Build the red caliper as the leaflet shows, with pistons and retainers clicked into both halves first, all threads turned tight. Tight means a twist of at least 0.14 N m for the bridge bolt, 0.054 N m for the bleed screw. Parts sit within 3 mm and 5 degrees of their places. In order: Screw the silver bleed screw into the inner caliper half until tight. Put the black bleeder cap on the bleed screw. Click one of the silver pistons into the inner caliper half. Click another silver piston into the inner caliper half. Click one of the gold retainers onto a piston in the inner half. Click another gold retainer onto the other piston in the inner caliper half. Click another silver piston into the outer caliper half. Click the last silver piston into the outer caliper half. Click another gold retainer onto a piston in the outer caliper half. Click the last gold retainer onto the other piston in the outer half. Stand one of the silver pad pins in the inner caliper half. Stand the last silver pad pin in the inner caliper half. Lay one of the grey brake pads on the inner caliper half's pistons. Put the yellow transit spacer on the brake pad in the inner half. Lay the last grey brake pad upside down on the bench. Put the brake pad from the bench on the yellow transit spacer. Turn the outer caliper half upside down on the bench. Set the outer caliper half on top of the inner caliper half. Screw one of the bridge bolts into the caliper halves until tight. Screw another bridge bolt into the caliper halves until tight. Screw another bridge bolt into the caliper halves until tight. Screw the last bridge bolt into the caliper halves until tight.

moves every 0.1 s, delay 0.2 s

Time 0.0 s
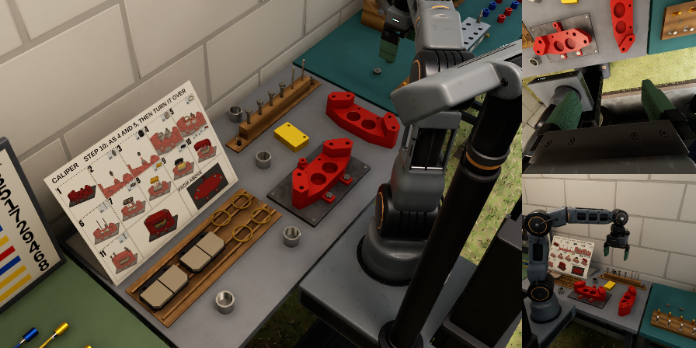C548 R582686513500600500564500577094e578642428

hold
B499500502
B498500507
B496500515
B495500522
B493500529
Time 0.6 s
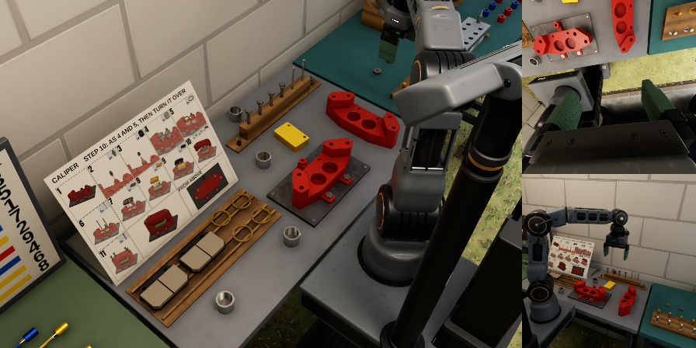C548 R581686512500600500563500578094e578642427

R499500500 B490500536
B488500542
B487499548
B486499553
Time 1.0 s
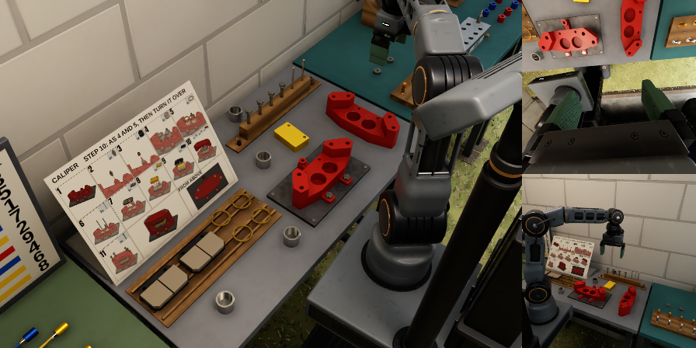C548 R574687509500600500555500583094e579642424

B485499558
B483499562
B482499567
B481499571
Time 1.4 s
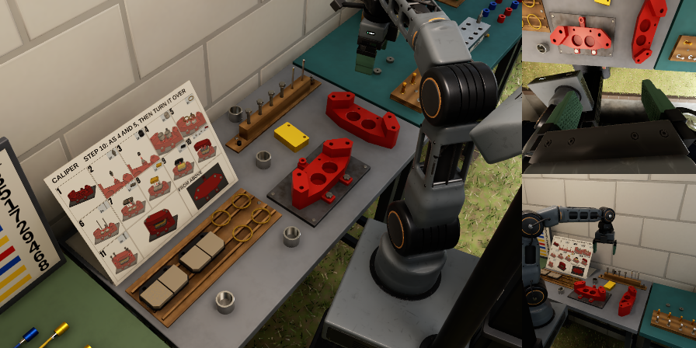C548 R563686501500600500540500592094e582642419

R499500500 B480498575
B479498578
B478498579
B478498579
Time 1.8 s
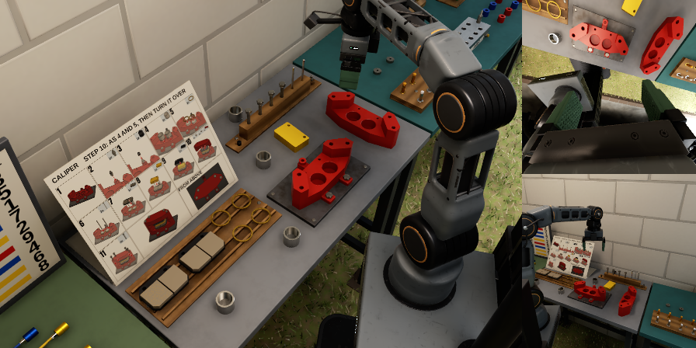C548 R550687488500600500519500598094e587642413

B478498581
B478498582
B478498582
B478498581
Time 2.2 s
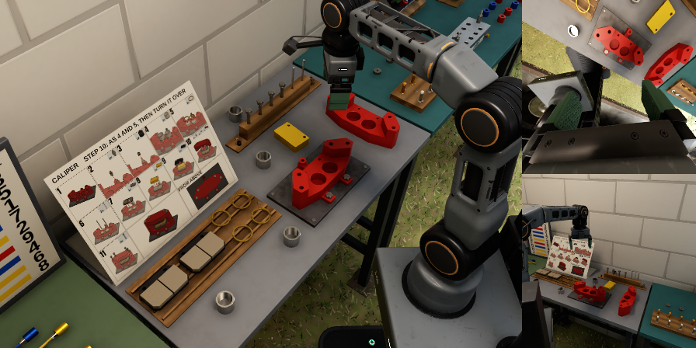C548 R540687470500600500494500600094e595642407

B478498579
B479498577
B480498574
B481498571
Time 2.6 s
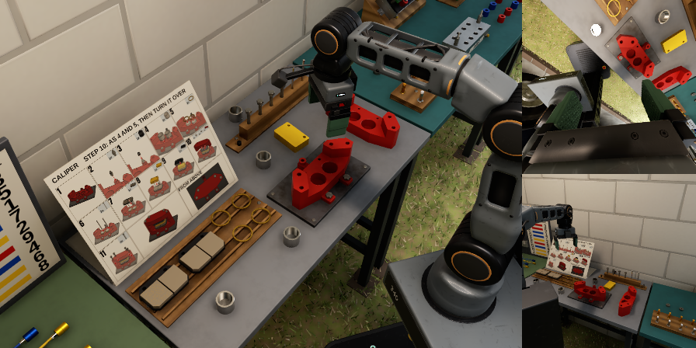C548 R535686451500600500469500595094e604642403

B482498567
B483498563
B484498558
B485499553
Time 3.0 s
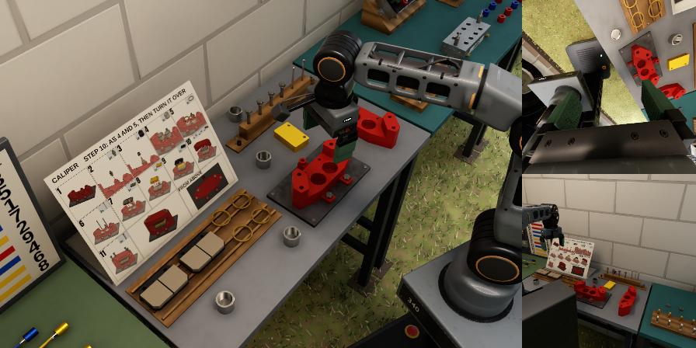C548 R534686433500600500449500586094e612642402

B487499548
R500500501 B489499543
B491499537
B492499530
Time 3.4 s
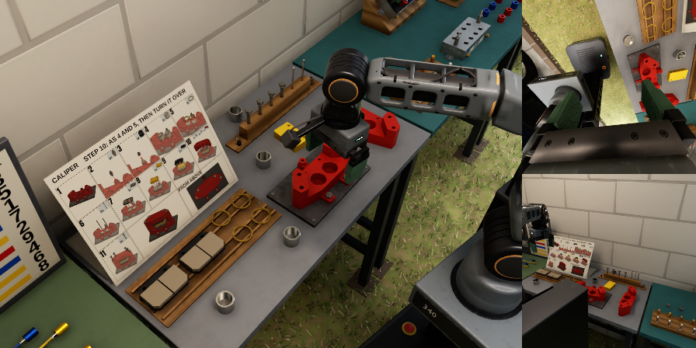C548 R536686421500600500436500577094e619642402

B494499523
B496499517
R500500500 B498499510
B499499503
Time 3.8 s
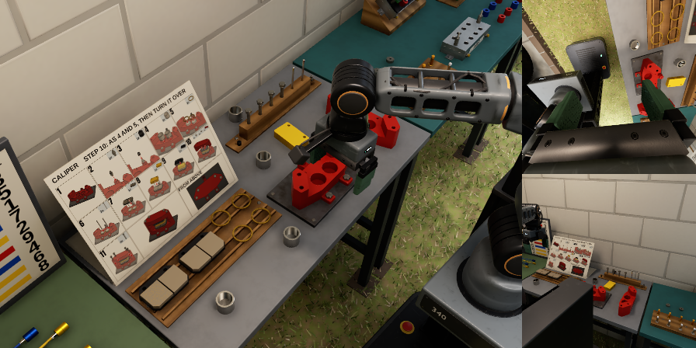C548 R538686414500600500430500571094e622642402

B500499496
B500499488
B500499480
B500499473
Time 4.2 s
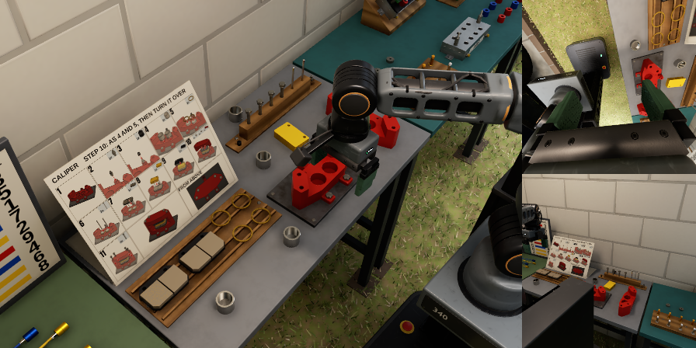C548 R539686414500600500429500571094e623642403

R500500501 B500499466
B500499460
B500499454
B500499448
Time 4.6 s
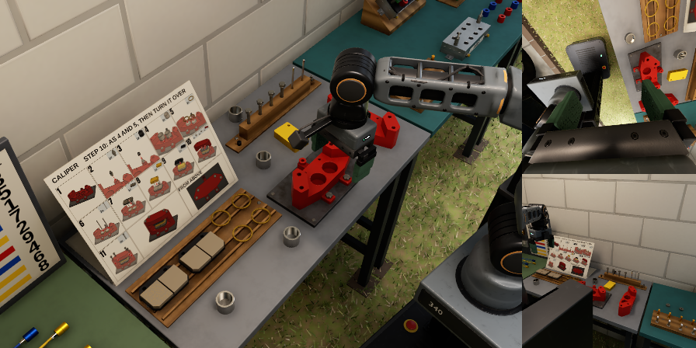C548 R539686424500600500436500577094e622642404

B500499443
R500500501 B500499438
B500499434
B499499429
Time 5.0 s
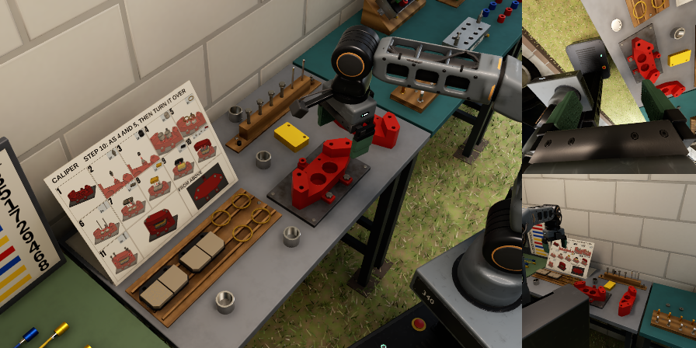C548 R542686441500600500450500586094e621642407

B499499426
B499499422
B499499420
B499499419
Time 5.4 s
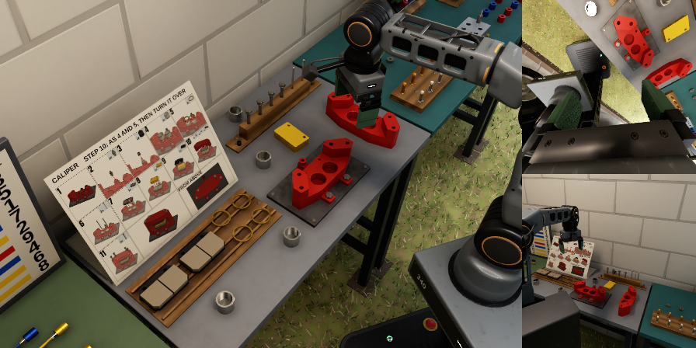C548 R551686462500600500470500595094e620642412

B499499418
B499499417
B499499417
B499499418
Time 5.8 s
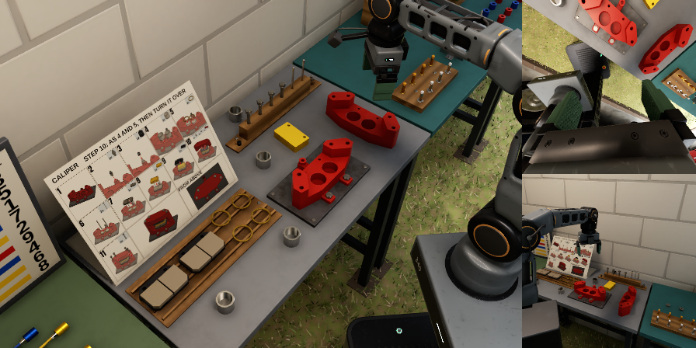C548 R566686483500600500495500600094e621642417

B499499420
B499498422
B498498425
B498498428
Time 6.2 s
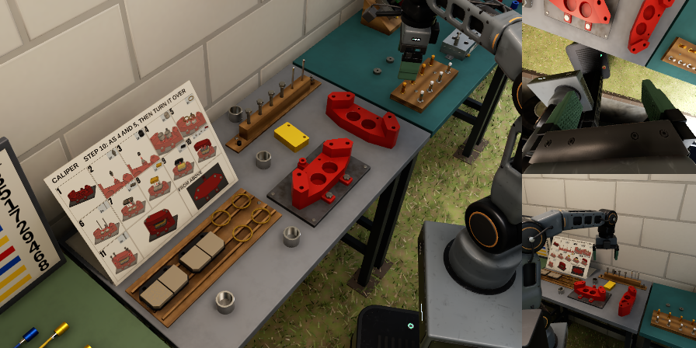C548 R586686499500600500520500598094e622642422

B499498431
B499498435
B498498442
B498498447
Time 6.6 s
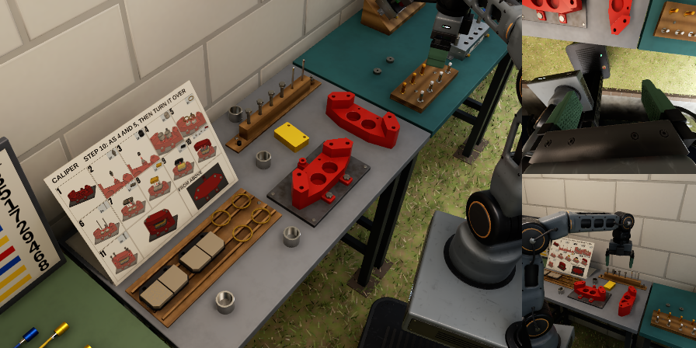C548 R606686509500600500541500591094e625642426

B498498451
B498498457
B499498464
B499498471
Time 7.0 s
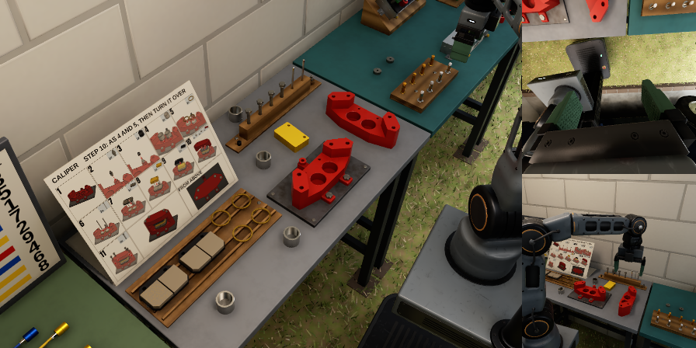C548 R622687513500600500555500584094e628642428

B499498479
R499500500 B499498486
B499498492
B503498498
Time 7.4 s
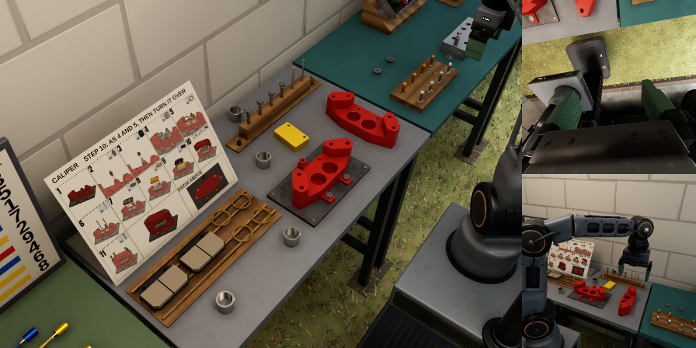C548 R631686515500600500562500579094e629642430

B515498500
B530498503
B543499512
B551499515
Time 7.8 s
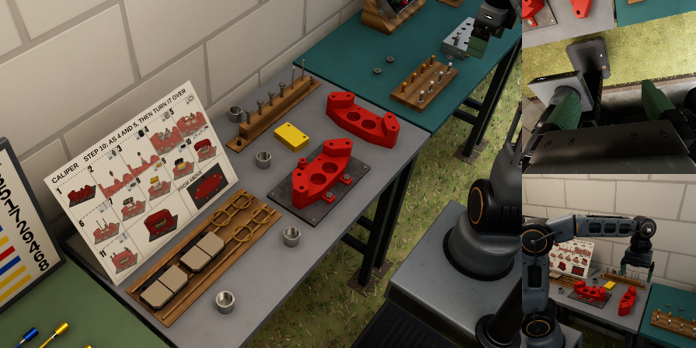C548 R631686517499600500564500577094e628642432

B553500513
B550500512
B542500511
B530501509
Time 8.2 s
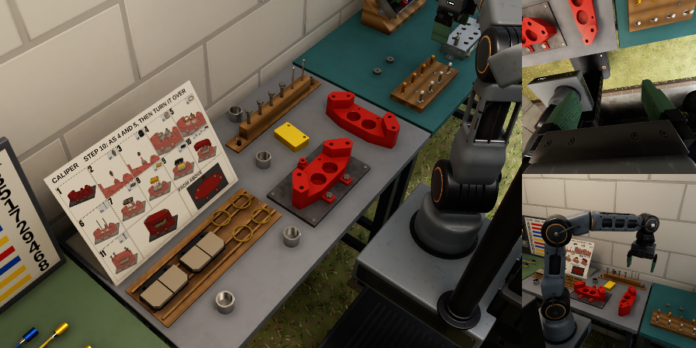C548 R615687530500600500564500577094e611642445

B514501510
hold
hold
hold
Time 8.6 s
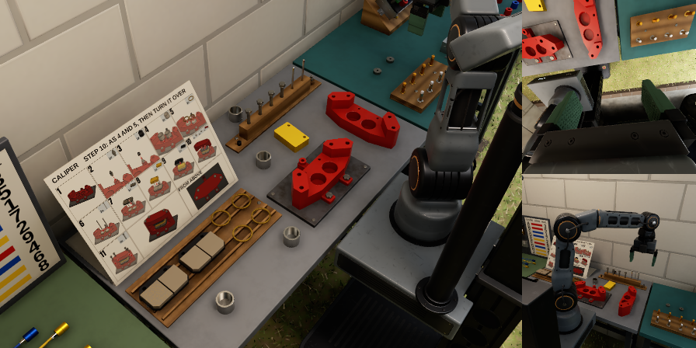C548 R602687539500600500562500578094e601642454

hold
hold
hold
hold
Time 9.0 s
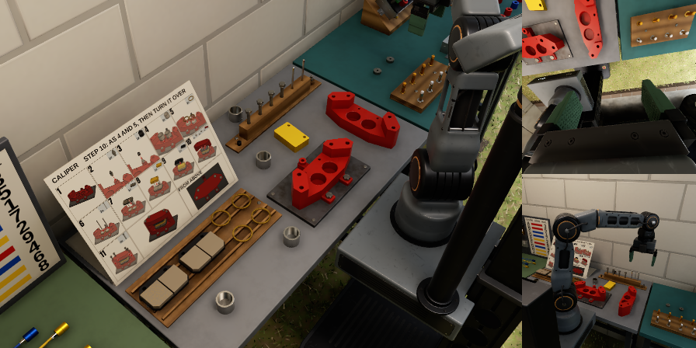C548 R603687538500600500562500578094e601642453

hold
R491505507500499500460 B500500500
R482512516500496500460
R474522523500490500460
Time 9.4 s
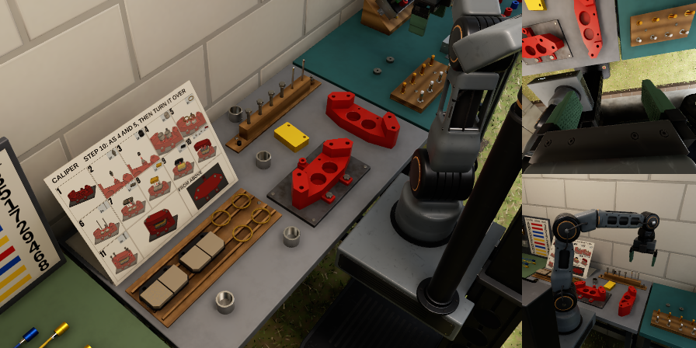C548 R603687539500600500562500578094e601642453

R469531526500485500500
R467535528500481500460
R467537528501478500460
R468537527501475501460
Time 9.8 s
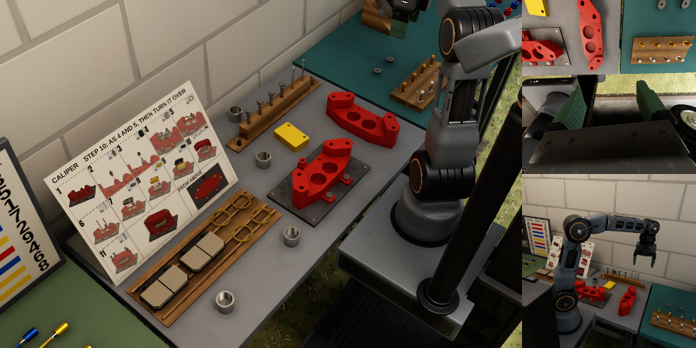C548 R590698549500600499548500588075e599644463

R468536526500474501461
R469536526500473500500
R469536527501472500500
R469536526501472501500
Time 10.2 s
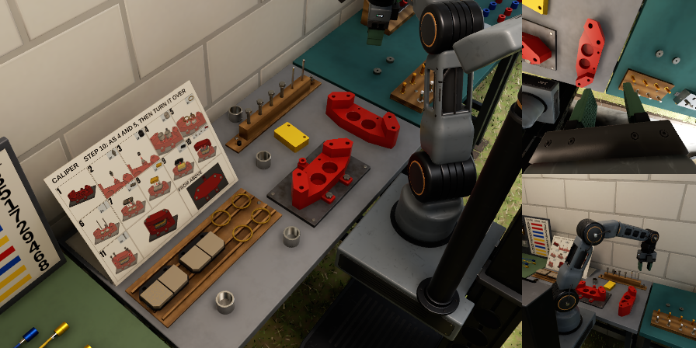C548 R576714561500600499512501599039e594649477

R470536526501472501500
R470536526501473500500
R469536526500474500500
R469538526500474500500
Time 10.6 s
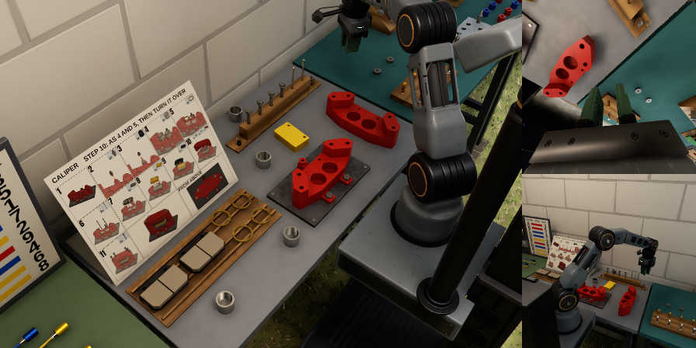C548 R563730572500600500469500595023e587658491

R470540526501475500500
R472541525501478501500
R475541522501482501500
R482535516501487500500
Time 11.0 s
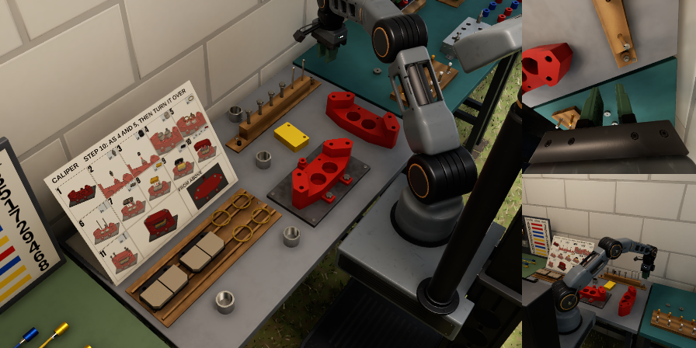C548 R549747583501600499436501577023e579674505

R490526509501492500500
R496514504501496501500
hold
R500500500500500500500
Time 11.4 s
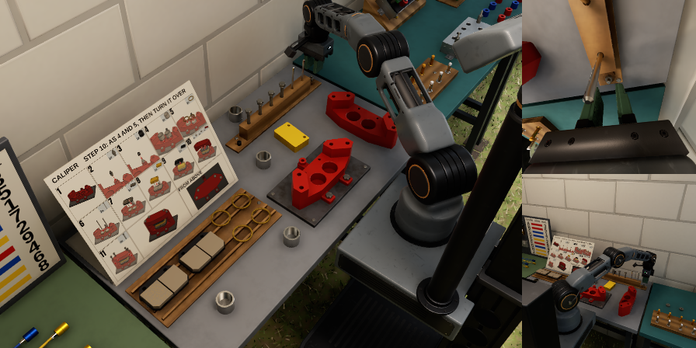C548 R542761589500600500424500565023e574690512

hold
hold
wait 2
R500505500
R500511499
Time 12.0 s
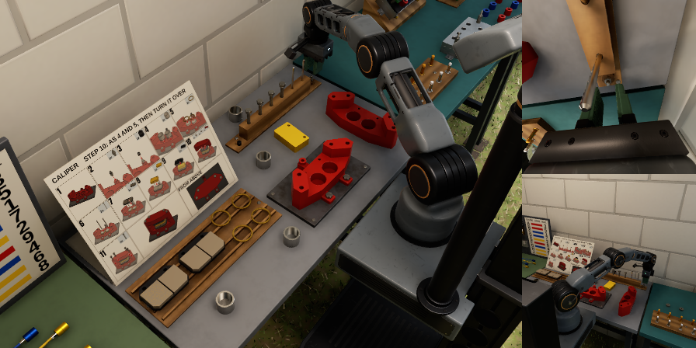C548 R542761589500600500424500564023e573691513

R500515499
R500516499
R500514500
R500510500
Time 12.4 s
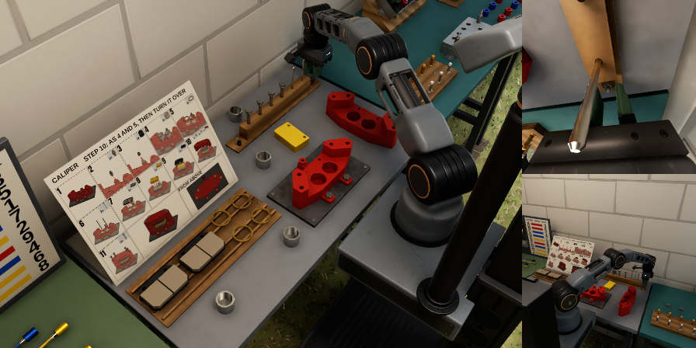C548 R542766589500600500424500564023e573692513

R500506500
hold
hold
hold
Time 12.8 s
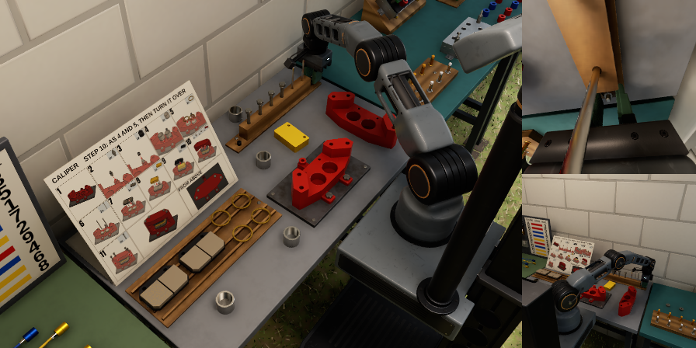C548 R542770589500600500424500564023e573694514

R500499500500500500486
hold
hold
hold
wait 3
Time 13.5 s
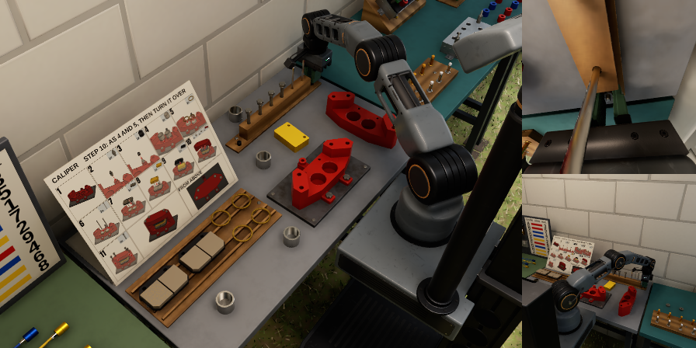C548 R542770589500600500424500564012e573694514

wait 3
R500490500
R500478500500499500500
R501463498500496500500
R502454494500492500500
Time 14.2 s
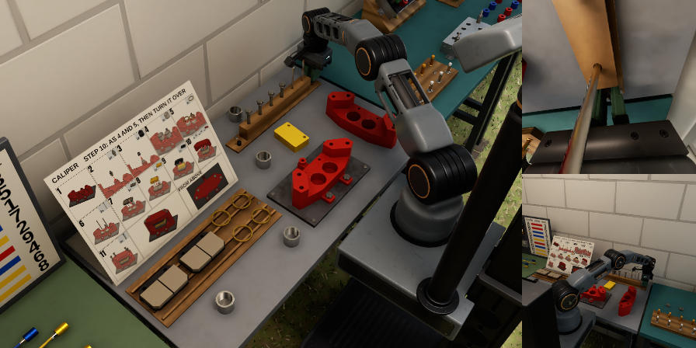C548 R542767589500600500423500564011e573693513

R504450485500487500500
R505454474500483500500
R507473461500481500500
R508493450499479500500
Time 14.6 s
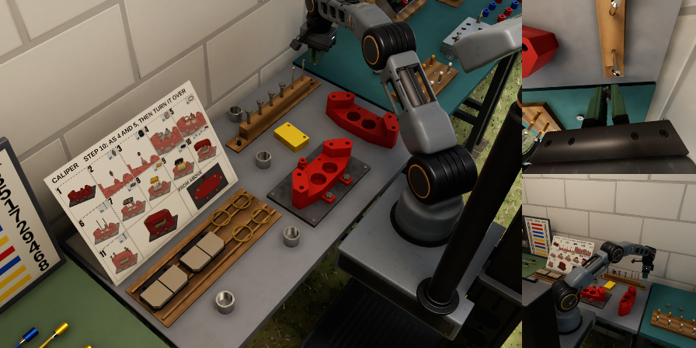C548 R544747584500600501414500552011e575682508

R506503446499477499500
R503507445500476499500
R500509445499476500500
R499508446499476500500
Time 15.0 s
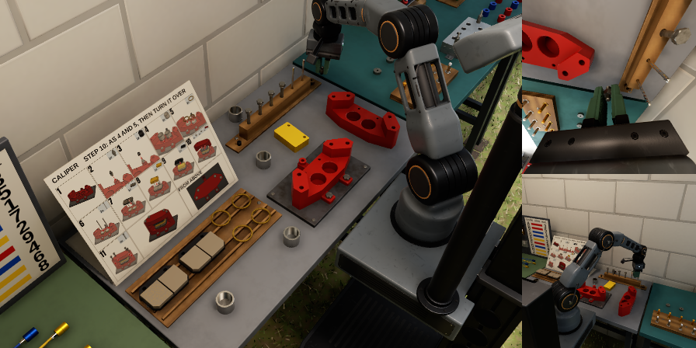C548 R546744562500600501402500521011e579662493

R495508447500475500500
R492509446500475500500
R489509447499476500500
R486508448499477500500
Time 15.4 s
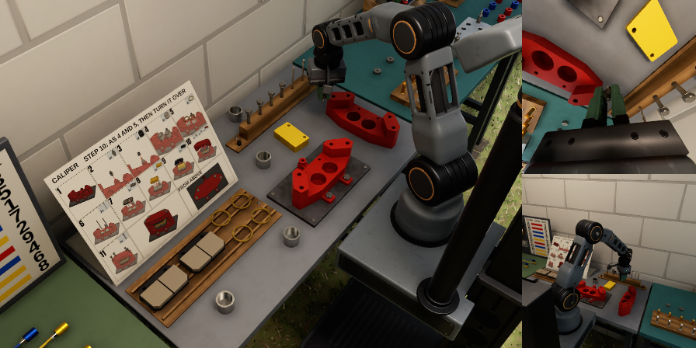C548 R545747538500600501401500483011e582652478

R482508447499479500500
R480509447499480500500
R478510450499482500500
R477511455500484500500
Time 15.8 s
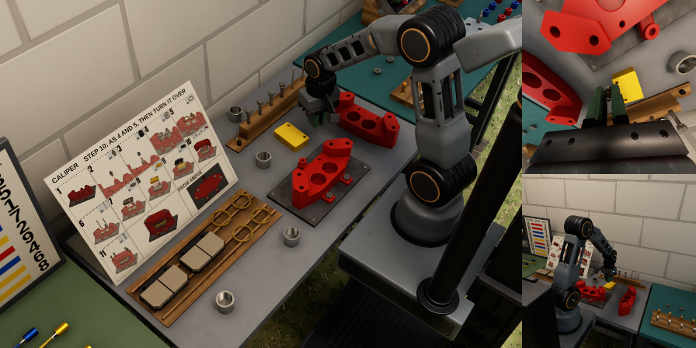C548 R538751515500600501413500451011e582647467

R481514466500488500500
R488514479499493500500
R494509491499497500500
hold
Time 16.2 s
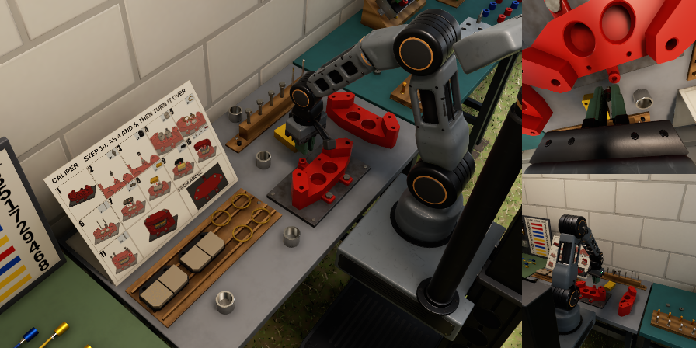C548 R531756498500600501425501434011e579646461

R499500500
hold
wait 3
R500501500
R500502500
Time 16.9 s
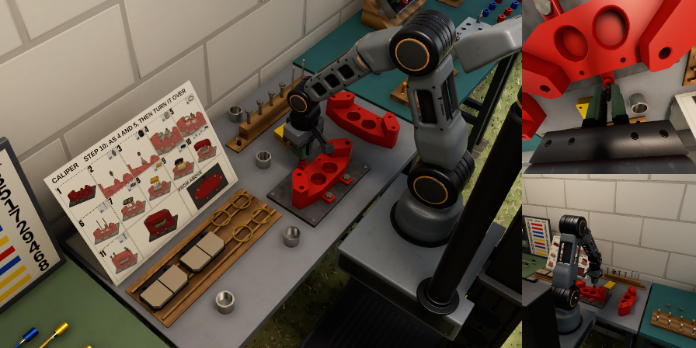C548 R529758496500600500426500432011e577647461

R500502500
R500502500
R501504499
R501505499
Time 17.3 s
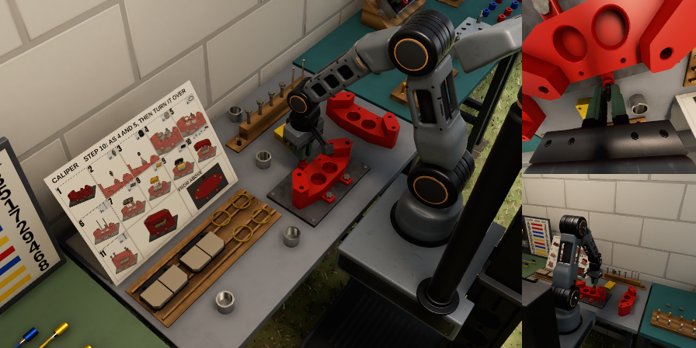C548 R529759496500600500426500432011e577647462

R500505500
R500505500
R500505500
R500506500
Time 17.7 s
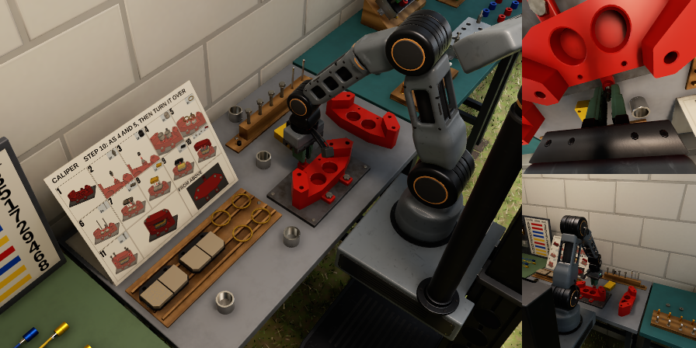C548 R529761496500600500426500432011e576648463

R500504500
R500500500
hold
hold
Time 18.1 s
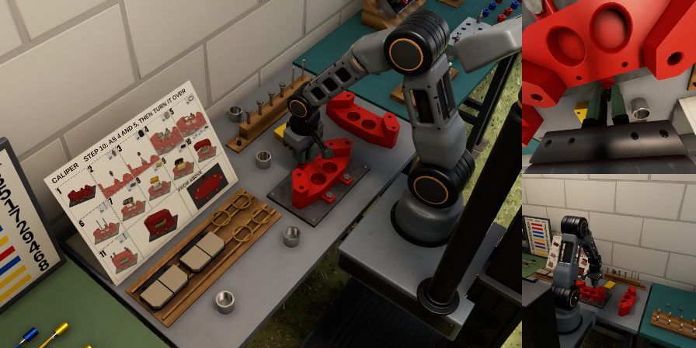C548 R529762496500600500426500432011e575648463

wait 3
R501500500500523501500
R502500501500547501500
R502500500500554500500
R502500500500555500500
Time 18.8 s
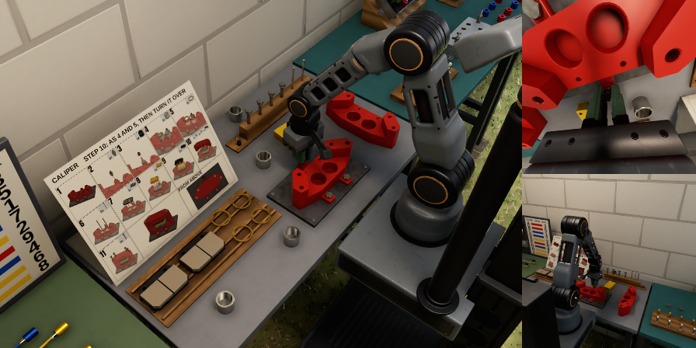C548 R529762496500600500418500443011e575648463

R502500499500555500500
R502500499500555500500
R502500498500555500500
R501500498500555501500
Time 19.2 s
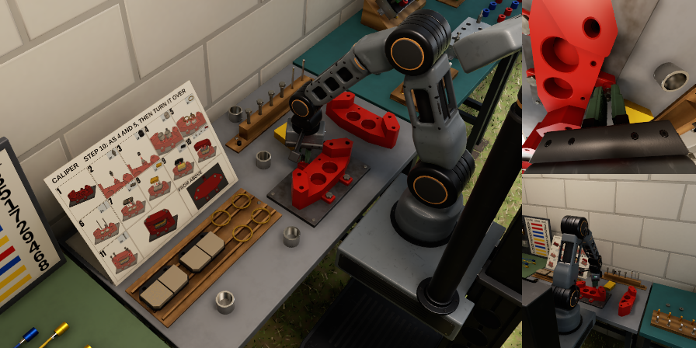C548 R530762496500600501403500524011e576648463

R501500498500554501500
R500500498500554500500
R500500497499555500500
R499500497500555501500
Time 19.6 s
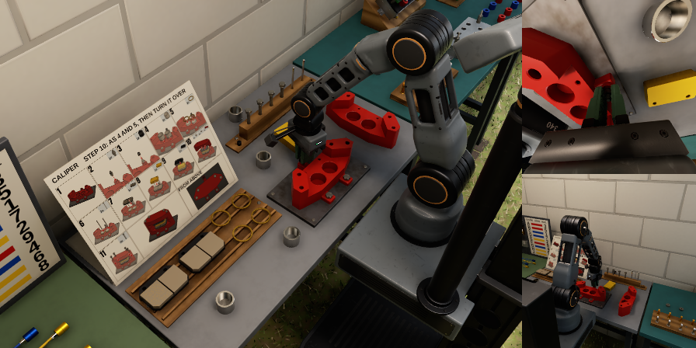C548 R531762495500600501453499588011e576648463

R499500498500555500500
R498500498500554500500
R498500498500554501500
R497500499500555501500
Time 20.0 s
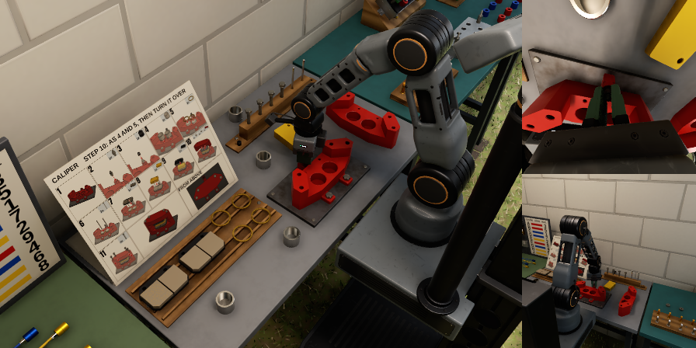C548 R531762494500600500535500594011e576647462

R497500499500555500500
R497500500500554501500
R497500500500554501500
R497500501500555501500
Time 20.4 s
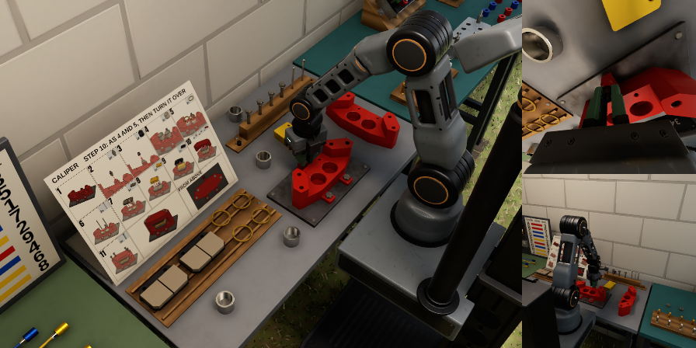C548 R531762493501600500593499537011e576648462

R497500501500555500500
R498500502500555500500
R498500502500555501500
R499500502501555501500
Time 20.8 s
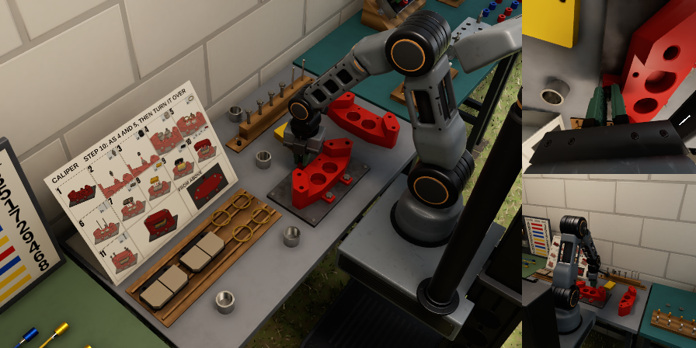C548 R529762493500600500590500456011e575648462

R499500502500554500500
R500500502500554500500
R500500502501555500500
R500500502500551500500
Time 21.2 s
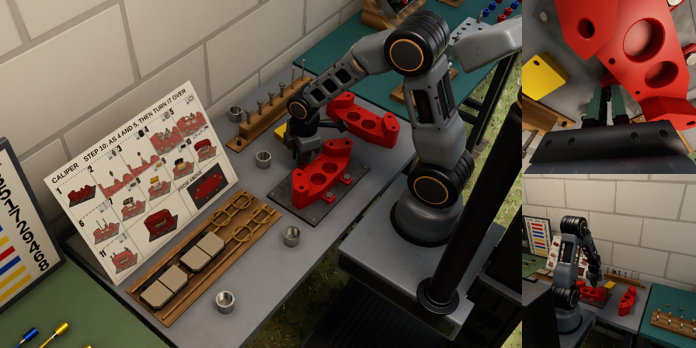C548 R529762494500600500536500407011e575648463

R500500501500531500500
hold
R500500500
R500500500500500500500
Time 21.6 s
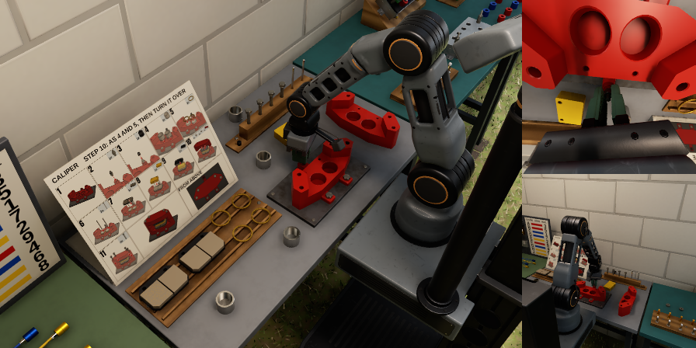C548 R529762495500600500459500409011e575648463

hold
R500500500500500500511
hold
hold
hold
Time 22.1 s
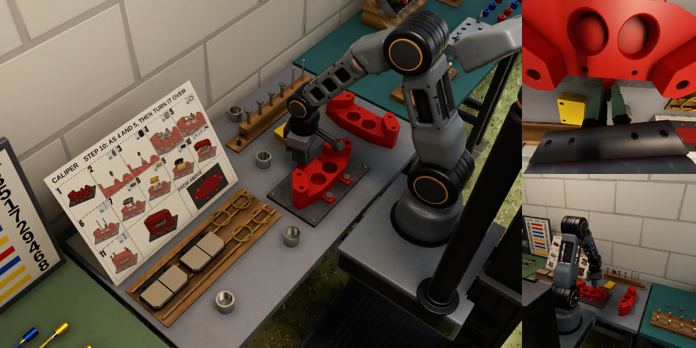C548 R529762495500600500458500409011e575648463

R500500500500496500500
R500500499500476500500
R500500498500455500500
R500500498500445500500
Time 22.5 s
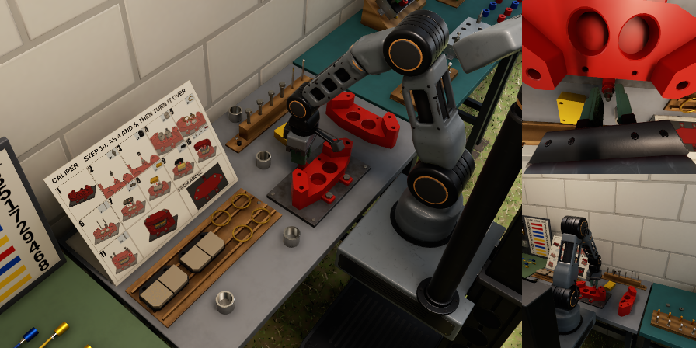C548 R529762495500600500460500408022e575648463

R501500498500443500500
R501500498500443500500
R502500499500444500500
R502500499500444500500
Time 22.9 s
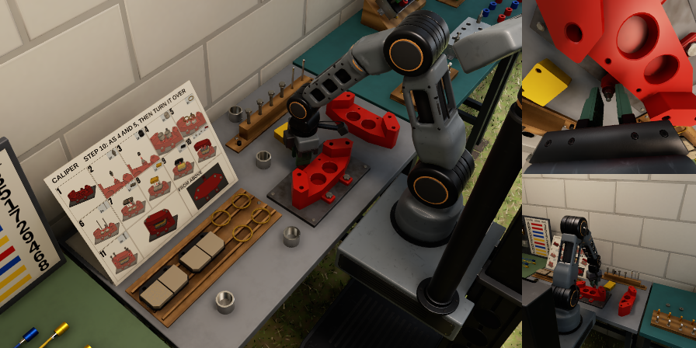C548 R529762494500600500536500407022e575648463

R502500500500443500500
R501500500500443500500
R501500500500443499500
R502500501500443499500
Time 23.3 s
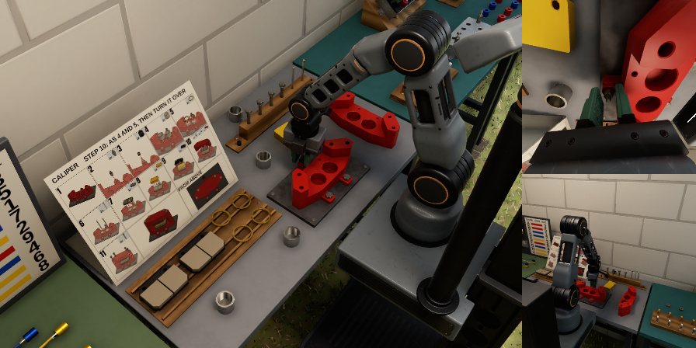C548 R530762494499600500595501468022e576648462

R501500501500444500500
R501500501500444500500
R501499501500443500500
R500499501500443499500
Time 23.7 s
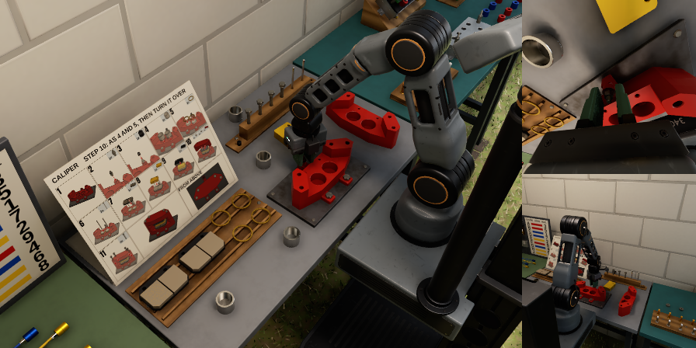C548 R530762494500600500586500551022e576648462

R500500501500443499500
R500501501500443500500
R499500501500443500500
R499500501500443500500
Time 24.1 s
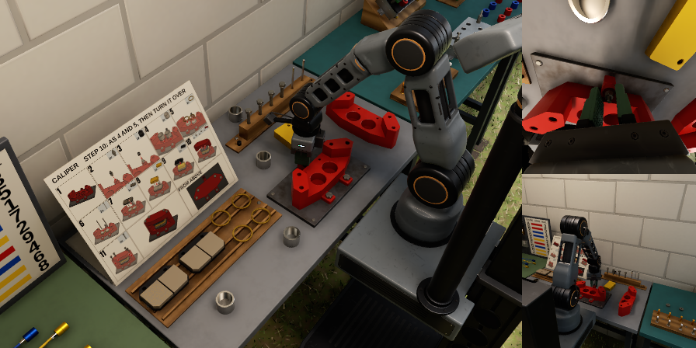C548 R530762494500600500516500599022e576648463

R499500500500444500500
R500500500500444500500
R500500500500443500500
R499500500500443500500
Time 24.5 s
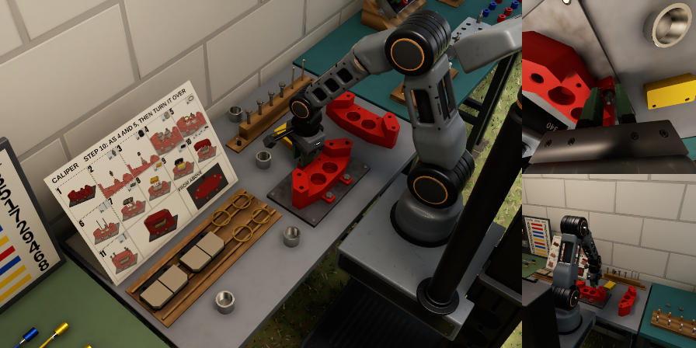C548 R530762495500600500435500576022e576648463

R499500500500447500500
R500500500500467500500
hold
hold
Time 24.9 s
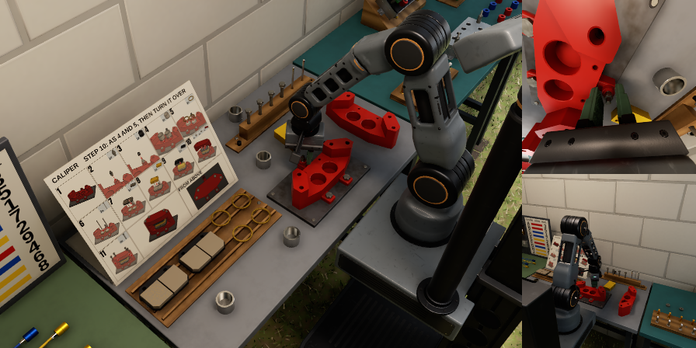C548 R530762495500600500401500510022e575648463

hold
R500500500500500500487
hold
hold
hold
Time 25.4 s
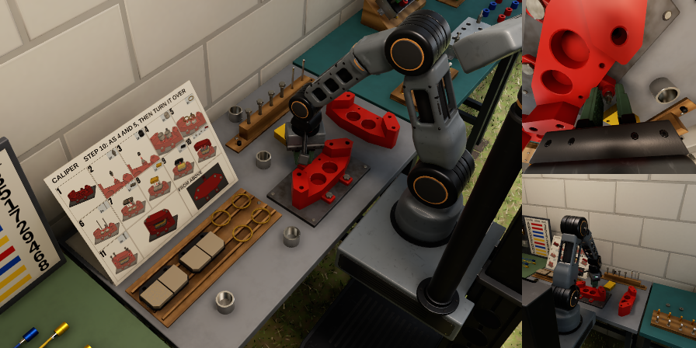C548 R530762495500600500400500491022e576648463

hold
hold
R500499500500513500497
R500500500500536500500
R500500500500552500500
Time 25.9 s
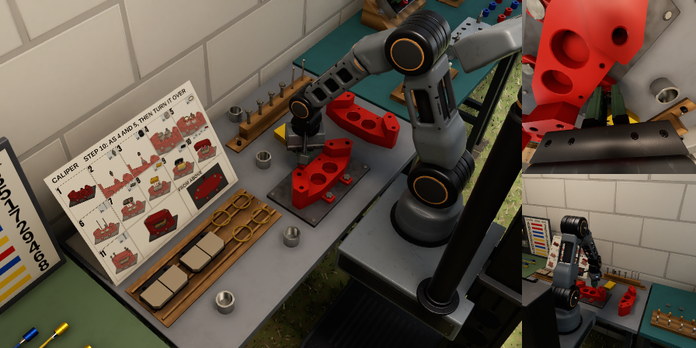C548 R530762495500600500400500491011e576648463

R500500500500556500500
R500500500500557500500
R500500500500557500500
R499500500500557500500
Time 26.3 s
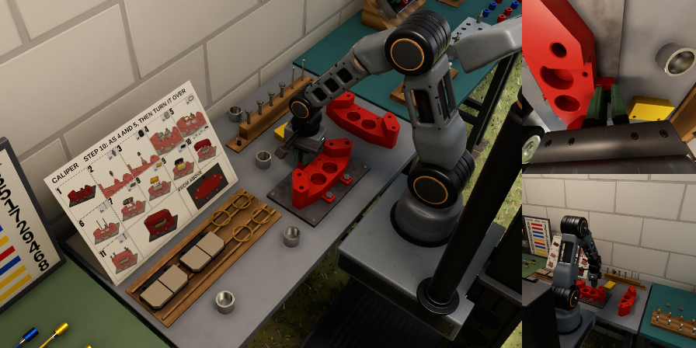C548 R530762495500600500417500556011e576648463

R499500500500557500500
R499500500500557500500
R499500500500557500500
R499499500500557500500
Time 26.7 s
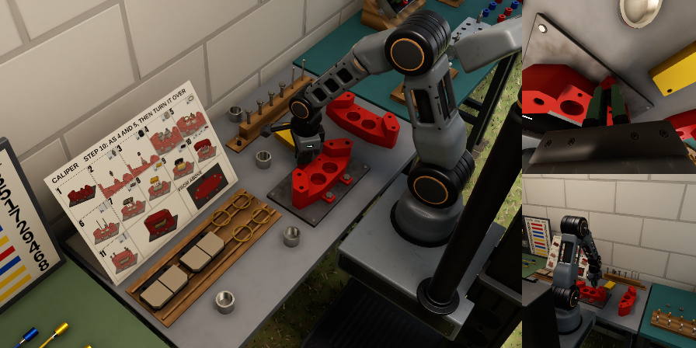C548 R530762495500600500490500600011e575648463

R499500500500557500500
R500500500500556500500
R500500500500556500500
R500500500500557500500
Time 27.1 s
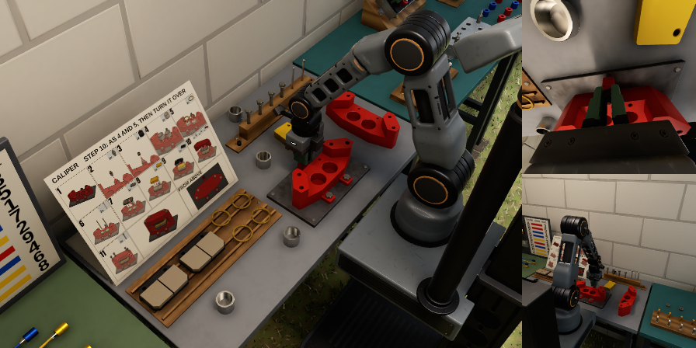C548 R530762495500600500570500571011e575648463

R500500500501557500500
R500500500501557500500
R500500500500557501500
R500500500500557501500
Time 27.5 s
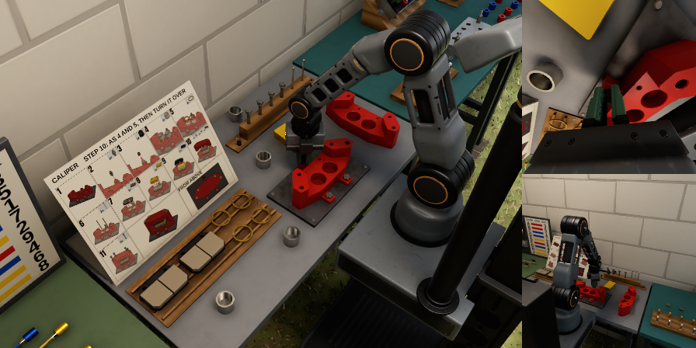C548 R530763495500600500600500492011e575648463

R500500500500557500500
R500500500500556500500
R500500500500556500500
R500500500500557500500
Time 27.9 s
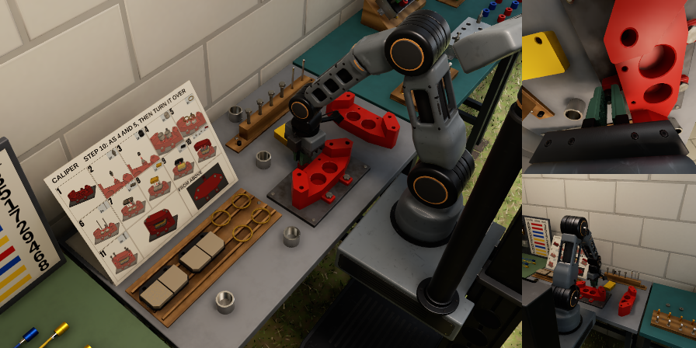C548 R530763495500600500566500425011e575648463

R500500500500557500500
R500499500500544500500
R500499500500521500500
hold
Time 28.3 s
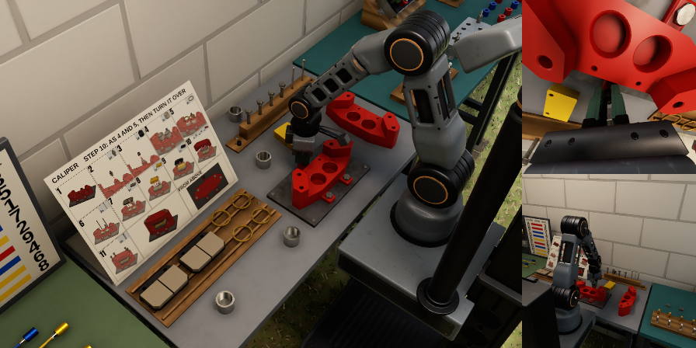C548 R530763495500600500475500403011e575648463

hold
hold
hold
hold
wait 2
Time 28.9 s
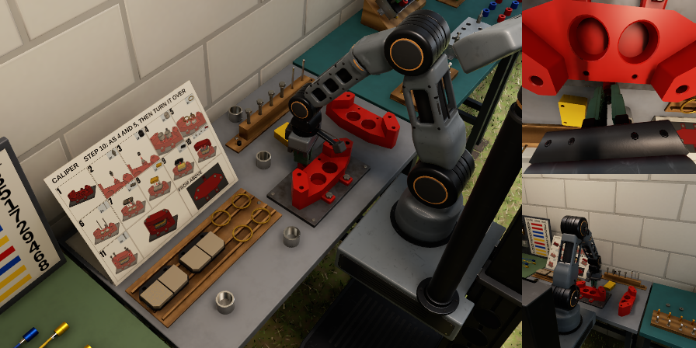C548 R530763495500600500458500409011e575648463

R500498500500500500511
hold
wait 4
R500501500500487500500
R500501500500464500500
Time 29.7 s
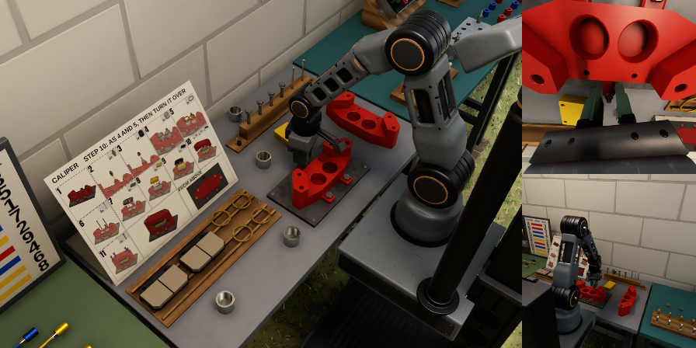C548 R530762495500600500458500409022e576648463

R500500500500448500500
R500500500500444500500
R500500500500443500500
R500500500500443500500
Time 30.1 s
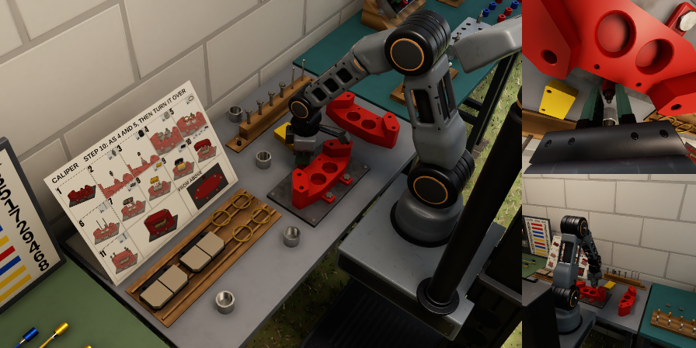C548 R530762495500600500504500400022e575648463

R500500500500443500500
R500500500500443500500
R500500500500444500500
R500500500500444500500
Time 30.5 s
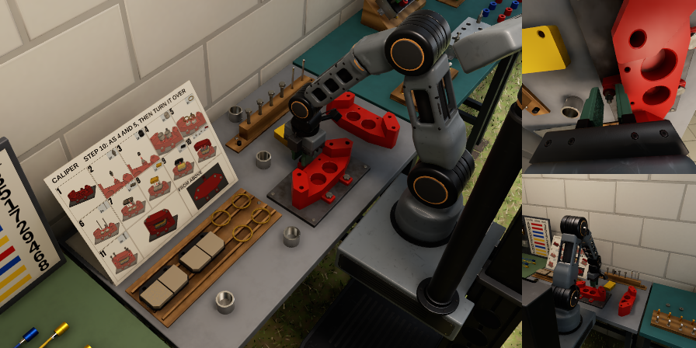C548 R530762495500600500579500439022e576648463

R500500500500443500500
R500499500500443499500
R500499500500443499500
R500500500500443500500
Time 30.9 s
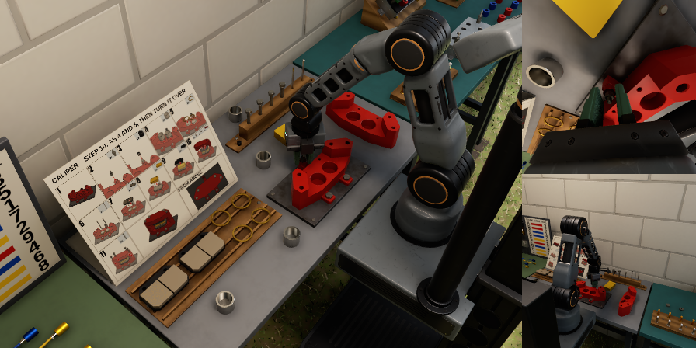C548 R530762495500600500600500510022e576648463

R501500500500443500500
R500500500500444500500
R500500500500444500500
R500500500500443500500
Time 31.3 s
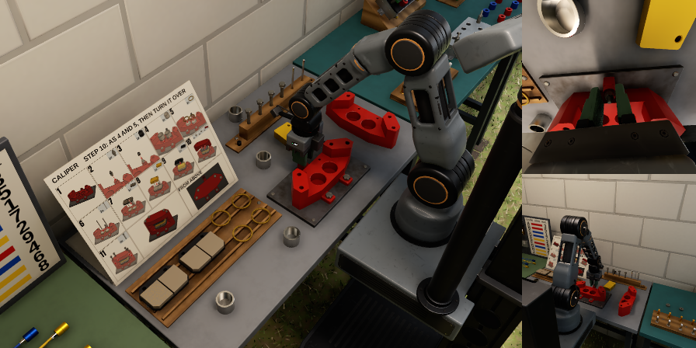C548 R530762495500600500547500588022e576648463

R500500500500443500500
R500500500500443499500
R500500500500443499500
R500500500500444500500
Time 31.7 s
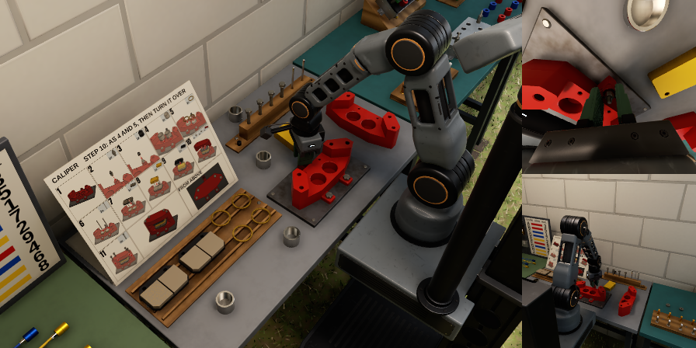C548 R530762495499600500462500593022e576648463

R500500500500444500500
R500500500500443500500
R500500500500456500500
R500500500500480500500
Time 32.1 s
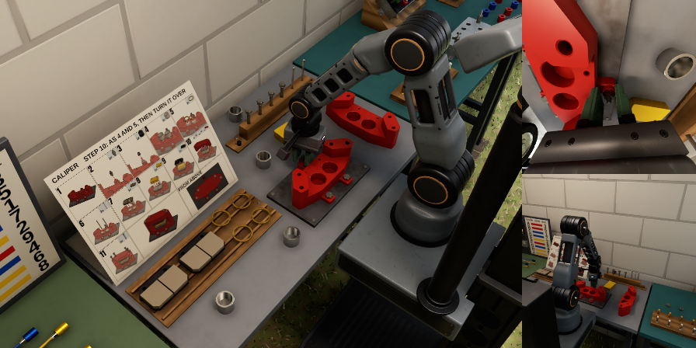C548 R530762495500600500405500531022e576648463

R500500500500495500500
hold
hold
hold
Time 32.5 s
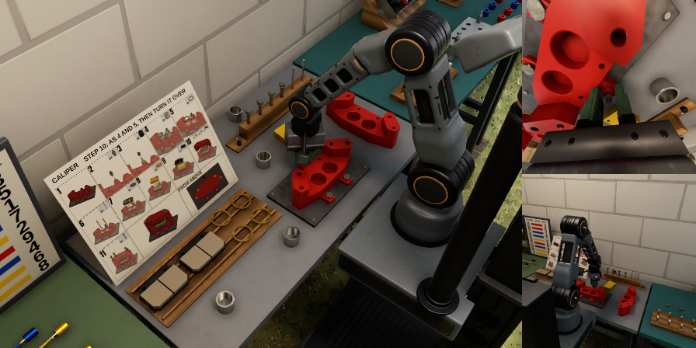C548 R530762494500600500400500491022e576648463

hold
R500500501
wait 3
R500501500500500500487
hold
R500500500
hold
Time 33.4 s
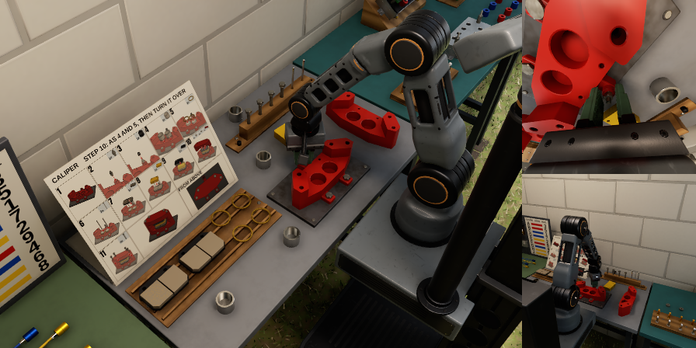C548 R530763495500600500400500491022e575648463

hold
hold
R500500500500513500500
R500500500500536500500
R500500500500552500500
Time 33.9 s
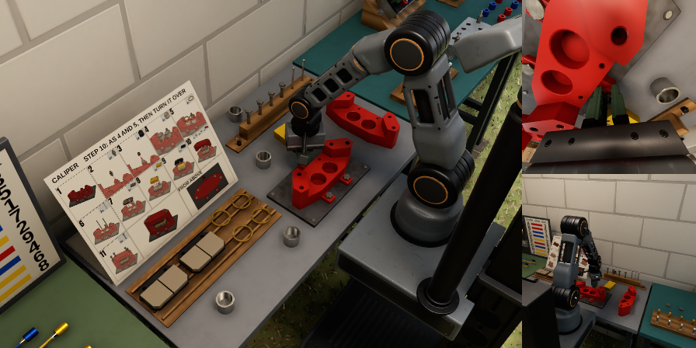C548 R530763495500600500400500491011e575648463

R500500500500556501500
R500500500500557501500
R500500500500557500500
R500500500500557500500
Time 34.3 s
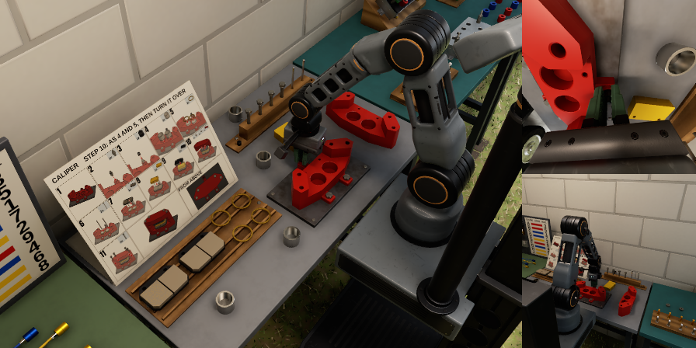C548 R530763495500600500417500556011e575648463

R500500500500557500500
R499500500500557500500
R499500500500556500500
R499500500500557500500
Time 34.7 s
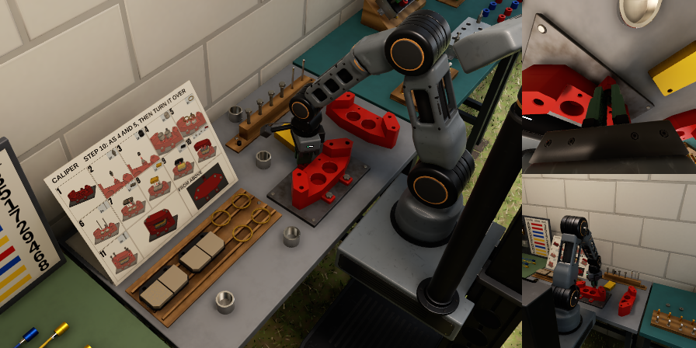C548 R530763495500600500491500600011e575648463

R499500500500557500500
R500500500500557501500
R500500500500556501500
R500500500500557500500
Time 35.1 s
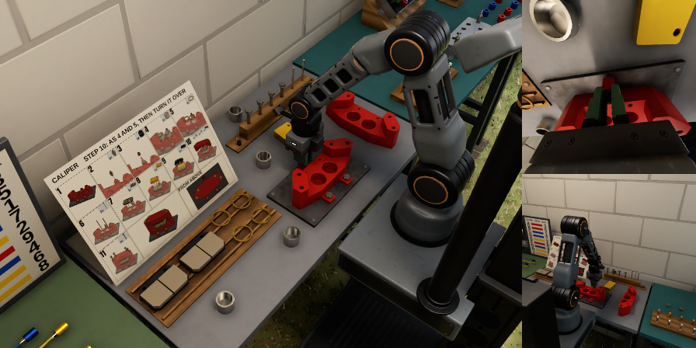C548 R530763495500600500570500571011e575648463

R500500500500557500500
R500500500500557500500
R500500500500557500500
R500500500500557500500
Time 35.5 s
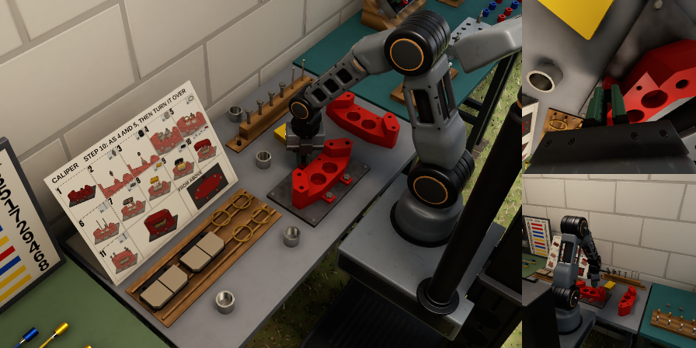C548 R530763495500600500600500492011e575648463

R500500500500556500500
R500500500500556500500
R500500500501557500500
R500500500501557500500
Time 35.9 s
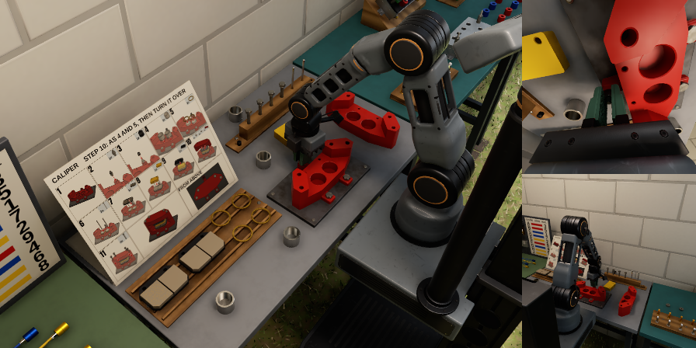C548 R530763495500600500558500418011e575648463

R500500500500557501500
R500500500500544501500
R500500500500521500500
hold
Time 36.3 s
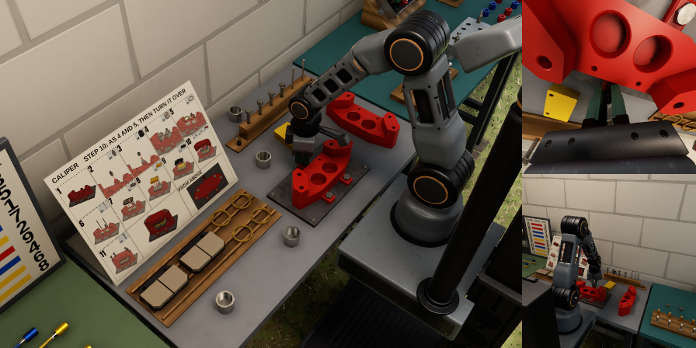C548 R530763495500600500475500403011e575648463

hold
R500500500500499500511
hold
R500500500500500500500
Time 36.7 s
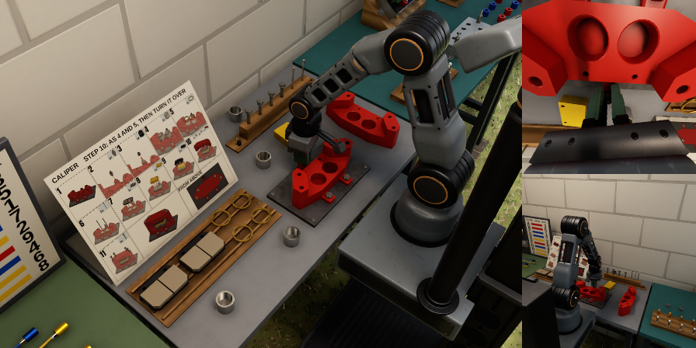C548 R530763495500600500457500410011e575648463

hold
hold
hold
hold
hold
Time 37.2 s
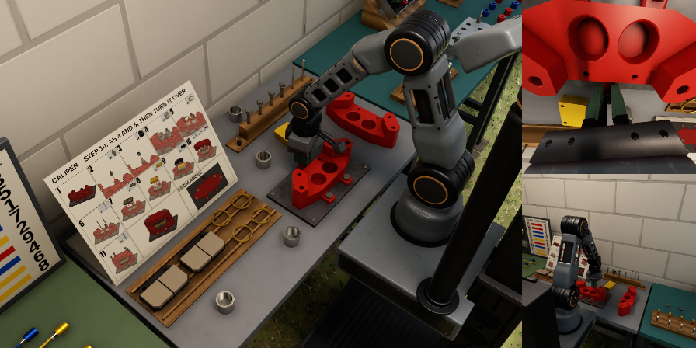C548 R530763495500600500457500410011e575648463

R500499500500496500500
R500499500500478500500
R500500500500459500500
R500500500500451500500
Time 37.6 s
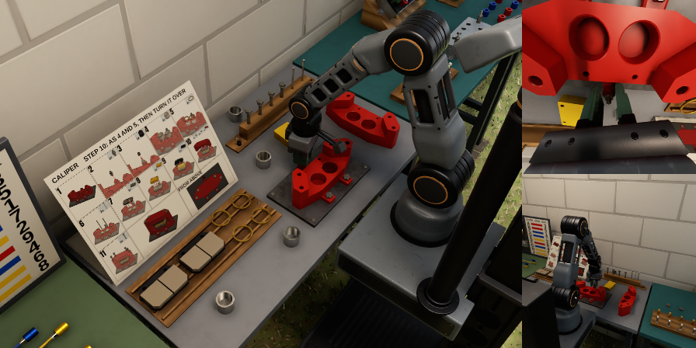C548 R530763495500600500460500409022e575648463

R500500500500449500500
R500500500500449500500
R500500500500449500500
R500500500500449500500
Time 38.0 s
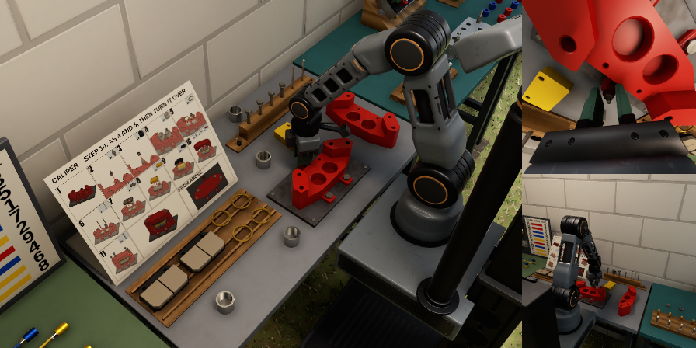C548 R530763495500600500528500404022e575648463

R500500500500449500500
R500500500500449500500
R500500500500449499500
R500500500500449499500
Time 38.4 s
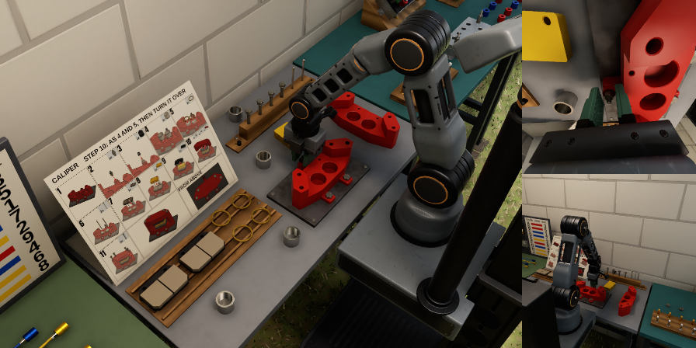C548 R530763495500600500582500443022e575648463

R500500500500449500500
R500500500500449500500
R500500500500449500500
R500500500500449500500
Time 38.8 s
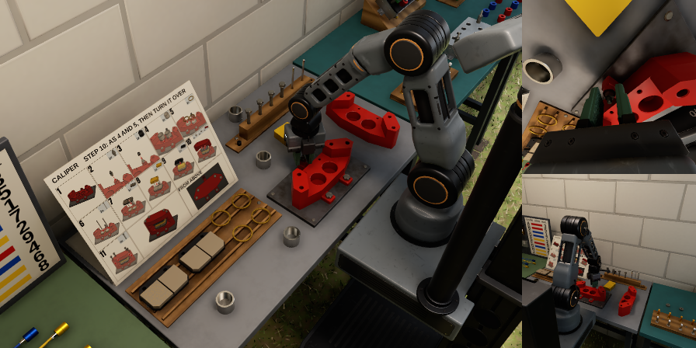C548 R530763495500600500596500528022e575648463

R500500501500453500500
R500500501500471500500
R500500500
R500500500500499500500
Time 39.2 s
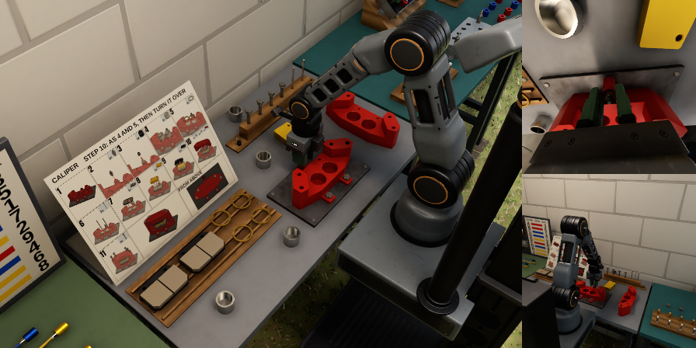C548 R530763495500600500550500586022e575648463

hold
R500500500500500500487
hold
hold
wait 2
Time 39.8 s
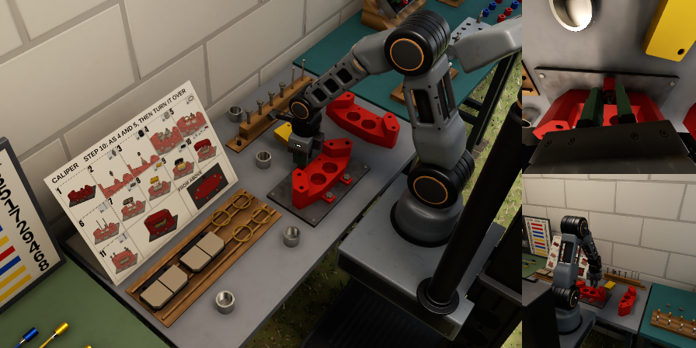C548 R530763495499600500543500591022e575648463

hold
R500500500500504500500
R500500500500524500497
R500500500500545500500
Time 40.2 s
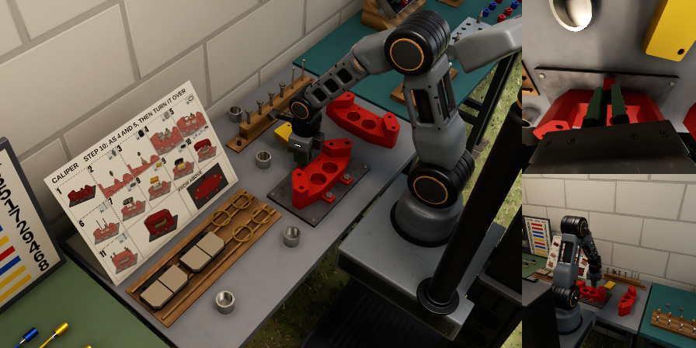C548 R530763495499600500543500590011e575648463

R500500500500554500500
R500500500500556500500
R500500500500556500500
R500500500500556500500
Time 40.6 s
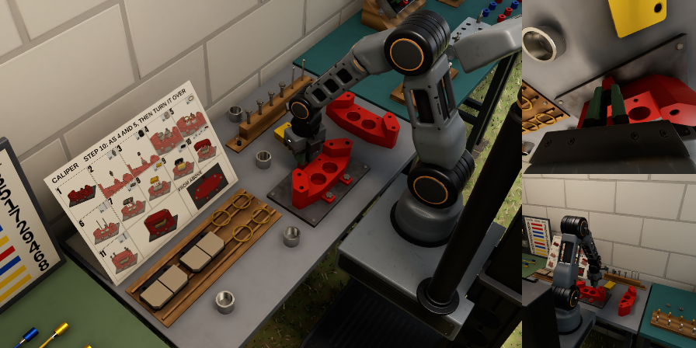C548 R530763495500600500590500544011e575648463

R500500499500556500500
R500500499500556501500
R500500500500556501500
R500500500500554500500
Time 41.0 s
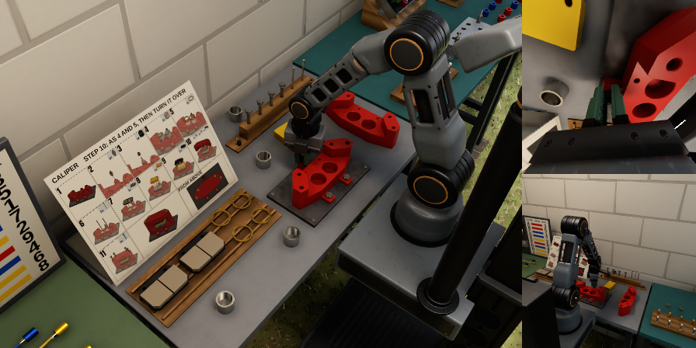C548 R530763495500600500592500460011e575648463

R499500500500545500500
R499500500500535500500
R499500500500526500500
R499500500500518501500
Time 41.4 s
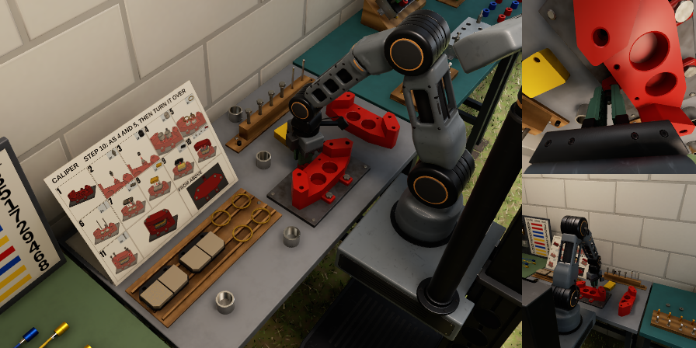C548 R530763495500600500540500409011e575648463

R499500500500509501500
R499500500500503500500
hold
hold
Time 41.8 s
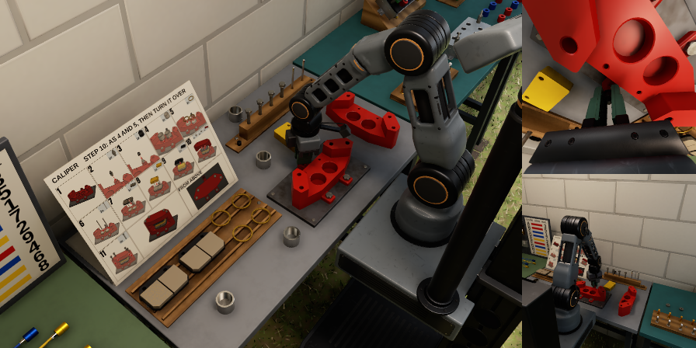C548 R530763495500600500519500402011e575648463

R499500500500500500511
hold
hold
hold
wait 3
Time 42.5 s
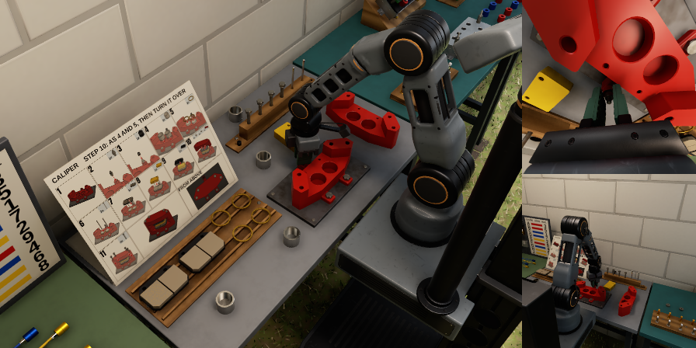C548 R530763495500600500518500402020e575648463

hold
R499488501
R494476503
R476477512500501500500
R457485522500502500500
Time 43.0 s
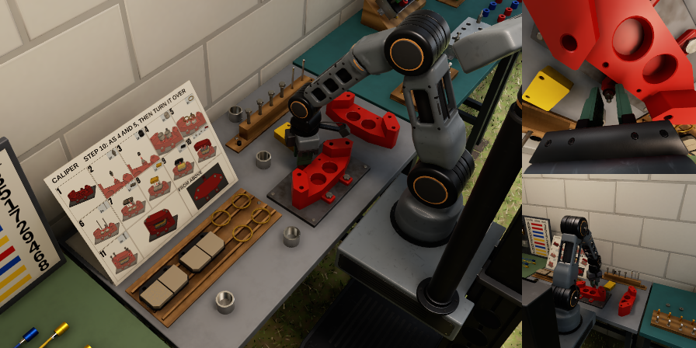C548 R530762495500600500518500402022e576648462

R448492527499502500500
R447495528500503500500
R446496528500504501500
R446499528500504501500
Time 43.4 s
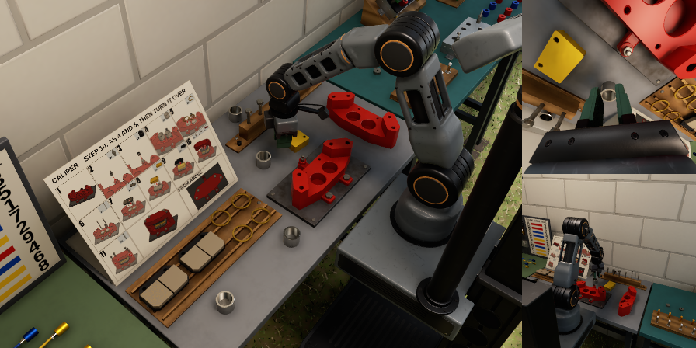C548 R514753503500600499516499401022e570651466

R451510525500503501500
R459522521501503501500
R474527513
R489525505500501500500
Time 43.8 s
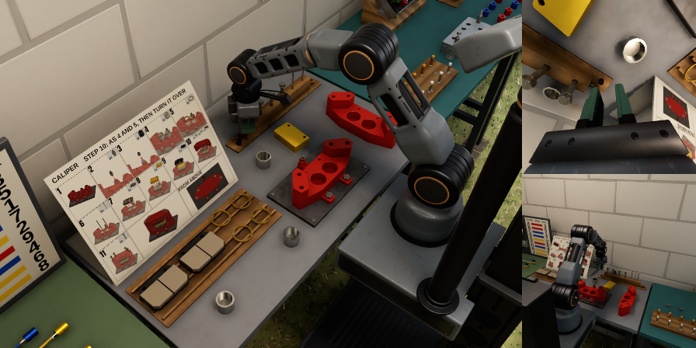C548 R493753514500600499511499401022e554664475

R498515502
hold
hold
R500500500
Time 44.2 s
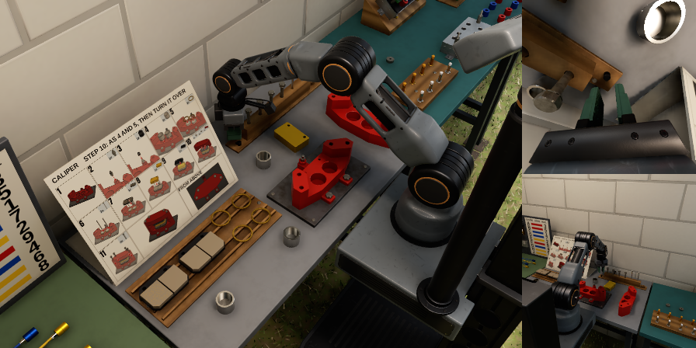C548 R484764518500600499509499400022e547674479

hold
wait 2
R500505500
R500511500
R501515500
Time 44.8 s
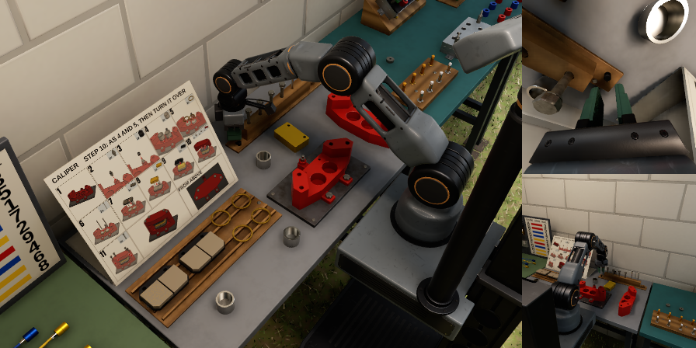C548 R484764518500600499509499400022e547674479

R501516500
R500514500
R500511499
hold
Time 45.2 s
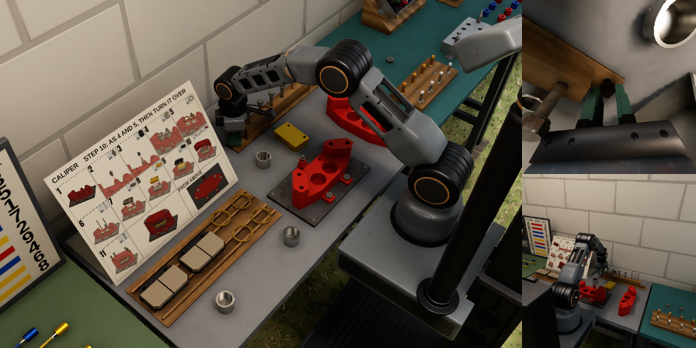C548 R484770518500600499509500400022e546676480

R500501500
hold
hold
R500500500500500500487
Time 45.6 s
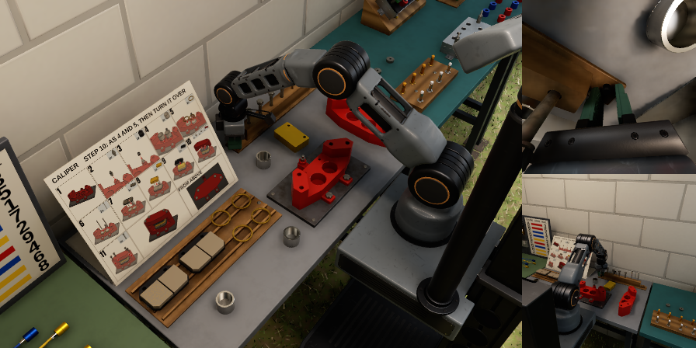C548 R484773518500600499509500400022e545677480

hold
hold
hold
hold
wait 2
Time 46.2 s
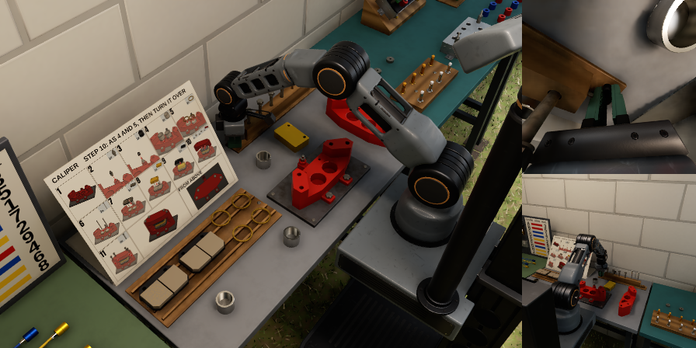C548 R484773518500600500509500400012e545677480

hold
R500489500
R501477500
R506464500500496501500
R514458501500491500500
R529461501500486500500
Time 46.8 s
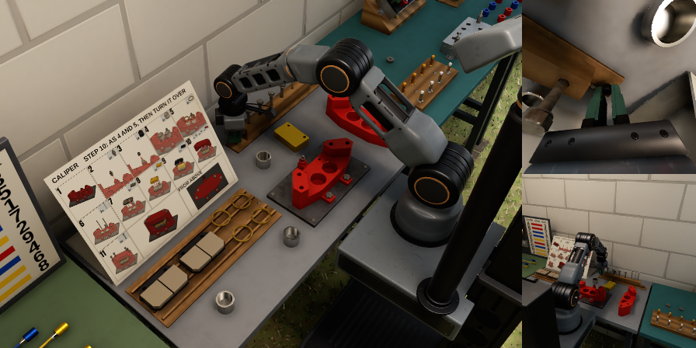C548 R484768518500600500509500400012e546675479

R543472498500481500500
R551486492500478500500
R552497485500476499500
R549501476500476499500
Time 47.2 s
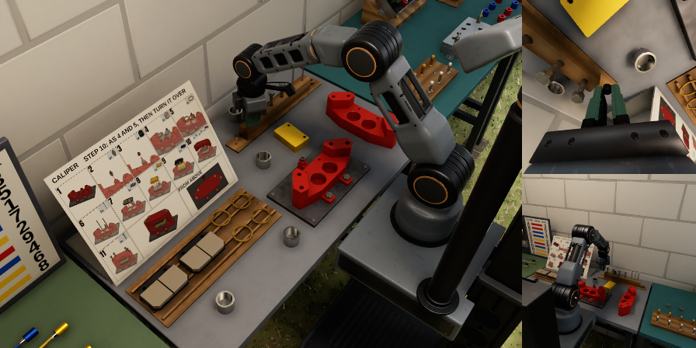C548 R496752518499600500529500404012e558662475

R546502467500477499500
R539504460500479499500
R531506457500482499500
R521510465499487499500
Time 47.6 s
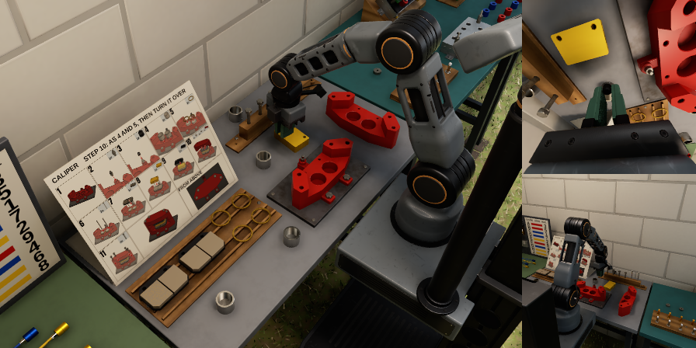C548 R520751506499600500564501423012e572650467

R513512476499492500500
R505508488499496500500
hold
hold
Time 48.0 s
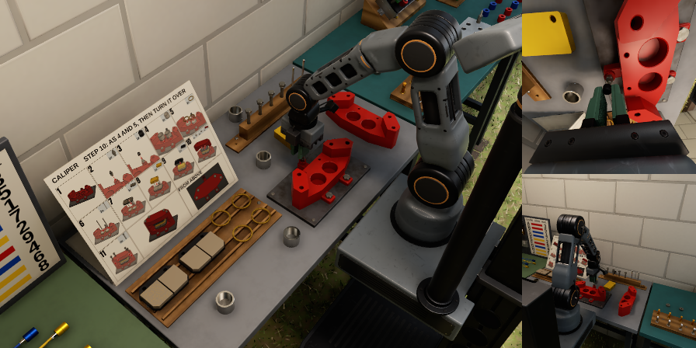C548 R528755492499600500576500435012e579646459

hold
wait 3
R500501500
R500502500
R500503500
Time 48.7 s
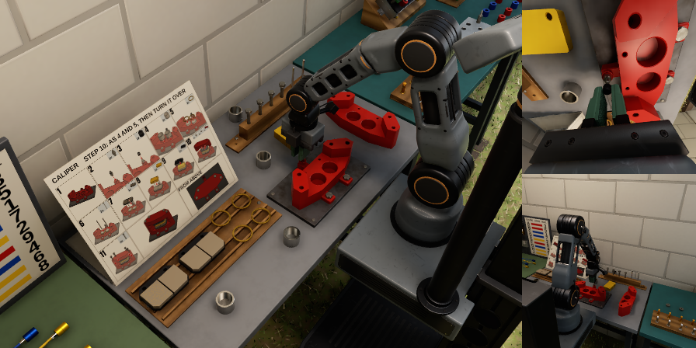C548 R528755492500600499577500436012e579646459

R501503500
R501503500
R500504500
R500505500
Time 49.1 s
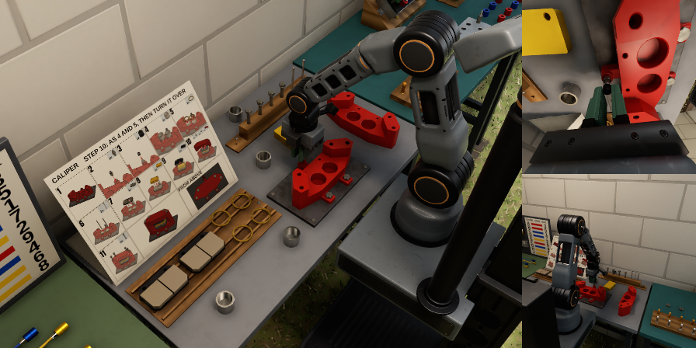C548 R528756492500600499577500436012e579646460

R500505500
R500505500
R500506500
R500507500
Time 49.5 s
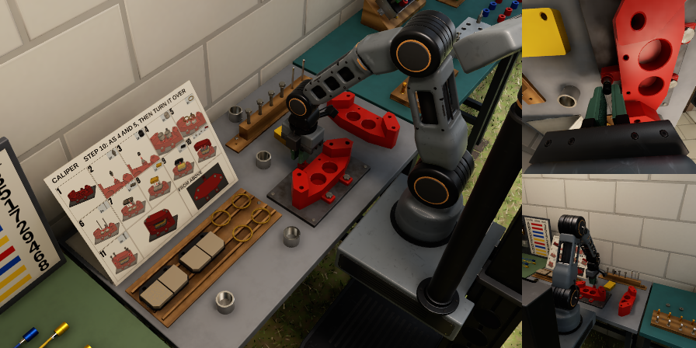C548 R528758492500600499577500436012e577647460

R500505500
R501506500
R501508501
R501508500
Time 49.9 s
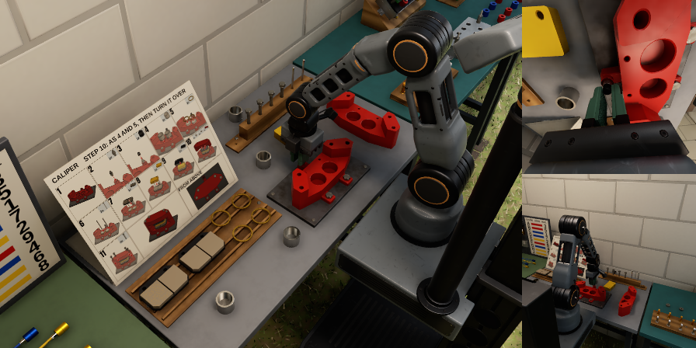C548 R528760492499600499577500436012e576647461

R500506500
R500500500500500500500
hold
hold
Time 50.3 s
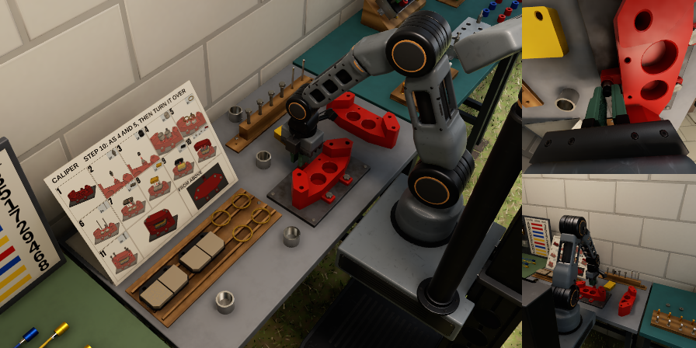C548 R528761492500600500577500436012e575648462

hold
hold
hold
R500500500500500500512
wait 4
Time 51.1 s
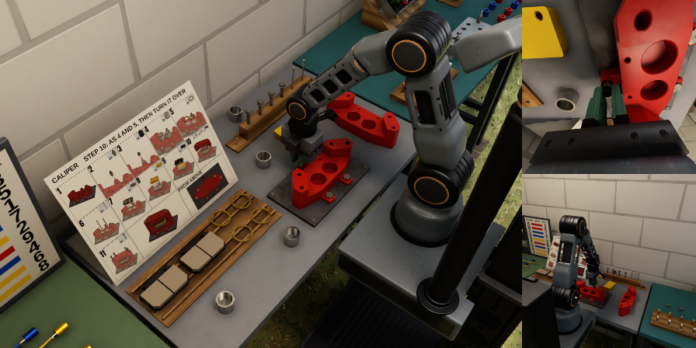C548 R528761492500600500577500436012e576648461

hold
hold
hold
R500487499500500500532
R497475494500499500500
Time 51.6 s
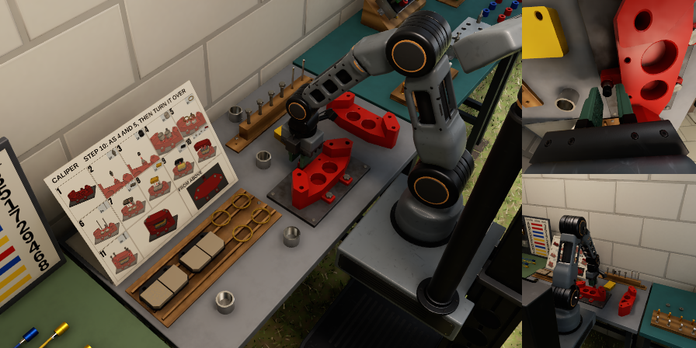C548 R528761492500600500577500436024e576648461

R490473477500495500500
R482477460500491500500
R477486450500488500500
R475496447499486500500
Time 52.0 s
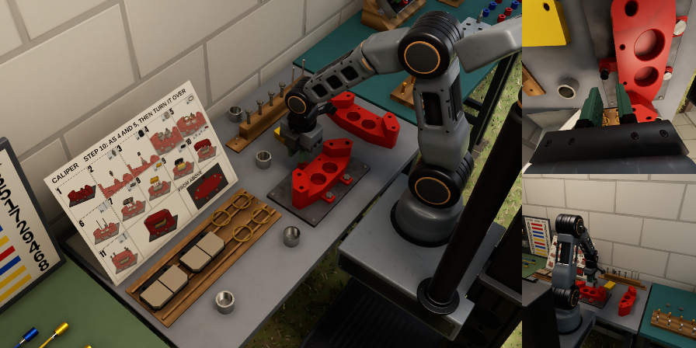C548 R526753488500600500579500438024e581645457

R475503446499483500500
R475505446499482500500
R475506446499481500500
R475507447499481500500
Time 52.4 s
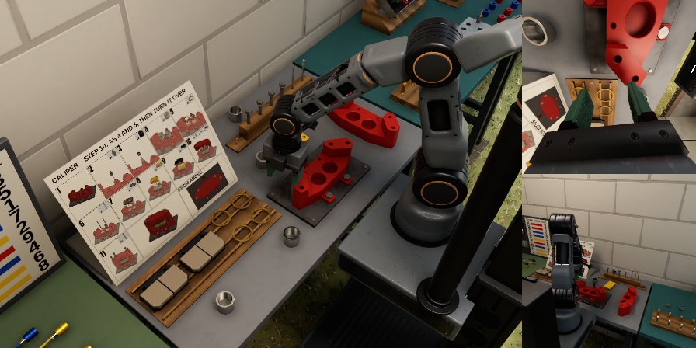C548 R515749465500600500590500457056e579645450

R476508447500481500500
R476508447500480500500
R475508447499480500500
R475508447499481501500
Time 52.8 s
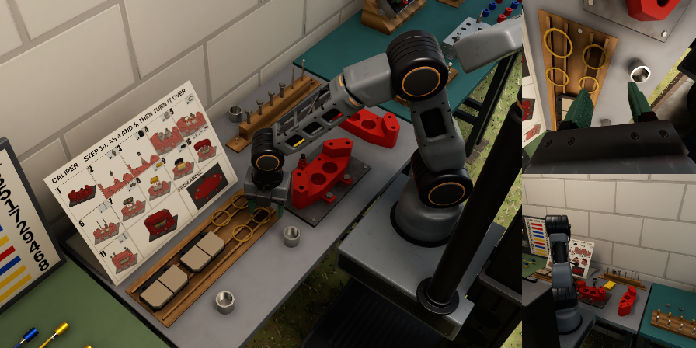C548 R505752441501600500599500484056e570648444

R475509446499482501500
R475510446499483500500
R475511447499485500500
R477512451499487500500
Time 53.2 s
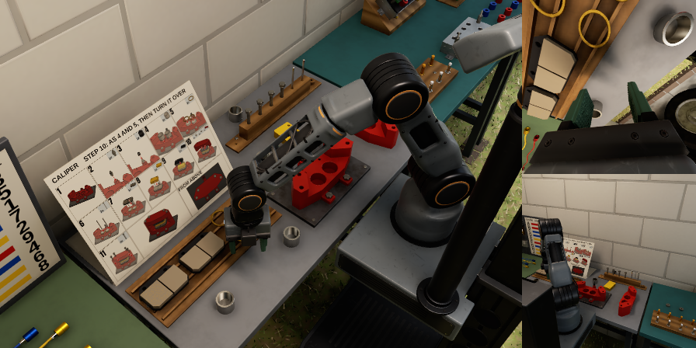C548 R494755417500600500599500513056e560654434

R483513462499491501500
R488513475499494501500
R494508488
R498503496
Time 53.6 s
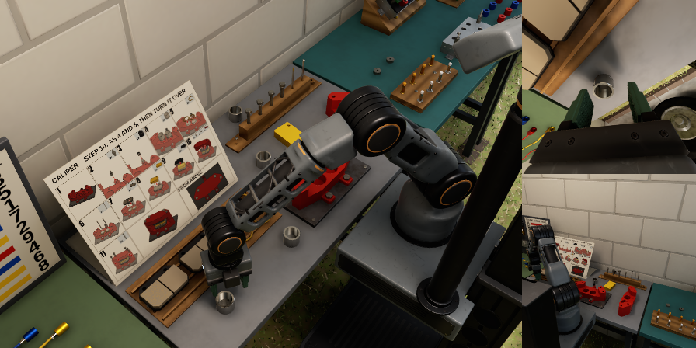C548 R485760397501600500595499532056e550664424

hold
R500500500500500500500
hold
hold
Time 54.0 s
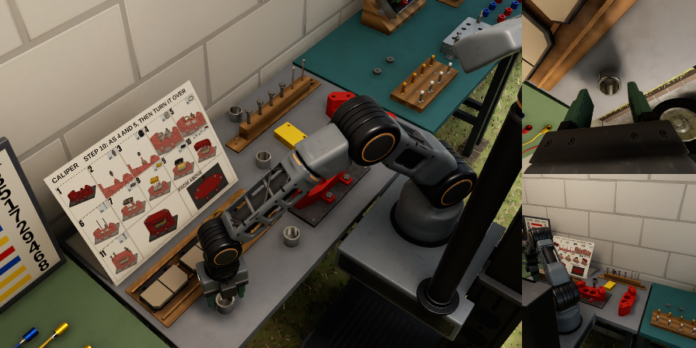C548 R483763393500600499594500534056e549666422

hold
R500505501
R500510501
R500512501
R501513501
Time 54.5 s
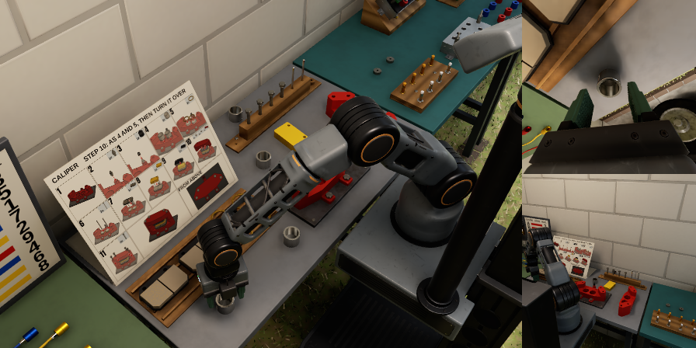C548 R483764394500600499594500534056e548666422

R500512500
R500509500
R500505500
hold
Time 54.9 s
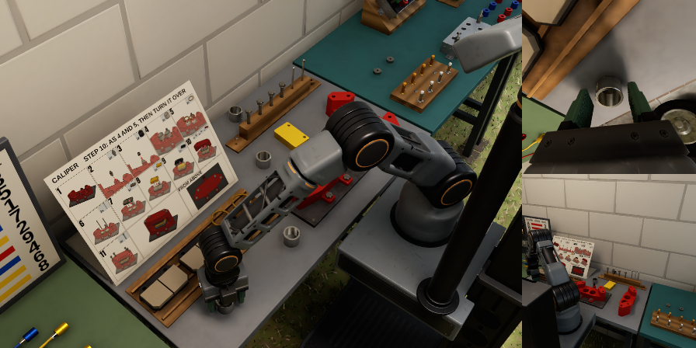C548 R483769394500600499594500534056e546669421

hold
R500499500500500500460
R500499500500500500460
R500500500500500500460
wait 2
R500500500500500500460
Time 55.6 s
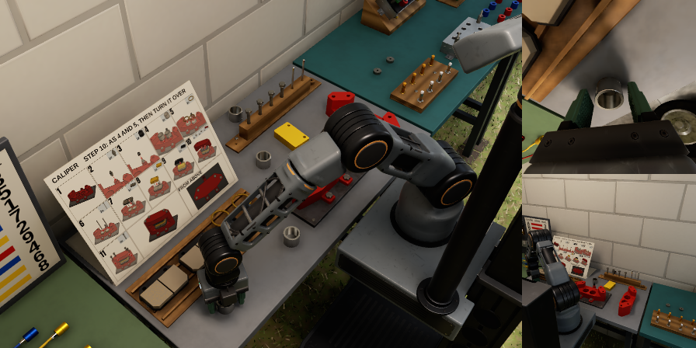C548 R483770394500600499594500534053e546669421

R500500500500500500460
hold
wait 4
R503492505
R507484512500501500500
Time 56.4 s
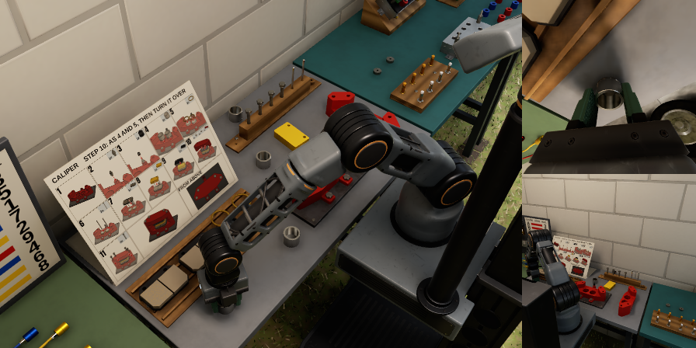C548 R483770394500600500594500534040e546669421

R516480525500504500500
R524480536500508500500
R529480543500512500500
R531481547500514499500
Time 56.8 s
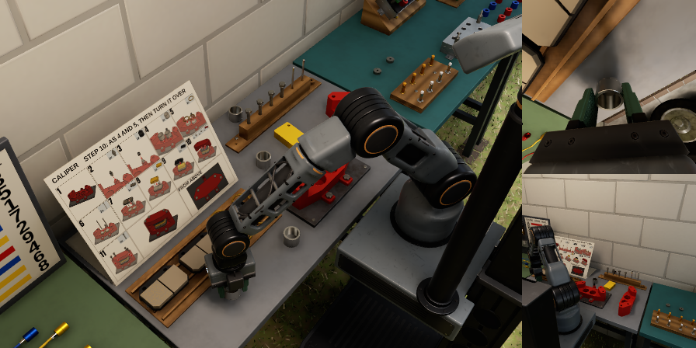C548 R488764402500600499595500530040e550663425

R532483548500516499500
R532484548501518499500
R532484548501519500500
R532484548501520500500
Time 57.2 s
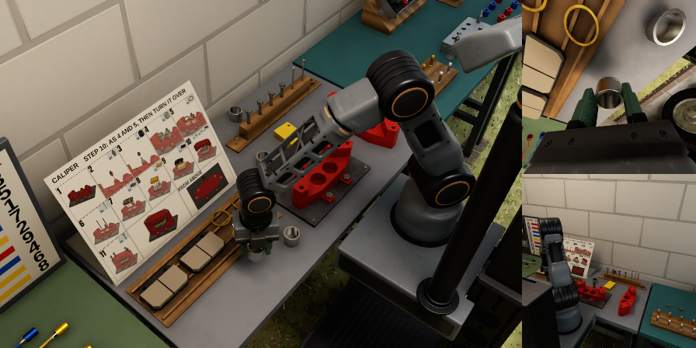C548 R502756422500600499600500508040e563652436

R532484547500520499500
R532484547500520499500
R532485548501520499500
R532486548501519499500
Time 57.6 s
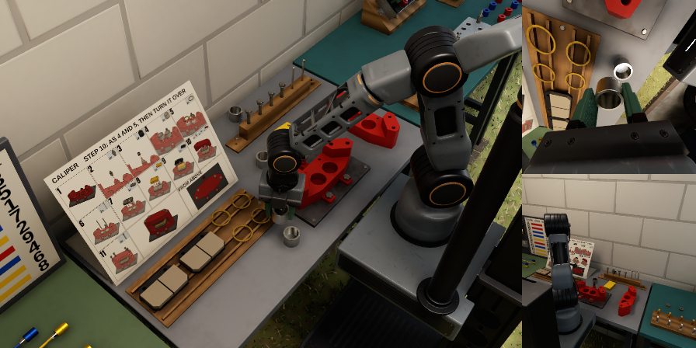C548 R516749443500600498597500478040e579645444

R533490549501518499500
R533497549501517500500
R530510546501515500500
R526522539501513499500
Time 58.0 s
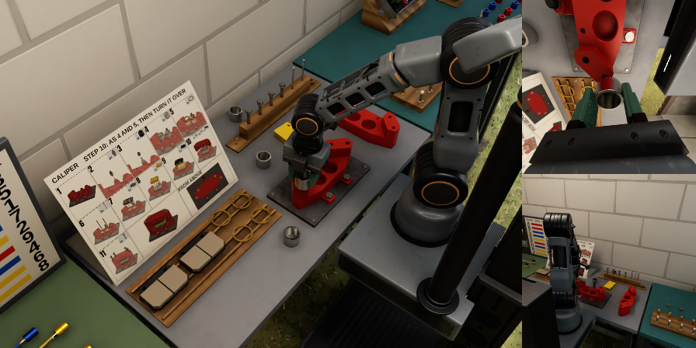C548 R530744464500600499587500451040e594642447

R516527524500509499500
R507525511500506500500
R502515504
hold
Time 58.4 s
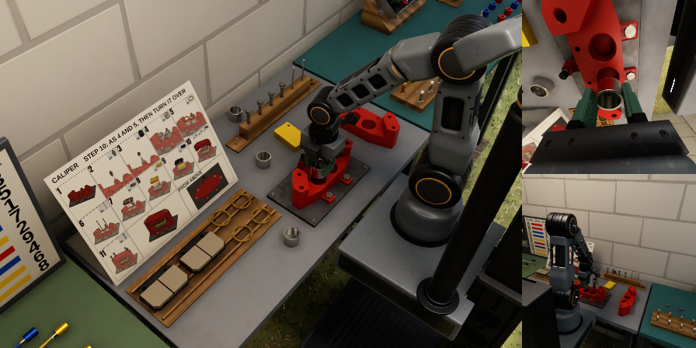C548 R539753478500600498577499437040e592642449

hold
hold
hold
hold
hold
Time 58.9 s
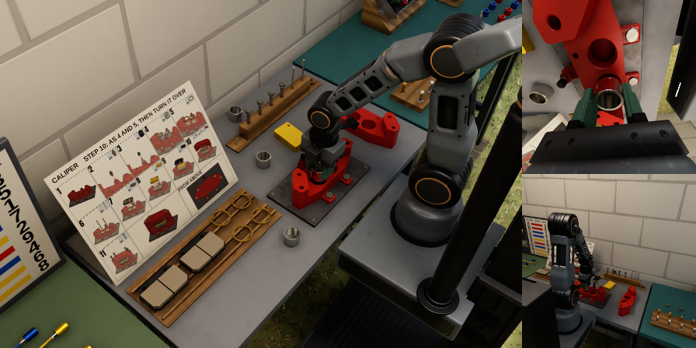C548 R540756479499600499577500436040e590643451

R500500500
R500502500
R500502499
R500502499
R500503500
R500504500
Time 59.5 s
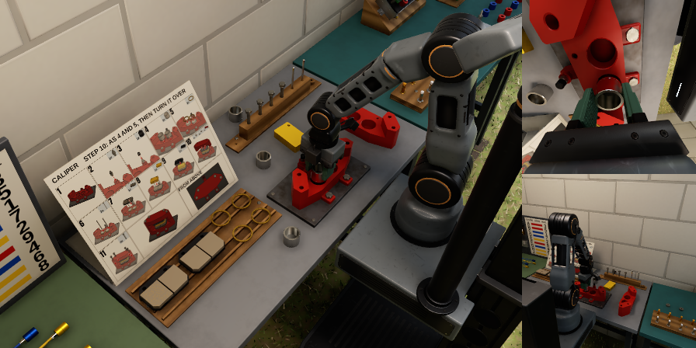C548 R539756478499600499577500436040e589643452

R500504500
R500504500
R500505500
R500505500
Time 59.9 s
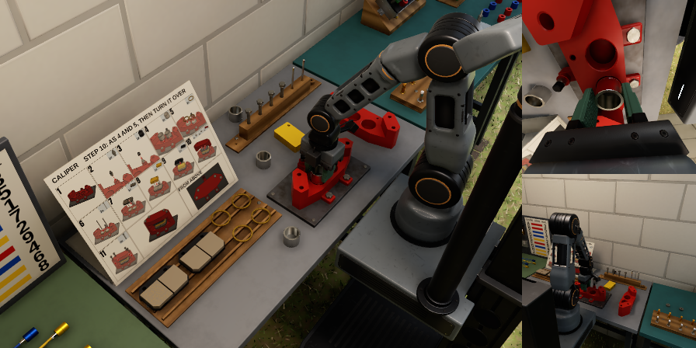C548 R539758478499600499577500436040e588643452

R500504500
R500504500
R500505500
R500505500
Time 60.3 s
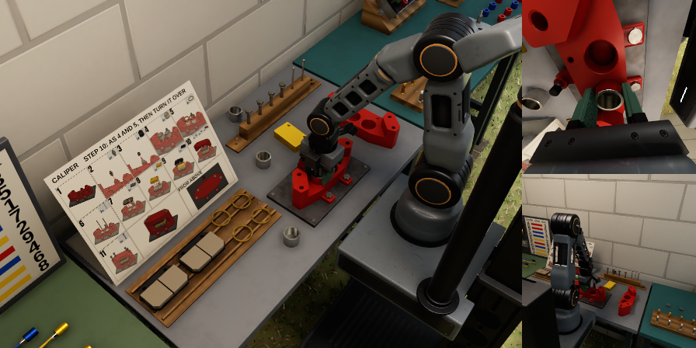C548 R539761478499600499576500436040e586644453

R500504500
R500504500
R500503500
hold
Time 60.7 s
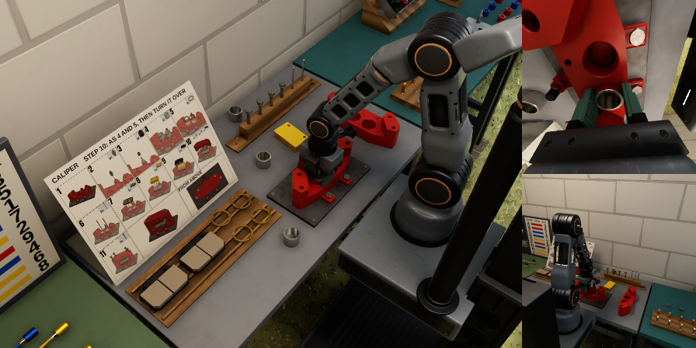C548 R539763478499600499576500436040e584644455

hold
R500500500
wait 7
R500500500500500500510
R500500500500500500508
hold
hold
hold
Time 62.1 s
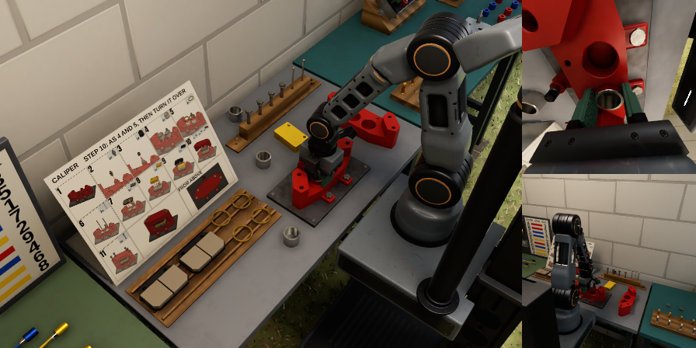C548 R539763478499600499576500436040e583644455

hold
R500499500
R500497500
R500495500501500500500
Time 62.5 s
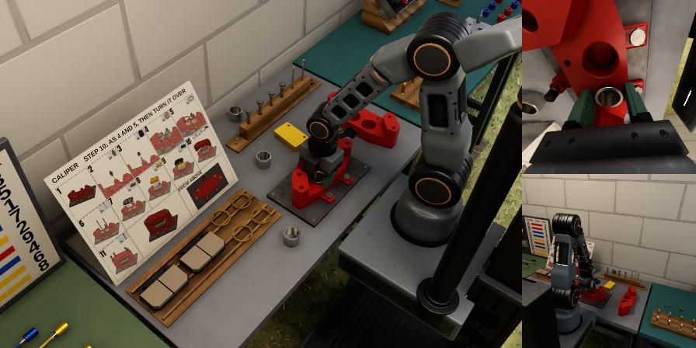C548 R539763478499600499576500436048e583644455

R500494500
R500495500500500499500
hold
hold
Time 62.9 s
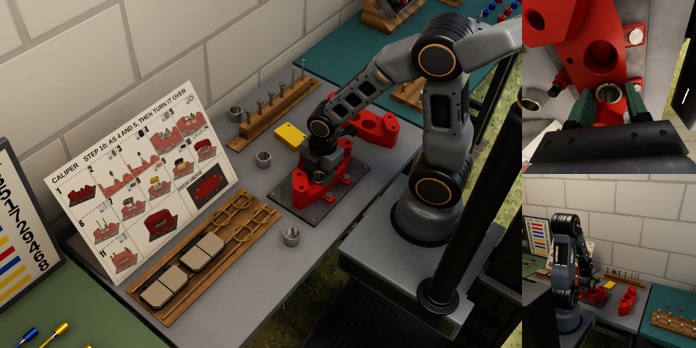C548 R539761478500600500577500436048e585644454

R500500500500500500485
hold
hold
hold
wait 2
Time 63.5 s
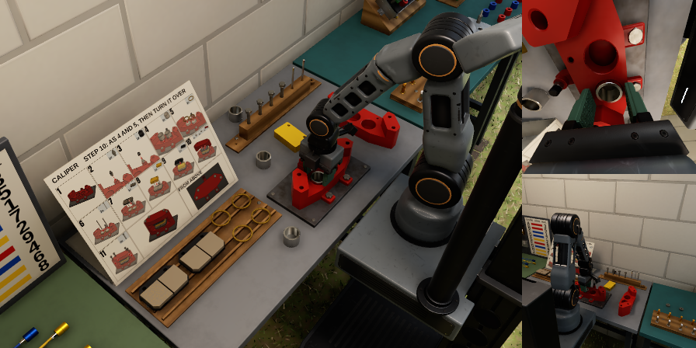C548 R539761478500600500577500436044e585644454

hold
R500501500
R500504500
R500507500
R500507500
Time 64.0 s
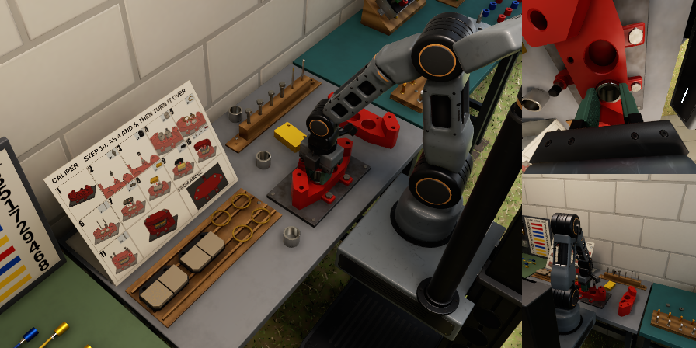C548 R539761478500600500577500436033e585644454

R500509500
R500510500
R500510500
hold
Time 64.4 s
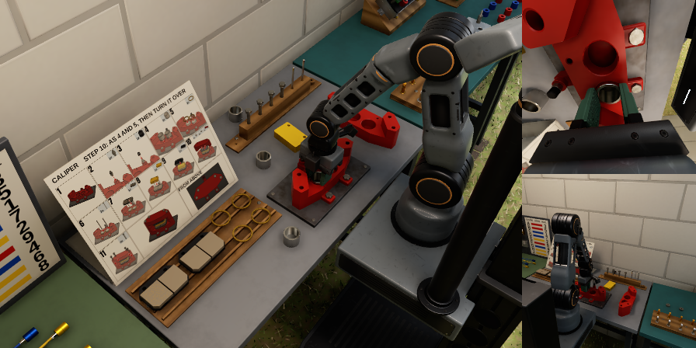C548 R539762478500600500577500436033e584644454

R500507500
R500501500
R500499500
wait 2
R500497500500500500523
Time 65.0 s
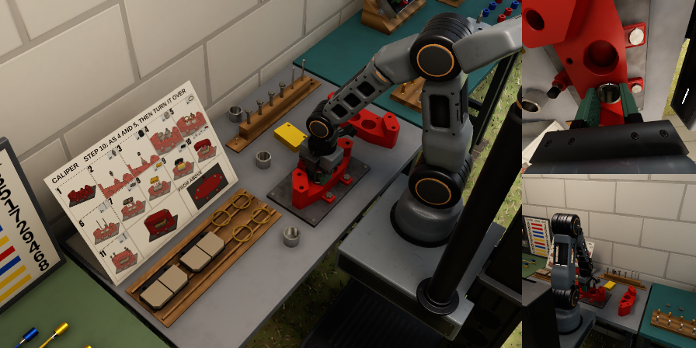C548 R539762478500600500577500436033e584644454

R500487500
R500476499500499500500
R499463497500494500500
R496455492500488500500
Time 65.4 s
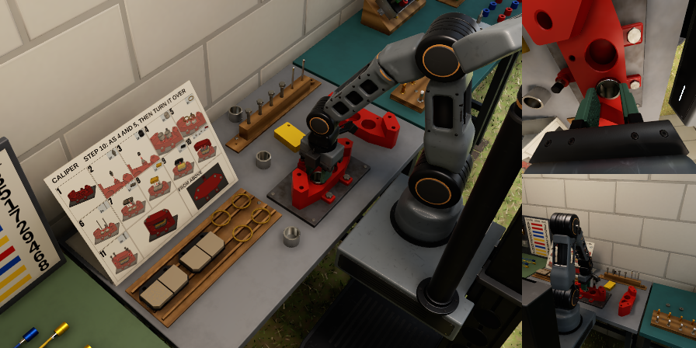C548 R539758478500600500577500436037e587643453

R491463479500483500500
R485479467500480500500
R481502461500478499500
R481519458499477499500
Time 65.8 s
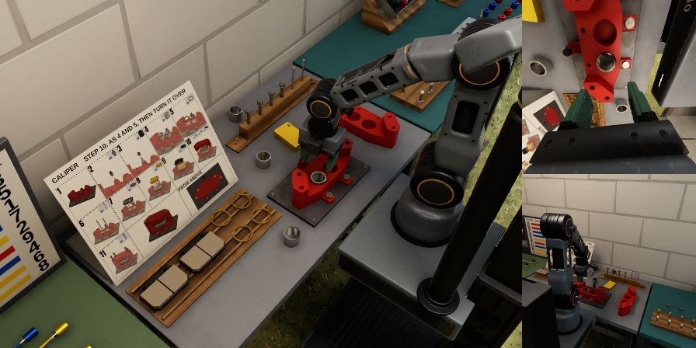C548 R536741472500600500588501452056e600642445

R480527457499477500500
R481528457499478500500
R482528458499480500500
R483529462499483501500
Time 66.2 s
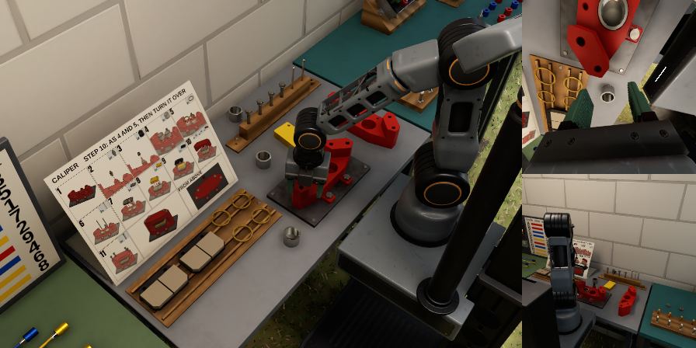C548 R529747456500600500598500481056e593642446

R487526472499488501500
R493521483499493500500
R497512492
hold
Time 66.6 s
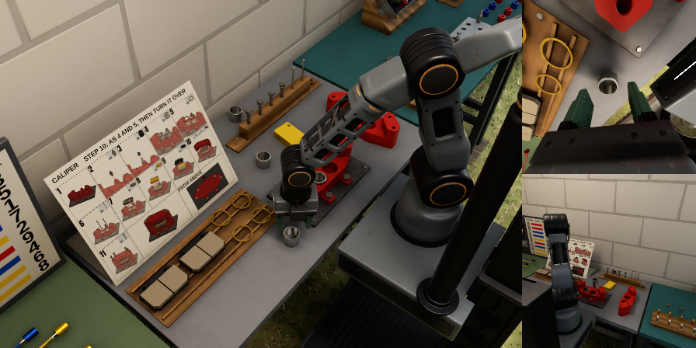C548 R522760439500600500600499507056e578645444

hold
hold
R500501500
hold
hold
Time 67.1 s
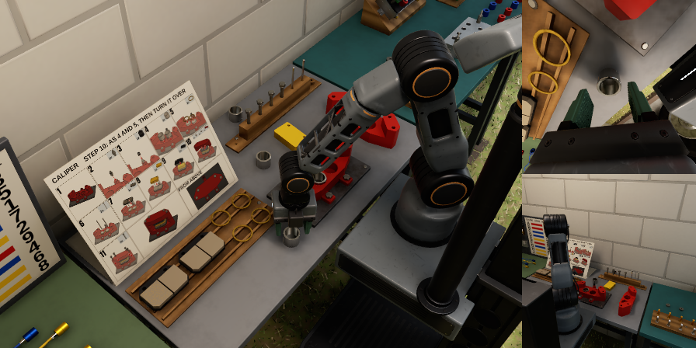C548 R521762438500600500600500508056e574646443

hold
R500508500
R500516501
R500517501500499500500
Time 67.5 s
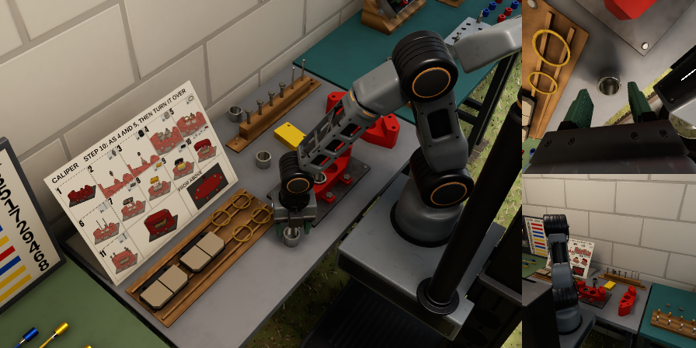C548 R521763438500600499600500508056e574646443

R501514500
R501508500
hold
hold
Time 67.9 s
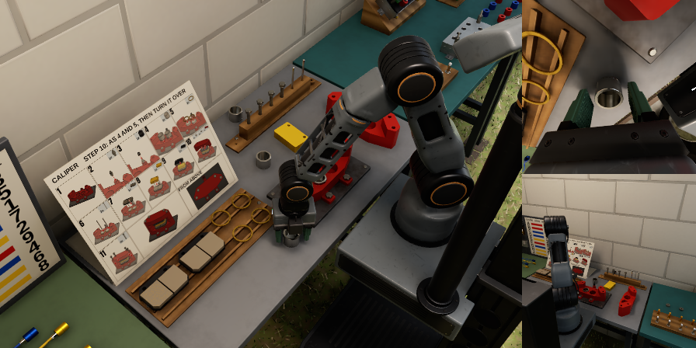C548 R522770438500600500600500509056e568649442

hold
R500500500500500500460
R500500500500500500460
R500500500500500500460
R500500500500500500460
R500500500500500500460
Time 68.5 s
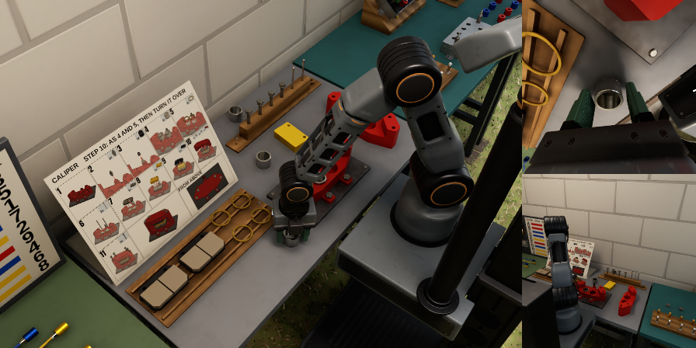C548 R521770438500600500600500509046e568649442

R500500500500500500490
R500500500500500500490
R500500500500500500490
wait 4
R500491500
R501480502
R503468505500504500500
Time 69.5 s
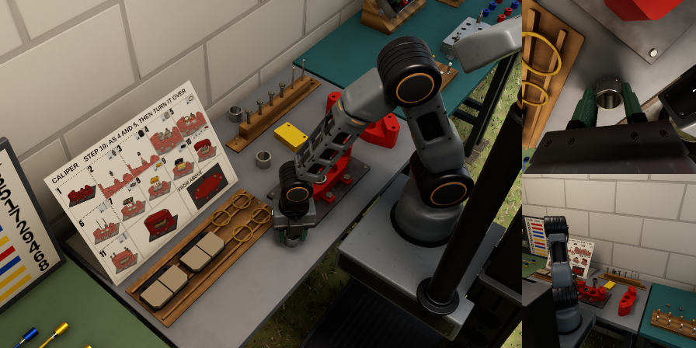C548 R521770438500600500600500509040e568649442

R505460510500508500500
R510458519500512500500
R515461529500516499500
R520471538500518499500
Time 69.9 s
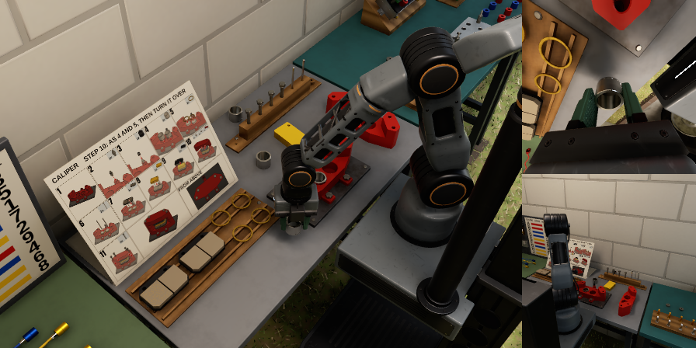C548 R522757440500600499600500503040e580644444

R523481544501519500500
R525491547501520500500
R525498548501520499500
R525503548501520499500
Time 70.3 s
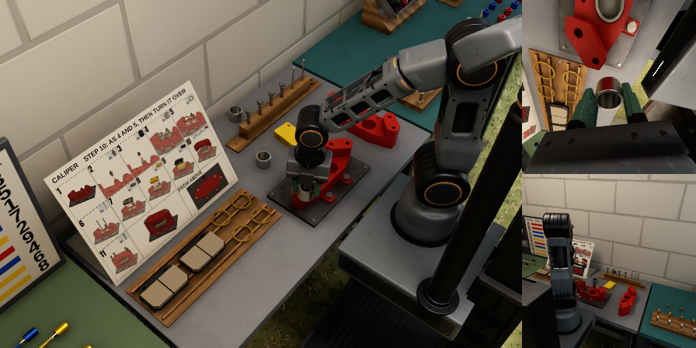C548 R530744456500600499597500477040e597642446

R525508547501519499500
R524516544500517500500
R520523538500514500500
R513525525501510499500
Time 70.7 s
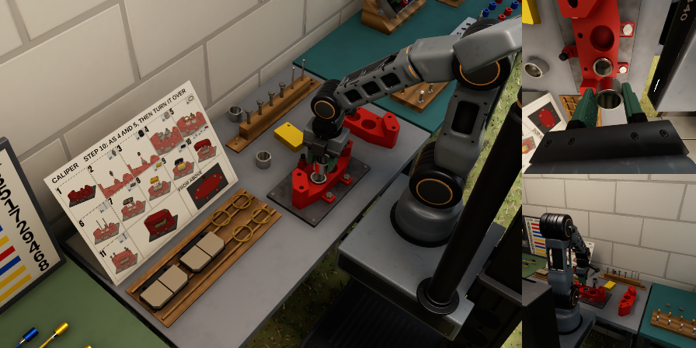C548 R541745477500600499586500449040e600642445

R507522512501506499500
R503513504
hold
R500500500
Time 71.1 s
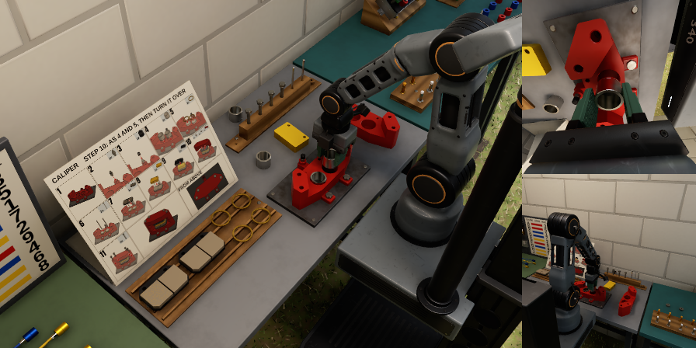C548 R548755488500600499577499436040e592642452

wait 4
R500500500
R500501500
R500502500
R500503500
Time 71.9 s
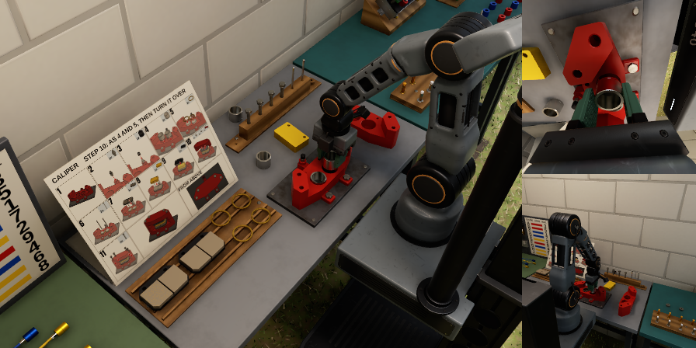C548 R548756489500600499577500436040e591643453

R500503500
R500504500
R500504500
R500504500
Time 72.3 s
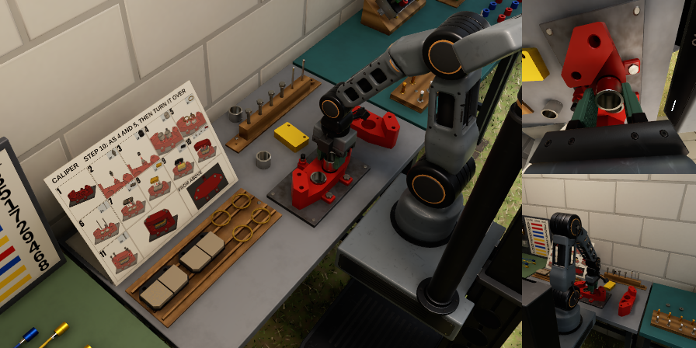C548 R548757489500600499577499436040e590643454

R500504500
R500505500
R500505500
R500505500
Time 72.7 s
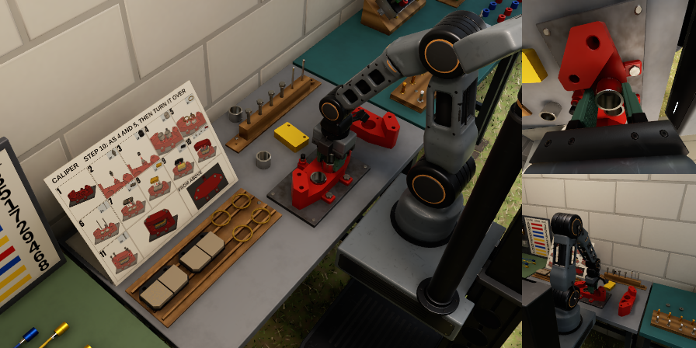C548 R548759489500600499577500436040e589643455

R500505500
R500504500
R500504500
R500504500
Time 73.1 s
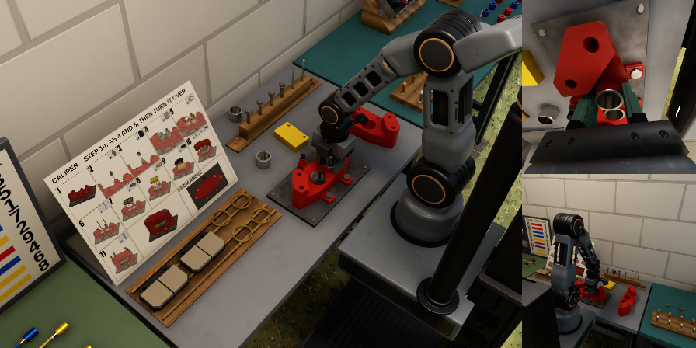C548 R548762489500600499577499436040e587644456

R500503500
hold
R500501500
hold
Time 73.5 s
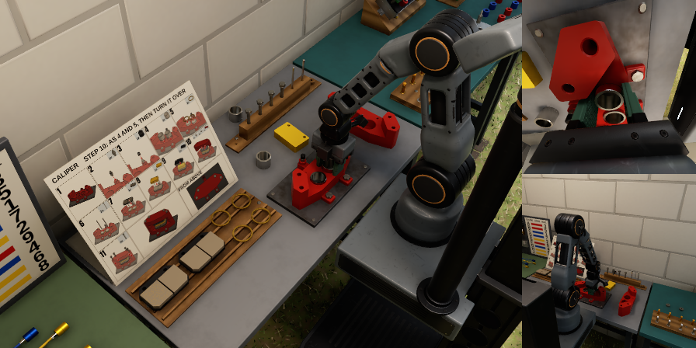C548 R548763489500600500577500436040e586644457

hold
R500500500500500500500
hold
hold
hold
R500500500500500500510
R500500500500500500508
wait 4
R500499500
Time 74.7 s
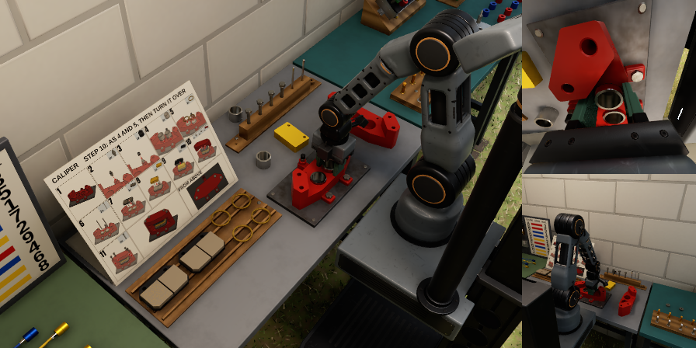C548 R548763488500600500577500436046e586644457

R500496500
R500494500
R500494500
R500496500
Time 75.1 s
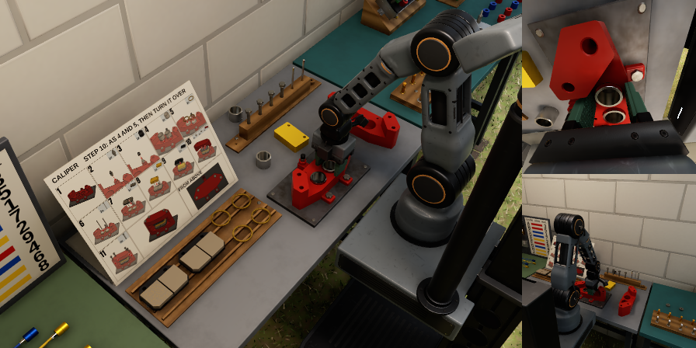C548 R548762489500600500577500436048e586644457

hold
hold
R500500500500500500485
hold
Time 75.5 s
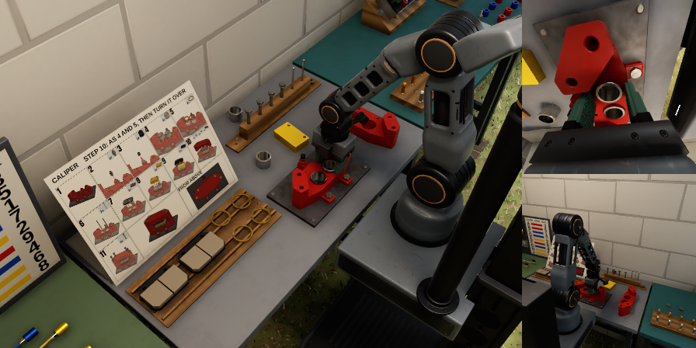C548 R548761489500600500577500436048e588643456

hold
hold
hold
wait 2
R500502500
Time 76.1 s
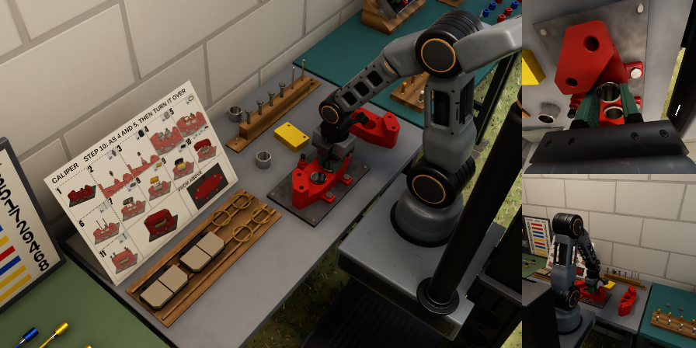C548 R548761488500600500577500436033e588643456

R500505500
R500507500
R500507500
R500509500
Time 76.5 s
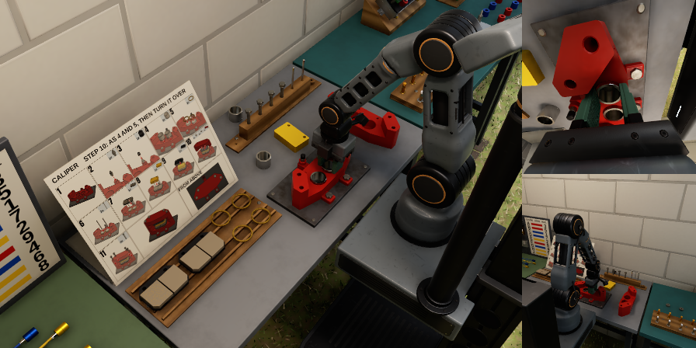C548 R548762488500600500577500436033e587644456

R500510500
hold
hold
R500506500
R500500500
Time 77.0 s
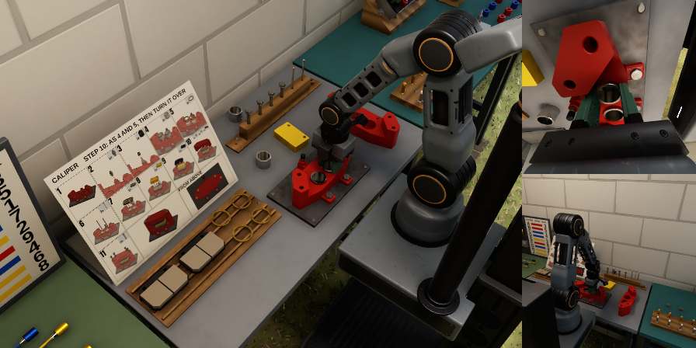C548 R548762488500600500577500436033e587644457

R500498500
hold
hold
hold
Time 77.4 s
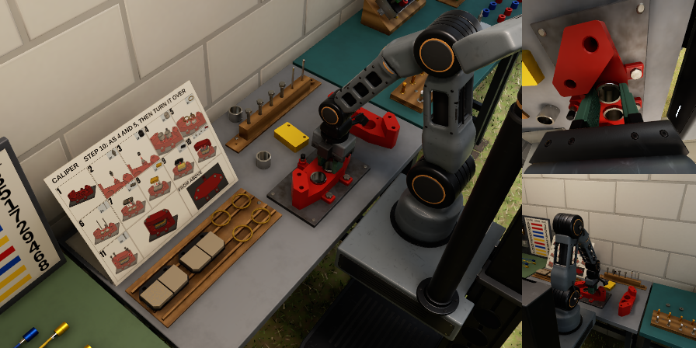C548 R548761488500600500577500436033e587644456

R498489499500500500526
R495478495
R483474485
R470476475
R461484468
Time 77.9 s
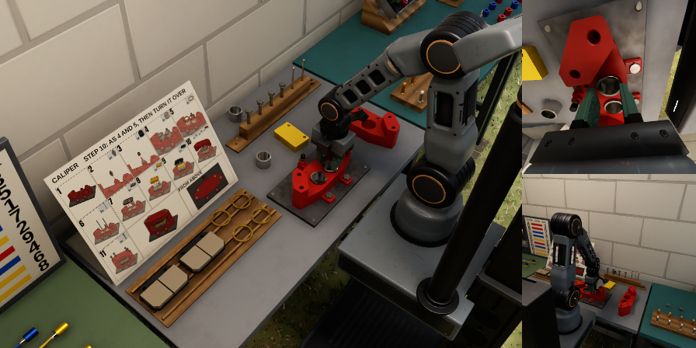C548 R547756488500600500577500436033e591643453

R457492464
R456498463
R455501463
R455504462
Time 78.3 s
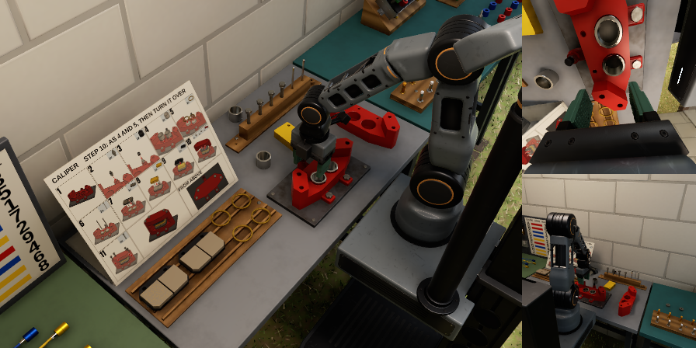C548 R531749474500600500577500436059e589643450

R455506462
R456509463
R457513464
R461520466
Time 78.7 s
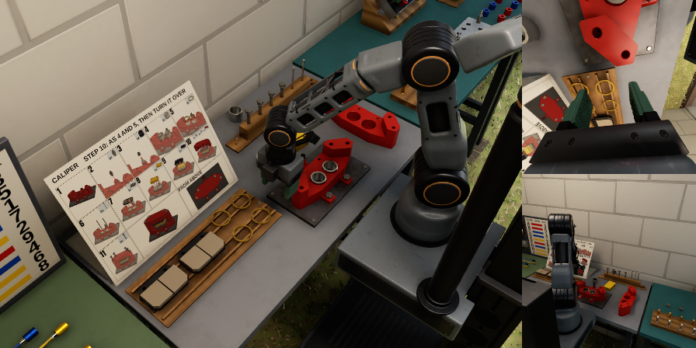C548 R511750458500600500577500436059e576646448

R466525471
R478525482
R489522491
R496513497
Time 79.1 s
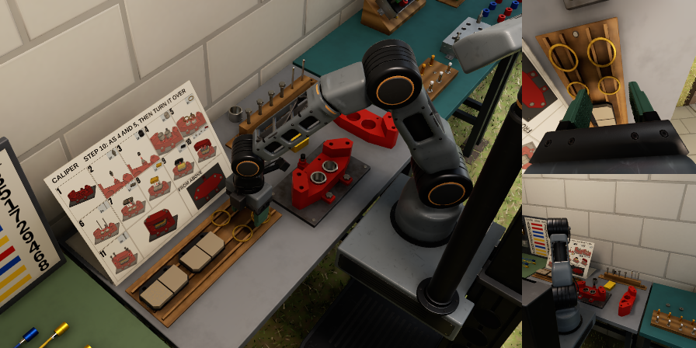C548 R494758443501600500577500436059e559653444

R499505499
hold
hold
hold
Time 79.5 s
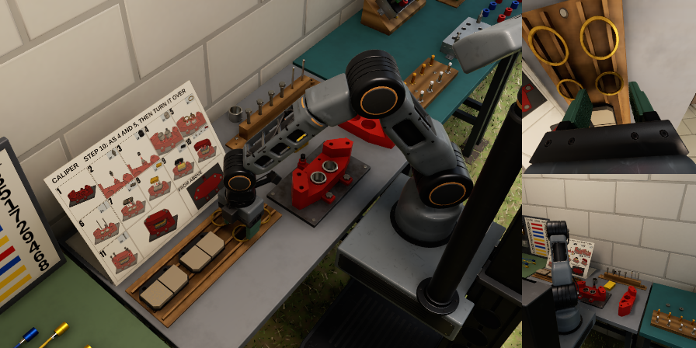C548 R491764440500600500577500436059e554657443

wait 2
R500505500
R500510500
R501512500
R501512500
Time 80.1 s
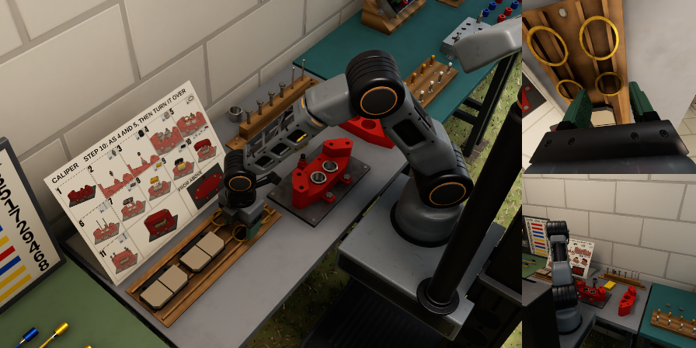C548 R491765440500600500577500436059e554657443

R500511500
R500509500
R500505500
hold
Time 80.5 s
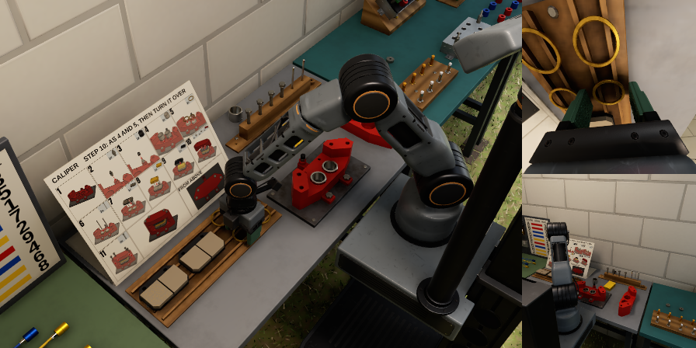C548 R492770440500600500577500436059e551659443

hold
hold
R500500501500500500487
hold
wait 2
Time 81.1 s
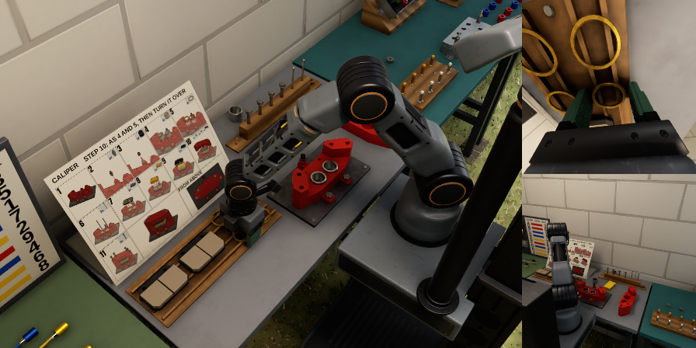C548 R492772441500600500577500436059e550660443

hold
hold
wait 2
R503493502
R507485506
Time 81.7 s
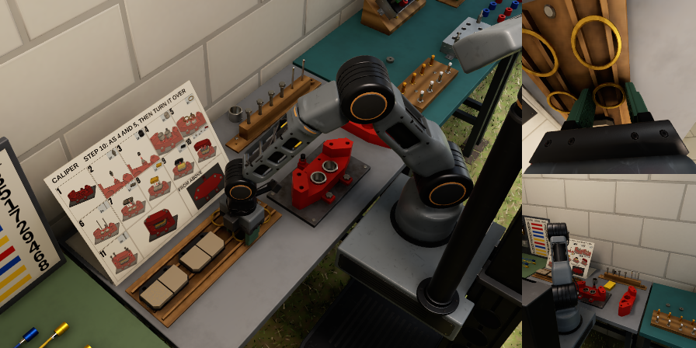C548 R492772441500600500577500436049e550660443

R516479513
R524476519
R531472524
R536471528
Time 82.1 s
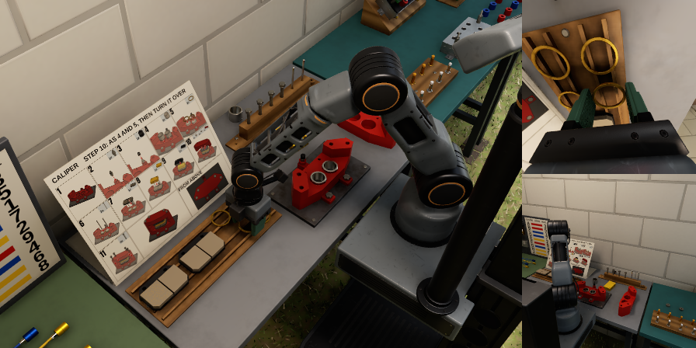C548 R497765445500600499577500436049e556656445

R539472531
R540473531
R541475531
R541479532
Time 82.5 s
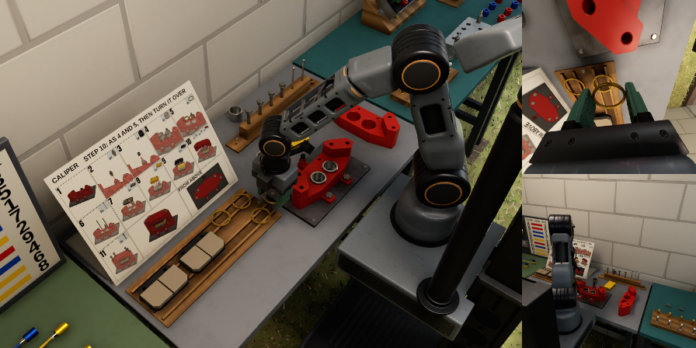C548 R510754456499600499577500436049e573647448

R542488534
R541500533
R533519526
R522534518
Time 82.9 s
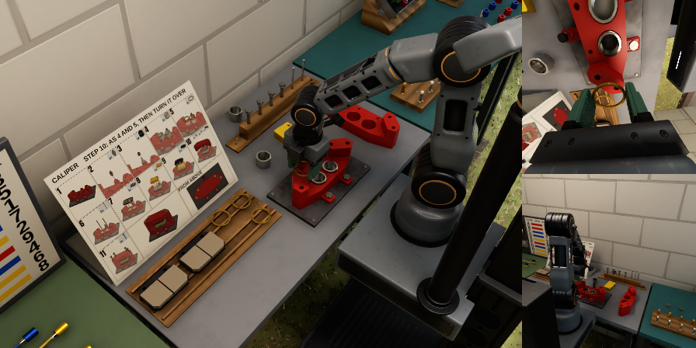C548 R528745470499600499577500436049e592642448

R511534510
R505525504
R502513501
R500504500
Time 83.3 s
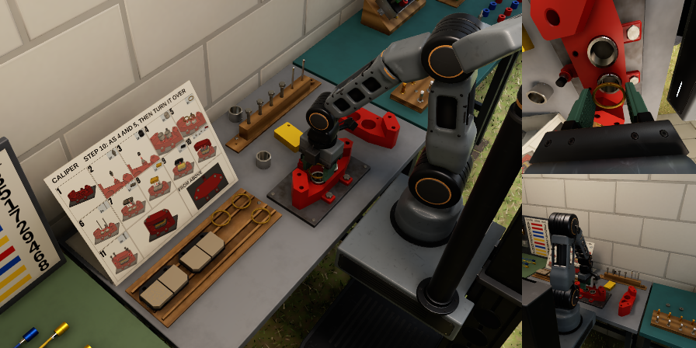C548 R539757478500600499577500436049e589643451

hold
R500500500
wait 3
R500501500
R500502500
R500502500
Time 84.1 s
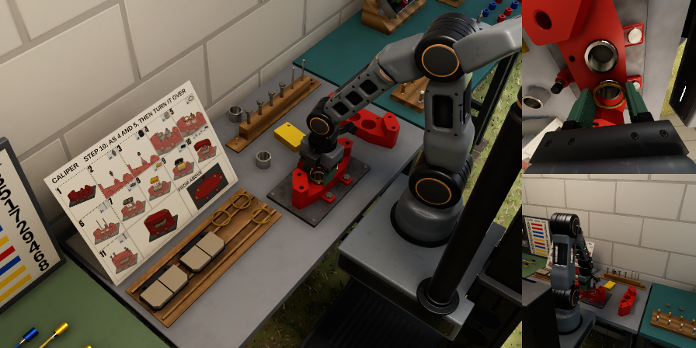C548 R539760478500600500577500436049e586643453

R500502500
R500503500
R500504500
R500504500
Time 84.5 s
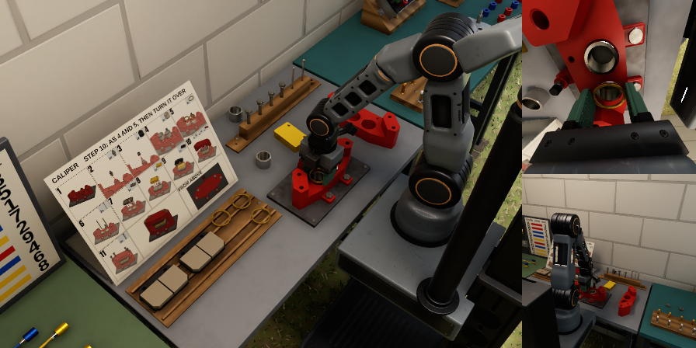C548 R539761478500600500577500436049e585644453

R500504500
R500504500
R500504500
R500500500
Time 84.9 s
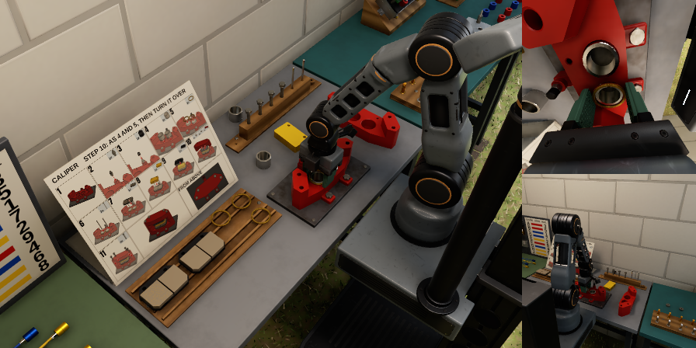C548 R539762478500600500577500436049e584644454

hold
hold
hold
hold
hold
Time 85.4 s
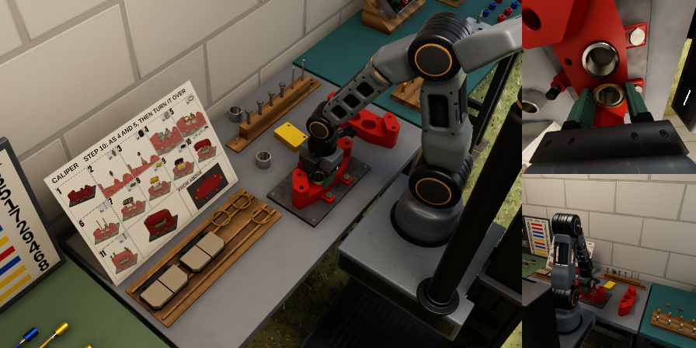C548 R539763478500600500577500436049e584644454

R500500500500500500510
R500500500500500500508
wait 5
R500499500
R500497501
R500495501
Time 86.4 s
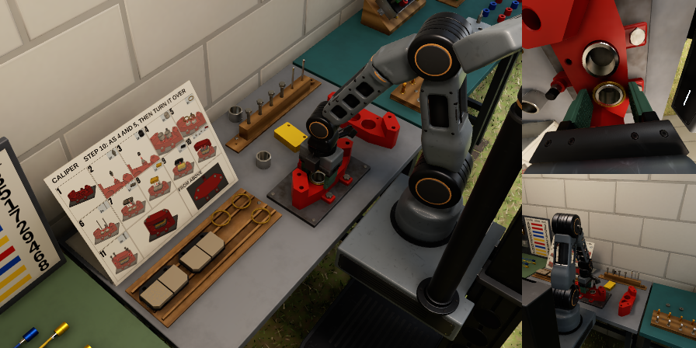C548 R539763478500600500577500436057e583644454

R500496500
R500497500
R500499500
hold
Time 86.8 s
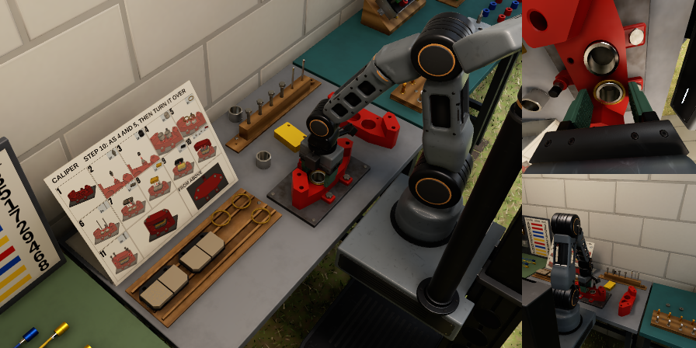C548 R539761479500600500577500436057e585644454

hold
R500500500500500500486
hold
hold
hold
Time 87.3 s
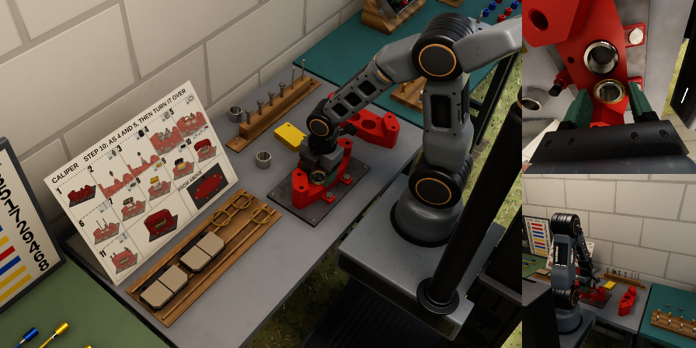C548 R539761479500600500577500436057e585644454

hold
R500502500
R500505500
R500507500
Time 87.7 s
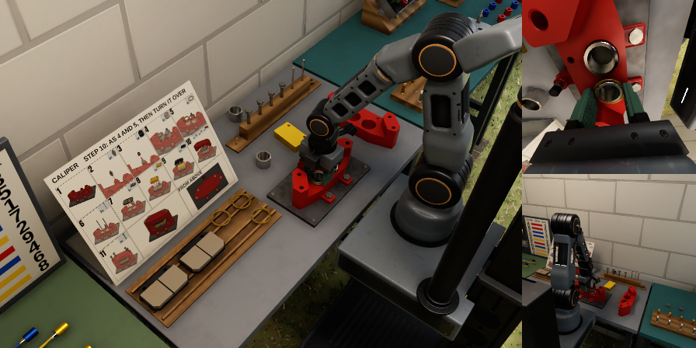C548 R539761479500600500577500436043e585644454

R500507500
R500509500
R500510500
R500510500
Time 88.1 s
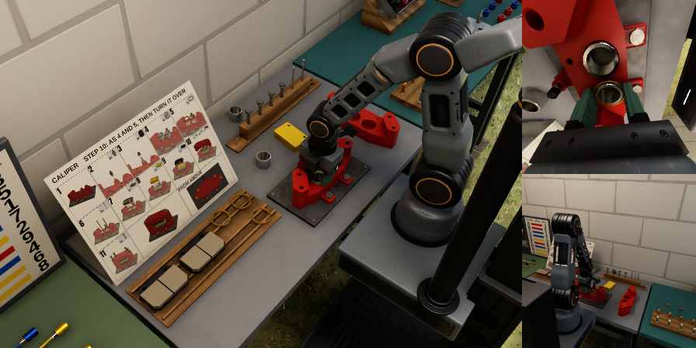C548 R539762479500600500577500436043e584644454

hold
R500507500
R500501500
R500499500
hold
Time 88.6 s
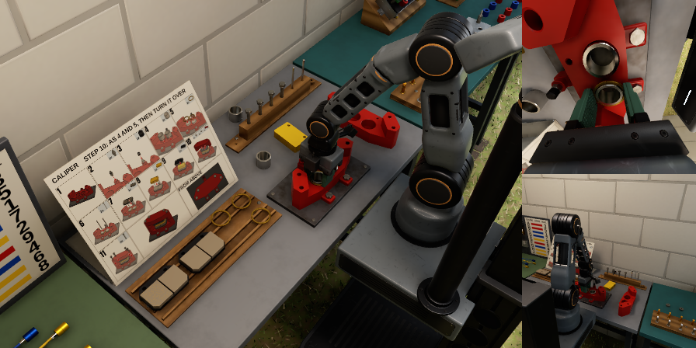C548 R539762478500600500577500436043e584644454

hold
R500497500500500500516
R500487500
R499475500500499500500
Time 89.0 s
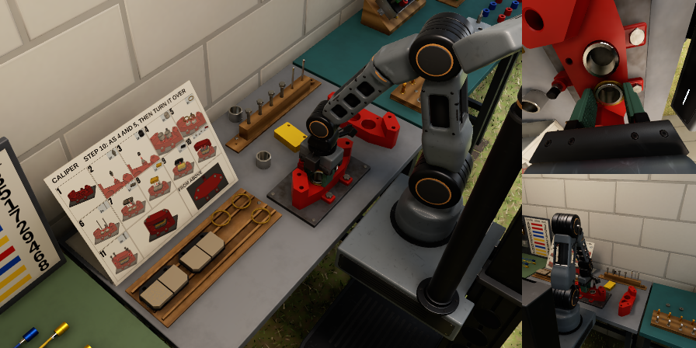C548 R539762478500600500577500436043e584644454

R497461498500494500500
R492453495500488500500
R480463487500483500500
R467481480500480500500
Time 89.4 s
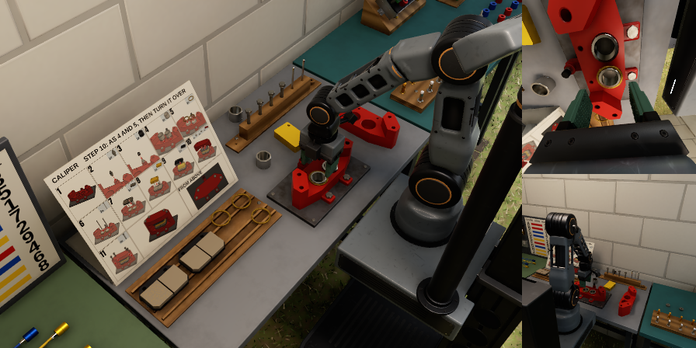C548 R538748478500600500581500441059e593642449

R460502476500478499500
R459518473500477500500
R458526473499478500500
R458527473499479500500
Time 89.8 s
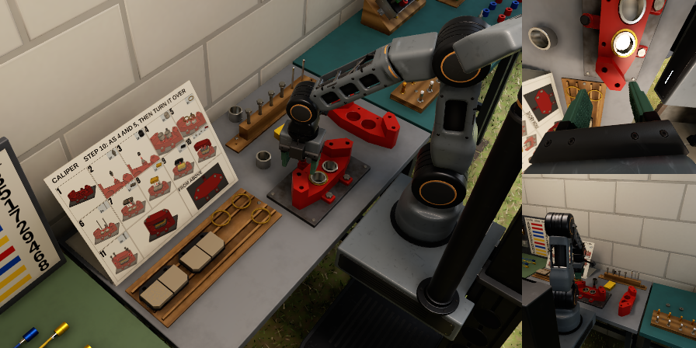C548 R524743469500600500595500468059e592642448

R461530475500480501500
R466533478500483501500
R477531486499488500500
R489525493499493500500
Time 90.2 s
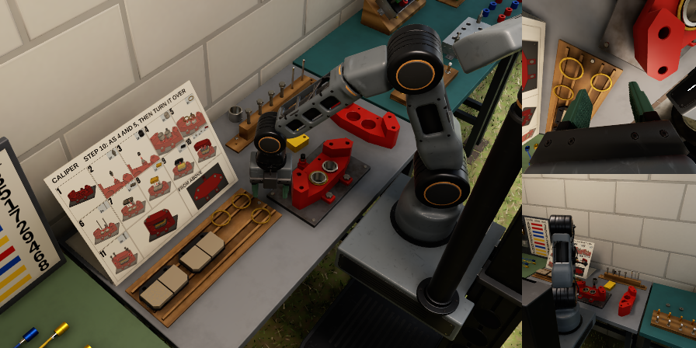C548 R507755458500600500600500499059e571647449

R497514497500496501500
R499505499
hold
hold
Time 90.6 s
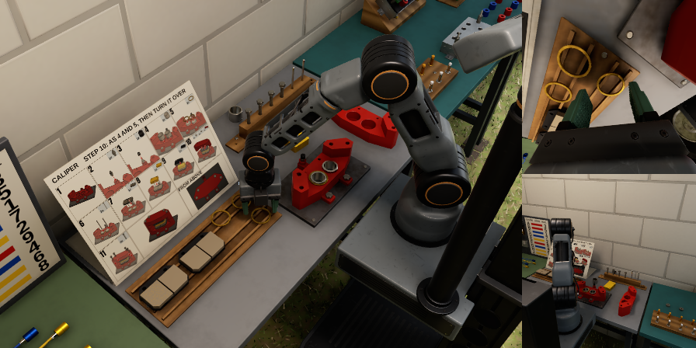C548 R502764454500600500600500509059e561653449

hold
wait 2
R502505500
R503509499
R502512499
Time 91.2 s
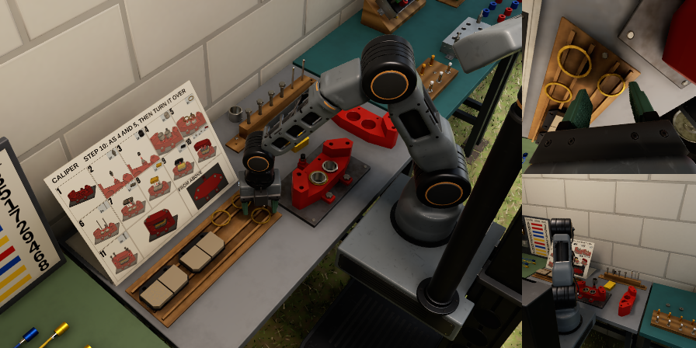C548 R502764455500600500600500509059e561653449

R501513499
R501512500
R500509500
R500505500
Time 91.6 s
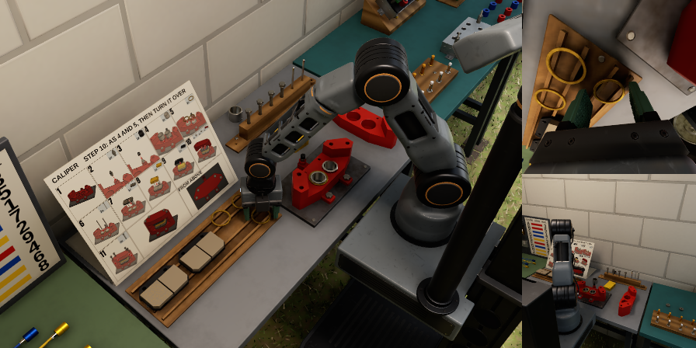C548 R503770454500600500600500509059e558654449

hold
hold
R500500500500500500487
hold
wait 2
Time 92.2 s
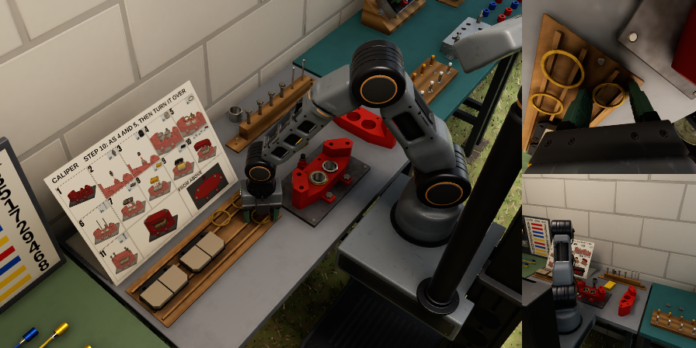C548 R503772454500600500600500509059e556656449

hold
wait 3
R500492501
R501481501500501500500
R504470503500504500500
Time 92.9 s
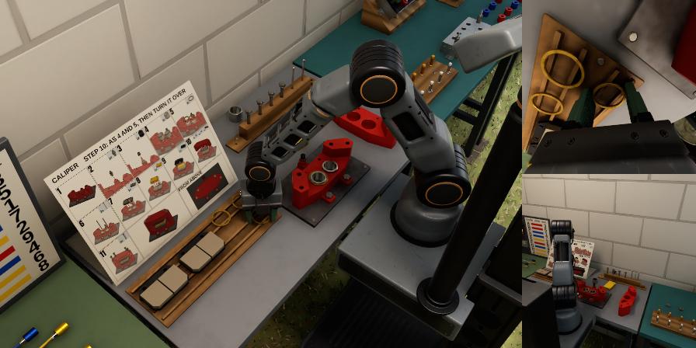C548 R503772454500600500600500509049e556656449

R508463506500508500500
R517461513500512500500
R526464519500515500500
R534475525500518499500
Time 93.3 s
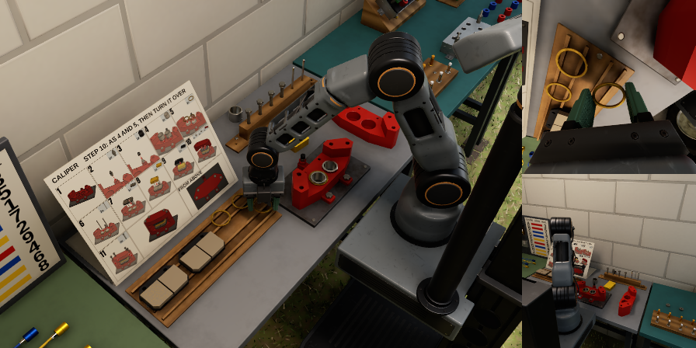C548 R504759456499600500600501502049e565650449

R538487529500519499500
R540497531500520499500
R541504531500520499500
R541508531500520500500
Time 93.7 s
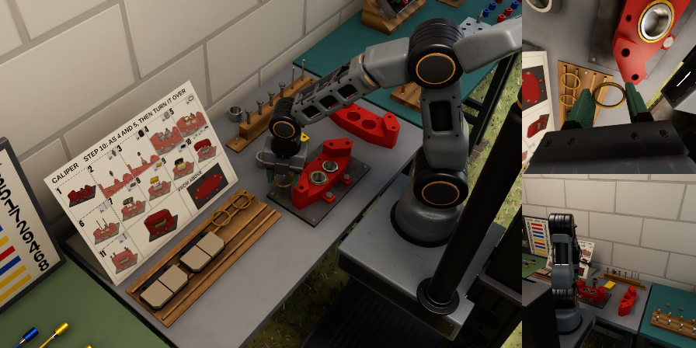C548 R518748466499600500597501477049e582644450

R541511531501519500500
R539515530501516499500
R535518526501513499500
R525520518501510499500
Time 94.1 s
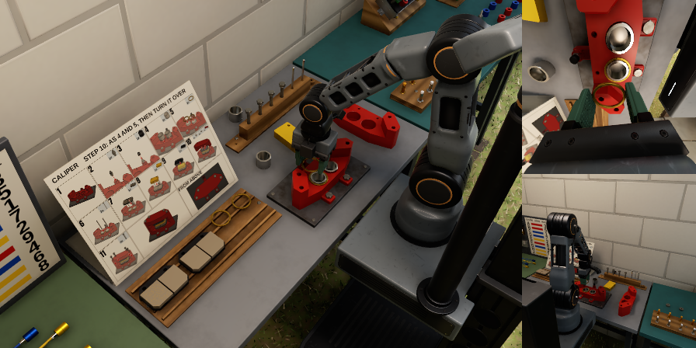C548 R536751480499600499586501449049e591642450

R514518510500506499500
R505511505
R502504502
hold
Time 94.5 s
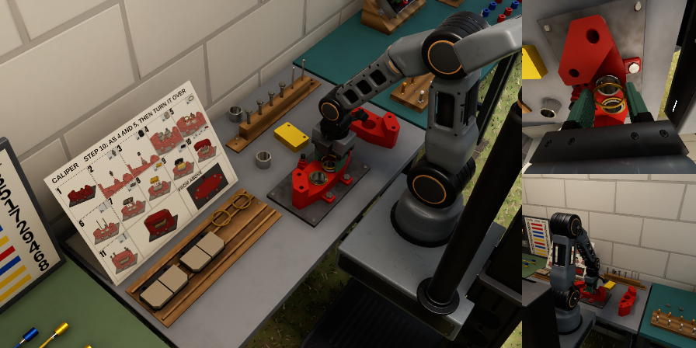C548 R547758488500600500577500436049e589643454

hold
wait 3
R500501500
R500502500
R500503500
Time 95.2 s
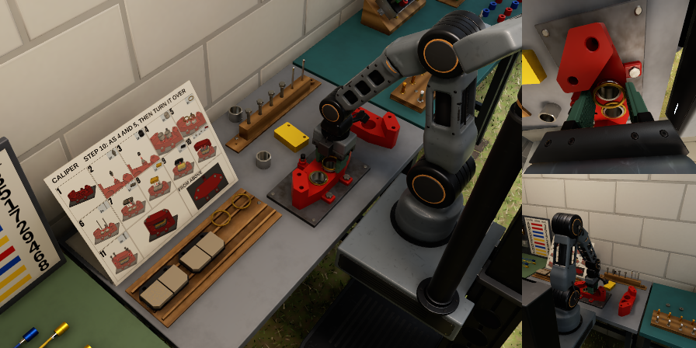C548 R548759489500600500577500436049e589643455

R499503500
R499503500500501501500
R500503500
R501503500
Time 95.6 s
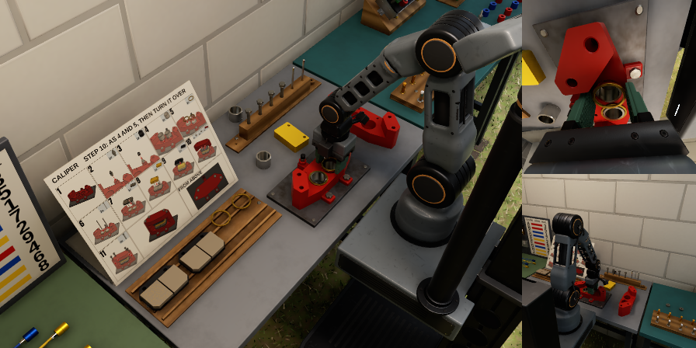C548 R548761489500600500577500436049e588643456

R500504500
R500504500
R500503500
R500503500
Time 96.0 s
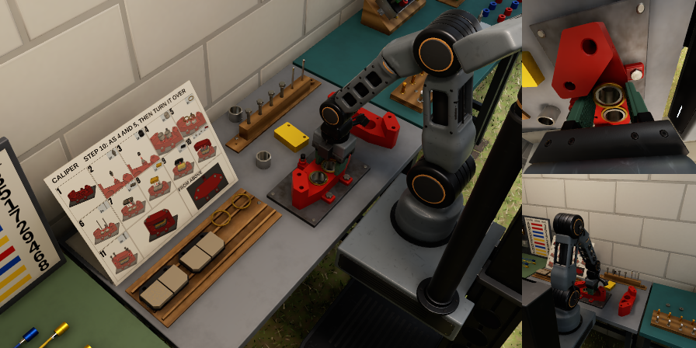C548 R548762489499600500576500435049e587644457

hold
R500500500
hold
hold
hold
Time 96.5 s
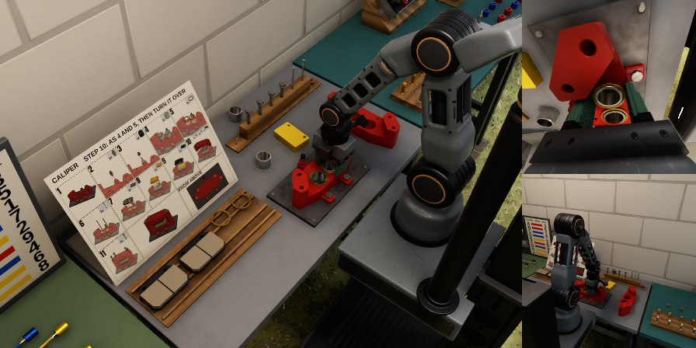C548 R548763489499600500576500435049e586644457

hold
hold
R500500500500500500510
R500500500500500500508
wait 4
R499499500
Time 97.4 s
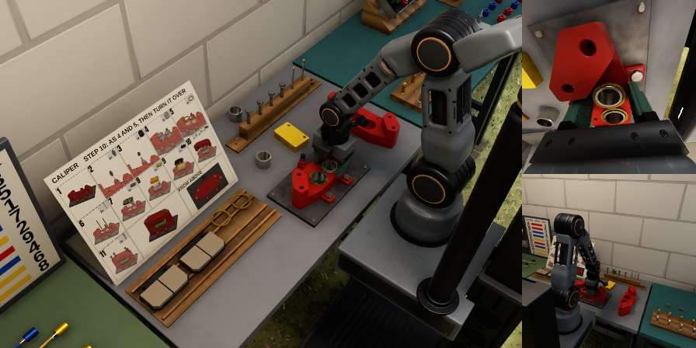C548 R548763489499600500576500435057e586644457

R499496500
R500494500501500499500
R500495500
hold
R500499500
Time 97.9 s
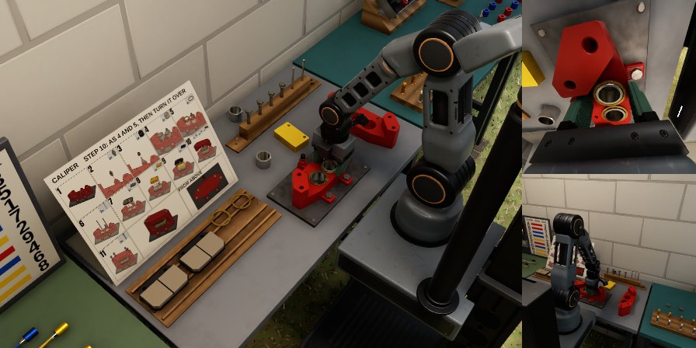C548 R548761489500600500576500435057e587644456

hold
hold
hold
R500500500500500500486
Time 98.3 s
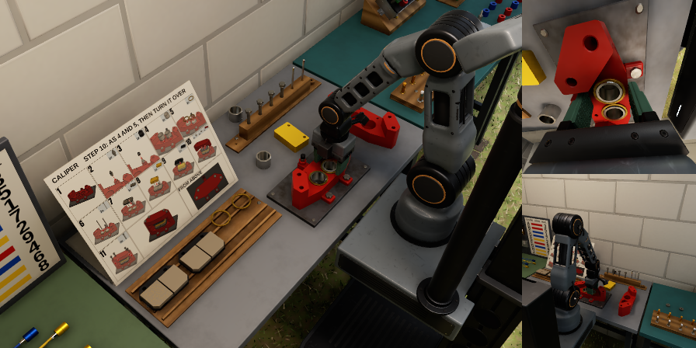C548 R548761488500600501576500435057e588643456

hold
hold
hold
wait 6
R500502500
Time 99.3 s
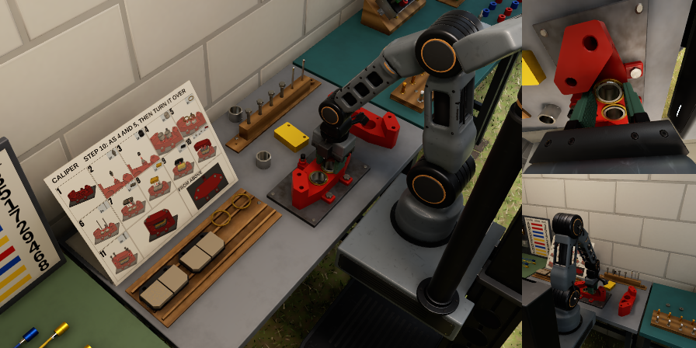C548 R548761488500600501576500435043e588643455

R500505500
R500507500
R501507500
R501508500
R501510500
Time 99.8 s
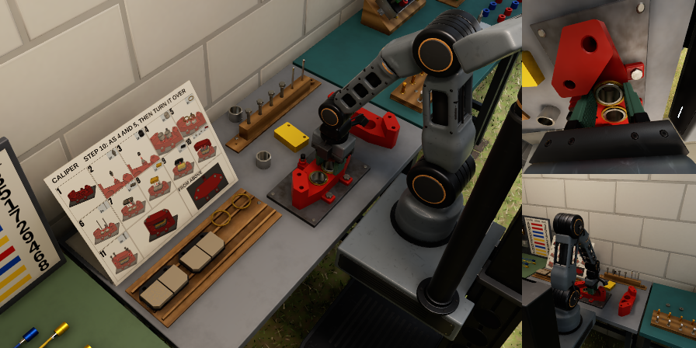C548 R548762488500600501576500435043e587644456

hold
hold
R501506500
R501501500
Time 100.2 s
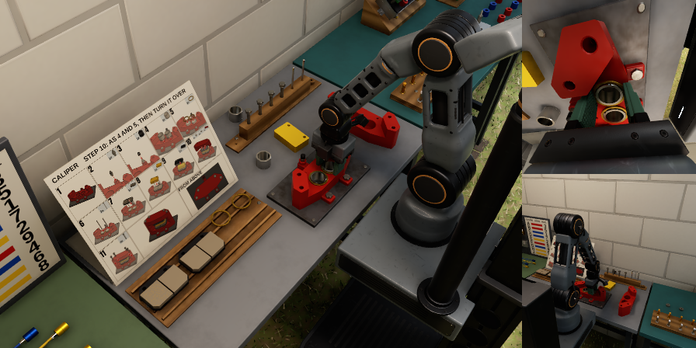C548 R548762489500600501576500435043e586644457

R501498500
hold
hold
hold
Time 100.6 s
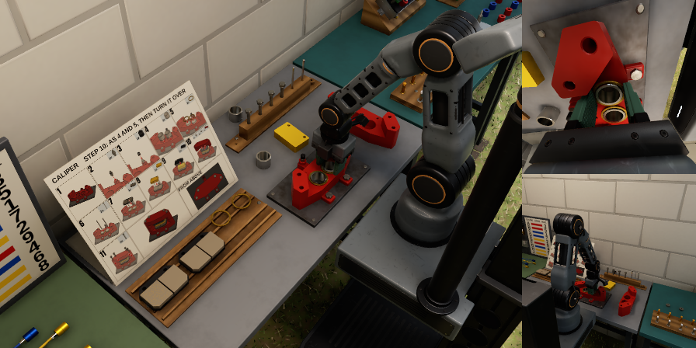C548 R548762488500600500576500435043e587644456

R495489501500499500513
R489478504500498500500
R475476510501493499500
R460478516501487499500
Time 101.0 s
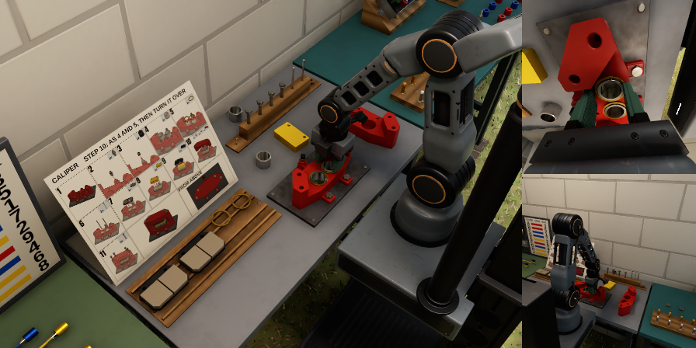C548 R546758489500600500577500436043e588643455

R453482521501483499500
R453485524502480499500
R455487527502478499500
R456489529502477499500
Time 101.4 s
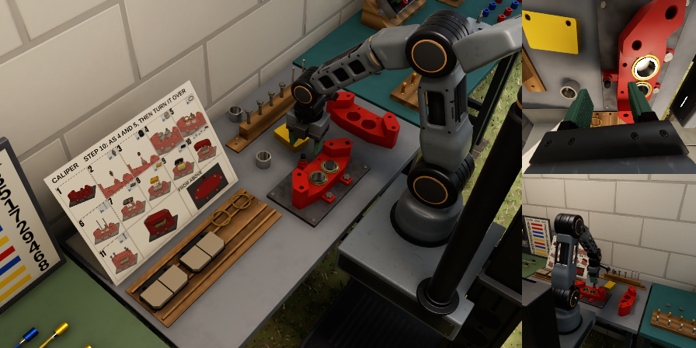C548 R529749497502600503589500453056e584644457

R459490532503476500500
R461491534503475500500
R463491537503474500500
R465493539503474501500
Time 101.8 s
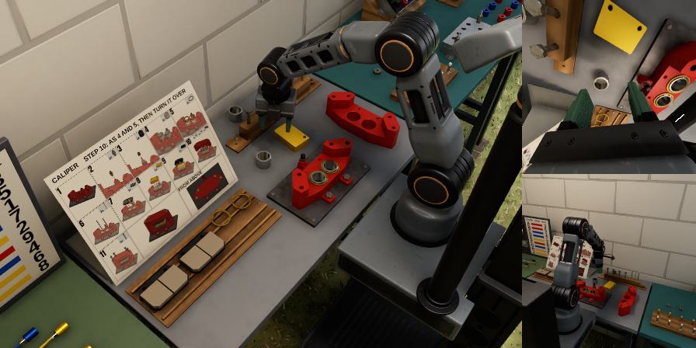C548 R510744510501600507599500488056e571650465

R468496541503475501500
R470501543503476501500
R472510544503476502500
R476520543503478502500
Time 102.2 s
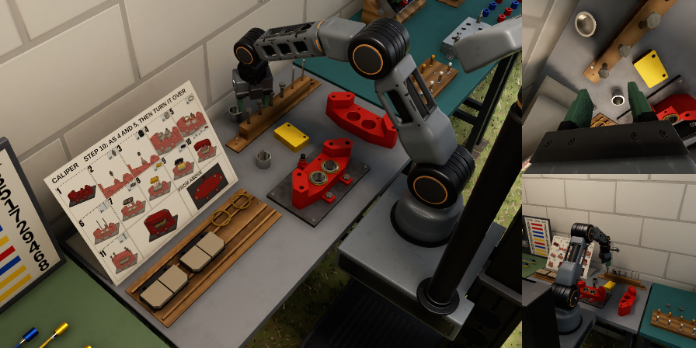C548 R495742527498599510596499528056e561659474

R483532535502480501500
R488540525502483501500
R494537515502488502500
R498527506501493502500
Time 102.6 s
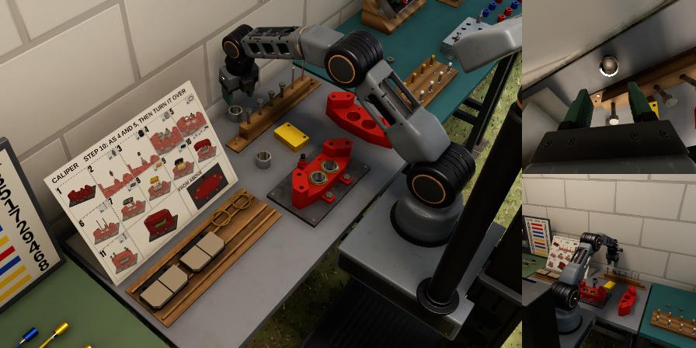C548 R485753544493599511582499557056e552674486

R500514501
R500505500
R500501500500500500500
hold
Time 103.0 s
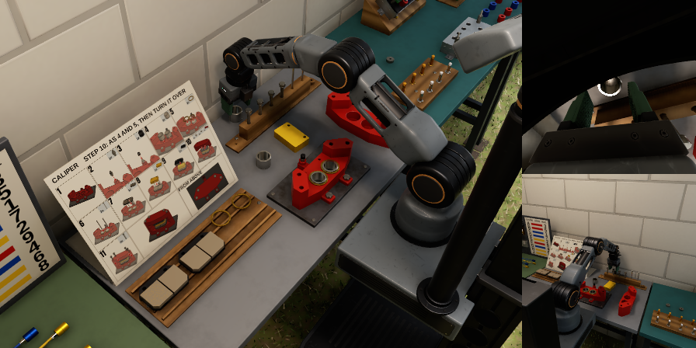C548 R484762546490599512576500565056e549681489

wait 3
R501507500
R501515500
R501518500
R501515500
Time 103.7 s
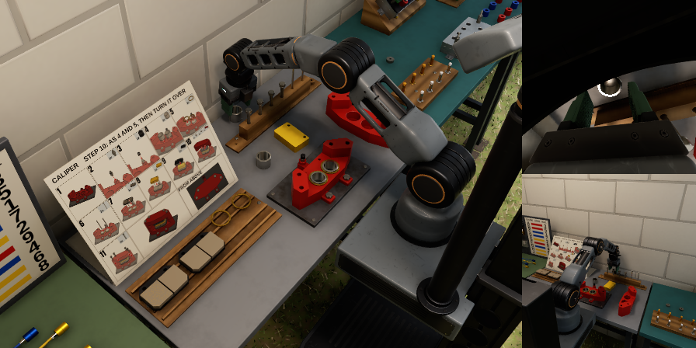C548 R484764546490599512576500565056e549682490

R501508500
R500502500
hold
hold
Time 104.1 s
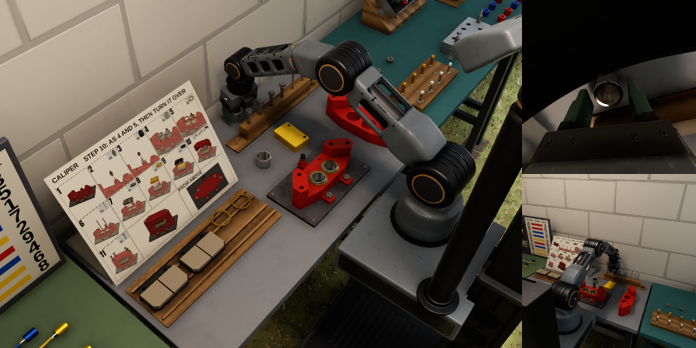C548 R484770547490599512576500565056e548684491

R500500500500500500460
R500500500500500500460
R500500500500500500460
hold
R500500500500500500460
R500500500500500500490
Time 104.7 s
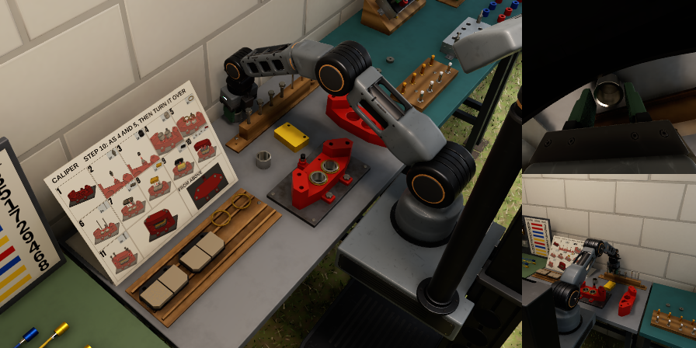C548 R484770546490599512576500565047e548684491

R500500500500500500490
R500500500500500500490
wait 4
R500490500
R501478500
R504463499501499500500
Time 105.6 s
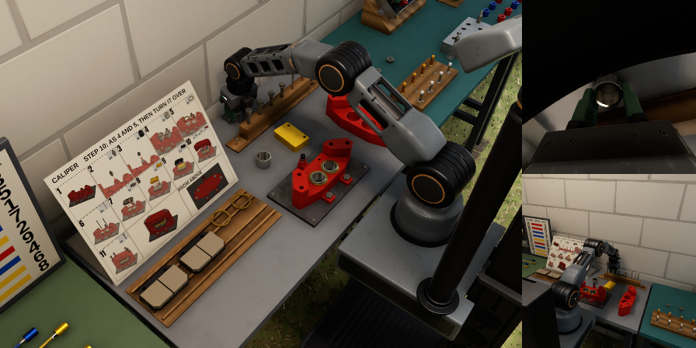C548 R484770546490599512576500565040e548684491

R510453499
R520447499500498500500
R532450498
R544460497499498500500
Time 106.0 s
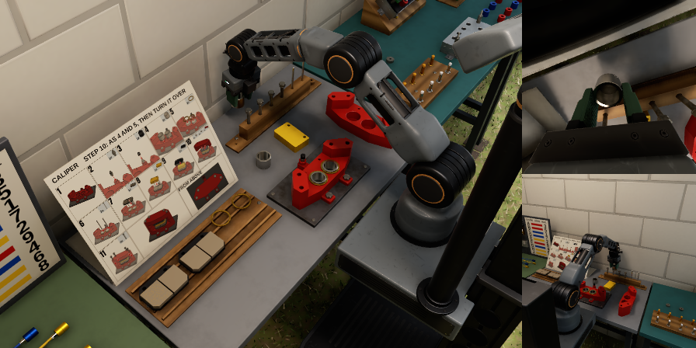C548 R487752546490599513575499566040e552676488

R553471497500497500500
R559484497500497499500
R562494496500497499500
R562500496500496499500
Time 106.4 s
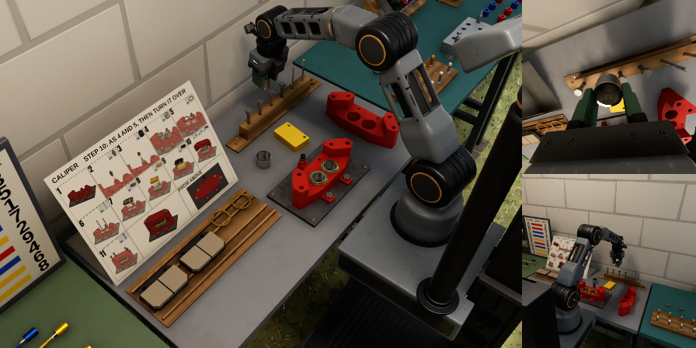C548 R508736545489599512573500569040e566660481

R563503496499497500500
R563506496499497500500
R562508496500497499500
R561513496500497499500
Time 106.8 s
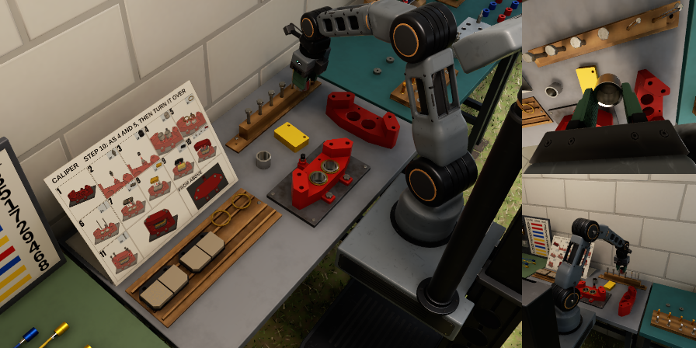C548 R535737543488599511569500572040e581650474

R559519496500497499500
R551529497
R540537497500498500500
R525536498
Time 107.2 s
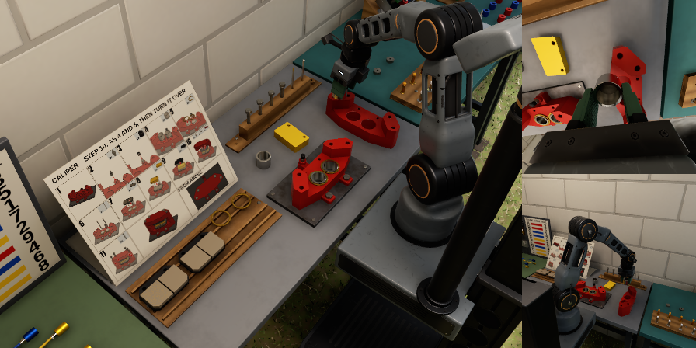C548 R558742542488599511566500575040e591646470

R512528499
R503515499
hold
hold
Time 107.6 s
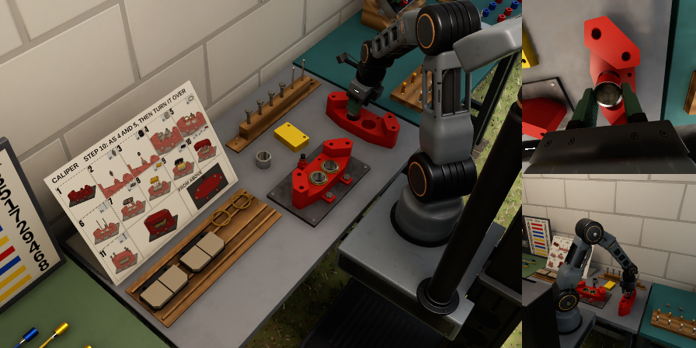C548 R570758541488599510565500576040e592649476

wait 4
R500500500
R500501500
R500502500
R501502500
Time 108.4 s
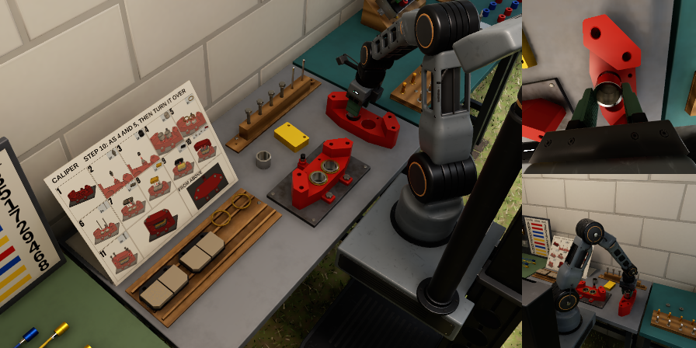C548 R570758541488599511565500576040e592649477

R501503500
R500504500
R500505500
R500505500
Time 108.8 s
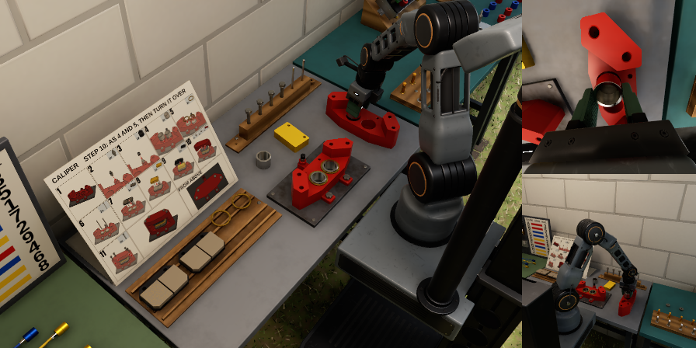C548 R571759541488599510565500576040e592649478

R500504500
R500504500
R500505500500500499500
R500507500
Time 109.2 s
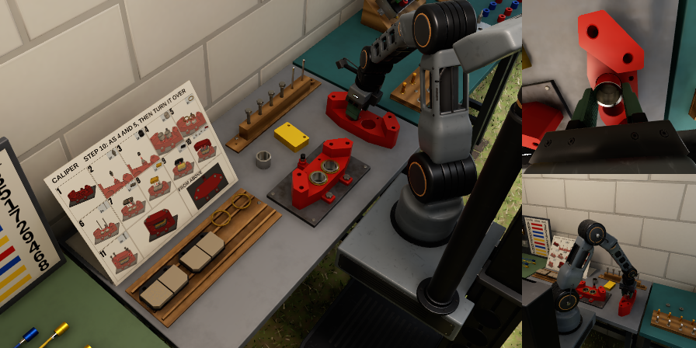C548 R571761541488599511565500576040e592650479

R500505500
R500504500
R500504500
R500504500
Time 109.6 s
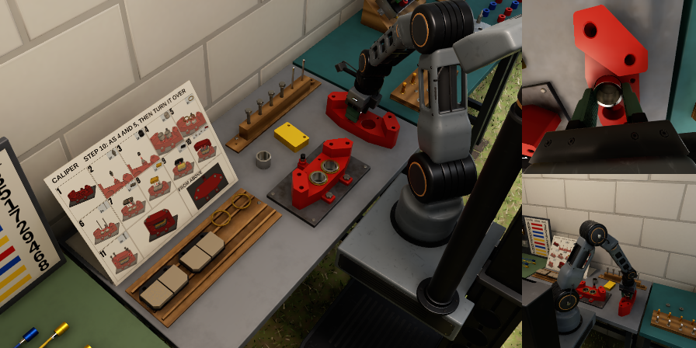C548 R571764541489599511565499576040e591651481

R500503500
hold
R500500500
hold
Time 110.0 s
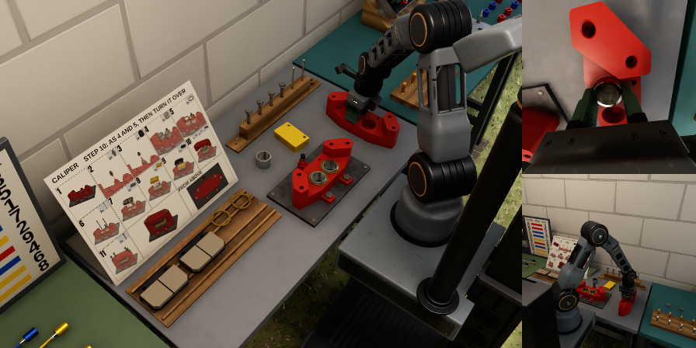C548 R571766541489599510565499576040e591652482

hold
R500501500500500500510
R500501500500500500508
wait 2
R499499500498500498500
R497497502495500494500
R496495503494500493500
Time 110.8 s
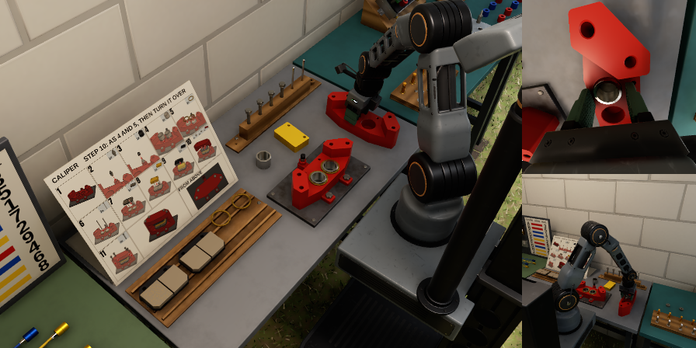C548 R571766541489599510565499576049e591652482

R497495502494500493500
R499497501496500495500
R499499501498500498500
hold
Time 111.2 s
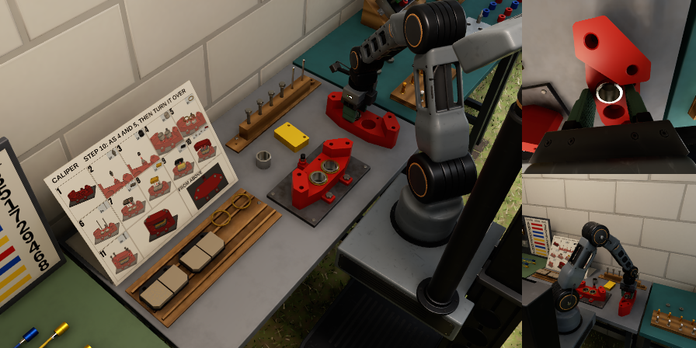C548 R569764542498600502565500576048e588653484

hold
R501500500500500500485
hold
R500500500
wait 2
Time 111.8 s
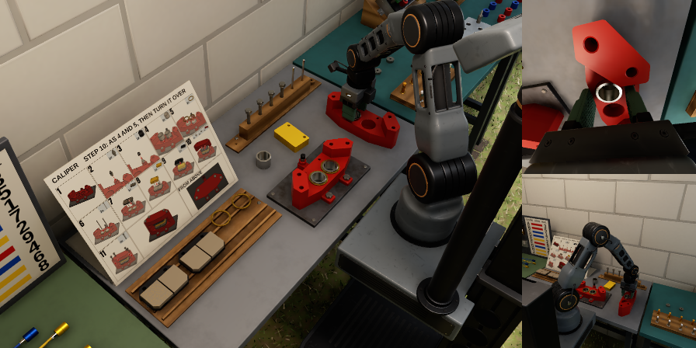C548 R569764542500600500565500576048e588654485

hold
hold
R500503500
R500506500
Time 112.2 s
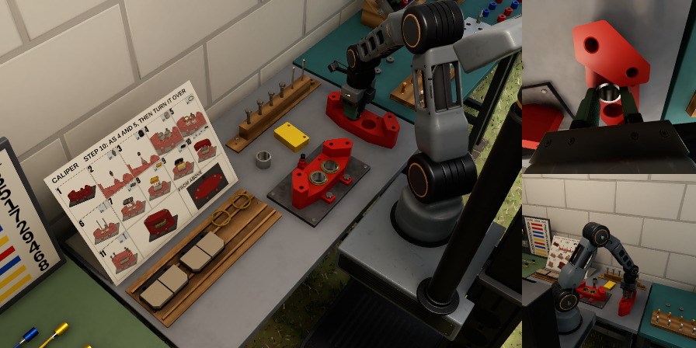C548 R569764542500600500565500576033e588654485

R500507500
R500507500
R500509500
R500510500
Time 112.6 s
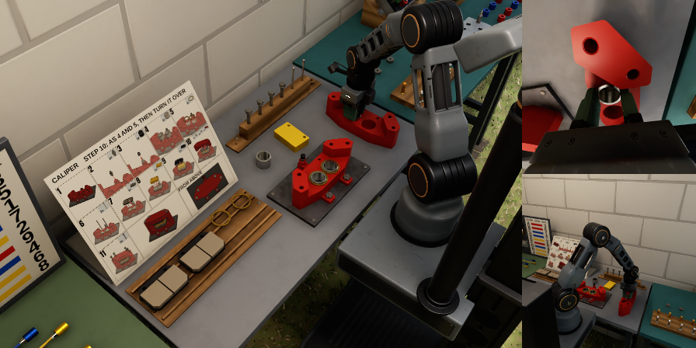C548 R569765542500600500565500576033e588654485

hold
hold
R500504500
R500499500
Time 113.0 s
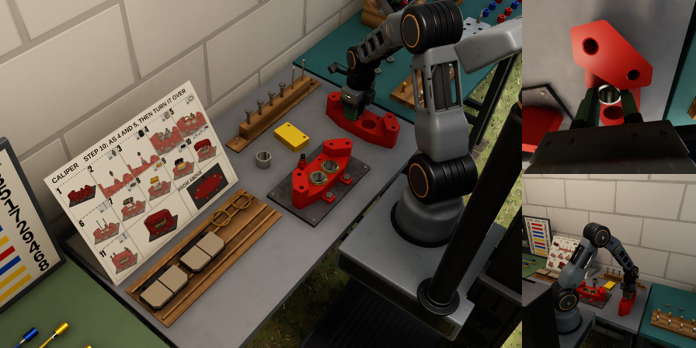C548 R569765542500600500565500576033e588654486

R500498500
hold
hold
hold
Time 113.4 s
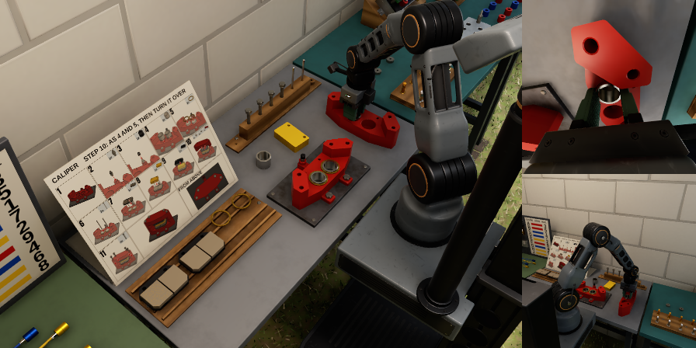C548 R569764542500600500565500576033e588654485

R499486499500500500523
R497473495500498500500
R488466482500494500500
R478467469500490500500
R469476460500487500500
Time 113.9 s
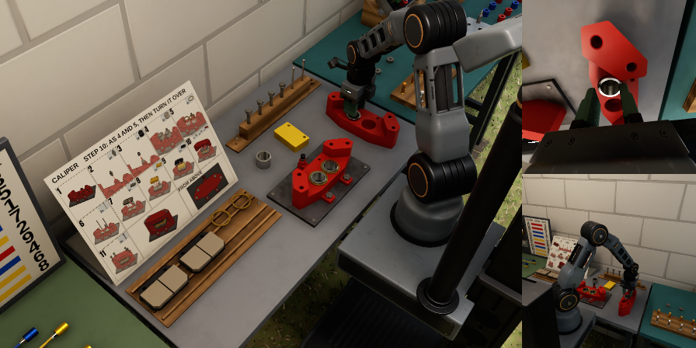C548 R569758541500600500564500577037e589651481

R462488456500484500500
R457498458500482500500
R454504462499482500500
R451508467499481500500
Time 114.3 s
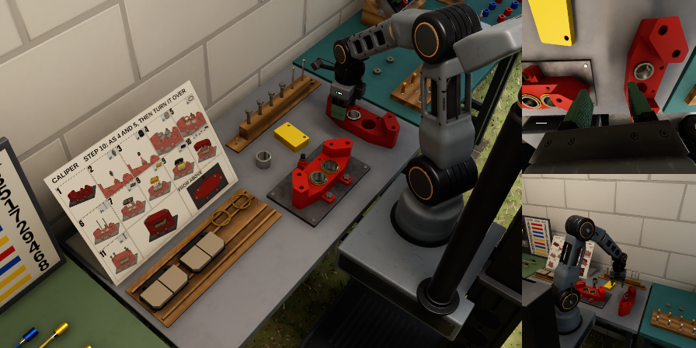C548 R556748525500600501548499588056e589645466

R448510471499481500500
R445511475499481500500
R444513480499482501500
R444516485500484501500
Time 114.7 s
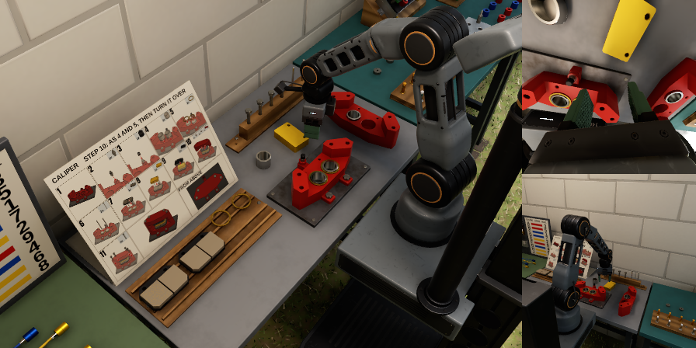C548 R537750511501600501525499597056e581646464

R447519489500487501500
R461521493500491501500
R477520497500494501500
R489512499
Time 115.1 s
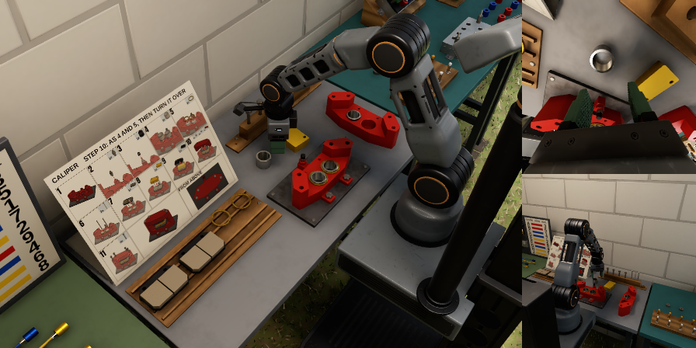C548 R510757502501600500497500600056e566653467

hold
R500501500500500500500
hold
hold
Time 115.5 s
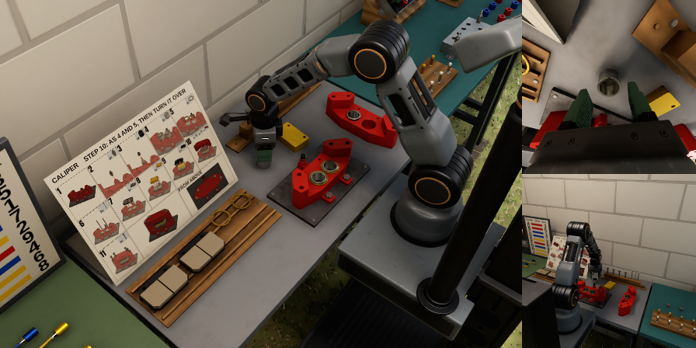C548 R504763501500600500492500600056e560657469

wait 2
R500508501
R500516501
R500517500
R500514500
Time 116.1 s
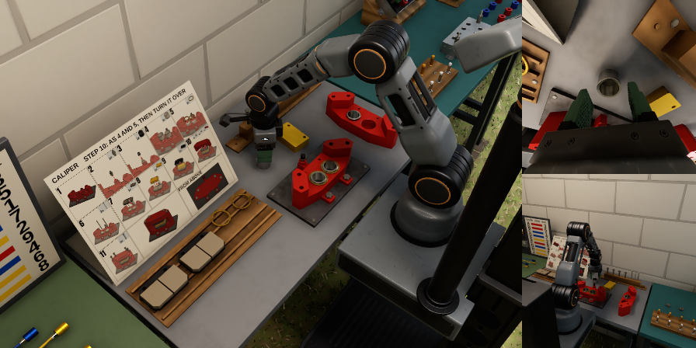C548 R504764502500600500492500600056e559658469

R500508500
hold
R500500500
hold
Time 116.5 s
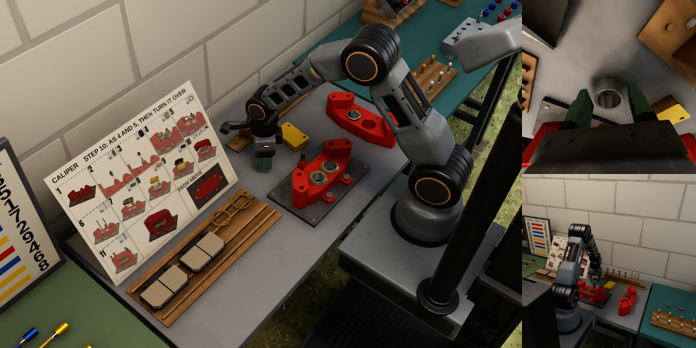C548 R504770502500600500492500600056e557661471

R500500500499500500460
R500500500499500500460
R500500500500500500460
R500500500500500500460
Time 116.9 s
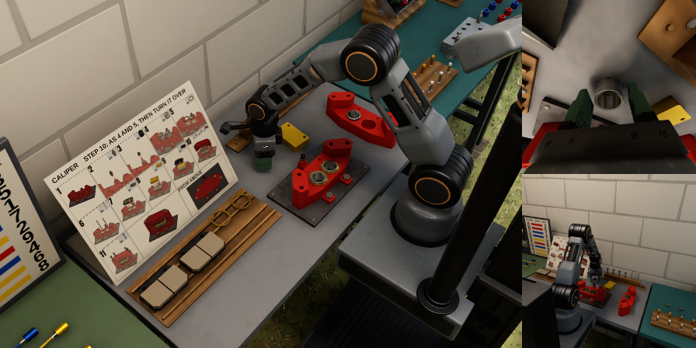C548 R504770502500600500492500600056e557661471

R500500500500500500460
R500500500500500500490
R500500500500500500490
R500500500500500500490
hold
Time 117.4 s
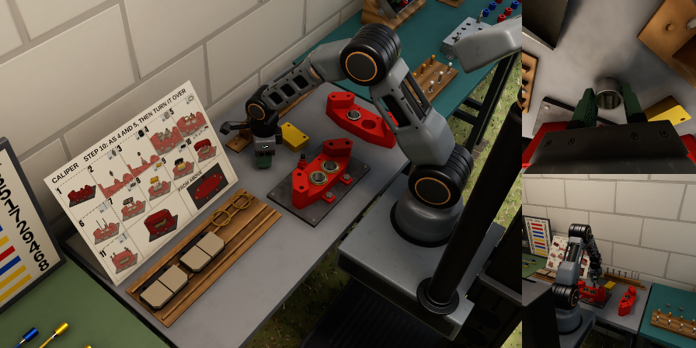C548 R504770502500600500492500600040e556661471

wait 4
R504491502
R510482504500501500500
R524479510500504500500
R538479516500508500500
R548482521500513500500
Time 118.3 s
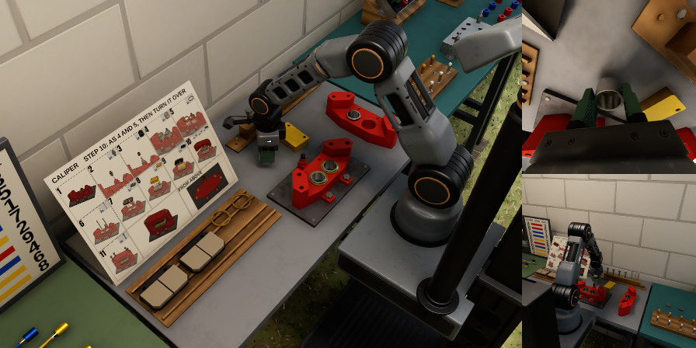C548 R507765503500600500493500600040e559658470

R552486522500516499500
R554490522500517499500
R554491523501519499500
R554492523501520499500
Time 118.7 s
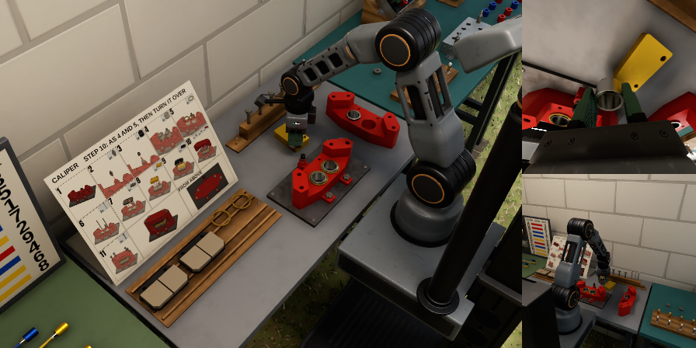C548 R529758512500600500514500599040e573651470

R554493523500520499500
R554494523500519500500
R555495523500518500500
R554499523500516499500
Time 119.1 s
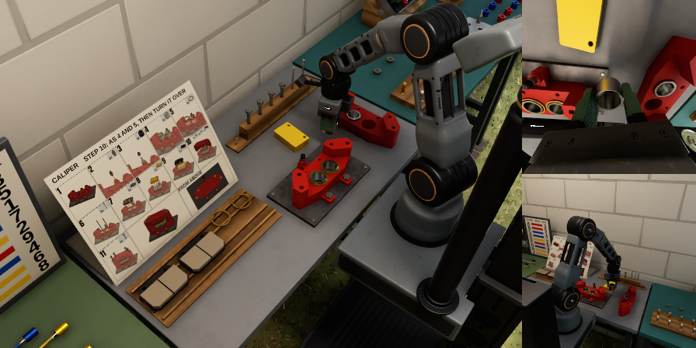C548 R553755522500600500542500591040e584647469

R550503522500514499500
R538509516501510499500
R524513509501506499500
R510510504500503499500
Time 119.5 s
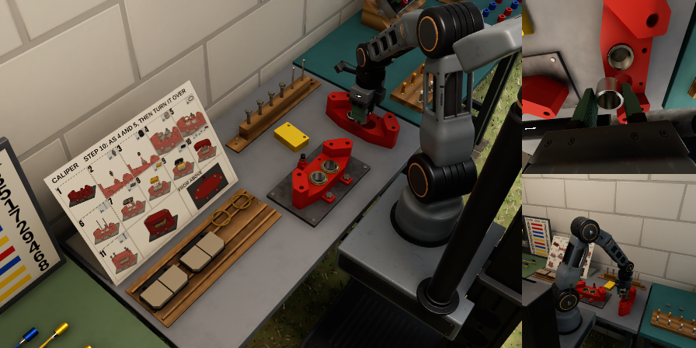C548 R575755532500600500562500579040e592647472

R503503502
hold
hold
hold
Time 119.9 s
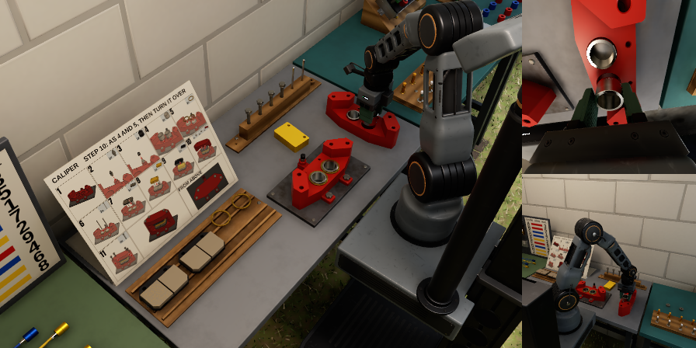C548 R579759534501600500565499576040e593648475

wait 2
R500501500
hold
R500502500
R500502500
R500503500
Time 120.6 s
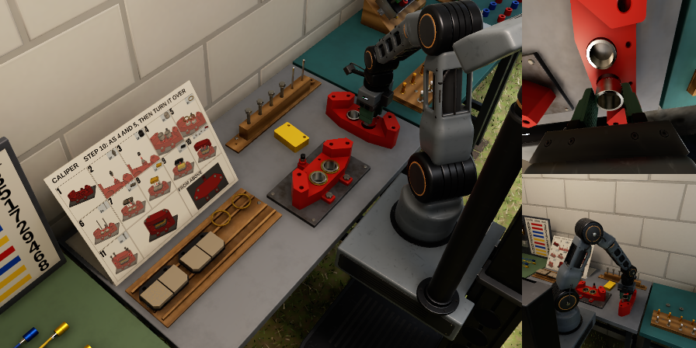C548 R579759534501600500565499576040e593648476

R500504500
R500504500
R500504500
R500505500
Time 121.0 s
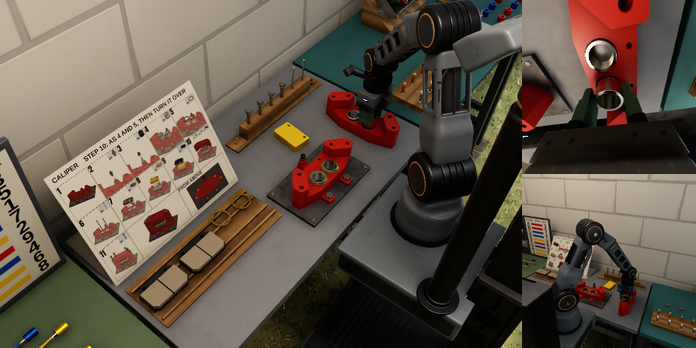C548 R579761534501600500565499576040e593649477

R500505500
R500506500
R500505500
R500504500
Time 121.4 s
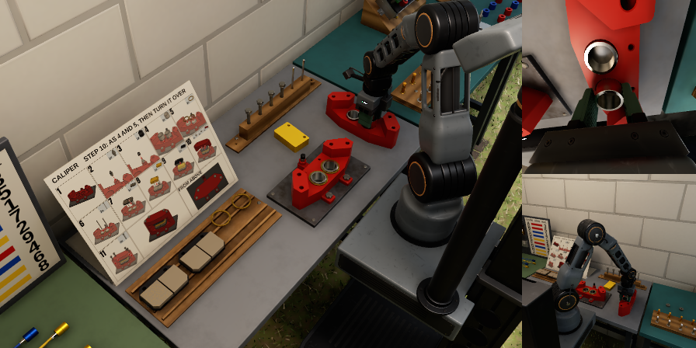C548 R579763534501600500565500576040e593650478

R500504500
R500505500
R500505500
R500503500
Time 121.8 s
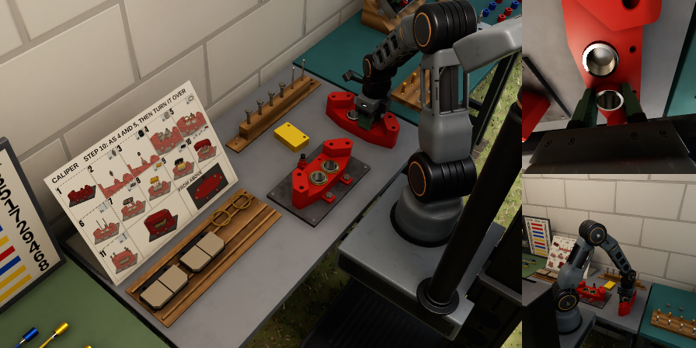C548 R579765534501600500565499576040e592650480

hold
hold
R500500500500500500500
hold
hold
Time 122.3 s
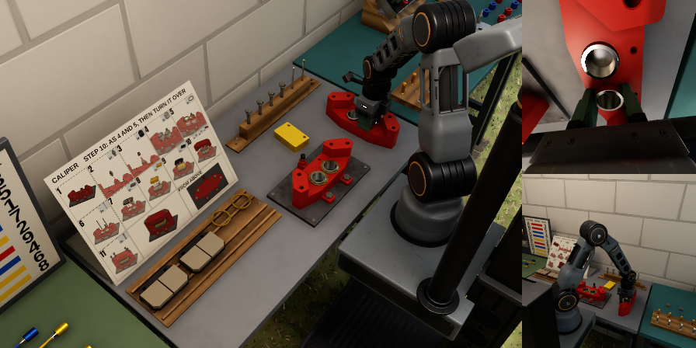C548 R579766534500600500565500576040e592651481

hold
R500500500500500500510
R500500500500500500508
hold
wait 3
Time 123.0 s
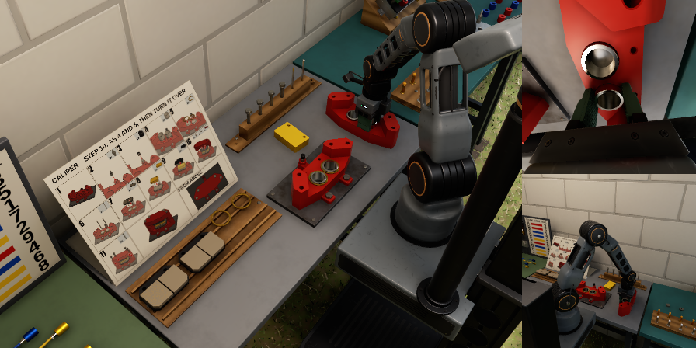C548 R579766534500600500565500576045e592651481

R500499500
R500496500
R500494500
R500494500
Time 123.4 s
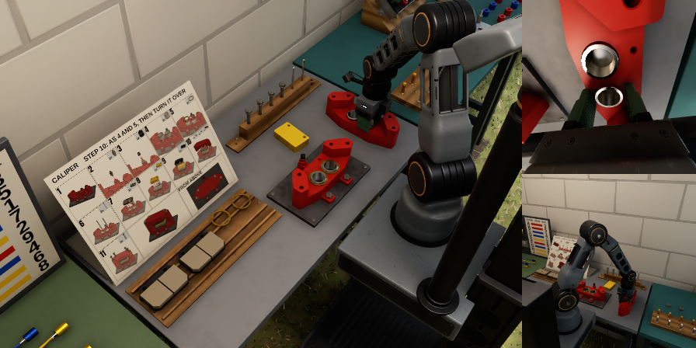C548 R579766534500600500565500576048e592651481

R500496501
R500498501
R500499500
hold
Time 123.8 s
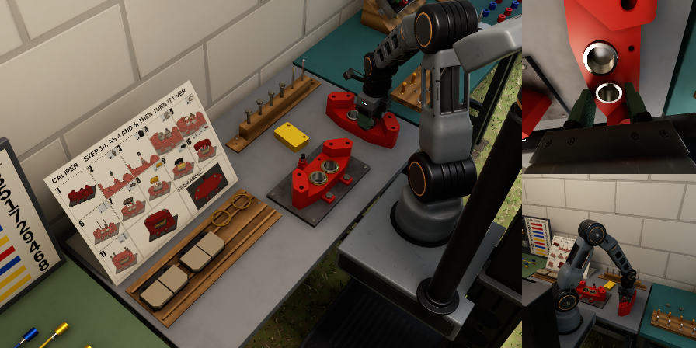C548 R579764534500600500565500576048e592650479

hold
R500500500500500500485
hold
hold
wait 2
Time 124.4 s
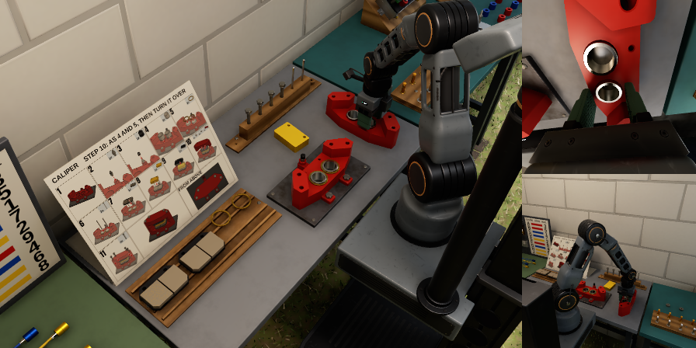C548 R579764534500600500565500576044e593650479

hold
R500501500
R500504500
R500506500
R500507500
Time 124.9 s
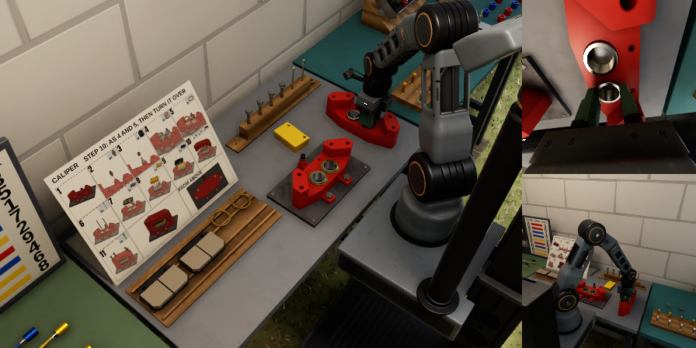C548 R579764534500600500565500576033e593650479

R500508500
R500510500
R500510500
hold
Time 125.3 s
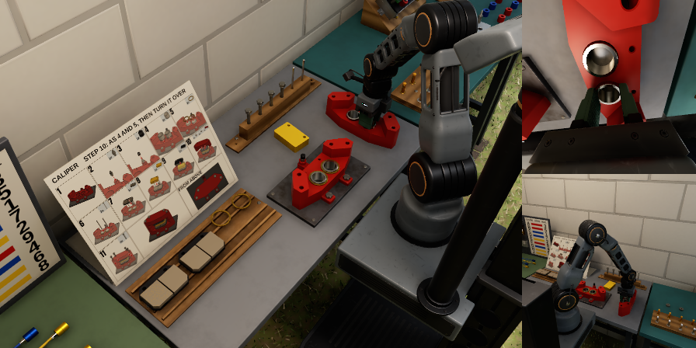C548 R579765534500600500565500576033e592650480

R500508500
R500503500
R500499500
R500498500
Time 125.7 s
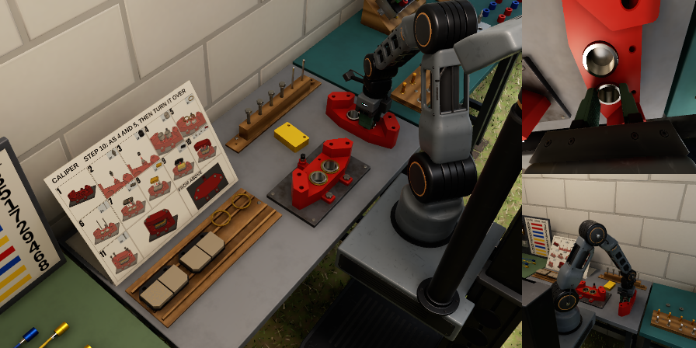C548 R579765534500600500565500576033e592650480

hold
hold
hold
R491492500500499500526
R480486500500498500500
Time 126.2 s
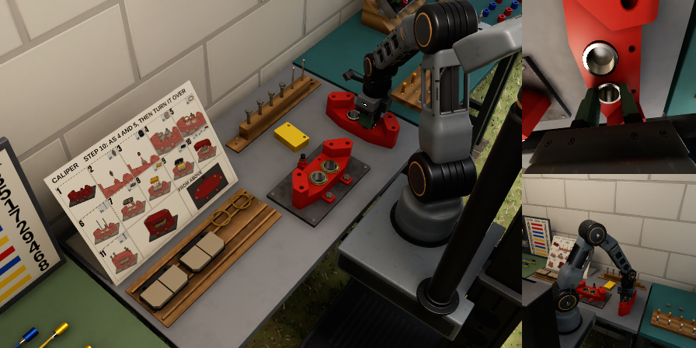C548 R579764534500600500565500576033e592650479

R464488499500493500500
R450493498500488500500
R443497494500483500500
R442499490500480500500
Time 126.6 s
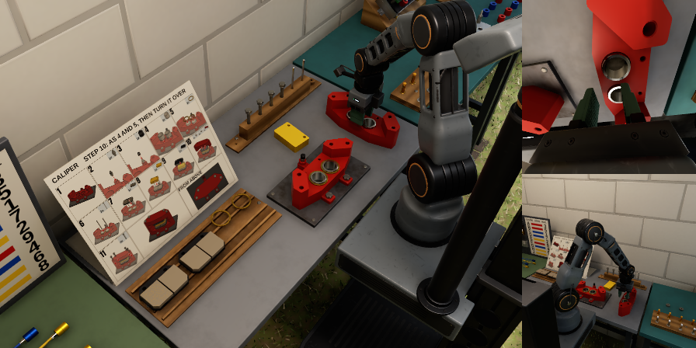C548 R570760533500600500561500580042e590649477

R444500487500479501500
R445500484500477501500
R448501479499475500500
R450501475499475500500
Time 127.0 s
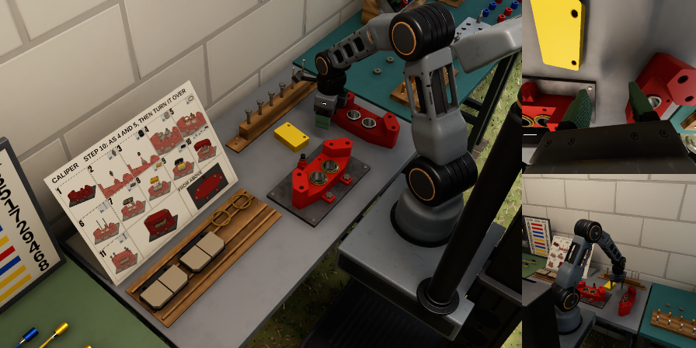C548 R545759529500600500536499593059e580652477

R453501471500475501500
R455501468500474501500
R458502464500474501500
R461502460500474500500
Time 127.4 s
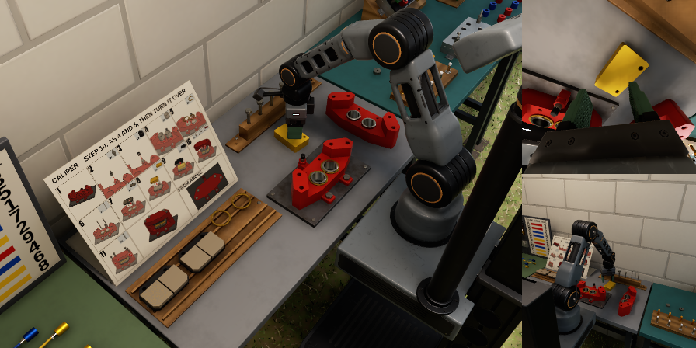C548 R523759519501600500499500600059e570654474

R465501457499474500500
R469501454499475501500
R472502451500477501500
R475503448500478500500
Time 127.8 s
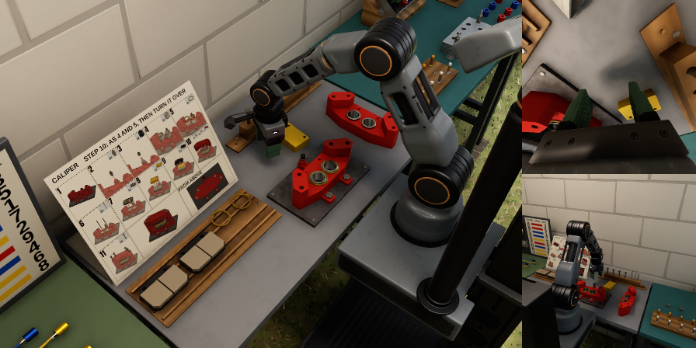C548 R505760501501600500460500592059e562656468

R478504448499480500500
R482506450499484500500
R487508460499489500500
R492509473500493501500
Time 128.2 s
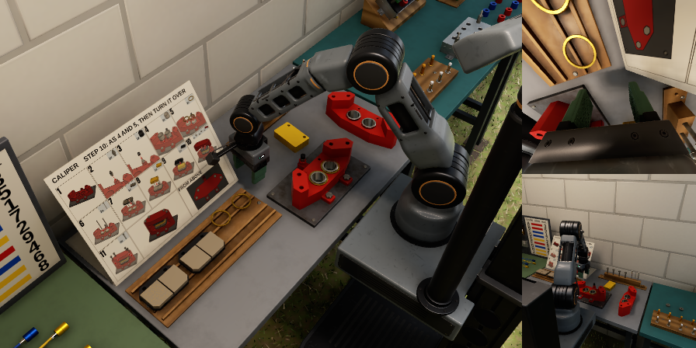C548 R494761479500600500432500573059e556657459

R496505487500496501500
R499502496
hold
hold
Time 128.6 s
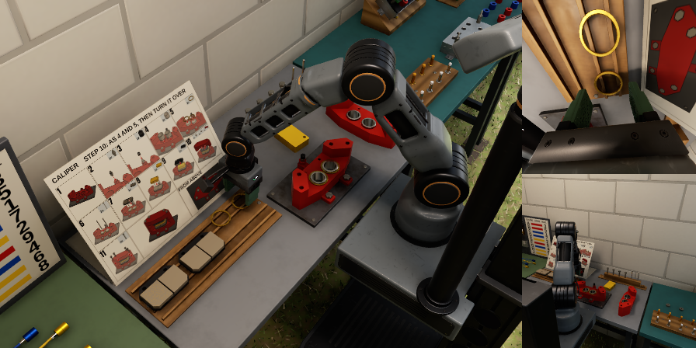C548 R490764466500600501424499564059e553658454

hold
hold
hold
R500508500
R500516499
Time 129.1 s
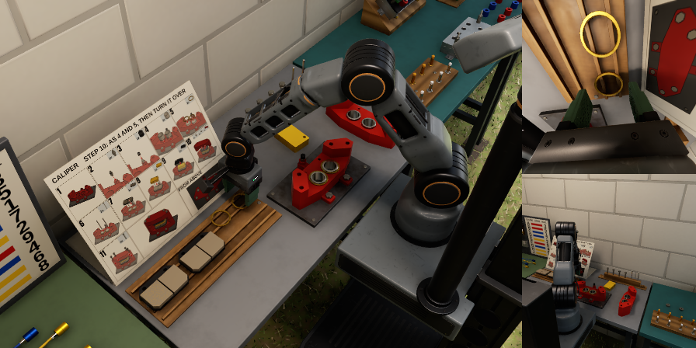C548 R490764466500600500423500564059e553658454

R500517499
R500514500
R500508500
hold
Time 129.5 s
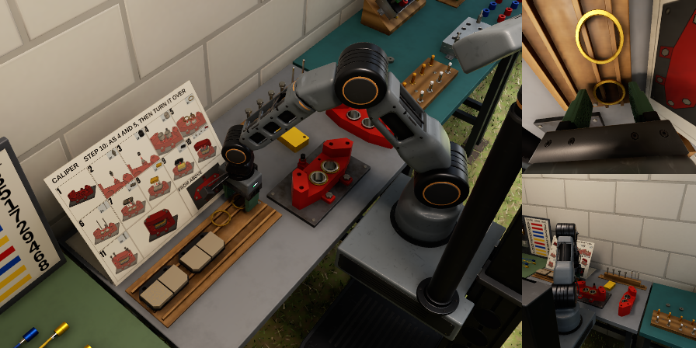C548 R490771465500600500423500564059e550661454

hold
hold
R500500501500500500488
hold
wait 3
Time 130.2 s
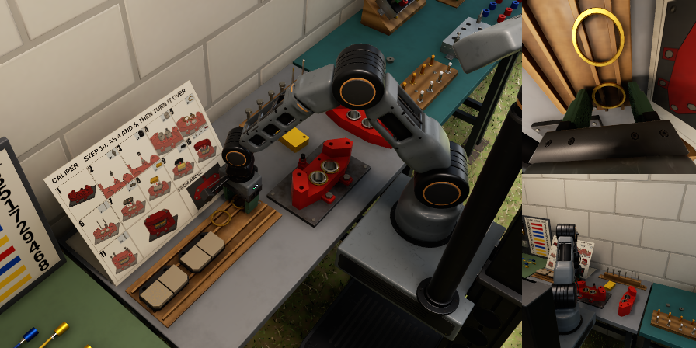C548 R490772466500600500423500564059e549662455

hold
hold
hold
R503492504500500500497
R506485512500501500500
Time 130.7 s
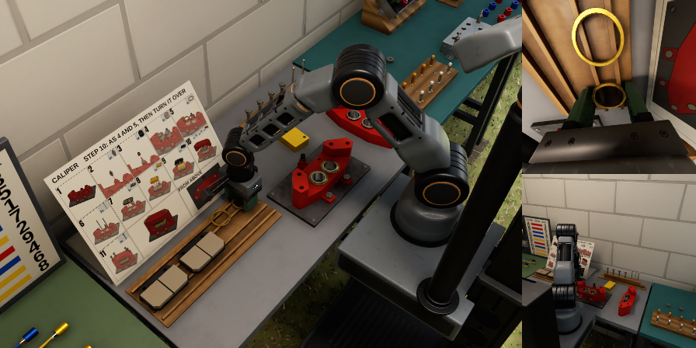C548 R490772466500600500423500564049e549662455

R514484526500506500500
R521487538500511500500
R527488545500516500500
R531490548500519500500
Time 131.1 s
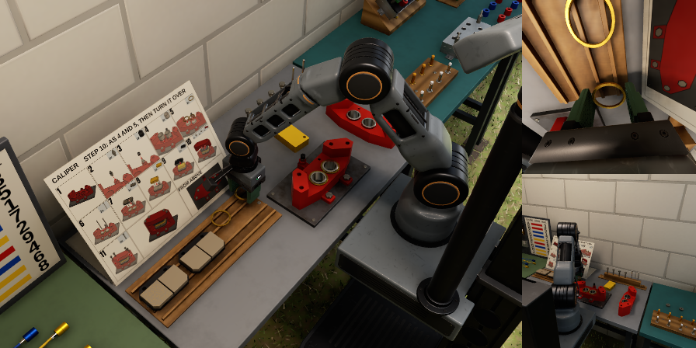C548 R493767471500600500426500567049e553659457

R532492547500521500500
R533492545500523499500
R536491543500525499500
R537492541501526500500
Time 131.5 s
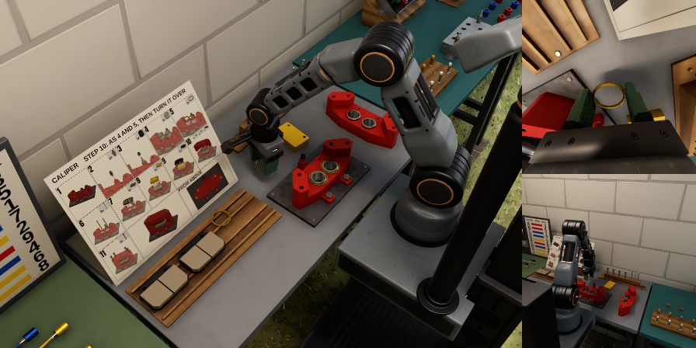C548 R506762492499600500447500585049e562654464

R538492539501526500500
R539492538500526499500
R541491537500526499500
R542492535501526499500
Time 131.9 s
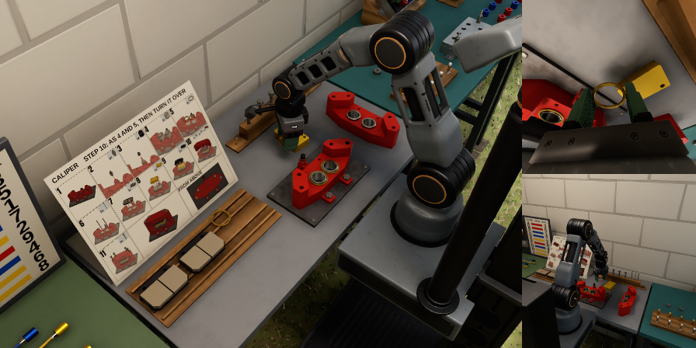C548 R522759510499600500483500599049e571652470

R544492533501526499500
R546492531500525500500
R548492530500524500500
R548494529500523499500
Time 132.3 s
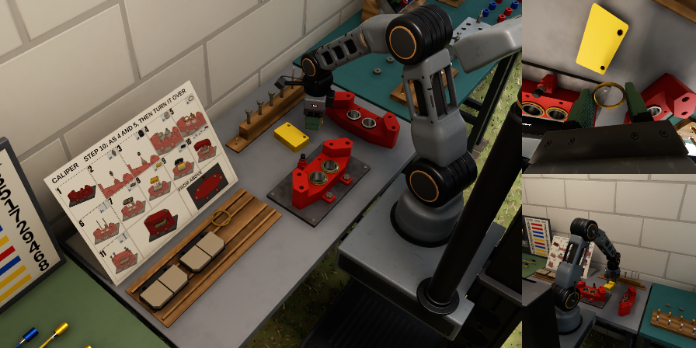C548 R541755526500600500523500597049e580650474

R546505525500520499500
R541517521501517500500
R526523513501512500500
R511524505500508499500
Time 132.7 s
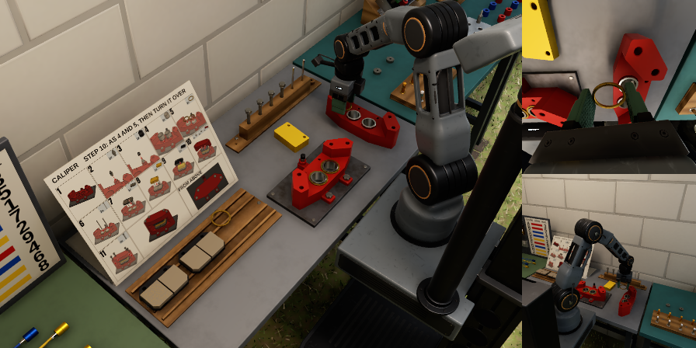C548 R562754538500600500554500584049e587650478

R503516501
hold
R500500500
hold
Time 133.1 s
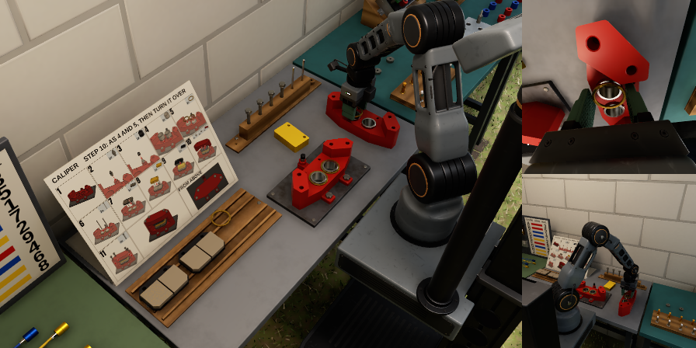C548 R569763542500600500565500576049e588653484

hold
hold
hold
hold
R500502500
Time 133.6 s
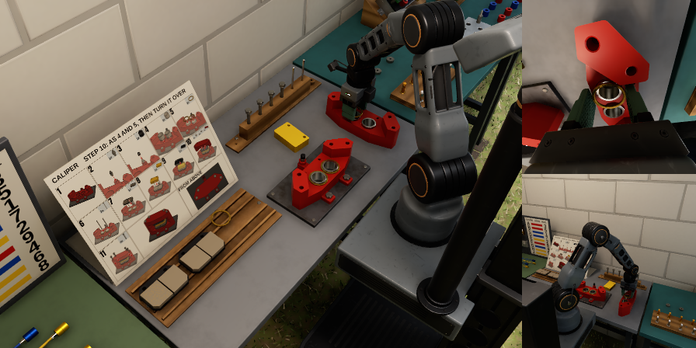C548 R569763542500600500565500576049e588653484

R500503501
R500503501
R500503500
R500503499
R500504500
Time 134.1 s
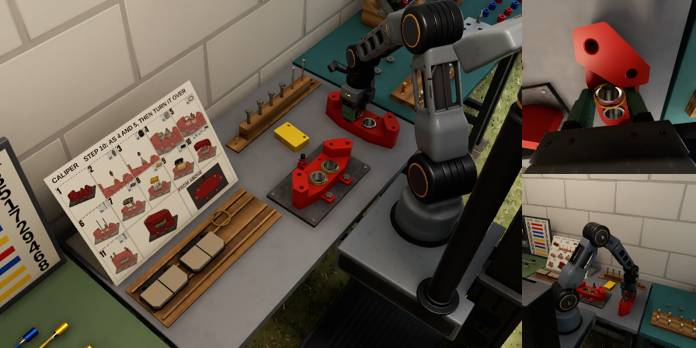C548 R569764542500600500565500576049e588654485

R500504500
R500504500
R500504500
hold
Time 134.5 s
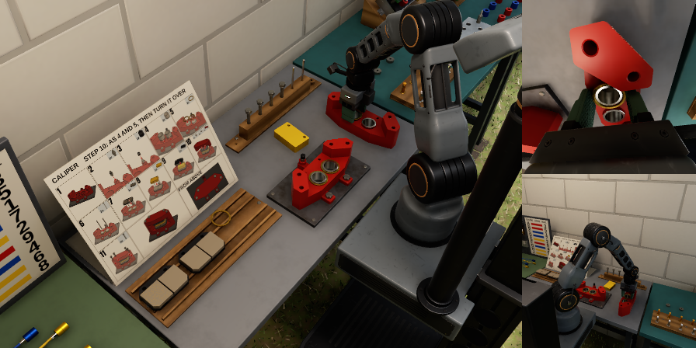C548 R569765542500600500565500576049e587654486

R500500500
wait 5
R500500500500500500508
hold
hold
hold
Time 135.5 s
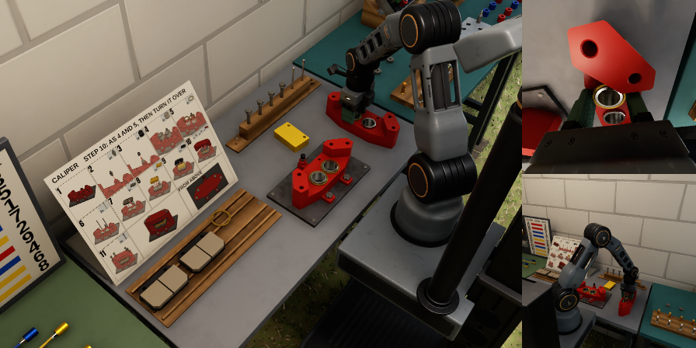C548 R569766542500600500565500576049e587655486

hold
R500498500
R500496500
R500495500
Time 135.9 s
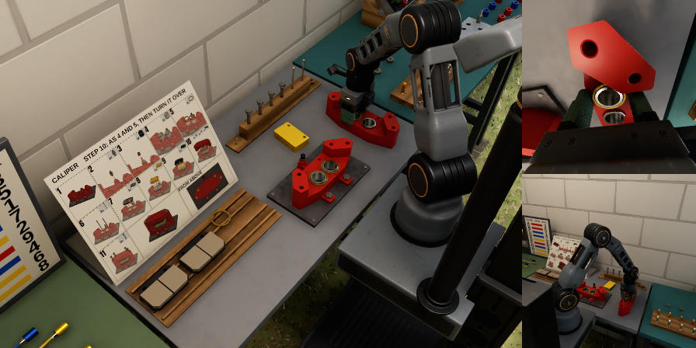C548 R569766542500600500565500576057e587655486

R500495500500500501500
R500496500
hold
hold
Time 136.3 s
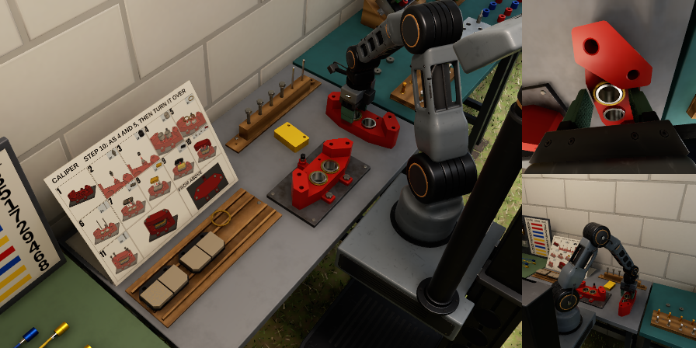C548 R569764542500600500565500576057e588654485

R500500500500500500486
hold
hold
hold
hold
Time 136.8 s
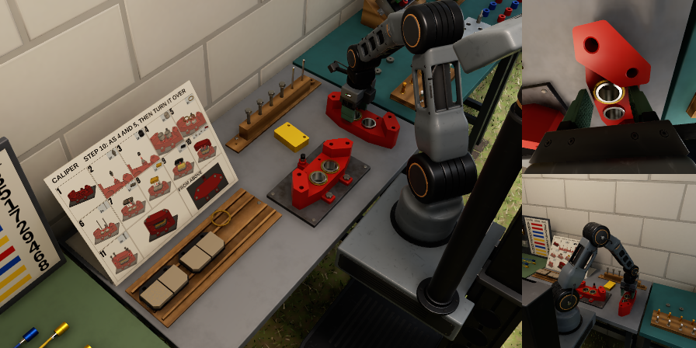C548 R569764542500600500565500576057e588654485

R500502500
R500505500
R500507500
R500507500
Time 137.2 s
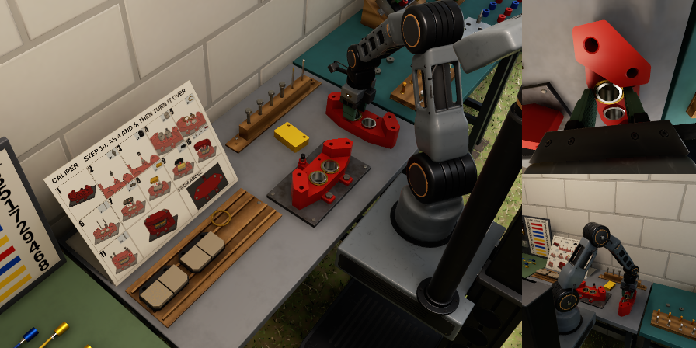C548 R569764542500600500565500576043e588654485

R500508500
R500510500
hold
hold
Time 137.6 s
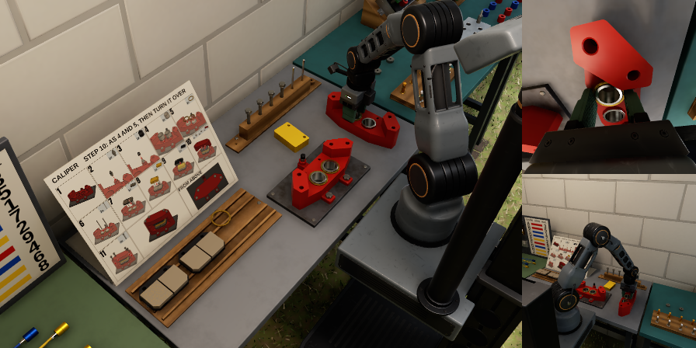C548 R569765542499600500565500576043e588654486

R500506500
R500500500
R500498500
hold
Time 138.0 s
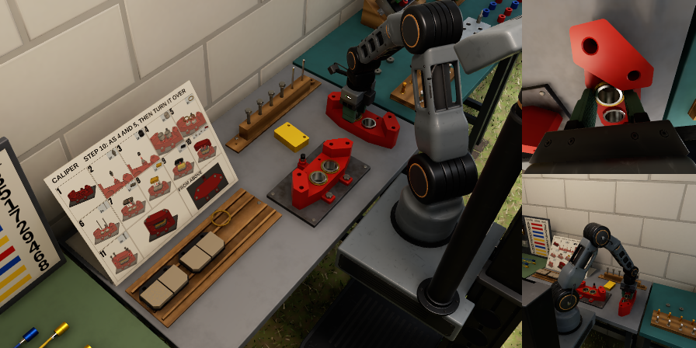C548 R569765542499600500565500576043e588654486

R500498500
R500499500
R500500500500500500516
R500493499
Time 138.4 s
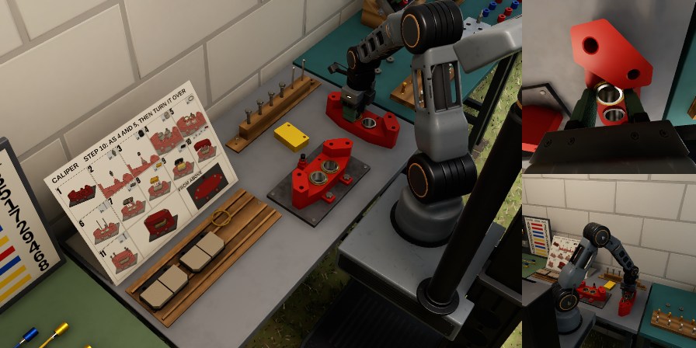C548 R569765542500600500565500576043e588654485

R499481499
R494470490500497500500
R487464478500492500500
R480468467500488500500
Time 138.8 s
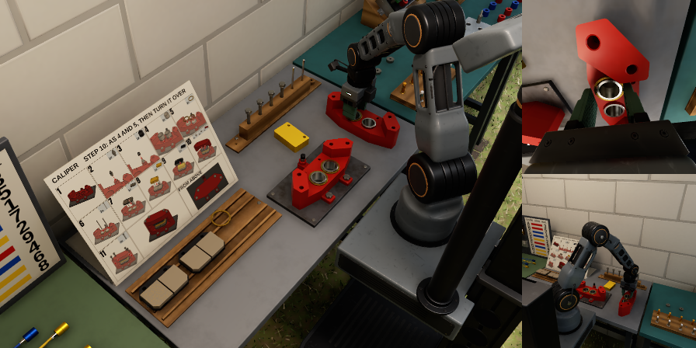C548 R569761542500600500565500576047e589652483

R474478458500486500500
R470488455500484500500
R469495454499482500500
R468499455499481500500
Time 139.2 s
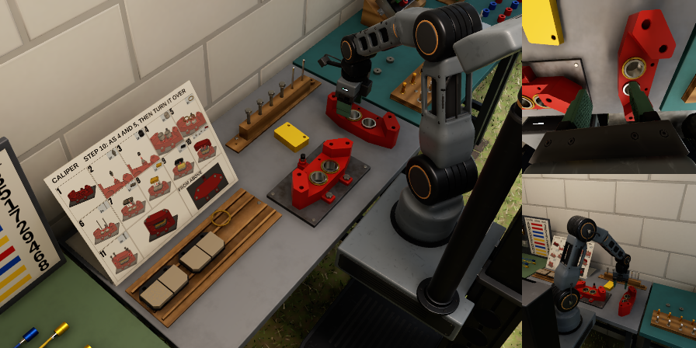C548 R561748528500600501551500586059e590646467

R466502456499480500500
R464503457499480500500
R463504459500479501500
R463504460500478501500
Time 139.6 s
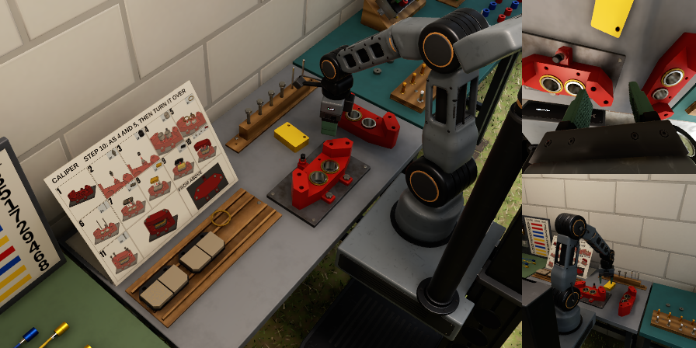C548 R547746508500600500525500597059e590643457

R462504460499478500500
R460504462499478500500
R459504464499478500500
R458504464499479501500
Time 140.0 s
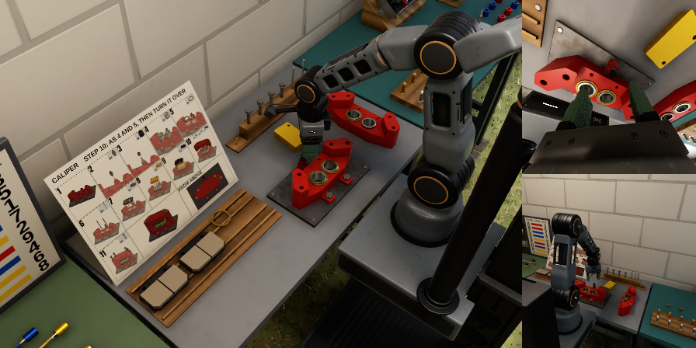C548 R530748490500600501492499600059e586644455

R457504465499479501500
R456504467500479500500
R454505468500480500500
R453508469499481501500
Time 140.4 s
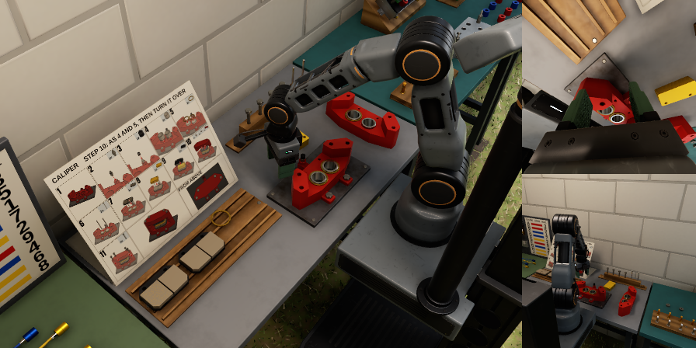C548 R512749474500600500461500592059e575646453

R452511470499482501500
R454516472500484500500
R457523475500487500500
R467526483500490501500
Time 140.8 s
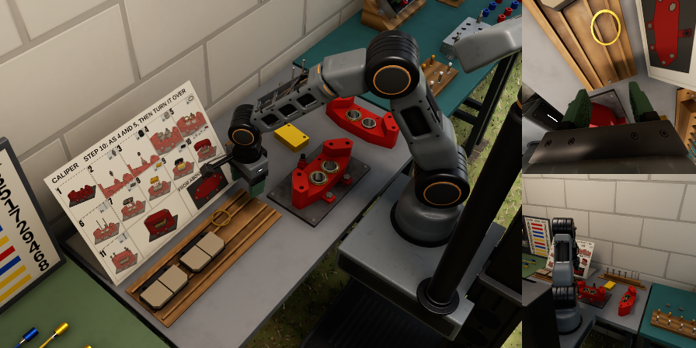C548 R494752462500600500439500579059e560653451

R481525491500493501500
R492517496499496501500
R497508499
hold
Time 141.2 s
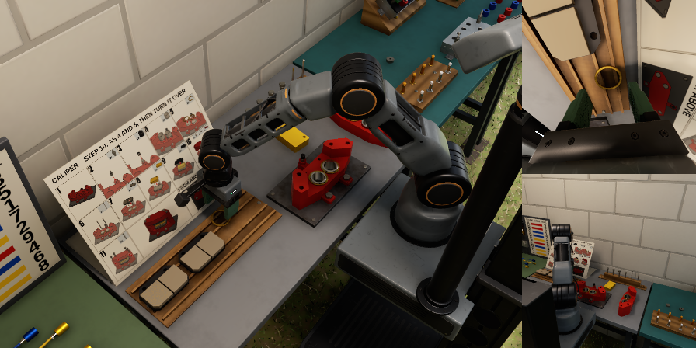C548 R478762453501600500425500566059e547663448

hold
hold
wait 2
R500508500
R500516499
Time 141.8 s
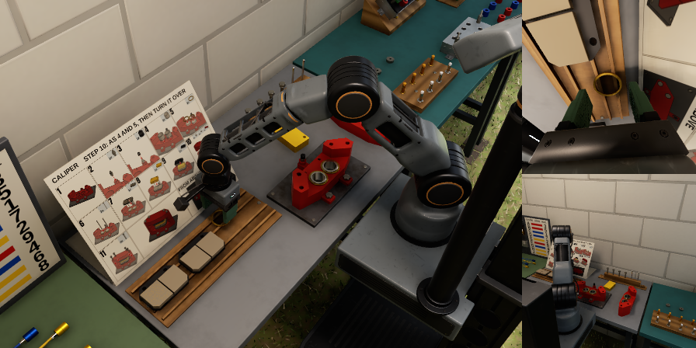C548 R477764452500600500424500565059e546664448

R500518499501499500500
R501514500
R501508500500500500500
hold
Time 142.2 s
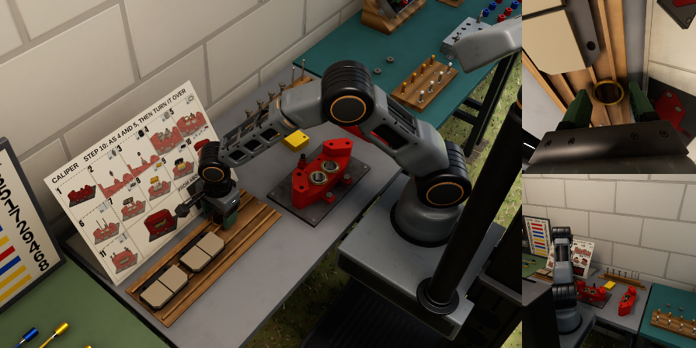C548 R477771452500600500423500564059e543666448

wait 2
R500499500500500500487
hold
R500500500
hold
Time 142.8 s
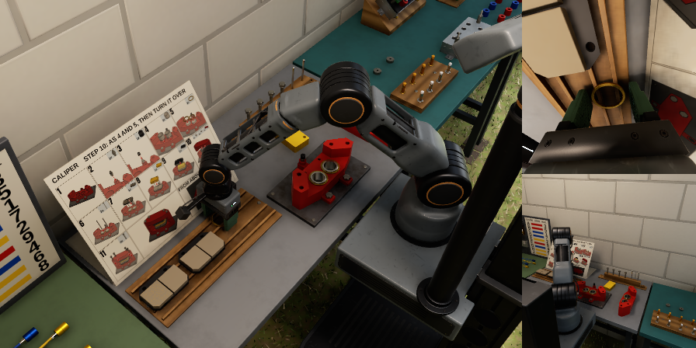C548 R477772452500600500423500564059e543667448

hold
hold
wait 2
R502491504
R505483509500501500500
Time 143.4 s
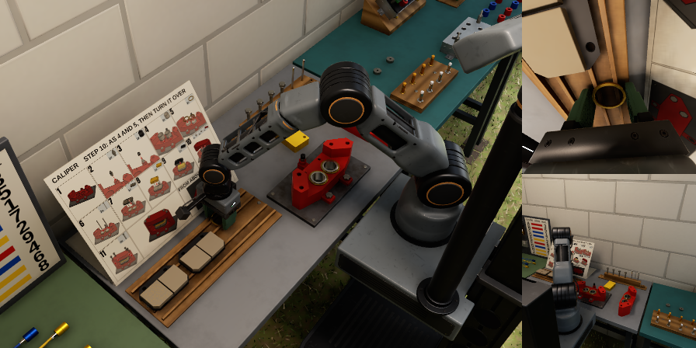C548 R477772452500600500423500564049e543667448

R514479520500504500500
R523480531500508500500
R530483539500512500500
R534486543500515500500
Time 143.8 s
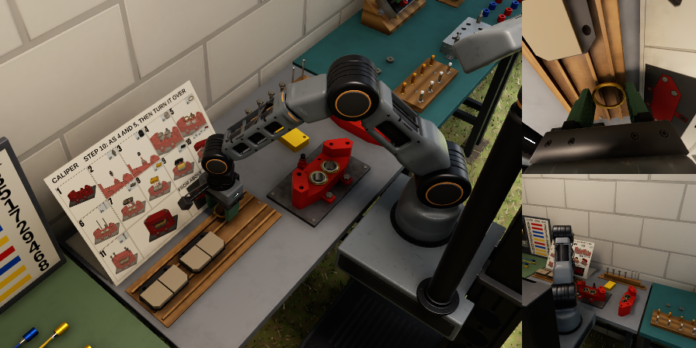C548 R479767455500600500424500565049e547663450

R536488543500517500500
R538490542500518499500
R539492540501519499500
R539492539501520499500
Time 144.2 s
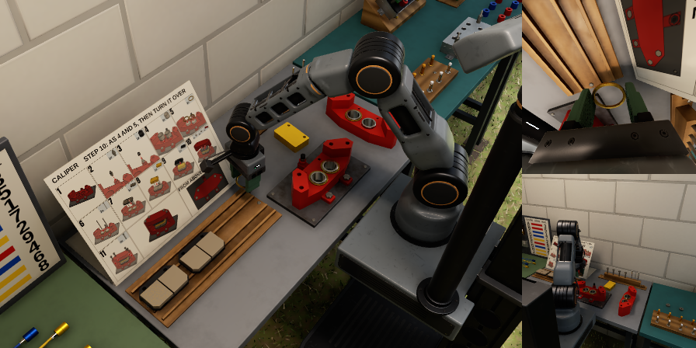C548 R495759475499600500441500581049e558655457

R540492538500521500500
R541492537500522500500
R542492535500522499500
R542493534500522499500
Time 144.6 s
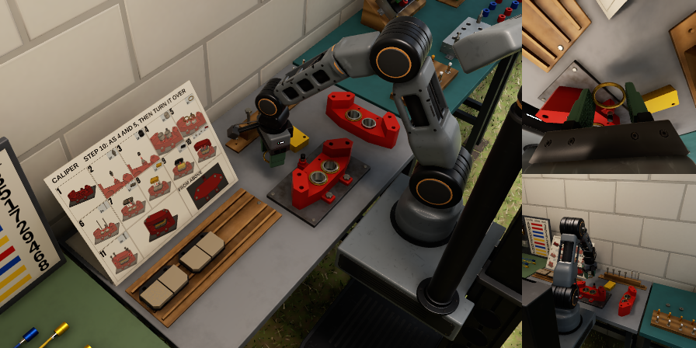C548 R512755492499600500468500595049e569650462

R543493533501522499500
R545492531501522499500
R546492530500522500500
R546492530500521500500
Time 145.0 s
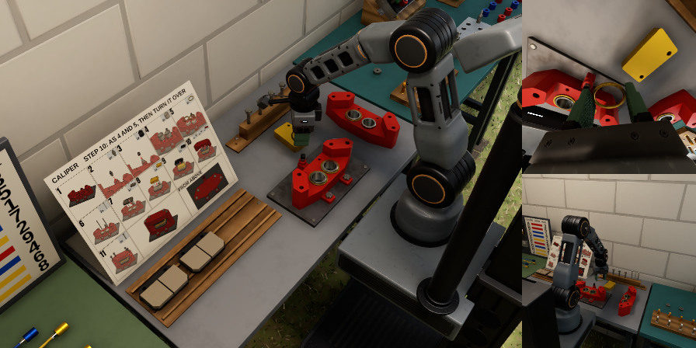C548 R531752508500600500501500600049e579647464

R548494528500520499500
R549496527500520499500
R550501526500519499500
R550508525501518499500
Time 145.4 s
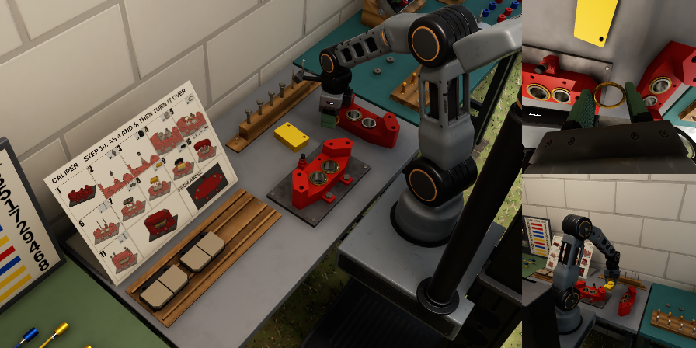C548 R552749520500600500533500594049e588645465

R545519521501515499500
R537528516500513500500
R523530510500509500500
R510526504500506499500
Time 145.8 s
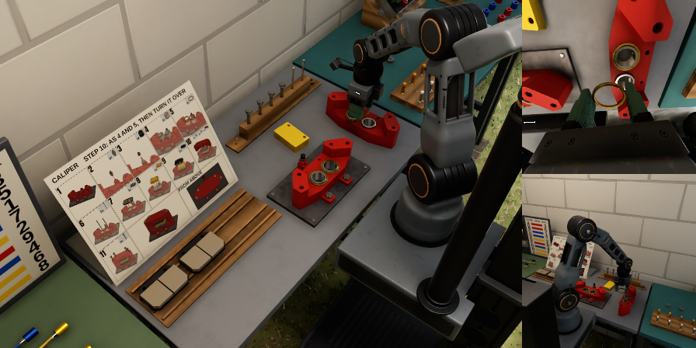C548 R573752531500600500557500582049e593646470

R503515501
hold
hold
hold
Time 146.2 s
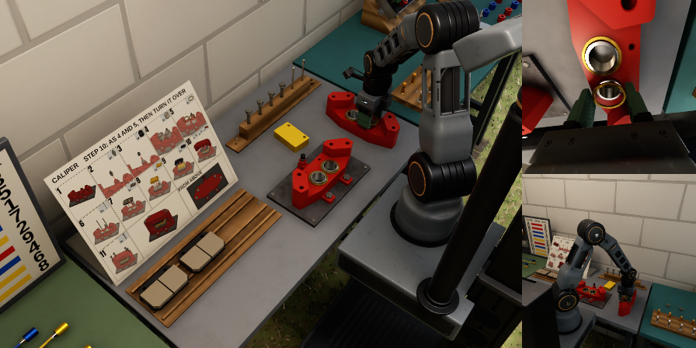C548 R579763534500600500565500576049e593650478

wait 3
R500501500
R500502500
R499502500
R499502500
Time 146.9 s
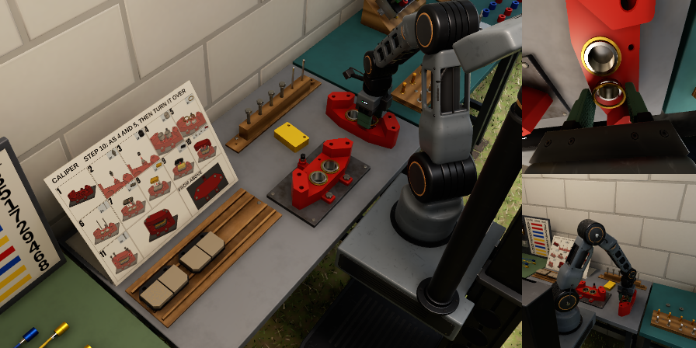C548 R579763534500600500565500576049e593650478

R500503500
R500504500
R500504500
R500504500
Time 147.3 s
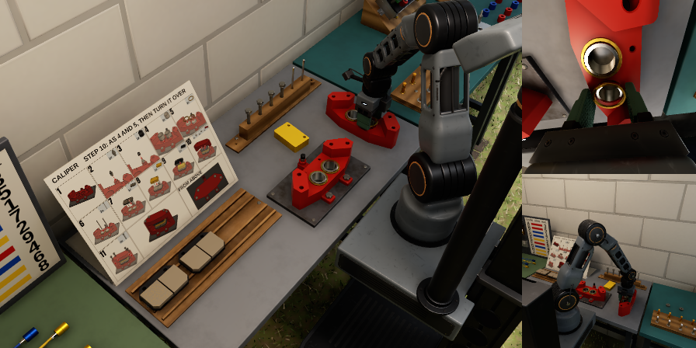C548 R579764534500600500565500576049e592650479

R500504500
R500504500
R500503500
R500500500
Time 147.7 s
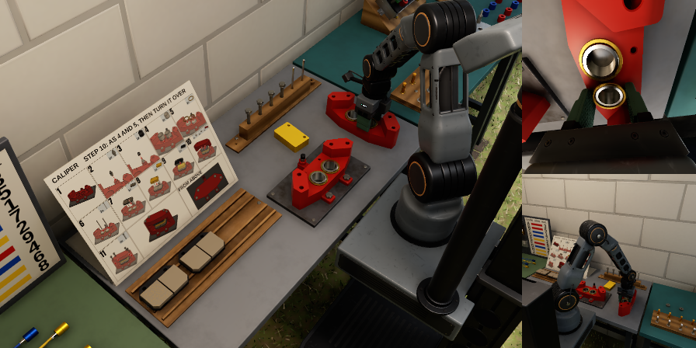C548 R579766534501600500565500576049e592651481

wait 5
R500500500500500500508
hold
hold
hold
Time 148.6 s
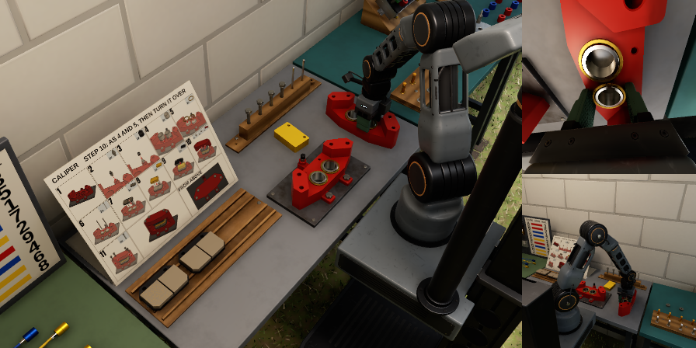C548 R579766534500600500565500576049e592651481

hold
R500498500
R500495500
R501494500501500501500
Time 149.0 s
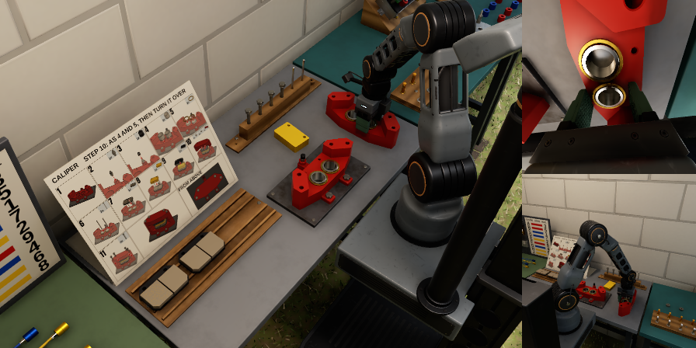C548 R579766534500600500565500576057e592651481

R501496500
R500497500
hold
hold
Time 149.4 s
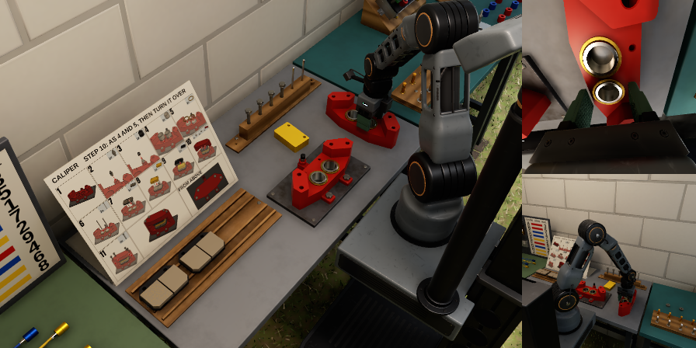C548 R579764533500600501565500576057e593650479

hold
R500500500500500500486
hold
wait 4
R500501500
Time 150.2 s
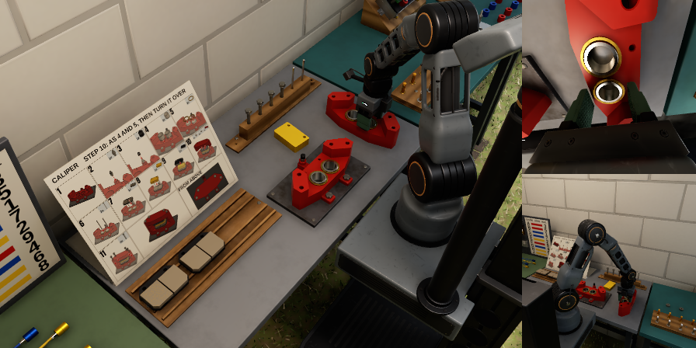C548 R579764533500600501565500576050e593650479

R500504500
R499506500
R499507500
R500507500
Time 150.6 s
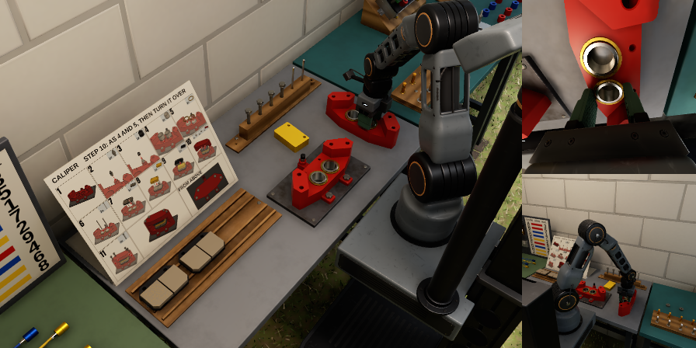C548 R579765533500600501565500576043e593650479

R500509500
R500510500
hold
R499508500
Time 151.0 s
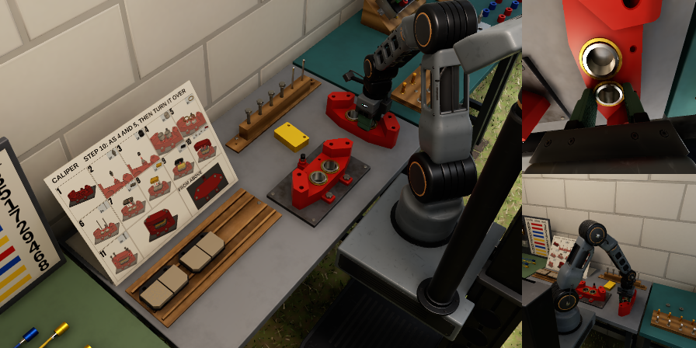C548 R579765534500600501565500576043e592650480

R499502500
R500498500
R500498500
R500498500
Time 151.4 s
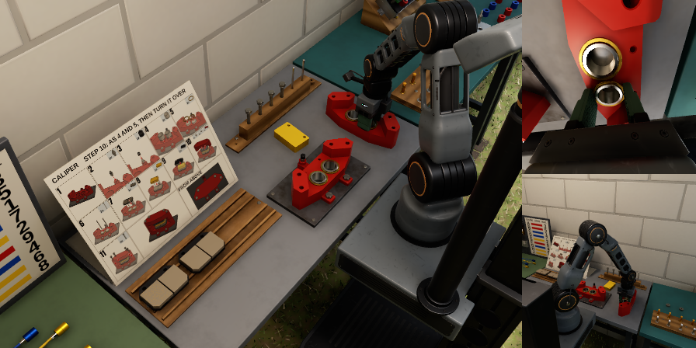C548 R579765534500600500565500576043e592650480

hold
hold
R497490503
R493480508500499500500
R483476517500494500500
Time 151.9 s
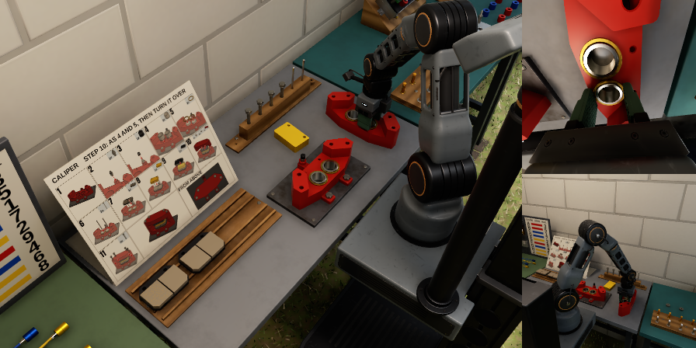C548 R579765534500600501565500576043e592650479

R472477527500487500500
R467480533500482500500
R466481534500479500500
R466482533500477500500
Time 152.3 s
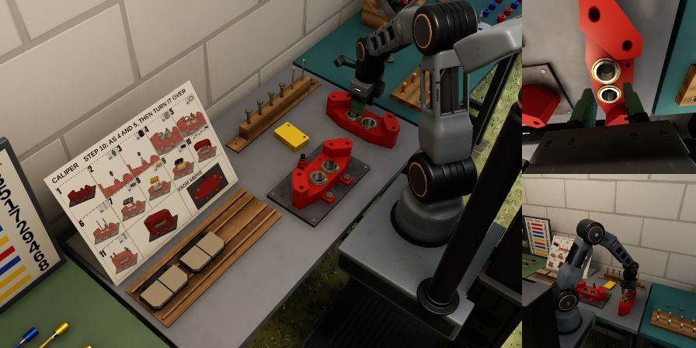C548 R572755541500600501556500583043e591650479

R467483532500475500500
R467483532500475500500
R467482533500475500500
R467483533500475501500
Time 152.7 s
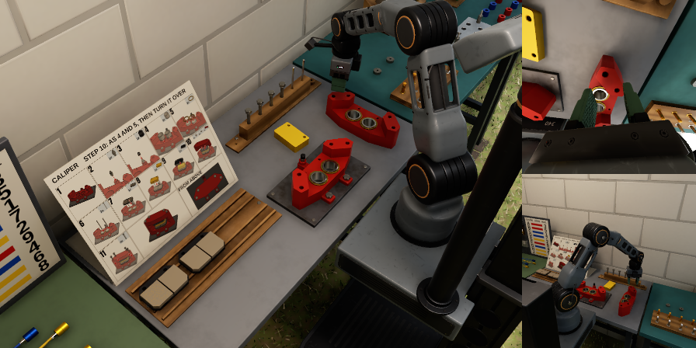C548 R558748554500600500529500596043e584656486

R467486533501477501500
R469497531501480500500
R472510527501483500500
R483520517500487500500
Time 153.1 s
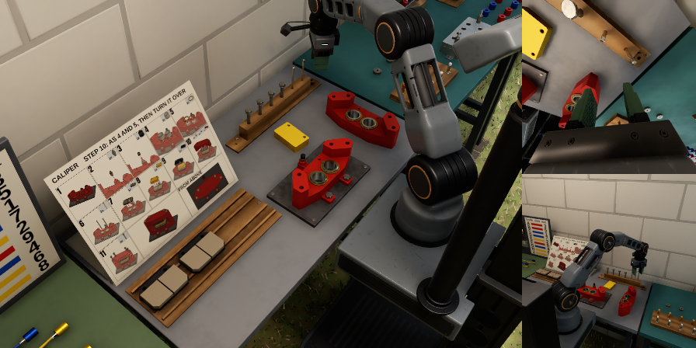C548 R542739570499600500487500599043e577666496

R493521507500492500500
R499513502501497501500
hold
hold
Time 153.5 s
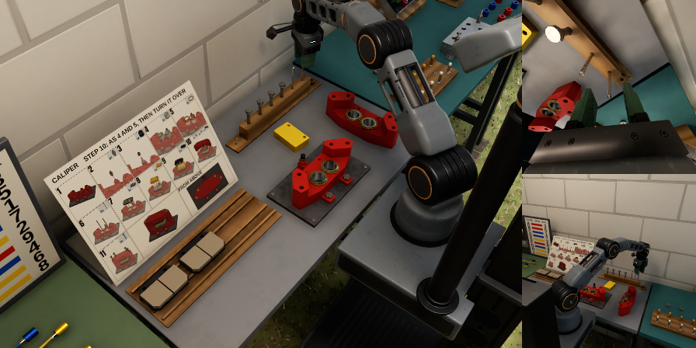C548 R534746578500600499467501594043e571678504

hold
hold
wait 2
R500506500500500500479
R500512500
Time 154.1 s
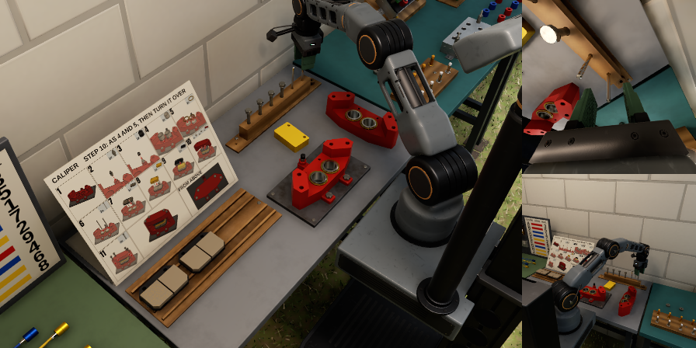C548 R534747578499600500466499594043e571678504

R499517500
R499518500
R500516500
R500512500
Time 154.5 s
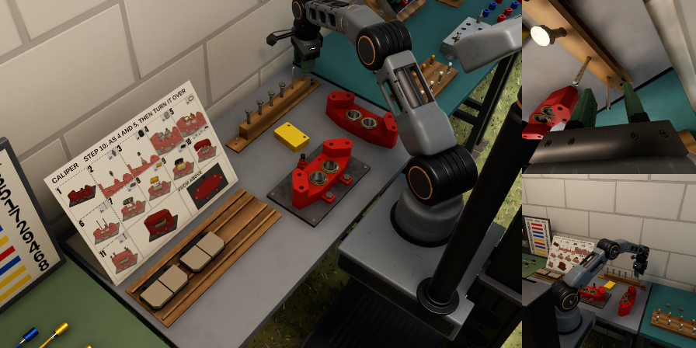C548 R534751578499600500466499594043e571679505

R500507500
hold
hold
hold
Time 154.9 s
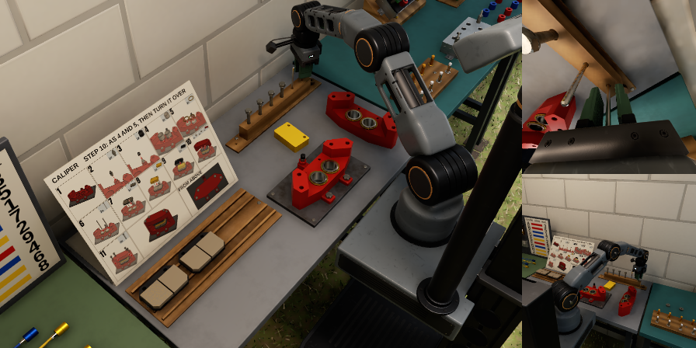C548 R534757578499600500466499594022e570681506

R500500500500500500478
hold
hold
hold
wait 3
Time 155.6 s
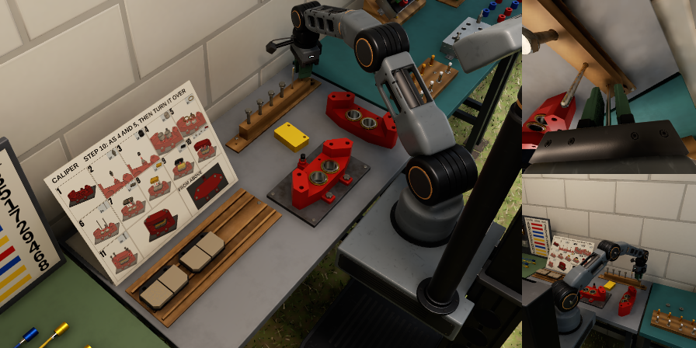C548 R533757578499600500466499594015e570681506

hold
hold
hold
R500490500
R500479500
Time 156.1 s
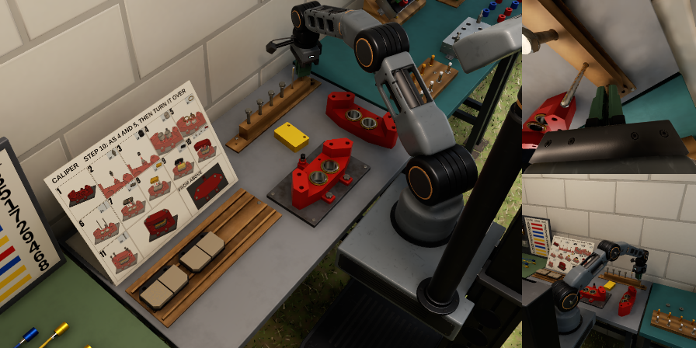C548 R534757578499600500466500594005e570681506

R500467500
R501459497
R502461482500499500500
R503468464500497500500
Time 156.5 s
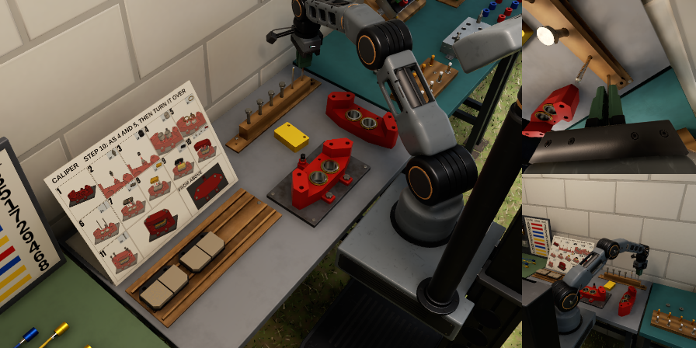C548 R534746578499600500466499594005e571678504

R504478451500494500500
R505486445499492500500
R506490443499490500500
R506492442499489499500
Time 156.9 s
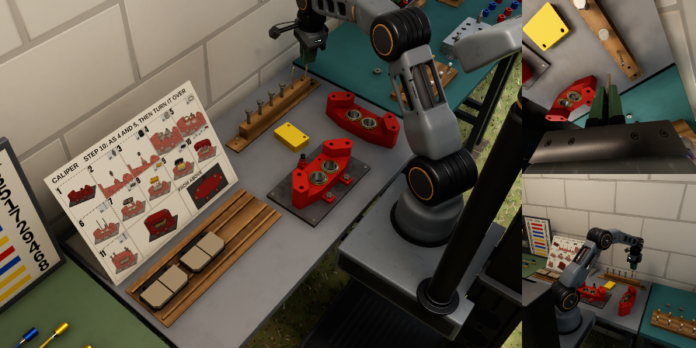C548 R535734561499600501460499592005e575663492

R505493442499488499500
R505493442499488500500
R505494442499488500500
R505497442500488500500
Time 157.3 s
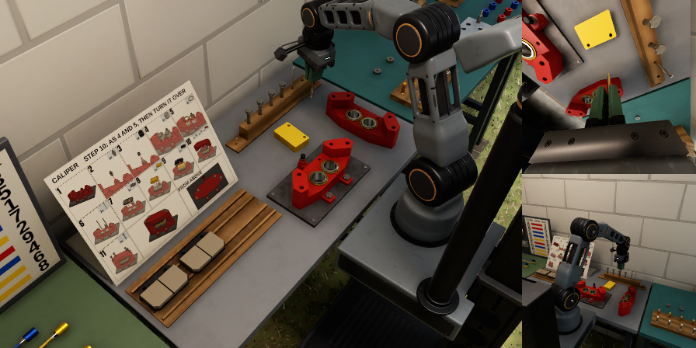C548 R537730536499600501445499584005e582649473

R505502443500488500500
R506508444499489500500
R505520451499490500500
R503530460499492499500
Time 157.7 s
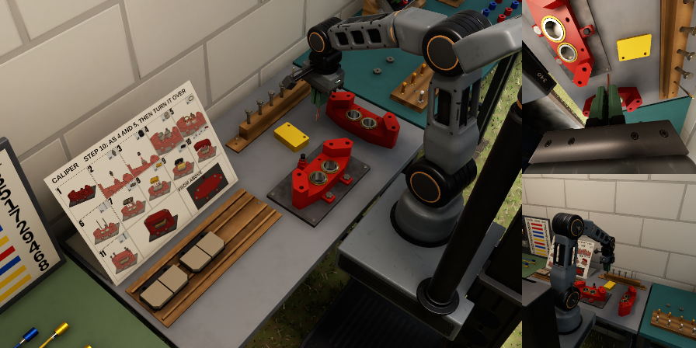C548 R540729511499600501432498573005e591643456

R502531476499494499500
R501525490
R501514497500499501500
R500504499500499501500
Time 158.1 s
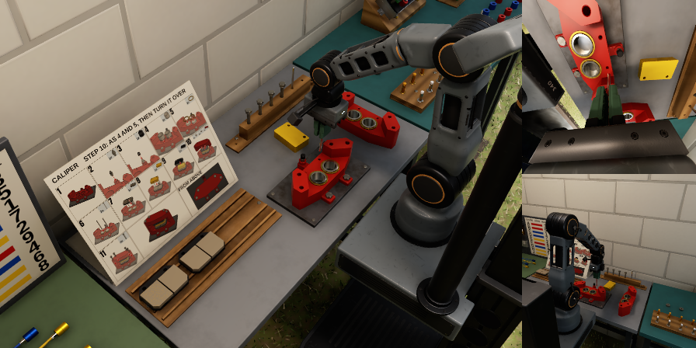C548 R541741496500600500424500565005e594642450

hold
hold
hold
hold
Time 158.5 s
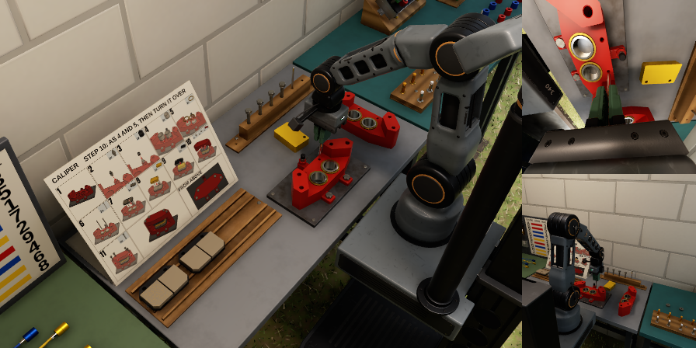C548 R541743496499600500423499564005e593642451

hold
R500501500
R500502500
R500502500
R500502500
R500503500
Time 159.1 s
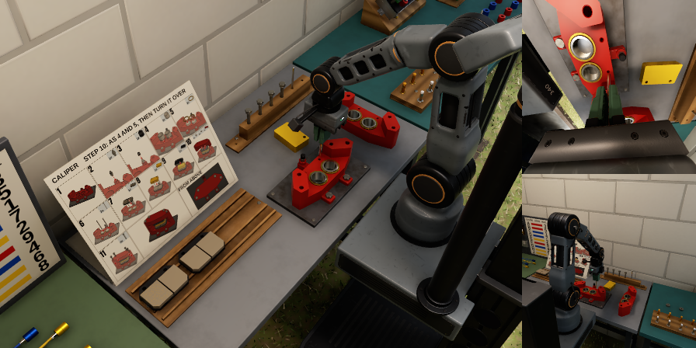C548 R541744496499600500423499564005e593642452

R500505500
R500505500
R500505500
R500505500
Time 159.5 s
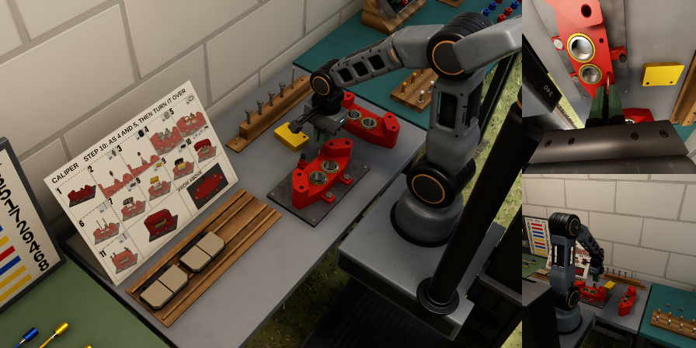C548 R541746496499600500423499564005e592642452

R500506500
R500506500
R499499500
hold
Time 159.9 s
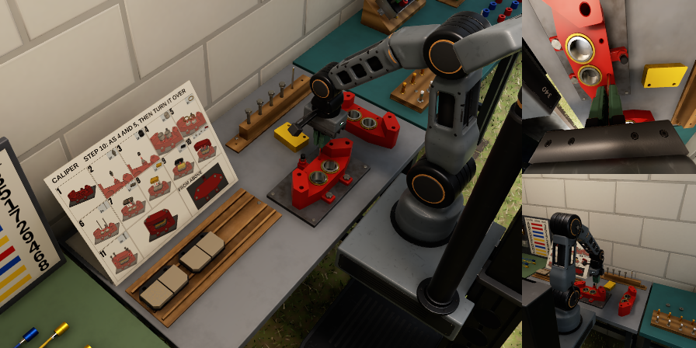C548 R541748496499600500423499564005e591643453

R500497500
hold
hold
hold
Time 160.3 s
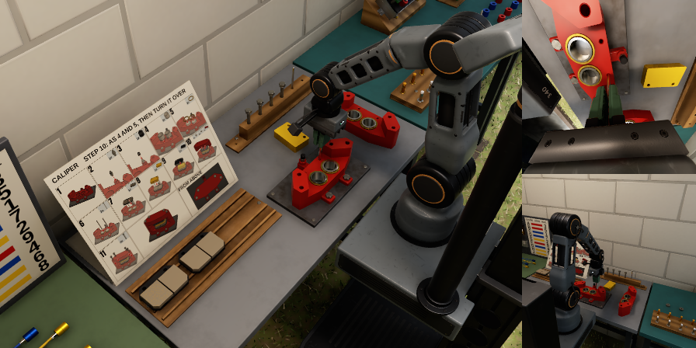C548 R541747496499600500423499564005e591643453

R499501501
R499502501
R499502500
R499501499500500500500
R500501499
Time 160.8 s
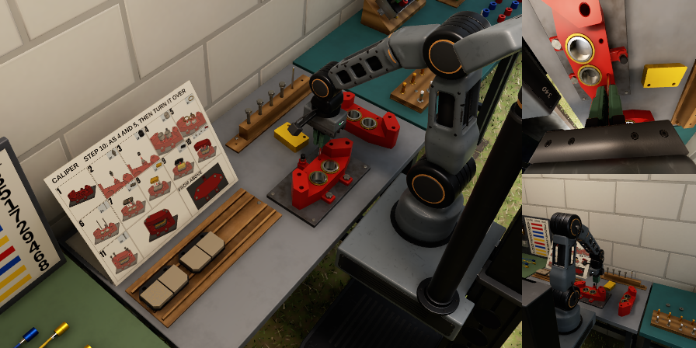C548 R541748496499600500423500564005e591643454

hold
R501501500
R501501501
hold
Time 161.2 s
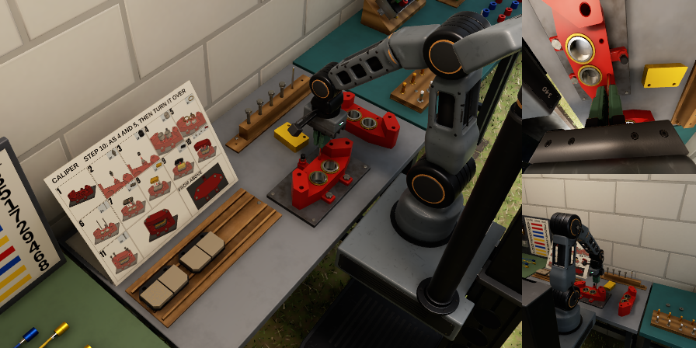C548 R541748496499600500423499564005e591643453

R499500501
hold
R498499500
R499499500
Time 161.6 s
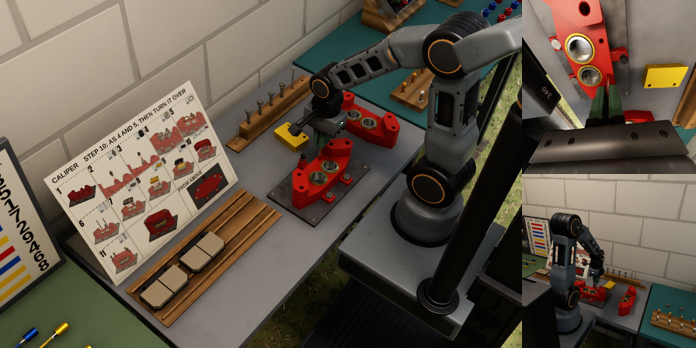C548 R541748496500600500423500564005e591643454

R500500500
hold
hold
R500501500
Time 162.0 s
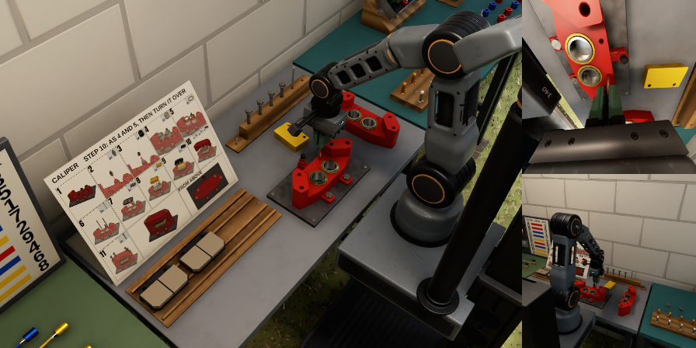C548 R541748496500600500423500564005e590643454

hold
R500502500
R500503500
R500504500
R500504500
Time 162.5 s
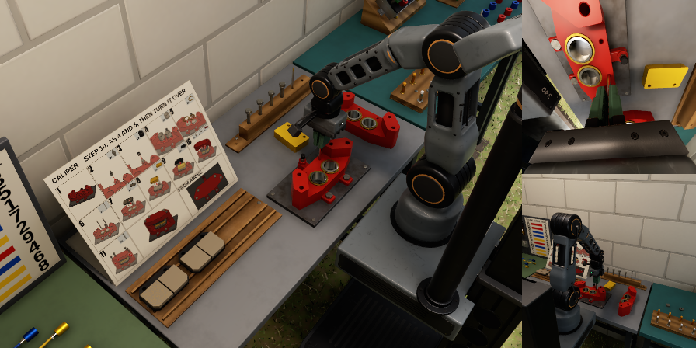C548 R541748496499600500423500564005e590643454

R500504500
R500504500
R500505500
R500505500
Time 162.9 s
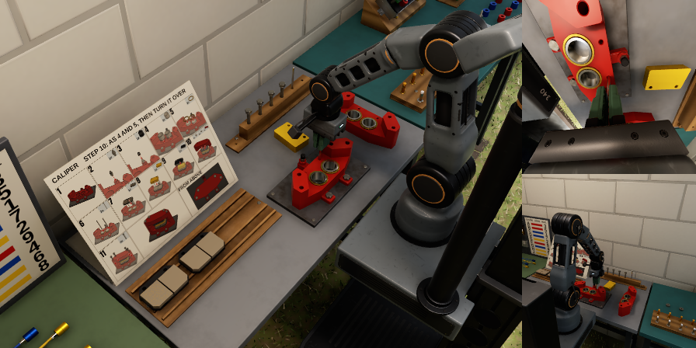C548 R541750496499600500423500564005e589643455

R500504500
R500504500
R500505500
R500505500
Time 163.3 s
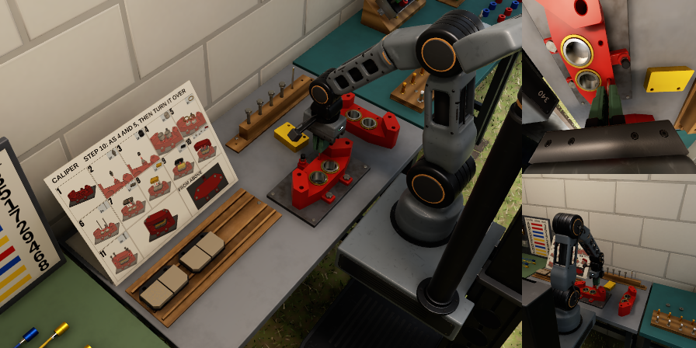C548 R541752496499600500423500564005e588643456

R500503500
R500500500
hold
hold
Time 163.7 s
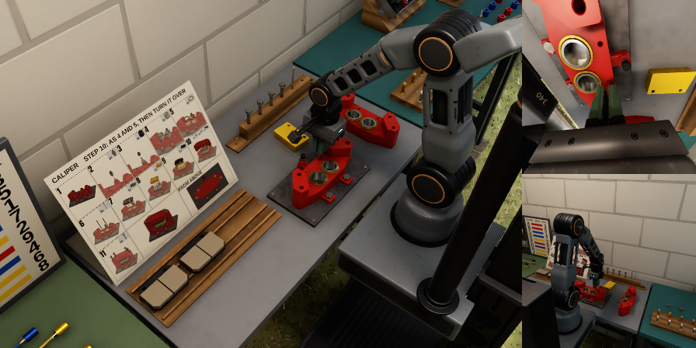C548 R541754496499600500423500564005e587644457

hold
hold
hold
R500500500500500500517
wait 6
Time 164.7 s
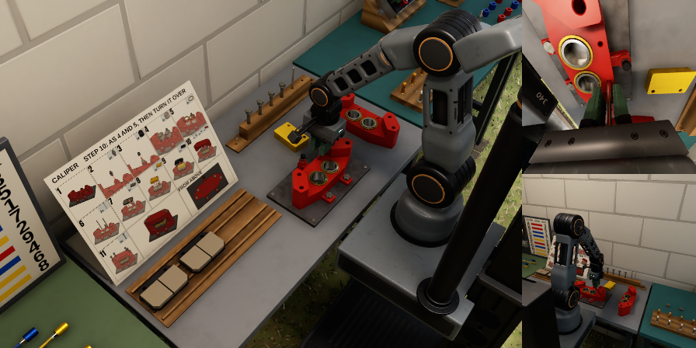C548 R541754496499600500423500564020e587644457

hold
R500488500
R500474501500500499500
R501460505
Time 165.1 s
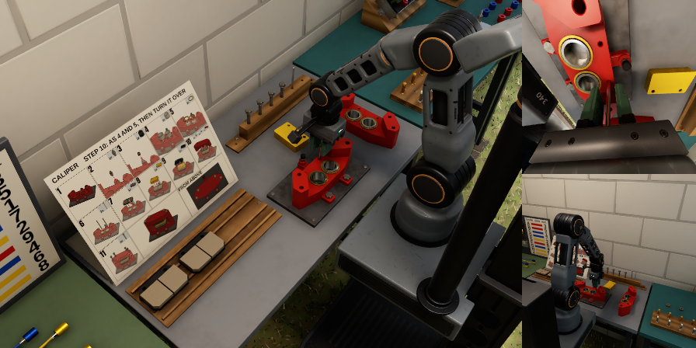C548 R541754496499600500423500564022e587644457

R503455513500501500500
R506467531500504500500
R508483549500507500500
R506495558499510499500
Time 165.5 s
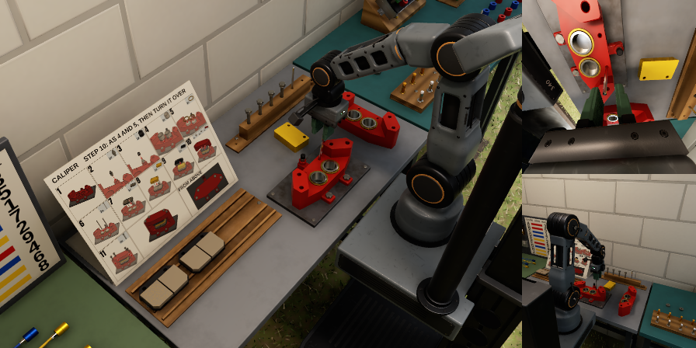C548 R542738499500600500424500565022e595642450

R503500559500511499500
R497502559501512500500
R492502559501513500500
R486502557500513500500
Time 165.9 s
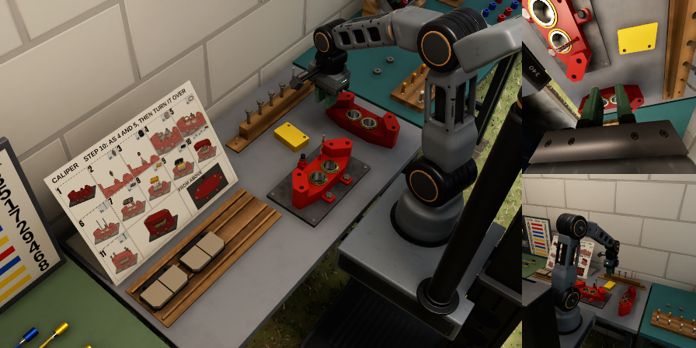C548 R544734522500600499433500574022e589644461

R481502556500513500500
R476503554501512500500
R473506551501511500500
R473516544501510500500
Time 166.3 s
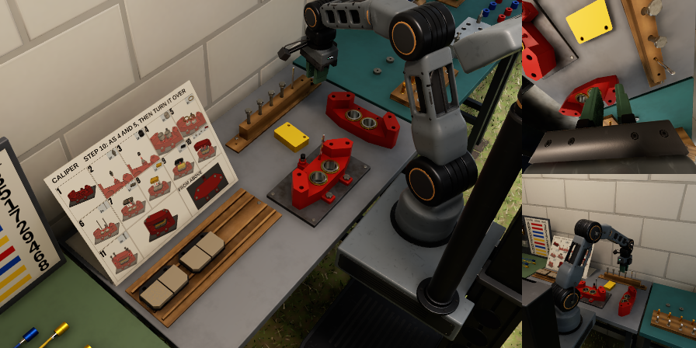C548 R540734544500600499447501585022e580653480

R475527535501509500500
R484530521501507500500
R493526509
R498515502
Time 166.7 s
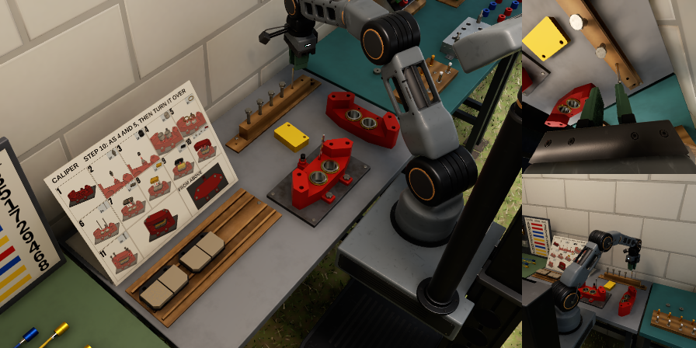C548 R527740566500600500463501593022e570669496

R499506500500501500500
hold
hold
hold
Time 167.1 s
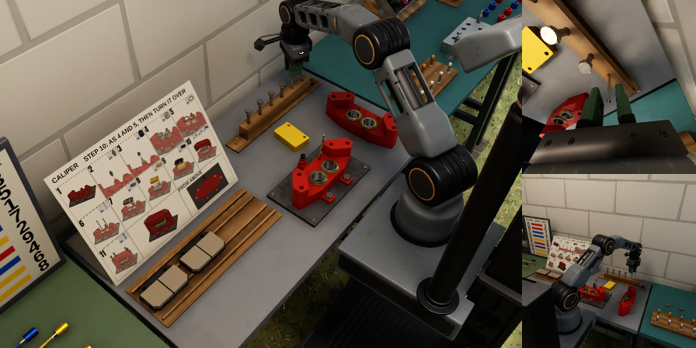C548 R525747568501600500466500594022e568674499

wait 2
R500506500
R500512500
R500517500
R500518500
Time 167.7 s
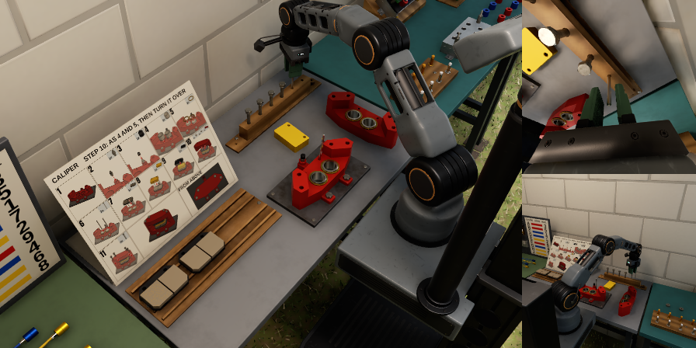C548 R525749568501600500466500594022e568674499

R500515500
R500511500
R500507500
hold
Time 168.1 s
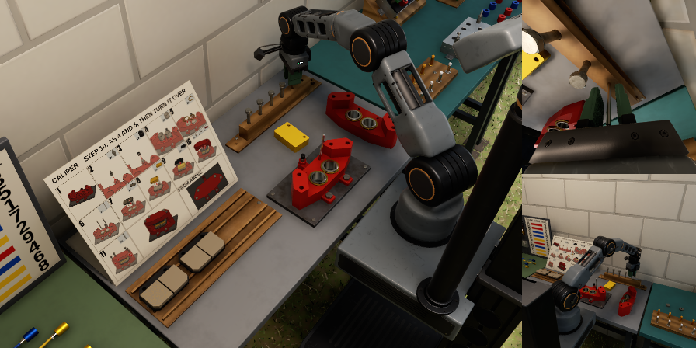C548 R525756568501600500466500594022e567676500

hold
hold
R500499500500499501478
hold
R501500500500500500500
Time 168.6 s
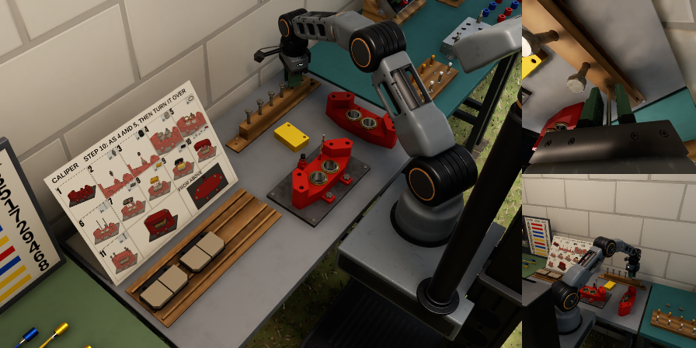C548 R525757568500600500466500594022e567677501

hold
R500500500
hold
hold
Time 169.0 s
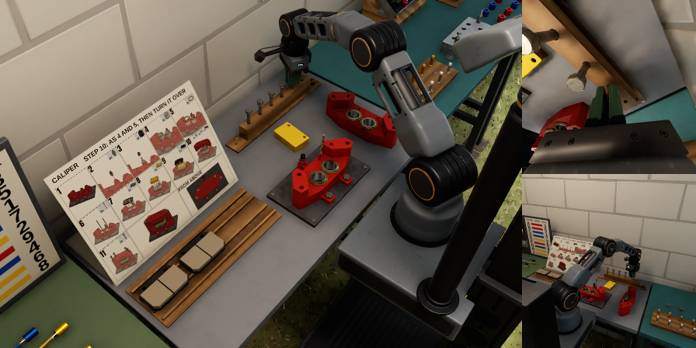C548 R525757568500600500466500594005e567677501

hold
R500491500
R500480500
R500468500
R500460497
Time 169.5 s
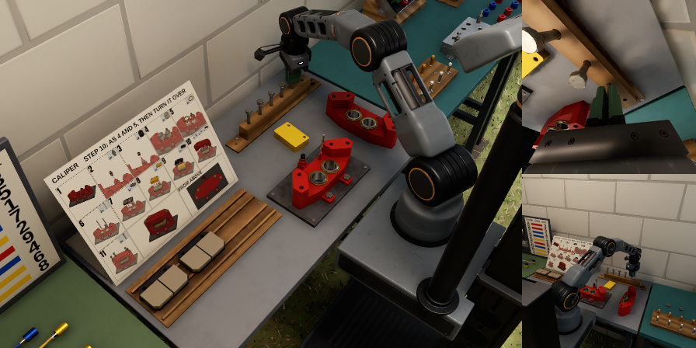C548 R525755568500600500466500594005e567676500

R501462482500499499500
R502470464500497499500
R503481451500494500500
R504490445499492500500
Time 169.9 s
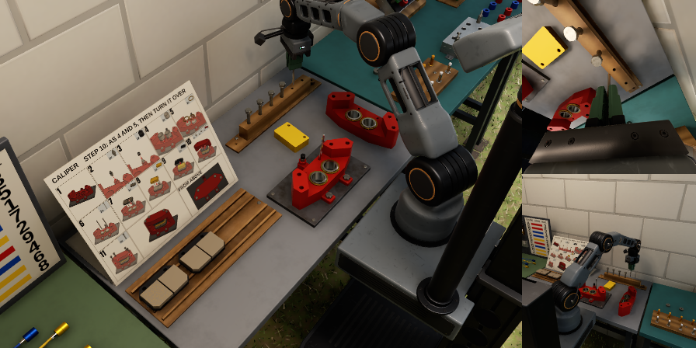C548 R526739563501600500464500593005e569669495

R504495443499490500500
R504496442499489500500
R504497442499489499500
R504497443499488499500
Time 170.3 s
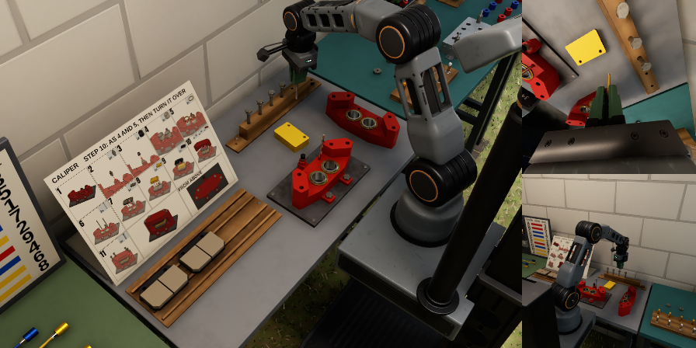C548 R527734539500600500452500588005e575654479

R504498443499488500500
R504499443500488500500
R503502443500488500500
R503505443499489499500
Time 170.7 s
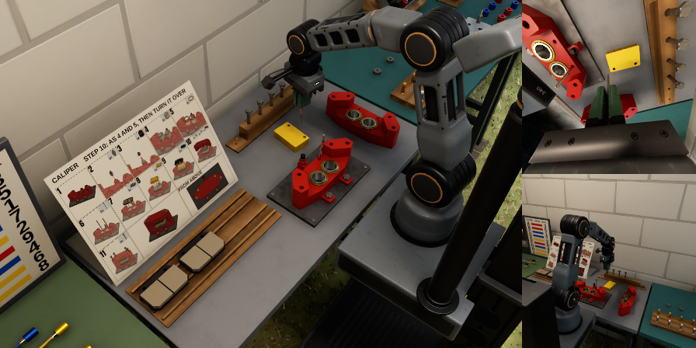C548 R529733514501600500438500578005e583646463

R504512447499491499500
R504519454499492500500
R502522470499494500500
R501521485
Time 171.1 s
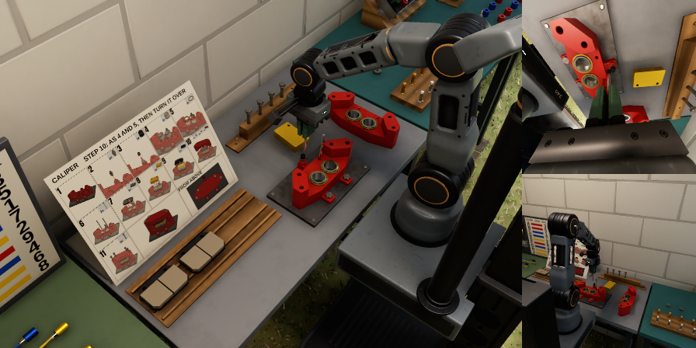C548 R531737490501600501426501568005e591642451

R500514495499499500500
hold
hold
hold
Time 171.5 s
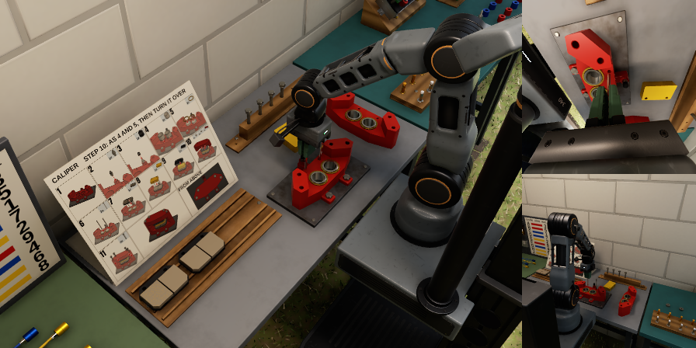C548 R531744483501600500423501564005e590643451

R500500500
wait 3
R500501500
R500502500
R500503500
R500503500
R500504500
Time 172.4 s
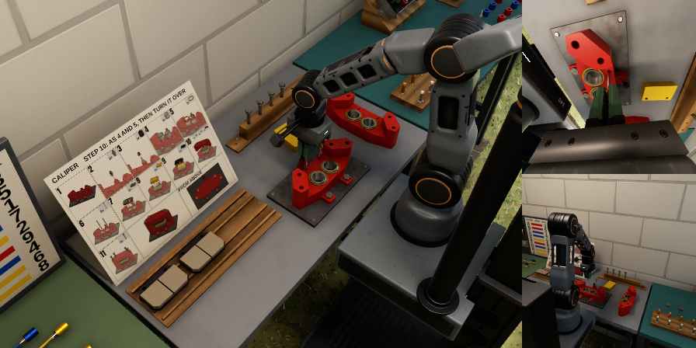C548 R531744483501600500423501564005e590643451

R500505500
R500505500
R500505500
R500505500
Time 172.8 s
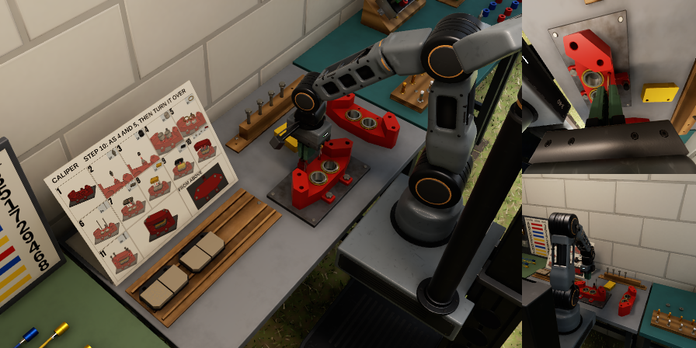C548 R531746483501600500424501564005e588643452

R500505500
R500505500
R500505500
R500505500
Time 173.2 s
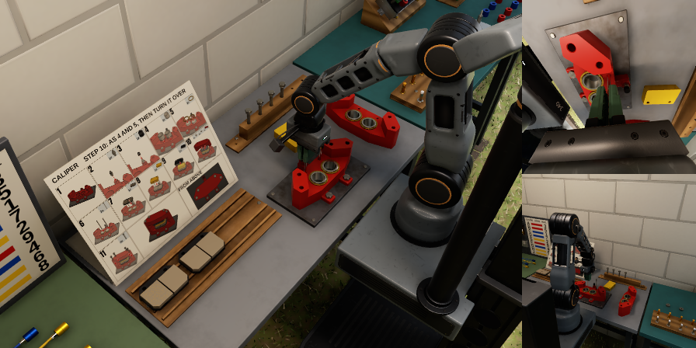C548 R531748483501600500424501564005e587643452

R500505500
R500506500
R500506500
R500505500
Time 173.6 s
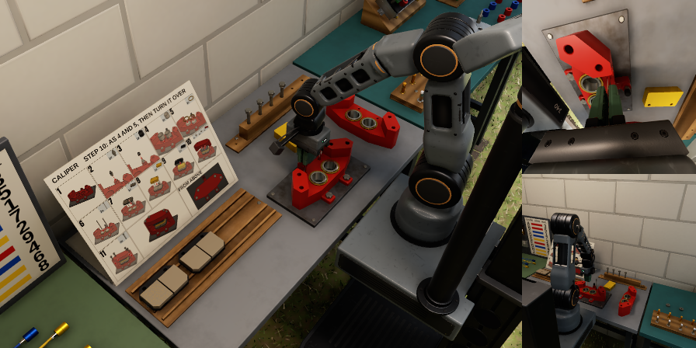C548 R531751483501600500424501564005e585644453

R500505500
R500505500
R500505500
hold
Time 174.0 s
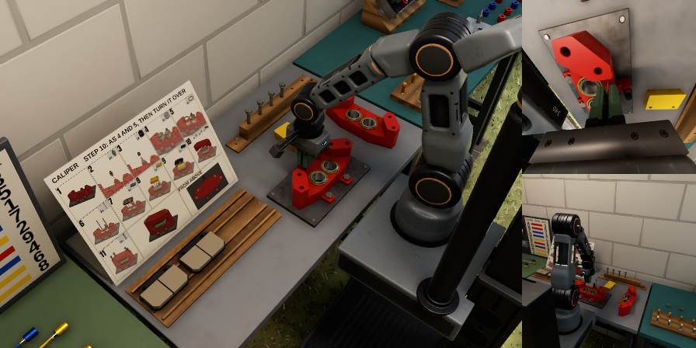C548 R531753483501600500424501564005e584644454

R500500500
hold
hold
hold
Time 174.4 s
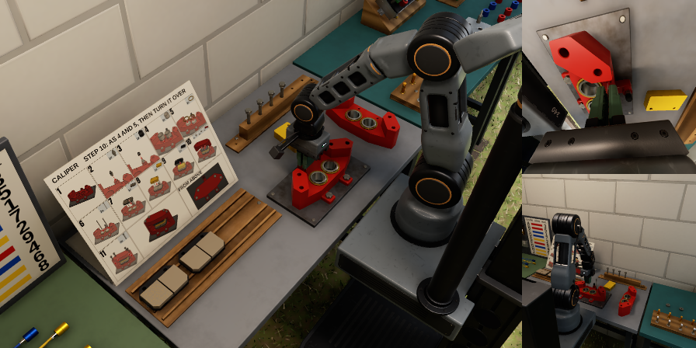C548 R531754483501600500424501564005e583644455

hold
hold
R500500500500500500517
hold
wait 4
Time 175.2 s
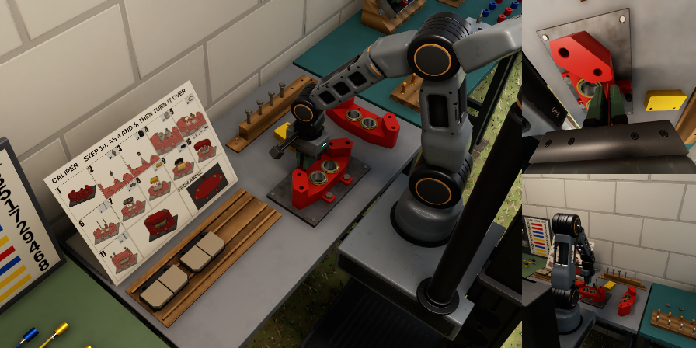C548 R531754483501600500424501564014e583644455

hold
hold
R500488500501500500540
R499475498501500500540
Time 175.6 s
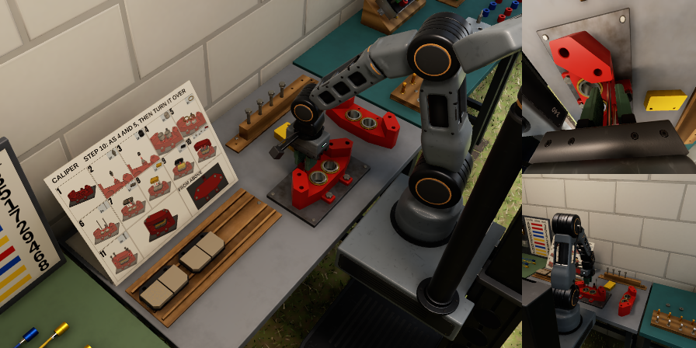C548 R531754483501600500424501564022e583644455

R493468492500500501540
R484470486499500500540
R471485475500500500540
R461502465500499500540
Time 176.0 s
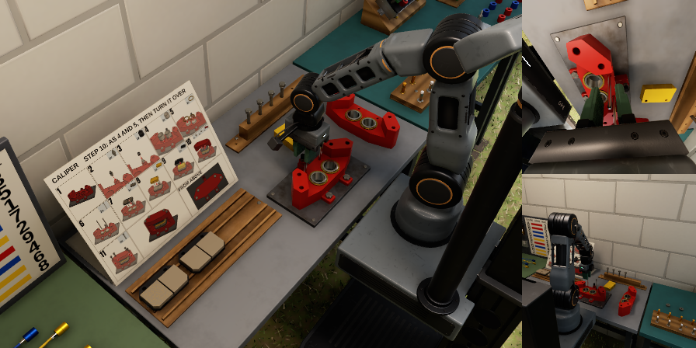C548 R530745482501600500424500564022e589643451

R457512461500499500540
R456514461499500500540
R456515461499500501500
R457515462
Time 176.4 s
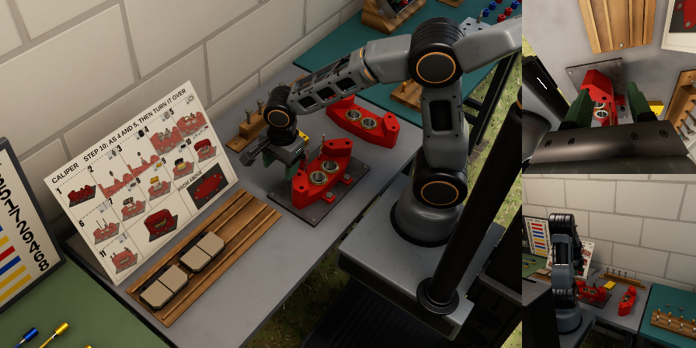C548 R512744466501600501423500564060e581644450

R457515462
R457516461
R456517461
R457517462500500501500
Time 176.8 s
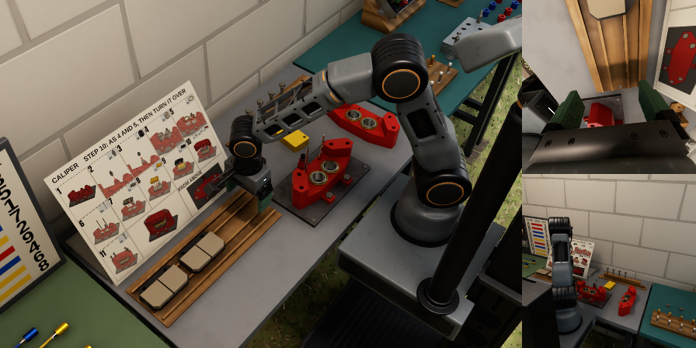C548 R493750449501600500423500564086e564651447

R459518464
R463519466
R471518475
R482516484
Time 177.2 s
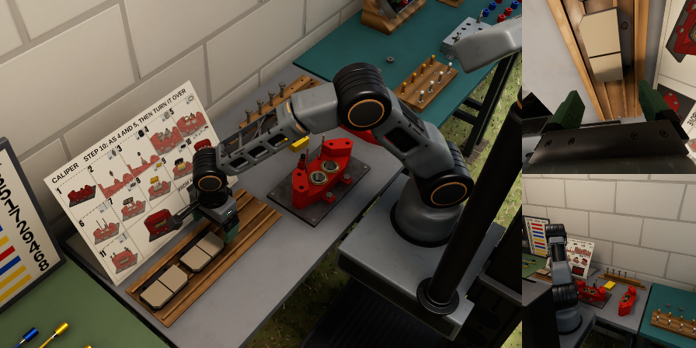C548 R475757432501600501423500564086e548662440

R491510493
hold
hold
hold
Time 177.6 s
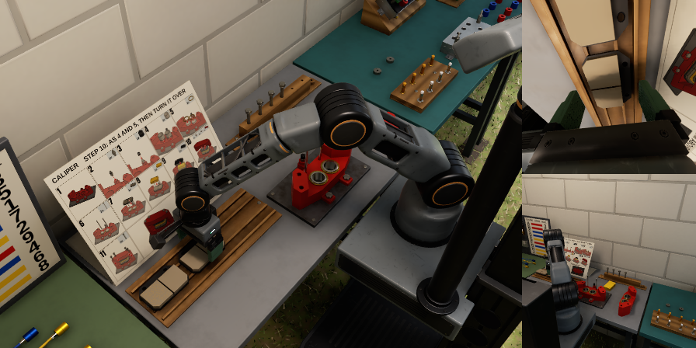C548 R468763426500600501423500564086e541670436

R500500500500500501500
hold
hold
hold
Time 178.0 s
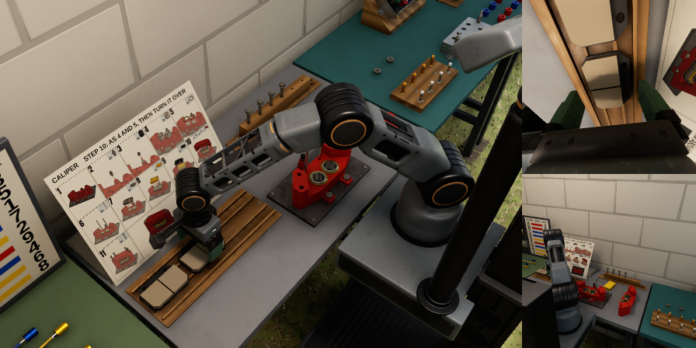C548 R468763426499600500423499564086e541670437

R500505501
R501511501
R501515501
R500515501499501500500
R500513501
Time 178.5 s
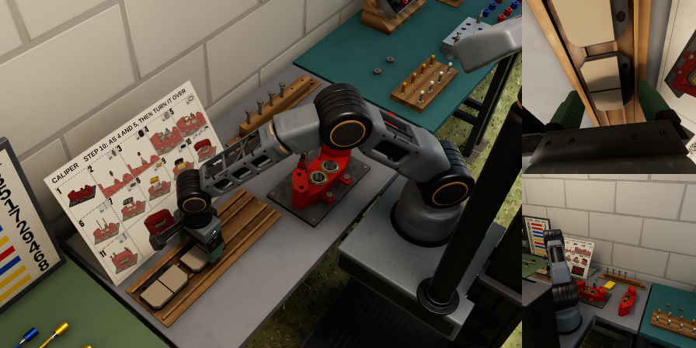C548 R468765426499600501423499564086e540671437

R500511500500500500500
R500506500
hold
hold
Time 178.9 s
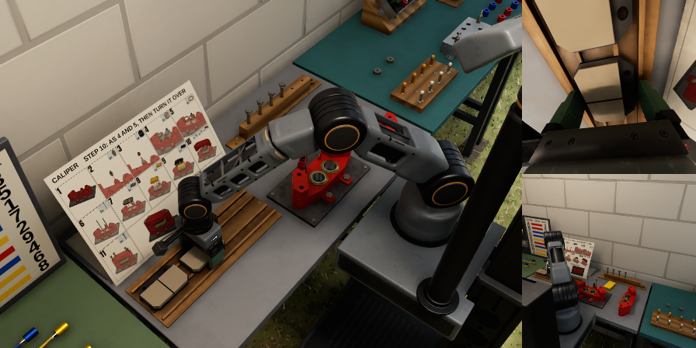C548 R468771427500600500424500564086e538674436

hold
R500500500500500500460
R500500500500500500460
R500500500500500500460
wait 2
R500500500500500500460
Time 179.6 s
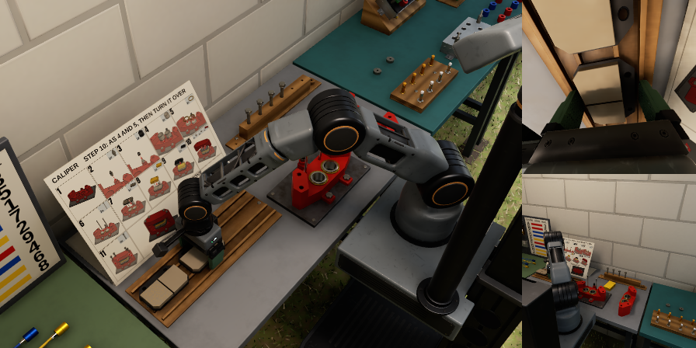C548 R468772427500600500423500564082e538674436

R500500500500500500490
R500500500500500500490
R500500500500500500490
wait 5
R504492503
R510483507
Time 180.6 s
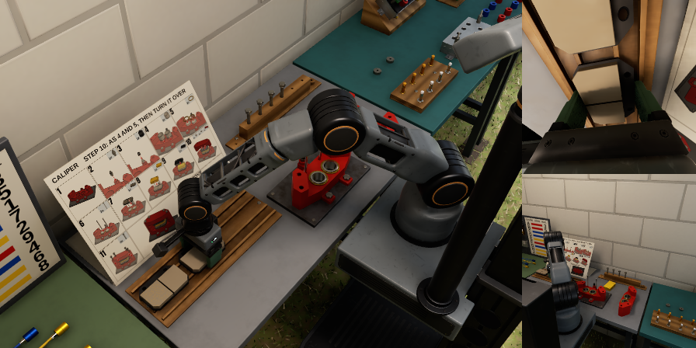C548 R468772427500600500423500564073e538674436

R521474516
R533470525
R540470532
R544471535
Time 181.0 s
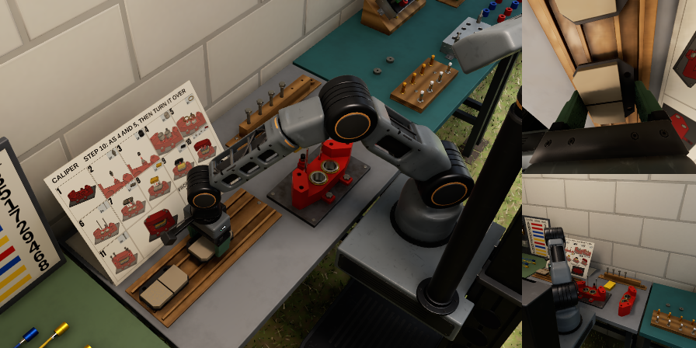C548 R473766430499600500423499564073e543667438

R546472536
R547472536
R547472537
R547473537
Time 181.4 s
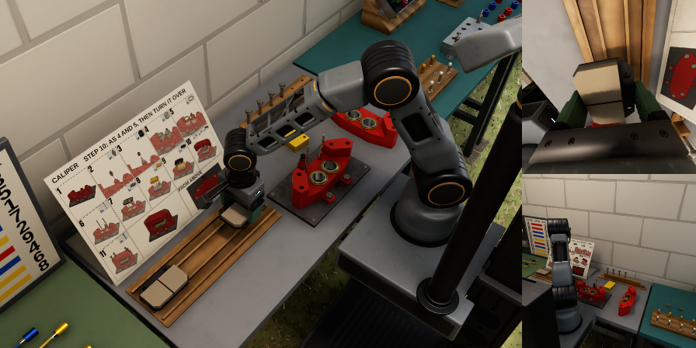C548 R494752447499600500423499564073e560653445

R547473536
R547473536
R547475537
R547478537
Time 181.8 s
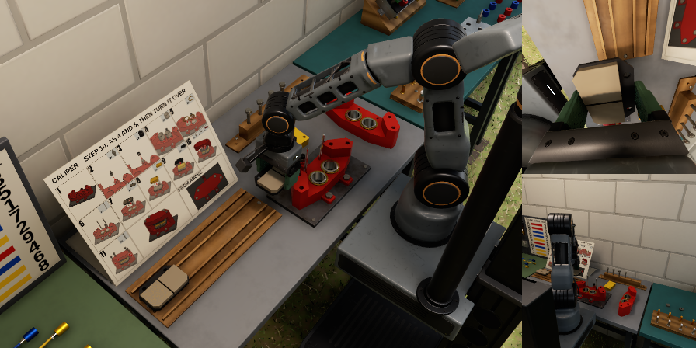C548 R514740463499600500423499564073e582644448

R547485537
R544494535
R531507525
R517515513
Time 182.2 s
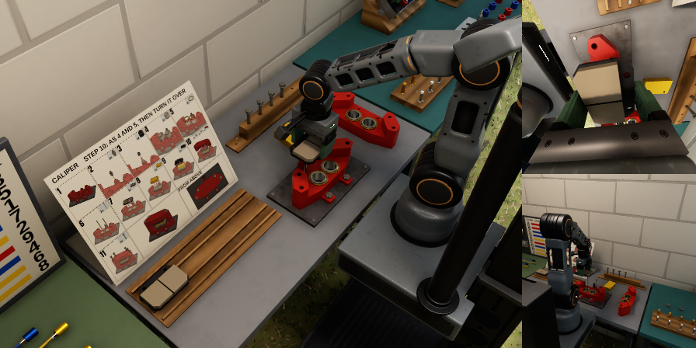C548 R535733479499600500423499564073e600642445

R507511505
R502503502
hold
hold
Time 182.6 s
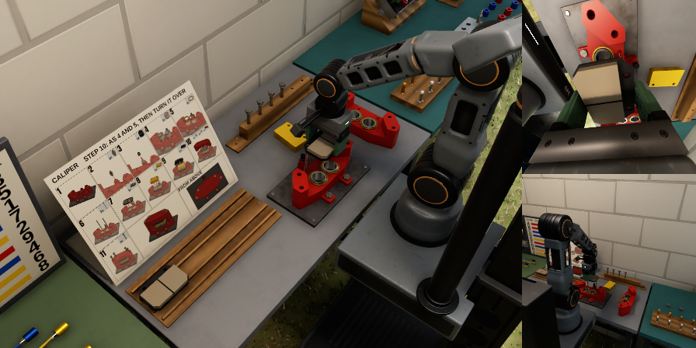C548 R542738485499600500423499564073e602642444

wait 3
R500499500
R500500500
R500502500
R499502500500501499500
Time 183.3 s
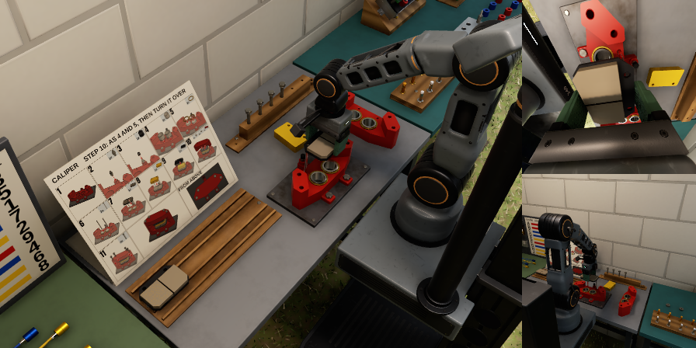C548 R542738485499600500423499564073e601642444

R499502500
R500502500
R501503500
R500503500
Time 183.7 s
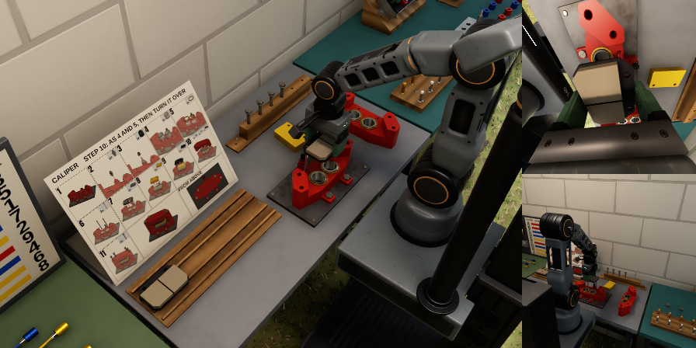C548 R541739485500600500424500565073e600642445

R500503500
R500503500
R500503500
R500503500
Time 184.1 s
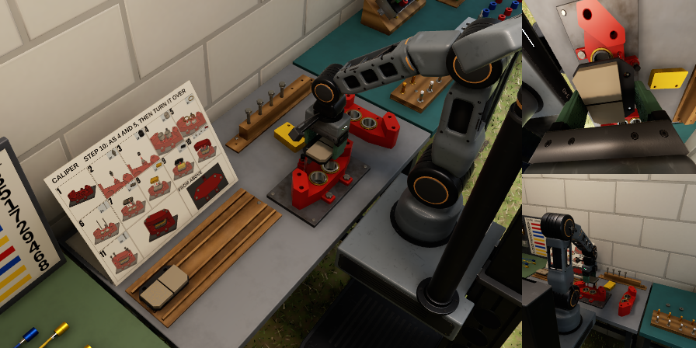C548 R541741485500600500424500565073e599642446

R500503500
R501503500
R501503500
R500503500
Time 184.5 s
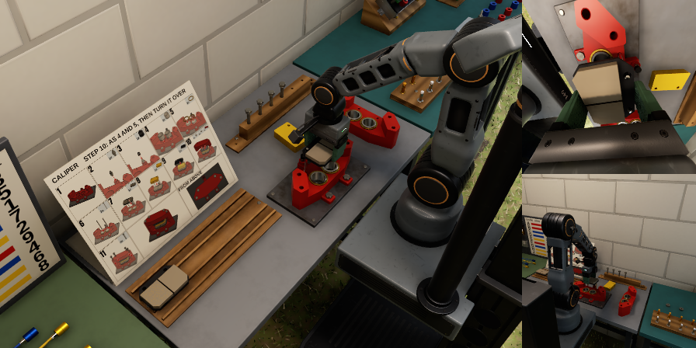C548 R541743485500600500424500565073e598642447

R500503500500499500500
R500503500
R500503500
R500503500
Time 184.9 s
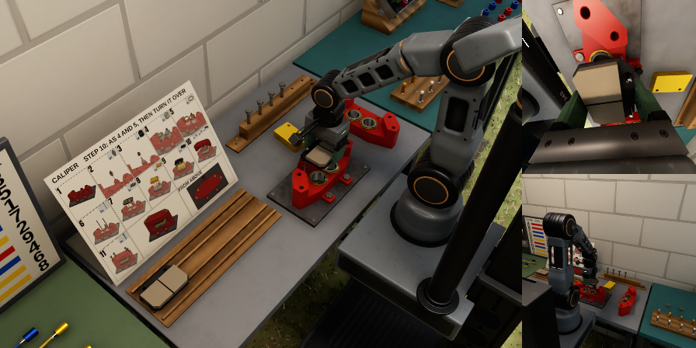C548 R542745485500600500423500564073e597642448

R500503500
R500503500
R500504500
R501504499
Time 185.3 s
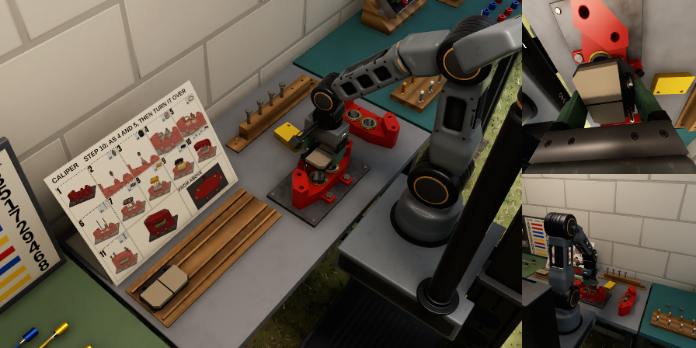C548 R542747485500600500423500564073e595642449

R501504499
R500503500
R500503500
R500504500
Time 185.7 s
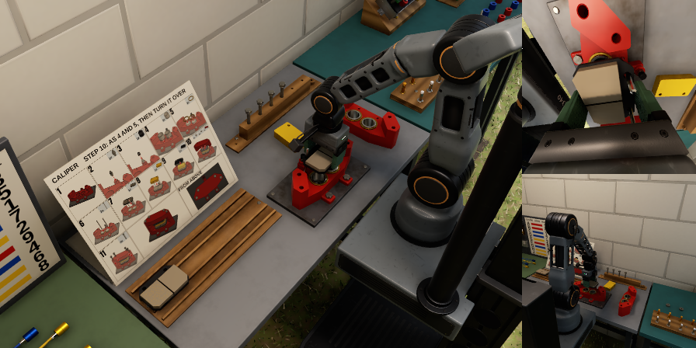C548 R542750485500600500423500564073e594642450

R500504500
R500504500
R501504500
R500504500
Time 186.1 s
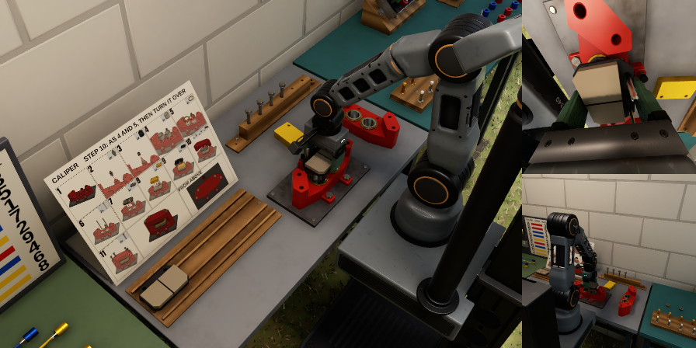C548 R542752485500600500423500564073e592642451

R500503500
R500503500
R500504500
R500504500
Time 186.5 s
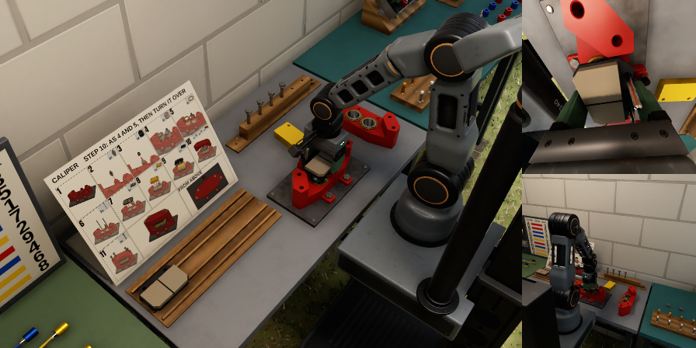C548 R542754485500600500423500564073e591643452

R500504500
R500503500
R500504500
R501504500
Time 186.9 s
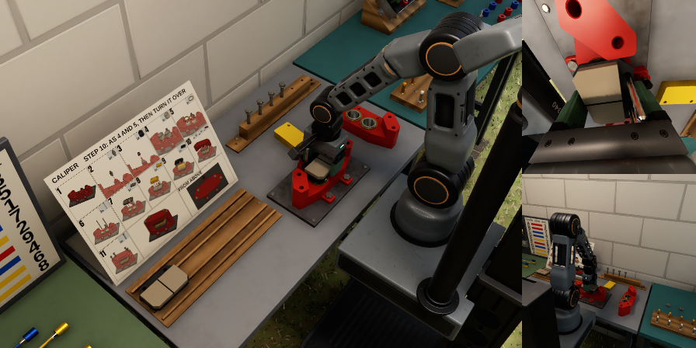C548 R542757485500600500423500564073e589643453

R501504500
R500503500
R500503500
R500504500
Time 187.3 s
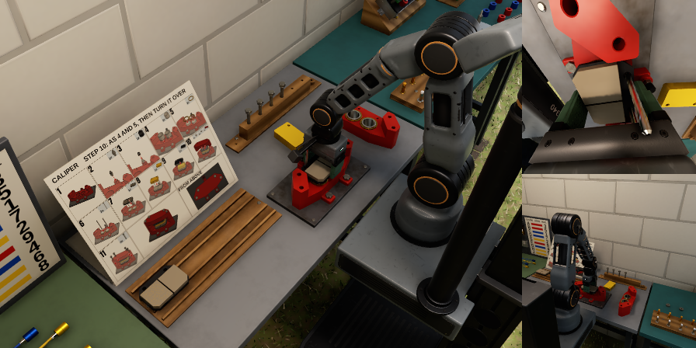C548 R542759485500600500423500564073e587643454

R500504500
R500504500
R500503500
hold
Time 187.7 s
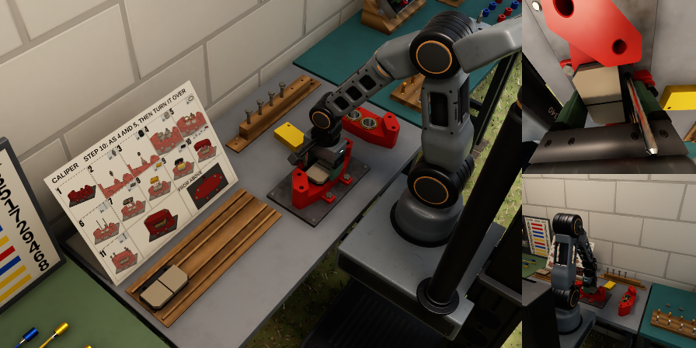C548 R542761485500600500423500564073e585644456

R500499500
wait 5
R500500500500500500510
R500500500500500500507
hold
hold
hold
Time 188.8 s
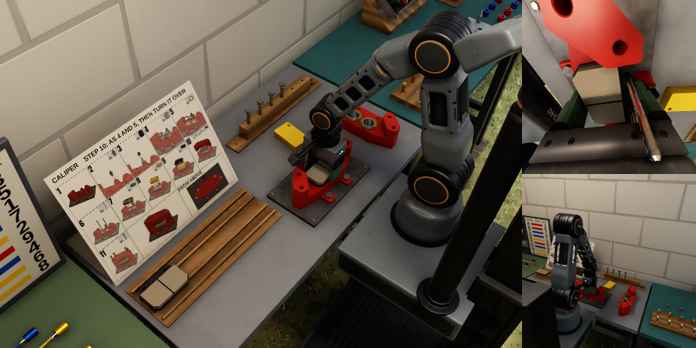C548 R542762485500600500423500564073e584644456

hold
hold
hold
R500487500
R500472501500501500500
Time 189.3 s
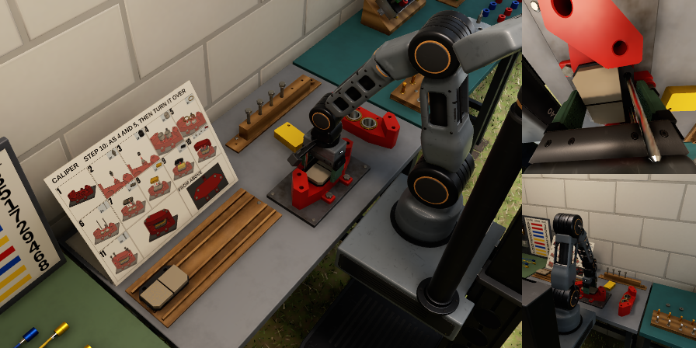C548 R542762485500600500423500564080e584644456

R500459502500506500500
R497451506500513500500
R493453515500521500500
R489461525499528500500
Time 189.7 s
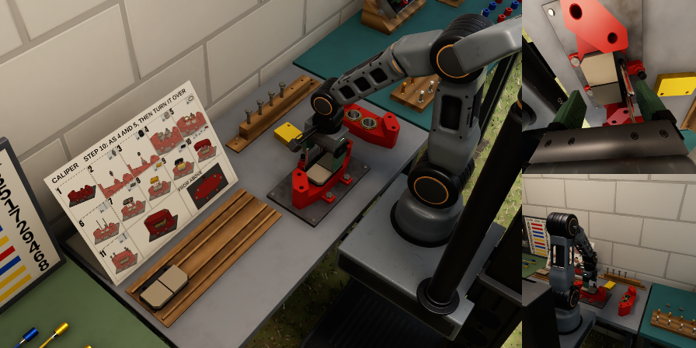C548 R541748486500600500428500569080e593642450

R485475534499532500500
R483488539500534499500
R482501541500536499500
R482510540500536500500
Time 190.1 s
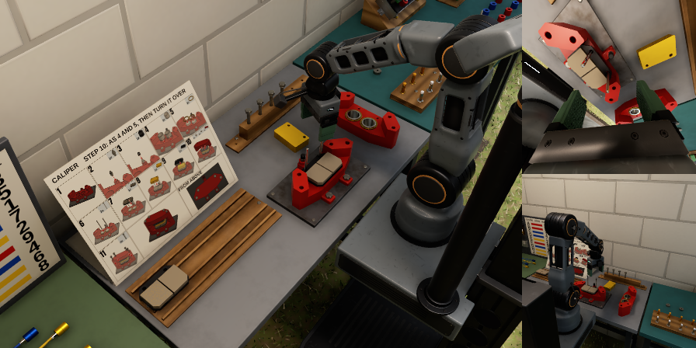C548 R536733497500600500463500593080e595642449

R484517538501536501500
R485523535501536500500
R487531530500535500500
R489538525501533501500
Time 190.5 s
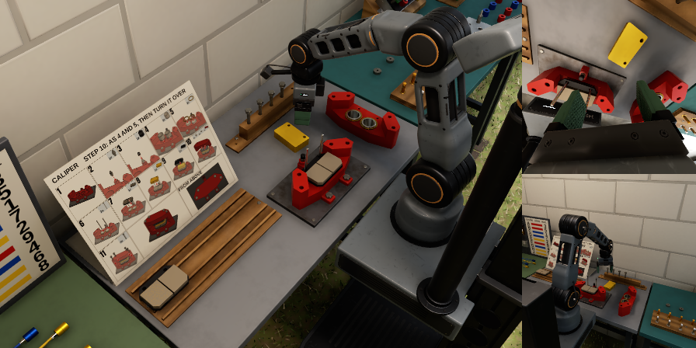C548 R529738515500600500518500598080e583645462

R492542518501531501500
R495544511500527500500
R497538506500519500500
R499528502501512500500
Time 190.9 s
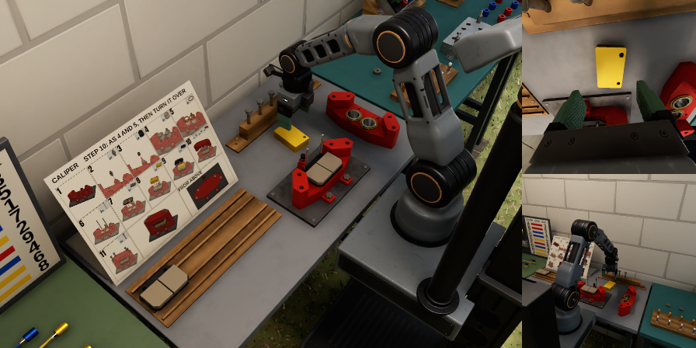C548 R524755524500600499563500578080e573653474

R500514500501506501500
R500504500
R500500500500500500500
R500500500
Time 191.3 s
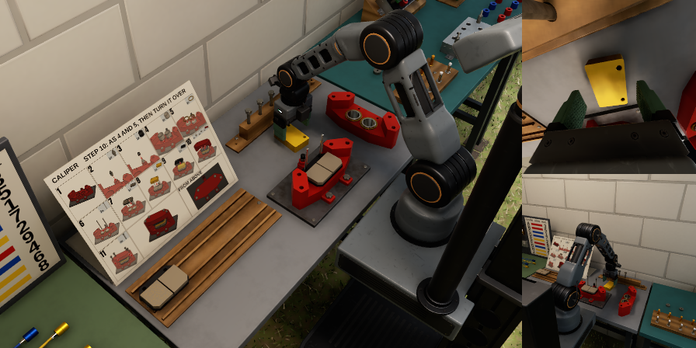C548 R524765525500600500574500567080e568658480

hold
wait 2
R500505500500500500492
R500511500
R500515500
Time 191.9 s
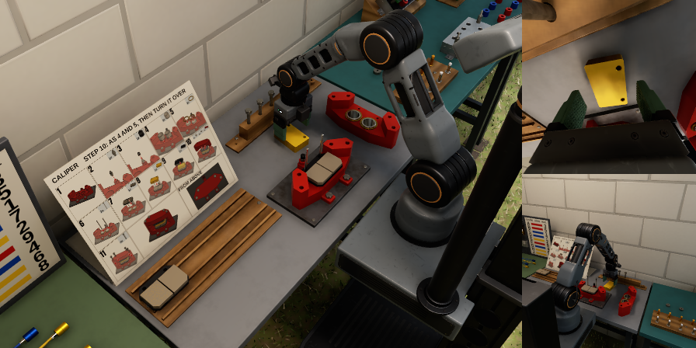C548 R524765526500600500574500567080e568658480

R500516500
R500514500
R500510500
R500505500
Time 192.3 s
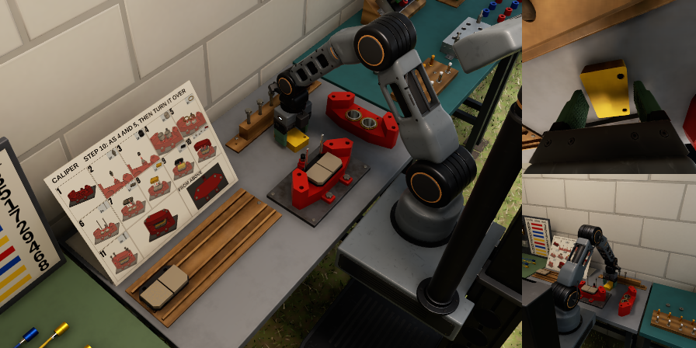C548 R524772526500600500574500567072e565661482

hold
R500500500
hold
R500500500500500500479
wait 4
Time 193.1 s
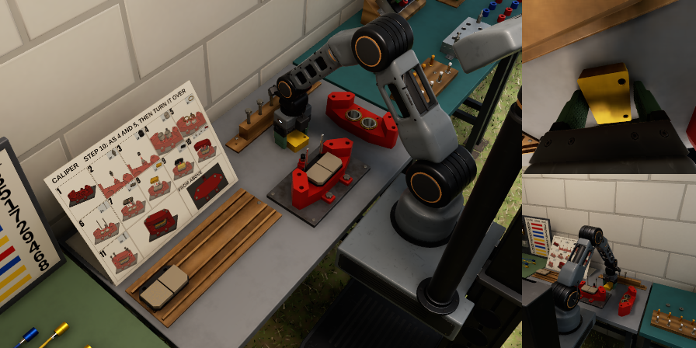C548 R524774526500600500574500567072e564662483

hold
hold
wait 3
R500491500
R500481499500499500500
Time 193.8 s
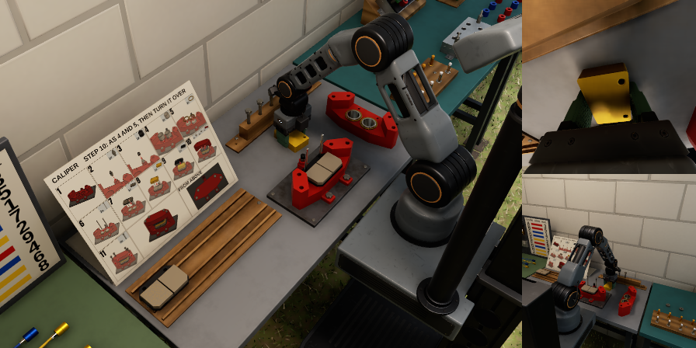C548 R524774526500600500574500567056e564662483

R501471498500492500500
R502463496500485500500
R504459491500477500500
R505459487500471500500
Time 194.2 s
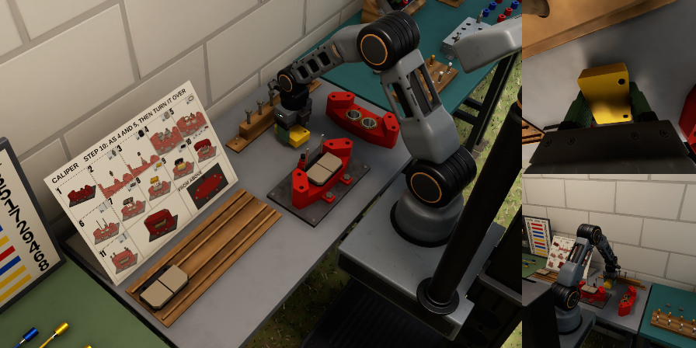C548 R524766525500600500571500571056e567658480

R507462483500468499500
R508466480500467499500
R510470476499466500500
R511473473499465500500
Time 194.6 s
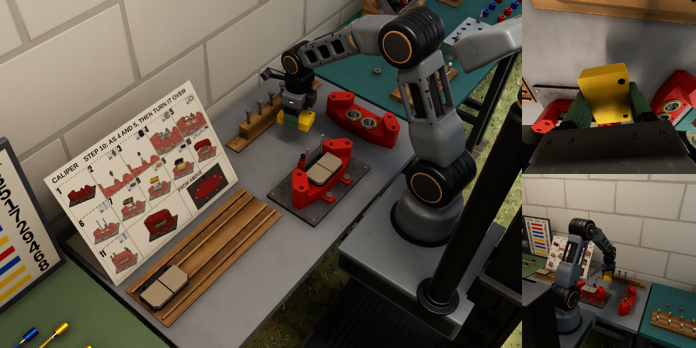C548 R526749520500600500536500593056e576650470

R512477471500465500500
R513480469500465499500
R514482466500466499500
R514486465499467500500
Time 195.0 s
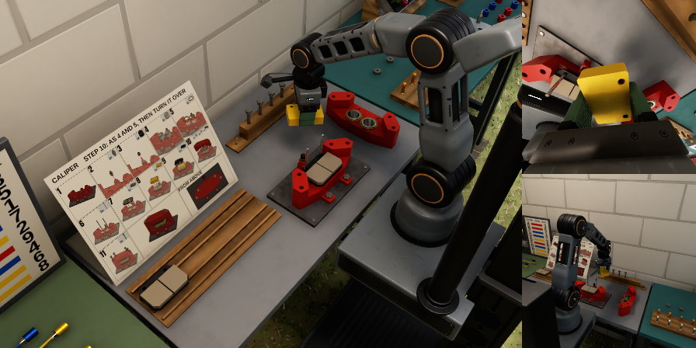C548 R531736508499600500483500599056e586644458

R515495464499470500500
R514504467500474500500
R509512478500481500500
R504516489499489499500
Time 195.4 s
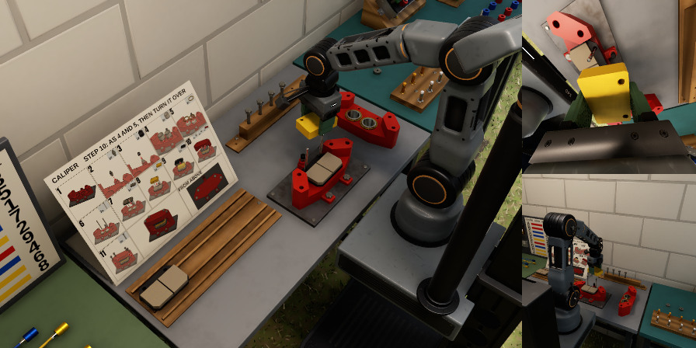C548 R537731493500600500438500578056e598642447

R501512497499495499500
hold
hold
R500499500
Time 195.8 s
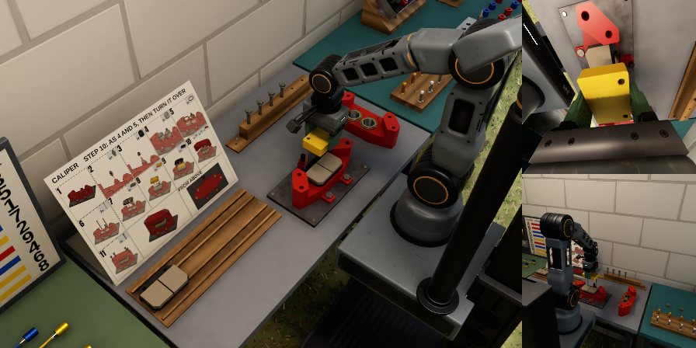C548 R540736486500600500423501564056e600642446

hold
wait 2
R500500500
R500502500
R500503500
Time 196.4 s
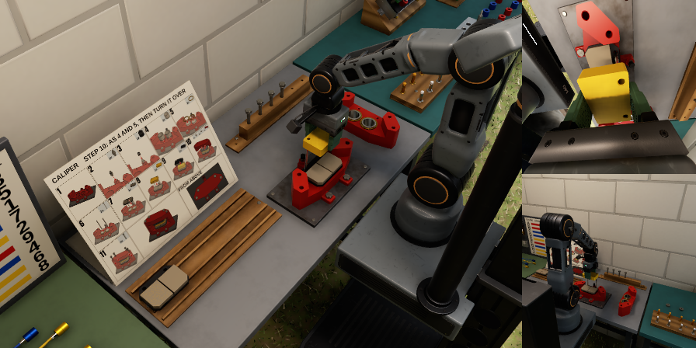C548 R540736486500600500423500564056e600642446

R499502500
R500502500
R500504500
R500504500
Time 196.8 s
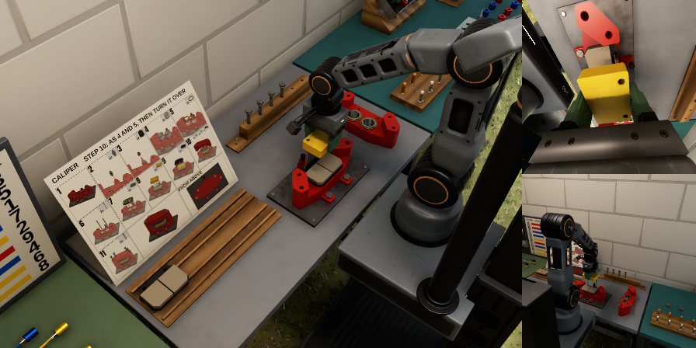C548 R540737486500600500423500564056e599642446

R500504500
R500504500
R500504501
R500504500
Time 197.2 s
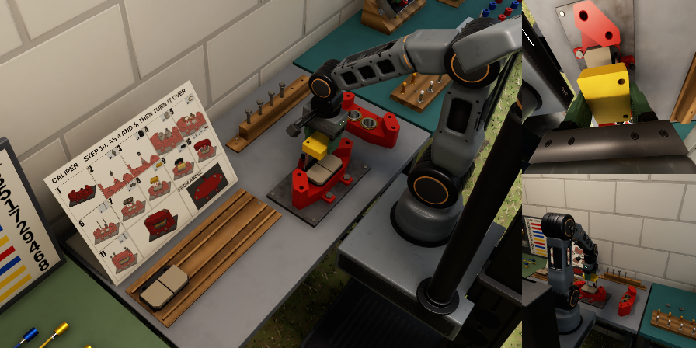C548 R540739486500600500423500564056e598642447

R500504500
R500503500
hold
hold
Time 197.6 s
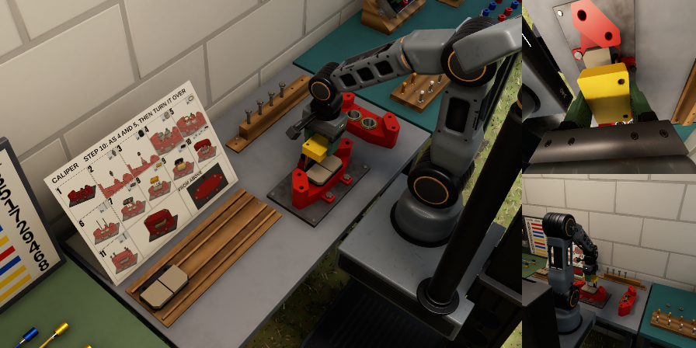C548 R540741486500600500423500564056e597642447

hold
R500506500
R500513500
R500521500
R500524500
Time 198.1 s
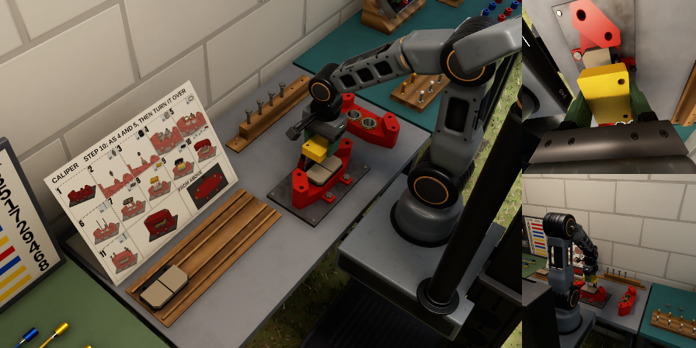C548 R540743486500600500423500564056e596642448

R500521500
R500517500
R500513500
R500509500501500501500
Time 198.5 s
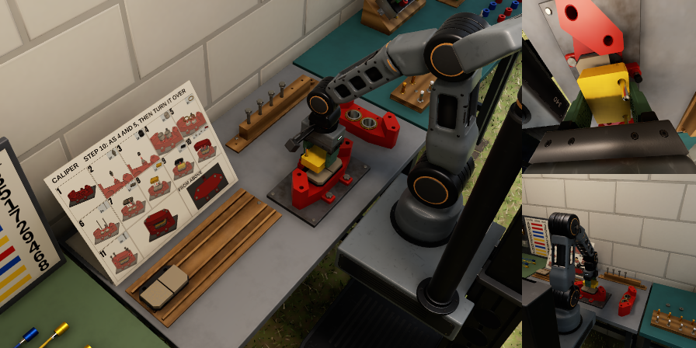C548 R540752486500600500424501564056e590643452

R500505500
hold
hold
R500500500
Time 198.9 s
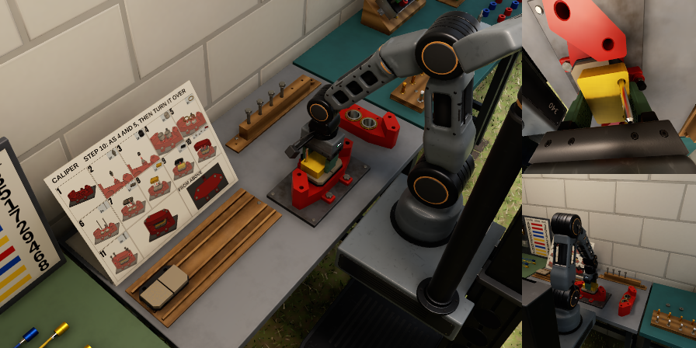C548 R540757486500600500423499564056e587643454

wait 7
R500500500500500500510
R500500500500500500509
hold
hold
hold
hold
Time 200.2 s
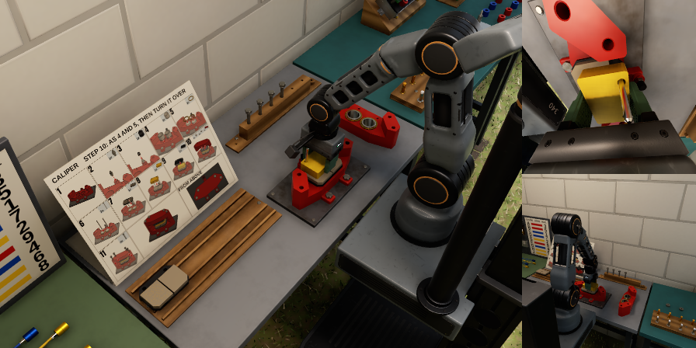C548 R540756486500600500424500564060e587643454

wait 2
R500488500500500500521
R498478498
R485478487
R471485475
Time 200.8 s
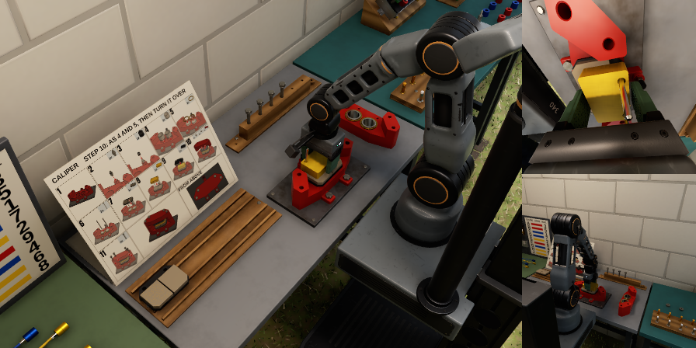C548 R540754486500600500424500564065e589643453

R462494467
R458501463
R456505461
R455506461
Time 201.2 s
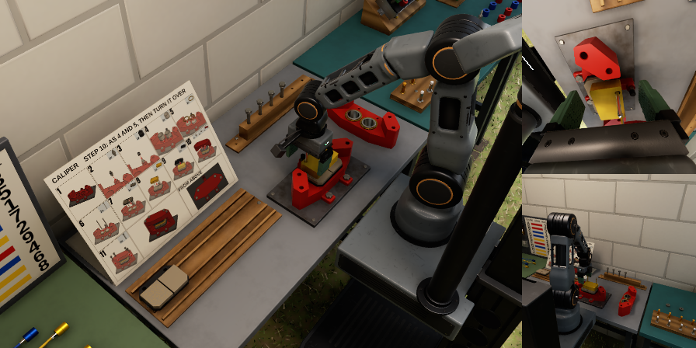C548 R529748477500600501423499564086e589643450

R456507461
R456508461
R456508461
R456507461
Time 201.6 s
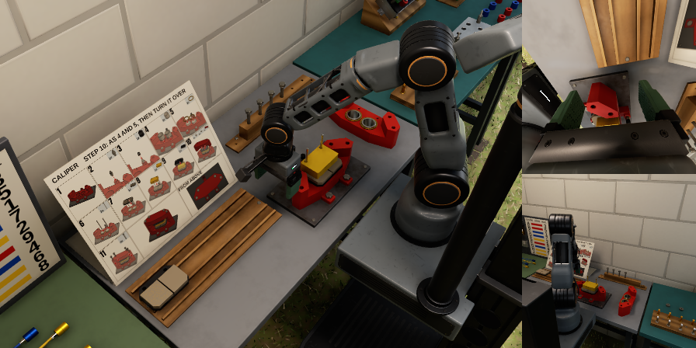C548 R510750460500600501424500564086e575646449

R456507461
R456508461
R456508461
R456508461
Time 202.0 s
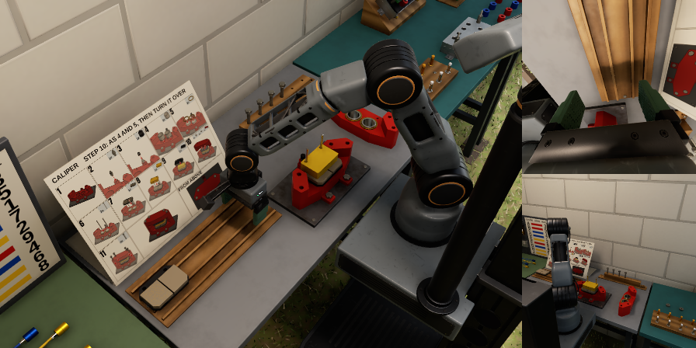C548 R490753442500600501424500564086e559653444

R456509461
R456510462
R458511463
R462512466
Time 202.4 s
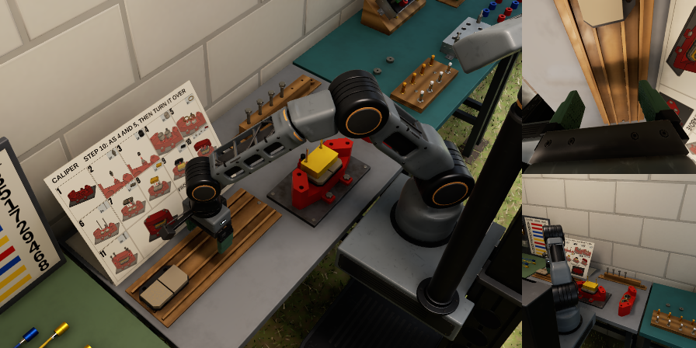C548 R471756425500600501423500564086e545666436

R471513475
R481513484
R491508492
hold
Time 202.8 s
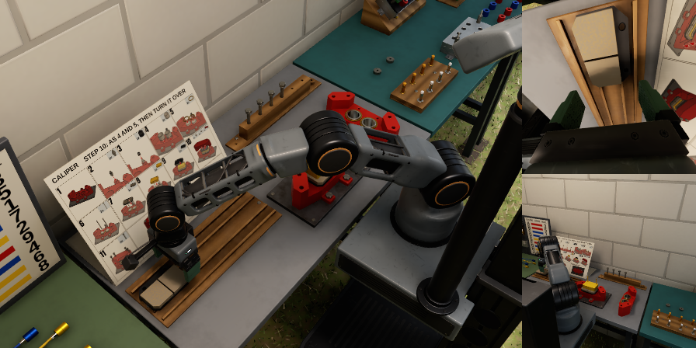C548 R455761411501600500423500564086e533683429

hold
hold
hold
hold
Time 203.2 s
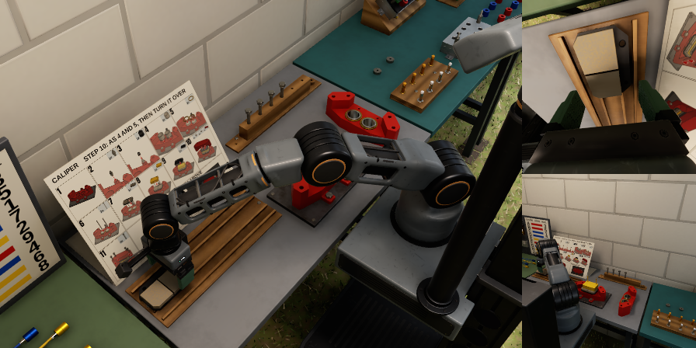C548 R453763409500600500423500564086e532687428

hold
R500506501
R500511501
R500515501
R500515501
R500514501
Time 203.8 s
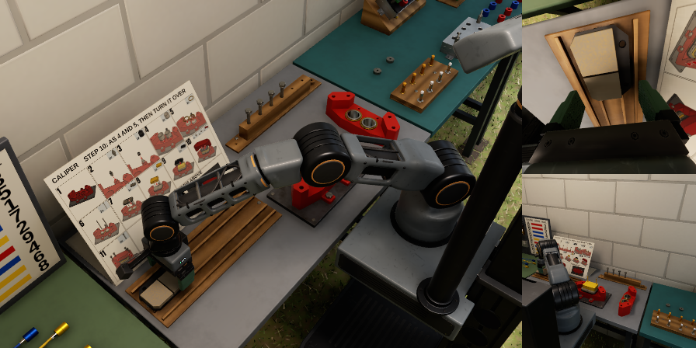C548 R453765409500600500423500564086e531688428

R500511501
R500506500
hold
hold
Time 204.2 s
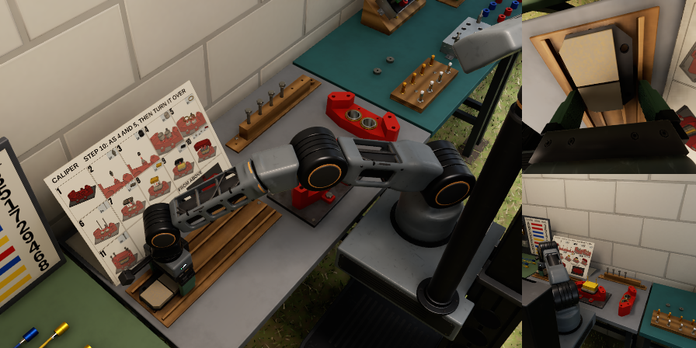C548 R453771409500600500423500564086e530691428

R500500500499500500460
R500500500500500500460
R500500500500500500460
hold
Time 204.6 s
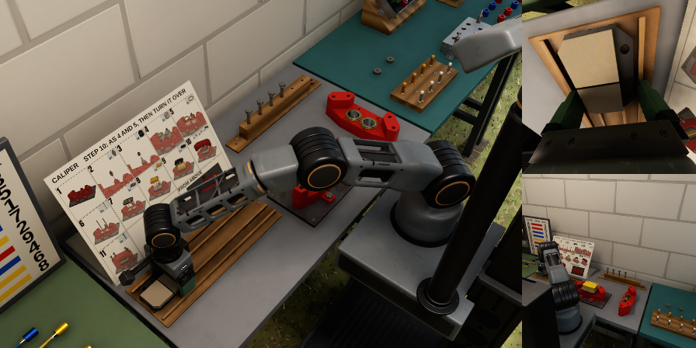C548 R453772409500600499423500564086e530691428

R500500500500500500460
R500500500500500500490
R500500500500500500490
R500500500500500500490
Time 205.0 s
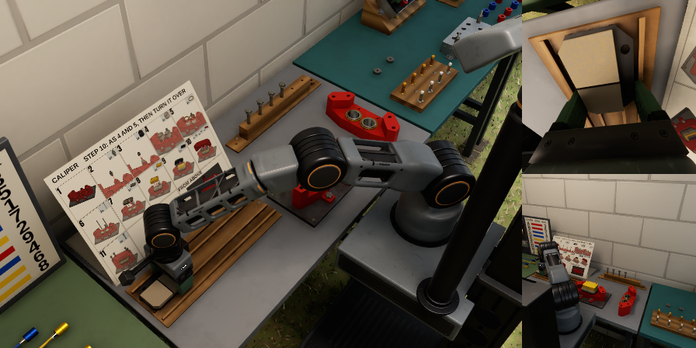C548 R453772409500600499423500564073e530691428

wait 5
R502490501
R506480502501501500500
R515473506503508498500
R526473511505515495500
R533477516506521492500
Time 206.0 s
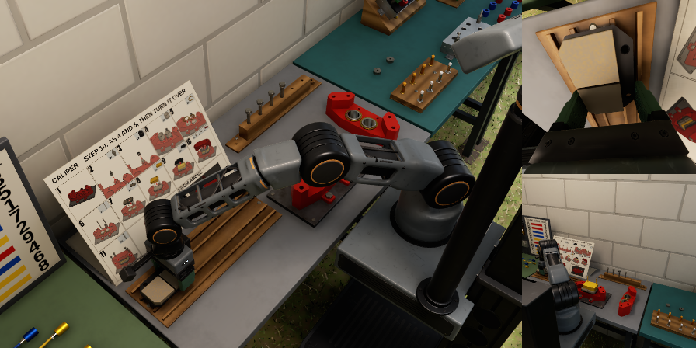C548 R455767410501600501425500566073e531688428

R537482518507524490500
R537486520507526488500
R535489520506528487500
R533491520505529486500
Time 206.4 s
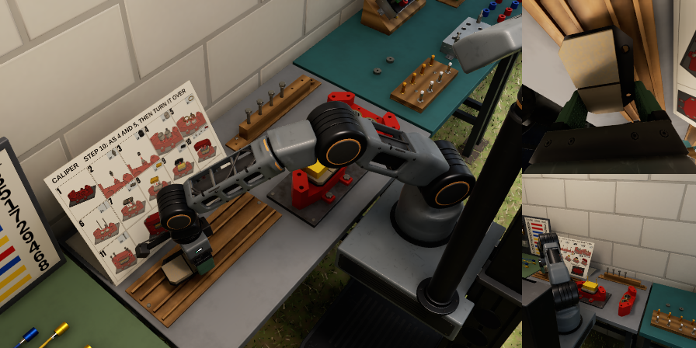C548 R470758417515598509450500587073e537676430

R532492520503529485500
R530493521501529484500
R528493521500529484500
R526494522499530485500
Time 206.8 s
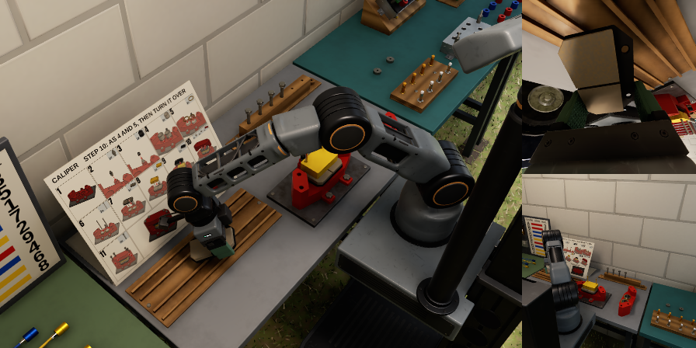C548 R484755425540592503492501600073e540671435

R524494522497530485500
R521494522494530485500
R518494523493531486500
R516494524492531486500
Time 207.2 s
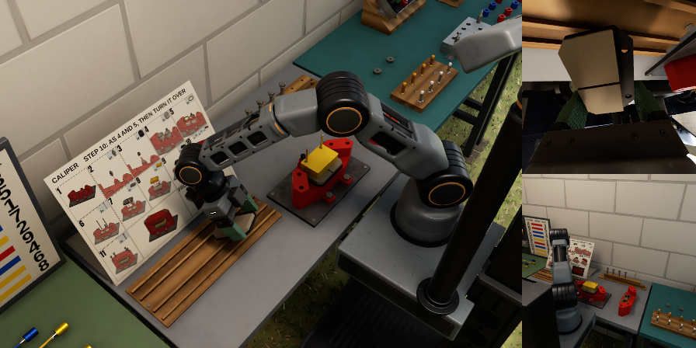C548 R495753435556580478537500593073e541669444

R514493525490530488500
R511494525489530489500
R509494526488530490500
R506494528486529492500
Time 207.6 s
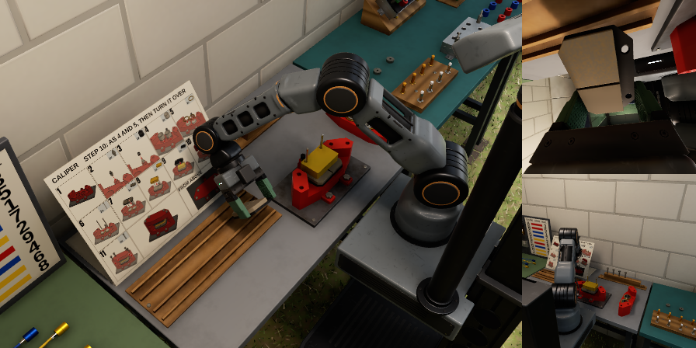C548 R502750445551563441575500566073e543668457

R504494529486529494500
R502494530486529496500
R500495531485529497500
R497496533485529499500
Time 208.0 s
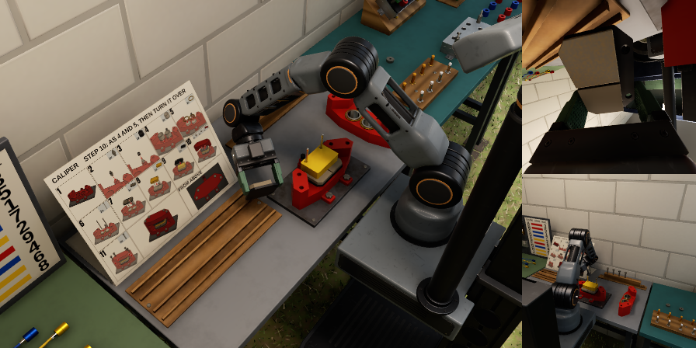C548 R504748458523543412597500525073e547669471

R496497535485528500500
R494498537486528502500
R492501538487527503500
R491504539488526505500
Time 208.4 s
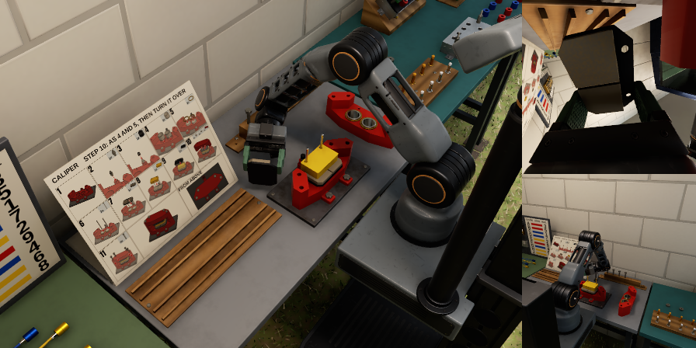C548 R503746473482520404598499481073e553671484

R491508538489524506500
R492512531491518505500
R494514521494513504500
R496513510497509503500
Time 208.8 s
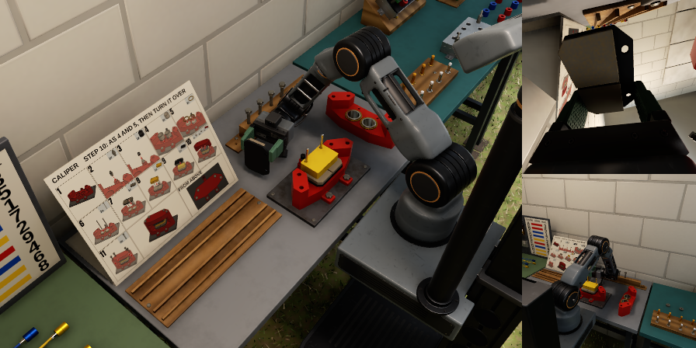C548 R499749490446501416584499446073e557677495

R498510504498505501500
R499505501499502501500
hold
R500501499500500500500
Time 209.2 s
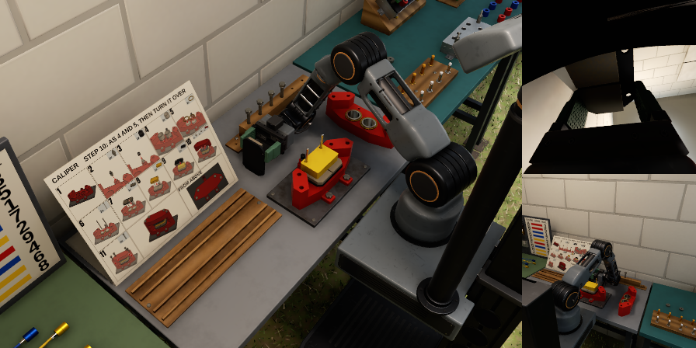C548 R498754495436495423577499436073e557684499

hold
hold
R500499500
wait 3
R500500500500500500510
R500500500500500500506
hold
hold
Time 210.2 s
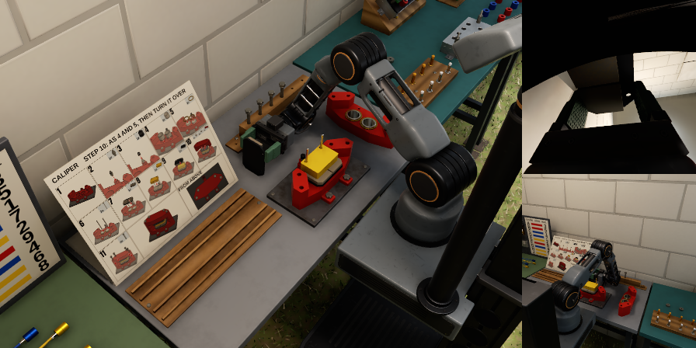C548 R498754495436495423577499436073e557684499

R500501499501500499500
R499503499504500497500
R499505498507500494500
R499507498511500490500
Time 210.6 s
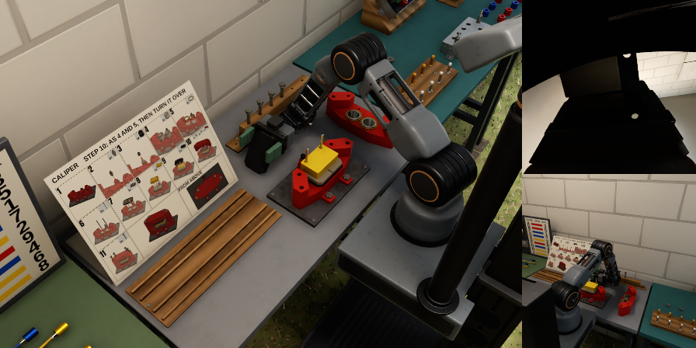C548 R498755495436496423577499436079e557684499

R499508499514500488500
R500509500516500487500
R502510501517500487500
R502508503516500487500
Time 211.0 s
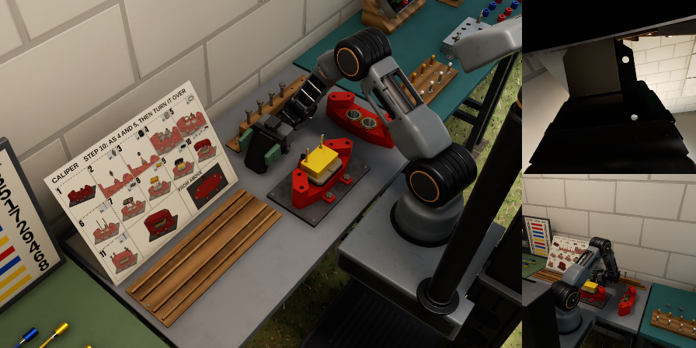C548 R497757495437516424577499436079e559678496

R502507503514500489500
R501505502510500492500
R501503501506500494500
R501502501503500497500
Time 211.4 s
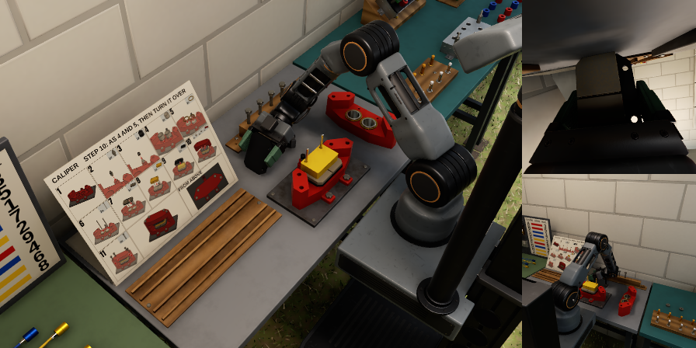C548 R498761496443545431577500436079e561671491

hold
R500500500
hold
hold
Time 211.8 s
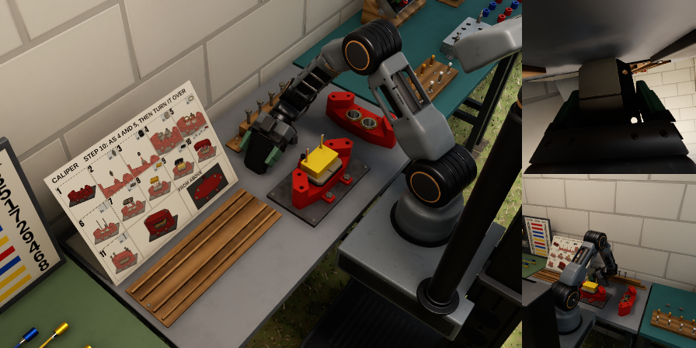C548 R498762496445552434577499436079e561669490

hold
R500500500500500500497
R500500500500500500496
hold
hold
R500500500500500500497
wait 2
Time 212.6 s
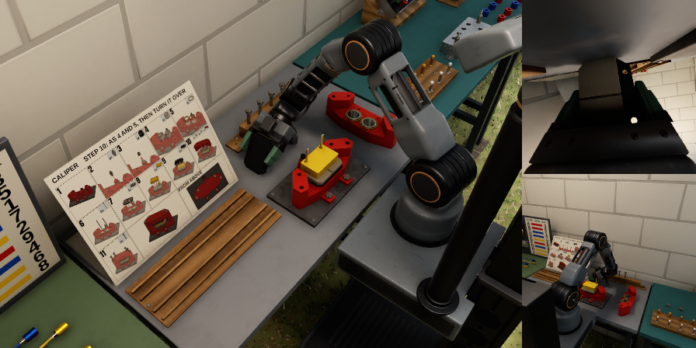C548 R498762496445552434577499436075e561669490

R502502502502500499500
R504504505504500497500
R508507509508500493500
R510509512512500489500
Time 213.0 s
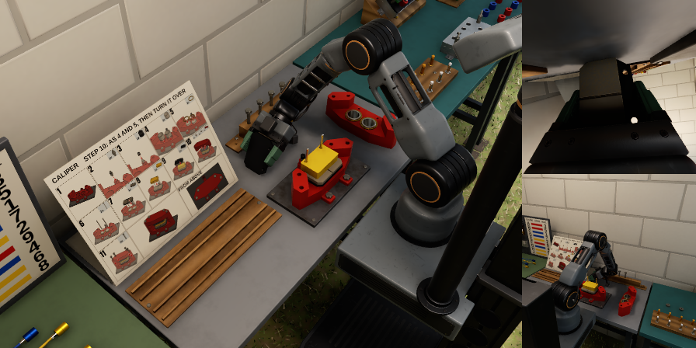C548 R499762496445553435577500436073e561669490

R511510513516500486500
R511511513519500485500
R510511512520500483500
R509510512521500482500
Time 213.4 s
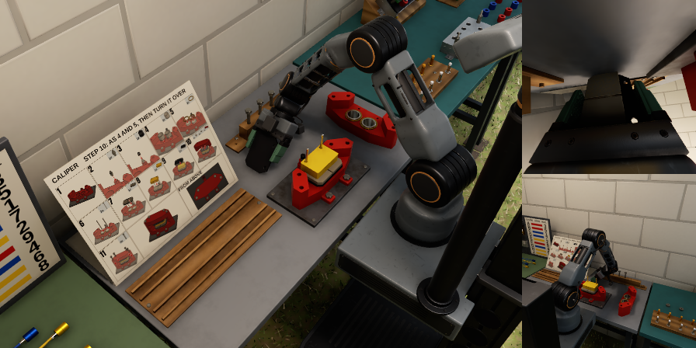C548 R503766502456573447577500436073e563666487

R509509510522500482500
R508508509521500482500
R505507507518500485500
R502505505514500489500
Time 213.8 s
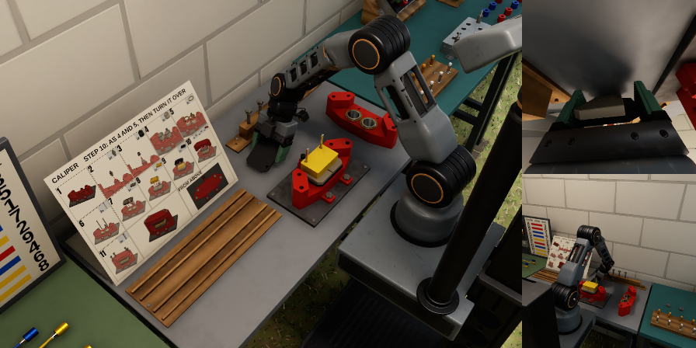C548 R508770507478594473577500436073e562662481

R502505503511500491500
R502504502509500493500
R501505502508500494500
R501505502506500495500
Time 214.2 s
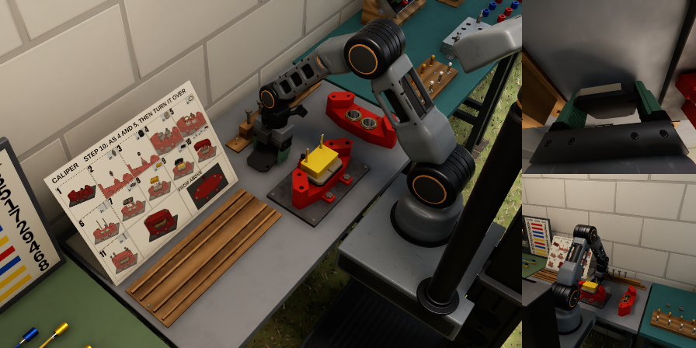C548 R509773509494600492577500436073e560661477

R500503501504500497500
hold
hold
hold
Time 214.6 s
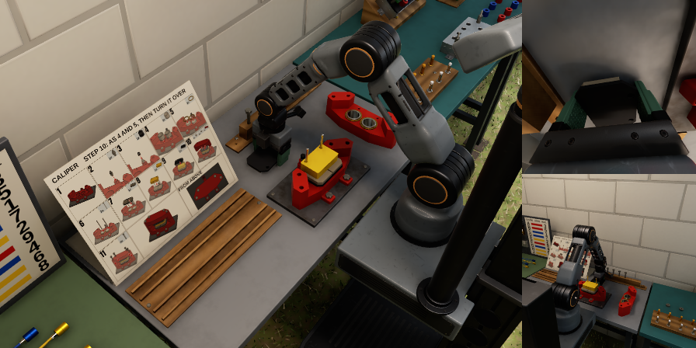C548 R509774509499600500577500436073e557662476

hold
hold
hold
R500499499
hold
hold
hold
R500499500500500500496
R500499500500500500509
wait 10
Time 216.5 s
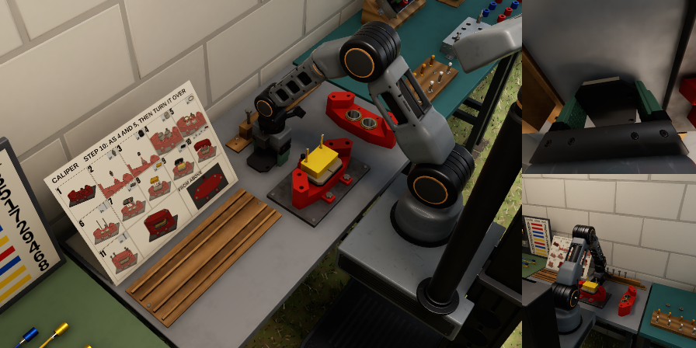C548 R509775509500600500577500436073e557662476

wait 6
R501499500500500500514
hold
hold
hold
hold
hold
R500500500
hold
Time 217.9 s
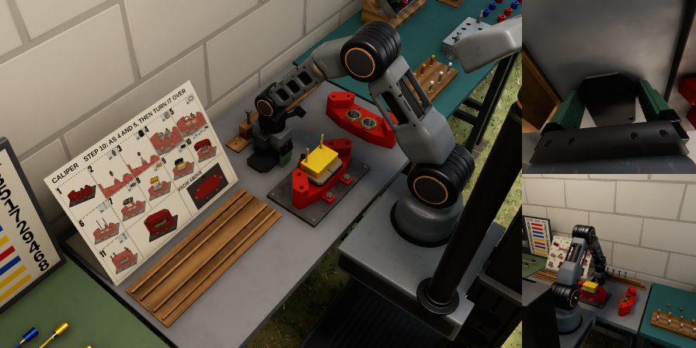C548 R510774509499600500577500436087e557662476

R500497500
R499493500
R499487499
R500482499
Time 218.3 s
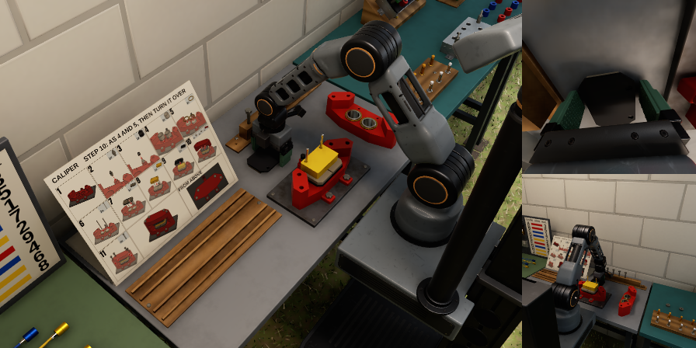C548 R509773509499600500577500436087e558662476

R500482500
R500485501
R500491501
R500496500
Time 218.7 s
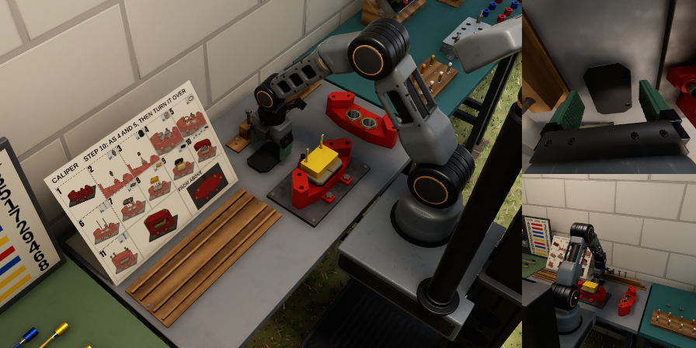C548 R509766509499600500577501436087e561659473

hold
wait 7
R500501500
hold
hold
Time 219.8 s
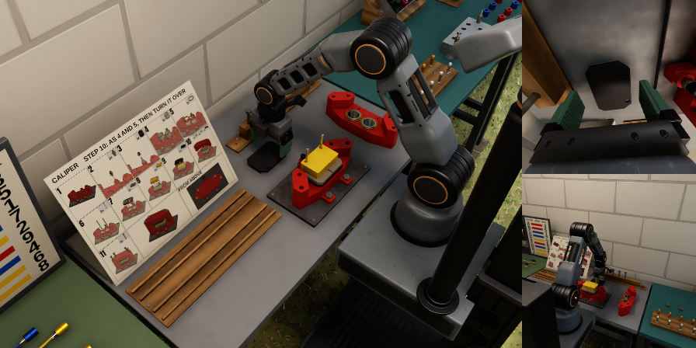C548 R509764509499600500577500436087e562658473

hold
R495495490500498500500
R490491478500494500500
R485491466500485500500
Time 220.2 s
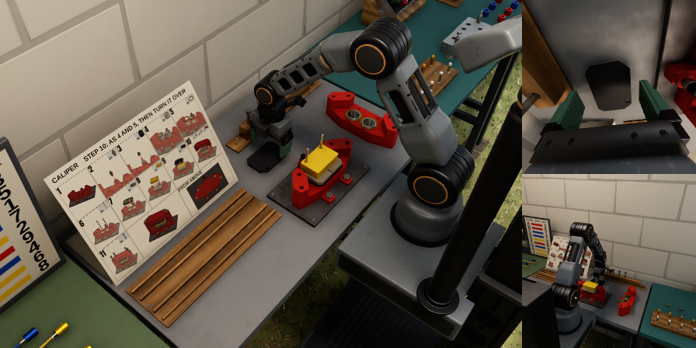C548 R509764509500600500577500436087e561658473

R482494458500477500500
R481496455500471500500
R481497455500468500500
R481499457499465500500
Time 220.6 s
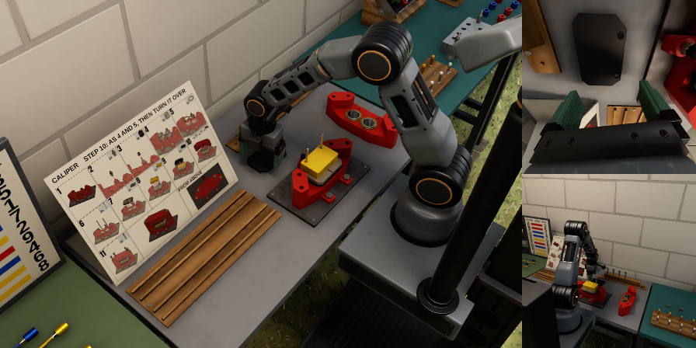C548 R502761493499600500591501459087e561656466

R481499458499464500500
R482499459500463500500
R483499460500462500500
R483500462499462500500
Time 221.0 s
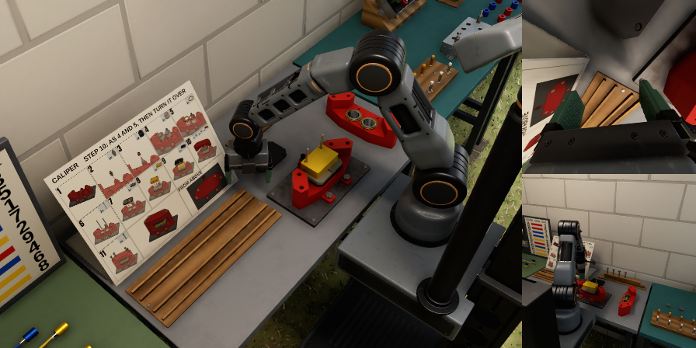C548 R494760473500600500599500512087e557656458

R483500462499462500500
R483499462500461500500
R484499462500461500500
R484500462499461500500
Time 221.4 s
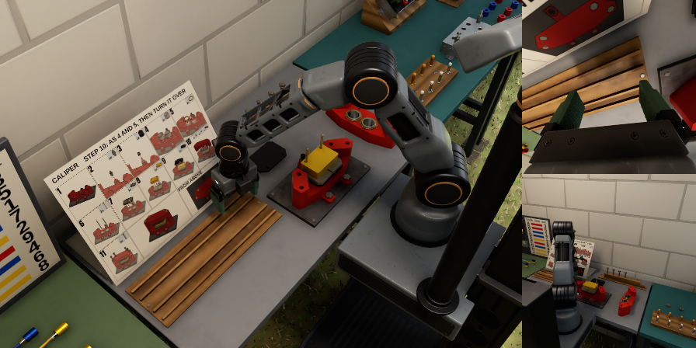C548 R486760456500600500575500566087e553658451

R483500462499461500500
R483499462500462500500
R483499461500462500500
R483500460500462500500
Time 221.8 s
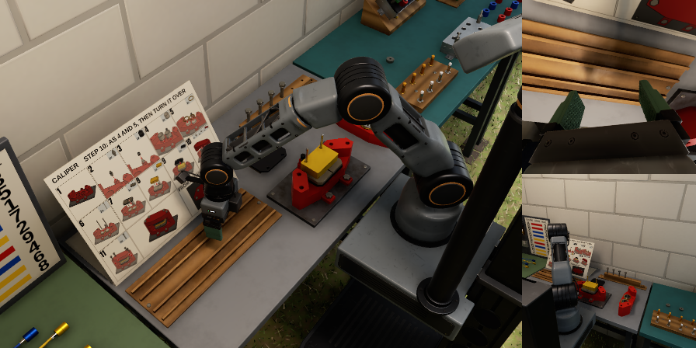C548 R479760439500600500524500597087e549661443

R482500460499463500500
R482500459499465500500
R481501457500466501500
R481502456500469501500
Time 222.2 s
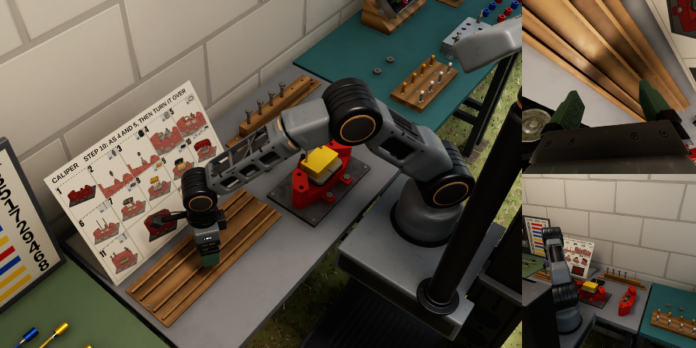C548 R471760421501600500467500594087e544667436

R482504458499473500500
R486507467499480500500
R490508477500487500500
R495505489500494501500
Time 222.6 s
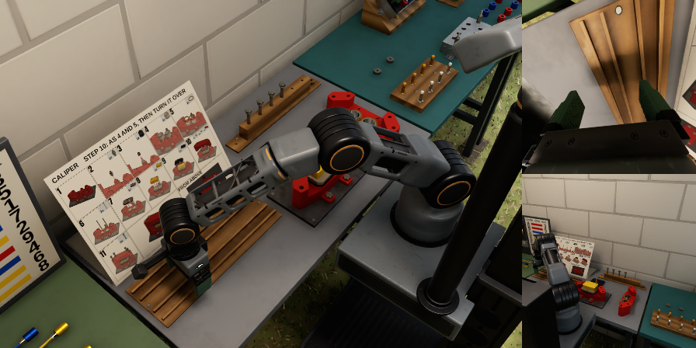C548 R463761402501600500429501570087e538676426

hold
R500499500
hold
R500500500
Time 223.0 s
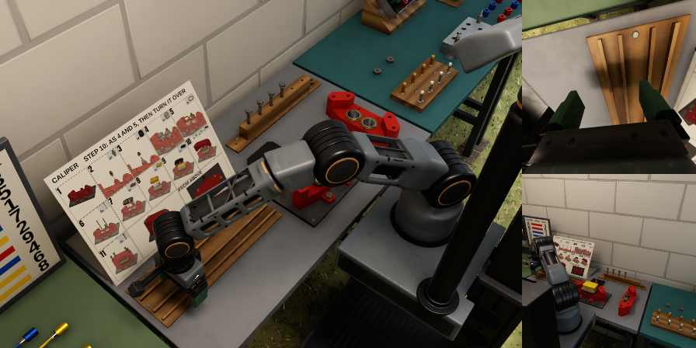C548 R461763398500600500423500564087e536681423

hold
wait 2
R499500503
R498500506
R498507505
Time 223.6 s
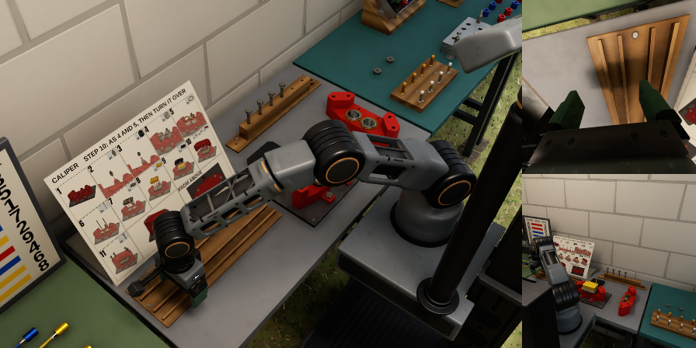C548 R461763398500600500424500565087e536681423

R499513503
R499510501500499500500
hold
R500500500
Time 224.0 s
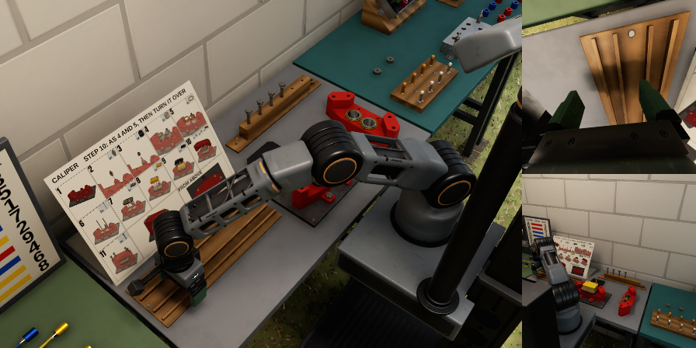C548 R460766400500600500424500565087e535683424

hold
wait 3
R505495510
R510490522
R516489537
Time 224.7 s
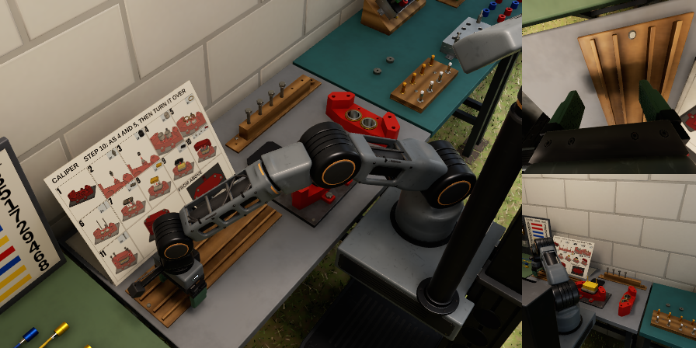C548 R460767400500600500423500564087e535683424

R520492548
R523494553
R525495555
R525496556
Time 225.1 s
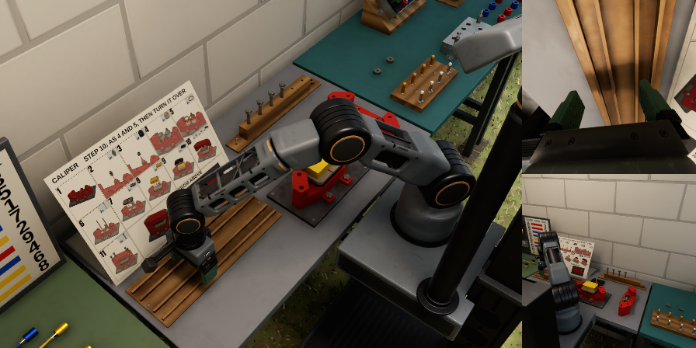C548 R466763415499600500423500564087e540672431

R525497556
R525498556
R524498556
R524497556
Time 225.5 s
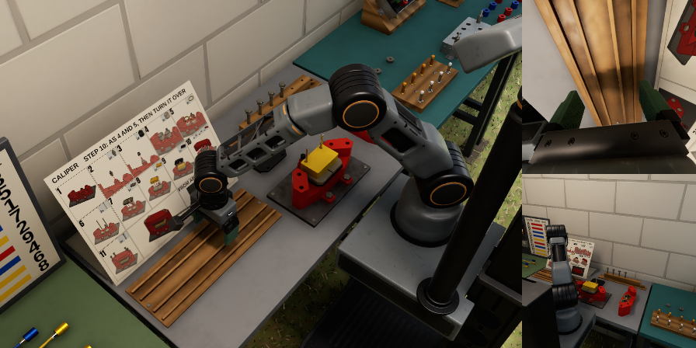C548 R477761439499600499423500564087e548662443

R525497556
R525497556
R524498556
R524499556501501499500
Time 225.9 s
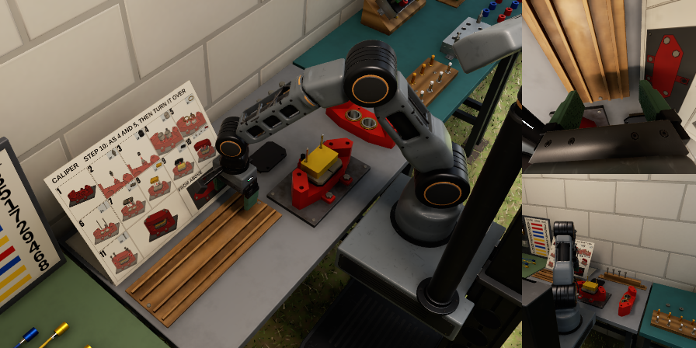C548 R488760464499600499423500564087e555657453

R524501556
R523505554
R521509550
R515513537
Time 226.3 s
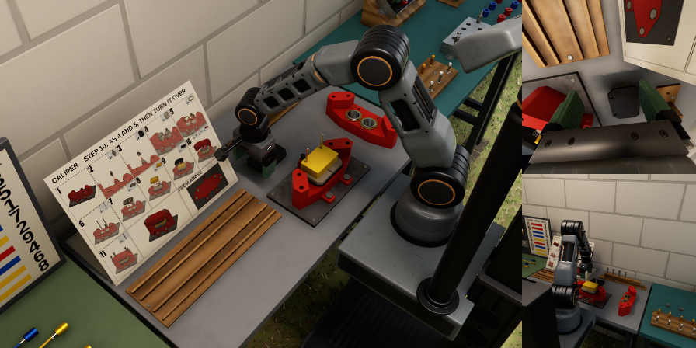C548 R499759489500600500424500565087e560656463

R509515522
R504510510
R501503503500500500500
hold
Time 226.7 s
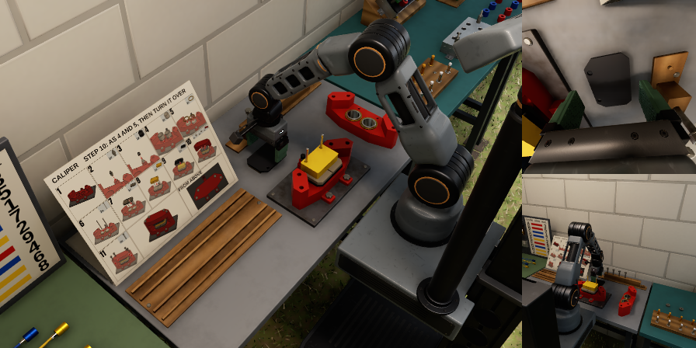C548 R506765505500600500424500565087e560658471

hold
hold
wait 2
R500505500
R500511500
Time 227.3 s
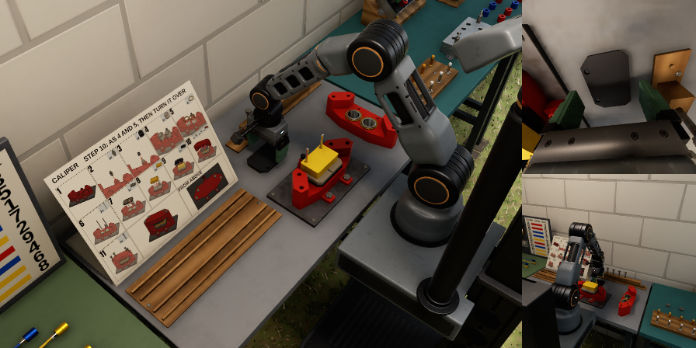C548 R507766506500600500424500565087e560659472

R500515500
R501515500
R501513500
R500510500
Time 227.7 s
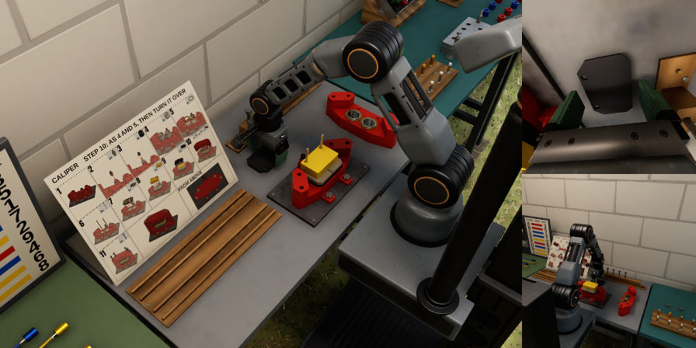C548 R507771506500600500424500565087e558660473

R500506500
hold
hold
hold
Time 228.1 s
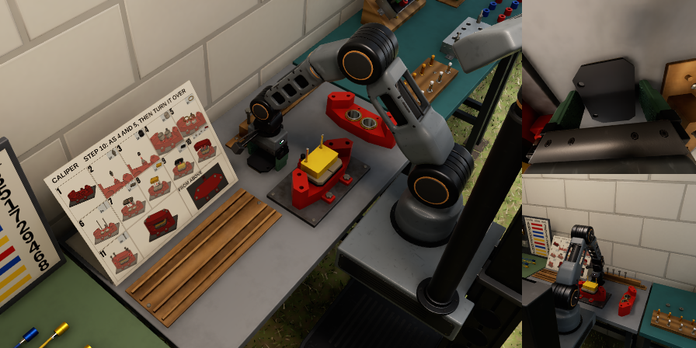C548 R507774506500600500424500565087e556663474

R500500500500500500460
R500500500500500500460
R500500500500500500460
hold
R500500500500500500460
R500500500500500500490
R500500500500500500490
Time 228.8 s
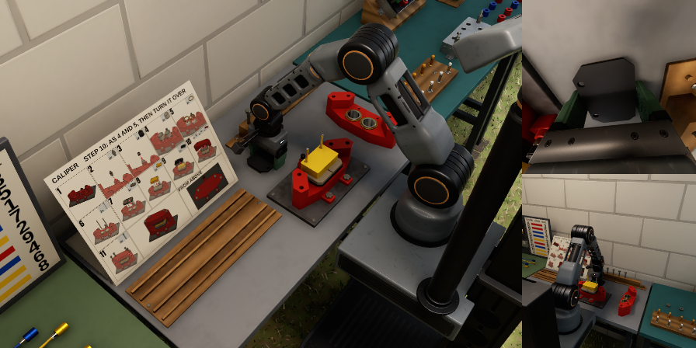C548 R507774506500600500424500565073e556663474

R500500500500500500490
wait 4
R500489500
R500478500500503500500
R501468499500514500500
R502463499500527500500
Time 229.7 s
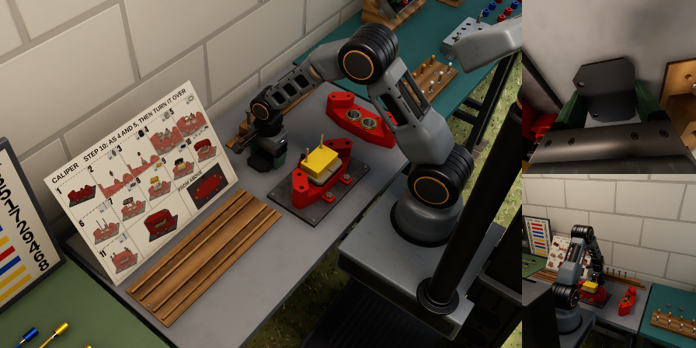C548 R507773506500600500424500565073e557662474

R504461498500536500500
R506463497500541500500
R507466495500543500500
R509468495500545500500
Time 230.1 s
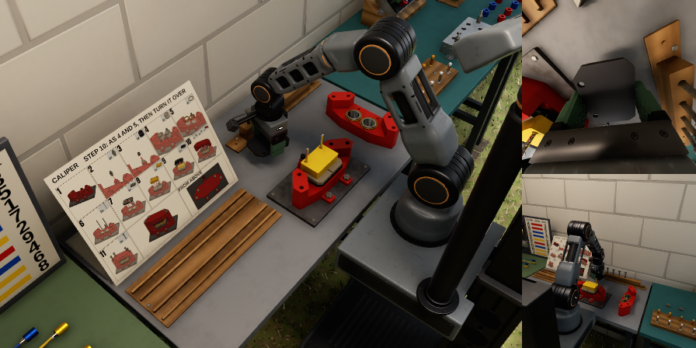C548 R508758505500600500452500588073e564655469

R511470494500546500500
R513473492500546500500
R515476490500546500500
R517479489500546500500
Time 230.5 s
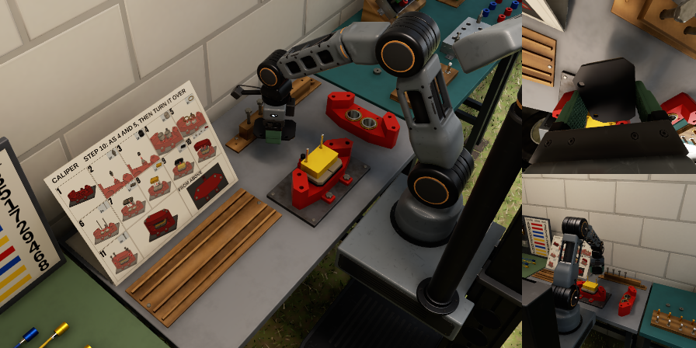C548 R512744503500600500519500598073e573649463

R520482488500546500500
R522485487500547500500
R524488486500547500500
R526490485500546500500
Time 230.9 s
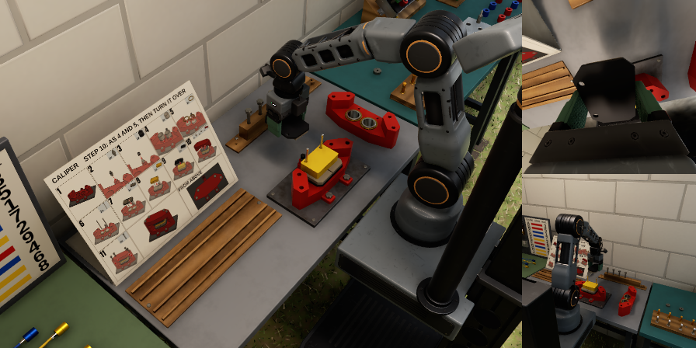C548 R519735498499600500579500562073e583645457

R527493484500545499500
R528498484500544499500
R527506484500542500500
R525513485500538500500
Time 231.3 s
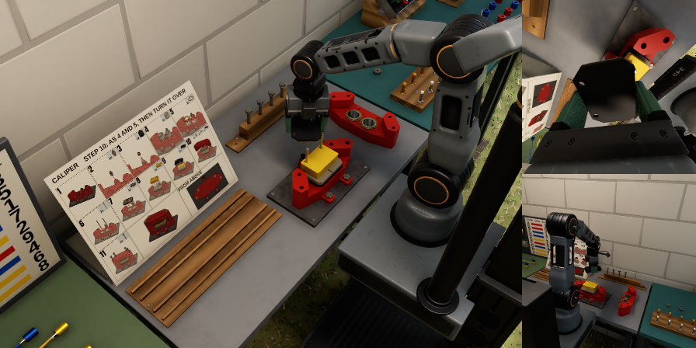C548 R531731491500600500600500495073e594642449

R516517490500529500500
R507517496500519500500
R502510499500509500500
hold
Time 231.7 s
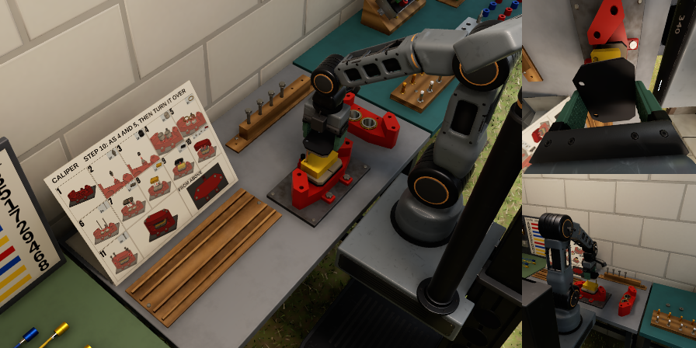C548 R541736485500600500582500442073e601642445

hold
hold
R500499500
hold
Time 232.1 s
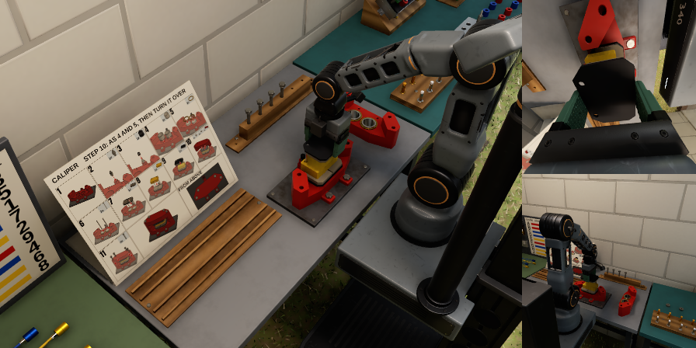C548 R541739485500600500577500436073e600642445

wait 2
R500499500
R500500500
R500501500499500500500
R500502500
R500502500
R501503500
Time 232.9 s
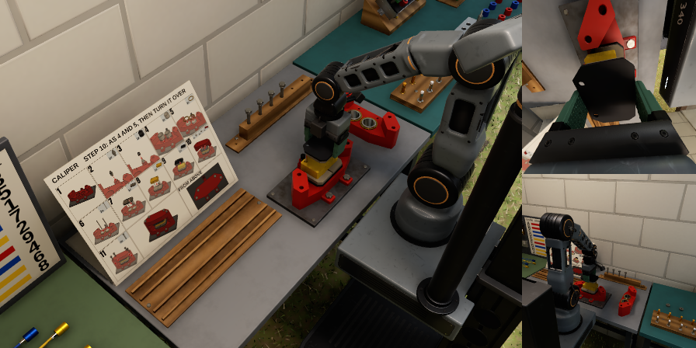C548 R541740485500600500577500436073e600642446

R501504500
R500504500
R500504500
R500504500
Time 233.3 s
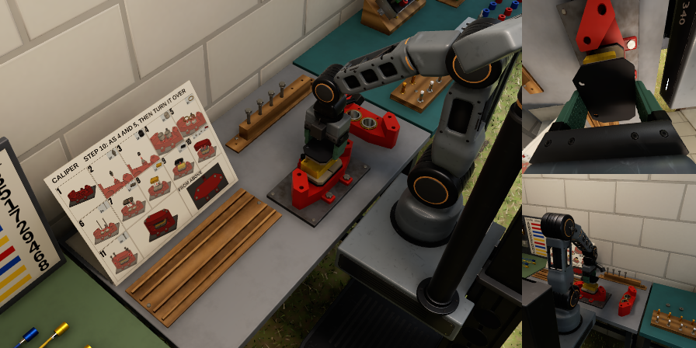C548 R542742485500600500577500436073e599642446

R500504500
R500504500
R500504500
R500504500
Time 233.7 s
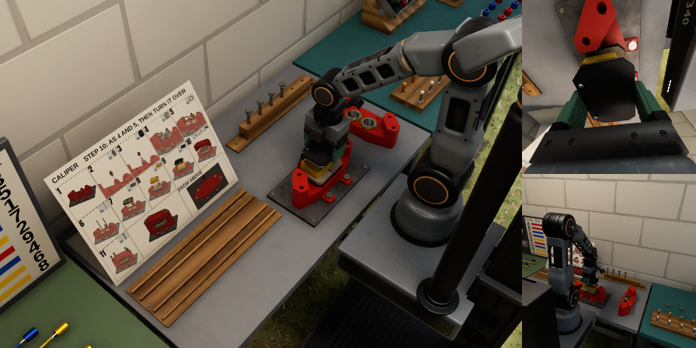C548 R541744485500600500577500436073e597642447

R501504500
R501504500
R500504500
R500504500
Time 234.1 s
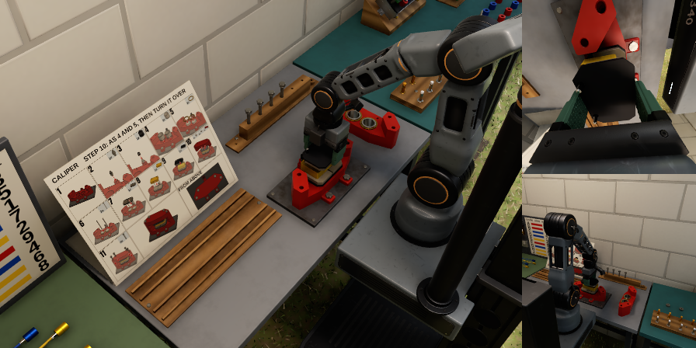C548 R542747485500600500577500436073e595642448

R500504500
R500504500
R500504500
R500504499
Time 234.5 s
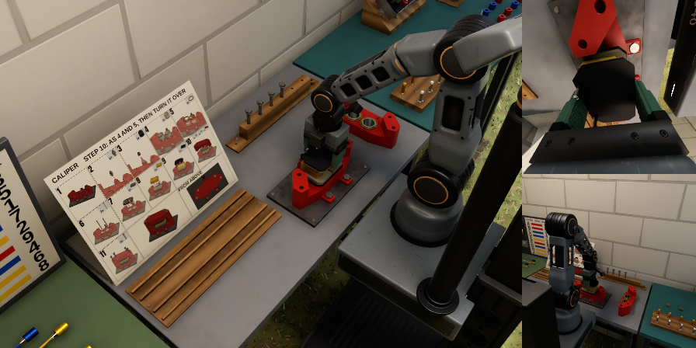C548 R542749485500600500577500436073e594642450

R500503499
hold
R500499500
hold
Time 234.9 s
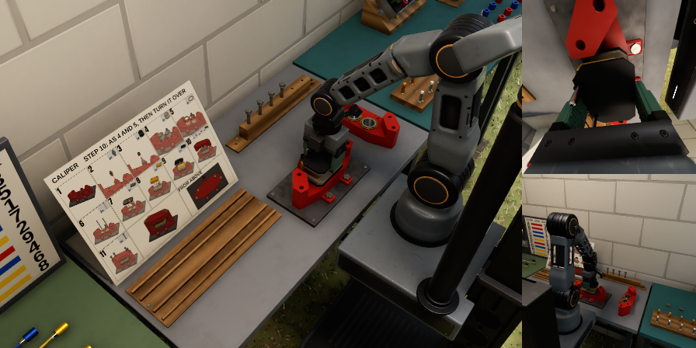C548 R542751485500600500577500436073e593642450

hold
hold
hold
hold
R500500500500500500510
R501500500500500500509
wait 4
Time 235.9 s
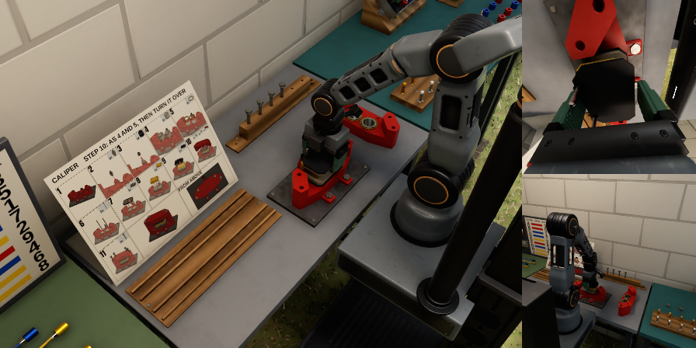C548 R542751485500600500577500436082e593642450

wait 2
R500486500500500500510
R501474504500499500500
R503479522500493500500
R504490543500485499500
R507500551500476499500
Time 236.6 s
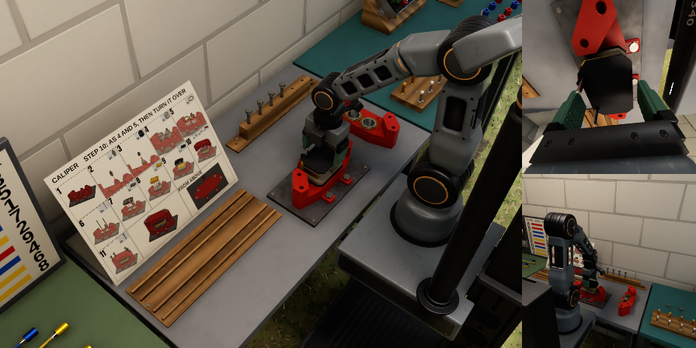C548 R542745485500600500577500436085e596642448

R511505549500469500500
R515508545500465500500
R518509543500463500500
R523509540501462500500
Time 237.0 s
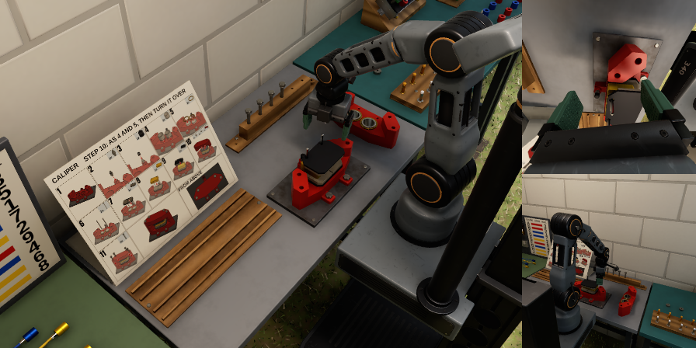C548 R545744505500600499594500466092e591643455

R526509537501462500500
R529510534501463500500
R533511532501464500500
R537512529501466499500
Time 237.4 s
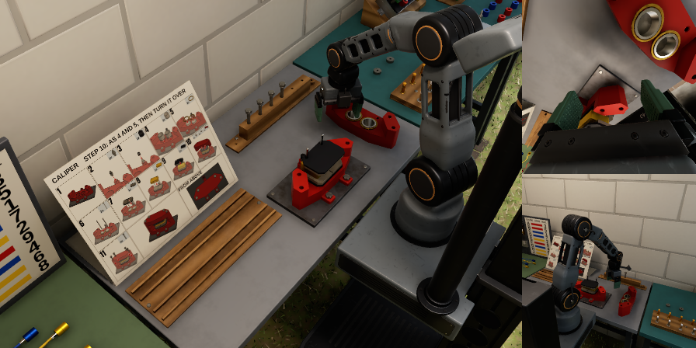C548 R555748523500600499598501522092e589645465

R537513526500470499500
R530514519500478499500
R521513512501486500500
R511508506501493500500
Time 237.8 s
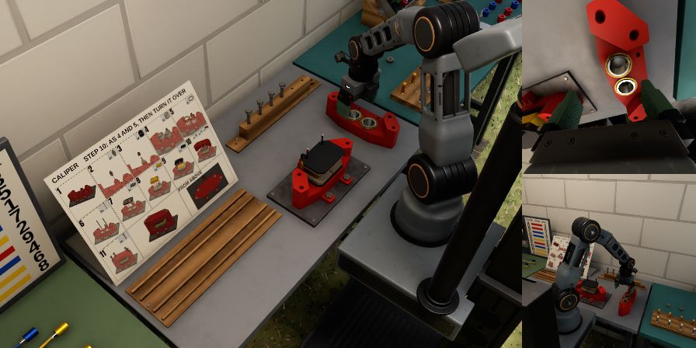C548 R570753536500600499574501567092e591648475

hold
hold
hold
hold
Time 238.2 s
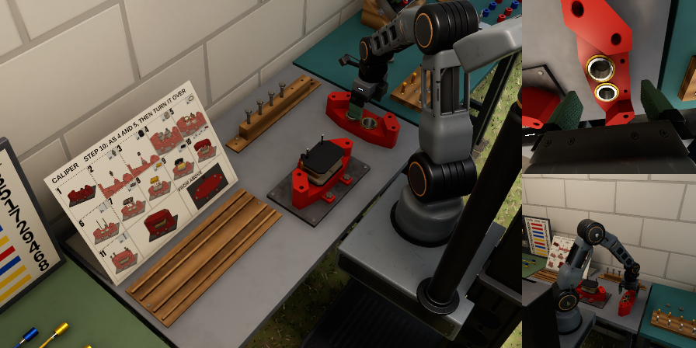C548 R576756540500600500565500576092e592649478

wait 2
R500508500
R501516500
R501521500
R500523500
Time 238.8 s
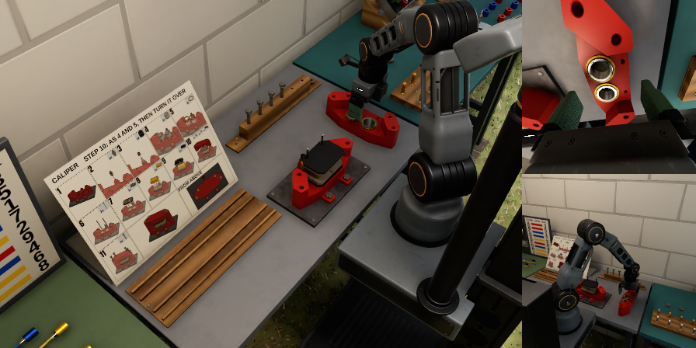C548 R576758539500600500565500576092e592650479

R500520500
R500514500
R500507499
hold
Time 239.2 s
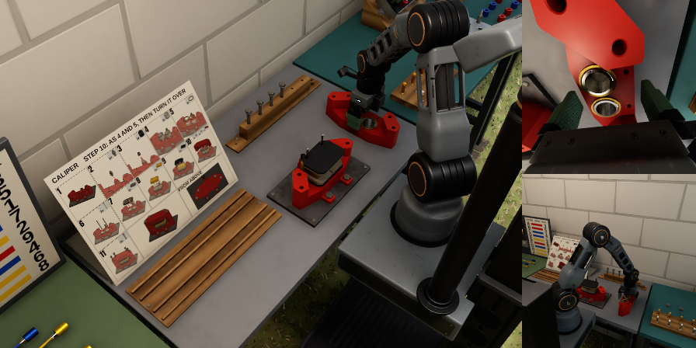C548 R576767540500600500565500576092e590653485

hold
hold
R500500500500500500460
R500500500500500500460
R500500500500500500460
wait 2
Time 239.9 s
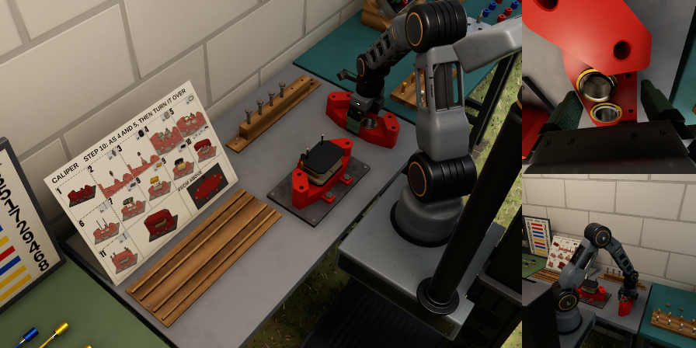C548 R576769539500600500565500576092e590654486

R500500500500500500460
R500500500500500500490
R500500500500500500490
R500500500500500500490
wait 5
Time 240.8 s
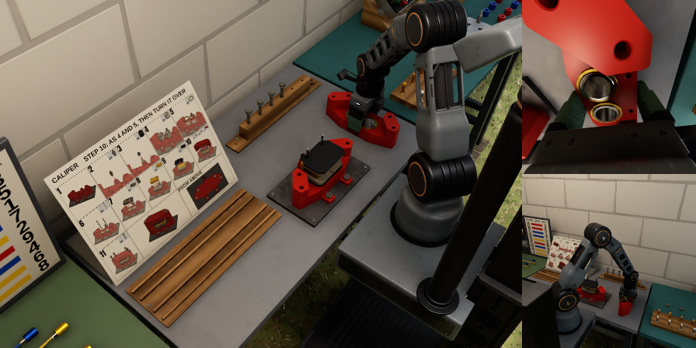C548 R576769539500600500565500576078e590654486

R500493499
R500486497499500501500
R497481492495500504500
R494480486490500509500
R493479484484500514500
R493482485480500517500
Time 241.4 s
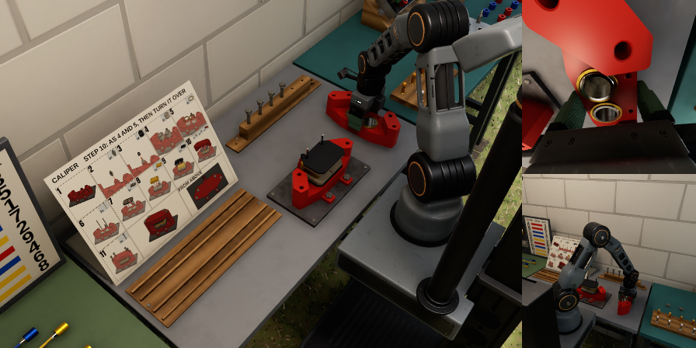C548 R575766537497600496565505576078e591653484

R494487486478500519500
R494491486477500519500
R494491486477500519500
R494491485477500520500
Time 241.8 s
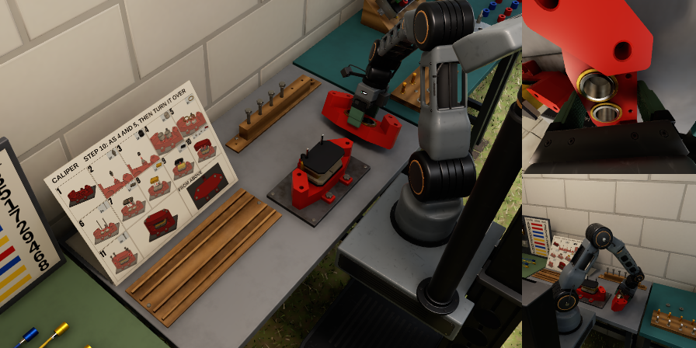C548 R572761530474591468559542569078e594654487

R494493486478500519500
R495495487479500517500
R497498490483500514500
R499501495488501510500
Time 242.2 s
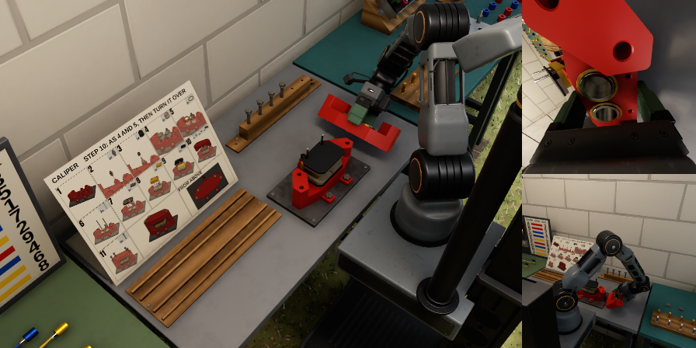C548 R569760524451564441542577549078e597662498

R500500498493501505500
hold
R501495499
hold
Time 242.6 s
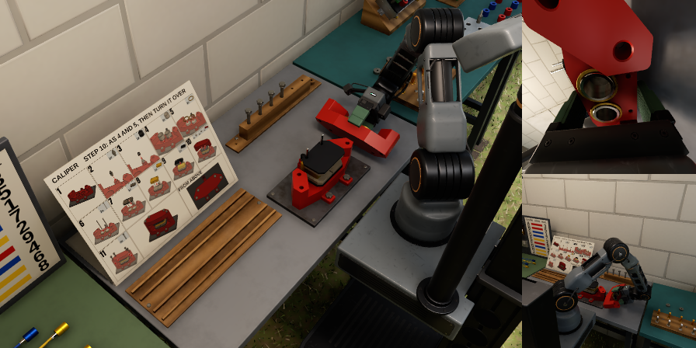C548 R568761521443545432530589534078e599670505

hold
hold
R501497500
R501498500
R501499500499499501500
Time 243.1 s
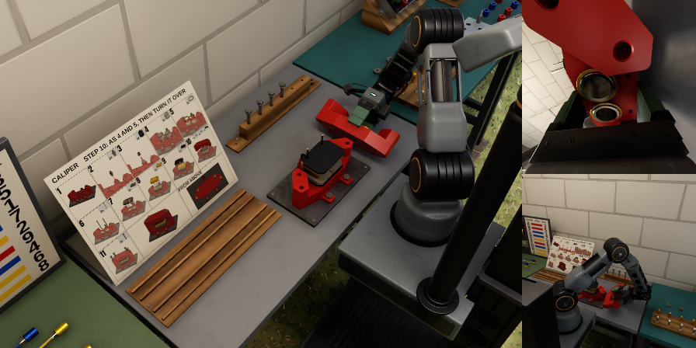C548 R568761521443545432530589534078e599669505

R501499500
R500499500499500502500
R500499500
R501500500
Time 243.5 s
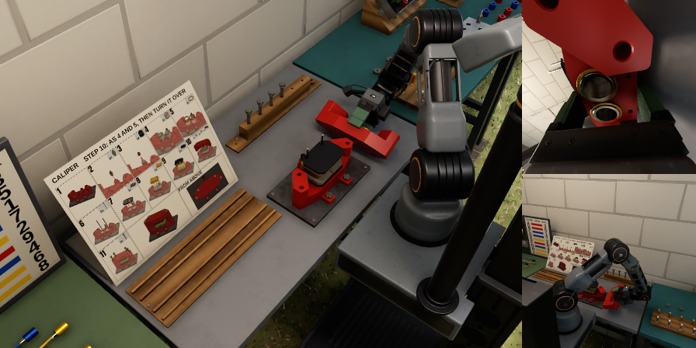C548 R568762521443545431530589534078e598670506

R501500500
R501500500
R501501500
R501497500500500500500
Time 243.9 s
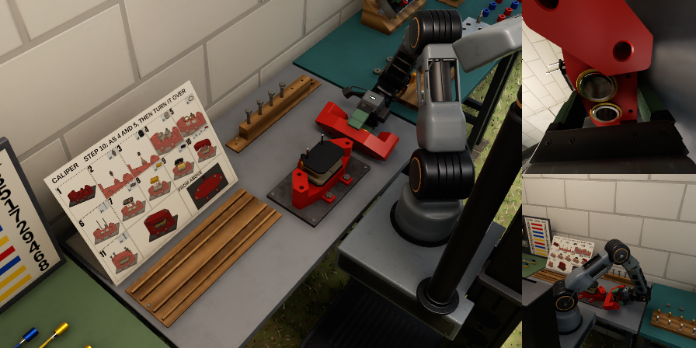C548 R568764521443544431529590534078e598671506

hold
hold
hold
hold
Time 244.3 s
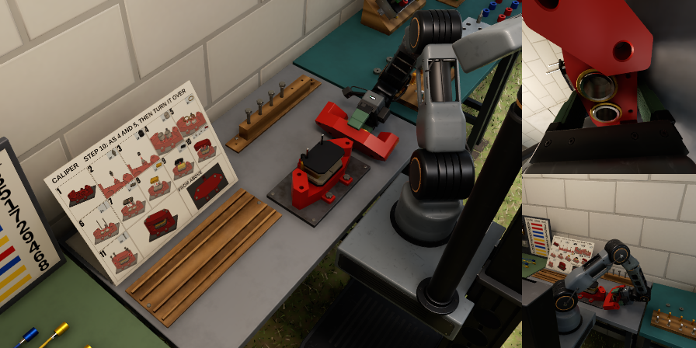C548 R568764521443545431529589534078e598671506

hold
R501496500499500500510
R500498500499500500506
hold
R500497500
hold
R501499501
R504499504499500500500
R507499507
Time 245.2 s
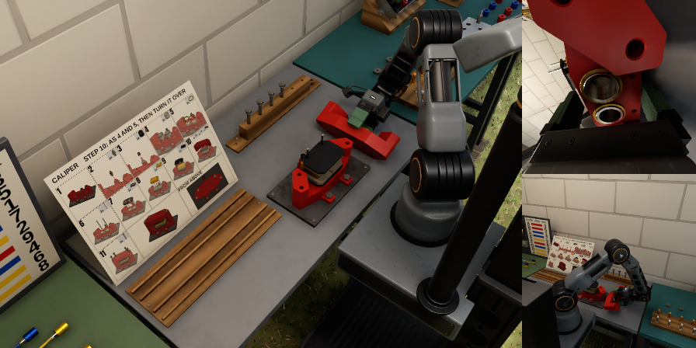C548 R568763521443544431529590534088e598671506

R508499509
R507499508
R504499505504500497500
R501498502508500493500
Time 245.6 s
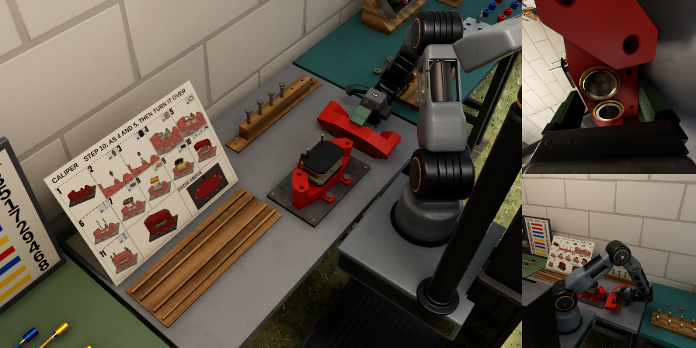C548 R570763523442543431528590533084e600673507

R501496501513500489500
R501495502517500486500
R501495502519499484500
R501495502520500483500
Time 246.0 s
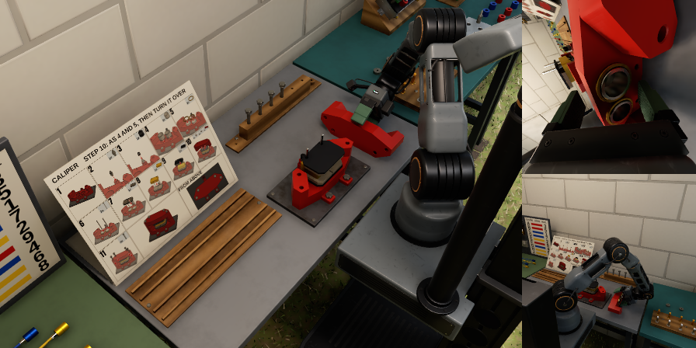C548 R571762525447557437537582543084e599667503

R500497500521500483500
R499500498521500483500
R498503497521500483500
R497505497520500483500
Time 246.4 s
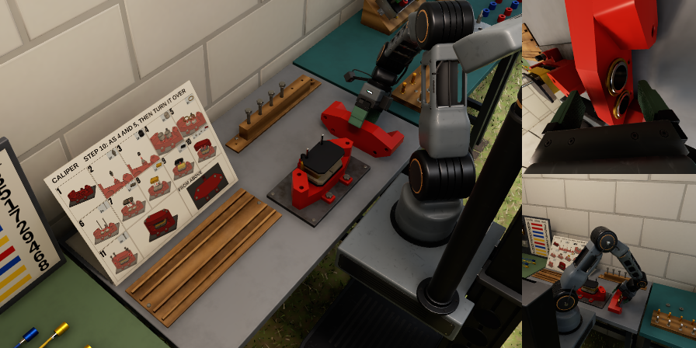C548 R572760525465584458554554564084e596655489

R497508498518499485500
R499510499515499487500
R500511500510500491500
R500510501506500495500
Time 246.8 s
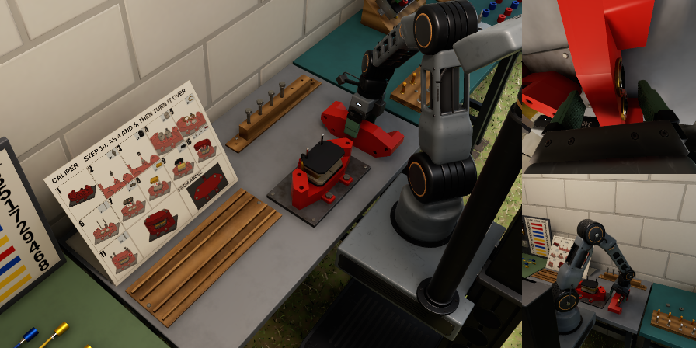C548 R571763524489598486563518576084e591649478

R501509501504500497500
R501507500503500498500
R500504500
hold
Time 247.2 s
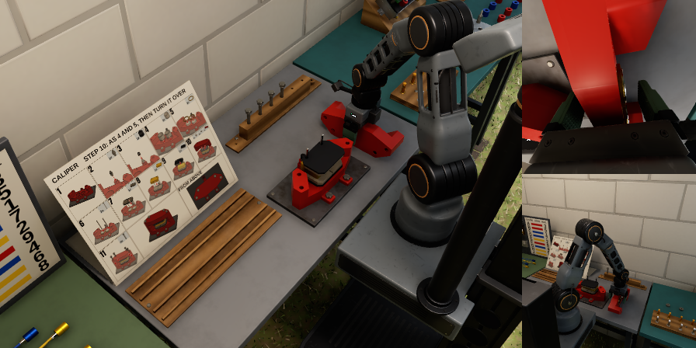C548 R571767524499600498564502577084e589649477

R500500500
hold
R500500500500500500460
R500500500500500500460
R500500500500500500460
hold
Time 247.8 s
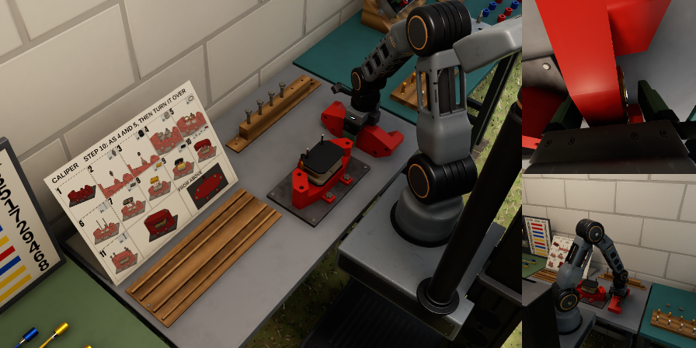C548 R571768524500600499564501577084e589650478

R500500500500500500460
R500500500500500500460
R500500500500500500460
R500500500500500500460
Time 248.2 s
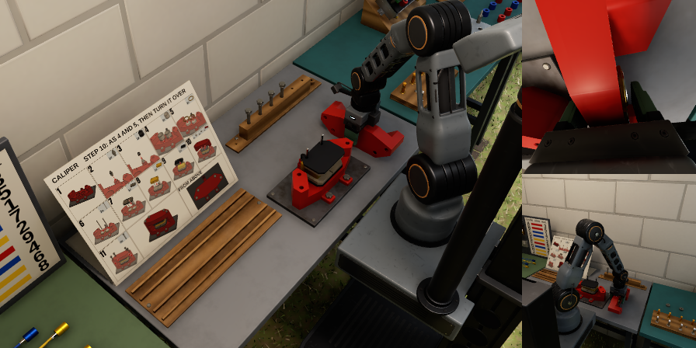C548 R571768524499600499564501577060e589650478

R500500500500500500460
R500500499500500500460
R500500499499500501460
R500500499499500501460
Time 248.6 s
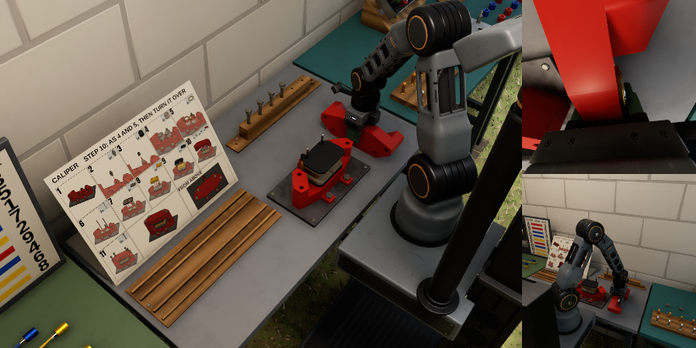C548 R571768525500600500564500577042e589650478

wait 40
R500495499
R500491499498500501500
R500485500496500503500
R500481502495500505500
R500483501490500508500
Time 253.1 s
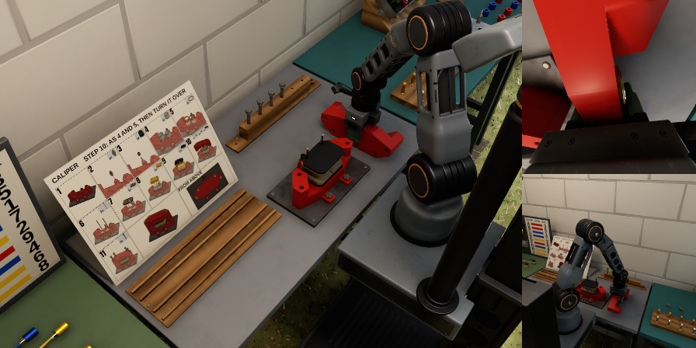C548 R571768524499600498564502577042e589650477

R499486500486500512500
R498489500484501515500
R499489500483501515500
R499489499482500514500
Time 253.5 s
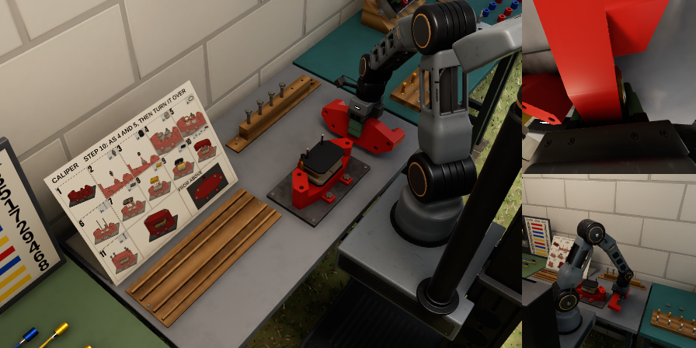C548 R571764524487598482562522575042e592650479

R499490499483500514500
R500491499483501515500
R501492500482501515500
R500492500482500514500
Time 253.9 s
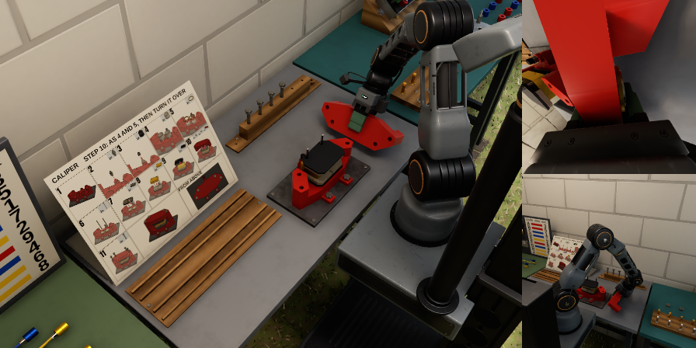C548 R570761523466584458554554565042e595655488

R500492500484500513500
R501493500488500510500
R501494500491501507500
R500495499495500504500
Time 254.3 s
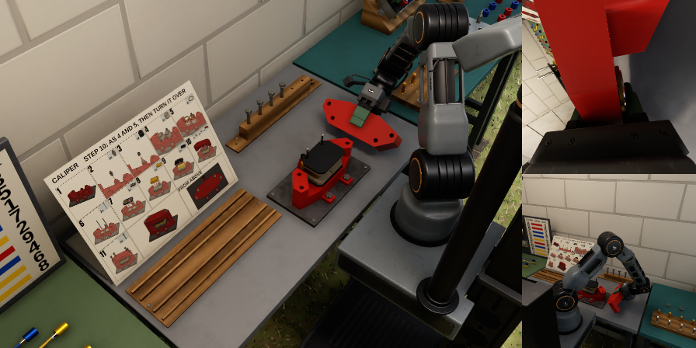C548 R569759523450561439539579547042e598663499

hold
R501496500
hold
hold
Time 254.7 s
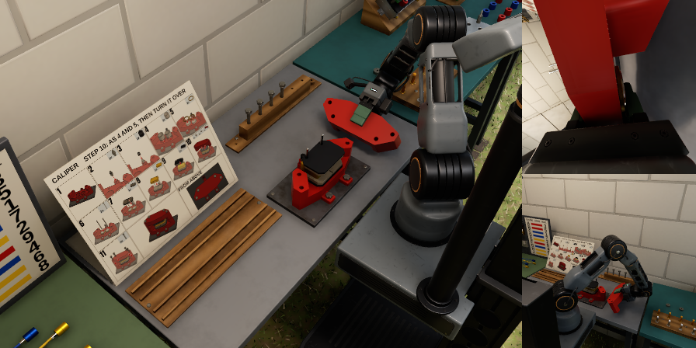C548 R569759523446553434534585540042e598666502

R501497500
R501499500
R501501500
R501501500
R501500500
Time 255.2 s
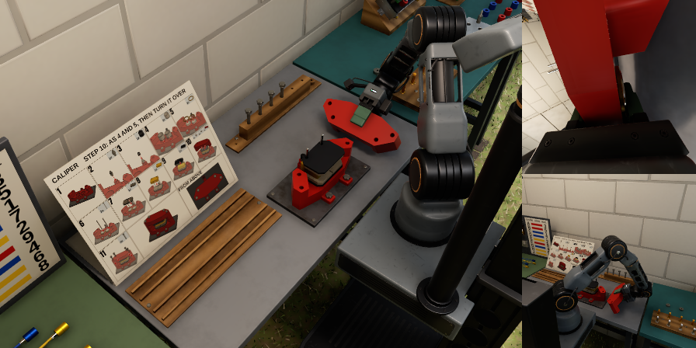C548 R569760523446553434534585540042e598667502

R501499501
R501500501
R501501500
R501503500
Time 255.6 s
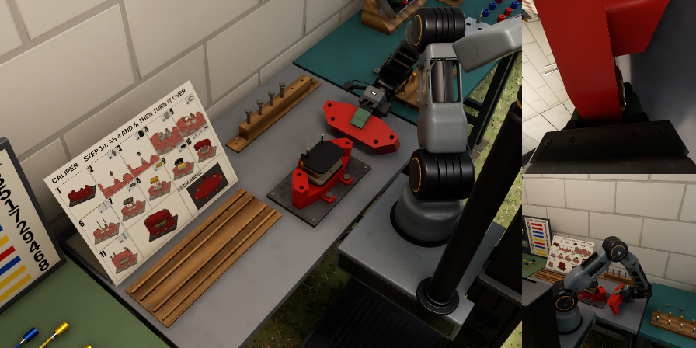C548 R569762523446552434533585540042e598668503

R501506500
R500500500500500500500
R500500500501500499500
hold
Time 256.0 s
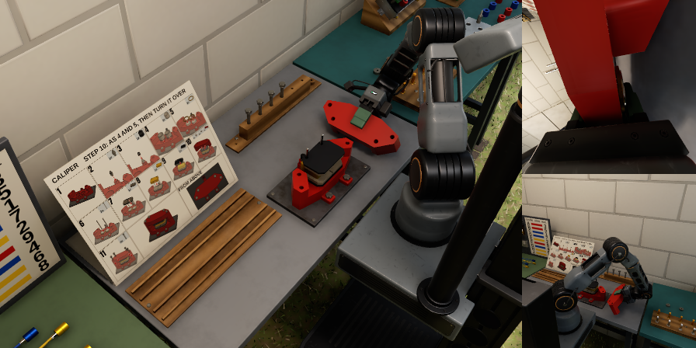C548 R569762523445551433532586539042e599669504

hold
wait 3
R502500501500501499540
R503500502500501499540
R504500504500501499540
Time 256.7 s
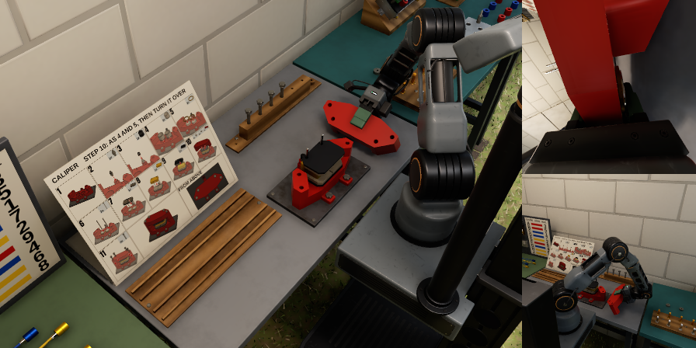C548 R569762523445551434533586539042e599669504

R505500505500500499540
R505500505500500499540
R503499503499501499536
R502498502
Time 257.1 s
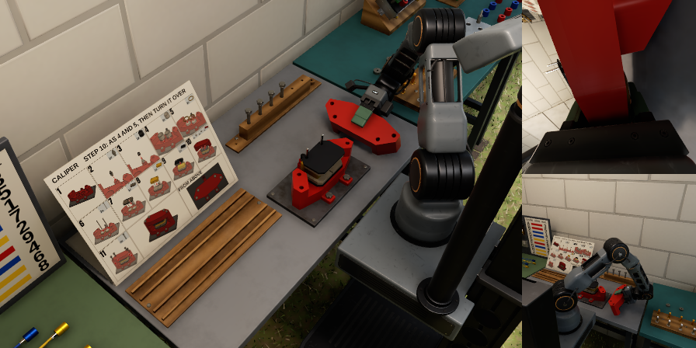C548 R571762524445550434532586539058e599670505

R502499502500500500500
R502499502
R502498503
R503498504499500499500
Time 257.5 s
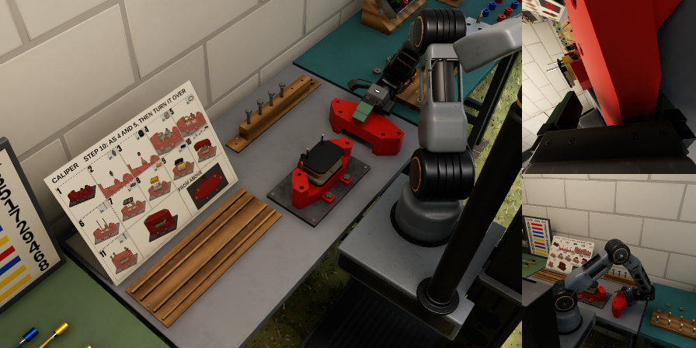C548 R572762526444549433532587537094e600671506

R503498504
R504499503500500500500
R504500503
R504499505
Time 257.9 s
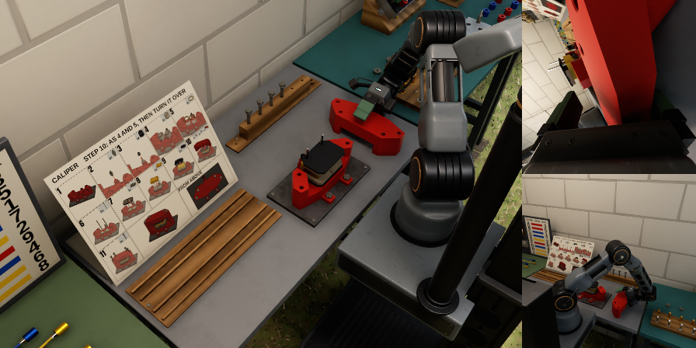C548 R573762527444549433532587537094e601672507

R506496507501500498500
R509493511503500497500
R510491513505500496500
R508492510509500492500
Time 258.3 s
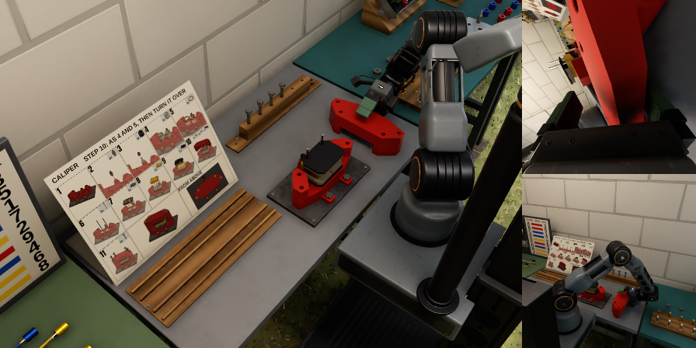C548 R575761529445550433533587537094e602672507

R504493505515500488500
R499495499518500485500
R497497496519500484500
R496497495519500484500
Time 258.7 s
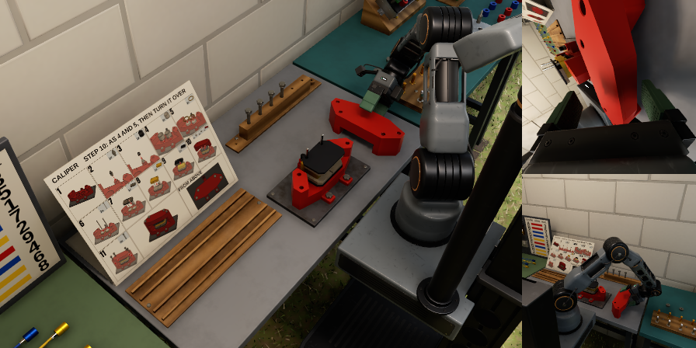C548 R578757534451565442543576549094e602666502

R496497495519499484500
R496497495520499484500
R496497496520500484500
R496498496519500484500
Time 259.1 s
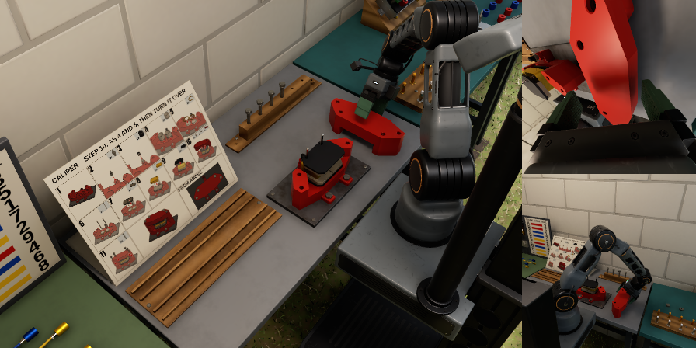C548 R577756532471589464558546567094e597654487

R497499497517500485500
R498498498513500489500
R498498498509500492500
R499499499505500496500
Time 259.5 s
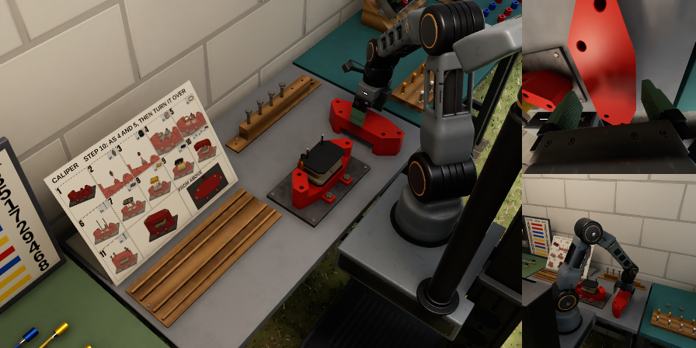C548 R575755530494599492565510576094e594647474

hold
hold
hold
hold
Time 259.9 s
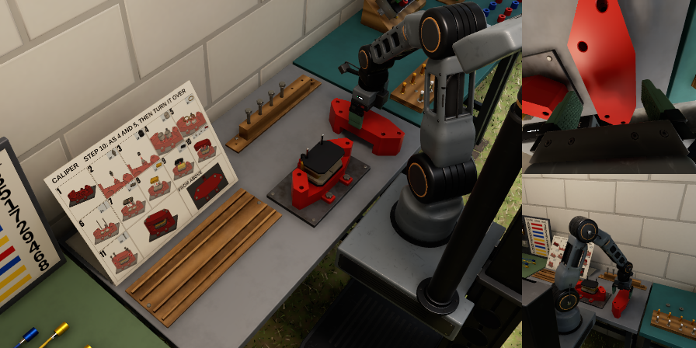C548 R575755529501600501565499576094e593646470

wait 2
R501506500
R502512501
R502516501
R502517501
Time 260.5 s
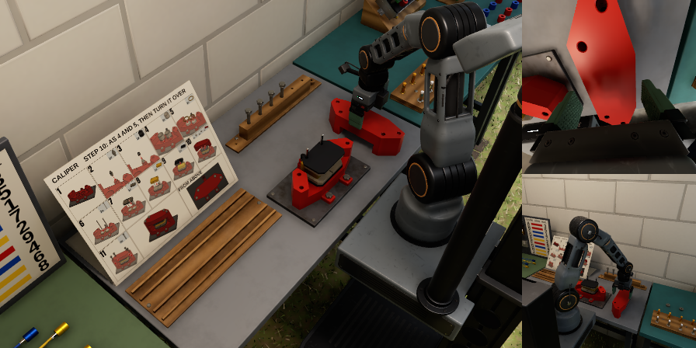C548 R575756530501600501565499576094e593646471

R501515500
R500511500
R500506500
hold
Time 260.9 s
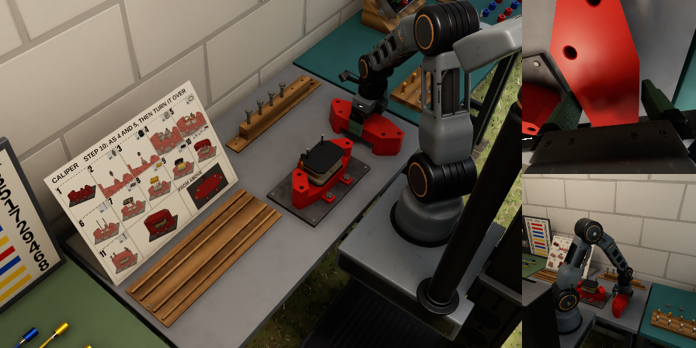C548 R576763530501600500565499576094e591649476

hold
hold
R500500500500500500460
R500500500500500500460
R500500500500500500460
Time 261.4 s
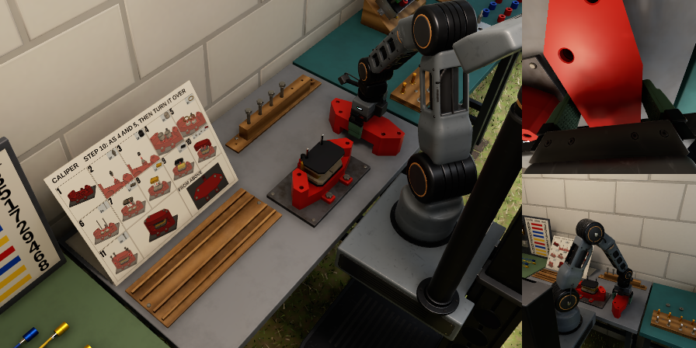C548 R576765530501600501565499576094e591649477

R500500500500500500460
R500500500500500500460
R500500500500500500490
R500500500500500500490
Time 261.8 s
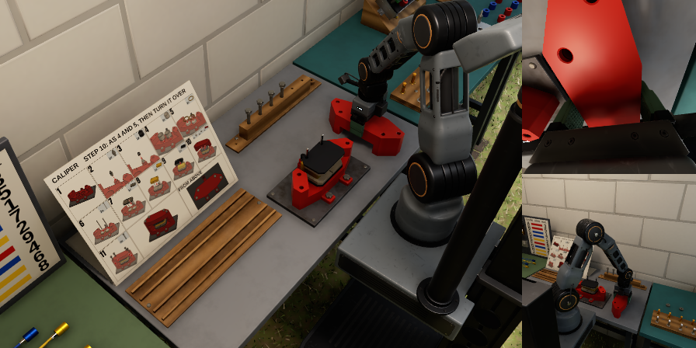C548 R576765530501600501565499576078e591649477

R500500500500500500490
hold
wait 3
R500491499
R500482499500501499500
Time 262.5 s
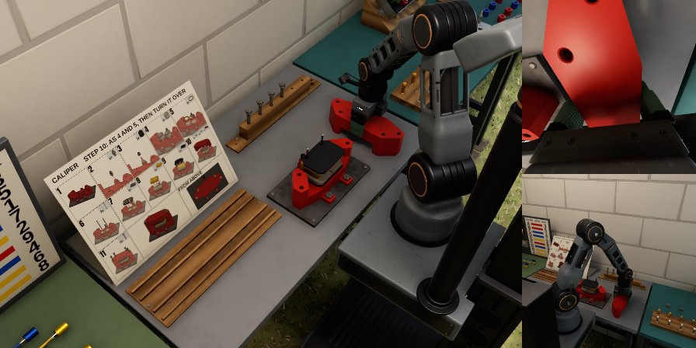C548 R576765530501600501565499576078e591649477

R498469497501504499500
R494460494501509500500
R491454489501513501500
R488457486501516501500
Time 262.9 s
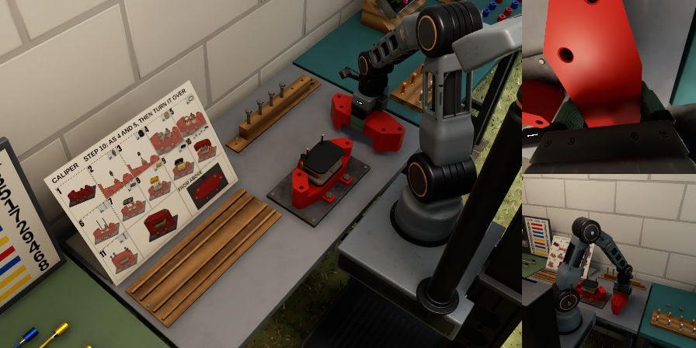C548 R575757529502600500568499573078e592647473

R486464483501519501500
R485470481500520500500
R484472481500520500500
R484474480501521501500
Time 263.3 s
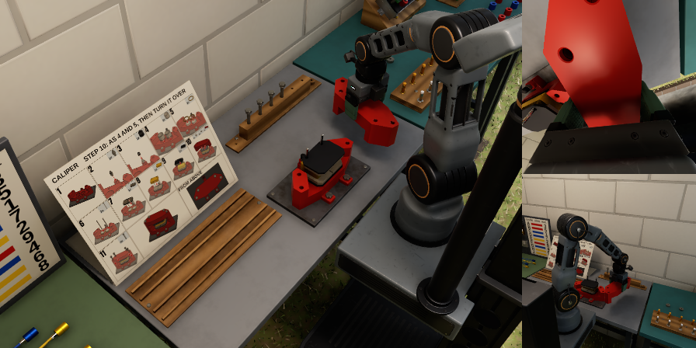C548 R570742522502600500586498552078e595643459

R483476479501521501500
R483478478501521501500
R483479478500522501500
R483480477500522501500
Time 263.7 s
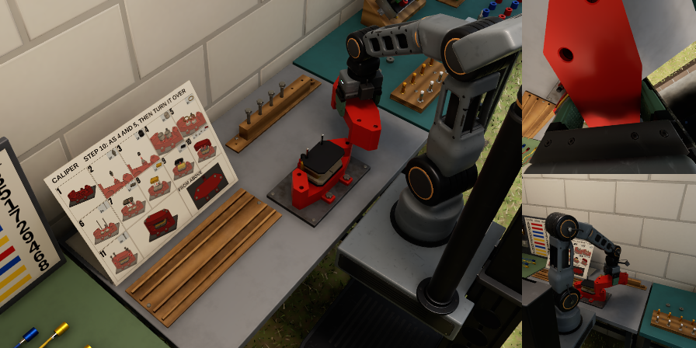C548 R563733513502600500598498521078e598642449

R482480477501522501500
R481481477501522500500
R481483476500521500500
R480486475500520501500
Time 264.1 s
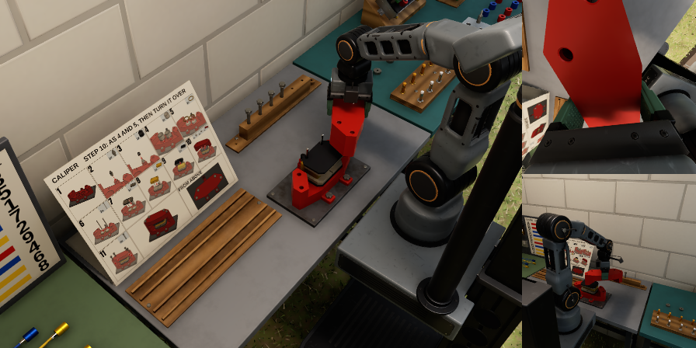C548 R555727502501600500599499485078e602642443

R480491473500520501500
R479496473500519501500
R482507477500517501500
R486516483500515501500
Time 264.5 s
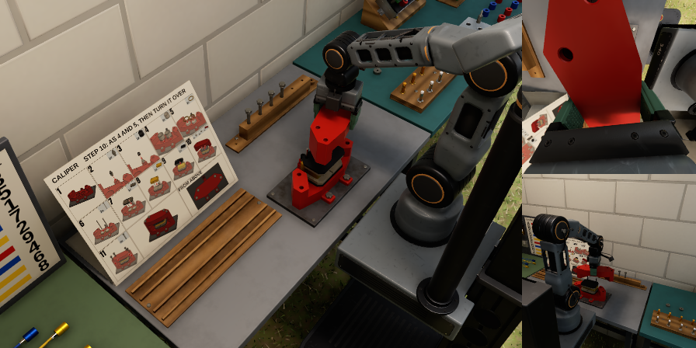C548 R547725491502600500589498454078e606642440

R492517490500511501500
R497511496500507501500
R500503499
hold
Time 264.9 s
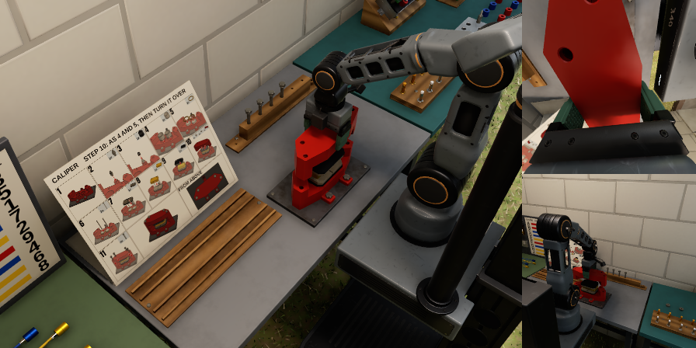C548 R541734485501600500578499437078e603642443

hold
hold
R500494500
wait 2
R500495500
R500497499
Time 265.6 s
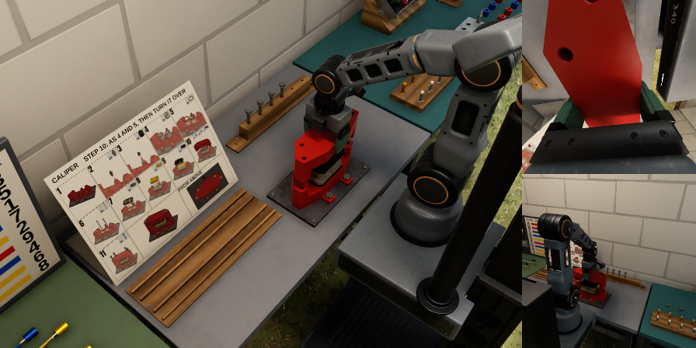C548 R541735484500600499577499436078e602642444

R500498499
R501497500
R501497500
R500498500
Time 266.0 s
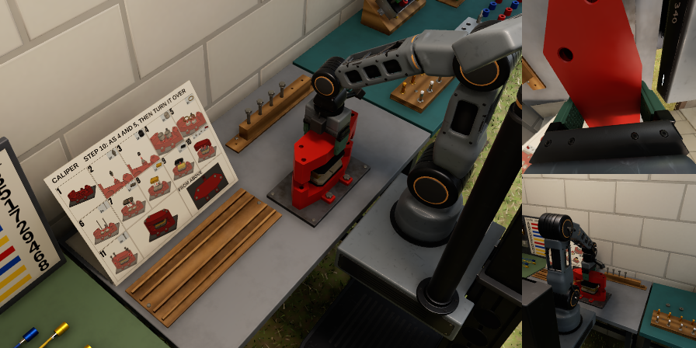C548 R541736484500600499577499436078e602642444

R500498499
R501498499
R501499500
R500499500
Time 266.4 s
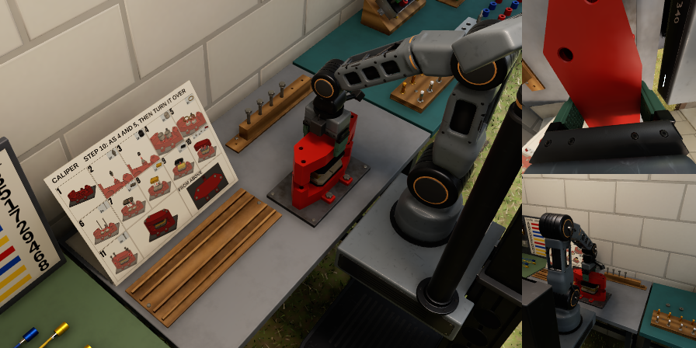C548 R541738484500600499577499436078e601642445

R500499500
R501498500
R501498500
R500499500
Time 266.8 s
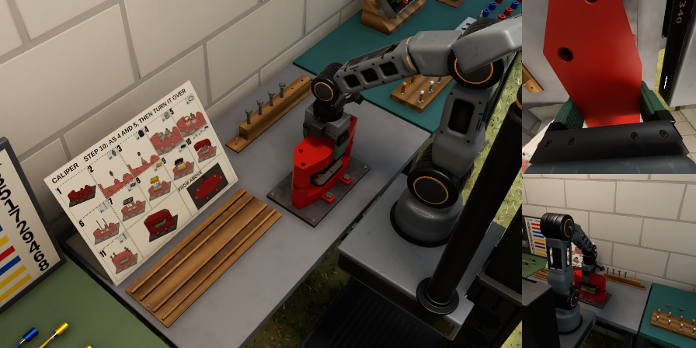C548 R541740484500600499577499436078e600642446

R500499500
R501499500
R501499500
R501499500
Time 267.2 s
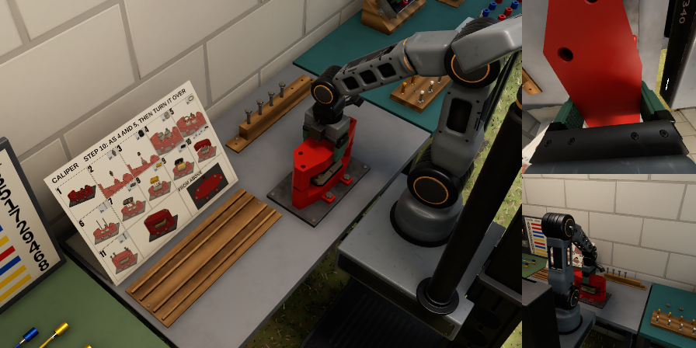C548 R541742484500600499577499436078e598642447

R500498500
R501499499
R501498499
R500494500
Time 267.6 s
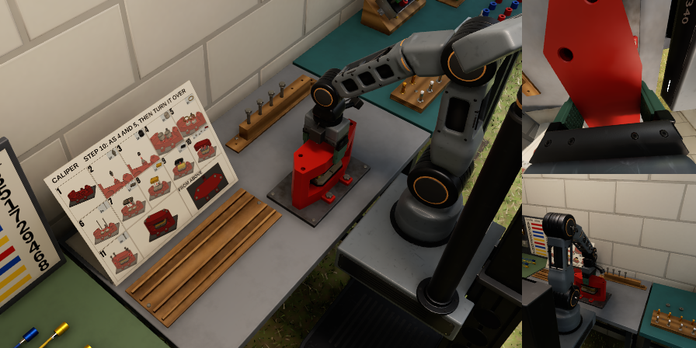C548 R541744485500600499577500436078e597642447

R500494500
R500494500
hold
hold
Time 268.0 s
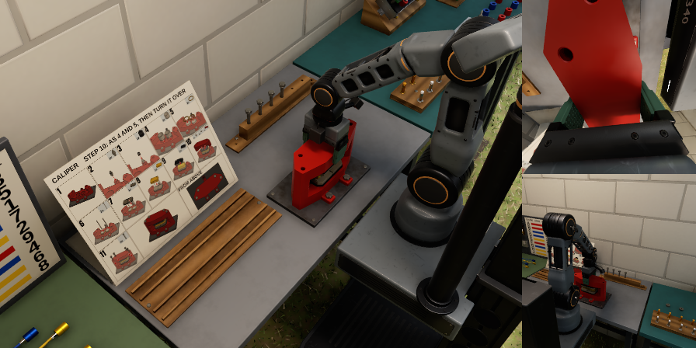C548 R541744485500600499577499436078e597642447

hold
R501500500500500500514
hold
hold
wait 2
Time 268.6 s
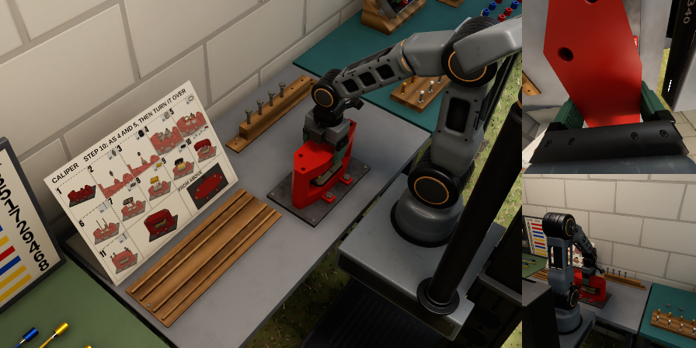C548 R541744484500600500577500436082e597642447

hold
R500498500
R500492499
R500486499
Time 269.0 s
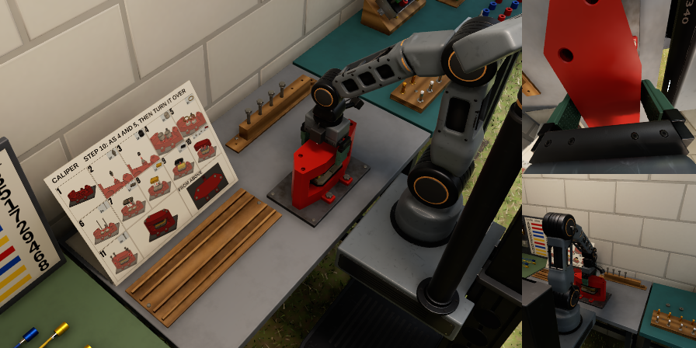C548 R542744484500600499577499436092e597642447

R500482500
R500483500
R500488500
R500493500
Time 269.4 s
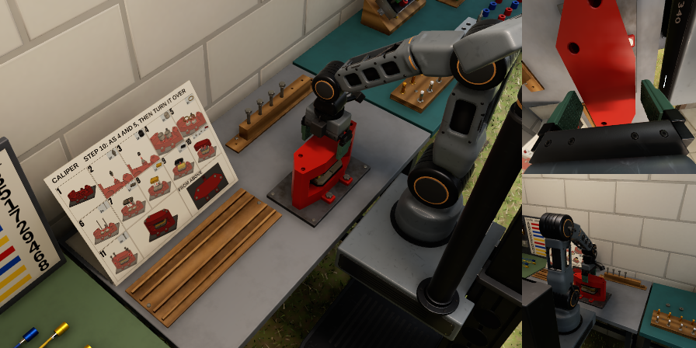C548 R541738484500600499577500436092e600642445

hold
hold
hold
R496496510500498500460
R491493521500494500460
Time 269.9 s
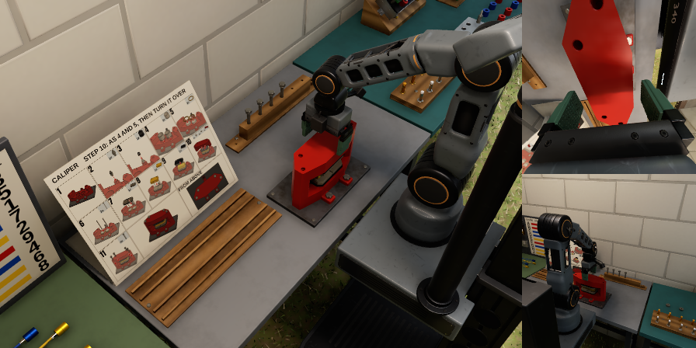C548 R541735484500600499577499436092e602642444

R485495531500484500460
R481498537501474500460
R480500539501468500460
R481501539500464500460
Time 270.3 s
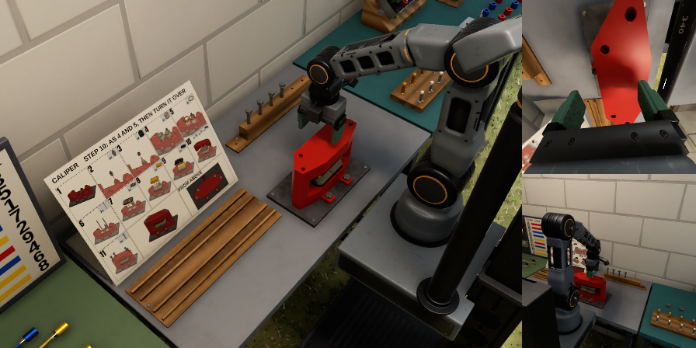C548 R538733493500600499584500446079e597642448

R482502537500462500500
R482503536501461500500
R483503535501460500500
R483503535500460500500
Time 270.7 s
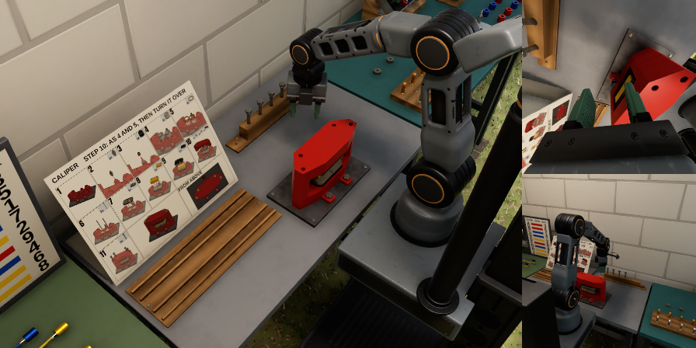C548 R529734510500600499600500496043e585644459

R483504535500461501500
R483505534500461501500
R483506535501461500500
R482508536501462500500
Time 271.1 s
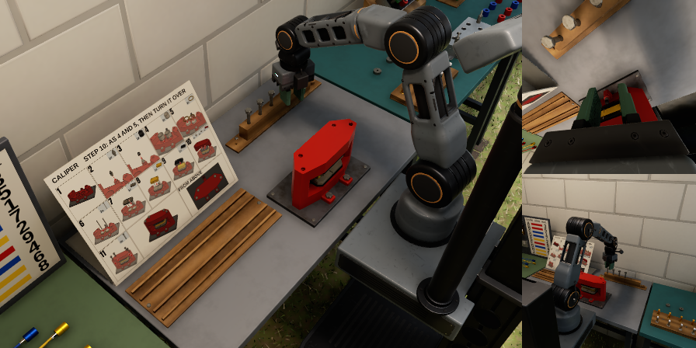C548 R521735525500600500584500554030e576650470

R482511537500465500500
R483513535500469500500
R487516526501478501500
R492516515501486501500
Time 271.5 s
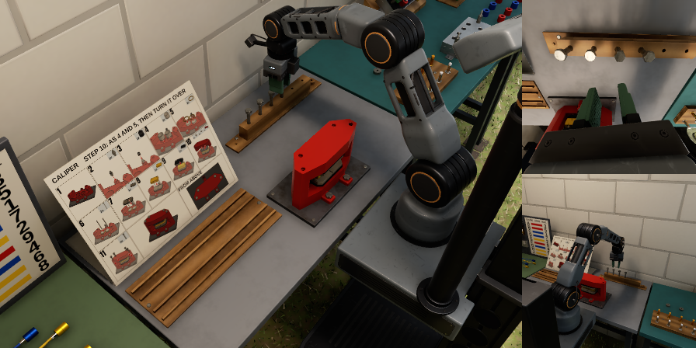C548 R514739541500600500541500591030e567660482

R496509506501493500500
R499503502
R500500500
hold
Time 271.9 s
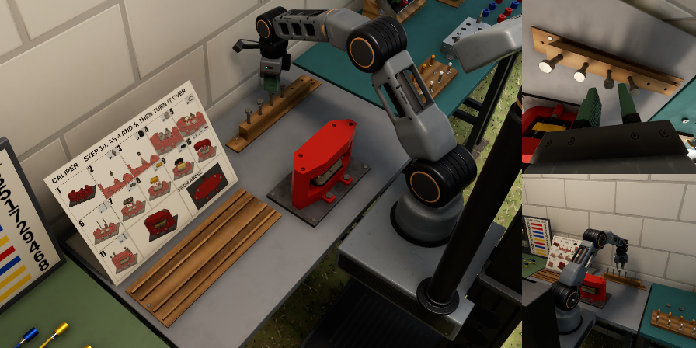C548 R510745549500600500518500598030e563667488

hold
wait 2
R500505500
R500509500
R500512500
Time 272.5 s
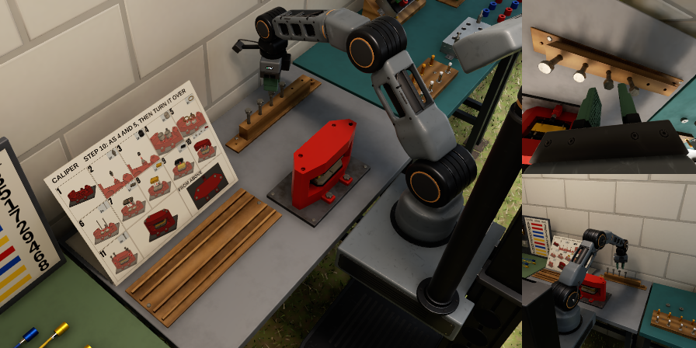C548 R510745549500600501518499598030e563667488

R500513500
R500512500
R500510500
hold
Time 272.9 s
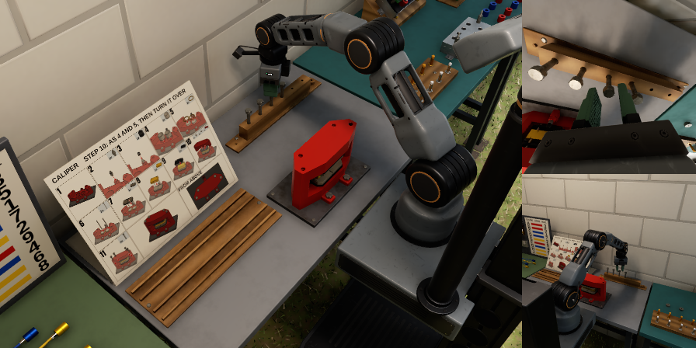C548 R510750549500600500518500598030e562668489

R500501500
hold
hold
R500500500499500500482
hold
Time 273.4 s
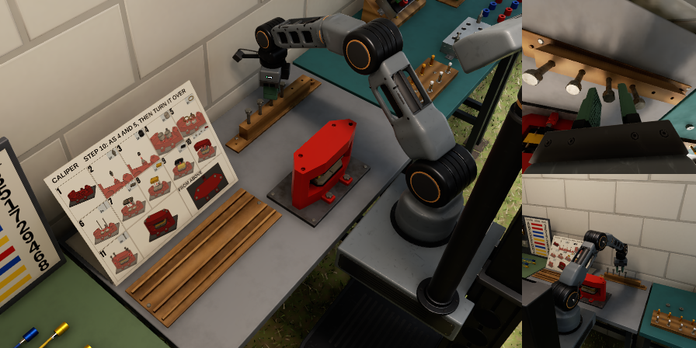C548 R510752549500600501518499598030e561669490

hold
hold
hold
hold
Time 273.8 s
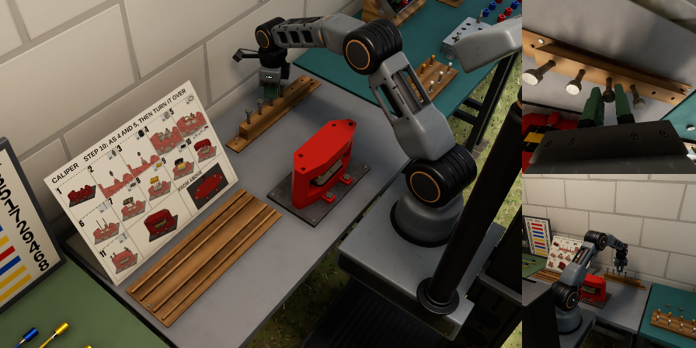C548 R510752549500600500518500598017e561669490

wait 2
R500490500
R501479500
R501467500
R502459498500499500500
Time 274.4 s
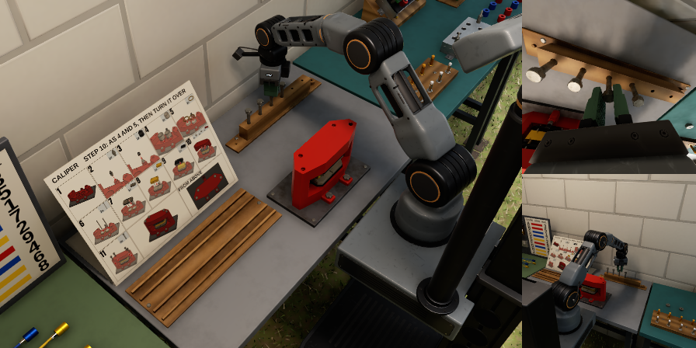C548 R510749549500600500518500598016e562669490

R511458489500494500500
R521463480500487500500
R527472476500478500500
R528480474500470500500
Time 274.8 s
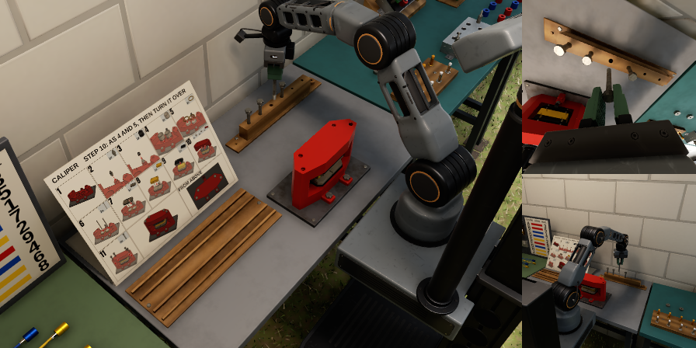C548 R513732546499600500511500599016e566662485

R528485474500465499500
R527486475500463499500
R526487476499462499500
R526488477499461500500
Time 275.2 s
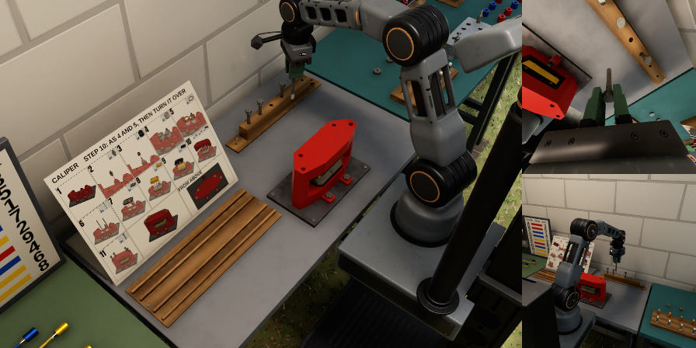C548 R525723535499600501465499594016e577651473

R525488477500461500500
R525488477500461500500
R525489477500461499500
R526490477500462499500
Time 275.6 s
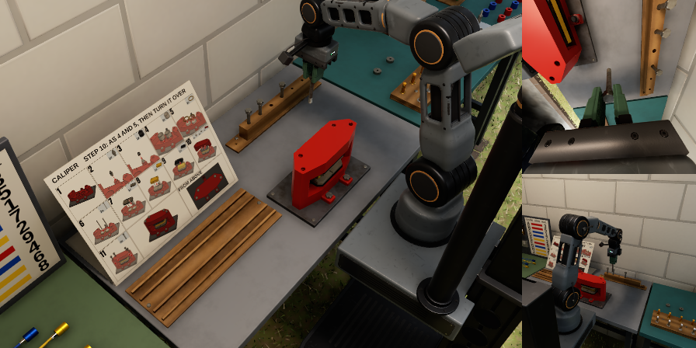C548 R537718524499600500419499558016e587645462

R527490476500463500500
R528490474500463500500
R528493473500466500500
R527497475499471499500
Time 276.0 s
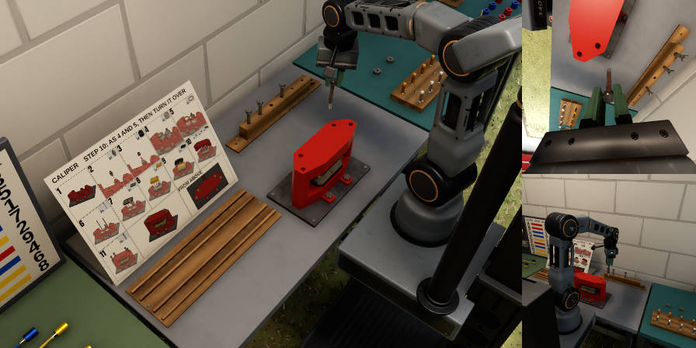C548 R548713514499600501400499504016e597642450

R521503481499479499500
R513508488500486500500
R506507494500493500500
hold
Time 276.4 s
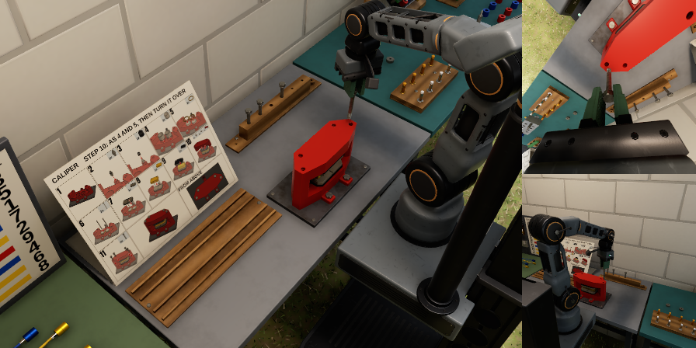C548 R559713504499600500406499465016e606642437

hold
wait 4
R500501500
R500502501
R500502501
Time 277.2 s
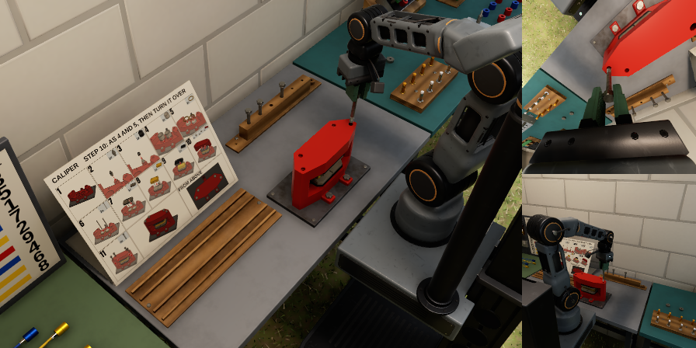C548 R560714503499600500408499461016e607642436

R500502500
R500503500
R500504500
R500504500
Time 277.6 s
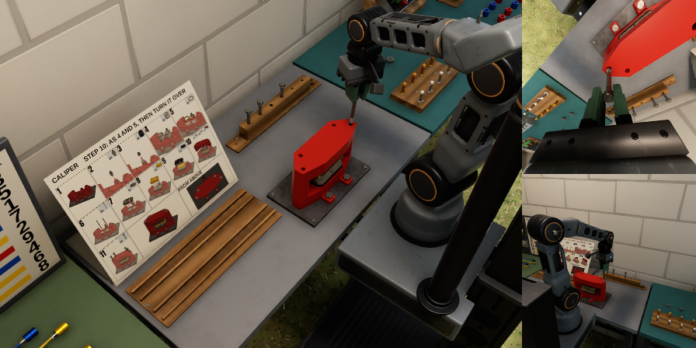C548 R560715503499600500408499462016e607642436

R500503500
R500503501
R500504501
R500504500
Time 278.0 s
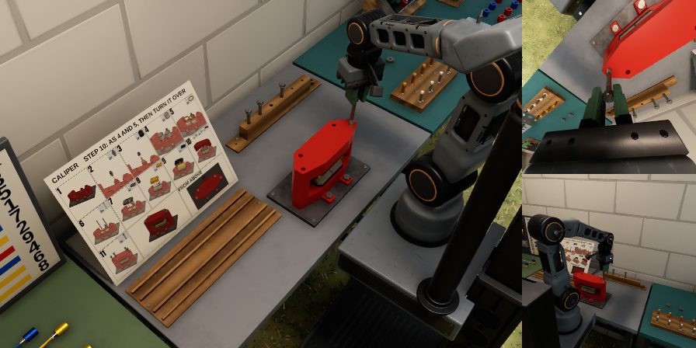C548 R560717503499600500408499462016e607642436

R500504500
R500504500
R500504500
R500504499
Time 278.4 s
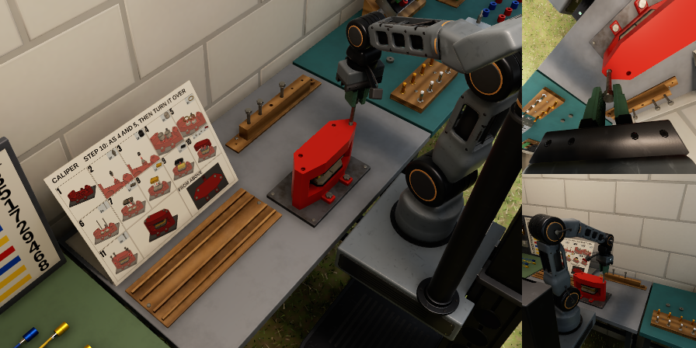C548 R560719503499600500408499462016e606642437

R500505499
R500505500
R500504500
R500504500
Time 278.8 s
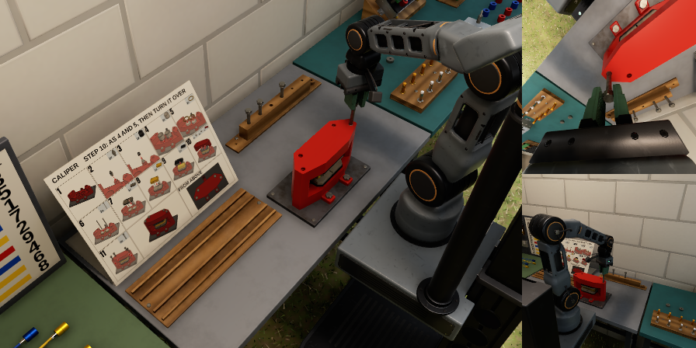C548 R560721503499600500408499462016e606642438

R501504500
R501504500
R500504500
R500505500
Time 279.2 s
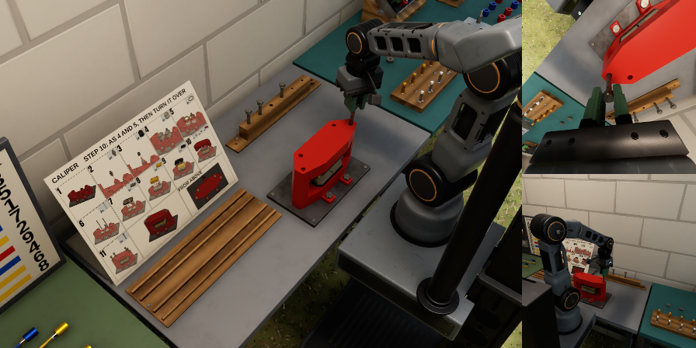C548 R560723503499600500408499462016e605642438

R500505500
R500505500
R500505500
R500505500
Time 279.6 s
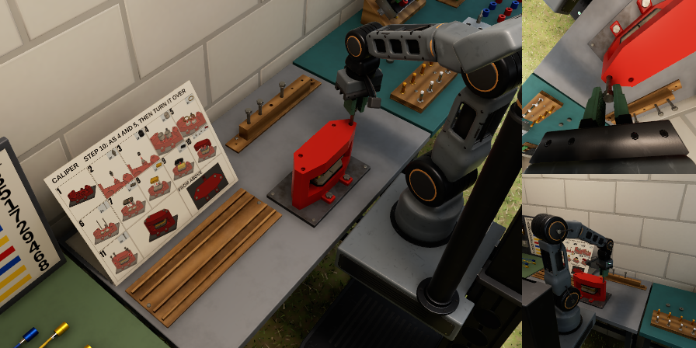C548 R560725503499600500408499462016e605642439

R500505500
R500505500
R500505500
R500505500
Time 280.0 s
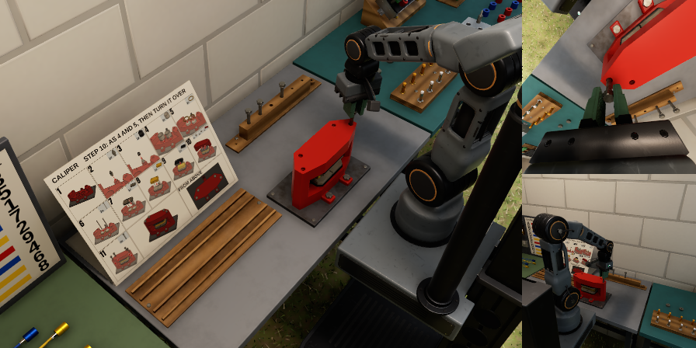C548 R560728503499600500408499462016e604642440

R500505500
R500505500
R500505500
R500505500
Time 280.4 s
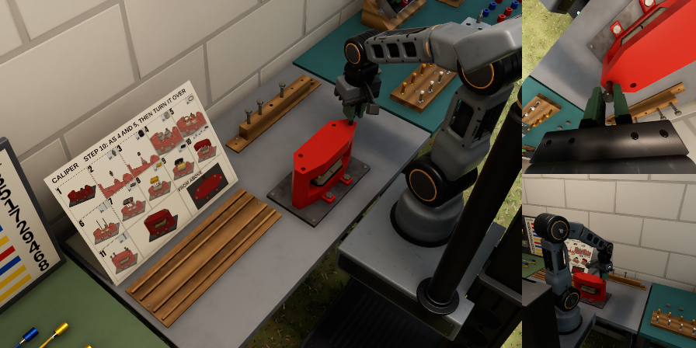C548 R560730503499600500408499462016e604642441

R500505500
R500505500
R500505500
R500505500
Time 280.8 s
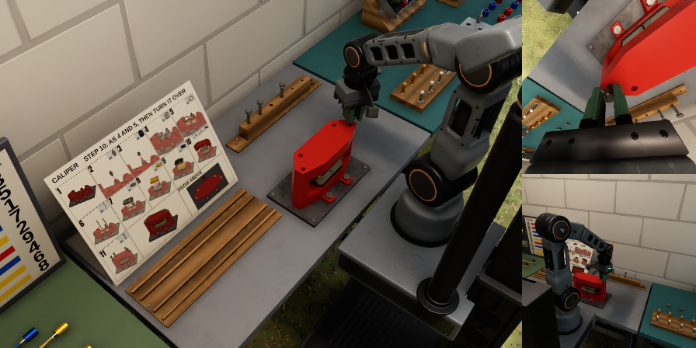C548 R560733503499600500408499462016e603642442

R500505500
R500505500
R500505500
R501504500
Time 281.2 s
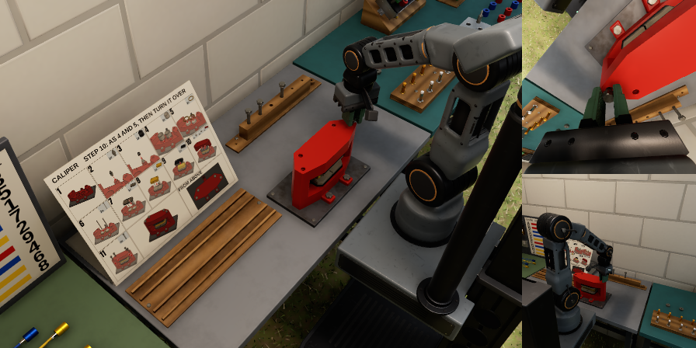C548 R560735503499600500408499462016e602642443

R500500500
hold
hold
hold
hold
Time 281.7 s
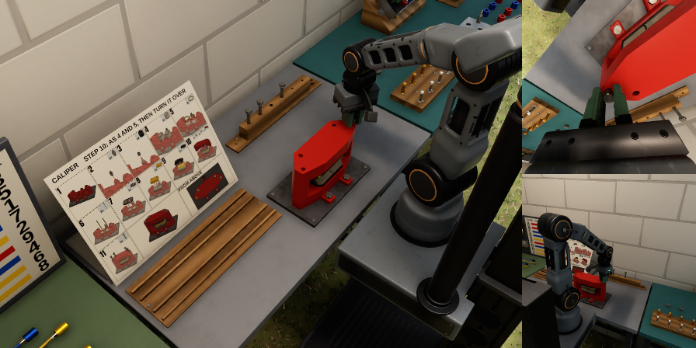C548 R560736503499600500408499462016e602642443

hold
R501500500499523500500
R501500500499546500500
R501500500499554499500
R501500500499555499500
R501500500500555500500
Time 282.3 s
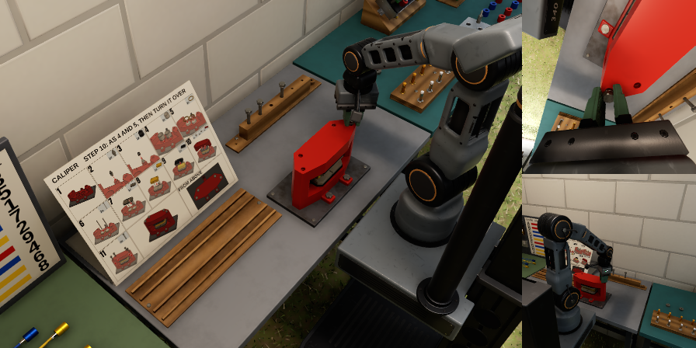C548 R560736503499600500400499506016e602642443

R501500500500554500500
R501500500499554500500
R501500499499555500500
R501500499499555499500
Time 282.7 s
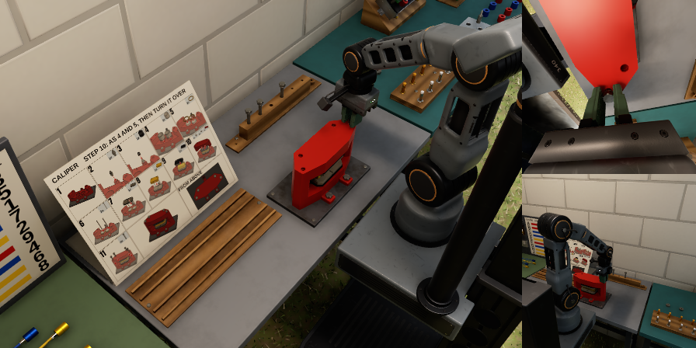C548 R560736503499600500438499578016e602642443

R501500499499555499500
R501500499499555500500
R501500499499555500500
R501500499499555500500
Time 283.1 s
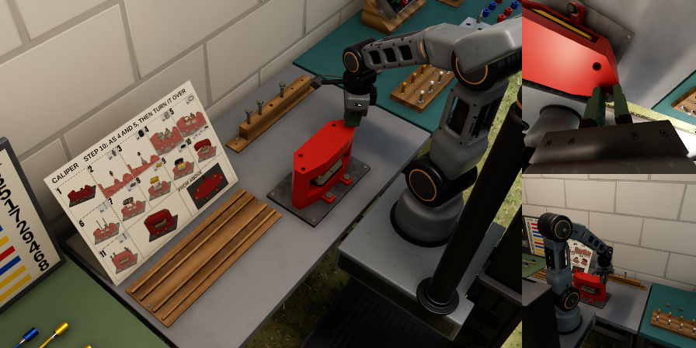C548 R560736503499600500517500598016e602642443

R501500499499555500500
R501500499499554500500
R500500499499554500500
R500500499499555500500
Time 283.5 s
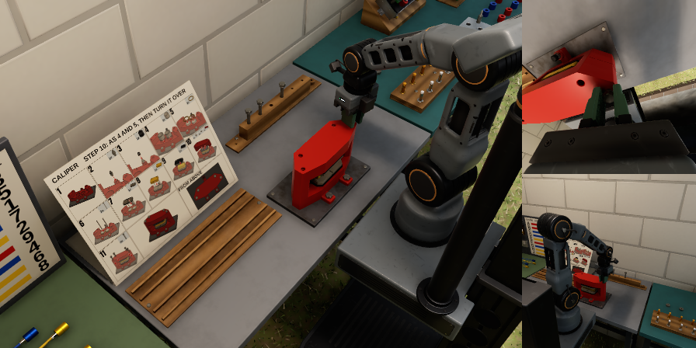C548 R560736503499600500585501553016e602642443

R500500500499555500500
R500500500499555500500
R500500500499555500500
R500500500499555500500
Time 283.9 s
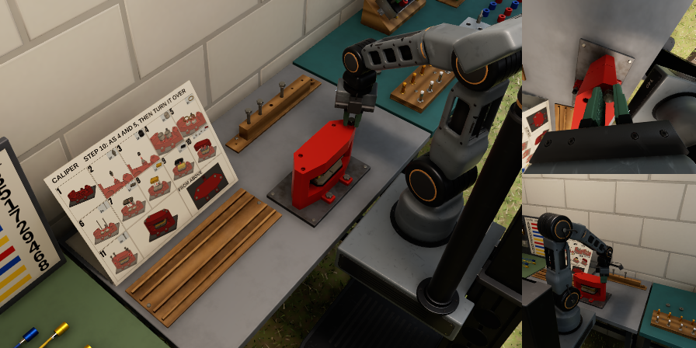C548 R560736503499600500596501472016e602642443

R500500500500555500500
R501500500500555500500
R501500500499554500500
R501500500499554500500
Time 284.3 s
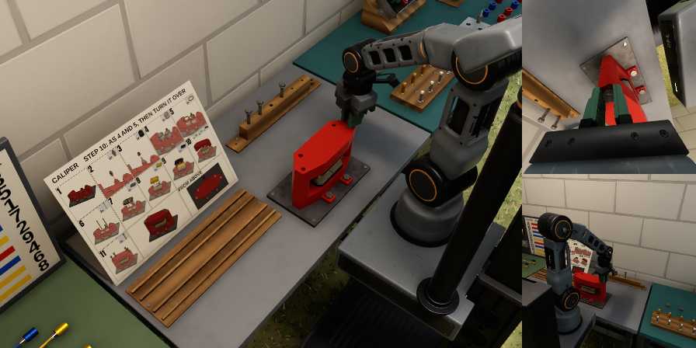C548 R559736503499600500542500409016e602642444

R501500500499555500500
R501500500499555499500
R501500500499551499500
R501500500500531500500
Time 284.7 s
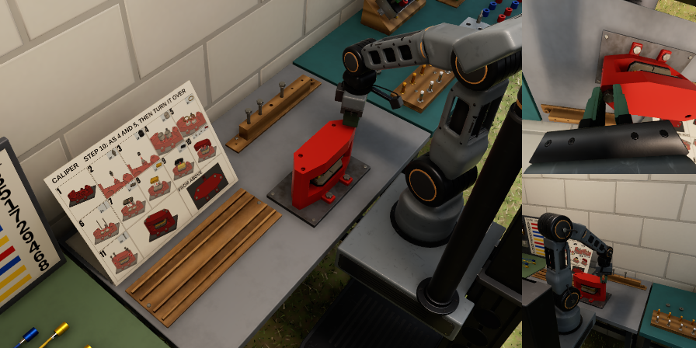C548 R559736503499600500461499408016e602642444

R501500500500511500500
hold
hold
R501500500500499500510
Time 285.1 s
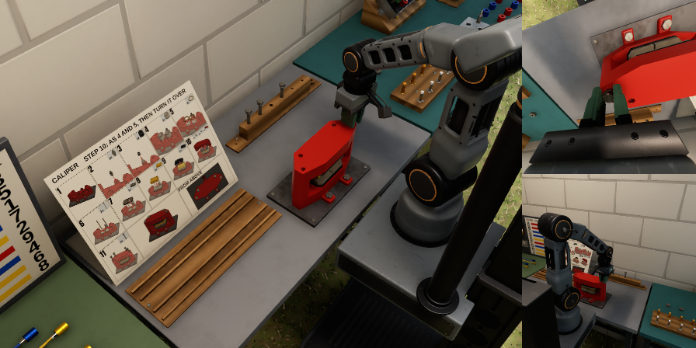C548 R559736503499600500429499430016e601642444

hold
hold
hold
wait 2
R500500500500496500500
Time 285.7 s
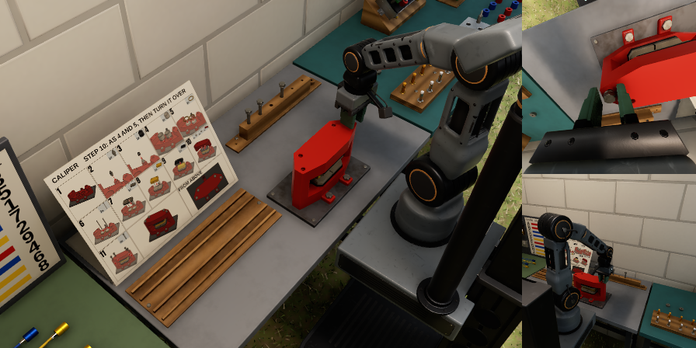C548 R560736503499600500429499430026e602642444

R499500500500475500500
R499500500500454500500
R500500500501445500500
R500500500501443500500
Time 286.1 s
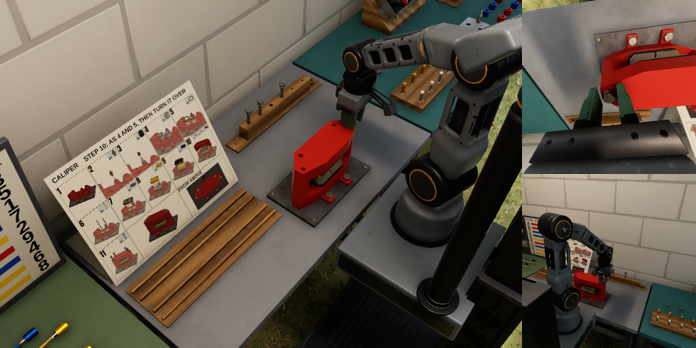C548 R560736503499600499450499414026e601642444

R500500499500443500500
R500500499500444500500
R500500500500444500500
R500500500500443500500
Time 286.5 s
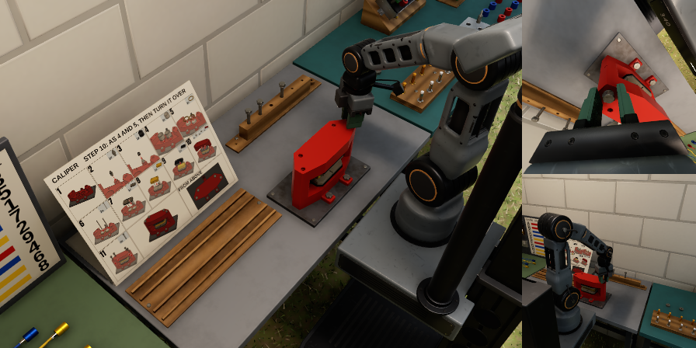C548 R560736503499600500533500406026e602642444

R500500500500443500500
R500500500500443500500
R500500500500443500500
R500500500500444500500
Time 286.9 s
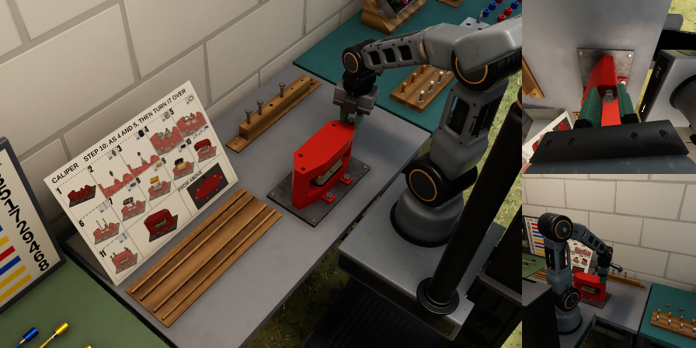C548 R560736503499600500594500465026e602642444

R500500500500444500500
R500500500500443500500
R500500501500443501500
R500500501500443501500
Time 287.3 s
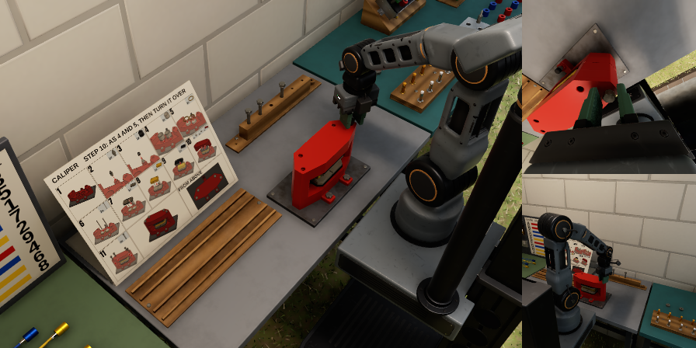C548 R560736503500600500592501539026e602642444

R501500500501443500500
R500500500501443500500
R500500500500444500500
R500500500500444500500
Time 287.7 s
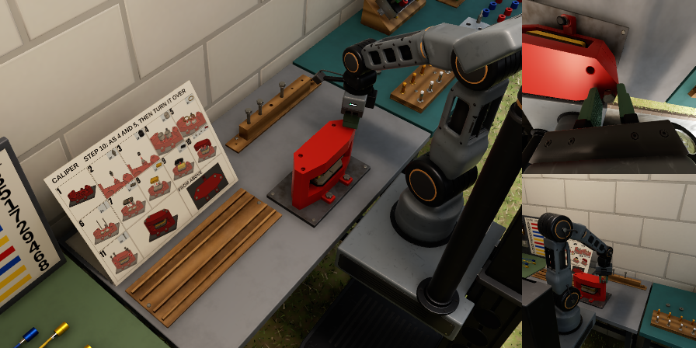C548 R560736503499600500518500598026e602642444

R500500500501443500500
R500499500501443500500
R500500500500443500500
R500500500500447500500
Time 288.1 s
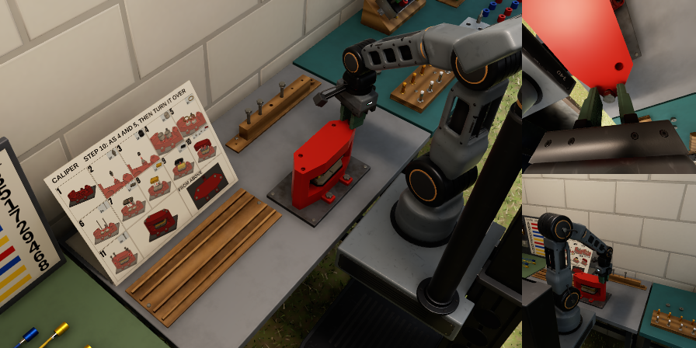C548 R560736503499600500436499577026e602642444

R500500500500468500500
R500500500500489500500
hold
hold
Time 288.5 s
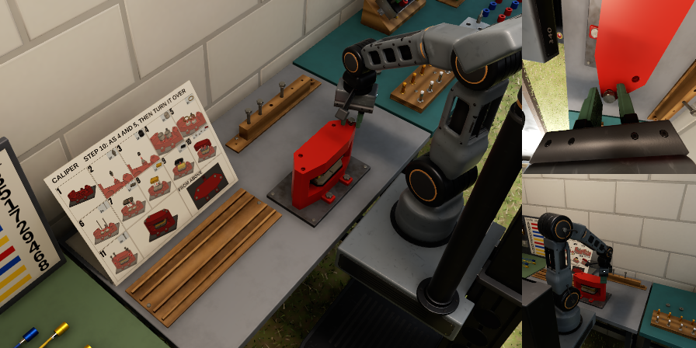C548 R560736503499600500404499527026e602642444

R500500500500501500486
hold
hold
hold
hold
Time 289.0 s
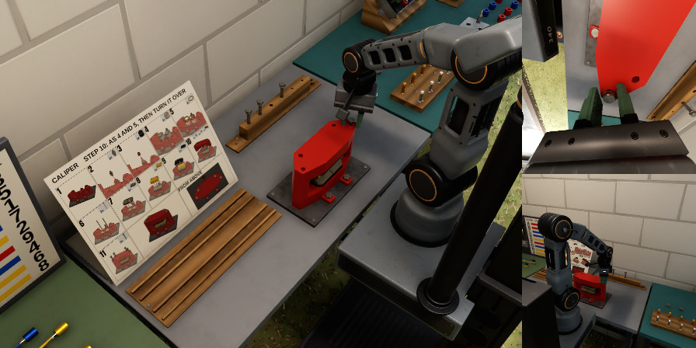C548 R560736503499600500404499526026e601642444

hold
R500500500500504500500
R500500500500524500500
R500500500500545500500
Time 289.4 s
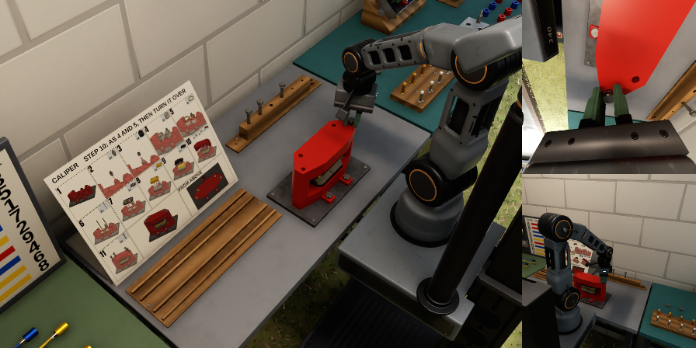C548 R560736503499600500404499526017e601642444

R500500500500555500500
R500500500500557500500
R500500500500557500500
R500500500499556500500
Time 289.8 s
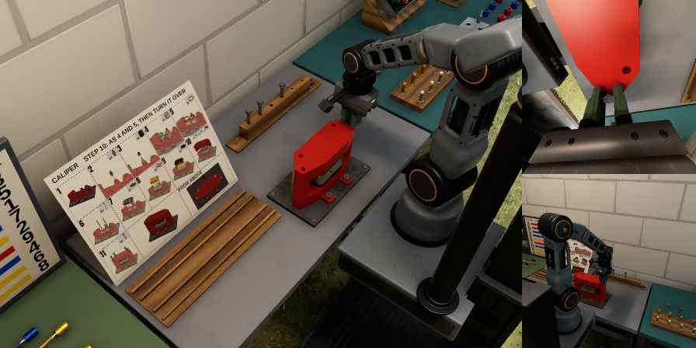C548 R560736503499600500434500575016e601642444

R500500500499556500500
R500500500500557500500
R500500500500557500500
R500500500499557500500
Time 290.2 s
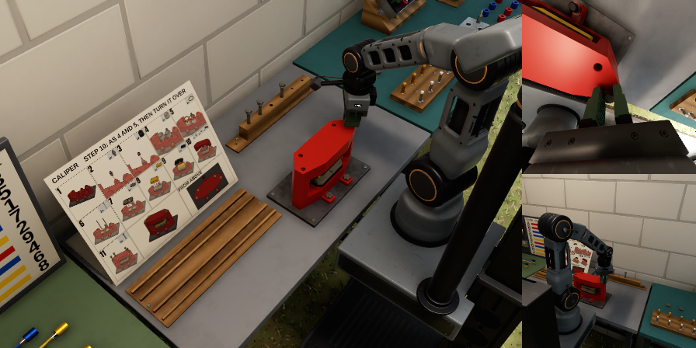C548 R560736503499600500504500600016e601642444

R500500499499557500500
R500500499499557500500
R500500499499557500500
R500500499499557500500
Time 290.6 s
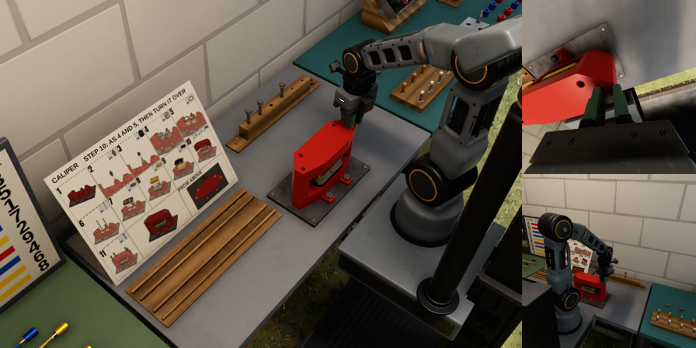C548 R560736503499600500585501552016e601642444

R500500499499556500500
R500500499499556500500
R500500499500557500500
R500500499500557500500
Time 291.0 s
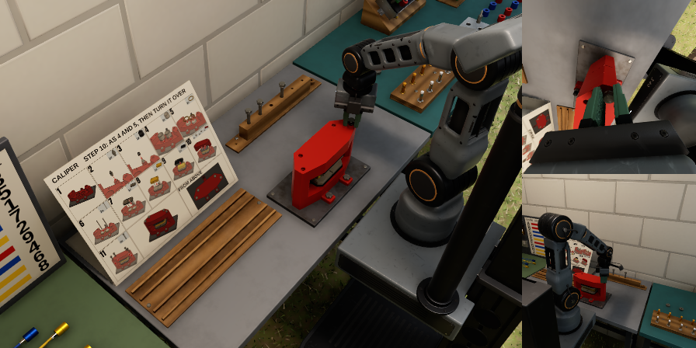C548 R560736503499600500595501468016e601642444

R500500500499557500500
R500500500499557500500
R500500500500557500500
R500500500500557500500
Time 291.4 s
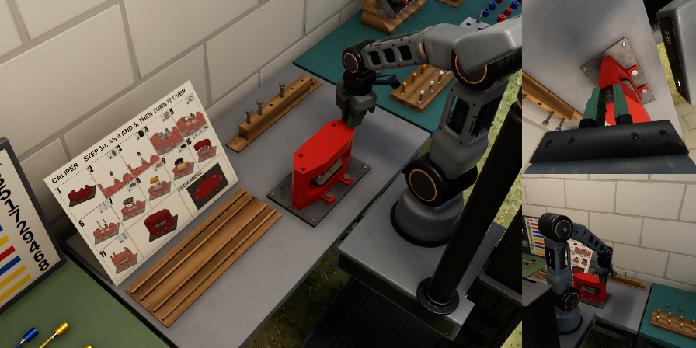C548 R560736503499600500537500407016e601642444

R500500500500557500500
R500500500500553500500
R500500500500532500500
R500500500500511500500
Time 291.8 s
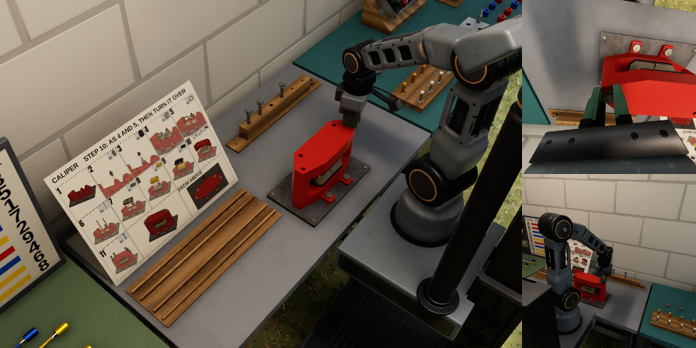C548 R560736503499600500452500412016e601642444

hold
hold
R500500500500500500510
hold
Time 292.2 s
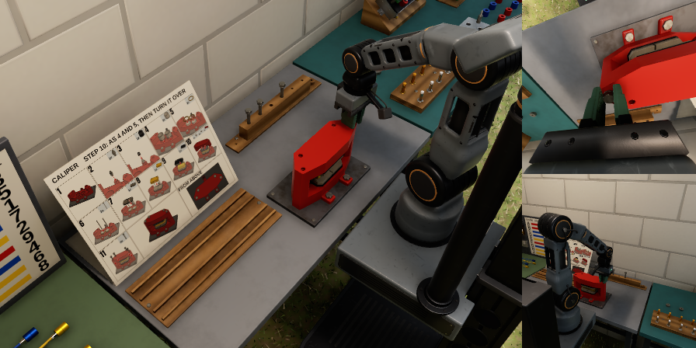C548 R560736503499600500429499430016e601642444

hold
hold
R500500500500496500500
R500500500500475500500
R500500500500454500500
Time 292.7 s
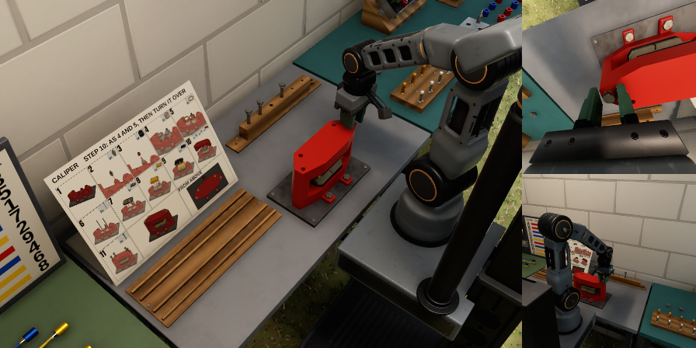C548 R560736503499600500429499430026e601642444

R500500500500445500500
R500500500500444500500
R500500500500443500500
R500500500500443500500
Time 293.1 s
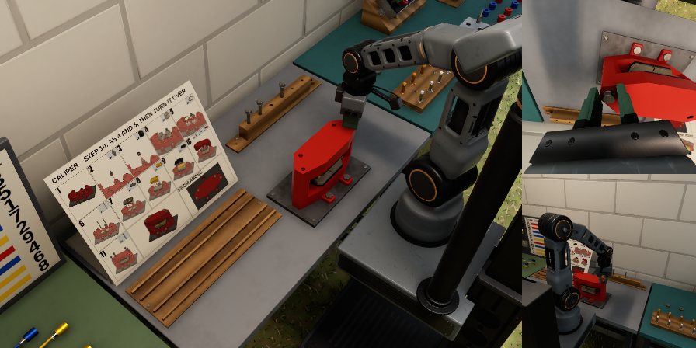C548 R560736503499600500479500402026e601642444

R500499500500444500500
R500499500500444500500
R500500500500443501500
R500500500500443501500
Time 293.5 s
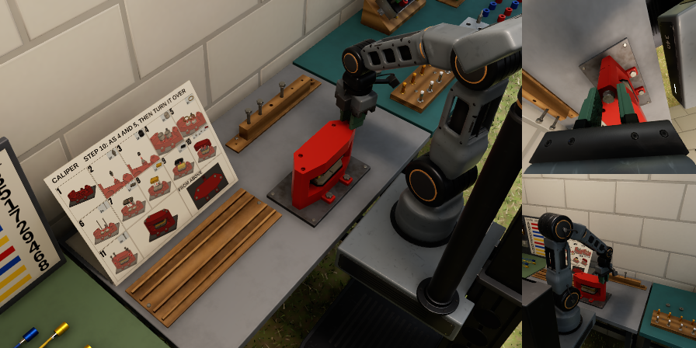C548 R560736503500600500561500421026e601642444

R500500500500443500500
R500500500501443500500
R500500500501443500500
R500500500500444500500
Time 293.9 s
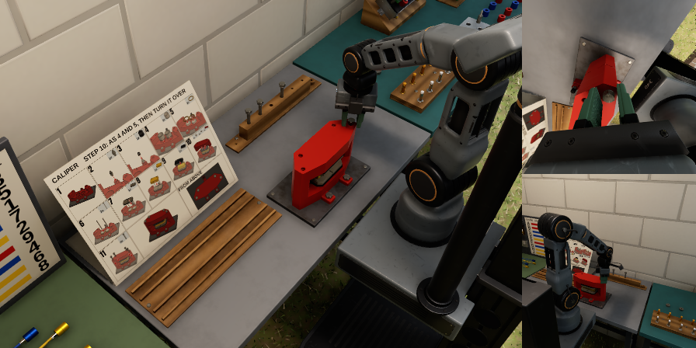C548 R560736503499600499600501497026e601642444

R500500500500444500500
R500500500500443500500
R501500500500443500500
R500500501501443500500
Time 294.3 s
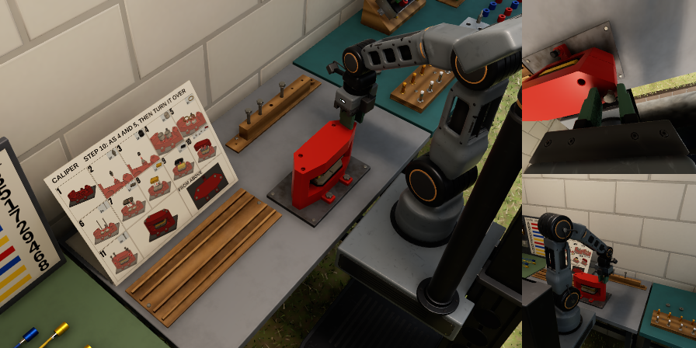C548 R560736503499600500567501574026e601642444

R500500501501444500500
R500500500500444500500
R500500500500443500500
R500500500500443500500
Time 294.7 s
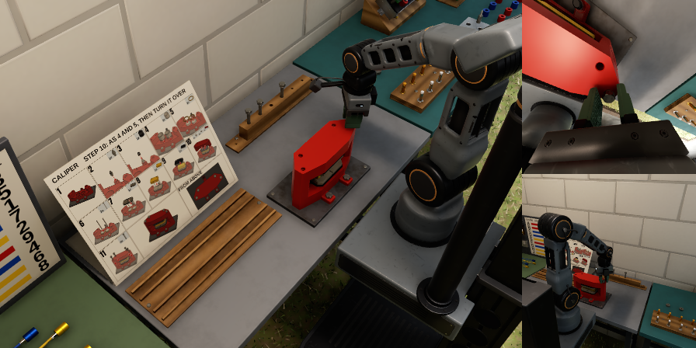C548 R560736503499600500486500599026e601642444

R500500499500443500500
R500500500501447500500
R500500500501468501500
R500500500500489500500
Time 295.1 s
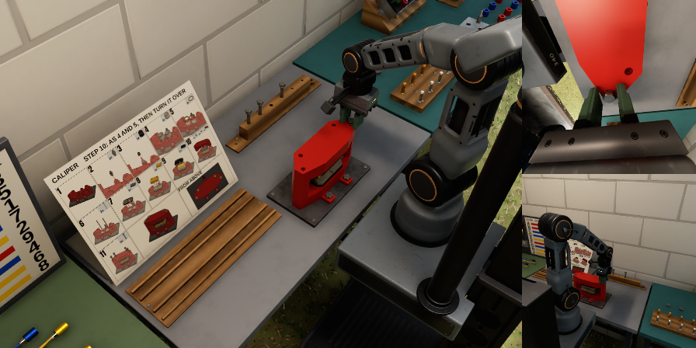C548 R560736503500600499415500553026e601642444

hold
hold
R500500500500501501486
hold
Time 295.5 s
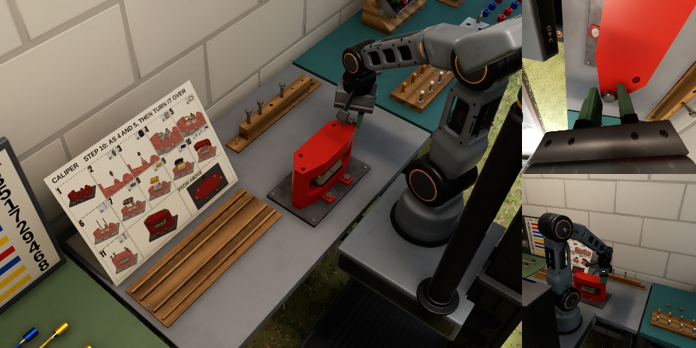C548 R560736503500600500403500526026e601642444

R500500500500500500500
hold
hold
hold
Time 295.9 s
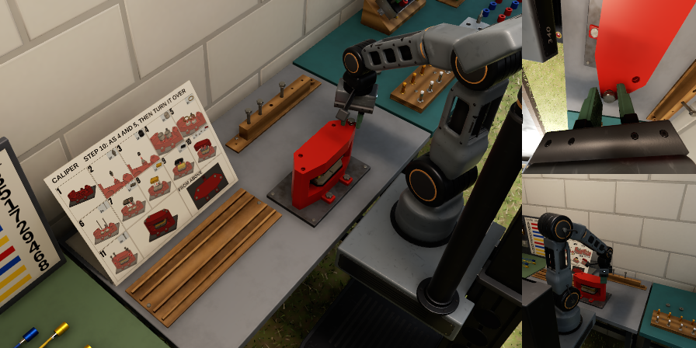C548 R560736503499600500404499526024e601642444

R500500500500504500500
R500500500500524500500
R500500500499546500500
R500500500499555500500
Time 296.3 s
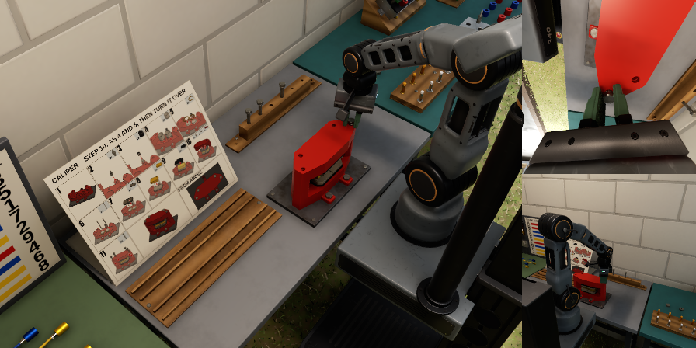C548 R560736503499600500404499529016e601642444

R500500500500556500500
R500500500500557500500
R500500500499557500500
R500500500499557500500
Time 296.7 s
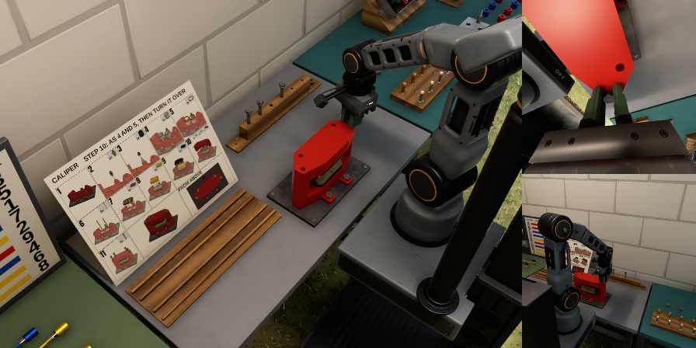C548 R560736503499600500442499582016e601642444

R500500500499557500500
R500500500499556500500
R500500500499557500500
R500500499499557500500
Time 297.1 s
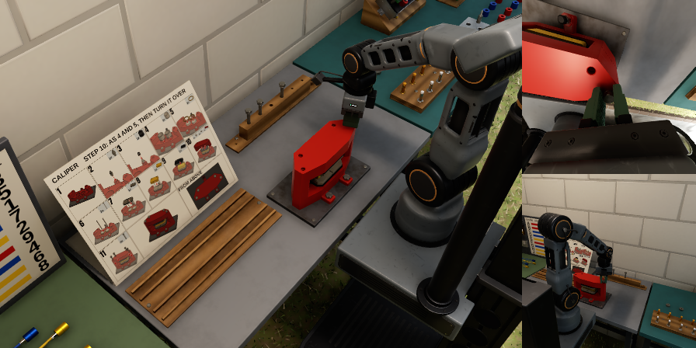C548 R560736503499600500536500593016e601642444

R500500499499557500500
R500500499499557500500
R500500499499556500500
R500500499499556500500
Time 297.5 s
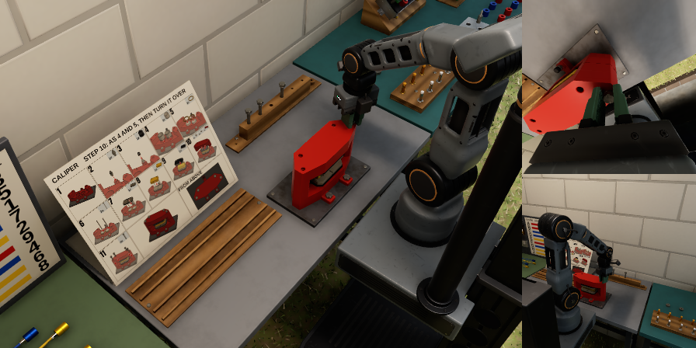C548 R560737503499600500595501532016e601642444

R500500499499557500500
R500500499500557500500
R500500499500557500500
R500500500499557500500
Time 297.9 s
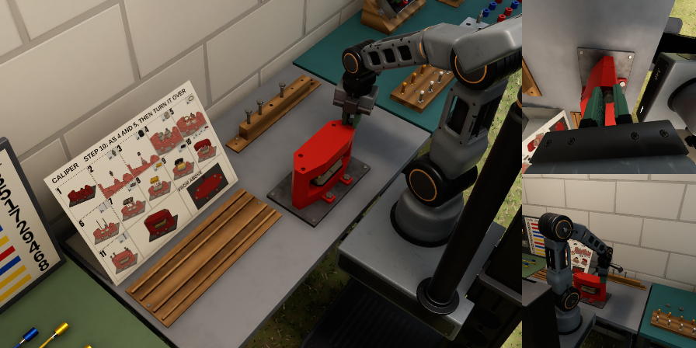C548 R560737503499600500591500458016e601642444

R500500500499557500500
R500500500500557500500
R500500500500557500500
R500500500500556500500
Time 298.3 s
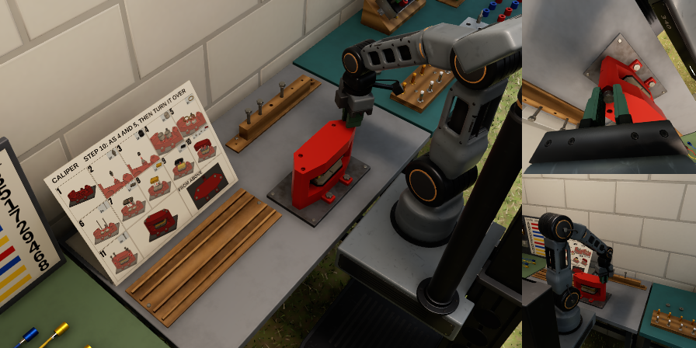C548 R560737503499600500526500403016e601642444

R500500500500552500500
R500500500500533500500
hold
hold
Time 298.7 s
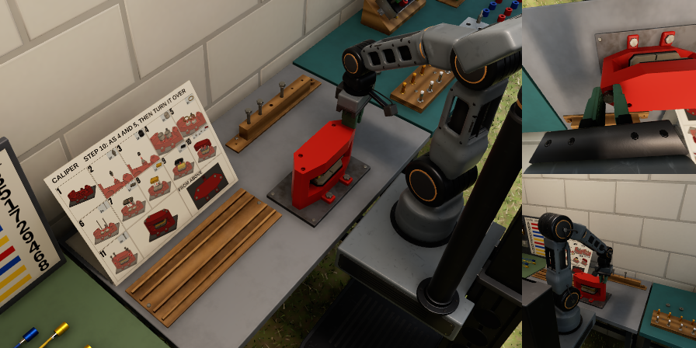C548 R560737503499600500437499423016e601642444

R500500500500500500500
R500500500500500500510
hold
hold
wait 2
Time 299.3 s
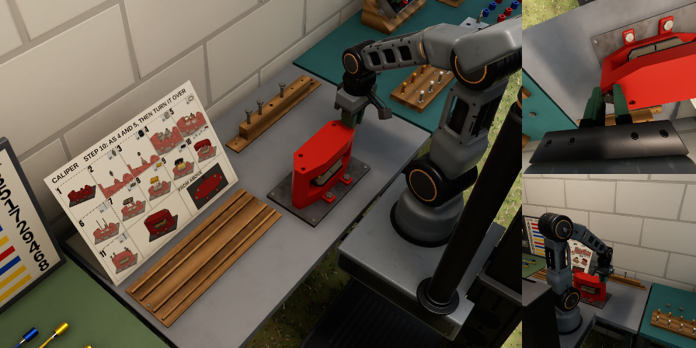C548 R560737503499600500429499429016e601642444

hold
R500500500500496500500
R500500500500476500500
R500500500500455500500
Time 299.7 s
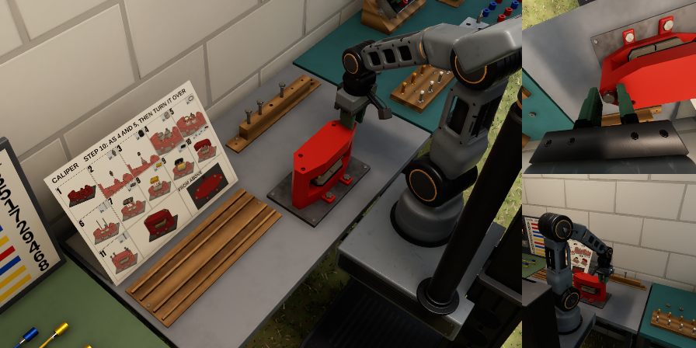C548 R560737503499600500430499429026e601642444

R500500500500445500500
R500500500500443500500
R500500500500443500500
R500499500500443500500
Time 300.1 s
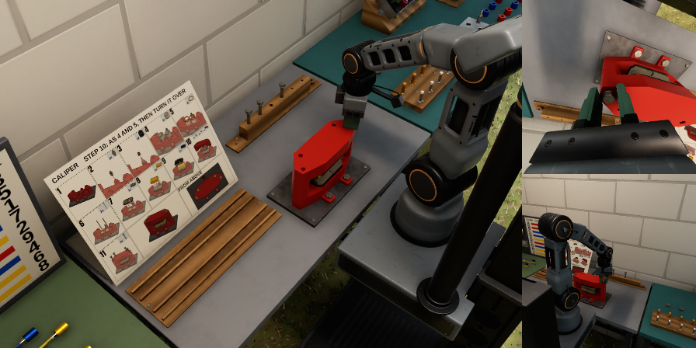C548 R560737503499600500490500400026e601642444

R500499500500443500500
R500500500500443500500
R500500500500444500500
R500500500500444501500
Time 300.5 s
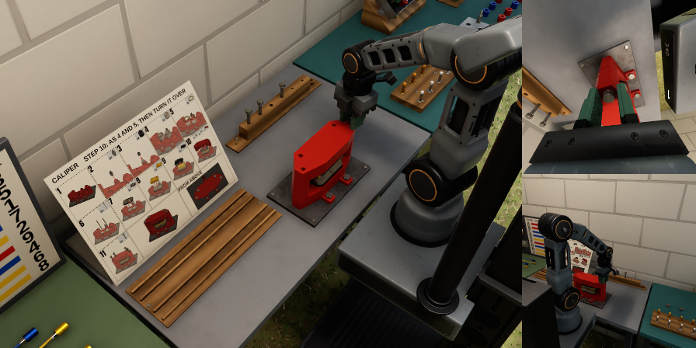C548 R560736503500600500570500429026e601642444

R500500500500443501500
R500500500500443500500
R500500500501443500500
R500500500501443500500
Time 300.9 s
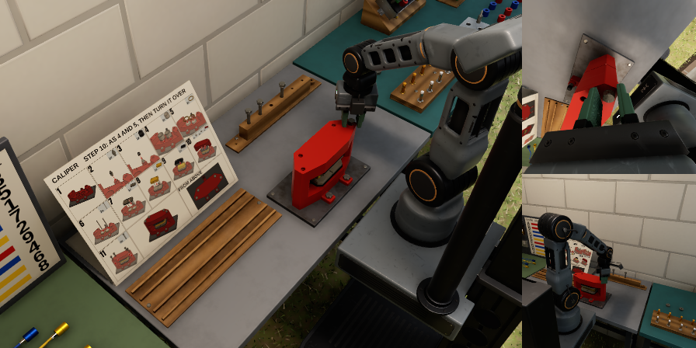C548 R560737503499600500600501508026e601642444

R500500500500444500500
R500500500500444500500
R500500500500443500500
R500500500501443500500
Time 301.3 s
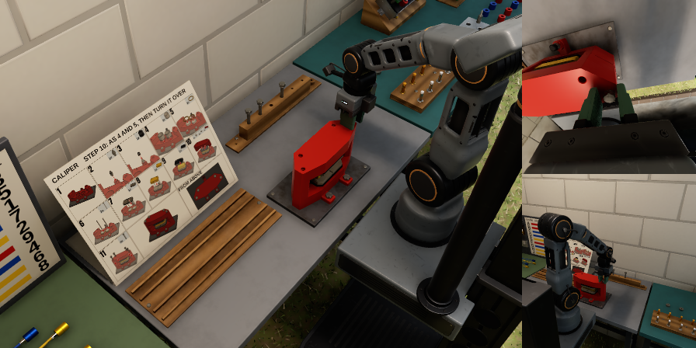C548 R559737503499600499558501581026e601642444

R500500501501444500500
R500500500500443500500
R500500500500443500500
R500500500500444500500
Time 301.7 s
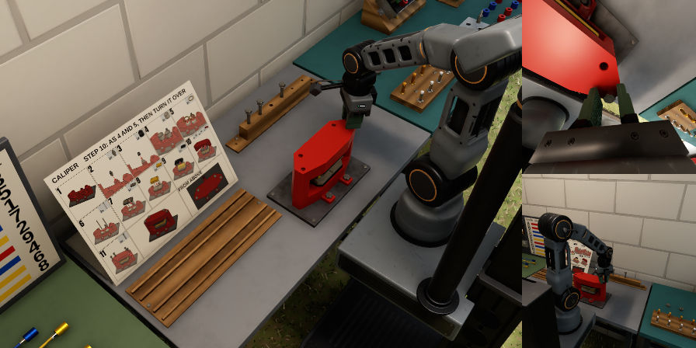C548 R560737503499600500475500597026e601642444

R500500500501443500500
R500500500501447500500
R501500500500468500500
R500500500500489500500
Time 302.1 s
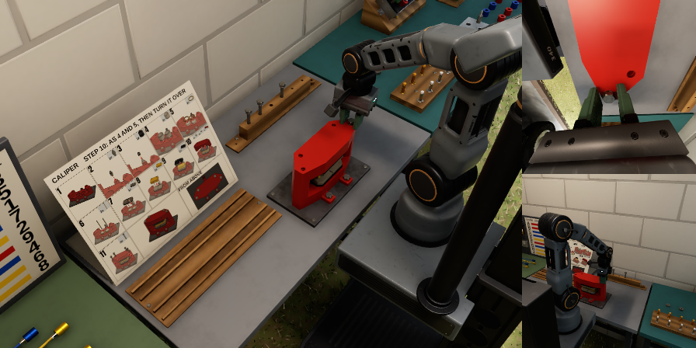C548 R560737503499600500410499544026e601642444

hold
hold
R500500500500501500486
hold
hold
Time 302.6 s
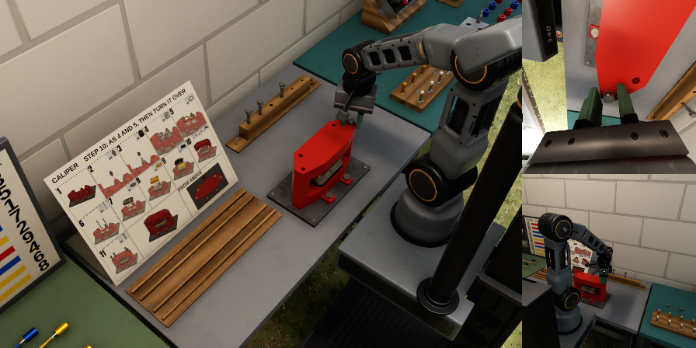C548 R560737503499600500403499526026e601642444

hold
hold
hold
R500500500500504500500
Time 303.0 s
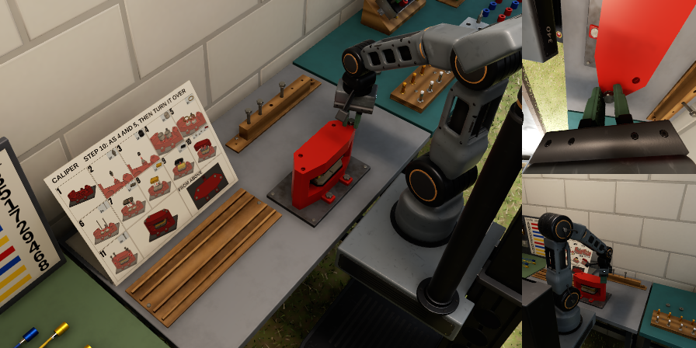C548 R560737503499600500404499526017e601642444

R500500500499524500500
R500500500499545500500
R500500500500555500500
R501500500500557500500
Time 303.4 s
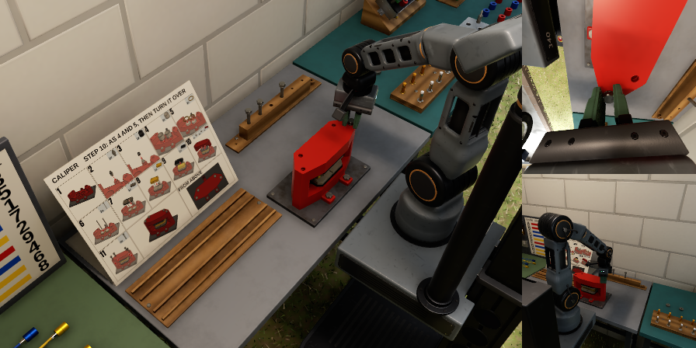C548 R560737503499600500409500541016e601642444

R501500500500557500500
R501500500500556500500
R501500500499556500500
R501500500499557500500
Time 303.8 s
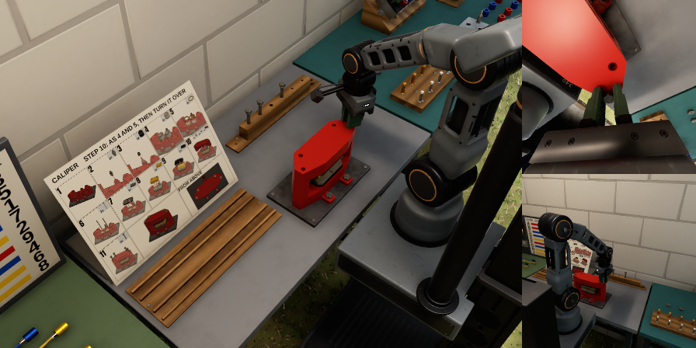C548 R559737503499600500472500596016e601642444

R501500500499557500500
R501500499499557500500
R501500499499557500500
R501500499499557500500
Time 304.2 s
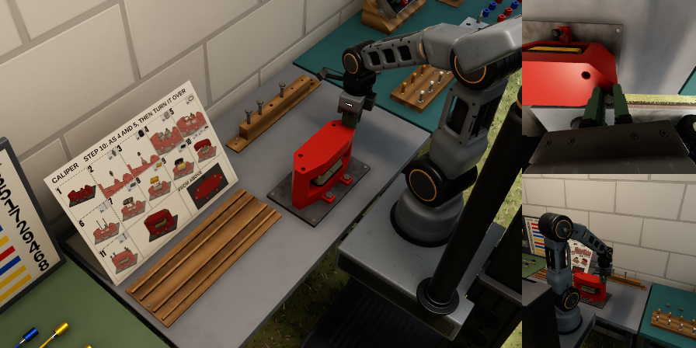C548 R559737503499600500555501583016e601642444

R500500499499557500500
R500500499499557500500
R500500499499556500500
R500500499499556500500
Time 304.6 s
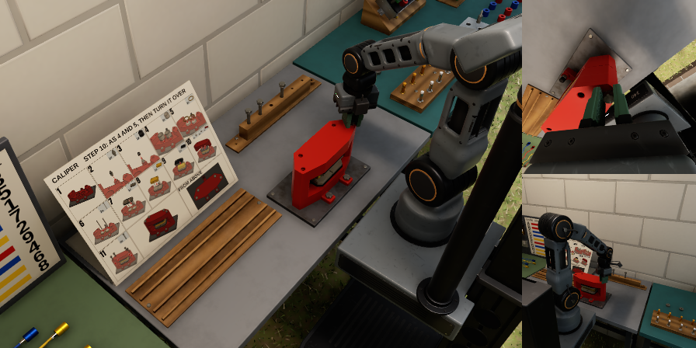C548 R560737503499600500599501511016e601642444

R500500499499557500500
R500500499499557500500
R500500499499557500500
R500500499499557500500
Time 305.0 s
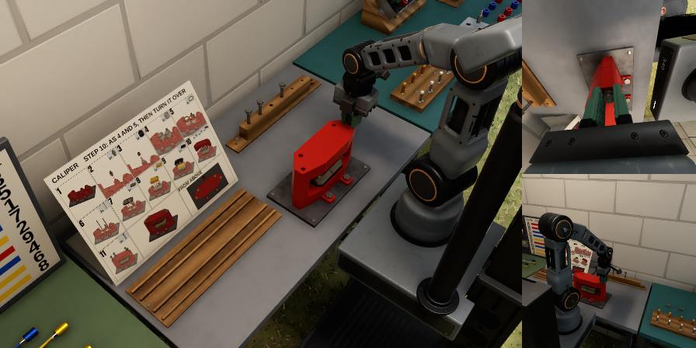C548 R560737503499600500572501431016e601642444

R500500499499557500500
R500500500499557500500
R500500500500557500500
R500500500500552500500
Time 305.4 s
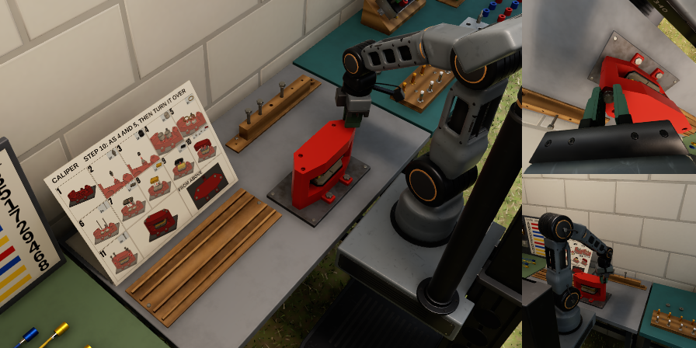C548 R560737503499600500494500400016e601642444

R500500500500532500500
R500500500500511500500
hold
hold
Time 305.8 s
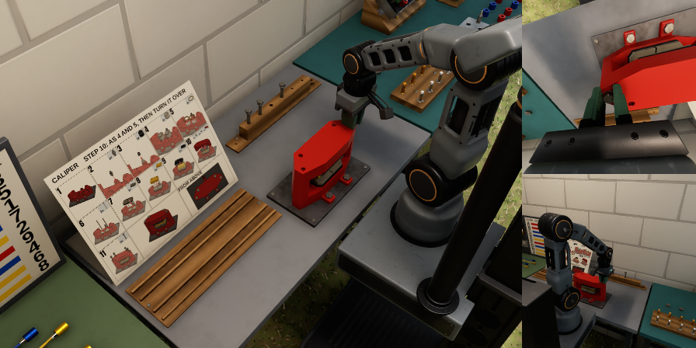C548 R560737503499600500430499429016e601642444

R500500500500500500510
hold
hold
hold
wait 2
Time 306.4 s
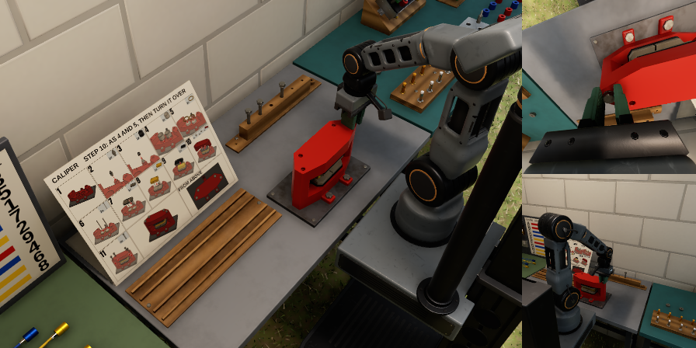C548 R560737503499600500429499430023e601642444

R500500500500487500500
R500500500500464500500
R500500500500448500500
R500500500500444500500
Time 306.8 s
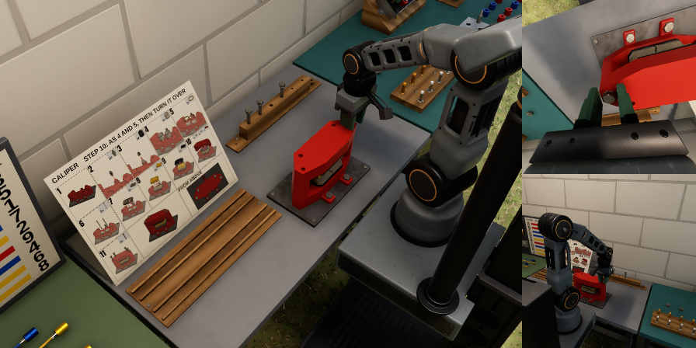C548 R560737503499600500435499424026e601642444

R500500500500444500500
R500500500500443500500
R500500500500443500500
R500500500500443500500
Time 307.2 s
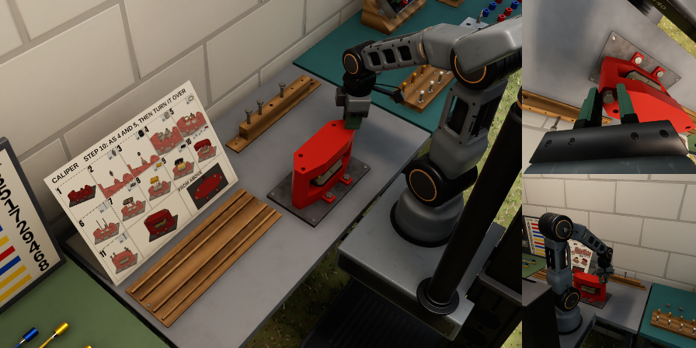C548 R560737503499600500511500401026e601642444

R500500500500443500500
R500500500500443500500
R500500500500443501500
R500500500500444501500
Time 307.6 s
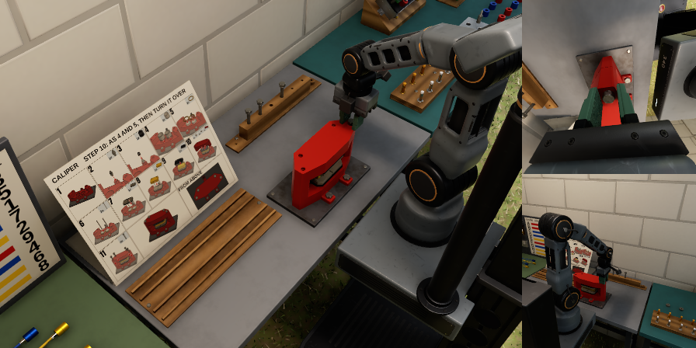C548 R560737503500600499584500445026e601642444

R500500500501444500500
R500500500501443500500
R500499500500443500500
R500499500500444500500
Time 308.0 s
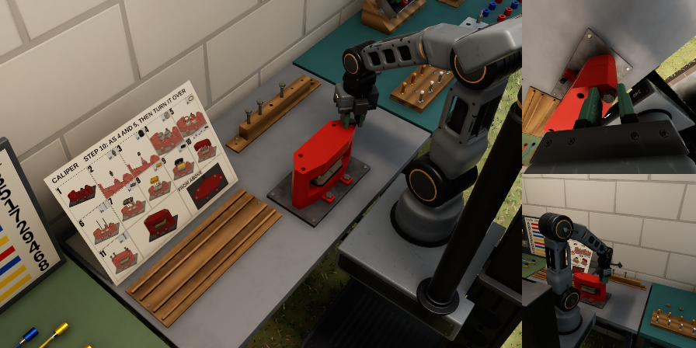C548 R560737503499600500596501529026e601642444

R500500500500443500500
R500500500500443500500
R500500501501443500500
R500500500501443500500
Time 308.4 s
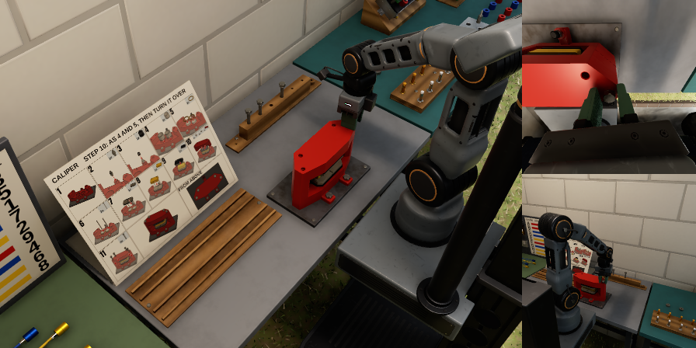C548 R560737503499600499539501592026e601642444

R500500500500444500500
R500500500500444500500
R500500500500443500500
R500500500500443500500
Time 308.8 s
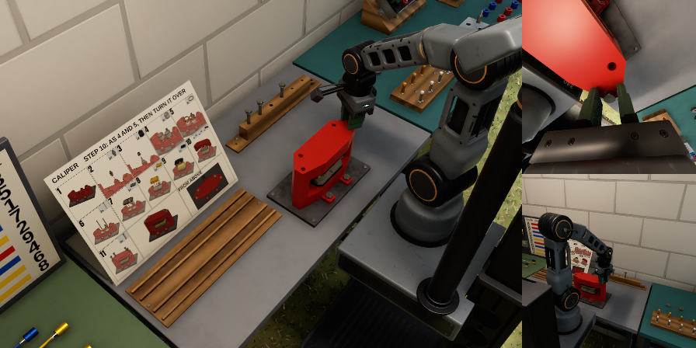C548 R560737503499600500455500589026e601642444

R500500500500456500500
R500500500500479500500
hold
hold
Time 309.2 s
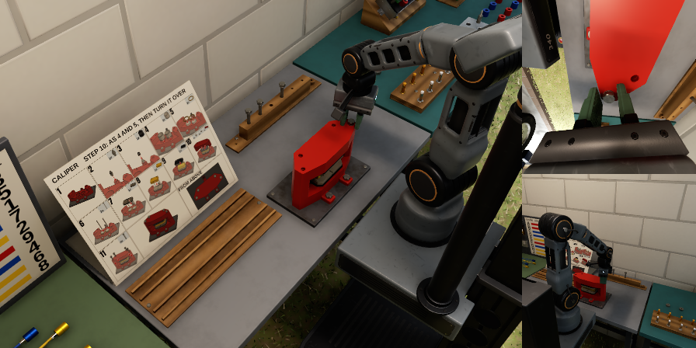C548 R560737503500600500405500530026e601642444

R500500500500501500474
hold
hold
hold
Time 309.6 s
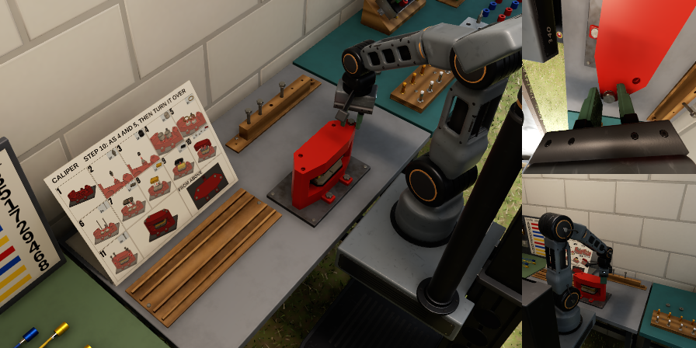C548 R560737503500600500404500527026e601642444

hold
hold
R500500500500504500500
R500500500500523500500
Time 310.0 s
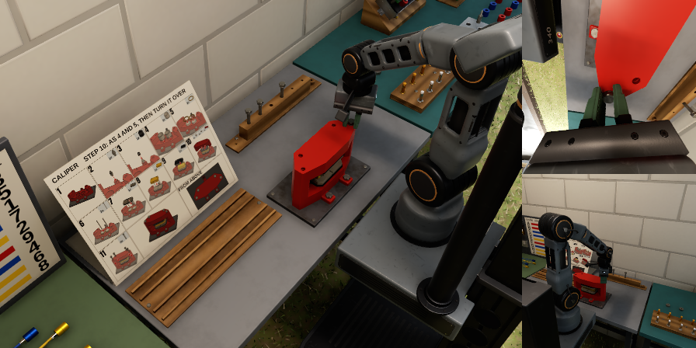C548 R560737503500600500404500527016e601642444

R500500500500544500500
R500500500500554500500
R501500500500556500500
R501500500500556500500
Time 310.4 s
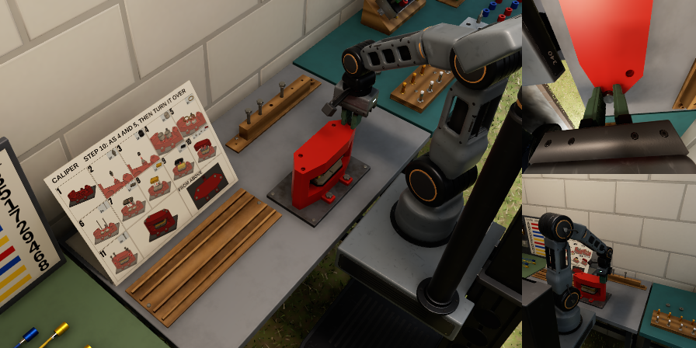C548 R559737503499600500425500567016e601642444

R501500500500555500500
R501500500500555500500
R501500500499556500500
R501500500499556500500
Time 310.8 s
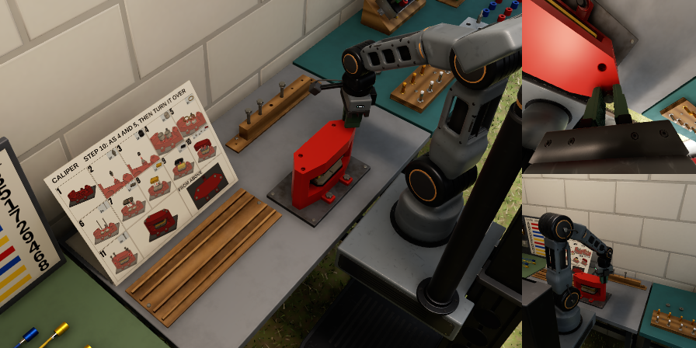C548 R559737503499600500501500600016e601642444

R501500499499555500500
R501500499499555500500
R501500499499556500500
R500500499499556500500
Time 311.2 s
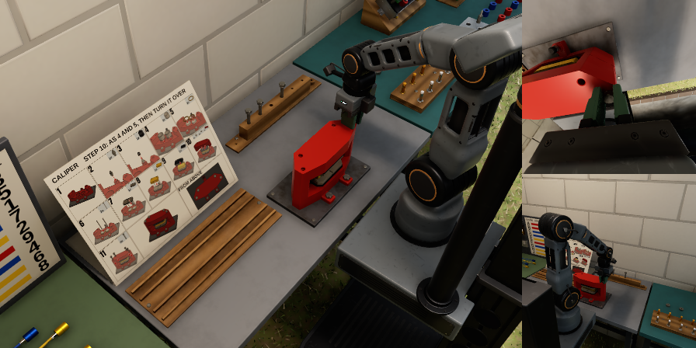C548 R559737503499600500576501565016e601642444

R500500499499556500500
R500500499499556500500
R500500499499554500500
R500500499499545500500
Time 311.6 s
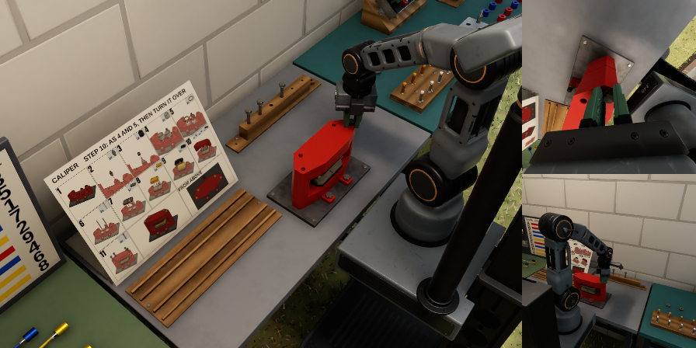C548 R560737503499600500599501485016e601642444

R500500499499535500500
R500500499500526500500
R500500499500518500500
R500500499500510500500
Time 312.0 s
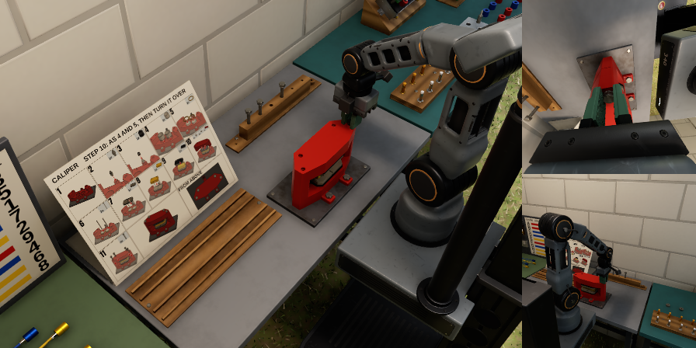C548 R560737503500600500571500429016e601642444

hold
hold
R500500499499500500513
hold
hold
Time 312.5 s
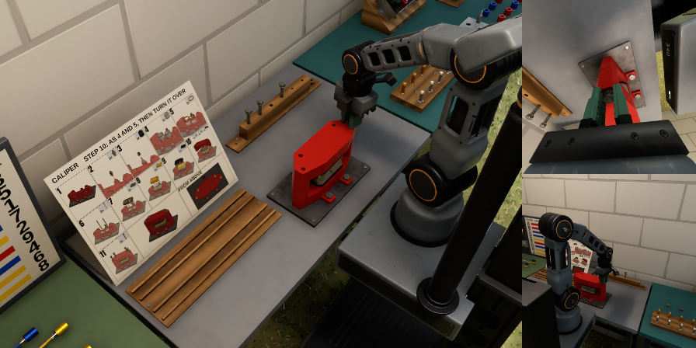C548 R560737503500600500562500421016e601642444

hold
hold
hold
hold
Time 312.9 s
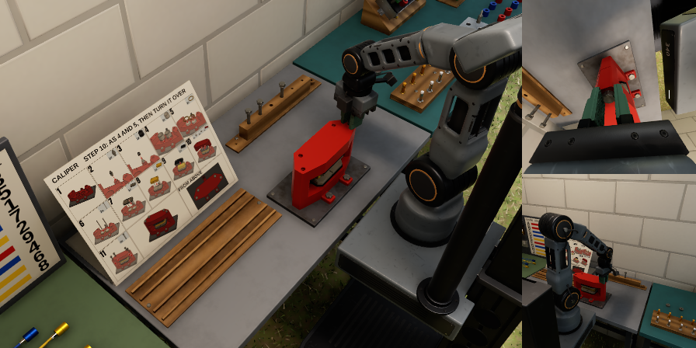C548 R560737503500600500562500421023e601642444

hold
R498489501
R494479503500498500500
R480481508500489500500
R466490514499479499500
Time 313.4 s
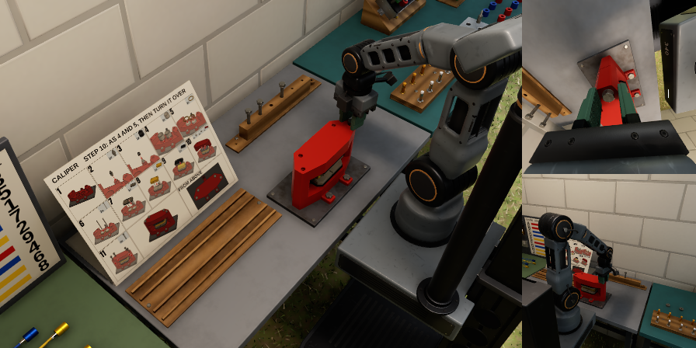C548 R559735503500600499562500421029e602642444

R460499517499471499500
R462503515500466500500
R464505514500463501500
R465506514500461501500
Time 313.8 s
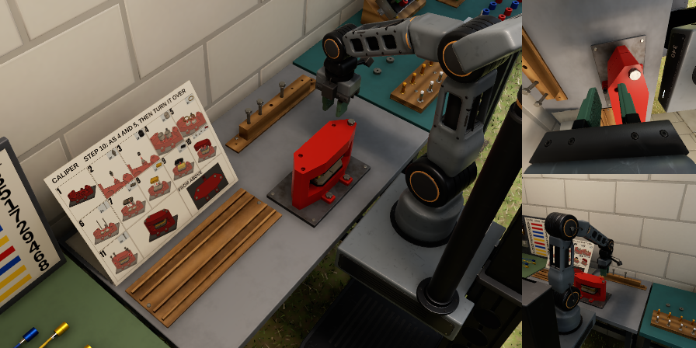C548 R547730508501600498582498442029e595642451

R467507514500461501500
R468507513500461501500
R469508513500460501500
R469508513500460501500
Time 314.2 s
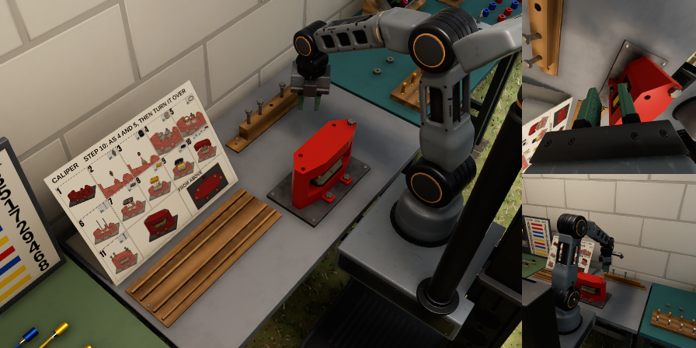C548 R531733514501600499600499497029e585645461

R468508513500461501500
R468508513500461501500
R467509513500461501500
R466510514500463501500
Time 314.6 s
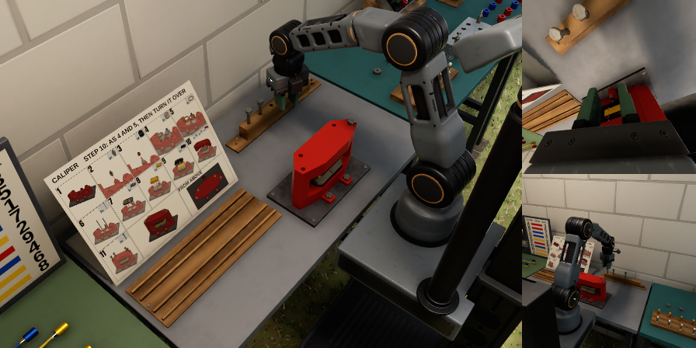C548 R517736520501600499584500555029e574650469

R465511514500466501500
R467513514500469500500
R474513511500477500500
R482512507500486501500
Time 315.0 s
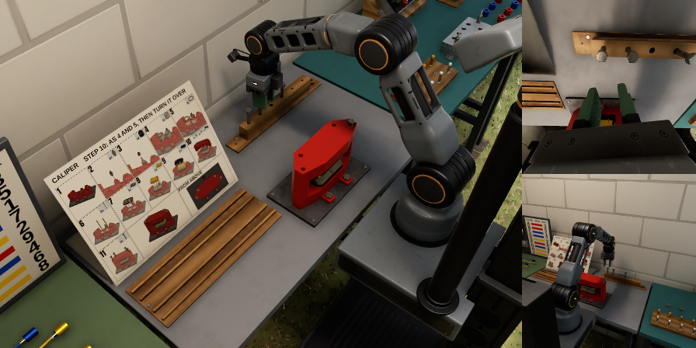C548 R502741526500600499541501591029e563659476

R492507503501494501500
R498502501
R500499500500500500500
hold
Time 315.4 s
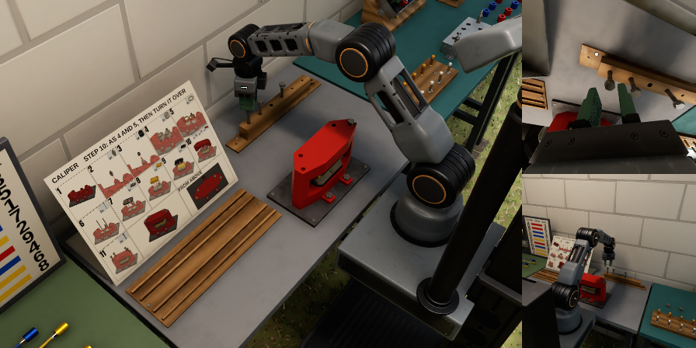C548 R493746529500600499517501599029e556666480

hold
hold
hold
R501508500
R501516500
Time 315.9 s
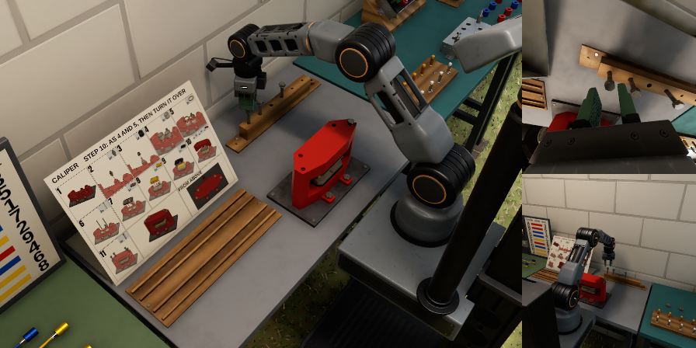C548 R493745529500600499517501599029e556666480

R500518501
R500514500
R500508500
hold
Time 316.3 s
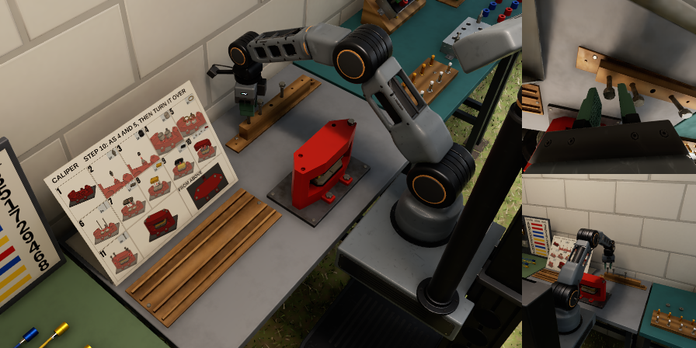C548 R494752530501600499517501599029e555668481

hold
hold
R500500500500500501483
hold
hold
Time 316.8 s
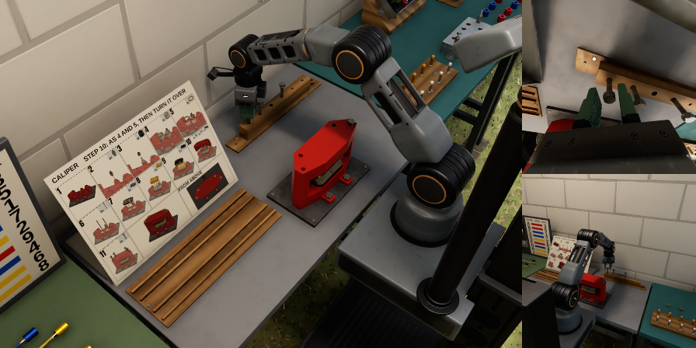C548 R494753529500600499517501599029e554668482

hold
hold
hold
hold
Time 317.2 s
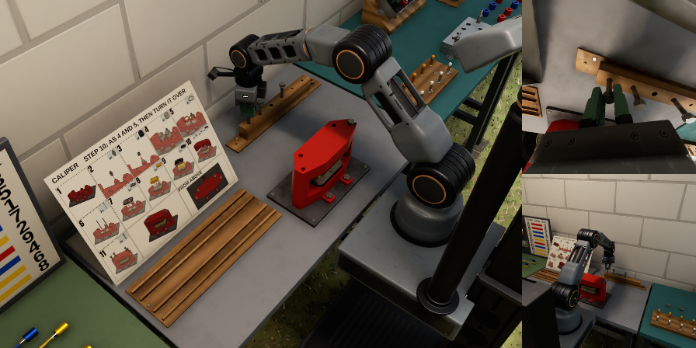C548 R494753529500600499517501599017e555668482

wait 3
R500491499
R500480499
R500467500
R501458498499498500500
R507458488499492500500
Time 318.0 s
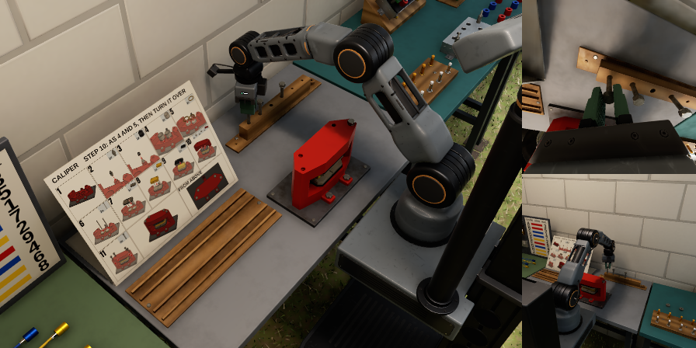C548 R494749529500600499517501599017e556667481

R514465477500484500500
R517474472500474500500
R518481472500466499500
R517485473500462499500
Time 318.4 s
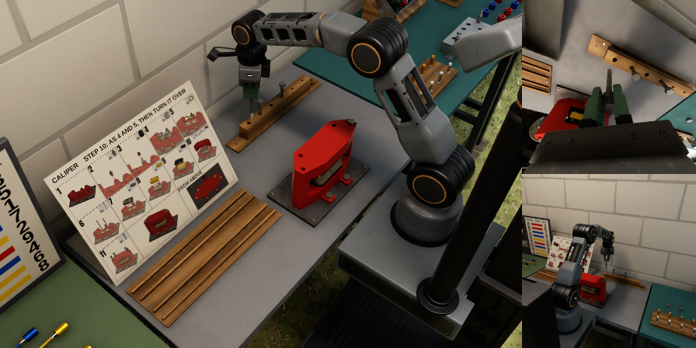C548 R497732524499600499504501600017e562659475

R516487474500460499500
R515488475499459500500
R514489476499458500500
R514489476500458500500
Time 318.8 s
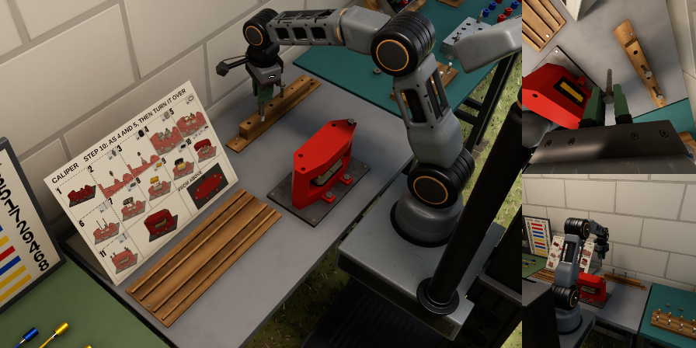C548 R504724512500600500450500587017e571650466

R514490476500458500500
R514490477500458499500
R514490477500458499500
R514490476500458500500
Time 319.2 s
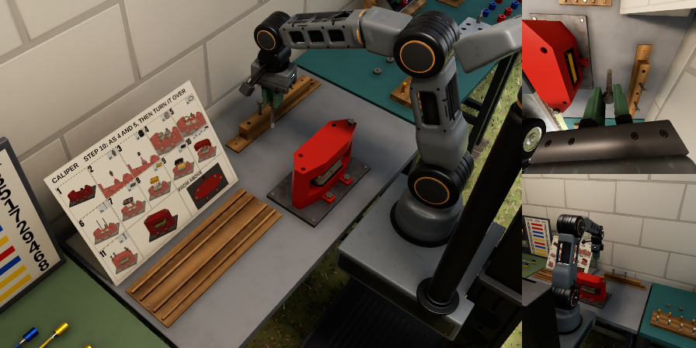C548 R509720503500600500411500546017e580646458

R515490476500458500500
R516491475500459500500
R516492474499460500500
R517494472499463500500
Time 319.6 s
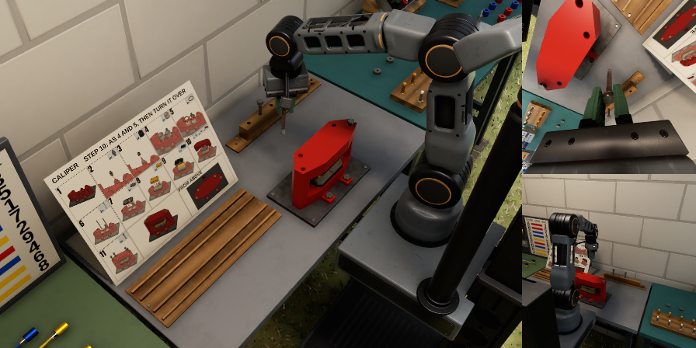C548 R517715491500600501403501475017e589643451

R517497472500467500500
R513503478500475500500
R508508487499484500500
R503507495499492500500
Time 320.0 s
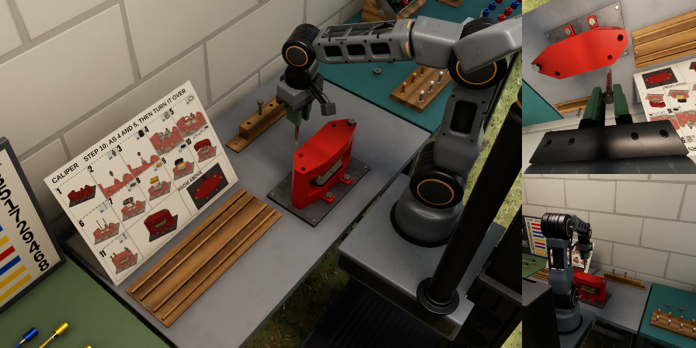C548 R523713480500600501428500431017e600642445

hold
hold
hold
hold
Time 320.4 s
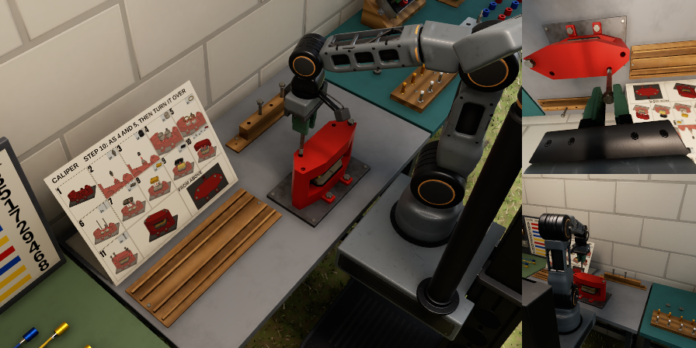C548 R526715475500600500444500417017e603642444

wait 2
R500500500
R500502500
R500503501
R500503501
R500502501
R500503500
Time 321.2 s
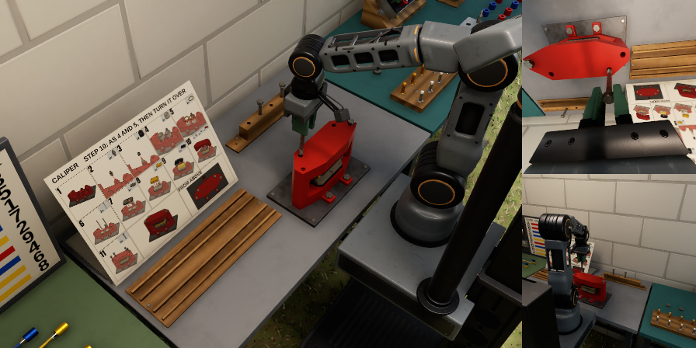C548 R526716475500600500444500417017e602642444

R500504500
R500504500
R500504500
R500503500
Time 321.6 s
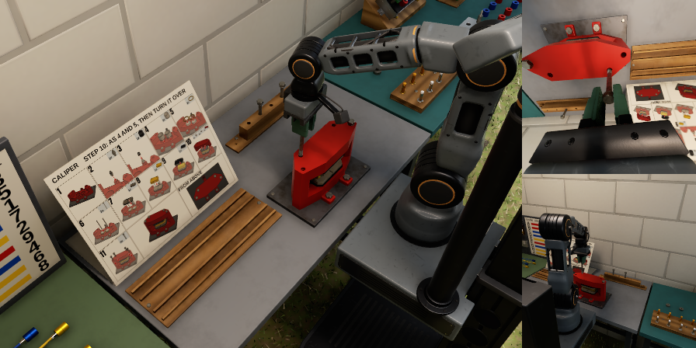C548 R526717475500600500444500417017e602642445

R500503500
R500504500
R500504500
R500504500
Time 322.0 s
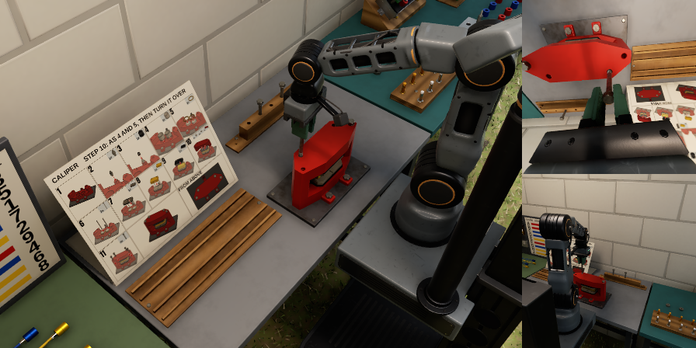C548 R526719475500600500444500417017e601642445

R500504500
R500505500
R500505500
R500504500
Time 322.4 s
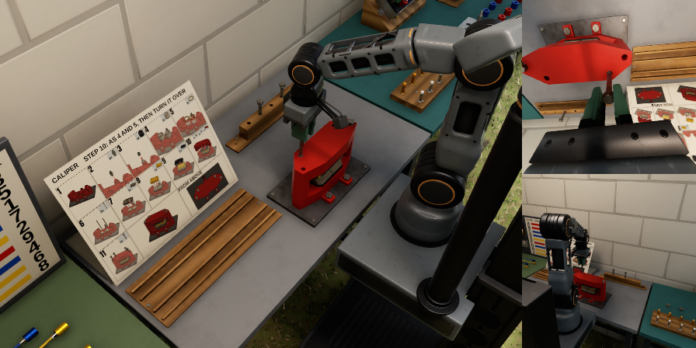C548 R526721475500600500444500417017e600642445

R500504500
R500504500
R500504500
R500505500
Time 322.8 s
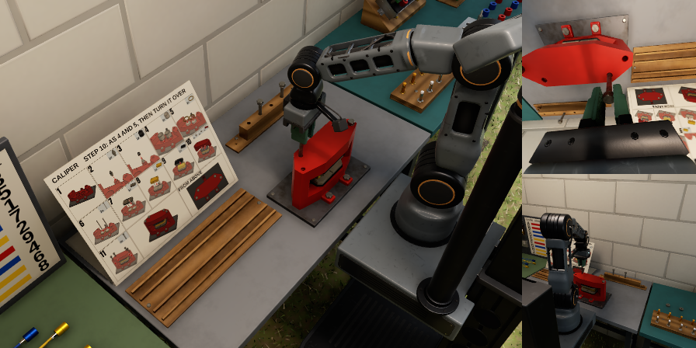C548 R526723475500600500444500417017e600642445

R500505500
R500505500
R500505500
R500505500
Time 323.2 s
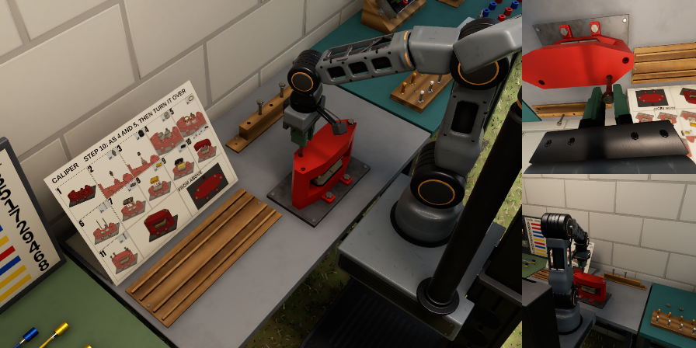C548 R526725475500600500444500417017e599642446

R500505500
R501505500
R500505500
R500505500
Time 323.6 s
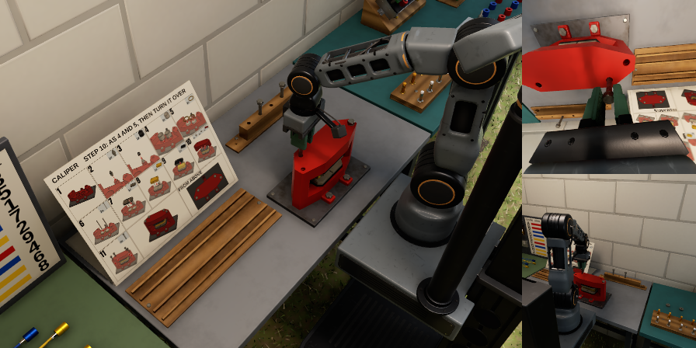C548 R526728475500600500444500417017e598642446

R500505500
R500505500
R500505500
R500504500
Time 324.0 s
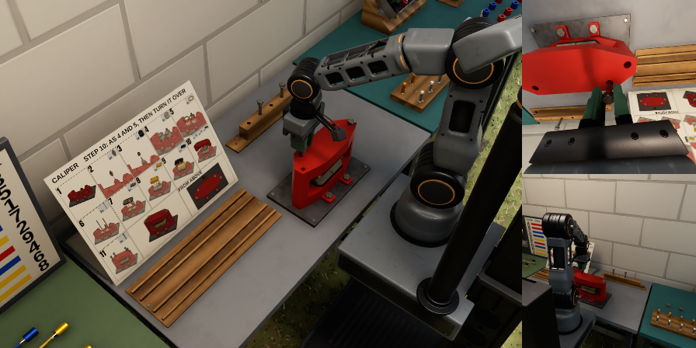C548 R526730475500600500444500417017e597642446

R500504500
R500505500
R500506500
R500505500
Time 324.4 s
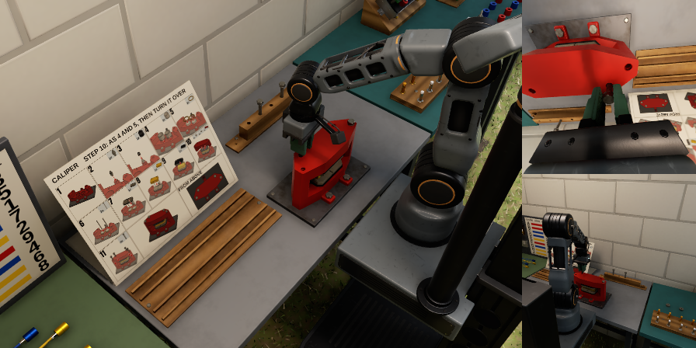C548 R526732475500600500444500417017e596642447

R500505500
R501505500
R501505500
R500505500
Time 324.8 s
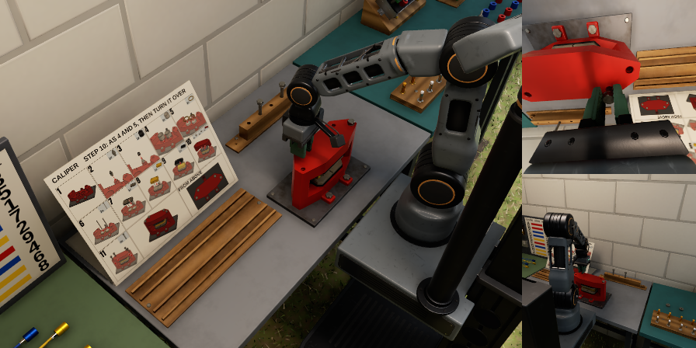C548 R526735475500600500444500417017e595642447

R500504500
R500500500
hold
hold
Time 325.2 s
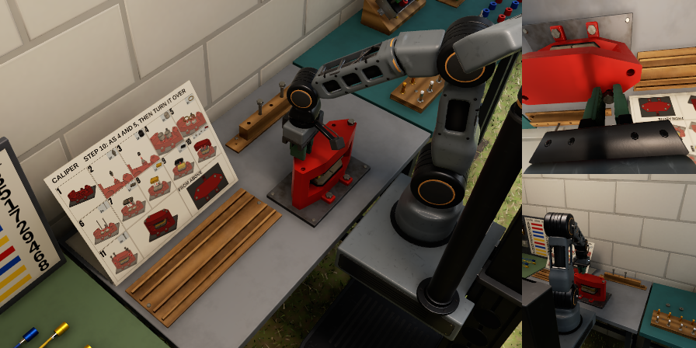C548 R526736475500600500444500417017e594642448

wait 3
R501500500500524500500
R501500500500547500500
R501500500500554500500
R501500500500555500500
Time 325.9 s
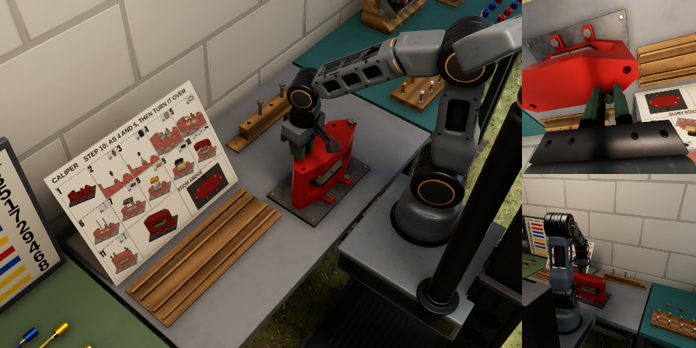C548 R526736475500600500425500434017e594642448

R501500500500555500500
R501500500500554500500
R501500500500554500500
R501500500500555501500
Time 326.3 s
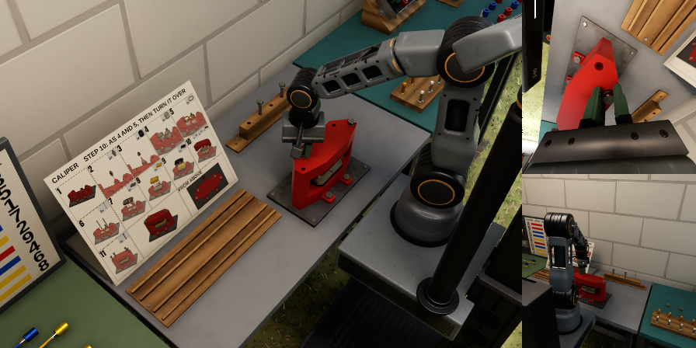C548 R526736475500600500401500512017e594642448

R501500500500555501500
R501500500500555500500
R501500500500555500500
R501500500500555500500
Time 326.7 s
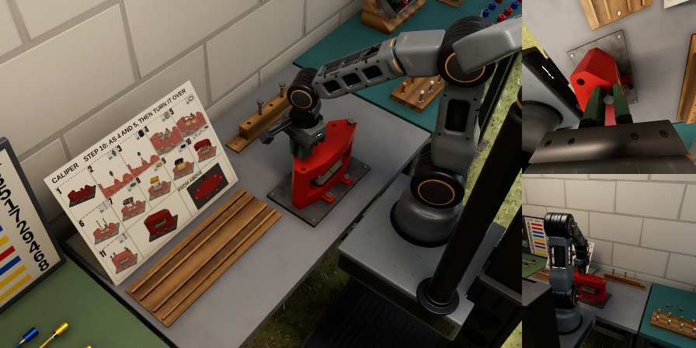C548 R526736475500600500443500582017e594642448

R501500500500555500500
R501500500500554500500
R501500500500554500500
R501500500500555500500
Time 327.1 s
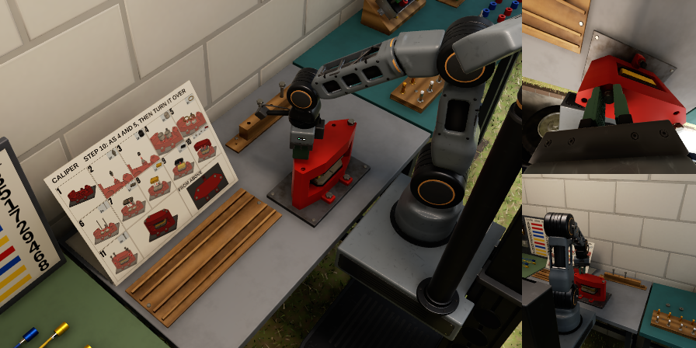C548 R526736475500600500523500597017e594642448

R501500500500555500500
R501500500500555501500
R501500500500555501500
R500500500500555500500
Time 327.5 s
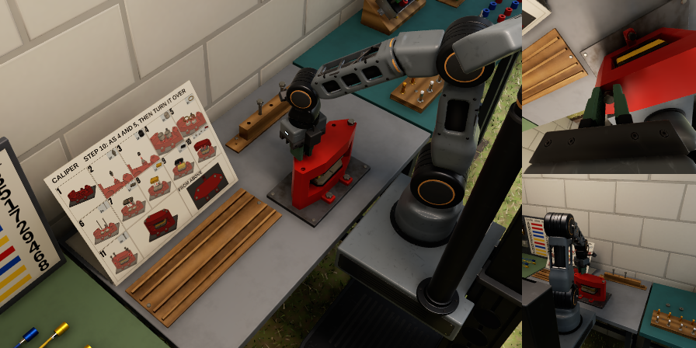C548 R526736475500600500582500557017e594642448

R500500500500554500500
R500500500500554500500
R500500500500555500500
R500500500500555501500
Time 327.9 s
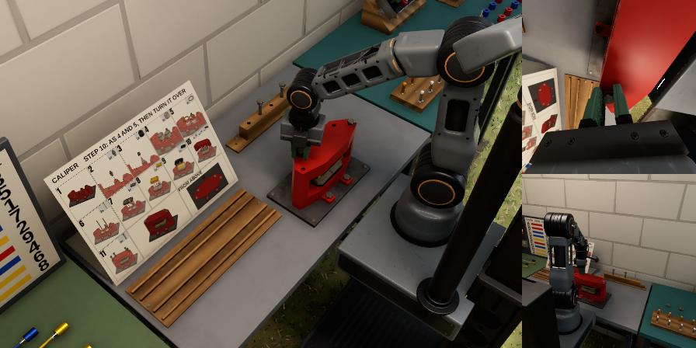C548 R526736475500600500597500477017e594642448

R500500500500555500500
R500500500500555500500
R500500500501555501500
R500500500501551501500
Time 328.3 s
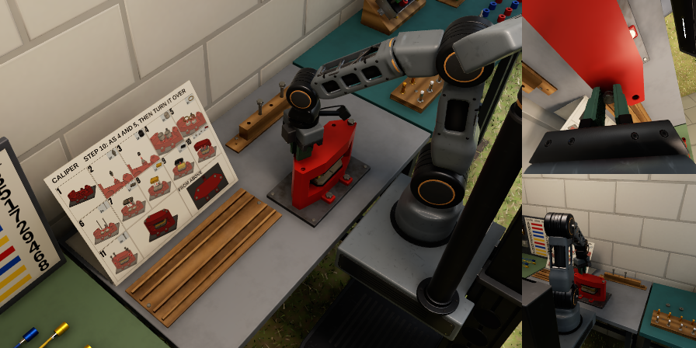C548 R526737475500600500537500407017e593642448

R500500500500531500500
R500500500500510500500
hold
R500500500500500500500
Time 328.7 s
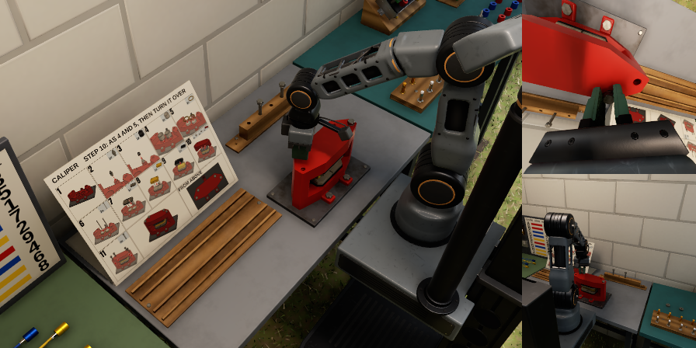C548 R526737475500600500479500402017e594642448

R500500500500500500510
hold
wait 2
R500500500500496500500
R500500500500476500500
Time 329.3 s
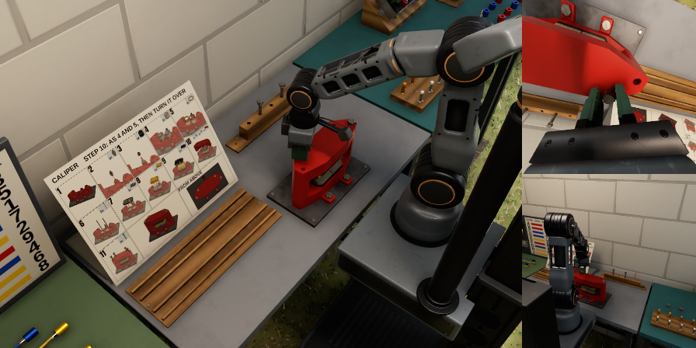C548 R526737475500600500479500402027e594642448

R501500500500455500500
R501500500500445499500
R500500500500443499500
R499500500500443500500
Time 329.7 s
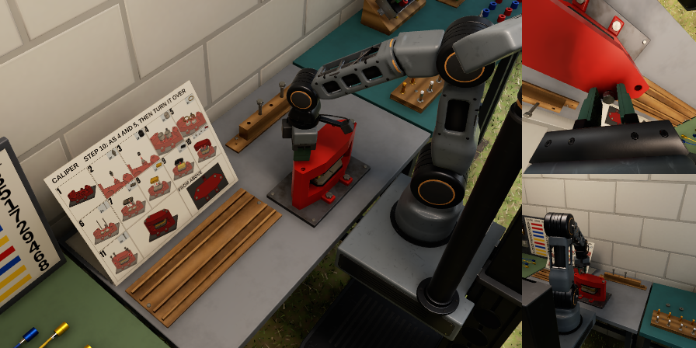C548 R526737475500600500515500401027e594642448

R500500500500443500500
R501500500500443500500
R501500500500444499500
R500500500500444499500
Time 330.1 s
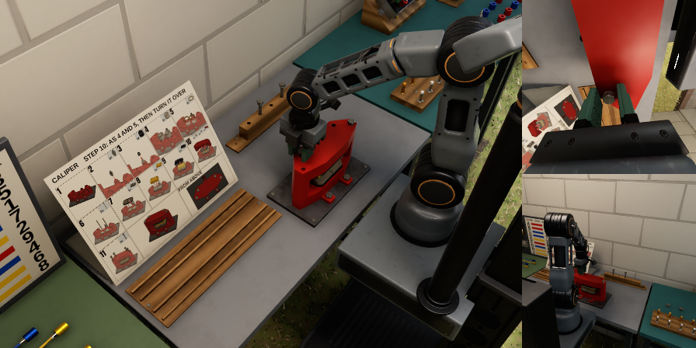C548 R526737475500600501579501439027e594642448

R500500500500443500500
R500500500500443500500
R500499500500443499500
R500500500500443499500
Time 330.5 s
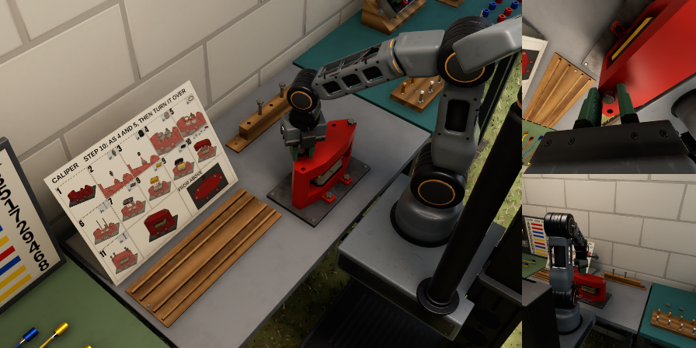C548 R526737475500600501595500532027e594642448

R500500501500443499500
R500500501500444500500
R500500500500444500500
R500500500500443499500
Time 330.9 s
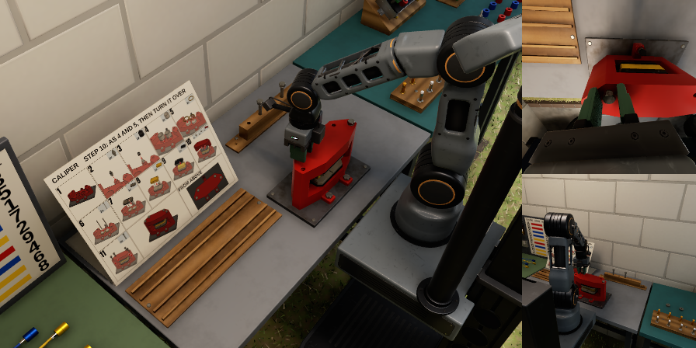C548 R527737475500600501536499593027e594642448

R500500500500443499500
R500500500500443500500
R500500500500443500500
R500500500500444499500
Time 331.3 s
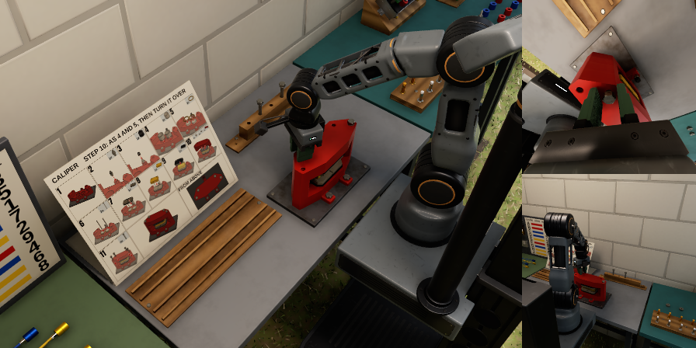C548 R526737475500600500452500588027e594642448

R500500500500444499500
R500500500500443500500
R500500500500447500500
R500500500500468500500
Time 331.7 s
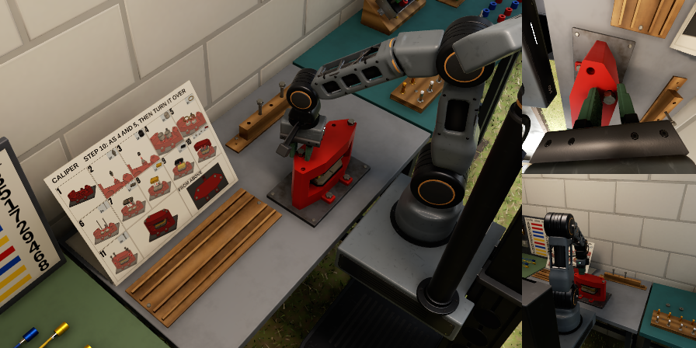C548 R526737475500600500402500520027e594642448

R500500500500489500500
hold
hold
R500500500500500500486
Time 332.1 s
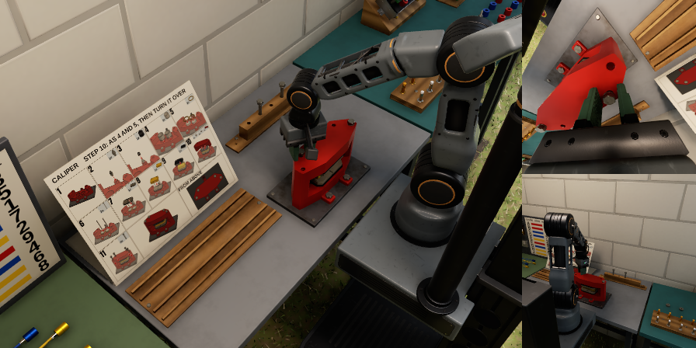C548 R526737475500600500405500469027e594642448

hold
hold
hold
hold
hold
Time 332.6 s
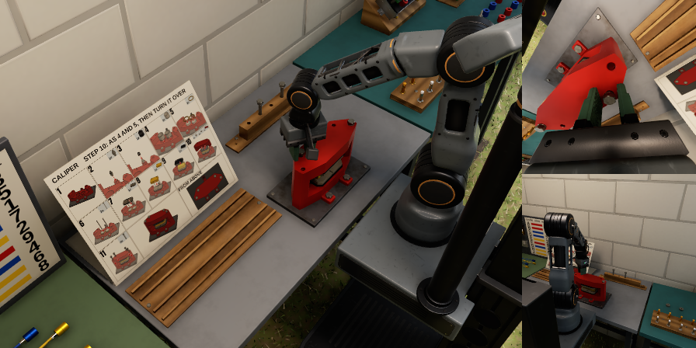C548 R526737475500600501405500469024e594642448

hold
hold
R500500501500504500495
R500500501500525500500
R500500501500546500500
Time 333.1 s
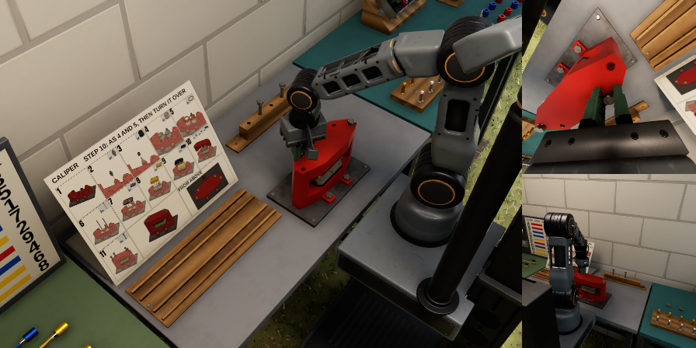C548 R526737475500600500405500470017e594642448

R501500501500555500500
R501500501500557501500
R501500501500557501500
R501500500500557500500
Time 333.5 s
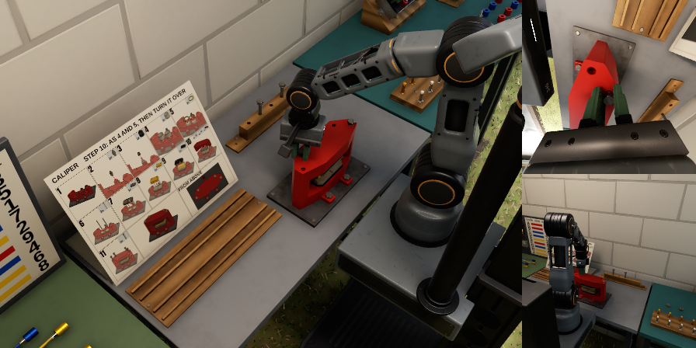C548 R526737475500600500407500537017e594642448

R501500500500557500500
R501500500500557500500
R501500500500558500500
R501500500500558500500
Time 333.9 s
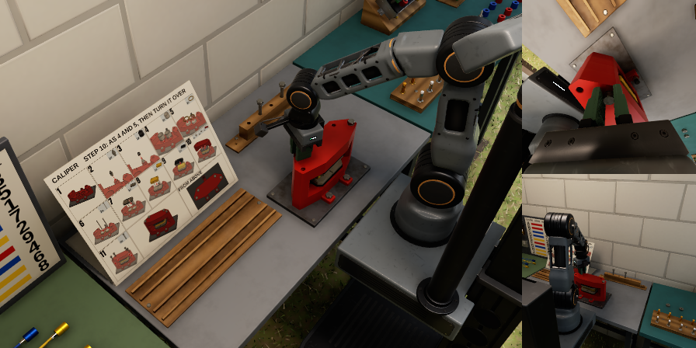C548 R526737475500600500458500591017e594642448

R501500500500557500500
R501500500500557501500
R501500500500557501500
R501500500500557500500
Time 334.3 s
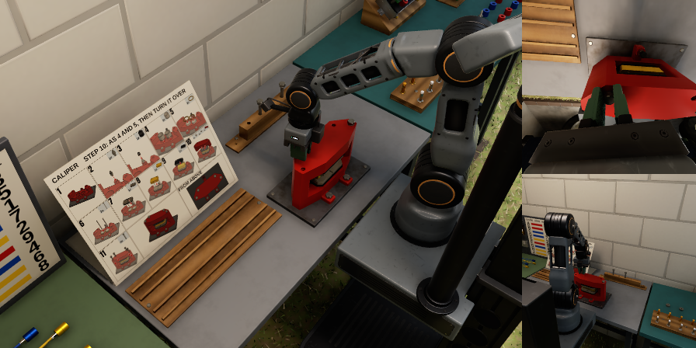C548 R526737475500600500552500585017e593642448

R501500500500557500500
R501500499500557500500
R501500499500557500500
R501500499500557501500
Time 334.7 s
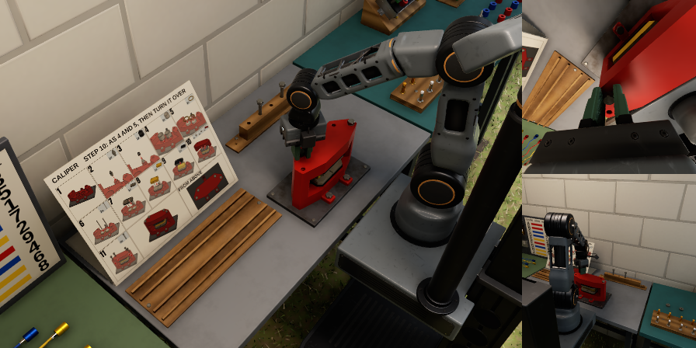C548 R526737475500600500599500515017e593642448

R501500499500556501500
R500500499500556500500
R500500500500557500500
R500500500500557501500
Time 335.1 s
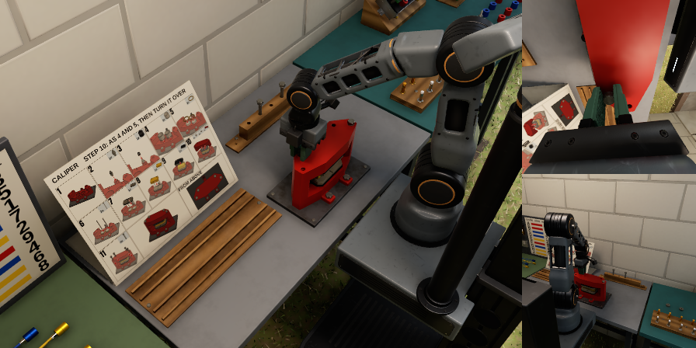C548 R526737475500600500575500434017e594642448

R500500500500557501500
R500500500500553501500
R500500500500532500500
R500499500500511500500
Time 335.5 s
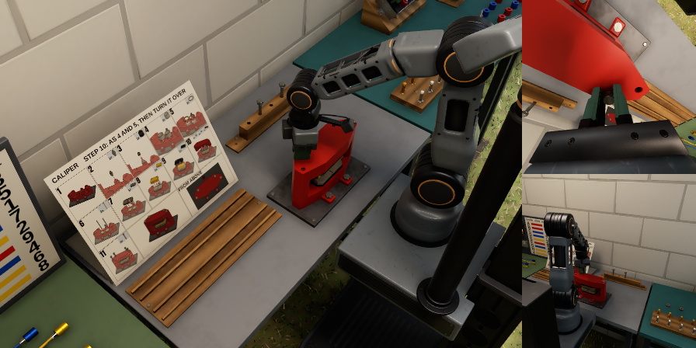C548 R526737475500600500508500400017e593642448

hold
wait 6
R500498500500500500510
hold
hold
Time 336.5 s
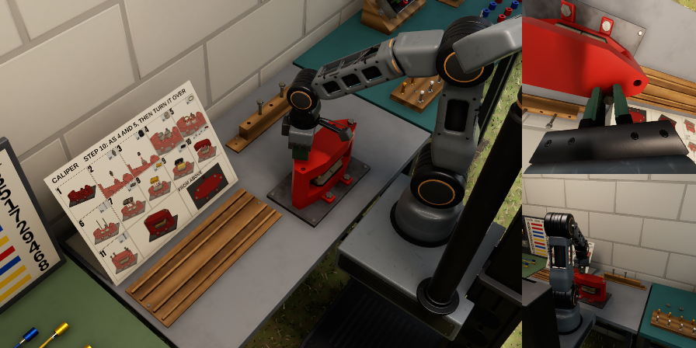C548 R526737475500600500479500402017e593642448

hold
hold
R500501500
R500501500500487500500
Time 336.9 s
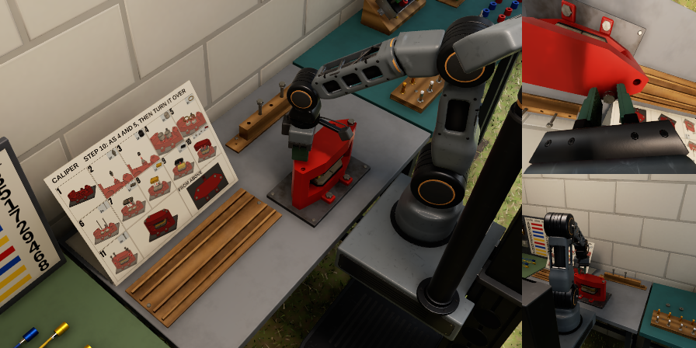C548 R526736475500600500479500402027e594642448

R500500500500464500500
R500500500500448500500
R500500500500444500500
R500500500500444499500
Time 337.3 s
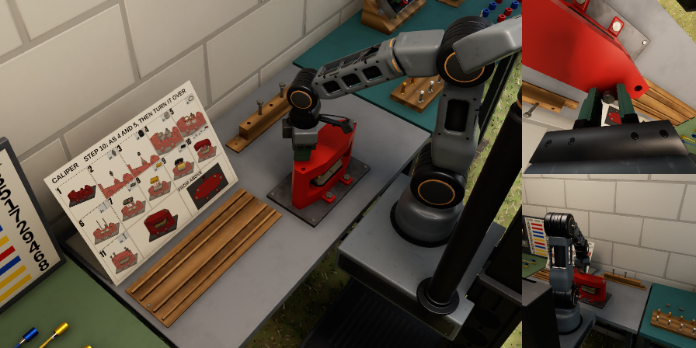C548 R526737475500600500516500401027e594642448

R501500500500443499500
R500500500500443500500
R500500500500443500500
R500500500500443500500
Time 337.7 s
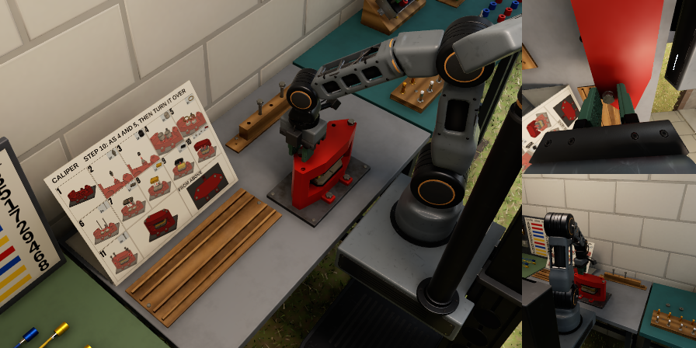C548 R527737475500600500586500448027e594642448

R500500500500443500500
R500500501500444499500
R500500501500444499500
R500500500500443500500
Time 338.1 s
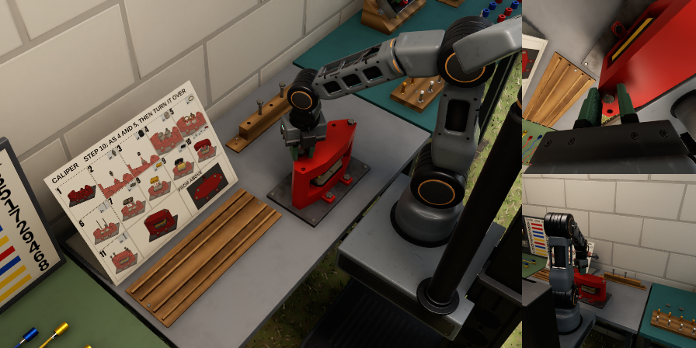C548 R526737475500600500595500533027e594642448

R500500500500443500500
R500500500500443499500
R500500500500443499500
R500500500500443500500
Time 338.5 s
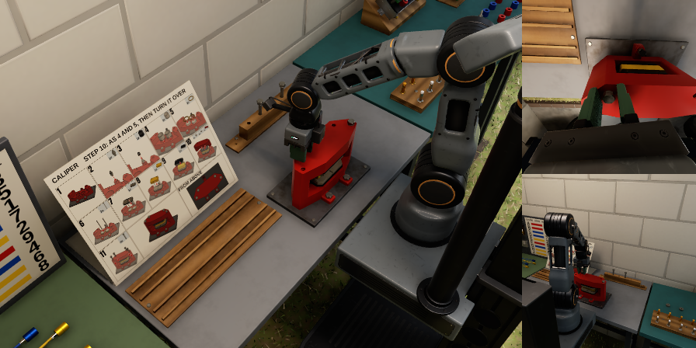C548 R526737475500600500536500593027e594642448

R500499500500444500500
R500499500500444499500
R500500500500443499500
R500501500500443500500
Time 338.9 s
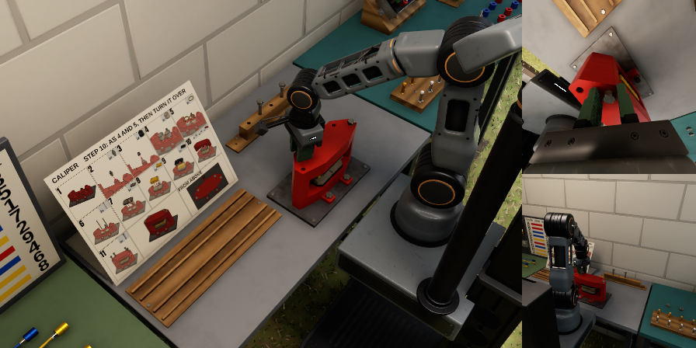C548 R526737475500600500461500592027e594642448

R500500500500443500500
R500500500500443500500
R500500500500444500500
R501500500500457500500
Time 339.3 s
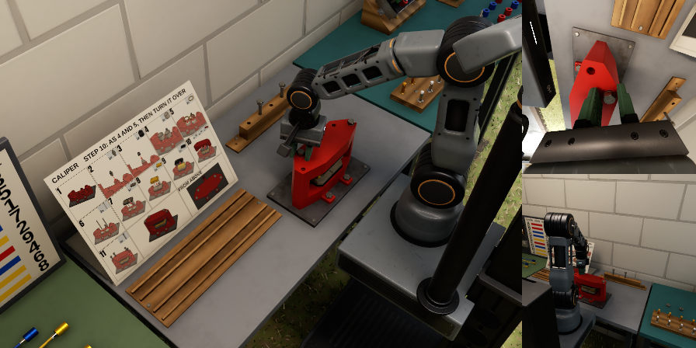C548 R526737475500600500402500519027e594642448

R500499500500479500500
hold
R500500500
hold
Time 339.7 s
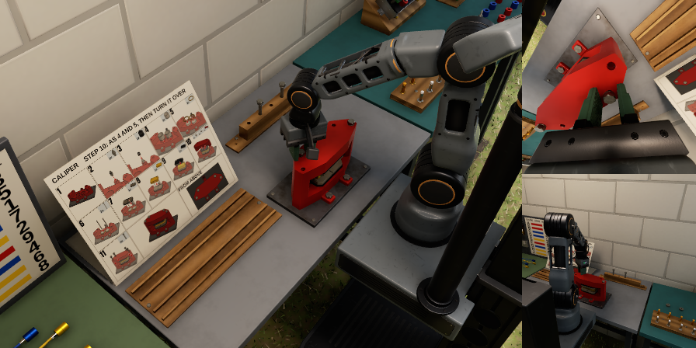C548 R526737475500600500405500468027e594642448

hold
hold
R500501500
hold
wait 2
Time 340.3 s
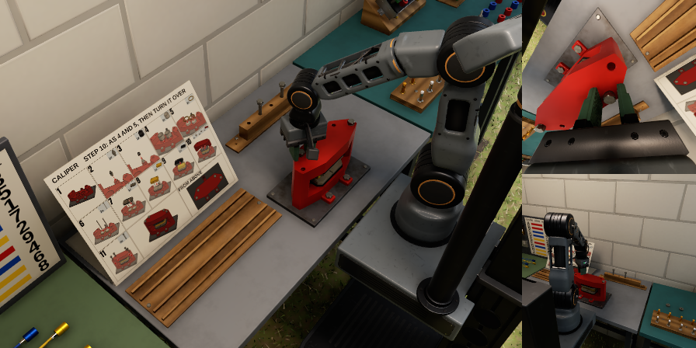C548 R527737475500600500405500469027e594642448

R500500500500500500486
hold
hold
hold
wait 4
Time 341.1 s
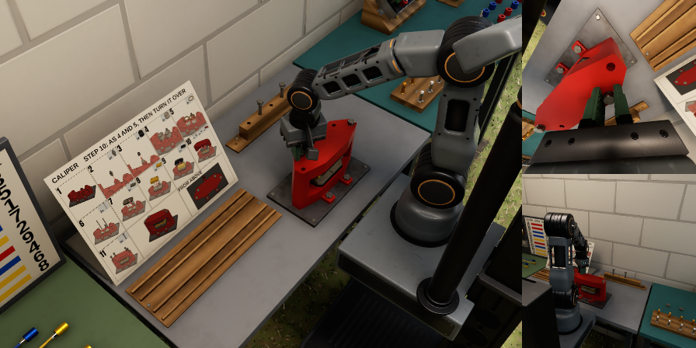C548 R526737475500600500405500469017e594642448

R500500501500513500495
R500500501500536500500
R500500501500552500500
R501500501500557500500
R501500501500557500500
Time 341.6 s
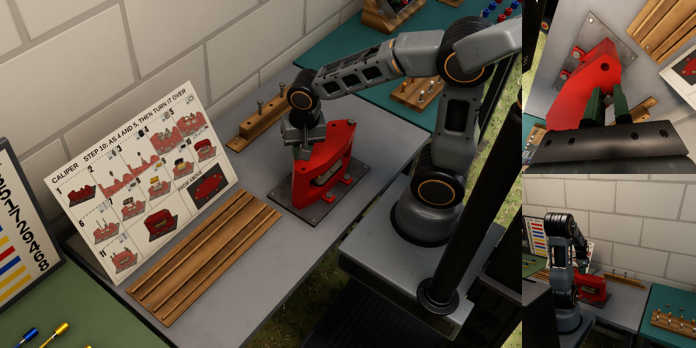C548 R526737475500600500400500494017e594642448

R501500501500557500500
R501500500500557500500
R501500500500557501500
R501500500500557501500
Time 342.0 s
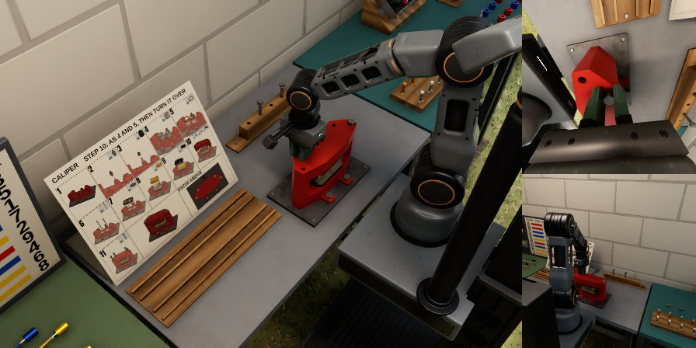C548 R526737475500600500431500572017e593642448

R501500500500557500500
R501500500500557500500
R501500500500557500500
R501500500500557500500
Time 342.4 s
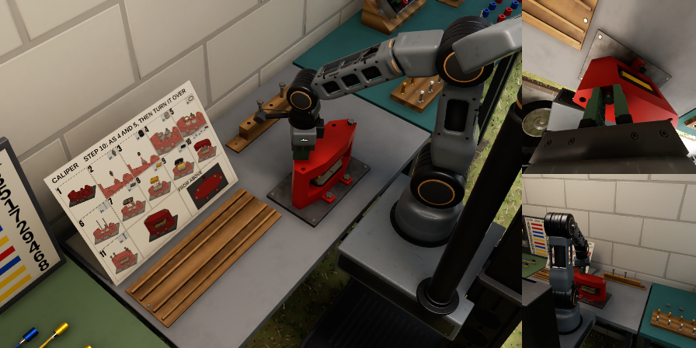C548 R526737475500600500511500599017e593642448

R501500500500557500500
R501500499500557500500
R501500499500557500500
R501500499500557501500
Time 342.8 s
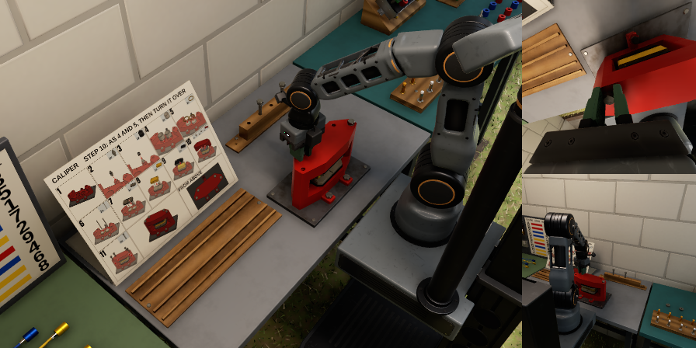C548 R526737475500600500583500555017e593642448

R501500499500557501500
R501500499500557500500
R500500499500557500500
R500500499500556501500
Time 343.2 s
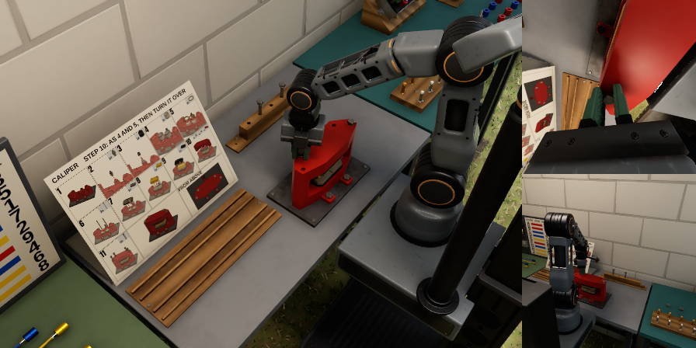C548 R526737475500600500596500472017e593642448

R500500499500556501500
R500500500500557501500
R500500500500557501500
R500500500500544500500
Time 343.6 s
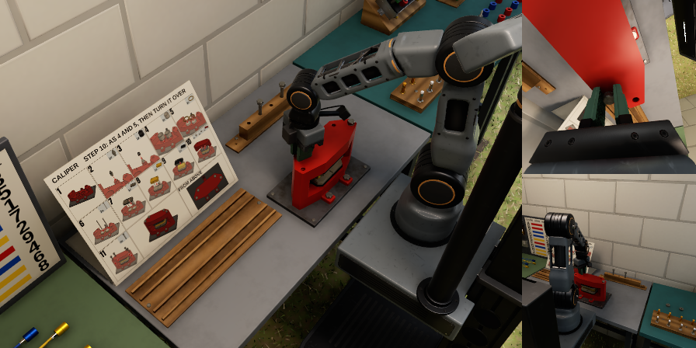C548 R527737475500600500540500408017e593642448

R500500500500521500500
hold
hold
R500500500500500500510
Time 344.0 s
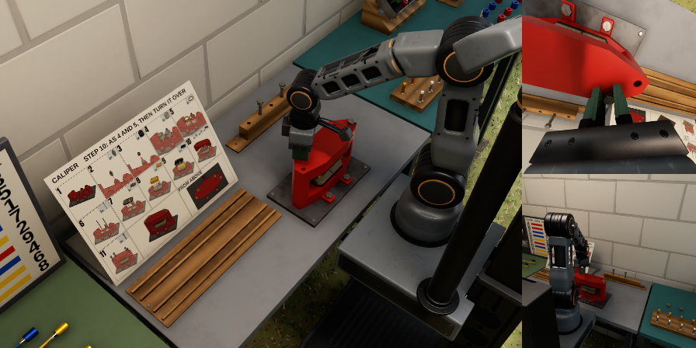C548 R527737475500600500479500402017e593642448

hold
hold
hold
hold
hold
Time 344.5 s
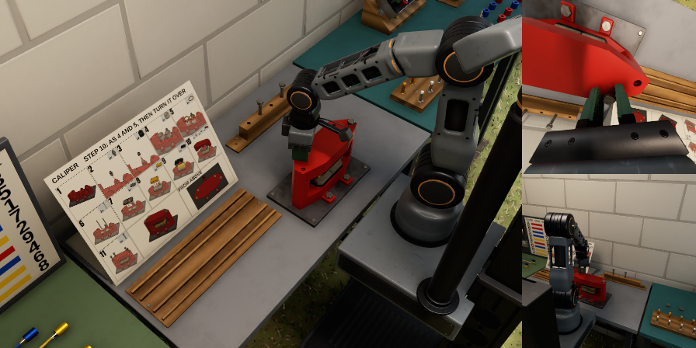C548 R527737475500600500479500402026e593642448

R500500500500496500500
R500500500500476500500
R500500500500454500500
R500500500500445500500
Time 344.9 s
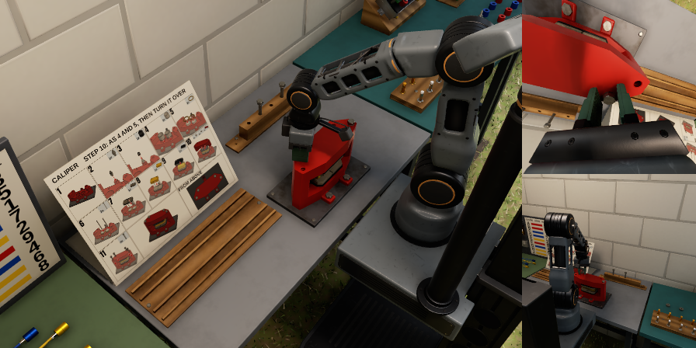C548 R527737475500600500487500401027e593642448

R500500500500443500500
R500500500500443500500
R500500500500443500500
R500500500500444499500
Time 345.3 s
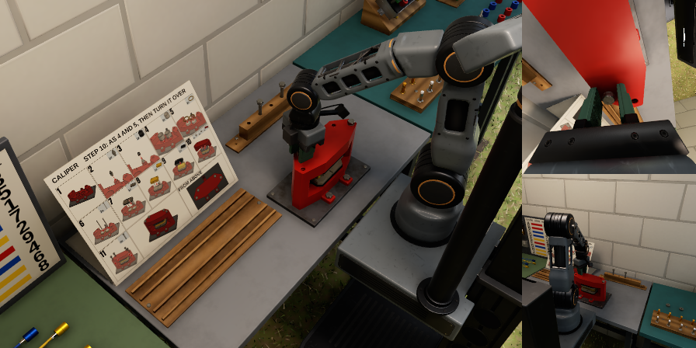C548 R526737475500600500565500424027e593642448

R500500500500444499500
R500500500500443500500
R500499501500443500500
R500499501500443500500
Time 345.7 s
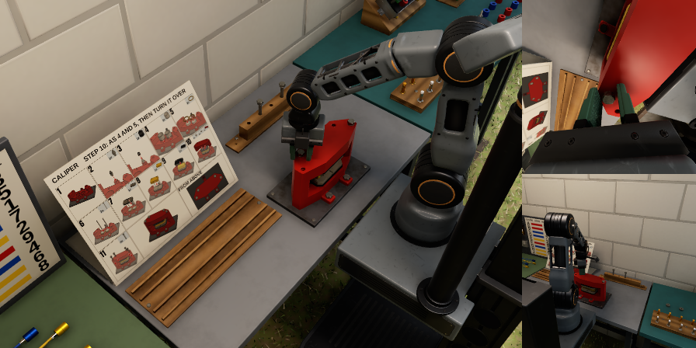C548 R526737475500600500600500500027e593642448

R500500500500443499500
R500500500500444499500
R500500500500444500500
R500500500500443500500
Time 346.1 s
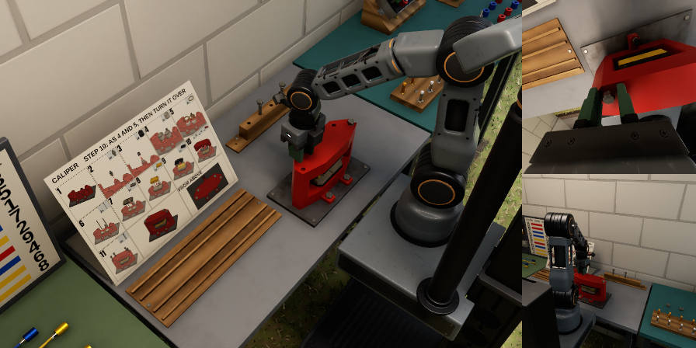C548 R527737475500600500564500577027e593642448

R500500500500443499500
R500500500500443499500
R500500500500443500500
R500500500500444500500
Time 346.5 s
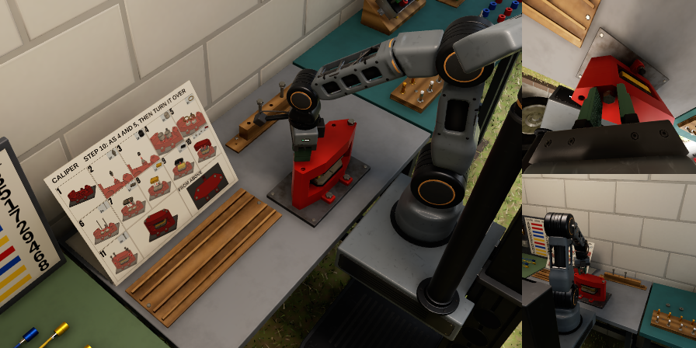C548 R526737475500600500482500598027e593642448

R500500500500444500500
R500500500500443499500
R500500500500443499500
R500500500500443500500
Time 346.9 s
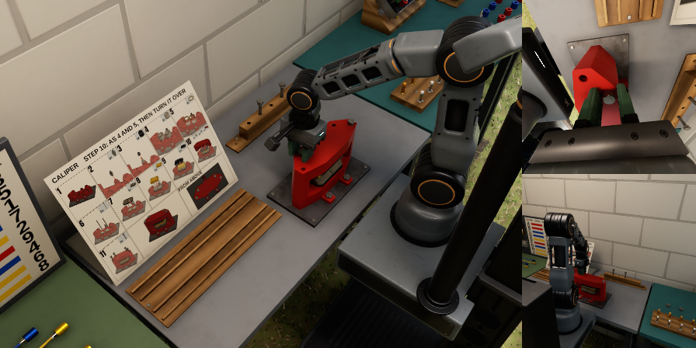C548 R526737475500600500413500550027e593642448

R500500500500447500500
R501500500500468500500
R500500500500489500500
hold
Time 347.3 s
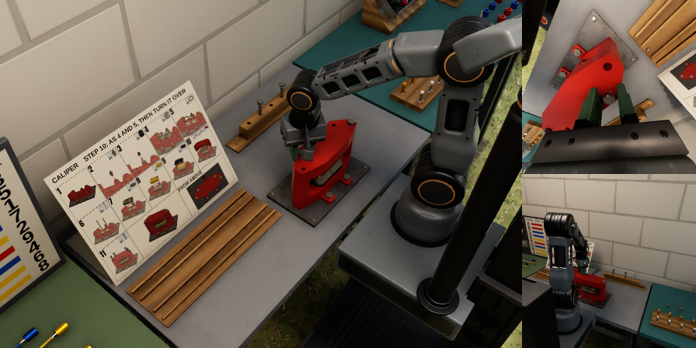C548 R526737475500600500404500473027e593642448

hold
R500500500500501500486
hold
hold
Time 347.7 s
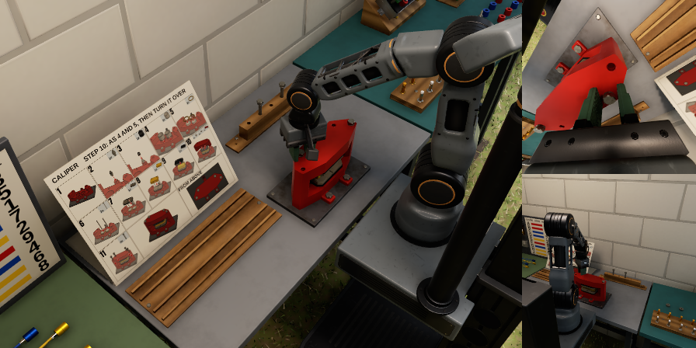C548 R526737475500600500405500469027e593642448

hold
hold
hold
R500500501500504500500
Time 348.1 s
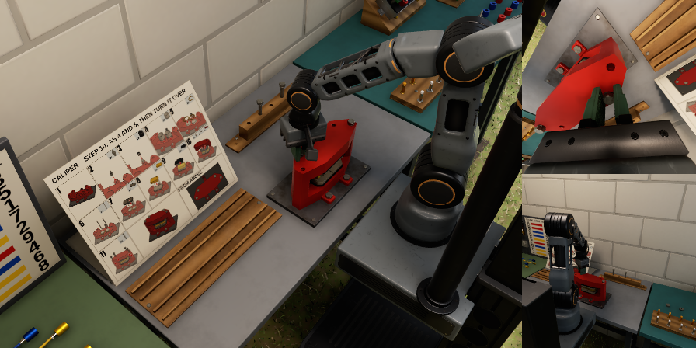C548 R526737475500600500405500469017e593642448

R500500501500524500495
R500500501500545500500
R500500501500555500500
R501500501500557501500
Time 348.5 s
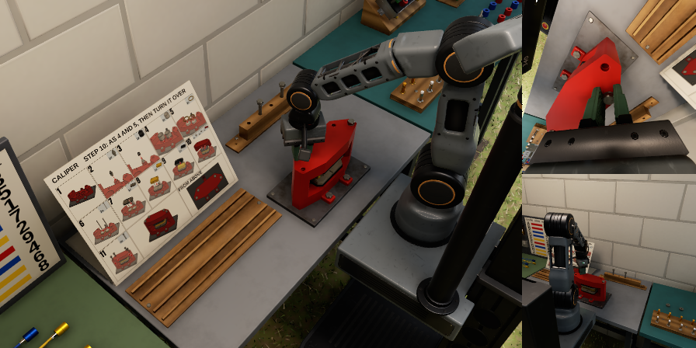C548 R526737475500600500401500485017e593642448

R501500501500557501500
R501500500500557500500
R501500500500557500500
R501500500500558500500
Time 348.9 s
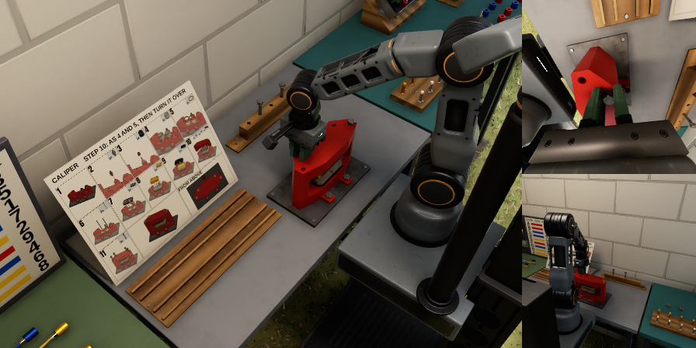C548 R526737475500600500431500572017e593642448

R501500500500558500500
R501500500500557500500
R501500500500557500500
R501500500500557501500
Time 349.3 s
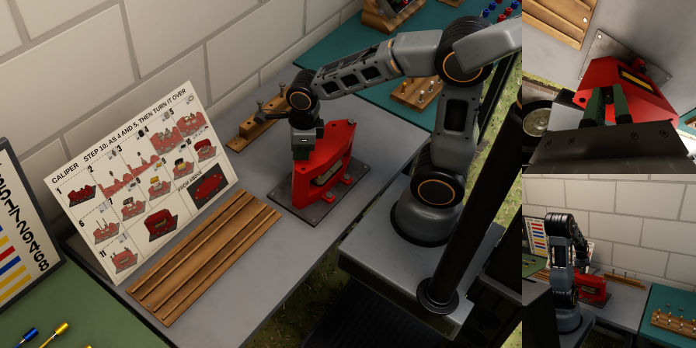C548 R526737475500600500511500599017e593642448

R501500500500557501500
R501500500500557500500
R501500499500557500500
R501500499500557500500
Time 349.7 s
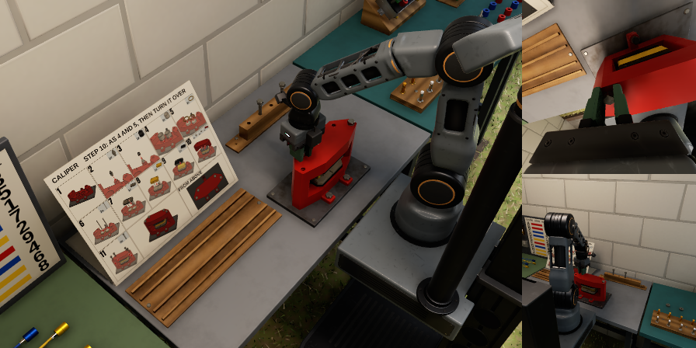C548 R526737475500600500583500555017e593642448

R501500499500557500500
R501500499500557501500
R501500499500557501500
R500500499500556500500
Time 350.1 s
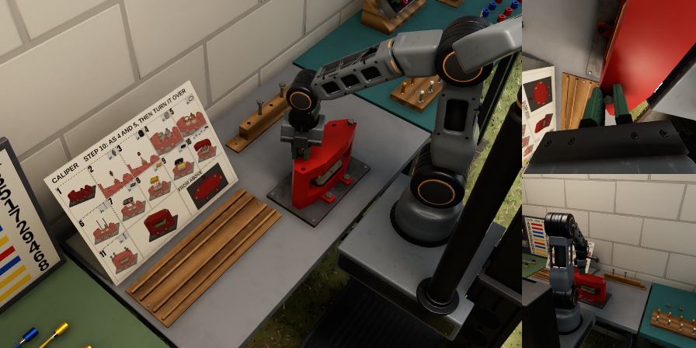C548 R526737475500600500596500471017e593642448

R500500499500556500500
R500500500500557501500
R500500500500557501500
R500500500500553500500
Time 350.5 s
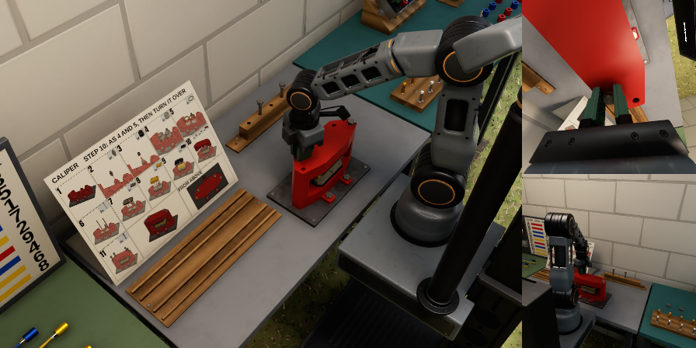C548 R526737475500600500540500408017e593642448

R500500500500533500500
hold
hold
hold
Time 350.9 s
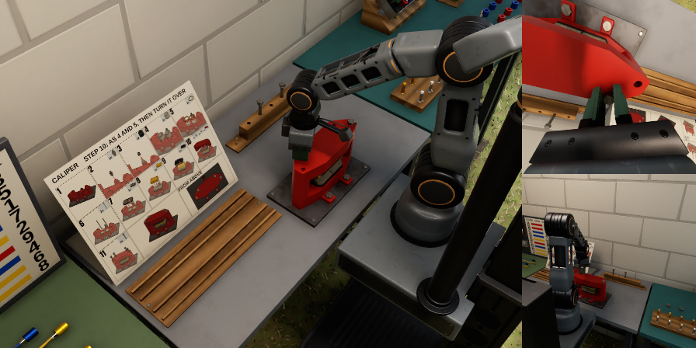C548 R527738475500600500480500402017e593642448

R500500500500500500510
hold
hold
hold
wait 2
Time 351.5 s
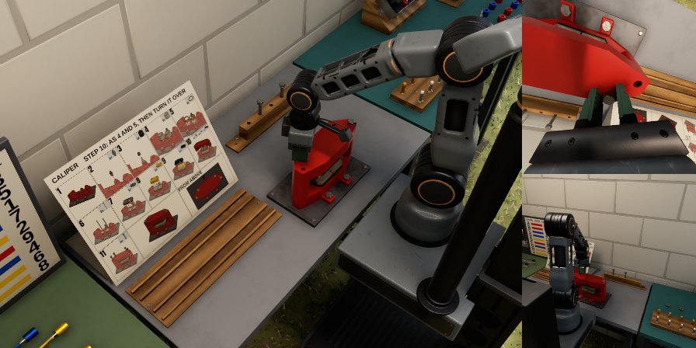C548 R526738475500600500479500402027e593642448

R500500500500487500500
R500500500500464500500
R500500500500448500500
R500500500500444500500
R500500500500444500500
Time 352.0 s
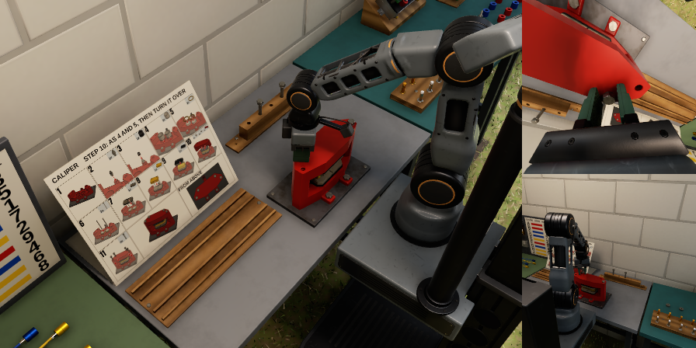C548 R526738475500600500505500400027e593642448

R500500500500443500500
R500500500500443499500
R500500500500443499500
R500500500500443500500
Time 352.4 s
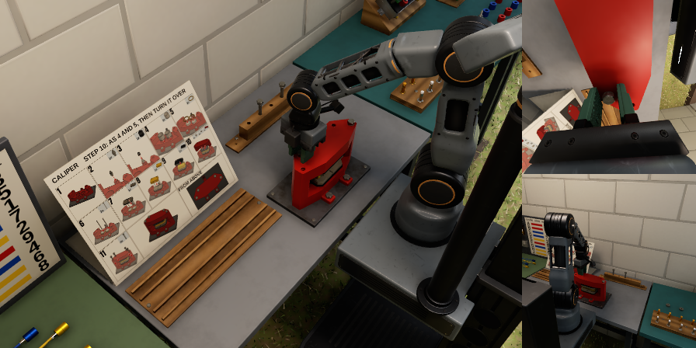C548 R526738475500600500579501439027e593642448

R500499501500444500500
R500499501500444500500
R500500500500443499500
R500500500500443499500
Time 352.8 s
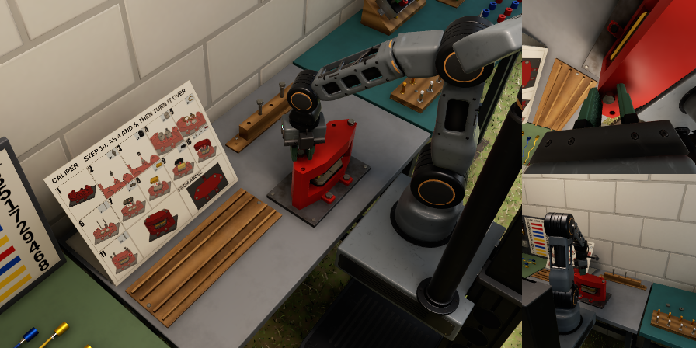C548 R527737475500600501598500522027e593642448

R500500500500443500500
R500500500500443500500
R500500500500443499500
R500500500500444499500
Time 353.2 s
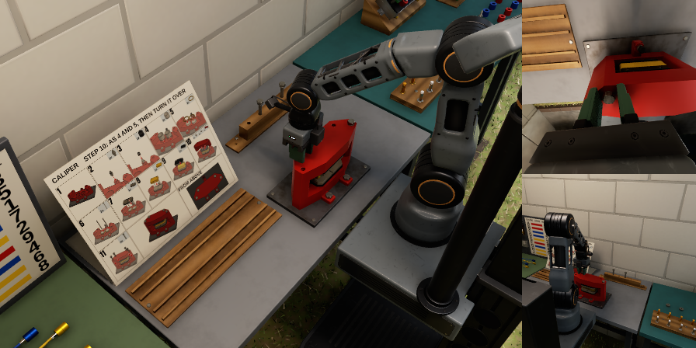C548 R526737475500600500546500589027e593642448

R500500500500444500500
R500500500500443500500
R500500500500443499500
R500500500500443499500
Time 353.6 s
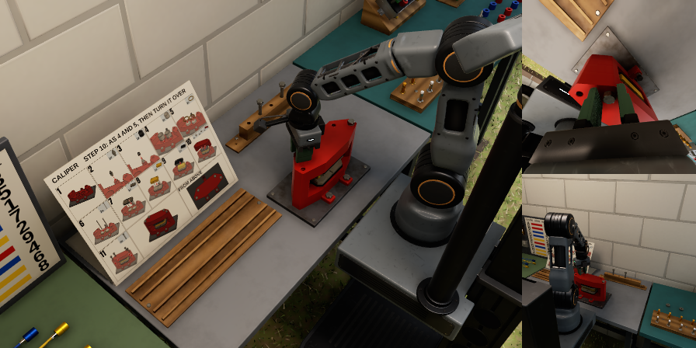C548 R526737475500600500462500592027e593642448

R500500500500443500500
R500500500500444500500
R500500500500444500500
R500500500500456500500
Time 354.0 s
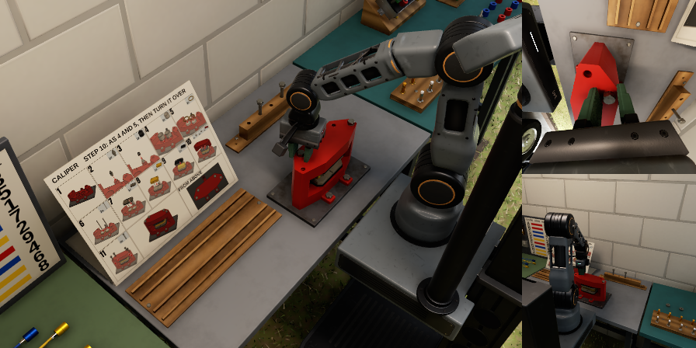C548 R526737475500600500404500529027e593642448

R501500500500479500500
hold
hold
hold
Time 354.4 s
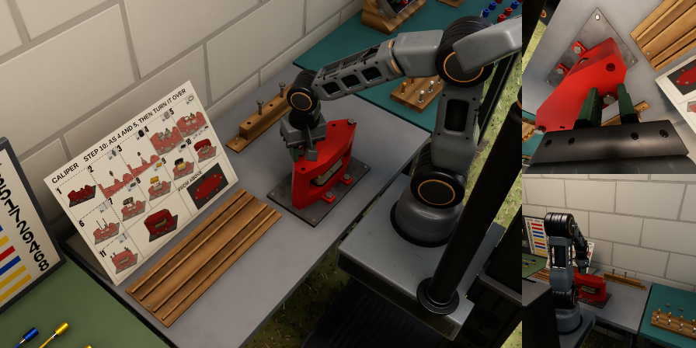C548 R527738475500600500405500469027e593642448

R500500500500501500473
hold
R500500500500500500500
hold
hold
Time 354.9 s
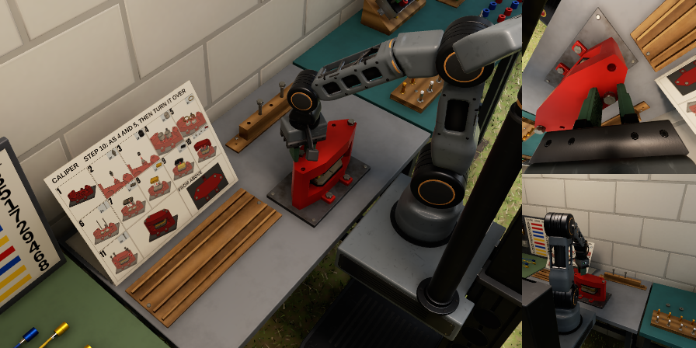C548 R527738475500600500405500469027e593642448

hold
hold
hold
R500500501500513500500
R500500501500535500500
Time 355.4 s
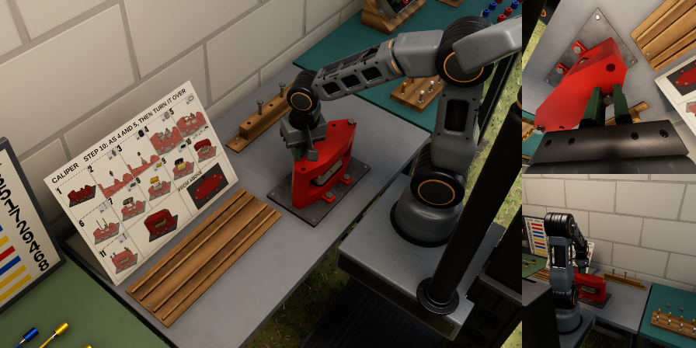C548 R526738475500600500405500469016e593642448

R500500501500551500500
R501500501500556500500
R501500501500556500500
R501500501500556501500
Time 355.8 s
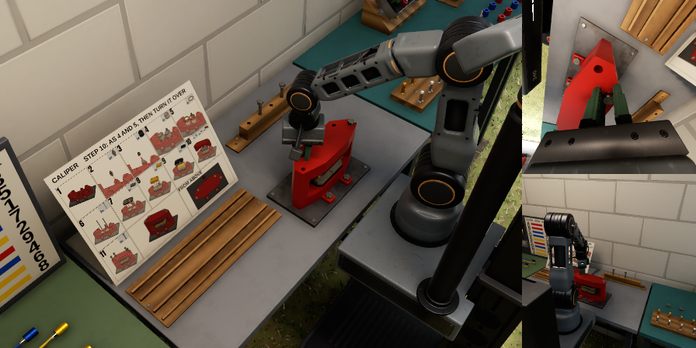C548 R526738475500600500401500514016e593642448

R501500501500556501500
R501500500500556500500
R501500500500557500500
R501500500500557500500
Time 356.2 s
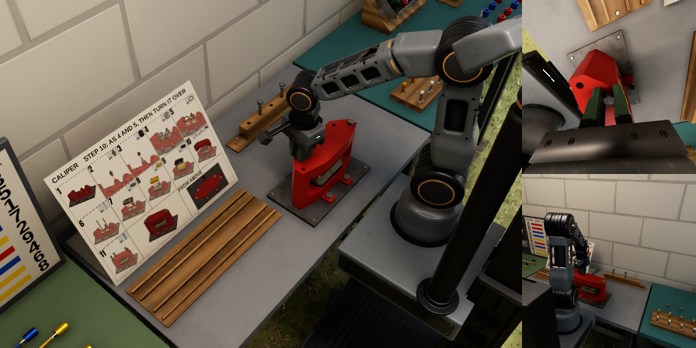C548 R526738475500600500446500584016e593642448

R501500500500556500500
R501500500500556500500
R501500500500557500500
R501500500501557500500
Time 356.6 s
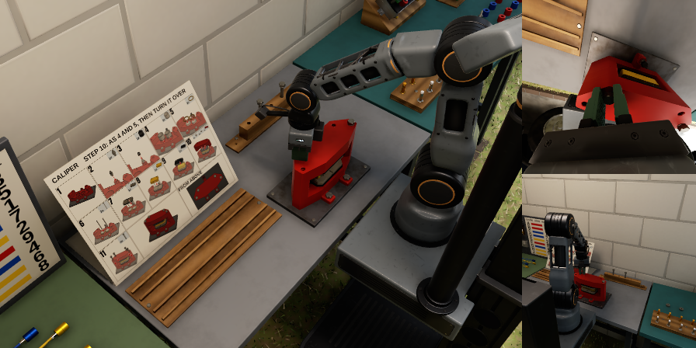C548 R526738475500600500528500596016e593642448

R501500500501556501500
R501500499500556501500
R501500499500551500500
R501500499500541500500
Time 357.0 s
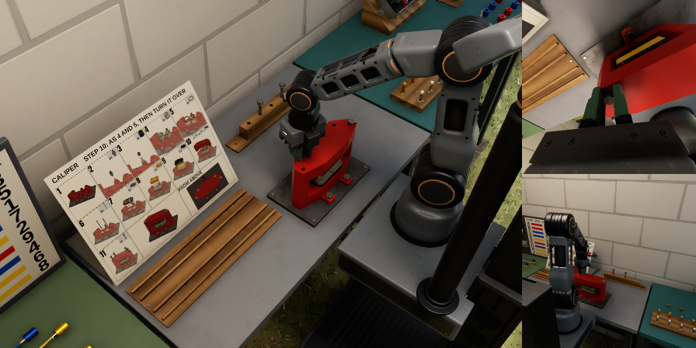C548 R526738475500600500591500541016e593642448

R501500499500530500500
R501500499500522500500
R500500499500514500500
R500500499500507500500
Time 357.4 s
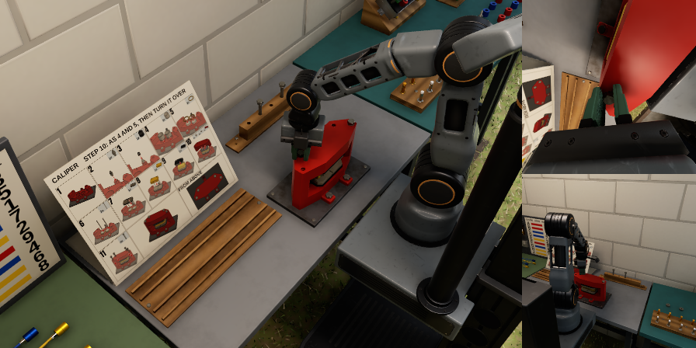C548 R526738475500600500598500479016e593642448

hold
hold
R500500499500501500513
hold
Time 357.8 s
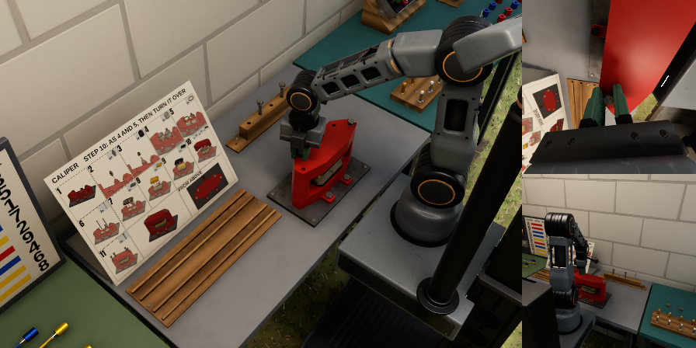C548 R526738475500600500594500467016e593642448

hold
hold
hold
hold
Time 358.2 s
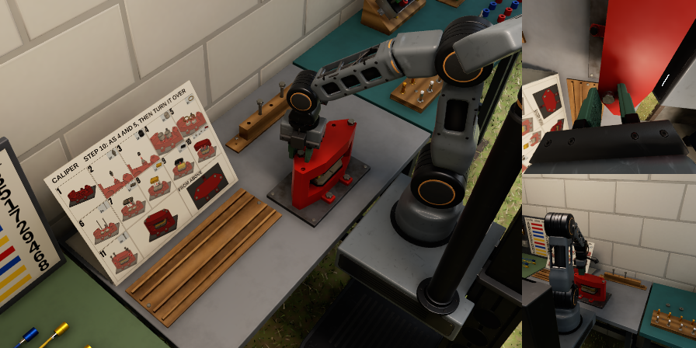C548 R526738475500600500594500467029e593642448

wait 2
R500489502
R498479506500499500500
R492481521500492500500
R486490536500483499500
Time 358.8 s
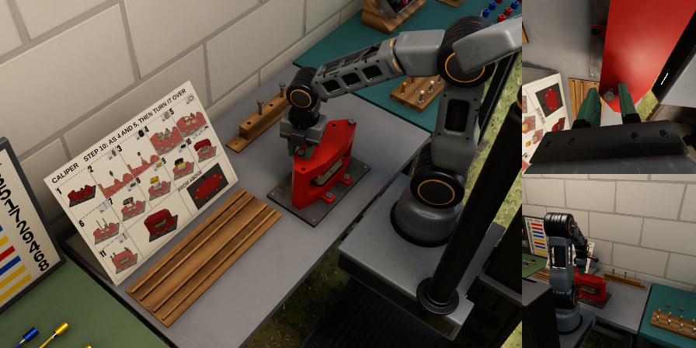C548 R526734475500600501594500467029e594642448

R483498542500475499500
R484503541500470500500
R485506540500468500500
R485507539500466500500
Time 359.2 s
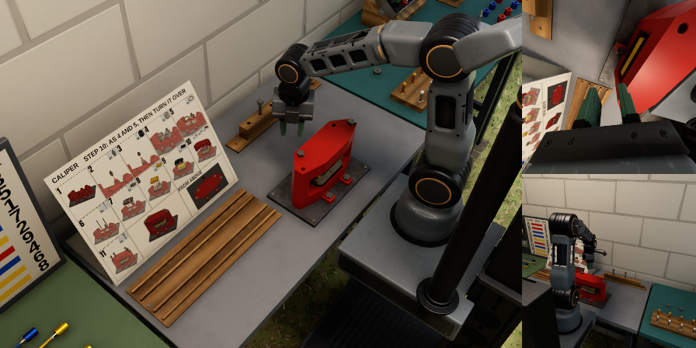C548 R520731491501600500600500496029e588643452

R486508537500465500500
R486508536500464500500
R486509536500464500500
R486510537500465501500
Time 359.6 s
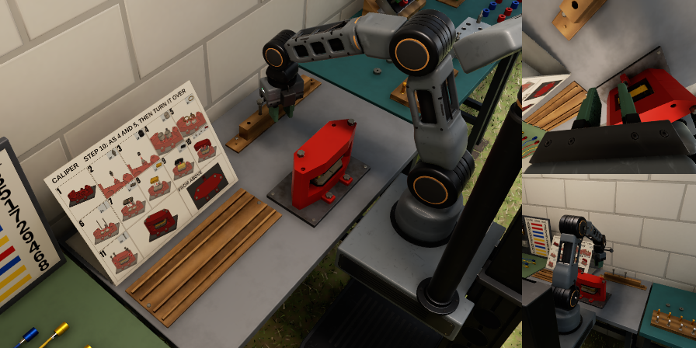C548 R514734508501600500589500546029e577647461

R486510538500466501500
R485511538501467500500
R485512538501470500500
R486513536500474500500
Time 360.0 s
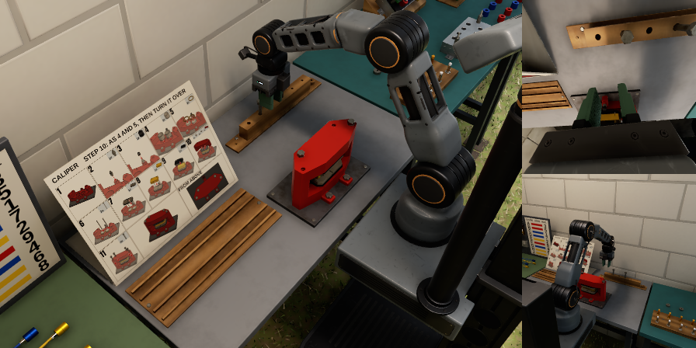C548 R508737522500600499558501581029e568654472

R489514528500481500500
R492513518501488500500
R496507508501494501500
R499502502
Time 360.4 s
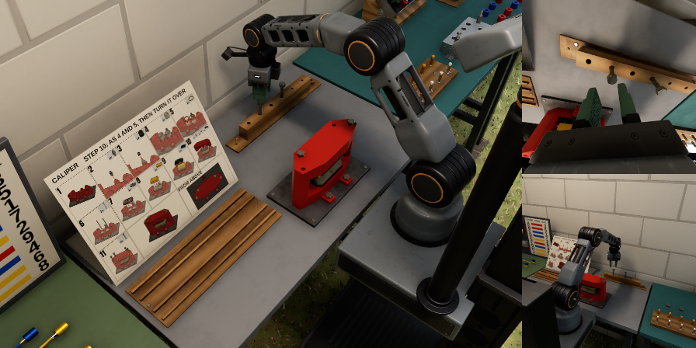C548 R502744538501600499521500598029e561664483

hold
R500500500
hold
hold
hold
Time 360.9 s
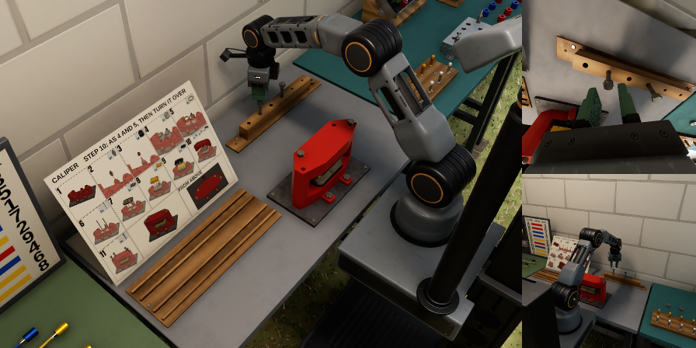C548 R502745540500600500517500598029e560666484

R500505500
R500509500
R500512500
R500513500
R500512500
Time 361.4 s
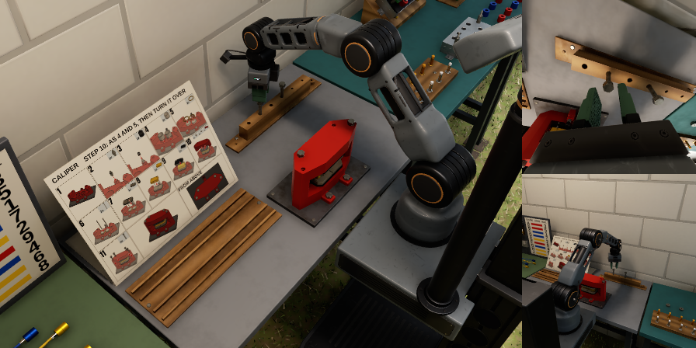C548 R502747540500600500517500598029e559667485

R499509500
R500505500
hold
hold
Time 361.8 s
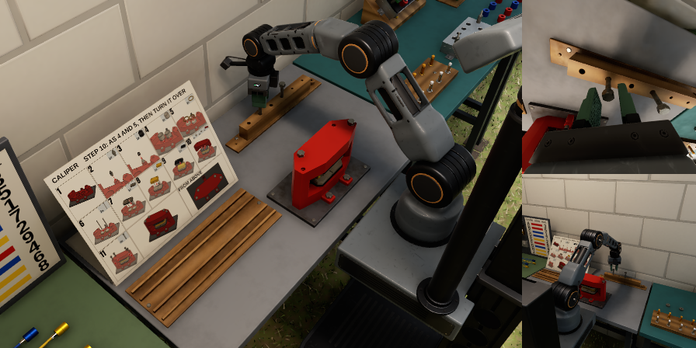C548 R502752540500600500518500598029e558668486

hold
R500500500500500500483
hold
hold
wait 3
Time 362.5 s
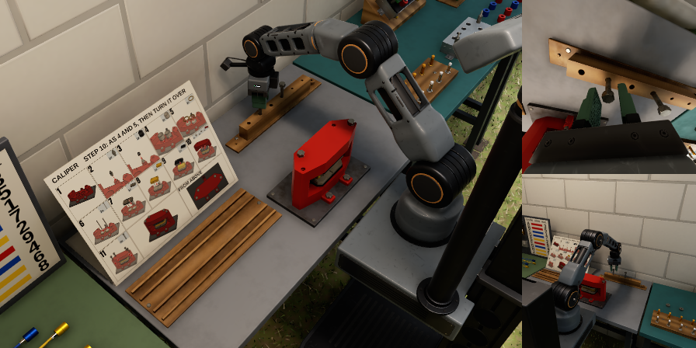C548 R502753540500600500518500598029e558668486

hold
hold
R500500500500500500495
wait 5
R500491500
R501480500
R501467500
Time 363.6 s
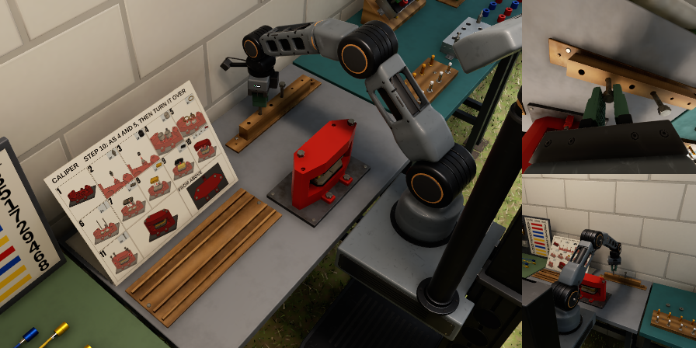C548 R502753540500600500518500598016e558668486

R502458499
R510458492500494499500
R520463483500486499500
R525471479500476500500
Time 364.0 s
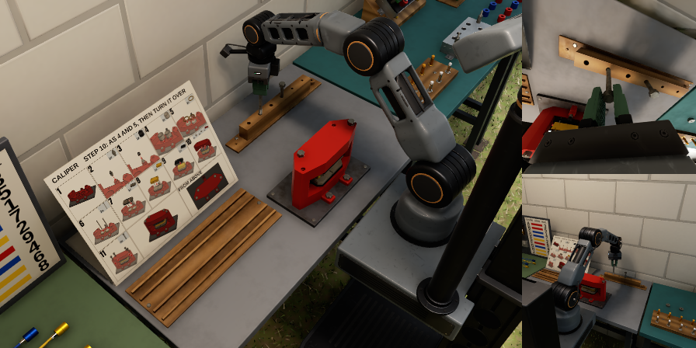C548 R502739539500600500517500598016e561664483

R527479479500468500500
R526484479499463499500
R525486480499461499500
R524487481500460500500
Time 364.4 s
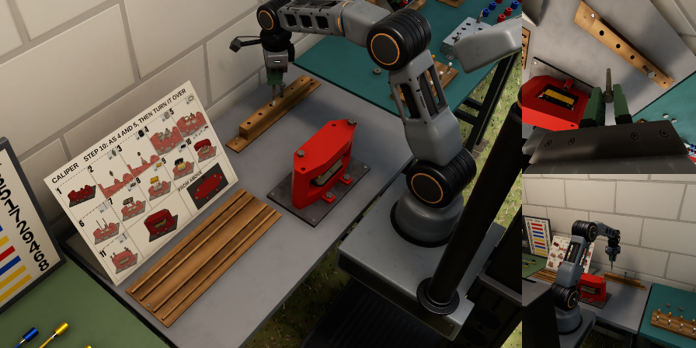C548 R512726531500600501483499599016e571653474

R524488481500460500500
R523488481499460499500
R523488482499459499500
R523489482500459500500
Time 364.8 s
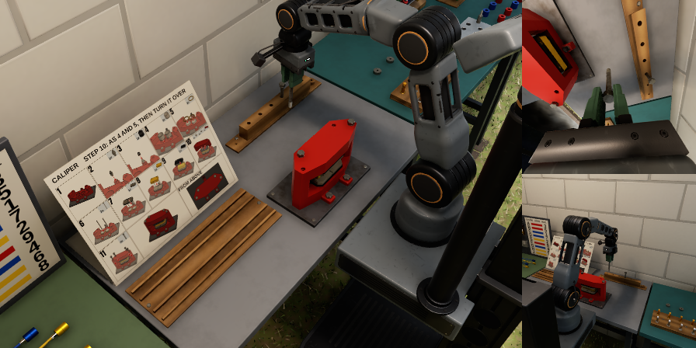C548 R523720522499600501430499571016e581647464

R524489481500460500500
R524489480499461499500
R525490479499462499500
R527493479500464500500
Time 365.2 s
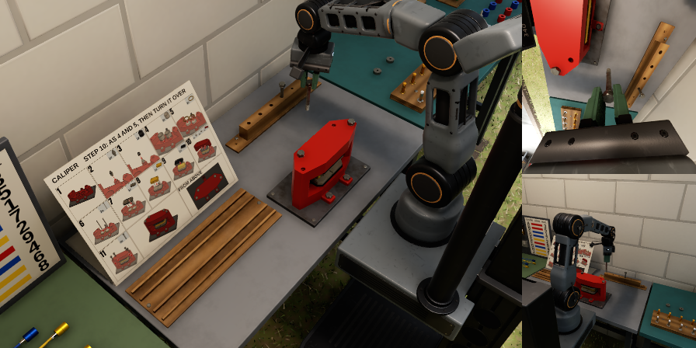C548 R533715514499600500401499517016e591643455

R527496479500468500500
R520503484500477500500
R512508490499485499500
R505507496499492499500
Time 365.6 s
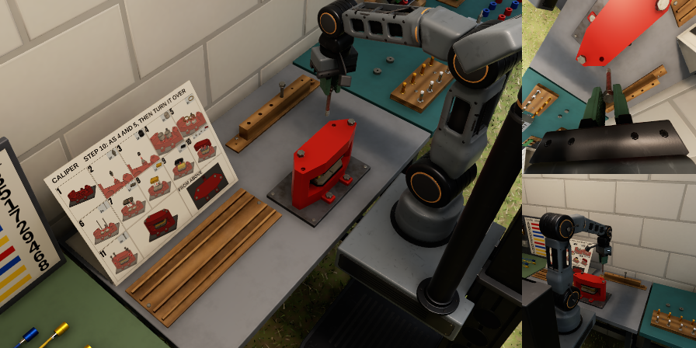C548 R545712505499600500407500463016e601642444

R501502499500498500500
R500500500
hold
hold
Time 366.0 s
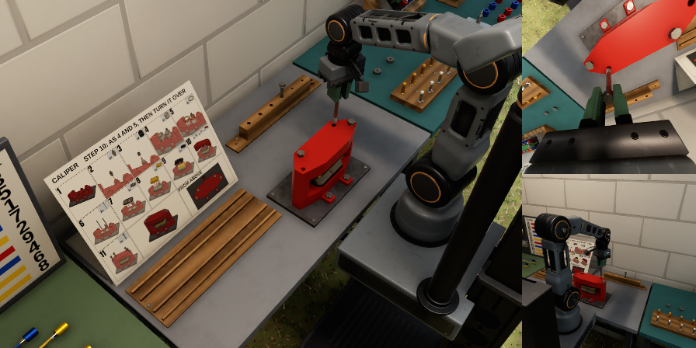C548 R548714502500600500413500450016e604642442

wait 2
R500500500
R500501500
R500502500
R500503500
R500503500
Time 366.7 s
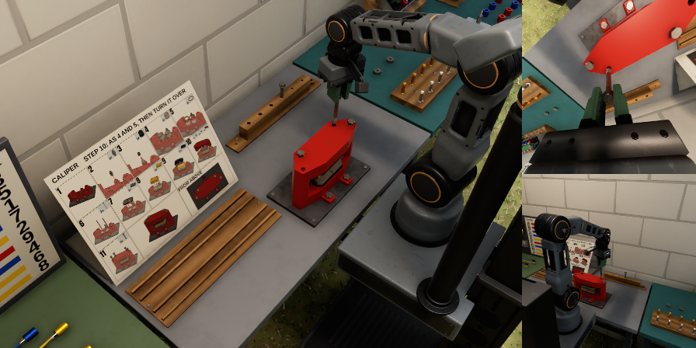C548 R548715502500600500413500450016e604642442

R500503500
R500504500
R500504500
R500504500
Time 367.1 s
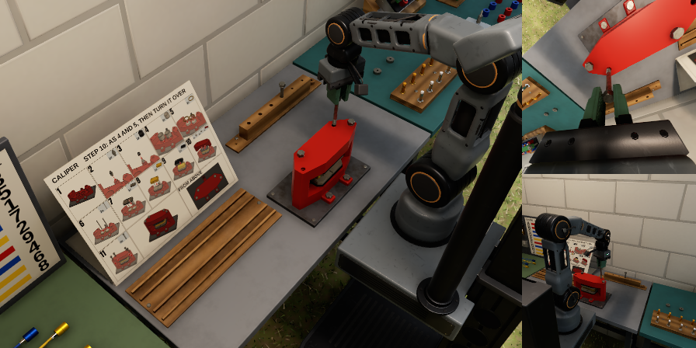C548 R548716502500600500413500450016e603642442

R500504500
R500504500
R500504500
R500504500
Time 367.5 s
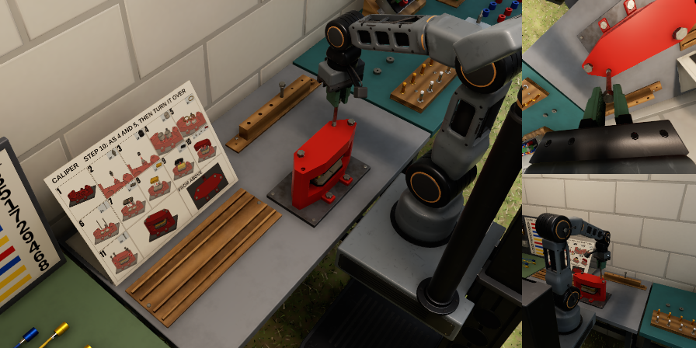C548 R548718502500600500413500450016e603642442

R500504501
R500504501
R500504500
R500505500
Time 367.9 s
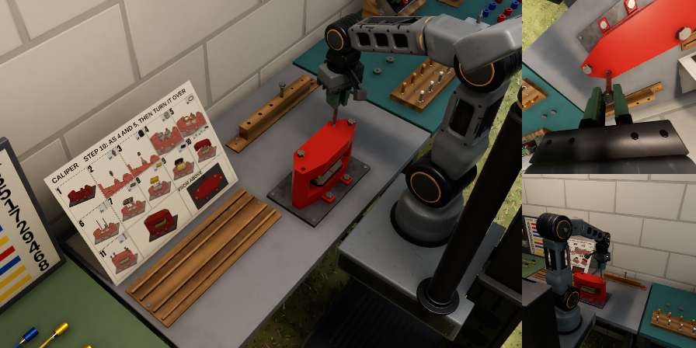C548 R548720502500600500413500450016e602642443

R500505500
R500504500
R501504500
R501504500
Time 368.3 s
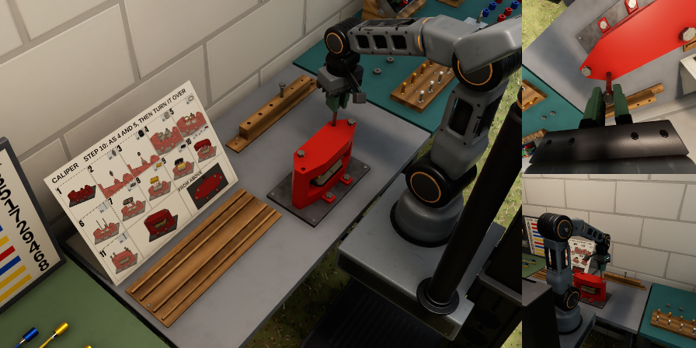C548 R548722502500600500413500450016e602642444

R500505500
R500505500
R500505500
R500505500
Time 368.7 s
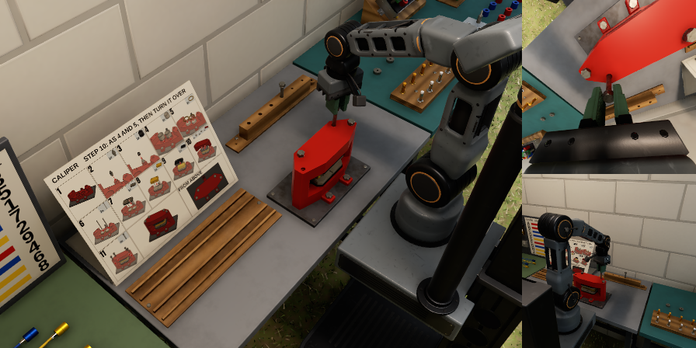C548 R548724502500600500413500450016e601642444

R500505500
R500505500
R500505500
R500505500
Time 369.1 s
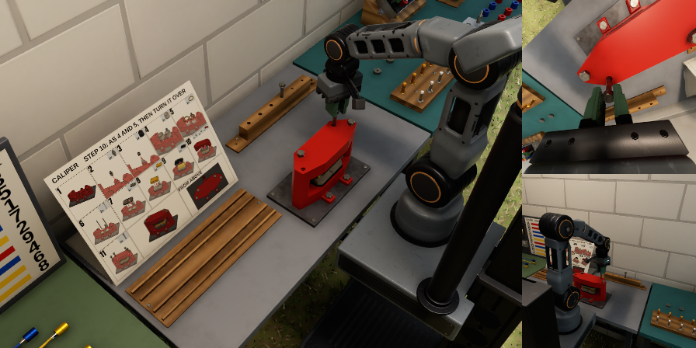C548 R548727502500600500413500450016e601642445

R500505500
R500505500
R500505500
R500505500
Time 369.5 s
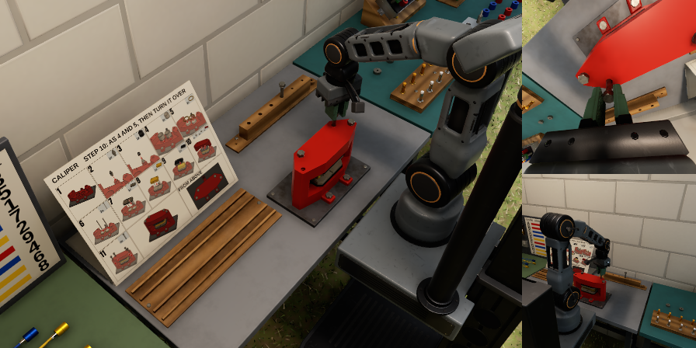C548 R548729502500600500413500450016e600642446

R500504500
R500504500
R500505500
R500506500
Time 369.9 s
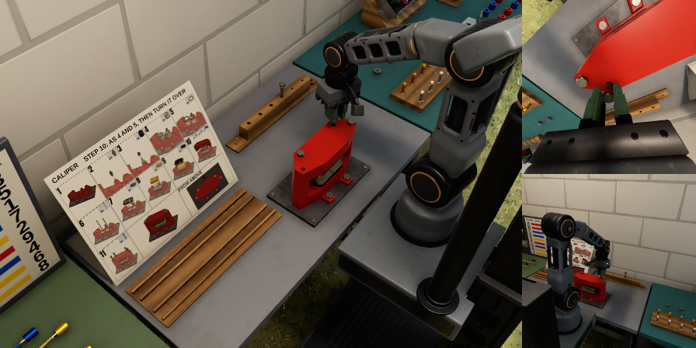C548 R548731502500600500413500450016e599642447

R500505500
R500505500
R500505500
R500505500
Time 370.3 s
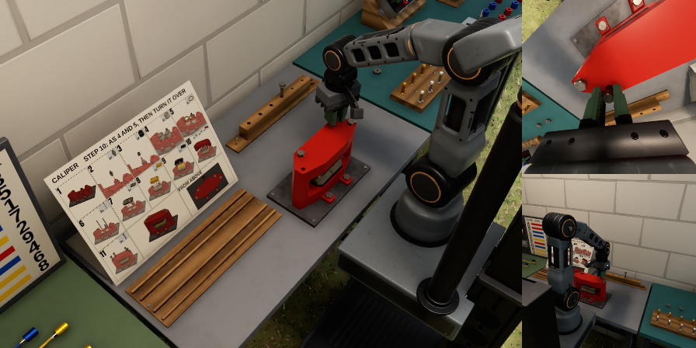C548 R548734502500600500413500450016e598642448

R500505500
R500504500
R500500500
hold
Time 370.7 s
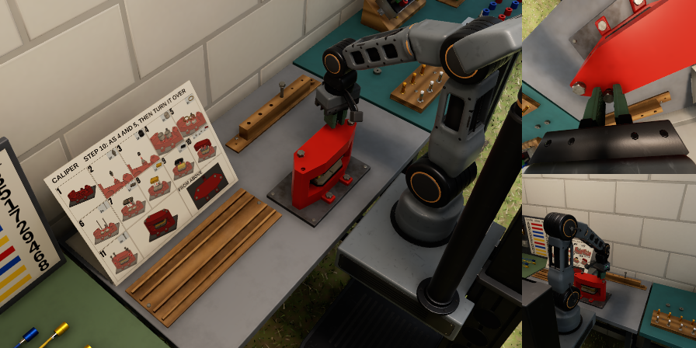C548 R549736502500600500413500450016e597642448

hold
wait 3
R500500500500523500500
R500500500500546500500
R500500500500554500500
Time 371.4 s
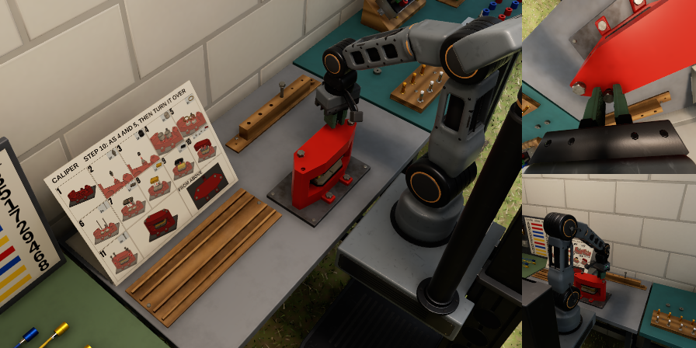C548 R549736502500600500413500450016e597642448

R500500500500555500500
R500500500500555500500
R500500500500555500500
R500500500500555500500
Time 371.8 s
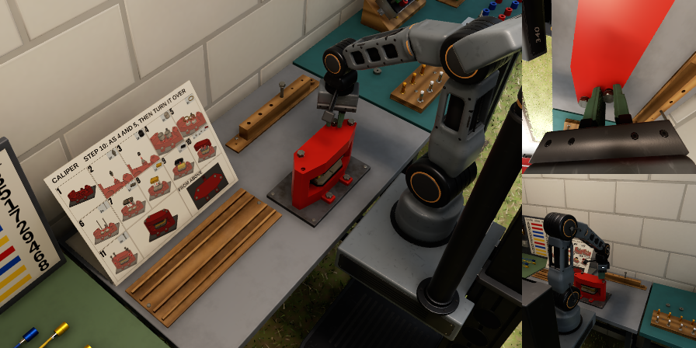C548 R549736502500600500403500525016e598642448

R500500500500554500500
R500500500500554500500
R500500500500555500500
R500500499500555500500
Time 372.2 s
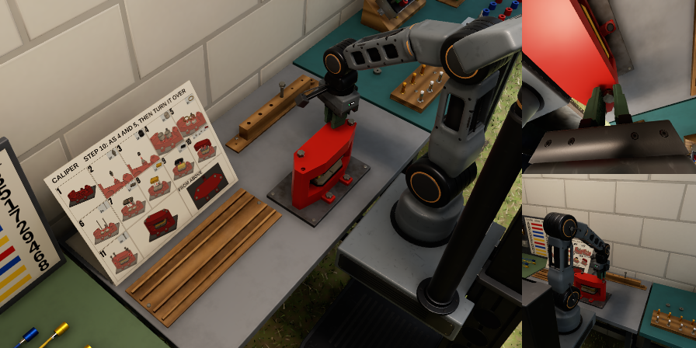C548 R549736502500600500454500589016e598642448

R500500499500555500500
R500500499500555500500
R500500499500554500500
R500500499500554500500
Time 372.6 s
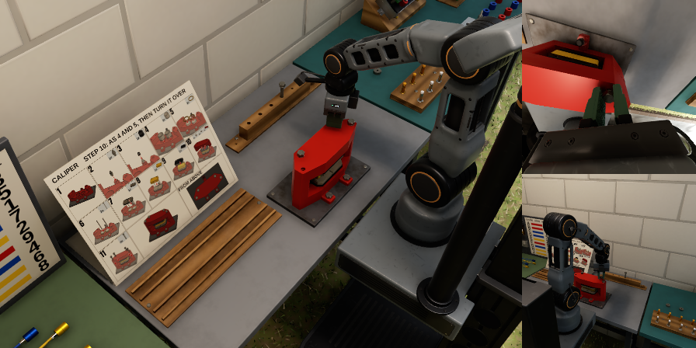C548 R549736502500600500525500597016e598642448

R500500499500555500500
R500500500500555500500
R500500500500555500500
R500500500500555500500
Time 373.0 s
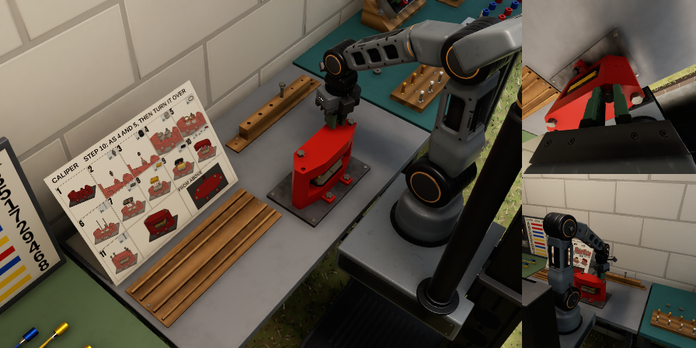C548 R549736502500600500593500536016e598642448

R500500500500554500500
R500500500500554500500
R500500500500555500500
R500500500500555500500
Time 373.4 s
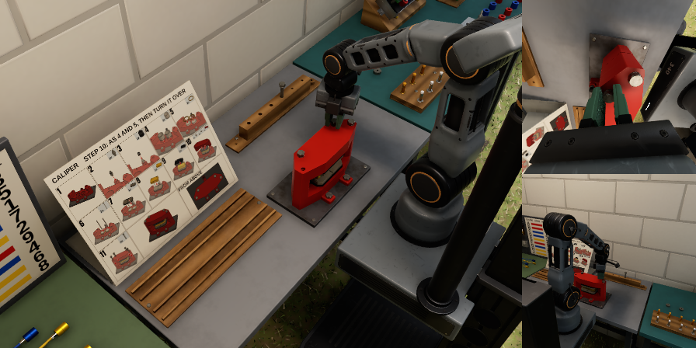C548 R549736502500600500589500455016e598642448

R500500500500555500500
R500500500500555500500
R500500500500555500500
R500500500500555500500
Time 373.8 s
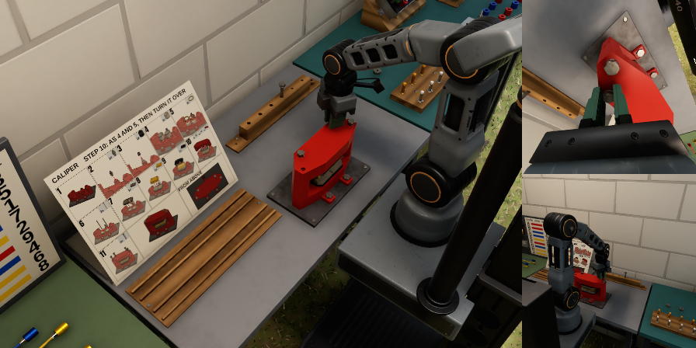C548 R548736502500600500525500403016e598642448

R500500500500550500500
R500500500500531500500
R500500500500511500500
hold
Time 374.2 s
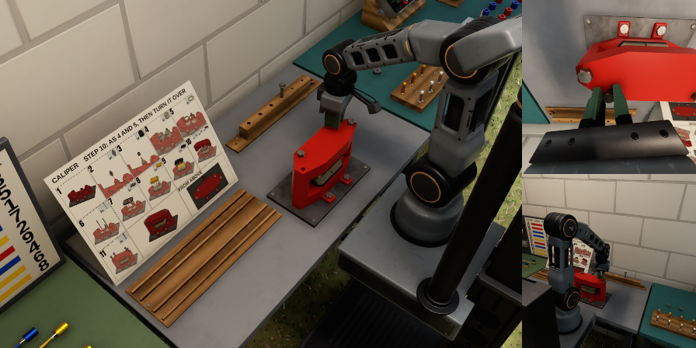C548 R548736502500600500447500415016e597642449

hold
R500500500500500500510
hold
hold
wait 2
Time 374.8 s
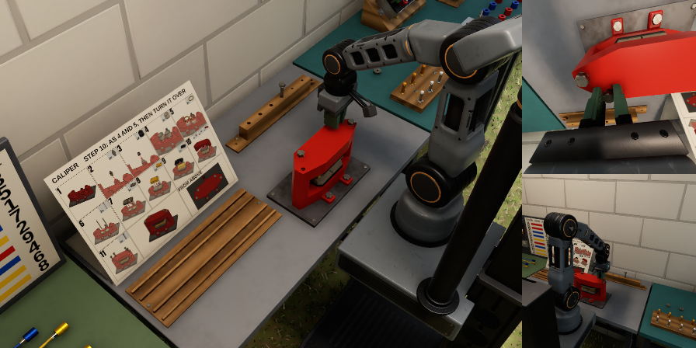C548 R548736502500600500439500421016e597642449

hold
R500500500500496500500
R500500500500476500500
R500500500500454500500
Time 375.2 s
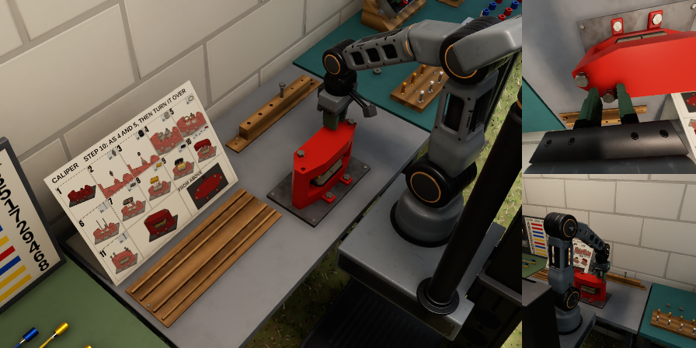C548 R548736502500600500439500421026e597642449

R500500499500445500500
R500500499500444500500
R500500500500443500500
R500500500500443500500
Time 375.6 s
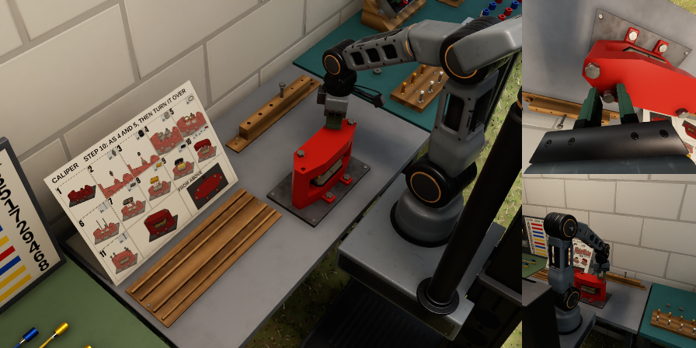C548 R548736502500600500492500400026e597642448

R500500500500443500500
R500500500500443500500
R501500500500444500500
R501500500500444500500
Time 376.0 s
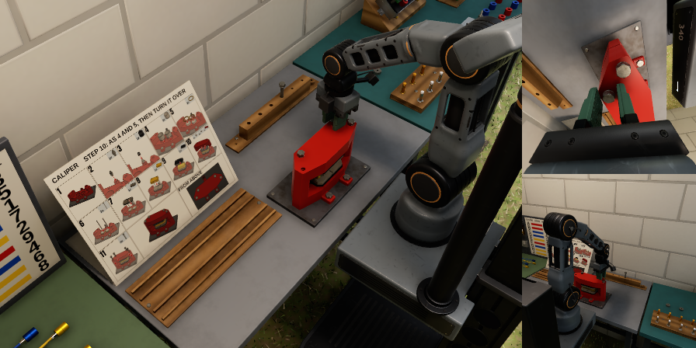C548 R548736502500600500572500430026e598642448

R500500500500443500500
R500500500500443500500
R500500500500443499500
R500500500500443499500
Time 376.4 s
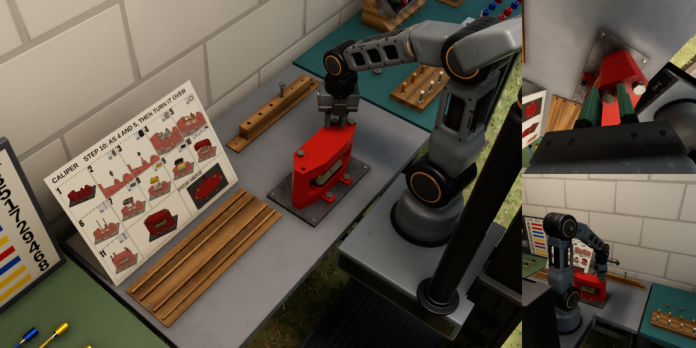C548 R549736502499600500600501510026e598642448

R500500501500444500500
R500500501500444500500
R500499500500443500500
R500500500500443500500
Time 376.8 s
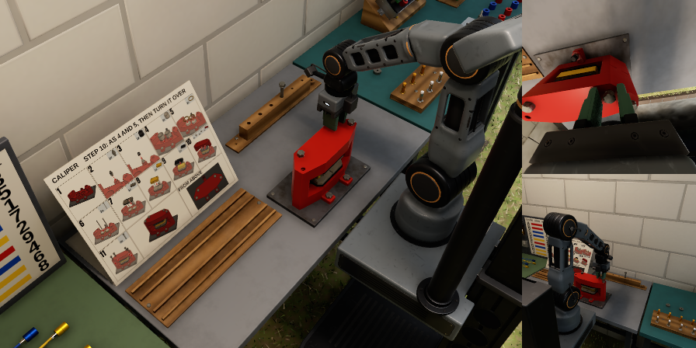C548 R549736502500600500557500582026e598642448

R500500500500443500500
R500500500500443500500
R500500500500444500500
R500500500500444500500
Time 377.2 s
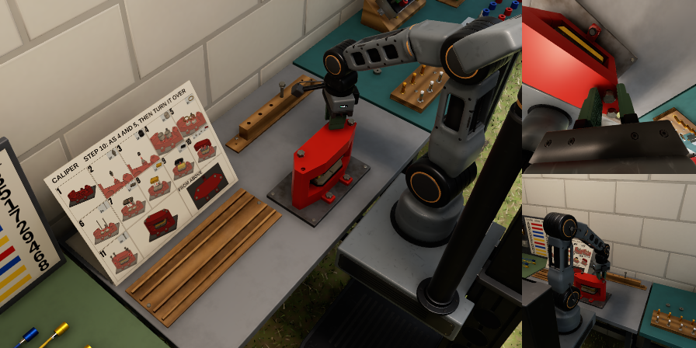C548 R549736502499600500473500596026e598642448

R500500500500443500500
R500500500500447500500
R500500500500468500500
R500500500500489500500
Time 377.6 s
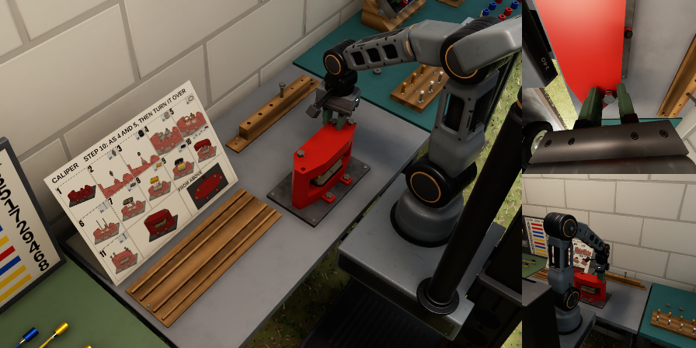C548 R549736502499600499409500541026e598642448

hold
hold
R500500500501500500486
hold
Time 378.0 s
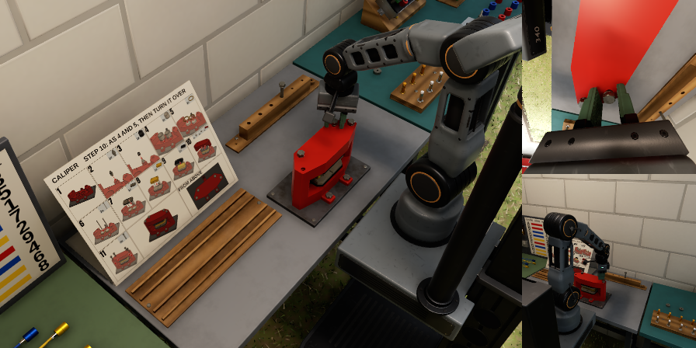C548 R549736502500600499401500513026e597642448

hold
hold
hold
hold
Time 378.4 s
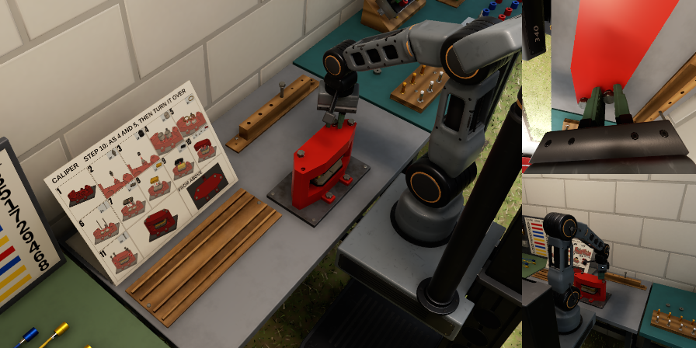C548 R549736502500600500401500513017e598642448

R500500500499504500500
R500500500499525500500
R500500500500546500500
R500500500500555500500
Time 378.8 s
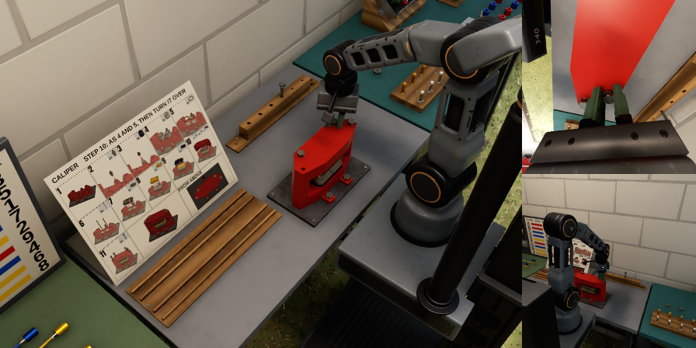C548 R549736502500600500402500521017e598642448

R500500500500556500500
R500500500500557500500
R500500500500557500500
R500500500500557500500
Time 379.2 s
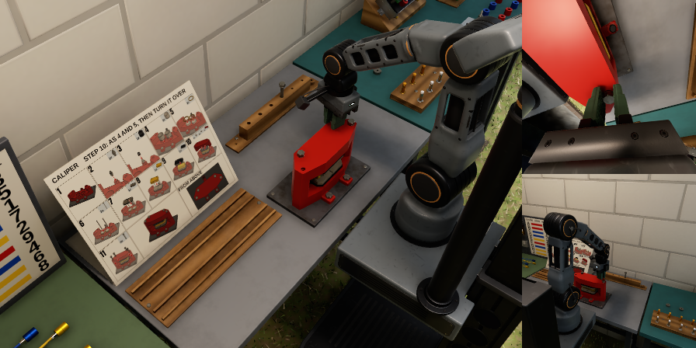C548 R549736502500600500450500586017e598642448

R501500500500556500500
R501500500500556500500
R501500500500557500500
R500500500500557500500
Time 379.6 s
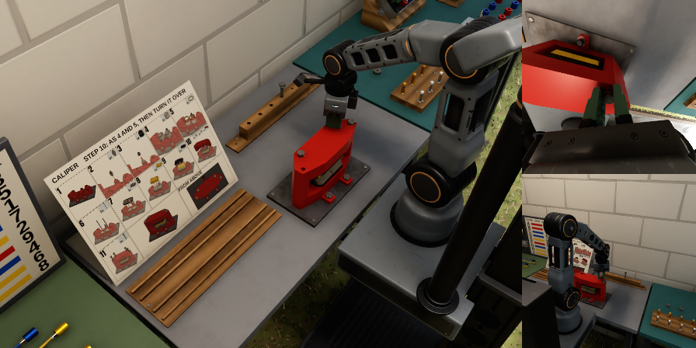C548 R549736502500600500533500594017e597642448

R500500499500557500500
R500500499500557500500
R500500499500557500500
R500500499500557500500
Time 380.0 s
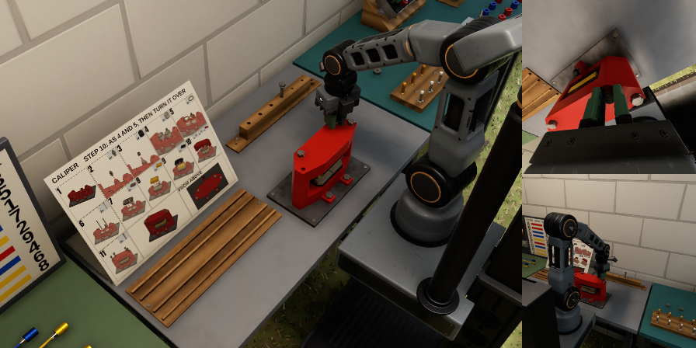C548 R549736502500600500594500534017e597642449

R500500499500557500500
R500500499500556500500
R500500499500556500500
R500500499500557500500
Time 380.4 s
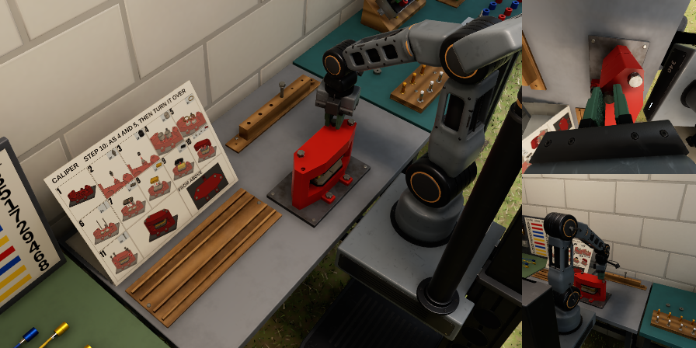C548 R549736502500600500587500450017e597642449

R500500499500557500500
R500500500500557500500
R499500500500557500500
R499500500500557500500
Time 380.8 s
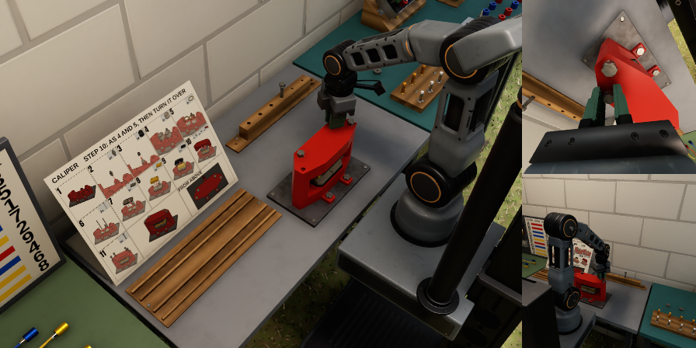C548 R549737502500600500518500402017e597642449

R499500500500553500500
R499500500500533500500
hold
hold
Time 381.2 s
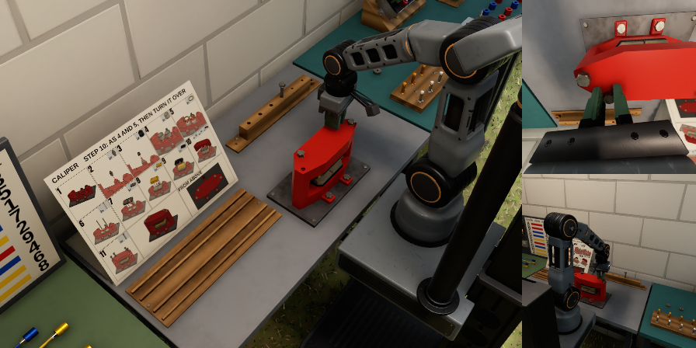C548 R549737502500600500442500419017e597642449

hold
R500500500500500500510
hold
hold
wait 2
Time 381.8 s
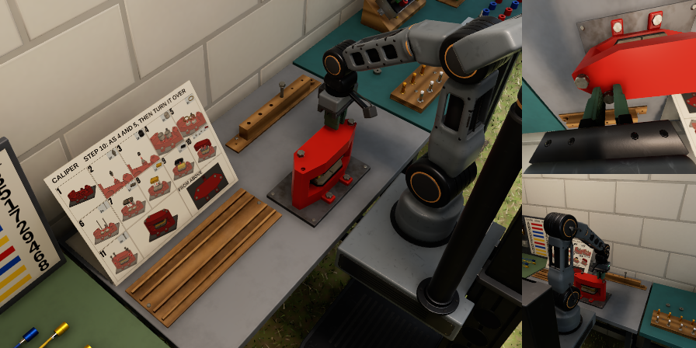C548 R549737502500600500438500421020e597642449

hold
R500500500500487500500
R500500500500464500500
R500500500500448500500
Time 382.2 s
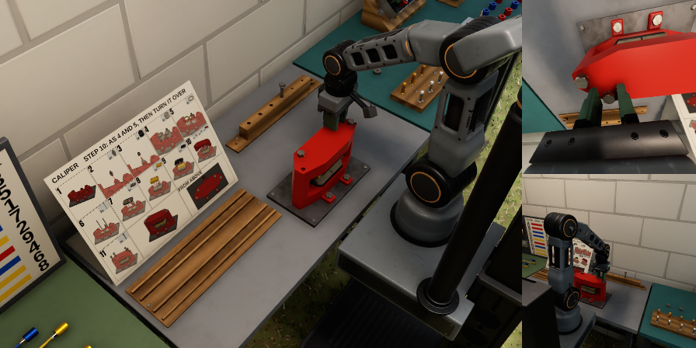C548 R549737502500600500441500419027e597642449

R500500500500443500500
R500499500500443501500
R500499500500444500500
R500500500500444500500
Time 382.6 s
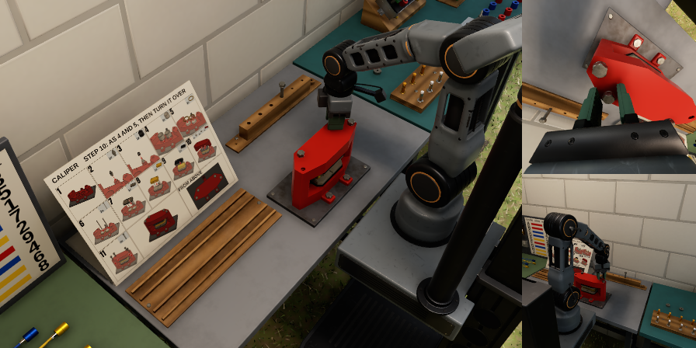C548 R549737502500600500514500401027e597642449

R500500500500443500500
R500500500500443500500
R500500500500443500500
R500500500500443500500
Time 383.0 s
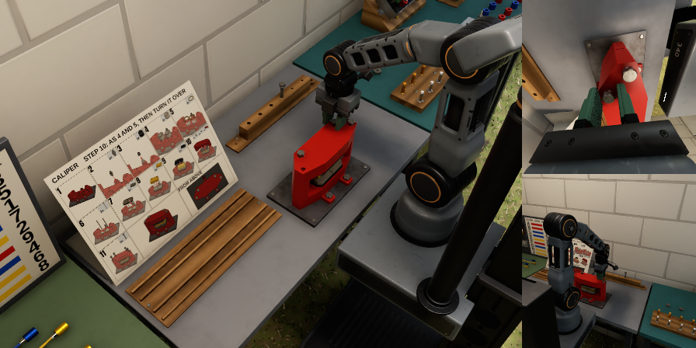C548 R549736502500600500585500447027e598642448

R500500500500444500500
R500500500500444500500
R500500501500443500500
R500500500500443499500
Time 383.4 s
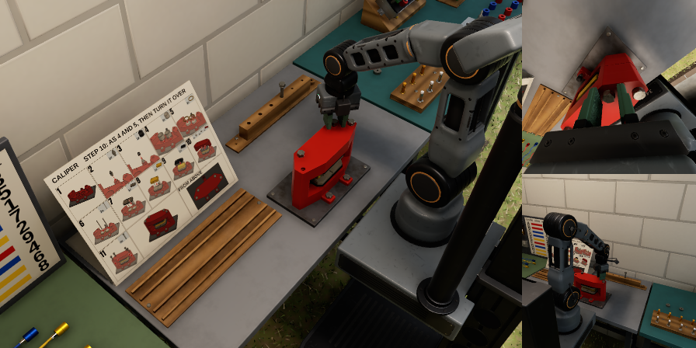C548 R549736502499600500595501531027e598642448

R500500500500443499500
R500500500500443500500
R500500500500444500500
R500500500500444500500
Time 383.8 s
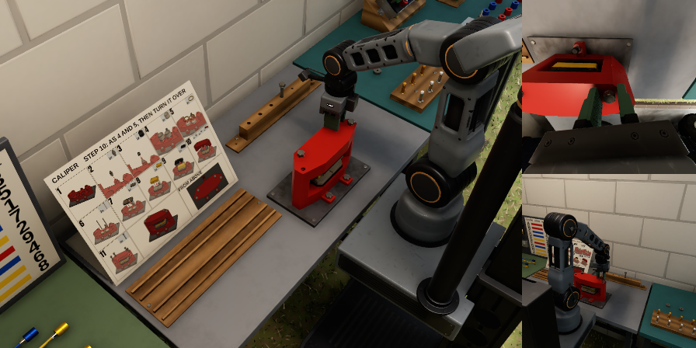C548 R549736502500600500537500593027e597642448

R500500500500443500500
R500500500500443500500
R500500500500443500500
R500500500500443500500
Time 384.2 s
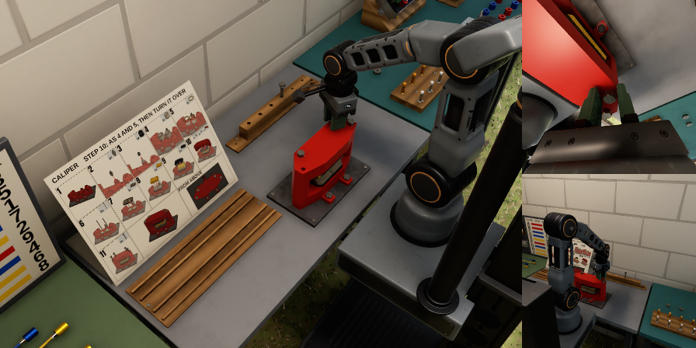C548 R549737502500600500453500588027e597642448

R500500500500444500500
R500500500500457500500
R500500500500479500500
hold
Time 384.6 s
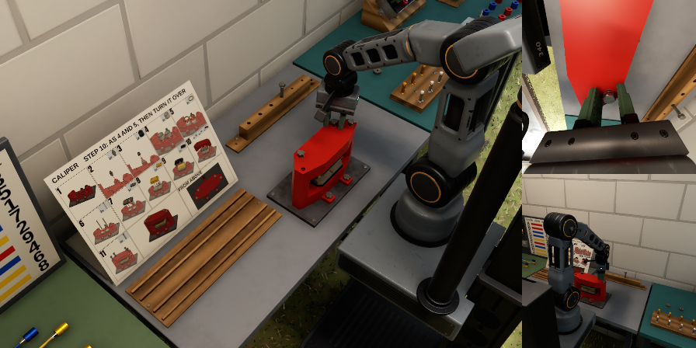C548 R549737502500600500403500524027e597642448

hold
R500500500500501500486
hold
hold
hold
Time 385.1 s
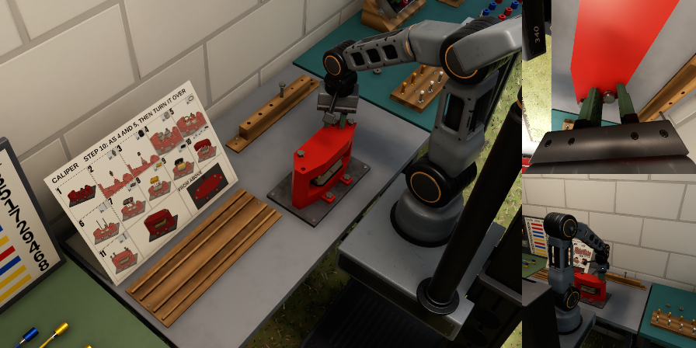C548 R549737502500600500401500513027e597642448

hold
hold
R500500500500504500495
R500500500500524500500
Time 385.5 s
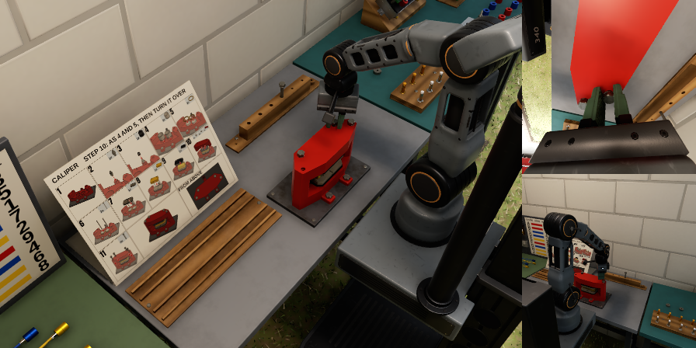C548 R549737502500600500401500514017e597642449

R500500500500545500500
R500500500500555500500
R501500500500557500500
R501500500500557500500
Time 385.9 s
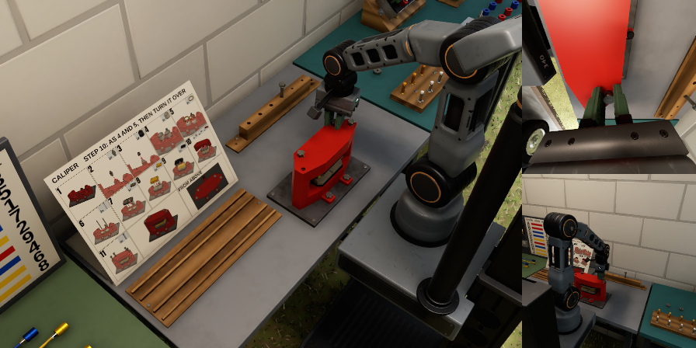C548 R549737502500600500418500557017e597642449

R501500500500556500500
R501500500500556500500
R501500500500557500500
R501500500500557500500
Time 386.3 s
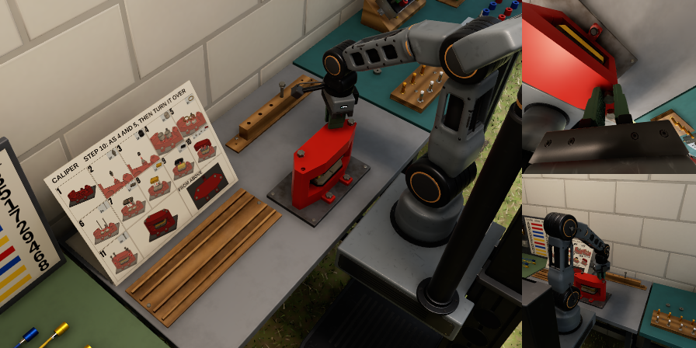C548 R549737502500600500491500600017e597642449

R501500500500557500500
R501500500500557500500
R501500499500557500500
R501500499500557500500
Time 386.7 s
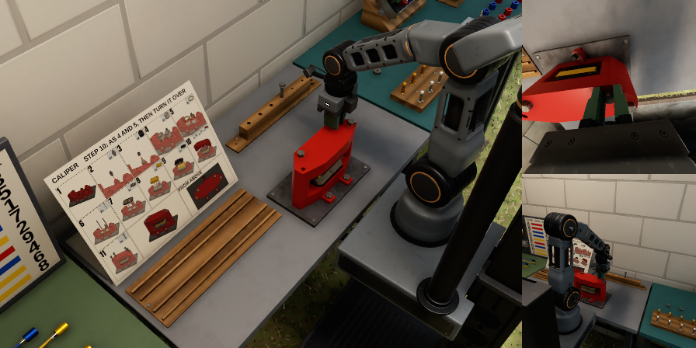C548 R549737502500600500571500571017e597642449

R501500499500556500500
R501500499500556500500
R500500499500557500500
R500500499500557500500
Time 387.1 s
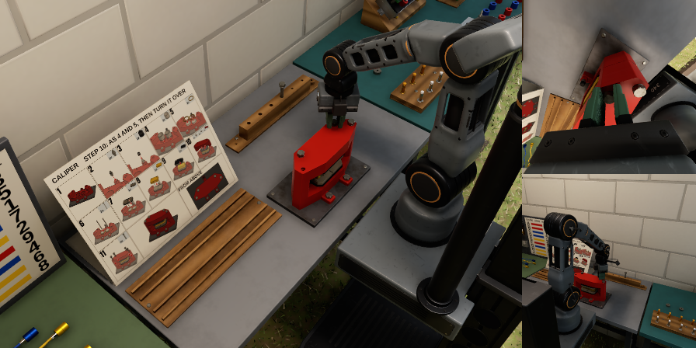C548 R549737502500600500600500492017e597642449

R500500499500557500500
R500500499500557500500
R500500499500557500500
R500500500500557500500
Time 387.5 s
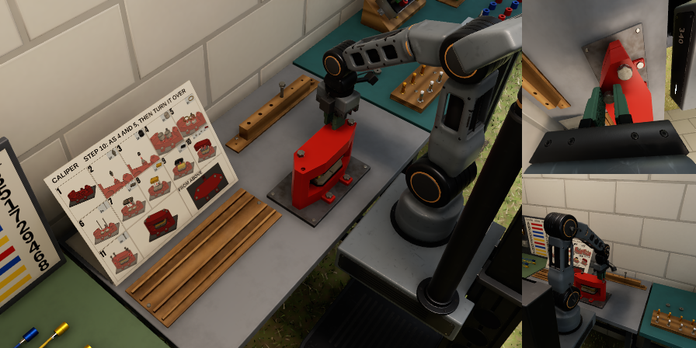C548 R549737502500600500557500418017e597642449

R500500500500556500500
R500500500500556500500
R500500500500553500500
R500500500500533500500
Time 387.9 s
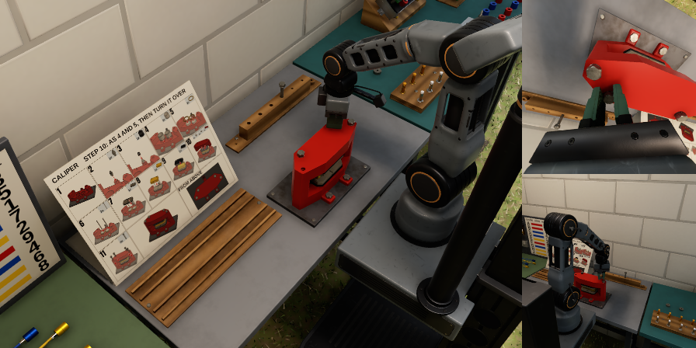C548 R549737502500600500475500403017e597642449

R500500500500511500500
hold
hold
R500500500500500500510
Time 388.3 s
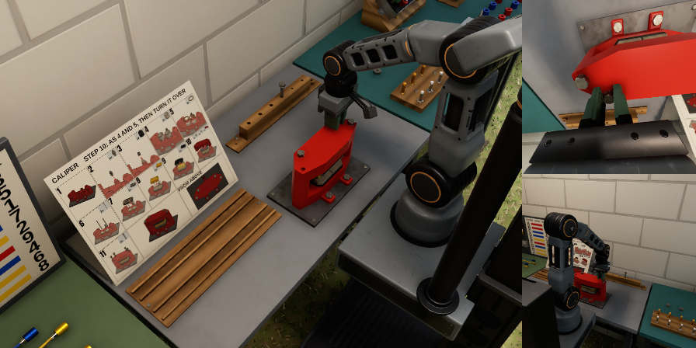C548 R549737502500600500439500421017e597642449

hold
hold
hold
hold
hold
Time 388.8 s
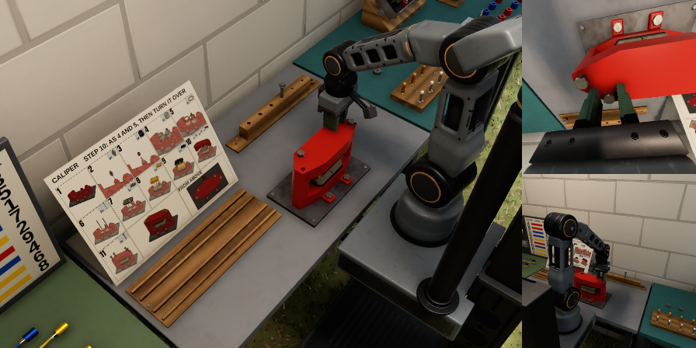C548 R549737502500600500439500421027e597642449

R500500500500487500500
R500500500500464500500
R500500500500448500500
R500500500500444500500
R500500500500443500500
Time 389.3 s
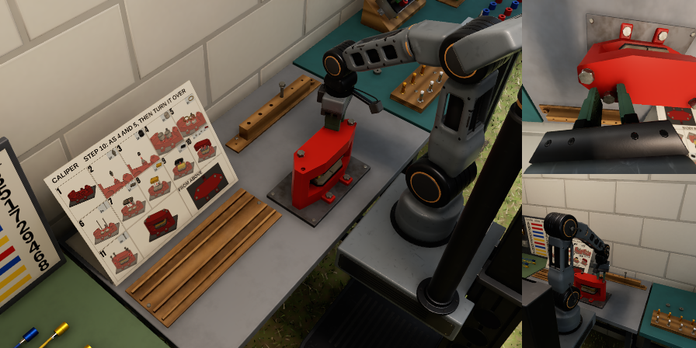C548 R549737502500600500471500404027e597642449

R500500500500443500500
R500499500500443500500
R500499500500443500500
R500500500500444500500
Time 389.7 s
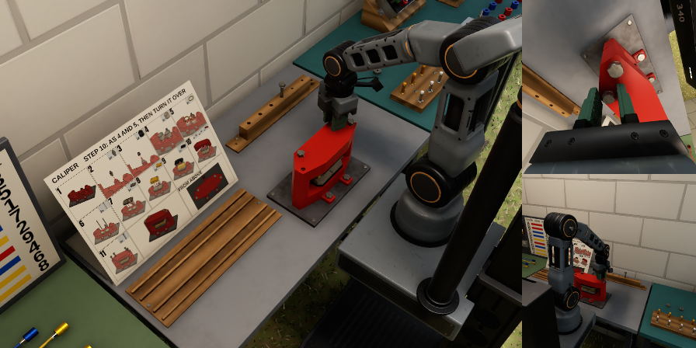C548 R549737502500600500555500416027e597642449

R500500500499444500500
R500500500499443500500
R500500500500443500500
R500500500500443500500
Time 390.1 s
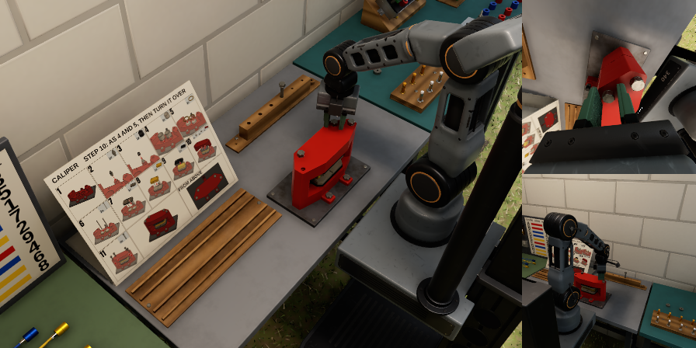C548 R549737502500600500597500477027e597642449

R500500500500443500500
R500500501500443500500
R500500500500444500500
R500500500500444500500
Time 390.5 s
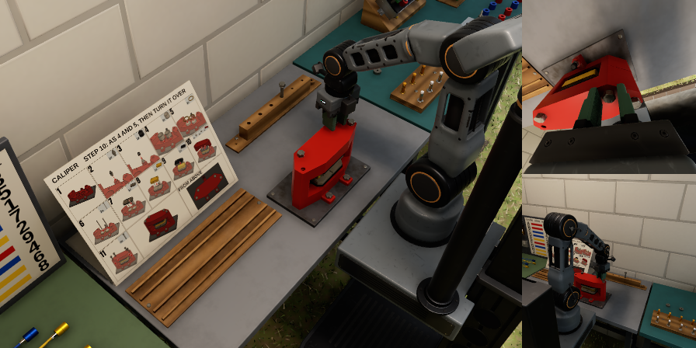C548 R549737502500600500573500568027e597642449

R500500500500443500500
R500500500500443500500
R500500500500443500500
R500500500500443500500
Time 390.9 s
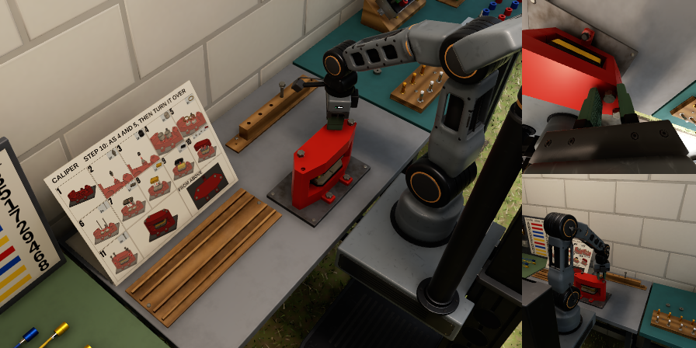C548 R549737502500600500495500600027e597642449

R500500500500443500500
R500500500500444500500
R500500500500444500500
R500500500500456500500
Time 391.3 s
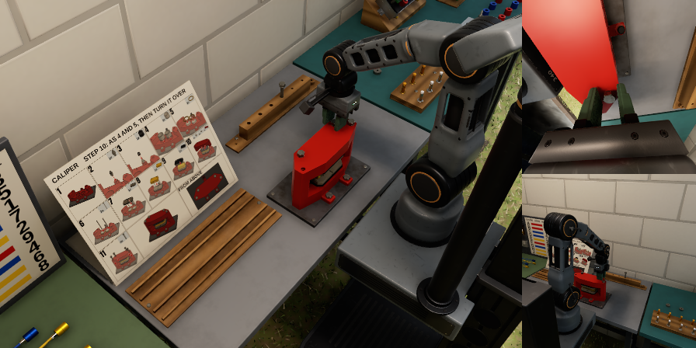C548 R549737502500600500420500560027e597642449

R500500500500479500500
hold
hold
R500500500500501500486
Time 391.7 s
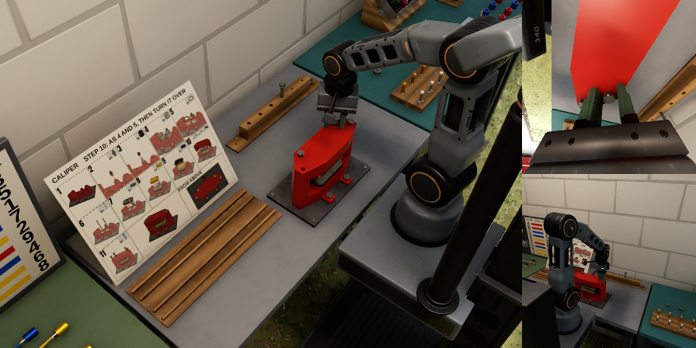C548 R549737502500600500401500513027e597642449

hold
hold
hold
hold
hold
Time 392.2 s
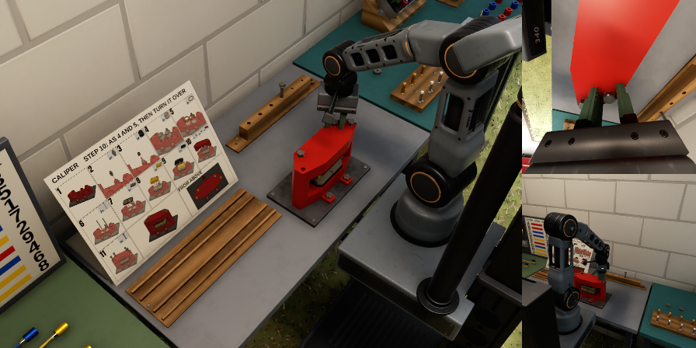C548 R549737502500600500401500514020e597642449

R500500500500504500500
R500500500500524500495
R500500500500545500500
R500500500500555500500
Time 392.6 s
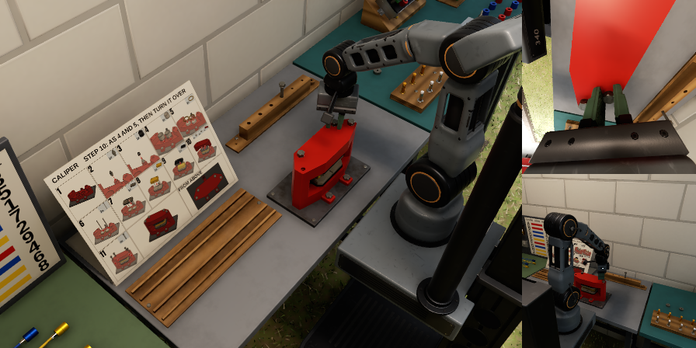C548 R549737502500600500401500516017e597642449

R501500500500557500500
R501500500500557500500
R501500500500556500500
R501500500500556500500
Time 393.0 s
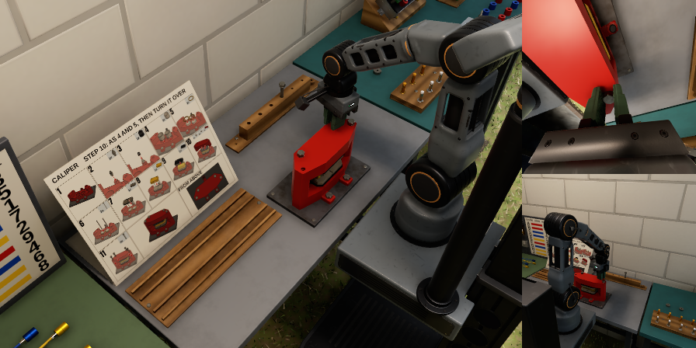C548 R549737502500600500450500587017e597642449

R501500500500557500500
R501500500500557500500
R501500500500557500500
R501500499500557500500
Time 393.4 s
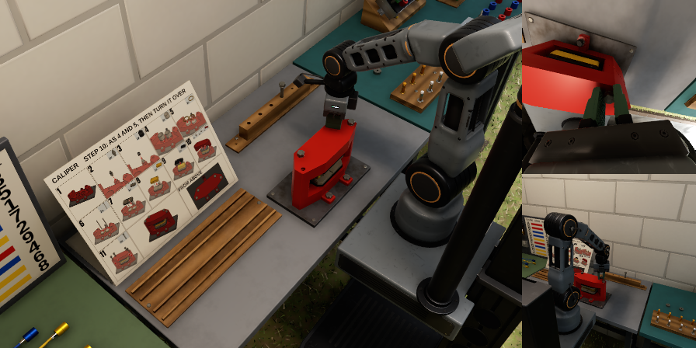C548 R549737502499600500534500594017e597642449

R501500499500557500500
R501500499500557500500
R501500499500556500500
R500500499500556500500
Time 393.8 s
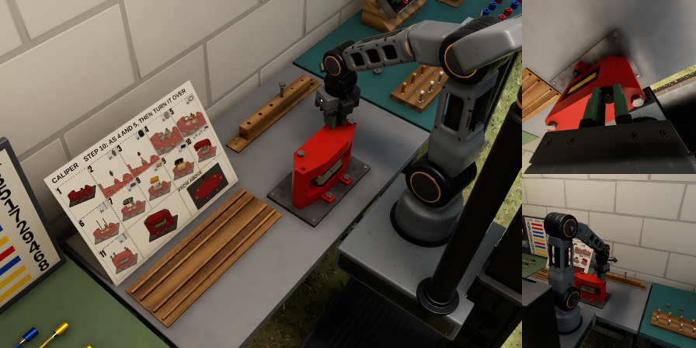C548 R549737502500600500594500534017e597642449

R500500499500557500500
R500500499500557500500
R500500499500557500500
R500500499500557500500
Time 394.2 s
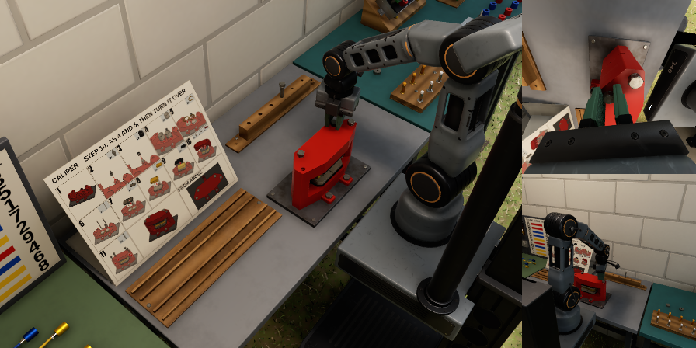C548 R549737502500600500587500450017e597642449

R500500499500556500500
R500500500500556500500
R500500500500557501500
R500500500500557501500
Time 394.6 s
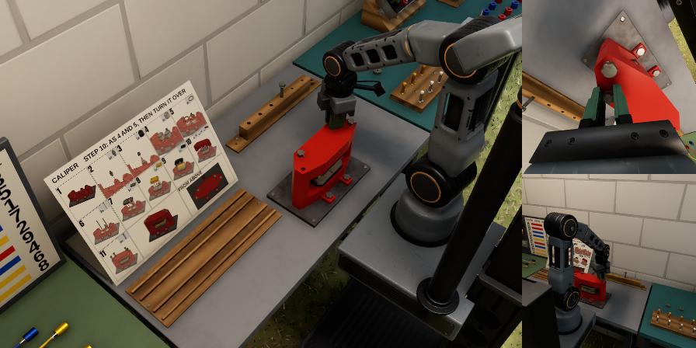C548 R549737502500600500518500402017e597642449

R500500500500553500500
R500500500500533500500
R500500500500511500500
hold
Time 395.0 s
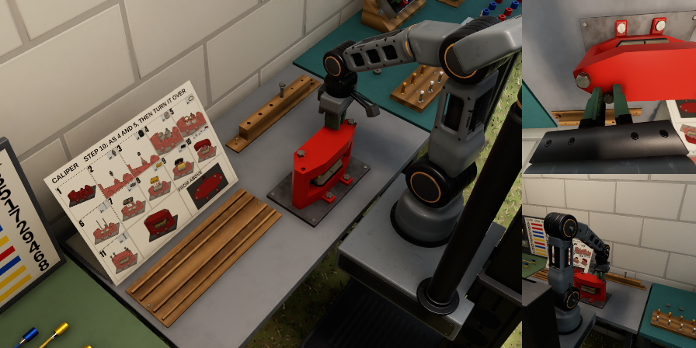C548 R549737502500600500442500419017e597642449

hold
R500500500500500500510
hold
hold
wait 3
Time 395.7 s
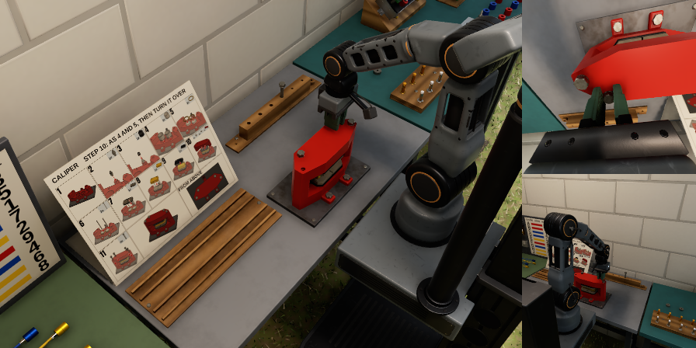C548 R549737502500600500438500421018e597642449

R500500500500487500500
R500500500500464500500
R500500500500448500500
R500500500500444500500
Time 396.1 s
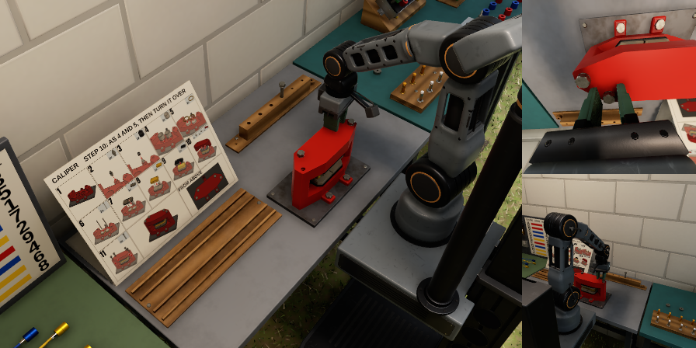C548 R549737502500600500452500412026e597642449

R500500500500443500500
R500500500500443500500
R500500500500443500500
R500500500500443500500
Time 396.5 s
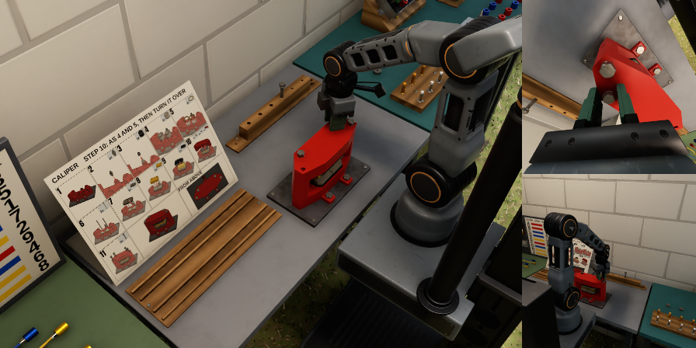C548 R549737502500600500535500406026e597642449

R500500500500444500500
R500500500500444500500
R500500500500443500500
R500500500500443500500
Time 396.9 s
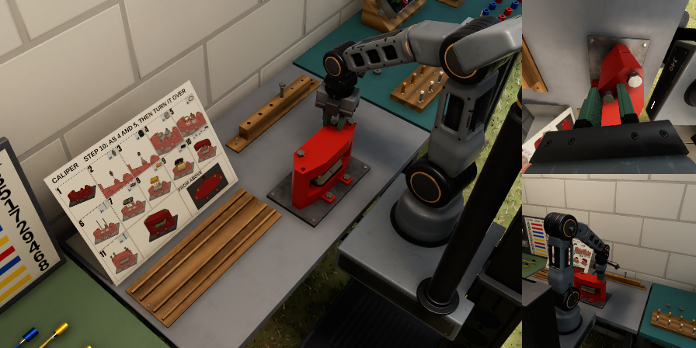C548 R549737502500600500594500466026e597642449

R500500500500443500500
R500500500500443500500
R500500501500444500500
R500500501500444500500
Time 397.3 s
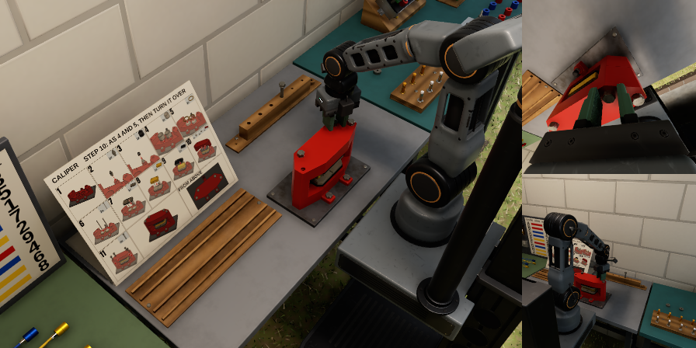C548 R549737502499600500586501551026e597642449

R500500500500443500500
R500500500500443500500
R500500500500443500500
R500500500501443500500
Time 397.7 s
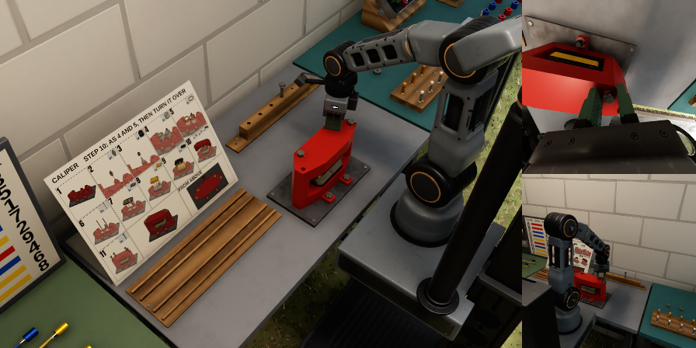C548 R549737502499600499517501599026e597642449

R500499500501443500500
R500499500500444500500
R500500500500444500500
R500500500500443500500
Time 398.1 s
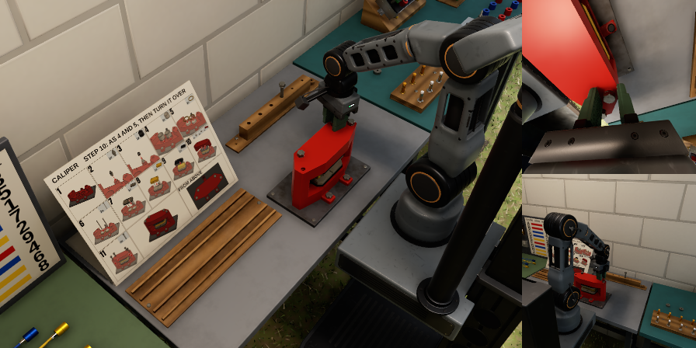C548 R549737502500600500435500576026e597642449

R500500500500456500500
R500500500500479500500
hold
hold
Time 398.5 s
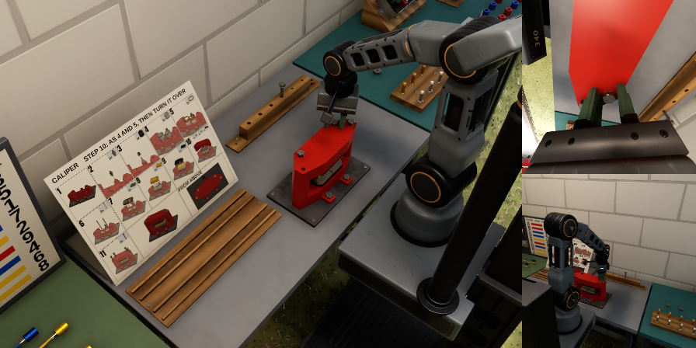C548 R549737502500600500401500515026e597642449

R500500500500501500474
hold
hold
hold
hold
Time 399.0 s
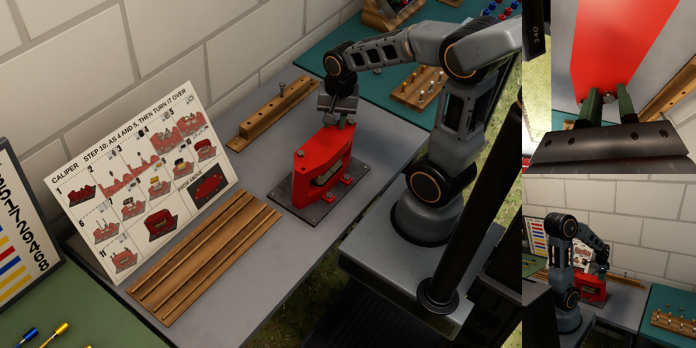C548 R549737502500600500401500514023e597642449

hold
R500500500500504500500
R500500500500524500500
R500500500500545500500
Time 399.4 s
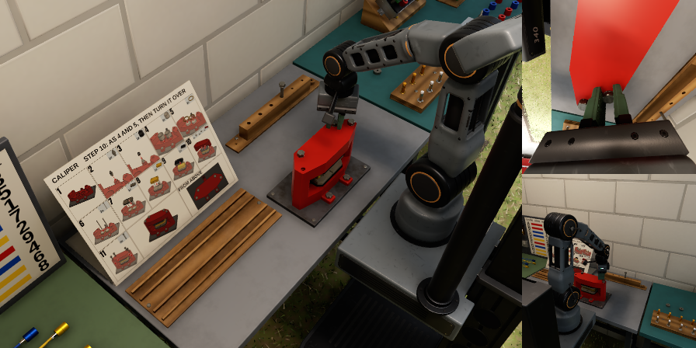C548 R549737502500600500401500514016e597642449

R500500500500553500500
R500500500500555500500
R500500500500556500500
R501500500500556500500
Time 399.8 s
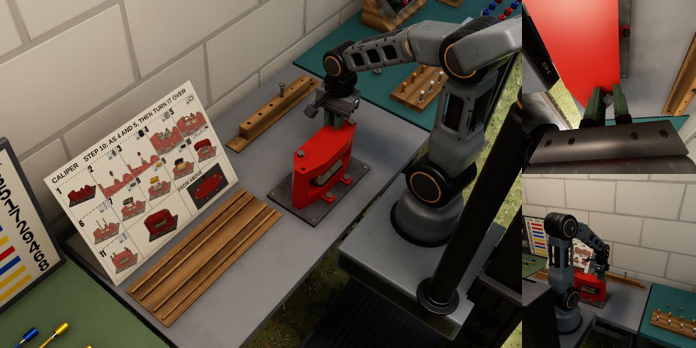C548 R549737502500600500424500565016e597642449

R501500500500555500500
R501500500500555500500
R501500500500556500500
R501500500500556500500
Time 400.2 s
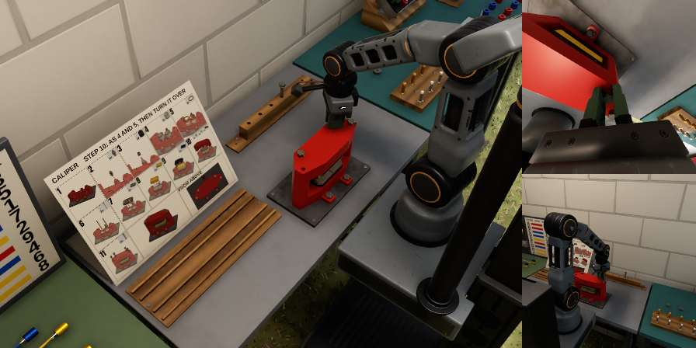C548 R549737502500600500499500600016e597642449

R501500500500556500500
R500500500500556500500
R500500500500556500500
R500500500500555500500
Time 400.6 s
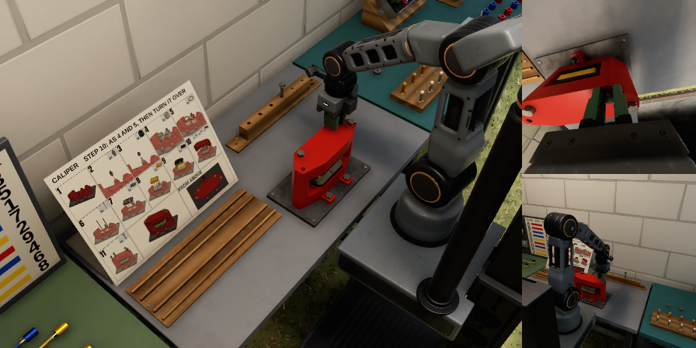C548 R549737502500600500575500566016e597642449

R500500499500555500500
R500500500500554500500
R500500500500546500500
R500500500500536500500
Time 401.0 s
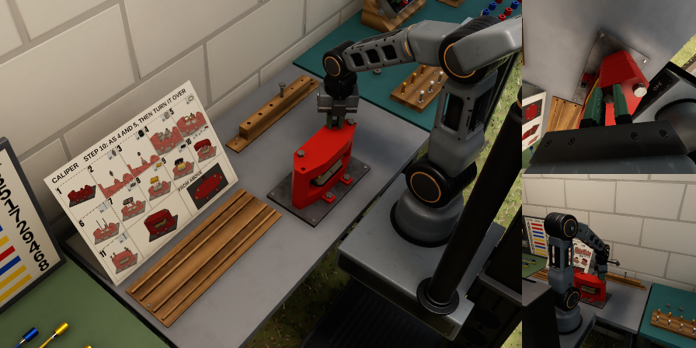C548 R549737502500600500599500487016e597642449

R500500500500526500500
R500500500500518500500
R500500500500510500500
hold
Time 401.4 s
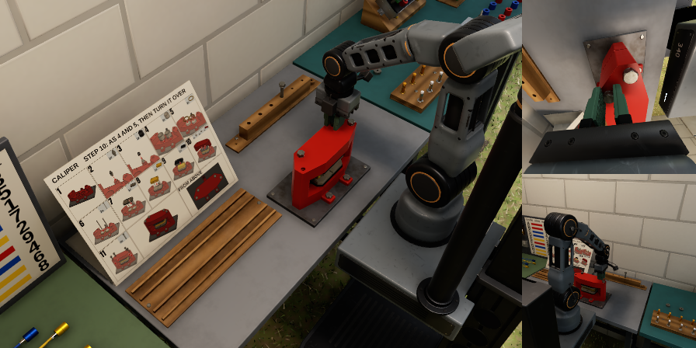C548 R549737502500600500576500435016e597642449

hold
R500500500500501500513
hold
hold
hold
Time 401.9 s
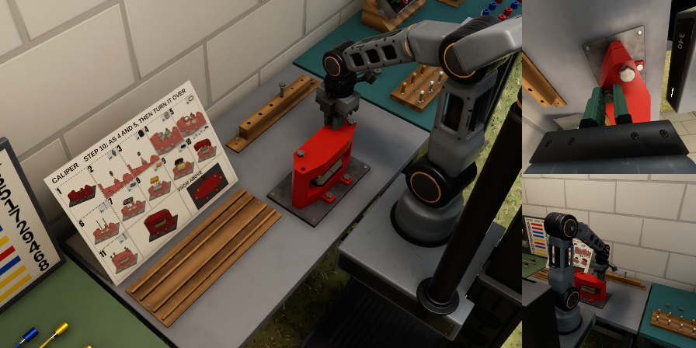C548 R549737502500600500571500429016e597642449

hold
hold
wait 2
R499488502
R496478508500497500500
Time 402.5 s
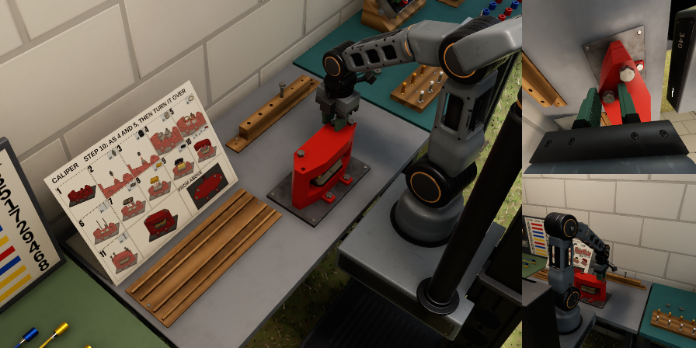C548 R549737502500600500570500429029e597642449

R488481521500487501500
R481491534500476500500
R479500538500467500500
R480504536500462500500
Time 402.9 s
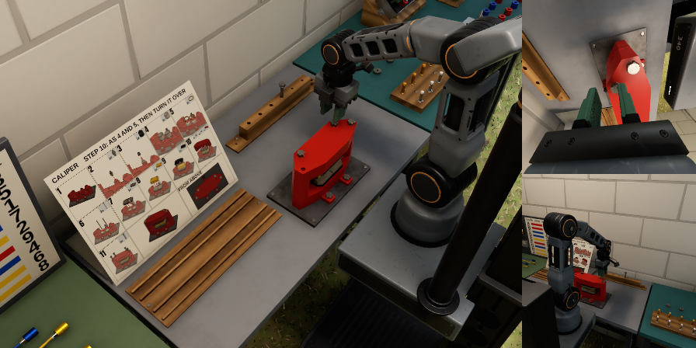C548 R546731506499600500576501435029e596642450

R481506534501460500500
R482508533501459500500
R483508531500458500500
R483508530500457500500
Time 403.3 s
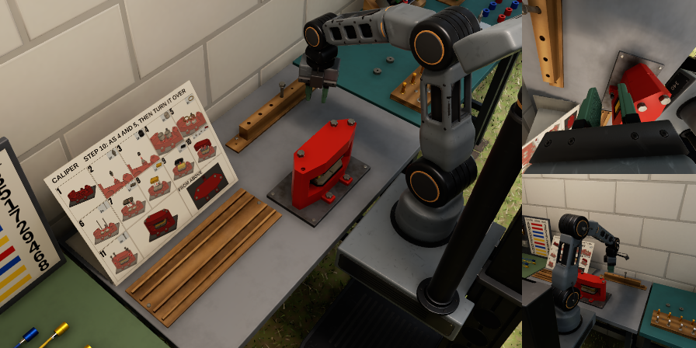C548 R537732523500600500599500485029e586645463

R483508530501457501500
R483509531501458501500
R483509531500459500500
R482511532500459500500
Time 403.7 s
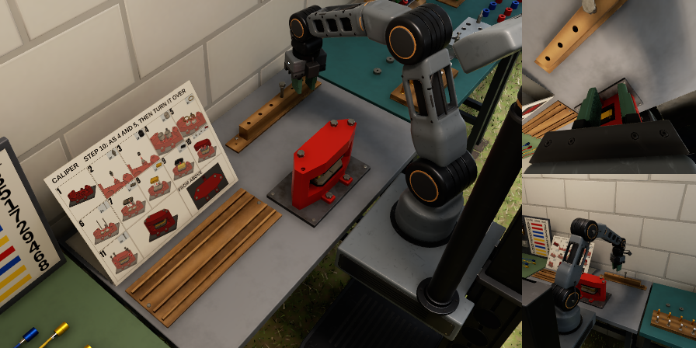C548 R530735536500600500587500549029e578651475

R482512533501462500500
R482513532501466500500
R486514525501475500500
R490513517501484501500
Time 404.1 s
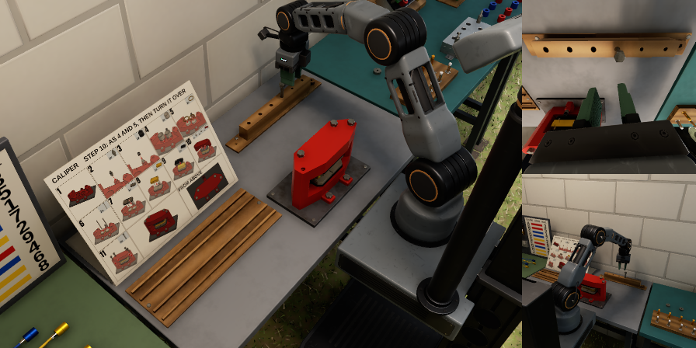C548 R522740550500600500543500590029e570661487

R495507508500492501500
hold
hold
hold
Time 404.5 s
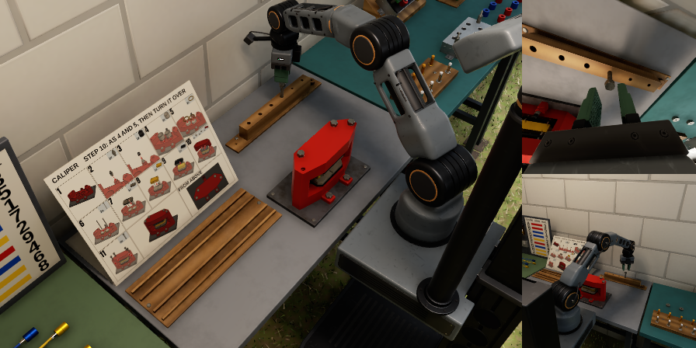C548 R517745558499600500517500599029e565669493

hold
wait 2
R500505501
R500510501
R501512500
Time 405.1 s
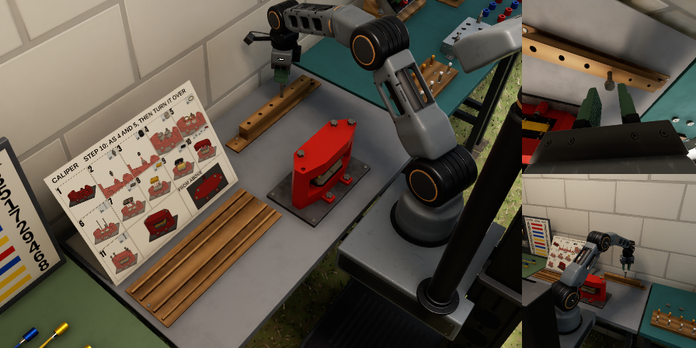C548 R517745558499600500517500599029e565669493

R501513500
R500512500
R500510500
R500505500
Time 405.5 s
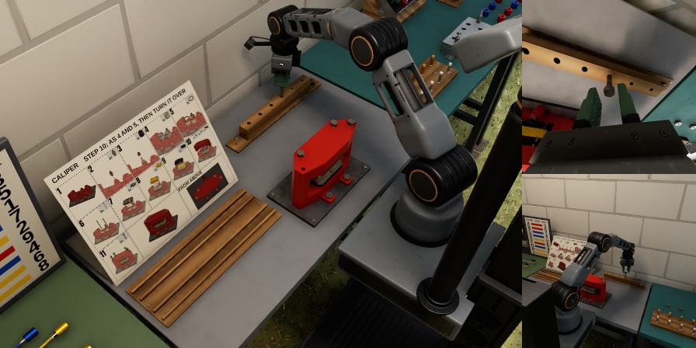C548 R517750559499600500517500599029e565671494

hold
hold
R500500500500500499483
hold
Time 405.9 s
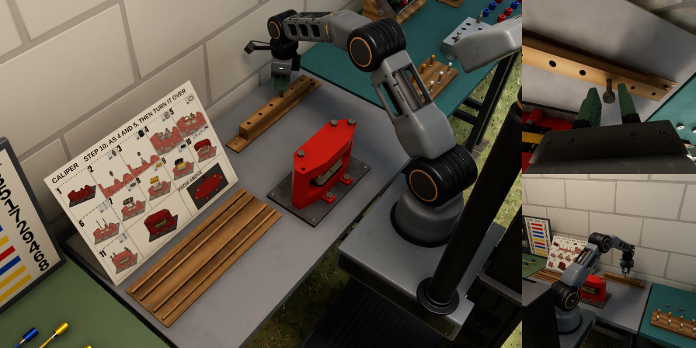C548 R517753559499600500517500599029e564672495

hold
hold
hold
hold
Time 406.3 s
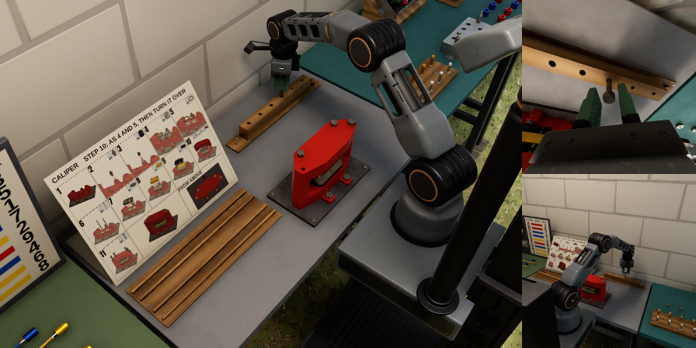C548 R517753559500600500517500599025e564672495

hold
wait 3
R500489500
R499477500
R499462500
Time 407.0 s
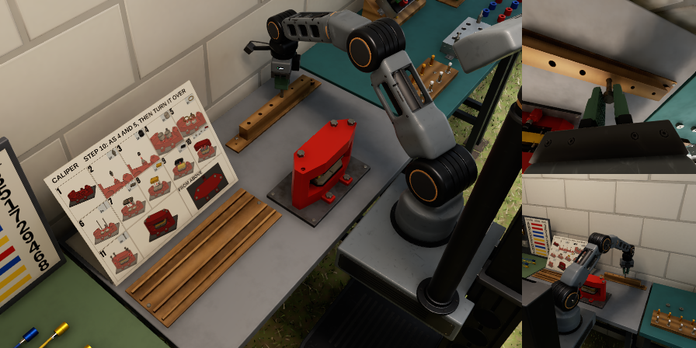C548 R517752559500600500517500599017e564672495

R500453496500498500500
R503457480500491500500
R505468462500483500500
R504476454500475500500
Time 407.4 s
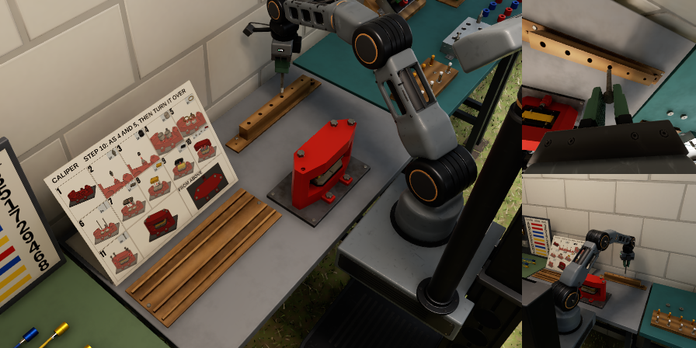C548 R517735557500600500514500599017e566667492

R504481454499469500500
R505485456499465499500
R505487458500463499500
R504488459500461500500
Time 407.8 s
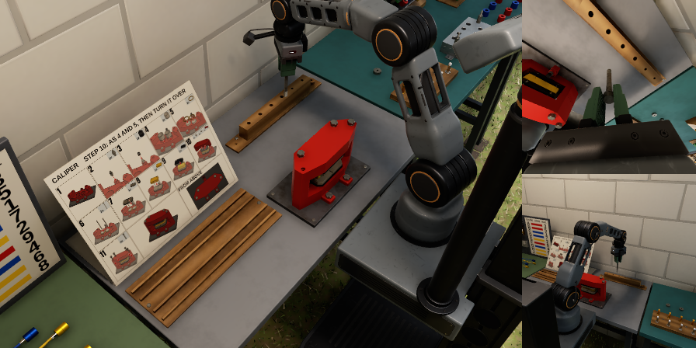C548 R519725538500600500474500596016e573654477

R504488460499460500500
R504488461499460499500
R504489461499459499500
R504489461499459500500
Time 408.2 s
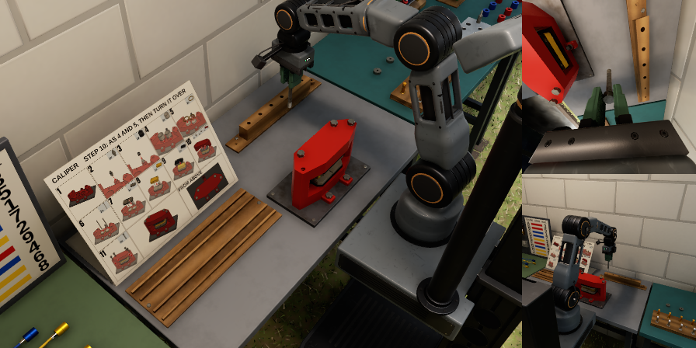C548 R521719520500600500424499565016e580647465

R504488462499459500500
R504488462500459500500
R504489462500460500500
R505489460499461499500
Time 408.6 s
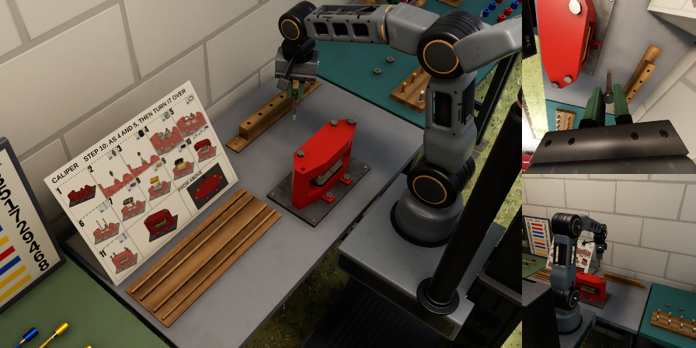C548 R523714502500600500400500508016e588643455

R505490460499461499500
R504492458499462500500
R504494456499463500500
R505500456499466500500
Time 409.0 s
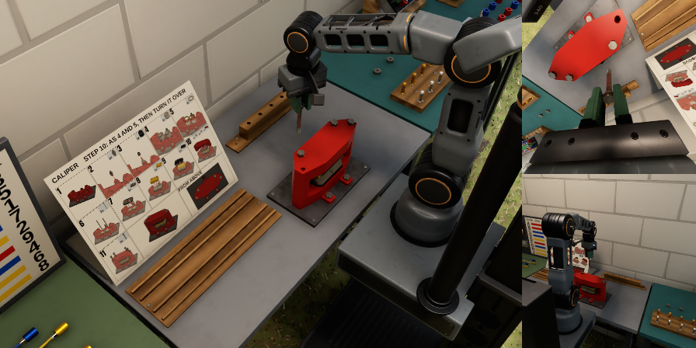C548 R525709485500600500413500450016e597642447

R504507458499470500500
R503515471500478500500
R501518485500486500500
R500512494499493500500
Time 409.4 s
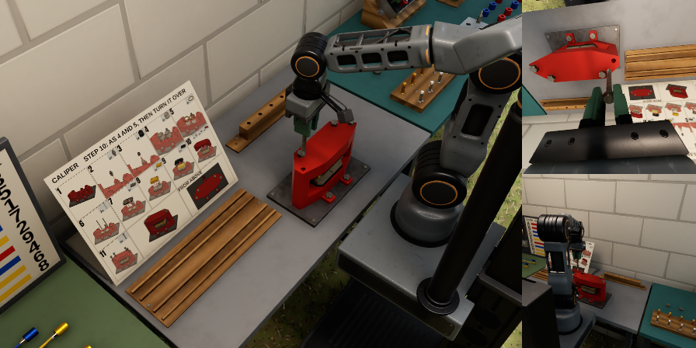C548 R527710466500600500447500415016e606642443

hold
hold
hold
hold
hold
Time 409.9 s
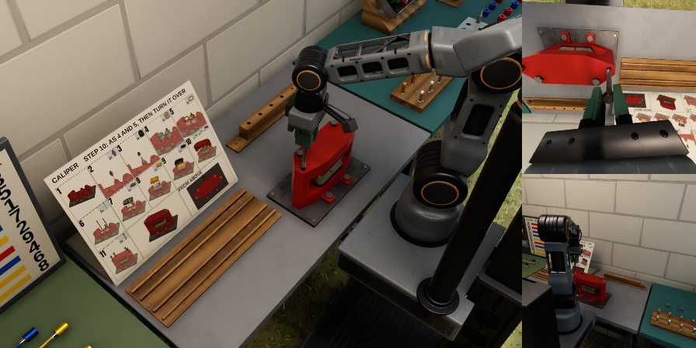C548 R527715464500600500455500411016e607642443

hold
R500501500
R500502500
R499503500
R499503500
R500503500
R500503500
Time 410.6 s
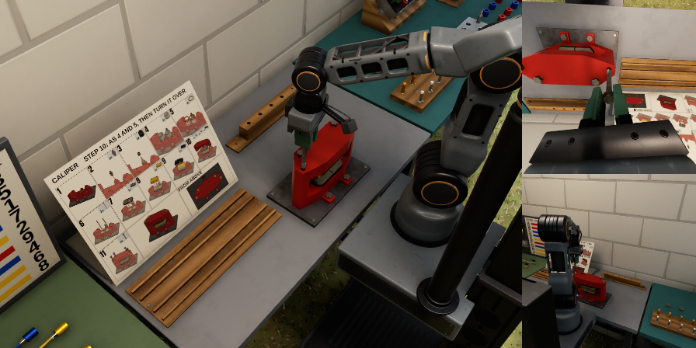C548 R527716464500600500455500411016e606642444

R500503500
R500503500
R500504500
R500504501
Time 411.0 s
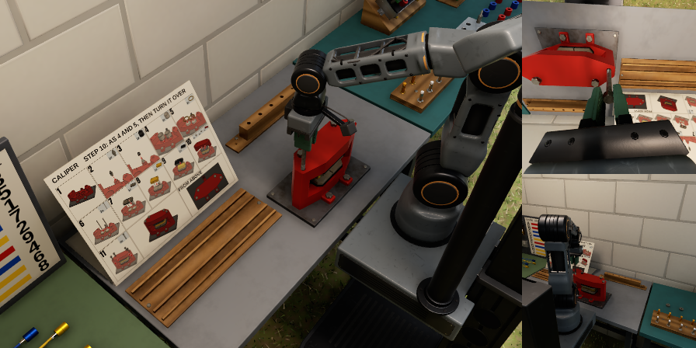C548 R527717464500600500455500411016e606642444

R500504501
R500504500
R500504500
R500504500
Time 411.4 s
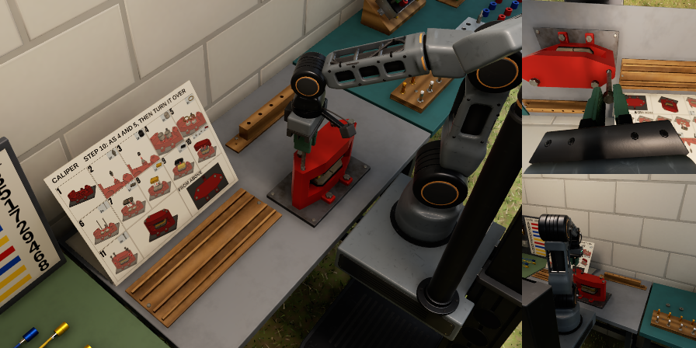C548 R527719464500600500455500411016e605642444

R500504500
R500504500
R500504500
R501504500
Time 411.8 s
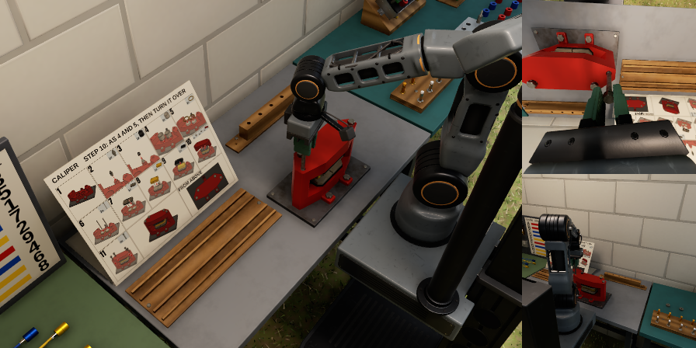C548 R527721464500600500455500411016e604642444

R501504500
R500504500
R500505500
R500505500
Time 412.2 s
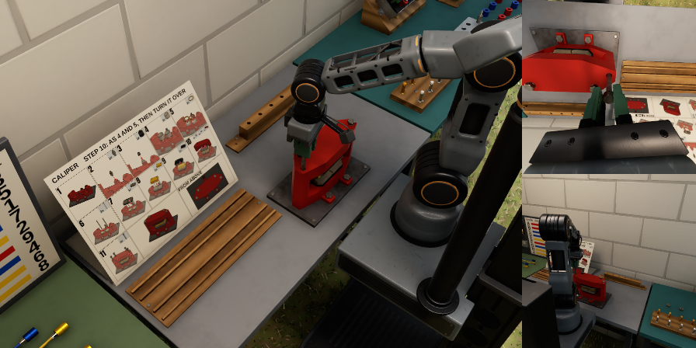C548 R527723464500600500455500411016e604642444

R500505500
R500505500
R500505500
R500505500
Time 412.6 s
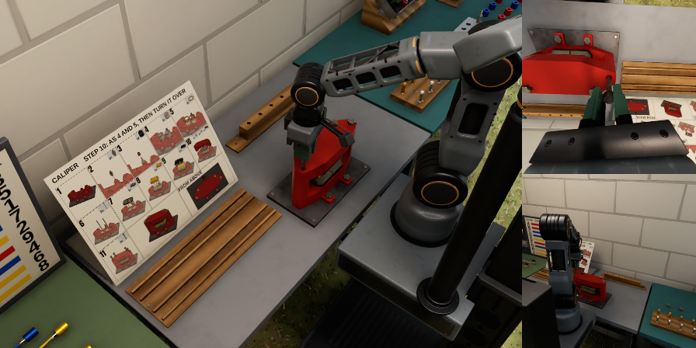C548 R527725464500600500455500411016e603642444

R500505500
R500505500
R500505500
R500504500
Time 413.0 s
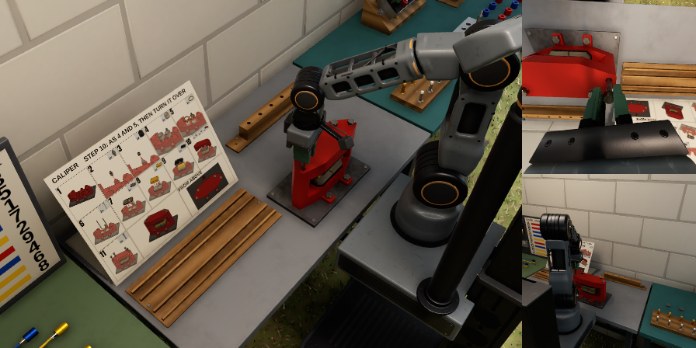C548 R527727464500600500455500411016e602642445

R500504500
R500505500
R500505501
R500505501
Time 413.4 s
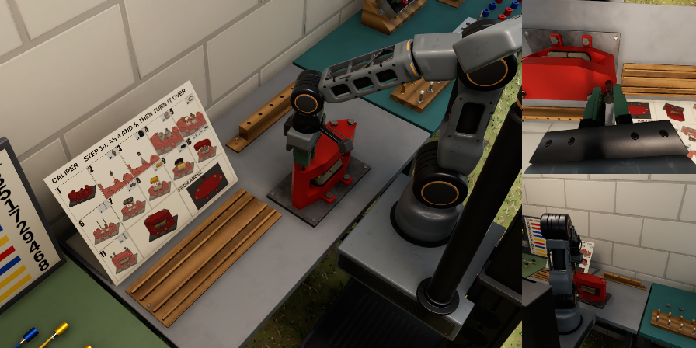C548 R527730464500600500455500411016e601642445

R500505500
R500505500
R500505500
R500505500
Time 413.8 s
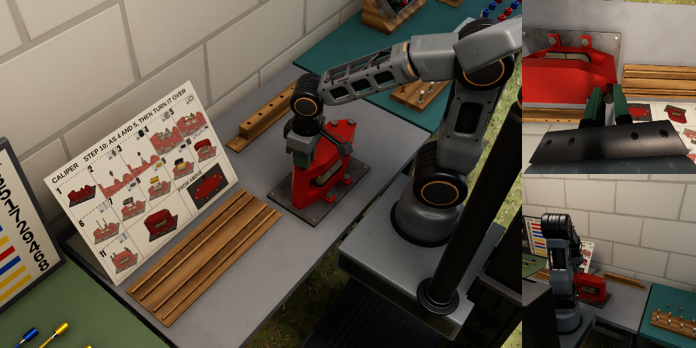C548 R527732464500600500455500411016e599642445

R500505500
R500505500
R500505500
R500505500
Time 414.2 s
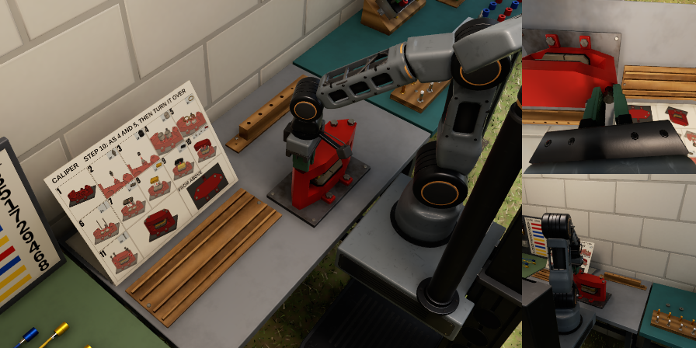C548 R527734464500600500455500411016e598642446

R500504500
R500500500
hold
hold
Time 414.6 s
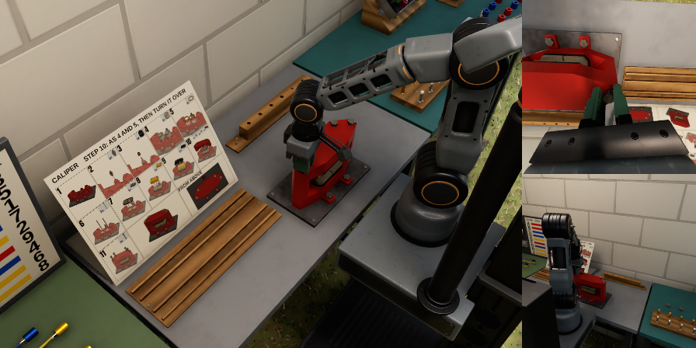C548 R527736464500600500455500411016e597642446

hold
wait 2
R500500499500523500500
R499500499501547500500
R499500499501554500500
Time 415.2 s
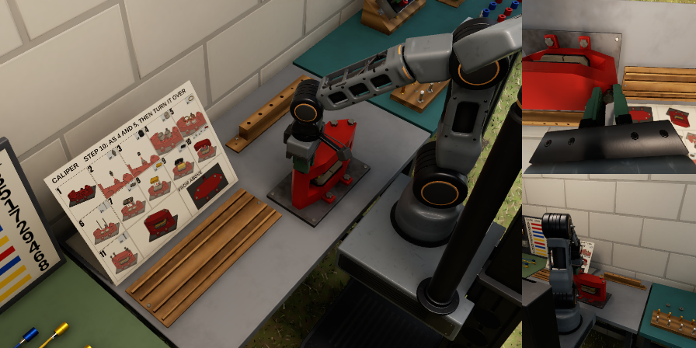C548 R527736464500600500455500411016e598642446

R499500499500555500500
R499500499500555500500
R499500499500555500500
R499500499500555500500
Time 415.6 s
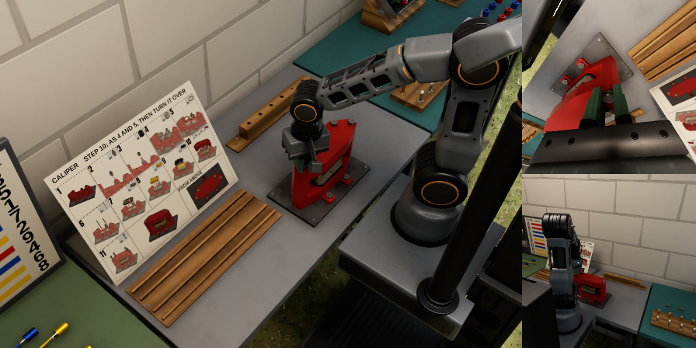C548 R527736464501600500403501478016e597642446

R499500499501555500500
R499500499501556500500
R499500499500555500500
R498500500500555501500
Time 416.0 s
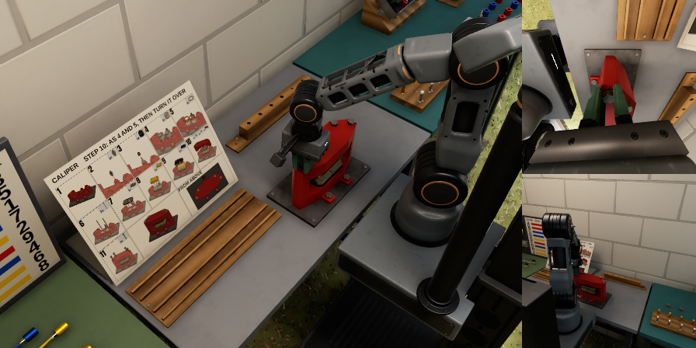C548 R527736464501600500418500558016e597642446

R498500500501555501500
R498500500501555501500
R498500500500555501500
R498500500500555501500
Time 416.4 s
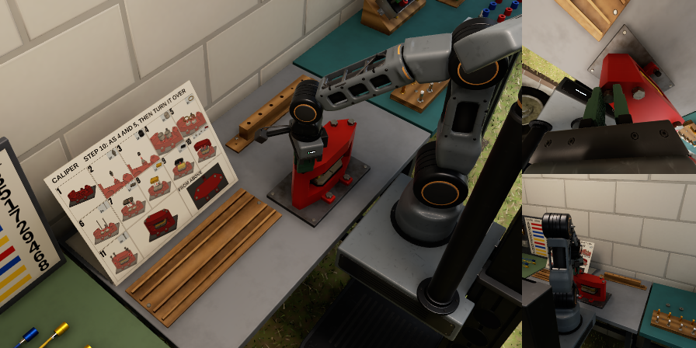C548 R527736464501600500478500598016e597642446

R499500500501556501500
R499500500501556501500
R499500500501555500500
R499500500500554500500
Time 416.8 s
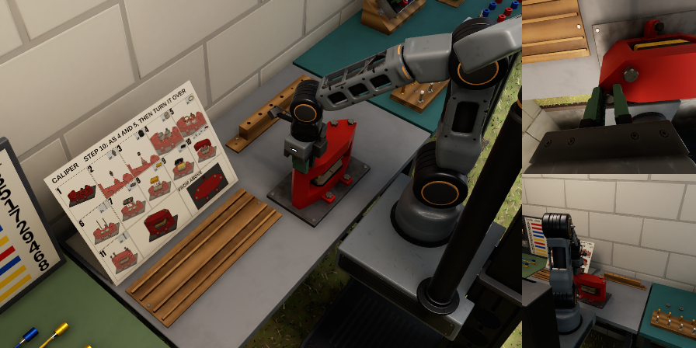C548 R527736464501600500567500574016e597642446

R499500500500555501500
R499500500501555501500
R499500500501555500500
R499500500500555500500
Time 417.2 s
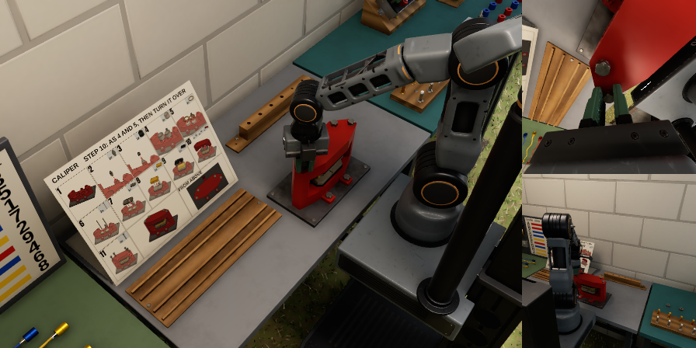C548 R527736464501600500600499500016e597642446

R499500500501555501500
R499500500501555500500
R500500500500554500500
R500500500501554501500
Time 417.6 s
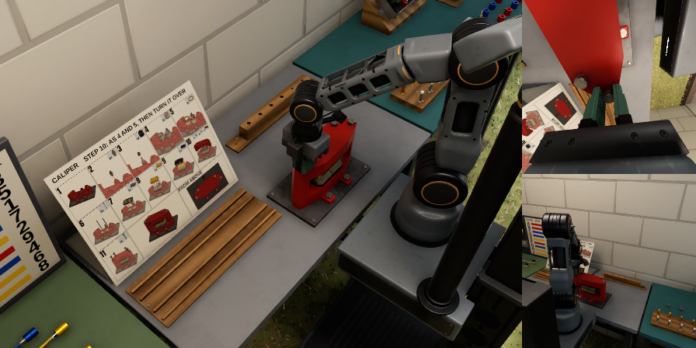C548 R527736464501600500566500425016e597642446

R500500500501551501500
R500500500500532500500
R500500500500511500500
hold
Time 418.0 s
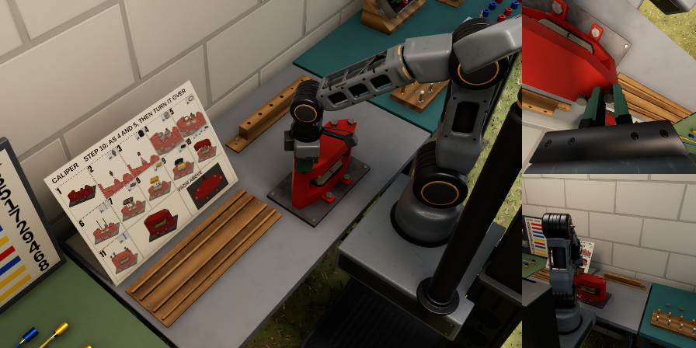C548 R527736464500600500496500400016e597642446

hold
R500501500500500500510
hold
hold
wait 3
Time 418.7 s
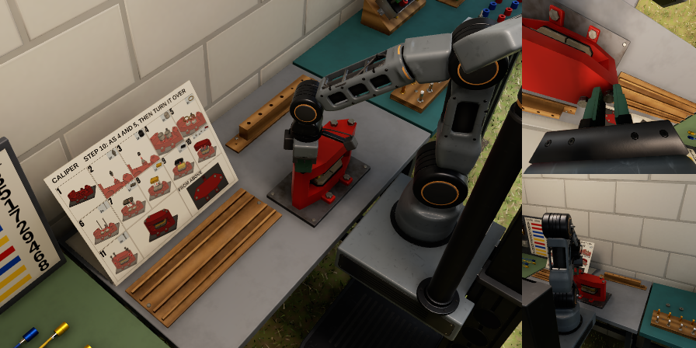C548 R527736464500600500491500400016e597642446

R500499500500496500500
R500499500500476500500
R500500500500454500500
R500500500500445500500
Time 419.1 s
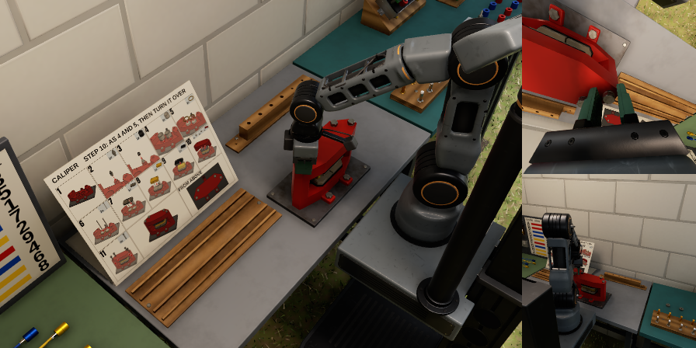C548 R527736464501600500494500400026e597642446

R499500500499443500500
R499500501499443499500
R500500501500443500500
R500500500500443500500
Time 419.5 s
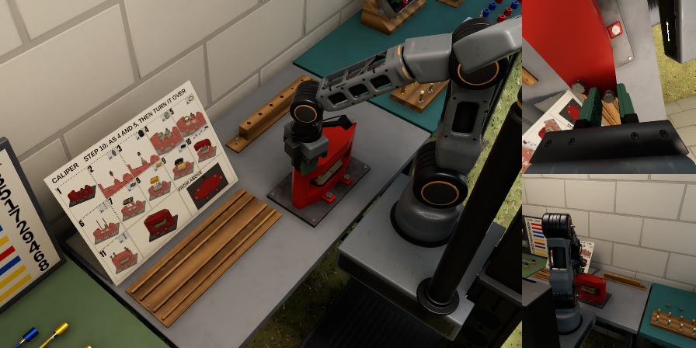C548 R527736464500600500566500425026e597642446

R500500500500444500500
R499500500499444500500
R500500500499443500500
R500500500500443500500
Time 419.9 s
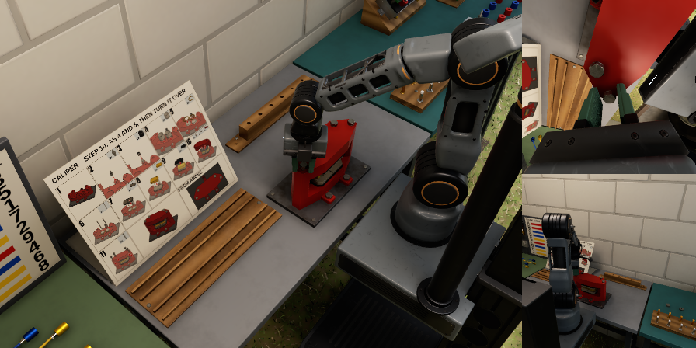C548 R527736464500600500600500502026e597642446

R500500500500443500500
R500500500500443499500
R500500500500444499500
R500500500500444500500
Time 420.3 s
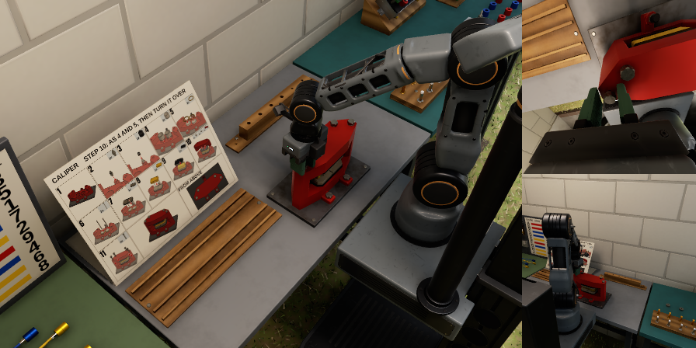C548 R527736464500600500563500578026e597642446

R500500500499443500500
R501500500499443500500
R500500500500443500500
R500499500500443500500
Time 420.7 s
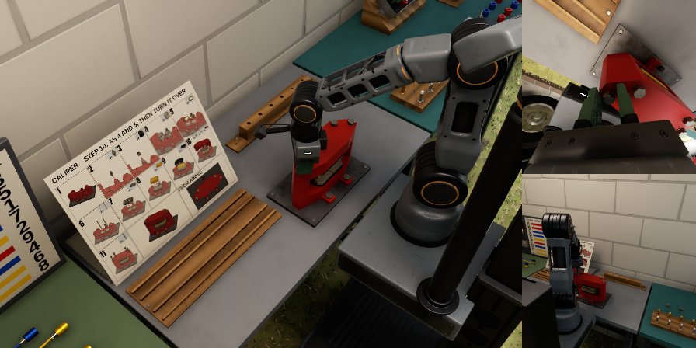C548 R527736464500600500481500598026e597642446

R500500500500444500500
R500500500500444500500
R500500500500443500500
R500500500500443499500
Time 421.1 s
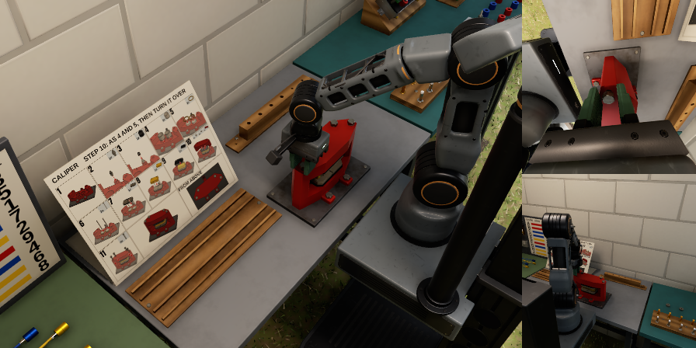C548 R527736464500600500412500548026e597642446

R500500500500447499500
R500500500499468500500
R500500500499489500500
hold
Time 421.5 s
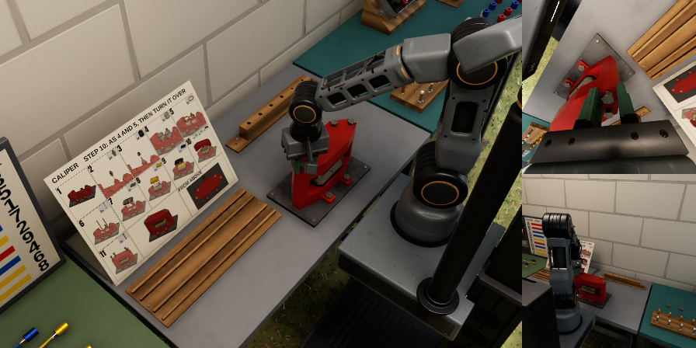C548 R527736464501600500406501466026e597642446

hold
R500500500500501500486
hold
hold
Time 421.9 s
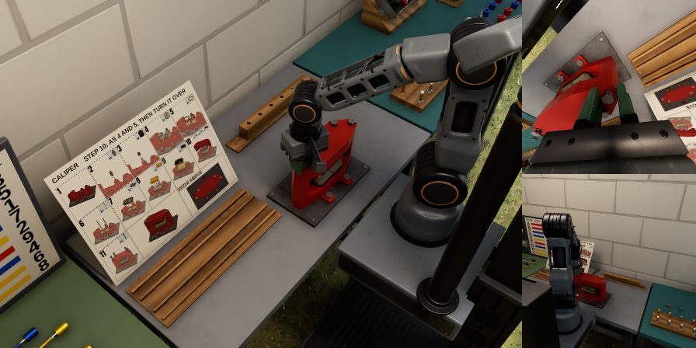C548 R527736464501600500410501457026e597642446

hold
hold
hold
hold
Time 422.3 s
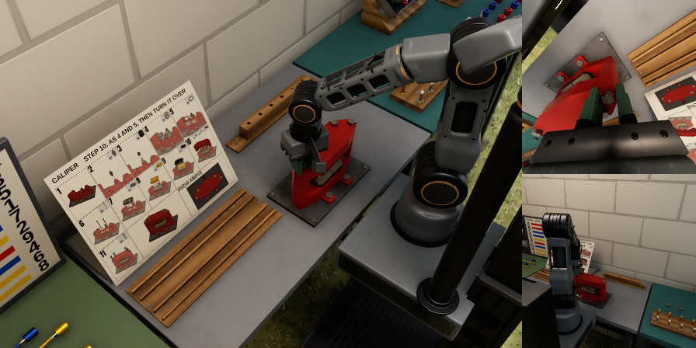C548 R527736464501600500410501457020e597642446

R499500500500500501500
R499500500500504501500
R499500500501524500500
R499500500501545500500
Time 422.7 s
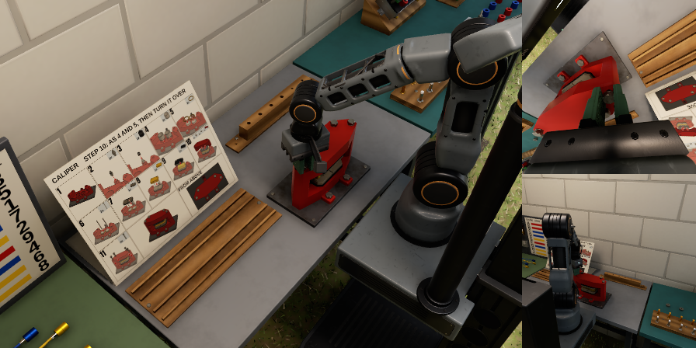C548 R527736464501600500409501458017e597642446

R499500500500555501500
R499500500500557501500
R499500500501558500500
R499500500501557500500
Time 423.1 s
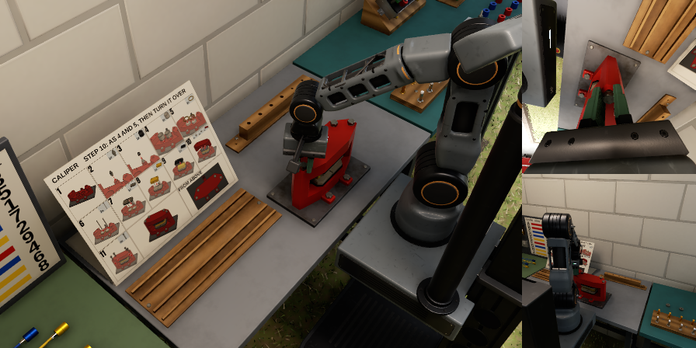C548 R527736464501600500403501524017e597642446

R499500500501557501500
R499500500501557501500
R499500500500557501500
R499500500500557500500
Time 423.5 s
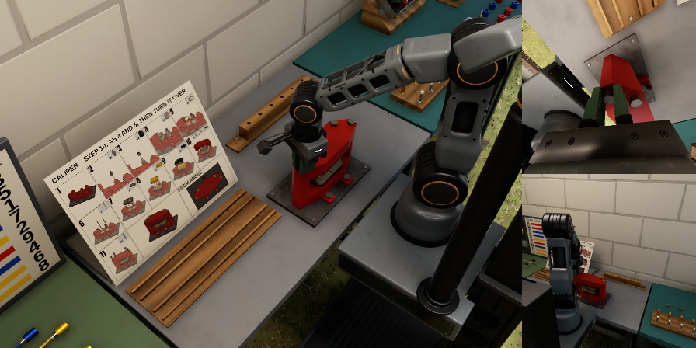C548 R527736464501600500456500590017e597642446

R499500500501558500500
R499500500501557501500
R499500500501557501500
R499500500500557500500
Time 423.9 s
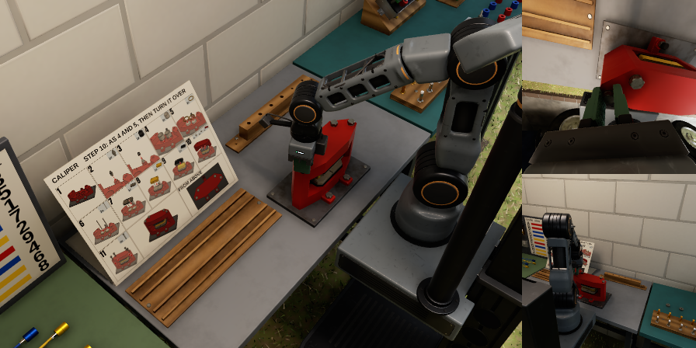C548 R527736464501600500541500591017e597642446

R499500500500557500500
R499500500501557501500
R499500500501557500500
R499500500501557500500
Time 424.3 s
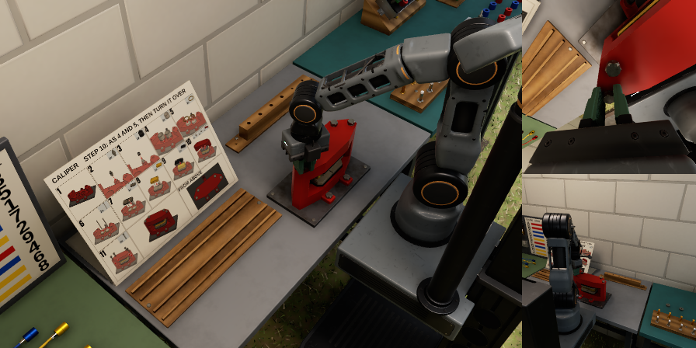C548 R527737464501600500596499527017e597642446

R499500500501557501500
R499500500501557501500
R499500500500557501500
R499500500500556501500
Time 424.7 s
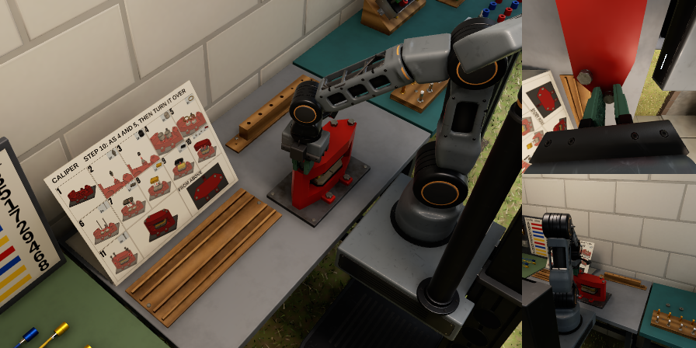C548 R527737464501600500583499444017e597642446

R499500500501556500500
R499500500501553500500
R499500500501533501500
R499499500500511501500
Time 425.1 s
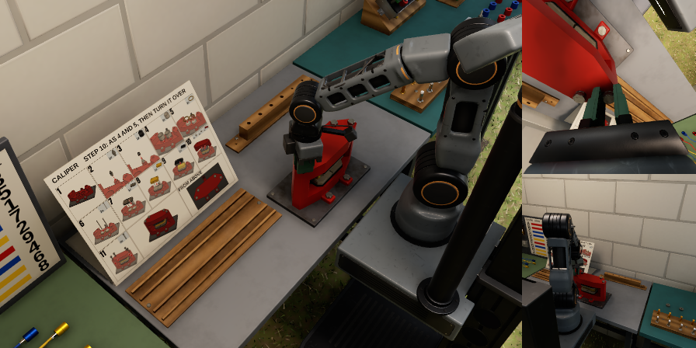C548 R527737464501600500512500401017e597642446

hold
R499499500500500500500
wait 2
R499499500500500500510
hold
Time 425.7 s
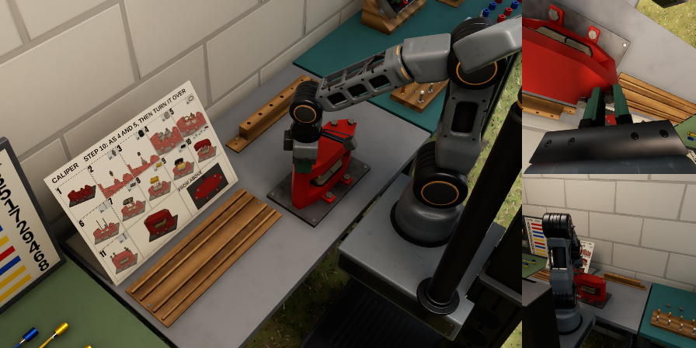C548 R527737464501600500492500400017e597642446

hold
hold
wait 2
R500500500500495500500
R500501500500475500500
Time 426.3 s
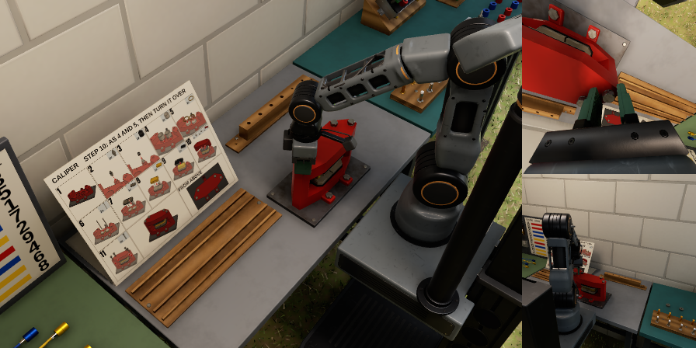C548 R527736464501600500492500400027e597642446

R500500500500454500500
R501500500500445500500
R501500500499444500500
R500500500499444500500
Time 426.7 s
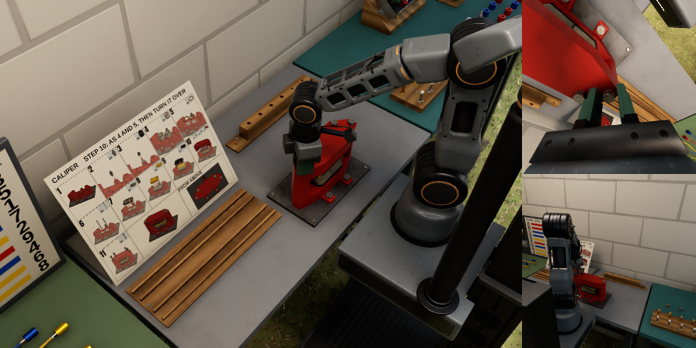C548 R527737464501600500529500404027e597642446

R500500500500443500500
R500500500500443500500
R500500500499443499500
R500500500499443499500
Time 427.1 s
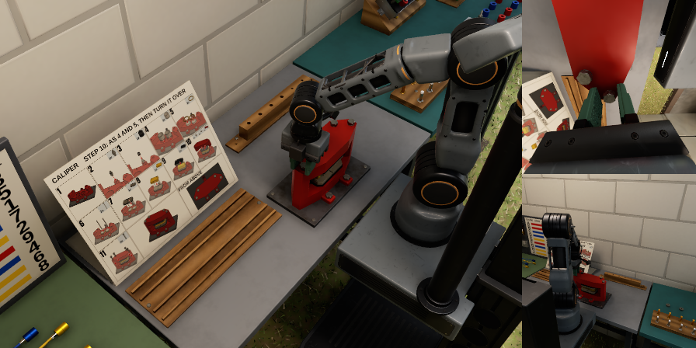C548 R527737464500600500592500460027e597642446

R500500500500444500500
R500500500500444500500
R500500500499443500500
R500500501499443500500
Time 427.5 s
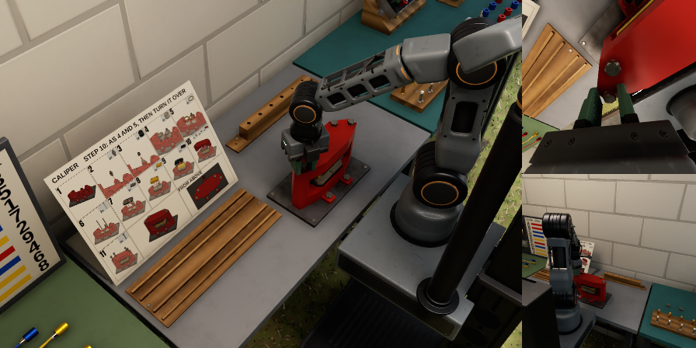C548 R527737464501600500590499544027e597642446

R500500501500444500500
R500500500500443500500
R500500499500443500500
R501500500500444500500
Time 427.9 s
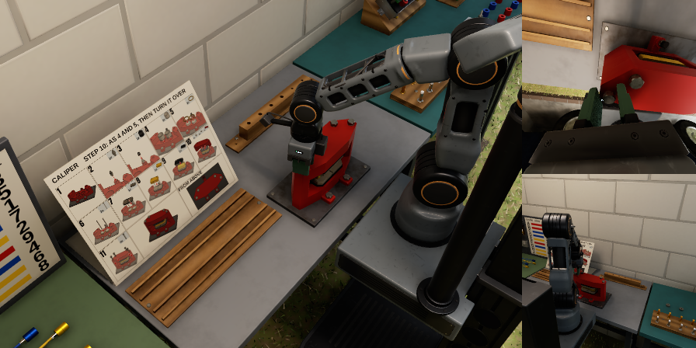C548 R527737464500600500534500594027e597642446

R500500500500443499500
R500500500500443499500
R500500500499443500500
R500499500499443500500
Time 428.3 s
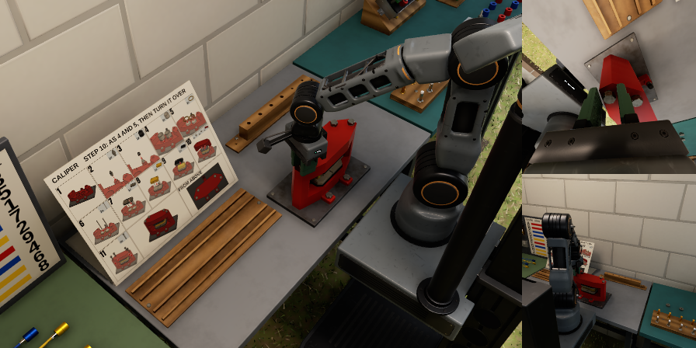C548 R527737464501600500441500580027e597642446

R500500501500444500500
R500500500500444500500
R500500500500447500500
R500500500500467500500
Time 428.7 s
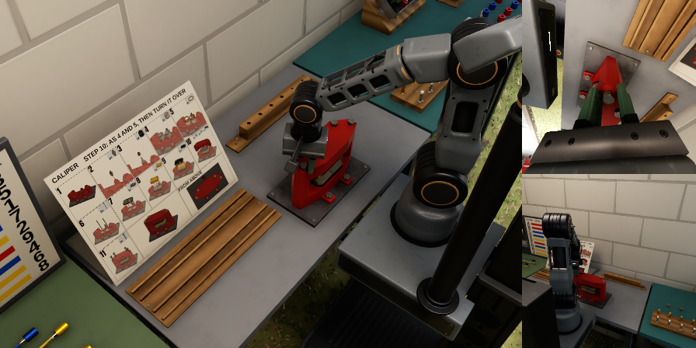C548 R527737464501600500400500506027e597642446

hold
hold
R500500500500500500500
hold
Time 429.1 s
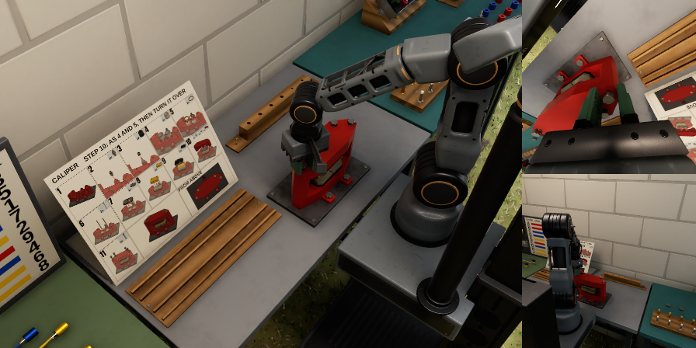C548 R527737464500600500410500457027e597642446

R500500500500500500486
hold
hold
hold
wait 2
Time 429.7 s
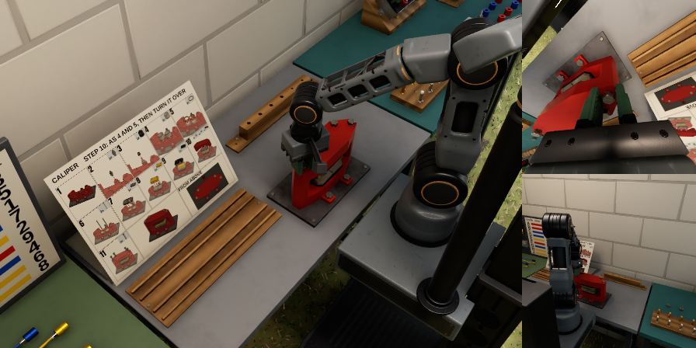C548 R527737464500600500410501457019e597642446

R499499500500504500500
R499500500500524500495
R499500500500546500500
R499500500500555500500
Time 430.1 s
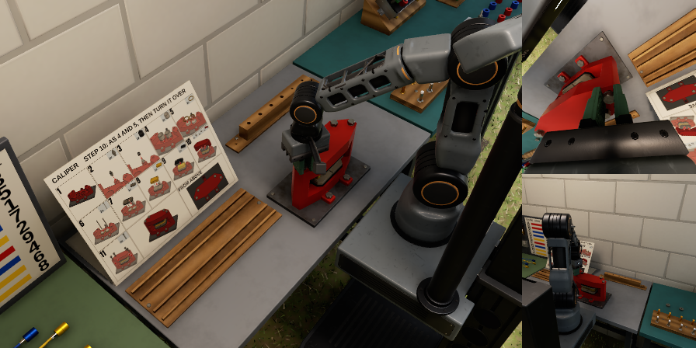C548 R527737464501600500409501459017e597642446

R499500500501557501500
R500500500501558501500
R500500500500557500500
R500500500500556500500
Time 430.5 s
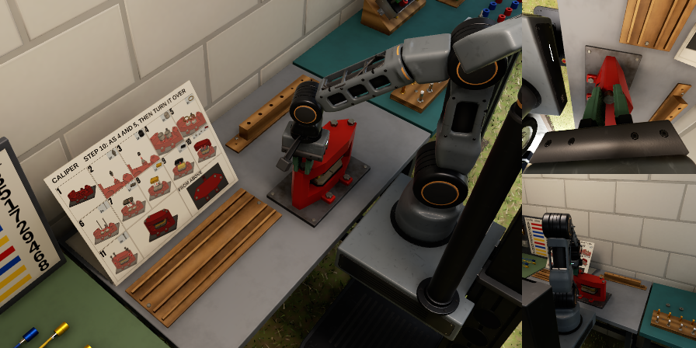C548 R527737464501600500410500545017e597642446

R500500500501557500500
R500500500500557500500
R500500500501557501500
R500500500501557500500
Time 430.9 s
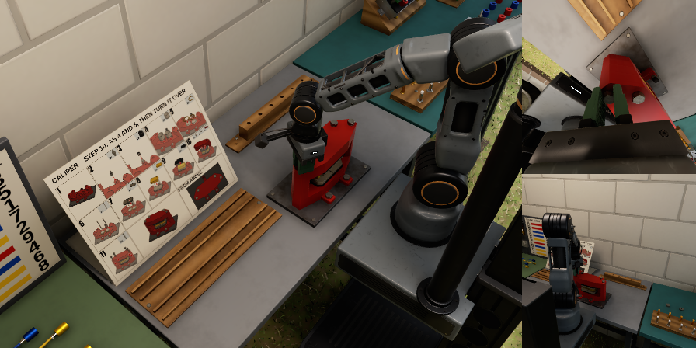C548 R527737464501600500477500597017e597642446

R500500500500557500500
R500500500500557500500
R500500500501556500500
R500500500501556500500
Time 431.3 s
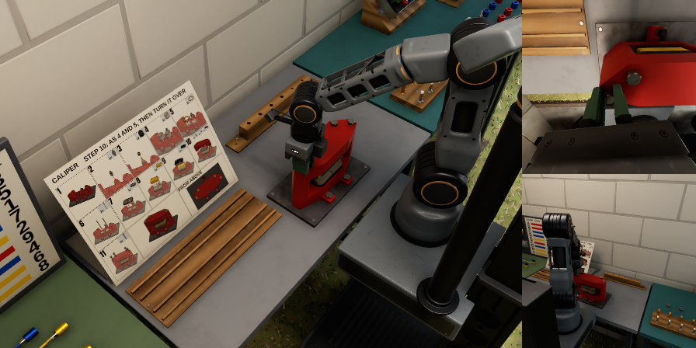C548 R527737464501600500560500580017e597642446

R500500499501557501500
R500500499501557500500
R500500499500557500500
R499500500500557501500
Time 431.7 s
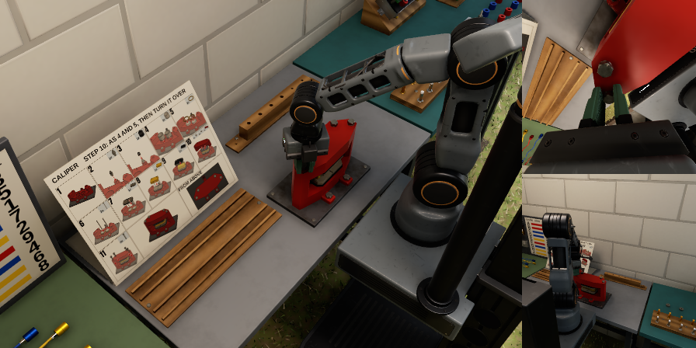C548 R527737464501600500600499506017e597642446

R499500500500557500500
R499500500501556500500
R499500500501556501500
R499500500501557501500
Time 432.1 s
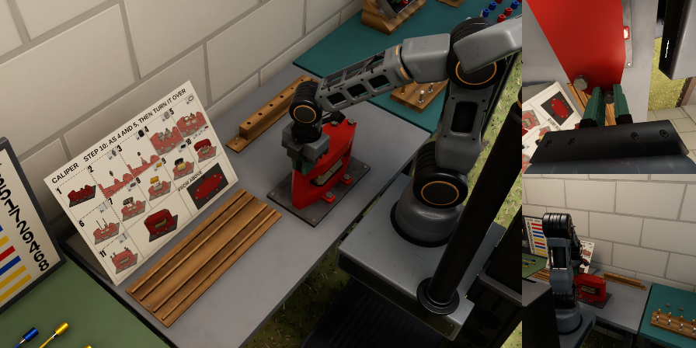C548 R527737464501600500569499427017e596642446

R499500500501553501500
R499500500501532500500
R499499500500511500500
hold
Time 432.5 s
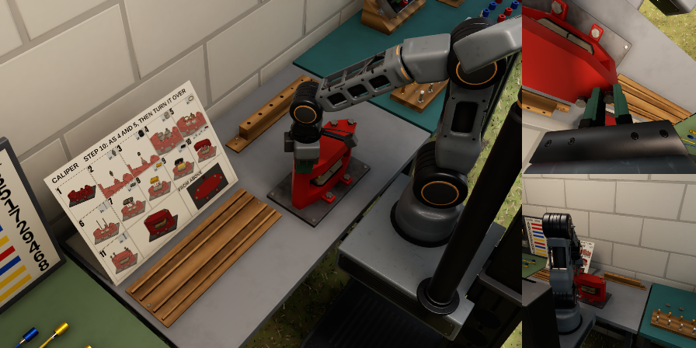C548 R527737464501600500497500400017e597642446

hold
R499499500500500501510
hold
R499499500500499500500
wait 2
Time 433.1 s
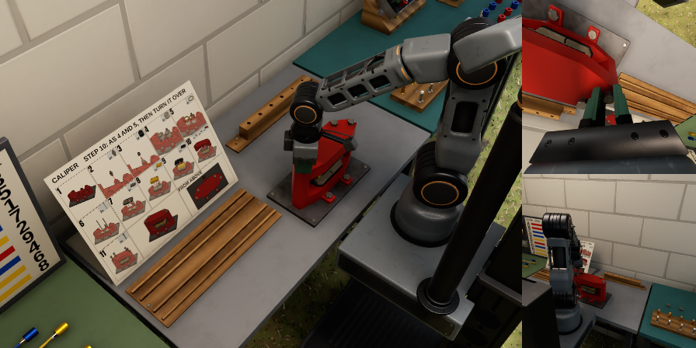C548 R527737464501600500492500400017e597642446

hold
R500500500500496500500
R500500500500476500500
R501500500500454500500
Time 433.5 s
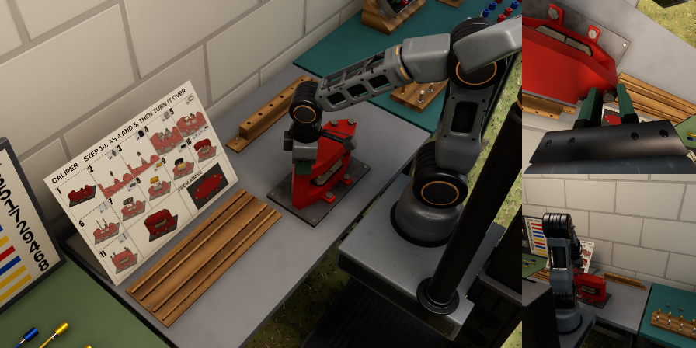C548 R527737464501600500493500400027e597642446

R501500500500445500500
R500500500499444500500
R500500500499443500500
R500500500500443500500
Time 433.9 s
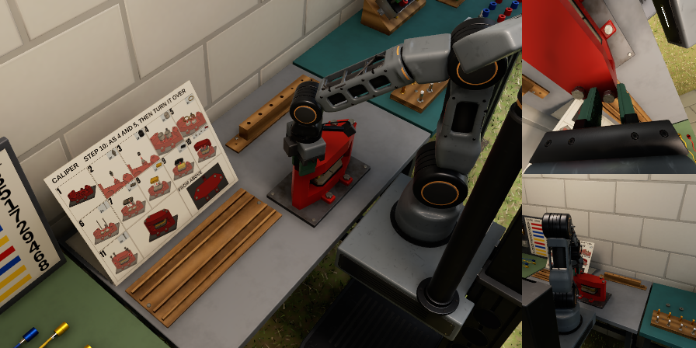C548 R527737464501600500548500413027e597642446

R500500500500443500500
R500500500499443499500
R500500501499444499500
R500500500500444500500
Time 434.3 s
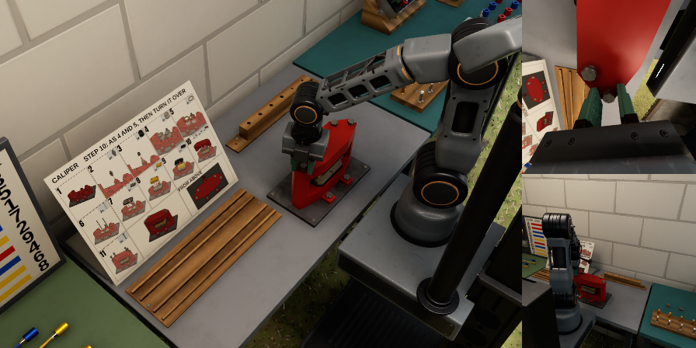C548 R527737464500600500598500481027e597642446

R500500500500443500500
R500500500499443500500
R500500500499443500500
R500500500500443500500
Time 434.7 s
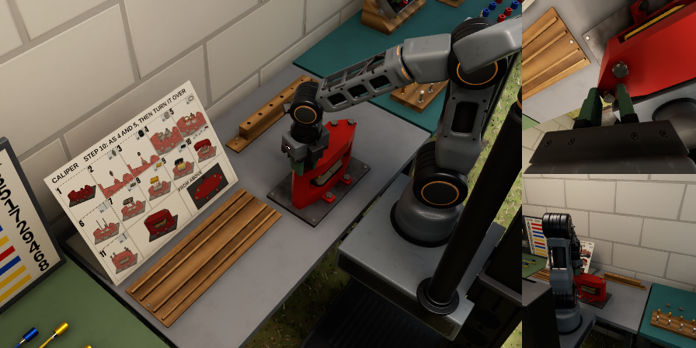C548 R527737464501600500578499563027e597642446

R500500500500444500500
R500500500500444500500
R500500500500443500500
R500500500500443499500
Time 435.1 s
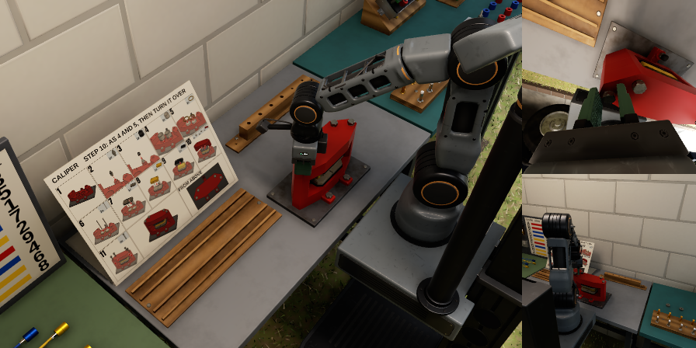C548 R527737464500600500502500600027e597642446

R500500500500443499500
R500500500499443500500
R501500500499444500500
R500500501500444500500
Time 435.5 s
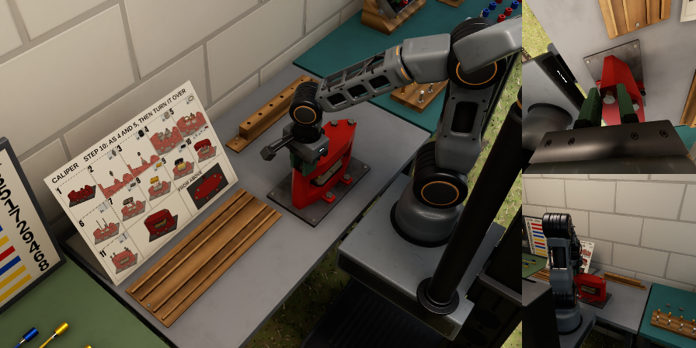C548 R527737464501600500424500565027e597642446

R500500500500443500500
R500500500500447500500
R500500500500467500500
hold
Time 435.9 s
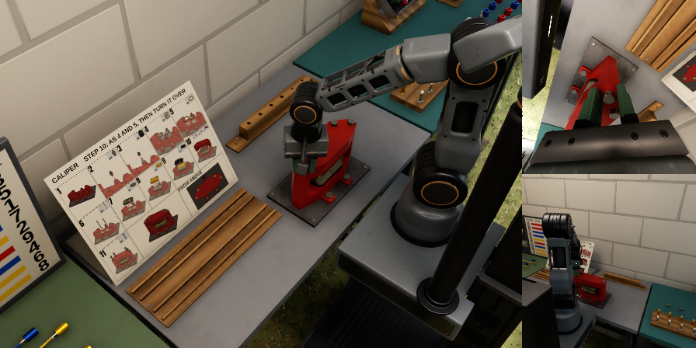C548 R527737464501600500401501484027e597642446

hold
hold
R500500500500500500486
hold
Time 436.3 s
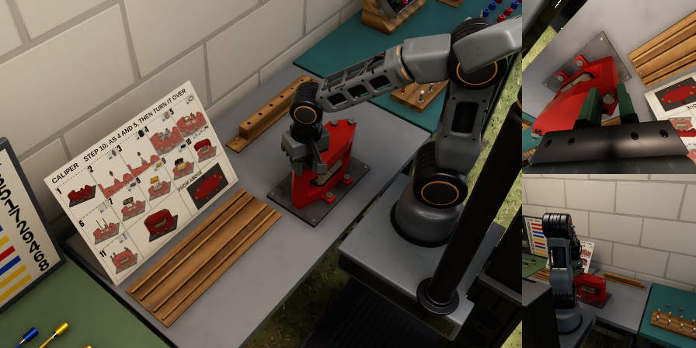C548 R527737464500600500410500457027e597642446

hold
hold
hold
hold
hold
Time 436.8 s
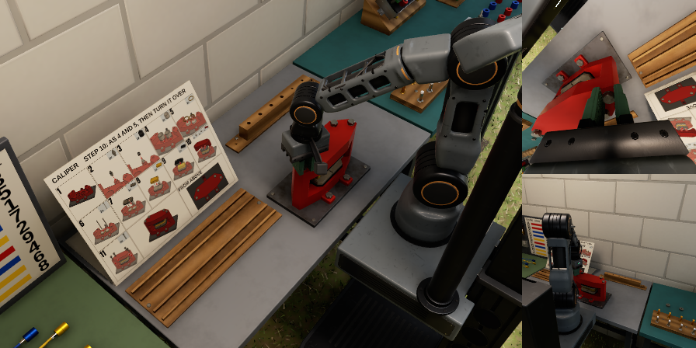C548 R527737464500600500410501456017e597642446

hold
R500500500500513500495
R500500500500536500500
R500500500500552500500
R500500500500556500500
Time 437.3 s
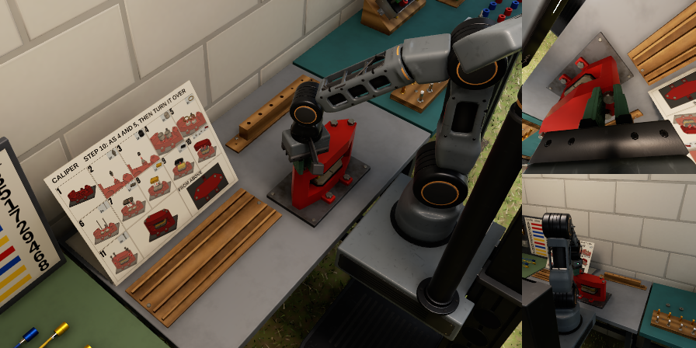C548 R527737464501600500404501471017e597642446

R500500500500557500500
R500500500501557500500
R500500500501557500500
R500500500501556500500
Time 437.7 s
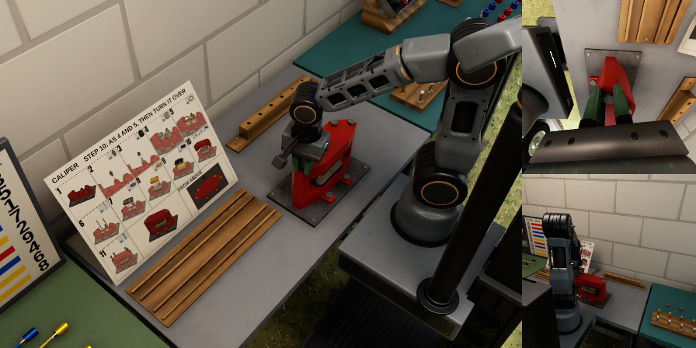C548 R527737464501600500416501554017e597642446

R500500500501556500500
R500500500501557501500
R500500500501557501500
R500500500500557500500
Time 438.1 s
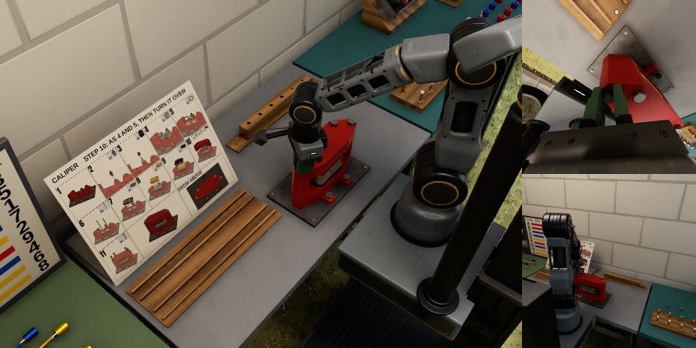C548 R527737464501600500487500599017e596642446

R500500500500557500500
R500500500501557500500
R500500500501557500500
R500500500501557500500
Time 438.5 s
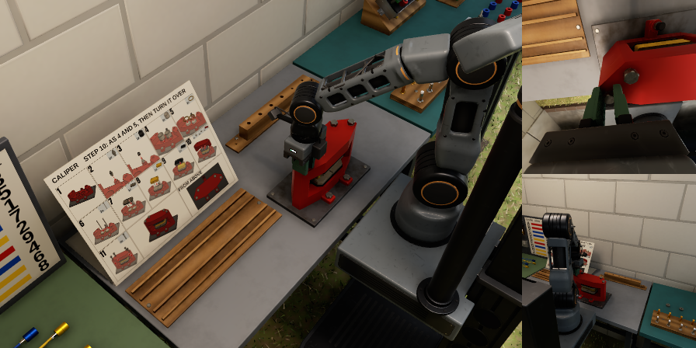C548 R527737464501600500568500574017e597642446

R500500500500556500500
R500500500500556500500
R500500500501557500500
R500500500501557500500
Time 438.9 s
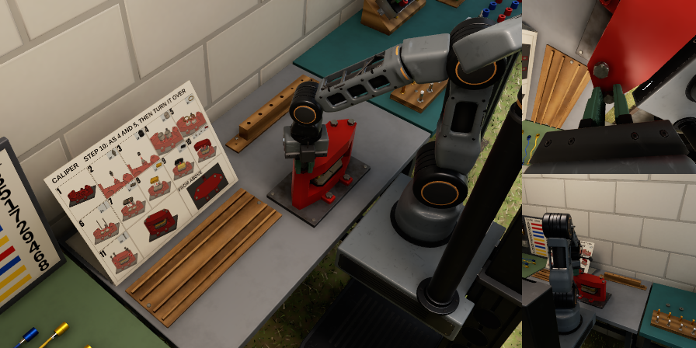C548 R527737464501600500600499496017e597642446

R500500500501557500500
R500500500501557501500
R500500500501557501500
R500500500501557500500
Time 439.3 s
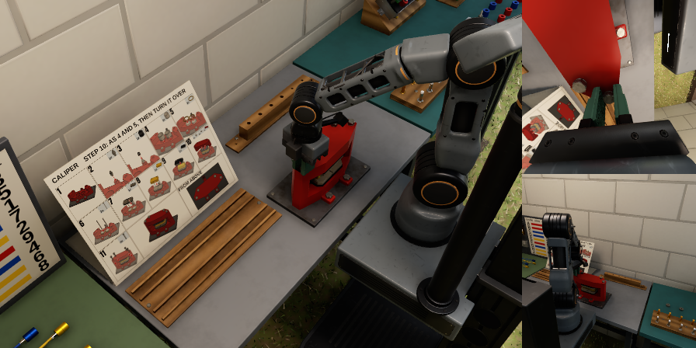C548 R527737464501600500561499420017e596642446

R500500500501543500500
R500500500500520500500
hold
hold
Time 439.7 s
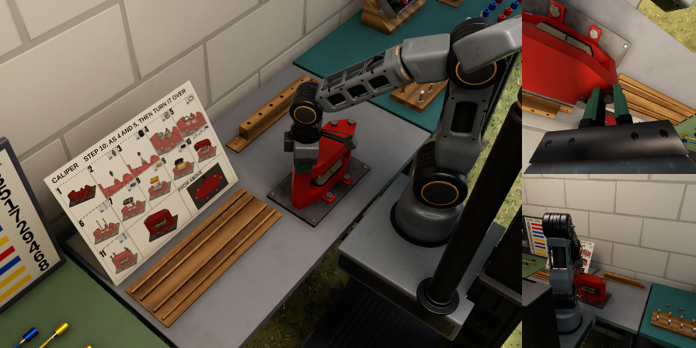C548 R527737464501600500497500400017e597642446

R500499500500500500510
hold
hold
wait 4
R500500500
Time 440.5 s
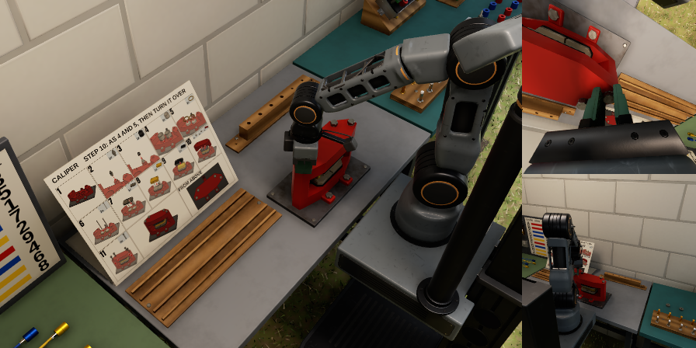C548 R527737464501600500492500400018e597642446

R500501500500496500500
R500500500500476500500
R500500500500454500500
R500500500500445500500
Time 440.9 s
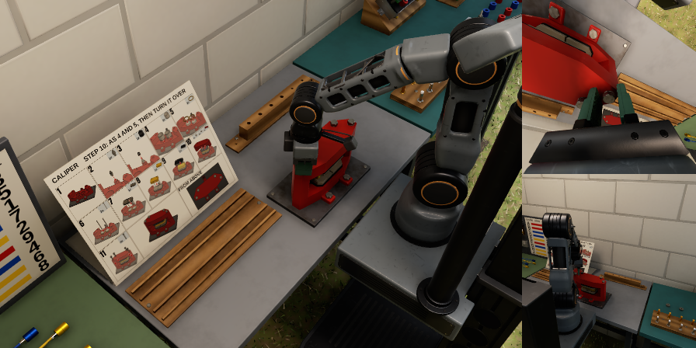C548 R527737464501600500495500400027e597642446

R500500500499444500500
R500500500499443500500
R500500500500443500500
R500500500500443500500
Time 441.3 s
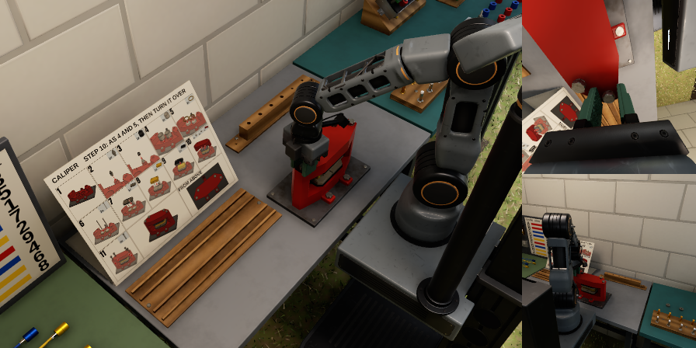C548 R527737464500600500574500433027e597642446

R500500500500443500500
R500500501500444499500
R500500500499444499500
R500500500499443500500
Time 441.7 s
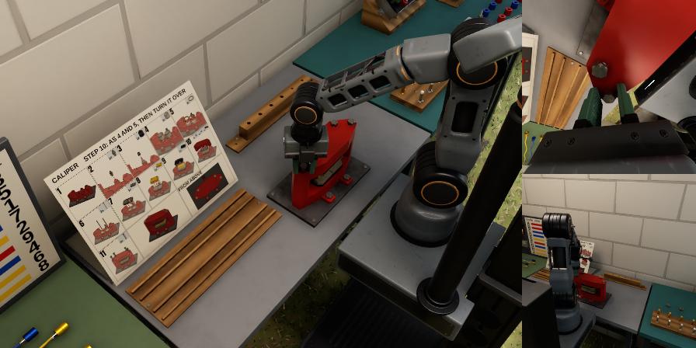C548 R527737464500600500599500514027e597642446

R500500500500443500500
R500500500500443500500
R500500500499443500500
R500500500499444500500
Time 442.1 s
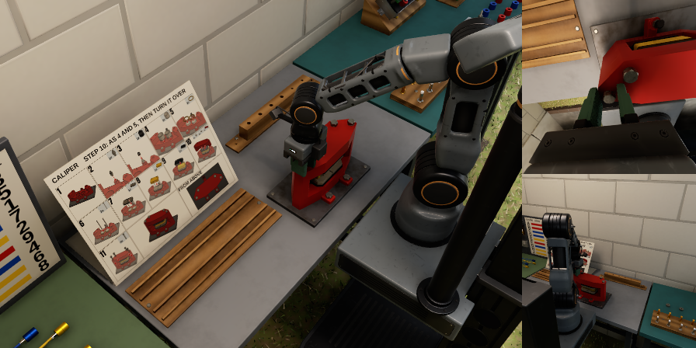C548 R527737464500600500553500585027e597642446

R500499500500444500500
R500500500500443500500
R500500500500443500500
R500500500500443500500
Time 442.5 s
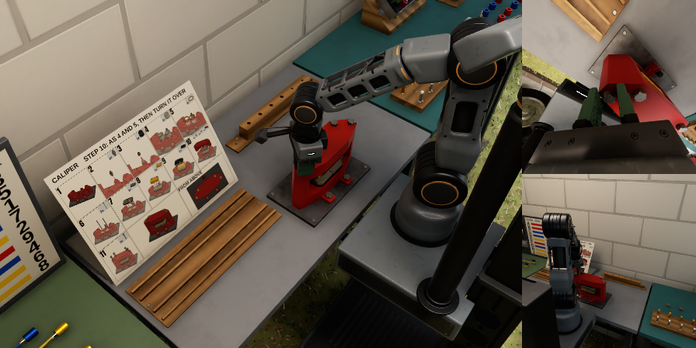C548 R527737464500600500470500595027e597642446

R500500500500443500500
R500500500500443500500
R500500500500444499500
R500500500500444499500
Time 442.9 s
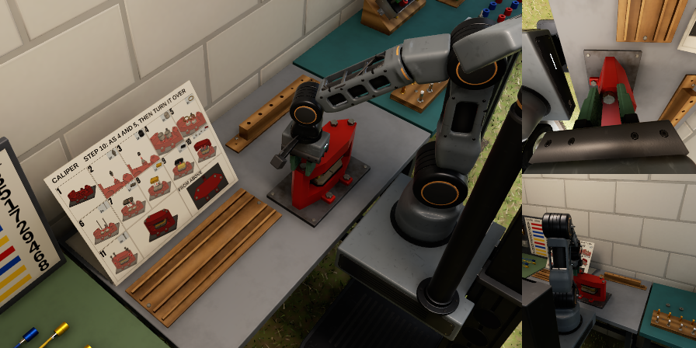C548 R527737464500600500407500538027e597642446

R500500501500447500500
R500500501499467500500
R501500500500489500500
hold
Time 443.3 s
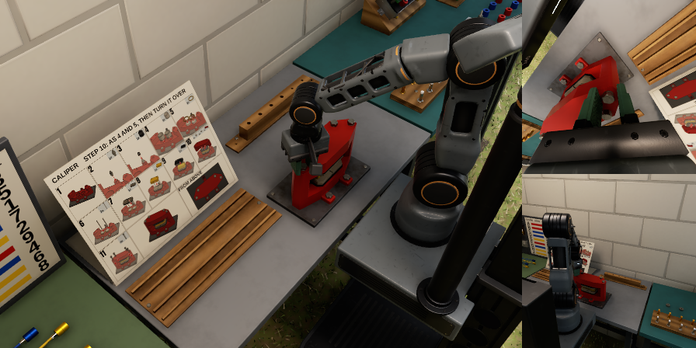C548 R527737464501600500406501465027e597642446

hold
R500499500500501500473
hold
R500500500
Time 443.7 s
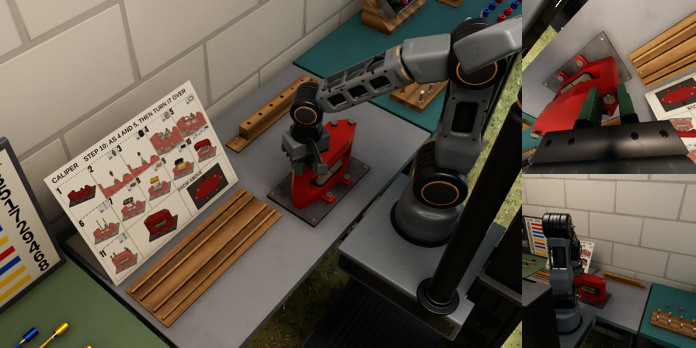C548 R527737464501600500410501457027e597642446

hold
hold
hold
R500500500500503500500
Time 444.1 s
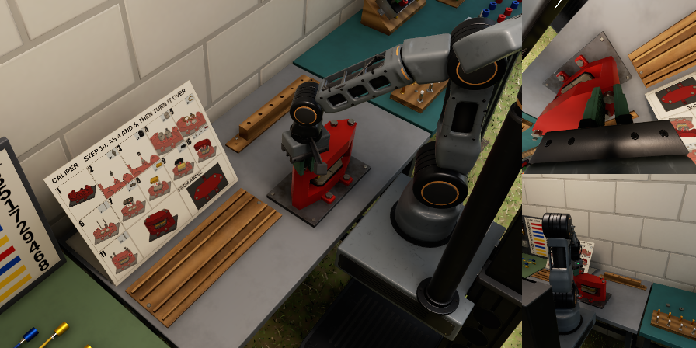C548 R527737464501600500410501457017e597642446

R500500500500523500500
R500500500500545500500
R500500500500554500500
R500500500500556500500
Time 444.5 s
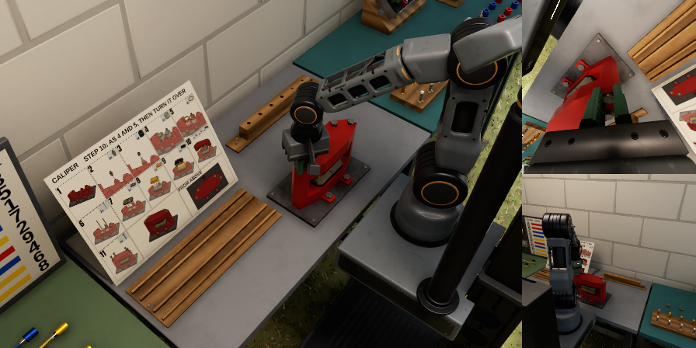C548 R527737464500600500402500481016e597642446

R500500500500556500500
R500500500500556500500
R500500500501556500500
R500500500501556500500
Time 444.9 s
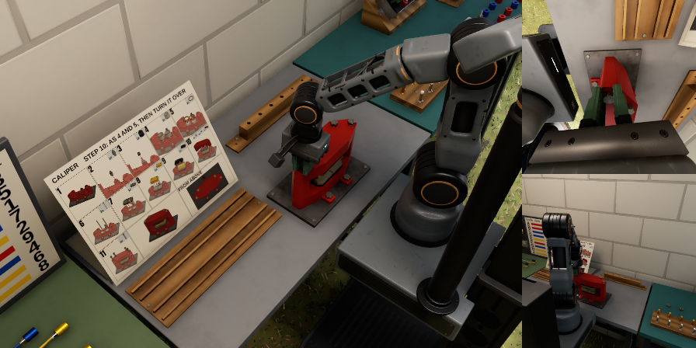C548 R527737464500600500421500561016e597642446

R500500500500556500500
R500500500500556500500
R500500500500555500500
R500500500501555500500
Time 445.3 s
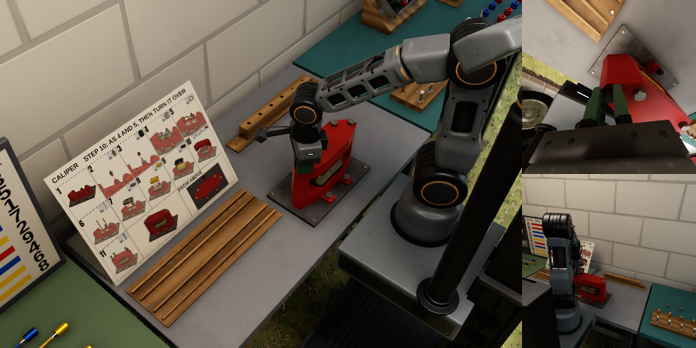C548 R527737464500600500495500600016e597642446

R500500500501556500500
R500500500501556500500
R500500500501556500500
R500500499501554500500
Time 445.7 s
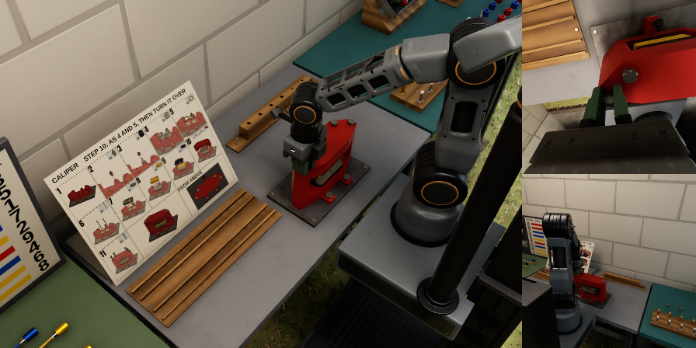C548 R527737464501600500572500569016e596642446

R500500499501546500500
R500500499501535500500
R500500499500525500500
R500500499500518500500
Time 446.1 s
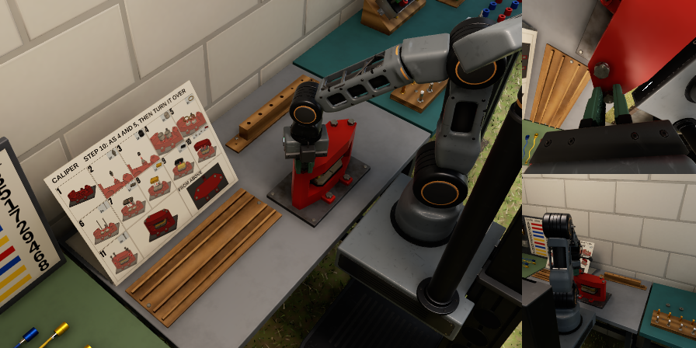C548 R527737464501600500600499502016e596642446

R500500499500510500500
hold
hold
R500500499500501500513
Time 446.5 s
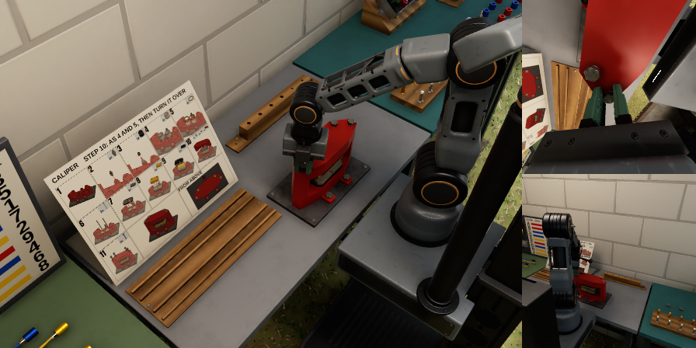C548 R527737464501600500598499480016e597642446

hold
hold
hold
hold
hold
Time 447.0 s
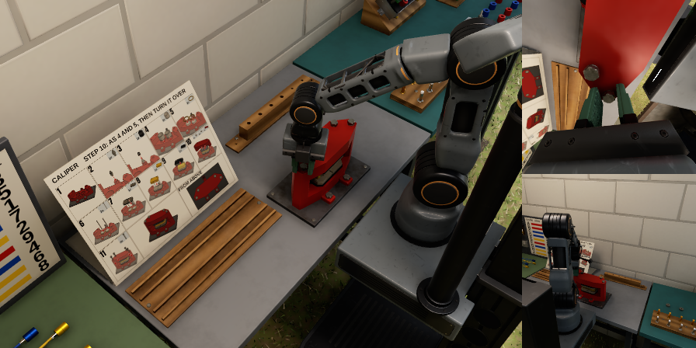C548 R527737464501600500598499479029e597642446

R500491500
R501480498
R506470494
R511464490
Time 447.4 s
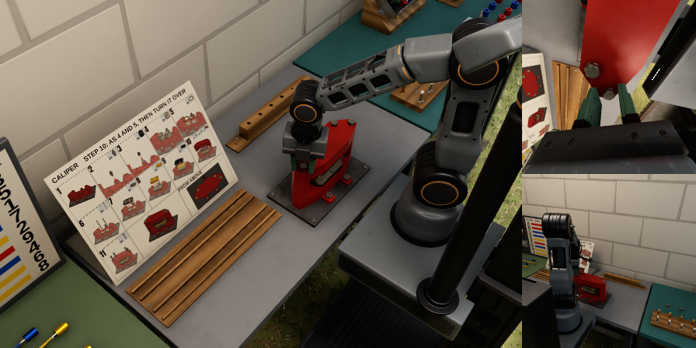C548 R527734464501600500598499479029e598642446

R519463485
R523466482
R521473484500500499500
R515482489
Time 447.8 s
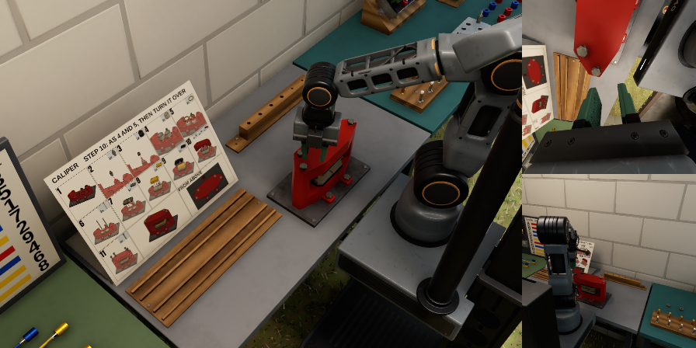C548 R534719458500600500598500479029e611642443

R507491494
hold
hold
hold
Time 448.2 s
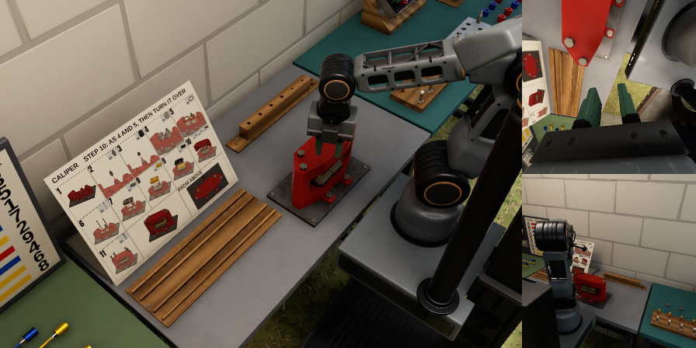C548 R539712454501600500598499479029e621644442

hold
hold
hold
hold
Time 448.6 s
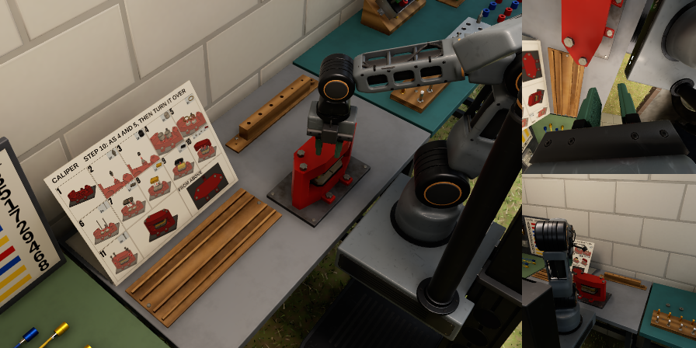C548 R539712454501600500598499479029e621644442

hold
hold
hold
hold
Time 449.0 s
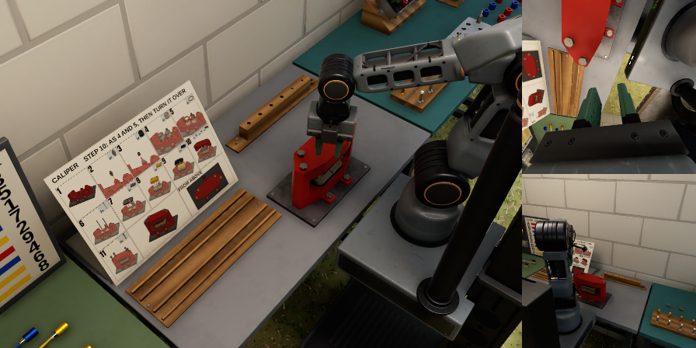C548 R539712454501600500598499479029e621644442

done
